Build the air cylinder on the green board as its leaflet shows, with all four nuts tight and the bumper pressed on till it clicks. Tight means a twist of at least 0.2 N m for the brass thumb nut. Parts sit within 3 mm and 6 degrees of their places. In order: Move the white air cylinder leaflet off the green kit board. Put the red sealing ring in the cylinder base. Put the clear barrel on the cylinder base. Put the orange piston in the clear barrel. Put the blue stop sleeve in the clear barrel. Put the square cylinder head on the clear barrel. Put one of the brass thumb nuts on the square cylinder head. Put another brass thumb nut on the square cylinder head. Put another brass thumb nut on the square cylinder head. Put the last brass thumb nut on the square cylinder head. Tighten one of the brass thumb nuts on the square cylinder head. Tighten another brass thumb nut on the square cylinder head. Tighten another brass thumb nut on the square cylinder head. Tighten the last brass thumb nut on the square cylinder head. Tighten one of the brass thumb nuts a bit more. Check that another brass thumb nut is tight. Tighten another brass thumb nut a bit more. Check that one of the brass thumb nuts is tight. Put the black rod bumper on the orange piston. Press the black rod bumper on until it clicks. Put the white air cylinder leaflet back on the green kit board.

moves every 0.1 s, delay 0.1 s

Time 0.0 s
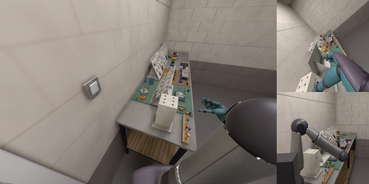C539 R592598343422518560562506578096t515488623i521606624m504606625r487607622l472604602e551534269 E498539

hold
E490508
E469526
E446546
E436554
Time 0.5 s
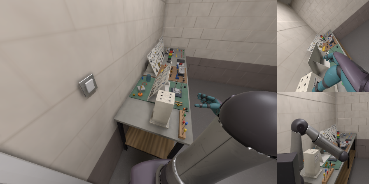C544 R581596352417518552554506584096t515488623i521606624m504606625r487607622l472604602e547533275 E492544

E449542
hold
hold
hold
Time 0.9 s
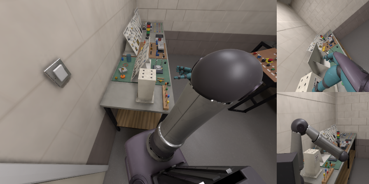C552 R558593366409518537539506592096t515488623i521606624m504606625r487607622l472604602e538530284 E482552

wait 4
R500498499
R500494499e500494500
R500488500e500488500
R500481500e501481501
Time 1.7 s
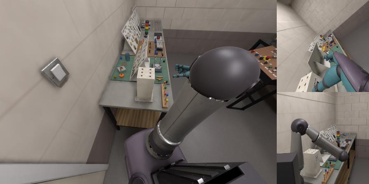C552 R558593366409518537538506592096t515488623i521606624m504606625r487607622l472604602e538530285 E482552

R500475500e500475500
R500469499e499472499
R500465499e497470497
R500466499e498470498
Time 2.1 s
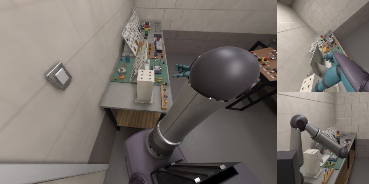C552 R558593366409518537538506592096t515488623i521606624m504606625r487607622l472604602e538530284 E482552

R500466500e498470498
R500470500e500470500
R500470500e500470500
R500470499e500470500
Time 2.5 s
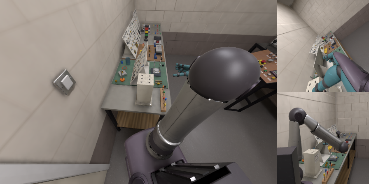C552 R558592366409518537538506592096t515488623i521606624m504606625r487607622l472604602e537530284 E482552

R500469499e500470500
R500468499e499470499
R500470500e500470500
R500471500e501471501
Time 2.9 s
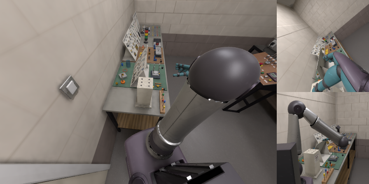C552 R558591366409518537538506592096t515488623i521606624m504606625r487607622l472604602e537528284 E482552

R500471500e501471501
R500470499e500471500
R500471499e500471500
R499471499e500471500
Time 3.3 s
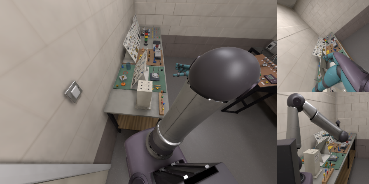C552 R558592366409518537538506592096t515488623i521606624m504606625r487607622l472604602e537530284 E482552

R499471499e500471500
R500471500e500471500
R500471500e500471500
R500471500e500471500
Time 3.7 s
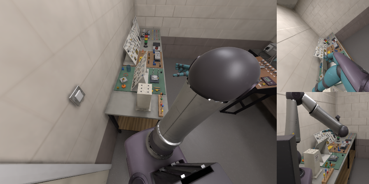C552 R558592366409518537538506592096t515488623i521606624m504606625r487607622l472604602e537530284 E482552

R500472499e501471501
R500472499e501471501
R500474499e502471502
R500478499e503473503
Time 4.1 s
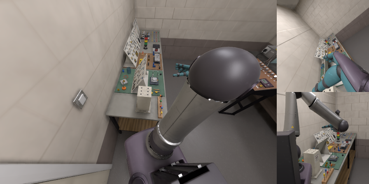C552 R558592366409518537538506592096t515488623i521606624m504606625r487607622l472604602e537530284 E482552

R500484499e503480503
hold
hold
hold
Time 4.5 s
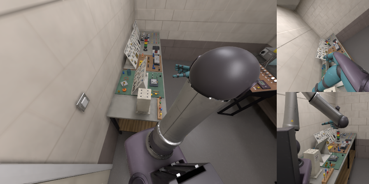C552 R558594366409518537538506592096t515488623i521606624m504606625r487607622l472604602e538530285 E482552

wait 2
Rr500498500
Ri501500500m501500500r500475500l501490505
Ri502500500m502500500r501445484l504460505
Ri502500500r502441459l507438483
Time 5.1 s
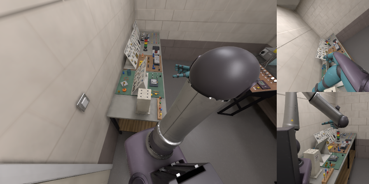C552 R558593366409518537538506592096t515488623i521606624m504606625r487600622l472602603e538530285 E482552

Rr502462446l506448457
Rr501487462l503476456
Rr501499484l500498473
R500500500l500500493
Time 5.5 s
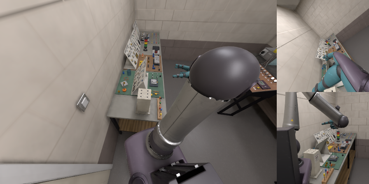C552 R558593366409518537538506592096t515488623i523606624m506606625r489540570l479538569e538530285 E482552

Rr500500499l501500498
Rr500500499l501500498 B498497505
Rl501500498 B494492513
Rl500500499 B490486523
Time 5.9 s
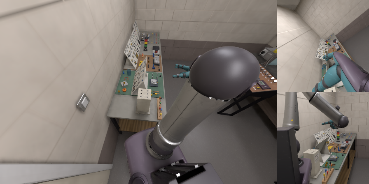C552 R558594366409518537538506592096t515488623i523606624m506606625r490540567l479538561e538530285 E482552

B487481532
Rl500501500 B484476541
B481471549
B478466556
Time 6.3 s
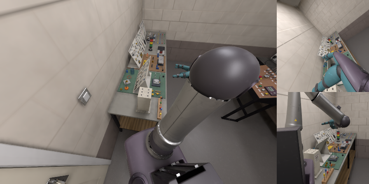C552 R558593366409518537538506592096t515488623i523606624m506606625r490540566l479539560e538530285 E482552

B475462563
B473458569
B471455574
B470452579
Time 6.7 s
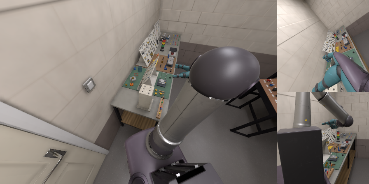C552 R558593366409518537538506592096t515488623i523606624m506606625r490540566l479539560e540530284 E482552

B469450582
B469448584
B468448586
B468448587
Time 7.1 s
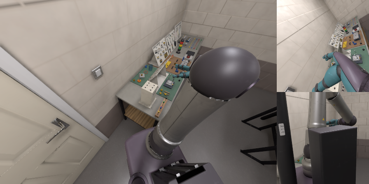C552 R558593366409518537538506592096t515488623i523606624m506606625r490540566l479539560e540530284 E482552

B468448586
B468449583
B469451580
B471453577
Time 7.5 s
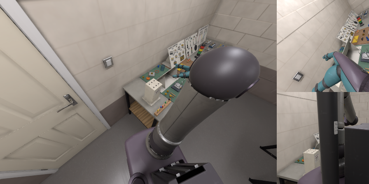C552 R558593366409518537538506592096t515488623i523606624m506606625r490540566l479539560e538530285 E482552

B473456573
B474459567
B476464560
B479468553
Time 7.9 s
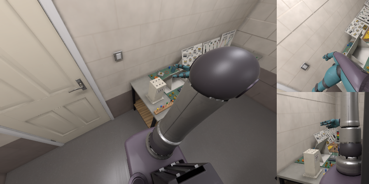C552 R558594366409517537538506592096t515488623i523606624m506606625r490540566l479539560e539530284 E482552

B482473546
B485478538
B489483529
B492489519
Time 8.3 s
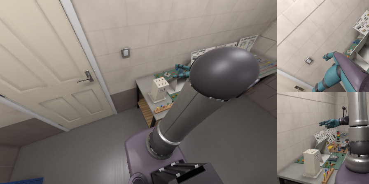C552 R558594366409517537538506592096t515488623i523606624m506606625r490540566l479539560e537530285 E482552

B496494510
B499496503
B500489500
B500478500
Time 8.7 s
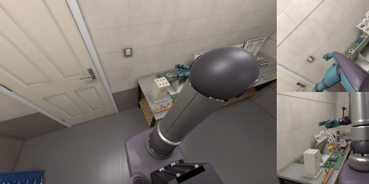C552 R558593366409517537538506592096t515488623i523606624m506606625r490540566l479539560e538530285 E482552

B501465500
B501455500
B501446500
B501439501
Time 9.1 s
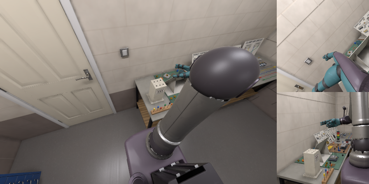C552 R558593366409518537538506592096t515488623i523606624m506606625r490540566l479539560e539530285 E482552

B502434501
B502431501
B502430501
B502431501
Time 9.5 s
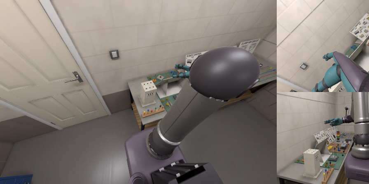C552 R558593366409518537538506592096t515488623i523606624m506606625r490540566l479539560e538530285 E482552

B502434501
B501439500
B501446500
B501454500
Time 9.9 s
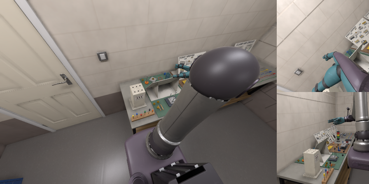C552 R558594366409517537538506592096t515488623i523606624m506606625r490540566l479539560e537530285 E482552

B501463501
B501474501
B500486500
hold
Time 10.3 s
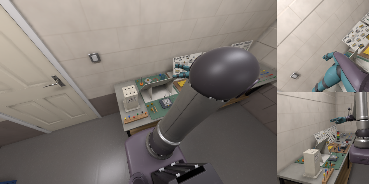C552 R557594366409517537538506592096t515488623i523606624m506606625r490540566l479539560e537530284 E482552

hold
hold
hold
hold
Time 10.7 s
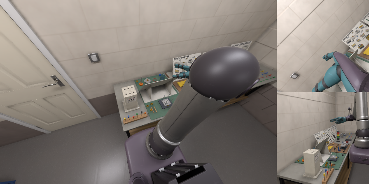C552 R558593366409518537538506592096t515488623i523606624m506606625r490540566l479539560e538530285 E482552

hold
hold
hold
R500504503501499496500t500511501i500485501m500488500
R501509507502498492500
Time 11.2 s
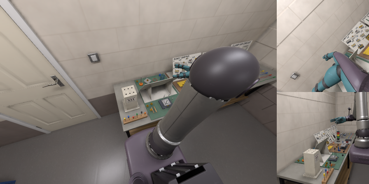C552 R558594366409518537538506592096t515488623i523606624m506606625r490540566l479539560e538530285 E482552

R501516513503496487500t500514501i501487500m500488500
R502521517503495483500t500512500i501489500m500488500
R502525520504495480500t500512500i500488500m500488500
R501528522504494478500t500512500i500488500m500488500
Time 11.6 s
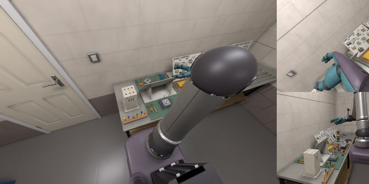C552 R558598369410527534536500593071t515503625i524588625m506591625r490540566l479539560e540531288 E482552

R501529523505494476500t500511500i500488500m500488500
R501530524505494475500t500510500i500488500m501488500
R501530524505494475500t500509500i500495500m501488500
R501530523505493475500t500510500i500495500m500495500
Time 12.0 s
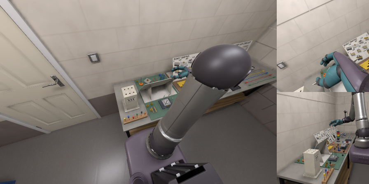C552 R559607376417546530528488595041t515517624i524572626m506575625r490540566l479539560e543533293 E482552

R501531523505493475500t500503500i500497500m500495500
R500531523505493475500t500504500
R500531524505494475500t500503499i500498499m500497499l500500499
R500531523505494475500t501510498i499495499m500495498r500501498l500500498
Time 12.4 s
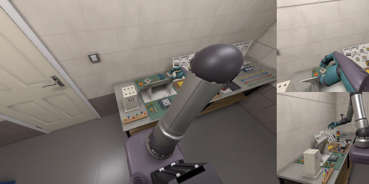C552 R560618383429565528516477596028t515524625i524567626m507567626r490540566l479539560e545535299 E482552

R500531523505494475500t500502500i500499500m500498500r500501500l500500499
R500531523505493475500t500505499i500497500m500497500r500500499l500500499
R500531523505493475500t499497501i500503501m500502501r500500501l500500501
R500531523506493475500
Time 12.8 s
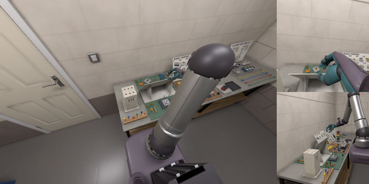C552 R560628391446580527502469595019t515530624i524564625m506564625r490541565l479539559e546537304 E482552

R499531523506494475500i500503500r500500501
R499532522505494475500t500498500
R499530521505494476500t500499500m500501500
R500529519504494478500
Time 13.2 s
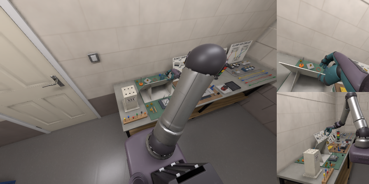C552 R561638398467590529486465593023t515528624i523566625m506566625r490540566l478539560e547540310 E482552

R500524516504495481500
R499520513503496484500
R499513508
R499507504502499494500
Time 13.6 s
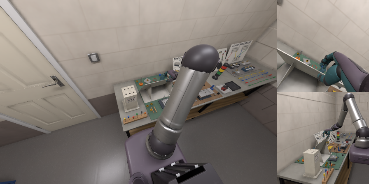C552 R562647404485594531473466590024t515527624i524567625m507566625r490540566l478539560e547543315 E482552

R500502501
hold
hold
hold
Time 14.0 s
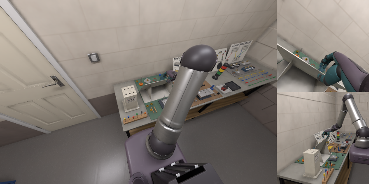C552 R562648406489594533471466589024t515527624i524567625m507566625r490540566l478539560e547544317 E482552

hold
hold
hold
R500498497
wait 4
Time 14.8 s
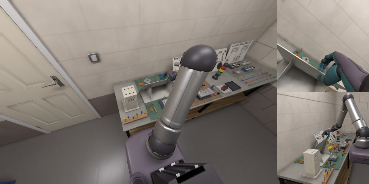C552 R562648405489594533471466589024t515527624i524567625m507566625r490540566l478539560e547543316 E482552

R502504503500499500500
R504510508
R503518512
R500523514
R498523513
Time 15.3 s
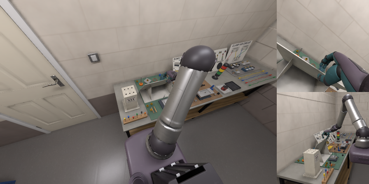C552 R563651407489594532470466589024t515527624i524567625m507566625r490540566l478539560e548546319 E482552

R497520511
R498514506
hold
hold
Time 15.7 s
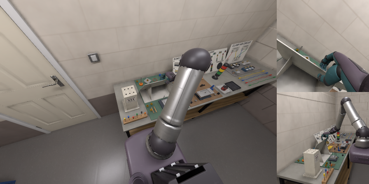C552 R562658411489594532470466589024t515527624i524567625m507566625r490540566l478539560e550550324 E482552

hold
R499499499
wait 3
Rt500505500i500496500m500495500
hold
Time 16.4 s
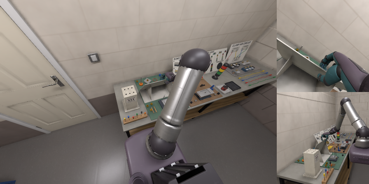C552 R562658411489594532470466589024t515527624i524567625m507566625r490540566l478539560e550551324 E482552

Rt500505500i500496500m500495500
Rt500504500i500495500m500495500
Rt500504500m500495500
Rt500504500i500495500m500495500
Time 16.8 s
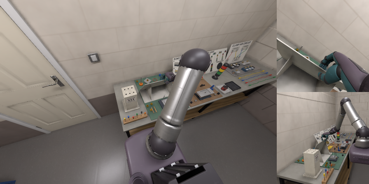C552 R562658411489594532470466589013t515533624i524562625m507560625r490540566l478539560e550550324 E482552

Rt500504500i500495500m500495500
Rt500504500i500495500m500495500
Rt500504500i500495500m500500499
Rt500504500i500499500m500501499
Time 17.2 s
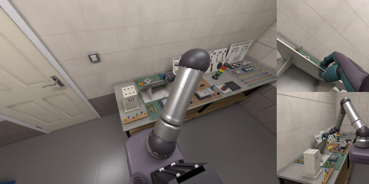C552 R562658411489594533470466589003t515538624i524556626m507555626r490540566l478539560e550550324 E482552

Rt500501499i500498499m500498499
Rt502515494i498490496m499490496r500500499l501500499
R500500499t504530485i496482492m498482492r500500497l501500497
Rt506540476i494478489m498479488
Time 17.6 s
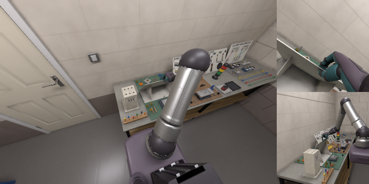C552 R562658411489594533470466589000t515540624i524555625m507555625r490540566l479539559e550550324 E482552

Rr500500497l501500497
Rt506540475r500500497l500500498
Rl500500498
R500499500r500500497l500500498
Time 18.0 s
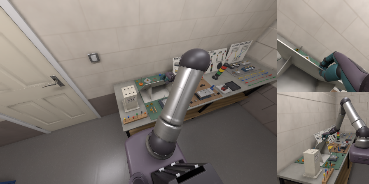C552 R562658412489594533470466589000t515541624i525553625m506553625r490540562l479539556e550551325 E482552

R499497504
R497494508t506539476r500501497l500501498
R495492512
R494491514
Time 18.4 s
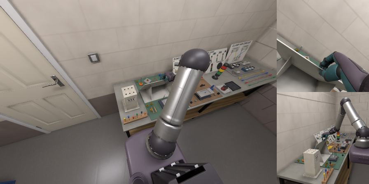C552 R562658413489594533470466589000t515541624i525553625m506553625r490540559l479540554e550551325 E482552

R494490516r499501498l500501498
R493490518
R492489521
R492489523r500502499
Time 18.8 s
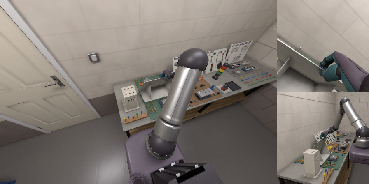C552 R560655417489594532470466589000t515541624i525553625m506553625r490542557l478541551e549551326 E482552

R492489524
R492489524
R492488522
R494485517
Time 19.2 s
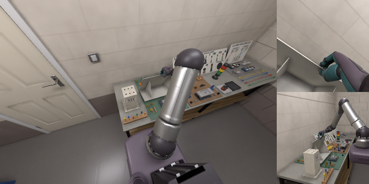C552 R557652426489594532470466589000t515541623i525553625m506553625r490543556l478541551e546552328 E482552

R496481510i494479489m498480487l500501500
R498472504
R499462501
R499453499
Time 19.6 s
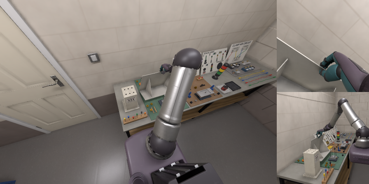C552 R556648429489594532470466589000t515542623i523553625m507553625r490543556l478542551e545552328 E482552

R499448499
R500445498
R500444499
R500443499
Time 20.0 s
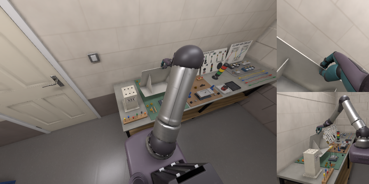C552 R556631430489594532470466589000t515542623i523553625m507553625r490544556l478542551e541545321 E482552

R499443499
R494446505
R486452516
R476463529e483505512
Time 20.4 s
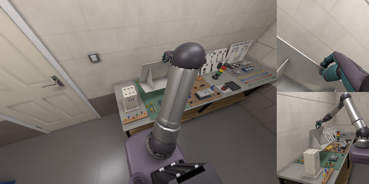C552 R555616430489594533470466589000t515542623i523553625m507553625r490544556l478542551e538542317 E482552

R467476541
R460488548t506537477m497479486
R457495552
R454497551
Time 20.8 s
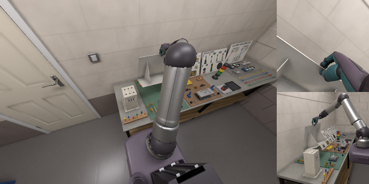C552 R547608441489594532470466589000t515542623i523553625m507553625r490544556l478542551e533544322 E482552

R449498547
R442498537
R435498522
R430498506
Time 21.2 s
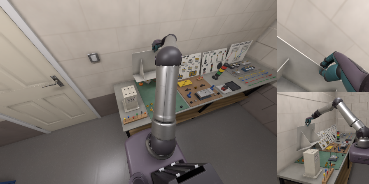C552 R532608456489594532470466589000t515542623i523553625m506553625r490544556l478542551e527552331 E482552

R427497492e462493489
R426497482
R426498477
R426498474
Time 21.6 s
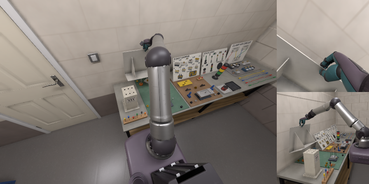C552 R511607456489594532470466589000t515542623i523553625m506553625r490544556l478542551e517551330 E482552

R428499474
R428498474
R428499474
R427498474e458500478
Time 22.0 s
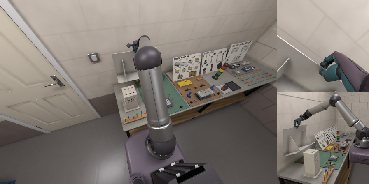C552 R488607449489594533470466589000t515542623i523553625m506553625r490544556l478542551e506548323 E482552

R427499474t506536478m498478485e455504478
R427499474e454507478
R428499474e454510478
R431501474e456512479
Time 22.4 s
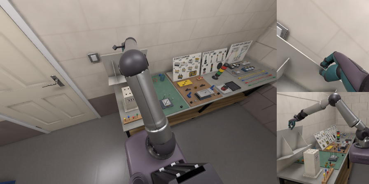C552 R466608442489594532470466589000t515542623i523553625m506553625r490544556l478542551e493548316 E482552

R436507475e458514481
R449518478
R468532483
R486543487
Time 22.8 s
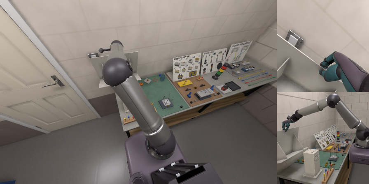C552 R445610434489594533470466589000t515542623i523554625m506553625r490544556l478542551e481551309 E482552

R497549490
R501552491
R503553491
R503552491
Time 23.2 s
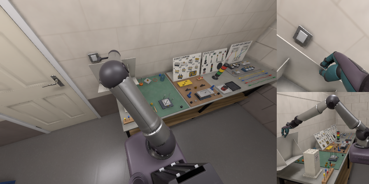C552 R441624431489594533470466589000t515542623i523553625m506553625r490544556l478542551e479553310 E482552

R503552491
R503548492
R503544492
R502537494
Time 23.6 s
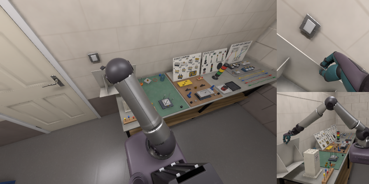C552 R442642428489594533470466589000t515542623i523554625m506553625r490544556l478542551e484556318 E482552

R502529495
R503522493
R505516487t505536479m498478485
R508511481
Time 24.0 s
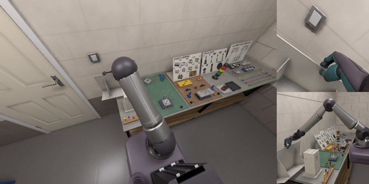C552 R442652427489594533470466589000t515542623i523554625m506553625r490544556l478542551e487557323 E482552

R509508476
R510509474e517492502
R509510474e515493501
R509511476
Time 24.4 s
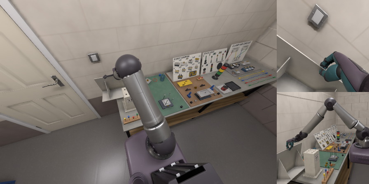C552 R444654421489594533470465589000t515542623i523553625m506553625r490544556l478542551e490555323 E482552

R509511478
R508511480
R507510482
R507510484
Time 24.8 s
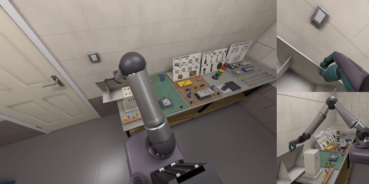C552 R446657414489594533470465589000t515541623i523553625m506552624r490544556l478542551e494553323 E482552

R506508487
R505505490
hold
hold
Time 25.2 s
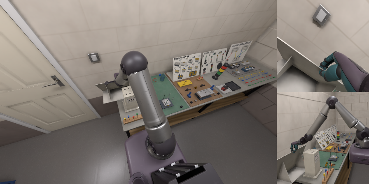C552 R448660410489594533470465589000t515541624i523553625m506552624r490544556l478542551e495552323 E482552

R502500498
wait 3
R501500500t502521491i498489495m499489494
Rt500501500i500499500m500499500
Rt500498500i500502500m500502500
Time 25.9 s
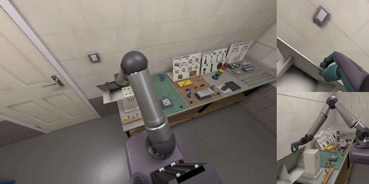C552 R448660409489594533470465589000t515540624i523553625m507552624r490544556l478542551e496552323 E482552

Rt500497500i500504500m500504500
Rt500491500i501511500m500512500r500499502l500499501
Rt500488500i500513500m500513501r500498506l501498505
R502499499t500491500i500509500m500509501r500499504l500499503
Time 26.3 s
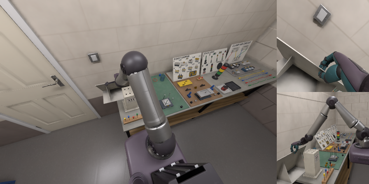C552 R448660409489594533470466589012t514533624i523560625m507560625r490543557l478542551e495552323 E482552

Rt500496500r500497504l501498505
Rr500498504l500500503
Rr500499505
Rl500500502
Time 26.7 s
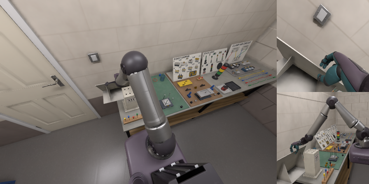C552 R448660409489594533470466589025t515527624i523566625m507566625r490540563l478540557e496552323 E482552

hold
Rr500500501
Rl501500501
R502495497
R503488493
R504476490l500499501
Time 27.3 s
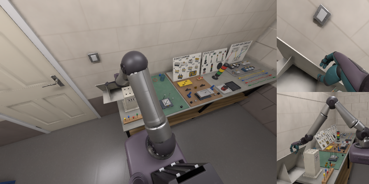C552 R448660409489594533470466589025t515527624i523566625m507566625r490540566l479540559e496552323 E482552

R505464489
R505460491
R503463494
R502474496
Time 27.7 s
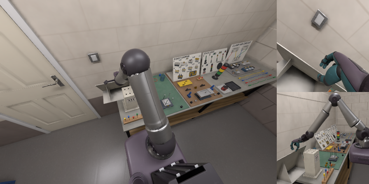C552 R449652406489594533470466589025t515527624i523566625m507566625r490540566l479539560e497546316 E482552

R501485498
hold
hold
hold
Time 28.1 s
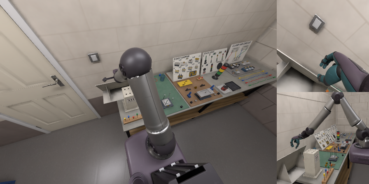C552 R449645406489594532470466589025t515527624i523566625m507566625r490540566l478539560e497543311 E482552

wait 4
R502499500
R503499500
hold
R503499500
hold
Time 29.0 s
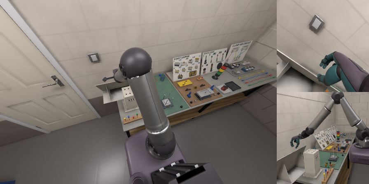C552 R450645406489594533470466589025t515527624i523566625m507566625r490540566l478539560e497543311 E482552

hold
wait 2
Rt500496501i500506502m499497498
Rt500485502i498519503m498484486
Rt500471501i495530501m499477467
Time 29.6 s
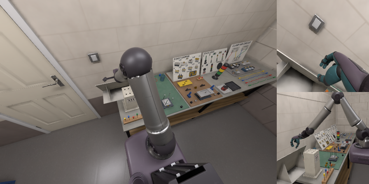C552 R450645406489594533470466589028t514525625i523570626m506564624r490540566l478539560e498543311 E482552

Rt501467498i494531497m500483461
Rt501476496i494520495m501494469
Rm501499484
Rm501499493
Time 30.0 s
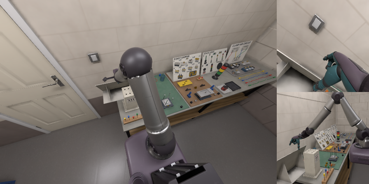C552 R450645406489594533470466589065t515492624i517602625m505543584r490540566l478539560e498543311 E482552

Rm500500495
hold
B500498500
B500491500
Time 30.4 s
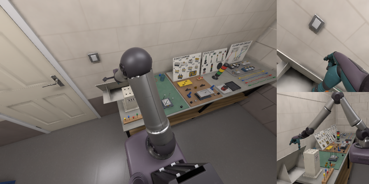C552 R450645406489594533470466589069t515488623i515601625m506543575r490540566l478539560e498543311 E482552

B500480500
B500469500
B499460499
B499452499
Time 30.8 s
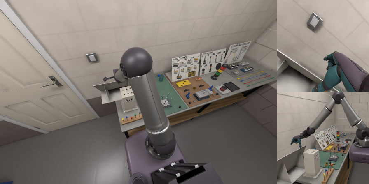C552 R451645406489594533470466589070t515488623i515601625m506543575r490540566l478539560e499543312 E482552

B499444499
B500438499
B500434499
B500431499
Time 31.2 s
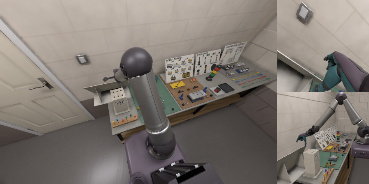C552 R450645406489594533470466589070t515488623i515601625m506543575r490540566l478539560e498543312 E482552

B499428499
B499428499
B499429499
B500432499
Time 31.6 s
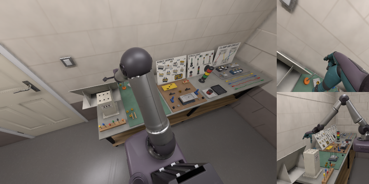C552 R450645406489594533470466589070t515488623i515601625m506543575r490540566l478539560e498543311 E482552

B500436499
B500442500
B499448500
B499456500
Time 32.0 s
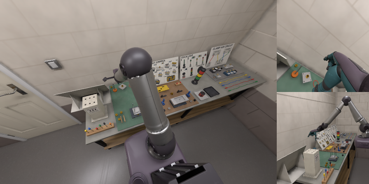C552 R449645406489594532470466589070t515488623i515601625m506543575r490540566l478539560e497543311 E482552

B499465499
B500475499
B500485500
hold
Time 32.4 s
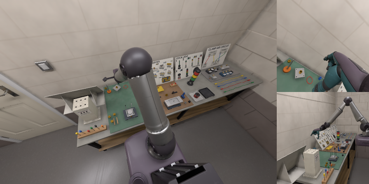C552 R449645406489594532470466589070t515488623i515601625m506543575r490540566l478539560e497543311 E482552

hold
hold
hold
hold
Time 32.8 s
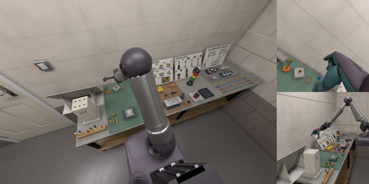C552 R450645406489594533470466589070t515488623i515601625m506543575r490540566l478539560e498543312 E482552

hold
hold
hold
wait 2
R502508504499503502500t500514501i500493500
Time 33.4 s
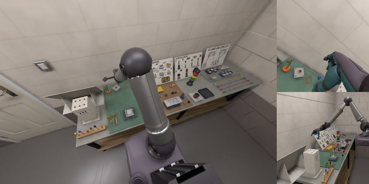C552 R450645406489594533470466589070t515488623i515601625m506543575r490540566l478539560e498543311 E482552

R502518509498507505500t500517499i500489500
R503531516497513508500t500516495i500489499
R503542521495517510500t500512489i500489490
R504548524495520512500t500511485i500487482
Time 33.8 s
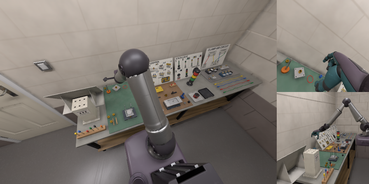C552 R450651409487594531479467592046t516506620i515590625m506543575r490540566l478539560e496546315 E482552

R504551525494521512500t501512488i501489484
R504552525495522513500t501513493i501491492
R504553526494522513500i501490498
R503553526495522513500t501511499i501488500
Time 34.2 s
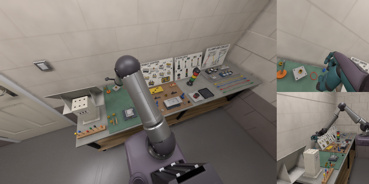C552 R450667417481594529504471596023t517521607i516574608m506543575r490540566l478539560e489557324 E482552

R503553526494522513500i501490500
R504553526495522512500i501495500
R504553525494522512500t500503500i500497500
R504553525495521512500t500499499i501494498m500500499r500500499l500500499
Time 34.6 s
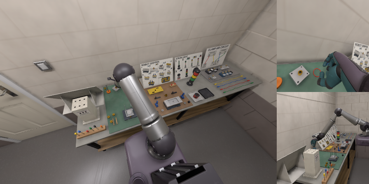C552 R451683425476593528529480593008t517530606i518564608m506543574r490540566l478539560e483571333 E482552

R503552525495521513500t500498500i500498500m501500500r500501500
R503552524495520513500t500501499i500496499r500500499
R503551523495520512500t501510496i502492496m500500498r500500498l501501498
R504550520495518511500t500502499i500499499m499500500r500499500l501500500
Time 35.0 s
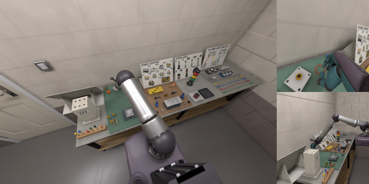C552 R451699433470591529551490585006t517531606i518560607m507543574r490540565l478539559e482587341 E482552

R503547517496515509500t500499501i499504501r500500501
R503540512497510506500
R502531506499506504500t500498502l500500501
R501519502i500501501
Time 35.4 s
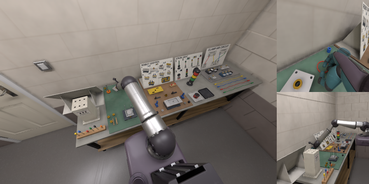C552 R451714438466589529564499577005t518532606i518561607m506543574r490540566l479539559e485604347 E482552

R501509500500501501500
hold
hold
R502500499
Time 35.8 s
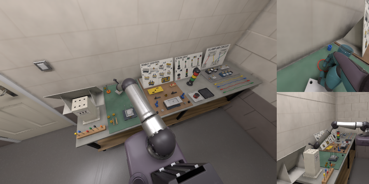C552 R451717439465589530565500576006t518532607i518562608m506543574r490540566l479539560e485609348 E482552

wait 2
R504499504500503500500
R507499508500505500500
R509501512500508500500
R510504512500508500500
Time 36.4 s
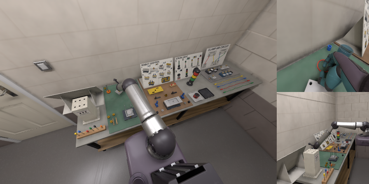C552 R452717440466589530567500574006t518532607i518562608m506543574r490540566l479539560e486610348 E482552

R507508508
R503510503
R498508497
R495505493
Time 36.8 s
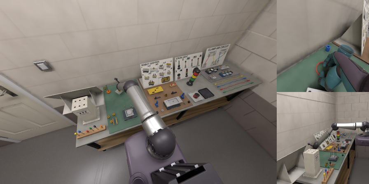C552 R454720443468589532572500570006t518532607i518562608m506543574r490540566l479539560e487616349 E482552

R493501491
R492500490
R492499491
R492499491
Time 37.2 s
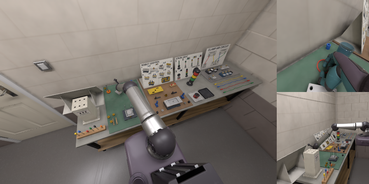C552 R452721441469589533572500569005t518533606i518562608m506543574r490540566l479539560e486616348 E482552

R496499495
R500498499
R503498501t499497501
hold
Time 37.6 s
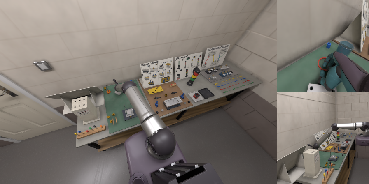C552 R450721439469589532572500570004t518533606i518562608m506543574r490540566l479539560e485615348 E482552

hold
hold
Rt499499500
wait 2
R501502500
R502506501
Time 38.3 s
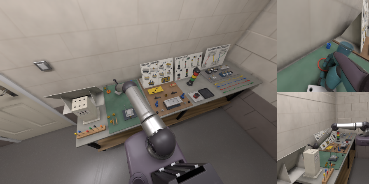C552 R451720440469589532572500570007t517531607i518562608m506543574r490540566l479539560e485615348 E482552

R502508501
R503509501t501500500
Rt501501499
hold
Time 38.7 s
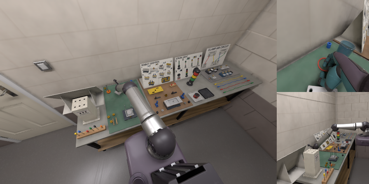C552 R451722440468589532572500570007t517531607i518562608m506543574r490540566l479539560e485618348 E482552

hold
hold
R501501499t500505500i500496500
hold
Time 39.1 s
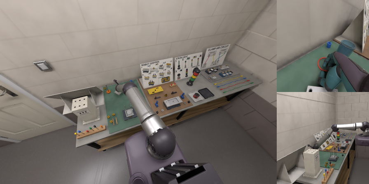C552 R451723441469589533572500570006t518532606i518562607m506543574r490540566l479539560e486618348 E482552

Ri500495500
Ri501495500
hold
Rt499496500i500495500
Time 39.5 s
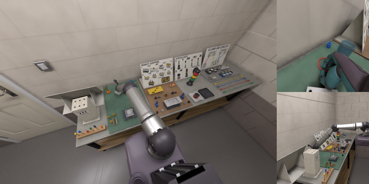C552 R451723441469589533572500569000t518537606i519557608m506543574r490540566l479539560e485619348 E482552

Ri500495500
hold
Rt501500500i500499499
Rt501504499i501498498m500501499r500500499l500500499
Rt501506498i501496497m501500497r500500497l501500497
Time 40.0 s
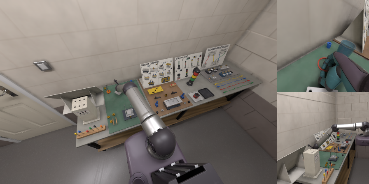C552 R451723441469589533572500569000t517533606i519554608m506543574r490540566l479539560e485619348 E482552

Rt500506498i501495498
Rm500500497r500500497l501501497
Ri500495499m500500497r500500497l501500497
Rt500505498i500495498m500500497r500500497
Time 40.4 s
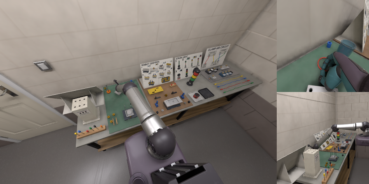C552 R451723441468589532572500570000t518536605i520552607m506543570r490540563l479539556e485619348 E482552

Ri501495498m500500497r500500497l500500498
Rm500500497r500500497l500500498
hold
Rt500506498m500500497r500501498l500501498
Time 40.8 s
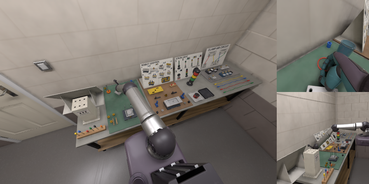C552 R451723441468589533572500570000t518536605i520552607m507543566r491540559l479539553e485619348 E482552

R501499499
R501496499
R501493500m500501499r499501499l500501499
R501490500
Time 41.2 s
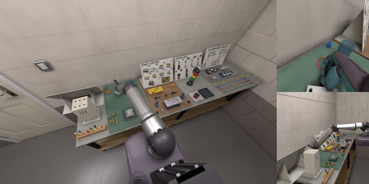C552 R451723441468589532572500570000t518537606i520552607m507543564r491541558l479540552e485618348 E482552

R502488500t500504498m500502499r499501499l500501499
R502488499t501502499i500497498m500501501r500501500l500501500
R502490499m500500502r500501501l500500502
Rm500499503r500500502
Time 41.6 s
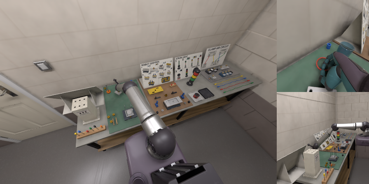C552 R451720441469589532572500570000t517537606i520552608m507545563r490542557l478542551e486616348 E482552

Rt500503499
hold
hold
hold
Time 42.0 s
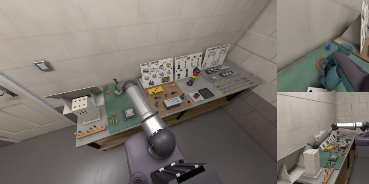C552 R451719441469589532572500570000t518537606i519552608m507544566r490542559l478541553e486614348 E482552

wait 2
R501491499
R501482499
R501472499e499476498
R501466499
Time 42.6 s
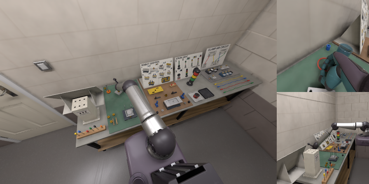C552 R451717440469589532572500570000t518537606i519552608m507544566r490542559l478541553e486612348 E482552

R501463499
R501461499
R501460499
R501460499
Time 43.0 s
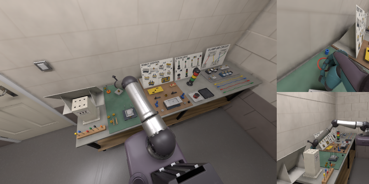C552 R451707440468589533572500570000t518537606i519552608m507544566r490542559l478541553e486603348 E482552

R501460499
R502460498
R502458495
R503457490500501501500
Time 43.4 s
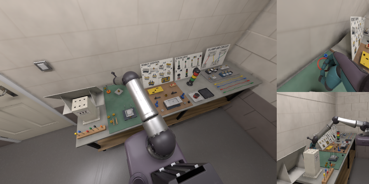C552 R451695440469589533572500570000t518537606i519552608m507544566r490542559l478541553e489593347 E482552

R506457479501501501500
R508461467502502501500e500452477
R511470452502502501500e494450470
R513481440502502502500i501496498m500500501l501499501
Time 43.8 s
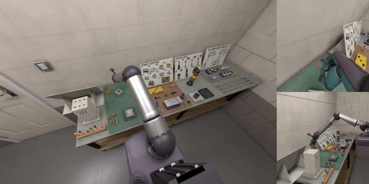C552 R452682436468589534573500569000t518537606i519552608m507544566r490542559l478541553e490581343 E482552

R515491431502503502500t500504498i501496497m500501500l501500500
R517498426503503503500i501495497m500500499r500501499l500500499
R518502423503503503500t501505498m500501498r500501498
R518504421503503503500t501506497i501494496m500500498l500501498
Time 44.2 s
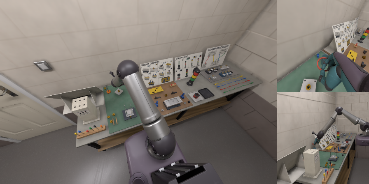C552 R456678417467587537574500567000t518537606i519552608m507545566r490542558l478541553e487566332 E482552

R518504421503503503500r500501498
R518505421503503503500m500500499
R518504422503503502500
R517505422503503502500
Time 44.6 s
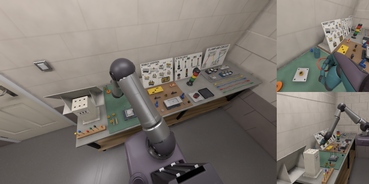C552 R461679393466584541576500564000t518537606i519552608m507545564r490543556l478542551e484558322 E482552

R517504422503503503500
R517504423503503503500
R516503427503503503500
R515503434e484500480
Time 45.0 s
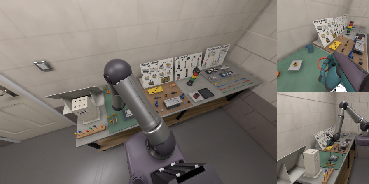C552 R466680370465582545578500562000t518537606i519552608m507545563r490543556l478542551e481555314 E482552

R512503447502502502500e484502483
R509502460
R506501476
R504501487t500504498i501495497m500500499
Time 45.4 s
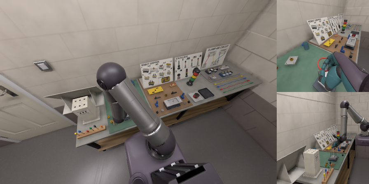C552 R470681352464580548580500560000t518537606i519552608m507545563r490543556l478542551e476555309 E482552

Rt500503499i501497498m500500501r500499501l500500501
Rr500499502l501499502
Rm500499503
Rr500499502
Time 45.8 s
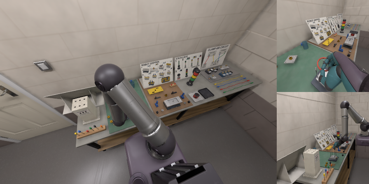C552 R470681349464580548580500560000t518537606i519552608m507545564r490542557l478542552e475555308 E482552

hold
hold
R503503498
R504509497
R504520497
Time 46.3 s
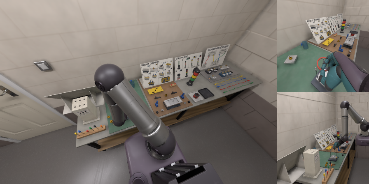C552 R471682349464580548580500560000t518537606i520552608m507544566r490541559l479541553e475555308 E482552

R503528498
R502535499
R501538499
R502539499
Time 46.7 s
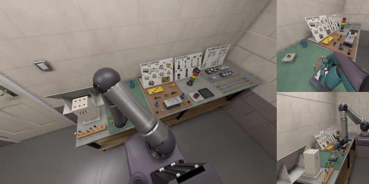C552 R471689348464580548580500560000t518537606i520552608m507544566r490541559l479541553e470562312 E482552

R501539499
R502539499
R501537500
R502531500
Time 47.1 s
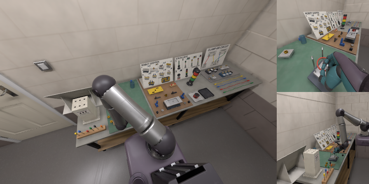C552 R471701348464580548580500560000t518537606i520552608m507544566r490541559l479541553e463575316 E482552

R501524499
R501517499
R501512499
hold
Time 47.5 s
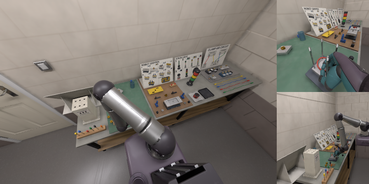C552 R471710348464580548580500560000t518537606i520552608m507544566r490541559l479541553e459585318 E482552

hold
hold
hold
Rt500502499i500498498m500500501l500500501
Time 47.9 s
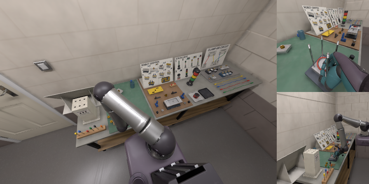C552 R471711348464580548580500560000t518537606i520552608m507544566r490541559l479541553e459587319 E482552

R501500499t500501500i500499500m500500501l500500501
Rt500499500i500501500m500500499l500500499
Rt500496500i500503500m500500499l500500499
Rt500494501i500506500
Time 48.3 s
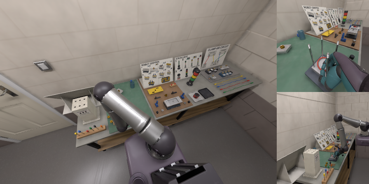C552 R471711348464580548580500560000t518537606i520552608m507544567r490541559l478541553e459587319 E482552

R501500500t500497500i499509500m500500504r500500502l501499502
Ri498509501m500500506r500499505l500499504
Rt500501500i498507501m500500506
R501499500t500501500m500500504r500499504l500500503
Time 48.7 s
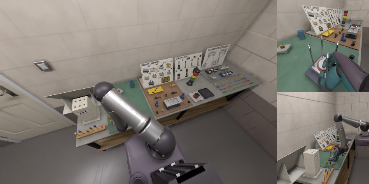C552 R471712348464580548580500560005t518532606i519560607m507544569r490541561l479540555e459587319 E482552

R501493499m500500503
R502484499r500500502l500500502
R502470499i499501501
R502459499i499500500
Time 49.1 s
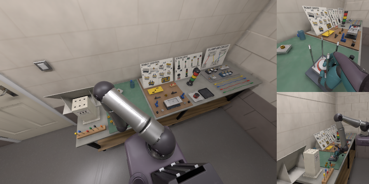C552 R471709348464580548580500560006t518533606i518564608m507544574r490540566l478540558e460583318 E482552

R502451500i500499500
R502448500i500498500l501499501
R502448500i500498500
R501451499i500498500
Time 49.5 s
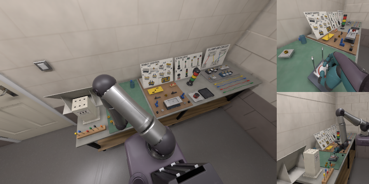C552 R471697348464580548580500560005t518533606i518563608m507544574r490540566l478540559e465571315 E482552

R501461499
R501471499
R501483500
R501491500
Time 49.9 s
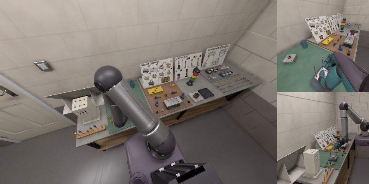C552 R471683348464580548580500560004t518534606i518561608m507544574r490540566l479539560e474556309 E482552

hold
R501498499
hold
R501499499
hold
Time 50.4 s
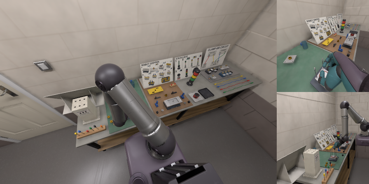C552 R471682348464580548580500560004t518534606i518561608m507544574r490540566l479539560e475555309 E482552

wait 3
Rt500497504i499504505
Rt500485514i497517515
Rt501467518i496534516
Rt499462512i499535509
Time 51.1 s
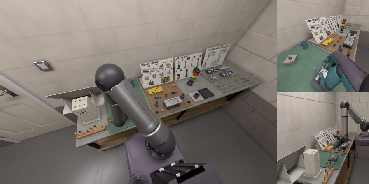C552 R471682348464580548580500560029t518518620i514580624m507544574r490540566l479539560e475555309 E482552

Rt499470503i501525500
Rt497485498
hold
Rt499498499
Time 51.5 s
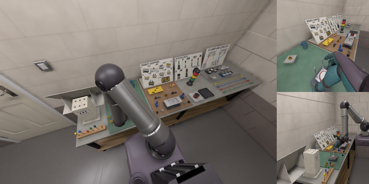C552 R471682348464580548580500560070t516489624i515605624m507544574r490540566l479539560e475555309 E482552

Rt500501500i500499500
R501495501501498499500t500510501i500490501
R502488503501494496500i500490501
R502484511502488493500t499508501i499491501
R503484522502483490500i499497501
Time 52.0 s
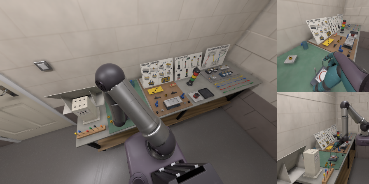C552 R471681349464580548579499561059t516496624i515596625m507544574r490540566l479539560e476555308 E482552

R504487533503479489500t500506501i500493501m500500499r500500499l500500499
R505491540503478488500t500501500i500499500m499500500r499500500l500501500
R506493544503477488500t500504500i500496500r500500499
R506494546503477487500t500508500i500493500m500500497r500500498l500500498
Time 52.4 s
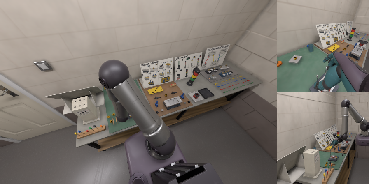C552 R472677357464583543565489575050t515502625i515590626m506544574r490540566l479539559e480551309 E482552

R506495547503477487500t500501500i500498500m500500501r501500500l500499500
R506495547503477487500i500503500m500500501r500500501
R505496547503477488500
R505496547503477488500
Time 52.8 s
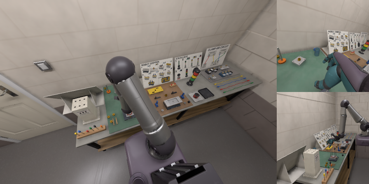C552 R473676371466587536542480588047t515504625i515588626m506543574r491540565l479539559e485551314 E482552

R505496547503477488500
R506496547503477487500
R506496547503477487500
R506496547504477488500e519506520
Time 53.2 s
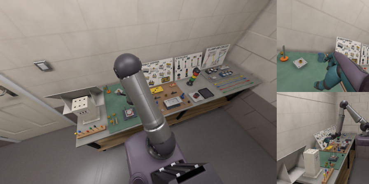C552 R474675385469590531517473595050t515503625i515591626m506544574r490540566l478539559e490552320 E482552

R506496547504477488500e521507521
R505496547503477488500
R505496547503477487500
R505496547503477487500
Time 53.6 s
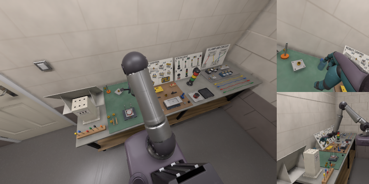C552 R475674400474593527489469595050t515503625i515591626m506544574r490540566l478539559e497554326 E482552

R505496546503477487500
R505496547504477488500
R505496546503477488500
R505496546503477488500
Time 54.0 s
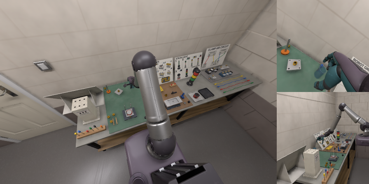C552 R476673414481595524462470588050t515503625i515591626m506544574r490540566l478539559e506557333 E482552

R506496545504478488500e543522525
R506496544504479488500e527524522
R506499542504479488500e507526519
R505503538504478488500
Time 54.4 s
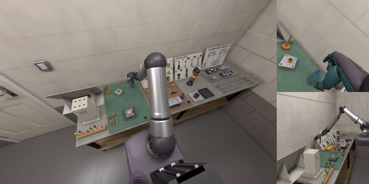C552 R477673428488596524439474575050t515503625i515591626m506544574r490540566l478539559e519564341 E482552

R504509534503478487500
R503514528503477487500
R502521523503477486500
R502528516503477487500
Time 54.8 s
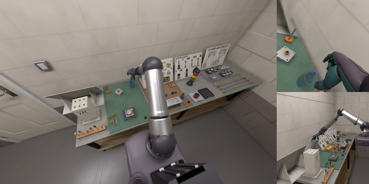C552 R478674440494597525421480558050t515503625i515591626m506544574r490540566l478539559e516573346 E482552

R501534510503477487500
R500540505503477487500
R500540501503479488500
R500535500502482490500
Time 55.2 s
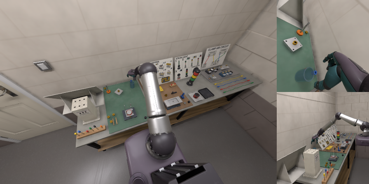C552 R479686444502596528406493533050t515503625i515591626m506544574r490540566l478539559e511588352 E482552

R500526499502487493500
hold
hold
hold
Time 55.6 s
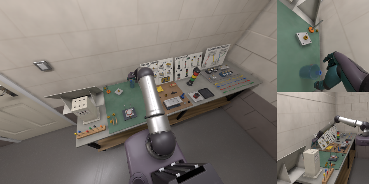C552 R479694445506595530402499520050t515503625i515591626m506544574r490540566l478539559e510594354 E482552

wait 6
R500499498
hold
hold
R500499499
hold
hold
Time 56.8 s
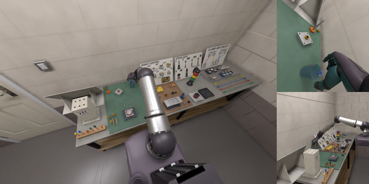C552 R479694444506595531402500520050t515503625i515591626m506544574r490540566l478539559e509594354 E482552

R501505499
R501510499
R502517499
R502520500
R502520500
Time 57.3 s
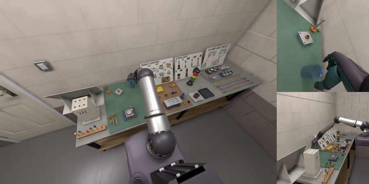C552 R479697444506595530402500520050t515503625i515591626m506544574r490540566l478539559e510597355 E482552

R501517500e504516504
hold
hold
R501502499
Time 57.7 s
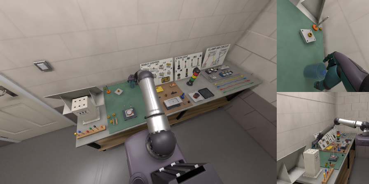C552 R479703445506595530402500520050t515503625i515591626m506544574r490540566l478539559e511601356 E482552

hold
hold
hold
Rt500503500i500497500
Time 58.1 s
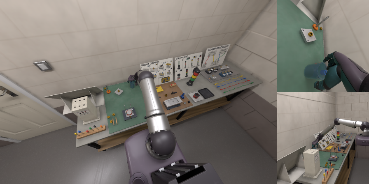C552 R479703445506595531402500520046t515505625i515588626m506544574r490540566l478539559e511601356 E482552

hold
Rt500503500
Rt500503500i500497500
Rt500503500i500497500
Rt500503500i500497500
Rt500503500i500497500
Rt500503500i500497500
Rt500503500i500496500
Rt500503500i500496500
Rt500503500i500496500
Rt500501500i500499500
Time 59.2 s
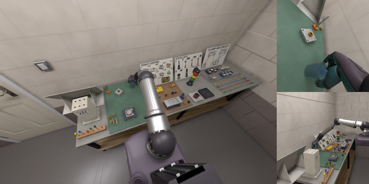C552 R479703445506595531402500520037t515511625i515581626m506544574r490540566l478539559e511601356 E482552

Rt500506499i501494499m500500499r500500499l500501499
Rt500512499i501488499m500500497r500500497l501500497
Rt501514498i502486498l501501497
Rt501516498i501484498m500500497r500500497
Rm500500497r500500497l501501498
Rm500500497l500500498
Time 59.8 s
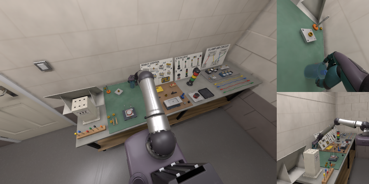C552 R479703445506595531402500520035t515512624i515580625m506544571r490540562l479540556e511601356 E482552

Rm500500497r500500497l500500498
hold
Rm501500497r500501497l500501498
R500497499
R500489499m500500497r500501498l500501498
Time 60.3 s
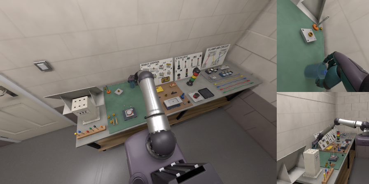C552 R479703445506595531402500520035t515512624i515580625m506544566r490540558l479540553e511601356 E482552

R500478499
R501462498m500501498r499501499l500501499
R501448496500499500500
R500440487500498500500
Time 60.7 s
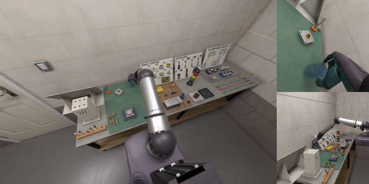C552 R479697444506595531402500520035t515512624i515580625m506544563r490541557l478541552e510597355 E482552

R500440474500496500500r500501499e501444481
R499448458499494500500e505439475
R499458444500491500500
R499469434499489500500
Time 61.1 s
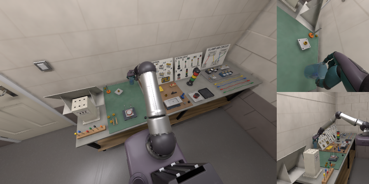C552 R479679437504595531401500515035t515512624i515580625m507545563r490542556l478542551e510580349 E482552

R498477428499488500500
R498481425499488500500
R498483424499488500500e513456467
R498484424500488500500
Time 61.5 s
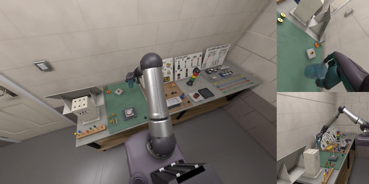C552 R478672416501595531400500503035t515512624i515580625m507545563r490542556l478542551e514563340 E482552

R499484424500487500500
R499484423499487500500
R498484423499487500500
R498484423499488500500
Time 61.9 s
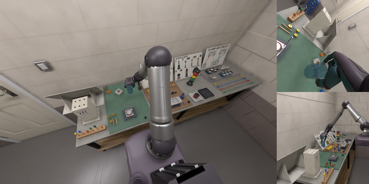C552 R477667393497595532400500490035t515512624i515580625m507545563r490542556l478542551e518551329 E482552

R498485424499488500500
R499485425499488500500
R499486427499488500500
R499489431499488500500e508480463
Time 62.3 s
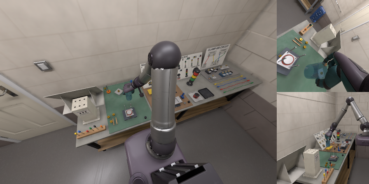C552 R477662371493595531402500478035t515512624i515580625m507545563r490542556l478542551e520541317 E482552

R499494438500490500500
R500503455500493500500
R500510473
R501511488499498500500
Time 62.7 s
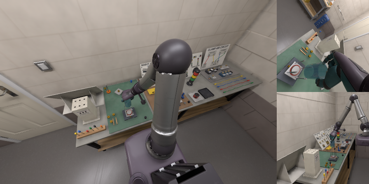C552 R476660353490595530405500468035t515512624i515580625m507545563r490542556l478542551e522536307 E482552

hold
R501503498
hold
hold
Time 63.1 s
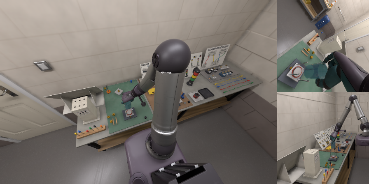C552 R476663351490595529405500467035t515512624i515580625m507545563r490542556l478542551e522536308 E482552

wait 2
R501507500
R501515500
R501528501
R501537500
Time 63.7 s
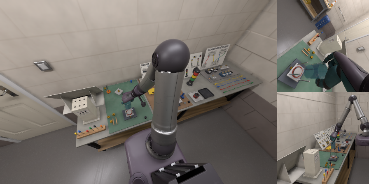C552 R476665351490595529406500467035t515512624i515580625m507545563r490542556l478542551e522537310 E482552

R501544500
R501546499500500499500
R501546499
R501544498
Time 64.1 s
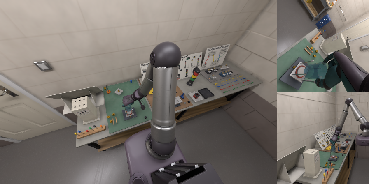C552 R476677352490595529405500467035t515512624i515580625m507545563r490542556l478542551e522545322 E482552

R501537498500500500500
R501528499
R501519499
R501513499e504513513
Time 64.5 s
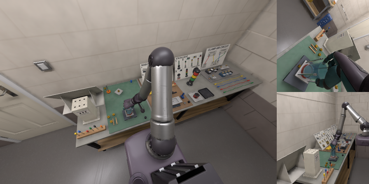C552 R476689351490595529406500467035t515512624i515580625m507545563r490542556l478542551e522554333 E482552

R501508499
hold
hold
hold
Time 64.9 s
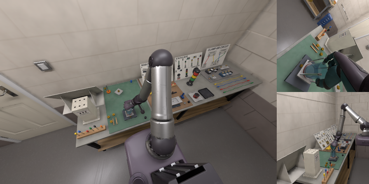C552 R476693351490595529406500467035t515512624i515580625m507545563r490542556l478542551e523557337 E482552

hold
Rt500508499i501492499
Rt500499500i500499500
Rt500498500i500502500
Rt500496500i500504500
Rt500495500i500507500m500499503r500499502l500499501
Rm500500506r500497503l500500503
Rt500499500i500503500m500500506r500499506l500499504
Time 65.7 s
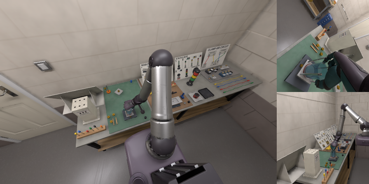C552 R476693352490595529406500467042t515508624i515584625m507544564r490542557l478542551e523558337 E482552

Rm500500506r500499504
R500496499m500499505r500500503l501498504
R500490499r500500502
R500484499m499500502r500500502l501499503
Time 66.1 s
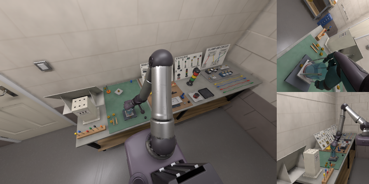C552 R476693352490595529406500467044t515507624i515587625m507544572r490540562l478540556e523557337 E482552

R501482499r500500502
R501485499m500500501r500500502l500500502
R501490499r500500502l500500501
R501495499
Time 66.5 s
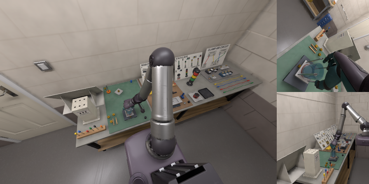C552 R476688352490595529406500467044t515507624i515587625m506544574r490540565l479539559e523553333 E482552

hold
hold
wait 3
R500491499t500512500i500488500
R499481501
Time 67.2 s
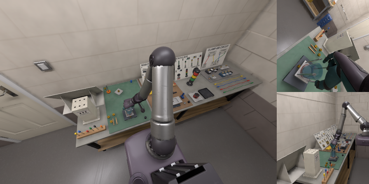C552 R476687351490595529406500467044t515507624i515587625m506543574r490540566l479539560e523552332 E482552

R492471509501499500500t500511500i500489500
R483467518501498501500t500509500i500489500
R470474531502498501500t500508500i500495500
R461484541502497501500t500503500i500494500
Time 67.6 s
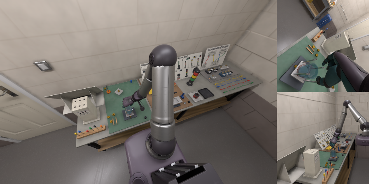C552 R474681354490595529406500466024t515520624i515573626m506543574r490540566l479539560e521548327 E482552

R455493548503497501500t500503500
R452499552503496502500i500496499
R450501553504497502500t500507499i501491498m500500498r500500498l500500499
R450502553504497502500t500502500i500497500m499500500r500501500l501500500
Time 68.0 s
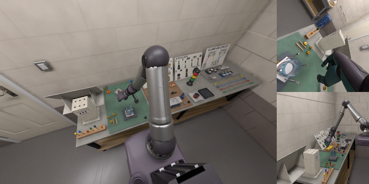C552 R461677367488594531407500463016t515525624i515568625m507543574r490540566l479539560e514550328 E482552

R450503553504497502500t501505499i501495499m500500499r500500499l500500499e472531521
R450503553504496502500t500498501i500505501m500500501r500500501l500500501
R451503553504496502500t500498500
R451503553504496502500
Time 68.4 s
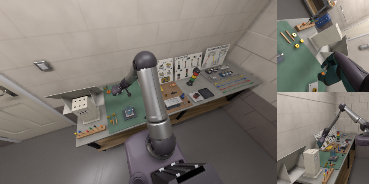C552 R445678384485593534408500460009t515529624i516563625m506543573r490540565l478539559e505559334 E482552

R450502552504496502500
R450503553505497502500i499500500
R450502553505497502500
R452503553504497502500
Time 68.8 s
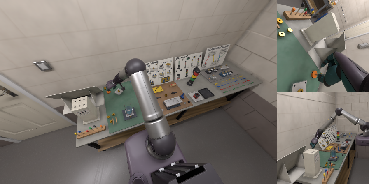C552 R430679400482591536410500456014t515527624i515567625m506543574r490540566l478539560e494571339 E482552

R455502549504497502500
R460502543503497502500
R468501534503497502500
R476501525
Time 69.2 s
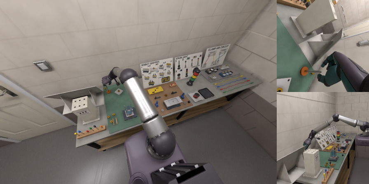C552 R415680416479590539412500453014t515527624i515567625m506543574r490540566l478539560e485589344 E482552

R486500515502499501500
hold
hold
hold
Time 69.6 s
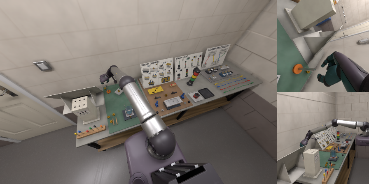C552 R409680423478589540412500452014t515527624i515567625m506543574r490540566l478539560e483602345 E482552

hold
R501499499
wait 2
R501504499
R501508499
R502515499
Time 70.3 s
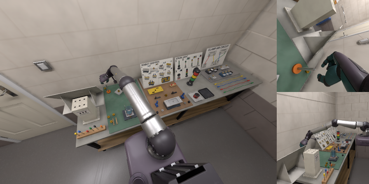C552 R408680423478589540412500452014t515527624i515567625m506543574r490540566l478539560e482603345 E482552

R502518498
R502520498
R501520498
R501519498
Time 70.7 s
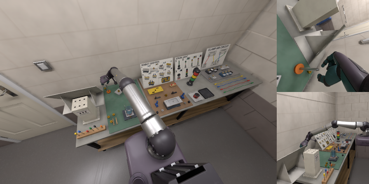C552 R409686423478589540412500452014t515527624i515567625m506543574r490540566l478539560e482606346 E482552

R501515499
hold
hold
hold
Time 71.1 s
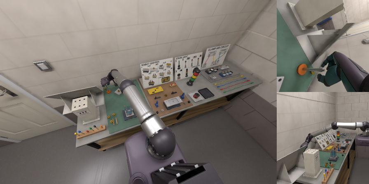C552 R408691423478589540412500452014t515527624i515567625m506543574r490540566l478539560e482611346 E482552

hold
Rt500504500i500495500
hold
Ri501494500
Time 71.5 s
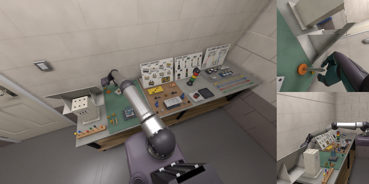C552 R408691423478589540412500452011t515528624i515565626m506543574r490540566l478539560e482611346 E482552

Rt500503500i501494500
Rt500503500i501495500
Ri501494500
Rt500503500i501494500
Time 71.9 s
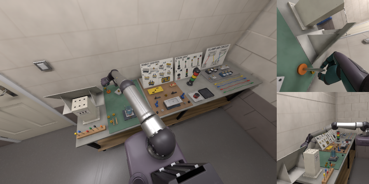C552 R408691423478589540412500452004t515532624i516559626m506543574r490540566l478539560e482611346 E482552

Rt500503501i500499500
Rt500502500i500497499
Rt501506498i501492497m500500499r500500499l501500498
Rt501509496i502487495m500500497r500500497l501500497
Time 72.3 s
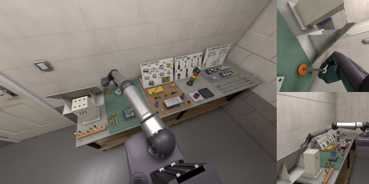C552 R408691423478589540412500452002t515533625i516557626m506543574r490540566l478539560e482611346 E482552

Rt501510496
Rt501511497i502488496m500500497r500500497l501500497
Rt501512497m500500497r500500497
R502499498m500500497l501500498
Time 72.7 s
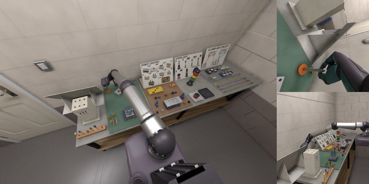C552 R408691423478589540412500452001t515534624i517555626m506543570r490540562l479539556e482611346 E482552

Rm500500497r500500497l500500498
hold
Rm500500497r500501497l500500498
hold
Rm500500497l500501498
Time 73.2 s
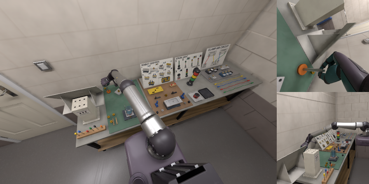C552 R408691423478589540412500452000t515534624i517555626m506544565r491541558l479539553e482611346 E482552

hold
Rm500501498r499501499
hold
Rm500501499l500501499
Rr500501499
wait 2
R502493499e504497502
R502485499
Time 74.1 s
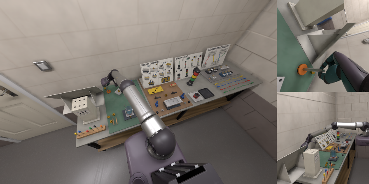C552 R408692423478589540412500452001t515534624i517555626m507545563r490542556l478541551e482611346 E482552

R502470499
R503454499
R507443493
R513439486
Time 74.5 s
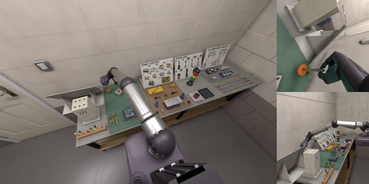C552 R409683422478589540412500452001t516534624i517555626m507545563r490542556l478541551e483605346 E482552

R524444475500499500500
R535453463
R544464454500498500500e530423478
R550473448
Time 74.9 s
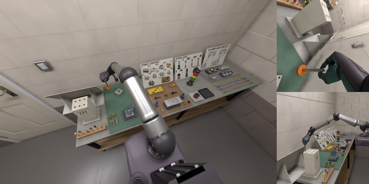C552 R416667415477588541413500451001t516534624i517555626m507545563r490542556l478541551e486584342 E482552

R552479445500498500500
R553483443499497500500
R553484443
R554484443499497499500
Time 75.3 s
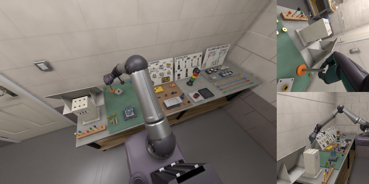C552 R431661399476588541414500450001t516534624i517555626m507545563r490542556l478541551e497562334 E482552

R554484444e535459467
R553484444500498499500
R553485444500498500500
R553485444499498500500
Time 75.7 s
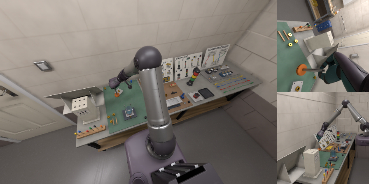C552 R447656383476588540415500448001t516534624i517555626m507545563r490542556l478541551e508548324 E482552

R553485444499498500500
R553485445499498500500
R551486447499498500500
R548488450499498500500
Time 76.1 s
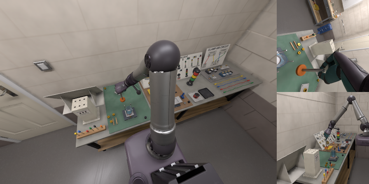C552 R463651366475588540416500446001t516534624i517555626m507545563r490542556l478541551e517538311 E482552

R541494457499498499500
R533501466
R522507478
R512510488
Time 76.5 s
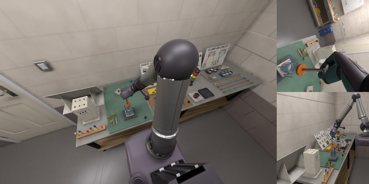C552 R475649353474589539417500444001t516534624i517555626m507545563r490542556l478541551e522533300 E482552

R505508495
hold
hold
hold
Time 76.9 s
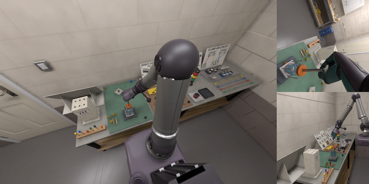C552 R477652351475589538417500444001t516534624i517555626m507545563r490542556l478541551e522533300 E482552

hold
hold
hold
hold
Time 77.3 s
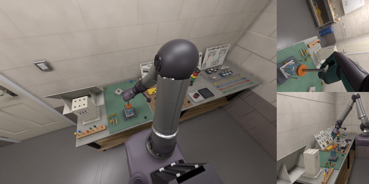C552 R477652351475589538417500444001t516534624i517555626m507545563r490542556l478541551e522533300 E482552

hold
hold
R500499499
hold
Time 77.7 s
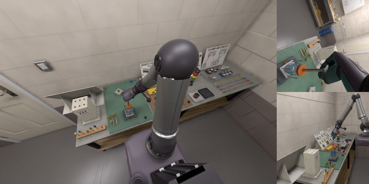C552 R477652351475589538417500444001t516534624i517555626m507545563r490542556l478541551e522533300 E482552

hold
R499504500500499502500
R498509501499499503500
R498517501
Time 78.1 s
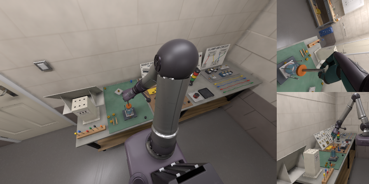C552 R476653351474589538417500444001t516534624i517555626m507545563r490542556l478541551e522533301 E482552

R499522500
R500522499
R501519499
R501516499
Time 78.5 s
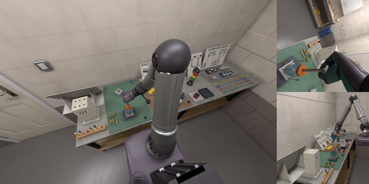C552 R475659352472589537418497444001t516534624i517555626m507545563r490542556l478541551e522536307 E482552

R501514499
R501518499
R501523499
R501529499
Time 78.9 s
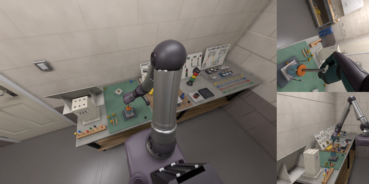C552 R475664352472589537417497444001t516534624i517555626m507545563r490542556l478541551e521538313 E482552

R501531499e503519531
R501531499
R501530499
R501524498
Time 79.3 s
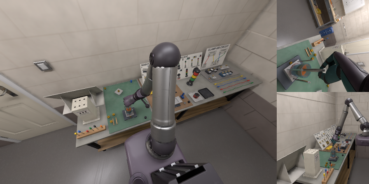C552 R475674352472589537417498444001t516534624i517555626m507545563r490542556l478541551e521544321 E482552

R501518498
R501510499
hold
hold
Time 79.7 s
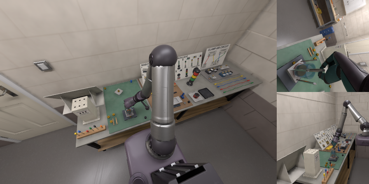C552 R475680351472589537418498444001t516534624i517555626m507545563r490542556l478541551e522549328 E482552

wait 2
Rt501506498i501495498
Rt501500500i500499500
Rt500498500i500502500
Rt500496500i500504500
Rt500493500i499510499m500500502r500499502l500499501
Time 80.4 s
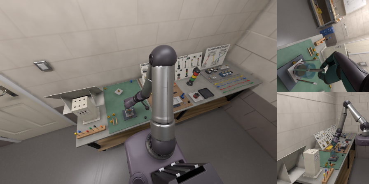C552 R475680352472589537417498444004t516532624i517556626m507545563r490542556l478541551e522549328 E482552

Rt499494500m500497504r500497503l501497503
Rt500498500i499505500m500500505r500499506l501498505
Rt500502500i499501500m500500504r500499504
R501497499m500500507r500500503
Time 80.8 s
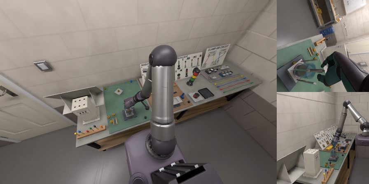C552 R475680351472589537417497444013t515526624i516565625m507543566r490540560l479539554e522549328 E482552

R501492499r500500502l500500502
R501484499m500500505r500500502
R501476499r500500502l500500502
R501473499r500500502
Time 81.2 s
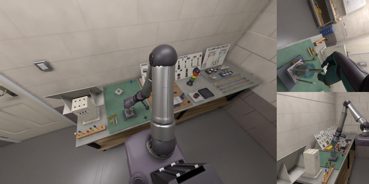C552 R475678351472589537417497444011t515529624i515565625m507543573r490540563l479539557e522548327 E482552

R501476499r500500502l500500502
R500483499
hold
hold
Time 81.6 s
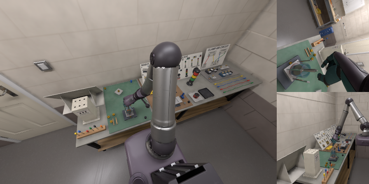C552 R475671352472589537417498444011t515529624i515565625m507543574r490540566l478539559e522542319 E482552

hold
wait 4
Rt499499501i500502501m499500501
Rt499491502i500512503m499501512
Rt499476502i502525502m498513534
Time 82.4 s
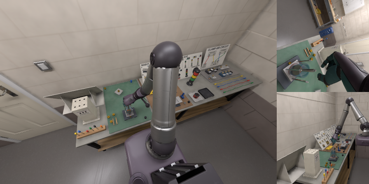C552 R475670352472589537417498444011t515528625i515566626m506543574r490540566l478539559e522542319 E482552

Rt500466499i505532499m498544547
Rt501469496i505527496m499557536
Rt501481496i507516496m502542517
Rm502525502
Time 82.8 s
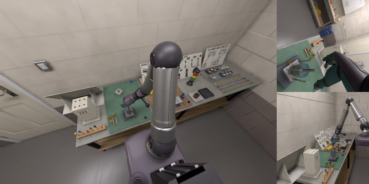C552 R475670352472589537417498444079t515496625i519599626m504581623r490540566l478539559e522542319 E482552

hold
hold
hold
R501499499
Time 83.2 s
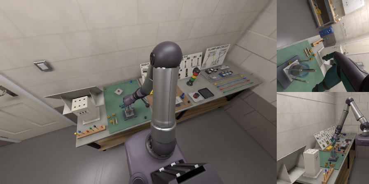C552 R475670352472589537417498444096t515488623i524601626m506606626r490540566l478539559e522542319 E482552

Re501502494
Re501504488
R501499499e501507483
R501498499e500508479
Re500510476
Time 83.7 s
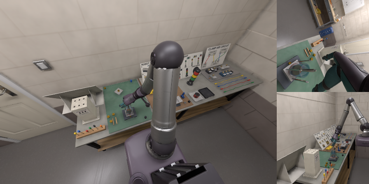C552 R475667351472589537417498444096t515488623i524601626m506606626r490540566l478539559e522541316 E482552

Re501512474
Re501515473
Re501516473
Re501516474
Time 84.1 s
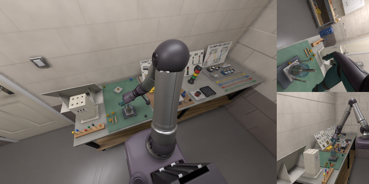C552 R475660351472589537417498444096t515488623i524601626m506606626r490540566l478539559e522537309 E482552

Re502516476
R500500499e502514480
Re501512484
hold
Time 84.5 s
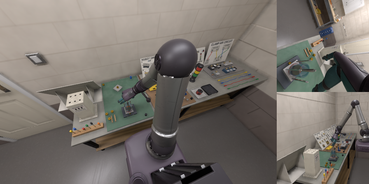C552 R475651352472589537417498444096t515488623i524601626m506606626r490540566l478539559e523534300 E482552

hold
hold
hold
hold
R502501504500504502500t500517502i500491500m500489500
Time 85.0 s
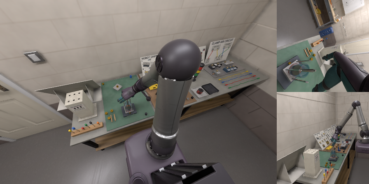C552 R475649352472589537417498444096t515488623i524601626m506606626r490540566l478539559e523533299 E482552

R502501507500507504500
R502502511500510506500t500515501m500489500
R501502512500511506500t500510500i500492499m500488500
R501502513500512507500t499510500i500490500m500488500
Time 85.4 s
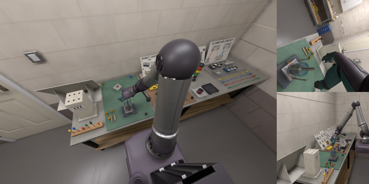C552 R475650354471587539413493451070t515506625i524591626m506592626r490540566l478539559e523533301 E482552

R501502515500513507500t500512500i500489500m500488500
R501503518500516509500t500510500i500489500m500488500
R501503523501520510500t500508500i500489500m500489500
R501504527502522511500t500502499i500498499m500497499
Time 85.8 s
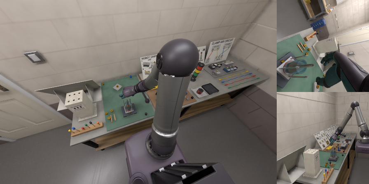C552 R475650359470585543408487462045t515518625i524578626m506578626r490540566l478539559e524534303 E482552

R501504530502524511500t500502500i500496500m500497500
R501505531503524511500t500502499m500498499
R501505533503525510500t500507499i500494500m500495499r500501498l501501498
R500505534504525509500t500502500i500499500m500499500r500500501l501500500
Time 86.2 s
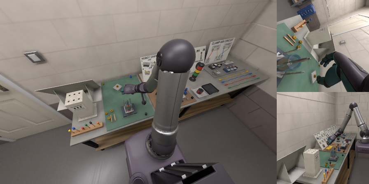C552 R475652369472581551404476486037t515521624i524573626m506573625r490540566l478539559e525536309 E482552

R499505536504526508500t500499501r500500501
R499505537505526506500l500500501
R499505538505526505500t500498500
R499506539505526504500
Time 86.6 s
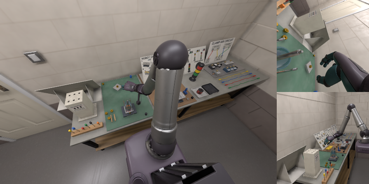C552 R475653380481577561406468511036t515522625i524572626m506572625r490540566l479539559e523539315 E482552

R499506540505526504500
R498506541505527503500
R498505542504527503500
R498505542503527502500
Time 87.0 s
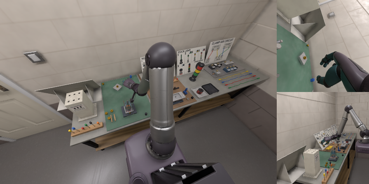C552 R475655393496574567413464534037t515521624i524572626m506572625r490540566l479539559e518543320 E482552

R498504542502527502500
R498504541502527503500
R497503541501527504500
R497504540501526504500
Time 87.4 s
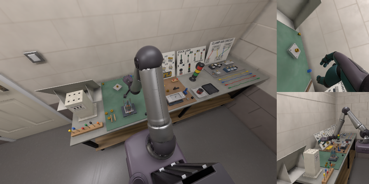C552 R475657406513573567427461557037t515521624i524572626m506572625r490540566l479539559e508548324 E482552

R497503540500526505500
R497503540499526506500
R498503540498526507500
R498503539498525508500
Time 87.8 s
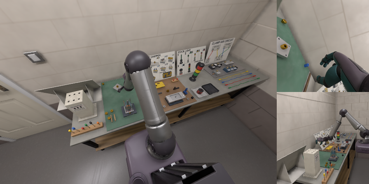C552 R475659419527574561448458574037t515521624i524572626m506572625r490540566l479539559e499553326 E482552

R498502538497525510500
R498501537497524511500
R498501537496523513500
R499502536496522514500
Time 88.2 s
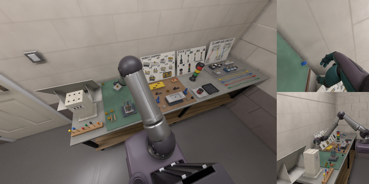C552 R475660430535579550474457586037t515521624i524572626m506572625r490540566l479539559e491560329 E482552

R500502536495522515500
R501503536495521516500
R502503535495520517500
R503503535495519519500
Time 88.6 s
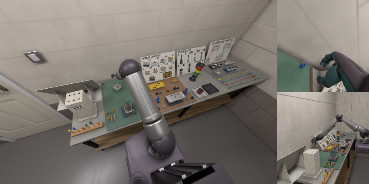C552 R475661441532587538501460592037t515521624i524572626m506572625r490540566l479539559e490567334 E482552

R503503535495518520500
R504504535495516521500
R504507535495515522500
R505510534495513522500
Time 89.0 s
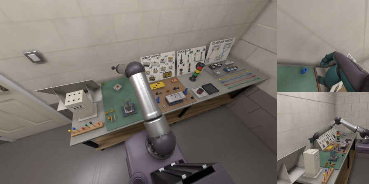C552 R475663451519594528526468591037t515521624i524572626m506572625r490540566l479539559e495576342 E482552

R505515533495512523500
R505522529494511523500
R505531525494509523500
R505542518493507521500
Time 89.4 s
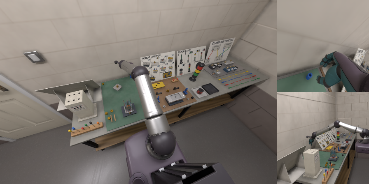C552 R474668461500598520544482588037t515521624i524572626m506572625r490540566l479539559e502588350 E482552

R505548511493506518500
R504545505494504513500
R503535501496503509500
R502521500
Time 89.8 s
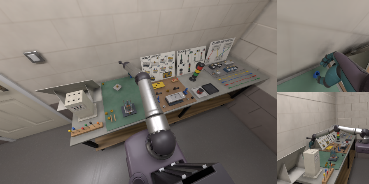C552 R475682465483598514551497586037t515521624i524572626m506572625r490540566l479539559e506603355 E482552

R501510499499501503500
hold
R501500498500500501500
hold
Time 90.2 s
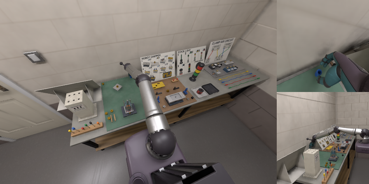C552 R475686465480597512552500585037t515521624i524572626m506572625r490540566l479539559e507608356 E482552

hold
R501499499
hold
hold
hold
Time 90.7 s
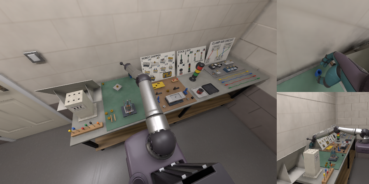C552 R475686465479597512552500585037t515521624i524572626m506572625r490540566l479539559e507607356 E482552

R500504499
R500509499
R500515499
R501518500
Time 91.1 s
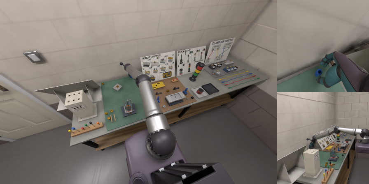C552 R475688465479597512552500585037t515521624i524572626m506572625r490540566l479539559e507608356 E482552

R501518499
R501515499
hold
hold
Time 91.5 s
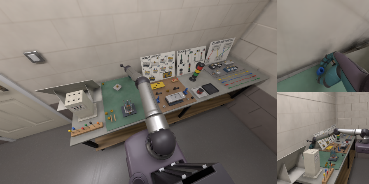C552 R475693465479597512552500585037t515521624i524572626m506572625r490540566l479539559e506613356 E482552

R501501499
hold
hold
hold
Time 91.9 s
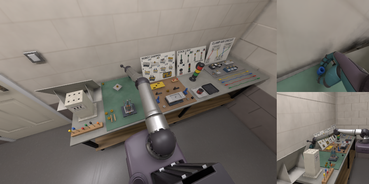C552 R475694465479597512552500585037t515521624i524572626m506572625r490540566l479539559e506615356 E482552

Rt500505500i500494500m500495500
hold
Rt500505500i500494500m500495500
Rt500504500i500494500m500495500
Rt500504500i500494500m500495500
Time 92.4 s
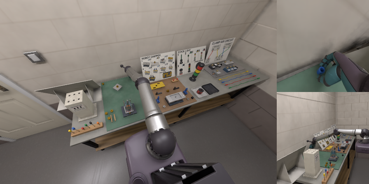C552 R475694465479597512552500585027t515526624i524567626m506568625r490540566l479539559e506615356 E482552

Rt500504500i500494500m500495500
Rt500504500m500495500
Rt500501500m501500500
Rt500506499i499496499m500498499r500500499
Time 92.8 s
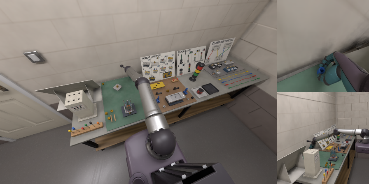C552 R475694465479597512552500585019t515528625i524562626m506563626r490540566l479539559e506615356 E482552

Rt501511497i499494498m500496498r500500497l500500498
Rt501514495i499493497m500494497l501500497
Rt501513496r500500497
Rt501514496i499491497m500493497r500500497l501501497
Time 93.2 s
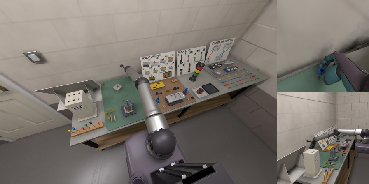C552 R475694465479597512552500585017t515529624i524561626m506562625r490540564l479539558e506615356 E482552

Rm499493498r500500497
Rr500500497l500500498
Ri498492498r500500497l500500498
hold
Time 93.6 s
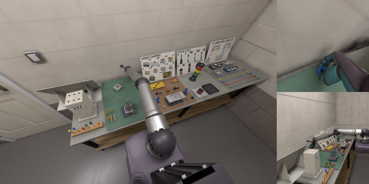C552 R475694465479597512552500585017t515529624i525560625m506562625r490540561l479540555e506615356 E482552

R501498498t502514497r500501497l500501498
R501490498
R501479499
R501462499m500494498r499501499l500501499
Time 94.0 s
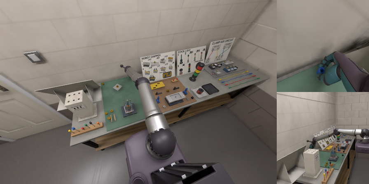C552 R475694465479597512552500585017t515529625i524560626m506561625r490541557l479541552e506614356 E482552

R500448498
R501438495
R501434489500501500500t502514496r500502499e506447491
R501438476500502500500
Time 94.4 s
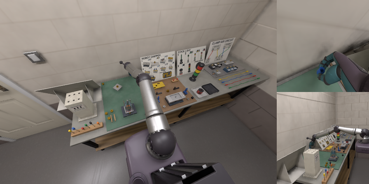C552 R475681465479597513552500585017t515529625i524560626m506561625r490542557l478542551e508604356 E482552

R501444462500504500500
R501457447500506500500
R502469436499507500500
R502480428499508500500
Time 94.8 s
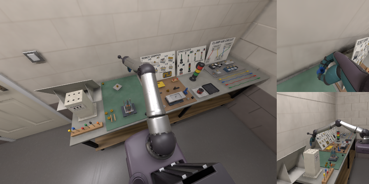C552 R475662456479597514555500584017t515529625i524560626m506561625r490543556l478542551e511582350 E482552

R502486425499508500500
R503489423499508500500e492446458
R502490423499508499500
R502490423499508500500
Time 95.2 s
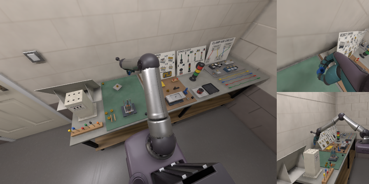C552 R475657435481597515561500579017t515529625i524560626m506561625r490543556l478542551e510562338 E482552

R501490423499508500500
R502490424500508500500
R502490423500508500500
R501490423499508499500
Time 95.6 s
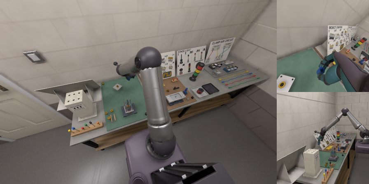C552 R476654412482597517568500573017t515529625i524560626m506561625r490543556l478542551e508549325 E482552

R501490423499508499500
R501490424499508500500
R501491424499508500500
R501491424499508500500
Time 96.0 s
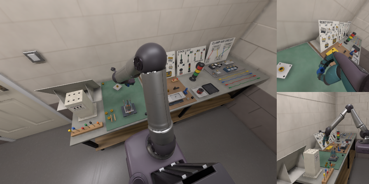C552 R476651389484597518574500567017t515529625i524560626m506561625r490543556l478542551e509540312 E482552

R501491425499508500500
R501491431500508500500
R501492439500507500500
R501493450
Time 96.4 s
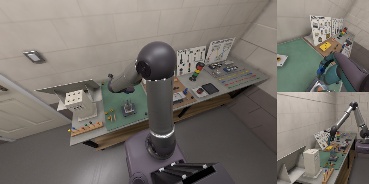C552 R476648366485597520579500561017t515529625i524560626m506561625r490543556l478542551e511534300 E482552

R500495461499504499500
R500497475
hold
hold
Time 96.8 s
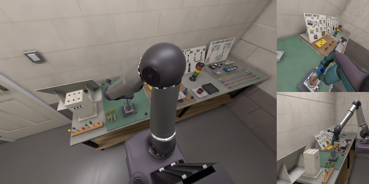C552 R476646353487597521583500556017t515529625i524560626m506561625r490543556l478542551e512532293 E482552

hold
hold
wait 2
R502503499498500500500
R502507499497500499500
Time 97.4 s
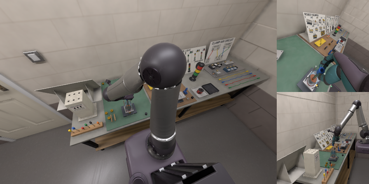C552 R476646352487597520583500556017t515529625i524560626m506561625r490543556l478542551e513532293 E482552

R502511499
R501512500
R501513500
R501514499
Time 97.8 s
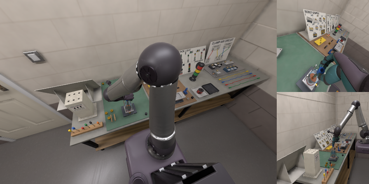C552 R476649352488598517583500556017t515529625i524560626m506561625r490543556l478542551e511533295 E482552

R501520499e487507511
R501526499e483509515
R501531499
R501533499
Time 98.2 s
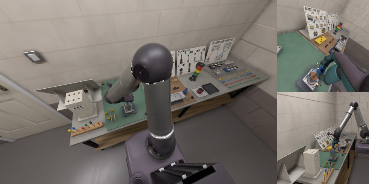C552 R476657352488598517583500556017t515529625i524560626m506561626r490543556l478542551e506535300 E482552

R502530499
R502524499
R501515499
hold
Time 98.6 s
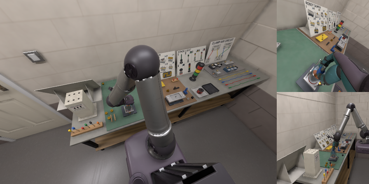C552 R477665352488598517583500556017t515529625i524560626m506561626r490543556l478542551e502538305 E482552

hold
hold
hold
Rt501511497i498493498m500495498
Rt500504499i499498499m500498499
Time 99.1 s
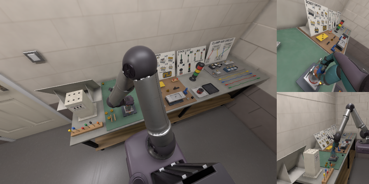C552 R476666352488598517583500556017t515529625i524560626m506561626r490543556l478542551e500540306 E482552

Rt500499500i500501500m500501500
Rt500497500i500503500m500503500
Rt500495500i500505500m500505500
Rt500495500i500508500m500506500r500498504l500499501
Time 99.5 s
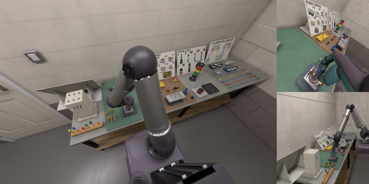C552 R476666352488598517583500556022t515527625i524563626m506564626r490543556l478542551e500540306 E482552

Rt500498500i500507499r500499503l501498505
Rt500501500i500503500m500502500r500498507l500499504
R502499500r500500504l500499503
R502494500i500498500r500500504l500500502
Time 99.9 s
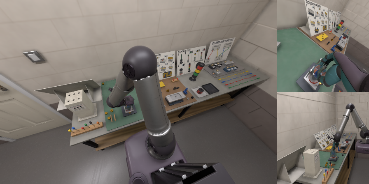C552 R476666352488598517583500556030t515524625i524570626m506569626r490541561l478540555e500540306 E482552

R502487500r500500502
R501475499r500500502l500500502
R501465499r500500502
R501460499r500500502l500500502
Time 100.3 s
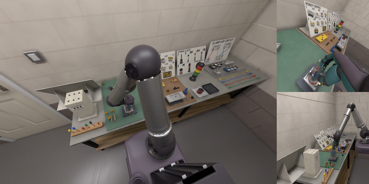C552 R477662352488598517583500556029t515525625i524568626m506569626r490541564l478540557e502538304 E482552

R501460499r500499501
R502468499r500499501l501500501
R501476499
Rl501499501
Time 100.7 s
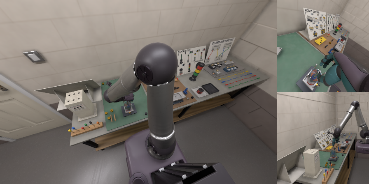C552 R477650352488598517583500556029t515525625i524568626m506569626r490540566l479540559e510533295 E482552

R501493500
hold
hold
hold
hold
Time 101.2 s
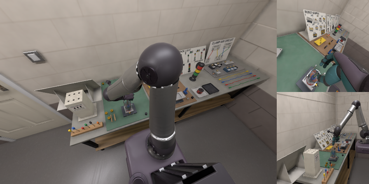C552 R476648352488598517583500556029t515525625i524568626m506569626r490540566l479539560e511532294 E482552

hold
R497503508500499501500t500489500i500511500m501511500
R492507518501497502500t500477500i500523500m501523500
R484514534502495503500t500471500i500528500m500528500
R478520546504492504500i500520499m500520499
R473524556505491504500
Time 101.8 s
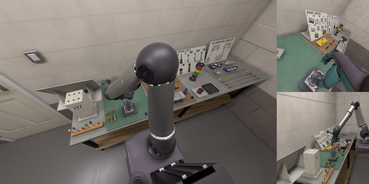C552 R474650356486597518581501558070t515505625i524590626m507590626r490540566l479539560e509534298 E482552

R470526561505490505500
R469527563505489505500
R469527564505489505500
R470527564506489505500e476533539
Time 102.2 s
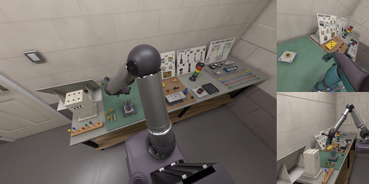C552 R465657374480596520575502566090t515494625i524599625m506599625r490540566l479539560e502541310 E482552

R469527564506489505500e477535537
R469528564506489506500
R468528564506489506500
R470528564506489505500
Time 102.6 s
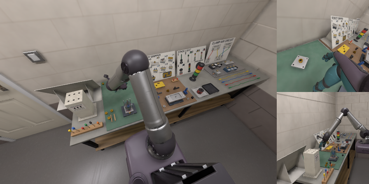C552 R455666393473594522567502574090t515494625i524599625m506599625r490540566l479539560e496551322 E482552

R470528562506489505500
R473529556505490505500
R477531548505492504500
R485529533503494503500
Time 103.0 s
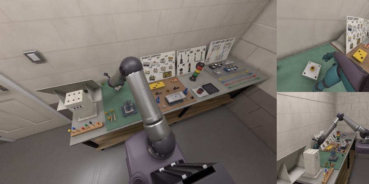C552 R445675413466591524558501581090t515494625i524599625m506599625r490540566l479539560e491565333 E482552

R491525519
R496516508
R499509502
hold
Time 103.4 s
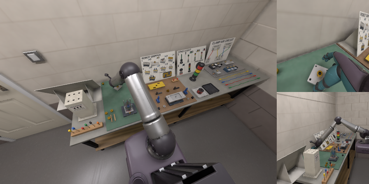C552 R441683421463590524554500584090t515494625i524599625m506599625r490540566l479539560e489575339 E482552

hold
hold
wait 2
R501503499
R501508499
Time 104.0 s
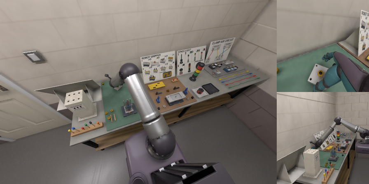C552 R440684421462590524554500584090t515494625i524599625m506599625r490540566l479539560e488575339 E482552

R501515499
R501518499
R501521499
R501521499
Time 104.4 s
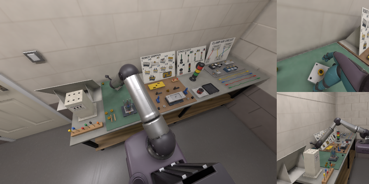C552 R440688421462590524554500584090t515494625i524599625m506599625r490540566l479539560e487578340 E482552

R501519499
R501516499
Re493508500
hold
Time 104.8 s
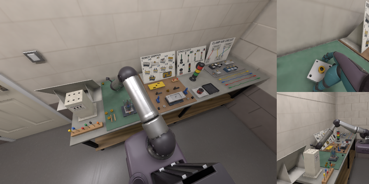C552 R440694421462590524554500584090t515494625i524599625m506599625r490540566l479539560e485582341 E482552

hold
R501500499
hold
hold
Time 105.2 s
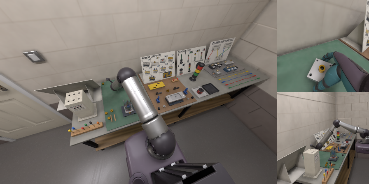C552 R440696421462590524554500584090t515494625i524599625m506599625r490540566l479539560e484583340 E482552

Rt500503499i500493500m500495500
hold
Rt500503499i500494500m500495500
Rt500505500i500494500m500495500
Rt500507500i500498500m500495500
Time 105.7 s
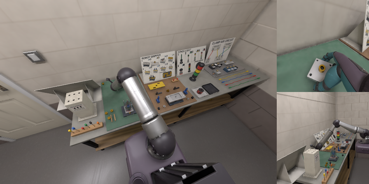C552 R440696421462590524554500584081t515497624i524593625m506595625r490540566l479539560e484583340 E482552

Rt500507500m500495500
Rt500506500m500495500
Rt500506501i499495501m500497500r500500499l500500499
Rt500514501i499490501m500493500r500500497l500500498
Rt501522499i499486500m500489499l501500497
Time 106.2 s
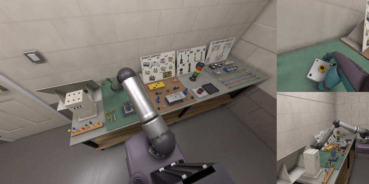C552 R440696421462590524554500584073t515503624i524591625m506591625r490540566l479539559e484583340 E482552

Rt501523499m500489499r500500497
Ri499487500r500500497l501500497
Rr500500497
Rr500500497l500500498
Rr500500497l500500498
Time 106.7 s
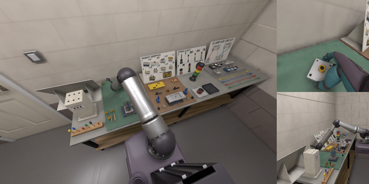C552 R440696421462590524554500584071t515504625i524590625m507590625r490540561l479539555e484583340 E482552

hold
Rr500501497l500501498
R501497499
R501490499
R501479500r499501499l500501499
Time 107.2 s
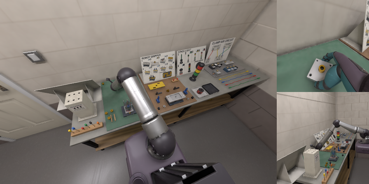C552 R440696421462590524554500584071t515504625i524590625m507590625r491541557l479540552e484583340 E482552

R501462500
R502448500
R502437499r500502499l500501499
R503433496500501500500
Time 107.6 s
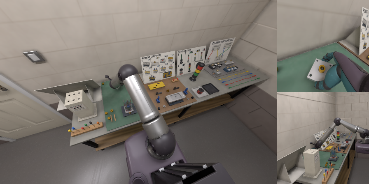C552 R440685421462589524554500584071t514504625i524590625m506590625r490541557l478541552e487577339 E482552

R506433489500503500500
R510436481500505500500
R517443467500508500500
R523453456500511500500
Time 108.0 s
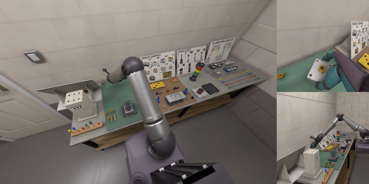C552 R442665418463589526557500582071t514504625i524590625m507590625r490543556l478542551e493564333 E482552

R528465445500514500500
R531474439500516500500
R532481435500518500500e506467459
R534483434500518500500t503523499m499489499e506470459
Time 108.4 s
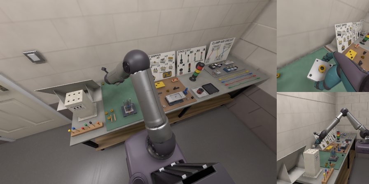C552 R451654400468589532570500572071t514504625i524590625m506590625r490543556l478542551e498548319 E482552

R534485433500518500500
R535485433500518500500
R535486433500518500500
R535486434499518500500
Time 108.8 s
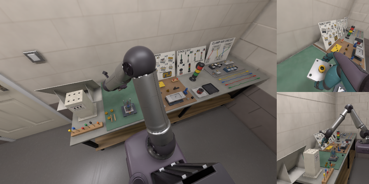C552 R460650383473589537580500559071t515504625i523590625m506590625r490543556l478542551e500541310 E482552

R534486435499518500500
R533487436499518500500
R531491440500517499500
R528496446500515499500
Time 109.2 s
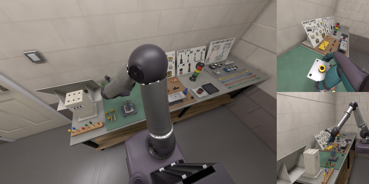C552 R470646363480589541590500543071t515504625i523590625m506590625r490543556l478542551e505535299 E482552

R520504461
R512510477499506500500
R506510489
hold
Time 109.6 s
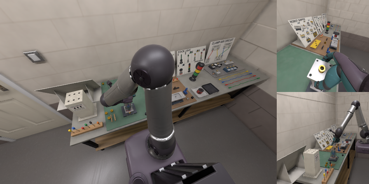C552 R476648352485589542594500533071t515504625i523590625m506590625r490543556l478542551e507533294 E482552

R502502498500501500500
Rt501523499i500487500
hold
hold
hold
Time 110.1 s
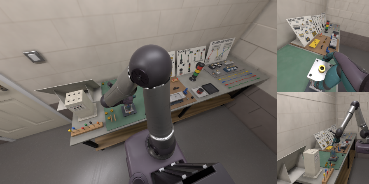C552 R476648351485589543595500533071t515504625i524589625m506590625r490543556l478542551e506534295 E482552

R502503500500499500500
R503508500
R503512500
R502512500
R501512499
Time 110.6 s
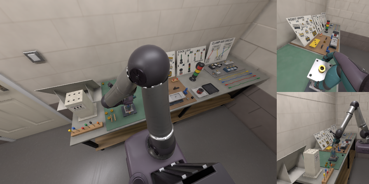C552 R477650352485589542594500533071t515504625i524589625m506590625r490543556l478542551e505534296 E482552

R501512499
R502514499
R502516499
R502516498
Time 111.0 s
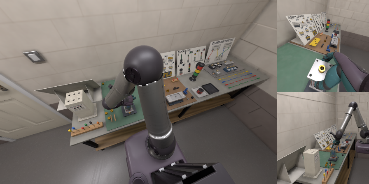C552 R476655352485589542594500533071t515504625i524589625m506590625r490543556l478542551e502536299 E482552

R501514499
R502513499
R502513499
R502515499
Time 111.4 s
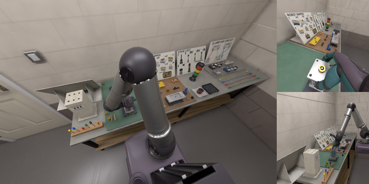C552 R477660351485589542594500533071t515504625i524589625m506590625r490543556l478542551e498539303 E482552

R501516499
R501516499
R501513499
hold
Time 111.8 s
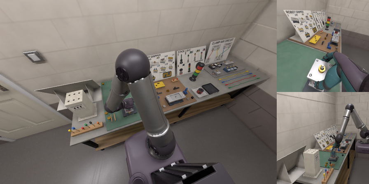C552 R477665351485589542594500533071t515504625i524589625m506590625r490543556l478542551e494542306 E482552

hold
hold
hold
R501500499t501517499i499491500m500492499
Rt500506500i500497500m500497500
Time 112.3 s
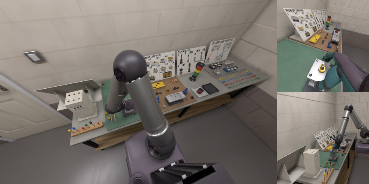C552 R477667351485589542594500533073t515503624i524590625m506591625r490543556l478542551e493542306 E482552

Rt500499500i500501500m500501500
Rt500497500i500503500m500503500
Rt500495500i500505500m500505500
Rt500495500i500506500m500506500r500498504l500498504
Rt500497500i500504500m500504500r500499504l500499503
Ri500501500r500498507l501498506
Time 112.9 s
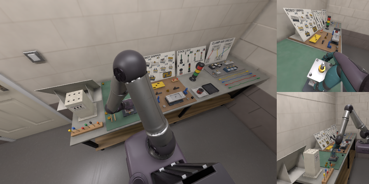C552 R476667351485589542594500533084t515497624i524596625m506596625r490542558l478540553e493543307 E482552

R502498500
R502491500r500500503l500500503
R502484500r500500502l500500502
R501479499r500500502l500500502
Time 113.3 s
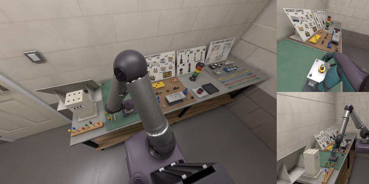C552 R477666351485589542594500533085t515497624i524596625m506597625r490541564l478539558e494542306 E482552

R501480499
R501485499
Rr500500501
hold
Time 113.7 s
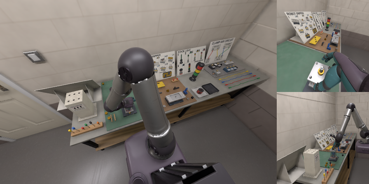C552 R477661351485589542594500533085t515497624i524596625m506597625r490541565l478539559e498539303 E482552

hold
hold
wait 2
R501490500499497499500t500512500i500488500m500488500
R501480500498493498500
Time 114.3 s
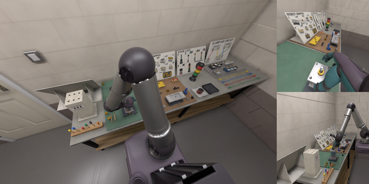C552 R477660351485589542594500533084t515497624i524596625m506596625r490541566l478539559e498539302 E482552

R497469500497488496500t500511500i500489500m500488500
R491464499495484495500t500511500i500488500m500488500
R477470499494481493500t500511500i500488500m500488500
R465480499493479493500t500510500i500490500m500490500
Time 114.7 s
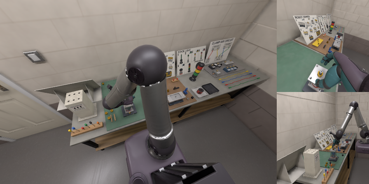C552 R475652351484591537589498545051t515513625i524579626m506579626r490541566l478539559e504535297 E482552

R453493498493478492500t500503500
R445503498493477492500t500503500
R440511497493477492500t500499500
R439516497493477492500t500505499i500497499m500497499r500500499
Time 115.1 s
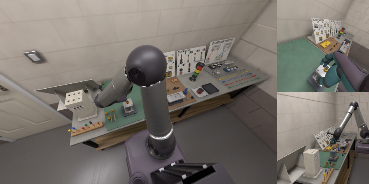C552 R461649351485595526576494564037t515520625i524572626m506572626r490541566l478539559e504535297 E482552

R444522497493478492500t500503500i500499500m500499500r500499500e466521520
R450527497493477492500t500506499i500498499m500497499
R460535498493477493500t500500501i500501500m500501500r500500501
R468543499493477493500t500499500
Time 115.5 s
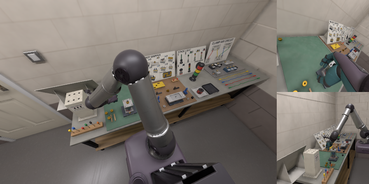C552 R444656349489598515558494581031t515524624i524570625m506570625r490540566l478539559e494541304 E482552

R479550499493478493500
R488555500494479493500
R494557500494479493500
R498556500494481494500
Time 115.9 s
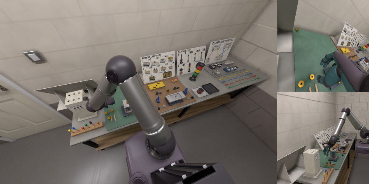C552 R437671349494600506538496593034t515522624i524571625m506571625r490540567l478539559e485549311 E482552

R500546500495484495500
R501534500497489496500
R501520499498493498500
hold
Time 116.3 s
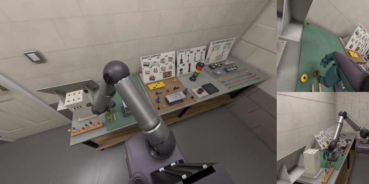C552 R436686349500600500522500598034t515522624i524571625m506571625r490540567l478539559e479558317 E482552

hold
hold
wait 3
R502504499
R503509498
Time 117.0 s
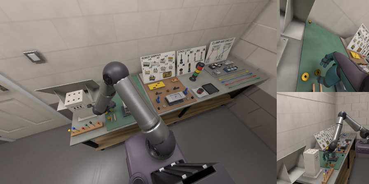C552 R436687349500600500520500598034t515522624i524571625m506571625r490540567l478539559e478559318 E482552

R503515498
R503517498
R502517498
R501514498
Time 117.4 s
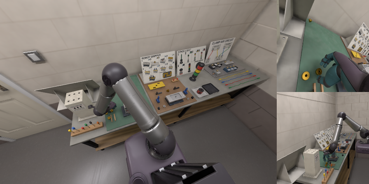C552 R437691349500600500520500598034t515522624i524571625m506571625r490540567l478539559e476562319 E482552

R501510499
hold
hold
hold
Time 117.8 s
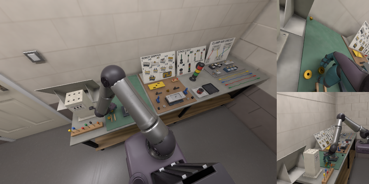C552 R437695348500600500520500598034t515522624i524571625m506571625r490540567l478539559e474564320 E482552

hold
Rt500505500i500496500m500496500
hold
Ri500496500m500496500
Rt500504500i500496500m500496500
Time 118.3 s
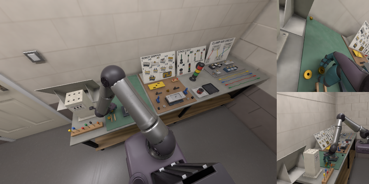C552 R437695348500600500520500598028t515526624i524568625m506568625r490540567l478539559e474565320 E482552

Rt500504500i500496500m500496500
Ri500496500m500496500
Rt500499500i500496500m500496500
Rt500501500i499500500m501500500
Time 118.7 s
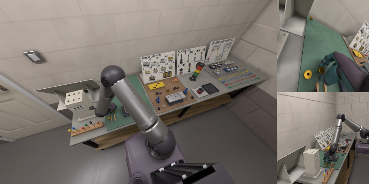C552 R437695348500600500520500598021t515529624i524564625m506564625r490540567l478539559e474565320 E482552

Rt500505498i499499499m500499499r500500499
R501499499t501511498i499498499m500498499r500500497l501500498
Rt501513497i500495499m500496498
Rt501511497m500495498r500500497l501500497
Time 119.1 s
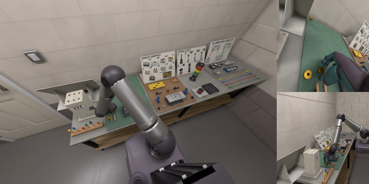C552 R437695348500600500520500598020t515529624i523564625m506564625r490540565l479539559e474565320 E482552

Ri499493498m500494498r500500497
Rr500500497l501500498
Rr500500497l500500498
Rr500500497l500500498
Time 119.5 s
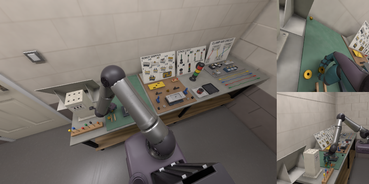C552 R437695348500600500520500598018t515530624i524563625m506563625r490540562l479539556e474565320 E482552

hold
Rr500501497l500501498
hold
R501494500
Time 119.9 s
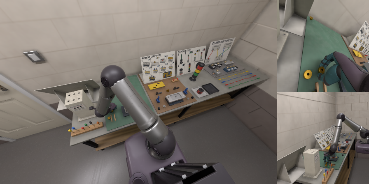C552 R437695348500600500520500598018t515530624i524563625m506563625r490540558l479540553e474565320 E482552

R501485500r499501499l500501499
R501469500
R501453499
R501440499r500501499l500501499
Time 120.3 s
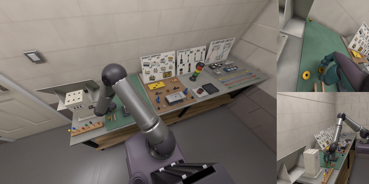C552 R437690348500600500520500598018t515530624i524563625m506563625r490541557l478541552e476562319 E482552

R501433499
R504430499500498500500
R509430498500494500500
R521437496500484500500
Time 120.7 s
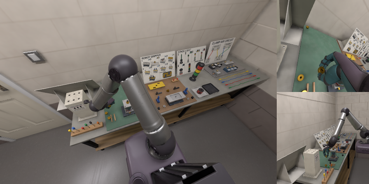C552 R437670348500600500519500598018t515530624i524563625m506563625r490542556l478542551e487550314 E482552

R537448494500472500500
R551464492500461500500
R562481491501453500500
R560494489501454500500
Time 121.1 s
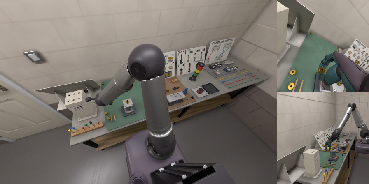C552 R447655347500600500490500600018t515530624i524563625m506563625r490542556l478542551e505537303 E482552

R551502489500461499500
R540504489499469499500
R533505491499475499500
R530505493499478500500
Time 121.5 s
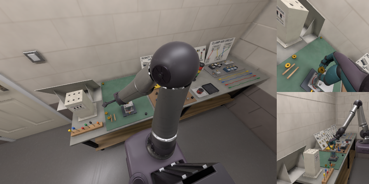C552 R462655345500600501451499587018t515530624i524563625m506563625r490542556l478542551e518531292 E482552

R528505493499480500500
R525504495499482500500
R518501496500487500500
hold
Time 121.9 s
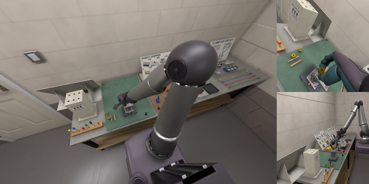C552 R470656343500600500434500575018t515530624i524563625m506563625r490542556l478542551e527531294 E482552

R505499499
R502499500500499500500i500495499r500501500
hold
hold
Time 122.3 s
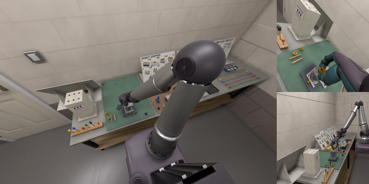C552 R472656343500600500430500572018t515530624i524563625m506563625r490543556l478542551e532531295 E482552

hold
R501502499
R501505499
R501508499
R501508499
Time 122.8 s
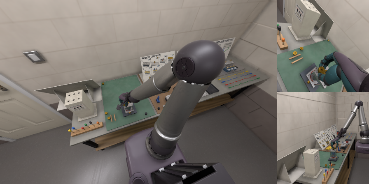C552 R472657343500600500430500572018t515530624i524563625m507563625r490543556l478542551e532532296 E482552

R501508499
R501507499
hold
hold
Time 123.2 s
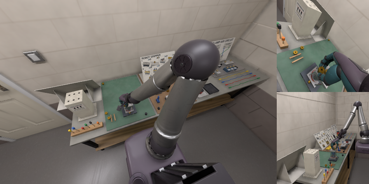C552 R472659343500600500430500572018t515530624i524563625m507563625r490543556l478542551e533533300 E482552

R501501499
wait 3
Rt501505499i499497499m500497499
Rt501500500i500499500m500499500
Rt500498500i500502500m500502500
Rt500497500i500503500m500503500
hold
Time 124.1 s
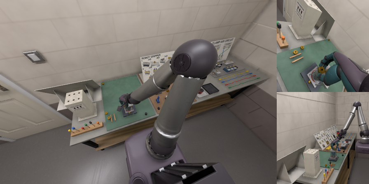C552 R472660343500600500430500572021t515529624i525564626m507564625r490543556l478542551e533534301 E482552

Rt500499500
Ri500501500m500501500r500498502l500499501
Rr500499504l501498505
Rr500497505l500499503
Ri499501500r500499506l501498505
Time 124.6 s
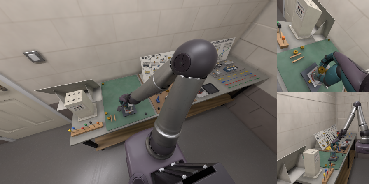C552 R472660343500600500430500572025t515527624i524567625m507567625r490541559l478540554e533533301 E482552

Rl500499504
Rt500499500r500501503
Rr500500502l500500502
R500495499t500496500i500504500m500504500r500500502
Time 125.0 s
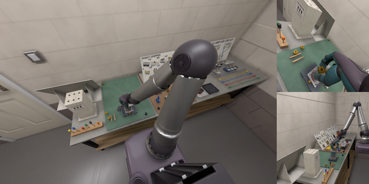C552 R472660343500600500430500572026t515526624i523568625m507567625r490541565l478539558e533534301 E482552

R500487499t500496500l501500501
R495483500500501500500
R486485500500504500500
R477489500500506500500e469494481
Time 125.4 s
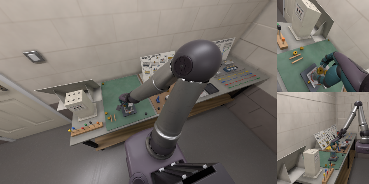C552 R471657343500600500431500572034t515523624i523571625m507571625r490540566l479539559e532532297 E482552

R466497500500509500500e464499495
R455508500500512501500e459506516
R446519500500515500500e452514533
R440528499500517500500e446522543
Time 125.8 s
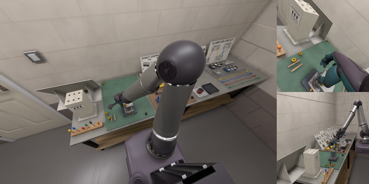C552 R460657343499600500438500578034t515522624i523572625m507571625r490540566l479539559e522531295 E482552

R438533498500517499500
R438534497500517499500
R441535498500517500500
R444537498501516500500
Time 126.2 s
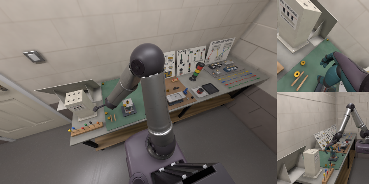C552 R441666343500600499453501588034t515522624i523572625m507571625r490540566l479539559e505539308 E482552

R452540498501514500500
R465544498501510500500
R478543498
R489536499500503501500
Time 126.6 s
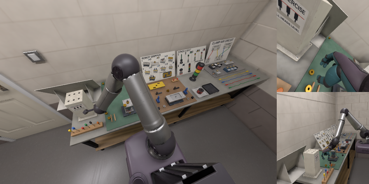C552 R427679343501600500466500594034t515522624i523572625m507571625r490540566l479539559e488551317 E482552

R496525499
hold
hold
hold
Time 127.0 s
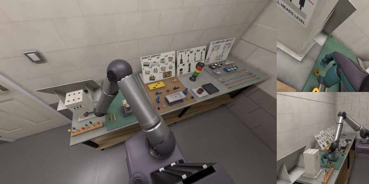C552 R425687342500600500468500595034t515522624i523572625m507571625r490540566l479539559e482559320 E482552

hold
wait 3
R502504499
R502509498
R503515497
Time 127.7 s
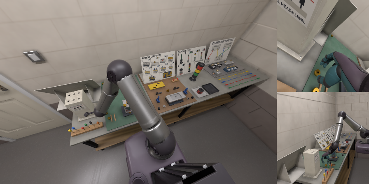C552 R425688342500600500468500595034t515522624i523572625m507571625r490540566l479539559e481559321 E482552

R502518497
R502518498
R501515499
R501510499
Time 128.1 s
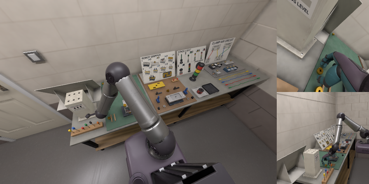C552 R425693342500600500468500595034t515522624i523572625m507571625r490540566l479539559e479563322 E482552

hold
hold
hold
hold
Rt500505500i500495500m500495500
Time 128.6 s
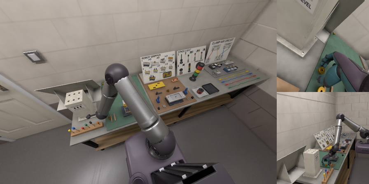C552 R425695342500600500468500595034t515522624i523572625m507571625r490540566l479539559e477565323 E482552

hold
Ri500495500m500495500
Rt500504500i500495500m500495500
Ri500495500m500495500
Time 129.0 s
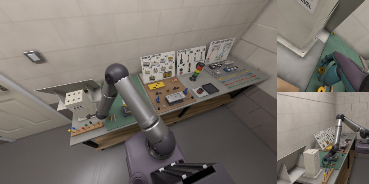C552 R425695342500600500468500595024t515527624i524566625m507566625r490540566l479539559e477565323 E482552

Rt500503500i500495500m500495500
Rt500499500i500499500m500499500
Rt500504499i500498499m499498499
Rt501509498i499497499m499496498r500500497l500500498
Rt501512497i499495498m499494497
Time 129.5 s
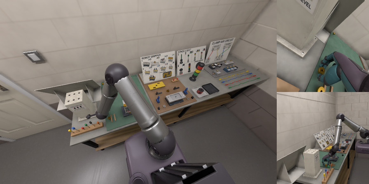C552 R425695342500600500468500595021t515528624i524563626m507563626r490540566l479539559e477565323 E482552

Rr500500497l501500497
Rt500508498i500496499m500496498r500500497
Rr500500497l501500498
Rr500500497l500500498
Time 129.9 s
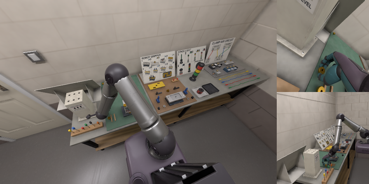C552 R425695342500600500468500595018t515529624i524562625m506562625r490540562l479539556e477565323 E482552

Rr500500497l500500498
hold
Rr500501498l500501498
R501494500
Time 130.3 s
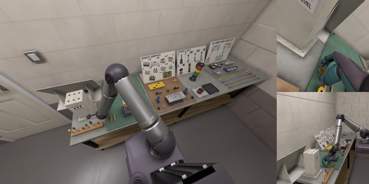C552 R425695342500600500468500595018t515529624i524562625m506563625r490540559l479539554e477565323 E482552

R501486500
R501471500r499501499l500501499
R501455499
R504443500
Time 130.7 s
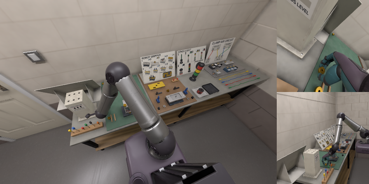C552 R426689342500600500468500595018t515529624i524562625m506563625r490542557l478541552e481560321 E482552

R509436502m500496499r500501499
R520437506500501499500
R532442510t500509498i499495499m500495499r500501499l500501499
R545451514500502500500t500510498m500494498
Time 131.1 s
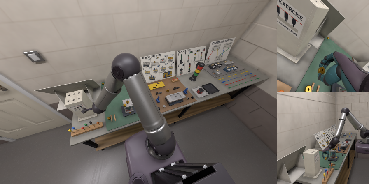C552 R428672343500600500468500595018t515529624i524562625m506563626r490542557l478541552e489550315 E482552

R555460517500502500500t500511497
R562467520500503500500i499495498
R566471521500503500500t501511497
R568474522500503500500
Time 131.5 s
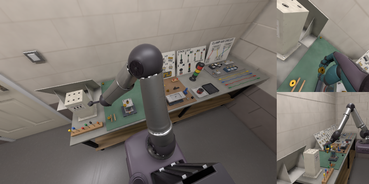C552 R444660348500600500470500596018t515530624i524562625m506563626r490543556l478542551e504539307 E482552

R568475522500503500500t501507498i499497499m500495498
R567477521
R566479521500503500500
R560488519t500508498m500496498
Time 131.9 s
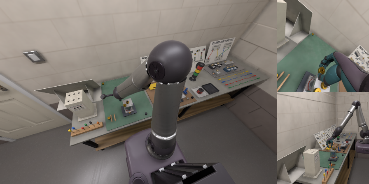C552 R464652356500600500473500596018t515529624i524562625m506563626r490543556l478542551e517532296 E482552

R551501516500502500500
R537513511
R523519507500501499500
R511518502
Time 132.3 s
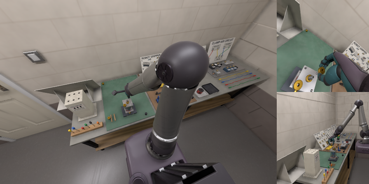C552 R479652361500600500475500597019t515529624i524562625m506563625r490543556l478542551e522530292 E482552

hold
hold
hold
hold
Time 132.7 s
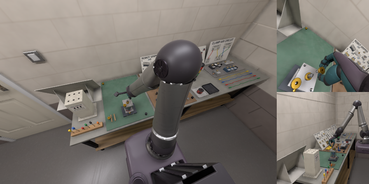C552 R481656361501600500475500597019t515529624i524562625m506563625r490543556l478542551e521532296 E482552

hold
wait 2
R500502500
R499505500500500501500
R498507500
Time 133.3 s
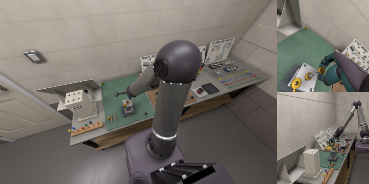C552 R481657361501600500475500597019t515529624i524562625m506563625r490543556l478542551e521532296 E482552

R499508500
R500508499
R501507499
R501505499
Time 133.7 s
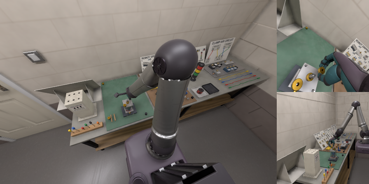C552 R480659361500600500475500597019t515529624i524562625m506563625r490543556l478542551e521533299 E482552

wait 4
Rt500504499i500498499m500498499
Rt501500500i500500501m500499500
Rt500498500i500502500m500502500
Rt500497500i500503500m500503500
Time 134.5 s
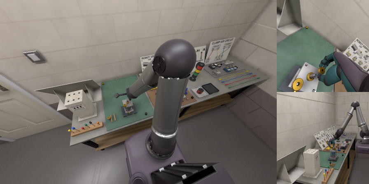C552 R480660361500600500475500597021t515527624i524563626m506563626r490543556l478542551e521533301 E482552

hold
hold
R501500499t500501500i500502500m500502500r500499502l501498502
Ri500502500r500498506l500499503
Rr500499504l500499504
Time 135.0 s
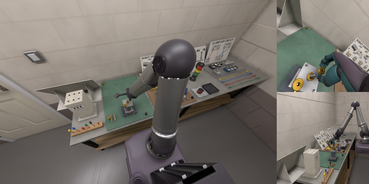C552 R480660361500600500475500597025t514526624i524565625m506566625r490542557l478542551e521533301 E482552

Rr500499503l500499503
Rr500500502l501497504
Rl501498503
Rr500500502l501500503
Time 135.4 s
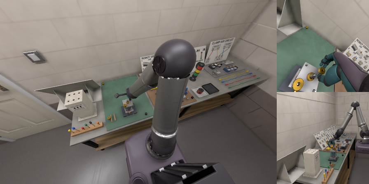C552 R480660361500600500475500597026t515527624i524567625m506567625r490541562l478539556e521533301 E482552

R501494499t500496500i500504500m500504500r500500502l500500501
R501485499r500500502l500500501
R497474497500499500500r500500502l500500501
R488466491501498500500
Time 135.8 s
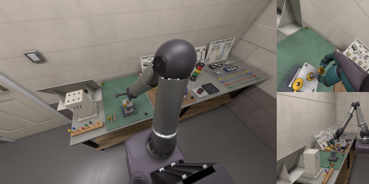C552 R480659361500600500475500597031t514524624i524570625m506570625r490541564l479539559e521533299 E482552

R474471483500496500500
R460488474500494500500
R450507467500492500500
R444521463500491500500
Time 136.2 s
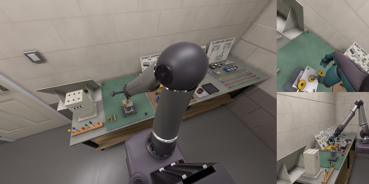C552 R474651358500600500473500596033t514523624i524571625m506571625r490541565l479539559e521530290 E482552

R442527462500491500500
R441530461500491501500
R442531461500491501500
R443532462500491501500
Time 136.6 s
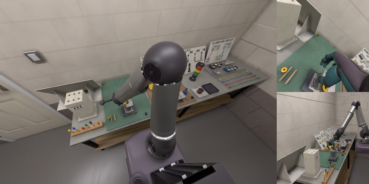C552 R455659345501600500463500593034t514523624i524571625m506571625r490541566l479539559e510535300 E482552

R447535465500491501500
R453540468500492500500
R463545474500494500500
R476550482500496501500
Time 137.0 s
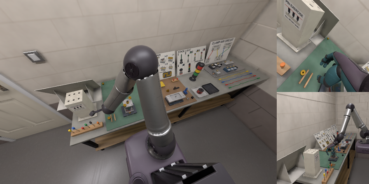C552 R440669336500600500455500589034t514523624i524571625m506571625r490541566l479539559e499541308 E482552

R488548490500498501500
R496540495e474534528
R499527498
hold
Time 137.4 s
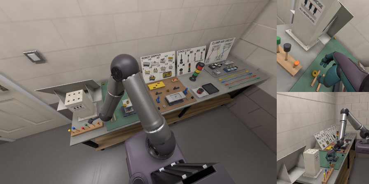C552 R434683331501600500452500588034t514523624i524571625m506571625r490541566l479539559e487552317 E482552

hold
R501502499
hold
hold
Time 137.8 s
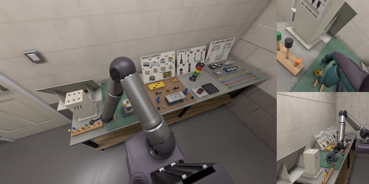C552 R434687331500600500452500588034t514523624i524571625m506571625r490541566l479539559e485556320 E482552

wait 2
R502504499
R503509497
R504515497
R503518497
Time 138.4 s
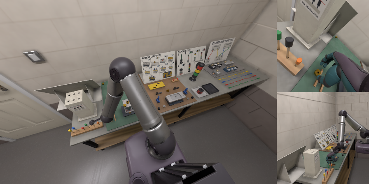C552 R434688331500600500452500588034t514523624i524571625m506571625r490541566l479539559e484557320 E482552

R502517498
R501515499
R501510499
hold
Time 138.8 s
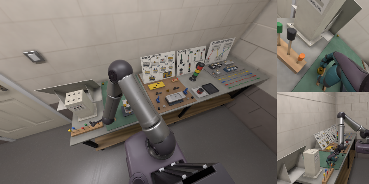C552 R434694330500600500452500588034t514523624i524571625m506571625r490541566l479539559e481561323 E482552

hold
hold
hold
Rt501505500i500495500m500495500
hold
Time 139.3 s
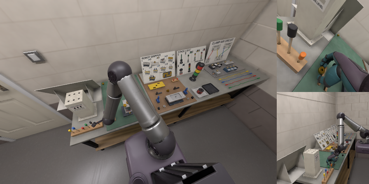C552 R434695330500600500452500588034t514523624i524571625m506571625r490541566l479539559e481563324 E482552

Rt500505500i500495500m500495500
Rt500504500i500495500m500495500
Rt500503500i500495500m500495500
Rt500504500i500495500m500495500
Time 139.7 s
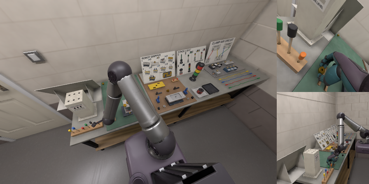C552 R434695330500600500452500588021t515529624i524564625m506565626r490541566l479539559e481563324 E482552

Rt500501499i500499499m500499499
Rt501506498i499498499m500497498r500500499l500500499
Rt501511497i499496499m500496498r500500497l501500497
Rt501512497i499495499m500495498
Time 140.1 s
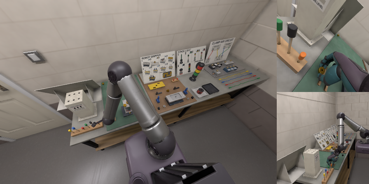C552 R434695330500600500452500588020t515528624i524563625m506564625r490541565l478539559e481563324 E482552

Rr500500497l501501497
Ri499494498m500494498r500500497l501501497
hold
Rr500500497l500500498
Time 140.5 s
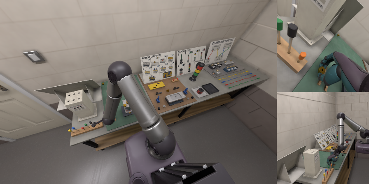C552 R434695330500600500452500588018t515530624i524563625m506564625r490541561l479540555e481563324 E482552

hold
Ri499495499r500501497l500500498
hold
R501494500
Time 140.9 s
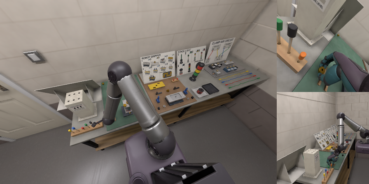C552 R434695330500600500452500588018t515530624i524562626m506563625r490541558l479540552e481563324 E482552

R501485500r499501498l500501499
R501470500
R501453499
R502441499i499495498r500501499l500501499
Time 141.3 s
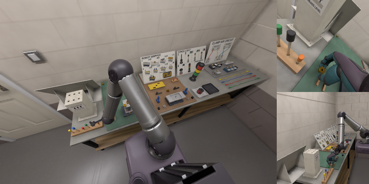C552 R434690330500600500452500588018t515530624i524562626m506563625r490542556l478541551e482560322 E482552

R503434499
R507432501500501500500
R515432504500503500500
R527438508500506500500
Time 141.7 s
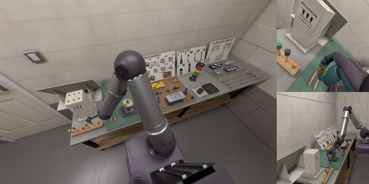C552 R436668331500600500453500588018t515530624i524562625m506563625r490543555l478542551e497541306 E482552

R541447513500510500500
R554459516500512500500
R563470520500515500500
R569478522500516500500
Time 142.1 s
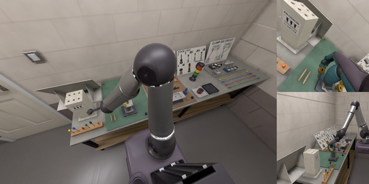C552 R447655335500600500461500592018t515530624i524562625m506563625r490543555l478542551e509533296 E482552

R572483523500517500500
R572486522500517500500
R571489522500517500500
R564497519500515500500
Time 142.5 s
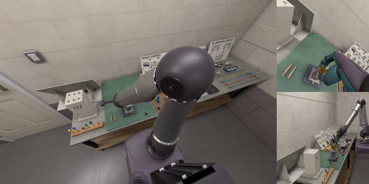C552 R471649343500600500480500598018t515530624i524562625m506563625r490543555l478542551e522529281 E482552

R554509516500513499500
R539518512500509499500
R523523507
R511519503
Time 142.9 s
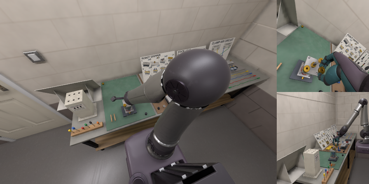C552 R484653347500600500492500600018t515530624i524562625m506563625r490543555l478542551e522529282 E482552

R504512500500501500500
hold
hold
hold
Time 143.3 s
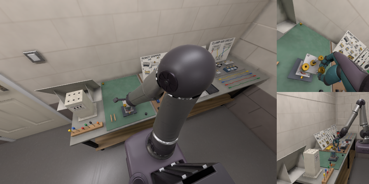C552 R485656347500600500493500600018t515530624i524562625m506563625r490543555l478542551e521529285 E482552

R501500500
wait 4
R501502499
R500505499
R501508499
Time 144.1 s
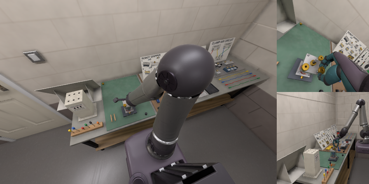C552 R485656348500600500493500600018t515530624i524562625m506563625r490543555l478542551e521529286 E482552

R500508499
R501508500
R501507500
R501505500
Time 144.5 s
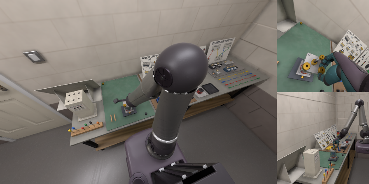C552 R485659347500600500493500600018t515530624i524562625m506563625r490543555l478542551e520530289 E482552

hold
R501501499
hold
hold
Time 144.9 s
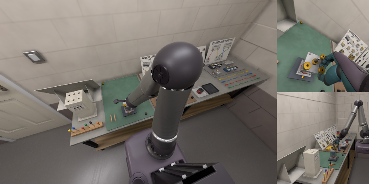C552 R485660347500600500493500600018t515530624i524562625m506563625r490543555l478542551e519531291 E482552

hold
Rt500505499i500498500m500497499
Rt500499500i500499500m500499500
Rt500498500i500502500m500502500
Rt500497500i500503500m500503500
hold
Rt500499500
Ri500501500m500501500r500499502l500499501
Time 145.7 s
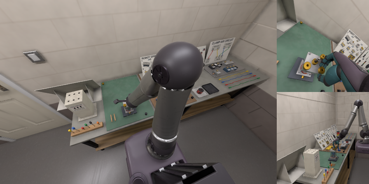C552 R485660347500600500493500600025t515526624i524566626m507566626r490543555l478542551e519531291 E482552

Ri500501500r500498506l501498505
Rr500499504l500499504
Rr500499507l501499506
hold
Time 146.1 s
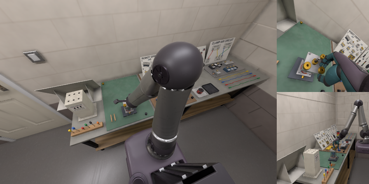C552 R485660347500600500493500600026t515526624i524567626m507567626r490541560l478540555e519531291 E482552

Rr500499505l501499504
Rr500500502l500500502
R501495499
R501488499
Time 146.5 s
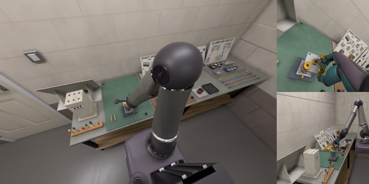C552 R485660347500600500493500600026t515526624i524567626m507567626r490540566l478539559e519530291 E482552

R501477500
R501466500
R501463500
R501467499
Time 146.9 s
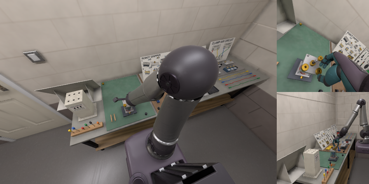C552 R485654347500600500493500600026t515526624i524567626m507567626r490540566l478539559e522529284 E482552

R501477499
hold
hold
R500498500
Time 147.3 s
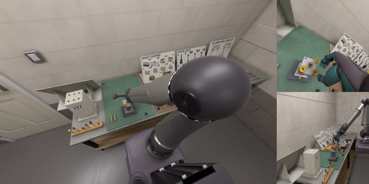C552 R485647347500600500493500600026t515526624i524567626m507567626r490541566l478539559e525528274 E482552

hold
hold
hold
B500504500
B500515500
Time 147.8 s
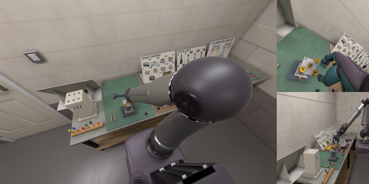C552 R485646347500600500493500600026t515526624i524567626m507567626r490540566l478539559e525528274 E482552

B501530500
B501545500
B502555500
B502560500
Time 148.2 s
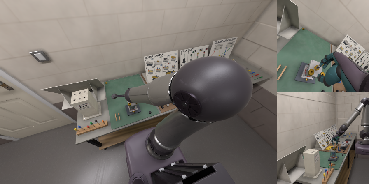C552 R485646347500600500493500600026t515526624i524567626m507567626r490541566l478539559e527528274 E482552

B502559500
B501553500
B501543500
B500529500
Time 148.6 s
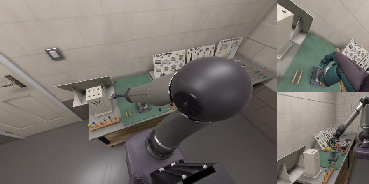C552 R486646347500600500493500600026t515526624i524567626m507567626r490540566l478539559e529528275 E482552

B500514500
hold
hold
hold
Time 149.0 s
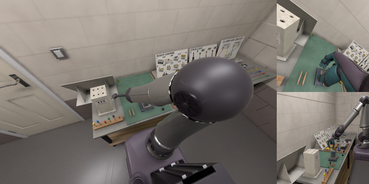C552 R486646348500600500493500600026t515526624i524567626m507567626r490541566l478539559e526528274 E482552

hold
hold
hold
hold
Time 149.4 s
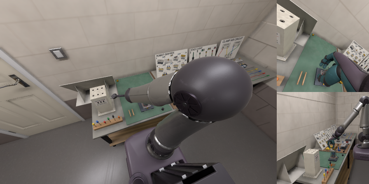C552 R485646347500600500493500600026t515526624i524567626m507567626r490541566l478539559e526528274 E482552

R497502509500500501500t500496500i500505500m500504500
R492506520
R484510536500501502500
R478515548500502503500
R473517558500502504500
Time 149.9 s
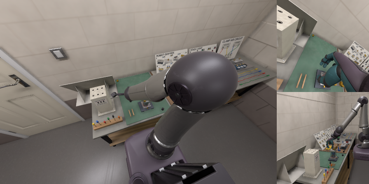C552 R483648352499600500493500600033t515523624i524571626m507571626r490541566l478539559e523528280 E482552

R471519564500502505500
R470519566500502505500
R470520567501502505500
R470519568501502505500
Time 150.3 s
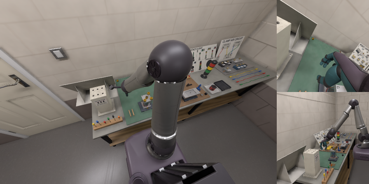C552 R474653370495600499495501600034t515523624i524572626m507571626r490541566l478539559e517533300 E482552

R470519568501502505500
R470519568501502505500
R470519567501502505500
R469519567501502505500
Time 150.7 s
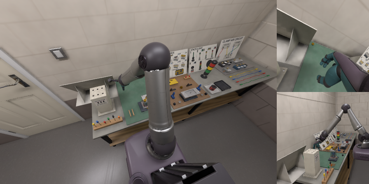C552 R464660391490600499497500600034t515523624i524572626m507571626r490541566l478539559e512543318 E482552

R470519568500502505500
R470519568500502505500e494552549
R470519568500502505500
R470519567501502505500
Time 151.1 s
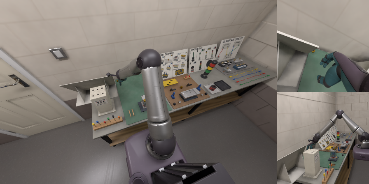C552 R454666411486599499499501600034t515523624i524572626m507571626r490541566l478539559e510557334 E482552

R469519566501502505500
R470520565501502505500
R473523561501502505500
R478531551501502504500
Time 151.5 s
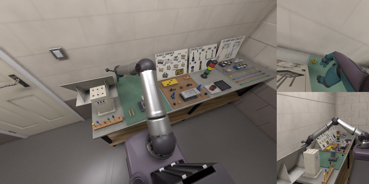C552 R444672432481598499500501600034t515523624i524572626m507571626r490541566l478539559e508576347 E482552

R484537539
R491536523501501502500
R496529512
R499518504
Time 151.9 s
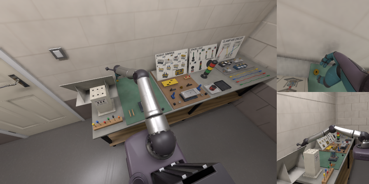C552 R438682445478598500502501600034t515523624i524572626m507571626r490541566l478539559e503598353 E482552

hold
hold
hold
hold
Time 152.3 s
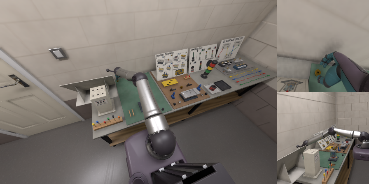C552 R437687447477597500502500600034t515523624i524572626m507571626r490541566l478539559e502603354 E482552

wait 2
R500504498
R498509497
R498515497
R498518498
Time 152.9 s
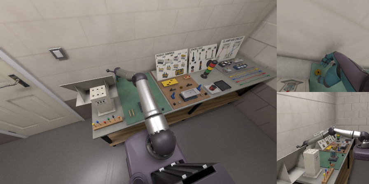C552 R437689446477597500502500600034t515523624i524572626m507571626r490541566l478539559e501604354 E482552

R499517499
R500515499
hold
R501505499
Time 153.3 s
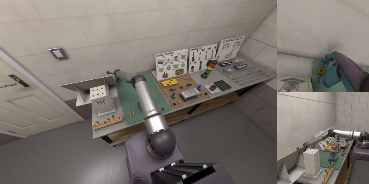C552 R436694446477597500502500600034t515523624i524572626m507571626r490541566l478539559e500608354 E482552

hold
hold
hold
hold
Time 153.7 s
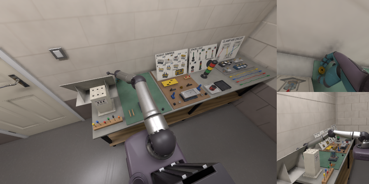C552 R436695446477597501502500600034t515523624i524572626m507571626r490541566l478539559e500609354 E482552

Rt500504501i500494500m500494500
hold
Rt500505500i500494500m500494500
Rt500506500i500494500m500494500
Rt500506500i500494500m500494500
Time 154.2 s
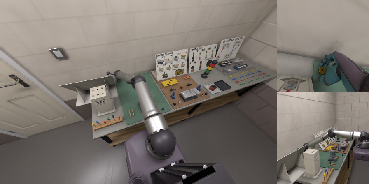C552 R436695446477597501502500600025t515526625i524566626m507565626r490541566l478539559e500609354 E482552

Rt500502500i499494500m500499500
Rt500503499i499498500m500497499
Rt501508498i499497499m499495498r500500499l501500499
Rt501511497i499496498m499494497r500500497l501500497
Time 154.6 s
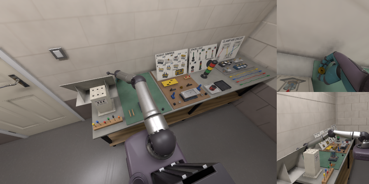C552 R436695446477597501502500600020t515528625i524562626m507563626r490541566l478539559e500609354 E482552

hold
Rm500495498r500500497l501500497
Rr500500497l500500498
Rl500500498
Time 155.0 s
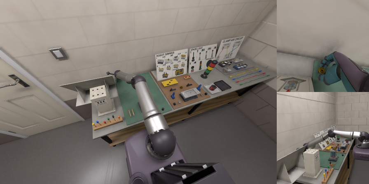C552 R436695446477597501502500600018t515529625i524562626m506563626r490540562l479539556e500609354 E482552

Rt500509498r500500497l500500498
hold
Rr500501497l500501498
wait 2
Rr500501499l500501499
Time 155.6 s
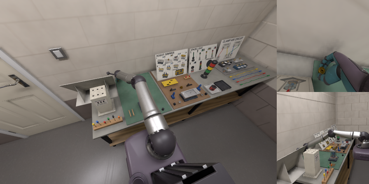C552 R436695446477597501502500600018t515529625i524562625m506563626r490541558l478540552e500609354 E482552

R502498499
hold
hold
hold
R501489499e497493499
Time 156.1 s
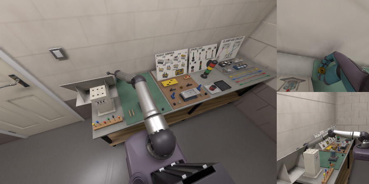C552 R436695446477597501502500600018t515529625i524562625m506563626r490542557l478541552e500608354 E482552

R501478499
R501460499
R501446499
R502436499
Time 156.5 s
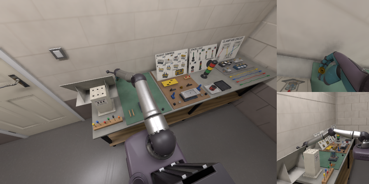C552 R436689446477597501502500600018t515529625i524562625m506563626r490542557l478541552e500605354 E482552

R502431498
R504430495502499499500
R507431490506498498500t500510497r499501499
R517438479511498494500t500511497i499495499m500494498l500501499e510432475
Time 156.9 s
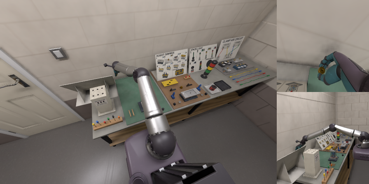C552 R437668446478597502502499600018t515529625i524562625m506563626r490542557l478541552e504592352 E482552

R527448467515497491500t500512497e505422463
R538465454517496489500i499494498m500493497e496419451
R545481448517495489500i499495498e487426444
R547493448514494492500t500509498i500496499m500494498
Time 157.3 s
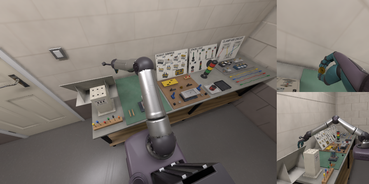C552 R444653437486598517498483598018t514529625i524561625m506563626r490543556l478542551e506570343 E482552

R545500452510494495500
R543503454507493497500t501511497e513468472
R545505452505492499500t501513496i499495498m500493497e540474484
R549504448504491501500t501511497i499496498m500494497
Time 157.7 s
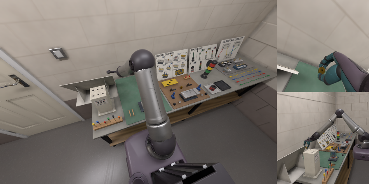C552 R458653423491596528490471595018t514529625i524561626m507563626r490543556l478542551e503553328 E482552

R551503445502491503500t501512497i499495498m499493497
R551502443499491505500
R551502442495493506500
R551502443492495507500
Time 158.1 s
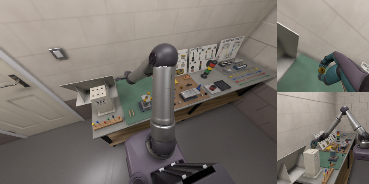C552 R475654405485595528482469593018t514530624i524561625m506563626r490543556l478542551e526545323 E482552

R552502443489498506500t502512497
R552502444487500506500
R553502445485503505500
R552503446484505504500
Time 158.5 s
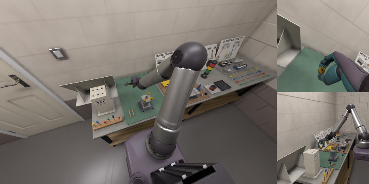C552 R489655390479596518482478596018t515530624i524561625m506563626r490543556l478542551e538541316 E482552

R549503450484506502500
R543503455485507501500
R535502463488506500500
R527501472491506500500
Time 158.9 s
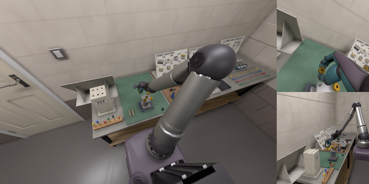C552 R503656374477597504489493599018t515530624i524561625m506563626r490543556l478542551e547537303 E482552

R517500482494504500500t501511497
Rt500509498i499496499m500495498
hold
hold
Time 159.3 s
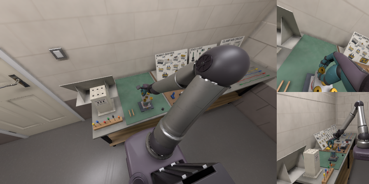C552 R508656369477597499493500600018t515529624i524561625m506563626r490543556l478542551e548535297 E482552

hold
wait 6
R498503500
R497505500
R496508500
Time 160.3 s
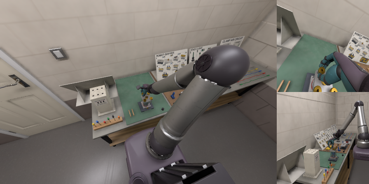C552 R508657369477597498493500600018t514529625i524561625m506563626r490543556l478542551e548535297 E482552

R498509500
R499509500
R500508499
R500505499
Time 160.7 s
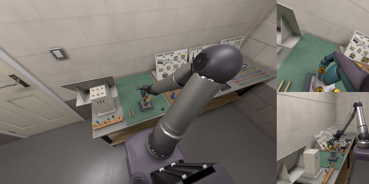C552 R507659369477597498493500600018t514529625i524561625m506563626r490543556l478542551e548536300 E482552

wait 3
Rt501505499i499498499m500497499
Rt500499500i500499500m500499500
Rt500498500i500502500m500502500
Rt500496500i500504500m500504500
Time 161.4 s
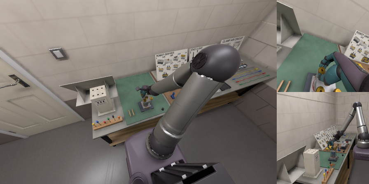C552 R507660369477597498493500600020t514528625i524562625m506564626r490543556l478542551e548536302 E482552

R500500499
Rt500498500i500503500m500503500
Rt501500500i500502500r500498504l500500503
Rr500499504l501498505
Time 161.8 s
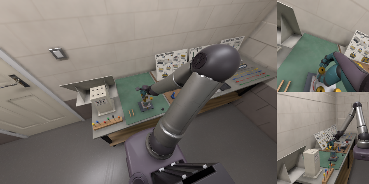C552 R507661369477597498493500600027t514525625i524566625m506568626r490543556l478542551e548536302 E482552

Rt501501500r500498507l501497506
Rm500499500l500499503
Rr500499505l500500502
Rr500500502l500500502
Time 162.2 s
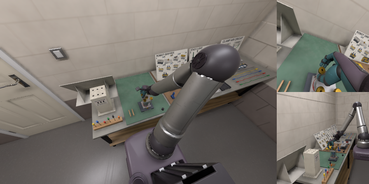C552 R507661369477597498493500600027t515526625i524567625m506568626r490540563l478540557e548536302 E482552

Rr500500502
hold
Rl501500501
R501498499
R501495499e502497500
R501491499e502492500
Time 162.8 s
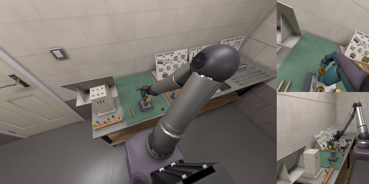C552 R507660369477597498493500600026t515526625i524567625m506567626r490540566l479540559e548536302 E482552

R500485499e502486501
R500479499e501480501
R500473499e500474499
R500467499e499470496
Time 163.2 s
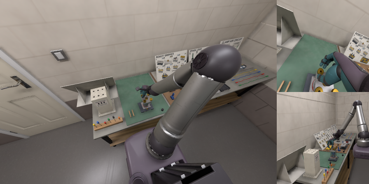C552 R507660369477597498493500600026t515526625i524567625m506567626r490540566l479540559e549537302 E482552

R500464499e498467494
R501465500e498468496
R501466500e499468497
R501469500e500470499
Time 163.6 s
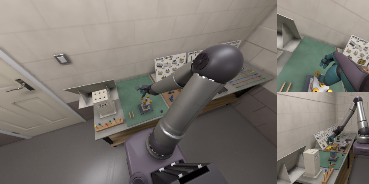C552 R507659369477597498493500600026t515526625i524567625m506567626r490540566l479540559e548537300 E482552

R500471499e500471500
R500472499e500472502
R500471499e500471501
R500470499e500470500
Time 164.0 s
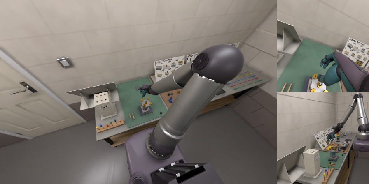C552 R507659369477597498493500600026t515526625i524567625m506567626r490540566l479540559e548537300 E482552

R501470499e500471500
R501469499e500470499
R501470499e501471501
R500470499e500470500
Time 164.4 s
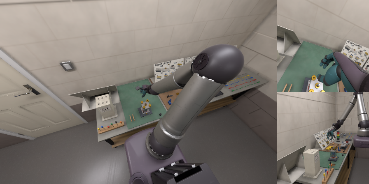C552 R507659369477597498493500600026t515526625i524567625m506567626r490540566l479540559e548537300 E482552

R500471499e501471501
R500470499e500471500
R500470499e500470500
R500470499e500470500
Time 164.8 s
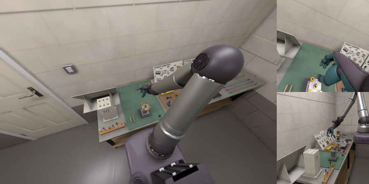C552 R507659369477597498493500600026t515526625i524567625m506567626r490540566l479540559e548537300 E482552

R500470499e500471500
R501471499e500471500
R501472499e501472501
R501472499e501472502
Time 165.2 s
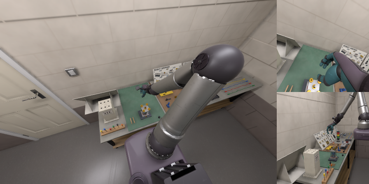C552 R507659369477597498493500600026t515526625i524567625m506567626r490540566l479540559e548536300 E482552

R500470499e500471501
R500470499e500470501
R500470499e500470501
R501473499e502472505
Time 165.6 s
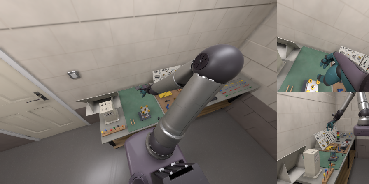C552 R507659369477597498493500600026t515526625i524567625m506567626r490540566l479540559e548537300 E482552

R501478499e503476507
R501484499e503482506
hold
R500495499
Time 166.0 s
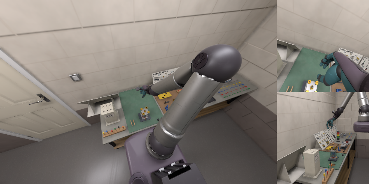C552 R507661369477597498493500600026t515526625i524567625m506567626r490540566l479540559e549537302 E482552

hold
hold
hold
R501508497500498499500i500501500m501501500
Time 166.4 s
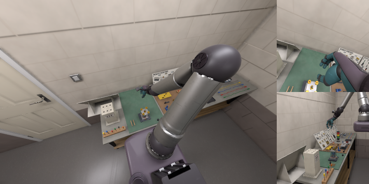C552 R507661369477597498493500600026t515526625i524567625m506567626r490540566l479540559e549537302 E482552

R502519495501496498500
R503537491501494496500
R504552488502492494500
R504564485502490493500
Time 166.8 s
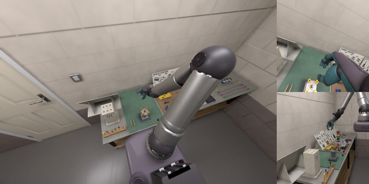C552 R508667368480598498489500599027t515526625i524568625m507568626r490540566l479540559e551539307 E482552

R504570483502488492500
R505572482502488492500e522563564
R505572481502488492500
R505573481502488492500
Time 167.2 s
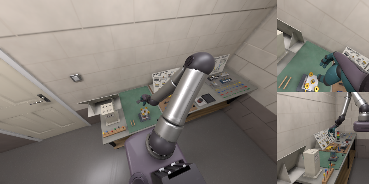C552 R509689363488599498477499597027t515526625i524568625m507568626r490540566l479540559e557554325 E482552

R505572481502488492500
R504568482502489493500
R504561483502490494500
R503549486502492495500
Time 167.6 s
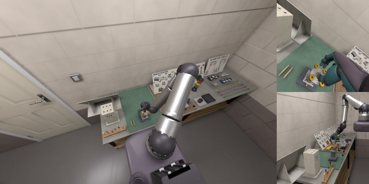C552 R511711358496600499465500594027t515526625i524568625m507568626r490540566l479540559e561576341 E482552

R502536490501494496500
R501521494
hold
R500504498
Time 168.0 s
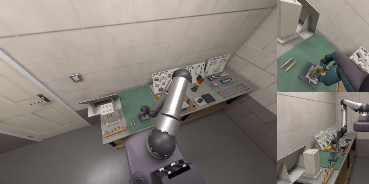C552 R512722355500600500459500591027t515526625i524568625m507568626r490540566l479540559e560590348 E482552

hold
R500500499
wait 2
R500504498e504507500
R500510498
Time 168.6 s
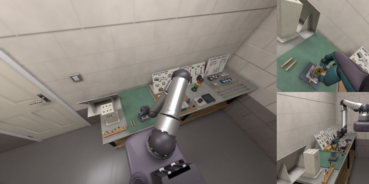C552 R512723355500600500459500591027t515526625i524568625m507568626r490540566l479540559e560592348 E482552

R500514498
R500514498
R500510498
hold
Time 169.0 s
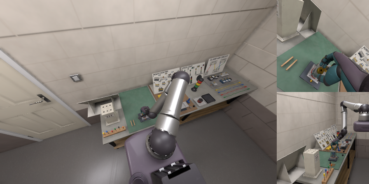C552 R512727354500600500459500591027t515526625i524568625m507568626r490540566l479540559e561597349 E482552

hold
hold
hold
Re494498502
Re482495506
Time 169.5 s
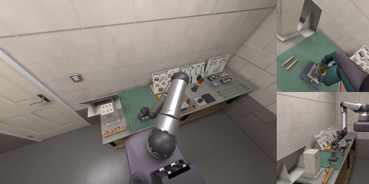C552 R512727354500600500459500591027t515526625i524568625m507568626r490540566l479540559e561597349 E482552

Re468491510
Re458489512
Re456491511
hold
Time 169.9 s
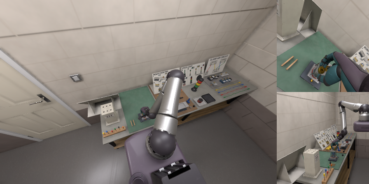C552 R512727354500600500459500591027t515526625i524568625m507568626r490540566l479540559e554595352 E482552

hold
hold
hold
hold
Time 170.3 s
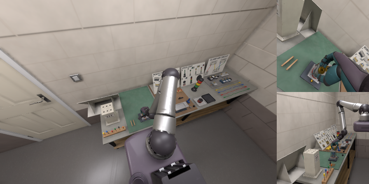C552 R512727354500600500459500591027t515526625i524568625m507568626r490540566l479540559e546593353 E482552

R500500500500482500500t500499500
R500499500500464500500
R501499499501451500500
R502499498500446500500
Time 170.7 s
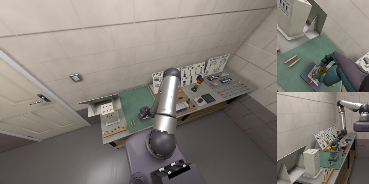C552 R511727355500600500442500581028t515525625i524568625m507568626r490540566l479540559e548592353 E482552

R503500498500448500500
R505500500501450499500e512494494
R505501500501452499500e472492507
R504501500501449499500e439492516
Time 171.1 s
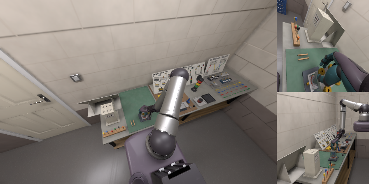C552 R511727355499600501408499540028t515525625i524568625m507568626r490540566l479540559e557590349 E482552

R501500498499446499500e428496517
R501499498499442499500
R502499497499444499500
R503499497499459499500
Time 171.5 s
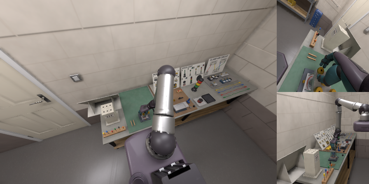C552 R512728355499600501401500484028t515525625i524568625m507568626r490540566l479540559e539589353 E482552

hold
R502499498499490499500
R501500499
hold
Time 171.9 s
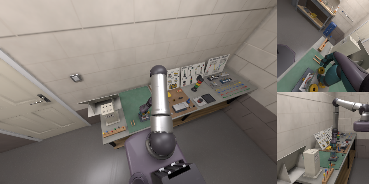C552 R513727354500600500409500458028t515525625i524568625m507568626r490540566l479540559e528590355 E482552

R500500499
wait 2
R500500499500502500500t500503499i500498500m500498499
R500500500500507500500t501511498i499496499m499494498r500500499
R500500500500524500500t500505500i500496500m500496500r501500500
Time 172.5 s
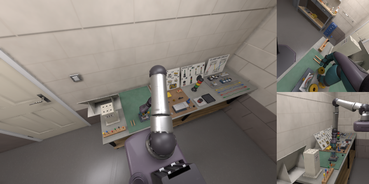C552 R512728354500600500409500458026t515527624i524567625m507567625r490540566l479540559e528590355 E482552

R500500499500542501500t501511498i499495499m499495499r500500499l500500499
R500499499501554501500t502521492i499491497m500491496r500500497l500500497e565496489
R500499498501559501500t503526489i498489496m499489494
R500499498500557500500t503521492i499492497m500492496r500500497e572504483
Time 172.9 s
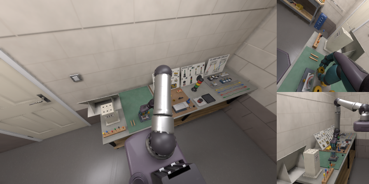C552 R512728355500600500400500497017t515531624i524563624m506563624r490540564l479540557e543589352 E482552

R499498497499553500500t503520493i499491497m500492497r500500497l501501498e545505489
R498498497499549500500t502519494i499491498l501501498e502503501
R498499498499550500500t502518495i498492498m500493498r500500497l501501498e465503511
R498499498500555500500t503517495i498494498r500501497l500500498
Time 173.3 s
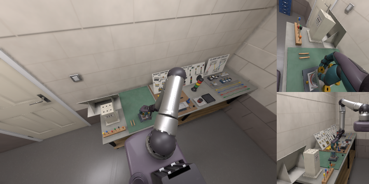C552 R511728355499600499414500551017t513531624i524562625m506563624r490540561l479541555e550590351 E482552

R499499499501561499500t505514496i499496499m500495498l500500498
R500499499501566498500t506512497i500498500m500497499r500501498l500500498
R501499498501557498500t507510497i500499500m500498499r500501498l500501498
R501499498501538498500t506509498i500499500
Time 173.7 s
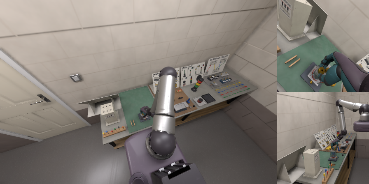C552 R511728355498600499454500589018t513529624i523562625m506562625r490541558l479541553e541592354 E482552

Rt505508498i500499499m500499499r500501499
R500499498t504508498m500498499r499502499
Rt502509498i499497499m500497499
Rt501511497i499495499m499495498
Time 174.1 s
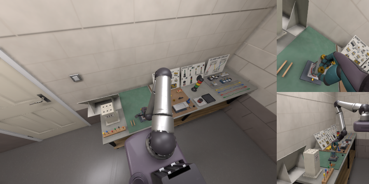C552 R512728354500600500485500599019t516530624i524564625m506564625r490542556l478542551e536595356 E482552

Rt501509498
R499499500500489500500t501504499i500498499m500497499
R499499500500470500500t501500500i500501500m501500500
R499499500500451500500t500498500i500503500m501503500
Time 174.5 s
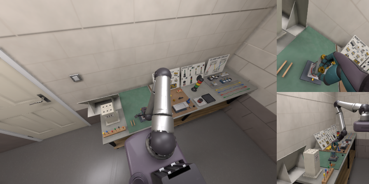C552 R512728354500600500483500599019t516531624i524564625m506564625r490543556l478542551e536595356 E482552

R500499499500439500500t500498500
R502499499500436500500e541487487
R504500498500439500500m500501500
R506500500501443499500e519491493
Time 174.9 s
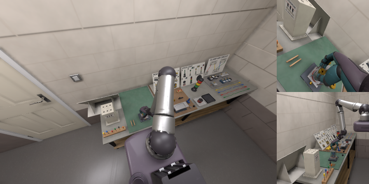C552 R511727355499600500434500575025t517526624i524567625m507567625r490543556l478542551e542591354 E482552

R507500500501442499500e476493503
R505500500501438499500t499502499e445497509
R502500499500433499500e431503511
R502500498499431499500
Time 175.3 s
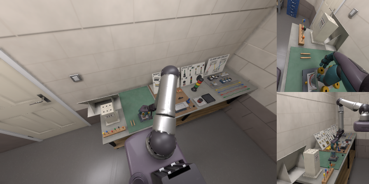C552 R511728355499600502403499523025t517527624i524567625m507567625r490543556l478542551e541588353 E482552

R502499498498444498500
R503499498498464499500
Rt499502500
Rt500501500
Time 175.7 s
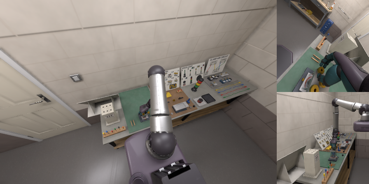C552 R512728355500600501407500462025t517527623i524567625m507567625r490543556l478542551e524590355 E482552

Rt500500501
Rt500499500r500499501l500500501
Rt499500501i500499501m500499501r501497508l501497506
R500500499500501500500t499504499i500498500m500498500r500498509l501497508
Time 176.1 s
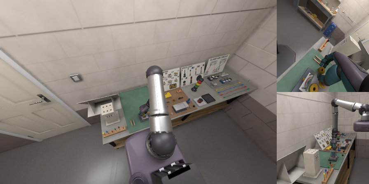C552 R513728354500600500410500457024t516528624i524567625m507567625r490543556l478542551e522591355 E482552

R500500499500504500500t499500500i500499500m500499500r500499508
R500500499500518500500t500507499i499495499m500496499r500500503
R499499499500537500500t501517495i499491498m499492497r500500498l500501498
R500499499500553500500t502525491i498487496m499488495l501500497e552492495
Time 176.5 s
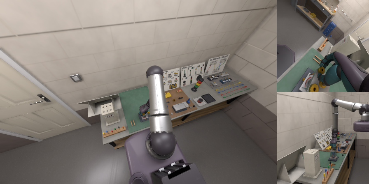C552 R512728354500600500408500461021t515529624i524565625m507565625r490540566l479539559e523591355 E482552

R500499499501562500500t503523492i499490497m499491496r500500497l501500497
R500499499500563500500t502520493i499491497m500492497r500500497l501501498e566498489
R499498499500561500500t502517495i499493498m500494498l501500498
R499499498499559500500t502515496i498494498m500495499r500500497l500500498e517505498
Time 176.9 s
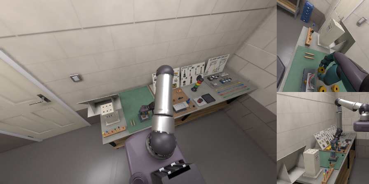C552 R512728355500600501402500519017t515531624i524562625m506562624r490540562l479539556e539589353 E482552

R499499498500560500500t502513496i498495498m500497499l500500498e489509505
R499499499500562500500t502510497i499497499m500498499r500501497l500500498
R500499499501565499500t502508498i500499500m500499500l500501498
R501499499501563498500t503508498r500501498
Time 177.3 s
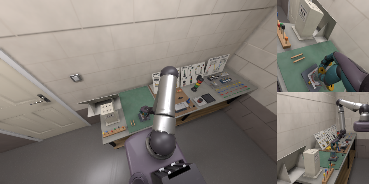C552 R511727355499600499432500574018t514529624i523562624m506562624r490540559l479540553e542590353 E482552

R502499498501548498500t503510498r500501498
Rl500501499
R501500498t503508498r499501499
hold
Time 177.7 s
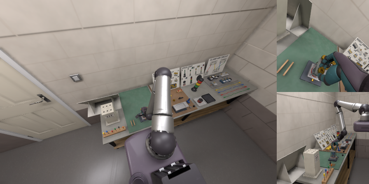C552 R512727355500600500481500598019t514530624i524563625m506564625r490542557l479541552e535594356 E482552

Rt502506499m500498499r500501501l500500501
hold
R500499499500497500500t502505499m500499499r500500501
R500499499500480500500t501502500i500499500m500499500r500500499
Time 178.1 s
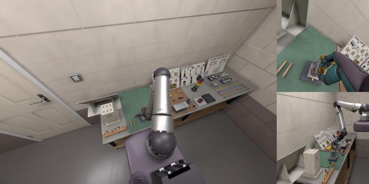C552 R512727354500600500485500599019t515530624i524563625m506564625r490543557l478541552e534595356 E482552

R500499500500459500500t500499500i500501500m500501500l500500499
R500499500500444500500t500497500i500503500m500503500
R501499499500437500500t500497499i500504500m500503500e537486489
R503500498500437500500
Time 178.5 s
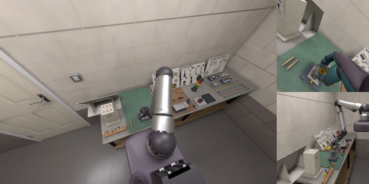C552 R511727355500600500448499585025t515526625i524565625m506566625r490542556l478541551e538592355 E482552

R505500499500440499500e523490492
R506500500501441499500e486492500
R505500500500438499500e457495506
R503500499500434499500e439502509
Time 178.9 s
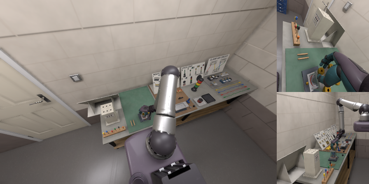C552 R511727355500600501407499538027t515525624i524567625m506567625r490542556l478541551e544589353 E482552

R502500498499431499500m500501500r500499502l500500503
R503500497499435499500t500500501r500498506l501499503
R503499497498453499500l501497504
R502499498r500499503l501499504
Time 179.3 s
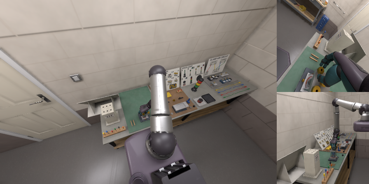C552 R512728355499600501405500469028t515525624i524567625m506568625r490541560l478540554e527590355 E482552

Rr500500502l500500504
Rr500500502
hold
Rr500500502l501500501
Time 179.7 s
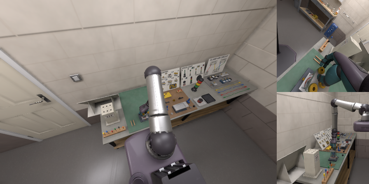C552 R512728354500600500411500455028t515525625i524567625m506568625r490540563l478540558e520591355 E482552

Rt500503500i500498500m501498500r500500503l501499501
R500500499500502500500t501512497i499495499m500495498r500500501l501500500
R500500499501510500500t500504500i500496500m500495500r500500501l500500501
R500500499501528500500t501512496i499494498m500495498r500500499l500500499
R500499499501546500500t502522492i499490497m500491497r500500497l500500497e545491497
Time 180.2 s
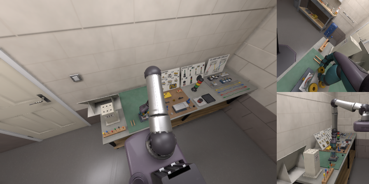C552 R512728355500600500410500457020t515530624i523564625m506565624r490540565l479539559e520591355 E482552

R500499499500558500500t503524492l501500497
R500499499500563501500t502517495i499494498m500495498r500500497
R499498499500563501500t502515495m500496498r500500497l501501498e556499492
R499499499500561501500l500500498
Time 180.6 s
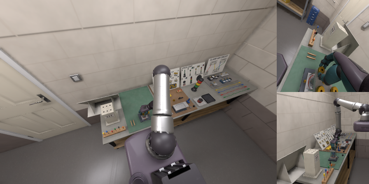C552 R512728355500600500401500516018t515531624i524563625m506563624r490540562l479539556e539589354 E482552

R498499499499561500500t502515495r500500497l500500498
R499499499500562500500t502515496i499495499m500497499r500500497l500500498
R499499499500565499500t502515496i499496499l500501498
R500499499501566499500t503515496i499497499r499501498l500501498
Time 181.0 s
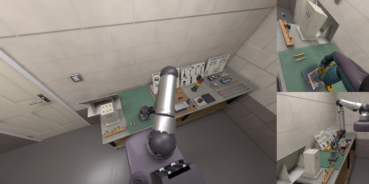C552 R511728355499600499426500567018t514530624i524562624m506563624r491540559l479540554e542590353 E482552

R501499498501555498500t504514496m500498499
R501499498501536498500i499498499l500501499
Rr500501499l500501499
Ri499496499m499496499
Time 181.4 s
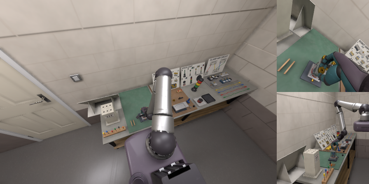C552 R512728354500600500479500598019t514531624i523564625m507564624r490541557l478541552e535595356 E482552

Rt504515495i499494498m499495498r500501499
Ri499493498r500502499
Rt503515495m500494498r500501499
R500499500500487500500t501507498i500496499m500497499
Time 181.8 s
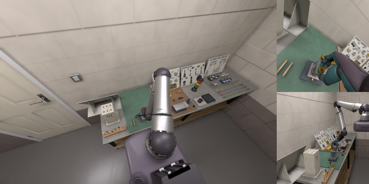C552 R512728354500600500483500598018t515531624i523564625m506564624r490542556l478542551e535595356 E482552

R500499501500467500500t500499500i500501500m500501500r500499501
R500499500500449501500t500498500i500503500m500503500
R500499499500440501500t500498500
R502499498500438500500i500501500m500501500e539487488
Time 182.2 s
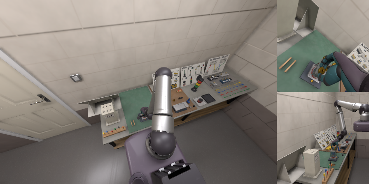C552 R511728355500600500459500591022t515528624i523564625m506565624r490542557l478542551e537593355 E482552

R504499499500440499500e532489489
R506500500501442499500t499502499e500491497
R505500500501440499500t498503499e466494504
R503500499500436499500e442500509
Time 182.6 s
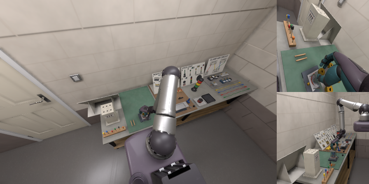C552 R511727355499600500413499549025t516526624i523566625m506566624r490542557l478542551e545589352 E482552

R501500498499432499500t499503499
R502499498499431499500
R503500497498446499500t499503500
R503499497498466499500t499503500
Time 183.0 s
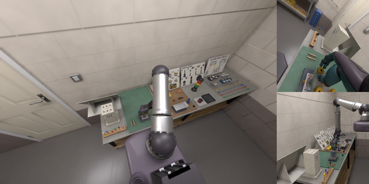C552 R512728355499600502401500483024t515527623i523566625m506566624r490542557l478542551e528590355 E482552

hold
R501499498t500502500
hold
R500500500500499500500t501501500
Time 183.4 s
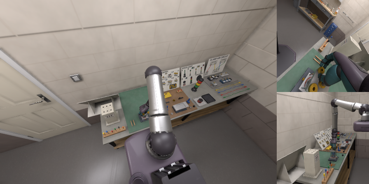C552 R513728354500600500410500455022t513529624i523566625m506566624r490542557l478542551e521591355 E482552

hold
hold
R500500499500502500500t501499501i500499501m501499501r500499507l501498506
R500500499500507500500t501505499i500499500m501499500r500499509l501498508
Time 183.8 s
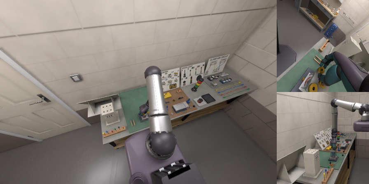C552 R512728355500600500411500455022t514529624i523566625m506566624r490542557l478542551e520591355 E482552

R499500499500524500500t502519494i499493498m500493497r500499505l500499505
R500499499501542500500t504532487i498486495m499486494r500501498l500500499
R499499498501557500500t504529489m499488496r500500497
R499498498501563500500t504526490i499489496m500491497r500500497l501501498e563492492
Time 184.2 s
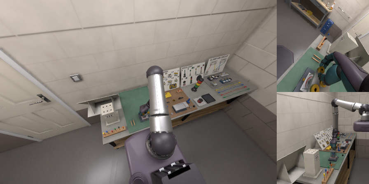C552 R512728355500600500404500472017t514531623i523564624m506563623r490541563l479540557e525591355 E482552

R499498498500564501500t503524491i499490497m500493497r500500497l501501498
R499498498499561501500t503521493i499492498m500494498l500501498
R498498498499560501500t502518494i499494498m500496498r500501497l500500498
R498499499499561500500t502515495i499495499m500497499l500500498
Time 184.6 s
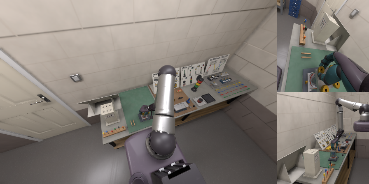C552 R512728355499600500410499544017t514531624i524563625m506563624r490541559l479541554e542589353 E482552

R498499499500563499500t503512497i499497500m500499500r499501498l500501498
R499499499500565499500t504511497i499499500
R500499499501559498500t505510498i499500500m501500500r499501499l500501499
R501499498501542498500t505509498i500501500m500501500r500501499
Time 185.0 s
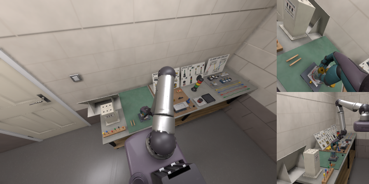C552 R511728355499600499448500586019t512529624i523562625m506563624r490542557l478542552e539592355 E482552

hold
hold
Rt503510497i500497499m500498499
Rt503511497i499496499m500497499
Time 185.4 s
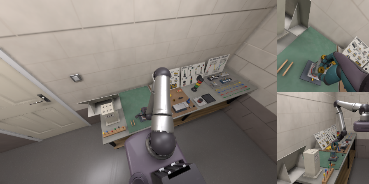C552 R512728355500600500482500598019t514530624i524565625m506565625r490543556l478542551e534594356 E482552

Rt503512497i499495499m500496499
R499499500500493500500t502507498i499497499m500498499
R499499500500474501500t500501500i500499500m500500499
R499499501500455501500t500498500i500502500m500502500
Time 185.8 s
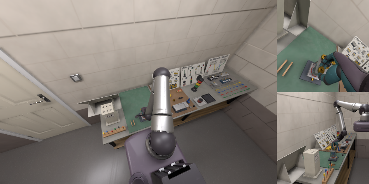C552 R512728354501600500481500598019t515531624i523564625m506564624r490543556l478542551e534594356 E482552

R500499500500443501500t500498500i501504500m500503500
R501499499500438500500i500503500
R503500498500438499500i500501500m500501500
R505500499501439499500e500491497
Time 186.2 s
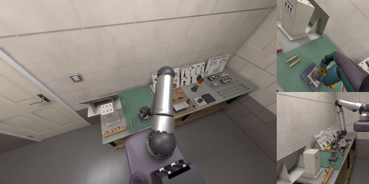C552 R511728355499600500436500577027t515526625i524567625m506567624r490543556l478542551e540591354 E482552

R506500500501438499500e468495503
R505500500500435499500t498503499e446500507
R503500499499432499500t499504499e439505507
R502500497499431499500
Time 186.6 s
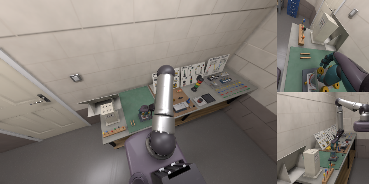C552 R511727355499600502403499522026t515526624i523567625m506567624r490543556l478542551e536589354 E482552

R503500497499445499500
R503500497498465499500
R502499498499483499500
hold
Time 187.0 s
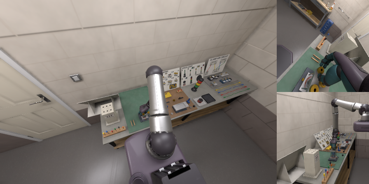C552 R512728355500600501407500462024t514528624i523567625m506567624r490543556l478542551e521591355 E482552

hold
hold
R500500499500502500500t500499500i500499500m500500501r500498505l500498504
R500500499500507500500t501498500i500496500m500497501r500498510l501497509
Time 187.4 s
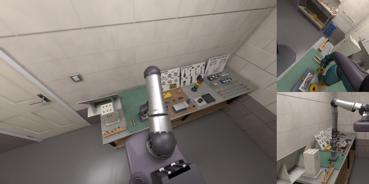C552 R512728355500600500410500457024t514528624i523567625m506567624r490543556l478542551e519591355 E482552

R500500499500524500500r500498509
R500500499500542500500t501504500i500499500m500499500l501499504
R501499499500557500500t502518496i499494498m500495497r500500499l500501499
R501499498500565500500t503529490i498489496m500489495r500500497l501500497
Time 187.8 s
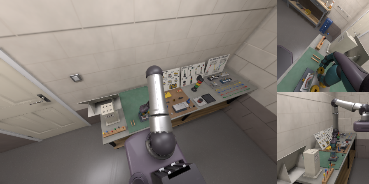C552 R512728355500600500403500475022t515527624i524564625m506564625r490540566l479539560e524590355 E482552

R500499498500565501500t504529489i498488496m500489495e555498494
R499499497500564501500t504525491m500492497r500500497l501500497
R498499497500563500500t504522493i499490497m500494498r500500497
R498499498500564500500t505519494i499492498m500495499l500500498
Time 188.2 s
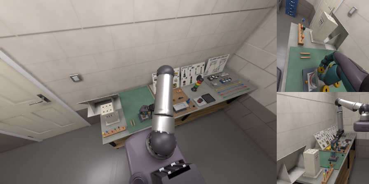C552 R512728355500600500409499541017t513531624i523563625m506561623r490540562l479539556e539589354 E482552

R499499498500565499500t506515495i499495498m500497499r500500497l500500498
R499499498500567499500t506512497i499497499m500499500l500500498
R500499497500555499500t506509498i500498500m500501500r500501497l500501498
R500499497500536499500t506509498i500499500l500501498
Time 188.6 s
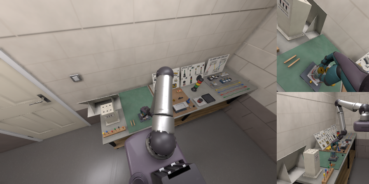C552 R511728355499600500455500589018t512529624i523562624m506561624r490540559l479539554e537592355 E482552

hold
R499500498501507499500t506507499r500502499l500501499
Rt505508498i499496498m499498499
Rt504509498i499494498m499497499
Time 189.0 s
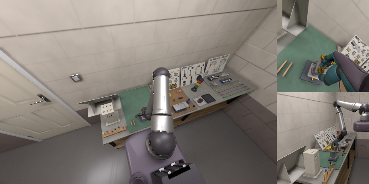C552 R512728354500600500485500599019t514530624i524565625m506564624r490541557l479541552e533594356 E482552

Rr499501499l500501500
Rt503511497i499493499m500496499
R498499500500486500500t502505499i500497500m500498500
R498499500500466500500t500499500i500501500m500501500r501499500l500499500
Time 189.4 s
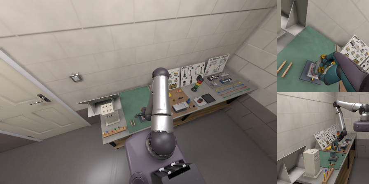C552 R512728354500600500486500599018t515531624i524564625m506563624r490543556l478542551e532595356 E482552

R498499500500448500500t500497500i500503500m500503500
R499499500500438500500m500503500
R502499499500436500500i500501500
R504500499500437500500e517489494
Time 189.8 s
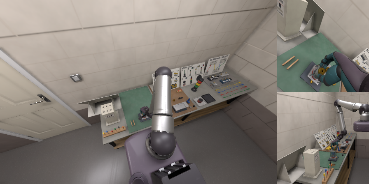C552 R511728355500600500447500585025t515526624i524567625m506565624r491542556l478541551e537592355 E482552

R506500500501438500500e488493499
R505501499501436499500e466497503
R503500499500432499500t499503500e450502505
R502500498499430499500
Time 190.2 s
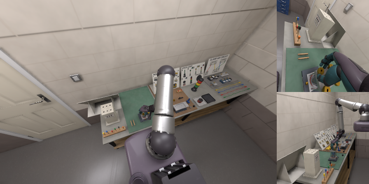C552 R511728355499600501406499534026t515526624i524566625m505566625r491542556l478541551e537589354 E482552

R502499498499432499500t500503500
R503500498498449499500t500503499
hold
R502499498499486499500
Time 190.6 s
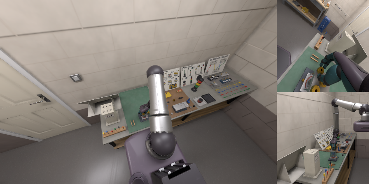C552 R512728355499600501406500466024t515528624i524566625m505566625r491542556l478541551e522591355 E482552

hold
R500499499
Rt499500500
Rt500502500i500497500m501497501r499498510l501498508
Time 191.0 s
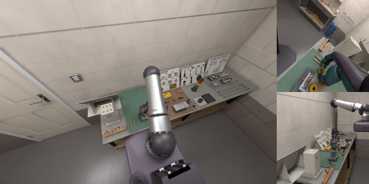C552 R512727355500600500411500455023t515529624i524566625m505566625r491542556l478541551e518591355 E482552

R500500499500502500500t500507498i500497499m501498499r499498509
R500500499500507500500t502518494i499492497m500493497r499500505l501500504
R500500499500524500500t502524491i498489496m499491495r500501497l501501498
R499499498500543501500r500500497
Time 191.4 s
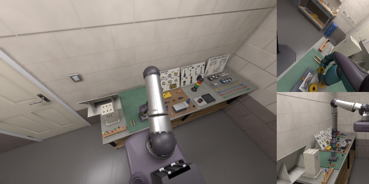C552 R512728355501600500409501458018t515531623i524564624m506564624r490540564l479539558e520591355 E482552

R499499499500558501500t503524491i498489497m500490497r500500497l500500498
R499499499500565501500t503525491m500491497r500500497l500500498
R499499499500566500500t503524491m500492497l500500498e554496494
R499499499500566500500t502520493i499492498m500494498r500501497l500501498
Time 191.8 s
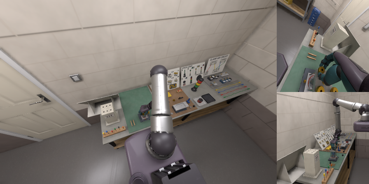C552 R512728355500600500400500505017t515531623i523563624m506563624r490540560l479540555e530589355 E482552

R498499499500565500500t501518494i499493498m500496498l500501498
R499499499500565500500t501516495i499495498m500497499r500501498l500501498
R499499499500566499500t501514496i499496499m500498499r500501498
R500499499500567499500t503514496i500498499l500501499
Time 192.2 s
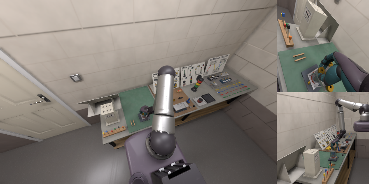C552 R511728355499600500426500568018t514530624i523562624m506563624r490541557l478541552e539590354 E482552

R501499499500554498500t504514496m500499499r500501499
R501500498501535498500r500501499
Rm500497499
Rt504515495i499495498m500495498
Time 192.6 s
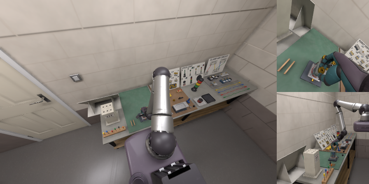C552 R512728355500600499477501597018t513531624i524563624m506564624r490542556l478542551e533594356 E482552

Rt504517495i499493498m500494498
Rt504518494m500493498
R500499500i498492498
R500499500500485501500t501508498i499496499m500497499
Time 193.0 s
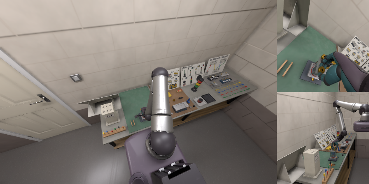C552 R512728354501600500483500599017t514532623i524563624m506564624r490543556l478542551e531594356 E482552

R500499501500465501500t500499500i500501500m500501500
R500499500500447501500t500498500i500503500m500503500
R500499500500438500500
R502499499500436500500i500501500m500501500
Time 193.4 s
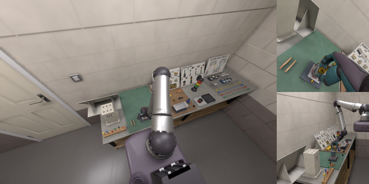C552 R511728355499600500458500591022t514528624i524564624m506565624r490543556l478542551e535593355 E482552

R504500499501437499500e513489495
R506500500501438499500e484493500
R506500500501436499500t497504499e461498504
R504500499500433499500t497505499
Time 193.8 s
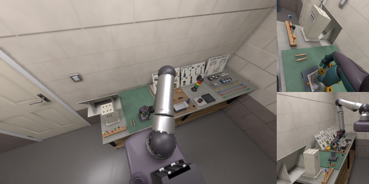C552 R511728355499600501411499546025t516526624i524565624m506566624r490543556l478542551e539589354 E482552

R502500498499430499500
R503500497498433498500t499505499
R503500497498451498500
Rt500505499
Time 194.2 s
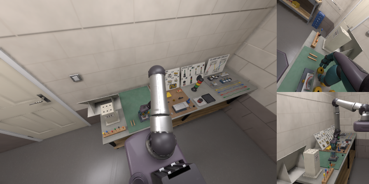C552 R512728355499600502403500477023t513528624i524565624m506566624r490543556l478542551e523590355 E482552

Rt500504499
hold
R501499499500498500500t500503499
hold
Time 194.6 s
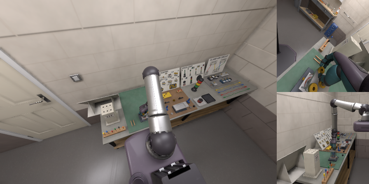C552 R512728355500600500411500455021t513529623i524565624m506566624r490543556l478542551e517592355 E482552

hold
R500499499500502500500t502498501i500498501m501497501r500498510l501497509
R500499499500507500500t503511498i499496500m500495499r500498509l501497507
R500500499500524500500t504525491i498489497m500489496r500499505l501499504
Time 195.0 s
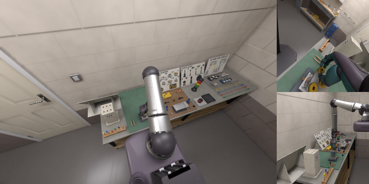C552 R512728355500600500411500454021t513529623i524565625m506566625r490542558l478541553e517592355 E482552

R500500499500543500500t505534485i498486494m499486493r500500497l501501498
R499499498500558501500t504527489i498488496m499490495r500500497
R499499498501565501500t503525490m500490496r500500497l500500498
R499499498500566501500t503523492i499490497m500491497r500500497l500500498
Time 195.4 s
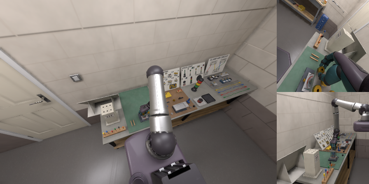C552 R512728355500600500401500487017t514532623i523563624m506563624r490541561l479540556e525590355 E482552

R498499499500565500500t502519494i499491498m500494498l500500498
R498499499499565500500t502516495i499494498m500495498r500501497l500501498e510505500
R498499499500565500500t502513496i499496499m500497499l500501498
R499500499500567499500t502511498i499499500m500499500l500501498
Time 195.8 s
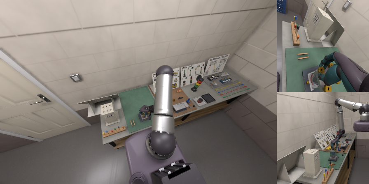C552 R511728355499600499420500560017t513530624i524562625m506562624r491541558l479540553e536590354 E482552

R500500499501567499500t503510498m501500500r499501499
R501500498501554498500t504510498i500501500r499501499l500501499
R501500498501535498500t504509498
R501500498t504508498m499500500
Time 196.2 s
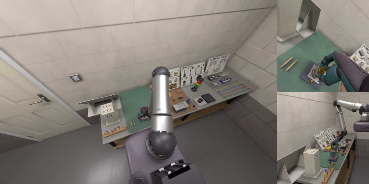C552 R512727355499600500468500595019t512529624i523563625m507563625r490542557l478541551e531593356 E482552

Rt503508498i500499500m499498500
Rt503511497i499497499m499497499
Rt503513496i499495498m500495498r500501500
R500500500500499500500t503511497i499496499m500496498
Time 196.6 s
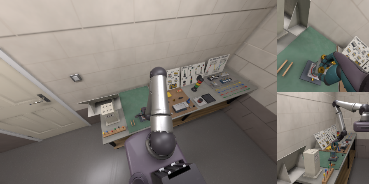C552 R512728355500600500482500598019t513531624i524564625m506564625r490542556l478542551e529594356 E482552

R500499500500485500500t501505499i500498500m500498500
R500499500500465501500t500499500i500501500m500501500r500499500
R499499500500448501500t500497500i500503500m500503500
R500500500500438501500t500497500i500504500m500504500
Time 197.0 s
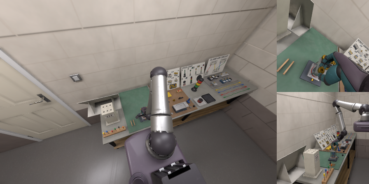C552 R512727355500600500464500593021t513528624i523564625m506565625r490542556l478542551e532592355 E482552

R502500499500435500500i500502500e523488494
R505500499501435499500e502491497
R506500499501435499500t499503499e484494500
R505500499500433499500e469498502
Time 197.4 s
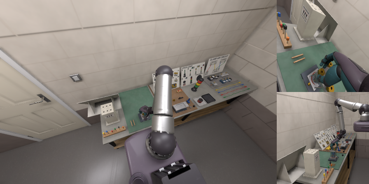C552 R511727355499600500419499558029t514524624i523567625m506568625r490542556l478542551e536589354 E482552

R504500498499431499500t499504499e458503503
R503500498499430499500
R503500498499439499500
R503500498499458499500
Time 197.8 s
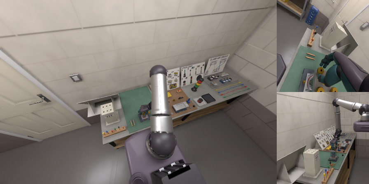C552 R511728355499600501400499491026t513527624i523567625m506568625r490542556l478542551e525590355 E482552

Rt499502500
hold
Rt500501500
Rt501499500
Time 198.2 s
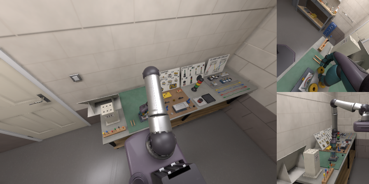C552 R512728355500600500410500457024t512528624i523567625m506568625r490542556l478542551e518592355 E482552

hold
R500499499500501500500t502502501i500497501m501496501r500498510l501497509
R501499499500503500500
R501499499500513500500t502500500i500499500m500498500
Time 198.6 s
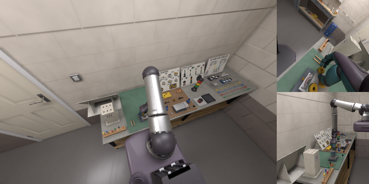C552 R512728355500600500410500456024t513528624i523567625m506568625r490541558l478541553e517592355 E482552

R500500499500531500500t502505499i500498499m500498499r500500501l500500501
R500500498500549500500t501510497i500496498m499496497r500500497l500500498
R501499498500561500500t501513496i499495498m500495497l501500497
R500499498500566500500t502516495i499494498m500494497r500500497
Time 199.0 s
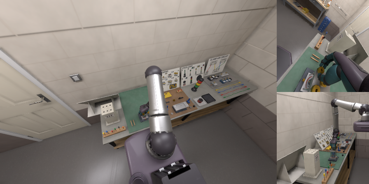C552 R512728355500600500402500479020t514530624i524564625m506564625r490540565l479539559e523590355 E482552

R500499498500568500500t503517494i499493498r500500497l501501497
R499498498500568500500t504519494i499492498m500494498e519503499
R499498498500568500500r500500497l500500498
R499499498500568500500t504519494r500501497l500500498
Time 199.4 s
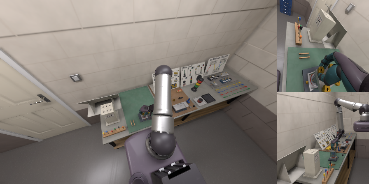C552 R512728355500600500412500548018t514530624i524563624m506562624r490540561l479540555e535589354 E482552

R500499498500569499500t504517495i499495499m499497499l500500498
R500499498501562499500t505515496i499496499r500501498l500501498
R500499497501543498500t505514496i499497499m500498499r500501498l500501498
Rt505512497m500499500
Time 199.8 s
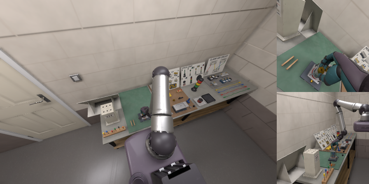C552 R512728355499600499465500593018t513530624i524563625m506562624r490541558l479540553e531593356 E482552

Rt504511497r499501499l500501499
R500499499500503500500r499501499
Rm500497499l500501499
Rt504512497i499493498m500495498r500501499
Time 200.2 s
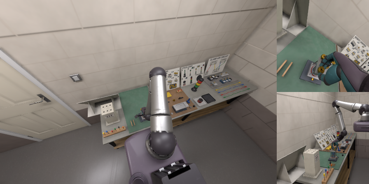C552 R512728354500600500484500599018t514531624i524565625m506564625r490542556l478541551e528594356 E482552

hold
R499499500500492500500t502507498i499496499m500497499
R499499500500473500500t500501500i500499500m500500501
R499499500500454500500t500498500i500502500m500502500r500499500
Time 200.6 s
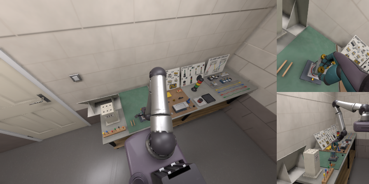C552 R512728354500600500483500599018t514531624i523564625m506563624r490543556l478542551e528594356 E482552

R499499500501440500500t500497500i500504500m500504500
R502499499501435500500i500503500
R504499499501433500500e509490496
R505499499500434500500t499502499e490493499
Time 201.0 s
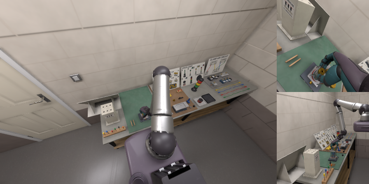C552 R511728355500600500436500577027t515526624i523567625m506567625r490542556l478542551e534591355 E482552

R505500499500432499500t499503499e474498501
R504500498499431499500t499504499e461504503
R504500498499429499500e453509503
R503500498499432499500
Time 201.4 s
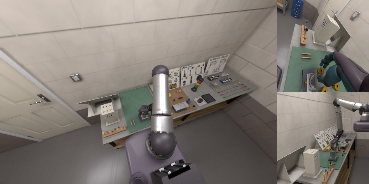C552 R511728355499600501401499517027t514526624i523567625m506567625r490542556l478542551e529589355 E482552

R503500498499449499500t499503499
hold
R502499498499487499500
hold
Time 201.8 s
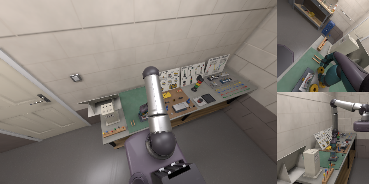C552 R512728355500600501409500459024t514529623i523567625m506567625r490542556l478542551e517592355 E482552

Rt500501500
hold
Rt501497501i500496500m501496500r500499510l501497509
R500500499500502500500t502496501
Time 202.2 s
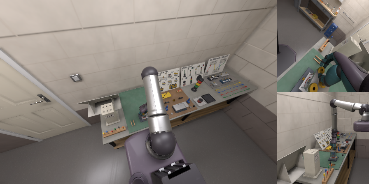C552 R512728355500600500411500455024t513529623i523567625m506567625r490542556l478542551e516592355 E482552

R500500499500507500500t502498501i500501500m500501500
R500500499500524500500t502514497i499496499m500496498r500500501l500501501
R501500499500542500500t503529490i498489496m499489495r500500497l500501498
R501500499500557500500t504535485i498484494m499484493l501500497
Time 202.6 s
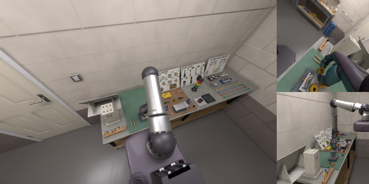C552 R512728355500600500408500462022t515529624i523565625m506565624r490540565l479539559e517592355 E482552

R500499498501565501500t504530487i498486495m499487495r500500497l501501497
R499499499500567500500t504528489r500500497
R499499498500567500500t503524491i499489497m500491497l500500498
R499499499500568500500t502521492i499490497m501492497r500500497l500500498e509505501
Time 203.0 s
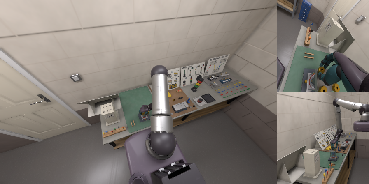C552 R512728355500600500403500523017t515531623i523563624m505562624r490540561l479540556e531590355 E482552

R499499499500568500500t502518494i499493498m501495498l500500498
R500499499500569499500t502515496i499495499m500496499r500501497l500501498
R500499498500567499500t502513496i500497499m500497499l500501498
R501499498501551499500t503512497i500498499m500498499l500501498
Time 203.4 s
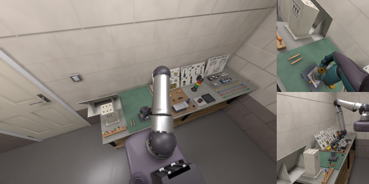C552 R511728355499600499442500581018t514530624i523562624m506562624r490541558l479540553e532592355 E482552

R501500498501531499500t503510497i500499499m500499499r500501499
Rt504510498m500497499l500501499
Rt504512497i499496499m500495498r499501499
R500499499t504517495i499493498m500493497r499501499
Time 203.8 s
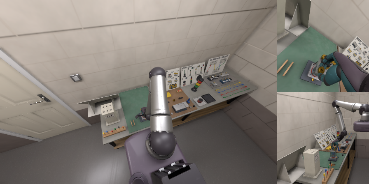C552 R512728354500600500482500598019t515531624i524564624m506564624r490542557l478542551e527594356 E482552

Ri499492498
R500499499500498500500t502514496i499493498m500494498
R500499500500481500500t501505499i499498500m500498500
R500499500500461500500t500499500i500501500m500501500
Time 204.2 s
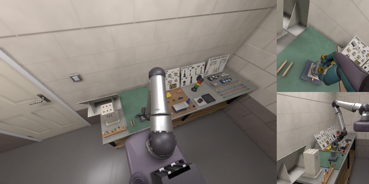C552 R512728354500600500483500598018t515531624i524564625m506564624r490543556l478542551e527594356 E482552

R500499500500445500500t500497500i500503500m500503500
R501500499500437500500
R503500499501434500500i500501500e515489496
R505500499501433499500e494493498
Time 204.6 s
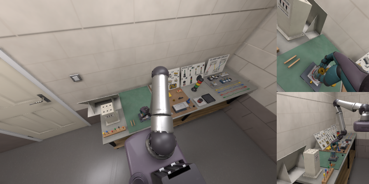C552 R511728355500600500441500580025t516526624i524566625m507566624r490543556l478542551e532591355 E482552

R505500499500432499500t499502499e477497500
R503500498500431499500t499503499e464502502
R503500498499430499500
R503500498499430499500t499503500
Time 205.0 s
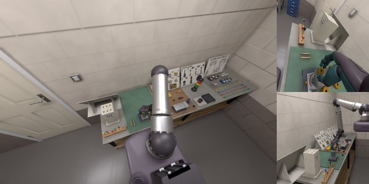C552 R511728355500600501403499522025t516526624i524566625m507567624r490543556l478542551e528590355 E482552

R503500498498444499500t499503500
R502499499498464499500
R502499498
hold
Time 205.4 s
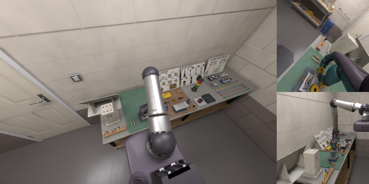C552 R512728355500600501408500461023t515528624i524566625m507567624r490543556l478542551e516593355 E482552

hold
hold
R500500500500502500500t500502500i500500501m500499501r500498505l501498504
R500500500501507500500t501505499i500499500m500499500r500498510l501497508
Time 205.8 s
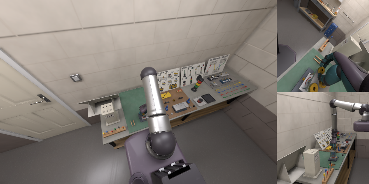C552 R513728355500600500410500456023t515529624i524566625m507567624r490542556l478542551e514593355 E482552

R500500499501524500500t502519494i499492498m499492497r500499507l501498506
R500500499501542500500t504530487i498486495m499486494r500501500l500500501
R499499498500557501500r500500497l501500497
R499499498500565501500t503528489i498487496m500489496r500500497l501501498
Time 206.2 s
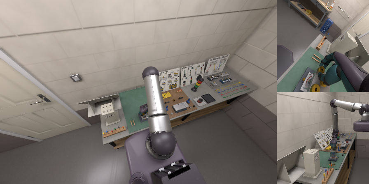C552 R513728355500600500404500473017t515532623i524564625m506564624r490541563l479540557e519592355 E482552

R498498499500568501500t503526490i498488496m500490496r500500497l501501498
R498498499500569500500t503524491i498490497m500491497l500500498e527499498
R498499499499570500500t502521493i499492498m500493498r500501497l500500498
R499499499500570500500t502518494i499494498m500495498r500501497l500500498
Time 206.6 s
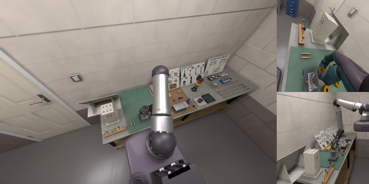C552 R512728355500600500409500541017t515531624i524563624m506563624r490541559l479540554e531590355 E482552

R499499499500570499500t502515496i499496499m500497499l500501498
R500499499501566499500t503513496i499498499m500498499r500501498
R501499499501549498500t503511497i499499500m500499500l500501499
R501500498501529499500t504510498i499500500r500501499
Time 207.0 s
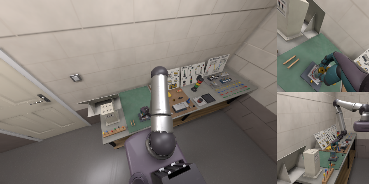C552 R511728355499600499459500591018t513530624i523562624m506563624r490542557l478541552e529592356 E482552

R501499499t504512497i500498499m500498499
Ri500497499m500496499
Rt503513497i500494499m500495499
Rt502513496i499494499m500494498
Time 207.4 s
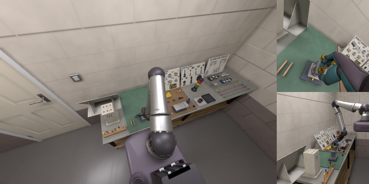C552 R512728354500600500483500599019t514531624i524564625m506565625r490543556l478542551e526594356 E482552

R500500500500497500500t502510497i499496499m500496498
R500500500500479500500t501503499i500499499m500499499
R500500500500459500500t500499500i500502500m500502500
R500499500500443500500t500497500i500504500m500504500
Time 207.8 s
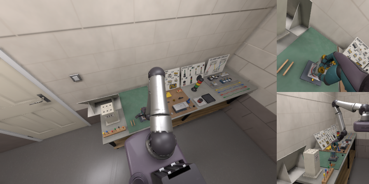C552 R512728355500600500468500595021t514529624i524564625m506565625r490543556l478542551e527593356 E482552

R501499499500436500500
R503500499500434500500i500501500m500502500e519489496
R505500498500433500500
R506500499500432499500t499503499e492496499
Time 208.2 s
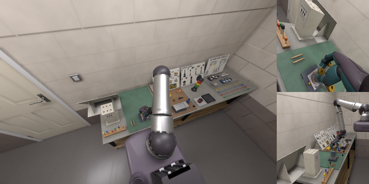C552 R511728355499600500421499561028t516525625i524567625m506568625r490543556l478542551e532590355 E482552

R505500499500430499500e474500501
R504500499500429499500t498504499e457507503
R503500498499430499500e448509502
R503500498499446499500t499503499
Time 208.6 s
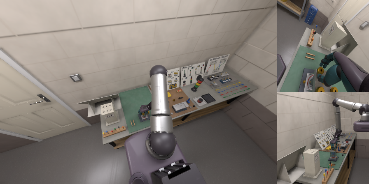C552 R511728355499600501400499493025t514527624i524566625m506568625r490543556l478542551e528590355 E482552

R503500498499466499500
Rt500502500
hold
Rt500500501
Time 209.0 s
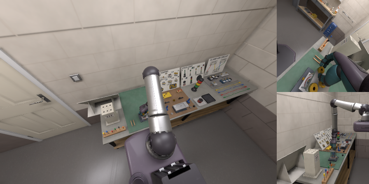C552 R513728355500600501410500456023t514529623i524566625m506568625r490543556l478542551e518592355 E482552

Rt501499500
Rt501501501i500498501m500498501r500498507l501498506
R500500499500502500500i500497501m500496501r500497510l501498509
R500500499500505500500i500497500m500496500r500498509
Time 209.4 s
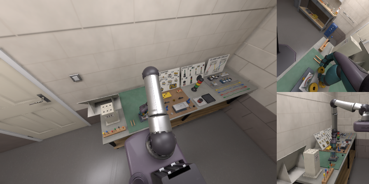C552 R513728355500600500411500455023t515529624i524566626m506567625r490541560l479540554e517592355 E482552

R500500498500520500500t501507498i499496499m500497499r500500504l500500503
R500499499500539500500t502515495i499494497m500495497r500501498l500500498
R500499498500555500500t502513496i499495498m500496498r500500497
R500499499500564500500t502511497i499496499r500500497l501500497
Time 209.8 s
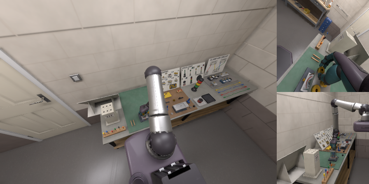C552 R512728355500600500403500477018t514531624i524563625m506564625r490541564l479539558e521591355 E482552

R499498498500567501500t502512497i499495499r500500497l501501497
R499498498500567501500t501513496r500500497e532500498
R499499498500567500500t501512497r500500497l500500498
R499499499500568500500t501511497i499497499m500498499r500500497l500500498
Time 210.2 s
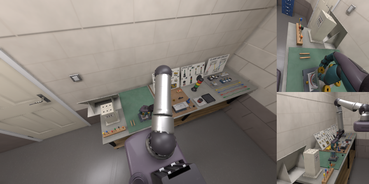C552 R511728355499600500411499545019t514530624i524563625m506564624r490540561l479540555e534589354 E482552

R500499499500569499500t503510497l500500498
R500499499500568499500t503510498i500499500m500499500r500501498l500501498
R501499498501554498500t504510498m499500500r500501498l500501498
R501499497501535498500
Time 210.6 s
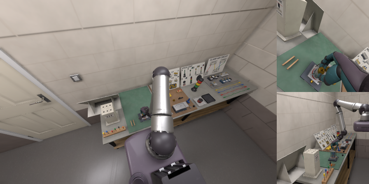C552 R511728355499600499463500593019t513529624i523562625m506564624r490541558l479541552e532593356 E482552

Rt504509498i500499500r499501499l500501499
Rt503507498m500499500
Rt503506498r499501500
Rt502505499r500501501l500499501
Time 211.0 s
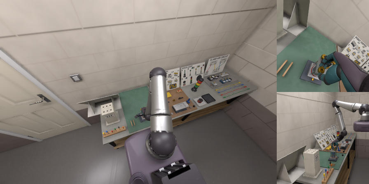C552 R512728354500600500483500599019t514531624i524564626m506565625r490542556l478542551e528594356 E482552

R500499500500499500500t502504499i499498499
R500500500500485500500t501502500i500499500m500499500l500500501
R500500500500465500500t500499500i500501500m500501500r500499499l500501499
R500499500500447501500t500498500i500503500m500503500
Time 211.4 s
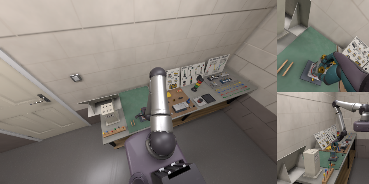C552 R512728354500600500477500597020t514530624i524564626m506565625r490542558l478541552e528594356 E482552

R501499500500437501500t500497500i500504500m500504500
R503499499500434500500m500501500e523487494
R505500499500433499500e500491497
R505500499500433499500m500499500e480495500
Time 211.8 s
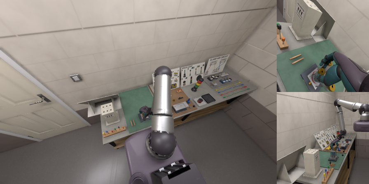C552 R511728355499600500424499565028t515525625i524568626m506568625r490541556l478542551e535591355 E482552

R504500499500432499500t499502499e466500502
R503500498500430499500
R503500498499429499500
R503500498499438499500t499502499
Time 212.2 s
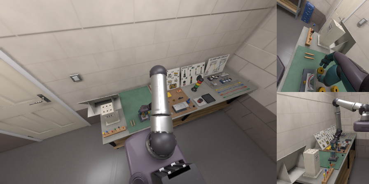C552 R511728355500600502400500499027t515526624i524568626m506567625r490541556l478542551e528590355 E482552

R503500498498458499500
Rt500500501
Rt500499501
R501499499500497500500r500499502l500500501
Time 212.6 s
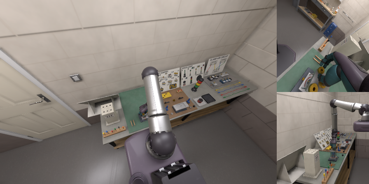C552 R512728355500600500410500456026t514527624i524568626m506567625r490541556l478542551e516592355 E482552

Rt501499500r500499506l501497503
Rm500501500l501497504
Rt501499500l501499504
R500500499500501500500t501503500i500498500m501499500r500500505l501500506
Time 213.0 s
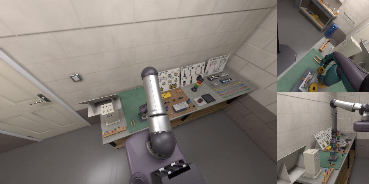C552 R512728355500600500411500454027t515526624i524568626m506568625r490540562l478539554e516593355 E482552

R500500499500503500500t501515496i499492498m500493498r500500502l501500503
R500500499500513500500t500503500i500498500m500499500r500500503l500500503
R500499499500531500500t501514496i499492498m500494498r500500499l500500499
R500499499500549500500t503524491i498488496m500490496r500500497l500500497
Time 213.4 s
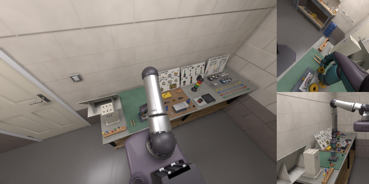C552 R512728355500600500408500460021t515530624i524565625m506565625r490540565l479539559e516593355 E482552

R500499498500561500500l501500497
R500499498500566501500t503523492i498489497r500500497l501501498
R499499498500567501500t503521493i499490497m500493497r500500497l501501498
R499499499500568500500t503518494i499492498m500494498l500500498e522502499
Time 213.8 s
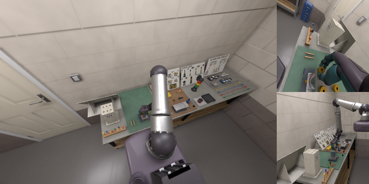C552 R512728355500600500402500520017t514531624i523563625m506563624r490540562l479540556e528590355 E482552

R498499499500568500500t503515495i499494498m500496498r500500497l500500498
R499499499500568499500t503513496i499496499m499497499r500501497l500500498
R499499499500569499500t504512497i499497499m499498500l500501498
R500499498501562499500i500498499r500501498l500501498
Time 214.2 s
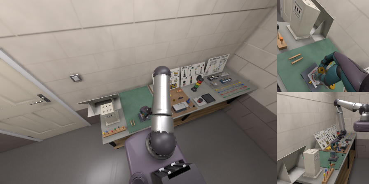C552 R511728355499600499440500580018t513529624i523562625m506563624r490541558l479540553e533591355 E482552

R501499498501543499500t505512497r500501499
Rm500499499r500501499l500501499
hold
Rt504512497i499495499m500497499r499501499
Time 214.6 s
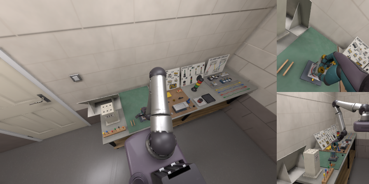C552 R512728354500600500481500598019t515531624i524564625m506564624r490542557l478542551e528594356 E482552

Rt504513496m500495498r499501499
Rt504514496i498493498
R499499500500493500500t502509498i499496499m500497499
R499499500500474500500t500501500i500499500m500499500
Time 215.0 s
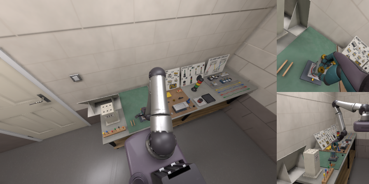C552 R512728354500600500482500598018t515531624i524564625m506564624r490543556l478542551e527594356 E482552

R499499500500455500500t500498500i501502500m500502500
R500499500500441500500t500498500i501503500m500504500
R502499499500436500500m500503500
R504500499500434499500m500501500e511490496
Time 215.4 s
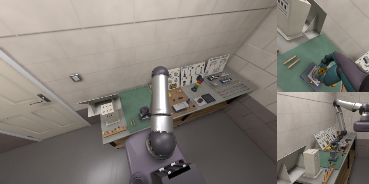C552 R511728355499600500442500581025t515526625i524566625m506566624r490543556l478542551e531592356 E482552

R505500499501433499500e496493498
R505500499500432499500t499503499e478498501
R504500499500431499500e465503502
R504500499499430499500t498504499
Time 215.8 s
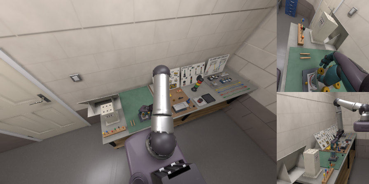C552 R511728355500600501403499525026t516525624i525567625m506567624r490543556l478542551e532589355 E482552

R503500498499434499500
R503500498498452499500t499503499
R502500498499472499500
Rt500502499
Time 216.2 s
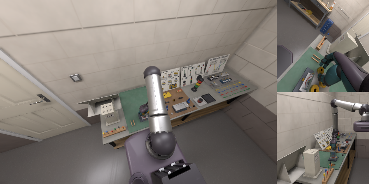C552 R512728355500600500408500460023t514528623i525567625m506567624r490543556l478542551e518592355 E482552

hold
R501499499
hold
Rt501497501i499497500m501497501r500498510l501497509
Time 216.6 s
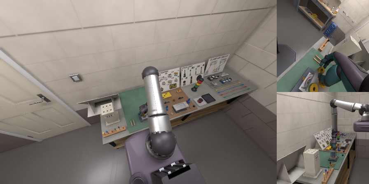C552 R512728355500600500410500456023t514529623i525567625m506567624r490543556l478542551e516592355 E482552

R500499499500502500500t502508499i499496499m501497499r500498509l501497508
R500500499500508500500t503523493i498489497m500490496r500499505l501499504
R500500499500526500500t505536484i497483493m499484492r500501497l500501498
R500500498500545501500t503526490i498487496m499489495r500500497l501500497
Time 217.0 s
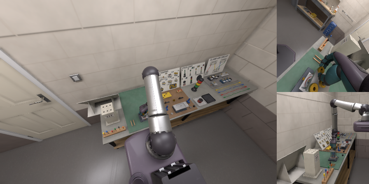C552 R512728355500600500408501460017t515532623i524564625m506564624r490541564l479539558e517592355 E482552

R499499498500559501500t503524491m500489496r500500497l501501498
R499499498500566501500t503523492m500490497r500501497l501501498
R499499498500567500500t503521492i498490497m500492497r500501497l500500498
R499499498499567500500t502517494i499493498m500495498r500501497l500500498e524502499
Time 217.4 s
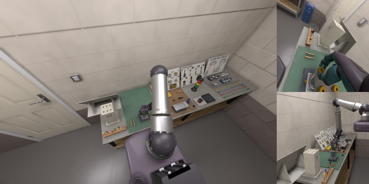C552 R512728355500600501402499517017t514531624i524563624m506562624r490542559l479540554e528590355 E482552

R499499499499568500500t502514496i499495499m500497499r500501497l500500498
R499499499500569500500t502512497i499496499m500498499
R500500498500569499500t503511497i499498499l500501499
R500500498501566498500t503511498i499499500m500499500r500501499l500501499
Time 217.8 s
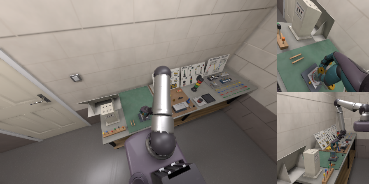C552 R511728355499600499437500578018t513529624i523562625m506562624r490542557l479540552e534591355 E482552

R501500497500549498500t504510498m501500500
Rt504512497m500499500
R501500498500513499500t504511497i500498499
Rt504509498
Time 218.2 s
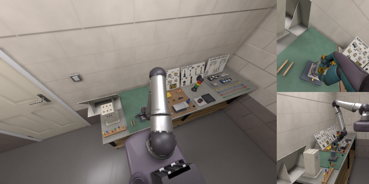C552 R512728355500600500482500598019t513530624i523563625m506564625r490543556l478541551e528594356 E482552

hold
Rt503509498i499496499m500497499
R500500499501497500500t502508498
R500500500501480500500t501503500i500499500m500499500
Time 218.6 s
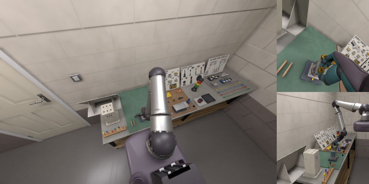C552 R512728355500600500484500599019t514531624i524564625m506564625r490543556l478541551e527594356 E482552

R500500500500459500500t500499500i500501500m500501500
R500500500500443500500t500497500i500503500m500503500
R501499499500436500500m500503500
R503499499500434500500i500502500e518489495
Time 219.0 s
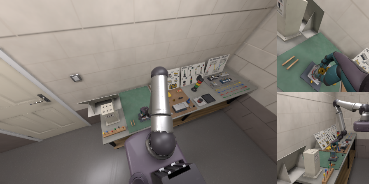C552 R511728355500600500447500585025t515526624i523566625m506566625r490543556l478541551e530593356 E482552

R505499499500434500500e498492497
R505500499500433499500t499502499e480496500
R504500499500431499500t499503499e465502502
R503500498499430499500
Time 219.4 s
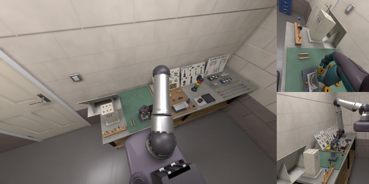C552 R511728355500600501405499531026t515526624i523567625m506567625r490543556l478541551e532590355 E482552

R503500498499430499500
R503500498499444499500
R502499499499464499500t499502500
R502499499t500501500
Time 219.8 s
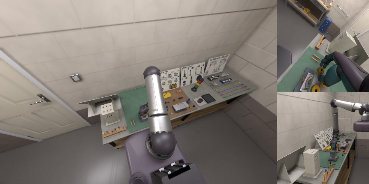C552 R512728355500600501407500464025t514528624i523567625m506567625r490543556l478541551e519592355 E482552

Rt500499500r500499502l500499501
Rt501498500
R500500499i500501500l500499503
Rm500501500r500497504
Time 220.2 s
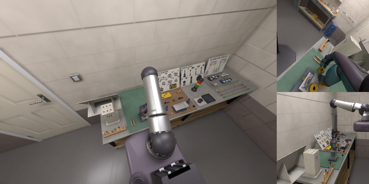C552 R512728355500600500410500456025t514527624i523567625m506567625r490542558l478540552e515593355 E482552

Rr500498506l501499506
hold
R500500499r500501503
Rt500499500r500500502l500500502
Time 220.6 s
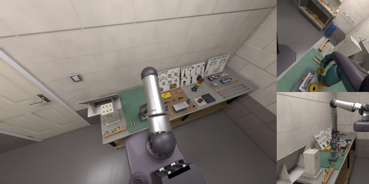C552 R512728355500600500410500456027t515526624i523568625m506568625r490540563l479539558e515593355 E482552

Rr500500502
hold
Rr500500501
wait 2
R500499499500501500500t501503500i500497500m500495500
R500499499500506500500
R500499499500524500500i500497500
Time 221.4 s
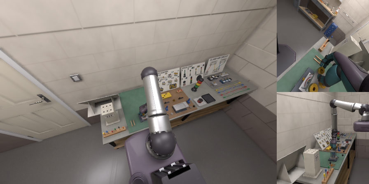C552 R512728355500600500410500456024t515527624i523566625m506566625r490540566l478539559e515593355 E482552

R500500499500543500500t500502500i500498500
R501500498500558500500t500504499m500498499
R501499498500565501500t502517495i499493498m500492497r500500498l501500498
R500499497500567500500t503528490i498488496m499487494r500500497
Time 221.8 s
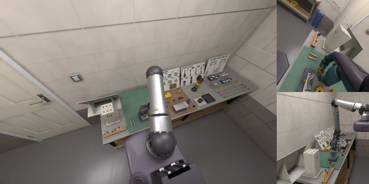C552 R512729355500600500400500497020t514528624i523564625m506563625r490540566l478539559e523591355 E482552

R499499497500567500500t504526491m499489495l501501497e527499499
R499499497500567500500t504524492m500490496r500500497
R499499497500568500500t505522493i499491497m500492497r500500497l500500498
R499499497500569500500t506518494i500494498m500494498r500500497l500500498
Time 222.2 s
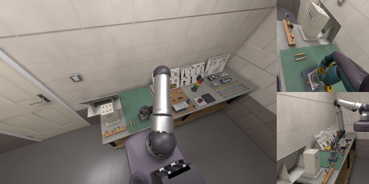C552 R511729355499600500422500563017t512529624i523562624m506560624r490540562l479540556e533590355 E482552

R499499497500567499500t506515496i500496499m500496499r500500497l500500498
R500499496500550499500t506512497i500498499m501497499l500501498
R499499496501530498500t506510498i499499500m501498499r500501497l500501498
R499499497501514499500t506507499i499499500m500498499l500501498
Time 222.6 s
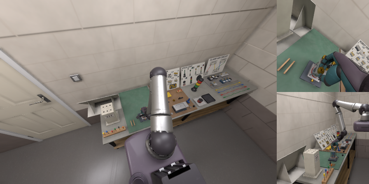C552 R512729355499600500476500597018t512529624i524563625m506561625r490540559l479540553e528594356 E482552

Rt505506499l500501498
Rt504505499r499501499
R499500498500500500500t502505499r499502499
Rt502504499r500501500
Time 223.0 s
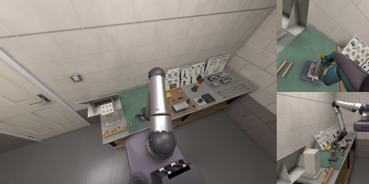C552 R512728354500600500484500599020t515529624i524564625m506563625r490542557l478542551e526595356 E482552

Rt500501500i500499500m500499500
Rt500499500i500501500m500501500r501499500
Rt500497500i500503500m500503500r500499500
R499500499t500497500i500503500
hold
R500498500500499500500
R500491500500491500500
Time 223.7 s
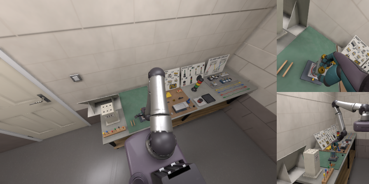C552 R512729354500600500484500599026t515527624i524568626m506566625r490541557l478542551e526595356 E482552

R500481500500481500500
R501470502500467500500
R502463504500457501500m500501500r500498503l500499501
R506466509500452500500r500499506l500498505
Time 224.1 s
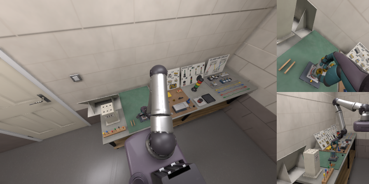C552 R511723355500600500463500593026t515526624i524568626m506566625r490541557l478542551e528589355 E482552

R510472514500452500500l500499504e548461476
R515481520500453500500r500500503l500499503e547474479
R518488526501455499500m501501500r500500502l500500502e527485487
R521494529501456499500r500500502e500496498
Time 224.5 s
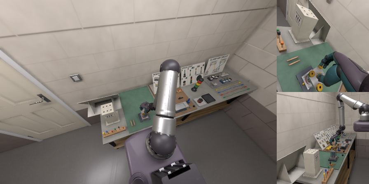C552 R513714360499600500423499564026t515526624i524568626m506567625r490540562l478540556e540576348 E482552

R520501531500454499500r500500502l501500502e482508508
R519507530499451499500r500500502e473521515
R516515524499451499500l501499502
R514521517499453499500l500500502
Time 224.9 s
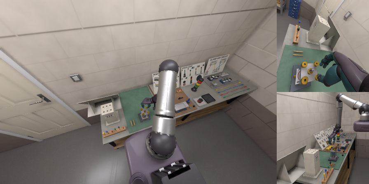C552 R518715370499600501402499520027t515526624i524568626m507568625r490540565l479540558e538577349 E482552

R509525509499458499500
R505527503499463499500l500500501
R502526500500469499500
R501523499500474499500
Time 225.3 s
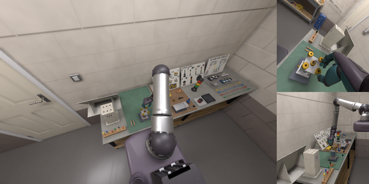C552 R521722373500600500403500476027t515526624i524568626m507568625r490540565l479539560e531588354 E482552

R500515499500482500500
R500508499
R500503499
hold
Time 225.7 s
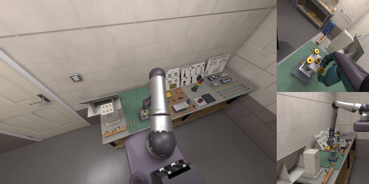C552 R521727373500600500409500458027t515526624i524568626m507568625r490540566l479539560e527596356 E482552

hold
hold
R500500499500502500500i500499500m500499500
R501500499500507500500t501510498i499494499m499495499r500501499l500500499
R501500498500524500500t500504500i500496500m500495500r500500501l501500500e519492497
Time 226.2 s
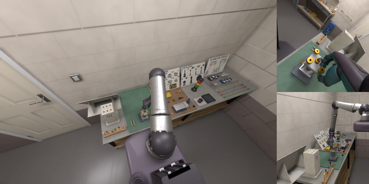C552 R521727373500600500409500458026t515526624i524567626m507567625r490540565l479539560e527596356 E482552

R501499498500543500500t501510498i500495499m500495499r500501500l500500499
R501499498501558500500t502520493i499490497m500491496r500500498l500500497
R501499499500564500500t503526490i498488495m499489494l500500497
R500499499500562500500t503521492i498490496m499490495r500500497e552485486
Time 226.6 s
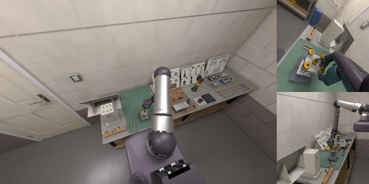C552 R521728373500600500400500500018t515531623i524563625m507564625r491540564l479539558e534593355 E482552

R500498499500557500500t503520493i498490497m499490496r500500497l501501498
R500498499500553500500t502518494m500492497l501501498
R499498498499550500500t501517495i499491498m500493498r499500497l501501498e509496496
R499499498499550500500t501515495i499492498m500494498r499500497l500500498e470497506
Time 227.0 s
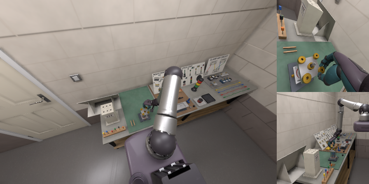C552 R521728373500600500418500557017t516531624i523563625m506563624r491540561l479540555e549589352 E482552

R500499498500552500500t501513496i499493498m500494498l500500498e432499513
R500499498501556499500t502511497i499495498m500495498r500501497l500500498e415501513
R501499499501553498500t503509498i499496499m500496499l500501498
R502499498501539498500i499497499
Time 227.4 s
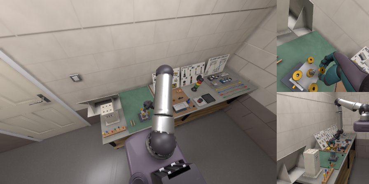C552 R520728373499600499461500592018t513531624i524562625m506564625r490541558l479540552e536588353 E482552

Rr500501499l500501499
Rt503508498r500501499
R501499499t502507498
Rr500502499
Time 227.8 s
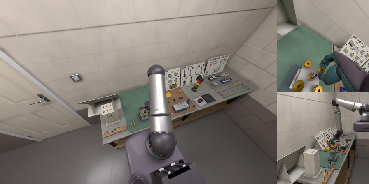C552 R521728372500600500486500599018t515531624i524564625m506565625r490542556l478542551e525589354 E482552

hold
R501499499501493500500t501504499i499497499m500497499r500501500
R501499499500475500500t500501500i500499500m500499500r500499500
R501499500500457500500t500498500i500502500m500502500e542498497
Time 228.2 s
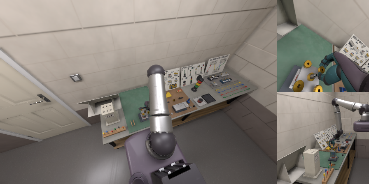C552 R521728372500600500483500599019t516531624i523565625m506565625r490543556l478542551e524589354 E482552

R501499500500446500500t500497500i500503500m500503500r500499500
R502499500501441500500e541499496
R503499500501438500500e511504500
R503499499501434500500e488508504
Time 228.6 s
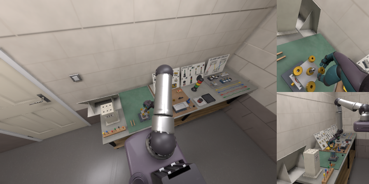C552 R520727373500600500435500576025t516528624i524568625m506568625r490542556l478542551e536588354 E482552

R502500498500431500500
R502500497499430499500
R502500497498429499500
R503500498498429499500
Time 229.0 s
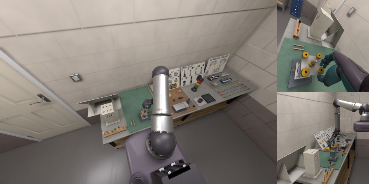C552 R521727373500600502401499515026t516527624i523568625m506568625r490542556l478542551e531591355 E482552

R503499498498443499500
R502499498498464499500t499500500r500500503l500499503
Rt499499500r500499503
Rr500498507l501497504
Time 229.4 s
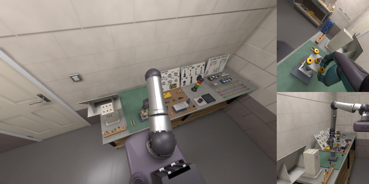C552 R522727373500600500409500459026t515527624i523568625m506568625r490542558l478541553e521597356 E482552

Rt500499500r500499505l501499504
R500500499500499500500r500500504l500500503
Rr499500503l500500503
Rt500501501i500498500m500497500r500500503l500500503
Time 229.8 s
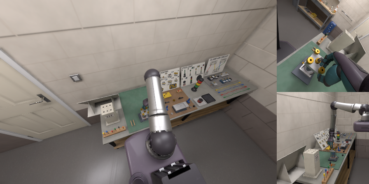C552 R521727373500600500410500457027t515527624i523568625m506568625r491541564l478540557e520598357 E482552

R500499500500501500500t500504501i500495500m500496500r500500502
R500499500500504500500t500501500i500499500m500499500r500500501
R500499500500518500500t501510497i500495499m500495498r500500499l500500499
R500500499501537500500t500507498i500497499m500496498r500500497l501500497
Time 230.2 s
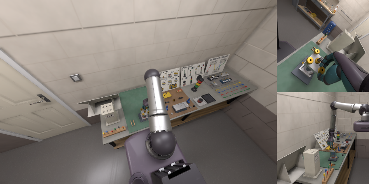C552 R521727373500600500409500459022t515529625i524565625m506566626r490540566l478539560e520598357 E482552

R500500499501554500500t500508498i499496499m500496498
R500499498501564500500t501510497i499495498m500495498r500500497l501501497
R500499498500567500500r500500497
R500499499500567501500t502512497i499495499m500495499l500500498
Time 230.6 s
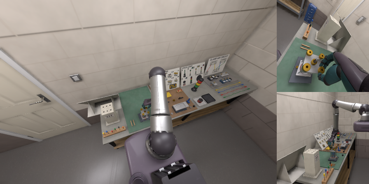C552 R521728373500600501402500520019t515530624i524563625m506563624r490540562l479540556e530592355 E482552

R500499499500565501500t502515496i499494499m500494499r500500497l500500498e531486493
R499498498500563500500t502518495i499493498m500493498l500500498
R499499497499562500500t501516495m500495498r500501497l500501498e478497501
R499499498499563500500t501513496i499495498m500496498l500501498
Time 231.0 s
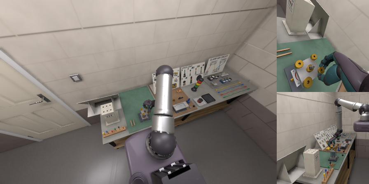C552 R520728373499600500437500577018t515530624i524562625m506563625r490540559l479540553e535589354 E482552

R500499498500558499500t502510497i499497499m500497499r500501498l500501498e444502502
R501499498501542499500t503509498i499498500
Rt504509498r499501499l500501499
R501499499501510499500r499501499
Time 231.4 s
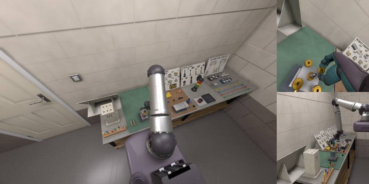C552 R521727373499600499480500598019t514530624i524563625m506564625r491541557l478541551e525589354 E482552

Rt503507498
Rt502506499m500496499r500501499
Rt501505499
Rt501503499i500498499m500498499r500500501l501499501
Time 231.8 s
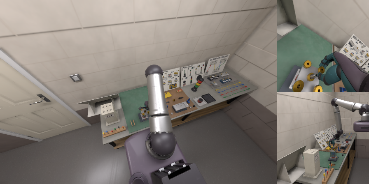C552 R521727373500600500485500599019t516531624i524564626m506564625r490542556l478542551e521589354 E482552

Rt501503499r500500502l501499502
Rt501503499r500499503
Rt501504499l500499502
R500499500t501507498i499496499m500496499r499500500l500499500
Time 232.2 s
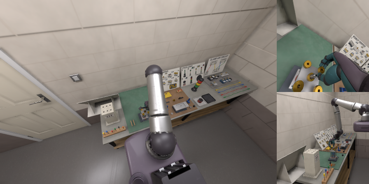C552 R521727373500600500485500599020t516530624i524564625m506564625r490542559l479541553e521589354 E482552

Rt501508498r500501498l500500499
Rt501508498l500501498
Ri499496499m500496498r500501498
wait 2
R501499500500480500500t501505499i500498500m500498500
R501499500500461500500t500501500i500499500m500499500e539498500
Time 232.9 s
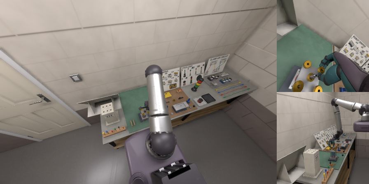C552 R521727373500600500485500599019t516530624i524563625m506564625r490543556l478542551e521589354 E482552

R501499500500445500500t500499500i500502500m500502500
R502499500501440500500t500498500i500504500m500503500e541499498
R503499499501437500500e518504500
R503500498500436500500
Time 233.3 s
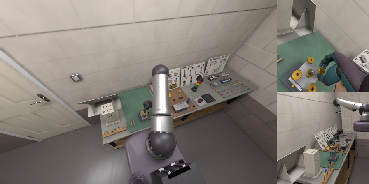C552 R520728374500600500443500582024t517527625i524565625m506565625r490543556l478542551e532589354 E482552

R503500497499433500500
R503500497499432499500t499502499
R503500497499430499500
R503500497499430499500t499502499
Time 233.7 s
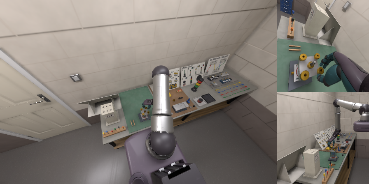C552 R521727374500600502402500518026t516526624i524567625m506567625r490543556l478542551e528592356 E482552

R503500497498440499500
R502500498498460499500m500501500r500500501l500500501
Rt500499501r500498503l501498502
R501499499t500498501r500497504l501498503
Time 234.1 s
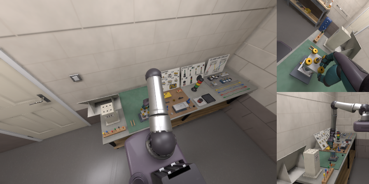C552 R521727373500600501407500463024t516528623i524567625m506567625r490543557l478542552e521597356 E482552

Ri500501500r500499506l501497504
Rt499499500r500500504l500499505
Rr500499503l500500504
R500500499500501500500t500504500i500498500m500498500r500500503l500501503
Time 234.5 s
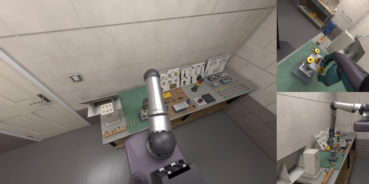C552 R521727373500600500410500457027t515526624i524568625m506568625r490541563l478538557e520598357 E482552

R500500499500503500500t501516496i499492498m500493497r500500501l501501500
R500500498500515500500t500506499i500497499m500497499r500500502l501500501
R500500498500533500500t501517495i499491498m499491497r500500499l501500499
R499499498501551500500t503524491i498488497m499488496r500500497l500500497
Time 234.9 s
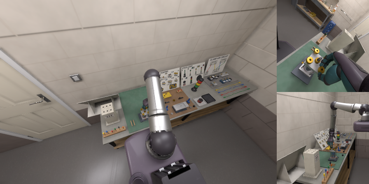C552 R521728373500600500408500460019t515531624i524565625m507565624r490540565l479539559e520598356 E482552

R499499499501562500500t504525490l501500497
R500499499501567500500t504524491i498489497m500489496r500500497l501500497
R499499499500567501500t503521493i499491497m500491497r500500497l501501498
R499499499500566501500t502517495i499492498m500494498l500500498
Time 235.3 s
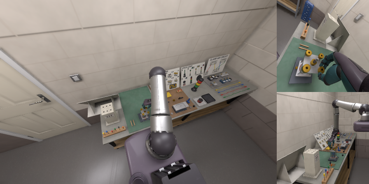C552 R521728373500600501401500517017t515531624i523563625m506563624r490540562l479539556e528592356 E482552

R499499499500564500500t501514496i499495499m500496499r500501497l500500498
R499500498500562500500t501511497i499497499m500497499l500500498
R499500498500562500500t501509498i500499500m500499500r500501498l500501498e467499502
R500500498500560499500t501505499i500500499m500500499
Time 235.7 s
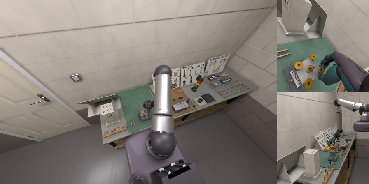C552 R520728373500600500435500576018t515530624i523563625m506563625r490541558l479540553e534589354 E482552

R500500498500546499500m500500499r499502499
Rt503504499i500501500m500499500r499501500l500500501
Rt503508498i500498500m500497500r500501501
Rt504512497i499496500m500495499
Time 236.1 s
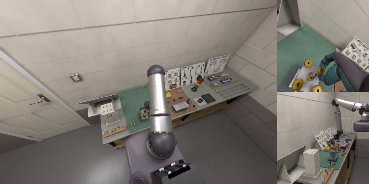C552 R521728373500600499482500598020t514530624i524564625m506565625r490542557l478541552e524589355 E482552

Rt503514496i499494499m500493498r500501499l500501499
Rt503511497m500494498
R500499500500497500500t502506499i500497499m500496499
R500499500500481500500t501502500i500499500m500499500r500500501l500499500
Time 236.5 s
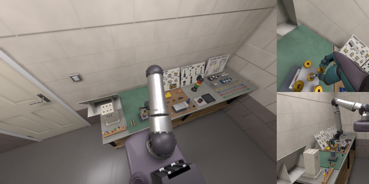C552 R521728373500600500485500599018t515531624i524564625m506564625r490543557l478541552e522589354 E482552

R500499500500463500500t500499500i500502500m500501500l500499501e538498499
R500499500500449500500t500498500i500504500m500504500
R501499500501443500500t500498500e542500497
R503499500501439500500e513504500
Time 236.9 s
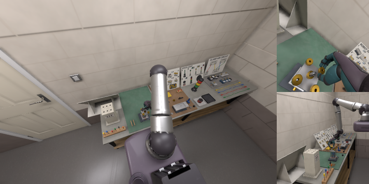C552 R520728373500600500451500587024t515528625i524566625m506567625r490543558l478540553e533589354 E482552

R504500499501435500500t499500499e492508503
R503500498500432500500t499501499e477514506
R502500497499430499500t499502499
R503500497498429499500
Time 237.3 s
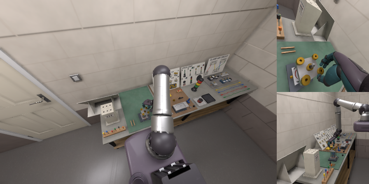C552 R520727374500600502411499546028t515525624i524568625m506568625r490543558l478540553e531590355 E482552

R503500498498428499500t499502499
R503500498498438499500
R502499499498458499500t500501500
R502499499499478499500t501499501r500499501l501500501
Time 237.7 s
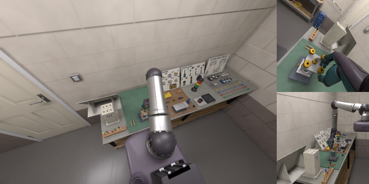C552 R521728373500600501403500474026t514528623i524568625m506568625r490543558l478540553e521597356 E482552

R501499498499491500500r500498503
Rr500499504l500500502
Rt500499500r500499505
Rr500499505l500500502
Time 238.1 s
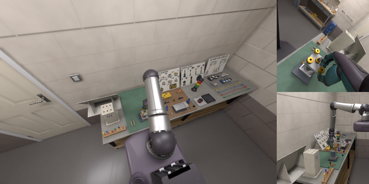C552 R521728373500600500410500456027t515527624i524568625m506568625r490541562l478540554e518599357 E482552

R500499500500501500500t500503500i500499500m500498500l501499505
R500500499500503500500t501515496i499493498m500493497r500500501l501499503
R500500499501513500500t500504499i499498499m500498499r500500501l501499503
R499500499501531500500t502515495i499492498m500492497r500500498l500500499
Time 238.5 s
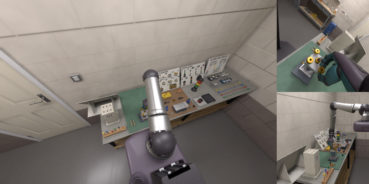C552 R521728373500600500410500457019t515531623i524565625m506565624r490540566l479539558e519599357 E482552

R499499499501549500500t503525491i498488497m499488496r500500497l500500497
R499499498500561500500t503528489i498487496m499487495l501500497e535477495
R500499498500566500500t503525490m499490496r500500497l501501498
R499499499500567501500t503525490r500500497l501501498
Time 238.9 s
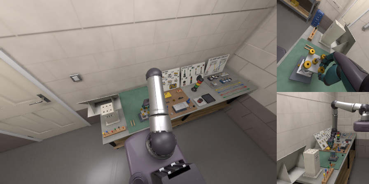C552 R521728373500600501400500496017t515531623i523563624m506563624r490540563l479539556e524595356 E482552

R499499499500567501500t502522492i499490497m500492497l500500498e525484494
R499499499500565500500t502520494i499492498m500493498r500500497l500500498
R499499499500564500500t502518494i499493498m501494498l500500498e488494499
R499499499500564500500t501516495i499495498m500496498r500501497l500501498
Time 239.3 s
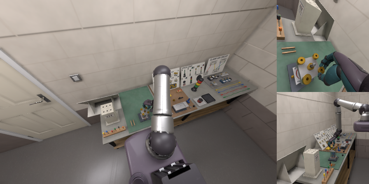C552 R520728373500600500421500562017t515531624i523563624m506562624r490540560l479540554e533589355 E482552

R500499499500562499500t501512496i500497499m500498499l500501498
R500499498500546499500t502511497i500498499
R500499498501528499500r500501499l500501499
Rt504514496i499496499m500495498
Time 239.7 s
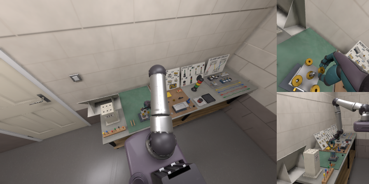C552 R521728373499600499473500596018t513530623i524563624m506564624r490541557l478541551e525589355 E482552

R500499499t504515496i499494499m500494498r499501499
Rr499501499
Rt503515495i499492498m500492497
R500499500500497500500t502511497i499494499m500494499
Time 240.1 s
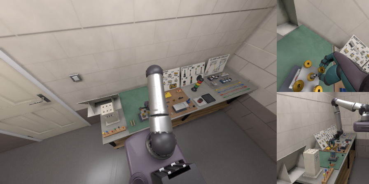C552 R521727373500600500484500599018t514531624i524564625m506564625r490542556l478542551e522589354 E482552

R500499500500481500500t501504499i500498499m500498499
R500499500500462500500t500499500i500502500m500501500e536498499
R500499500500448500500t500498500i500504500m500503500
R501499500500441500500m500503500e538500498
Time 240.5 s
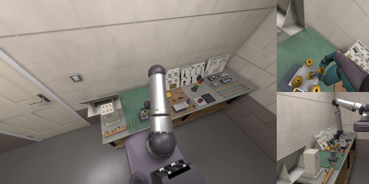C552 R520727373500600500463500593021t514529624i524564625m506565625r490542556l478542551e526589355 E482552

R503499500501438500500i500502500m500501500e510504501
R504500499500434500500e490510504
R504500498500432499500e477516506
R503500497499430499500t499504499
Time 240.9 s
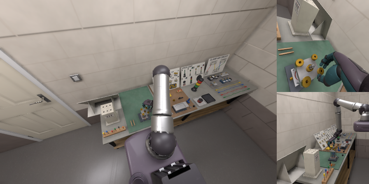C552 R520728374500600502410499543026t515526624i524567625m506566625r490542556l478542551e530591355 E482552

R503500497499429499500
R502500498498429499500t499504499
R502500498498440499500
R502500498498460499500t499503499
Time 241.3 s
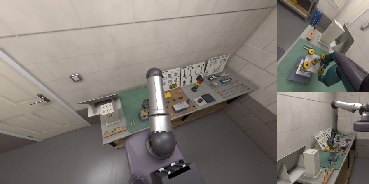C552 R521728373500600501402500480024t514528624i524567625m506566625r490542556l478542551e523595356 E482552

hold
hold
R500499499
R500499499500499500500
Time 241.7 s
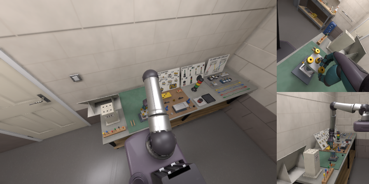C552 R521728373500600500410500456022t513530623i524567625m506566625r490542556l478542551e518599357 E482552

hold
R500499499500501500500t502503500i499498500m500498500r500498510l501497508
R499499499500503500500t503518495i498491498m500491497r500498508l501498507
R499499499500515500500t505531487i498484495m500485493r500500503l501499503
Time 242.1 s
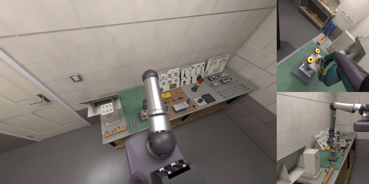C552 R521728373500600500410500456019t514531623i523565625m506565625r490540563l479539557e517599356 E482552

R499499499501533500500t505533485i498484494m500484492r500500497l500500498
R499499498501551500500t504530487i498486495m499485494r500500497l501500498
R499499498501562500500t504527489i498488496m499487495r500500497l500501498
R499499498500567501500t504524491i498489497m499489496r500501497l501501498
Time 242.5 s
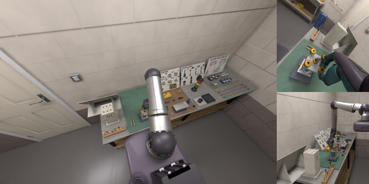C552 R521728373500600500401500488016t514532623i524563624m506563624r490540561l479540555e521597356 E482552

R499499499500569501500t503521493i499492498m500492497l500501498
R499499499500569501500t503517495i499494499m500494498r500501497l500501498
R498499499500569500500t502513496i499496499m500496499l500501498
R499499498499568500500t501510497i499498499m500499499r500501498
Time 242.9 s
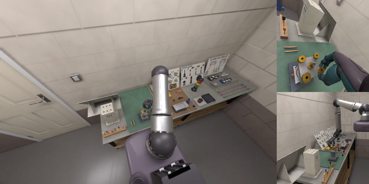C552 R520728374499600501417499556017t514530624i524563625m506562624r490541557l478541552e530591355 E482552

R499500498499567500500t501508498i499500500m501501500r500501499e469498500
R500500498500559499500l500500499
R500500498500541499500t503511497i500499500m500499500r500501499
Rt504514496i500497499m500497499
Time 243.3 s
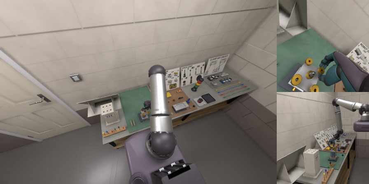C552 R520728373499600500471500596019t512529624i523563625m506563624r490542556l478542551e526589355 E482552

Rt504514496i500496499m500495499
Rt505515496i499495498
Rm500494498
Ri499495499
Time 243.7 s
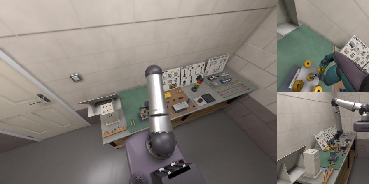C552 R521728373500600500483500599018t513531623i524563625m506563625r490543556l478542550e521589355 E482552

R499499499500494500500t502508498i500497499m500497499
R499499499500476500500t500501500i500499500m500499500
R499499499500458500500t500498500i500502500m500502500e542498499
R499500499500445500500t500498500i500503500m500503500
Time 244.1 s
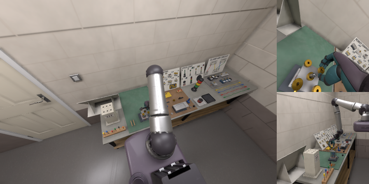C552 R521727373500600500472500596020t513529624i524564625m506564625r490543556l478542550e522589354 E482552

R502500500501440500500i500502500e533501499
R503499500501437500500e511505501
R504500499500435500500
R503500498499433500500t499502499
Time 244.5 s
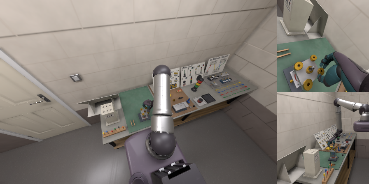C552 R520727374500600501421499562026t514525624i524566625m506566625r490543556l478542550e532589354 E482552

R503500497499431499500t499503499
R503500497499430499500
R503500497499430499500t499503499
R502500498498444499500t499503499
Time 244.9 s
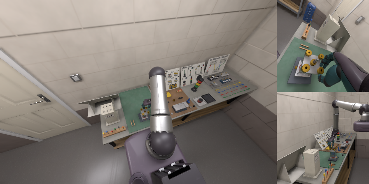C552 R520728373500600502400500495025t513527624i524566625m506566625r490543556l478542550e527593356 E482552

R502499498498464499500
hold
Rt500501500
R501500499500498500500
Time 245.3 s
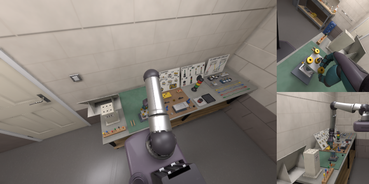C552 R521728373500600500410500456023t512528623i524566625m506566625r490543556l478542550e519598356 E482552

hold
hold
R500499499500502500500t503500501m500498500r500498505l500498504
R500499499500507500500t503501500r500497510l501498509
R499499499500524500500t503514497i499494499m500493498r500498507l501498507
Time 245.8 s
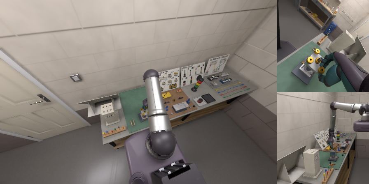C552 R521728373500600500410500456023t513528623i524566625m506566625r490542556l478541551e519599357 E482552

R500500499501542500500t504528490i498487496m499487494r500500501l501500501
R500500499501557501500t504533486i498484495m499484493r500500497
R500499498501565501500t504529488i498487496m499487494r500500497
R499499498500567501500t504527489m500488495r500500497l500501498
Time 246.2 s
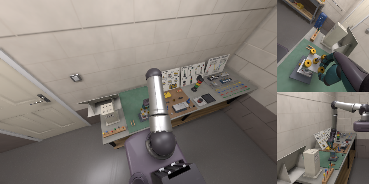C552 R521728373500600500401500488017t514532623i523563624m506562624r490540562l479540556e524595356 E482552

R499499499500567500500t503522492i498490497m500491497l500501498
R498499499499566500500t502518494i499492498m500493498r500501497l500501498e514488495
R498499498499565500500t502514496i499494499m500495499l500501498
R499499498499565500500t502511497i499496499m500497499r500501498l500501498
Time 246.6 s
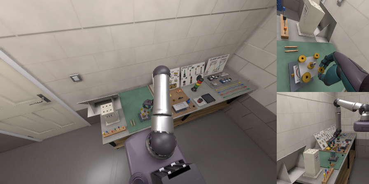C552 R520728374500600500422500562017t514530624i524563625m506562624r490541558l479541553e533589355 E482552

R499500498500565500500t502509497i499499499m500499499l500501498
R500500498500553499500t503506499i500501500m500500499r499501499
R500500498501535499500t503506499m500501500r499502499
R500499498t504510498i500498500m500498500
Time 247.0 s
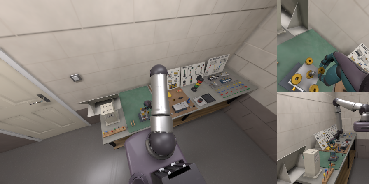C552 R520728373499600499469500595019t513529624i523563625m506563624r490542557l478542551e526589355 E482552

Rt504514496i499495498m500495498r500501500
hold
Ri499493498m500494498
Rt503512497i499494499r500500499
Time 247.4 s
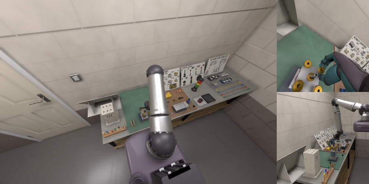C552 R521727373500600500483500599018t514531624i523564625m506563625r490543556l478542551e523589354 E482552

R499499500500488500500t501506499i500497500m500497500
R499499500500469500500t500499500i500501500m500501500r499500500
R499500500500452500500t500498500i500503500m500503500r500500501
R500500500500442500500t500498500
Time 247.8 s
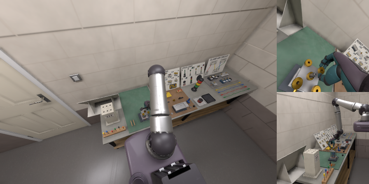C552 R520727373500600500468500595021t513529624i523564625m506564625r490543556l478542551e525589355 E482552

R502499500501439500500i500501500e525501499
R504499499500437500500e505507502
R504500499500435500500t500503499
R503500498499433499500
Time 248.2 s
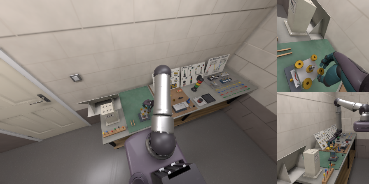C552 R520727374500600501418499557026t514525624i523566625m506566625r490543557l478542551e533589354 E482552

R503500497499431499500t500504499
R503500498499430499500t499504499
R503500498499435499500t499504499
R502499498499452499500
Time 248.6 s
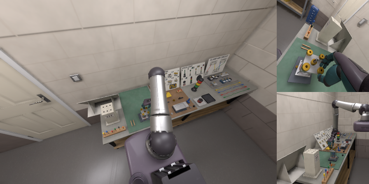C552 R521728373500600501402500480023t514528624i523566625m506566625r490543557l478542551e524596356 E482552

hold
hold
hold
hold
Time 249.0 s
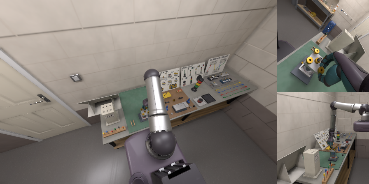C552 R521728373500600501409501458023t513529623i523566625m506566625r490543557l478542551e520598356 E482552

R500500499
Rt501499501i500501500r500497509l501497509
R500500499500502500500t503512497i499494498m500493497r500498508l501497507
R500500499500508500500t504526491i498487496m500487495r500499503l501499503
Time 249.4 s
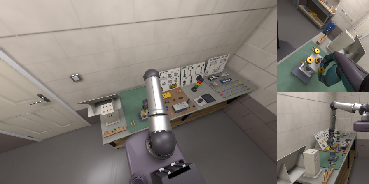C552 R521728373500600500410500457023t514528624i523566625m506566625r490541562l479540556e519598357 E482552

R500500499500526500500t505533485i498483494m500484493r500500497l501500497
R500500498500544501500t504530487i498485495m499487495r500500497
R500499498500559501500t504529488r500500497l500500498
R500499498500565501500t504526490i498488497m499489496r500500497l500500498
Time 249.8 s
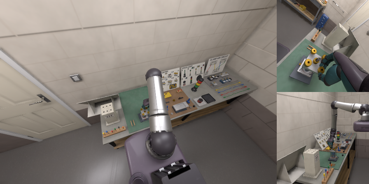C552 R521728373500600500401500484017t514531623i523563624m506562624r490540561l479539555e522597356 E482552

R499499499500567500500t504523492i499489497m500491497l500501498
R499499499500567500500t503518494i499492498m501494498r500501497l500501498
R499499499499565500500t503514496i499494498m501496498e523488494
R498500498499563500500t502510497i499497499m500499499l500501499e500493498
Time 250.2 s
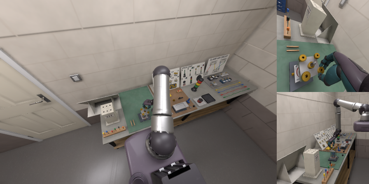C552 R520728374500600501414499551017t514530624i524562625m506562624r490541558l479540552e532591355 E482552

R499500498499563500500t502508498i499498499r500501499l500501499e469499501
R499500498500564499500t503508498i500499500m500499500
R500500498500553499500t504511498i500498500r499501499l500501499
R500499497501535498500t505515496i499496499m500497499r499501499
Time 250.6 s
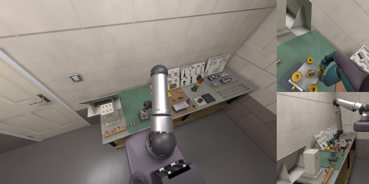C552 R520728373499600499464500593019t512529624i523562625m506563624r490542556l478541551e529589355 E482552

Rm500496499
Ri499494498m500494498
Rt505512497
hold
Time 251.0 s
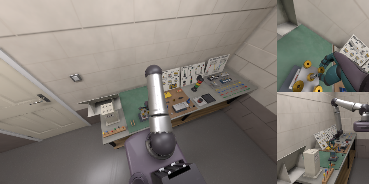C552 R521728373500600500485500599018t513531623i524563625m506563625r490543556l478542551e521589354 E482552

Rt504511498i499494499
R499500499500488500500t502505499i499497499m500497499
R499500499500469500500t499500500i500500499m500501500
R499500500500452501500t500498500i500502500m500502500e547499499
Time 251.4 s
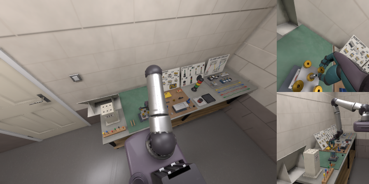C552 R521728373500600500481500598019t514530624i523564625m506563625r490543556l478542551e521589354 E482552

R500499500500442501500t500498499i500503500m500503500
R502499500501439500500e526503500
R504499500501436500500e505506502
R503500499500434499500e488510504
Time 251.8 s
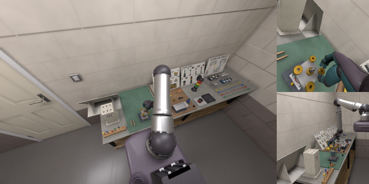C552 R520728373500600501430499572026t514526624i523566625m506566625r490543556l478542551e532589354 E482552

R502500498499431499500
R503500498499430499500
R503500498499429499500t499503500
R503500498498432499500
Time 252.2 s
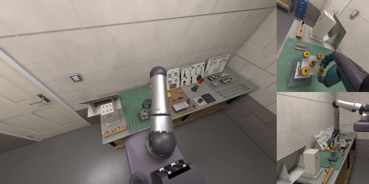C552 R520728374500600502400500508026t514526623i523567625m506567625r490543556l478542551e528592355 E482552

R502499498498449499500
R502499499499469499500
R501499499499486500500
Rt500499500
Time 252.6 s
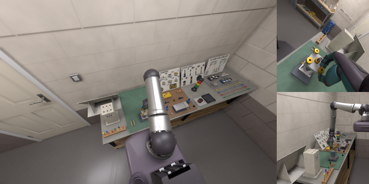C552 R521728373500600500409501458024t513528624i523567625m506567625r490543556l478542551e519598356 E482552

hold
hold
R500499500500502500500t502503501i500497501m500497501r500498510l501497509
R500499499500507500500t503508499i500497500m500496499l501497508
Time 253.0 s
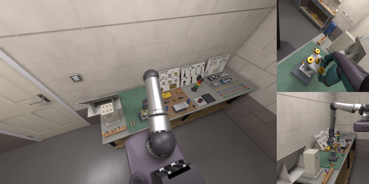C552 R521728373500600500411500455025t513527624i523567625m506567625r490542556l478542551e519599357 E482552

R500499499501524500500t502503500i500497500m500497500l501498507
R500499499501543500500t502507499i500497499m500497499r500500502l500500501
R500499498500558500500t502513496i499494498m500495498r500500497l500501498
R501499498500565500500t503516496i499493498m500494498l501500497
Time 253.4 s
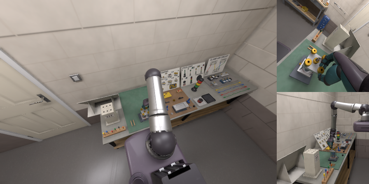C552 R521728373500600501402500480020t514529624i524564625m506563625r490541565l479539559e521597356 E482552

R500499497500567500500i499493498m500494498l501501497
R499499498500567500500t503513497m500495499r500500497l501501498
R499499497500566501500t503512497i499494499m500497499l500501498
R499499497500565501500t503509497i499497499m500499499r500500497l500500498e500493498
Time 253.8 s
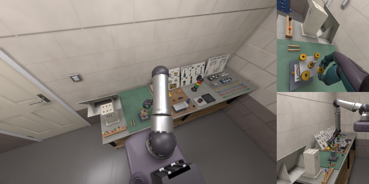C552 R520728374500600501417500555018t513529624i524563625m506561625r490541561l479540555e532590355 E482552

R499499497500565500500t503507498i500499500r500501497l500500498
R499500497499565500500t503506499m500501500l500501498
R499499497500553499500i500499500l500501499
R500499497500535499500t504509498m500499500r500501499
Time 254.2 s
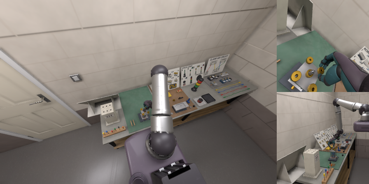C552 R520728373499600500462500593020t513528624i524563625m506563624r490541558l478541553e529589355 E482552

hold
Rt503507498m500497499
Rt502506499
hold
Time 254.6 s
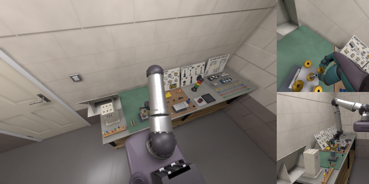C552 R521728373500600500483500599019t514530624i524564625m506564625r490542558l478541552e523589354 E482552

Ri499498499
R500500499500488500500t501503499i500499499m500498499
R499500499500470500500t500500499i500501500m500501500
R500500499500453500500t500498500i500503500m500503500
R500499499500443500500t500497500i500504500m500504500
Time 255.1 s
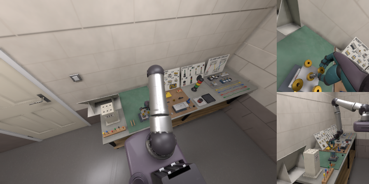C552 R521728373500600500474500597020t514529624i524564625m506564625r490542558l478541552e525589355 E482552

R502499500501439500500i500503500e521503500
R504499500501436500500m500501500e500506502
R504499499500433500500e481513505
R503500498499430500500
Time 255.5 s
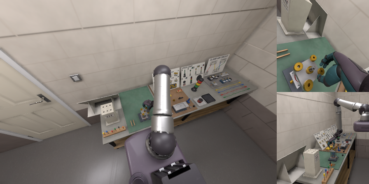C552 R520728374500600501423499564028t515525624i524567625m506568625r490542558l478541552e532589355 E482552

R503500497498429499500
R503500497498429499500
R503500497498433499500
R502499498499452499500i500501500r500500502l500500502
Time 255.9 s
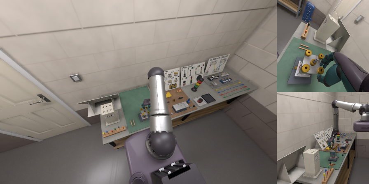C552 R520728373500600501400500496027t514525624i524567625m506568625r490542558l478541552e524595356 E482552

R502499498499472499500r500500504l500500503
R501499499t501500500r500499503l500500503
Rr500500502l501498504
Rr500500502
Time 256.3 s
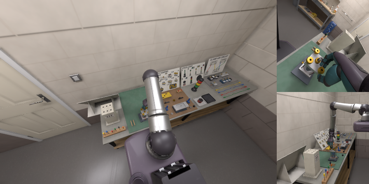C552 R521728373500600500411500455028t515526624i524568625m506568625r490542561l478541555e517599356 E482552

Rr500500502l501499503
Rt500504500i500496500m500496500r500499504l500500502
R500499499500502500500
R500500499500508500500t500504500i500496500
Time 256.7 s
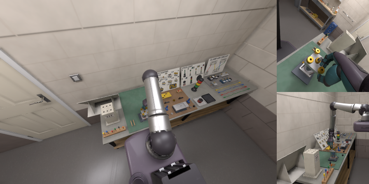C552 R521728373500600500411500455026t515526624i524568625m506567625r490541564l479539559e517599357 E482552

R500500499500526500500t500504499i500499499
R500500499501544501500t501511497i499496499m500496498r500500498l501500498
R500499498501559501500t501515495i499495498m499494497r500500497
R500499498500566501500i499494499l501500497
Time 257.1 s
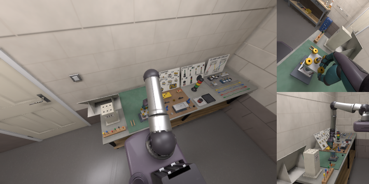C552 R521728373500600500402500481019t514530624i524564625m506563624r490541565l479539558e523596356 E482552

R500499498500568500500t503516495i499494498m500494498r500500497
R499499498500569500500t504518494i499493498r500500497l501500498
R499498498500567500500t504519494i499492498l500500498
R499498497499566500500t503518494i499494498r500500497l500500498
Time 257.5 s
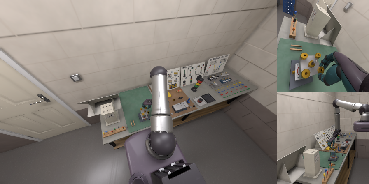C552 R521728374500600501409500542017t514530624i524563624m506561624r490541561l479539556e530591355 E482552

R498499498499565500500t503517495m500496499l500500498
R498499498500564500500t504514496i499496499m500498499r500501497l500501498
R499499497500550499500t505512496i499497499l500501498
R499499497501531499500t505512497
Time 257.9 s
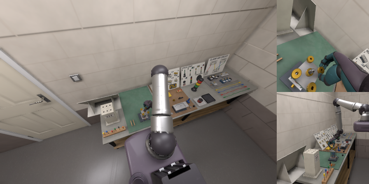C552 R520728373499600499457500590017t513530624i524562624m506562624r490541558l479540553e528589355 E482552

R499499498t505511497i499498499m500498499r499501499l500501499
Rt505511497i499496499l500501499
Rt505512497m500497499r500501499
Rt505513496i499494498m500496498r500501499l500501499
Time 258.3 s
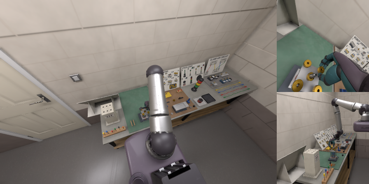C552 R521728373500600500483500598018t514531624i524564625m506563624r490542557l478541552e522589355 E482552

R498499499500499500500t504511497i499495499m500496499
R498499500500484500500t501504499i500498500m500498500
R498499500500465500500t500499500i500501500m500501500r500499501l500499501e525499500
R498499500500448500500t500497500i500503500m500503500
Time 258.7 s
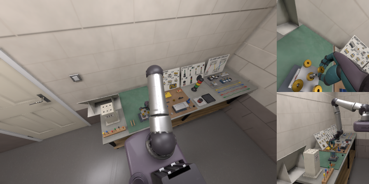C552 R521728373500600500481500598018t514531624i524564625m506563624r490543556l478542551e523589355 E482552

R499499500500439500500e529501499
R502499499500435500500i500501500e510505501
R503499499500433500500
R503500498500431500500t499503499e482515505
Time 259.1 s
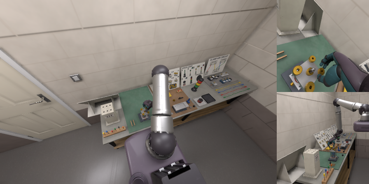C552 R520728374500600501431500572026t515525624i524567625m506566624r490541557l478541552e531589355 E482552

R503500497499430500500t499504499
R503500497499429499500
R502500497499429499500t499504499
R502499498499440499500
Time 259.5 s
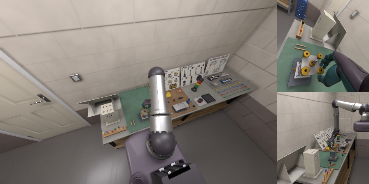C552 R520728374500600501400500508025t514527624i524566625m506566624r490541557l478541552e525594356 E482552

R502499498498460499500
R501499499499479500500
Rt500502500
hold
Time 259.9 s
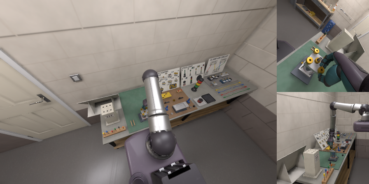C552 R521728373500600500409500458023t514529623i524566625m506566624r490541557l478541552e517599356 E482552

hold
Rt500501500
R500500499500501500500t501501500r500499509l501498508
R500500499500503500500t502513497i499494499m500494499r500499507l501498506
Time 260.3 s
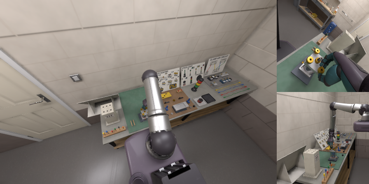C552 R521728373500600500410500456023t514529623i524566625m506566624r490541557l478541552e517599357 E482552

R500500499500514500500t504526490i498487496m499488495r500500503l501500502
R500500498500533500500t504530488i498486495m499487494r500500497
R499499498500551500500t504528489m499488495r500500497
R499499498500562500500t504528489i498486496r500500497l501501498
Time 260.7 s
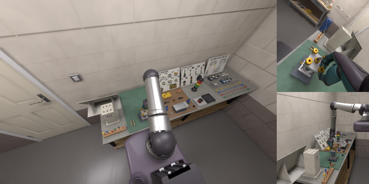C552 R521728373500600500404500473017t514532623i523564624m506563623r490541561l479540556e518599356 E482552

R499499498500567500500t504526489i498488496r500500497l500501498
R499499499500569500500t503524491i499490497m500492497l500500498
R499499499500569500500t503520493i499491498m501494498r500501497l500500498
R499499498500569501500t502518494i499493498m501495498l500501498
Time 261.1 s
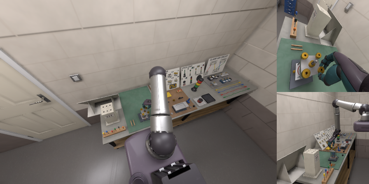C552 R521728374500600500409500541017t514531623i524563624m505562624r490541558l478541553e527592356 E482552

R498499498500568500500t502514496i499495499m500497499l500501498
R499499498500567500500t502512497i499497499m500498500r499501499e470498500
R499500498500559499500t502510498i499498500m500499500
R500500498500541499500t503510498i500499500m500499500r500502499
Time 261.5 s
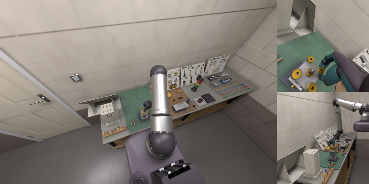C552 R520728374499600500458500591019t513529624i523563625m506562624r490542556l478542551e527590355 E482552

R500500498
Rt504509498i500499499m500499499
Rt504507498
hold
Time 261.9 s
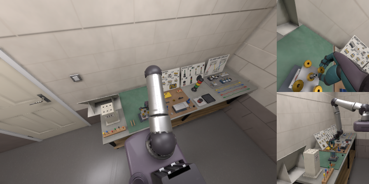C552 R521728373500600500483500599019t513530624i524564625m506564625r490543556l478542551e520590355 E482552

Rt503509497i499497499m500497499
R499500500500493500500t502506498i499498499m500498499
R499500500500476500500t500501500i500499500m500499500
R499499500500458500500t500498500i500502500m500502500e541498499
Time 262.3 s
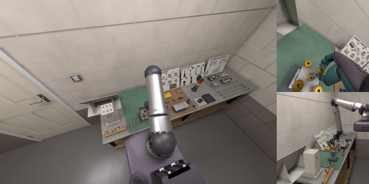C552 R521728373500600500481500598019t513530623i523564624m506564624r490543556l478542551e520590355 E482552

R500499500500445501500t500498500i501503500m500503500
R502499500501440501500i500502500e532500499
R504499499501436500500e510505501
R504500498500433500500e489511504
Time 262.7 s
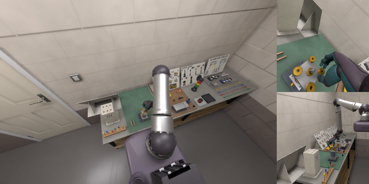C552 R520728374500600501433500574026t514525624i524567625m506567624r490543556l478542551e531589355 E482552

R502500497499430499500
R502500497499429499500t499503500
R503500498499429499500
R503500498499430499500t499503500
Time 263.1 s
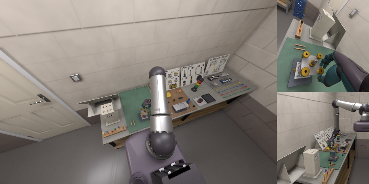C552 R520728374500600502401500511026t513526624i524566625m506567624r490543556l478542551e527593356 E482552

R502499498498445499500
R502499498
R501499499499484500500
Rt501500499
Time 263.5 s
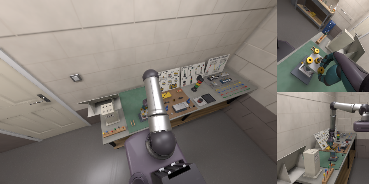C552 R521728373500600500410500457024t513528624i524566625m506567624r490543556l478542551e518599356 E482552

Rt501499500
hold
Rt502501501i500499501m500498501r500497509l501497508
R500500499500502500500t501503501i500498501m500497501r500497510
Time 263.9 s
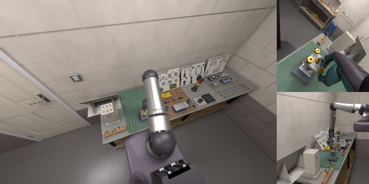C552 R521728373500600500411500454025t514527624i524566625m506567624r490543556l478542551e517599357 E482552

R500500499500505500500t501501500i500499500m500499500
R500500498500520500500t501507498i500497499m500498499
R500499499500539500500t501512497i499496499m500496499r500500497l500501498
R500499498500555500500t502515496i499494498m500494498r500500497l501500497
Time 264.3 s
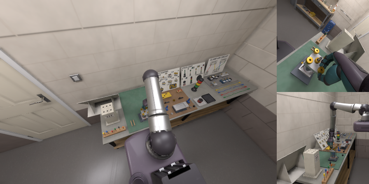C552 R521728373500600500407500464020t514529624i524564625m506564625r490540565l479539559e518599356 E482552

R500499498500564500500t503519494i499492498m500493497r500500497l501500497
R500499498500568500500t503516495m500495498r500500497l501501498
R499499498500569500500t503515496i499494499l500500498
R499498498500568500500t503513496m500497499r500500497l500500498
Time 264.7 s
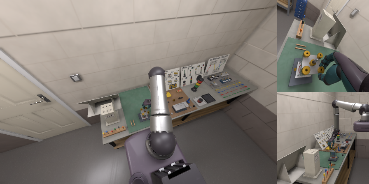C552 R521728374500600500404500528017t514531624i524563625m506562624r490540561l479540555e526593356 E482552

R499499498500566500500t502512497i499496499m500498500r500500497l500500498
R499499498500565500500t502510497i499497499m500499500l500501498
R499499498500565500500t502509498i500499499m500501500r499501498l500501498e467499500
R499499497500555499500t503507498i500500499l500501499
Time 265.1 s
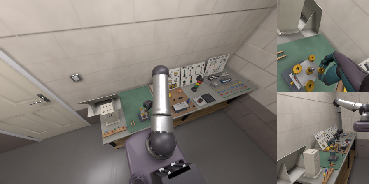C552 R520728374500600500444500583019t514529624i523563625m506562624r490540558l479540553e530590355 E482552

R500499497500537499500t503507499m500501500r500502499l500501500
Rt504509498i500499500m500499500
Rt504513497i499496500m500496499r500501500l500501500
Rt504513496i499494499m500495498r499501499l500501499
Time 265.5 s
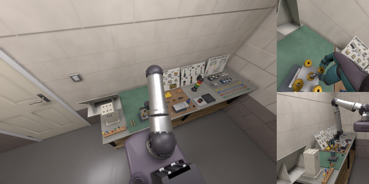C552 R521728373500600500481500598019t514530624i524564625m506564625r490542557l478541552e522589355 E482552

R499499499501501500500m500494498
Rt503511497m500495498
Rt503509498i499495499m500496499
Ri499496499
R499499500500489500500t502505499i500498499m500498499
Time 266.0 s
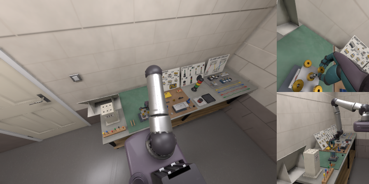C552 R521728373500600500483500598018t514531624i524564625m506563625r489543556l478542551e521590355 E482552

R499500500500470500500t500501500i501500500m500500499
R499499500500452500500t500498500i500502500m500502500
R500499500500442500500t500497499i500504500m500503500e531500500
R502499499500437500500t500499499m500503500e514504501
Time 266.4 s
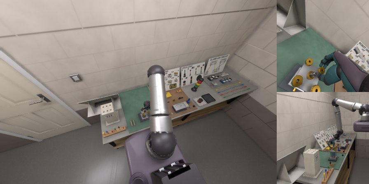C552 R520728373500600500461500592021t514528625i524564625m506564624r489543556l478542551e526589355 E482552

R503500499500434500500i500502500
R504500498500431500500e487513504
R504500498499430499500
R503500497499429499500t500503500
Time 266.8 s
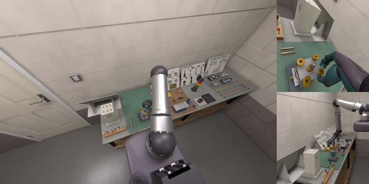C552 R520728374500600502408499539028t514525624i524568625m506567624r489543556l478542551e527592356 E482552

R503500497499429499500t500503500
R503500497499435499500
R503499498498454499500t500502500
R502499499499474499500
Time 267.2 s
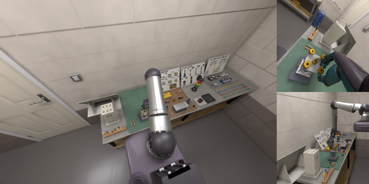C552 R521728373500600501405500469026t514527624i524568625m506567624r489543556l478542551e518599356 E482552

Rt499500500
R501499499500496500500t500499500
hold
Rt500498500r500499502l500499501
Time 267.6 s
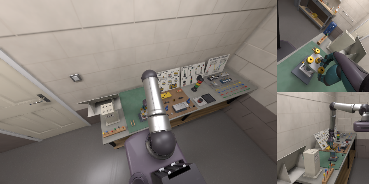C552 R521728373500600500411500455025t514528624i524568625m506567624r489543556l478542551e516600356 E482552

Rt501503500i500496500m500497501r501497510l501497508
R500500499500502500500
R500500499500510500500t501501500i500499500m500499500r500499507
R500500499500528500500t501509498i499497499m500497498r500501501l500500501
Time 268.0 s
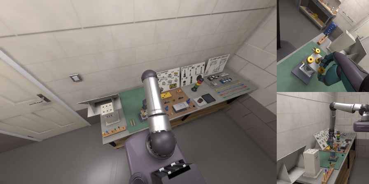C552 R521728373500600500411500455022t515529624i524565625m506565625r490540564l479539558e516600356 E482552

R500500499500546500500t502515496i499494498m500494497r500500497l500500498
R500499499500560500500t501512497i499495499m500496499l501500497
R499499498500566501500t502512497i499495499m500496499r500500497l501501497
R499499498500568501500t502514496i499494499m500495499r500500497l501501497
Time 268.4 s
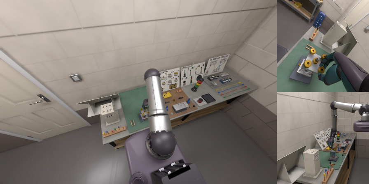C552 R521728373500600500400500491018t514531624i524564625m506564624r490540564l479539557e521596356 E482552

R499499498500569500500t503515495i499494498m500495498r500500497
R499499498500568500500r500500497l500500498
R499499498500567500500t502514496i499496499m499497499r500500497l500500498
R499499498500566500500t502513496i499497499m500498499l500500498
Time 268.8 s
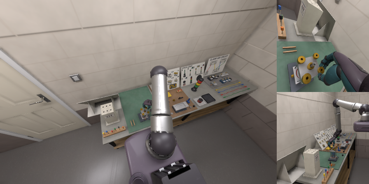C552 R520728374500600500419500559018t514530624i524563625m506562624r490540560l479540554e529590355 E482552

R499499498500563500500m500498499r500501498l500501498
R499499498500547499500t503512497
Rr499501499
Rt504513497r499501499l500501499
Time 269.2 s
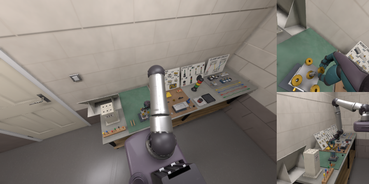C552 R521728373500600500477500597018t513530624i523563625m506564624r491541557l479541552e522590355 E482552

R500499499t505514496i500494498m500495498
Rt505514496m500494498r500501499
Rr500502499
R499499500501497500500t503510497i499495499m500496499r500501499
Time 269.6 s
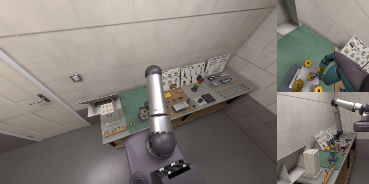C552 R521728373500600500483500599018t514531624i524564625m506564624r490542556l478542551e521590355 E482552

R499499500500480500500t501504499i499499500m500499500r500499500e511500501
R499499500500461500500t500499500i500501500m500501500
R499499500500446500500t500497500i500503500m500503500
R501499500500439500500t500499500e526502500
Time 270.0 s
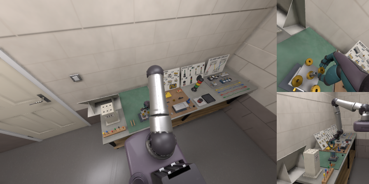C552 R520728373500600500462500592021t514528624i524564625m506565625r490541556l478542551e523590355 E482552

R503499499500435500500i500501500
R504500499500432500500e498510503
R503500498500431500500t499503499
R503500498499430500500m500499500
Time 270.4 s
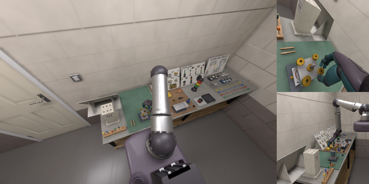C552 R520728374500600501408500540026t515526624i524566625m506567625r490541556l478542551e528592355 E482552

R502500498499429499500t499504499
R502500498499429499500
R502499498499444499500
R502499498499464499500
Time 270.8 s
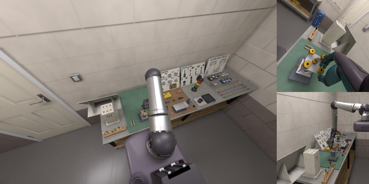C552 R520729373500600501403500476023t514528624i524566625m506566625r490541556l478542551e521597356 E482552

hold
R501499499499493500500
Rt500502499
hold
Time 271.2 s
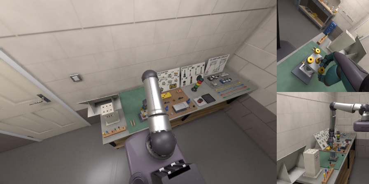C552 R521728373500600500410500456023t514528624i524566625m506566625r490541556l478542551e517600357 E482552

hold
R500500499500502500500t501498501i500500501m500499501r500499505l500498504
R500500499500507500500t502505500i499498500m500498500r500499509l501497509
R500500499500524500500t503517496i499492498m499492497r500500506l501498506
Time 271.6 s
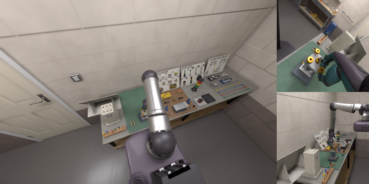C552 R521728373500600500410500456023t514528624i524566625m506566625r490540559l478540553e517600357 E482552

R500499499501543500500t503526491i498488496m499488495r500501499l500501500
R499499498501558500500t502517494i499492497m500492497r500500497l501501497
R499499498501565500500t502518494i499491497m500492497r500500497
R499499498500568501500r500500497l501501498
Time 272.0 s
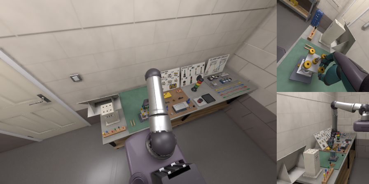C552 R521729373500600500400500497018t514531624i524563624m506563624r490541561l479540555e521597356 E482552

R499498499500569501500t502520494l500500498
R499498499500569501500i498492498r500501497l500500498
R499498499500568500500t502517495i498494499m500495499l500500498e497491497
R499499499499567500500t503516495i499495499m500496499
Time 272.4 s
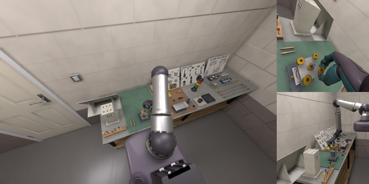C552 R520729374499600500429499571018t514530624i524562625m506562624r490541557l479540552e530590355 E482552

R499499499500565499500t503513496i499497499m500497499r499501499l500501499
R500499498500550499500t503511497i499498499m500498499
R500499498501531499500t503510498i499499500r500501499l500501499
Rt503509498r500501499
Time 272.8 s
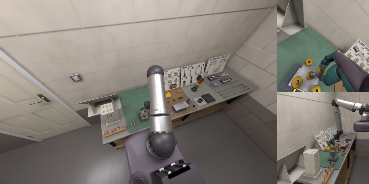C552 R521728373500600500476500597019t513530624i523563625m506563625r490542557l478541551e523590355 E482552

Rt503510498
Rt503509498i500497499
Rt503508498m500497499
R500499499500499500500t503507498m500498499
R500499500500484500500t501503500i500499500m500499500
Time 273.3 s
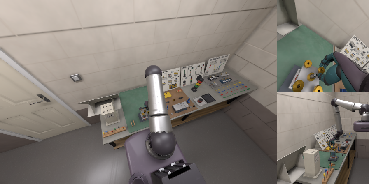C552 R521728373500600500483500599019t514530624i524564625m506564625r490543556l478542551e520590355 E482552

R499499500500465500500t500499500i500501500m500501500
R500499500500449500500t500497500i500503500m500503500e536499500
R501499500500440500500i500504500m500503500e530501500
R503500499500436500500e517504501
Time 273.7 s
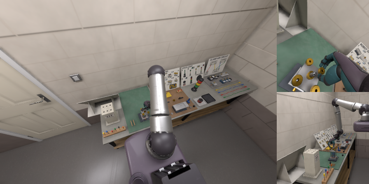C552 R520728373500600500458500591023t514527625i524565625m506565625r490543556l478542551e526590355 E482552

R503500498500434500500
R503500498500432500500
R503500497499431499500t499502499
R503500498499430499500t499503499
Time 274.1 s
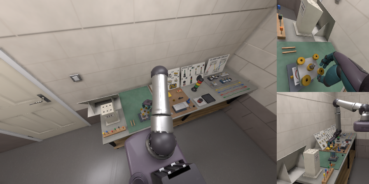C552 R520728374500600501410499544028t514524624i524568625m506567625r490543556l478542551e529591355 E482552

R503500497499429499500
R503499498499440499500
R503499498499460499500
hold
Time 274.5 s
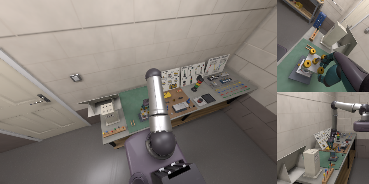C552 R520728373500600501404500473026t513526624i524568625m506567625r490543556l478542551e521597356 E482552

Rt501499500r500499504l500499503
Rt501499501m500501500
Rr500498507l501498506
hold
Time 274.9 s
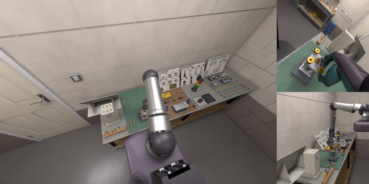C552 R521728373500600501410500457026t514526624i524568625m506567625r490542559l478541553e518599357 E482552

R500500499500501500500t501503500i500499500m500498500r500499506l501499505
R500500499500503500500t502516496i499492499m500492498r500500501l500500501
R500500499500514500500t501506499i500498500m500498500r500500502l500500502
R500500499500533500500t502517495i499492498m500493498r500500499l500500499
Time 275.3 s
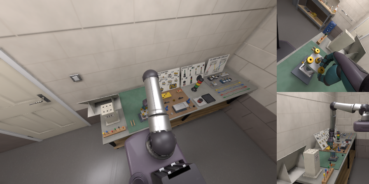C552 R521728373500600500409500458021t515530624i524566625m506565625r490540565l479539558e518599357 E482552

R499499499500551500500t503521493i499492497m499492496r500500497l501500497
R499499498500562501500t503520493r500500497l501500497
R499499498500567501500i499491497m500493497r500500497l501501497
R499499498500569501500t503518494i499492498m500494498r500500497l500501498
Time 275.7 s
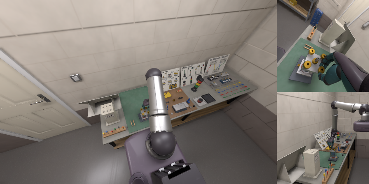C552 R521729373500600500400500498017t515531624i524564625m506563624r490540562l479539556e524595356 E482552

R498499499500569500500m500495499l500500498e520485495
R498499498500568500500t502517495r500500497l500500498
R498499498500567500500t502516495i498495498m500497499l500501498e484495499
R499499499500567500500t502514496i499496499m500498499r500501497l500501498
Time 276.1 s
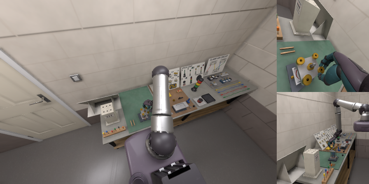C552 R520729374500600500424500565017t514530624i524563625m506562624r490540559l479540554e531590355 E482552

R499499498500560499500t503512497i499498500m501499500
R500499499500542499500l500501499
Rt504511497r499501499
Rt504509498m500499499
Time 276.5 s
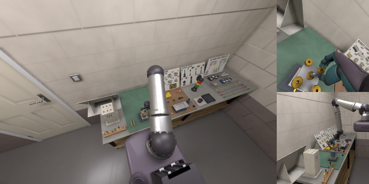C552 R521728373500600500477500597018t513530624i524563625m506563625r490541557l478541551e522590355 E482552

Rt504508498i500498499r500502499
Rt503507498
Rt503508498m500499500r500501500
R499499500501492500500t502505499i499498500
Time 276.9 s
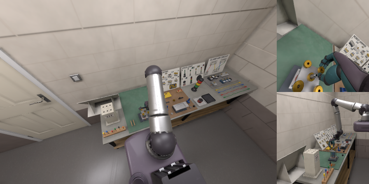C552 R521728373500600500485500599019t514530624i524564625m506564624r490543556l478542551e520590355 E482552

R499499500501474500500t500501500i500499500m500499500r500499500
R499499500501456500500t500498500i500502500m500502500
R500499500500443500500t500497500i500503500m500503500e538499499
R502499500500437500500e518504501
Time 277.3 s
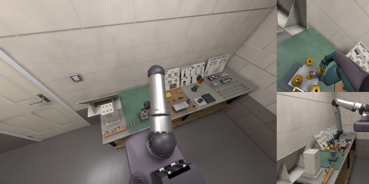C552 R520728373500600500459500591023t514527624i524565625m506565625r490542556l478542551e525590355 E482552

R503500499500434500500i500502500m500501500e503507502
R503500498500431500500
R502500497499430500500t500503499
R503500497499429499500
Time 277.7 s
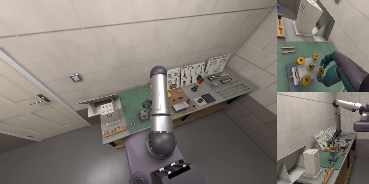C552 R520728374500600502407499536027t515525624i524567625m506567625r490542556l478542551e527592355 E482552

R503500497499429499500t499503499
R503500498499432499500
R502499498498449499500t499502500
Rt500501500
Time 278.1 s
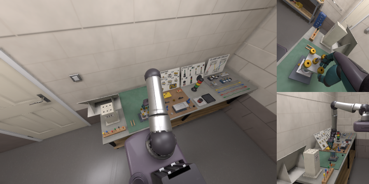C552 R521728373500600501404500473025t514527624i524567625m506567625r490542556l478542551e521597356 E482552

R502499498499486499500t500499500r500500501l500499501
R501499499
Rr500500502
Rt501499500r500500503l501499504
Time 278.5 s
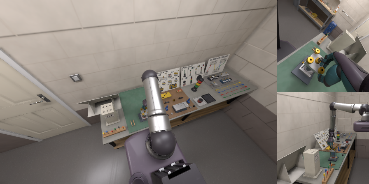C552 R521728373500600500410500456026t514527624i524567625m506567625r490542557l478541552e516600357 E482552

Rt501503500i500496500m500497500r500498509l501498508
R500500499500502500500
R500500499500507500500
R500500499500524500500t501503500r500500501
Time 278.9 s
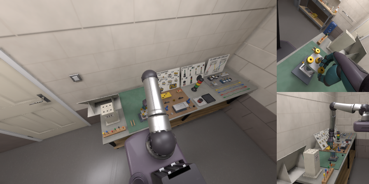C552 R521728373500600500410500456021t515528624i524564625m506565625r490540566l479539559e516600357 E482552

R500500499500543501500t502515496i499493498m500493498r500501498l500501498
R500500499500558501500t503526491i498488496m499488495r500500497l501500497
R500499498500565501500t503524491m499490495r500500497l501500497
R500499498500568500500t503522492m500490496r500500497l501501497
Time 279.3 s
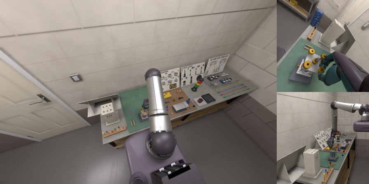C552 R521728373500600500400500497017t514531623i524563625m506562624r490540564l479539558e521597356 E482552

R499499498500569500500t503519494i498490497m500493497r500500497l501500497
R499499498500568500500t503516495i499492498m500494498r500500497l500500498e512486496
R499499498500567500500t502513497i499494499m500496499r500500497l500500498
R499499498500567500500t502511498i499495499m500497500l500500498
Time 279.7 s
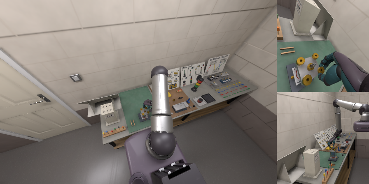C552 R520728374499600500429500571017t514530624i524562625m506562624r491540560l479539554e529590355 E482552

R499499498500565499500t502508498i499497499m500499500r500501497l500501498
R500499498500551499500t503506499i499499500m501500500
Rt503505499i499500500m501501500r499501499
Rt503503499r499501501l500501501
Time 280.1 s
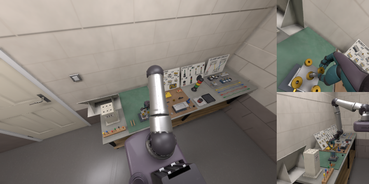C552 R521728373500600500476500597019t513529624i524563625m506563625r491541557l479540552e523590355 E482552

Rr499501502l500500502
Rt503502500i500499500r500500503l500500502
Rt503504499i500499499l501499502
R500500499500499500500t502505499i500498499m500498499
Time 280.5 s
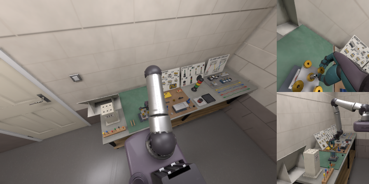C552 R521728373500600500484500599020t515528624i523563626m507564625r490541560l478540554e520590355 E482552

R500500499500485500500t500502500i500499500m500499500r500500499l500500499
R500500499500465500500t499499500i500501500m500501500e524500501
R500499499500448500500t499497500i500503500m500503500
R501499499500439500500t499497500m500503500e525503501
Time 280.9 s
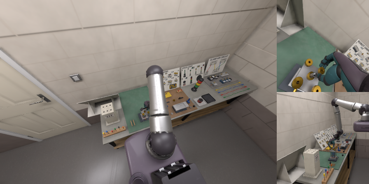C552 R520728373500600500465500594022t515527624i524564625m507564625r490541559l478540554e523590355 E482552

R503499499500435500500i500503500
R503500498500433500500e502510503
R503500498500431500500
R503500497499429500500t500501499
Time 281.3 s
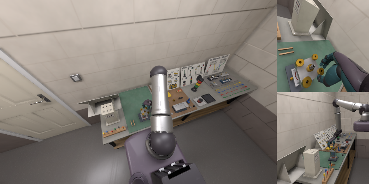C552 R520729374500600501414499551028t514524625i524567625m507567625r490541559l478540554e529591355 E482552

R503500497499429499500
R503500497499428499500
R503499498499440499500
R502499499499460499500i500501500m500501500r500500502l500500502
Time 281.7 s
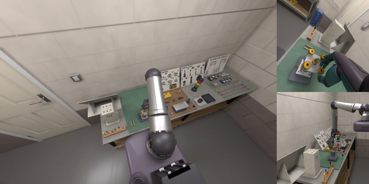C552 R520729373500600501402500479027t514525624i524567625m507567625r490541559l478540554e522597356 E482552

Rt500501501l501499503
R501499499499492500500l501498503
Rr500500502l501499503
Rt501500500r500500502
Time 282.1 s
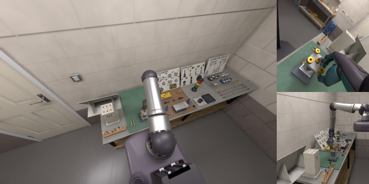C552 R521729373500600500411500455027t514526624i524568625m507568625r490541561l479539557e516600357 E482552

Rr500500502
R500500499500501500500t501504499i500499499m500498499r500499503l500500502
R500500499500503500500t501515496i499493498m499493497r500499501l500501500
R500500499500515500500t500504500i500496500m500496500r500499502l500500501
R500500499500533500500t500497501i500498501
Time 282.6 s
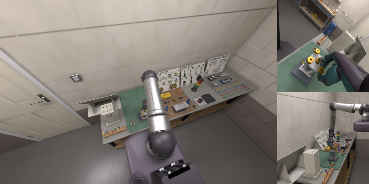C552 R521729373500600500410500456022t515529624i523566624m506565624r490540565l479539559e516600357 E482552

R499499499501551500500t501507498i500499500m500498499
R500499499501562500500t502522492i499493497m499492496r500501498l500500498
R501499498500567500500t503529489i499490496m499489495r500500497l501500497
R500499498500569500500t504524491i499491497m500492497r500500497
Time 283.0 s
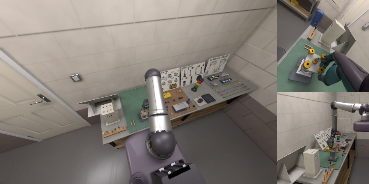C552 R521729373500600501400500496019t514530624i523564625m506563624r490540565l479539559e522596356 E482552

R499498498500569500500i498490497m500492497r500500497l501501497
R498498497500568500500t504522492r500500497
R498498497500567500500t504520494i498492498m500494498r500500497l500500498e488493498
R498498498500566500500t504518494i499493498m500495498r500500497l500500498
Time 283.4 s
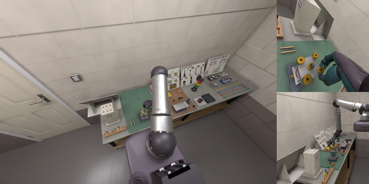C552 R521729374500600500423500563017t514531624i523563624m506561623r490540561l479540555e530591355 E482552

R499498498500559500500t505515496i499495499m500496499l500500498
R499499498500541499500t505514496i499496499m500497499r500501498l500501498
Rt505512497m500497499r500501498l500501498
R499499498t504511497i500496499m500497499
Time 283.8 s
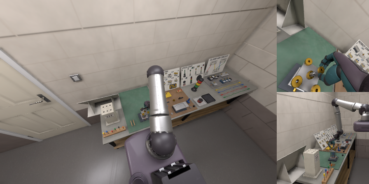C552 R521729373500600500478500598018t513531624i523564625m506563624r490541558l479540553e521590355 E482552

Rt504510498r499501499l500501499
Rl500501499
R499499499r499501499
R499499499501492500500t503506498i499497499m500498499r500501500
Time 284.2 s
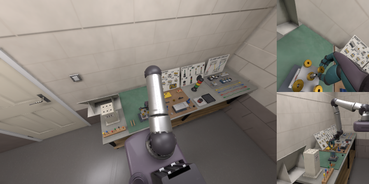C552 R521729373500600500483500599018t514531624i524565625m506563624r490541557l478541551e520590355 E482552

R499499500500474500500t500501500i500499500m500499500r501500500
R499499500500456501500t500498500i500502500m500502500l500499501e533499500
R499499500500443501500t500497500i500503500m500503500r500499500
R501499499500438500500i500502500e532501499
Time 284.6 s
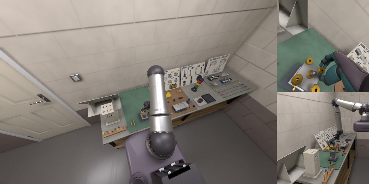C552 R520728373500600500457500590022t513528624i524565625m506565625r491542557l478541551e524590355 E482552

R503499499500435500500m500501500e516505501
R504499498500440500500
R504500498499457500500t499502499
R503500497499475500500
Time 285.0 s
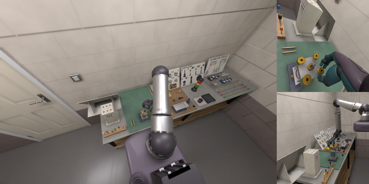C552 R520728373500600501411500546026t514526624i524567625m506566624r490541557l478541552e531591355 E482552

hold
Rt501499500r500500502l501500502
Rm500501500r500499504l501499504
hold
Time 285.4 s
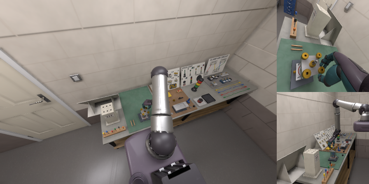C552 R521728373500600500406500533024t514527624i524567625m506566625r490541558l478540553e530592355 E482552

Rr500499503l500500502
Rt500499501m500501501r500500502l500500502
Rt501499501i500501501r500500502
Ri500501500r500500502l500500502
Rt501505500i500495500m500495500r500500504l501499503
R499500500500501500500t500506500
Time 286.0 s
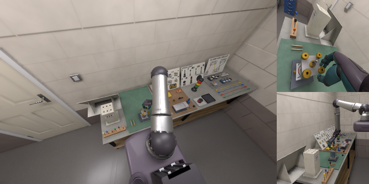C552 R521729373500600500405500533027t515526625i524568626m506568625r490540563l478540557e530592355 E482552

R499501500500502500500m500495500
R499501500500503500500t500502499i499499499m500498499
R499500500501509500500t501515495i499494498m500493497r500501498l500501498
R499500500501525500500t503527490i498489496m500489495r500500497l500500497e516494497
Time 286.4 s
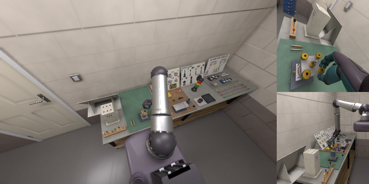C552 R521729373500600500406500534020t515529625i524563625m506564626r490540566l479539560e530592355 E482552

R499499500501542500500t504532486i498486495m499486493
R498499500500554500500r500500497l501500497
R498499499500560500500t505532486i498486495m499487494r500500497e487496500
R499499499500557500500t504531487m500488495r500500497l501501498e462500502
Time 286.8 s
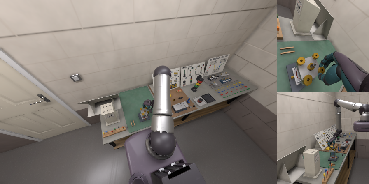C552 R520729374500600500428500569016t514531624i524562625m505562624r490540562l479539556e533590355 E482552

R499499499500541499500t505530488i497487496r500500497l500500498
Rt506528489i497489497m501489496l500500498
R500499499501510499500t508525491i498491497m500490496r500501497l500500498
Rt508523492i498492497m500491496l500501498
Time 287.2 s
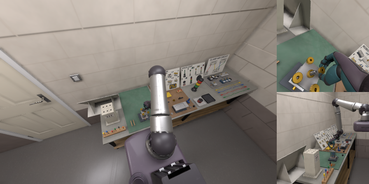C552 R520729373500600500461500592016t512531624i524561625m506563625r491540559l479539553e525590355 E482552

Rt507520493i498493497m500491496
Rt506519494i498493498m500492497r499501499l500501499
Rl500501499
R500499500500496500500t504513496i499495498m500495498
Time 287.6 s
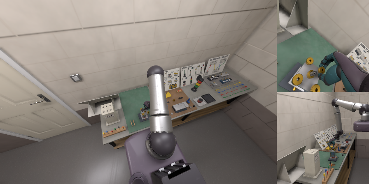C552 R520729373500600500464500593017t513531624i524562625m506563625r490541557l479541551e524591355 E482552

R500499500500481500500t501503499i500499499m500499499r501500500l500499500
R500499500500466500500t500499500i500502500m500501500l500499501e521500499
R500499500500455500500t500497500i500504500m500504500
R501499499500449500500t500498499i500504500m500504500e517503500
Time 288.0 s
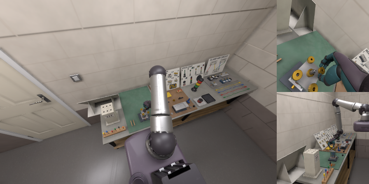C552 R520729373500600500446500584021t513527624i524563625m506564625r491541557l478540552e527590355 E482552

R503500499500447500500t500499499i500502500
R503500498499451500500m500501500
R503500497499465500500
hold
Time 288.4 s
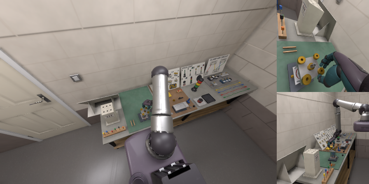C552 R520729374500600501411500545027t514525624i524566625m506567625r491541557l478540552e530591355 E482552

hold
Ri500501500r500499502l501500502
R501500499t501500501r499499506l501498503
Ri500502501l500499505
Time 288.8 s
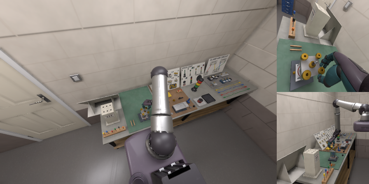C552 R520729373500600500406500535027t514526624i524566625m506567625r491540559l479540554e530592355 E482552

Rl500499503
Rr500500502l500500502
Rr500500502l501500502
Rm501501501r500500502
Rt501505500i500494500m501496501r500500503l500500502
R500499499500501500500r500500502
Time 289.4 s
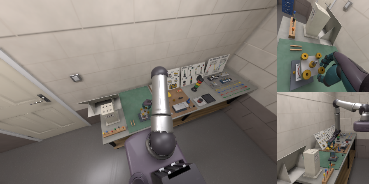C552 R521729373500600500406500535028t514526624i524568626m506568625r490540564l479539558e530592355 E482552

R501499500500502500500t500505500i500494500m500494500
R500499500500503500500t500502499i500498499m500498499
R500499500500509500500t501515495i499493497m499493496r500500498l500501499
R500499500501525500500t503525490i498488495m499489494r500500497l501500497e514494497
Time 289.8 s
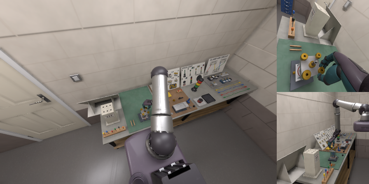C552 R521729373500600500407500537020t515529624i524563626m507564626r490540566l478539559e530592355 E482552

R499499499501541500500t503528489i498486495m499488494l501501497
R499498499500554500500t504531487i497485494m500487494r500500497
R499498499500560500500r500500497l501501498e484496500
R500499499500557500500i497487495l500500498e461499502
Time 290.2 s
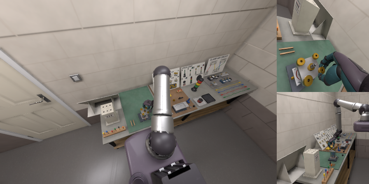C552 R520729373500600500424500565016t513531624i524561625m506563624r490540563l479540556e533590355 E482552

R501499499500541499500t508529489i498488496m499488495r500500497l500500498
Rt510527490i498490497l500500498
Rt511524491i498491497m498488495r500501497l500501498
Rt511522492i498492497m499489496l500501498
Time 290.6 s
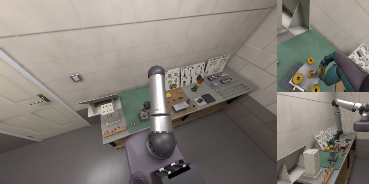C552 R520729373500600500463500593016t510531623i524560625m507564625r490540560l479540554e525591355 E482552

R501499499500502500500t510520493m499490496r500501498
Rl500501499
Rt509519494m499491497r499501499l500501499
R500499499500496500500t506512497i498494498m500494498r500501499
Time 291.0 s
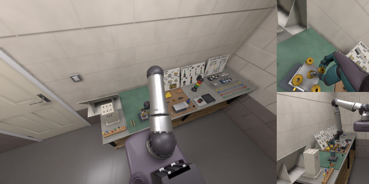C552 R520729373500600500466500594017t512531623i524561625m506563625r490541557l478541552e523591355 E482552

R500499500500481500500t501503500i500499500m500499500r500500501l500499500
R500499500500466500500t500499500i500502500m501502500r500499501e521499499
R501499499500454500500t500497500i500504500m500504500
R501499499500448500500t500497499i500504500m500504500e517503500
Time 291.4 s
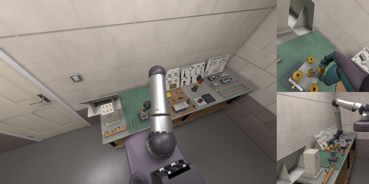C552 R520729373500600500448500585021t512528624i524563625m506565625r490541558l478541552e526590355 E482552

R502499499500446500500t500499499m500502500
R502500498500450500500
R503500497500464500500
hold
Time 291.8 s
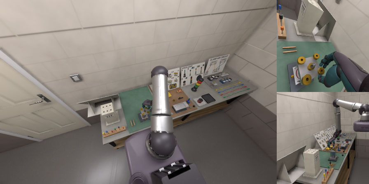C552 R520729374500600501411500546026t512526623i524566625m506567625r490541558l478541552e530591355 E482552

R502499498499491500500i500501500r500500501l501500501
Rt501500501r500500504l501498502
Rt502500501r500499504l501499505
Rr500498503l500499504
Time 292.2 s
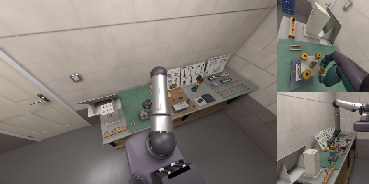C552 R521729373500600500406500535027t512526624i524567625m506567625r490541560l479539553e529592355 E482552

Rt502500500i499501500r500499503
Rl500500502
Rr500500502
Rr500500502l500500502
R500500499t500504500i500496500m500496500r500501502l500500502
R500500499500501500500r500501502
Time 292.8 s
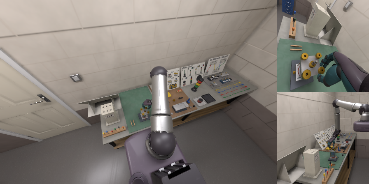C552 R521729373500600500406500535027t515526624i523568625m506567625r490539565l478539558e529592355 E482552

R500500499501502500500i500496500m500495500
R500500499501503500500t501500500i500497500m500499500
R500500499501509500500t502514496i499494498m500494497r500500498l501500499
R500500500500525500500t503525491i499489496m499489495r500500497l501500497e512496498
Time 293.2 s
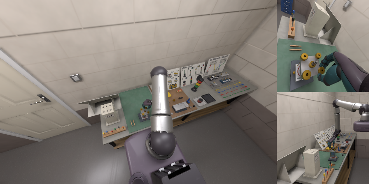C552 R520729373500600500407500537021t515528624i524563625m506564625r490540566l478539559e529592355 E482552

R499499499500541500500t503528489i498488495m499487494
R499499499500554501500t504528489r500500497l501500497
R498499499500560500500t506530487i498488495m499487494r500500497e487496499
R500499499500557500500t508533485i498487495m499485493l501501498e462500501
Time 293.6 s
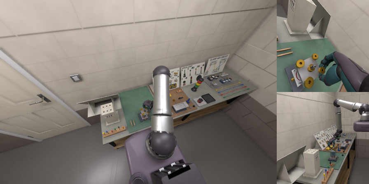C552 R520729373500600500429500570016t511531623i524561624m506563624r490540562l479539556e532591355 E482552

R501499499500542499500t510533485r500500497l500500498
Rt511531486i497489496l500500498
Rt513529488i497490496m501485493r500501497l500500498
R501498500t514526490i497490497m501486494l500501498
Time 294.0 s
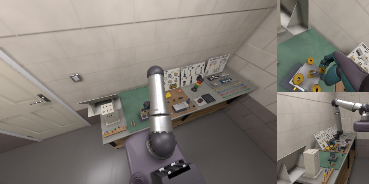C552 R520729373500600500465500594015t508532622i524560624m505563624r491540559l479539553e524591355 E482552

Rt514525491i498491497m500487495
Rt514523491r499501498l500501499
R500499499500496500500t509516496i498494498m499492497r500501499
R500499500500481500500t502504499i499498499m501498499r500500501
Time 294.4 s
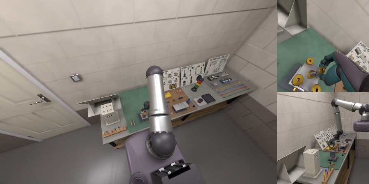C552 R520729373500600500466500594016t510532623i524561624m506563625r490541557l479541552e522591355 E482552

R500499500500466500500t499499500i500501500m501502500l500499501
R500499499500454500500t499497500i500503500m501504500e523501500
R501499499500448500500t500498499i500504500m500504500
R502499499500446500500i500503500m500502500
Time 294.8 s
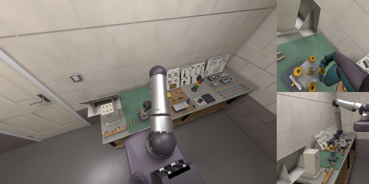C552 R520729373500600500437500578023t509527624i524563624m507566625r490541558l478540552e527591355 E482552

R503500498500450500500i500501500
R503500498499464500500i500499500m500499500
hold
Rt500499500i500500501r500500501l501500501
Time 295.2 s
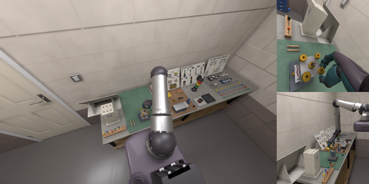C552 R520729373500600500408500539024t509527623i524565624m507567625r490541558l478540553e529592355 E482552

R501500498500497500500t503499501i500502500m500501500r500500502l501499502
Rt504499501i500502500l500499505
Rt504499501i500502500r500500502
R500499499t503500501r500500502l500500503
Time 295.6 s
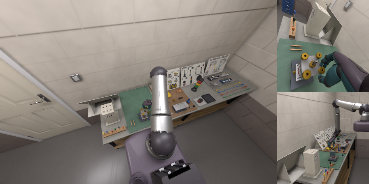C552 R521729373500600500406500535026t512526623i524566625m507568625r491541560l479539556e529593356 E482552

Rl501500502
Rr499500502
Rt501500500l500500502
Rt501505500i500496500m500496500r500499504
R500499500500501500500
R500499500500502500500m500496500
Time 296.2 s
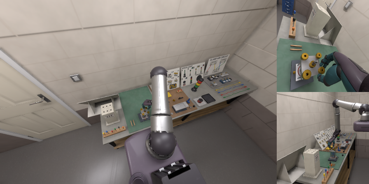C552 R520729373500600500406500535023t515528624i524565625m507566625r490540565l478539560e529593355 E482552

R500499500500503500500t500499500i499496500
R500499500500509500500t501512497i499496499m499495498r500501499l501500499
R499500500501525500500t503528490i498489496m499489495r500500497l501500497
R499499500501541500500t504534486i498486495m499486494
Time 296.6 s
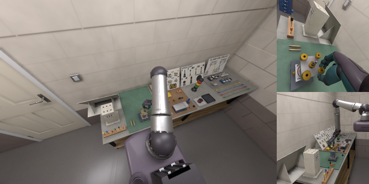C552 R521729373500600500408500540019t515529624i524562625m506563625r490540565l479539559e529592355 E482552

R498499500501554501500t503527489i498489496m500490496r500500497l501500497
R499499500500560500500t505529488m500489495r500500497l501500497e486496499
R499499499500557500500t508530487i497490496m499488494r500500497e463500500
R500499499500541499500t511529488r500500497l500500498
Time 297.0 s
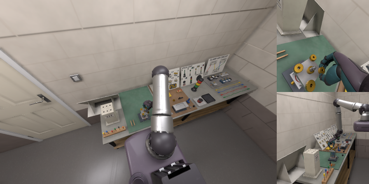C552 R520729374500600500441500581015t508531623i524560624m507563624r491540561l480539555e531591355 E482552

R500499499501524499500t514526490i498492497m499489495r500500497l500500498
R501498500t515524491l500501498
Rt516523492i498493498m500489496r499501498
R501499500500502500500t516522492l500501499
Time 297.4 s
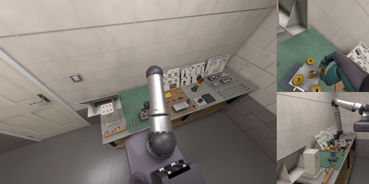C552 R520729373500600500465500594015t507532623i524560624m506564624r491540558l479539553e523591355 E482552

Rt516522492m499490496l500501499
Rt516521493i498493497r500501499
R500499500500496500500t510514496i499495498m500494497
R501499500500481500500t498504499i500499500m501498500e510500500
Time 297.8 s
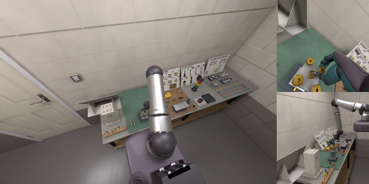C552 R520729373500600500465500594015t519532624i523560624m505564624r490541557l479541552e522591355 E482552

R501499500500466500500t491498499i500502500m501502500r500499501l500499501
R502499500500454500500t490496499i500504500m500504500
R502499500500448500500t492497499i500505500m500504500
R503499500500446500500i500503500m500502500e509506502
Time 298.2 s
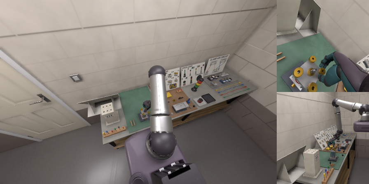C552 R520729374500600500437500578024t511526624i524563624m506567624r490540558l478540553e526590355 E482552

R503500498500449500500m500499500
R502500497500464500500t499501500
R502500497499479500500
hold
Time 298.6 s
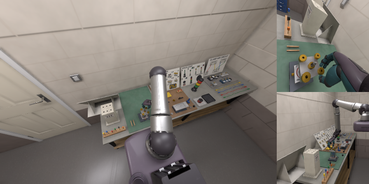C552 R520729373500600501408500539025t508526623i524565624m506567625r490540558l478540553e528592355 E482552

Rt502499500i500501500r500500502l501500502
Rt504499501i500502501m500501501r500500504l501500503
Rt505499501r500499504l501499503
Rt504500501r500500502l500499503
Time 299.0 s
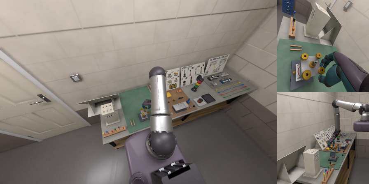C552 R520729373500600500406500535027t511525624i524567625m506567625r490540561l479539555e527593356 E482552

Rt503500500i500501500r500500502
Rr500500502l500500502
Rr500500502
Rt501505500i500496500m500495500r500501503l500501502
R501499499501501500500
R501499500501502500500i500496500m500494500l500500501
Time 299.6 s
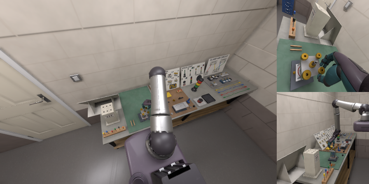C552 R520729373500600500406500535023t515528624i524566625m506565626r490540565l479539559e527593356 E482552

R501499500500503500500t500499500i500496500m500499500
R500500499500509500500t501510497i499497499m500494497r500500499
R500500499500526500500t502525491i498490496m499488494r500500497l500501498
R499500499501543500500t503530488i498488495m499486493l501500497e515493497
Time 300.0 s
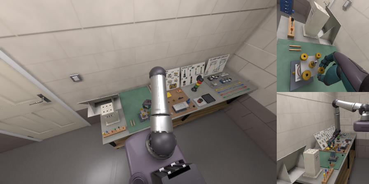C552 R520729373500600500407500538020t515529624i524563625m506563626r490540566l479539559e528593356 E482552

R499499499500556500500t503524491i499491497m499489495r500500497l501501497
R499499499500561500500t505527490i499490497m500488495r500500497l501501498e486495499
R500499499500556500500t509530488i498489497m500486494l501500498e463499500
R500499499500539499500t512531487i497489496m500485493r500500497l500500498
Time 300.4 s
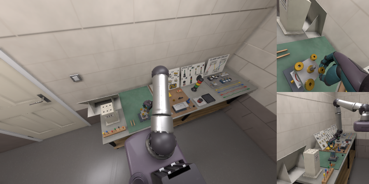C552 R520729374499600500436500577016t509531623i524561624m506562625r490540562l479540556e530591355 E482552

R500499498500522499500t513528489i497491496m499487494l500500498
Rt515525491i498493497m499488495r499500497l500500498
Rt516523492m499488495l500501498
Rt517521493i498494498m500489495r500501498l500501498
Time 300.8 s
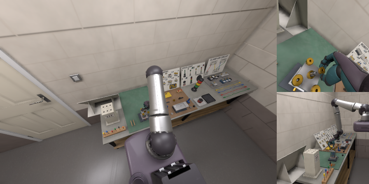C552 R520729373500600500465500594015t506532623i524560624m506562625r490540559l479540554e522591355 E482552

hold
Rt510513497i499496499m500493497
Rt500503500i500498500m500499500r500499501l500500501
Rt497498499i501500499m500502500
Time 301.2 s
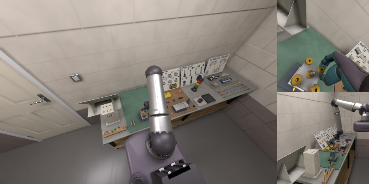C552 R521729373500600500466500594016t510531623i524563625m506562625r490541557l479541552e521591355 E482552

Rt497497499i500502499m500504500
Rt499496499m500504500
Ri500502500
Rt501498500i500500501r500500501l500499501
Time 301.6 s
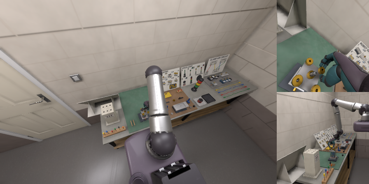C552 R520729373500600500467500594022t507528623i524564624m506566625r490540558l478541553e521591355 E482552

Rt504499501i500501501m500501500r500500503
R501496499t506499502i500501501r500499503l500500503
R500489499i499502500r500499503l500500503
R502480495501499500500t504500501r500500502l500500503
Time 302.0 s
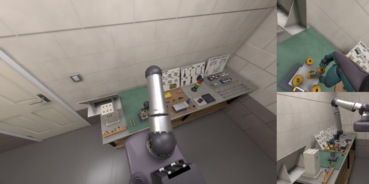C552 R520729373500600500467500594026t511526624i524566625m506567625r490540561l478540554e521590355 E482552

R505472486501495500500i500501500r500500502
R510471475500491500500r500500502l500500502
R514482464500487500500r500500502
R515497461500486500500r500501503l501499502
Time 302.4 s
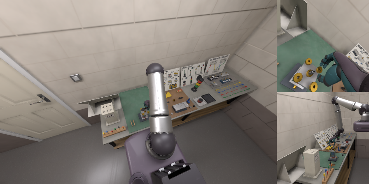C552 R521722370500600501463500593027t514526624i524567625m506568625r490539563l478540557e523584353 E482552

R512511469500489500500
R507519480500493500500
R503520491
R501517496
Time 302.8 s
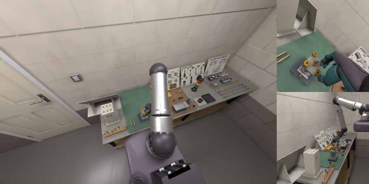C552 R525723360501600500451500587027t514526624i524567625m506568625r491540566l479539559e527588354 E482552

R501511498
hold
hold
hold
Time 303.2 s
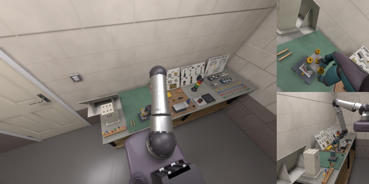C552 R525727360501600500451500587027t514526624i524567625m506568625r491540566l479539559e528591355 E482552

hold
R500500498500502500500t501502500i500501500
R500501497500506500500t501511497i499496499m500496498r500500499l500500499
R499501497500524501500t500504500i500496500m500496500r499500500l500500501e489504501
R499500498500542501500t500499501l500500501
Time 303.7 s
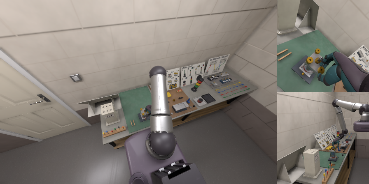C552 R525727359501600500454500589021t515530624i524566625m506566624r491540566l479539559e528591355 E482552

R499500499500558500500t501506499i500499500m500499500l501500500
R500500498500565500500t503520493i498494498m499494497r500500497l500500497
R500500497500568499500t503528489i498491496m499490495l501500497
R500499498500569499500t503522492i499492497m500492496
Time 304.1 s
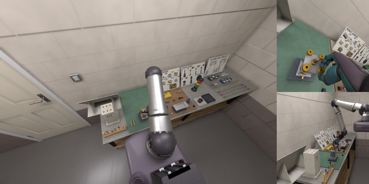C552 R525727360500600500509500600018t514531624i523564625m506564624r490540565l479539558e521592356 E482552

R500499499500569499500t503520493i499490497m500492497r500500497l501501497
R500498500500568500500t503519494i499491498e471490492
R500498499501567500500m500493498r500500497e485492495
R500499499500566501500t502517495i499493499m500495499r500500497l500500498
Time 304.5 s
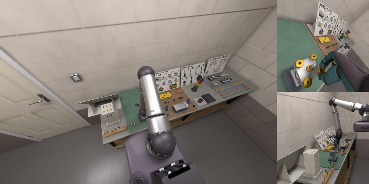C552 R526727360501600500572499569017t514531624i524563625m506563624r490540561l479540555e511590354 E482552

R499499499500551501500t502515496i499495499m500496499l500500498
R499499499499532501500t502512497i499496499m500497499r500501497l500500498
Rt502509498i499498499m500498499l500501498
Rt501506498i499498499m500499499
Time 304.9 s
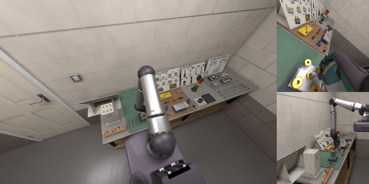C552 R525727359500600500597500525018t514531624i524564625m506564625r490540558l479540553e511589353 E482552

R500499499500502500500t501504499i499498500m500499500r500502499
Ri499497499
Rt501508498i499495499m500496499
R501500499500499500500t501507498
R501500499500484500500t500503499i500498499m500499499
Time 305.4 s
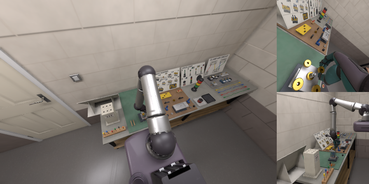C552 R525727360500600500598500522019t514531624i524565625m506564625r490542557l478541552e511589353 E482552

R502500499500465500500t500499500i500501500m500501500
R501499499500448500500t500497500i500504500m500504500
R501499498500440500500
R500499497500436500500m500502500
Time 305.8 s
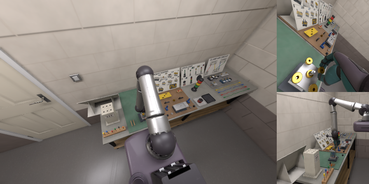C552 R526727360501600500588499547023t515528624i524566625m506565625r490542557l478541552e508589352 E482552

R500500497500434501500
R499500497499433501500
R499500497499431501500
R499500497500430501500
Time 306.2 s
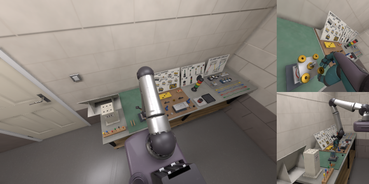C552 R526727360501600500539499592026t514527624i524568625m506568625r490542557l478541552e510591354 E482552

R500500497500429502500
R501500496500439502500
R502499496500458501500
hold
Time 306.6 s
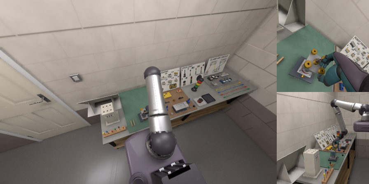C552 R525727360501600500468500595027t515527624i524568625m506568625r490542557l478541552e521592355 E482552

Rt500499500r500499502l500499502
hold
hold
Rr500500501
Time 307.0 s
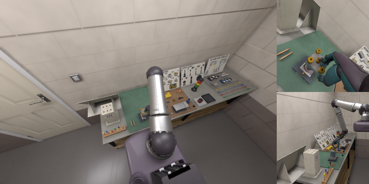C552 R525727359500600500450500587027t514526624i524568625m506568625r490541558l478540553e523592356 E482552

Rt501504500i500496500m500496500r500499507l501499506
R501500500500502500500
R500500500500513500500i500496500
R500500500500532500500t501505499i500499499m500499499l500500501
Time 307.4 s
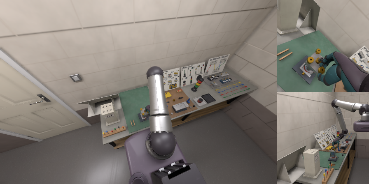C552 R525727359500600500451500587021t515529624i524565625m506565625r490540565l479539559e523592356 E482552

R500500500500550500500t501512497i499496499m500496498r500500497l500500498
R500500499500561500500t502514496i499496499m500495498
R500500499500567500500t503516495i499495499m500494498l501500497
R500499499500569500500t503517494i499494498r500500497
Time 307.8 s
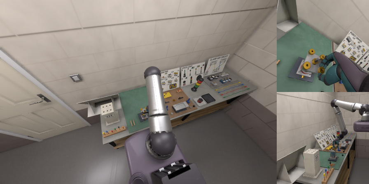C552 R525728360500600500507500600018t514530624i523563625m506563624r490540563l479539557e517592355 E482552

R500499499501569499500t503519494i499492498m499493498l501501498
R501499499501567499500t503518494r500500497l500500498
R500499499501566500500t503517495i499493498m500494498r500500497l500500498e482492494
R500499499500566500500t502516496i499495499m500496499l500500498e503494499
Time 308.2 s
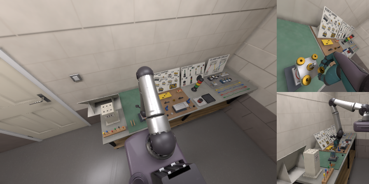C552 R526727360501600500564499577017t515530624i523563625m506562624r491540560l479539554e509591353 E482552

R500499499500562501500t502514496m500497499r499501498l500501498
R500499499499545501500t502512497i499496499m500498500
Rt502511498i500497499m500499500r500501498l500501499
R500500499t502508498i500498499r500501499l500501499
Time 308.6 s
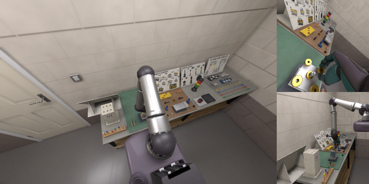C552 R525728360500600500597500526018t514530624i524563625m506563625r490541557l479540552e511589353 E482552

Rt502507498m500499499
R501500499500502500500t502505498i499498499r500502500
Rt502503499i499499500m500499500r500501501l500500501
Rt502507498i499497499m500498499
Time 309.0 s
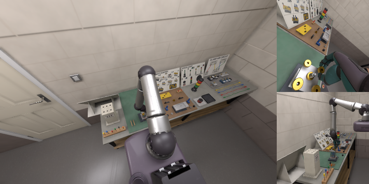C552 R525728360500600500597500523019t515530624i524564625m506564625r490542557l478541552e511589353 E482552

R501499499500496500500t501506498
R501499500500478500500t500502500i500499500m500499500r500500499l500500499
R501499500500459500500t500499500i500501500m500502500
R501499500500444500500t500497500i500503500m500503500
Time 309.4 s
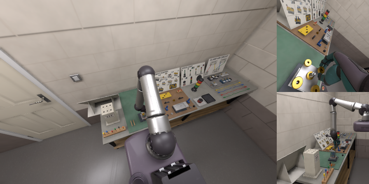C552 R525728360500600500595500532020t515529624i523564625m506564625r490542557l478541552e510589353 E482552

R501500498500438500500
R500500497500435500500i500501500
R500500496500433501500t499501500
R499500496500432501500t499502500
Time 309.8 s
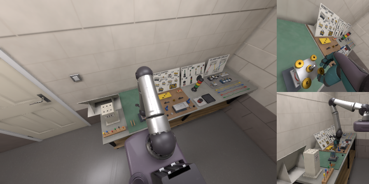C552 R526728360502600500556499583026t515526624i523567625m506567625r490542557l478541551e508590353 E482552

R499500497500430501500
R499500497500429501500
R500500497500429501500t500502499
R501499496500443501500
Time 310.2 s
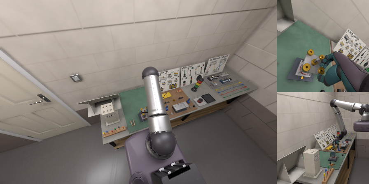C552 R525728360501600500486500599025t515526624i523566625m506567625r490542557l478541551e516593355 E482552

R503499496499464501500
R502499497t499502500
Rt499500500i500501500r500500501l501500501
Rt500498500m500501500r500499502l501499504
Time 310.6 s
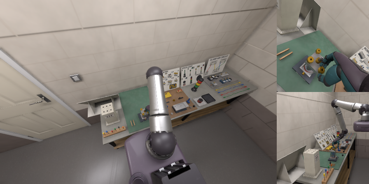C552 R525728359500600500449500586023t514528624i523566625m506567625r490542557l478541551e523593356 E482552

Rt501498500r500498506l500499503
Rt501500501i500499501m500499501r500498508l500498506
R500500499501501500500t501505500i500498500m500498500
R500500500501504500500t502520495i499491498m500491497r500500501l501500502
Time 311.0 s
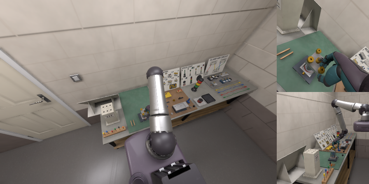C552 R525728359500600500448500586025t515527624i523567626m506567625r490540564l478539557e523593356 E482552

R500500500500518500500t504534486i498483494m500484493r500500497l501501498
R500499501500537500500t503530488
R499499501500554500500t502521493i499490497m500490497r500500497l501501498
R500499500501564500500t502518493i499492497m499492497r500500497l500500498
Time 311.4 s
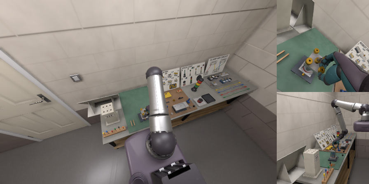C552 R525728360500600500468500595017t515531624i524563625m507563624r491540562l479540556e522593356 E482552

R500499500501568500500t502517495i499495499m499494498l500500498
R501499500501569500500t502513496i499497499m500496498r500500497l500500498
R501499500500568499500t502511497i499498500m500497499l500501498
R501499500500567499500t502509497i499499499m500498499r499501498l500501498
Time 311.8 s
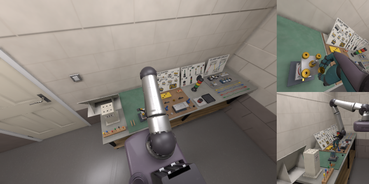C552 R525728360500600500536500593018t515530624i524562625m506563624r491540559l479540553e514592355 E482552

R500499500500566500500t501509498i499499500m500499500l500501498e485491494
R500499499501567500500r500501499e507495500
R499500499500558501500t502514496i500497499m500498499r500501499
R500500498499539501500t504514496m500497499
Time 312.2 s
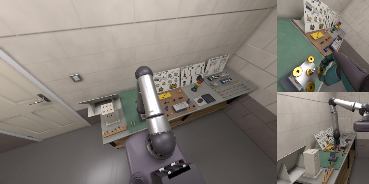C552 R526728360501600501587499549019t514529624i523563625m506563625r490541557l478541551e507589353 E482552

R500500499499521501500i500496499m500496499r500501499
Rt504514497i499495499m500495499r500502499
Rt503514496i499494499m500494498
hold
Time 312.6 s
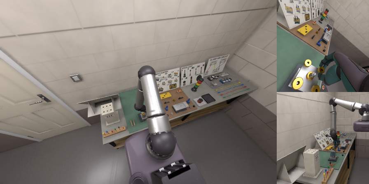C552 R525728360500600500597500525018t515531624i524564625m506564625r490543556l478541551e511589353 E482552

Rt503512497i499495499
R501500500500490500500t501506498i499497499m500497499
R501500500500472500500t500501500i500500499m500500501
R501499500500454500500t500498500i500502500m500502500e478501495
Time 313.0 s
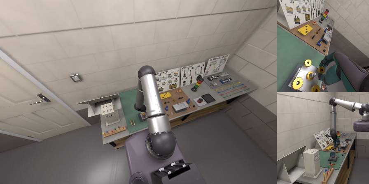C552 R525728360500600500596500529019t514530624i523563625m507563625r490543556l478541551e511589353 E482552

R501499499500443500500t500498500i500504500m500504500
R501500497500438500500
R501500496500435500500i500502500m500502500
R500500496500432501500e532510509
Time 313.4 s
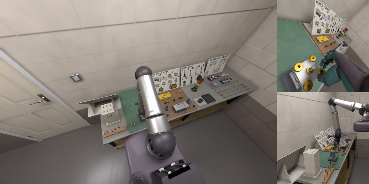C552 R526728361501600500565499576027t515526625i523567625m507567625r490543556l478541551e507590353 E482552

R499500497500430501500e540509509
R499500497500430501500
R500500496500429501500t499503499
R501500496500434501500
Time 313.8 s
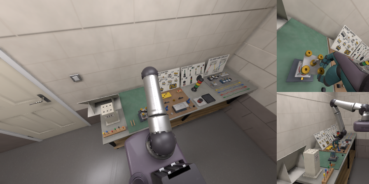C552 R525728361501600500497500600027t515526624i524567625m507567625r490543556l478541551e516592355 E482552

R502499496500452501500
R502499497500472501500
hold
Rt501500500
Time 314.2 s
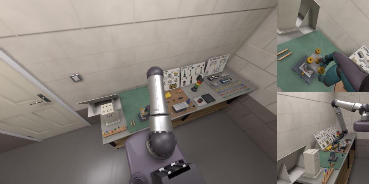C552 R525728360501600500450500587025t514528624i524567625m507567625r490543556l478541551e523593356 E482552

hold
Rt500499500
Rt500503500i500496500m500496500r500497510l500498509
R500500499500502500500
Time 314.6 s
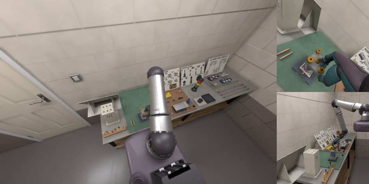C552 R525728360500600500448500586025t515527624i524567625m507567625r490543556l478541551e524593356 E482552

R500500499500508500500t501500500i500501500m499500500
R500500499500526500500t501509498i499498499m500497498r500500501l501500501
R500500500500544500500t502519494i499493497m499492496r500500497l501500497
R500500500500559500500t503523492i499490497m500490496e472500498
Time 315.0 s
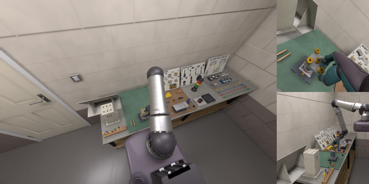C552 R525728360500600500466500594019t514530624i523564624m506563624r490540564l479539559e523593356 E482552

R500499500500566500500t504525490i499489497m500490496r500500497
R500499500500569500500t504526490r500500497l501500498
R500499500501569499500t504525491i498491497m499492497l501500498
R500499500501567499500t504523492i498492497m499493497r500500497l500500498
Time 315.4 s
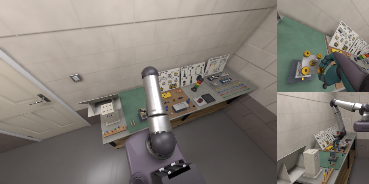C552 R526728360500600500526501597017t514531623i524563624m507562624r491540561l479539556e516592355 E482552

R500499500501566499500t504519494i499494498m500495498r500500497l500500498e469491491
R500499500501566500500t503517495i499495499m500497499l500500498e496493497
R500499500500566501500t503515495i499496499r499501498l500501498
R500499500500551501500t503514496m500497499l500501498
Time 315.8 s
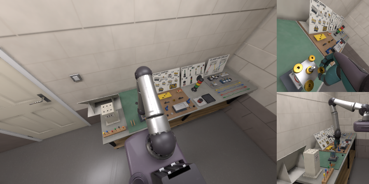C552 R526728360501600501582499557018t514530624i523563624m506562624r491540558l479540553e507590353 E482552

R500499500499532501500t503513496i499497499m500498499
Rr500501499l500501499
Ri500496499m500497499r500502499
Rt504518495i499491498m500492498l500501499
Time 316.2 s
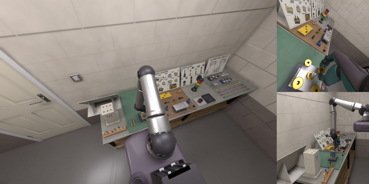C552 R525728360500600500597500525019t514531623i523564625m506564624r490541557l478541552e510589353 E482552

Rt504519494m500491497
R501499500i499491497r500501499
R501499500500490500500t502510498i499496499m500496499e496500499
R501500500501472500500t499500500i500501500m500501500r500499500
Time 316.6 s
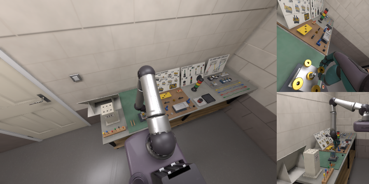C552 R525728360500600500597500524018t514531624i524563625m506563624r490543556l478542551e511589353 E482552

R501499500501454500500t500498500i500503500m500503500r500499501
R501500500500443500500
R501500498499438500500t500500499
R500500496499436500500m500501500
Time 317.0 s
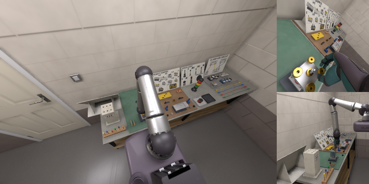C552 R526727361501600500577499564024t515527624i524566625m506565624r490542556l478542551e507589352 E482552

R500500496500434501500t499502499
R499500496500432501500t499503499
R500500497500431501500t499504499
R500500496500430501500t499504499
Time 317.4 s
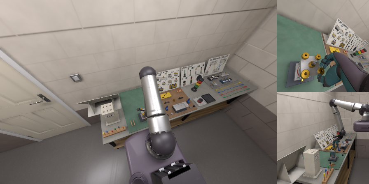C552 R525728361501600500518500598025t515526624i524566625m506566625r490542556l478542551e513592354 E482552

R501500496500433501500
R502500496500450501500t499504499
R503499497500470501500t498505499
hold
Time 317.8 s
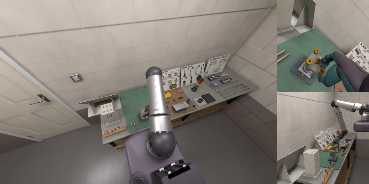C552 R525728360501600500455500589024t514528623i524566625m506566625r490542556l478542551e522593356 E482552

Rt499503500
hold
hold
hold
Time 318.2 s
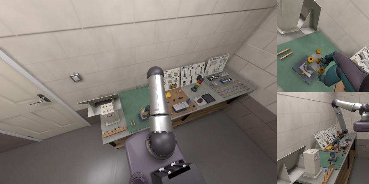C552 R525728360500600500449500586022t513529623i524566625m506566625r490542556l478542551e524592356 E482552

R500500499500502500500t501499501i500499501m500500501r500498510l501497509
R500500500500506500500t502507499i500497500m500497500r500499509l501498508
R500500500500523500500t503520494i499491498m500491497r500500504l501499504
R499500500500542500500t505531487i498486495m500486494r500500497l500501498
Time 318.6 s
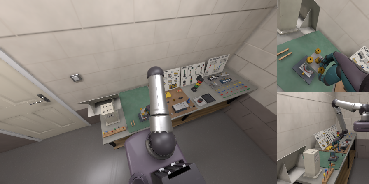C552 R525728360500600500452500587020t514530624i524565625m506565625r490540565l479539558e524592356 E482552

R499500500500558500500t504523492i499491497m500491496r500500497l501500497
R499500500500566500500t503516495i499495498m500496498r500500497l501501498
R499499500500569500500t504515495r500500497l500501498
R500499500501569499500t504514496i499497499m500498499l500500498
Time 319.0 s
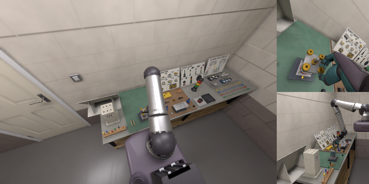C552 R525728360500600500506500600017t513530624i524563624m506562624r490541561l479540555e519592356 E482552

R500499500501568499500t504513496i499498499r500501497l500500498
R500499500501566499500l500501498e467490491
R499499501501566500500t504514496l500501498e492493496
R499499500501566501500t504516495i499496499r499501498e512496501
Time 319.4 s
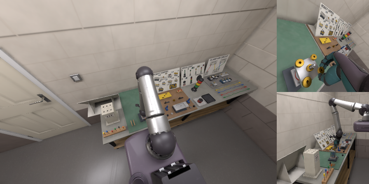C552 R526728360501600500570499572018t513530624i523563624m506563624r490541558l479541552e508590353 E482552

R499500500500553501500t505518494m499496499l500501499
R500500500499534501500t505519494i500495499r499501499
Rt506520494i500493498m500493498r500501499
Ri499492498
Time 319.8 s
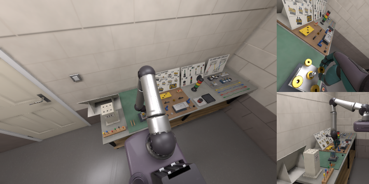C552 R525728360500600500596500527017t513531623i523564624m505563624r490542556l478542551e511589353 E482552

R501499500t505518495
Rt505516495i499493498
R501500501500499500500t504513496i499494498m500495498
R501500501500484500500t502506498i500497499m500498499
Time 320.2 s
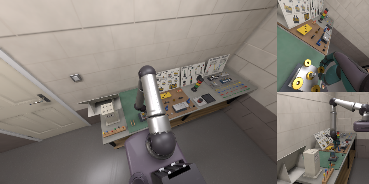C552 R525728360500600500597500524017t513532624i524564625m506563625r490543556l478542551e512589354 E482552

R502500501501465500500t500499500i500501500m500501500
R502499501501448500500t500498500i500503500m500503500e488502498
R501499500500438500500t500499500
R501500498500434500500i500501500
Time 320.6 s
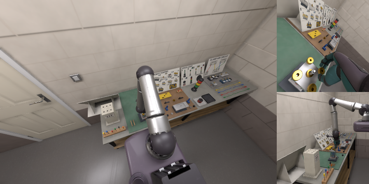C552 R526728361501600500583499556024t513527624i524566624m506565624r490543556l478542551e509589353 E482552

R500500496500432500500
R500500496500431501500e536509508
R499500496500430501500t499504499
R500500497500429501500t499504499
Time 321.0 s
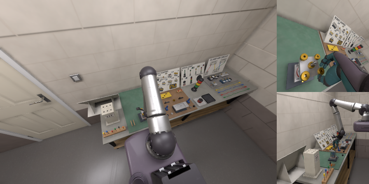C552 R526728361501600500526500597026t514526624i524566624m506566624r490543556l478542551e513591354 E482552

R501500497500429501500t499505498
R502499496500442501500
R503499496500462501500t499505498
Rt499505499
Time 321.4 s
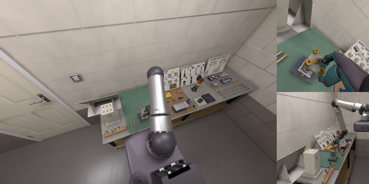C552 R525728360501600500459500591024t514528623i524566624m506566624r490543556l478542551e524592356 E482552

R502499499500492500500
hold
hold
hold
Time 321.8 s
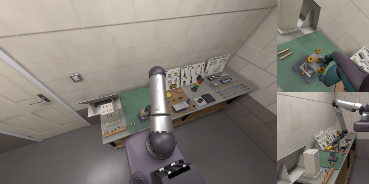C552 R526728360500600500449500586022t513530623i524566625m506566624r490543556l478542551e527592356 E482552

R500500500500502500500t501498501i500499501m500498501r500498507l501497506
R500500500500507500500t502496502i500498501m500497501r500498510l501497509
R499500500500524500500t502498501i500502500m500501500
R499500499500543500500t503516496i499493498m500493497r500500503l500500502
R499499499500558500500t504531489i498486495m499487494r500500497l500500498
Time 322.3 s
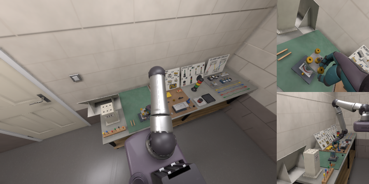C552 R525728360500600500455500589024t515526624i524565625m506564625r490541565l479539559e526592355 E482552

R499499498500565500500t504534487i498484495m499485494r500500497l501500497
R499499499501568500500t505529489i498488496m499490496r500500497
R499499499501569500500t505525491i498491497m500492497r500500497l501501498
R500499500501569499500t505521493i499494498m500494498l500500498
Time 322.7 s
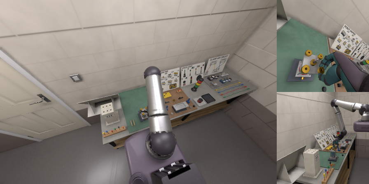C552 R525728360500600500516500599016t513530624i524561624m505561624r490541562l479539556e518592355 E482552

R500499500500568500500t505515496i499496499m501497499r500500497l500500498e474491493
R499499500500567500500t504511497i500498500m501499500r500501497l500500498e489493496
R499499500500565501500t503508498i500499500m501500500l500501498
R498499500500551501500t503506499i500499500m500501500r500501498l500501498
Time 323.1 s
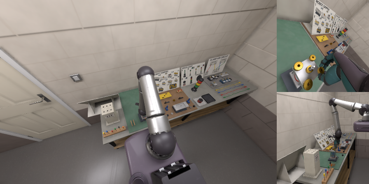C552 R526728360501600500577499564018t513529624i523562625m506561624r490541559l479539554e510590354 E482552

R499499500500532501500t503505499i499500500r500501499l500501499
Rt504506499r500501500l500501500
R500500500i500498499m500498499
Rt502508498i500497499m500496499
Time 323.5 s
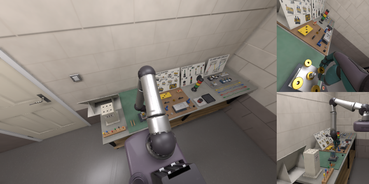C552 R525728360500600500597500525020t514529624i523564625m506564625r490542557l478541552e511590353 E482552

Rt502509498i500496499m500495499r499501499l500500499
Rt501510497i499495499m500494498
R501500500500491500500t501506499i499498500m500497499r500500499
R501500500500473500500t500501500i500500499m500500499r501499501l500500501
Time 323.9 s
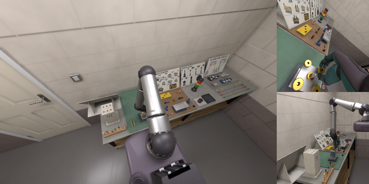C552 R525728360500600500597500525018t515530624i523563625m506563625r490543557l478541552e511590353 E482552

R501499500500454499500t500498500i500503500m500503500
R501499499500442499500t500497500i500504500m500504500
R501500498500438500500i500503500
R500500496499435501500i500501500m500501500
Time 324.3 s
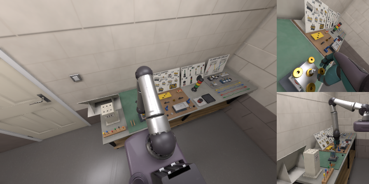C552 R526728361501600500577499564026t516526625i523566625m506567625r491542558l478541553e507589353 E482552

R500500496499434501500
R499500496500432501500t499502499
R500500497500431501500
R500500497500430501500t499503499
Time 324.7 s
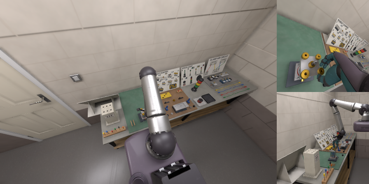C552 R525728361501600500518500598027t515525624i523567625m506567625r491542558l478541553e513592354 E482552

R501499497500433501500
R502499496500450501500
R503499497500470501500
R502500497500486501500
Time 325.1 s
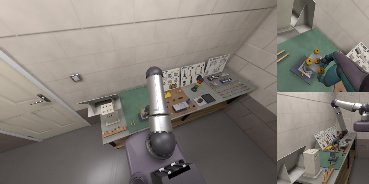C552 R525728360501600500453500588025t515527624i523567625m506567625r491542558l478541553e523593356 E482552

hold
Rt500499500
hold
hold
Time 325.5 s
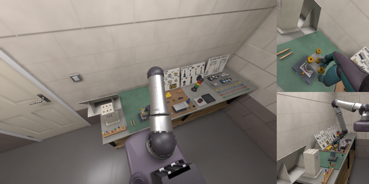C552 R525728360500600500448500586025t515527624i523566625m506567625r491542558l478541553e524593356 E482552

R500499499500502500500t500503501i500497501m500496501r499498508l501498507
R500499499500507500500
R500499500500524500500t500501500i500499500m500499500
R500499500500543500500t501506499i500497499m500497499r500500501l500500501
R500500500500558500500t502512497i499494498m500495498r500500497l500500497
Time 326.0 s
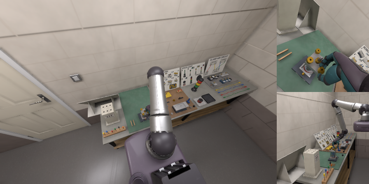C552 R525728360500600500455500589021t514528625i524564626m506564626r490540565l479539559e524593356 E482552

R499499499500565500500t502515496i499493498m500494498l501500497
R499499499501568500500i499495498r500500497
R499499499501569499500t503512497i500496499m500498499r500500497l501501498
R500499499501568499500t504511497i500497499l501501498
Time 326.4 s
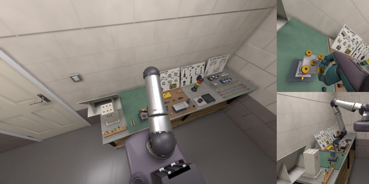C552 R525728360500600500516500599018t513529624i523562625m506562624r490540563l479539557e517592355 E482552

R499499499500566500500t504509498i500498500m500499500r500500497l500500498e473491492
R499499500500566500500r500501497l500500498e496493497
R499499500500566501500t503508498l500500498
R498499500500552501500t503507498i499499499m500499499r500501498l500501498
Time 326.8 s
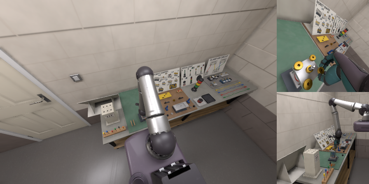C552 R526728360501600500576499565019t513528624i524563625m506562625r490540559l479540554e509590353 E482552

R498499499499533501500t503506499m500500499r500501499
R499500499499516500500r500502499
Rt503507499i500497500m500497499r500501500
Rt502507498i500496499m500495498r500501500l500501500
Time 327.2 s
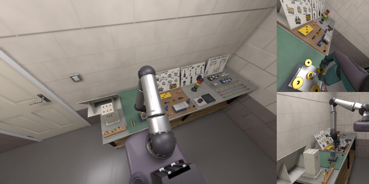C552 R525728360500600500597500526020t514530624i523564625m506564625r490541557l478541552e511590353 E482552

Rt502508498r499501499l500501499
Rt502507498
R500499500500499500500t502505499i499497499m499496499
R501499500500484500500t501502500i500499500m500499500r501500500e494499498
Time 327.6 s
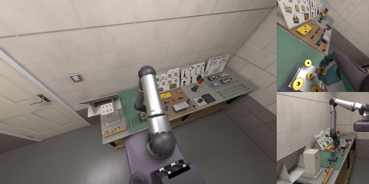C552 R525728360500600500597500524019t514530624i524563625m506564625r489543556l478542551e512590354 E482552

R501499500500465500500t500499500i500501500m500501500l500500501
R501499499500448500500t500497500i500503500m501503500e491501498
R501499498500439500500r500500501
R500500497500434500500m500502500
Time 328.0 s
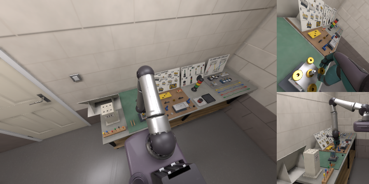C552 R526727361501600500583499556024t515527624i524565625m507566625r491543557l478542552e509589353 E482552

R500500497500432501500
R499500497500431501500
R499500497500430502500t500502499
R500500496500430502500
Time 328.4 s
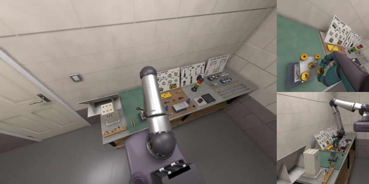C552 R525727361501600500517500598027t515525624i524566625m507567625r490543557l478542552e516592355 E482552

R501500496500430501500
R502499496500442501500t499502500
R503499496500462500500
Rt499502500
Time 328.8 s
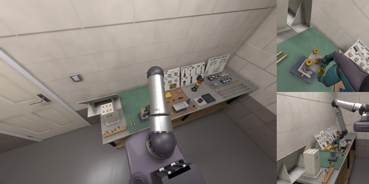C552 R525728360501600500459500591026t515526624i524566625m507567625r490543557l478542552e524592355 E482552

hold
Rt500499500i500501500r500498503l500500501
Rt501498500m500501500r500498504l501497503
Rt501499501m500500501r500498506l501497507
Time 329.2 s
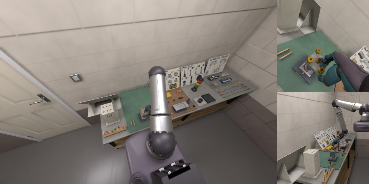C552 R525727360501600500450500587025t514527624i524567625m507567625r491541559l478542553e526592355 E482552

R500500500500501501500t501504500i500499500m500499500r499499506l501498506
R500500500500503501500t502519495i499492498m499492497r499500502l500500502
R499500500500516500500t500503500i500496500m500496500r500500502l500500501
R499500500500535500500t501508498i500498500m500497499
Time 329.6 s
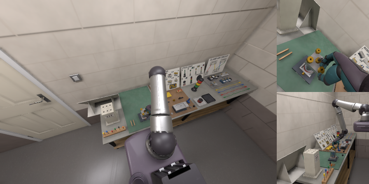C552 R525728360500600500453500588019t515530624i524564625m506564624r490540564l478539559e526592356 E482552

R499499501500553500500t502519494i499494498m500493498r500501498l501501498
R499500500500563500500t504526490i498491497m499491496r500500497l501501497
R499499500501568500500t504523492i499493498m499493497r500500497
R500499500501569499500t505522493r500500497l500500498
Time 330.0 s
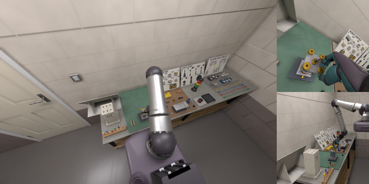C552 R525728360500600499501501600017t513530624i523563624m506562624r490540563l479540557e522592356 E482552

R500499500501569499500t505520494i499494499m500494498l500500498
R500499500500568499500t505518495i499495499m500495499r500500497l500500498e467491492
R500499500500568500500t504515495i499497499m501497499r500500497l501501498
R499499500500567500500t504513496i500498499m500498499l500501498e493494497
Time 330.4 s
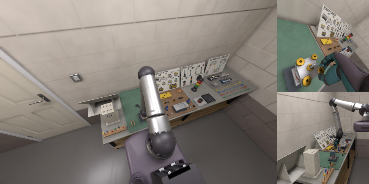C552 R526728360501600500566499575018t514530624i523563625m506562624r490540560l479540554e511591354 E482552

R499500500500558501500t504510498i500500499m501500500r500501498l500501498
R499500500500540501500r500501498l500501498
Rt504513497i499498500m500498500
R500499500t504513496i499496499m500496498r499501499l500501499
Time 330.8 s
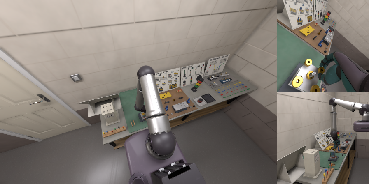C552 R525728360500600500596500527019t514530624i524564624m507564625r490541557l479541552e510589353 E482552

Rt504513496i499495499m499495498
Rt504512497r499501499
Rr500501499
R501500500500492500500t502506498i500497499m500497499
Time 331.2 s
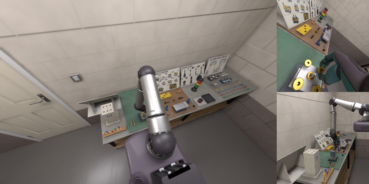C552 R525728360500600500597500523018t515531624i523564625m506564625r490542556l478542551e511589353 E482552

R501500501500474500500t500501500i500499500m501500500r500499500
R502499501500456499500t500498500i500502500m501502500e477500495
R501499500500444499500t500498500i500503500m500503500
R501499498500440500500i500502500
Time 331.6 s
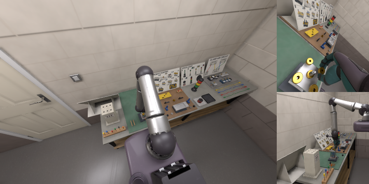C552 R525728361501600500588499548023t514528625i523565625m506565625r490541556l478542551e508589353 E482552

R501500496500437501500
R500500496499435501500i500499500
R500500496500433501500t499503499
R499500497500431501500
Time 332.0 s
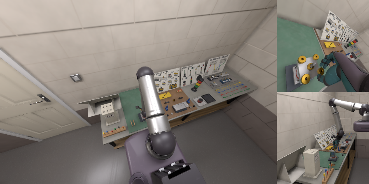C552 R526728361501600500539500592026t515526625i523566625m506567625r490541556l478542551e509591353 E482552

R500500497500429501500t498504499
R501500497500430501500
R503500496500445501500t498504499
R503500497500466501500
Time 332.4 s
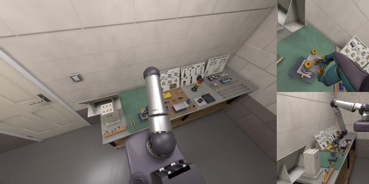C552 R525728360501600500468500595025t515526624i523566625m506567625r490541556l478542551e519593356 E482552

hold
R501499499t499503499
R501499499
hold
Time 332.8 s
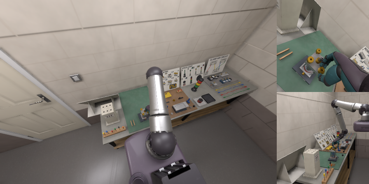C552 R525728360500600500449500586023t513529623i523566625m506567625r490541556l478542551e523593356 E482552

Rt500502500
hold
Rt501498501i500498501m501496501r500499510l501497509
R500500500500502500500t502507499i500498500m500497499r500499509l501497508
R500500500500507500500t503519494i499492498m500492497r500500505l501499504
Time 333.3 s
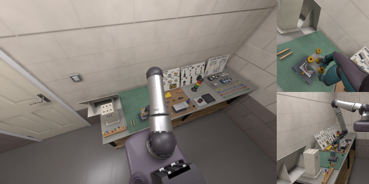C552 R525728360500600500449500586022t514529624i523566625m506566625r490541558l478541553e523593356 E482552

R500500500500524500500t503523492i499491497m499491496r500500497l500500498
R499499500500542500500t503520493m500493497r500500497l501500497
R499499500500557500500t503520493i499490497m500492497r500500497l501500498
R499499500500565500500t503519494i499492498m500494498r500500497l501501498
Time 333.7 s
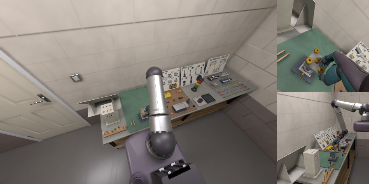C552 R525728360500600500465500594017t514531623i524563625m506563624r490540562l479539556e522593356 E482552

R499499500501568500500t503518494i499493498l500500498
R500499500501569500500t503517495i499495498m500496499r500501497l500500498
R500499500501568499500t504514496i499496499m500497499l500500498
R500499500500567500500t504512497i499498499m500499500r500501498l500501498e465490489
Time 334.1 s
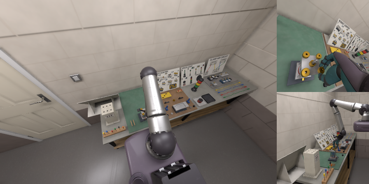C552 R526728360500600500541500591017t513530624i524562624m506562624r490541558l479540553e510591354 E482552

R499499500500566500500t503511498r500501498e490492495
R499499500500566500500t503510498i499499500m500499500l500501499e511495501
R499500500500553501500m500499500r500501499l500501499
R499500499499534501500t504509498m500500499r499502499
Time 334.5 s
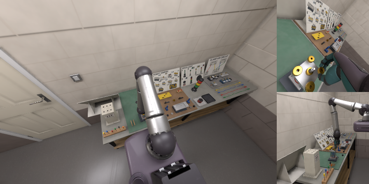C552 R526728361501600501586499552019t513529624i523563625m506563625r490542556l478541551e507589353 E482552

Rt504508498i500499500
Rm500499500r500501500
Ri500498499r500500501l500500501
R501500500500501500500t504508498i499496499m500497500
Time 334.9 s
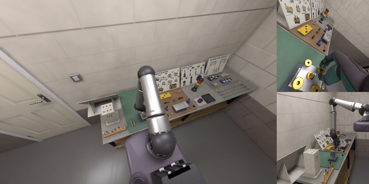C552 R525728360500600500597500525019t513531624i524564625m506564625r490543556l478541551e511590353 E482552

Rm500497499
Rt503508498m500496499
R501500500501487500500t501504499i500498499m500499499
R501500501501468500500t500499500i500501500m500501500
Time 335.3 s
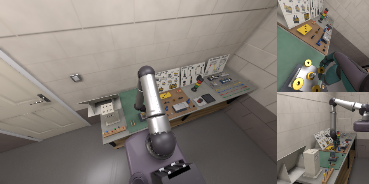C552 R525728360500600500597500524019t514531624i523564625m506564625r490543557l478541552e511590353 E482552

R501499500500452500500t500498500i500503500m500503500
R501499499500442500500t500498500i500504500m500504500
R501499497499438500500i500502500m500503500
R501500496500435500500
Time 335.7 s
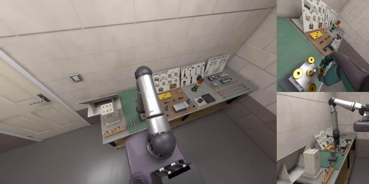C552 R526728361501600500580499560025t514527624i523566625m506566625r490543557l478541552e507590352 E482552

R500500496500433501500
R500500497500431501500t499502499
R500500497500430502500
R500500496500430501500t499503499
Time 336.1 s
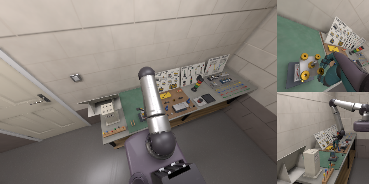C552 R526728361501600500523500597027t514525624i523567625m506568625r490543557l478541552e513592355 E482552

R501500496500438501500
R502500496500456501500t499504499
hold
Rt500503500
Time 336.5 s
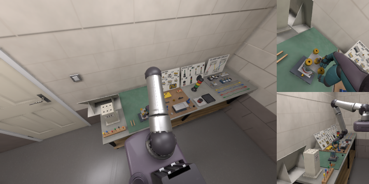C552 R525728360501600500458500591026t513527624i523567625m506568625r490543557l478541552e522593356 E482552

R501499499
Rt500501500
hold
R500499499500501500500t502499500i500496500m500496500r500497509l501498508
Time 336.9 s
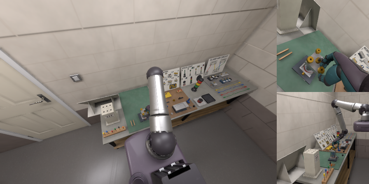C552 R525728360500600500450500587024t513529624i523567625m506568625r490543557l478541552e523593356 E482552

R500500499500503500500t502498500
R500500499500511500500t502500500i500501500m501500500
R500500500500529500500t502512497i500496498m500497498r500500501l501500501
R500500500500547500500t502519495i499493498m500494497r500500497l501500497
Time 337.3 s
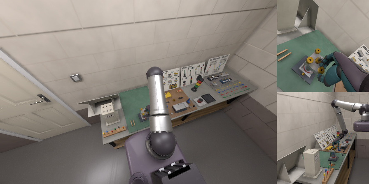C552 R525728360500600500455500589023t515528624i523565625m506565625r490540565l478539559e523593356 E482552

R500499500500561500500t502519494i499492498m500493497
R500499500500567500500t503522493i499492498m500493498r500500497
R500499500500569499500t504524491i499491497m500493497r500500497l501500498
R500499500501569499500t505526491i499490497m499492497l500500498
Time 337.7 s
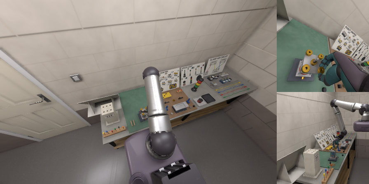C552 R525728360500600500514500599017t514530623i524562624m506562624r490540562l479539556e517593356 E482552

R500499500501567499500r500500497l500500498
R500499500501566500500t505523492i498492498m500493498r500501497l500500498e480491493
R500499500501566500500t504520494i498493498m500496499l500501498e501493498
R500499500500563501500t504516496i498495499m500498500r500501498l500501498
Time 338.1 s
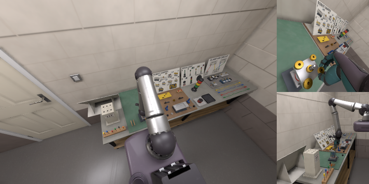C552 R526728360501600500575499566017t513530624i524562625m506562624r490540558l479540554e507591353 E482552

R499499500499547501500t504513497i499497499m500499500r500501498
R500499500499528501500t505511497i499497499m500499500l500501498
R500500500t505508498i500498499m501500500r500501499
R501500500500505500500t504506499r500502500
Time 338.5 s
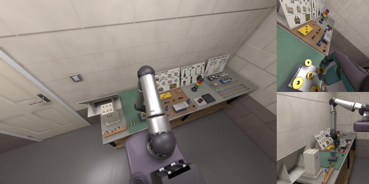C552 R525728360500600500597500525018t514531624i523564625m506563625r490541556l478541551e510589353 E482552

hold
Rt503507498i499496499m500498499l500500501
Rt503508498
R501500501500497500500t502506498i499497499l500501500
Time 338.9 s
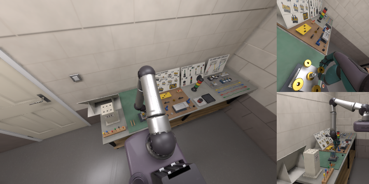C552 R525728360500600500598500522019t515531624i524564625m506564625r490543557l478541551e511589353 E482552

R501499501500481500500t501502500i500499500m500499500l500500499
R502499501501462500500t500499500i500501500m500501500
R501499500500447500500t500497500i500504500m500504500
R501500499500441500500i500503500
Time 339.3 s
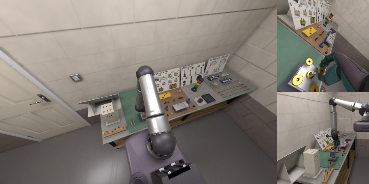C552 R526728361500600500590499543022t514528625i524564625m506564625r490543557l478541551e509589353 E482552

R501500497499438500500m500502500
R500500497500436501500
R500500497500433501500
R500500497500431501500
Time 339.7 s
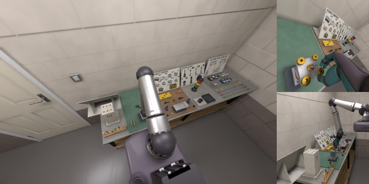C552 R526728361501600500546500589027t515525624i524567625m506567624r490543557l478541550e508591353 E482552

R500500497500430501500
R501500496500429501500t499503500
R501500496500438501500
R503499496500457501500
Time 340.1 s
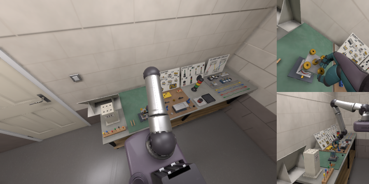C552 R525728360501600500467500594026t514526625i524567625m506567624r490543557l478541550e521593356 E482552

hold
Rt500502499
Rt500499499r500499501l501500501
R500500499t501498500m500500501r500500503l501499503
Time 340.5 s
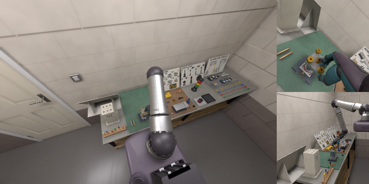C552 R526728360501600500449500586024t514528624i524567625m506567624r490543557l478541551e524593356 E482552

Rl501499503
Rr499500503l500499502
Rt500504500i500496500m500496500r500497507l500499507
R500500499500502500500t501508499i500497500m500496499r500497506l501499506
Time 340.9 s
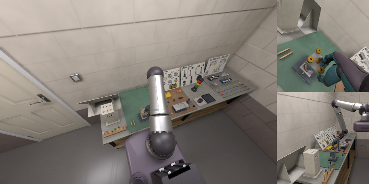C552 R526728360500600500448500586026t515526624i524567625m506567625r490543560l478540554e524593356 E482552

R500500499500505500500t500503500m500497500
R499500500500522500500t501507498i499497499m500496498
R499500500500541500500t501515496i499493498m500493497r500500497l500500498
R499500500500556500500t502519494i499492498m500492497
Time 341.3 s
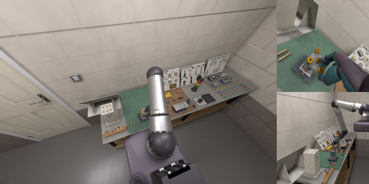C552 R525728360500600500458500591020t515529624i523564625m506564625r490540566l479539559e523593356 E482552

R500499500500565500500r500500497l501500497
R500499500501568500500r500500497l501501497
R500499499501569500500t504516495i499495498m499494498
R500499499501568499500t504514496i499497499m499495499r500500497l500500498
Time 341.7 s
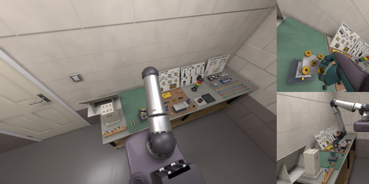C552 R525728360500600500522500597018t514530624i524562625m507562624r490540561l479540555e516592355 E482552

R500499500500567499500t503512497i499498499m500497499r500500497l500500498
R500499500500567500500t502511497l500500498e488492495
R499499500501567500500t502511497m500498499r500501498l500501498e510495501
R499499499500554501500t503510498i500498500l500501498
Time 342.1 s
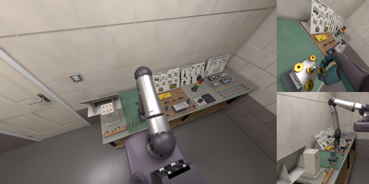C552 R526728361501600500580499560019t514529624i523563624m506563625r490540558l479540553e506590353 E482552

R499499499499535501500r500501499
Rt504511498r499501499l500501499
Rt503509498
Rt502507498r500501499
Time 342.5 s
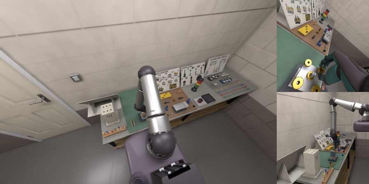C552 R525728360500600500597500526019t515531624i524564625m506564625r490541557l478541551e511590353 E482552

Rt502505498i499498499m500497499r500502499
Rt502504499r500501500
R501500500501486500500t501502500i500499500m500499500
R501500500501467500500t500500501i501500500m500501500r500499500
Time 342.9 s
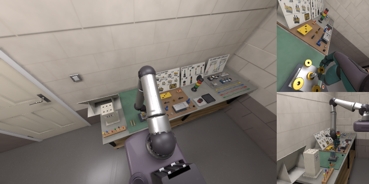C552 R525728360500600500597500525019t515530624i523564625m506564625r490543556l478542551e511590353 E482552

R501500500500449500500t500498500i500503500m500503500r500499500e485502497
R501500499500440500500t500498500m500504500
R501500497499435500500i500503500m500502500e514508505
R500500496500433500500
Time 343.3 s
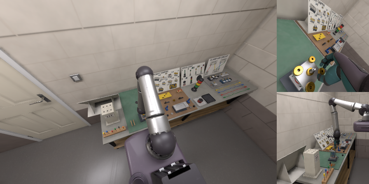C552 R526728361501600500573499568026t515526625i523567625m506567625r490542557l478542551e508590353 E482552

R500500496500431501500t499501499
R499500496500431501500
R500499497500430502500
R500499496500430501500t499502499
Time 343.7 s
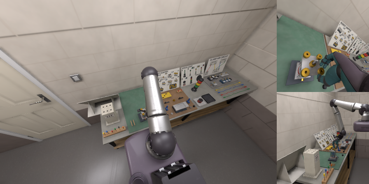C552 R525728361501600500510500599027t515525624i524568625m506567625r490542557l478542551e515592355 E482552

R502499496500441501500
R503499496500461501500t499502500
Rt499502500
Rt499500500r500500501
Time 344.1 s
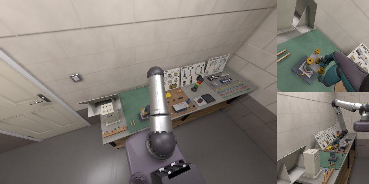C552 R525728360500600500452500588026t514527624i524568625m506567625r490542557l478542551e525593356 E482552

R501500499500497500500t500499500r500499502l500500503
Rl500499503
Rt501499500r500499505
R500500499500501500500t501504500i500496500m500496500r500500508l501498506
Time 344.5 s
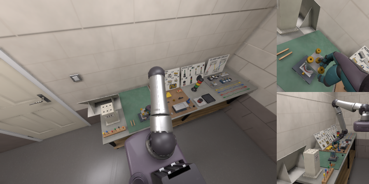C552 R525728360500600500450500587026t514526624i524568625m506567625r490541559l478541554e526593356 E482552

R500500499500503500500r500500507
R500500499500515500500
R499499500500533500500t501506498i499498499m500496498r499500500
R499499500501551500500t502516495i499493498m500492496r500500497l500500498
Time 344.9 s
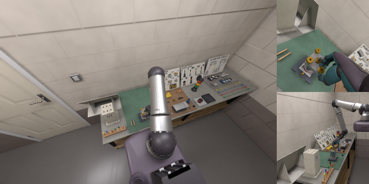C552 R525728360500600500457500590021t515529624i524564625m506564626r490540566l479539559e525593356 E482552

R499499500501562500500t503521493i498491497m500490496
R500499499501567500500t503521493m500493497r500500497l501500497
R500499499500569500500t504522493i499493498m500493498r500500497l501501498
R500499499500569500500t504520494r500500497l501501498
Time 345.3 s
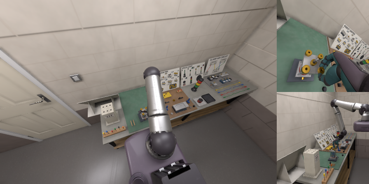C552 R525728360500600500517500598017t514530624i523562624m506562624r490540563l479539556e519593356 E482552

R500499500500569499500t504518494i499494498m500494498r500500497l500500498
R499499500501568500500t503515496i499496499m500496499r500500497l500500498e481492494
R499499500501567500500t502513497i499497499m499498499l500500498e498495498
R499499500500560501500t502510498i500498500r500501497l500501498
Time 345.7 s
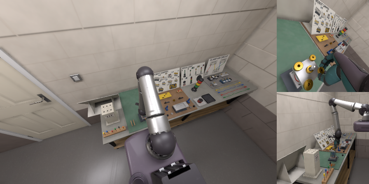C552 R526728360501600500578499563018t514529624i523562625m506562625r490540559l479540554e509591354 E482552

R499499500499542501500t503509498i500499500m500498499l500501498
hold
Rt504508498m500499499r500501499l500501499
Rt503507498m500498499
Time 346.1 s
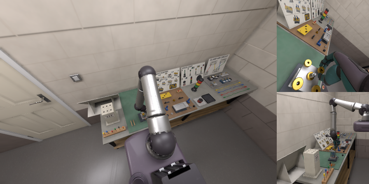C552 R525728360500600500597500524019t514530624i524564625m506563625r490541557l478541552e512590354 E482552

Rr499502499
Rt503508498i499496499m500496499
R501500500501493500500t502505499i500498499m500498499r500501500
R501500501501475500500t500501500i500499500m500499500r501499500
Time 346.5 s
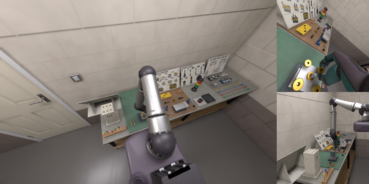C552 R525728360500600500597500522019t514530624i524564625m506563625r490543556l478542551e512590354 E482552

R501499501501457500500t500498500i500502500m500502500
R501499500500444499500t500497500i500503500m500503500r500499500
R501499498500438499500m500503500
R500500496499436500500i500502500
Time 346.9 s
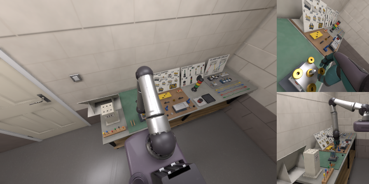C552 R526728361501600500580499560025t515526624i524566625m506566625r491542556l478542551e508590353 E482552

R500500496499434501500t500502499
R499500496499432501500
R500500497500430502500
R500500497500429502500t499502500
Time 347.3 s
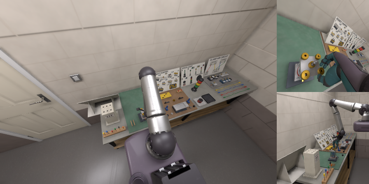C552 R525728361501600500522500598027t515526624i524567625m506567625r490542556l478542551e512592354 E482552

R501500496500430502500
R502499496500445501500t499503500
hold
R503499497500484500500
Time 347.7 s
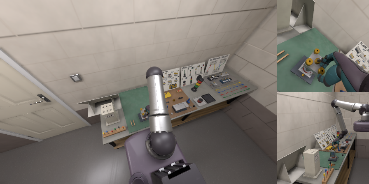C552 R525728360500600500456500590025t514527624i524567625m506567625r490542556l478542551e522593356 E482552

hold
R501500499
Rt500499500
Rt501502500i500497500m500497500r500499507l501498506
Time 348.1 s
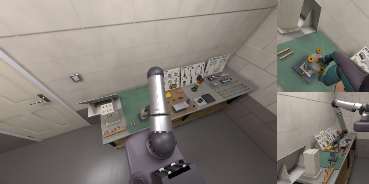C552 R526728360501600500448500586024t514528624i524567625m506567625r490542556l478542551e524593356 E482552

R500500499500501500500t501505499i500498499m500498499r500499509l501497508
R500500499500505500500t502518495i499492498m500492497r500499506l500498505
R500499500500520500500t503527490i498488496m500488495r499501499l500501499
R499499500501539501500t503527489i498487496m500488495r500500497l501500497
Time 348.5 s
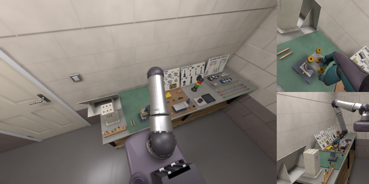C552 R526728360501600500451501587018t515531623i524565624m506564624r490540564l479539558e524593356 E482552

R499499501501555500500t504526490r500500497l501501498
R499499501501564500500t504525491i499489497m499489496r500500497l500501498
R500499501500568499500t504523492i499491498m499491497l500500498
R500499500500569499500t504520493i499494498m500493497r500501497l500500498
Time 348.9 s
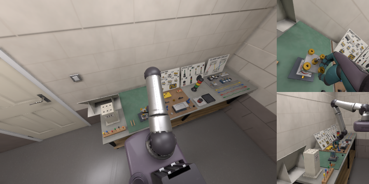C552 R525728360500600500502500600017t514531624i524562624m506562624r490541560l479540554e520593356 E482552

R501499500501568499500t503517495i499496499m500495498r500501497l500501498
R501499500501567500500t502513496i499498499m500497499l500501498
R500499500501566500500t502511497m500498499r500501498e482492494
R500499500501566500500t502510498i500499500m500499500l500501499
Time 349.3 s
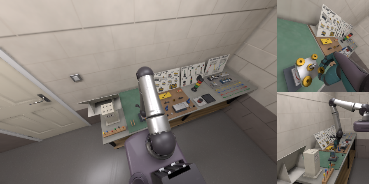C552 R526728360501600500567500574018t514530624i523563625m506563624r490542557l478541552e509591354 E482552

R499499500500556500500r499501499
R499500499499538501500t504513496i500498499m500497499
Ri499498499
Rt504510497r500501500
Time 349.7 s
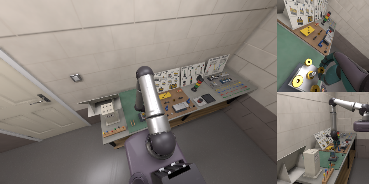C552 R525728360500600500596500528018t514531624i524564625m506564625r490543556l478542551e508590353 E482552

R501499500500503500500t503510497i499496499m500495498
Rt503514496i499494499m500494498
Rt503515495m499493497
Rt503516495i499493498m499492497
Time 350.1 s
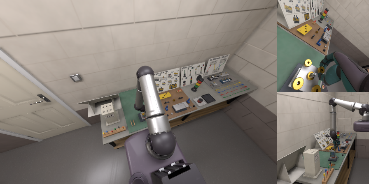C552 R525728360500600500597500524018t514531624i523564625m506564625r490543556l478542551e509590353 E482552

R501500500500496500500t502511497i500495499m500495498
R501500500500480500500t501503500i500499500m501499500
R502499500500462500500t500499500i500502500m501502500
R502499500500448500500t500498500i500503500m500503500
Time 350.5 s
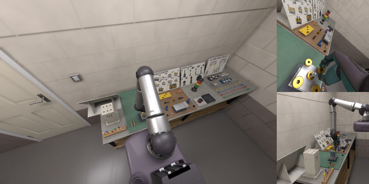C552 R525728360500600500592500539020t514529624i523564625m506564625r490543556l478542551e506590352 E482552

R502499498500442500500i500503500
R501500497500439500500i500501500
R500500496500437501500
R500500497500434501500t499503499
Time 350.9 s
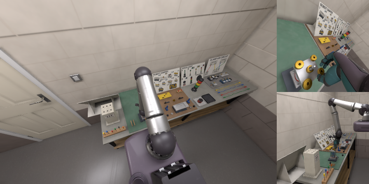C552 R526728361502600500559499581026t515526624i523567625m506566625r490543556l478542551e506591353 E482552

R499500497500432501500
R500500497500430501500t499504499
R500500496500430501500
R502500496500439501500t499504499
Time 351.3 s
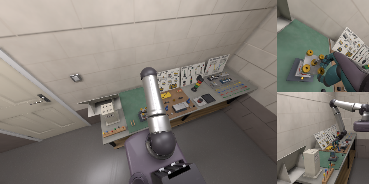C552 R525728361501600500492500600026t515526624i523567625m506566625r490543556l478542551e514593355 E482552

R503499496499458501500t499505499
hold
Rt499503499
hold
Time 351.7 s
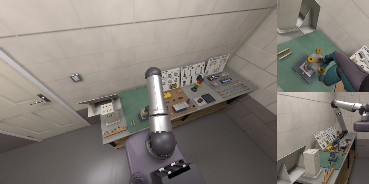C552 R525728360501600500449501586022t514530623i523566625m506566625r490543556l478542551e521594356 E482552

R500500500
Rt500501500
Rt500501500
Rt500500501
Rt501500500
hold
Rt501499501i500497501m500497501r500497510l501497509
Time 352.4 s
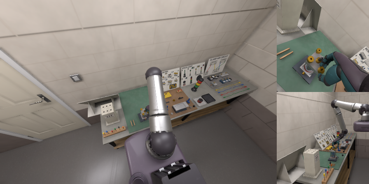C552 R526728360500600500448501586023t514529624i523566625m506567625r490543556l478542551e522594356 E482552

R500499499501501500500t502507499i500497500m500497500r500497509l501497508
R500499499501506500500t503520494i499492498m500492497r500499505l501499504
R500499499501524500500t503526491i499489496m500489495r500500497l501500498
R499499500500543500500t502516495i499493497m500494497r500500497
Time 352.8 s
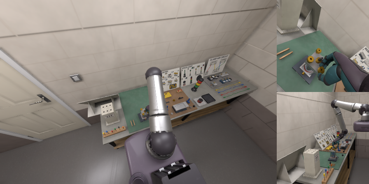C552 R526728360500600500451500587018t515531624i523564625m506564624r490541564l479540558e521594356 E482552

R499499501500558500500i499493498m500494498r500500497l501500498
R499499500500565500500i499494498r500500497l500500498
R499499500501568500500t503515496i499495499m499495499l500500498
R500499500501569500500i499496499m499496499r500501497l500500498
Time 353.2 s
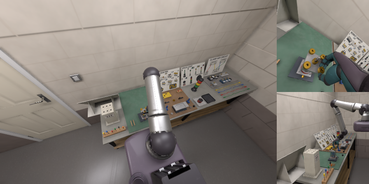C552 R525729360500600500497500600018t514530624i524563624m506563624r490541560l479539555e517593356 E482552

R500499500501568499500t503515496l500501498
R500499500500567500500t503513496i499498499m500498499r500501498e466490489
R499499500501566500500t503512497r500501498l500501499e490491495
R499499500501566501500t503511497m501499499l500501499e512494501
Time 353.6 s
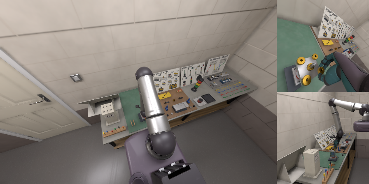C552 R526728360501600500569499572018t514529624i523563625m506562624r490541557l479540552e505590353 E482552

R499499500500553501500t503513497r500501499
R499500500499534501500t504514496m500497499r499501499l500501499
Rt504515496i500497499
R500499500i500496499m500495498
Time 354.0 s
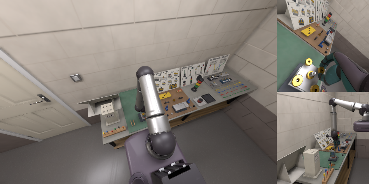C552 R525728360500600501595500530018t513530624i523564625m506564625r490542556l478541551e509590353 E482552

hold
Rt504512497i499495499
R501499500500500500500t504511497m500495498
R501499500500487500500t502505499i500498500m500498500
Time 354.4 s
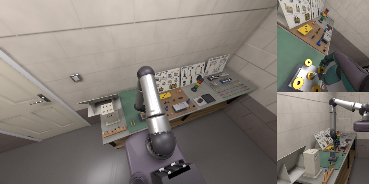C552 R525728360500600500597500525018t513531624i524564625m506564625r489543555l478542551e510590353 E482552

R501500501501468500500t500499500i500501500m500501500e479499495
R502499501500451500500t500498500i500503500m500503500
R502500499500442500500t500498500
R501500497499438500500i500501500
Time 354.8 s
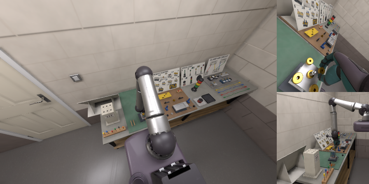C552 R525728361500600501588499548022t513528624i524565625m506565625r489543555l478542551e506590352 E482552

R501500496500435500500
R500500496500432501500t499503499
R500500497500431501500t498503499
R499500497500430502500t498504499
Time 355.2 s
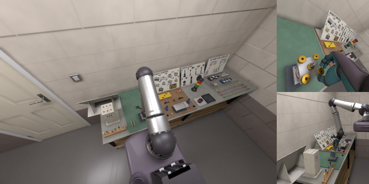C552 R526728361502600500531499595026t514526624i524566625m506567625r489543555l478542551e512593354 E482552

R500500497500430501500
R501500496500437501500t499505499
R503499496500456501500
hold
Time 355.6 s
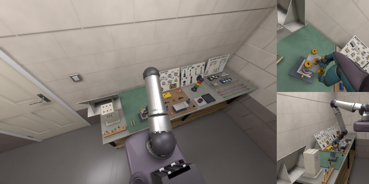C552 R525728360501600500468500595025t513527624i524566625m506567625r489543555l478542551e519594356 E482552

Rt500504499
hold
R501499500500499500500t500502499
hold
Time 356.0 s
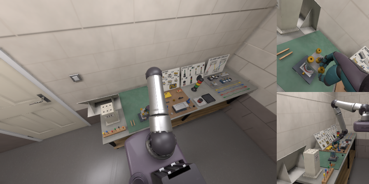C552 R525728360500600500449500586022t513530623i524566625m506567625r489543555l478542551e522594356 E482552

Rt500501499
Rt500501500
Rt500501500
R500500499t500501500
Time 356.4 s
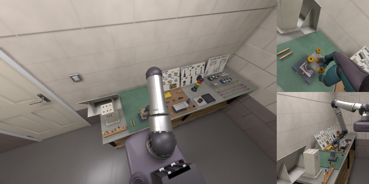C552 R526728360500600500449500586022t513529623i524566625m506567625r489543555l478542551e522593356 E482552

hold
Rt501501500
Rt502499500i500501500r501498511l501497509
R500500500500502500500t503513497i499494499m500494498r501498509l501498507
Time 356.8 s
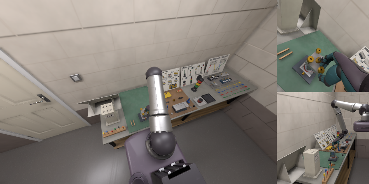C552 R526728360500600500449500586023t513529623i524566625m506567625r489543555l478542551e522593356 E482552

R500500500500510500500t504521493i499490497m499490496r500500503l501499503
R499499500500528500500t504524492i498489497m499489496r500500497l501501498
R498499500500546500500t504525491i498489497r500500497
R498499501501559500500t504526490i498488496m500491497r500500497l500501498
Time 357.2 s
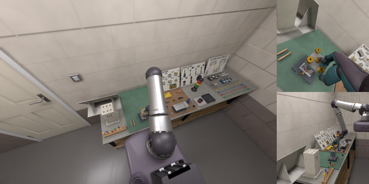C552 R526728360500600500457500590018t514531623i524564625m506563623r490541562l479540556e522594356 E482552

R499499500501566500500t504528489i499487496m500490497l500500498
R500499500501569500500t504527490i499489497m500491497r500501497l500500498
R500499500501569500500t505523492i499492498m500493498r500501497l500501498
R500499500500567500500t505520494i498494498m500495498l500501498
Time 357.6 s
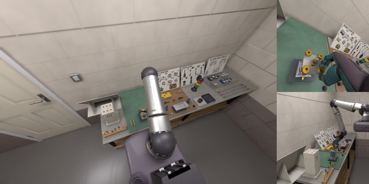C552 R525728361500600500520500598017t512530624i524562624m506562624r490541559l479540553e514593355 E482552

R500499500500564500500t505514496i499498499m500498499r499501498e469490490
R499500501500564500500t505511497i499499499m500500499l500501499e495492497
R499500501500564500500t505508498i499500500m500501500
R499500500500551500500i500499500r500501500
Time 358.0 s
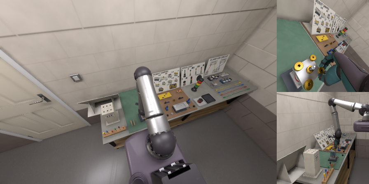C552 R526728361500600500577499563018t512530624i523563625m506563624r490542556l478542551e505590353 E482552

Rt505513496i500497499m500497499
R499500499499515501500t504516496i500495499m500496499
Rt504516495m500494498
Rt504517495i499494498m500493498
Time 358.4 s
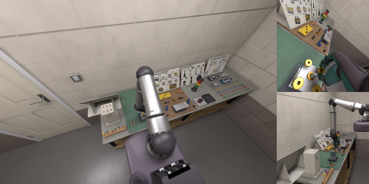C552 R525728360501600500597499525018t514531623i524563625m506564624r490543556l478542551e509590353 E482552

Rt503515496
Ri499493498
R501499500500492500500t502508498i499496499m500496499
R501499500501474500500t500501500i500499500m500499500
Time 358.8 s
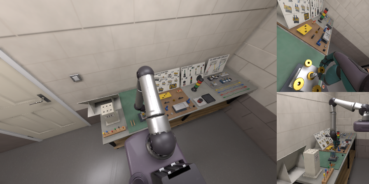C552 R525728360500600500597500524018t514531624i524563625m506564625r490543556l478542551e509590353 E482552

R502499500501456500500t500498500i500502500m500502500
R502500499500444500500t500498499i500503500m500503500
R501500498499439500500
R501500496499435500500m500501500
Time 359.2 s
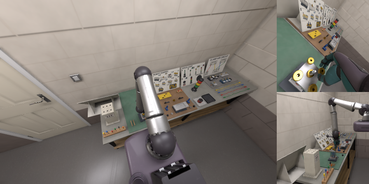C552 R526728361501600501583499556024t515527624i524565625m506566625r490543556l478542551e505590352 E482552

R500500496500433501500
R500500496500431501500t499503500
R500500496500430502500t499504500
R501500496500430501500
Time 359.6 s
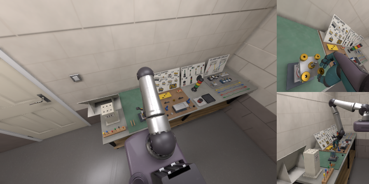C552 R526728361501600500528500596026t515526624i523566625m506567625r490543556l478542551e511592354 E482552

R501500496500433501500t499505499
R502499497500450501500
R503499498500470501500
Rt498504499
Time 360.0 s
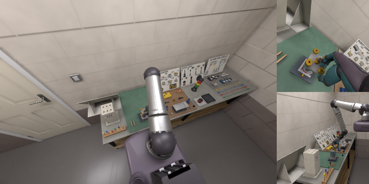C552 R525729360501600500460500592024t515528624i523566625m506567625r490543556l478542551e520594356 E482552

hold
hold
hold
Rt500502500
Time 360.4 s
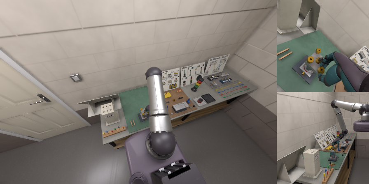C552 R526728360500600500450500587023t513529623i523566625m506567625r490543556l478542551e522594356 E482552

R500500499
Rt501501500
Rt501501499
hold
Rt502499500i500498500m500497500r500497508l501497507
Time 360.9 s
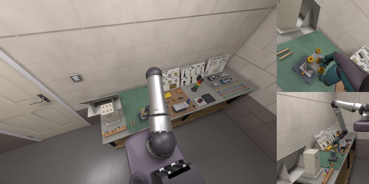C552 R526728360500600500450500587023t513529623i523566625m506567625r490543556l478542551e522594356 E482552

R500499499500501500500t502504500r500497510l501497508
R500499500500505500500t503518495i499492498m500492497r500498506l501498505
R499499500500520500500t504531488i498486495m500487494r500501498l500501499
R499500500501539500500r500500497l501500497
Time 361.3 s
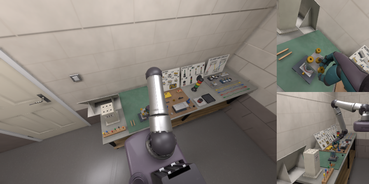C552 R526728360500600500452500588018t514531623i523564625m506563624r490540564l479539558e522594356 E482552

R499499501501555500500t504528489i498487496r500500497l501500498
R499499501501564500500t505526490i498489497m499490496r500500497l501501498
R499499501500568500500t504523492i499491498m499491497l500500498
R500499500500569500500t504521493i499493498m500494498r500501497l500500498
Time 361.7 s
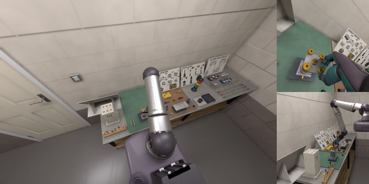C552 R525729361500600500504500600017t513531624i523562624m506562624r490541560l479540554e517594356 E482552

R500499500500569499500t504517495i499495499m500496499r500501497l500500498
R500499500501567499500t505513496i499497499m500498499l500501498e466491490
R499499501501566500500t505511497i500498499m500499499r500501498e489492495
R499500500501566501500t505509498i500499500m500500499l500501499e510495501
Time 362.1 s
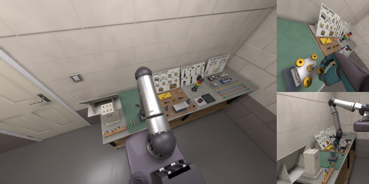C552 R526728361501600500569499573018t512530624i523563625m506562624r490541557l479541552e507591353 E482552

R499500500500556501500r499501499l500501499
R499500499499538501500t506512497i499499500m500498500r499501499
Rt504513496i499498499m500496499
Rt504514497i499496499m500494499
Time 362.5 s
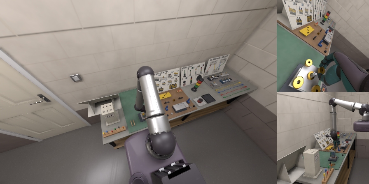C552 R525728360500600501596500527019t514530624i523563625m506565625r490542556l478542551e509590353 E482552

Rt504513497m500493498
Rt504514496i499495498m500492497
Rt504513496m500493497
R501500500500491500500t502507498i500497499m500496499
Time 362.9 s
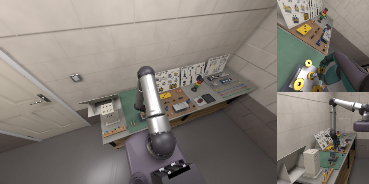C552 R525728360500600500597500523018t514531624i523563625m506565625r490543556l478542551e510590353 E482552

R501500500500473500500t499500500i500500501m500500501
R501499500500456500500t500498500i500502500m500502500e476500494
R501500499500445500500t500497500i500504500m500504500
R501500498500441500500i500503500
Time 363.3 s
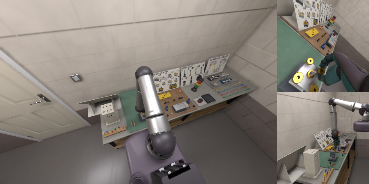C552 R525728361500600500587499549022t514528624i523564625m506566625r490543556l478542551e507590353 E482552

R501500496500438500500m500501500
R500500496500435501500
R500500497500433501500t499502500e538509510
R499500497500431501500t499503499
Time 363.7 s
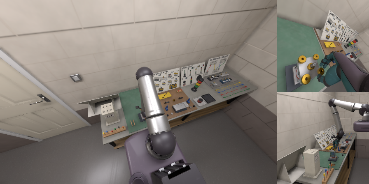C552 R526728361502600500539499592027t514525624i523567625m506568625r490543556l478542551e508592353 E482552

R500500497500430501500
R501499497500430501500
R502499497500445501500t499503499
hold
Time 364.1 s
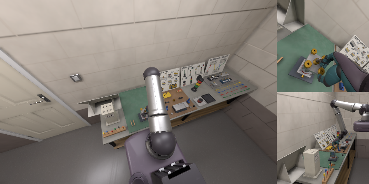C552 R525729361501600500468500595026t514526624i523567625m506568625r490543556l478542551e519594356 E482552

R502499497500484501500
Rt500502500
hold
hold
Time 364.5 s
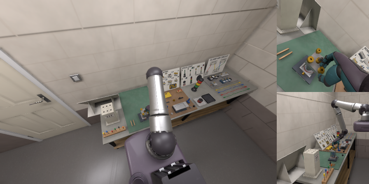C552 R525728360500600500449500586024t513528623i523567625m506568625r490543556l478542551e523594356 E482552

hold
R500500500500502500500t501498501i500497500m500497500r500498507l501498506
R500500500500506500500t502503500i500498500m500498500r500498510l501497509
R499500500500520500500t503515496i499493498m500492497r500499507l501498506
R499500499500535500500t503527491i498488496m499488495r500501500l500500499
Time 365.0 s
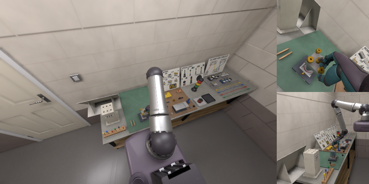C552 R525729360500600500451500587023t514528624i523565625m506566625r490541562l479540556e523594356 E482552

R499499499500547500500t503525491r500500497l501500497
R499499500500553500500r500500497l501501497
R500499500500555500500t507521493i499491498m500492497r500500497l501501498
R500499500501556500500t508519494i499493498m500493498l500501498
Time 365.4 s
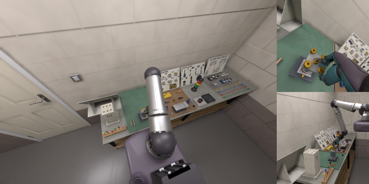C552 R525729360500600500489500599016t510531623i523562624m505563624r490541561l479539555e519594356 E482552

R500499500501556500500t509517495i499495498m500494498r500501497l500500498
R500499499500554500500t509514497i499497499m500496499l500500498
R499499499500540500500t510511497i499498499m500498499r500501497l500501498
R498499500500524500500t510509498m501500500
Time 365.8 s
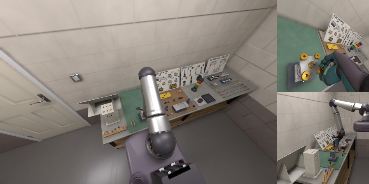C552 R526729360500600500545500589016t510531623i524563625m506562624r490542558l479540553e511592354 E482552

Rt510506498i499497499r500501498
Rt507507498
Rt505510498i499495499m500497499l500501500
Rt502513497i499494499m499495498
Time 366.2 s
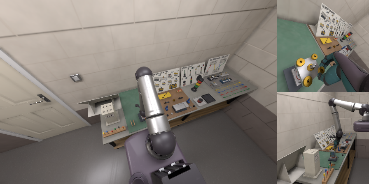C552 R525729360500600500562500578019t517530624i523564625m506564625r490543556l478541551e507591353 E482552

R500499500500498500500t501511497i499495499m500495498
R501500500500484500500t500503499i500498500m500498500l500499500
R501500500500467500500t500498500i500501500m501501500
R501500500500453500500t501497500i500503500m500503500
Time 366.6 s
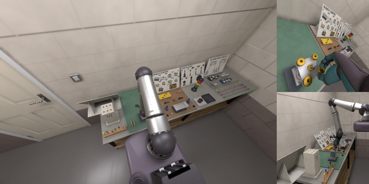C552 R525728360500600500557500582019t517530624i523563625m506564625r490543556l478541551e507591353 E482552

R501500498500446500500
R501500497500444501500i500502500m500502500
R501500496500443501500t499501499
R501499497500443501500
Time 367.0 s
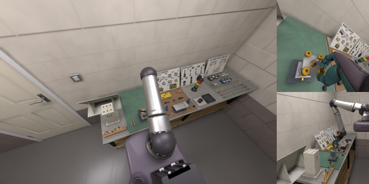C552 R525729361501600500506500600025t518527624i523566625m506567625r490543556l478541551e514593355 E482552

R502499497500446501500t499502499
R503499497500460501500t499502500
R503500497500476500500
R502500498500489500500t498502500
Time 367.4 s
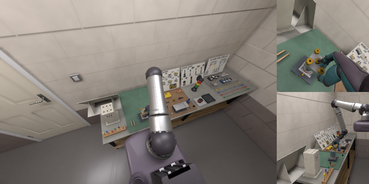C552 R525728360500600500455500589025t518527624i523566625m506567625r490543556l478541551e522593356 E482552

hold
hold
hold
Rt500501500
hold
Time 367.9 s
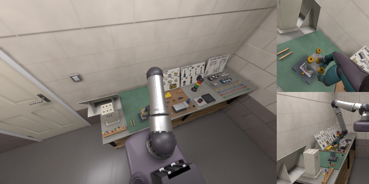C552 R525729360500600500450500586024t516528624i523566625m506567625r490543556l478541551e523594356 E482552

hold
R501500499500501500500t499498500i500496500m500496500r500498510l501498509
R501500498500502500500
R501500498500503500500i500496500l501499507
R500500498500507500500t499500500i500499500m500501500r500500503
R500500499500524500500t501516496i499492497m500494497r500500499l501500499e489501500
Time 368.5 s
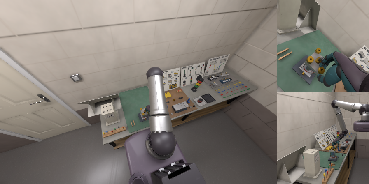C552 R526729360500600500451500587023t516526624i524564626m506564625r490541565l478539559e523594356 E482552

R499500499500545500500t503532488i498484494m499486493r500500497l501500497
R500500499500562500500t504536484i497481493m499482492e456501496
R500500499500569500500t505531487i497485495m499486494r500500497l501500497e426501488
R500499498501556500500t509534485i497485494m499485493r500500497l501500497e427501486
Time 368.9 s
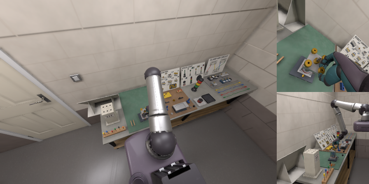C552 R525729360500600500485500599016t512531623i524561624m506562624r490541563l479539557e518594356 E482552

R500499498501536499500t511535484m499484493
R501499498t512532486i497487494m500485493r500500497l500500498
Rt513527488i497488495m500485493l500500498
Rt514524491i497489496m500486494r500501497l500500498
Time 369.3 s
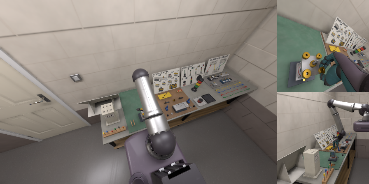C552 R525729360500600500532500595015t508532623i524560624m506563624r490540560l479539554e502594352 E482552

Rt514523491i498490496m499487494l500501498
Rt513522492m499488495
R501499499500493500500t507513496i499494498m499493497
R501499499500478500500t499501500i499499500m500499500r500499501l500499501
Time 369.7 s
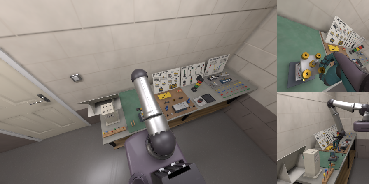C552 R525729360501600500533500594016t511532623i524562625m506564624r490541557l479540552e500594352 E482552

R501500500500463500500t498498500i499501500m501502500
R501500499500453501500t498497500i500503500m501504500
R501500499500449501500t499498499i500503500e524508508
R501499498500447501500i500502500m500501500
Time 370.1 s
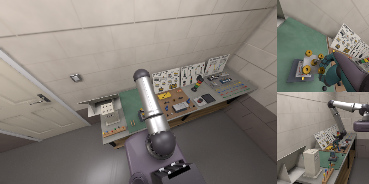C552 R525729360501600500504500600022t510528623i524564625m506566624r491540558l479539553e505596354 E482552

R501499498500453501500
R501499498500467501500
hold
R501500498t501499501i500501500r500500502l501500502
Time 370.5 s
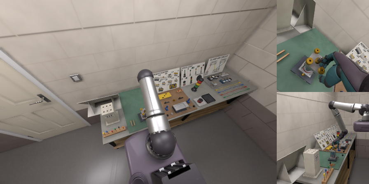C552 R525729360500600500456500590024t510527623i524565625m506567624r491540558l479539553e510598355 E482552

hold
hold
hold
R500500499500501500500t504503501i500497501m500497501r499500506l500500505
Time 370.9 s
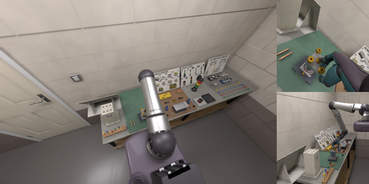C552 R525729360500600500450500587025t511526623i524566625m506567624r491540560l479539555e511598356 E482552

R501500499500502500500t504504501
R501500499500503500500i500496500m500496500
R501500498500507500500t501505500i500496500m500501500
R500500499500526500500t502514496i499492497m500493497r500500499l500500499e490496498
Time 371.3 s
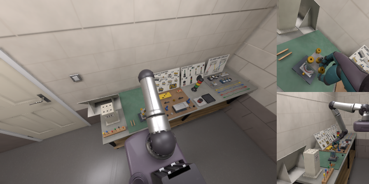C552 R525729360500600500452500588021t514529625i524564626m506565626r490540566l479539560e511598356 E482552

R500500499500547500500t503526490i498486495m499486494r500500497l500500497
R500499500500564499500l501500497
R500499499500569499500t504518493i498491497m499491496r500500497l501501497e453491485
R500499498500555500500t508520493m500490496r500500497l501501497e452494484
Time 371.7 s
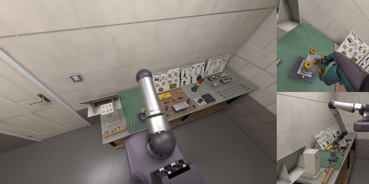C552 R525729360500600500496500600016t510531624i525560625m506563625r490540563l479539557e508597355 E482552

R500499498500534500500t510522493i497491497
Rt511523492i497489496m500490496r500501497l500500498
Rr500501497l500500498
Rt511521493l500500498
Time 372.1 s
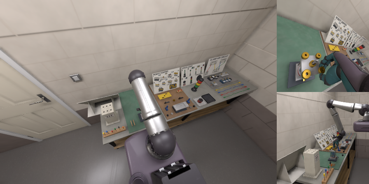C552 R525729360500600500534500594016t510532623i524561625m506563625r490540560l479540554e497595351 E482552

Rt511520493i497489496m500490496r500501497l500501498
Rt510518494i497490496m500491496
R500499498500490500500t505509498i499495499m500496499r500500499
R500499499500474500500t499500500i501500500m499500500r500499502l500499501
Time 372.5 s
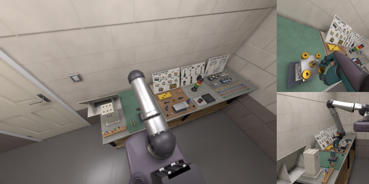C552 R525729360500600500534500594016t511531623i524562625m506563625r490541557l478541552e496595351 E482552

R500499499500459500500t499498500i500502500m500502500
R500499499500450500500t499496500i500504500m500504500r500500501
R501499498500446500500m500504500
R501499498500445501500m500502500
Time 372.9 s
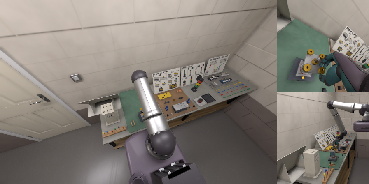C552 R525729360501600500495500600023t510528624i525565625m506566625r490541558l478540553e500597353 E482552

R502500497500455501500e514509506
R502500497500470501500t502499500i499501500r500500502l500500502
Rt503499500l501500504
hold
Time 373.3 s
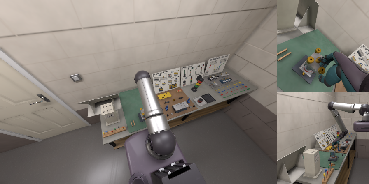C552 R525729360500600500451500587026t511526624i524567625m506568625r490541560l478540555e505600355 E482552

R500499499i500502500r500500502
Rr500500502
Ri501502500
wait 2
R500500500500501500500t502504501i500496500m500496500r500500504l500499503
R500499501500502500500
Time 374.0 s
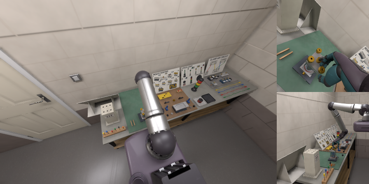C552 R525729360500600500449500586027t513526624i524567625m506568625r490541562l479540557e506600355 E482552

R500499501500503500500i500495500m500496500
R500499500500507500500t501501500i500499500m501500500
R500500500500526500500t502516495i499494498m500494497r500500499l500501499
R500500500500547500500t504531487i498487495m499487494r500500497l501500497
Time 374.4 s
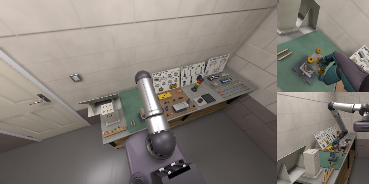C552 R525729360500600500452500588021t514528625i524563625m506564625r490541566l479539560e506600355 E482552

R499499500500564500500t505535484i498484494m499485493e475488490
R499499500500569500500t506532486i498486495r500500497l501501497
R499499500500555500500t509532486r500500497l501500497
R500498499500535500500t511529488i497489496m500487495l500500498
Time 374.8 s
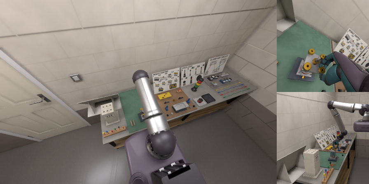C552 R525729361500600500504500600015t509532623i525560624m506563624r490541563l479539557e501597353 E482552

Rt513526490i497491497m500488495r500500497l500500498
Rt514523492i497493497m499489496l500500498
R501499499t515520494i497493498m499490497r500501497l500501498
Rt514519494i498494498m499491497l500501498
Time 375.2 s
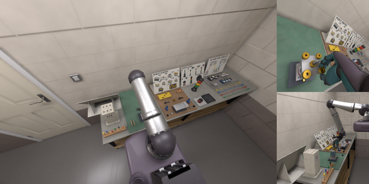C552 R525729360500600500533500594015t508532623i524560624m506564625r490540559l479539554e496595351 E482552

Rt514518495r500501498
R500499500500499500500t510514496i499494498m500493497
R500499500500486500500t503505499i499498499m500497499r499500500
R501499500500470500500t498500500i500501500m500501500r500500501l500500501
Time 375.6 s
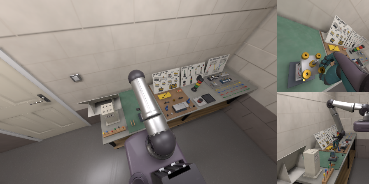C552 R525729360500600500533500594017t512531624i524562625m506564625r491541557l479540552e496595351 E482552

R501500499500457500500t496498499i500503500m500503500
R501500499500450500500t496497499i500505500m500505500
R502500498500447501500t498498499i500504500e522511509
R502499498500447501500m500501500
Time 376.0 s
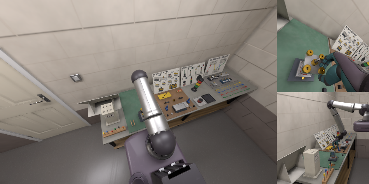C552 R525729360501600500498500600024t511527624i524564625m506566625r491541558l478540553e501597353 E482552

R502499497500460501500t499499500
R502499497500475501500t499500500
Rt500499500r500499501l500499501
R500500498t502500500r500500502l500500502
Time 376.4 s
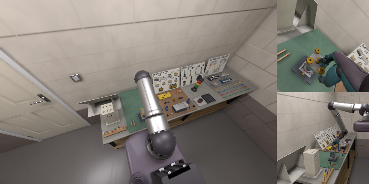C552 R525729360500600500454500589027t510525624i524567625m506568625r491541558l478540553e505599355 E482552

R500500498500499500500r500500502l500500502
Rr500500502
Rl501499501
Ri500501500
Ri500501501
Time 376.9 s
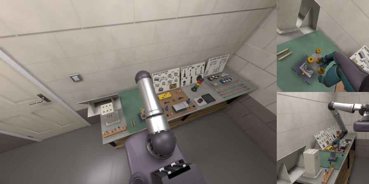C552 R525729360500600500451500587027t512525624i523567625m506568625r491541561l479539555e506600355 E482552

hold
Rt503504501i500497501m501496501r499499505l500500504
R500500499500501500500i500495500
Rt503505501i500494500m501495500
R501500498500502500500t501505500m500498500
R501499498500505500500t502512496i499494498m499493497r500501499
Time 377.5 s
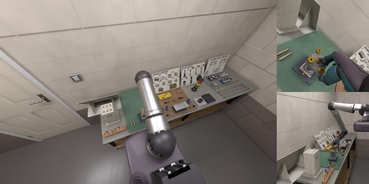C552 R525729360500600500451500587021t514528625i523563626m507564626r490540566l479539559e506600355 E482552

R501499499500524500500t503524491i499489495m499488494r500500497l500500497
R500499500500545500500t503524491i498488495m499487494l501500497
R500499500500563500500t502514496i499493498m500491497r500500497e477487491
R500499500500570499500t504517494i498493498m500491496r500500497l501501498e462487485
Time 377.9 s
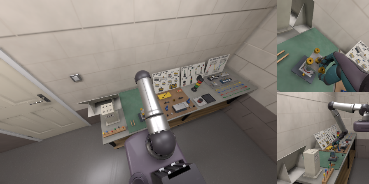C552 R525729360500600500468500595017t513531624i524561625m506563625r490540564l479539557e505599354 E482552

R500499498500557500500t507521493i498492497m500490496l501501498e459491484
R499499497500537500500t509522493i498491497r500500497l500500498
Rt511521493r500501497l500500498
Rt512519494l500500498
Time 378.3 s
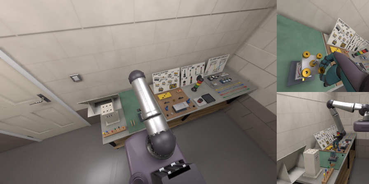C552 R525729360500600500529500596016t508531623i524561625m506562625r490540561l479540555e496596351 E482552

Rt512518494r500501497l500501498
Rr500501498l500501498
Rt513517495
R500499499500493500500t507509498i499495498m500494498
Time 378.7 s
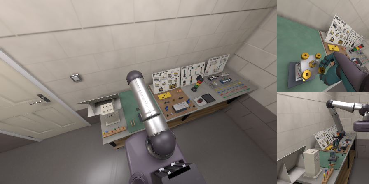C552 R525729360500600500535500594016t509532623i524562625m506563625r490541557l478541552e494595350 E482552

R500499499500477500500t500501500i500499500m500499500r500500501l500499501
R500499499500462500500t499498500i500502500m500502500
R500500499500452500500t499497500i500504500m500504500
R500500498500447500500t499497500i500504500m500504500
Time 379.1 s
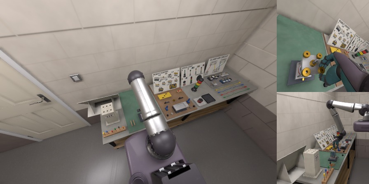C552 R525729360501600500518500598019t510530624i525563626m506564626r490541558l478540552e496596351 E482552

R501500498500446501500i500503500m500502500
R502499497500452501500
R502499498500467501500t502499500i500501500r500500502l501500502
Rt503499500l501499504
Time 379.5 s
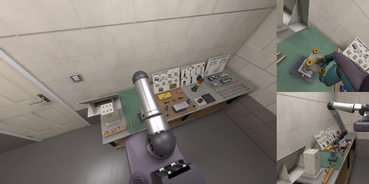C552 R525729360501600500465500593026t509527624i525567625m506568626r490541558l478540553e503600354 E482552

Ri500501500
Ri500501500r500500502
hold
Rr500499501
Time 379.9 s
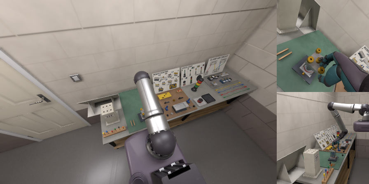C552 R525729360500600500451500587027t512526624i524567625m506568626r490541561l479539556e504600355 E482552

Ri500501500r500499501
hold
Ri500502500
Ri501502500
Rt503504501i501497501m500494500r500500504l500500503
R500500499500501500500
Rt502505500i500495500m500494500
R500500498500502500500t501506499m500496499
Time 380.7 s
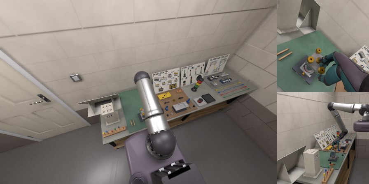C552 R525729360500600500451500587022t514528625i524565626m506564626r490540565l479539559e504601355 E482552

R500500498500507500500t502517494i499492497m500491496r500501498l500501498
R500500499500526500500t503522492i498490496m499489494r500500497l501500497e491496497
R499500500500547500500m499488494l501501497
R500499500500564500500t504523492i498491497m499487494r500500497l501501498
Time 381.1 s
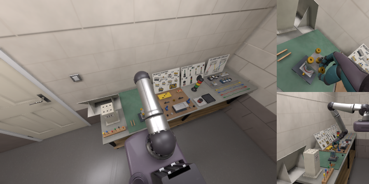C552 R525729360500600500457500591017t514531624i524562625m506564626r490541564l479540558e504600354 E482552

R500499500500570500500t506524491r500500497l500500498
R500499498500556500500t510528489i498490497m499485494l500500498
Ri498491497m500487495r500500497l500500498
Rt514525491m500488495l500501498
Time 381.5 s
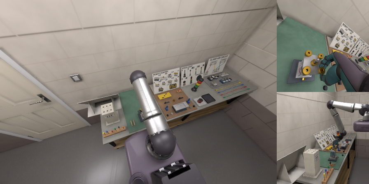C552 R525729360500600500521500598015t507532623i524561625m506562625r491540561l479540555e497596352 E482552

Rt515522493m500488495r500501497l500501498
Rt515520494i498491497m499489495l500501498
Rt515518494i498492497m499490495l500501498
R499499499t513514496i498494498m500492497
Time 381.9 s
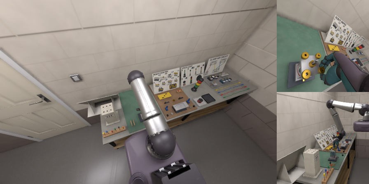C552 R525729360500600500534500594015t507533623i524562625m506563625r491541558l479541552e495596350 E482552

Rt503506499i499497499m500497499l500500501
Rt496500499i500500499m501500500r500500501
Rt496498500i500502500m500502500
Rt498496499i500504500m500503499
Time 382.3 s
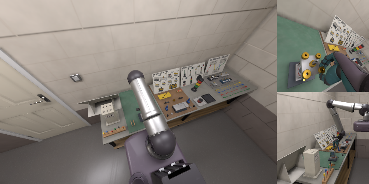C552 R525729360500600500534500594019t508531623i524564625m506565626r491541558l478541552e495595350 E482552

hold
Rm500502500
Ri500499500
Ri500499500
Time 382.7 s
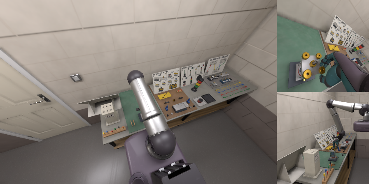C552 R525729360500600500534500594025t507527623i524567625m506568625r491541558l478541553e495595350 E482552

Rt503499501m500499500r500500502l501499502
R501498499t505498502i500501501l500498504
R501491499t506499502r499501504l500500503
R500481500500499500500i500501500m501500500r499500504l500500503
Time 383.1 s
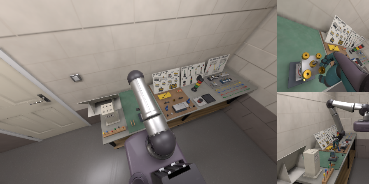C552 R525729360500600500534500594027t511526624i524567625m506568625r491541560l478540555e495595350 E482552

R490470505500491500500r499500503l500500502
R477464511500480500500t501500500r500500502
R464468518500467500500r500500502l500500501
R456477522500458500500t501500500e501472488
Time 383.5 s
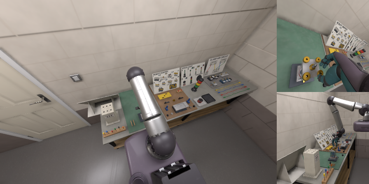C552 R519719363500600500519500598027t514526625i524567625m507568625r490541564l478540558e495584347 E482552

R459493520500455500500l501500501e507489498
R467508516500456500500r500499501e512506507
R480519510500463501500e515519514
R490525505500470501500l500499501e516526516
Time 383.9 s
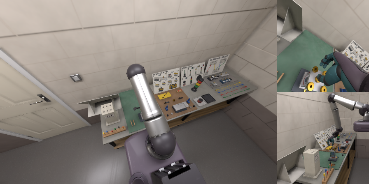C552 R509718368501600500478500598027t514526625i524567625m507568625r490541565l479540559e496581346 E482552

R497525501500477501500
R500522499500482501500
R501515499500488501500
R501509499
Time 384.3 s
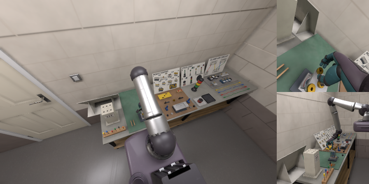C552 R507726369500600500453500588027t514526625i524567625m507568625r490540566l478539560e501590351 E482552

R501504499500497500500
hold
hold
R501500498500502500500t501504500i500496500m500496500
R500500497500507500500t501509498i499497500m499496499l501500499
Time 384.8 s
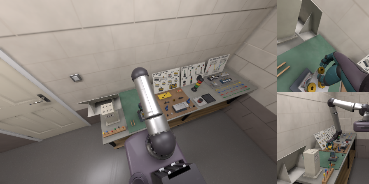C552 R507727369500600500451500587027t514526625i524567625m507568625r490540566l478539560e501591351 E482552

R500500497500524500500t500504500i500497500m500496500l501500500
R500500498501542500500t501508498i499497499m500496499r500500499l500500499
R500500498501556500500t501511497i499494499m500494498r500500497l500500497
R500500498501563500500t502513496i499495498l501500497e447497476
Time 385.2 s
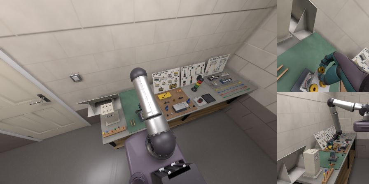C552 R507727368500600500468500595020t514530624i524564625m507565626r490540566l479539559e498591350 E482552

R500500498500564500500t502513496i499494498m499493497r500500497e429501462
R501500498500562499500t502512497r500500497l501501498e408509442
R501499498500555500500t501511497i499495499m500494498l500500498e402517429
R500499498501546500500t500510497m500496499r500500497l500500498
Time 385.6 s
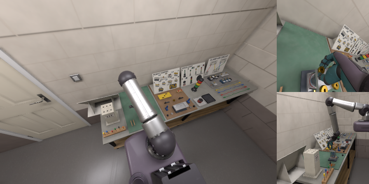C552 R507728368501600499532500595018t516531624i524564625m506563625r490540562l479539556e480591341 E482552

R500499498501538500500t500511497i499494499r500501497l500500498
R500500499501532500500t499507498i499495499m500498499l500501498
R498499500501529501500i499494498r500501498l500501498e435582399
R496499502501532501500m500499499r500501498
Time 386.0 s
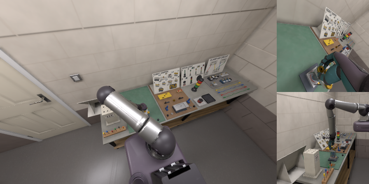C552 R508728368501600499571500571017t516531624i524566626m506561624r490541559l479540553e455601318 E482552

R496498502501541501500m500499500l500501499
R498497502501544499500t503507499r500501499l500501499
R499497501501535498500t505508498i499493498m500497499r499501499
Rl500501499
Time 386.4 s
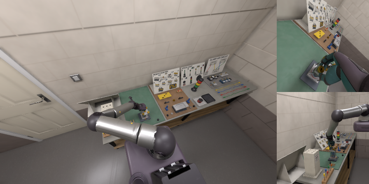C552 R507728369499600500592501539017t512532623i524566625m506562624r490541557l478541552e443626295 E482552

R501498501500509499500t505506499i499494499r500501499
Rt505505499i499495499
Rt505504499m500498499r500501500
Rt505503500i499495499l501500501
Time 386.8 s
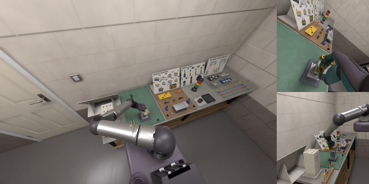C552 R507728368501600500598499522017t513532624i524566626m506562624r490543556l478542551e443632293 E482552

R501498501500495500500t503502500i500497500m500499500
R501499501500481500500t500501500i500499500l500499500e497487498
R501499500500466501500t498499500i500501500m500501500l500500499
R501500500500460501500t499497499i500504499m500503499r500500499e501454522
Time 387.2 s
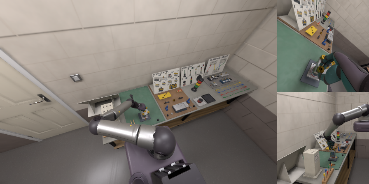C552 R507728369500600500597500526019t514531624i524567626m506563625r490543556l478542551e443631293 E482552

R501500500500464500500
R503500498500471499500t500498500i500502500m500501500
R504499497500477498500i500499500e548420587
R503497498501479499500e563422593
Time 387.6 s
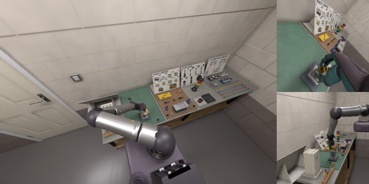C552 R507728369499600499580501560025t513528624i524570625m506567624r490543555l478542550e445615302 E482552

R501496500501480499500t500499500r500499501l500500501e565441579
R498496502501479501500t501498500i500499500m500501500r500500504l500498503e560461561
R498498501501474501500r500499504l501497504e562473555
R499499500500463501500t502499500m501502500r500498506l500499504e579480560
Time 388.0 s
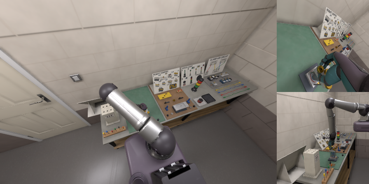C552 R508728368501600499565500576025t513527624i524569625m506566625r490542557l478542551e462595327 E482552

R500499500500451501500r500499504l501499503e598485564
R499499501500442502500r500501503e600491556
R498498501500436503500r500500502l501500502
R498498499500433503500r500499503l500500503
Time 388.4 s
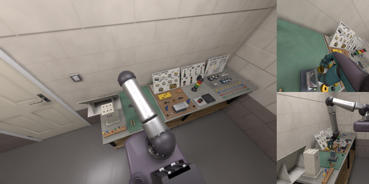C552 R508728368503600499526500597027t515526624i524568625m507568625r490541563l479539556e487590345 E482552

R500499496500434502500l500500502
R502500495500450502500l500500502
R504500496500470501500t500499500r500500501
hold
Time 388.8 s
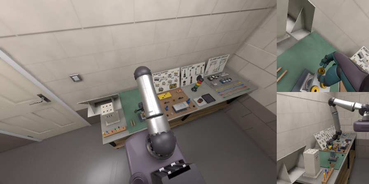C552 R506727369500600501456500590027t515526624i524568625m507568625r490540565l478539559e509590353 E482552

hold
hold
hold
R502501499500502500500t500504500i500495500m500496500
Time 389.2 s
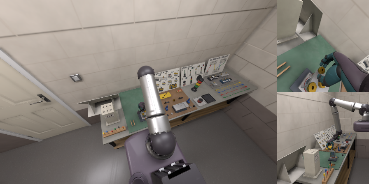C552 R507727368500600500450500587028t515525624i524568625m507568625r490540566l478539559e510590353 E482552

R501501499500507500500
R501501500500524500500t500504500m500496500
R500500499500542500500t501505499i499497499m499498499r500500499
R500500499500556500500t501513496i498494498m499494498r500500497l501500498
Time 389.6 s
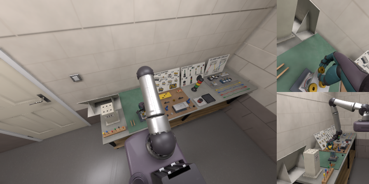C552 R507728368500600500461500592021t515529624i524564626m507565625r490540566l478539559e509590353 E482552

R500499498500563500500t502516495i498493497m499494497e442498480
R501499498500562499500r500500497l501500497
R501499499500560499500t502517495i499491498m500492498r500500497e436498470
R501499499500556499500t502518494i499490497m500492497r500500497l500500498
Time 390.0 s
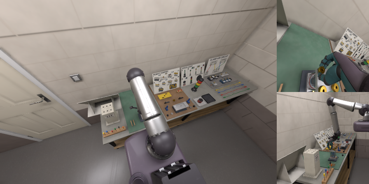C552 R507728369500600500522500597018t515531624i523564625m506564624r490540563l479539557e495590349 E482552

R501498499501552500500t501517495m500493498r500500497l500500498e455499474
R500499499501549501500t500516495i499492498m500495498r500500497l500500498e486498491
R500499499501550501500t500510497i499495499m500498499l500501498e521498511
R501499499500556501500t500509498i499497499r500501497l500501498e544500524
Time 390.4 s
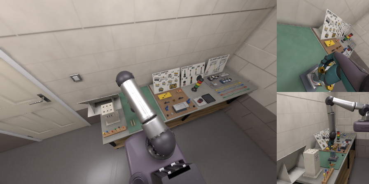C552 R508728369500600501570499571017t514531624i524562625m506563625r490540559l479540554e482589341 E482552

R501499498499555500500t502509498l500501498
R501499497498540500500l500501498
R500499497498523500500r499501499
hold
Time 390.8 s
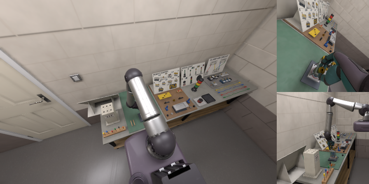C552 R507728369500600501596499528018t514530624i524563625m506564625r490541557l478541551e492590347 E482552

Rt502506499i499497500m500498500r499502499
Rt501506498i499496499
Rt501507498i499495499m500497499
R502500499500493500500t500504499i499497499m500498499
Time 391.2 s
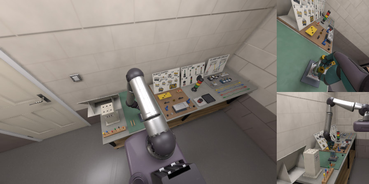C552 R507728369500600500597500523019t515531624i524564625m506564625r490543556l478541551e494590348 E482552

R502500499500474500500t500501500i500499500m500499500r500499500
R502499499501456500500t500498500i500502500m500502500
R501499498500448500500t500497500i500504500m500504500e460496478
R501499497500447500500
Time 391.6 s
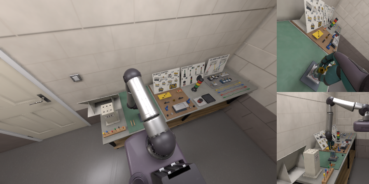C552 R507728369500600501588499548022t515528624i524565625m506565625r490542556l478541551e491589346 E482552

R501499496499448500500m500501500e500500500
R502500496498446500500e541501520
R501500497499444501500r500500503l501499502e577502533
R500500499500440502500t500499500r500499504l501498505e590504533
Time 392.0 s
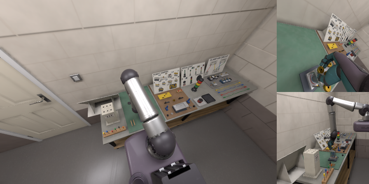C552 R508728369502600499549500587026t515527624i524568625m506567625r490542556l478541551e487589345 E482552

R498499500501436502500m500501500r500499507l500499504e585502525
R498498499501433502500l500499502
R498498498501433502500r500500504l500500502e572499510
R501498498500446502500
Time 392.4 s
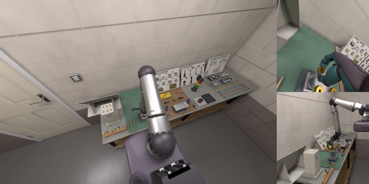C552 R507728368501600499484501599027t515526624i524568625m506568625r490541563l478540555e511589353 E482552

R503499498501466501500r500500502e544499502
R503499499500483501500l500500502
hold
Rr500500501
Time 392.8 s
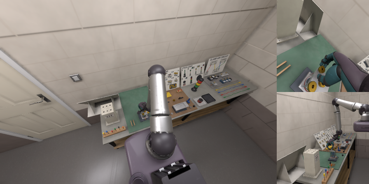C552 R507727368501600500449500586027t515526624i524568625m506568625r490541565l478539558e525589354 E482552

Rl501500501
hold
Rt500502500i500498500m500498500
R500500500501502500500t500504500i500495500m500496500l500500501
R500500500501504500500m500496500
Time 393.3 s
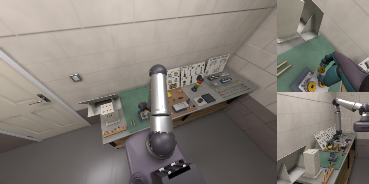C552 R507727368500600500448500585027t515526624i524568625m506568625r490541566l479539559e527588354 E482552

R499500500500518500500t500505499i499498499m500498499r500500499l500499500
R500499499500535500500t501513496i499494498m500495498r500500497l500500498
R499499499500552500500t501516495i499493497m500494497l501500497
R500499500501562500500t502517495i499492498m500493497r500500497
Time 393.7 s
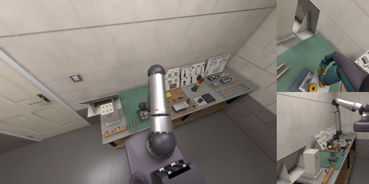C552 R507727368500600500460500592019t515531624i523564625m506565625r490541565l478539559e523589354 E482552

R500499500501566499500t503517494m500493497r500500497l501501497
R500499500501567499500t504519494i499491498m500491497
R500499500500567499500t503518494i499492498r500500497l500501498e457498490
R500499500500567500500m499493498r500501497l500500498
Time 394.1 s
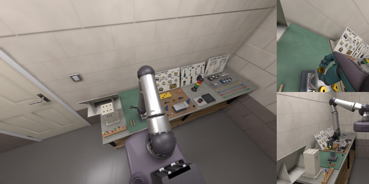C552 R507727369500600500525500597018t515531624i524563625m506564624r490541561l479540555e508589353 E482552

R500499500500567500500t502515496i499495499m499495499l500500498e488503498
R500499499500568500500t503513497i499496499m500496499r500501497l500501498
R500499499500560500500t503511497i499497499m500497499l500501498
R500499498499542500500t503509498i499498499m500498499r500501498
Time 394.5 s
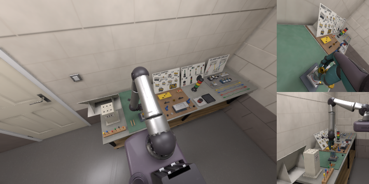C552 R507728369500600501582499558018t514530624i524562625m506563625r490541558l478540553e502590352 E482552

Rt503507498i500499499m500499499l500501499
hold
Rt502504499i500498500m500499500r500500501l500500501
Rt501506498i499497499m500497499l501499501
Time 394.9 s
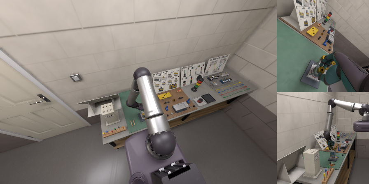C552 R507728369500600500597500526019t515530624i524564625m506564625r490542556l478542551e505592352 E482552

Rt501508498i499496499r500501500
R501499500500491500500t501504499i499498499m500498499r500500499
R501499500500471500500t500501500i501500500m500501500l499501499
R501499500500453500500t500498500i500502500m500502500
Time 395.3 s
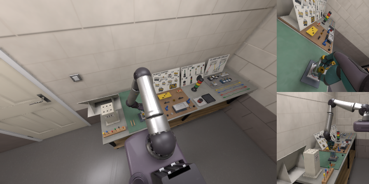C552 R507728369500600500597500526019t515530624i524564625m506564625r490543557l479541552e505592352 E482552

R501499499500441500500t500497500i500503500m500503500e484491492
R501499497500438500500i500503500
R501500496499437500500
R501500496499436501500e525501507
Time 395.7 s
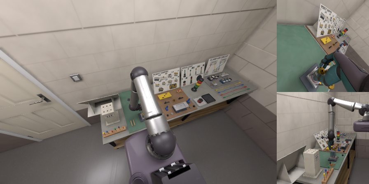C552 R507727370501600500570499571026t516527624i524567625m506567625r490542556l477542551e500589350 E482552

R501500496499435501500t500501500e540502511
R501500496500435501500
R500500497500434501500
R501500497500435502500
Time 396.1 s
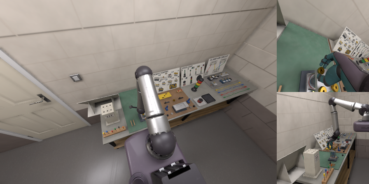C552 R507728369501600500510500600026t516527624i524567625m506567625r490542556l477542551e508589353 E482552

R502499497500449501500
R503499497500468501500
Rr500500501l501500501
Rt499499500r500499502l501498503
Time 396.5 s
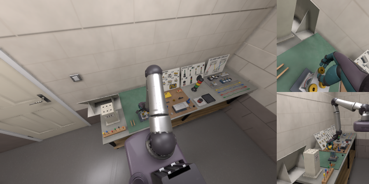C552 R507728369501600500454500589026t516527624i524567625m506568625r490542556l477542551e522589354 E482552

Rr500499506l501498506
Ri499500500r500499504l500499503
Rt500503500i499497500m500497500r500499507l501499505
R501500499500502500500t500507499
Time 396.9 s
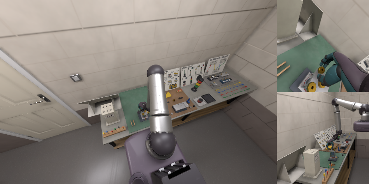C552 R507728368500600500450500586026t515526624i524567625m506568625r490541561l478540556e524589354 E482552

R500500499500505500500t500502500i500499500m500499500
R500500499500519500500t500507498i500497499m500497499
R499499500500537500500t501516495i499492498m500492497r500500497l500500498
R499499500500553500500t503524491i498488496m500488495
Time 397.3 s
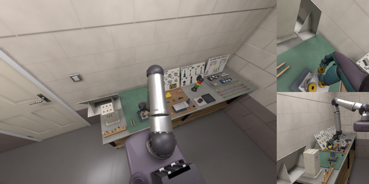C552 R507728369500600500455500589021t515530624i524565625m506566625r490540566l479539559e522589354 E482552

R499499500501563500500t503522492m500490496l501500497
R500499499501566499500i499490497r500500497l501501497
R500499499501566499500t503521493i499492498e451498488
R500499500500565499500t503519494i499493498m499492497r500500497l500500498e468499491
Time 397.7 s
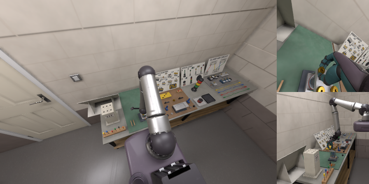C552 R507728369500600500512500599017t514531624i523563624m507563624r491540562l479539556e509590353 E482552

R500499500500565500500t503517495m499493498r500500497l500500498
R500499500500566500500t503514496i499496499m500495499l500500498e496504500
R500499500500568500500t503513496m500496498r499501498l500501498
R500499499500560500500t503512497i499498500m500497499r499501498l500501498
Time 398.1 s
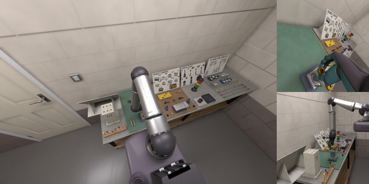C552 R507728369500600501572499570018t514530624i524562625m506563625r491540559l479540553e501589351 E482552

R500499499499541500500t503510497
R500499499499522501500m500497499r500501499l500501499
Rt503509498
Rt503508498r500502499
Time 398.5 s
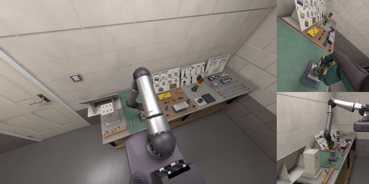C552 R507728369500600500597499526018t515531624i523564625m506564625r490541557l478541551e504592352 E482552

R501499499500501500500
hold
Rt502506499i500497499m500497499
R501500499500491500500t501503499i500498499m500499499
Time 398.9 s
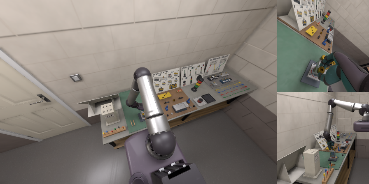C552 R507728369500600500597500523019t516531624i523564625m506564625r490543556l478542551e505592353 E482552

R501500499500471500500t500501500i500499500m500499500
R501499499500453500500t500498500i500502500m500502500
R501499499500442500500t500497500i500503500m500503500
R501499498500439500500m500503500
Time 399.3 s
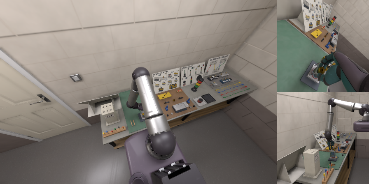C552 R507728369500600500590500544021t516529624i524564625m506565625r490543556l478542551e502590351 E482552

R501500497499438500500
R501500496499438500500t499500500e525501508
R501500496499436500500e542502512
R501500496500435501500
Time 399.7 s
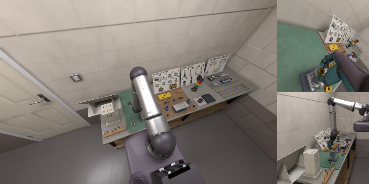C552 R507728369501600500545500589026t516526624i524567625m506568625r490543556l478542551e501589350 E482552

R501499497500433502500
R501499497500433502500i500501500r500499501l500500501
R502499497500445501500e559499505
R503499497500464501500r500499504l500500502
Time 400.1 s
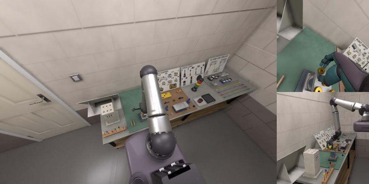C552 R507728369501600500478501598026t515527624i524567625m506568625r490542556l478542551e516589354 E482552

Rl501498505
Rt500499500r500499503l500499503
Rr500498504
Rl501498503
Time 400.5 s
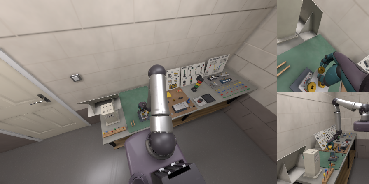C552 R507728368500600500449500586026t515527624i524568625m506568625r490541560l478540555e526589354 E482552

Rt500501500i500499500m500499500r500500505l501499504
R500500500501501500500t500504500i500498500m500498500
R500500500501503500500t501518495i499491498m500492497r500501500l500501500
R499500500500516500500t500505499i500497499m500497499r500500501l500500501
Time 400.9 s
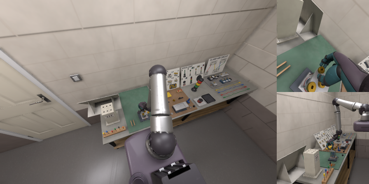C552 R507728368500600500449500586025t515527624i524567625m506567625r490540565l479539559e527589355 E482552

R499500500500534500500t501516495i499492498m500492497r500500498l500500499
R499499500500551500500t503525490i498488496m500488495r500500497l500500497
R500499500501561500500i498489497l501500497
R500499499501566499500m499489496r500500497l501501498
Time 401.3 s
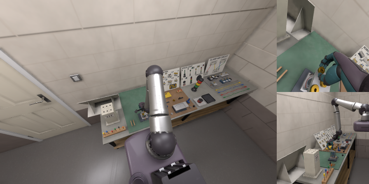C552 R507728369500600499481500598017t514531623i523563624m506563624r490540563l478540557e516590354 E482552

R500499499501567499500t504523492i499492498m499490497r500500497l501501498
R500499500500567499500t503520493i499493498m499492497l500500498e457499489
R500499500500567500500t503517495i499494499m500493498r500500497l500500498
R500499500500567500500t502513496i499496499m500496498r500501497l500500498e488503497
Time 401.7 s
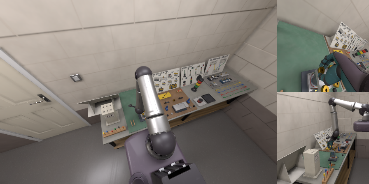C552 R507728369500600500541500591017t515531624i523563625m506563624r490540560l479540555e505590352 E482552

R500499500500568500500t502511497i500498499m500497499l500501498
R500500499500561500500t502509498i500499499m500498499l500501498
R500500498499544500500r499501499
Rt503511497m500497499l500501499
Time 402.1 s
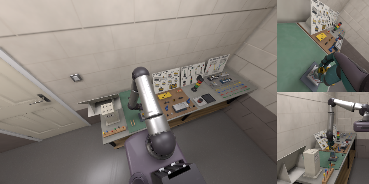C552 R507727369500600501590499544019t514530624i524563625m506563625r490541557l479541552e503591352 E482552

Rt503513496i499496499m500495498r500501499
Rt503513496i499495499m500494498r500501499
Rt502514496i499493499m500493498
Rr500501499
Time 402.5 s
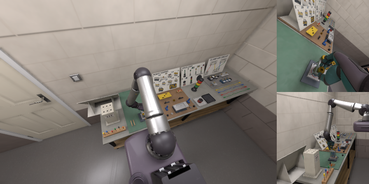C552 R507728369501600500597499524018t516531624i524564625m506564625r490542556l478542551e505592353 E482552

R501499500500492501500t501509498i499496499m500496499
R501499500500473500500t500502500i500500499m500499500r500499500
R501499500500454500500t500498500i500502500m500502500r500499500
R501499499500442500500i500503500m500503500e483491492
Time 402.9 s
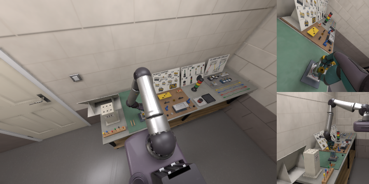C552 R507728369500600500593500537019t516530624i524564625m506564625r490542556l478542551e502591351 E482552

R501500498500437500500t500499499i500502500
R501500496499436500500e509498502
R501500496499435501500
R501500496499435501500t499502500
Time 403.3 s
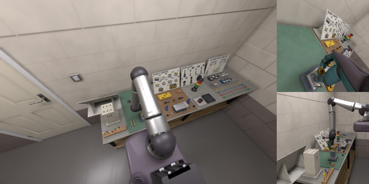C552 R507728370501600500559499581025t516527624i524566625m506567625r490542556l478542551e501589351 E482552

R501500497500434501500
R501500497500433501500
R501499497500433501500
R502499497500447501500t499502499
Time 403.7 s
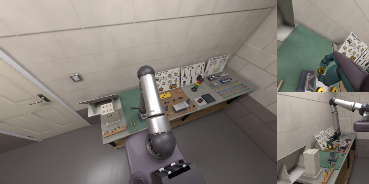C552 R507728369501600500493500600024t516527624i524566625m506567625r490542556l478542551e512589353 E482552

R503499498500466501500t499502499
hold
hold
hold
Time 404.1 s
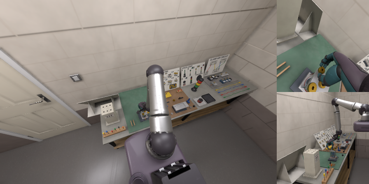C552 R507728368501600500449501586023t515529623i524566625m506567625r490542556l478542551e524589354 E482552

hold
R501499499501502501500t500497501m500498500r500499505l500498504
R501499500501507501500t500501500r500498510l501497508
R500499500500523500500t501514496i499494498m500493497r500499507l501498506
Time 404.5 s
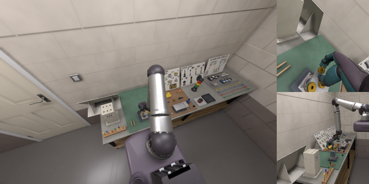C552 R507728369500600500449500586024t515528624i524566625m506566625r490541559l478541553e524589354 E482552

R499500500500541500500t503529489i498486496m500487494r500501501l501500501
R499500499500556500500t504533486i498484495m500485493r500500497l501500497
R499499500501564500500r500500497l501500498
R499499499501566499500t505531487i498487496m499487495r500500497l500500498
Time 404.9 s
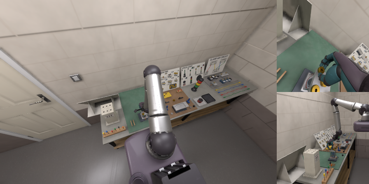C552 R507728369500600500479500598017t514531623i523563624m506562624r490541562l479540556e517589354 E482552

R499499499500565499500t505527489i498490497m499489496r500500497l500500498e449498487
R499499500500564500500t505523492i499492498m499491497e465499490
R499499500500564500500t505519494i499493498m500494498r500501497l500501498e485501496
R500499500500565500500t504516495i499495498m500495498l500501498
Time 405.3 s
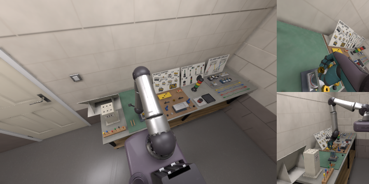C552 R507728369500600500546500589017t514531623i523563624m506562624r491540559l479539554e502589351 E482552

R500500500500567500500t504513496i499497499m500497498
R500500499499557500500t504512497i500498500m500497499r499501499l500501499
R499499499499539500500t504511497m500497499
R500499499t504513497i499496499r499501499l500501499
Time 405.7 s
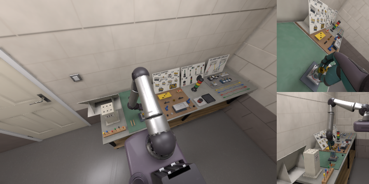C552 R507728369500600501591499541018t514530623i523563625m506563624r490541557l479541552e503591352 E482552

Rr500501499
Rt503513497i499493498m500493498
Rt503511497i499494498m500495498
Rt502508498i500496499m500496499
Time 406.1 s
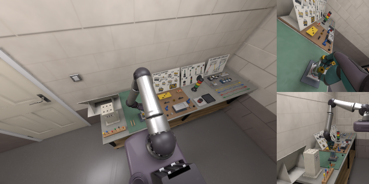C552 R507728369501600500597500525018t515531624i523564625m506564625r490543556l478542551e505592353 E482552

R501500500500496500500t502506498i500497499m500497499
R501500500500478500500t500502500i500499500m500499500
R501500500501458500500t500499500i500501500m500501500
R501499500501443500500t500498500i500503500m500503500e483490492
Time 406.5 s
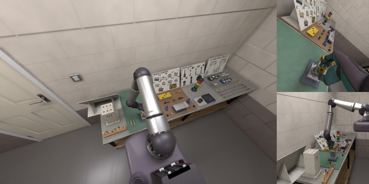C552 R507728369501600500596500529019t515530624i524564625m506563625r490543556l478542551e504592352 E482552

R501499498500437500500i500503500
R501500496499436500500
R501500495499436500500e521500506
R501500496499436501500
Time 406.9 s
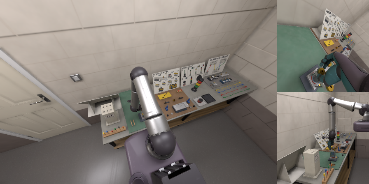C552 R507728370501600501561499579025t516527624i524567625m506566625r490543556l478542551e500589350 E482552

R501500497499435501500
R501500497500434501500
R501499497500433501500
R502499497500443501500t499502499
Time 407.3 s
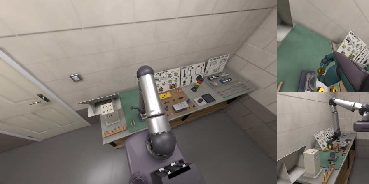C552 R507728369501600500497500600025t516527624i524567625m506566625r490543556l478542551e511589353 E482552

R503499497500462501500
hold
hold
Rt500498501m500501500r500500503l500499504
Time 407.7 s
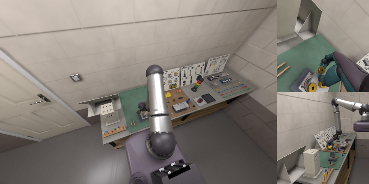C552 R507728368501600500450500586023t515529623i524567625m506566625r490543556l478542551e523589354 E482552

Rr500499504l500499503
Rt500498501i500501500r500498507l501498506
Rt501502500i500499500m501499500r500498508l501498506
R500500500500503500500t502515496i499493499m500493498r500499504l501499503
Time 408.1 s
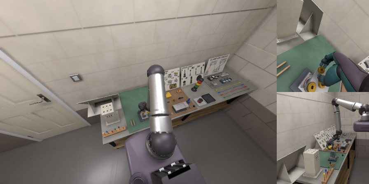C552 R507728369500600500449500586026t515527624i524567625m506567625r490541560l478540554e524589354 E482552

R500500500500514500500t500503500i500496500m500496500r500500503l500500503
R499500500500532500500t500508498i499497499m500496499r500500501l500500501
R499499500500549500500t502519494i499493498m500492497r500500498l500501498
R499500500501560500500t503525491i498491497m500491496l501500497
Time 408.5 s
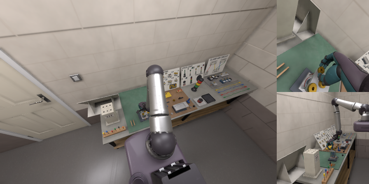C552 R507728369500600500459500591020t514530624i524564625m506564625r490540566l479539559e521589354 E482552

R500499500501565500500t504523492i499492498r500500497l501501497
R500499500501566499500t504522493r500500497l501501498e448499488
R500499500501565499500t504519494i499494498m500493497l500500498e456498488
R500499500500565499500t504518495m500494498r500500497l500500498e475500493
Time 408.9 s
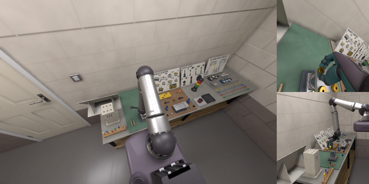C552 R507728369500600500522500598017t514531624i523563625m506563624r490540562l479540556e507589353 E482552

R500499500500564500500t504515496i499496499m500495499r500500497l500500498
R500499500500566500500t504514496i500497499m499496499l500501498e505507504
R500500500500564500500t504513496i500498499r500501497l500501498
R499500499499549500500t504512497i500498500m500497499l500501498
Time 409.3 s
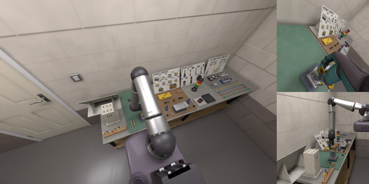C552 R507728369500600501578499562018t514530624i523563625m506563625r490540559l479540553e501590351 E482552

Rt504511497i500499500
Rt504512497i499497500r499501499l500501499
Rt504511497i499496499m500496498
hold
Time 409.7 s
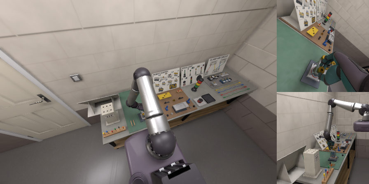C552 R507728369501600500597499525018t515531624i524564625m506564625r490541557l478541551e504592353 E482552

Rt503509498i500496499r500502499
R501500500500497500500t502506498i500497499m500497499r500501500
R501500500501480500500t501502500i500499500m500499500
R501499500501460500500t500499500i500501500m500501500r500499500
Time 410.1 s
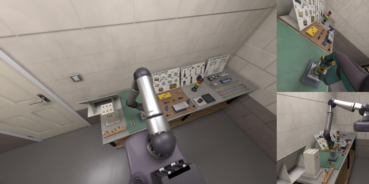C552 R507728369501600500597500526019t515531624i524564625m506564625r490543556l478542551e505592353 E482552

R501499500501445500500t500497500i500504500m500503500r500499500
R501499499500439500500i500503500m500503500
R502500497499438500500
R502500495498439500500e521499506
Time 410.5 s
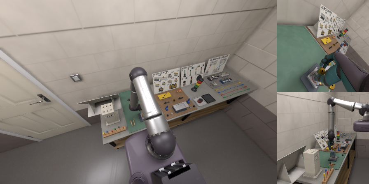C552 R507728370501600501570499572026t515527624i524567625m506567625r490542556l478542551e499590350 E482552

R501500495499438500500
R501500497499437501500t500502500
R501500497500435501500
R501499497500433501500
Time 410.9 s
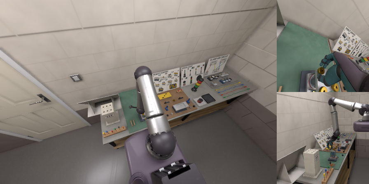C552 R507728369501600500511500599026t515527624i524567625m506568625r490542556l478542551e506589352 E482552

R502499497500438501500t499502499
R503499497500456501500t499502499
hold
hold
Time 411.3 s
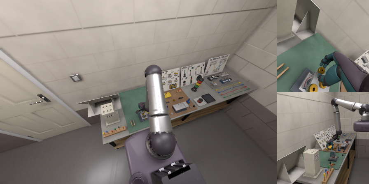C552 R507728369501600500453501589024t515528624i524567625m506568625r490542556l478542551e520589354 E482552

Rt500499500
Rt500498501r500499502l500499501
Rr500499506l501498505
Rt500501501i500498500m500498500r500499509l501497508
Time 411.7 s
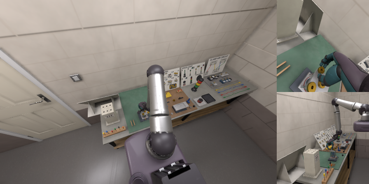C552 R507728369501600500449500586025t515527624i524567625m506568625r490541557l478541552e524589354 E482552

R500500500500502500500t501511497i499494499m500494498r500500506l501498506
R500500500500509500500t501502500i500498500m500498500r500500504l500499504
R499500500500526501500t501513496i499495498m500495498r500501500l500501500
R499499500501544500500t502521493i499491497m500491497r500500497l501501498
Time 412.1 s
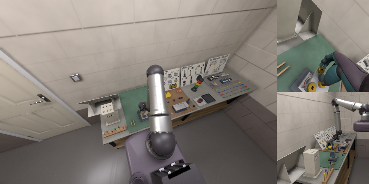C552 R507728369500600500453500588021t515529624i524565625m506565625r490540565l479539559e523589355 E482552

R499499500501558500500t503524492i499490497m500490496
R500499500501565499500r500500497l501500497
R500499500501566499500t504522492i499493498m499492497r500500497
R500499500500565499500t504519494i499495499m499494498l500500498e453498487
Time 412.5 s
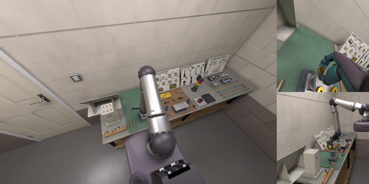C552 R507728369500600500509500600017t513530624i524562624m507563624r490541562l479540556e511590354 E482552

R500499500501564500500t504517495i499496499m499495498r500500497l500500498e472499492
R500499500501564500500t504515496i499496499m500496499l500500498
R500499500500565500500t504513496i499497499m500497499r500501497l500501498e502504502
R500499500500567500500t504512497i499498499l500501498
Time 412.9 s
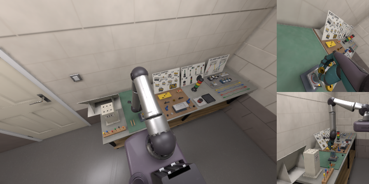C552 R507728369500600501569499573018t514530624i524563625m506563624r490541559l479540553e501589351 E482552

R500499499499554500500t504511497m500498499
R500499499499535501500i499498500r499501499l500501499
R500499499499517501500t504511497m500497499l500501499
Rt503513497i499496499m500495498r500501499
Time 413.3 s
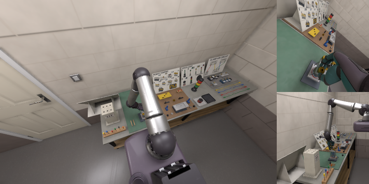C552 R507728369500600500596500527019t515531624i523564625m506564625r490542557l478541552e504592352 E482552

Ri499495498r500501499
Ri499494498m500494498
Rt502510497m500495498
R501500500500486500500t501505499i500498500m500498499
R501500500500465500500t500499500i500501500m500501500
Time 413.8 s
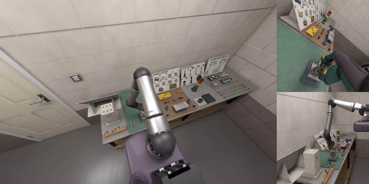C552 R507728369500600500597500524018t515531624i523564625m506564625r490543556l478542551e505592353 E482552

R501499500500448500500t500498500i500503500m500503500
R501499499500440500500t500498500i500503500m500503500
R502499497500439500500i500502500
R502500495499438500500m500500501e513499504
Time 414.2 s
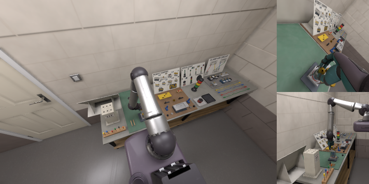C552 R507728370500600501573499568025t515527625i523567625m506567625r490543556l478542551e499589350 E482552

R502500495499437500500m500499500e532502510
R501500496500435500500e546503513
R501500497500434501500t499502499
R501500497500433501500
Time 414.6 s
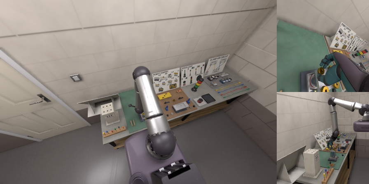C552 R507728369501600500515500599025t515527625i523567625m506567625r490543556l478542551e509589353 E482552

R501500497500436502500t499502499
R503499497500452501500
R503499498t499502499
hold
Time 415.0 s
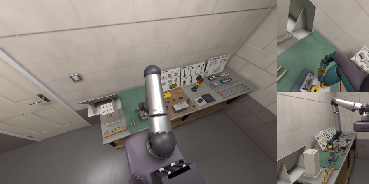C552 R507728369501600500459500591024t515528624i523567625m506567625r490543556l478542551e521589354 E482552

Rt500501500
Rt500499501
hold
Rt501502501i500497501m501497501r500497510l501497509
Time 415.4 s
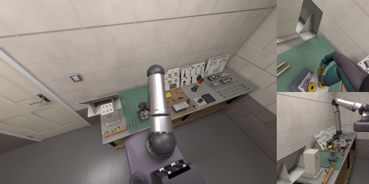C552 R507728369501600500449500586023t514529624i523567625m506566625r490543556l478542551e524589354 E482552

R500500499500502500500
R500500499500506500500t501501500i501500500m501500500
R499500499500523500500t501506499i500499499m500499499r500501502l500500501
R499500499500541500500t501507498i500498499m500498499r500500497l501500497
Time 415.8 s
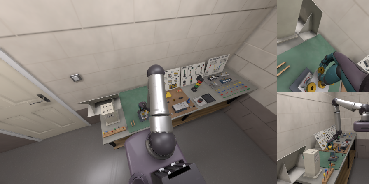C552 R507728369500600500451500587021t515529625i524565626m507565626r490540565l479539559e524589354 E482552

R499499499501556500500t501509498m499497499
R499499499501563500500t502511497i499496499m500496498r500500497
R499499499501566500500i499497499r500500497l501500497
R499499500500566499500m500498499e450498487
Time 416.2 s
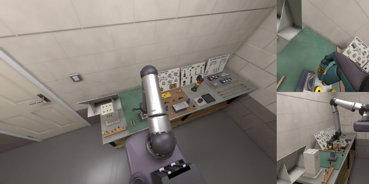C552 R507728369500600500497500600019t514530624i524564625m506564625r490540562l479539557e512590354 E482552

R499499500500565500500r500500497e473500493
R499499500500566500500t503511497r500501497l500501498e490503498
R499499500500567500500m500498499e506507504
R500499500500568500500t504512497m500497499r500501498l500501498
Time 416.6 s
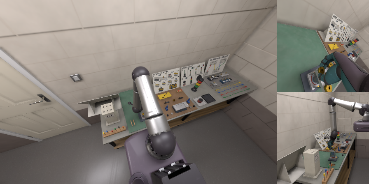C552 R507728369500600500561500579019t513530624i523564625m506564624r490540559l479539554e503590352 E482552

R499499500499556500500
R499499499499537500500r500501498l500501499
Rt505512497
Rt505511497r499501499
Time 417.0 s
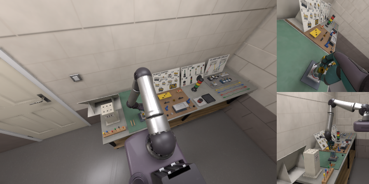C552 R507728369500600501595500530019t513531624i523564625m506564625r490541557l479540552e506592353 E482552

Rt504509497i500496499r499502499l500501499
hold
Rt502508498
R501499501500487500500t501504499i499498499m500498499r500499500
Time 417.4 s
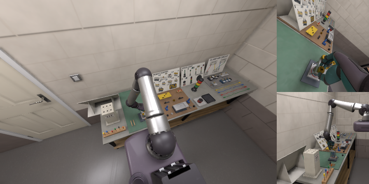C552 R507728369500600500597500524019t515531624i524565625m506564625r490543556l478542551e506593353 E482552

R501499501500467500500t500500501i499500500m500501500l500499501
R501499501500448500500t500498500i500503500m500503500
R501499499500438500500t500498500e487490493
R502499497500434500500i500501500
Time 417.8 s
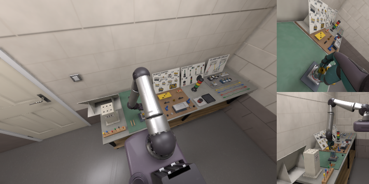C552 R507728370501600500584499554023t515528625i523566625m506566625r490542556l478541551e504591352 E482552

R501500496499433500500
R501500495499433501500t500502499i500499500
R501500496499433501500e543501510
R501500496500433501500e555501511
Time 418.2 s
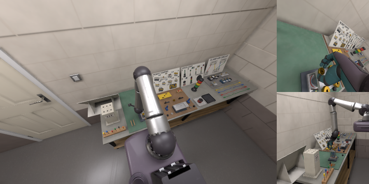C552 R507728370501600500529500596025t515527624i523566625m506567625r490542556l478541551e505589352 E482552

R502500497500433501500t499503499e560500508
R503500497500438501500
R503499497500456501500
hold
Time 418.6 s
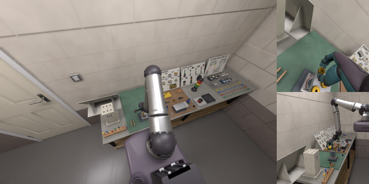C552 R506728369501600500462501592024t516528624i523566625m506567625r490542556l478541551e520589354 E482552

Rt499502500
hold
hold
hold
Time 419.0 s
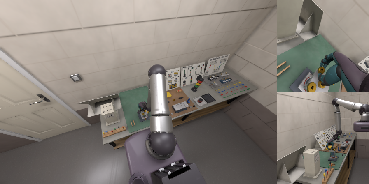C552 R507728369500600500449500586023t515529624i523566625m506567625r490542556l478541551e526589354 E482552

R501500500500501500500t500499501i500499501m500499501r500499510l501498508
R500500500500506500500t501507498i500497499m500497499r500499509l501499507
R500500500500523500500t502520494i499491498m500491497r500500505l501500504
R499500499500541500500t503523492i499490497m500490496r500500497l501501498
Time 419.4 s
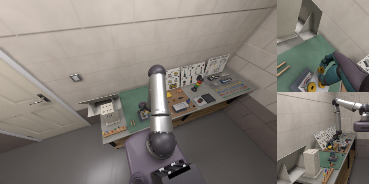C552 R507728369500600500452500588020t515530624i523565625m506565624r490541564l479539558e526589354 E482552

R499499500501556500500t503523492r500500497
R499499500501564500500t504521492r500500497l501500498
R500499500501567499500t504520493i499493498m499494498r500500497l500500498
R500499500501567499500t504518494i499495498m499495498l500500498e450499489
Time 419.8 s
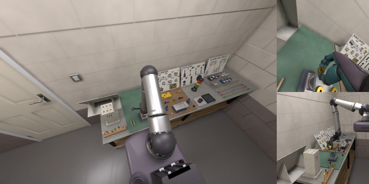C552 R507728369500600500514500599017t513531624i524563625m506563624r490541560l479540555e510589354 E482552

R500499500501567499500t504517494m500496498r500501497l500500498
R500499500501567500500t504515496i499496499m500497499l500501498e477501494
R500499500500568500500r500501498
R500499500500568500500t504516495r500501498
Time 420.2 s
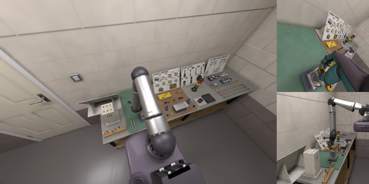C552 R507728369500600501568499573018t513530624i524563624m506564624r490541558l479540552e502590351 E482552

R500499500499555500500t505515495i499497499l500501499
R500499499499535500500r500501499
Rt505514496
Rt504516495i499493498m500493498
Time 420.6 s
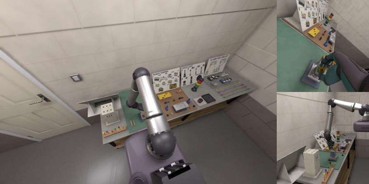C552 R507728369500600500596500527018t514532623i523565625m506564624r490542556l478542551e504592352 E482552

R501499500t504516495i499491497
R501499500500501500500
hold
Rt503515496i499493499m500494498
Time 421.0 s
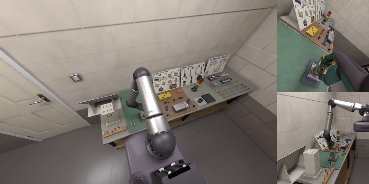C552 R507728369501600500597499524018t515532623i524564625m506564625r490543556l478542551e504592353 E482552

R501499500500486500500t501507498i499497499m500497499
R501499500500465500500t500499500i500501500m500501500
R502499500500448500500t500498500i500503500m500503500e483490492
R501499499500440500500e480491491
R502499497499439500500i500501500m500501500
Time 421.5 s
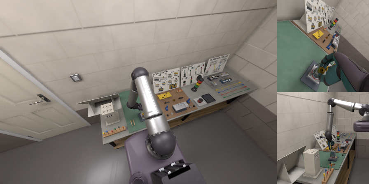C552 R507728370501600501587499549022t514529624i523565625m506566625r490543556l478542551e501590351 E482552

R501500495499438500500i500499500e511499503
R502500495499438500500e532502510
R502500496499437501500
R501500497500435502500t499503499
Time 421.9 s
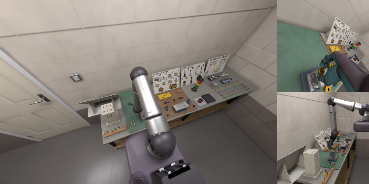C552 R507728370502600500540499592024t515527624i523566625m506567625r490543556l478542551e502589351 E482552

R501500497500434502500
R502500497500435501500
R503500497500450501500t499504499
hold
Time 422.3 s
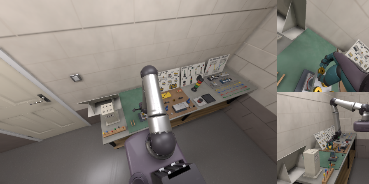C552 R506728369501600500473500596024t515528624i523566625m506567625r490543556l478542551e517590354 E482552

Rt499503499
hold
R501499499t499502499
hold
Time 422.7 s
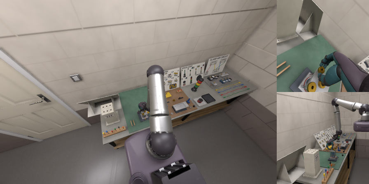C552 R507728369500600500449500586022t515530623i523566625m506567625r490543556l478542551e524589355 E482552

hold
R500499500500502500500t500497501i500497500m501497500r500498510l501497508
R500499500500506500500t502510498i499494499m500495498r500498509l501498507
R499500500500522500500t504525491i498487496m500488495r500499504l501499504
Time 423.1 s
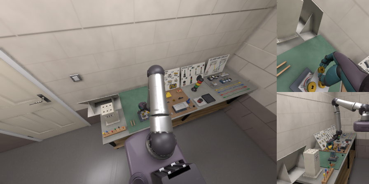C552 R507728369500600500449500586022t514530623i524566625m506566625r490542558l478541553e524589355 E482552

R499500499500540500500t505534485i498484494m499485493r500500497l500501498
R499499499501556500500t504529488i498486495m499488495r500500497
R499499500501564499500i498486495m499488495r500500497l500500498
R499499500501566499500t504525490i498488496m500490496r500500497l500501498
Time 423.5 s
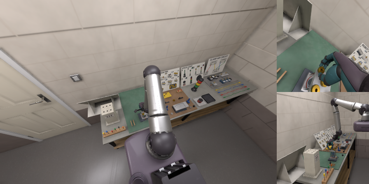C552 R507728369499600499479500598016t514532623i524563625m506563624r490540561l479540555e516590354 E482552

R500499500500566499500t504521493i499490497m501492498e450498487
R500499500501565500500t504518494i499492498m501494498r500501497l500501498e466499490
R500499500500564500500t504516495i499494498m500495498l500501498e483501495
R499500500500565500500t504512497i499496499m500497499
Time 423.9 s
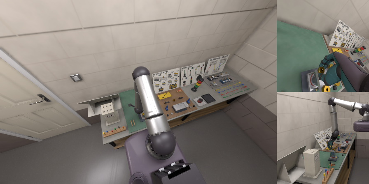C552 R507728369500600500546500589017t513531623i524562625m506563624r490541558l478541553e502590351 E482552

R499500500500567500500t504510497i499498499m500498499r499501499l500501498e511509506
R499500499499557500500t504510498m500499500
R499500499499539501500r499501499
Rt505511497i499496499m500497499r500501499
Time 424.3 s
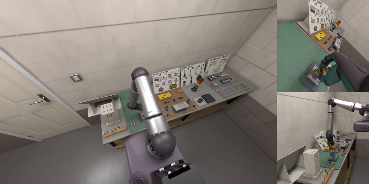C552 R507728370501600501591499541018t513530623i524563625m506564624r490542556l478542551e503591352 E482552

Rt505512496i499494498m500495498
R500500500500503500500t504513496i499493498m500494498
Rt504514496i499492498m500493498
R500499500t504516496i499491498
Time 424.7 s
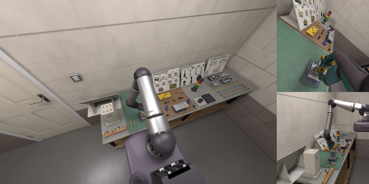C552 R507728369500600500597500524018t514531623i524564625m506564624r490543556l478542551e505592353 E482552

Rm500493498
R500500500500489500500t502508498i499496499m500496499
R501500500500469500500t500500499i500500499m500500499
R501500500500451500500t500498500i500502500m500502500
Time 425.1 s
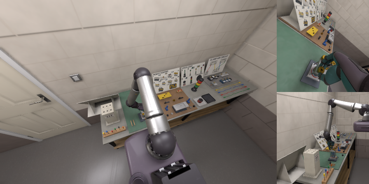C552 R507728369501600500596499528018t514531624i524564625m506564625r490543556l478542551e505592353 E482552

R501499500500441500500t500498500i500503500m500503500
R501499498500438500500i500502500e494494496
R501500496499437500500
R502500495499436501500t499501499
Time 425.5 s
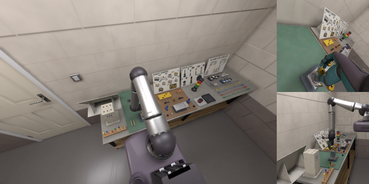C552 R507728370501600501563499578024t515527624i524566625m506567625r490543556l478542551e500589350 E482552

R501500496499435501500t499502499
R501500496500435501500
R501500497500434501500
R502500497500436501500
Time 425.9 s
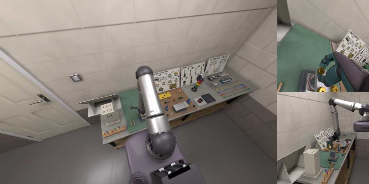C552 R507728369501600500500500600024t514527623i524566625m506567625r490543556l478542551e508589353 E482552

R503499497500451501500t499503499
R503499498500470501500
hold
Rt500501500
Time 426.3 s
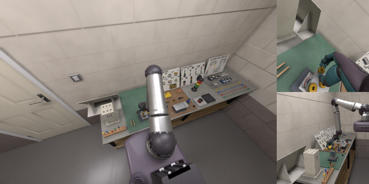C552 R507728369501600500452501588022t513529623i524566625m506567625r490543556l478542551e521589354 E482552

Rt501500500
hold
Rt502496502i500497501m500497501r500497510l501497509
R501500499501502500500t502505500i499498500m500497499l501497508
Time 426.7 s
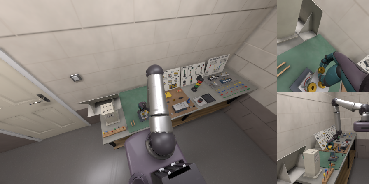C552 R507728369500600500450500587023t514529623i524566625m506567625r490543556l478542551e523589354 E482552

R500500499500505500500t503521494i498490497m500490496r500499505l501498505
R500500499500521500500t504536485i497483493m499484492r500501498l500501498
R499499500500539500500t503527489i498486495m499487494r500500497l501501497
R499499500501554500500t502519494i499490497m500491497r500500497
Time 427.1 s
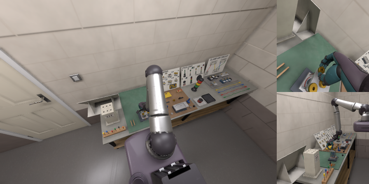C552 R507728369500600500460500591017t515532623i523563624m506563624r490541562l479540556e521589354 E482552

R500499500501562500500t502517494i499492497r500500497l500501498e450501493
R500499500501564499500t502517494i499493498m500493498l500500498
R500499500500564499500t502515495i499495498m500494498r500501497l500500498
R500499500500565500500t502513496i499496499m500496498r500501497l500501498e472499492
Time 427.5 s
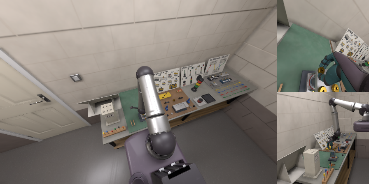C552 R507728369500600500521500598018t515530624i523562624m506563624r490540559l479540554e508590353 E482552

R500499500501567500500m500496499l500501498e491502498
R500499500501569500500t502512497i500497500r500501498
R500499499500570500500
R499499499499559500500
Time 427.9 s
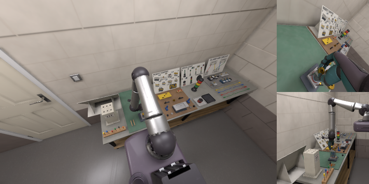C552 R507728370500600501579499561018t513529624i523562625m506563625r490542556l478541551e502590352 E482552

R499500498498539501500t504512497i499498499m500497498r499501499
R499500499499520501500t503510498i499498499m500497499
Rt503507498i499498499
R500499499t503507498i500497499r500501500
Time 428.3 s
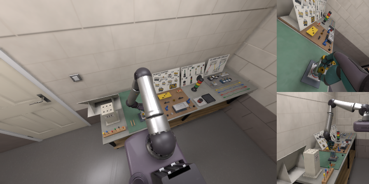C552 R507728369500600500597500524019t514531624i523564625m506564625r490543556l478541551e505593353 E482552

Rt503508498i500496499m500495498
Rt502509498i499495499m500494498
R500500500500496500500t501507498i499496499m500496498
R501500500500477500500t500502500i500499500m500499500
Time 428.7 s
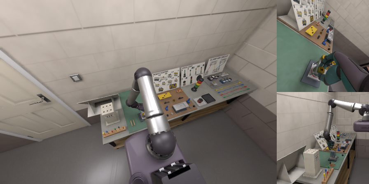C552 R507728369500600500597500522018t515531624i524564625m506564625r490543556l478541551e506593353 E482552

R501500500500457500500t500498500i500502500m500502500e487491494
R501499499500443500500t500497500i500503500m500503500
R501499498500437500500e485491493
R501499496499436500500
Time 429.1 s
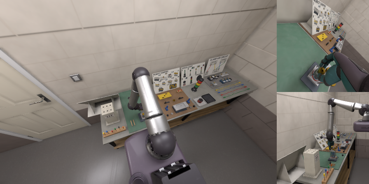C552 R507728370500600501580499560024t515527624i524566625m506567625r490543556l478541551e503591352 E482552

R501500495499435500500e518499505
R501500495499435500500e538502510
R502500496500434501500
R501500497500433501500t500501499
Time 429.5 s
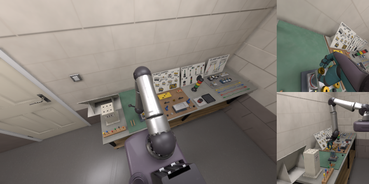C552 R507728370501600500524500597026t515527624i524567625m506567625r490543556l478541551e505590352 E482552

R501500497500432501500t500502499
R502500497500443501500e561499504
R504499497500462501500
R504499498500480501500
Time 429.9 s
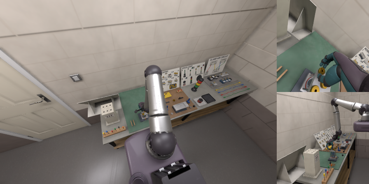C552 R506728369501600500459501591025t515527623i524567625m506567625r490543556l478541551e520589354 E482552

hold
Rt500499501m500501500r500499502l500499502
Rt500498501i500501500r500498506l500499504
Rr500499504l500499503
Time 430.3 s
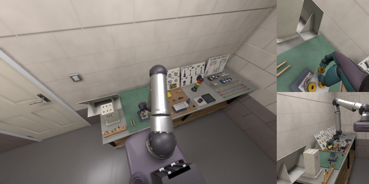C552 R507728369500600500449500586025t515528624i524567625m506568625r490542557l478541552e528589355 E482552

Rr500497504l501499505
R500499500501501500500t500504500i500496500m500496500r500499506l501499505
R500499500501503500500
R500500500500514500500m500496500
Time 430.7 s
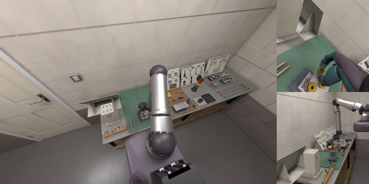C552 R507728369500600500449500586023t515528624i524566625m506566625r490540564l479539559e528589355 E482552

R499500499500532500500t501506498i500498499m500498499r500501500
R499500499500549500500t501515496i499495498m500495498r500500497l500500497
R499500499500561500500t502520494i499492498m500493497l501500497
R499499500501566500500t504520494i499493498r500500497
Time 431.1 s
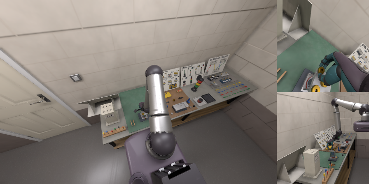C552 R506728369500600500479500598019t513530624i524563624m506564624r490540564l479539558e521590355 E482552

R500499500501567499500r500500497l501501498e448500491
R500499500501567499500t504516495i499496498m499495498l500500498
R499499500500567499500t504514496i499497499m499496498r500500497l500500498e470500493
R499499500500567500500t504513496m500497499r500500497l500500498
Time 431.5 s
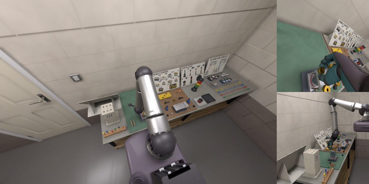C552 R507728369500600500547500588018t514530624i524562624m506563624r490540561l479540555e507590353 E482552

R499499500500568500500l500501498
R499499500500563500500r500501497l500501498
R499499499499545500500l500501498
Rt504515496i499495499m500494498
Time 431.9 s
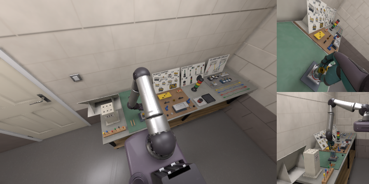C552 R507728369501600501592499538018t514530624i523563625m506564625r490541558l479541553e504591352 E482552

R500499499499511501500
Ri499493498m499493497r499501499l500501499
Rt503512496
Rt503511497i499493498r500502499
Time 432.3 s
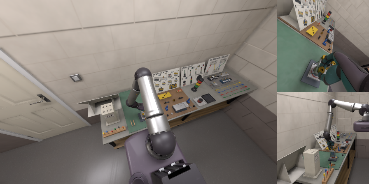C552 R506728369500600500597500524018t515532624i524564625m506564625r490542556l478542551e506593353 E482552

R501499500500499500500t502509497i499495498m500494498
R501499500500483500500t501504499i500498499m500498499r500501500
R501499500501463500500t500499500i500501500m500501500r500499500e487492494
R501499499501446500500t500498500i500503500m500503500
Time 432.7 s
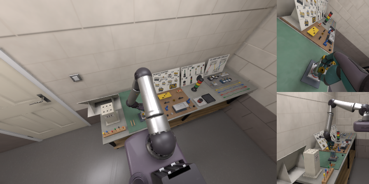C552 R507728369500600500593500537020t515530624i524564625m505565625r490543556l478542551e505592353 E482552

R501499498500438500500m500503500e489491494
R501499497499435500500
R501500496499434500500
R501500496499433500500
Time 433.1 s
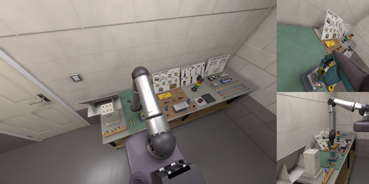C552 R507728370501600500558499582025t516527624i524566625m505567625r490542556l478542551e502589351 E482552

R501500496500433501500m500499500
R502500496500433501500e554501510
R502500496500434501500t499502499
R503500496500442501500t498503499
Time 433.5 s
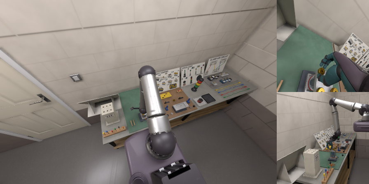C552 R506728369501600500491500600025t516527624i524566625m505567625r490542556l478542551e511589353 E482552

R503499497500460501500
hold
R502499500
hold
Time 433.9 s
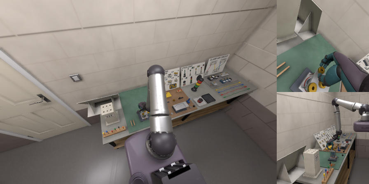C552 R507728369501600500451501587023t514529623i524566625m505567625r490542556l478542551e524589354 E482552

hold
hold
hold
R500500499501502500500t501497501i500498501m501497501r500498510l501497509
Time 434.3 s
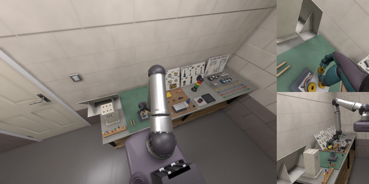C552 R507728369500600500450500587023t514529623i524566625m505567625r490542556l478542551e526589355 E482552

R500500499501507500500
R500500499500523500500i500497501
R500500499500541500500t501509499i500497499m500497499r500501502l500500501
R499500499500556500500t502519495i499493497m500492496r500501498l500500498
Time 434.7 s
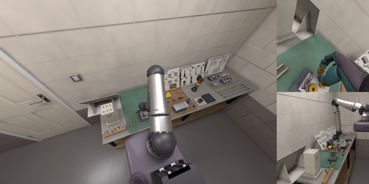C552 R507728369500600500461500592023t515526624i524564626m506564626r490540566l479539559e524589355 E482552

R500500499500564500500t502522494i499492497m499491496r500500497l501500497
R500499499501567499500t502515496i499495499m500494498r500500497
R500499499501567499500i499496499r500500497l501501497e452499489
R500499500501567499500t502513496m500495498r500500497
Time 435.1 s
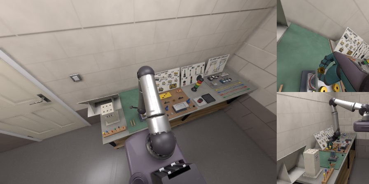C552 R507728369500600500524500597018t514530624i524562625m506563625r490540563l479539557e510590353 E482552

R500499500500567500500t502511497i500498499m500497498r500500497l500500498e480502495
R499499500500568500500t502509498i500499500m500497499r500500497l500500498
R499499499500568500500t503509498l500500498
R499499499499554501500r500501497l500501498
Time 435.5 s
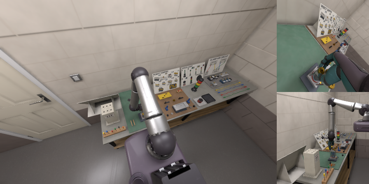C552 R507728370500600501581499558019t513529624i524562625m506563625r491540559l479540554e501590351 E482552

R499499499499535501500
Rt504507498m500497498l500501499
Rt503505499m500497499r499502499l500501499
Rm499496498r499502500l500501500
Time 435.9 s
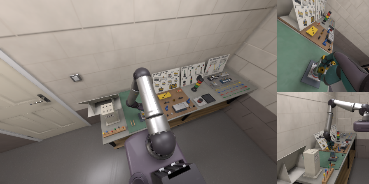C552 R507728369500600500597500523019t515530624i524563625m507565625r491541557l479541552e504592353 E482552

Rt502506499m499495498
Ri499497499
R500500499500492500500t501503499i500498499m500497499
R501500499500473500500t500501500i500499500m501500500
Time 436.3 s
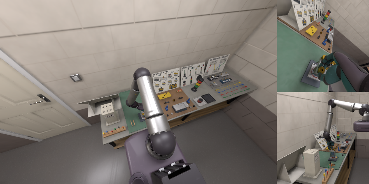C552 R507728369500600500597500523019t516531624i524564625m506565625r490543557l478542552e505593353 E482552

R501499499500454500500t500498500i500502500m500502500
R501499499500442500500t500496500i500504500m500504500e482490491
R501499498500438500500m500503500
R501500497500437500500i500502500e508498502
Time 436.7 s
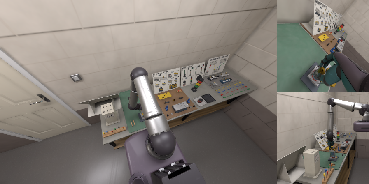C552 R507728370500600501578499563025t516527624i524566625m506567625r490543557l478542552e500590351 E482552

R501500496499436500500i500501500r500499500
R501500496499435500500
R501500496500434501500
R501500496500433501500
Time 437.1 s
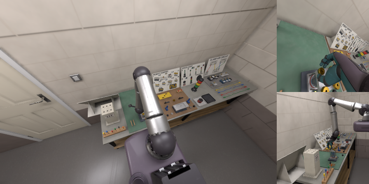C552 R507728370501600500522500598027t516526624i524568625m506568625r490542557l478542552e504590352 E482552

R502500497500433501500t499501500
R503499497500447501500
R503499497500466501500
R503499498
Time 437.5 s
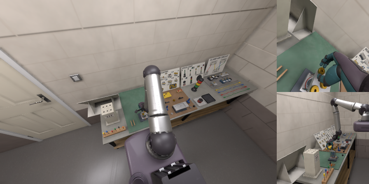C552 R506728369501600500458501591027t515526624i524568625m506568625r490542557l478542552e518590354 E482552

Rr500500501l500499501
Rt500499500r500499504l500500503
Rl500498505
Rl500499503
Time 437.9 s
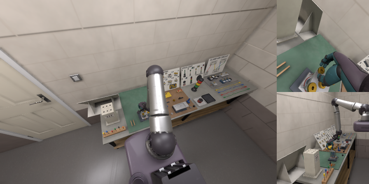C552 R507728369500600500450500587027t515526624i524568625m506568625r490541560l478541554e523589355 E482552

Rr500498503
Rr500498503l501500502
Rr500499503
hold
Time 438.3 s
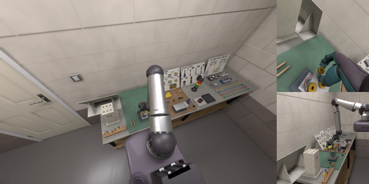C552 R507728369500600500450500587028t515526624i524568625m506568625r490539563l478540557e523589355 E482552

Rt500502500i500498500m500497500r500501502l500499502
R501500499500501500500t500504500i500496500m500495500
R501500499500504500500t500504500i500496500
R500500499500517500500t500506499m500497499
R499499499500535500500t501515496i499494498m500493497r500500498l501501498
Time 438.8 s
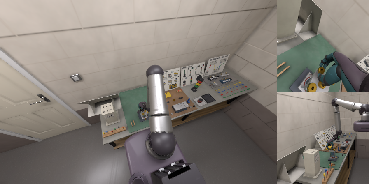C552 R507728369500600500451500587021t515529624i524565625m506565626r490540566l478539559e523589355 E482552

R499499499501552500500t502521493i498491497m500491496r500500497
R499499500501562500500t503518494i499493498m500493497l501501497
R499499500501566499500i499493498m499493497r500500497e448500490
R500499500501566499500t504516496i499494499m499494498r500500497l500500498
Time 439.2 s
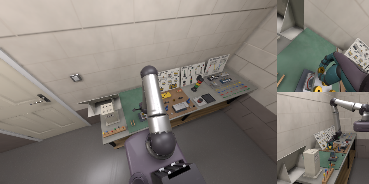C552 R507728369500600500493500600018t514530624i523563625m506563624r490540563l479540557e512590354 E482552

R499499500501566500500t504514496i499495499m500495498r500500497l500500498e469499492
R499499500500567500500t504513497i499496499m500496499r500500497l500500498e487502497
R499499500500568500500t503512497i499497499m500497499r500501497l500501498
R499499500500569500500t503510497i500498499m500498499l500501498e512509506
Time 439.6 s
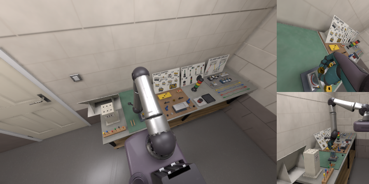C552 R507729370500600501558499581018t514529624i524562625m506562624r490540560l479540554e502590352 E482552

R499499499499561500500t504509498i500499500m500499500r500501498l500501498
R499499499499542501500t505508499r500501498l500501498
Rt504508498m500497499
Rt503507498m500496498r499502499
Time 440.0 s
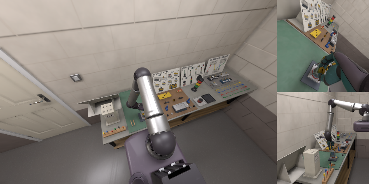C552 R507728369501600501595499530019t514530624i524563625m506565626r490541557l478541552e506593353 E482552

Rt502504499i499499499m500497499r499501500
Rr500501501l501499501
Rt502505499i499498499m500495499
R501500499500491500500t501503499i500498500m500497499l500500501
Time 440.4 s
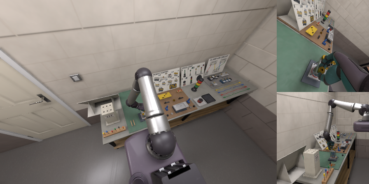C552 R507728369500600500597500522019t515530624i524564625m506565626r490542557l478542551e507593353 E482552

R501500499500471500500t500501500i500499500m500500499r500500499l500501499
R501499499500452500500t500498500i500502500m500502500
R501499499500439500500t500497500i500503500m500504500l500500499e483490492
R501499498500435500500
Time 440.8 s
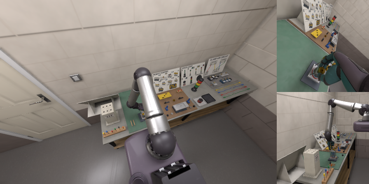C552 R507728369500600500590500543021t516529624i524564625m506566625r490542557l478542551e504592352 E482552

R501500497500434500500
R501500496499435500500i500501500e524500506
R501500496499434500500
R501500496500433501500t499501499
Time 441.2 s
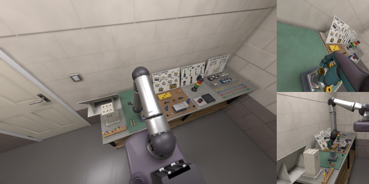C552 R507728370501600500542499591027t516526624i524567625m506569625r490542556l478542551e504590352 E482552

R501499497500432501500
R501499497500435502500t499502500
R502499497500450501500
hold
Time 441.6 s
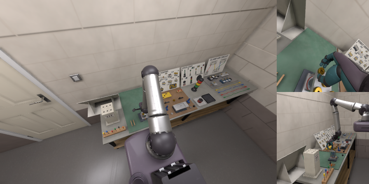C552 R506728369501600500474500597027t515526624i524567625m506569625r490542556l478542551e518590354 E482552

R503500498
hold
Rt500499500
Rr500499502l500500501
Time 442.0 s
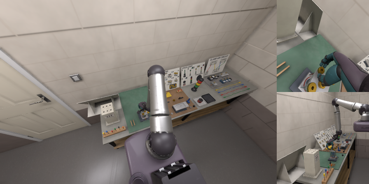C552 R507728369501600500450500587025t515528624i524567625m506569625r490542556l478542551e525589355 E482552

Rr500497503l501497503
Rt500499500i500501500m500499500r500499506l501498505
Rt500499500r500499504l500499503
Rr500500503l500500502
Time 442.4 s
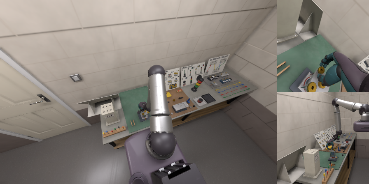C552 R507728369500600500450500586027t515527624i524568625m506568625r490540561l478539555e525589355 E482552

Rr500500502l500500502
Rt500504500i500496500m500496500r500500504l501500504
R500499499500501500500
R500499499500505500500t500502500i500499500m500499500
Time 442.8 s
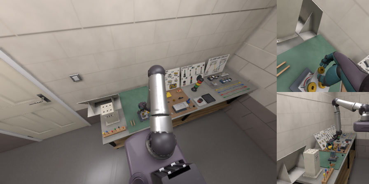C552 R507728369500600500450500587026t515527624i524567625m506567625r490540564l478539557e525589355 E482552

R499499499500520500500t501511497i499495499m500494498r500500499l500500499
R499499499500538500500t502519494i499491497m500491496r500500497l500500497
R499499499500553500500t502515495i499493498m500493497
R499499499501561500500t503516495r500500497l501501497
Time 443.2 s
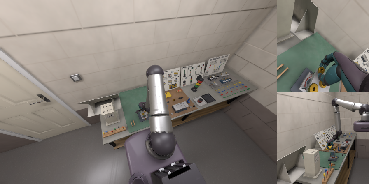C552 R507728369500600500464500593018t514530624i523563625m506563625r490540564l479539558e521590355 E482552

R500499500501564499500m499494498r500500497
R500499499501564499500t505517495l501501498e453499490
R500499499500549499500r500500497l500500498
R499499499500530500500t506515496m500495498l500500498
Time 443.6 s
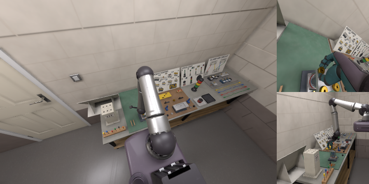C552 R507728369500600500527500596018t512530624i524563625m506563625r491540561l479540555e507590353 E482552

Rt507513496i499496499r500501497l500500498
Rt507512497m500496498l500501498
Rt507511497i499496499
Rr499501499l500501499
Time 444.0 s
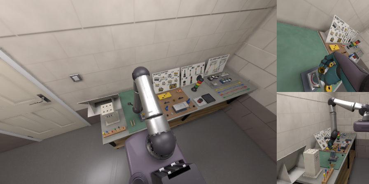C552 R507728369500600500551500586017t512531623i524563625m506563625r491541558l479541552e503590351 E482552

R500499500500499500500t505508498i499497499m500496499
R501499500500484500500t502503500i500499500m500498500r500501500
R501499500500465500500t499499500i500501500m500501500r501499501
R501499499500448500500t499497500i500503500m500503500l500499500
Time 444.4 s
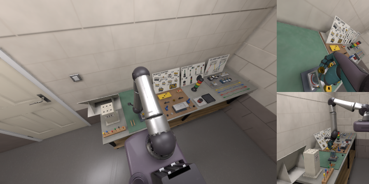C552 R507728369500600500545500589019t513530624i524564625m505564625r490542557l478542551e503590352 E482552

R501500499500439500500
R502500497500435501500
R503500497500434501500
R503500496500448501500t500502499
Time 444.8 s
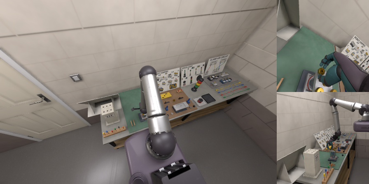C552 R506728369501600500484500599026t513526624i524567625m505567625r491540558l478541552e513590354 E482552

hold
Rt500502499
Rt500502500
R501499499500498500500t500501500
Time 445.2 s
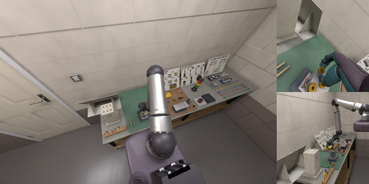C552 R507728369500600500450500587024t513528623i524567625m505567625r491540558l478541552e523590355 E482552

Rt500500501
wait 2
Rt500499500r499500502l500500502
Rt501498500r499500504l500499503
Rt502503500i500498500m501497500r499500508l501498508
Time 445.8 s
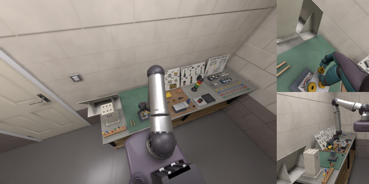C552 R507728369500600500449500586024t513528624i524567625m505567625r491540558l478541552e524589355 E482552

R501500499500501500500t502504500i500497500m501496500
R501501499500502500500i500497500m501496500
R500501499500503500500t501499500i500496500m500501500
R500501499500504500500t502512497i499495499m500495498r500500499l500501499
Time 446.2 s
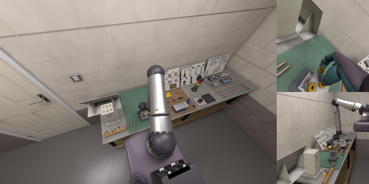C552 R507728369500600500450500587021t514529624i524565625m506564625r490540566l479539560e524589355 E482552

R499501498500520500500t503528489i498488496m499487494r500500497l500500498e467502499
R500501498500541500500t504533486i498486494m499485493l501500497e425505491
R499501499500560500500t503527490i498488496m499488495r500500497l501500497e389505478
R500500500500569499500t506528488i498487495m499486494r500500497e368507459
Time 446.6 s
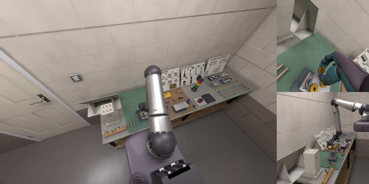C552 R506729369500600499465501594017t513532623i524563625m506564624r490540564l479539558e516590354 E482552

R499499500501560499500t508531486i497486495m500485493r500500497l500500497e386507454
R500499500502540499500t509531486r500500497
R500499500502521500500t510529487i497487495r500500497l500500498
Rt511527489i497488496r500501497l500501498
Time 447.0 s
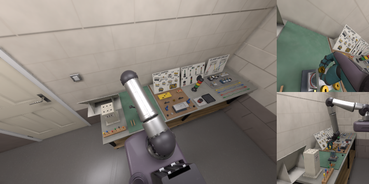C552 R507729369500600499526501596015t509533623i524562624m506564625r490540560l479539554e484592344 E482552

Rt512526489m499485494
Rt512525490i497489496m499486494r500501498l500501498
Rt511523491i498490497m499487495
R501499500500491500500t505511497i499495499m500494498l500501500
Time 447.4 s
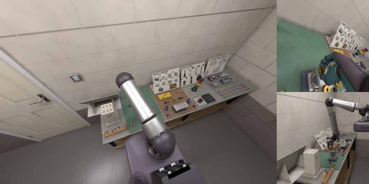C552 R507729369500600500533500594016t510533623i524562624m506564625r490541557l479540552e480592342 E482552

R501499500500475500500t499500500i501500500m501500500r500500501l500500501
R501499500500461500500t500498500i500502500m501502500
R501500499500452500500t500497500i500504500m500504500e539504522
R502500499500448501500e540505521
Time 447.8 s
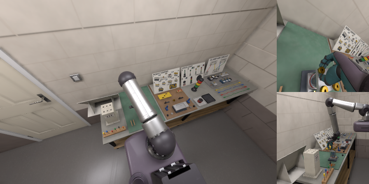C552 R507728369501600500515500599020t510530624i525563625m507565625r490541558l478540552e485592345 E482552

R502500498500446501500t499500499i500501500m500501500
R502500497500456501500i500499500m500499500
R502499497500471501500
hold
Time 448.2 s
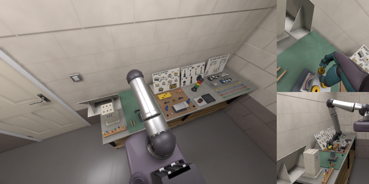C552 R507729369501600500462500593025t510527623i524566625m507567625r490541558l478540552e495594350 E482552

hold
Rt502498501i500501500m500501500r500500502l501499502
Rt504498501i499502500r500500504l501499504
Rt504498501r500499503l500499503
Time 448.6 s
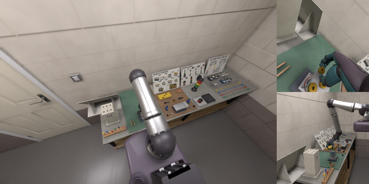C552 R507729369500600500451500587024t510528623i524565625m507567625r490541558l478540553e498594351 E482552

Rt503499501r500500502
Rt502500501i500501501r500500502l500500502
Rr500500502
Rt501500500r500500502
Rr500500502l500500502
Rr500500502
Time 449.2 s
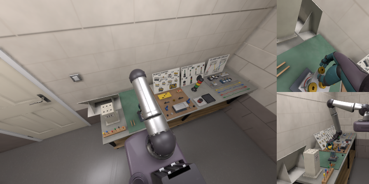C552 R507729369500600500451500587027t515526624i524568626m507568625r490541564l478539558e498594351 E482552

hold
Rr500500501l501500501
Rt500505500i500494500m500496501
R501500499500501500500
R501500499500502500500t500505500i500494500m500495500
R501500499500503500500t500501499i500498499m500498499
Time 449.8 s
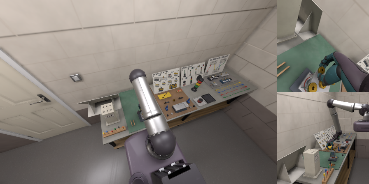C552 R507729369500600500451500587021t515529625i524564626m507565626r490541566l479539560e498594351 E482552

R501500499500508500500t501514495i499492497m499493496r500500499l500500499
R501500499499526500500t503526490i498486495m499488494r500500497l500500497e475502490
R500500499500547500500t504530488i497484494m499486493e450503478
R500500500500562500500t504531487i497483494m499485494r500500497l501500497e423505461
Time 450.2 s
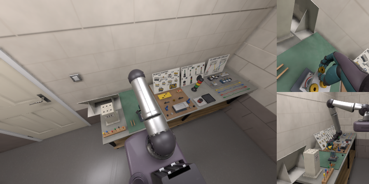C552 R507729369500600500464500593017t514531623i525562625m506563624r490541564l479539558e496594350 E482552

R501499500501568499500i497485494r500500497l501501497e409509445
R501499499501555500500t508529488i497487495m500486494
R500499499501535500500t510526490i496489496m500488495r499500497l500500498e452506464
Rt512523492i496490497m500489496r499500497l500500498
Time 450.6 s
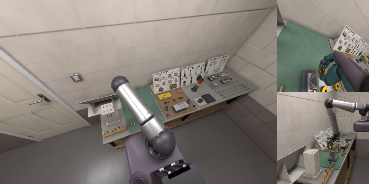C552 R507729369500600500527500596015t508532623i525560625m506563625r491541561l479540554e474595338 E482552

R501499499t512521493i497491497m500490496l500500498
Rt513519494r500501498l500501498
Rt513517495i498491497m500491497r500501498
R501499499500499500500t511514496i498492497m500493497r500501499
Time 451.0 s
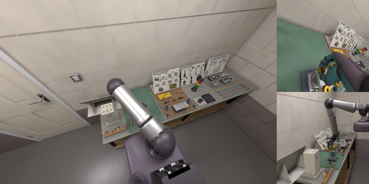C552 R507729369500600500535500594016t510531623i524561625m506563625r490541558l479540552e468596334 E482552

R501499499500487500500t504506499i499497499m500497499
R501499499500471500500t499500500i500501500m500501500r500499501l500499501
R501499499500458500500t499498500i500503500m500503500
R501500499500450500500t499496500i500504500m500505500e533507527
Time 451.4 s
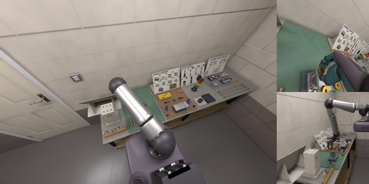C552 R507729369501600500513500599020t510529624i525563626m506565625r490540558l478540552e473596338 E482552

R501500499500447501500t499497499
R502500498500446501500m500501500e528511522
R502499497499458501500t500499500i500502500r500500501l501500501
R502500497499473501500t501500500r500500502
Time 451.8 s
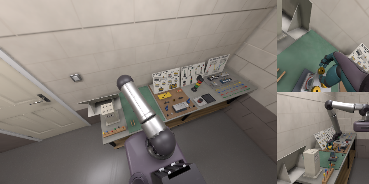C552 R507729369501600501466500594026t510526623i525566625m506568625r490540558l478540553e480598343 E482552

Rt502500501i499502500r500500503l500500502
Rt504500501r500500504l500499502
R501499499r500500504l501498503
Rt503500500r500501503l501499503
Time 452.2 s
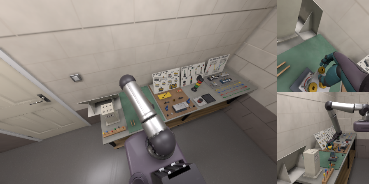C552 R507729369501600500451500587027t512526624i524568625m506568625r490540562l478539555e483600346 E482552

Rt502500500r500500502
Rr500500502
Rr500500502l500500501
Rl500500501
Rt500503500i500496500m500497500l500501502
R501500500500501500500t500504500i500495500m500495500
R501499500500502500500i500495500
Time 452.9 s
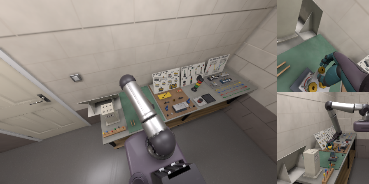C552 R507729369500600500450500587026t515526624i524567626m506567625r490540566l479538559e483600346 E482552

R501499500500503500500t500504500i500495500m500499500
R501499500500505500500t500503499i500497499m500498499
R501500500501521500500t502519494i498491497m500491496r500500498l500500498
R501500500501543500500t503527490i498487495m499486494r500500497e479492485
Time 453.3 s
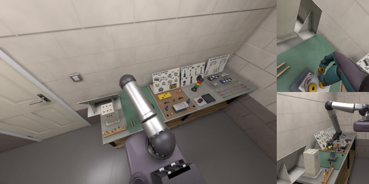C552 R507729369501600500453501588020t515529624i524563626m506564625r490540566l479539560e483599345 E482552

R501499500501561500500t503524491i498489496m499489495l501500497
R501499500500571500500t504526490i498488496m499489495r500500497e452491462
R499499499500559501500t507529488r500500497l501501497
R499499498500539501500i497488495r500500497
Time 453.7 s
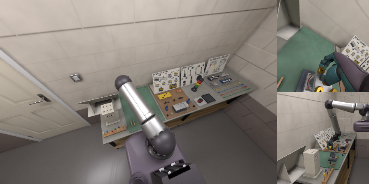C552 R507729370501600500502500600016t510530624i525561625m505561624r490540563l479539557e476597340 E482552

Rt512525490m500493497r500500497l500500498
Rt514522492i497489496r500500497l500500498
Rt515521493l500500498
Rt516520493m500492497r500501498l500501498
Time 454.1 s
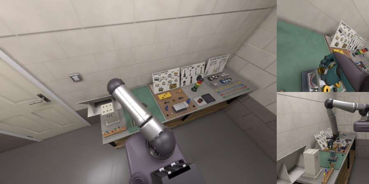C552 R507729369500600500534500594014t507533623i525561625m505561624r490540559l479540554e468596334 E482552

Rt514518494i497490497m500493498
R499499500t506508498i499495499m500497499
Rt497500500i500500499m500500499r500499501l500499501
Rt497498500i500502500m500502500
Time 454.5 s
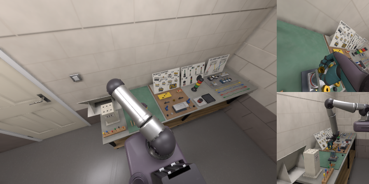C552 R507729369500600500535500594016t511531623i524563625m505562624r491541557l479541552e468596333 E482552

Rt498497500i500504500m500503500
hold
hold
Rm500501500
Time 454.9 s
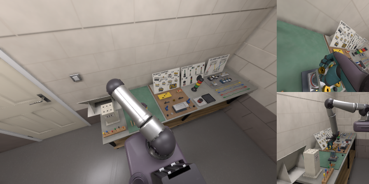C552 R507729369500600500535500594023t508528623i525566625m505566624r491540558l478540553e468596333 E482552

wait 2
Rt502498500m500499500r500500502l501500502
Rt504498501i499501500m501500501l500500504
R503499499t505498501m501501501r499501504l500499503
Rl500499502
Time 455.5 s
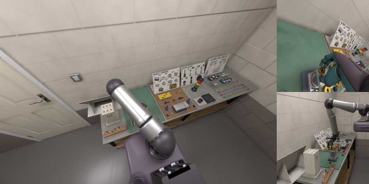C552 R507729369500600500535500594026t510526624i524567625m506566625r491540560l479539556e468596333 E482552

Rt503500500r500501503l500500502
Rr500500502l501500502
Rr500500502
Rt501500500m500501500r500500502l500500502
Rr500500502l500500501
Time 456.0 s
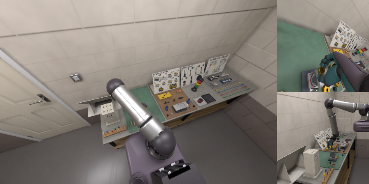C552 R507729369500600500535500594027t514526624i524567625m506568625r490541565l479539559e468596333 E482552

hold
Re505499504
Re516494512
Re528490520
Re537487525
Re545487528
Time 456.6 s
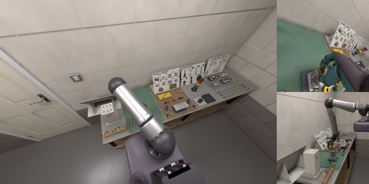C552 R507729369500600500535500594027t515526624i524567625m506568625r490541566l479539559e472595336 E482552

Re549488528
Re547491525
Re536495518
hold
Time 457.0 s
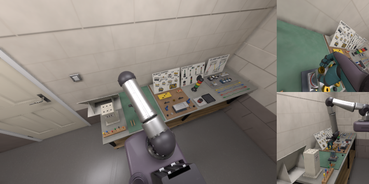C552 R507729369500600500535500594027t515526624i524567625m506568625r490541566l479539559e488591346 E482552

hold
hold
hold
hold
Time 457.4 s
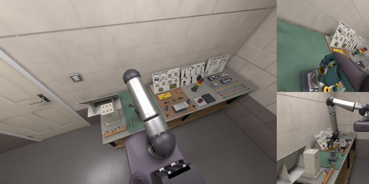C552 R507729369500600500535500594027t515526624i524567625m506568625r490541566l479539559e490590347 E482552

hold
R501498499
R501490499
R501481499500498500500
R502476497500486500500
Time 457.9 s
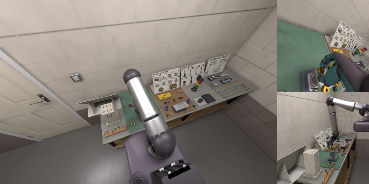C552 R507728369500600500535500594027t515526624i524567625m506568625r490541566l479539559e490590346 E482552

R503475494500472500500
R505480491500459500500
R506486489500451500500
R505491488500447501500
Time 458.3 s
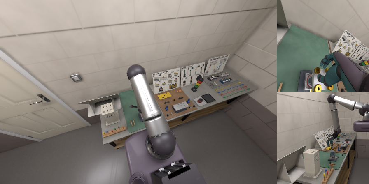C552 R508721368501600500507500600027t515526624i524567625m506568625r490541566l479539559e496583347 E482552

R505495487500446501500
R505497487500445501500
R505498487500445501500
R506499488500445501500
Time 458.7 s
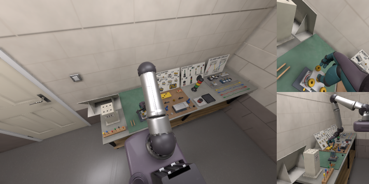C552 R509719364501600500453500588027t515526624i524567625m506568625r490541566l479539559e510581350 E482552

R506500487499445501500
R507500488499445500500e516503502
R507501488499445500500e504505502
R507502488500445500500e492509503
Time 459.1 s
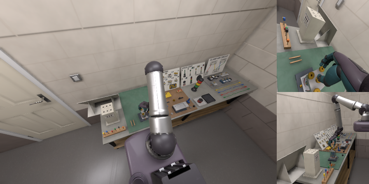C552 R510719361500600501412500548027t515526624i524567625m506568625r490541566l479539559e520581351 E482552

R506503487499445500500
R506506487499446500500
R506508488499448499500
R505514491499457499500
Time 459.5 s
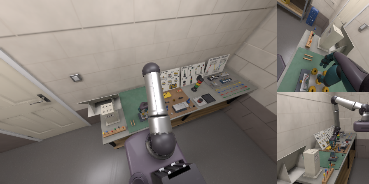C552 R511720358500600501400500492027t515526624i524567625m506568625r490541566l479539559e517584352 E482552

R504518493499467500500
R503521495500480500500
R502520497
R501514498
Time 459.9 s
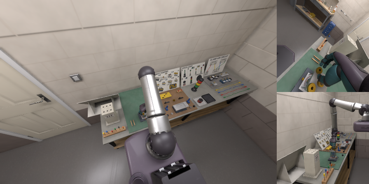C552 R513725356500600500409500459027t515526624i524567625m506568625r490541566l479539559e511591354 E482552

R500508499500499500500
hold
hold
hold
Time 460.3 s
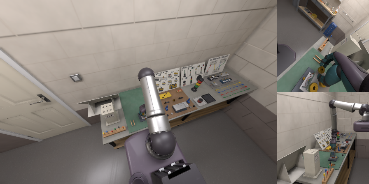C552 R512728356500600500410500457027t515526624i524567625m506568625r490541566l479539559e511594355 E482552

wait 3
R500499499
hold
hold
R499500498500502500500t501503500i500499500m500498500
R499500498500507500500t502516496i499492498m500492497r500500498l500500498
R499500498500524500500t501504499i500498499m500498499r500499500l501500500
R500500498500543500500t501517495i499492498m500492497r500500498l500501499
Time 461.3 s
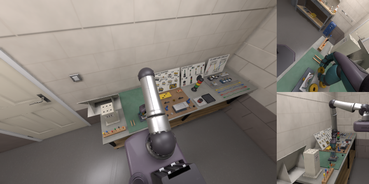C552 R512728355500600500408500460019t515530624i523564625m506564624r490541565l478539559e511594354 E482552

R500499498500558500500t503527490i498488497m500489496r500500497l501500497
R500499498500565501500t504530488i498487496m499487495l501500497
R500499498500568500500t505528488m499489496r500500497l501501498
R499499498500569500500t504526490i499489496r500500497l500501498
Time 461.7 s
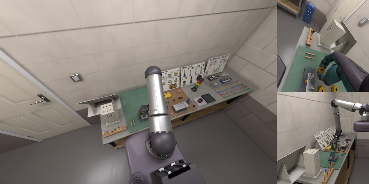C552 R512728355500600500401500516017t514531623i523563625m506562624r490540562l479539556e520591355 E482552

R499499498500569500500t504522492i499491497m500493497l500500498e507503501
R499499498500569500500t503519494i499492498m501495498r500500497l500500498
R499499498500569499500t504515495i499495499m501497499l500501498
R499499497500566499500t504512497i499497500m500498500r500501497l500501498
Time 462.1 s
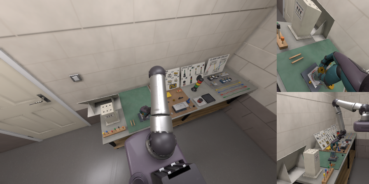C552 R511728355499600499437500578017t513530624i524562625m506562624r490540559l479540554e526591355 E482552

R500500497501549499500t504510498i499498500m500499500l500501498
R500500497501530499500t505508498i499499500m500499500
Rt505507498r499501499l500501499
Rt504505499i499498499m500499500r499502500
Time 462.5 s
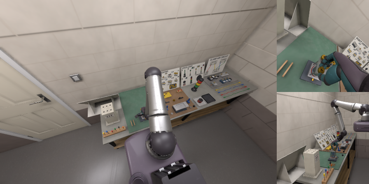C552 R512728355500600500483500599019t514530624i524564625m506564625r490541557l478541551e521594356 E482552

Rl500500501
Rt503507498m500498499
R499500499500496500500t502506499l501500500
R499500499500479500500t501502500i500499500m500499500l500500499
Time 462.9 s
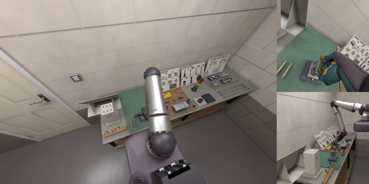C552 R512728355500600500486500599019t515531624i523564625m506564625r490543557l478541552e519594356 E482552

R499500499500459500500t500498500i500501500m500501500
R500500499500442500500t500497500i500503500m500503500
R501499499500434500500r500499500
R504499499500430500500
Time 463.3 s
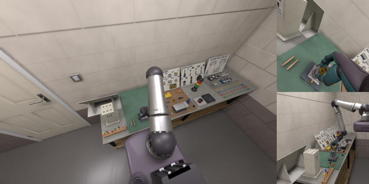C552 R511728355500600500440500580025t516527624i523567625m506567625r490543557l478541551e525592356 E482552

R505499499500429500500e508493498
R506500500500429499500
R505500500500429499500
R504500499500429499500t499502499
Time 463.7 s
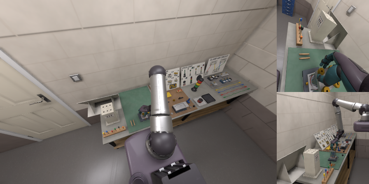C552 R511728355499600501404499528027t516525624i523567625m506567625r490542557l478541551e526590355 E482552

R503500499499432499500t499502499
R503499499499450499500
R502499499499470499500
hold
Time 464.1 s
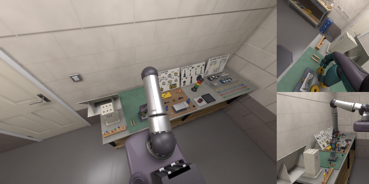C552 R512728355500600501407500463025t515527624i523567625m506567625r490542557l478541551e516592355 E482552

hold
R501500499
Rt500499501r500500502l500500502
Rt500502501i500496500m501496500r500498509l501498509
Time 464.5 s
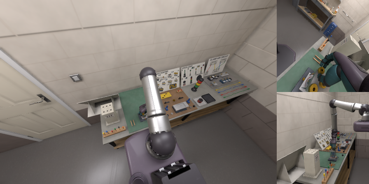C552 R512728355500600500410500457025t515527623i523567625m506567625r490542557l478541551e513593355 E482552

R500500499500502500500
R501500499500506500500t500504500i500498500m500498500
R501500499500522500500t501513497i500495499m499495498r500500499l501500499
R501500499500539500500t502520493i499491497m499492496r500500497
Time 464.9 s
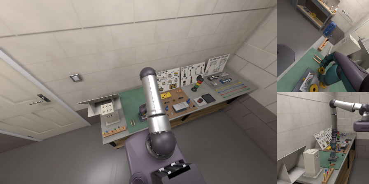C552 R512728355500600500408500460021t515529625i523564625m506565625r490540566l478539560e513593355 E482552

R500499498500553500500t502517495i499492498m500493497
R500499498500559501500t502514496m500493498r500500497l501500497
R499499498500561501500t502513496r500500497
R499499498500562500500t502512496i499494498m500494498e527498499
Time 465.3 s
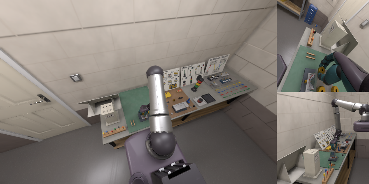C552 R512728355500600500401500511018t515531624i524563625m506563625r490540562l479539556e523591355 E482552

R499499498500563500500t502510498i499496499m500496499r500501497l500500498
R500499498500563500500t502509498i499497499m500497499l500500498
R500499498500563500500t502509498i500498499m500498499r500501497l500500498
R501499498500560499500t503508498i500499499r500501498l500501498
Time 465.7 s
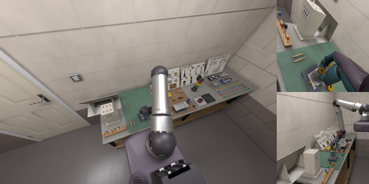C552 R511728355499600500429500570019t514529624i523562625m506563625r490541559l479540553e530591355 E482552

R501499498500544498500t503507499m500499500l500501499
R501500498501526498500r500501500l500501500
Rt504508498m500496499
Rt503506498i499498500
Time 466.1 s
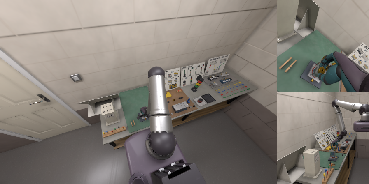C552 R512728355500600500468500595019t515530624i524563625m506565626r490542557l478541552e525593356 E482552

hold
Rt501505499
R501499499500498500500
R501499499500483500500t500502500i500499500m500499500
R501499499500467500500t500499500i500501500m500501500
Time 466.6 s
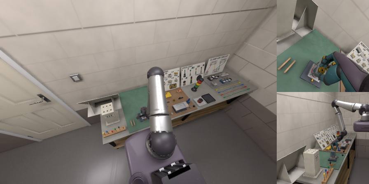C552 R511728355500600500468500595019t515530624i523563625m506565626r490542558l478541553e525593356 E482552

R501500499500453500500t500497500i500503500m500504500
R502500499500446500500m500503500e517491497
R503500499500443500500
R503499499499445500500
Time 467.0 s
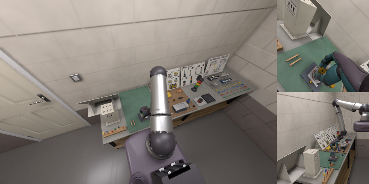C552 R511728355500600501434500575025t515527624i523565625m506568626r490542558l478541553e529591355 E482552

R504499499499459500500
R504500499499475500500
R503500499r500500501l500500501
R501500499500496500500i500501500r500500503
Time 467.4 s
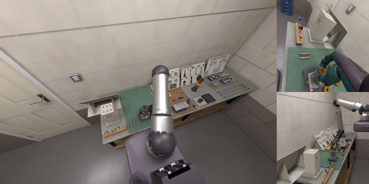C552 R512728355500600500407500536026t515527624i523566625m506568626r490542558l478541553e531590355 E482552

Rt500499500r500499504l500500502
Ri500501500l501498503
Rl501498504
Ri500501500r500500502
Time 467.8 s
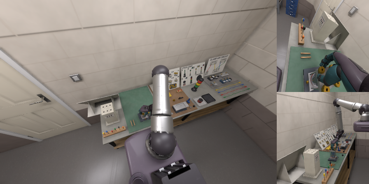C552 R512728355500600500406500533027t515526624i523567625m506568626r490541561l478540555e531590355 E482552

hold
Rr500500502l500500502
Rt500505500i500496500m500494499r500499503l500500502
R500500500500501500500
R500500500500502500500i500496500m500494500
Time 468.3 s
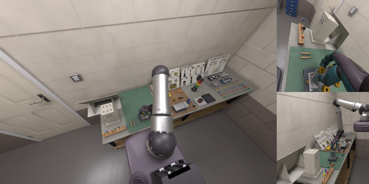C552 R512728355500600500406500533026t515527624i523567625m506567626r490540564l479539559e531590355 E482552

R500500500500503500500t499500500m500499500
R500500500500506500500t501515495i499494498m499493497r500501499l500501499
R499500500501522500500t503530488i498487495m499486493r500500497l501500497e510501500
R499500499501539500500t504536484i498484494m499483491
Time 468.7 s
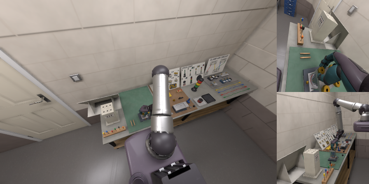C552 R512728355500600500407500536020t515530624i523563625m506564626r490540566l479539559e531590355 E482552

R498499499500555500500t503530487i498487495m500486493r500500497l501500497
R498499500500563500500t504533485i498487495m500485493r500500497l501500497
R499499500500560500500t506531487i498489496m500486494
R501499499501542499500t508529488i498491497m499487494r500500497l500500498
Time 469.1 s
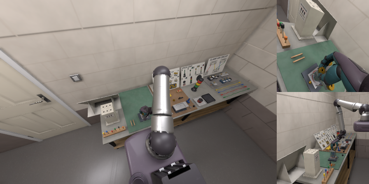C552 R511729355499600499433500574016t512531624i523560624m507563625r491540562l479539555e532592355 E482552

R502499499501524499500t510527490i498494498m498488495l500500498
Rt511524491i499495498m498488495r499501497
Rt511522492m499488495l500501498
Rt510521492m500489495
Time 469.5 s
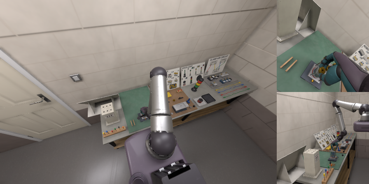C552 R511729355500600500463500593016t511531624i523561624m506564625r491540559l479539553e529594356 E482552

Ri498493498r500501499
R500499500500495500500t505513497i499496499m500493498
R500499500500480500500t500502500i500499500m500499500r500500501
R500499500500465500500t500498500i500502500m499501500r500499501l500500501
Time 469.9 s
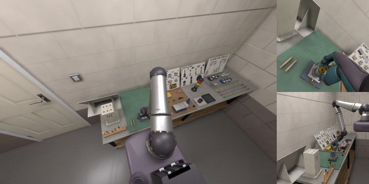C552 R511729355500600500462500592017t512531624i524562624m506564625r490541557l479540552e529593356 E482552

R501499499500454500500t500497500i500504500m499504500
R502500499500449500500i500504500m500504500
R503500499500447500500t499500499i500501500m500502500e512492497
R504500499500453500500
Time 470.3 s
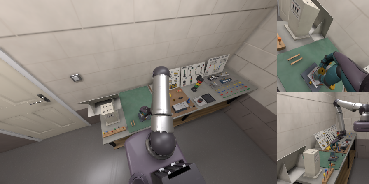C552 R511729355500600500430500571025t513526624i524565624m505567625r490540558l478540553e533591355 E482552

R503500499500467499500
R502500498
hold
hold
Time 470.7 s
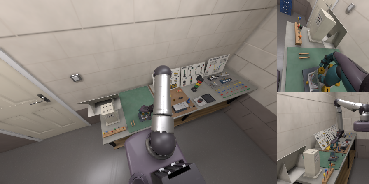C552 R511729355500600500407500537024t512527623i524564624m505568625r490540558l478540553e534590354 E482552

R501499499500499500500t501499501i500502501r500500502l500500502
Rt502499501m501500500r500500504l500500503
Ri500502501r500499504l500499503
Rt502500500i500502500r500500502l500500502
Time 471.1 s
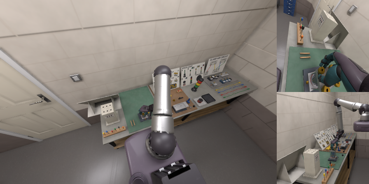C552 R512729355501600500406500535026t513526624i524566625m506568625r490540560l478540554e534590354 E482552

Rr500500502l500500502
Rt501500500r500500502
R500500499t501504500i499495500m500495500r500501504l501499503
R500500499500501500500
R501501499500502500500t500504500m500495500
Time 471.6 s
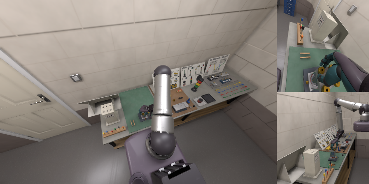C552 R512729355500600500406500535025t515527624i524567625m506567625r490540564l478539558e534590354 E482552

R501500499500503500500m500498499
R501500499500510500500t502518494i499492497m499492496r500500498l500501499e510502499
R500500499500526501500t504531487i498485494m499485493r500500497l501500497
R499500499500543501500t504534484i498483493m499483492l501500497
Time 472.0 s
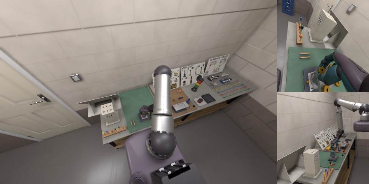C552 R512729355501600500408500538019t515530624i523563625m506564625r490541566l479539559e535590354 E482552

R498499499500556501500t505533486r500500497l501500497e490510503
R498499499500564500500t507532486i497485495r500500497
R500499499501556499500t511531487i497488496m500485493l500500498
R502499499501539498500t513528489i497492497m500486494r500500497l500500498
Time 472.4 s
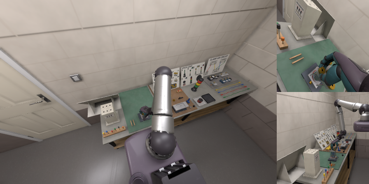C552 R510729355499600499437500578015t508531623i524558624m506563625r491540562l479539555e534592355 E482552

Rt515524491i498495498m499488495l500500498
Rt516521493i498496498m499489496r499500497l500501498
Rt516519494m499489496l500501498
R502499500t514517495r500501498
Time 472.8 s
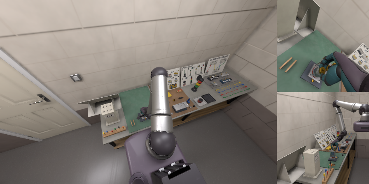C552 R511729355500600500466500594016t509532623i524560624m506564625r490540559l479539553e530594356 E482552

Rt506517494m499487495l500501499
Rt499516494i498493498m499485494
R503499500500492500500t498507498i499497499m500493497
R504499500500476500500t498498501i500501500m500501500r500499500l500499500
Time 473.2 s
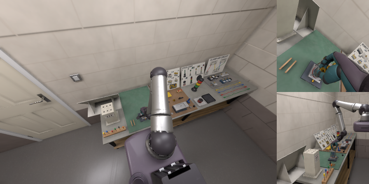C552 R511729355500600500466500594010t524536622i523558624m506564625r490541557l478541551e530594356 E482552

R504499500500461500500t498496501i501503500m501503500e515491497
R504500500500451500500t498494500i501505500m500505500e518490496
R504500500500447500500t497496500e518490496
R504500499500445500500m500502500e514492496
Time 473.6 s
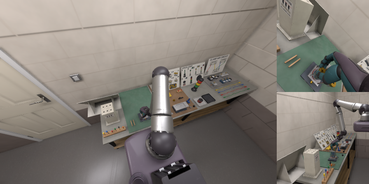C552 R511729355500600500440500580017t524532623i524561624m506566625r491540557l478540551e533592355 E482552

R504499499500453499500e508493497
R504500499500468499500
Rt498501499
hold
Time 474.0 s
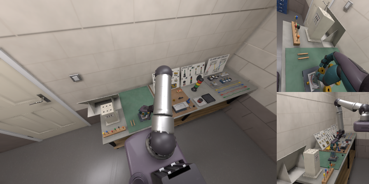C552 R511729355500600500409500541023t522529623i524564624m506569625r491540557l478540551e536590354 E482552

Rt498501500
R501499499t493497501i500504501r499500509l501499508
Rt494501501i499502501m500498500r499500508l501499507
Rt496501500r500501503l500500503
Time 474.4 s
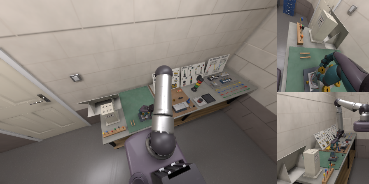C552 R512729355500600500407500535023t519529623i524565624m506569625r490540559l479539553e536590354 E482552

Rt499498501i500501501m500500501r500500502l500500502
Rm500501500r500500502
Rt499497501r500500502
Rr500500501
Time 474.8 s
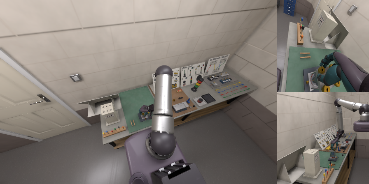C552 R512729355500600500406500535027t515526625i524568626m506568625r490540566l479539559e536590354 E482552

hold
R499500499
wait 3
R500499499
hold
hold
R501499499500501500500t500507499i500493499m500496500
R501499499500502500500
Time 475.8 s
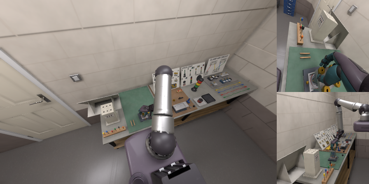C552 R511729355500600500406500535027t515526625i524568626m506568625r490540566l479539559e536590354 E482552

Ri500494500m500496501
R501499499500506500500t501500500i500501500m500495500
R500499499500521501500t502513496i499494498m500494497r500501499l500501499e511502499
R499499499500538501500t503527490i498487495m499489494r500500497l501501498
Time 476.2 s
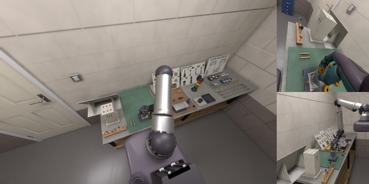C552 R512729355500600500408500539020t515528625i524563626m506564626r490540566l479539559e536590354 E482552

R499499498500553500500l501500497e493508503
R499499499500562500500t504524491i498490496m500491496r500500497l501500497e468511506
R500499499500560499500t508527490i498490497m500490496r500500497
R501499499501544498500t511528489i497490497m500488495r500500497l500500498
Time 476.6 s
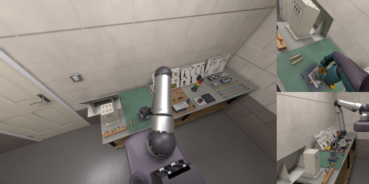C552 R511729355499600499440500580016t508531623i524559624m506563624r490540562l479539556e535592355 E482552

Rt514526490i498492497m499489495r500500497l500500498
Rt517524492i498493497l500501498
Rt518520494i498494498m499490496r500501497l500501498
Rt518519494l500501498
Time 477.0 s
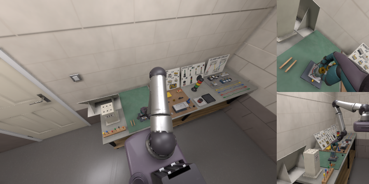C552 R511729355500600500465500594015t508532623i524559624m506565625r490540559l479540553e528594356 E482552

R502499500t511519494i498494498
R503499500500497500500t501511497i499496499m500493498
R503499500500482500500t493498501i501500500m500498500r500500501l500500501
R504499500500466500500t491492501i501503500m500502500
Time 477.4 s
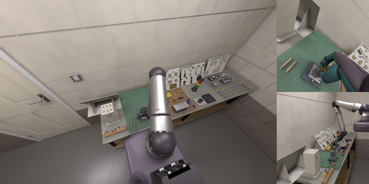C552 R511729355500600500462500593010t524537623i524558624m506565625r490541558l478541552e528593356 E482552

R504499500500454500500t491491501i500505500m500504500
R504499500500448500500t493493500i500505500m500505500
R504500500500445500500m500502500
R503500499500449499500t498499500m500499500e508493497
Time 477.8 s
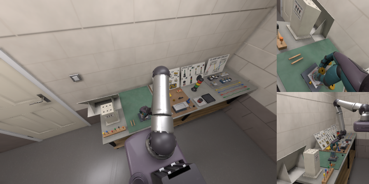C552 R511728355499600500423499563025t516526624i524564624m506569625r490541559l478541553e534591355 E482552

R504500499500463499500t498500500
hold
hold
Rt501500500i500502500r500500502l500500501
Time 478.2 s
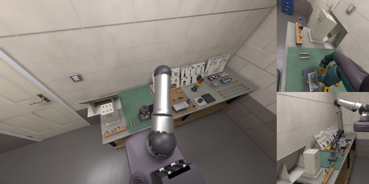C552 R511728355500600500407500537025t514526624i524564624m506568625r490541559l478541553e534589354 E482552

Ri500503501l501499504
hold
Rr500500502l500500503
Ri499501500r500500502l500500502
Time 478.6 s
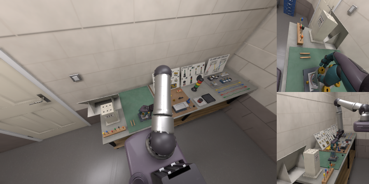C552 R512728355500600500406500535026t515526624i524567625m506567625r490541561l479540557e534589354 E482552

hold
Rr500500502l500500502
Rt500504500i500495500m500495500r500500504l500499502
R501500499500501500500i500495500
R501500499500502500500i500495500m500495500
R501500499500503500500i500499500m500499500
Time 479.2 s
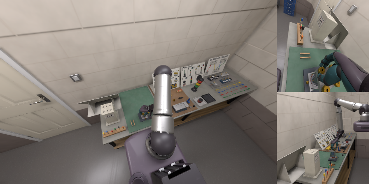C552 R512728355500600500407500536021t515528624i524564625m506564626r490541566l478539560e534589354 E482552

R501500499500509500500t502518494i499492497m500491496r500500498l501501498e507501500
R500500499500524500500t504532487i498485494m499484492r500500497
R499499499500541501500t504535484i497483493m499482491l501500497
R499499499500555501500i497483494m499482492r500500497l500500497
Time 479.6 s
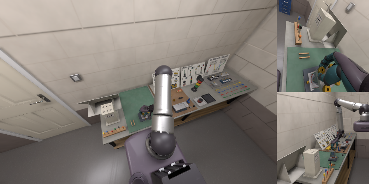C552 R512729355500600500410500543017t515531623i524562625m506563625r490541564l479540558e536590354 E482552

R499499500500563500500t506531487i497486495m500484493r500500497e475511505
R501499500501558499500t510531487i498488496l500500498
R502499500501541498500t513528489i498492497m499485493r499500497l501501498
Rt517524492i499496499m498487495l501501498
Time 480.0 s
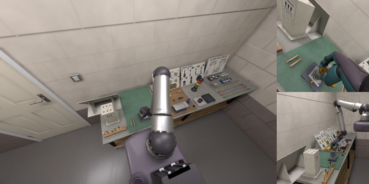C552 R510729355499600499449500586014t505531623i524557624m508564625r491541561l479540555e532593356 E482552

R503499499t518520494i498497499m498489496r500501497l500501498
Rt518517495m499490496r500501497l500500498
Rt517514496m499491496l500500498
Rt513512496m500494497r500501498l500501499
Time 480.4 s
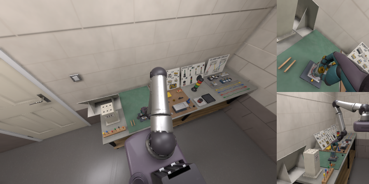C552 R512729355500600500467500594015t509532623i524563626m506562625r490541558l479541552e529594356 E482552

R498499498500493500500t507506499i499495499m500497499r500501500
R498499498500478500500t500501500i500499500m500500501r500500501l500500501
R498499498500462500500t499499500i500502500m500503501
R498499498500452500500t498497500i500504500m500504500
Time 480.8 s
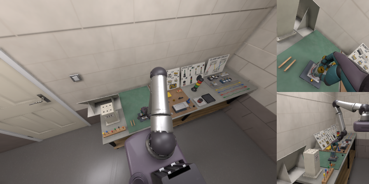C552 R512729355500600500461500592018t511530624i524564626m506562625r490542557l478541552e529593356 E482552

R499500498500447500500t499497499i500505499m500505499
R502500499500446500500i500503500
R504500499500452500500m500501500
R505500499500467499500
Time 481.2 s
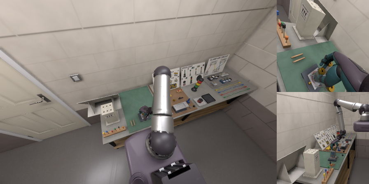C552 R511729355500600500421499561027t509526623i524568625m506567625r490541558l478541552e535591355 E482552

hold
Rt502500501m500501500r500500502l500500502
Rt504500501r500500504
Rr500499503l501497503
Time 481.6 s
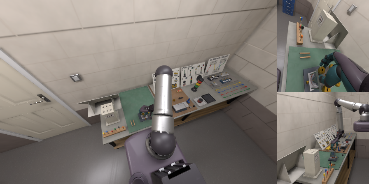C552 R512729355500600501407500536027t510526623i524568626m506567625r490541558l478541553e536590354 E482552

Rt503500501r500500502l501498503
Rt502500501r500500502l501499503
Rr500500502l500500502
R500499499t501500500r500500502l500500502
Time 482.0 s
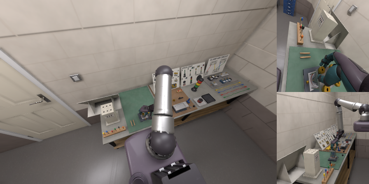C552 R512729355500600500407500536027t514526625i524568626m506568625r490541563l479539557e536590354 E482552

Rr500500502l500500502
Rt501506500i500494500m501496501r500499503
R500499500500501500500t500505500
R499499500500502500500t500505500i500493500m500495500
R499499500500503500500t500504499i499497499m500497499
R499499500500511500500t502516495i498492497m499493497r500501498l500501499e508501499
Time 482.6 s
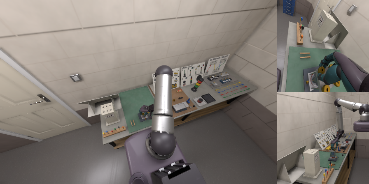C552 R512729355500600500407500536020t515529625i524564626m507565626r490540566l479539559e536590354 E482552

R499499500500528501500t503526490i498488495m499489494r500500497l501500497
R499499499500545501500i498489496m499490495
R498499499500558501500i498489496m500490496r500500497l501501497e478509505
R499499500500564500500t505526491i498490497r500500497l501500498e461512506
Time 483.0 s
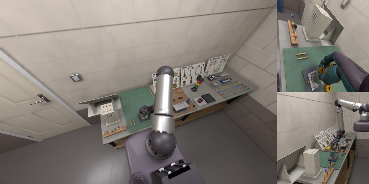C552 R511729355500600500417500556017t513530624i524561625m505563624r491540563l479539557e538591354 E482552

R500499500501555499500t509525491l500500498
R502499500501537498500t513525492i499494498r500500497l500500498
Rt515522493i498495499m499491497l500500498
Rt516519494i498496499m499492497r499500497l500501498
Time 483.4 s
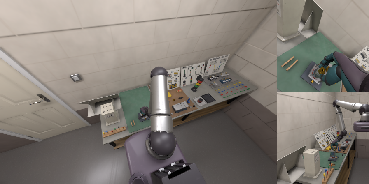C552 R511729355499600500461500592015t506531623i524558624m506563625r491540560l479539554e529593356 E482552

Rt517517495i498496499m500493497r499501498l500501498
Rt516515496i498495498
Rt512512497m500496499r500501499
R498499499500490500500t505506499i499496499m500498500
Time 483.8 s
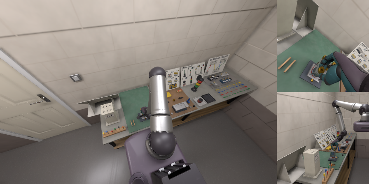C552 R512729355500600500467500594016t510531624i524562626m506562625r490541557l479541552e527593356 E482552

R499499499500474500500t495501499i500499500m499500500r500499500l500500501
R499499499500459500500t495499499i500502500m500502500r500499501
R500499499500451500500t496497499i500504500m500504500
R502499499500447500500t500497500i500506500m500506500r500500502l500500502
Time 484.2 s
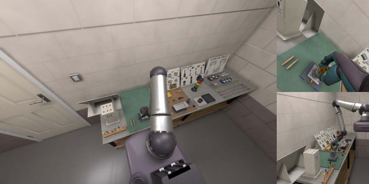C552 R511728355500600500449500586021t511528624i524563626m505564625r490540558l478541552e529592356 E482552

R503499499500446500500t503498500m500503500r500500504l500500503
R504500499500455499500t505499500i500502500r500499503l500499503
R505500499500470499500t505501500m501499500r500501504l500500503
Rr500501504
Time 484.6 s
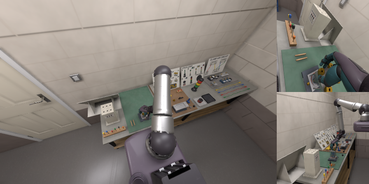C552 R511728355500600500412500548029t512524624i524568626m506568625r490540561l478540555e534590354 E482552

Rt501501500l500500502
Rr500500502
Rr500500501
Rr500500501l501500501
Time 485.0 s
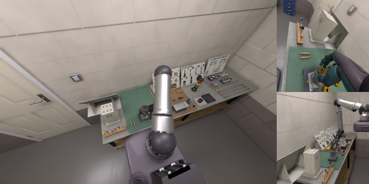C552 R512728355501600500407500536028t515525624i524568626m507568625r490540565l478540558e535589354 E482552

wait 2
R500500499500501500500t500504500i500494500m500495500l500499501
R500500499500502500500
R500500499500503500500t500504500i500493499m500495500
R500500499500506500500t500504500m499500500
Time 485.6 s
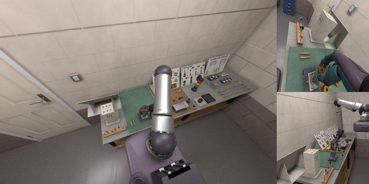C552 R512728355501600500407500536022t515528624i524564626m507565625r490540566l478539559e535589354 E482552

R500500499500521501500t501512497i499493498m499494498r500500499l501500499e509502500
R499499499500538501500t503525491i497487496m499488494r500500497l501500497
R499499499500553501500t504532486i497483494m500484492
R499499499500562500500t505530488i497486495m500487494r500500497l501500497e477511505
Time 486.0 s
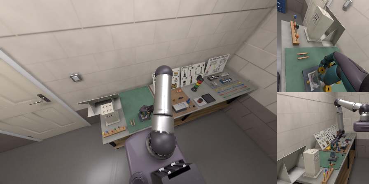C552 R511729355500600500414500551017t514530624i524561625m506562625r490540565l479539558e536590354 E482552

R500499499500560499500t507528489r500500497l501500498
R501499499501544498500t511526491i498491497m499487495l501501498
Rt515522493i498493498m499489496r500500497l500500498
Rt517518494i499495498m499490496l500500498
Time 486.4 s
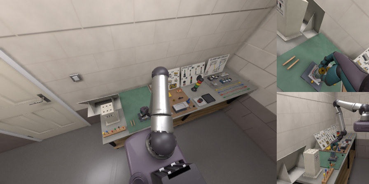C552 R511729355499600499458500591015t505531623i524558625m507563625r490540561l480539555e531593356 E482552

Rt518515496i498496498m499491497r500500497l500500498
R502499499500502500500t516511497i498496498m499492497l500501498
Ri498496499m499490496r500501498
Rt501513496i499494498m499488495l500501499
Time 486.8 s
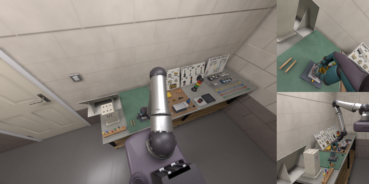C552 R511729355500600500466500594015t519532624i524559625m507564626r491540558l479540552e529594356 E482552

R503499500500496500500t498508498i499496499m499492497
R503499500500481500500t499501500i500499500m500498500
R503499500500465500500t499498500i500502500m500502500r500499501l500499501
R503500500500453500500t499496500i500504500m501504500
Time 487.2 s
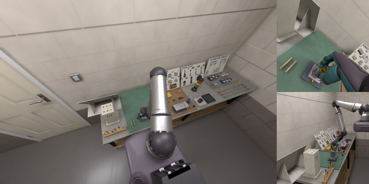C552 R511729355500600500462500593013t522533623i524559625m506564626r491541557l479541551e529593356 E482552

R503500500500448500500t499496500i500504500m500505500
R503500499500446500500i500503500m500503500e516491496
R504500499500450499500t499499500
R504499499500463499500
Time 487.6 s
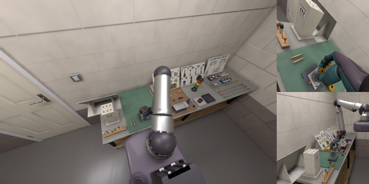C552 R510729355499600500422500563023t522528623i524563625m506569626r491540558l478540552e535591355 E482552

Rt498500500
hold
Ri500502500
R501500499t500501500
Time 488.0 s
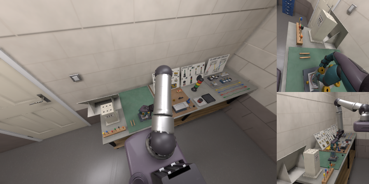C552 R511729355500600500407500536023t521528623i524563625m506569626r491540558l478540552e535589354 E482552

Ri500501500
Rt498499500i500502500r500500503l500500502
Rt496498501l500501504
Rt496498501r500499503l500499505
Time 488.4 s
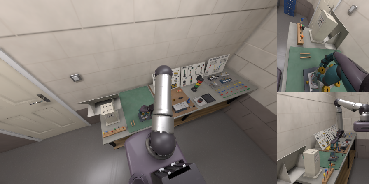C552 R512729355500600500406500535024t520528623i524566625m506569626r491540560l478540554e535589354 E482552

Rt497498501i500501501r500500502
Rt498504500i500497500m500494499r499501505l501499504
R500499499500501500500i500496500m500494500
R501499499500502500500t499505500i500495500
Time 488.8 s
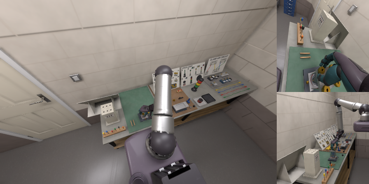C552 R512729355500600500406500535023t516528624i524565625m506566625r490540564l479539559e535589354 E482552

R501499499501503500500t500502500i500499500m500499500
R500499499501508500500t502519494i498492498m499492496r500500498l500500498e508501499
R499499499501524501500t503532486i497486494m499485492r500500497
R499499499500541501500t503532486i498485494m499484492l501500497
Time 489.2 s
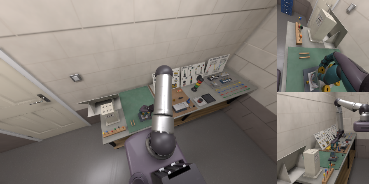C552 R512729355500600500408500540018t515531624i524563625m506564625r490540565l479539559e536589354 E482552

R498499499500556501500i498485495r500500497l501501497e488510504
R499499500500563500500i498487496m500485494r500500497e465509507
R500499500500558499500t509529488i498490496l500500498
R502499500501540498500t513526490i498494497m499487495r500500497l500500498
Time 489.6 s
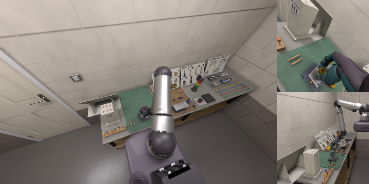C552 R510729355498600499443500582015t506531623i524558624m507564625r490540561l479540556e535592355 E482552

Rt516522493i498497499m498488496l500500498
Rt518519494i498497499m498490496r500501497l500501498
R502499499500504499500t518517495m499489496l500501498
R501499499t516515496m500490496r500501498l500501498
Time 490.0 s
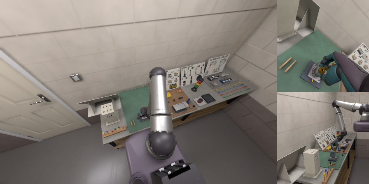C552 R512729355500600500466500594016t509532623i524562625m506563625r490541558l478540553e528594356 E482552

Ri498491497m500494497r500501498l500501498
Rt513517495i498490497m500494497
Rt512518494m500493497r500501499
R498499498500493500500t505510497i499494498m500496498
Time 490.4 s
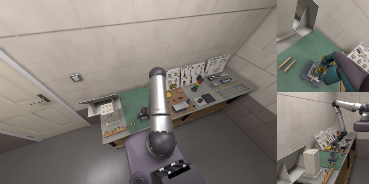C552 R512729355501600500467500594017t515531624i524563625m506562625r490542556l478541551e527594356 E482552

R498499499500478501500t499501500i500499500m500499500r500500501
R498499499500462501500t498498500i500502500m500502500l500500501
R499499498500452501500t498496500i500504500m500504500
R501500498500447500500
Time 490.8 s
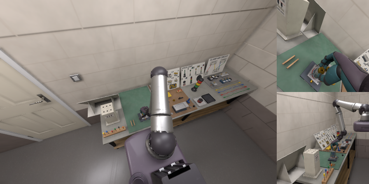C552 R511729355500600500440500580023t514527624i524565625m506564625r490542557l478541552e531592355 E482552

R503500499500446500500e511492497
R504500499500452499500m500501500
R504500499500467499500
hold
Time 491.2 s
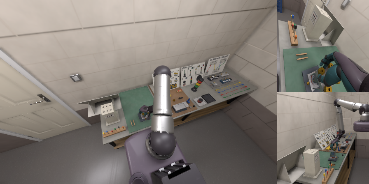C552 R511729355500600500411500545026t513526624i524567625m506566625r490542557l478541552e533590355 E482552

Rm500501500r500499501l500499501
Rt501500500r500498503l501498503
Rm501501500r500499506l500499502
Rl501498503
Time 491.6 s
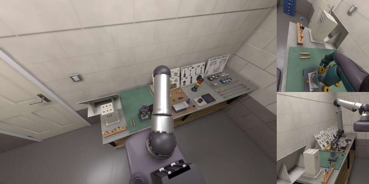C552 R512729355500600500406500535027t514526624i524567625m506567625r490540559l478540554e533590355 E482552

Rt501500500r500499503l501498503
Rr500500502
Rr500500502
Rl500500501
Rt500505500i500495500m500496500r500500502l500501503
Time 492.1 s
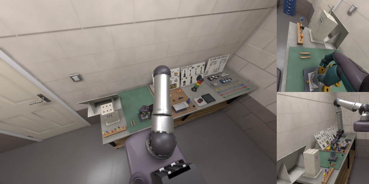C552 R512729355500600500407500535027t515526624i524567625m507567625r490540564l479538557e533590355 E482552

R500499499500501500500
R500499500500502500500i500495500m500496500
R500499500500503500500t501504499m500498500
R500499500500511500500t502520493i498491497m499491496r500501498l500501498e513500498
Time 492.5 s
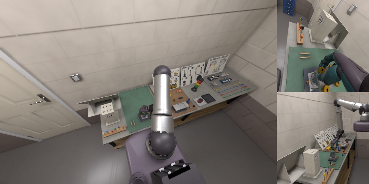C552 R512729355500600500407500536020t515529625i524563626m507565625r490540566l479539560e533590355 E482552

R500499499500528501500t504534485i497485494m499485493r500500497l501500497
R499499499500545501500t504534484i497484493m499485492l501500497
R498499499500557500500t505533485i497484494m499485493r500500497l501501497e487509504
R499499500500564499500t508532487i497486495m499485494r500500497l501500497e470510506
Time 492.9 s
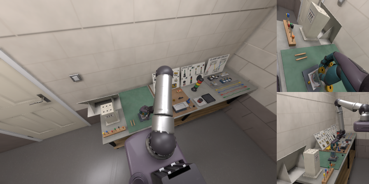C552 R511729355499600499421500562016t510531623i524561624m506563624r491540563l479539557e536590354 E482552

R500498500501555498500t511531487i498488496l500500498
R502498500501537498500t514529489i498492497m500486494r499500497l500500498
Rt517525491i499496498m500488495l500500498
Rt518521494i498497499m500491497r500501497l500501498
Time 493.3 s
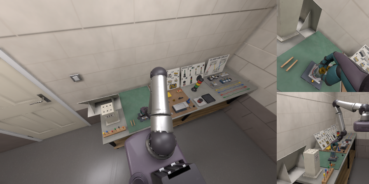C552 R511729355500600500463500593014t505532623i524558624m506564625r490540560l479540554e530594356 E482552

R502499499t518518495i498497499m499492497l500501498
Rt517515496m499492497r500501498
Rt511513496i498496499m499492497
R502500500501491500500t498505499i500498500m500496499
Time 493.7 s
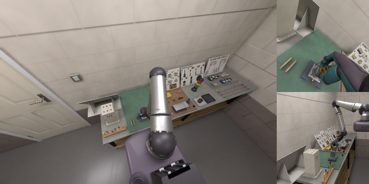C552 R511729355500600500466500594014t521534623i523560625m506565625r490541557l479541552e528594356 E482552

R503499500500475500500t491496501i501501500m501500500r500500501l500500501
R503499500500460500500t491494501i501503500m501503500
R504499500500451500500t490493500i500506500m500505500
R504500500500447500500t494496499m500505500
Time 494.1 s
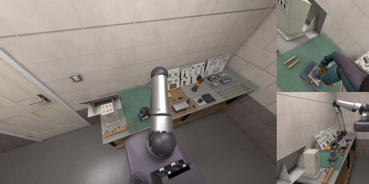C552 R511729355500600500444500583021t517528625i524562625m507566625r490541558l478541553e530593356 E482552

R504500499500445500500m500501500e514492496
R504500499500454499500t498500499
R504500498500470499500
hold
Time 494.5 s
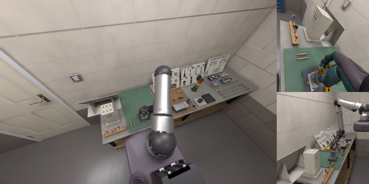C552 R511728355500600501408500540027t511526623i524566625m506568625r490541558l478541553e535590354 E482552

Rt502499501i500501500r500500502l501499502
Rt503500501l501498503
R501499499500499500500t503500501i500502500r500499506l501498503
Rl500498503
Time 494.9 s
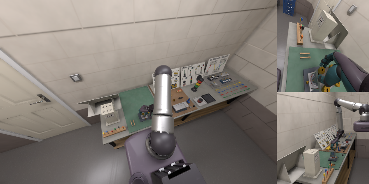C552 R512729355500600500407500536028t513525624i524567625m506568625r490541560l479539555e535590354 E482552

Rt501500500r500500504l500500502
Rr500500502l500500502
Rr500500502
Rt501501500m500499500l500501502
R500500500500501500500t501505500i500496500m500495500
Rm500495500
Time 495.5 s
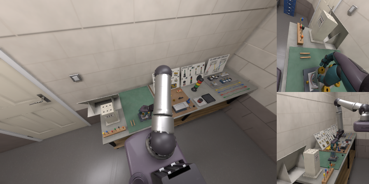C552 R512728355500600500406500535027t515526624i524568625m506568625r491540566l479539559e535589354 E482552

R500501500500502500500t500504500m500495500
R500500500500503500500t500499500i500496500m500499500
R500500500500515501500t500501499i500501500m500499499e512502499
R499500499500532501500t501518494i499494498m499491496r500501498l500500499
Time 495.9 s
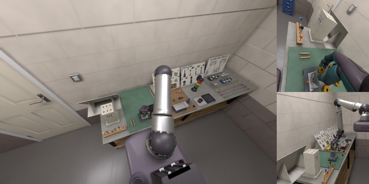C552 R512729355500600500407500537021t515528625i524563625m507564626r490540566l479539559e535590354 E482552

R499500499500548501500t503532487i498488495m499485493r500500497l501500497
R499500498500559500500t504531488i498487495e479511505
R499499499500563499500t507535485i498486495m499485493r500500497e461512506
R500499499501551498500t510537483i497486495m499483492r500500497l500500498
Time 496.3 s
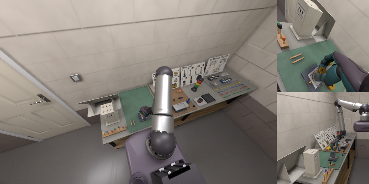C552 R511729356499600499435500576016t510530623i524560624m506562624r491540563l479539557e536591355 E482552

R501499498501532498500t513535484i497489496m499484492l500500498
Rt516531487i497491497m500485493r499500497l500500498
R502499499t518527489i498493497m500486494l500501498
R502499499500503500500t518524492i498493498m500488495r500501497l500501498
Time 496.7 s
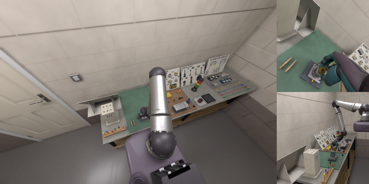C552 R511729355500600500465500594014t505532622i524560624m506563625r490540560l479539554e528594356 E482552

R501499499t518521493i498494498m500489496l500501498
Rt518520494m500489495r500501498l500501498
R498499499500499500500t513516495i498492497m500492496
R497499499500483500500t504507499i499496499m499497499l501500500
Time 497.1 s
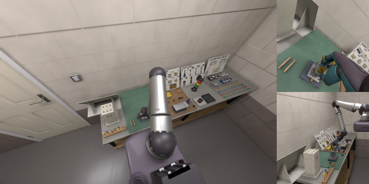C552 R512729355500600500467500594015t511532623i524563625m506561624r490541557l478541552e527594356 E482552

R497499499500462500500t498499500i500499500m499502501r500500501l500499501
R497499498500445500500t498498500i500502500m500504501
R499499498500437500500t499497499i500504500m500506500e516490496
R503500498500446500500i500503500e505493498
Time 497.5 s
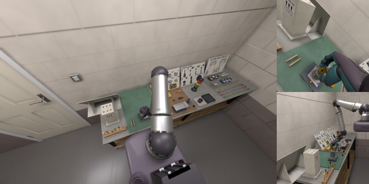C552 R510729356500600500429500570024t508526624i524565625m505565625r490541558l478540553e532591355 E482552

R504500499500464499500m500502500
hold
Rt501499500r500499501l501500501
Rt503499501i500501500m500501500r500498503l500500503
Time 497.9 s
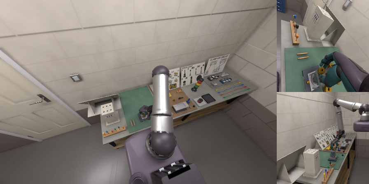C552 R511729355500600500411500546025t509527623i524566625m505567625r490541558l478540553e531590355 E482552

Rt505499501m501501500r500498503l500500503
Rr500501504l500500503
Rr500501504l500500503
Rt502500500
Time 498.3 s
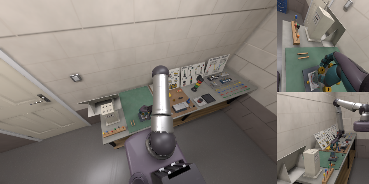C552 R512729355501600500411500545027t513526624i524567625m506568625r490540562l478540556e531590355 E482552

Rr500500502
Rr500500502l501499502
R501499499t500503500i500496500m500496500
R501499499500501500500
R502499499500502500500m500496500
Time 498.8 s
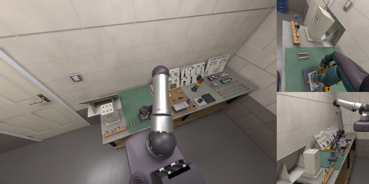C552 R512729355501600500411500545024t515527624i524565625m506566625r490540566l479539559e531590355 E482552

R501499499500504500500t500503500i500496500m500496500
R500499499500516501500i500501500m500501500
R499499499500534501500t500499500i499500500m500499500
R500500498500544500500t502515496i499492498m499492497r500501499l500500499
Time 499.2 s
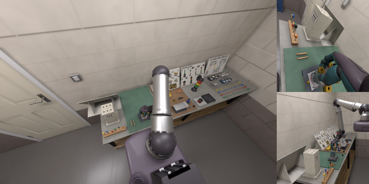C552 R512729355500600500415500552021t514528624i524564625m506565626r490540566l479539560e532590355 E482552

R501500498500536500500t504530488i498484495m499484493r500500497l500500497
Rt506539482i497481493m499481491l501500497
Rt506535484i497484493m499483491r500500497
Rt507533486i497483494m499482492r500500497l501501497
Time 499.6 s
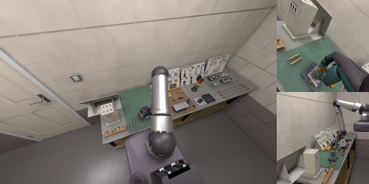C552 R512729355500600500438500578016t512531623i523562625m506562625r491540563l479539557e531592355 E482552

Rt507530487i498484494m499484492
Rt508527489i498486495m500485494r500500497l500500498
R500500499500508499500t507523492i498489496m501488495r499500497l500500498
R500500499500527500500t506520493m501490496l500500498
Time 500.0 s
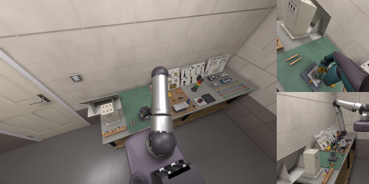C552 R512729355500600500439500579015t513531623i525561625m505561625r491540560l479540554e531592355 E482552

R499500498500538500500t506519494i497490497r500501498l500501498
R500500498500533500500t507517495i497491497m500491496r500501498
R501500498500520499500i498493497l500501499
Rt512516496i498494498r500501499l500501499
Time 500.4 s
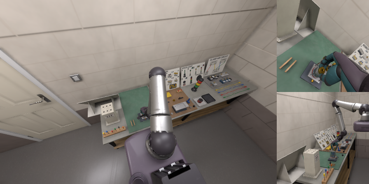C552 R511729355499600500467500594016t509531623i524560625m506563625r490541557l479541552e527594356 E482552

Rt510517495i498494498
Rt510520494i498492498m499487495r500502499
R502500499500501500500t509520493i498491497
hold
Rt505513497i498495498m500492497
Rt501502500i499499500m500498500r500499500
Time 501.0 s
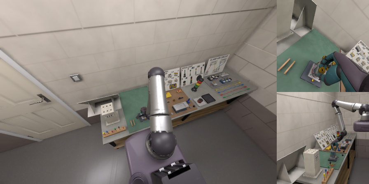C552 R511729355500600500471500596018t512530624i524560625m507564626r490542556l478541551e526594356 E482552

Rt500498500i500502500m500502500
Rt500496500i500504500m500504500
Ri500503500
hold
Ri500501500
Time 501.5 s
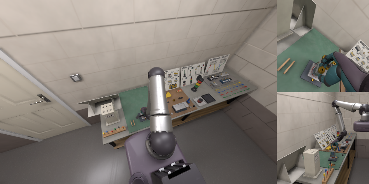C552 R512729355500600500472500596025t512527624i525565625m507568626r490542556l478541551e526594356 E482552

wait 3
R500496499500498500500t502500500i500502500r500499502l500500503
R500487499500493500500i499502500r500499506l500499503
R501476501500485500500l501498506
R503464506500475500500t501499500
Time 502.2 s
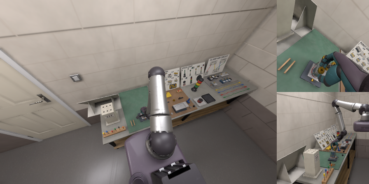C552 R511727355500600500468500595027t514526624i524567625m507568626r491541560l478541554e526593356 E482552

R508462515501466500500r500500502l500500503
R514473527500462501500r500500502l500500502
R521487537500461500500l500500502
R525503542500462500500r500500502e545499492
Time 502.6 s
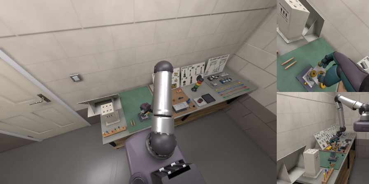C552 R513717362499600500435499576028t514525624i524567625m507568626r491541564l479540559e537578350 E482552

R526513541500464499500r500500502
R521521531500468499500
R515525519500474499500
R508525509500480499500
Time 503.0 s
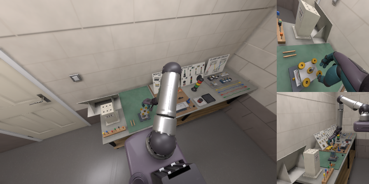C552 R519721372500600500414500551028t514525624i524567625m507568626r491541565l479540559e544581350 E482552

R503522503500485500500
R501516500500490500500
hold
hold
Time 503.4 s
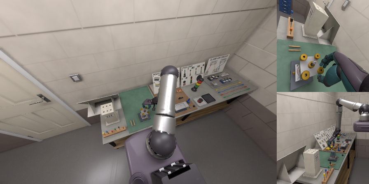C552 R521727374500600500407500537028t514525624i524567625m507568626r491541566l479540559e543589353 E482552

hold
hold
R501501498t501504500i500496500m500494499
R501502497500502500500
R501502497500503500500i500496500m500495500
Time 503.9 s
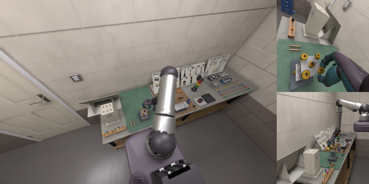C552 R521728374500600500407500536026t515526624i524567625m507567625r491541566l479540559e543590353 E482552

R501501498500506500500t500503500i500496500m500501500e509500498
R500500498501517500500t500503500i500501500e523499494
R500500499501530500500t501506499i499497499m499495498
R500499498500541500500t502520493i498490496m499487495r499500498l500500498
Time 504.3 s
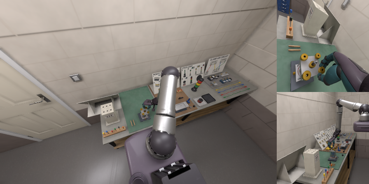C552 R521729373500600500409500541021t515529624i524564626m507566625r491541566l479540559e546590352 E482552

R499499497499548500500t503526490i498485495m499485494r500500497e481498504
R499500497499552500500t504526490l501500497e443498512
R500500498500552499500t507528488i498486495m499485493r500500497e418500514
R501499498501539498500t511530487m499484493r500500497l501501498
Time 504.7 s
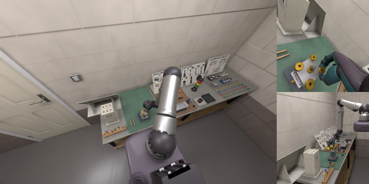C552 R520729373499600499437500578016t510532623i524561624m506564625r490540563l479540557e545590353 E482552

R502499499501524498500t514529488l500500498
Rt514526490i498491497r500500497l500500498
Rt514523491i497492497m500483493l500500498
Rt514521492i497492497m500485494r500501497l500501498
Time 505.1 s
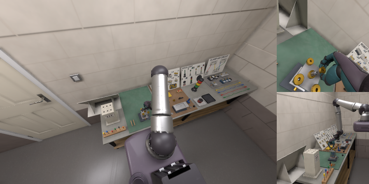C552 R520729373500600500466500594014t508533623i525559624m505565625r490540560l479540555e530590355 E482552

Rt514519493i497493497m500486494l500501498
Rt510514496i498494498m500490496
Rt499505499i499498500m501496499r500499501l500499500
Rt491498500i501502500m500501500l500499501
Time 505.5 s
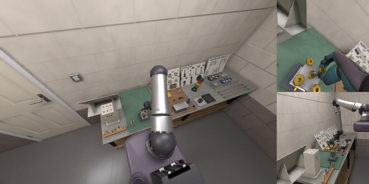C552 R520729373500600500467500594014t519534623i524560624m505565625r491541557l479541552e529590355 E482552

Rt490496500i501504500m500503500
Rt492495500i500505500m500504500
hold
Rt499498500m500499500
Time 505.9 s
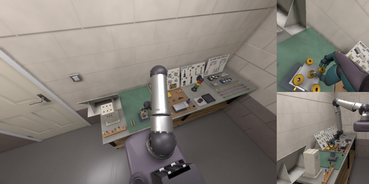C552 R521729373500600500467500595022t510530623i525564625m505569626r491540558l478540553e529590355 E482552

R500499499
hold
hold
R500498499
R500490499
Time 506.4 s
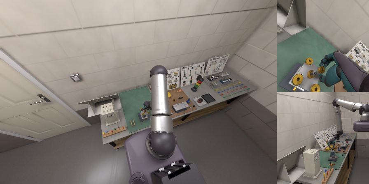C552 R521729373500600500467500595024t509528623i525566625m505568626r491540558l478540553e528590355 E482552

R501482496500499500500
R506478485500494500500e504479493
R511480472500489500500e512483493
R515493462500485500500t502498500r500500502l500500502
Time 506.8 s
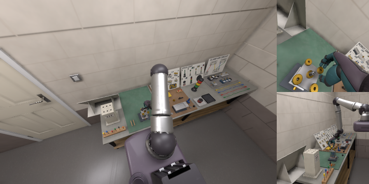C552 R521725372500600500466500594024t509528623i524566625m505568626r491540558l478540553e529586353 E482552

R515507461500485500500t504498501i500501501m501500500l501499504
R511516471500488501500t505498501i500502501r499501504l500499503
R506518483r500500504
R502513492t502500500i499501500r500500504l500500502
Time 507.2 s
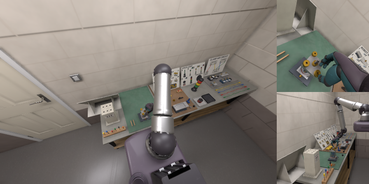C552 R525725361500600500451500587027t513526624i524567626m506568626r490540562l478539556e534589354 E482552

R501507496500499500500r500500502
Rr500500502
Rl501500502
hold
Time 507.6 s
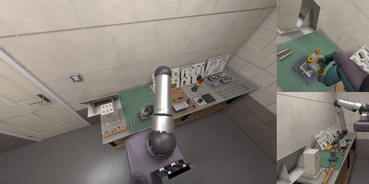C552 R526728360500600500450500587027t514526624i524568626m506568626r490540565l478539558e535591355 E482552

Rl500500501
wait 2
R500501500500501500500t501505500i500494500m500494500
R499502500500502500500
R499502500500503500500i500494500m500494500
R499501499500506500500t500499500i500498499m500498499
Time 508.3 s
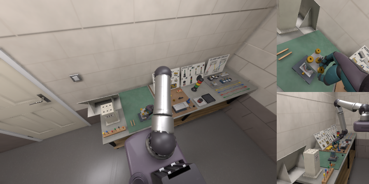C552 R525728360500600500451500587020t515529624i524564626m506564626r490540566l478539559e535591355 E482552

R499500499500523500500t501513497i499493498m500494497r500500499l500500499
R499501498500543500500t503525491i498488495m499489494r500500497l501500497e473504504
R499501498500561500500t504529488i498486495m499487494e438505503
R499500498500570499500t506527490i498488496r500500497l501501497e405506495
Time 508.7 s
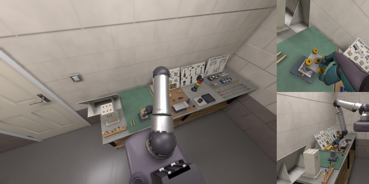C552 R525729360500600500475500597016t512530624i524561625m506562625r490540564l479539558e532592355 E482552

R500499499501558499500m500487495r500500497l501501497e408503491
R500499499501538499500t513525491
Rt514522493i497490497m500488496r500500497l500500498
Rt515519494i497492497m499489496l500500498
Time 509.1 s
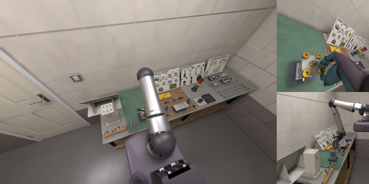C552 R525729360500600500532500595015t507532623i525560625m506563626r491540560l479540554e508593354 E482552

Rt516517495i498493498m499490496r499501497l500500498
Rt516514496i498494498m499491496l500501498
R501499499t513512497i498495498m500493497
Rt503506499i499498499m500497499r500500501l500500501
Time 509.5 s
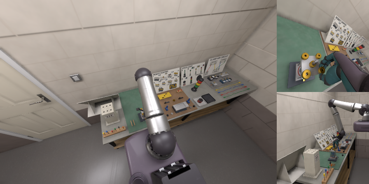C552 R525729360500600500534500594017t514531624i524561625m506564626r490541557l479540552e506593353 E482552

Rt492500499i500501500m501500500
Rt490498499i500503500m500502500r501499501
Rt492496499i500505500m500504500
Rt500496500i500505500m500504499r500500502l500500502
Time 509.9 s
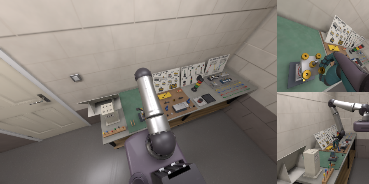C552 R525729360500600500534500594021t509529623i524564625m506566626r491540559l479540553e506593353 E482552

Rt504497501i500504500r500499503
Rt505499501i500502500m500500499r499501505
Rt504500501r500500504l500500502
Rt503500500m500499500r500501503
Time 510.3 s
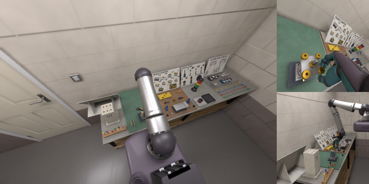C552 R525729360500600500534500594028t512525624i524568625m506568625r490540563l478540555e506593353 E482552

Rr500500502l500500502
R500492499t501500500r500500502l500500502
R500483499500499500500
R493473502500490500500
R485467507500478500500l501499502
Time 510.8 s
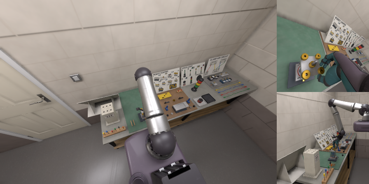C552 R525727360500600500534500594028t515526624i524568625m506568625r490540566l478540558e506591353 E482552

R475469512500465500500
R468475515500456500500
R465485516500451500500
R464494517500449500500
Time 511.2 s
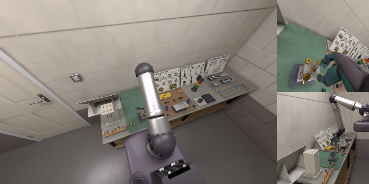C552 R519718363500600500506500600028t515526624i524568625m506568625r490540566l479539560e507581349 E482552

R470505514500457500500
R478515511500467501500
R487523506500480501500
R494527503
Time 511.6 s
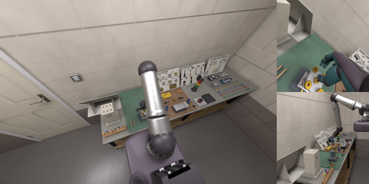C552 R509718368501600500460501591028t515526624i524568625m506568625r490540566l479539560e511580350 E482552

R498525501
R500522499
R500516499
hold
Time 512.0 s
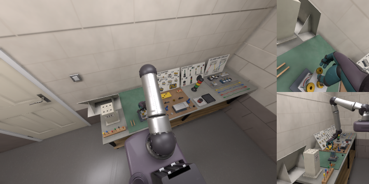C552 R507726369500600500451500587028t515526624i524568625m506568625r490540566l479539560e512587353 E482552

hold
hold
hold
hold
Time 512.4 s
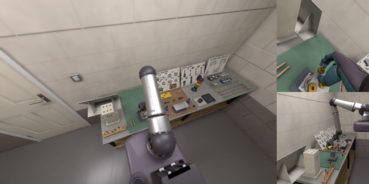C552 R507728369500600500451500587028t515526624i524568625m506568625r490540566l479539560e512590354 E482552

hold
R501499499
R502499499
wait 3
R501501500500501500500t500504500i500497500m500497500
R501502500500502500500t500505500i500496500m500495500
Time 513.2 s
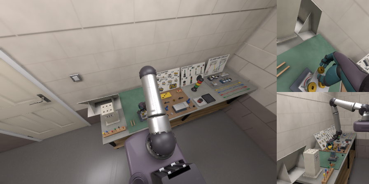C552 R507728369500600500452500588026t515526624i524567625m506567625r490540566l479539560e512590354 E482552

R501502500500503500500t500505500i500496500
R501501499500507500500t500505500i500496500m500495500e489503499
R500500499500524500500t501508498i499497499m500497499e456505491
R500500498500545500500t503523492i498490497m500491496r500500497l500500498e417509477
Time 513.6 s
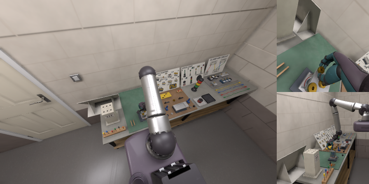C552 R507729369500600500456500590019t514530625i524564625m506563626r490540566l479539560e512591354 E482552

R500500499500563499500t504532485i497485494m500486492e387511458
R500499500501570499500t505528488i498486495m500487494r500500497l501500497e375513439
R499498500502557499500t506527489i497485495m499486494r500500497
Rt508527489l501500497
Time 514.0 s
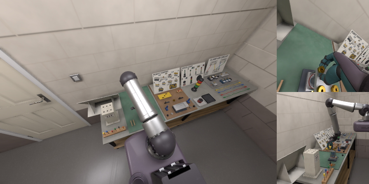C552 R508729369500600498514502599016t511533623i525563625m507563624r491540563l479539557e485593345 E482552

R500498500502517500500t509526490i497487496r500500497
Rt511524491i498489496m500487494r500500497l500500498
Rt512523492i498490497m500488495l500500498
Rt512521493i497491497m500489496r499501497l500500498
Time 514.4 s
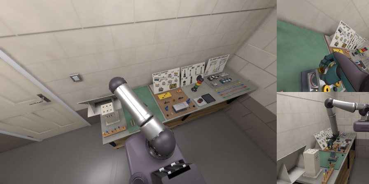C552 R507729369500600500535500594015t509532623i525562625m506563625r491540560l479539554e471595336 E482552

Rt512520494m499490496l500501498
R501499500500499500500t510515496i498493498m499492497
R501499500500486500500t503506499i500497500m500497499r500500501l500500501
R501499500500470500500t499500500i501501500m501501500e522502518
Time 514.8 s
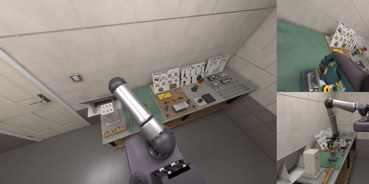C552 R507729369500600500535500594017t511531624i524563625m506563625r490540557l479540552e470595335 E482552

R501499500500456500500t499498500i501503500m501503500r501499501
R501499499500449501500t499497499i500505500m500505500
R501500498499446501500t500498499i500504500
R501500497499447501500i500501500
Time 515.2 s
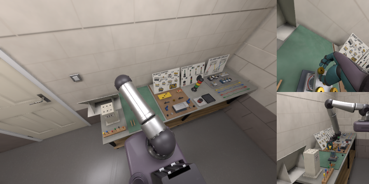C552 R507729370501600500492500600025t510527624i525567625m507566625r491540559l479540553e478596341 E482552

R502500497499459501500e523508515
hold
Rt502499500i499500500r499500503l500500502
Rt504499501
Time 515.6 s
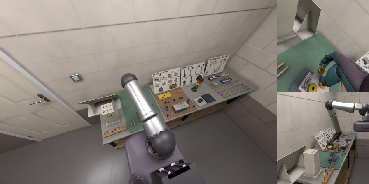C552 R507729369501600500453500588026t510527624i525567625m506568625r491539559l479540553e485598346 E482552

Ri499501500
Rt503500501r500500502l500500502
Rr500500502
Rt501500500r500500502l500500502
Rr500500502l500500502
Rr500500502
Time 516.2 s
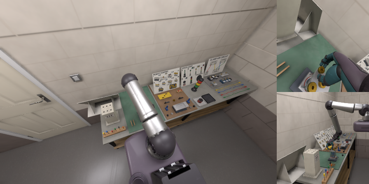C552 R507729369500600500451500587027t515526625i524568625m506568625r490539564l478540558e486598347 E482552

Rt500506500i500496500m500495500r500501502l501500502
R500499499r500501502
R500499499501501500500i500496500m500495500
R500499499500502500500t500501500i499500500m500499500
R500499499500506500500t502513496i499495498m500494497r500500499l500500499
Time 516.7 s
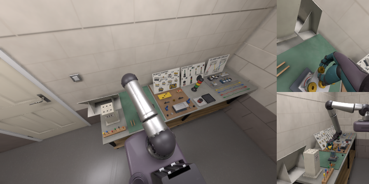C552 R507729369500600500452500587020t514529625i524565625m506564626r490540566l479540560e486598347 E482552

R500499500500524500500t503525491i498489497m499489495r500500497l500500497
R499499500501545500500t504529488i498486495m499486493
R499498501501563500500i498487496m499487494r500500497e462490473
R500499500501570500500t505527489m500488495r500500497l501500498e443495458
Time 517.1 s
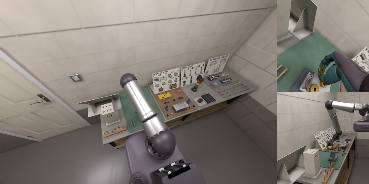C552 R507729369501600500476500597017t512531624i524562625m506563625r490540563l479540557e481597344 E482552

R499498499500557501500t508526490i498490497l501501498e446500458
R499498499500537501500t511525491m500490496r500500497l501501498
R498498499t512522492i498491497m499492497r500500497l500500498
Rt514520493i498492497l500500498
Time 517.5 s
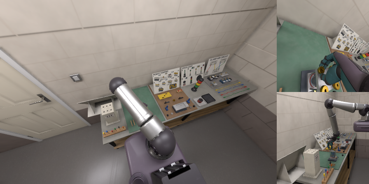C552 R508729369500600500529500596014t507533623i524562625m507561624r490540561l479540555e470596335 E482552

Rt515518494m499493497r500501497l500500498
Rt515517495i498492498l500501498
R499498500501499500500t513514496i498493498m500494498
R499498501501487500500t505506499i499497499m500497499r500500501l500500501
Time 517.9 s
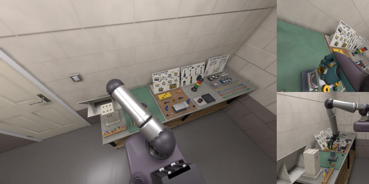C552 R507729369500600500535500594015t508533623i524563625m505562625r491541557l479541552e467597333 E482552

R499499501501472500500t499500500i500500499m500501500r500499501
R499499500500458500500t499498500i500502500m500503500r500499501
R499499500500450500500t499496499i500504500m500505500
R500499499500446501500t500498499
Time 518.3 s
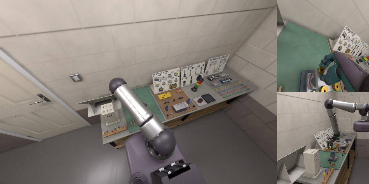C552 R507729369501600500514500599019t507530624i524564625m505563625r491540558l479541553e472597337 E482552

R502499498500446501500i500501500m500501500e530511523
R502499497499458501500i500499500
R502499497499474501500
hold
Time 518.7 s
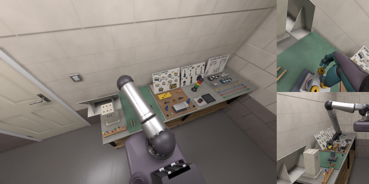C552 R507729369501600501461500592025t507527623i524567625m505566625r491540558l479541553e480599344 E482552

R502500498
Rt502499501m500501500r500500502l500500501
Rt505498501i500501500m501501500r500500503
Rt506498501m501502500r500499503l500500502
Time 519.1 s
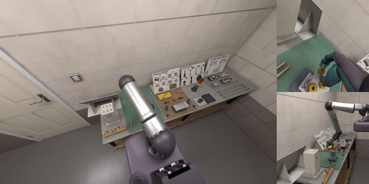C552 R507729369500600500452500587024t508528623i524566625m505566625r491540559l479541553e482600345 E482552

hold
Rt503500500r500500502l500500502
Rr500500502
Rt501503500i500498500m500497500r499501504l501499504
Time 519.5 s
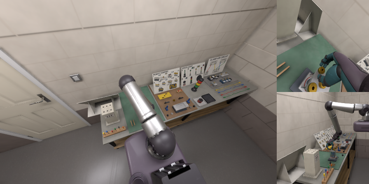C552 R507729369500600500452500587027t514526624i524567625m506568625r491539562l478541556e482600345 E482552

Rt501504500i500496500m500496500
R501499500500501500500
R501499500500502500500t500503500i500496500m500496500
R501499500500505500500i499500500m500499500
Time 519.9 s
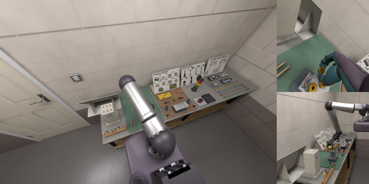C552 R507729369500600500452500588021t515529624i524564625m506565625r490540566l479540559e482600345 E482552

R501500500501521500500t502519494i498492498m500491497r500501498l500500499
R501500500501543500500t504534485i497485494m499485492r500500497l500500497
R500499500501562500500t505538482i498482493m499483491e467490474
R501499500500571500500t505536483m499484492r500500497e452491461
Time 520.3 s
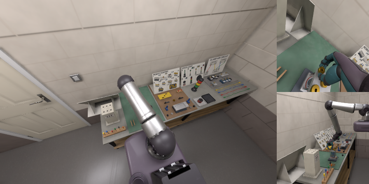C552 R507729369500600500475500597017t513531624i523562624m506563624r490540564l479540557e480599344 E482552

R501499499500560500500t508535484i497485494m499484493r500500497l501501498
R500499499500539501500t511532486i496488496m499486494l501501498
Rt514528489i497490497m499487495r500500497l500501498
Rt516525491i498492497m500488495l500500498
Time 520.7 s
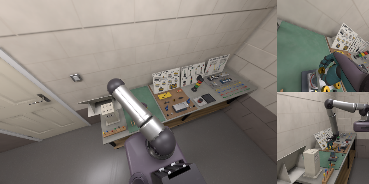C552 R507729370500600500532500595014t506532623i524560624m505563624r490540561l479541555e469596334 E482552

Rt517522492i498493497m500490496r500501497l500500498
Rt517519494i498494498m500491497l500501498
Rt514516495i498495498m500492497l500500498
R501499500500489500500t506507499i499497500m500496499l501500500
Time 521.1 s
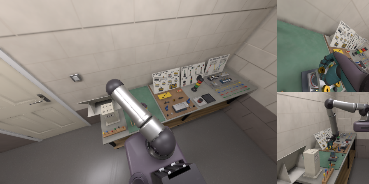C552 R507729369500600500535500594016t509532623i525561625m506563625r490541558l478541552e467596333 E482552

R501499500500473500500t498500500i500499500m500500499r500499501l500499501e518502517
R502499500500459500500t494498499i500502499m500502499
R502500499500451500500t495497499i500504500m500504500l500500501
R501500498500447501500i500504500m500504500
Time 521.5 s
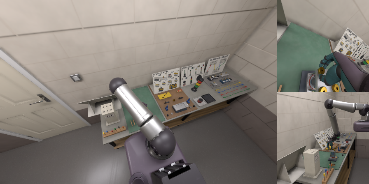C552 R507729370501600500502500600022t508527623i525563624m506566624r490540558l478540553e473598338 E482552

R501500497500446501500i500502500m500501500
R501500496499456501500e522511517
R501500497499472501500t503499500i500501500r500500503l500499502
R501500497499486501500t505499501i499502501m500500501r500500504l500499504
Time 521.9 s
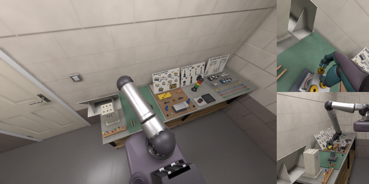C552 R507729369501600500458500591024t507527623i525565624m506567624r490540559l478541553e479600343 E482552

Rt506499501i499502501m500501501r500499503
Rr500500502l501499504
Rt503500500i500501500r500500502
Rt502500500r500500502
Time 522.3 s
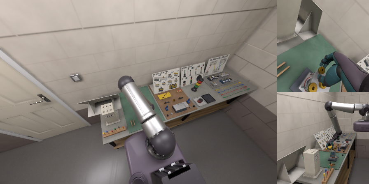C552 R507729369500600500451500587027t513525624i524567625m506568625r490539563l479539558e481601345 E482552

Rr500500502l500500501
hold
Rr500501501
Rt500501500i500498500m500498500r500501501
R501499500t500504500i500495500m500495500
R502499500501502500500
Rt500504500i500495500m500495500
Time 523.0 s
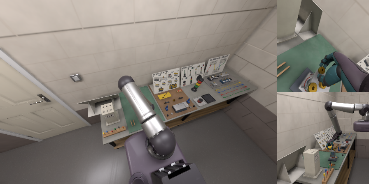C552 R507729369500600500451500587022t515528624i524565625m506565625r490540566l479539560e481601345 E482552

R502499499500504500500t500501500i500499500m500499500
R501500500500519500500t502517495i498492497m500491496r500500499l500500499
R501500500500541500500t503532487i497485494m499485492r500500497l501500497
R500499500501560500500t504534484i497483493m499483491e469487475
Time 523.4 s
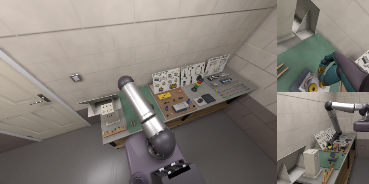C552 R507729369500600500460500592018t515530624i524562625m506562625r490540565l479539559e481601344 E482552

R500499500501571500500t505534485m500485493r500500497l501501497
R500499499500561500500t508532486i497485495r500500497l501500497e457493463
R501499498500541501500t512531487i497488496m500486494l500500498
R499499498500521501500t514528489i498489496m499488495r500500497l500500498
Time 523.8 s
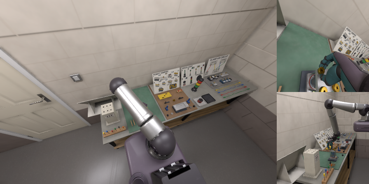C552 R507729370501600500524500597015t507531623i524560624m507561624r491540561l479539555e471597337 E482552

Rt515523492i498491497m498489496l500500498
Rt517520494i498493498m499490496r499501497l500501498
R501499499t517517495i497494498m499491496l500501498
Rt513514496i498495498m499492497
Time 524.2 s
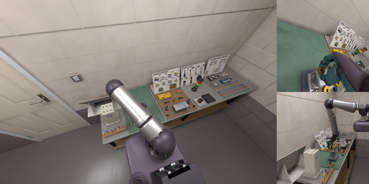C552 R507729369500600500535500594016t509531623i525561625m506563625r490541558l479540552e467597332 E482552

Rt505507499i499497499m499496499
Rt492501499i501499500m500499500r501499501l500499501
Rt493499499i501502500m501501500
Rt495497499i500504500m501503500
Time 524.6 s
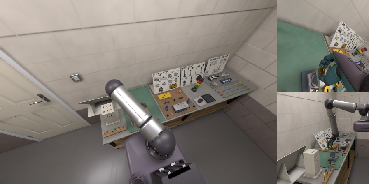C552 R507729369500600500535500594018t511529624i525561625m506564626r490540558l478540552e467597332 E482552

Rt500496500i500506500m500504499r500500502l500500502
Rt504496501i499506500m500504499r499500503
Rt506498501i499503500m500502500r499499503l500501504
Rr500500502l500500503
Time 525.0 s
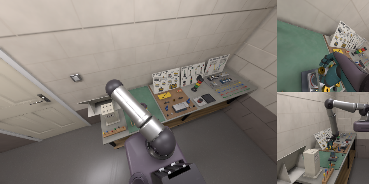C552 R507729369500600500536500593028t510525624i525568625m506568625r490540560l478540554e467597332 E482552

Rt503501500m500499500r500501504l500500503
Rt502501500r500501504
Rl501500502
Rr500500502
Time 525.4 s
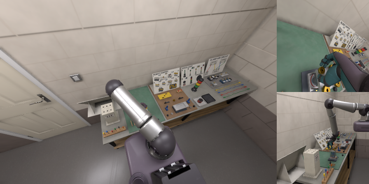C552 R507729369500600500536500593027t514526624i524568625m506568625r490540565l478540558e467597332 E482552

hold
Rl500499501
hold
Re508497506
Re518492514
Re529488521
Re538487526
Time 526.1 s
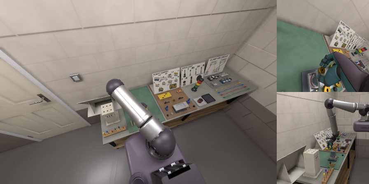C552 R507729369500600500536500593027t515526624i524568625m506568625r490540566l479539560e469596334 E482552

R501500499e542487527
Re547488528
Re548490526
hold
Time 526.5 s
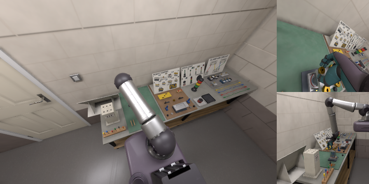C552 R507729369500600500536500593027t515526624i524568625m506568625r490540566l479539560e480592341 E482552

R501499500e523496511
hold
hold
hold
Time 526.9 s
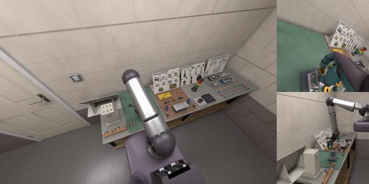C552 R507729369500600500536500593027t515526624i524568625m506568625r490540566l479539560e489590346 E482552

hold
hold
R501498499
R501490499
R501481499500498500500
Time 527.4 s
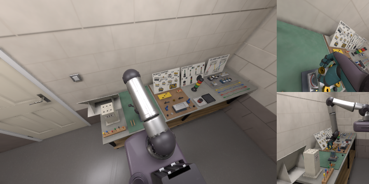C552 R507728369500600500536500593027t515526624i524568625m506568625r490540566l479539560e489590346 E482552

R503475497500486500500
R504475494500472500500
R505480491500459500500
R505486489500451500500
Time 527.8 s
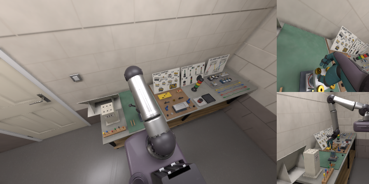C552 R507722369501600500520500598027t515526624i524568625m506568625r490540566l479539560e493584346 E482552

R504491488500447501500
R504495487500446501500
R504497486499445501500
R505498487499445501500
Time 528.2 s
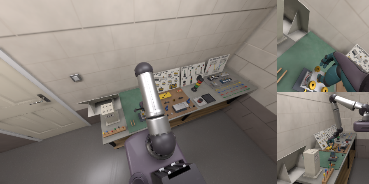C552 R508719365501600500466500594027t515526624i524568625m506568625r490540566l479539560e506581349 E482552

R506499487499445501500
R507499487500445501500e528501504
R507500488500446501500
R506501488500446500500
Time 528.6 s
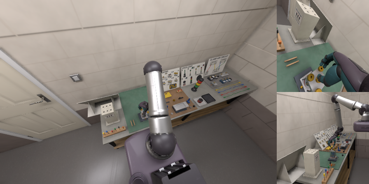C552 R509719362500600501420500560027t515526624i524568625m506568625r490540566l479539560e518581351 E482552

R506503488499446500500
R506504488499445500500
R506506488499445500500
R506508488499448500500
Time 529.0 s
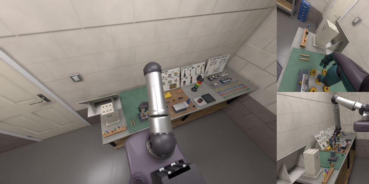C552 R510719359500600501400500508027t515526624i524568625m506568625r490540566l479539560e518583352 E482552

R505514490500457500500
R504519492500469499500
R503521495500481499500
R502520497
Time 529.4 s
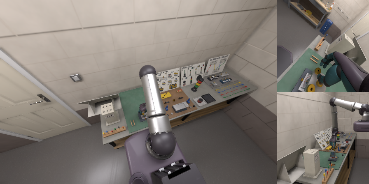C552 R512724356500600500407500464027t515526624i524568625m506568625r490540566l479539560e512589353 E482552

R501514498
hold
hold
hold
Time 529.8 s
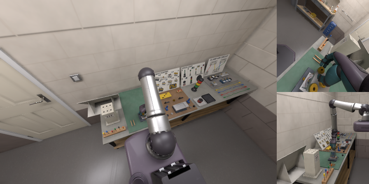C552 R512728355501600500409501459027t515526624i524568625m506568625r490540566l479539560e511594354 E482552

hold
R501501499500501500500t500504500i500496500m500495500
R501502499500502500500
R501502499500503500500m500495500
R501501499500507500500t500503500i500496500m500501500
R501500499500526501500t501506498i499497499m500496498
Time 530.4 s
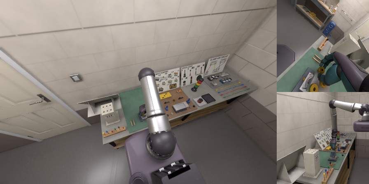C552 R512729355500600500408501460021t515529624i524565625m506565625r490540566l479539560e511594355 E482552

R501500499500547501500t503522492i498490497m499488495r500500497l501501498
R501500498500564501500t504533485i497484494m499482492
R501499498500569500500t505528489i498487495m499486494r500500497l501500497e541491500
R501499498500555500500t508530487i497486495m500485493r500500497l501500497
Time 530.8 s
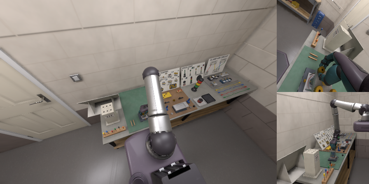C552 R512729355500600500400500496016t512531623i524562625m506563625r490540564l479539558e519592355 E482552

Rt511532486i497486495m500484493r500500497
Rt513531487i497487495m499485493r500500497l500500498
Rt515527489i497488496r500500497l500500498
Rt516525490i498490496m499487494l500500498
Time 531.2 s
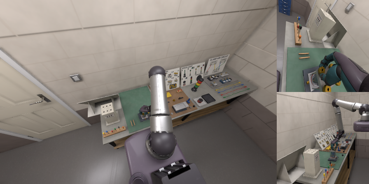C552 R512729355500600500409500542014t506533622i524561624m506563625r490540560l479539555e527591355 E482552

Rt517522492i498491497m500488495r500501497l500501498
Rt513517495i498493498m500491497r500501498
R501499498500501499500t504506499i498497499m499496499r499500500l501500500
Rt497499500i499499500m499502501r500499502l500499501
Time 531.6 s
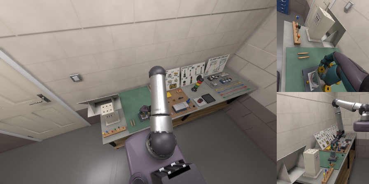C552 R512729355500600500410500543015t510533623i525563625m505561624r491540558l479540553e527591355 E482552

Rt497497499i500501499m500504500
Rt499495500i500503500m500506500
Rt500496500
Ri500501500
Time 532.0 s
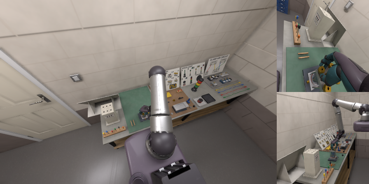C552 R512729355500600500410500543021t507530622i525566625m505566625r491539559l478539554e526591355 E482552

Rt502497500m500499500r500500501l501500502
Rt505498501m501499500r500500502
Rt506498501i499501500m501500500l500500502
R500499499t505499501r500500502l500500502
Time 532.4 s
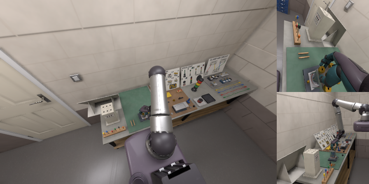C552 R512729355501600500410500543026t509526623i525567625m505567625r491539561l479539555e526591355 E482552

R500494499r500500502
R500487499t502500500l500500502
R500478499r500500502l500500502
R500471499t501500500
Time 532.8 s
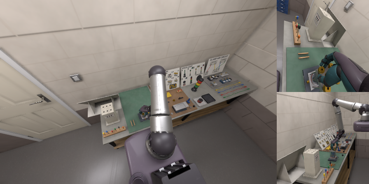C552 R512728355501600500410500543028t514525624i524568625m506568625r491539563l479539557e526590355 E482552

R500471499r499500502l500500502
R500476499
R500485499r500501501
Rr500501501
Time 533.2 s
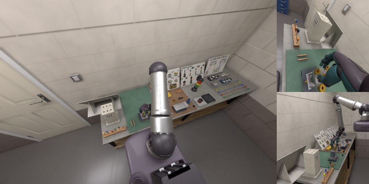C552 R512720355501600500410500543028t515525624i524568625m506568625r490539565l478539559e526581352 E482552

hold
hold
hold
R505493498t500498500i500502500m501502500
R512489498500501501500
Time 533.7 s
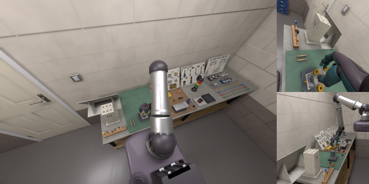C552 R512718355501600500410501543028t515525624i524568625m506568625r490540566l478539560e526580351 E482552

R530493498500502500500
R548502498500503500500
R563512497500504500500
R571519496500504500500
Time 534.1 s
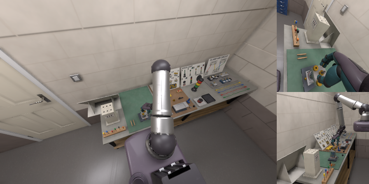C552 R519716355500600500411500545031t514524624i524570625m507570625r490540566l478539560e530578350 E482552

R573524495500504500500
R572527495500504500500
R565533496500504500500
R557540496
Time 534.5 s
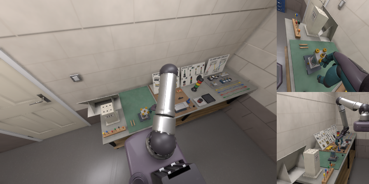C552 R540723354500600500413500548032t514524624i524570625m507570625r490540566l478539560e543587352 E482552

R543548497500503500500
R529555497
R516558498
R508557498
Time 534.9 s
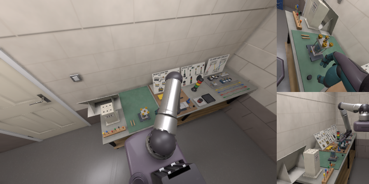C552 R555736354500600500414500551032t514524624i524570625m507570625r490540566l478539560e554602353 E482552

R502548499
R500536499
R500521499
hold
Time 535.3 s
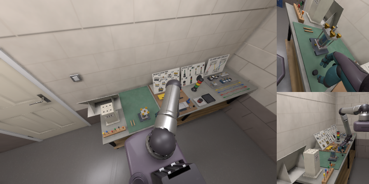C552 R557752354500600500414500552032t514524624i524570625m507570625r490540566l478539560e558617353 E482552

R500503499
hold
hold
hold
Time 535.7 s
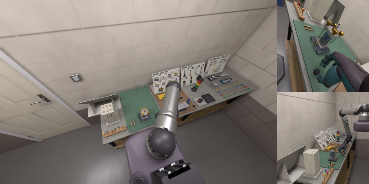C552 R557755354500600500414500552032t514524624i524570625m507570625r490540566l478539560e558620352 E482552

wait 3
R499500499
hold
hold
R499505499
R499511499
R499517499
R499520499
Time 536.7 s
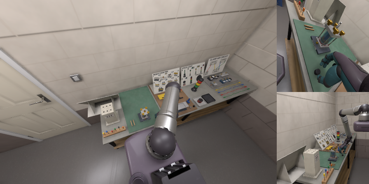C552 R557757354500600500414500552032t514524624i524570625m507570625r490540566l478539560e558622352 E482552

R499520499
R499518499
R499512499
hold
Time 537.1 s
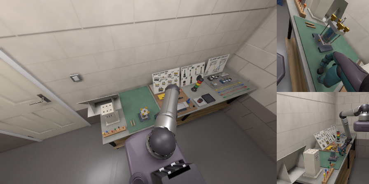C552 R557763354500600500414500552032t514524624i524570625m507570625r490540566l478539560e558627352 E482552

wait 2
R500500499
hold
Rt501504500i500496500m500495500
hold
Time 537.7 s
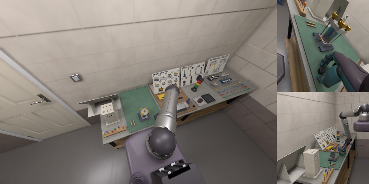C552 R556764354500600500414500552031t514524624i524570625m507570625r490540566l478539560e558629351 E482552

Rm500495500
Rt500503500i500496500m500495500
Rm500495500
Rt500503500i500496500m500495500
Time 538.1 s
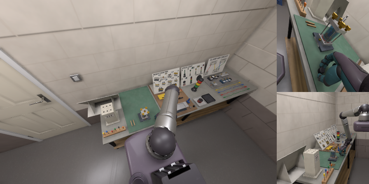C552 R557764354500600500414500552020t515528624i524564625m507562625r490540566l478539560e558629351 E482552

Rt500500501i500496500m499500500
Rt500498501
Rt500498500i500496500
Ri500496500
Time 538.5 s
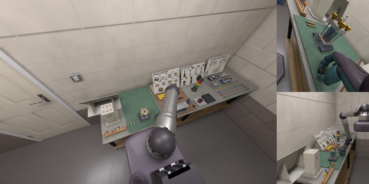C552 R557764354500600500414500552020t515527625i524560625m506562625r490540566l478539560e558629351 E482552

Ri500495500
Ri500495500
Rt500503500i500499500
Rt500507499i499499499m500497499r500500499l501500499
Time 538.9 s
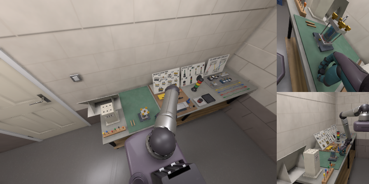C552 R557764354500600500414500552018t515526624i524556626m506562625r490540566l478539560e558629351 E482552

Rt500508499i499499499r500500497l501500497
Rm500496499
Rt500507499i500497499r500500497
Rt500507498i500496499m500495498r500500497l500500497
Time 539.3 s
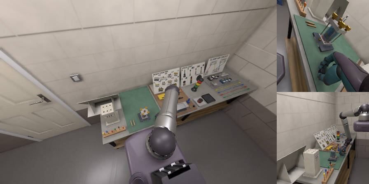C552 R557764354500600500414500552014t515530624i523556625m506562625r490540563l479539557e558629351 E482552

Rt500508498
Rt500509498i499496499m500493498r500500497
Rr500501497l501501498
R500498499t500510498l501501498
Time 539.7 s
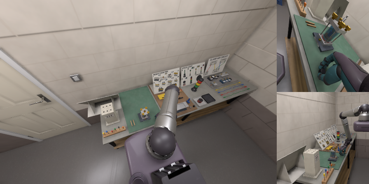C552 R556764354500600500414500552013t515530624i524554625m506561625r490540560l479539555e558629351 E482552

R500491499r500501498l500501498
R500481499t501511497m500493497r500501498l500501498
R499465499
R499451499l500501499
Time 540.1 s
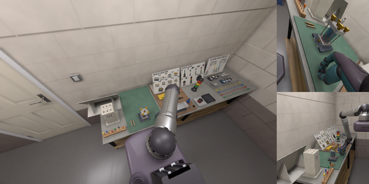C552 R557761354500600500414500552012t515531625i523554625m506561626r490541557l479541552e558627352 E482552

R499441499t500511497i499496499r499501499
R499436499m500492497
R497435500t500512496i499495498r499501499
R492435501r500501499
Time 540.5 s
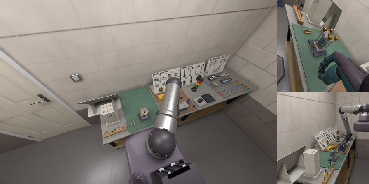C552 R557744354500600500414500552012t516531624i523554625m506561626r490542556l478542551e556612353 E482552

R481438504i499496498m499492496
R469444507
R454456510
R444467513
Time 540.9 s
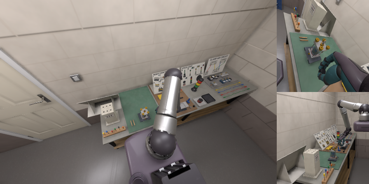C552 R551725355500600500414500552012t515531624i523553625m506561625r490543556l478542551e550593352 E482552

R436478515
R433485517
R435489516
R441491515
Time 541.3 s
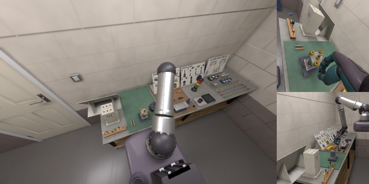C552 R532718360500600500414500552012t515531624i523553625m505561625r490543556l478542551e538582351 E482552

R453493511
R467495507
R481497504
hold
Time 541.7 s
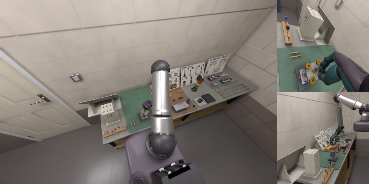C552 R518716364500600500414500552012t515531624i523553625m505561625r490543556l478542551e528579350 E482552

hold
hold
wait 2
Rt499512497i500497499
hold
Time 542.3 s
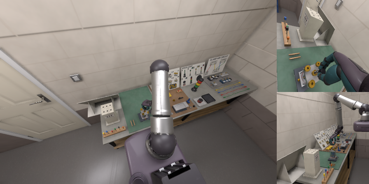C552 R516716364500600500414500552012t515531624i523553625m505561625r490543556l478542551e527578350 E482552

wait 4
R501500499
hold
hold
R498502497501500499500
R496505496502500498500
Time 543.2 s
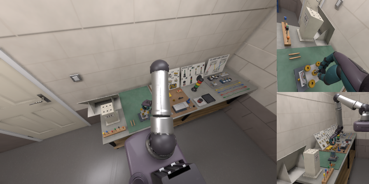C552 R516716364500600500414500552012t515531624i524553624m505561625r490543556l478542551e527578350 E482552

R495508495
R496509496
R498509497
R499509499
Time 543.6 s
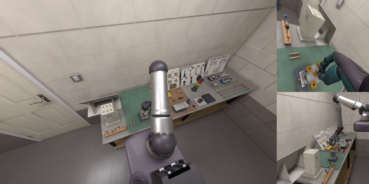C552 R515718364502600501414501552012t515531624i524553624m505561625r490543556l478542551e526580351 E482552

hold
hold
R500501499
hold
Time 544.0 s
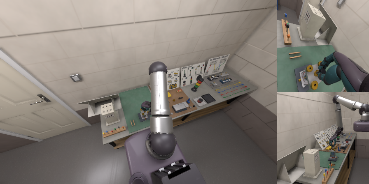C552 R515720364502600502414501552012t515531624i524553624m505561625r490543556l478542551e525582352 E482552

hold
Rt500512496i499499500m500491496
Rt500506498m500495498
Rt500499500i500499500m500499500
Rt500498500i501502499m500502500
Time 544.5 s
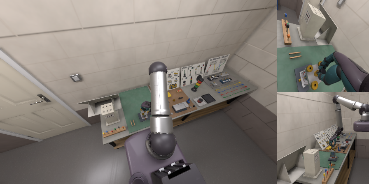C552 R515721364502600502414501552013t515530624i523554625m506562625r490543556l478542551e525582352 E482552

Rt500496500i501504500m500504500
Rt500495500i501513500m500507500r500499502l500499501
Rt500496500i500512501m500505500r500497503l500498504
Rt500499500m501502500r500498506l500499503
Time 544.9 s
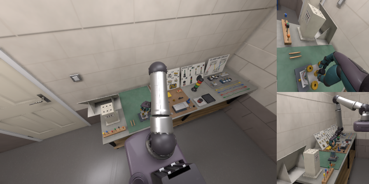C552 R515721364502600502414501552024t515525624i525561625m506567626r490542557l478541552e525582352 E482552

Rt500501500r500499504l501499505
hold
Rr500500502l501499504
R502500500r500500502
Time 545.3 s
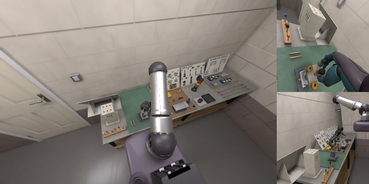C552 R515721364502600502414501552027t515526624i524567625m506568625r490540562l479539557e525582352 E482552

R504500502499500501500r500500502
R505500503498500502500r500500502l500500501
Rr500500502
Rr500500502
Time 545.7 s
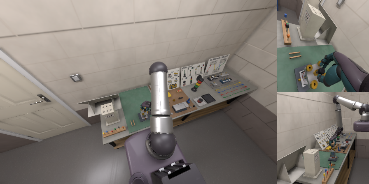C552 R516721364501600500414500552027t515526624i524567625m506568625r490540564l479539559e526583352 E482552

hold
hold
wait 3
Rt500505500i500495500m500495500
hold
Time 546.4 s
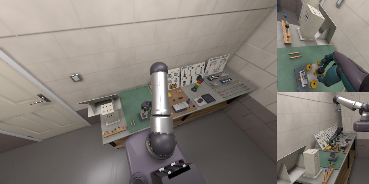C552 R516721364500600500414500552025t515527624i524566625m507567626r490540566l479539559e527583352 E482552

R501499499t500505500i499495500m500494500
Rt500504500i499496500m500495500
Rt501506498i499497499m500496498
Rt502521492i499490496m499490495r500500498l500500498
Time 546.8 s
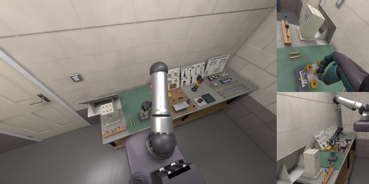C552 R516721364500600500414500552017t515530625i524561626m507562626r490540566l479539559e527583352 E482552

Rt504533485i498485494m499485492r500500497l501500497
Rt503530487m499486493
Ri497485494m499485493r500500497l501501497
Rt503528488r500500497
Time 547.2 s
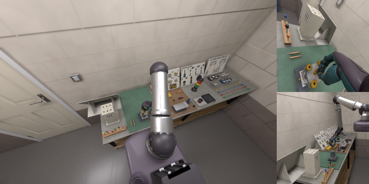C552 R516721364500600500414500552013t515533623i525561625m506561625r490540563l479539557e527583352 E482552

R500501500t502526490i497486495m500486494l500500498
R500502500t502524490i497487495m500487494r500500497l500500498
R500503499t502523492i497488496m500488495l500500498
R500504499t502521492m499489495r500501497l500501498
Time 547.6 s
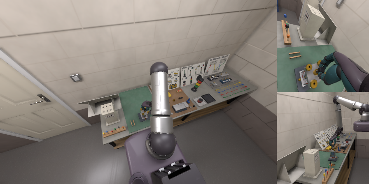C552 R516721365500600500414500552013t515533623i524561625m506561625r490540560l479540554e527583352 E482552

R501505499t501520493i498489496m500490495l500501498
R501507499t501519493
R501508499m500490496r500501499l500501499
R501508499t501521492
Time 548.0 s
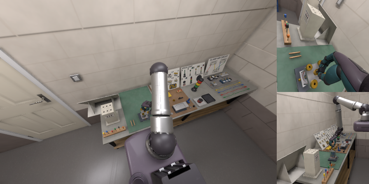C552 R516722365500600500414500552014t515532624i524560625m506561624r490541557l478541552e527584353 E482552

R501508499t502524491i498489496m499489496r499501499
Rt502526490i498488496r499501499
Rt503527489m500488495
Rr500501499
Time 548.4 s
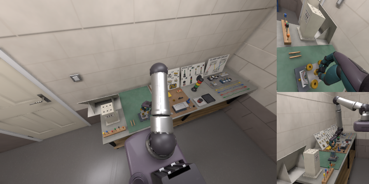C552 R516722365500600500414500552013t514532623i524560625m505560624r490542556l478542551e527585354 E482552

Rt503526490
Rm500489496
hold
R501502498t502522492i497490497m500492497
R501498498t501519493i497491497m500493497
R501493498t501517495i498492498m500494498
R500490499t501516495
R500489499t501515496i499492498
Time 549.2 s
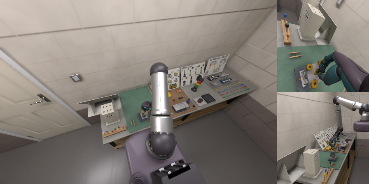C552 R516722365500600500414500552014t514532624i524561625m506561625r490543556l478542551e527584353 E482552

R500491499i498493497
Rt502514496m500494498
hold
hold
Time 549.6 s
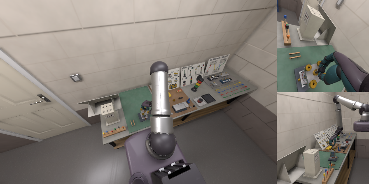C552 R516719365500600500414500552014t514532624i524561625m506561625r490543556l478542551e527581352 E482552

Rt502513496i499493498
hold
hold
R501502499
R501506499
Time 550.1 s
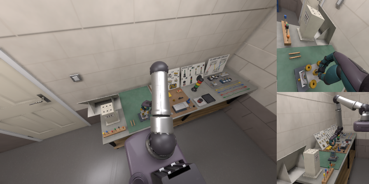C552 R516719365500600500414500552015t515532624i524561625m507561625r490543556l478542551e527581352 E482552

R501509499
R500509499
R500507499
hold
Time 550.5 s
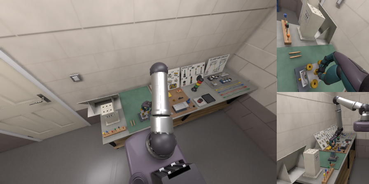C552 R516722365500600500414500552014t515532624i524561625m507561625r490543556l478542551e527584353 E482552

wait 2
Rt501510497i498495498m500496498
Rt500503499i499498499m500499499
Rt500499500i500501500m500501500
Rt500497500i501504500m500504500
Rt500496500i501505500m500505500
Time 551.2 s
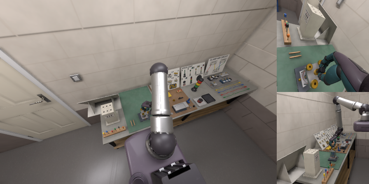C552 R516722365500600500414500552017t514530624i524562625m507562625r490543556l478542551e527585353 E482552

Ri500504500m500504500
Rr500499502l500499501
Rr500499504l501497503
Rt501500500i499501500r500497505l501498505
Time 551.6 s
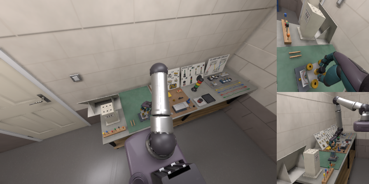C552 R516723365500600500414500552025t514527624i525566625m507566625r490542556l478541551e527585353 E482552

Rr500499506l500499503
R500498499l500500502
R500492499m500501501r500501503l500500502
R500484499r500500502
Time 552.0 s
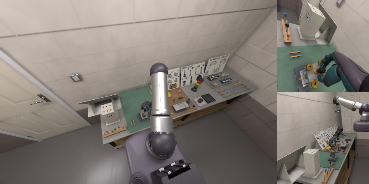C552 R516723365500600500414500552025t515526624i524567625m507567625r490540563l478539556e527585353 E482552

R500473499r500500502l501500502
R501466499i500500501
R501467499r500500501l500500502
R501474499
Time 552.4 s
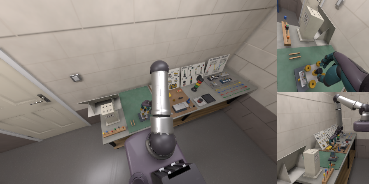C552 R516716364500600500414500552026t515527624i524567625m507568626r490540565l479539558e527578350 E482552

R500484499l500500501
hold
hold
hold
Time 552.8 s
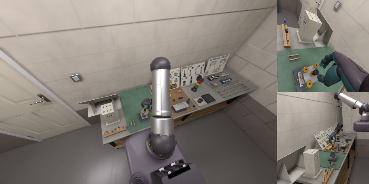C552 R516710365500600500414500552026t515527624i524567626m507568626r490540566l478539559e526572347 E482552

hold
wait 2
R500490499i500499500m500499500
R497482499501500500500
R481475501504502500500
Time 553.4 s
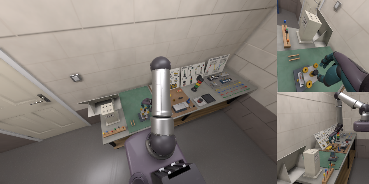C552 R516709365500600500414500552026t515527624i524566626m507567626r490540566l479539559e526572347 E482552

R462474504507504501500
R444479506509506501500
R434486508509507501500
R429492508510507501500
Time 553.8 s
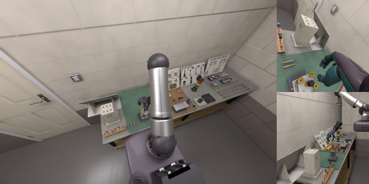C552 R502701367499600508417495556025t515526624i524566626m507567626r490540566l479539559e518564342 E482552

R427495508510506500500
R426496508510506500500
R426496508510506500500
R426496508510507501500
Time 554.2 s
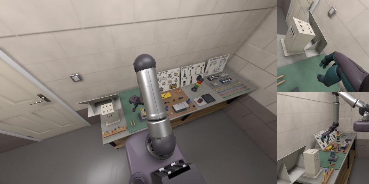C552 R480700370500598518421489560025t515527624i524566626m507567626r490540566l479539559e501564338 E482552

R426497508509508501500
R426497509509509502500
R427497509509510502500
R427496509508511503500
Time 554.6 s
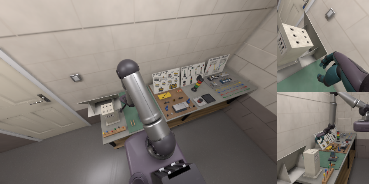C552 R460699373501597526426483565025t515527624i524566626m507567626r490540566l479539559e488566332 E482552

R427496509508512504500
R427496509506514505500
R427496510506515506500
R427496510504516507500
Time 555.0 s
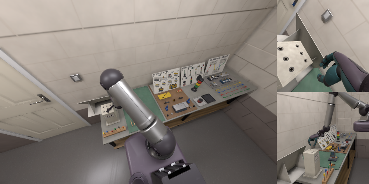C552 R438698377501595533435475572025t515527624i524566626m507567626r490540566l479539559e471570321 E482552

R427496510503516509500
R427496510501517510500
R429496510500517512500
R435496508498516512500
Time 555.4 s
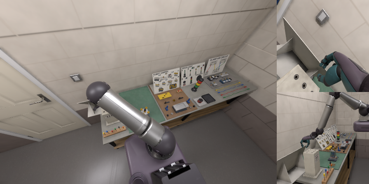C552 R415697381499594535451469581025t515527624i524566626m507567626r490540566l479539559e458578310 E482552

R443496506498514512500
R455497505497512510500
R465497505498509509500
R478498503498506506500e496513501
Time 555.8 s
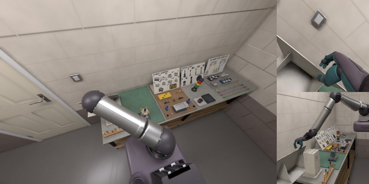C552 R397697383493594534468466588025t515527624i524566626m507567626r490540566l479539559e451586304 E482552

hold
hold
hold
hold
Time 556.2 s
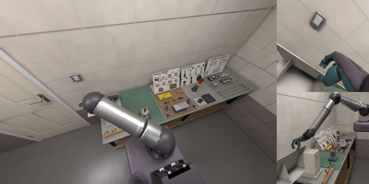C552 R393696384490594533472466590025t515527624i524566626m507567626r490540566l479539559e450589305 E482552

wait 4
R502498500
hold
hold
R502505503
R501512507
R500520511500499500500
R498523513
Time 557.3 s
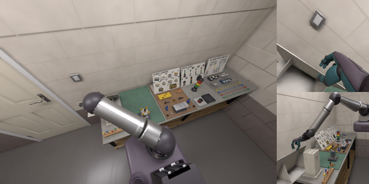C552 R393697385490594533473466590025t515527624i524566626m507567626r490540566l479539559e450590305 E482552

R498522513
R499519510
R500513506
hold
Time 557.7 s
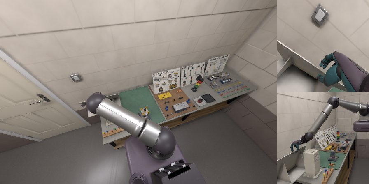C552 R392704388490594532472466590025t515527624i524566626m507567626r490540566l479539559e450598308 E482552

R501502501
hold
hold
hold
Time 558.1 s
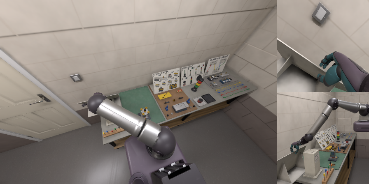C552 R391706389490594532472466590025t515527624i524566626m507567626r490540566l479539559e450600309 E482552

Rt500504501i500494500m500494500
hold
Rt500505500i500493500m500494500
Rt500506500i500493500m500494500
Rt500506500i500493500m500494500
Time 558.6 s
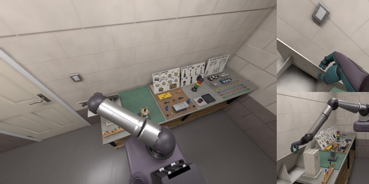C552 R391706389490594532472466590016t515530625i524560626m507561626r490540566l479539559e450600309 E482552

Rt500505500i500493500m500494500
Rt500506499i500494499m500494499
Rt500506500i500497499m500495500
Rt500504500
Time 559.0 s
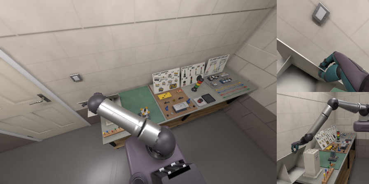C552 R391706390490594533472466590002t515537625i524553627m507554626r490540566l479539559e450600309 E482552

Rt501516494i497489496m499493496r500500499l500500499
Rt504531484i495481492m498485490r500500497l501500497
Rt506542474i493476488m497480486
Rr500500497l501501497
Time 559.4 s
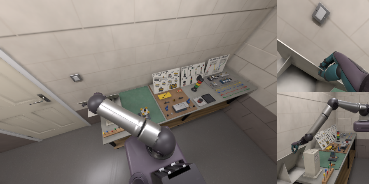C552 R391706389490594532472466590000t515539625i523551626m506552625r490540565l479539558e450600309 E482552

Ri494476488m498481488r500500497l501501498
Rl500500498
R501498500i493477488r500500497l500500498
R500497503500500500500
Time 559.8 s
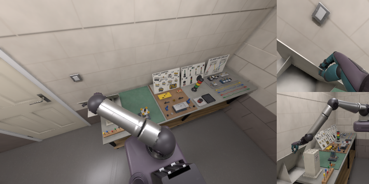C552 R391706389490594533472466590000t515539624i524550626m506551625r490540561l479540555e450600309 E482552

R499495506r500501497l500501498
R498493511
R498491513
R497490516t506542474r500501498l500501499
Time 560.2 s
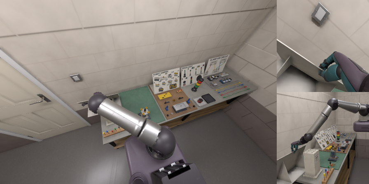C552 R391706391490594533472466590000t515539624i524550626m506551625r490541558l479540553e450600310 E482552

R496490517
R495489520
R494488522r499501499l500501499
R494488524
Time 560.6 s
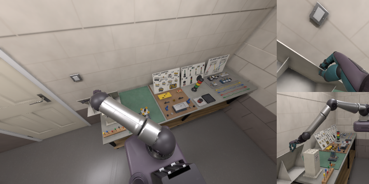C552 R389703396490594533472466590000t515539624i524550626m506551625r490542556l478541552e452601314 E482552

R494488525
R495487524
R495486521
R497482515
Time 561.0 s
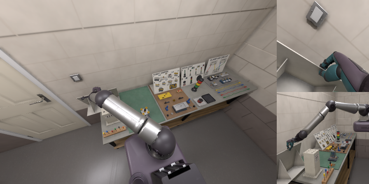C552 R387700404490594532472466590000t515540624i524550626m506551625r490543556l478542551e455604319 E482552

R498476510
R499467510
R500459513
R503454517e510480508
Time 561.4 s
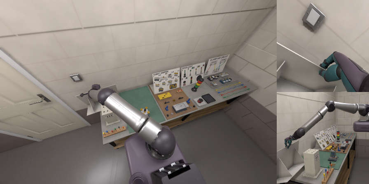C552 R386694408490594533472466590000t514540624i524550626m506552626r490543556l478542551e458602322 E482552

R511452521e514475509
R529462522t507540475m498479486r500501500
R548474524
R564487525
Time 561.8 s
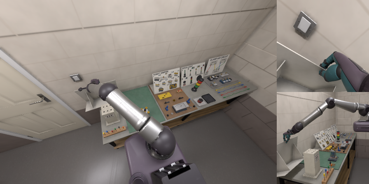C552 R388681414490594533472466590000t514540624i524550626m506552626r490543556l478542551e461594325 E482552

R572493524
R575497524
R576498523
R577499523
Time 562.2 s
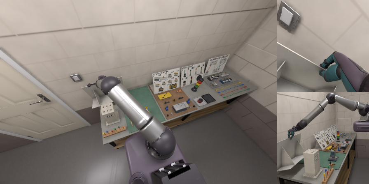C552 R407678422490594533472465589000t514540624i524550626m506552626r490543556l478542551e466585326 E482552

R578499523
R577499523
R576498523
R575498523
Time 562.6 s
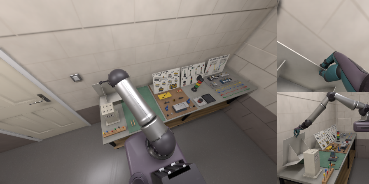C552 R430678430490594533472466590000t514540624i524550626m506552626r490543556l478542551e478578333 E482552

R574498523
R575497522
R575497519
R575497508
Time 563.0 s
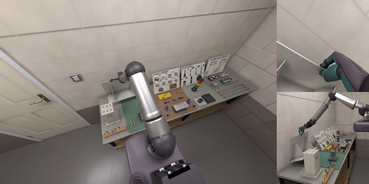C552 R452678437490594533472466590000t514540624i524550626m506552626r490543556l478542551e498575343 E482552

R572498495
R566498477500499500500
R559498463
R552498452500498500500
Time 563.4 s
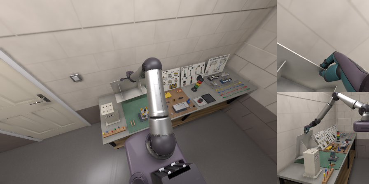C552 R474678438490594533472466590000t514540624i524550626m506552626r490543556l478542551e519572346 E482552

R548499447e556483486
R545501445500498500500e553486485
R542505447e548491486
R533517456e537504495
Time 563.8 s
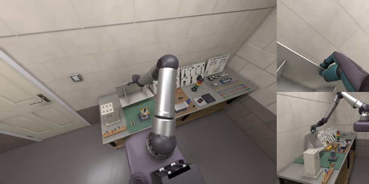C552 R489678424490594533471466589000t514540624i524550626m506552626r490543556l478542551e536567343 E482552

R524530468500499501500e527518505
R513538481
R507539490
R503533495
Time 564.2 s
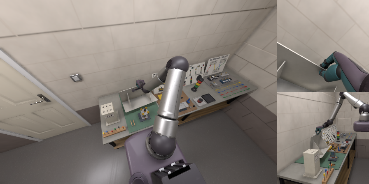C552 R498686413489594533470465589000t514540624i524550626m506552626r490543556l478542551e546570343 E482552

R502526496
R503519491t508540476m498478485
R505514484
R507511478
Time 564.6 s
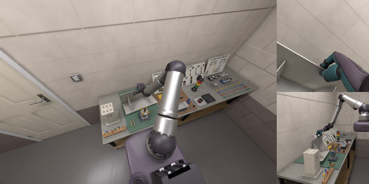C552 R499695411489594533470465589000t514540624i524550626m506552626r490543556l478542551e547577347 E482552

R508510474
R509509474
R508510474
R507510476
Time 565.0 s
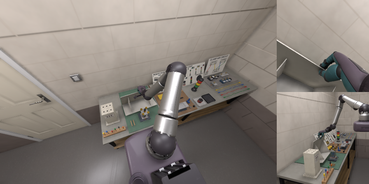C552 R501698405489594533470465589000t515540624i524551626m506552625r490543556l478542551e549579347 E482552

R506510479
R506510480
R505510482e508509501
R504509484
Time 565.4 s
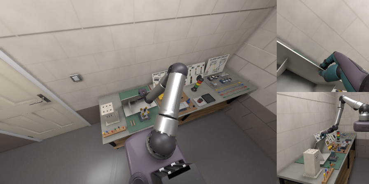C552 R503701398489594533470465589000t515539624i524550626m506551625r490543556l478542551e552581348 E482552

R503508487
R501506491
hold
Rt508541475m498480487
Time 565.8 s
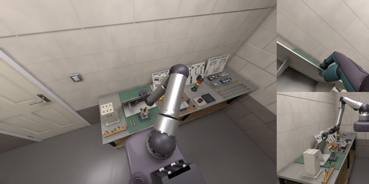C552 R505703394489594533470465589000t515539624i524550626m506551625r490543556l478542551e554583348 E482552

hold
hold
Rt504523490i497488495m499489494
Rt500501500i500501500m501500500
Rt500498500i500502500m500502500
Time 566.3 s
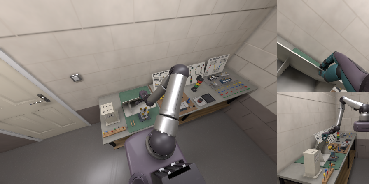C552 R505703394489594533470465589000t515538624i525549625m506551625r490543556l478542551e554583348 E482552

Rt500497500i498505500m500505500
R499501500t501492499i499513500m500512500r500499502l500499501
Rt501488499i500518500m500514500r500496504l501497503
Rt501489499i500512500r500499505l501497504
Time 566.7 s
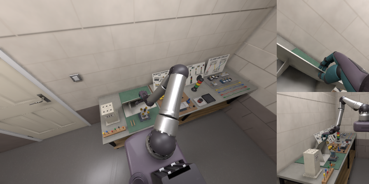C552 R505704394489594533470465589014t515530624i524558625m506559625r490542557l478542551e554583348 E482552

Rt501492499i500505500r500499503l501499505
Rt500501500m500501501r500501505l500500504
Rt500505501
Rl500500502
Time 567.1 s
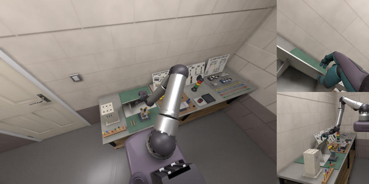C552 R505704394489594533470465589029t515523624i524567625m506567625r490541563l478539557e554583348 E482552

Rr500500502
Rl501500502
Rr500499501
Rr500499501
hold
R501495497
R502488493
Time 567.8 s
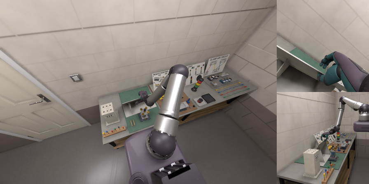C552 R505704394489594533470465589025t515527625i524567625m506566626r490540566l479539560e554583348 E482552

R504476489
R504465488
R503460490
R502464493
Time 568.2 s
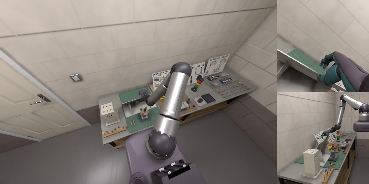C552 R506697391489594533470465589025t515527625i524567625m506566626r490540566l479539560e554578345 E482552

R501474496
R500485498
hold
hold
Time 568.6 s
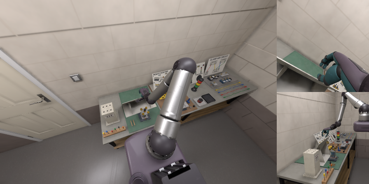C552 R506689390489594533470465589025t515527625i524567625m506566626r490540566l479539560e553569340 E482552

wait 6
R499500499
hold
hold
hold
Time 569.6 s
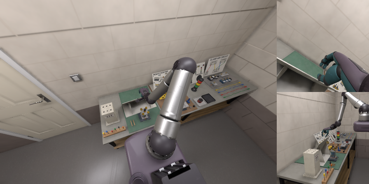C552 R506689390489594533470465589025t515527625i524567625m506566626r490540566l479539560e553568340 E482552

hold
R506493498t500489500i500511500m500511500
R512486497t500482500i500518500m500518500
R520477497
R525471496i500508500
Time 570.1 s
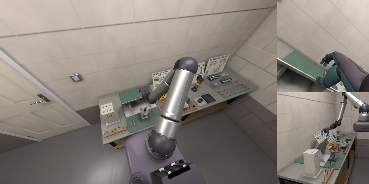C552 R507687390489594533469465589050t515515625i524580626m506580626r490540566l479539560e554567338 E482552

R529468496e518471465
R530466497e519471462
R531466497
R530466497
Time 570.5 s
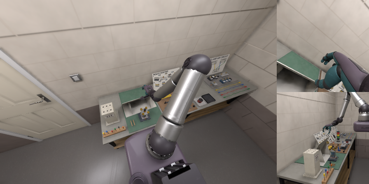C552 R516677389489594533470465589061t515509625i524584626m506584626r490540566l479539560e559558329 E482552

R526471497
R520477497
R512486497
hold
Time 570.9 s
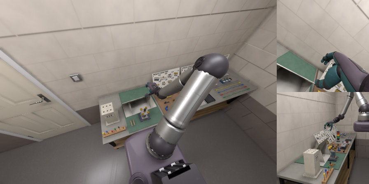C552 R523669389489594533470465589061t515509625i524584626m506584626r490540566l479539560e562551318 E482552

hold
hold
hold
hold
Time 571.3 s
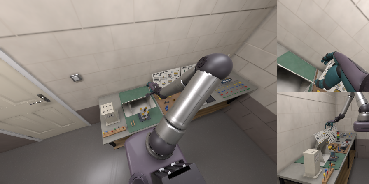C552 R524668389489594533470465589061t515509625i524584626m506584626r490540566l479539560e563550316 E482552

hold
R500499499
hold
hold
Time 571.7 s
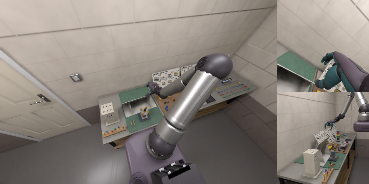C552 R524668389489594533470465589061t515509625i524584626m506584626r490540566l479539560e563550316 E482552

hold
hold
hold
hold
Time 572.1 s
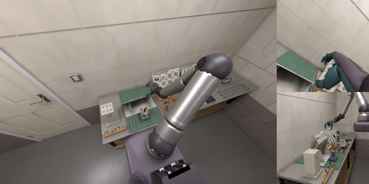C552 R524668389489594533470465589061t515509625i524584626m506584626r490540566l479539560e563550316 E482552

done
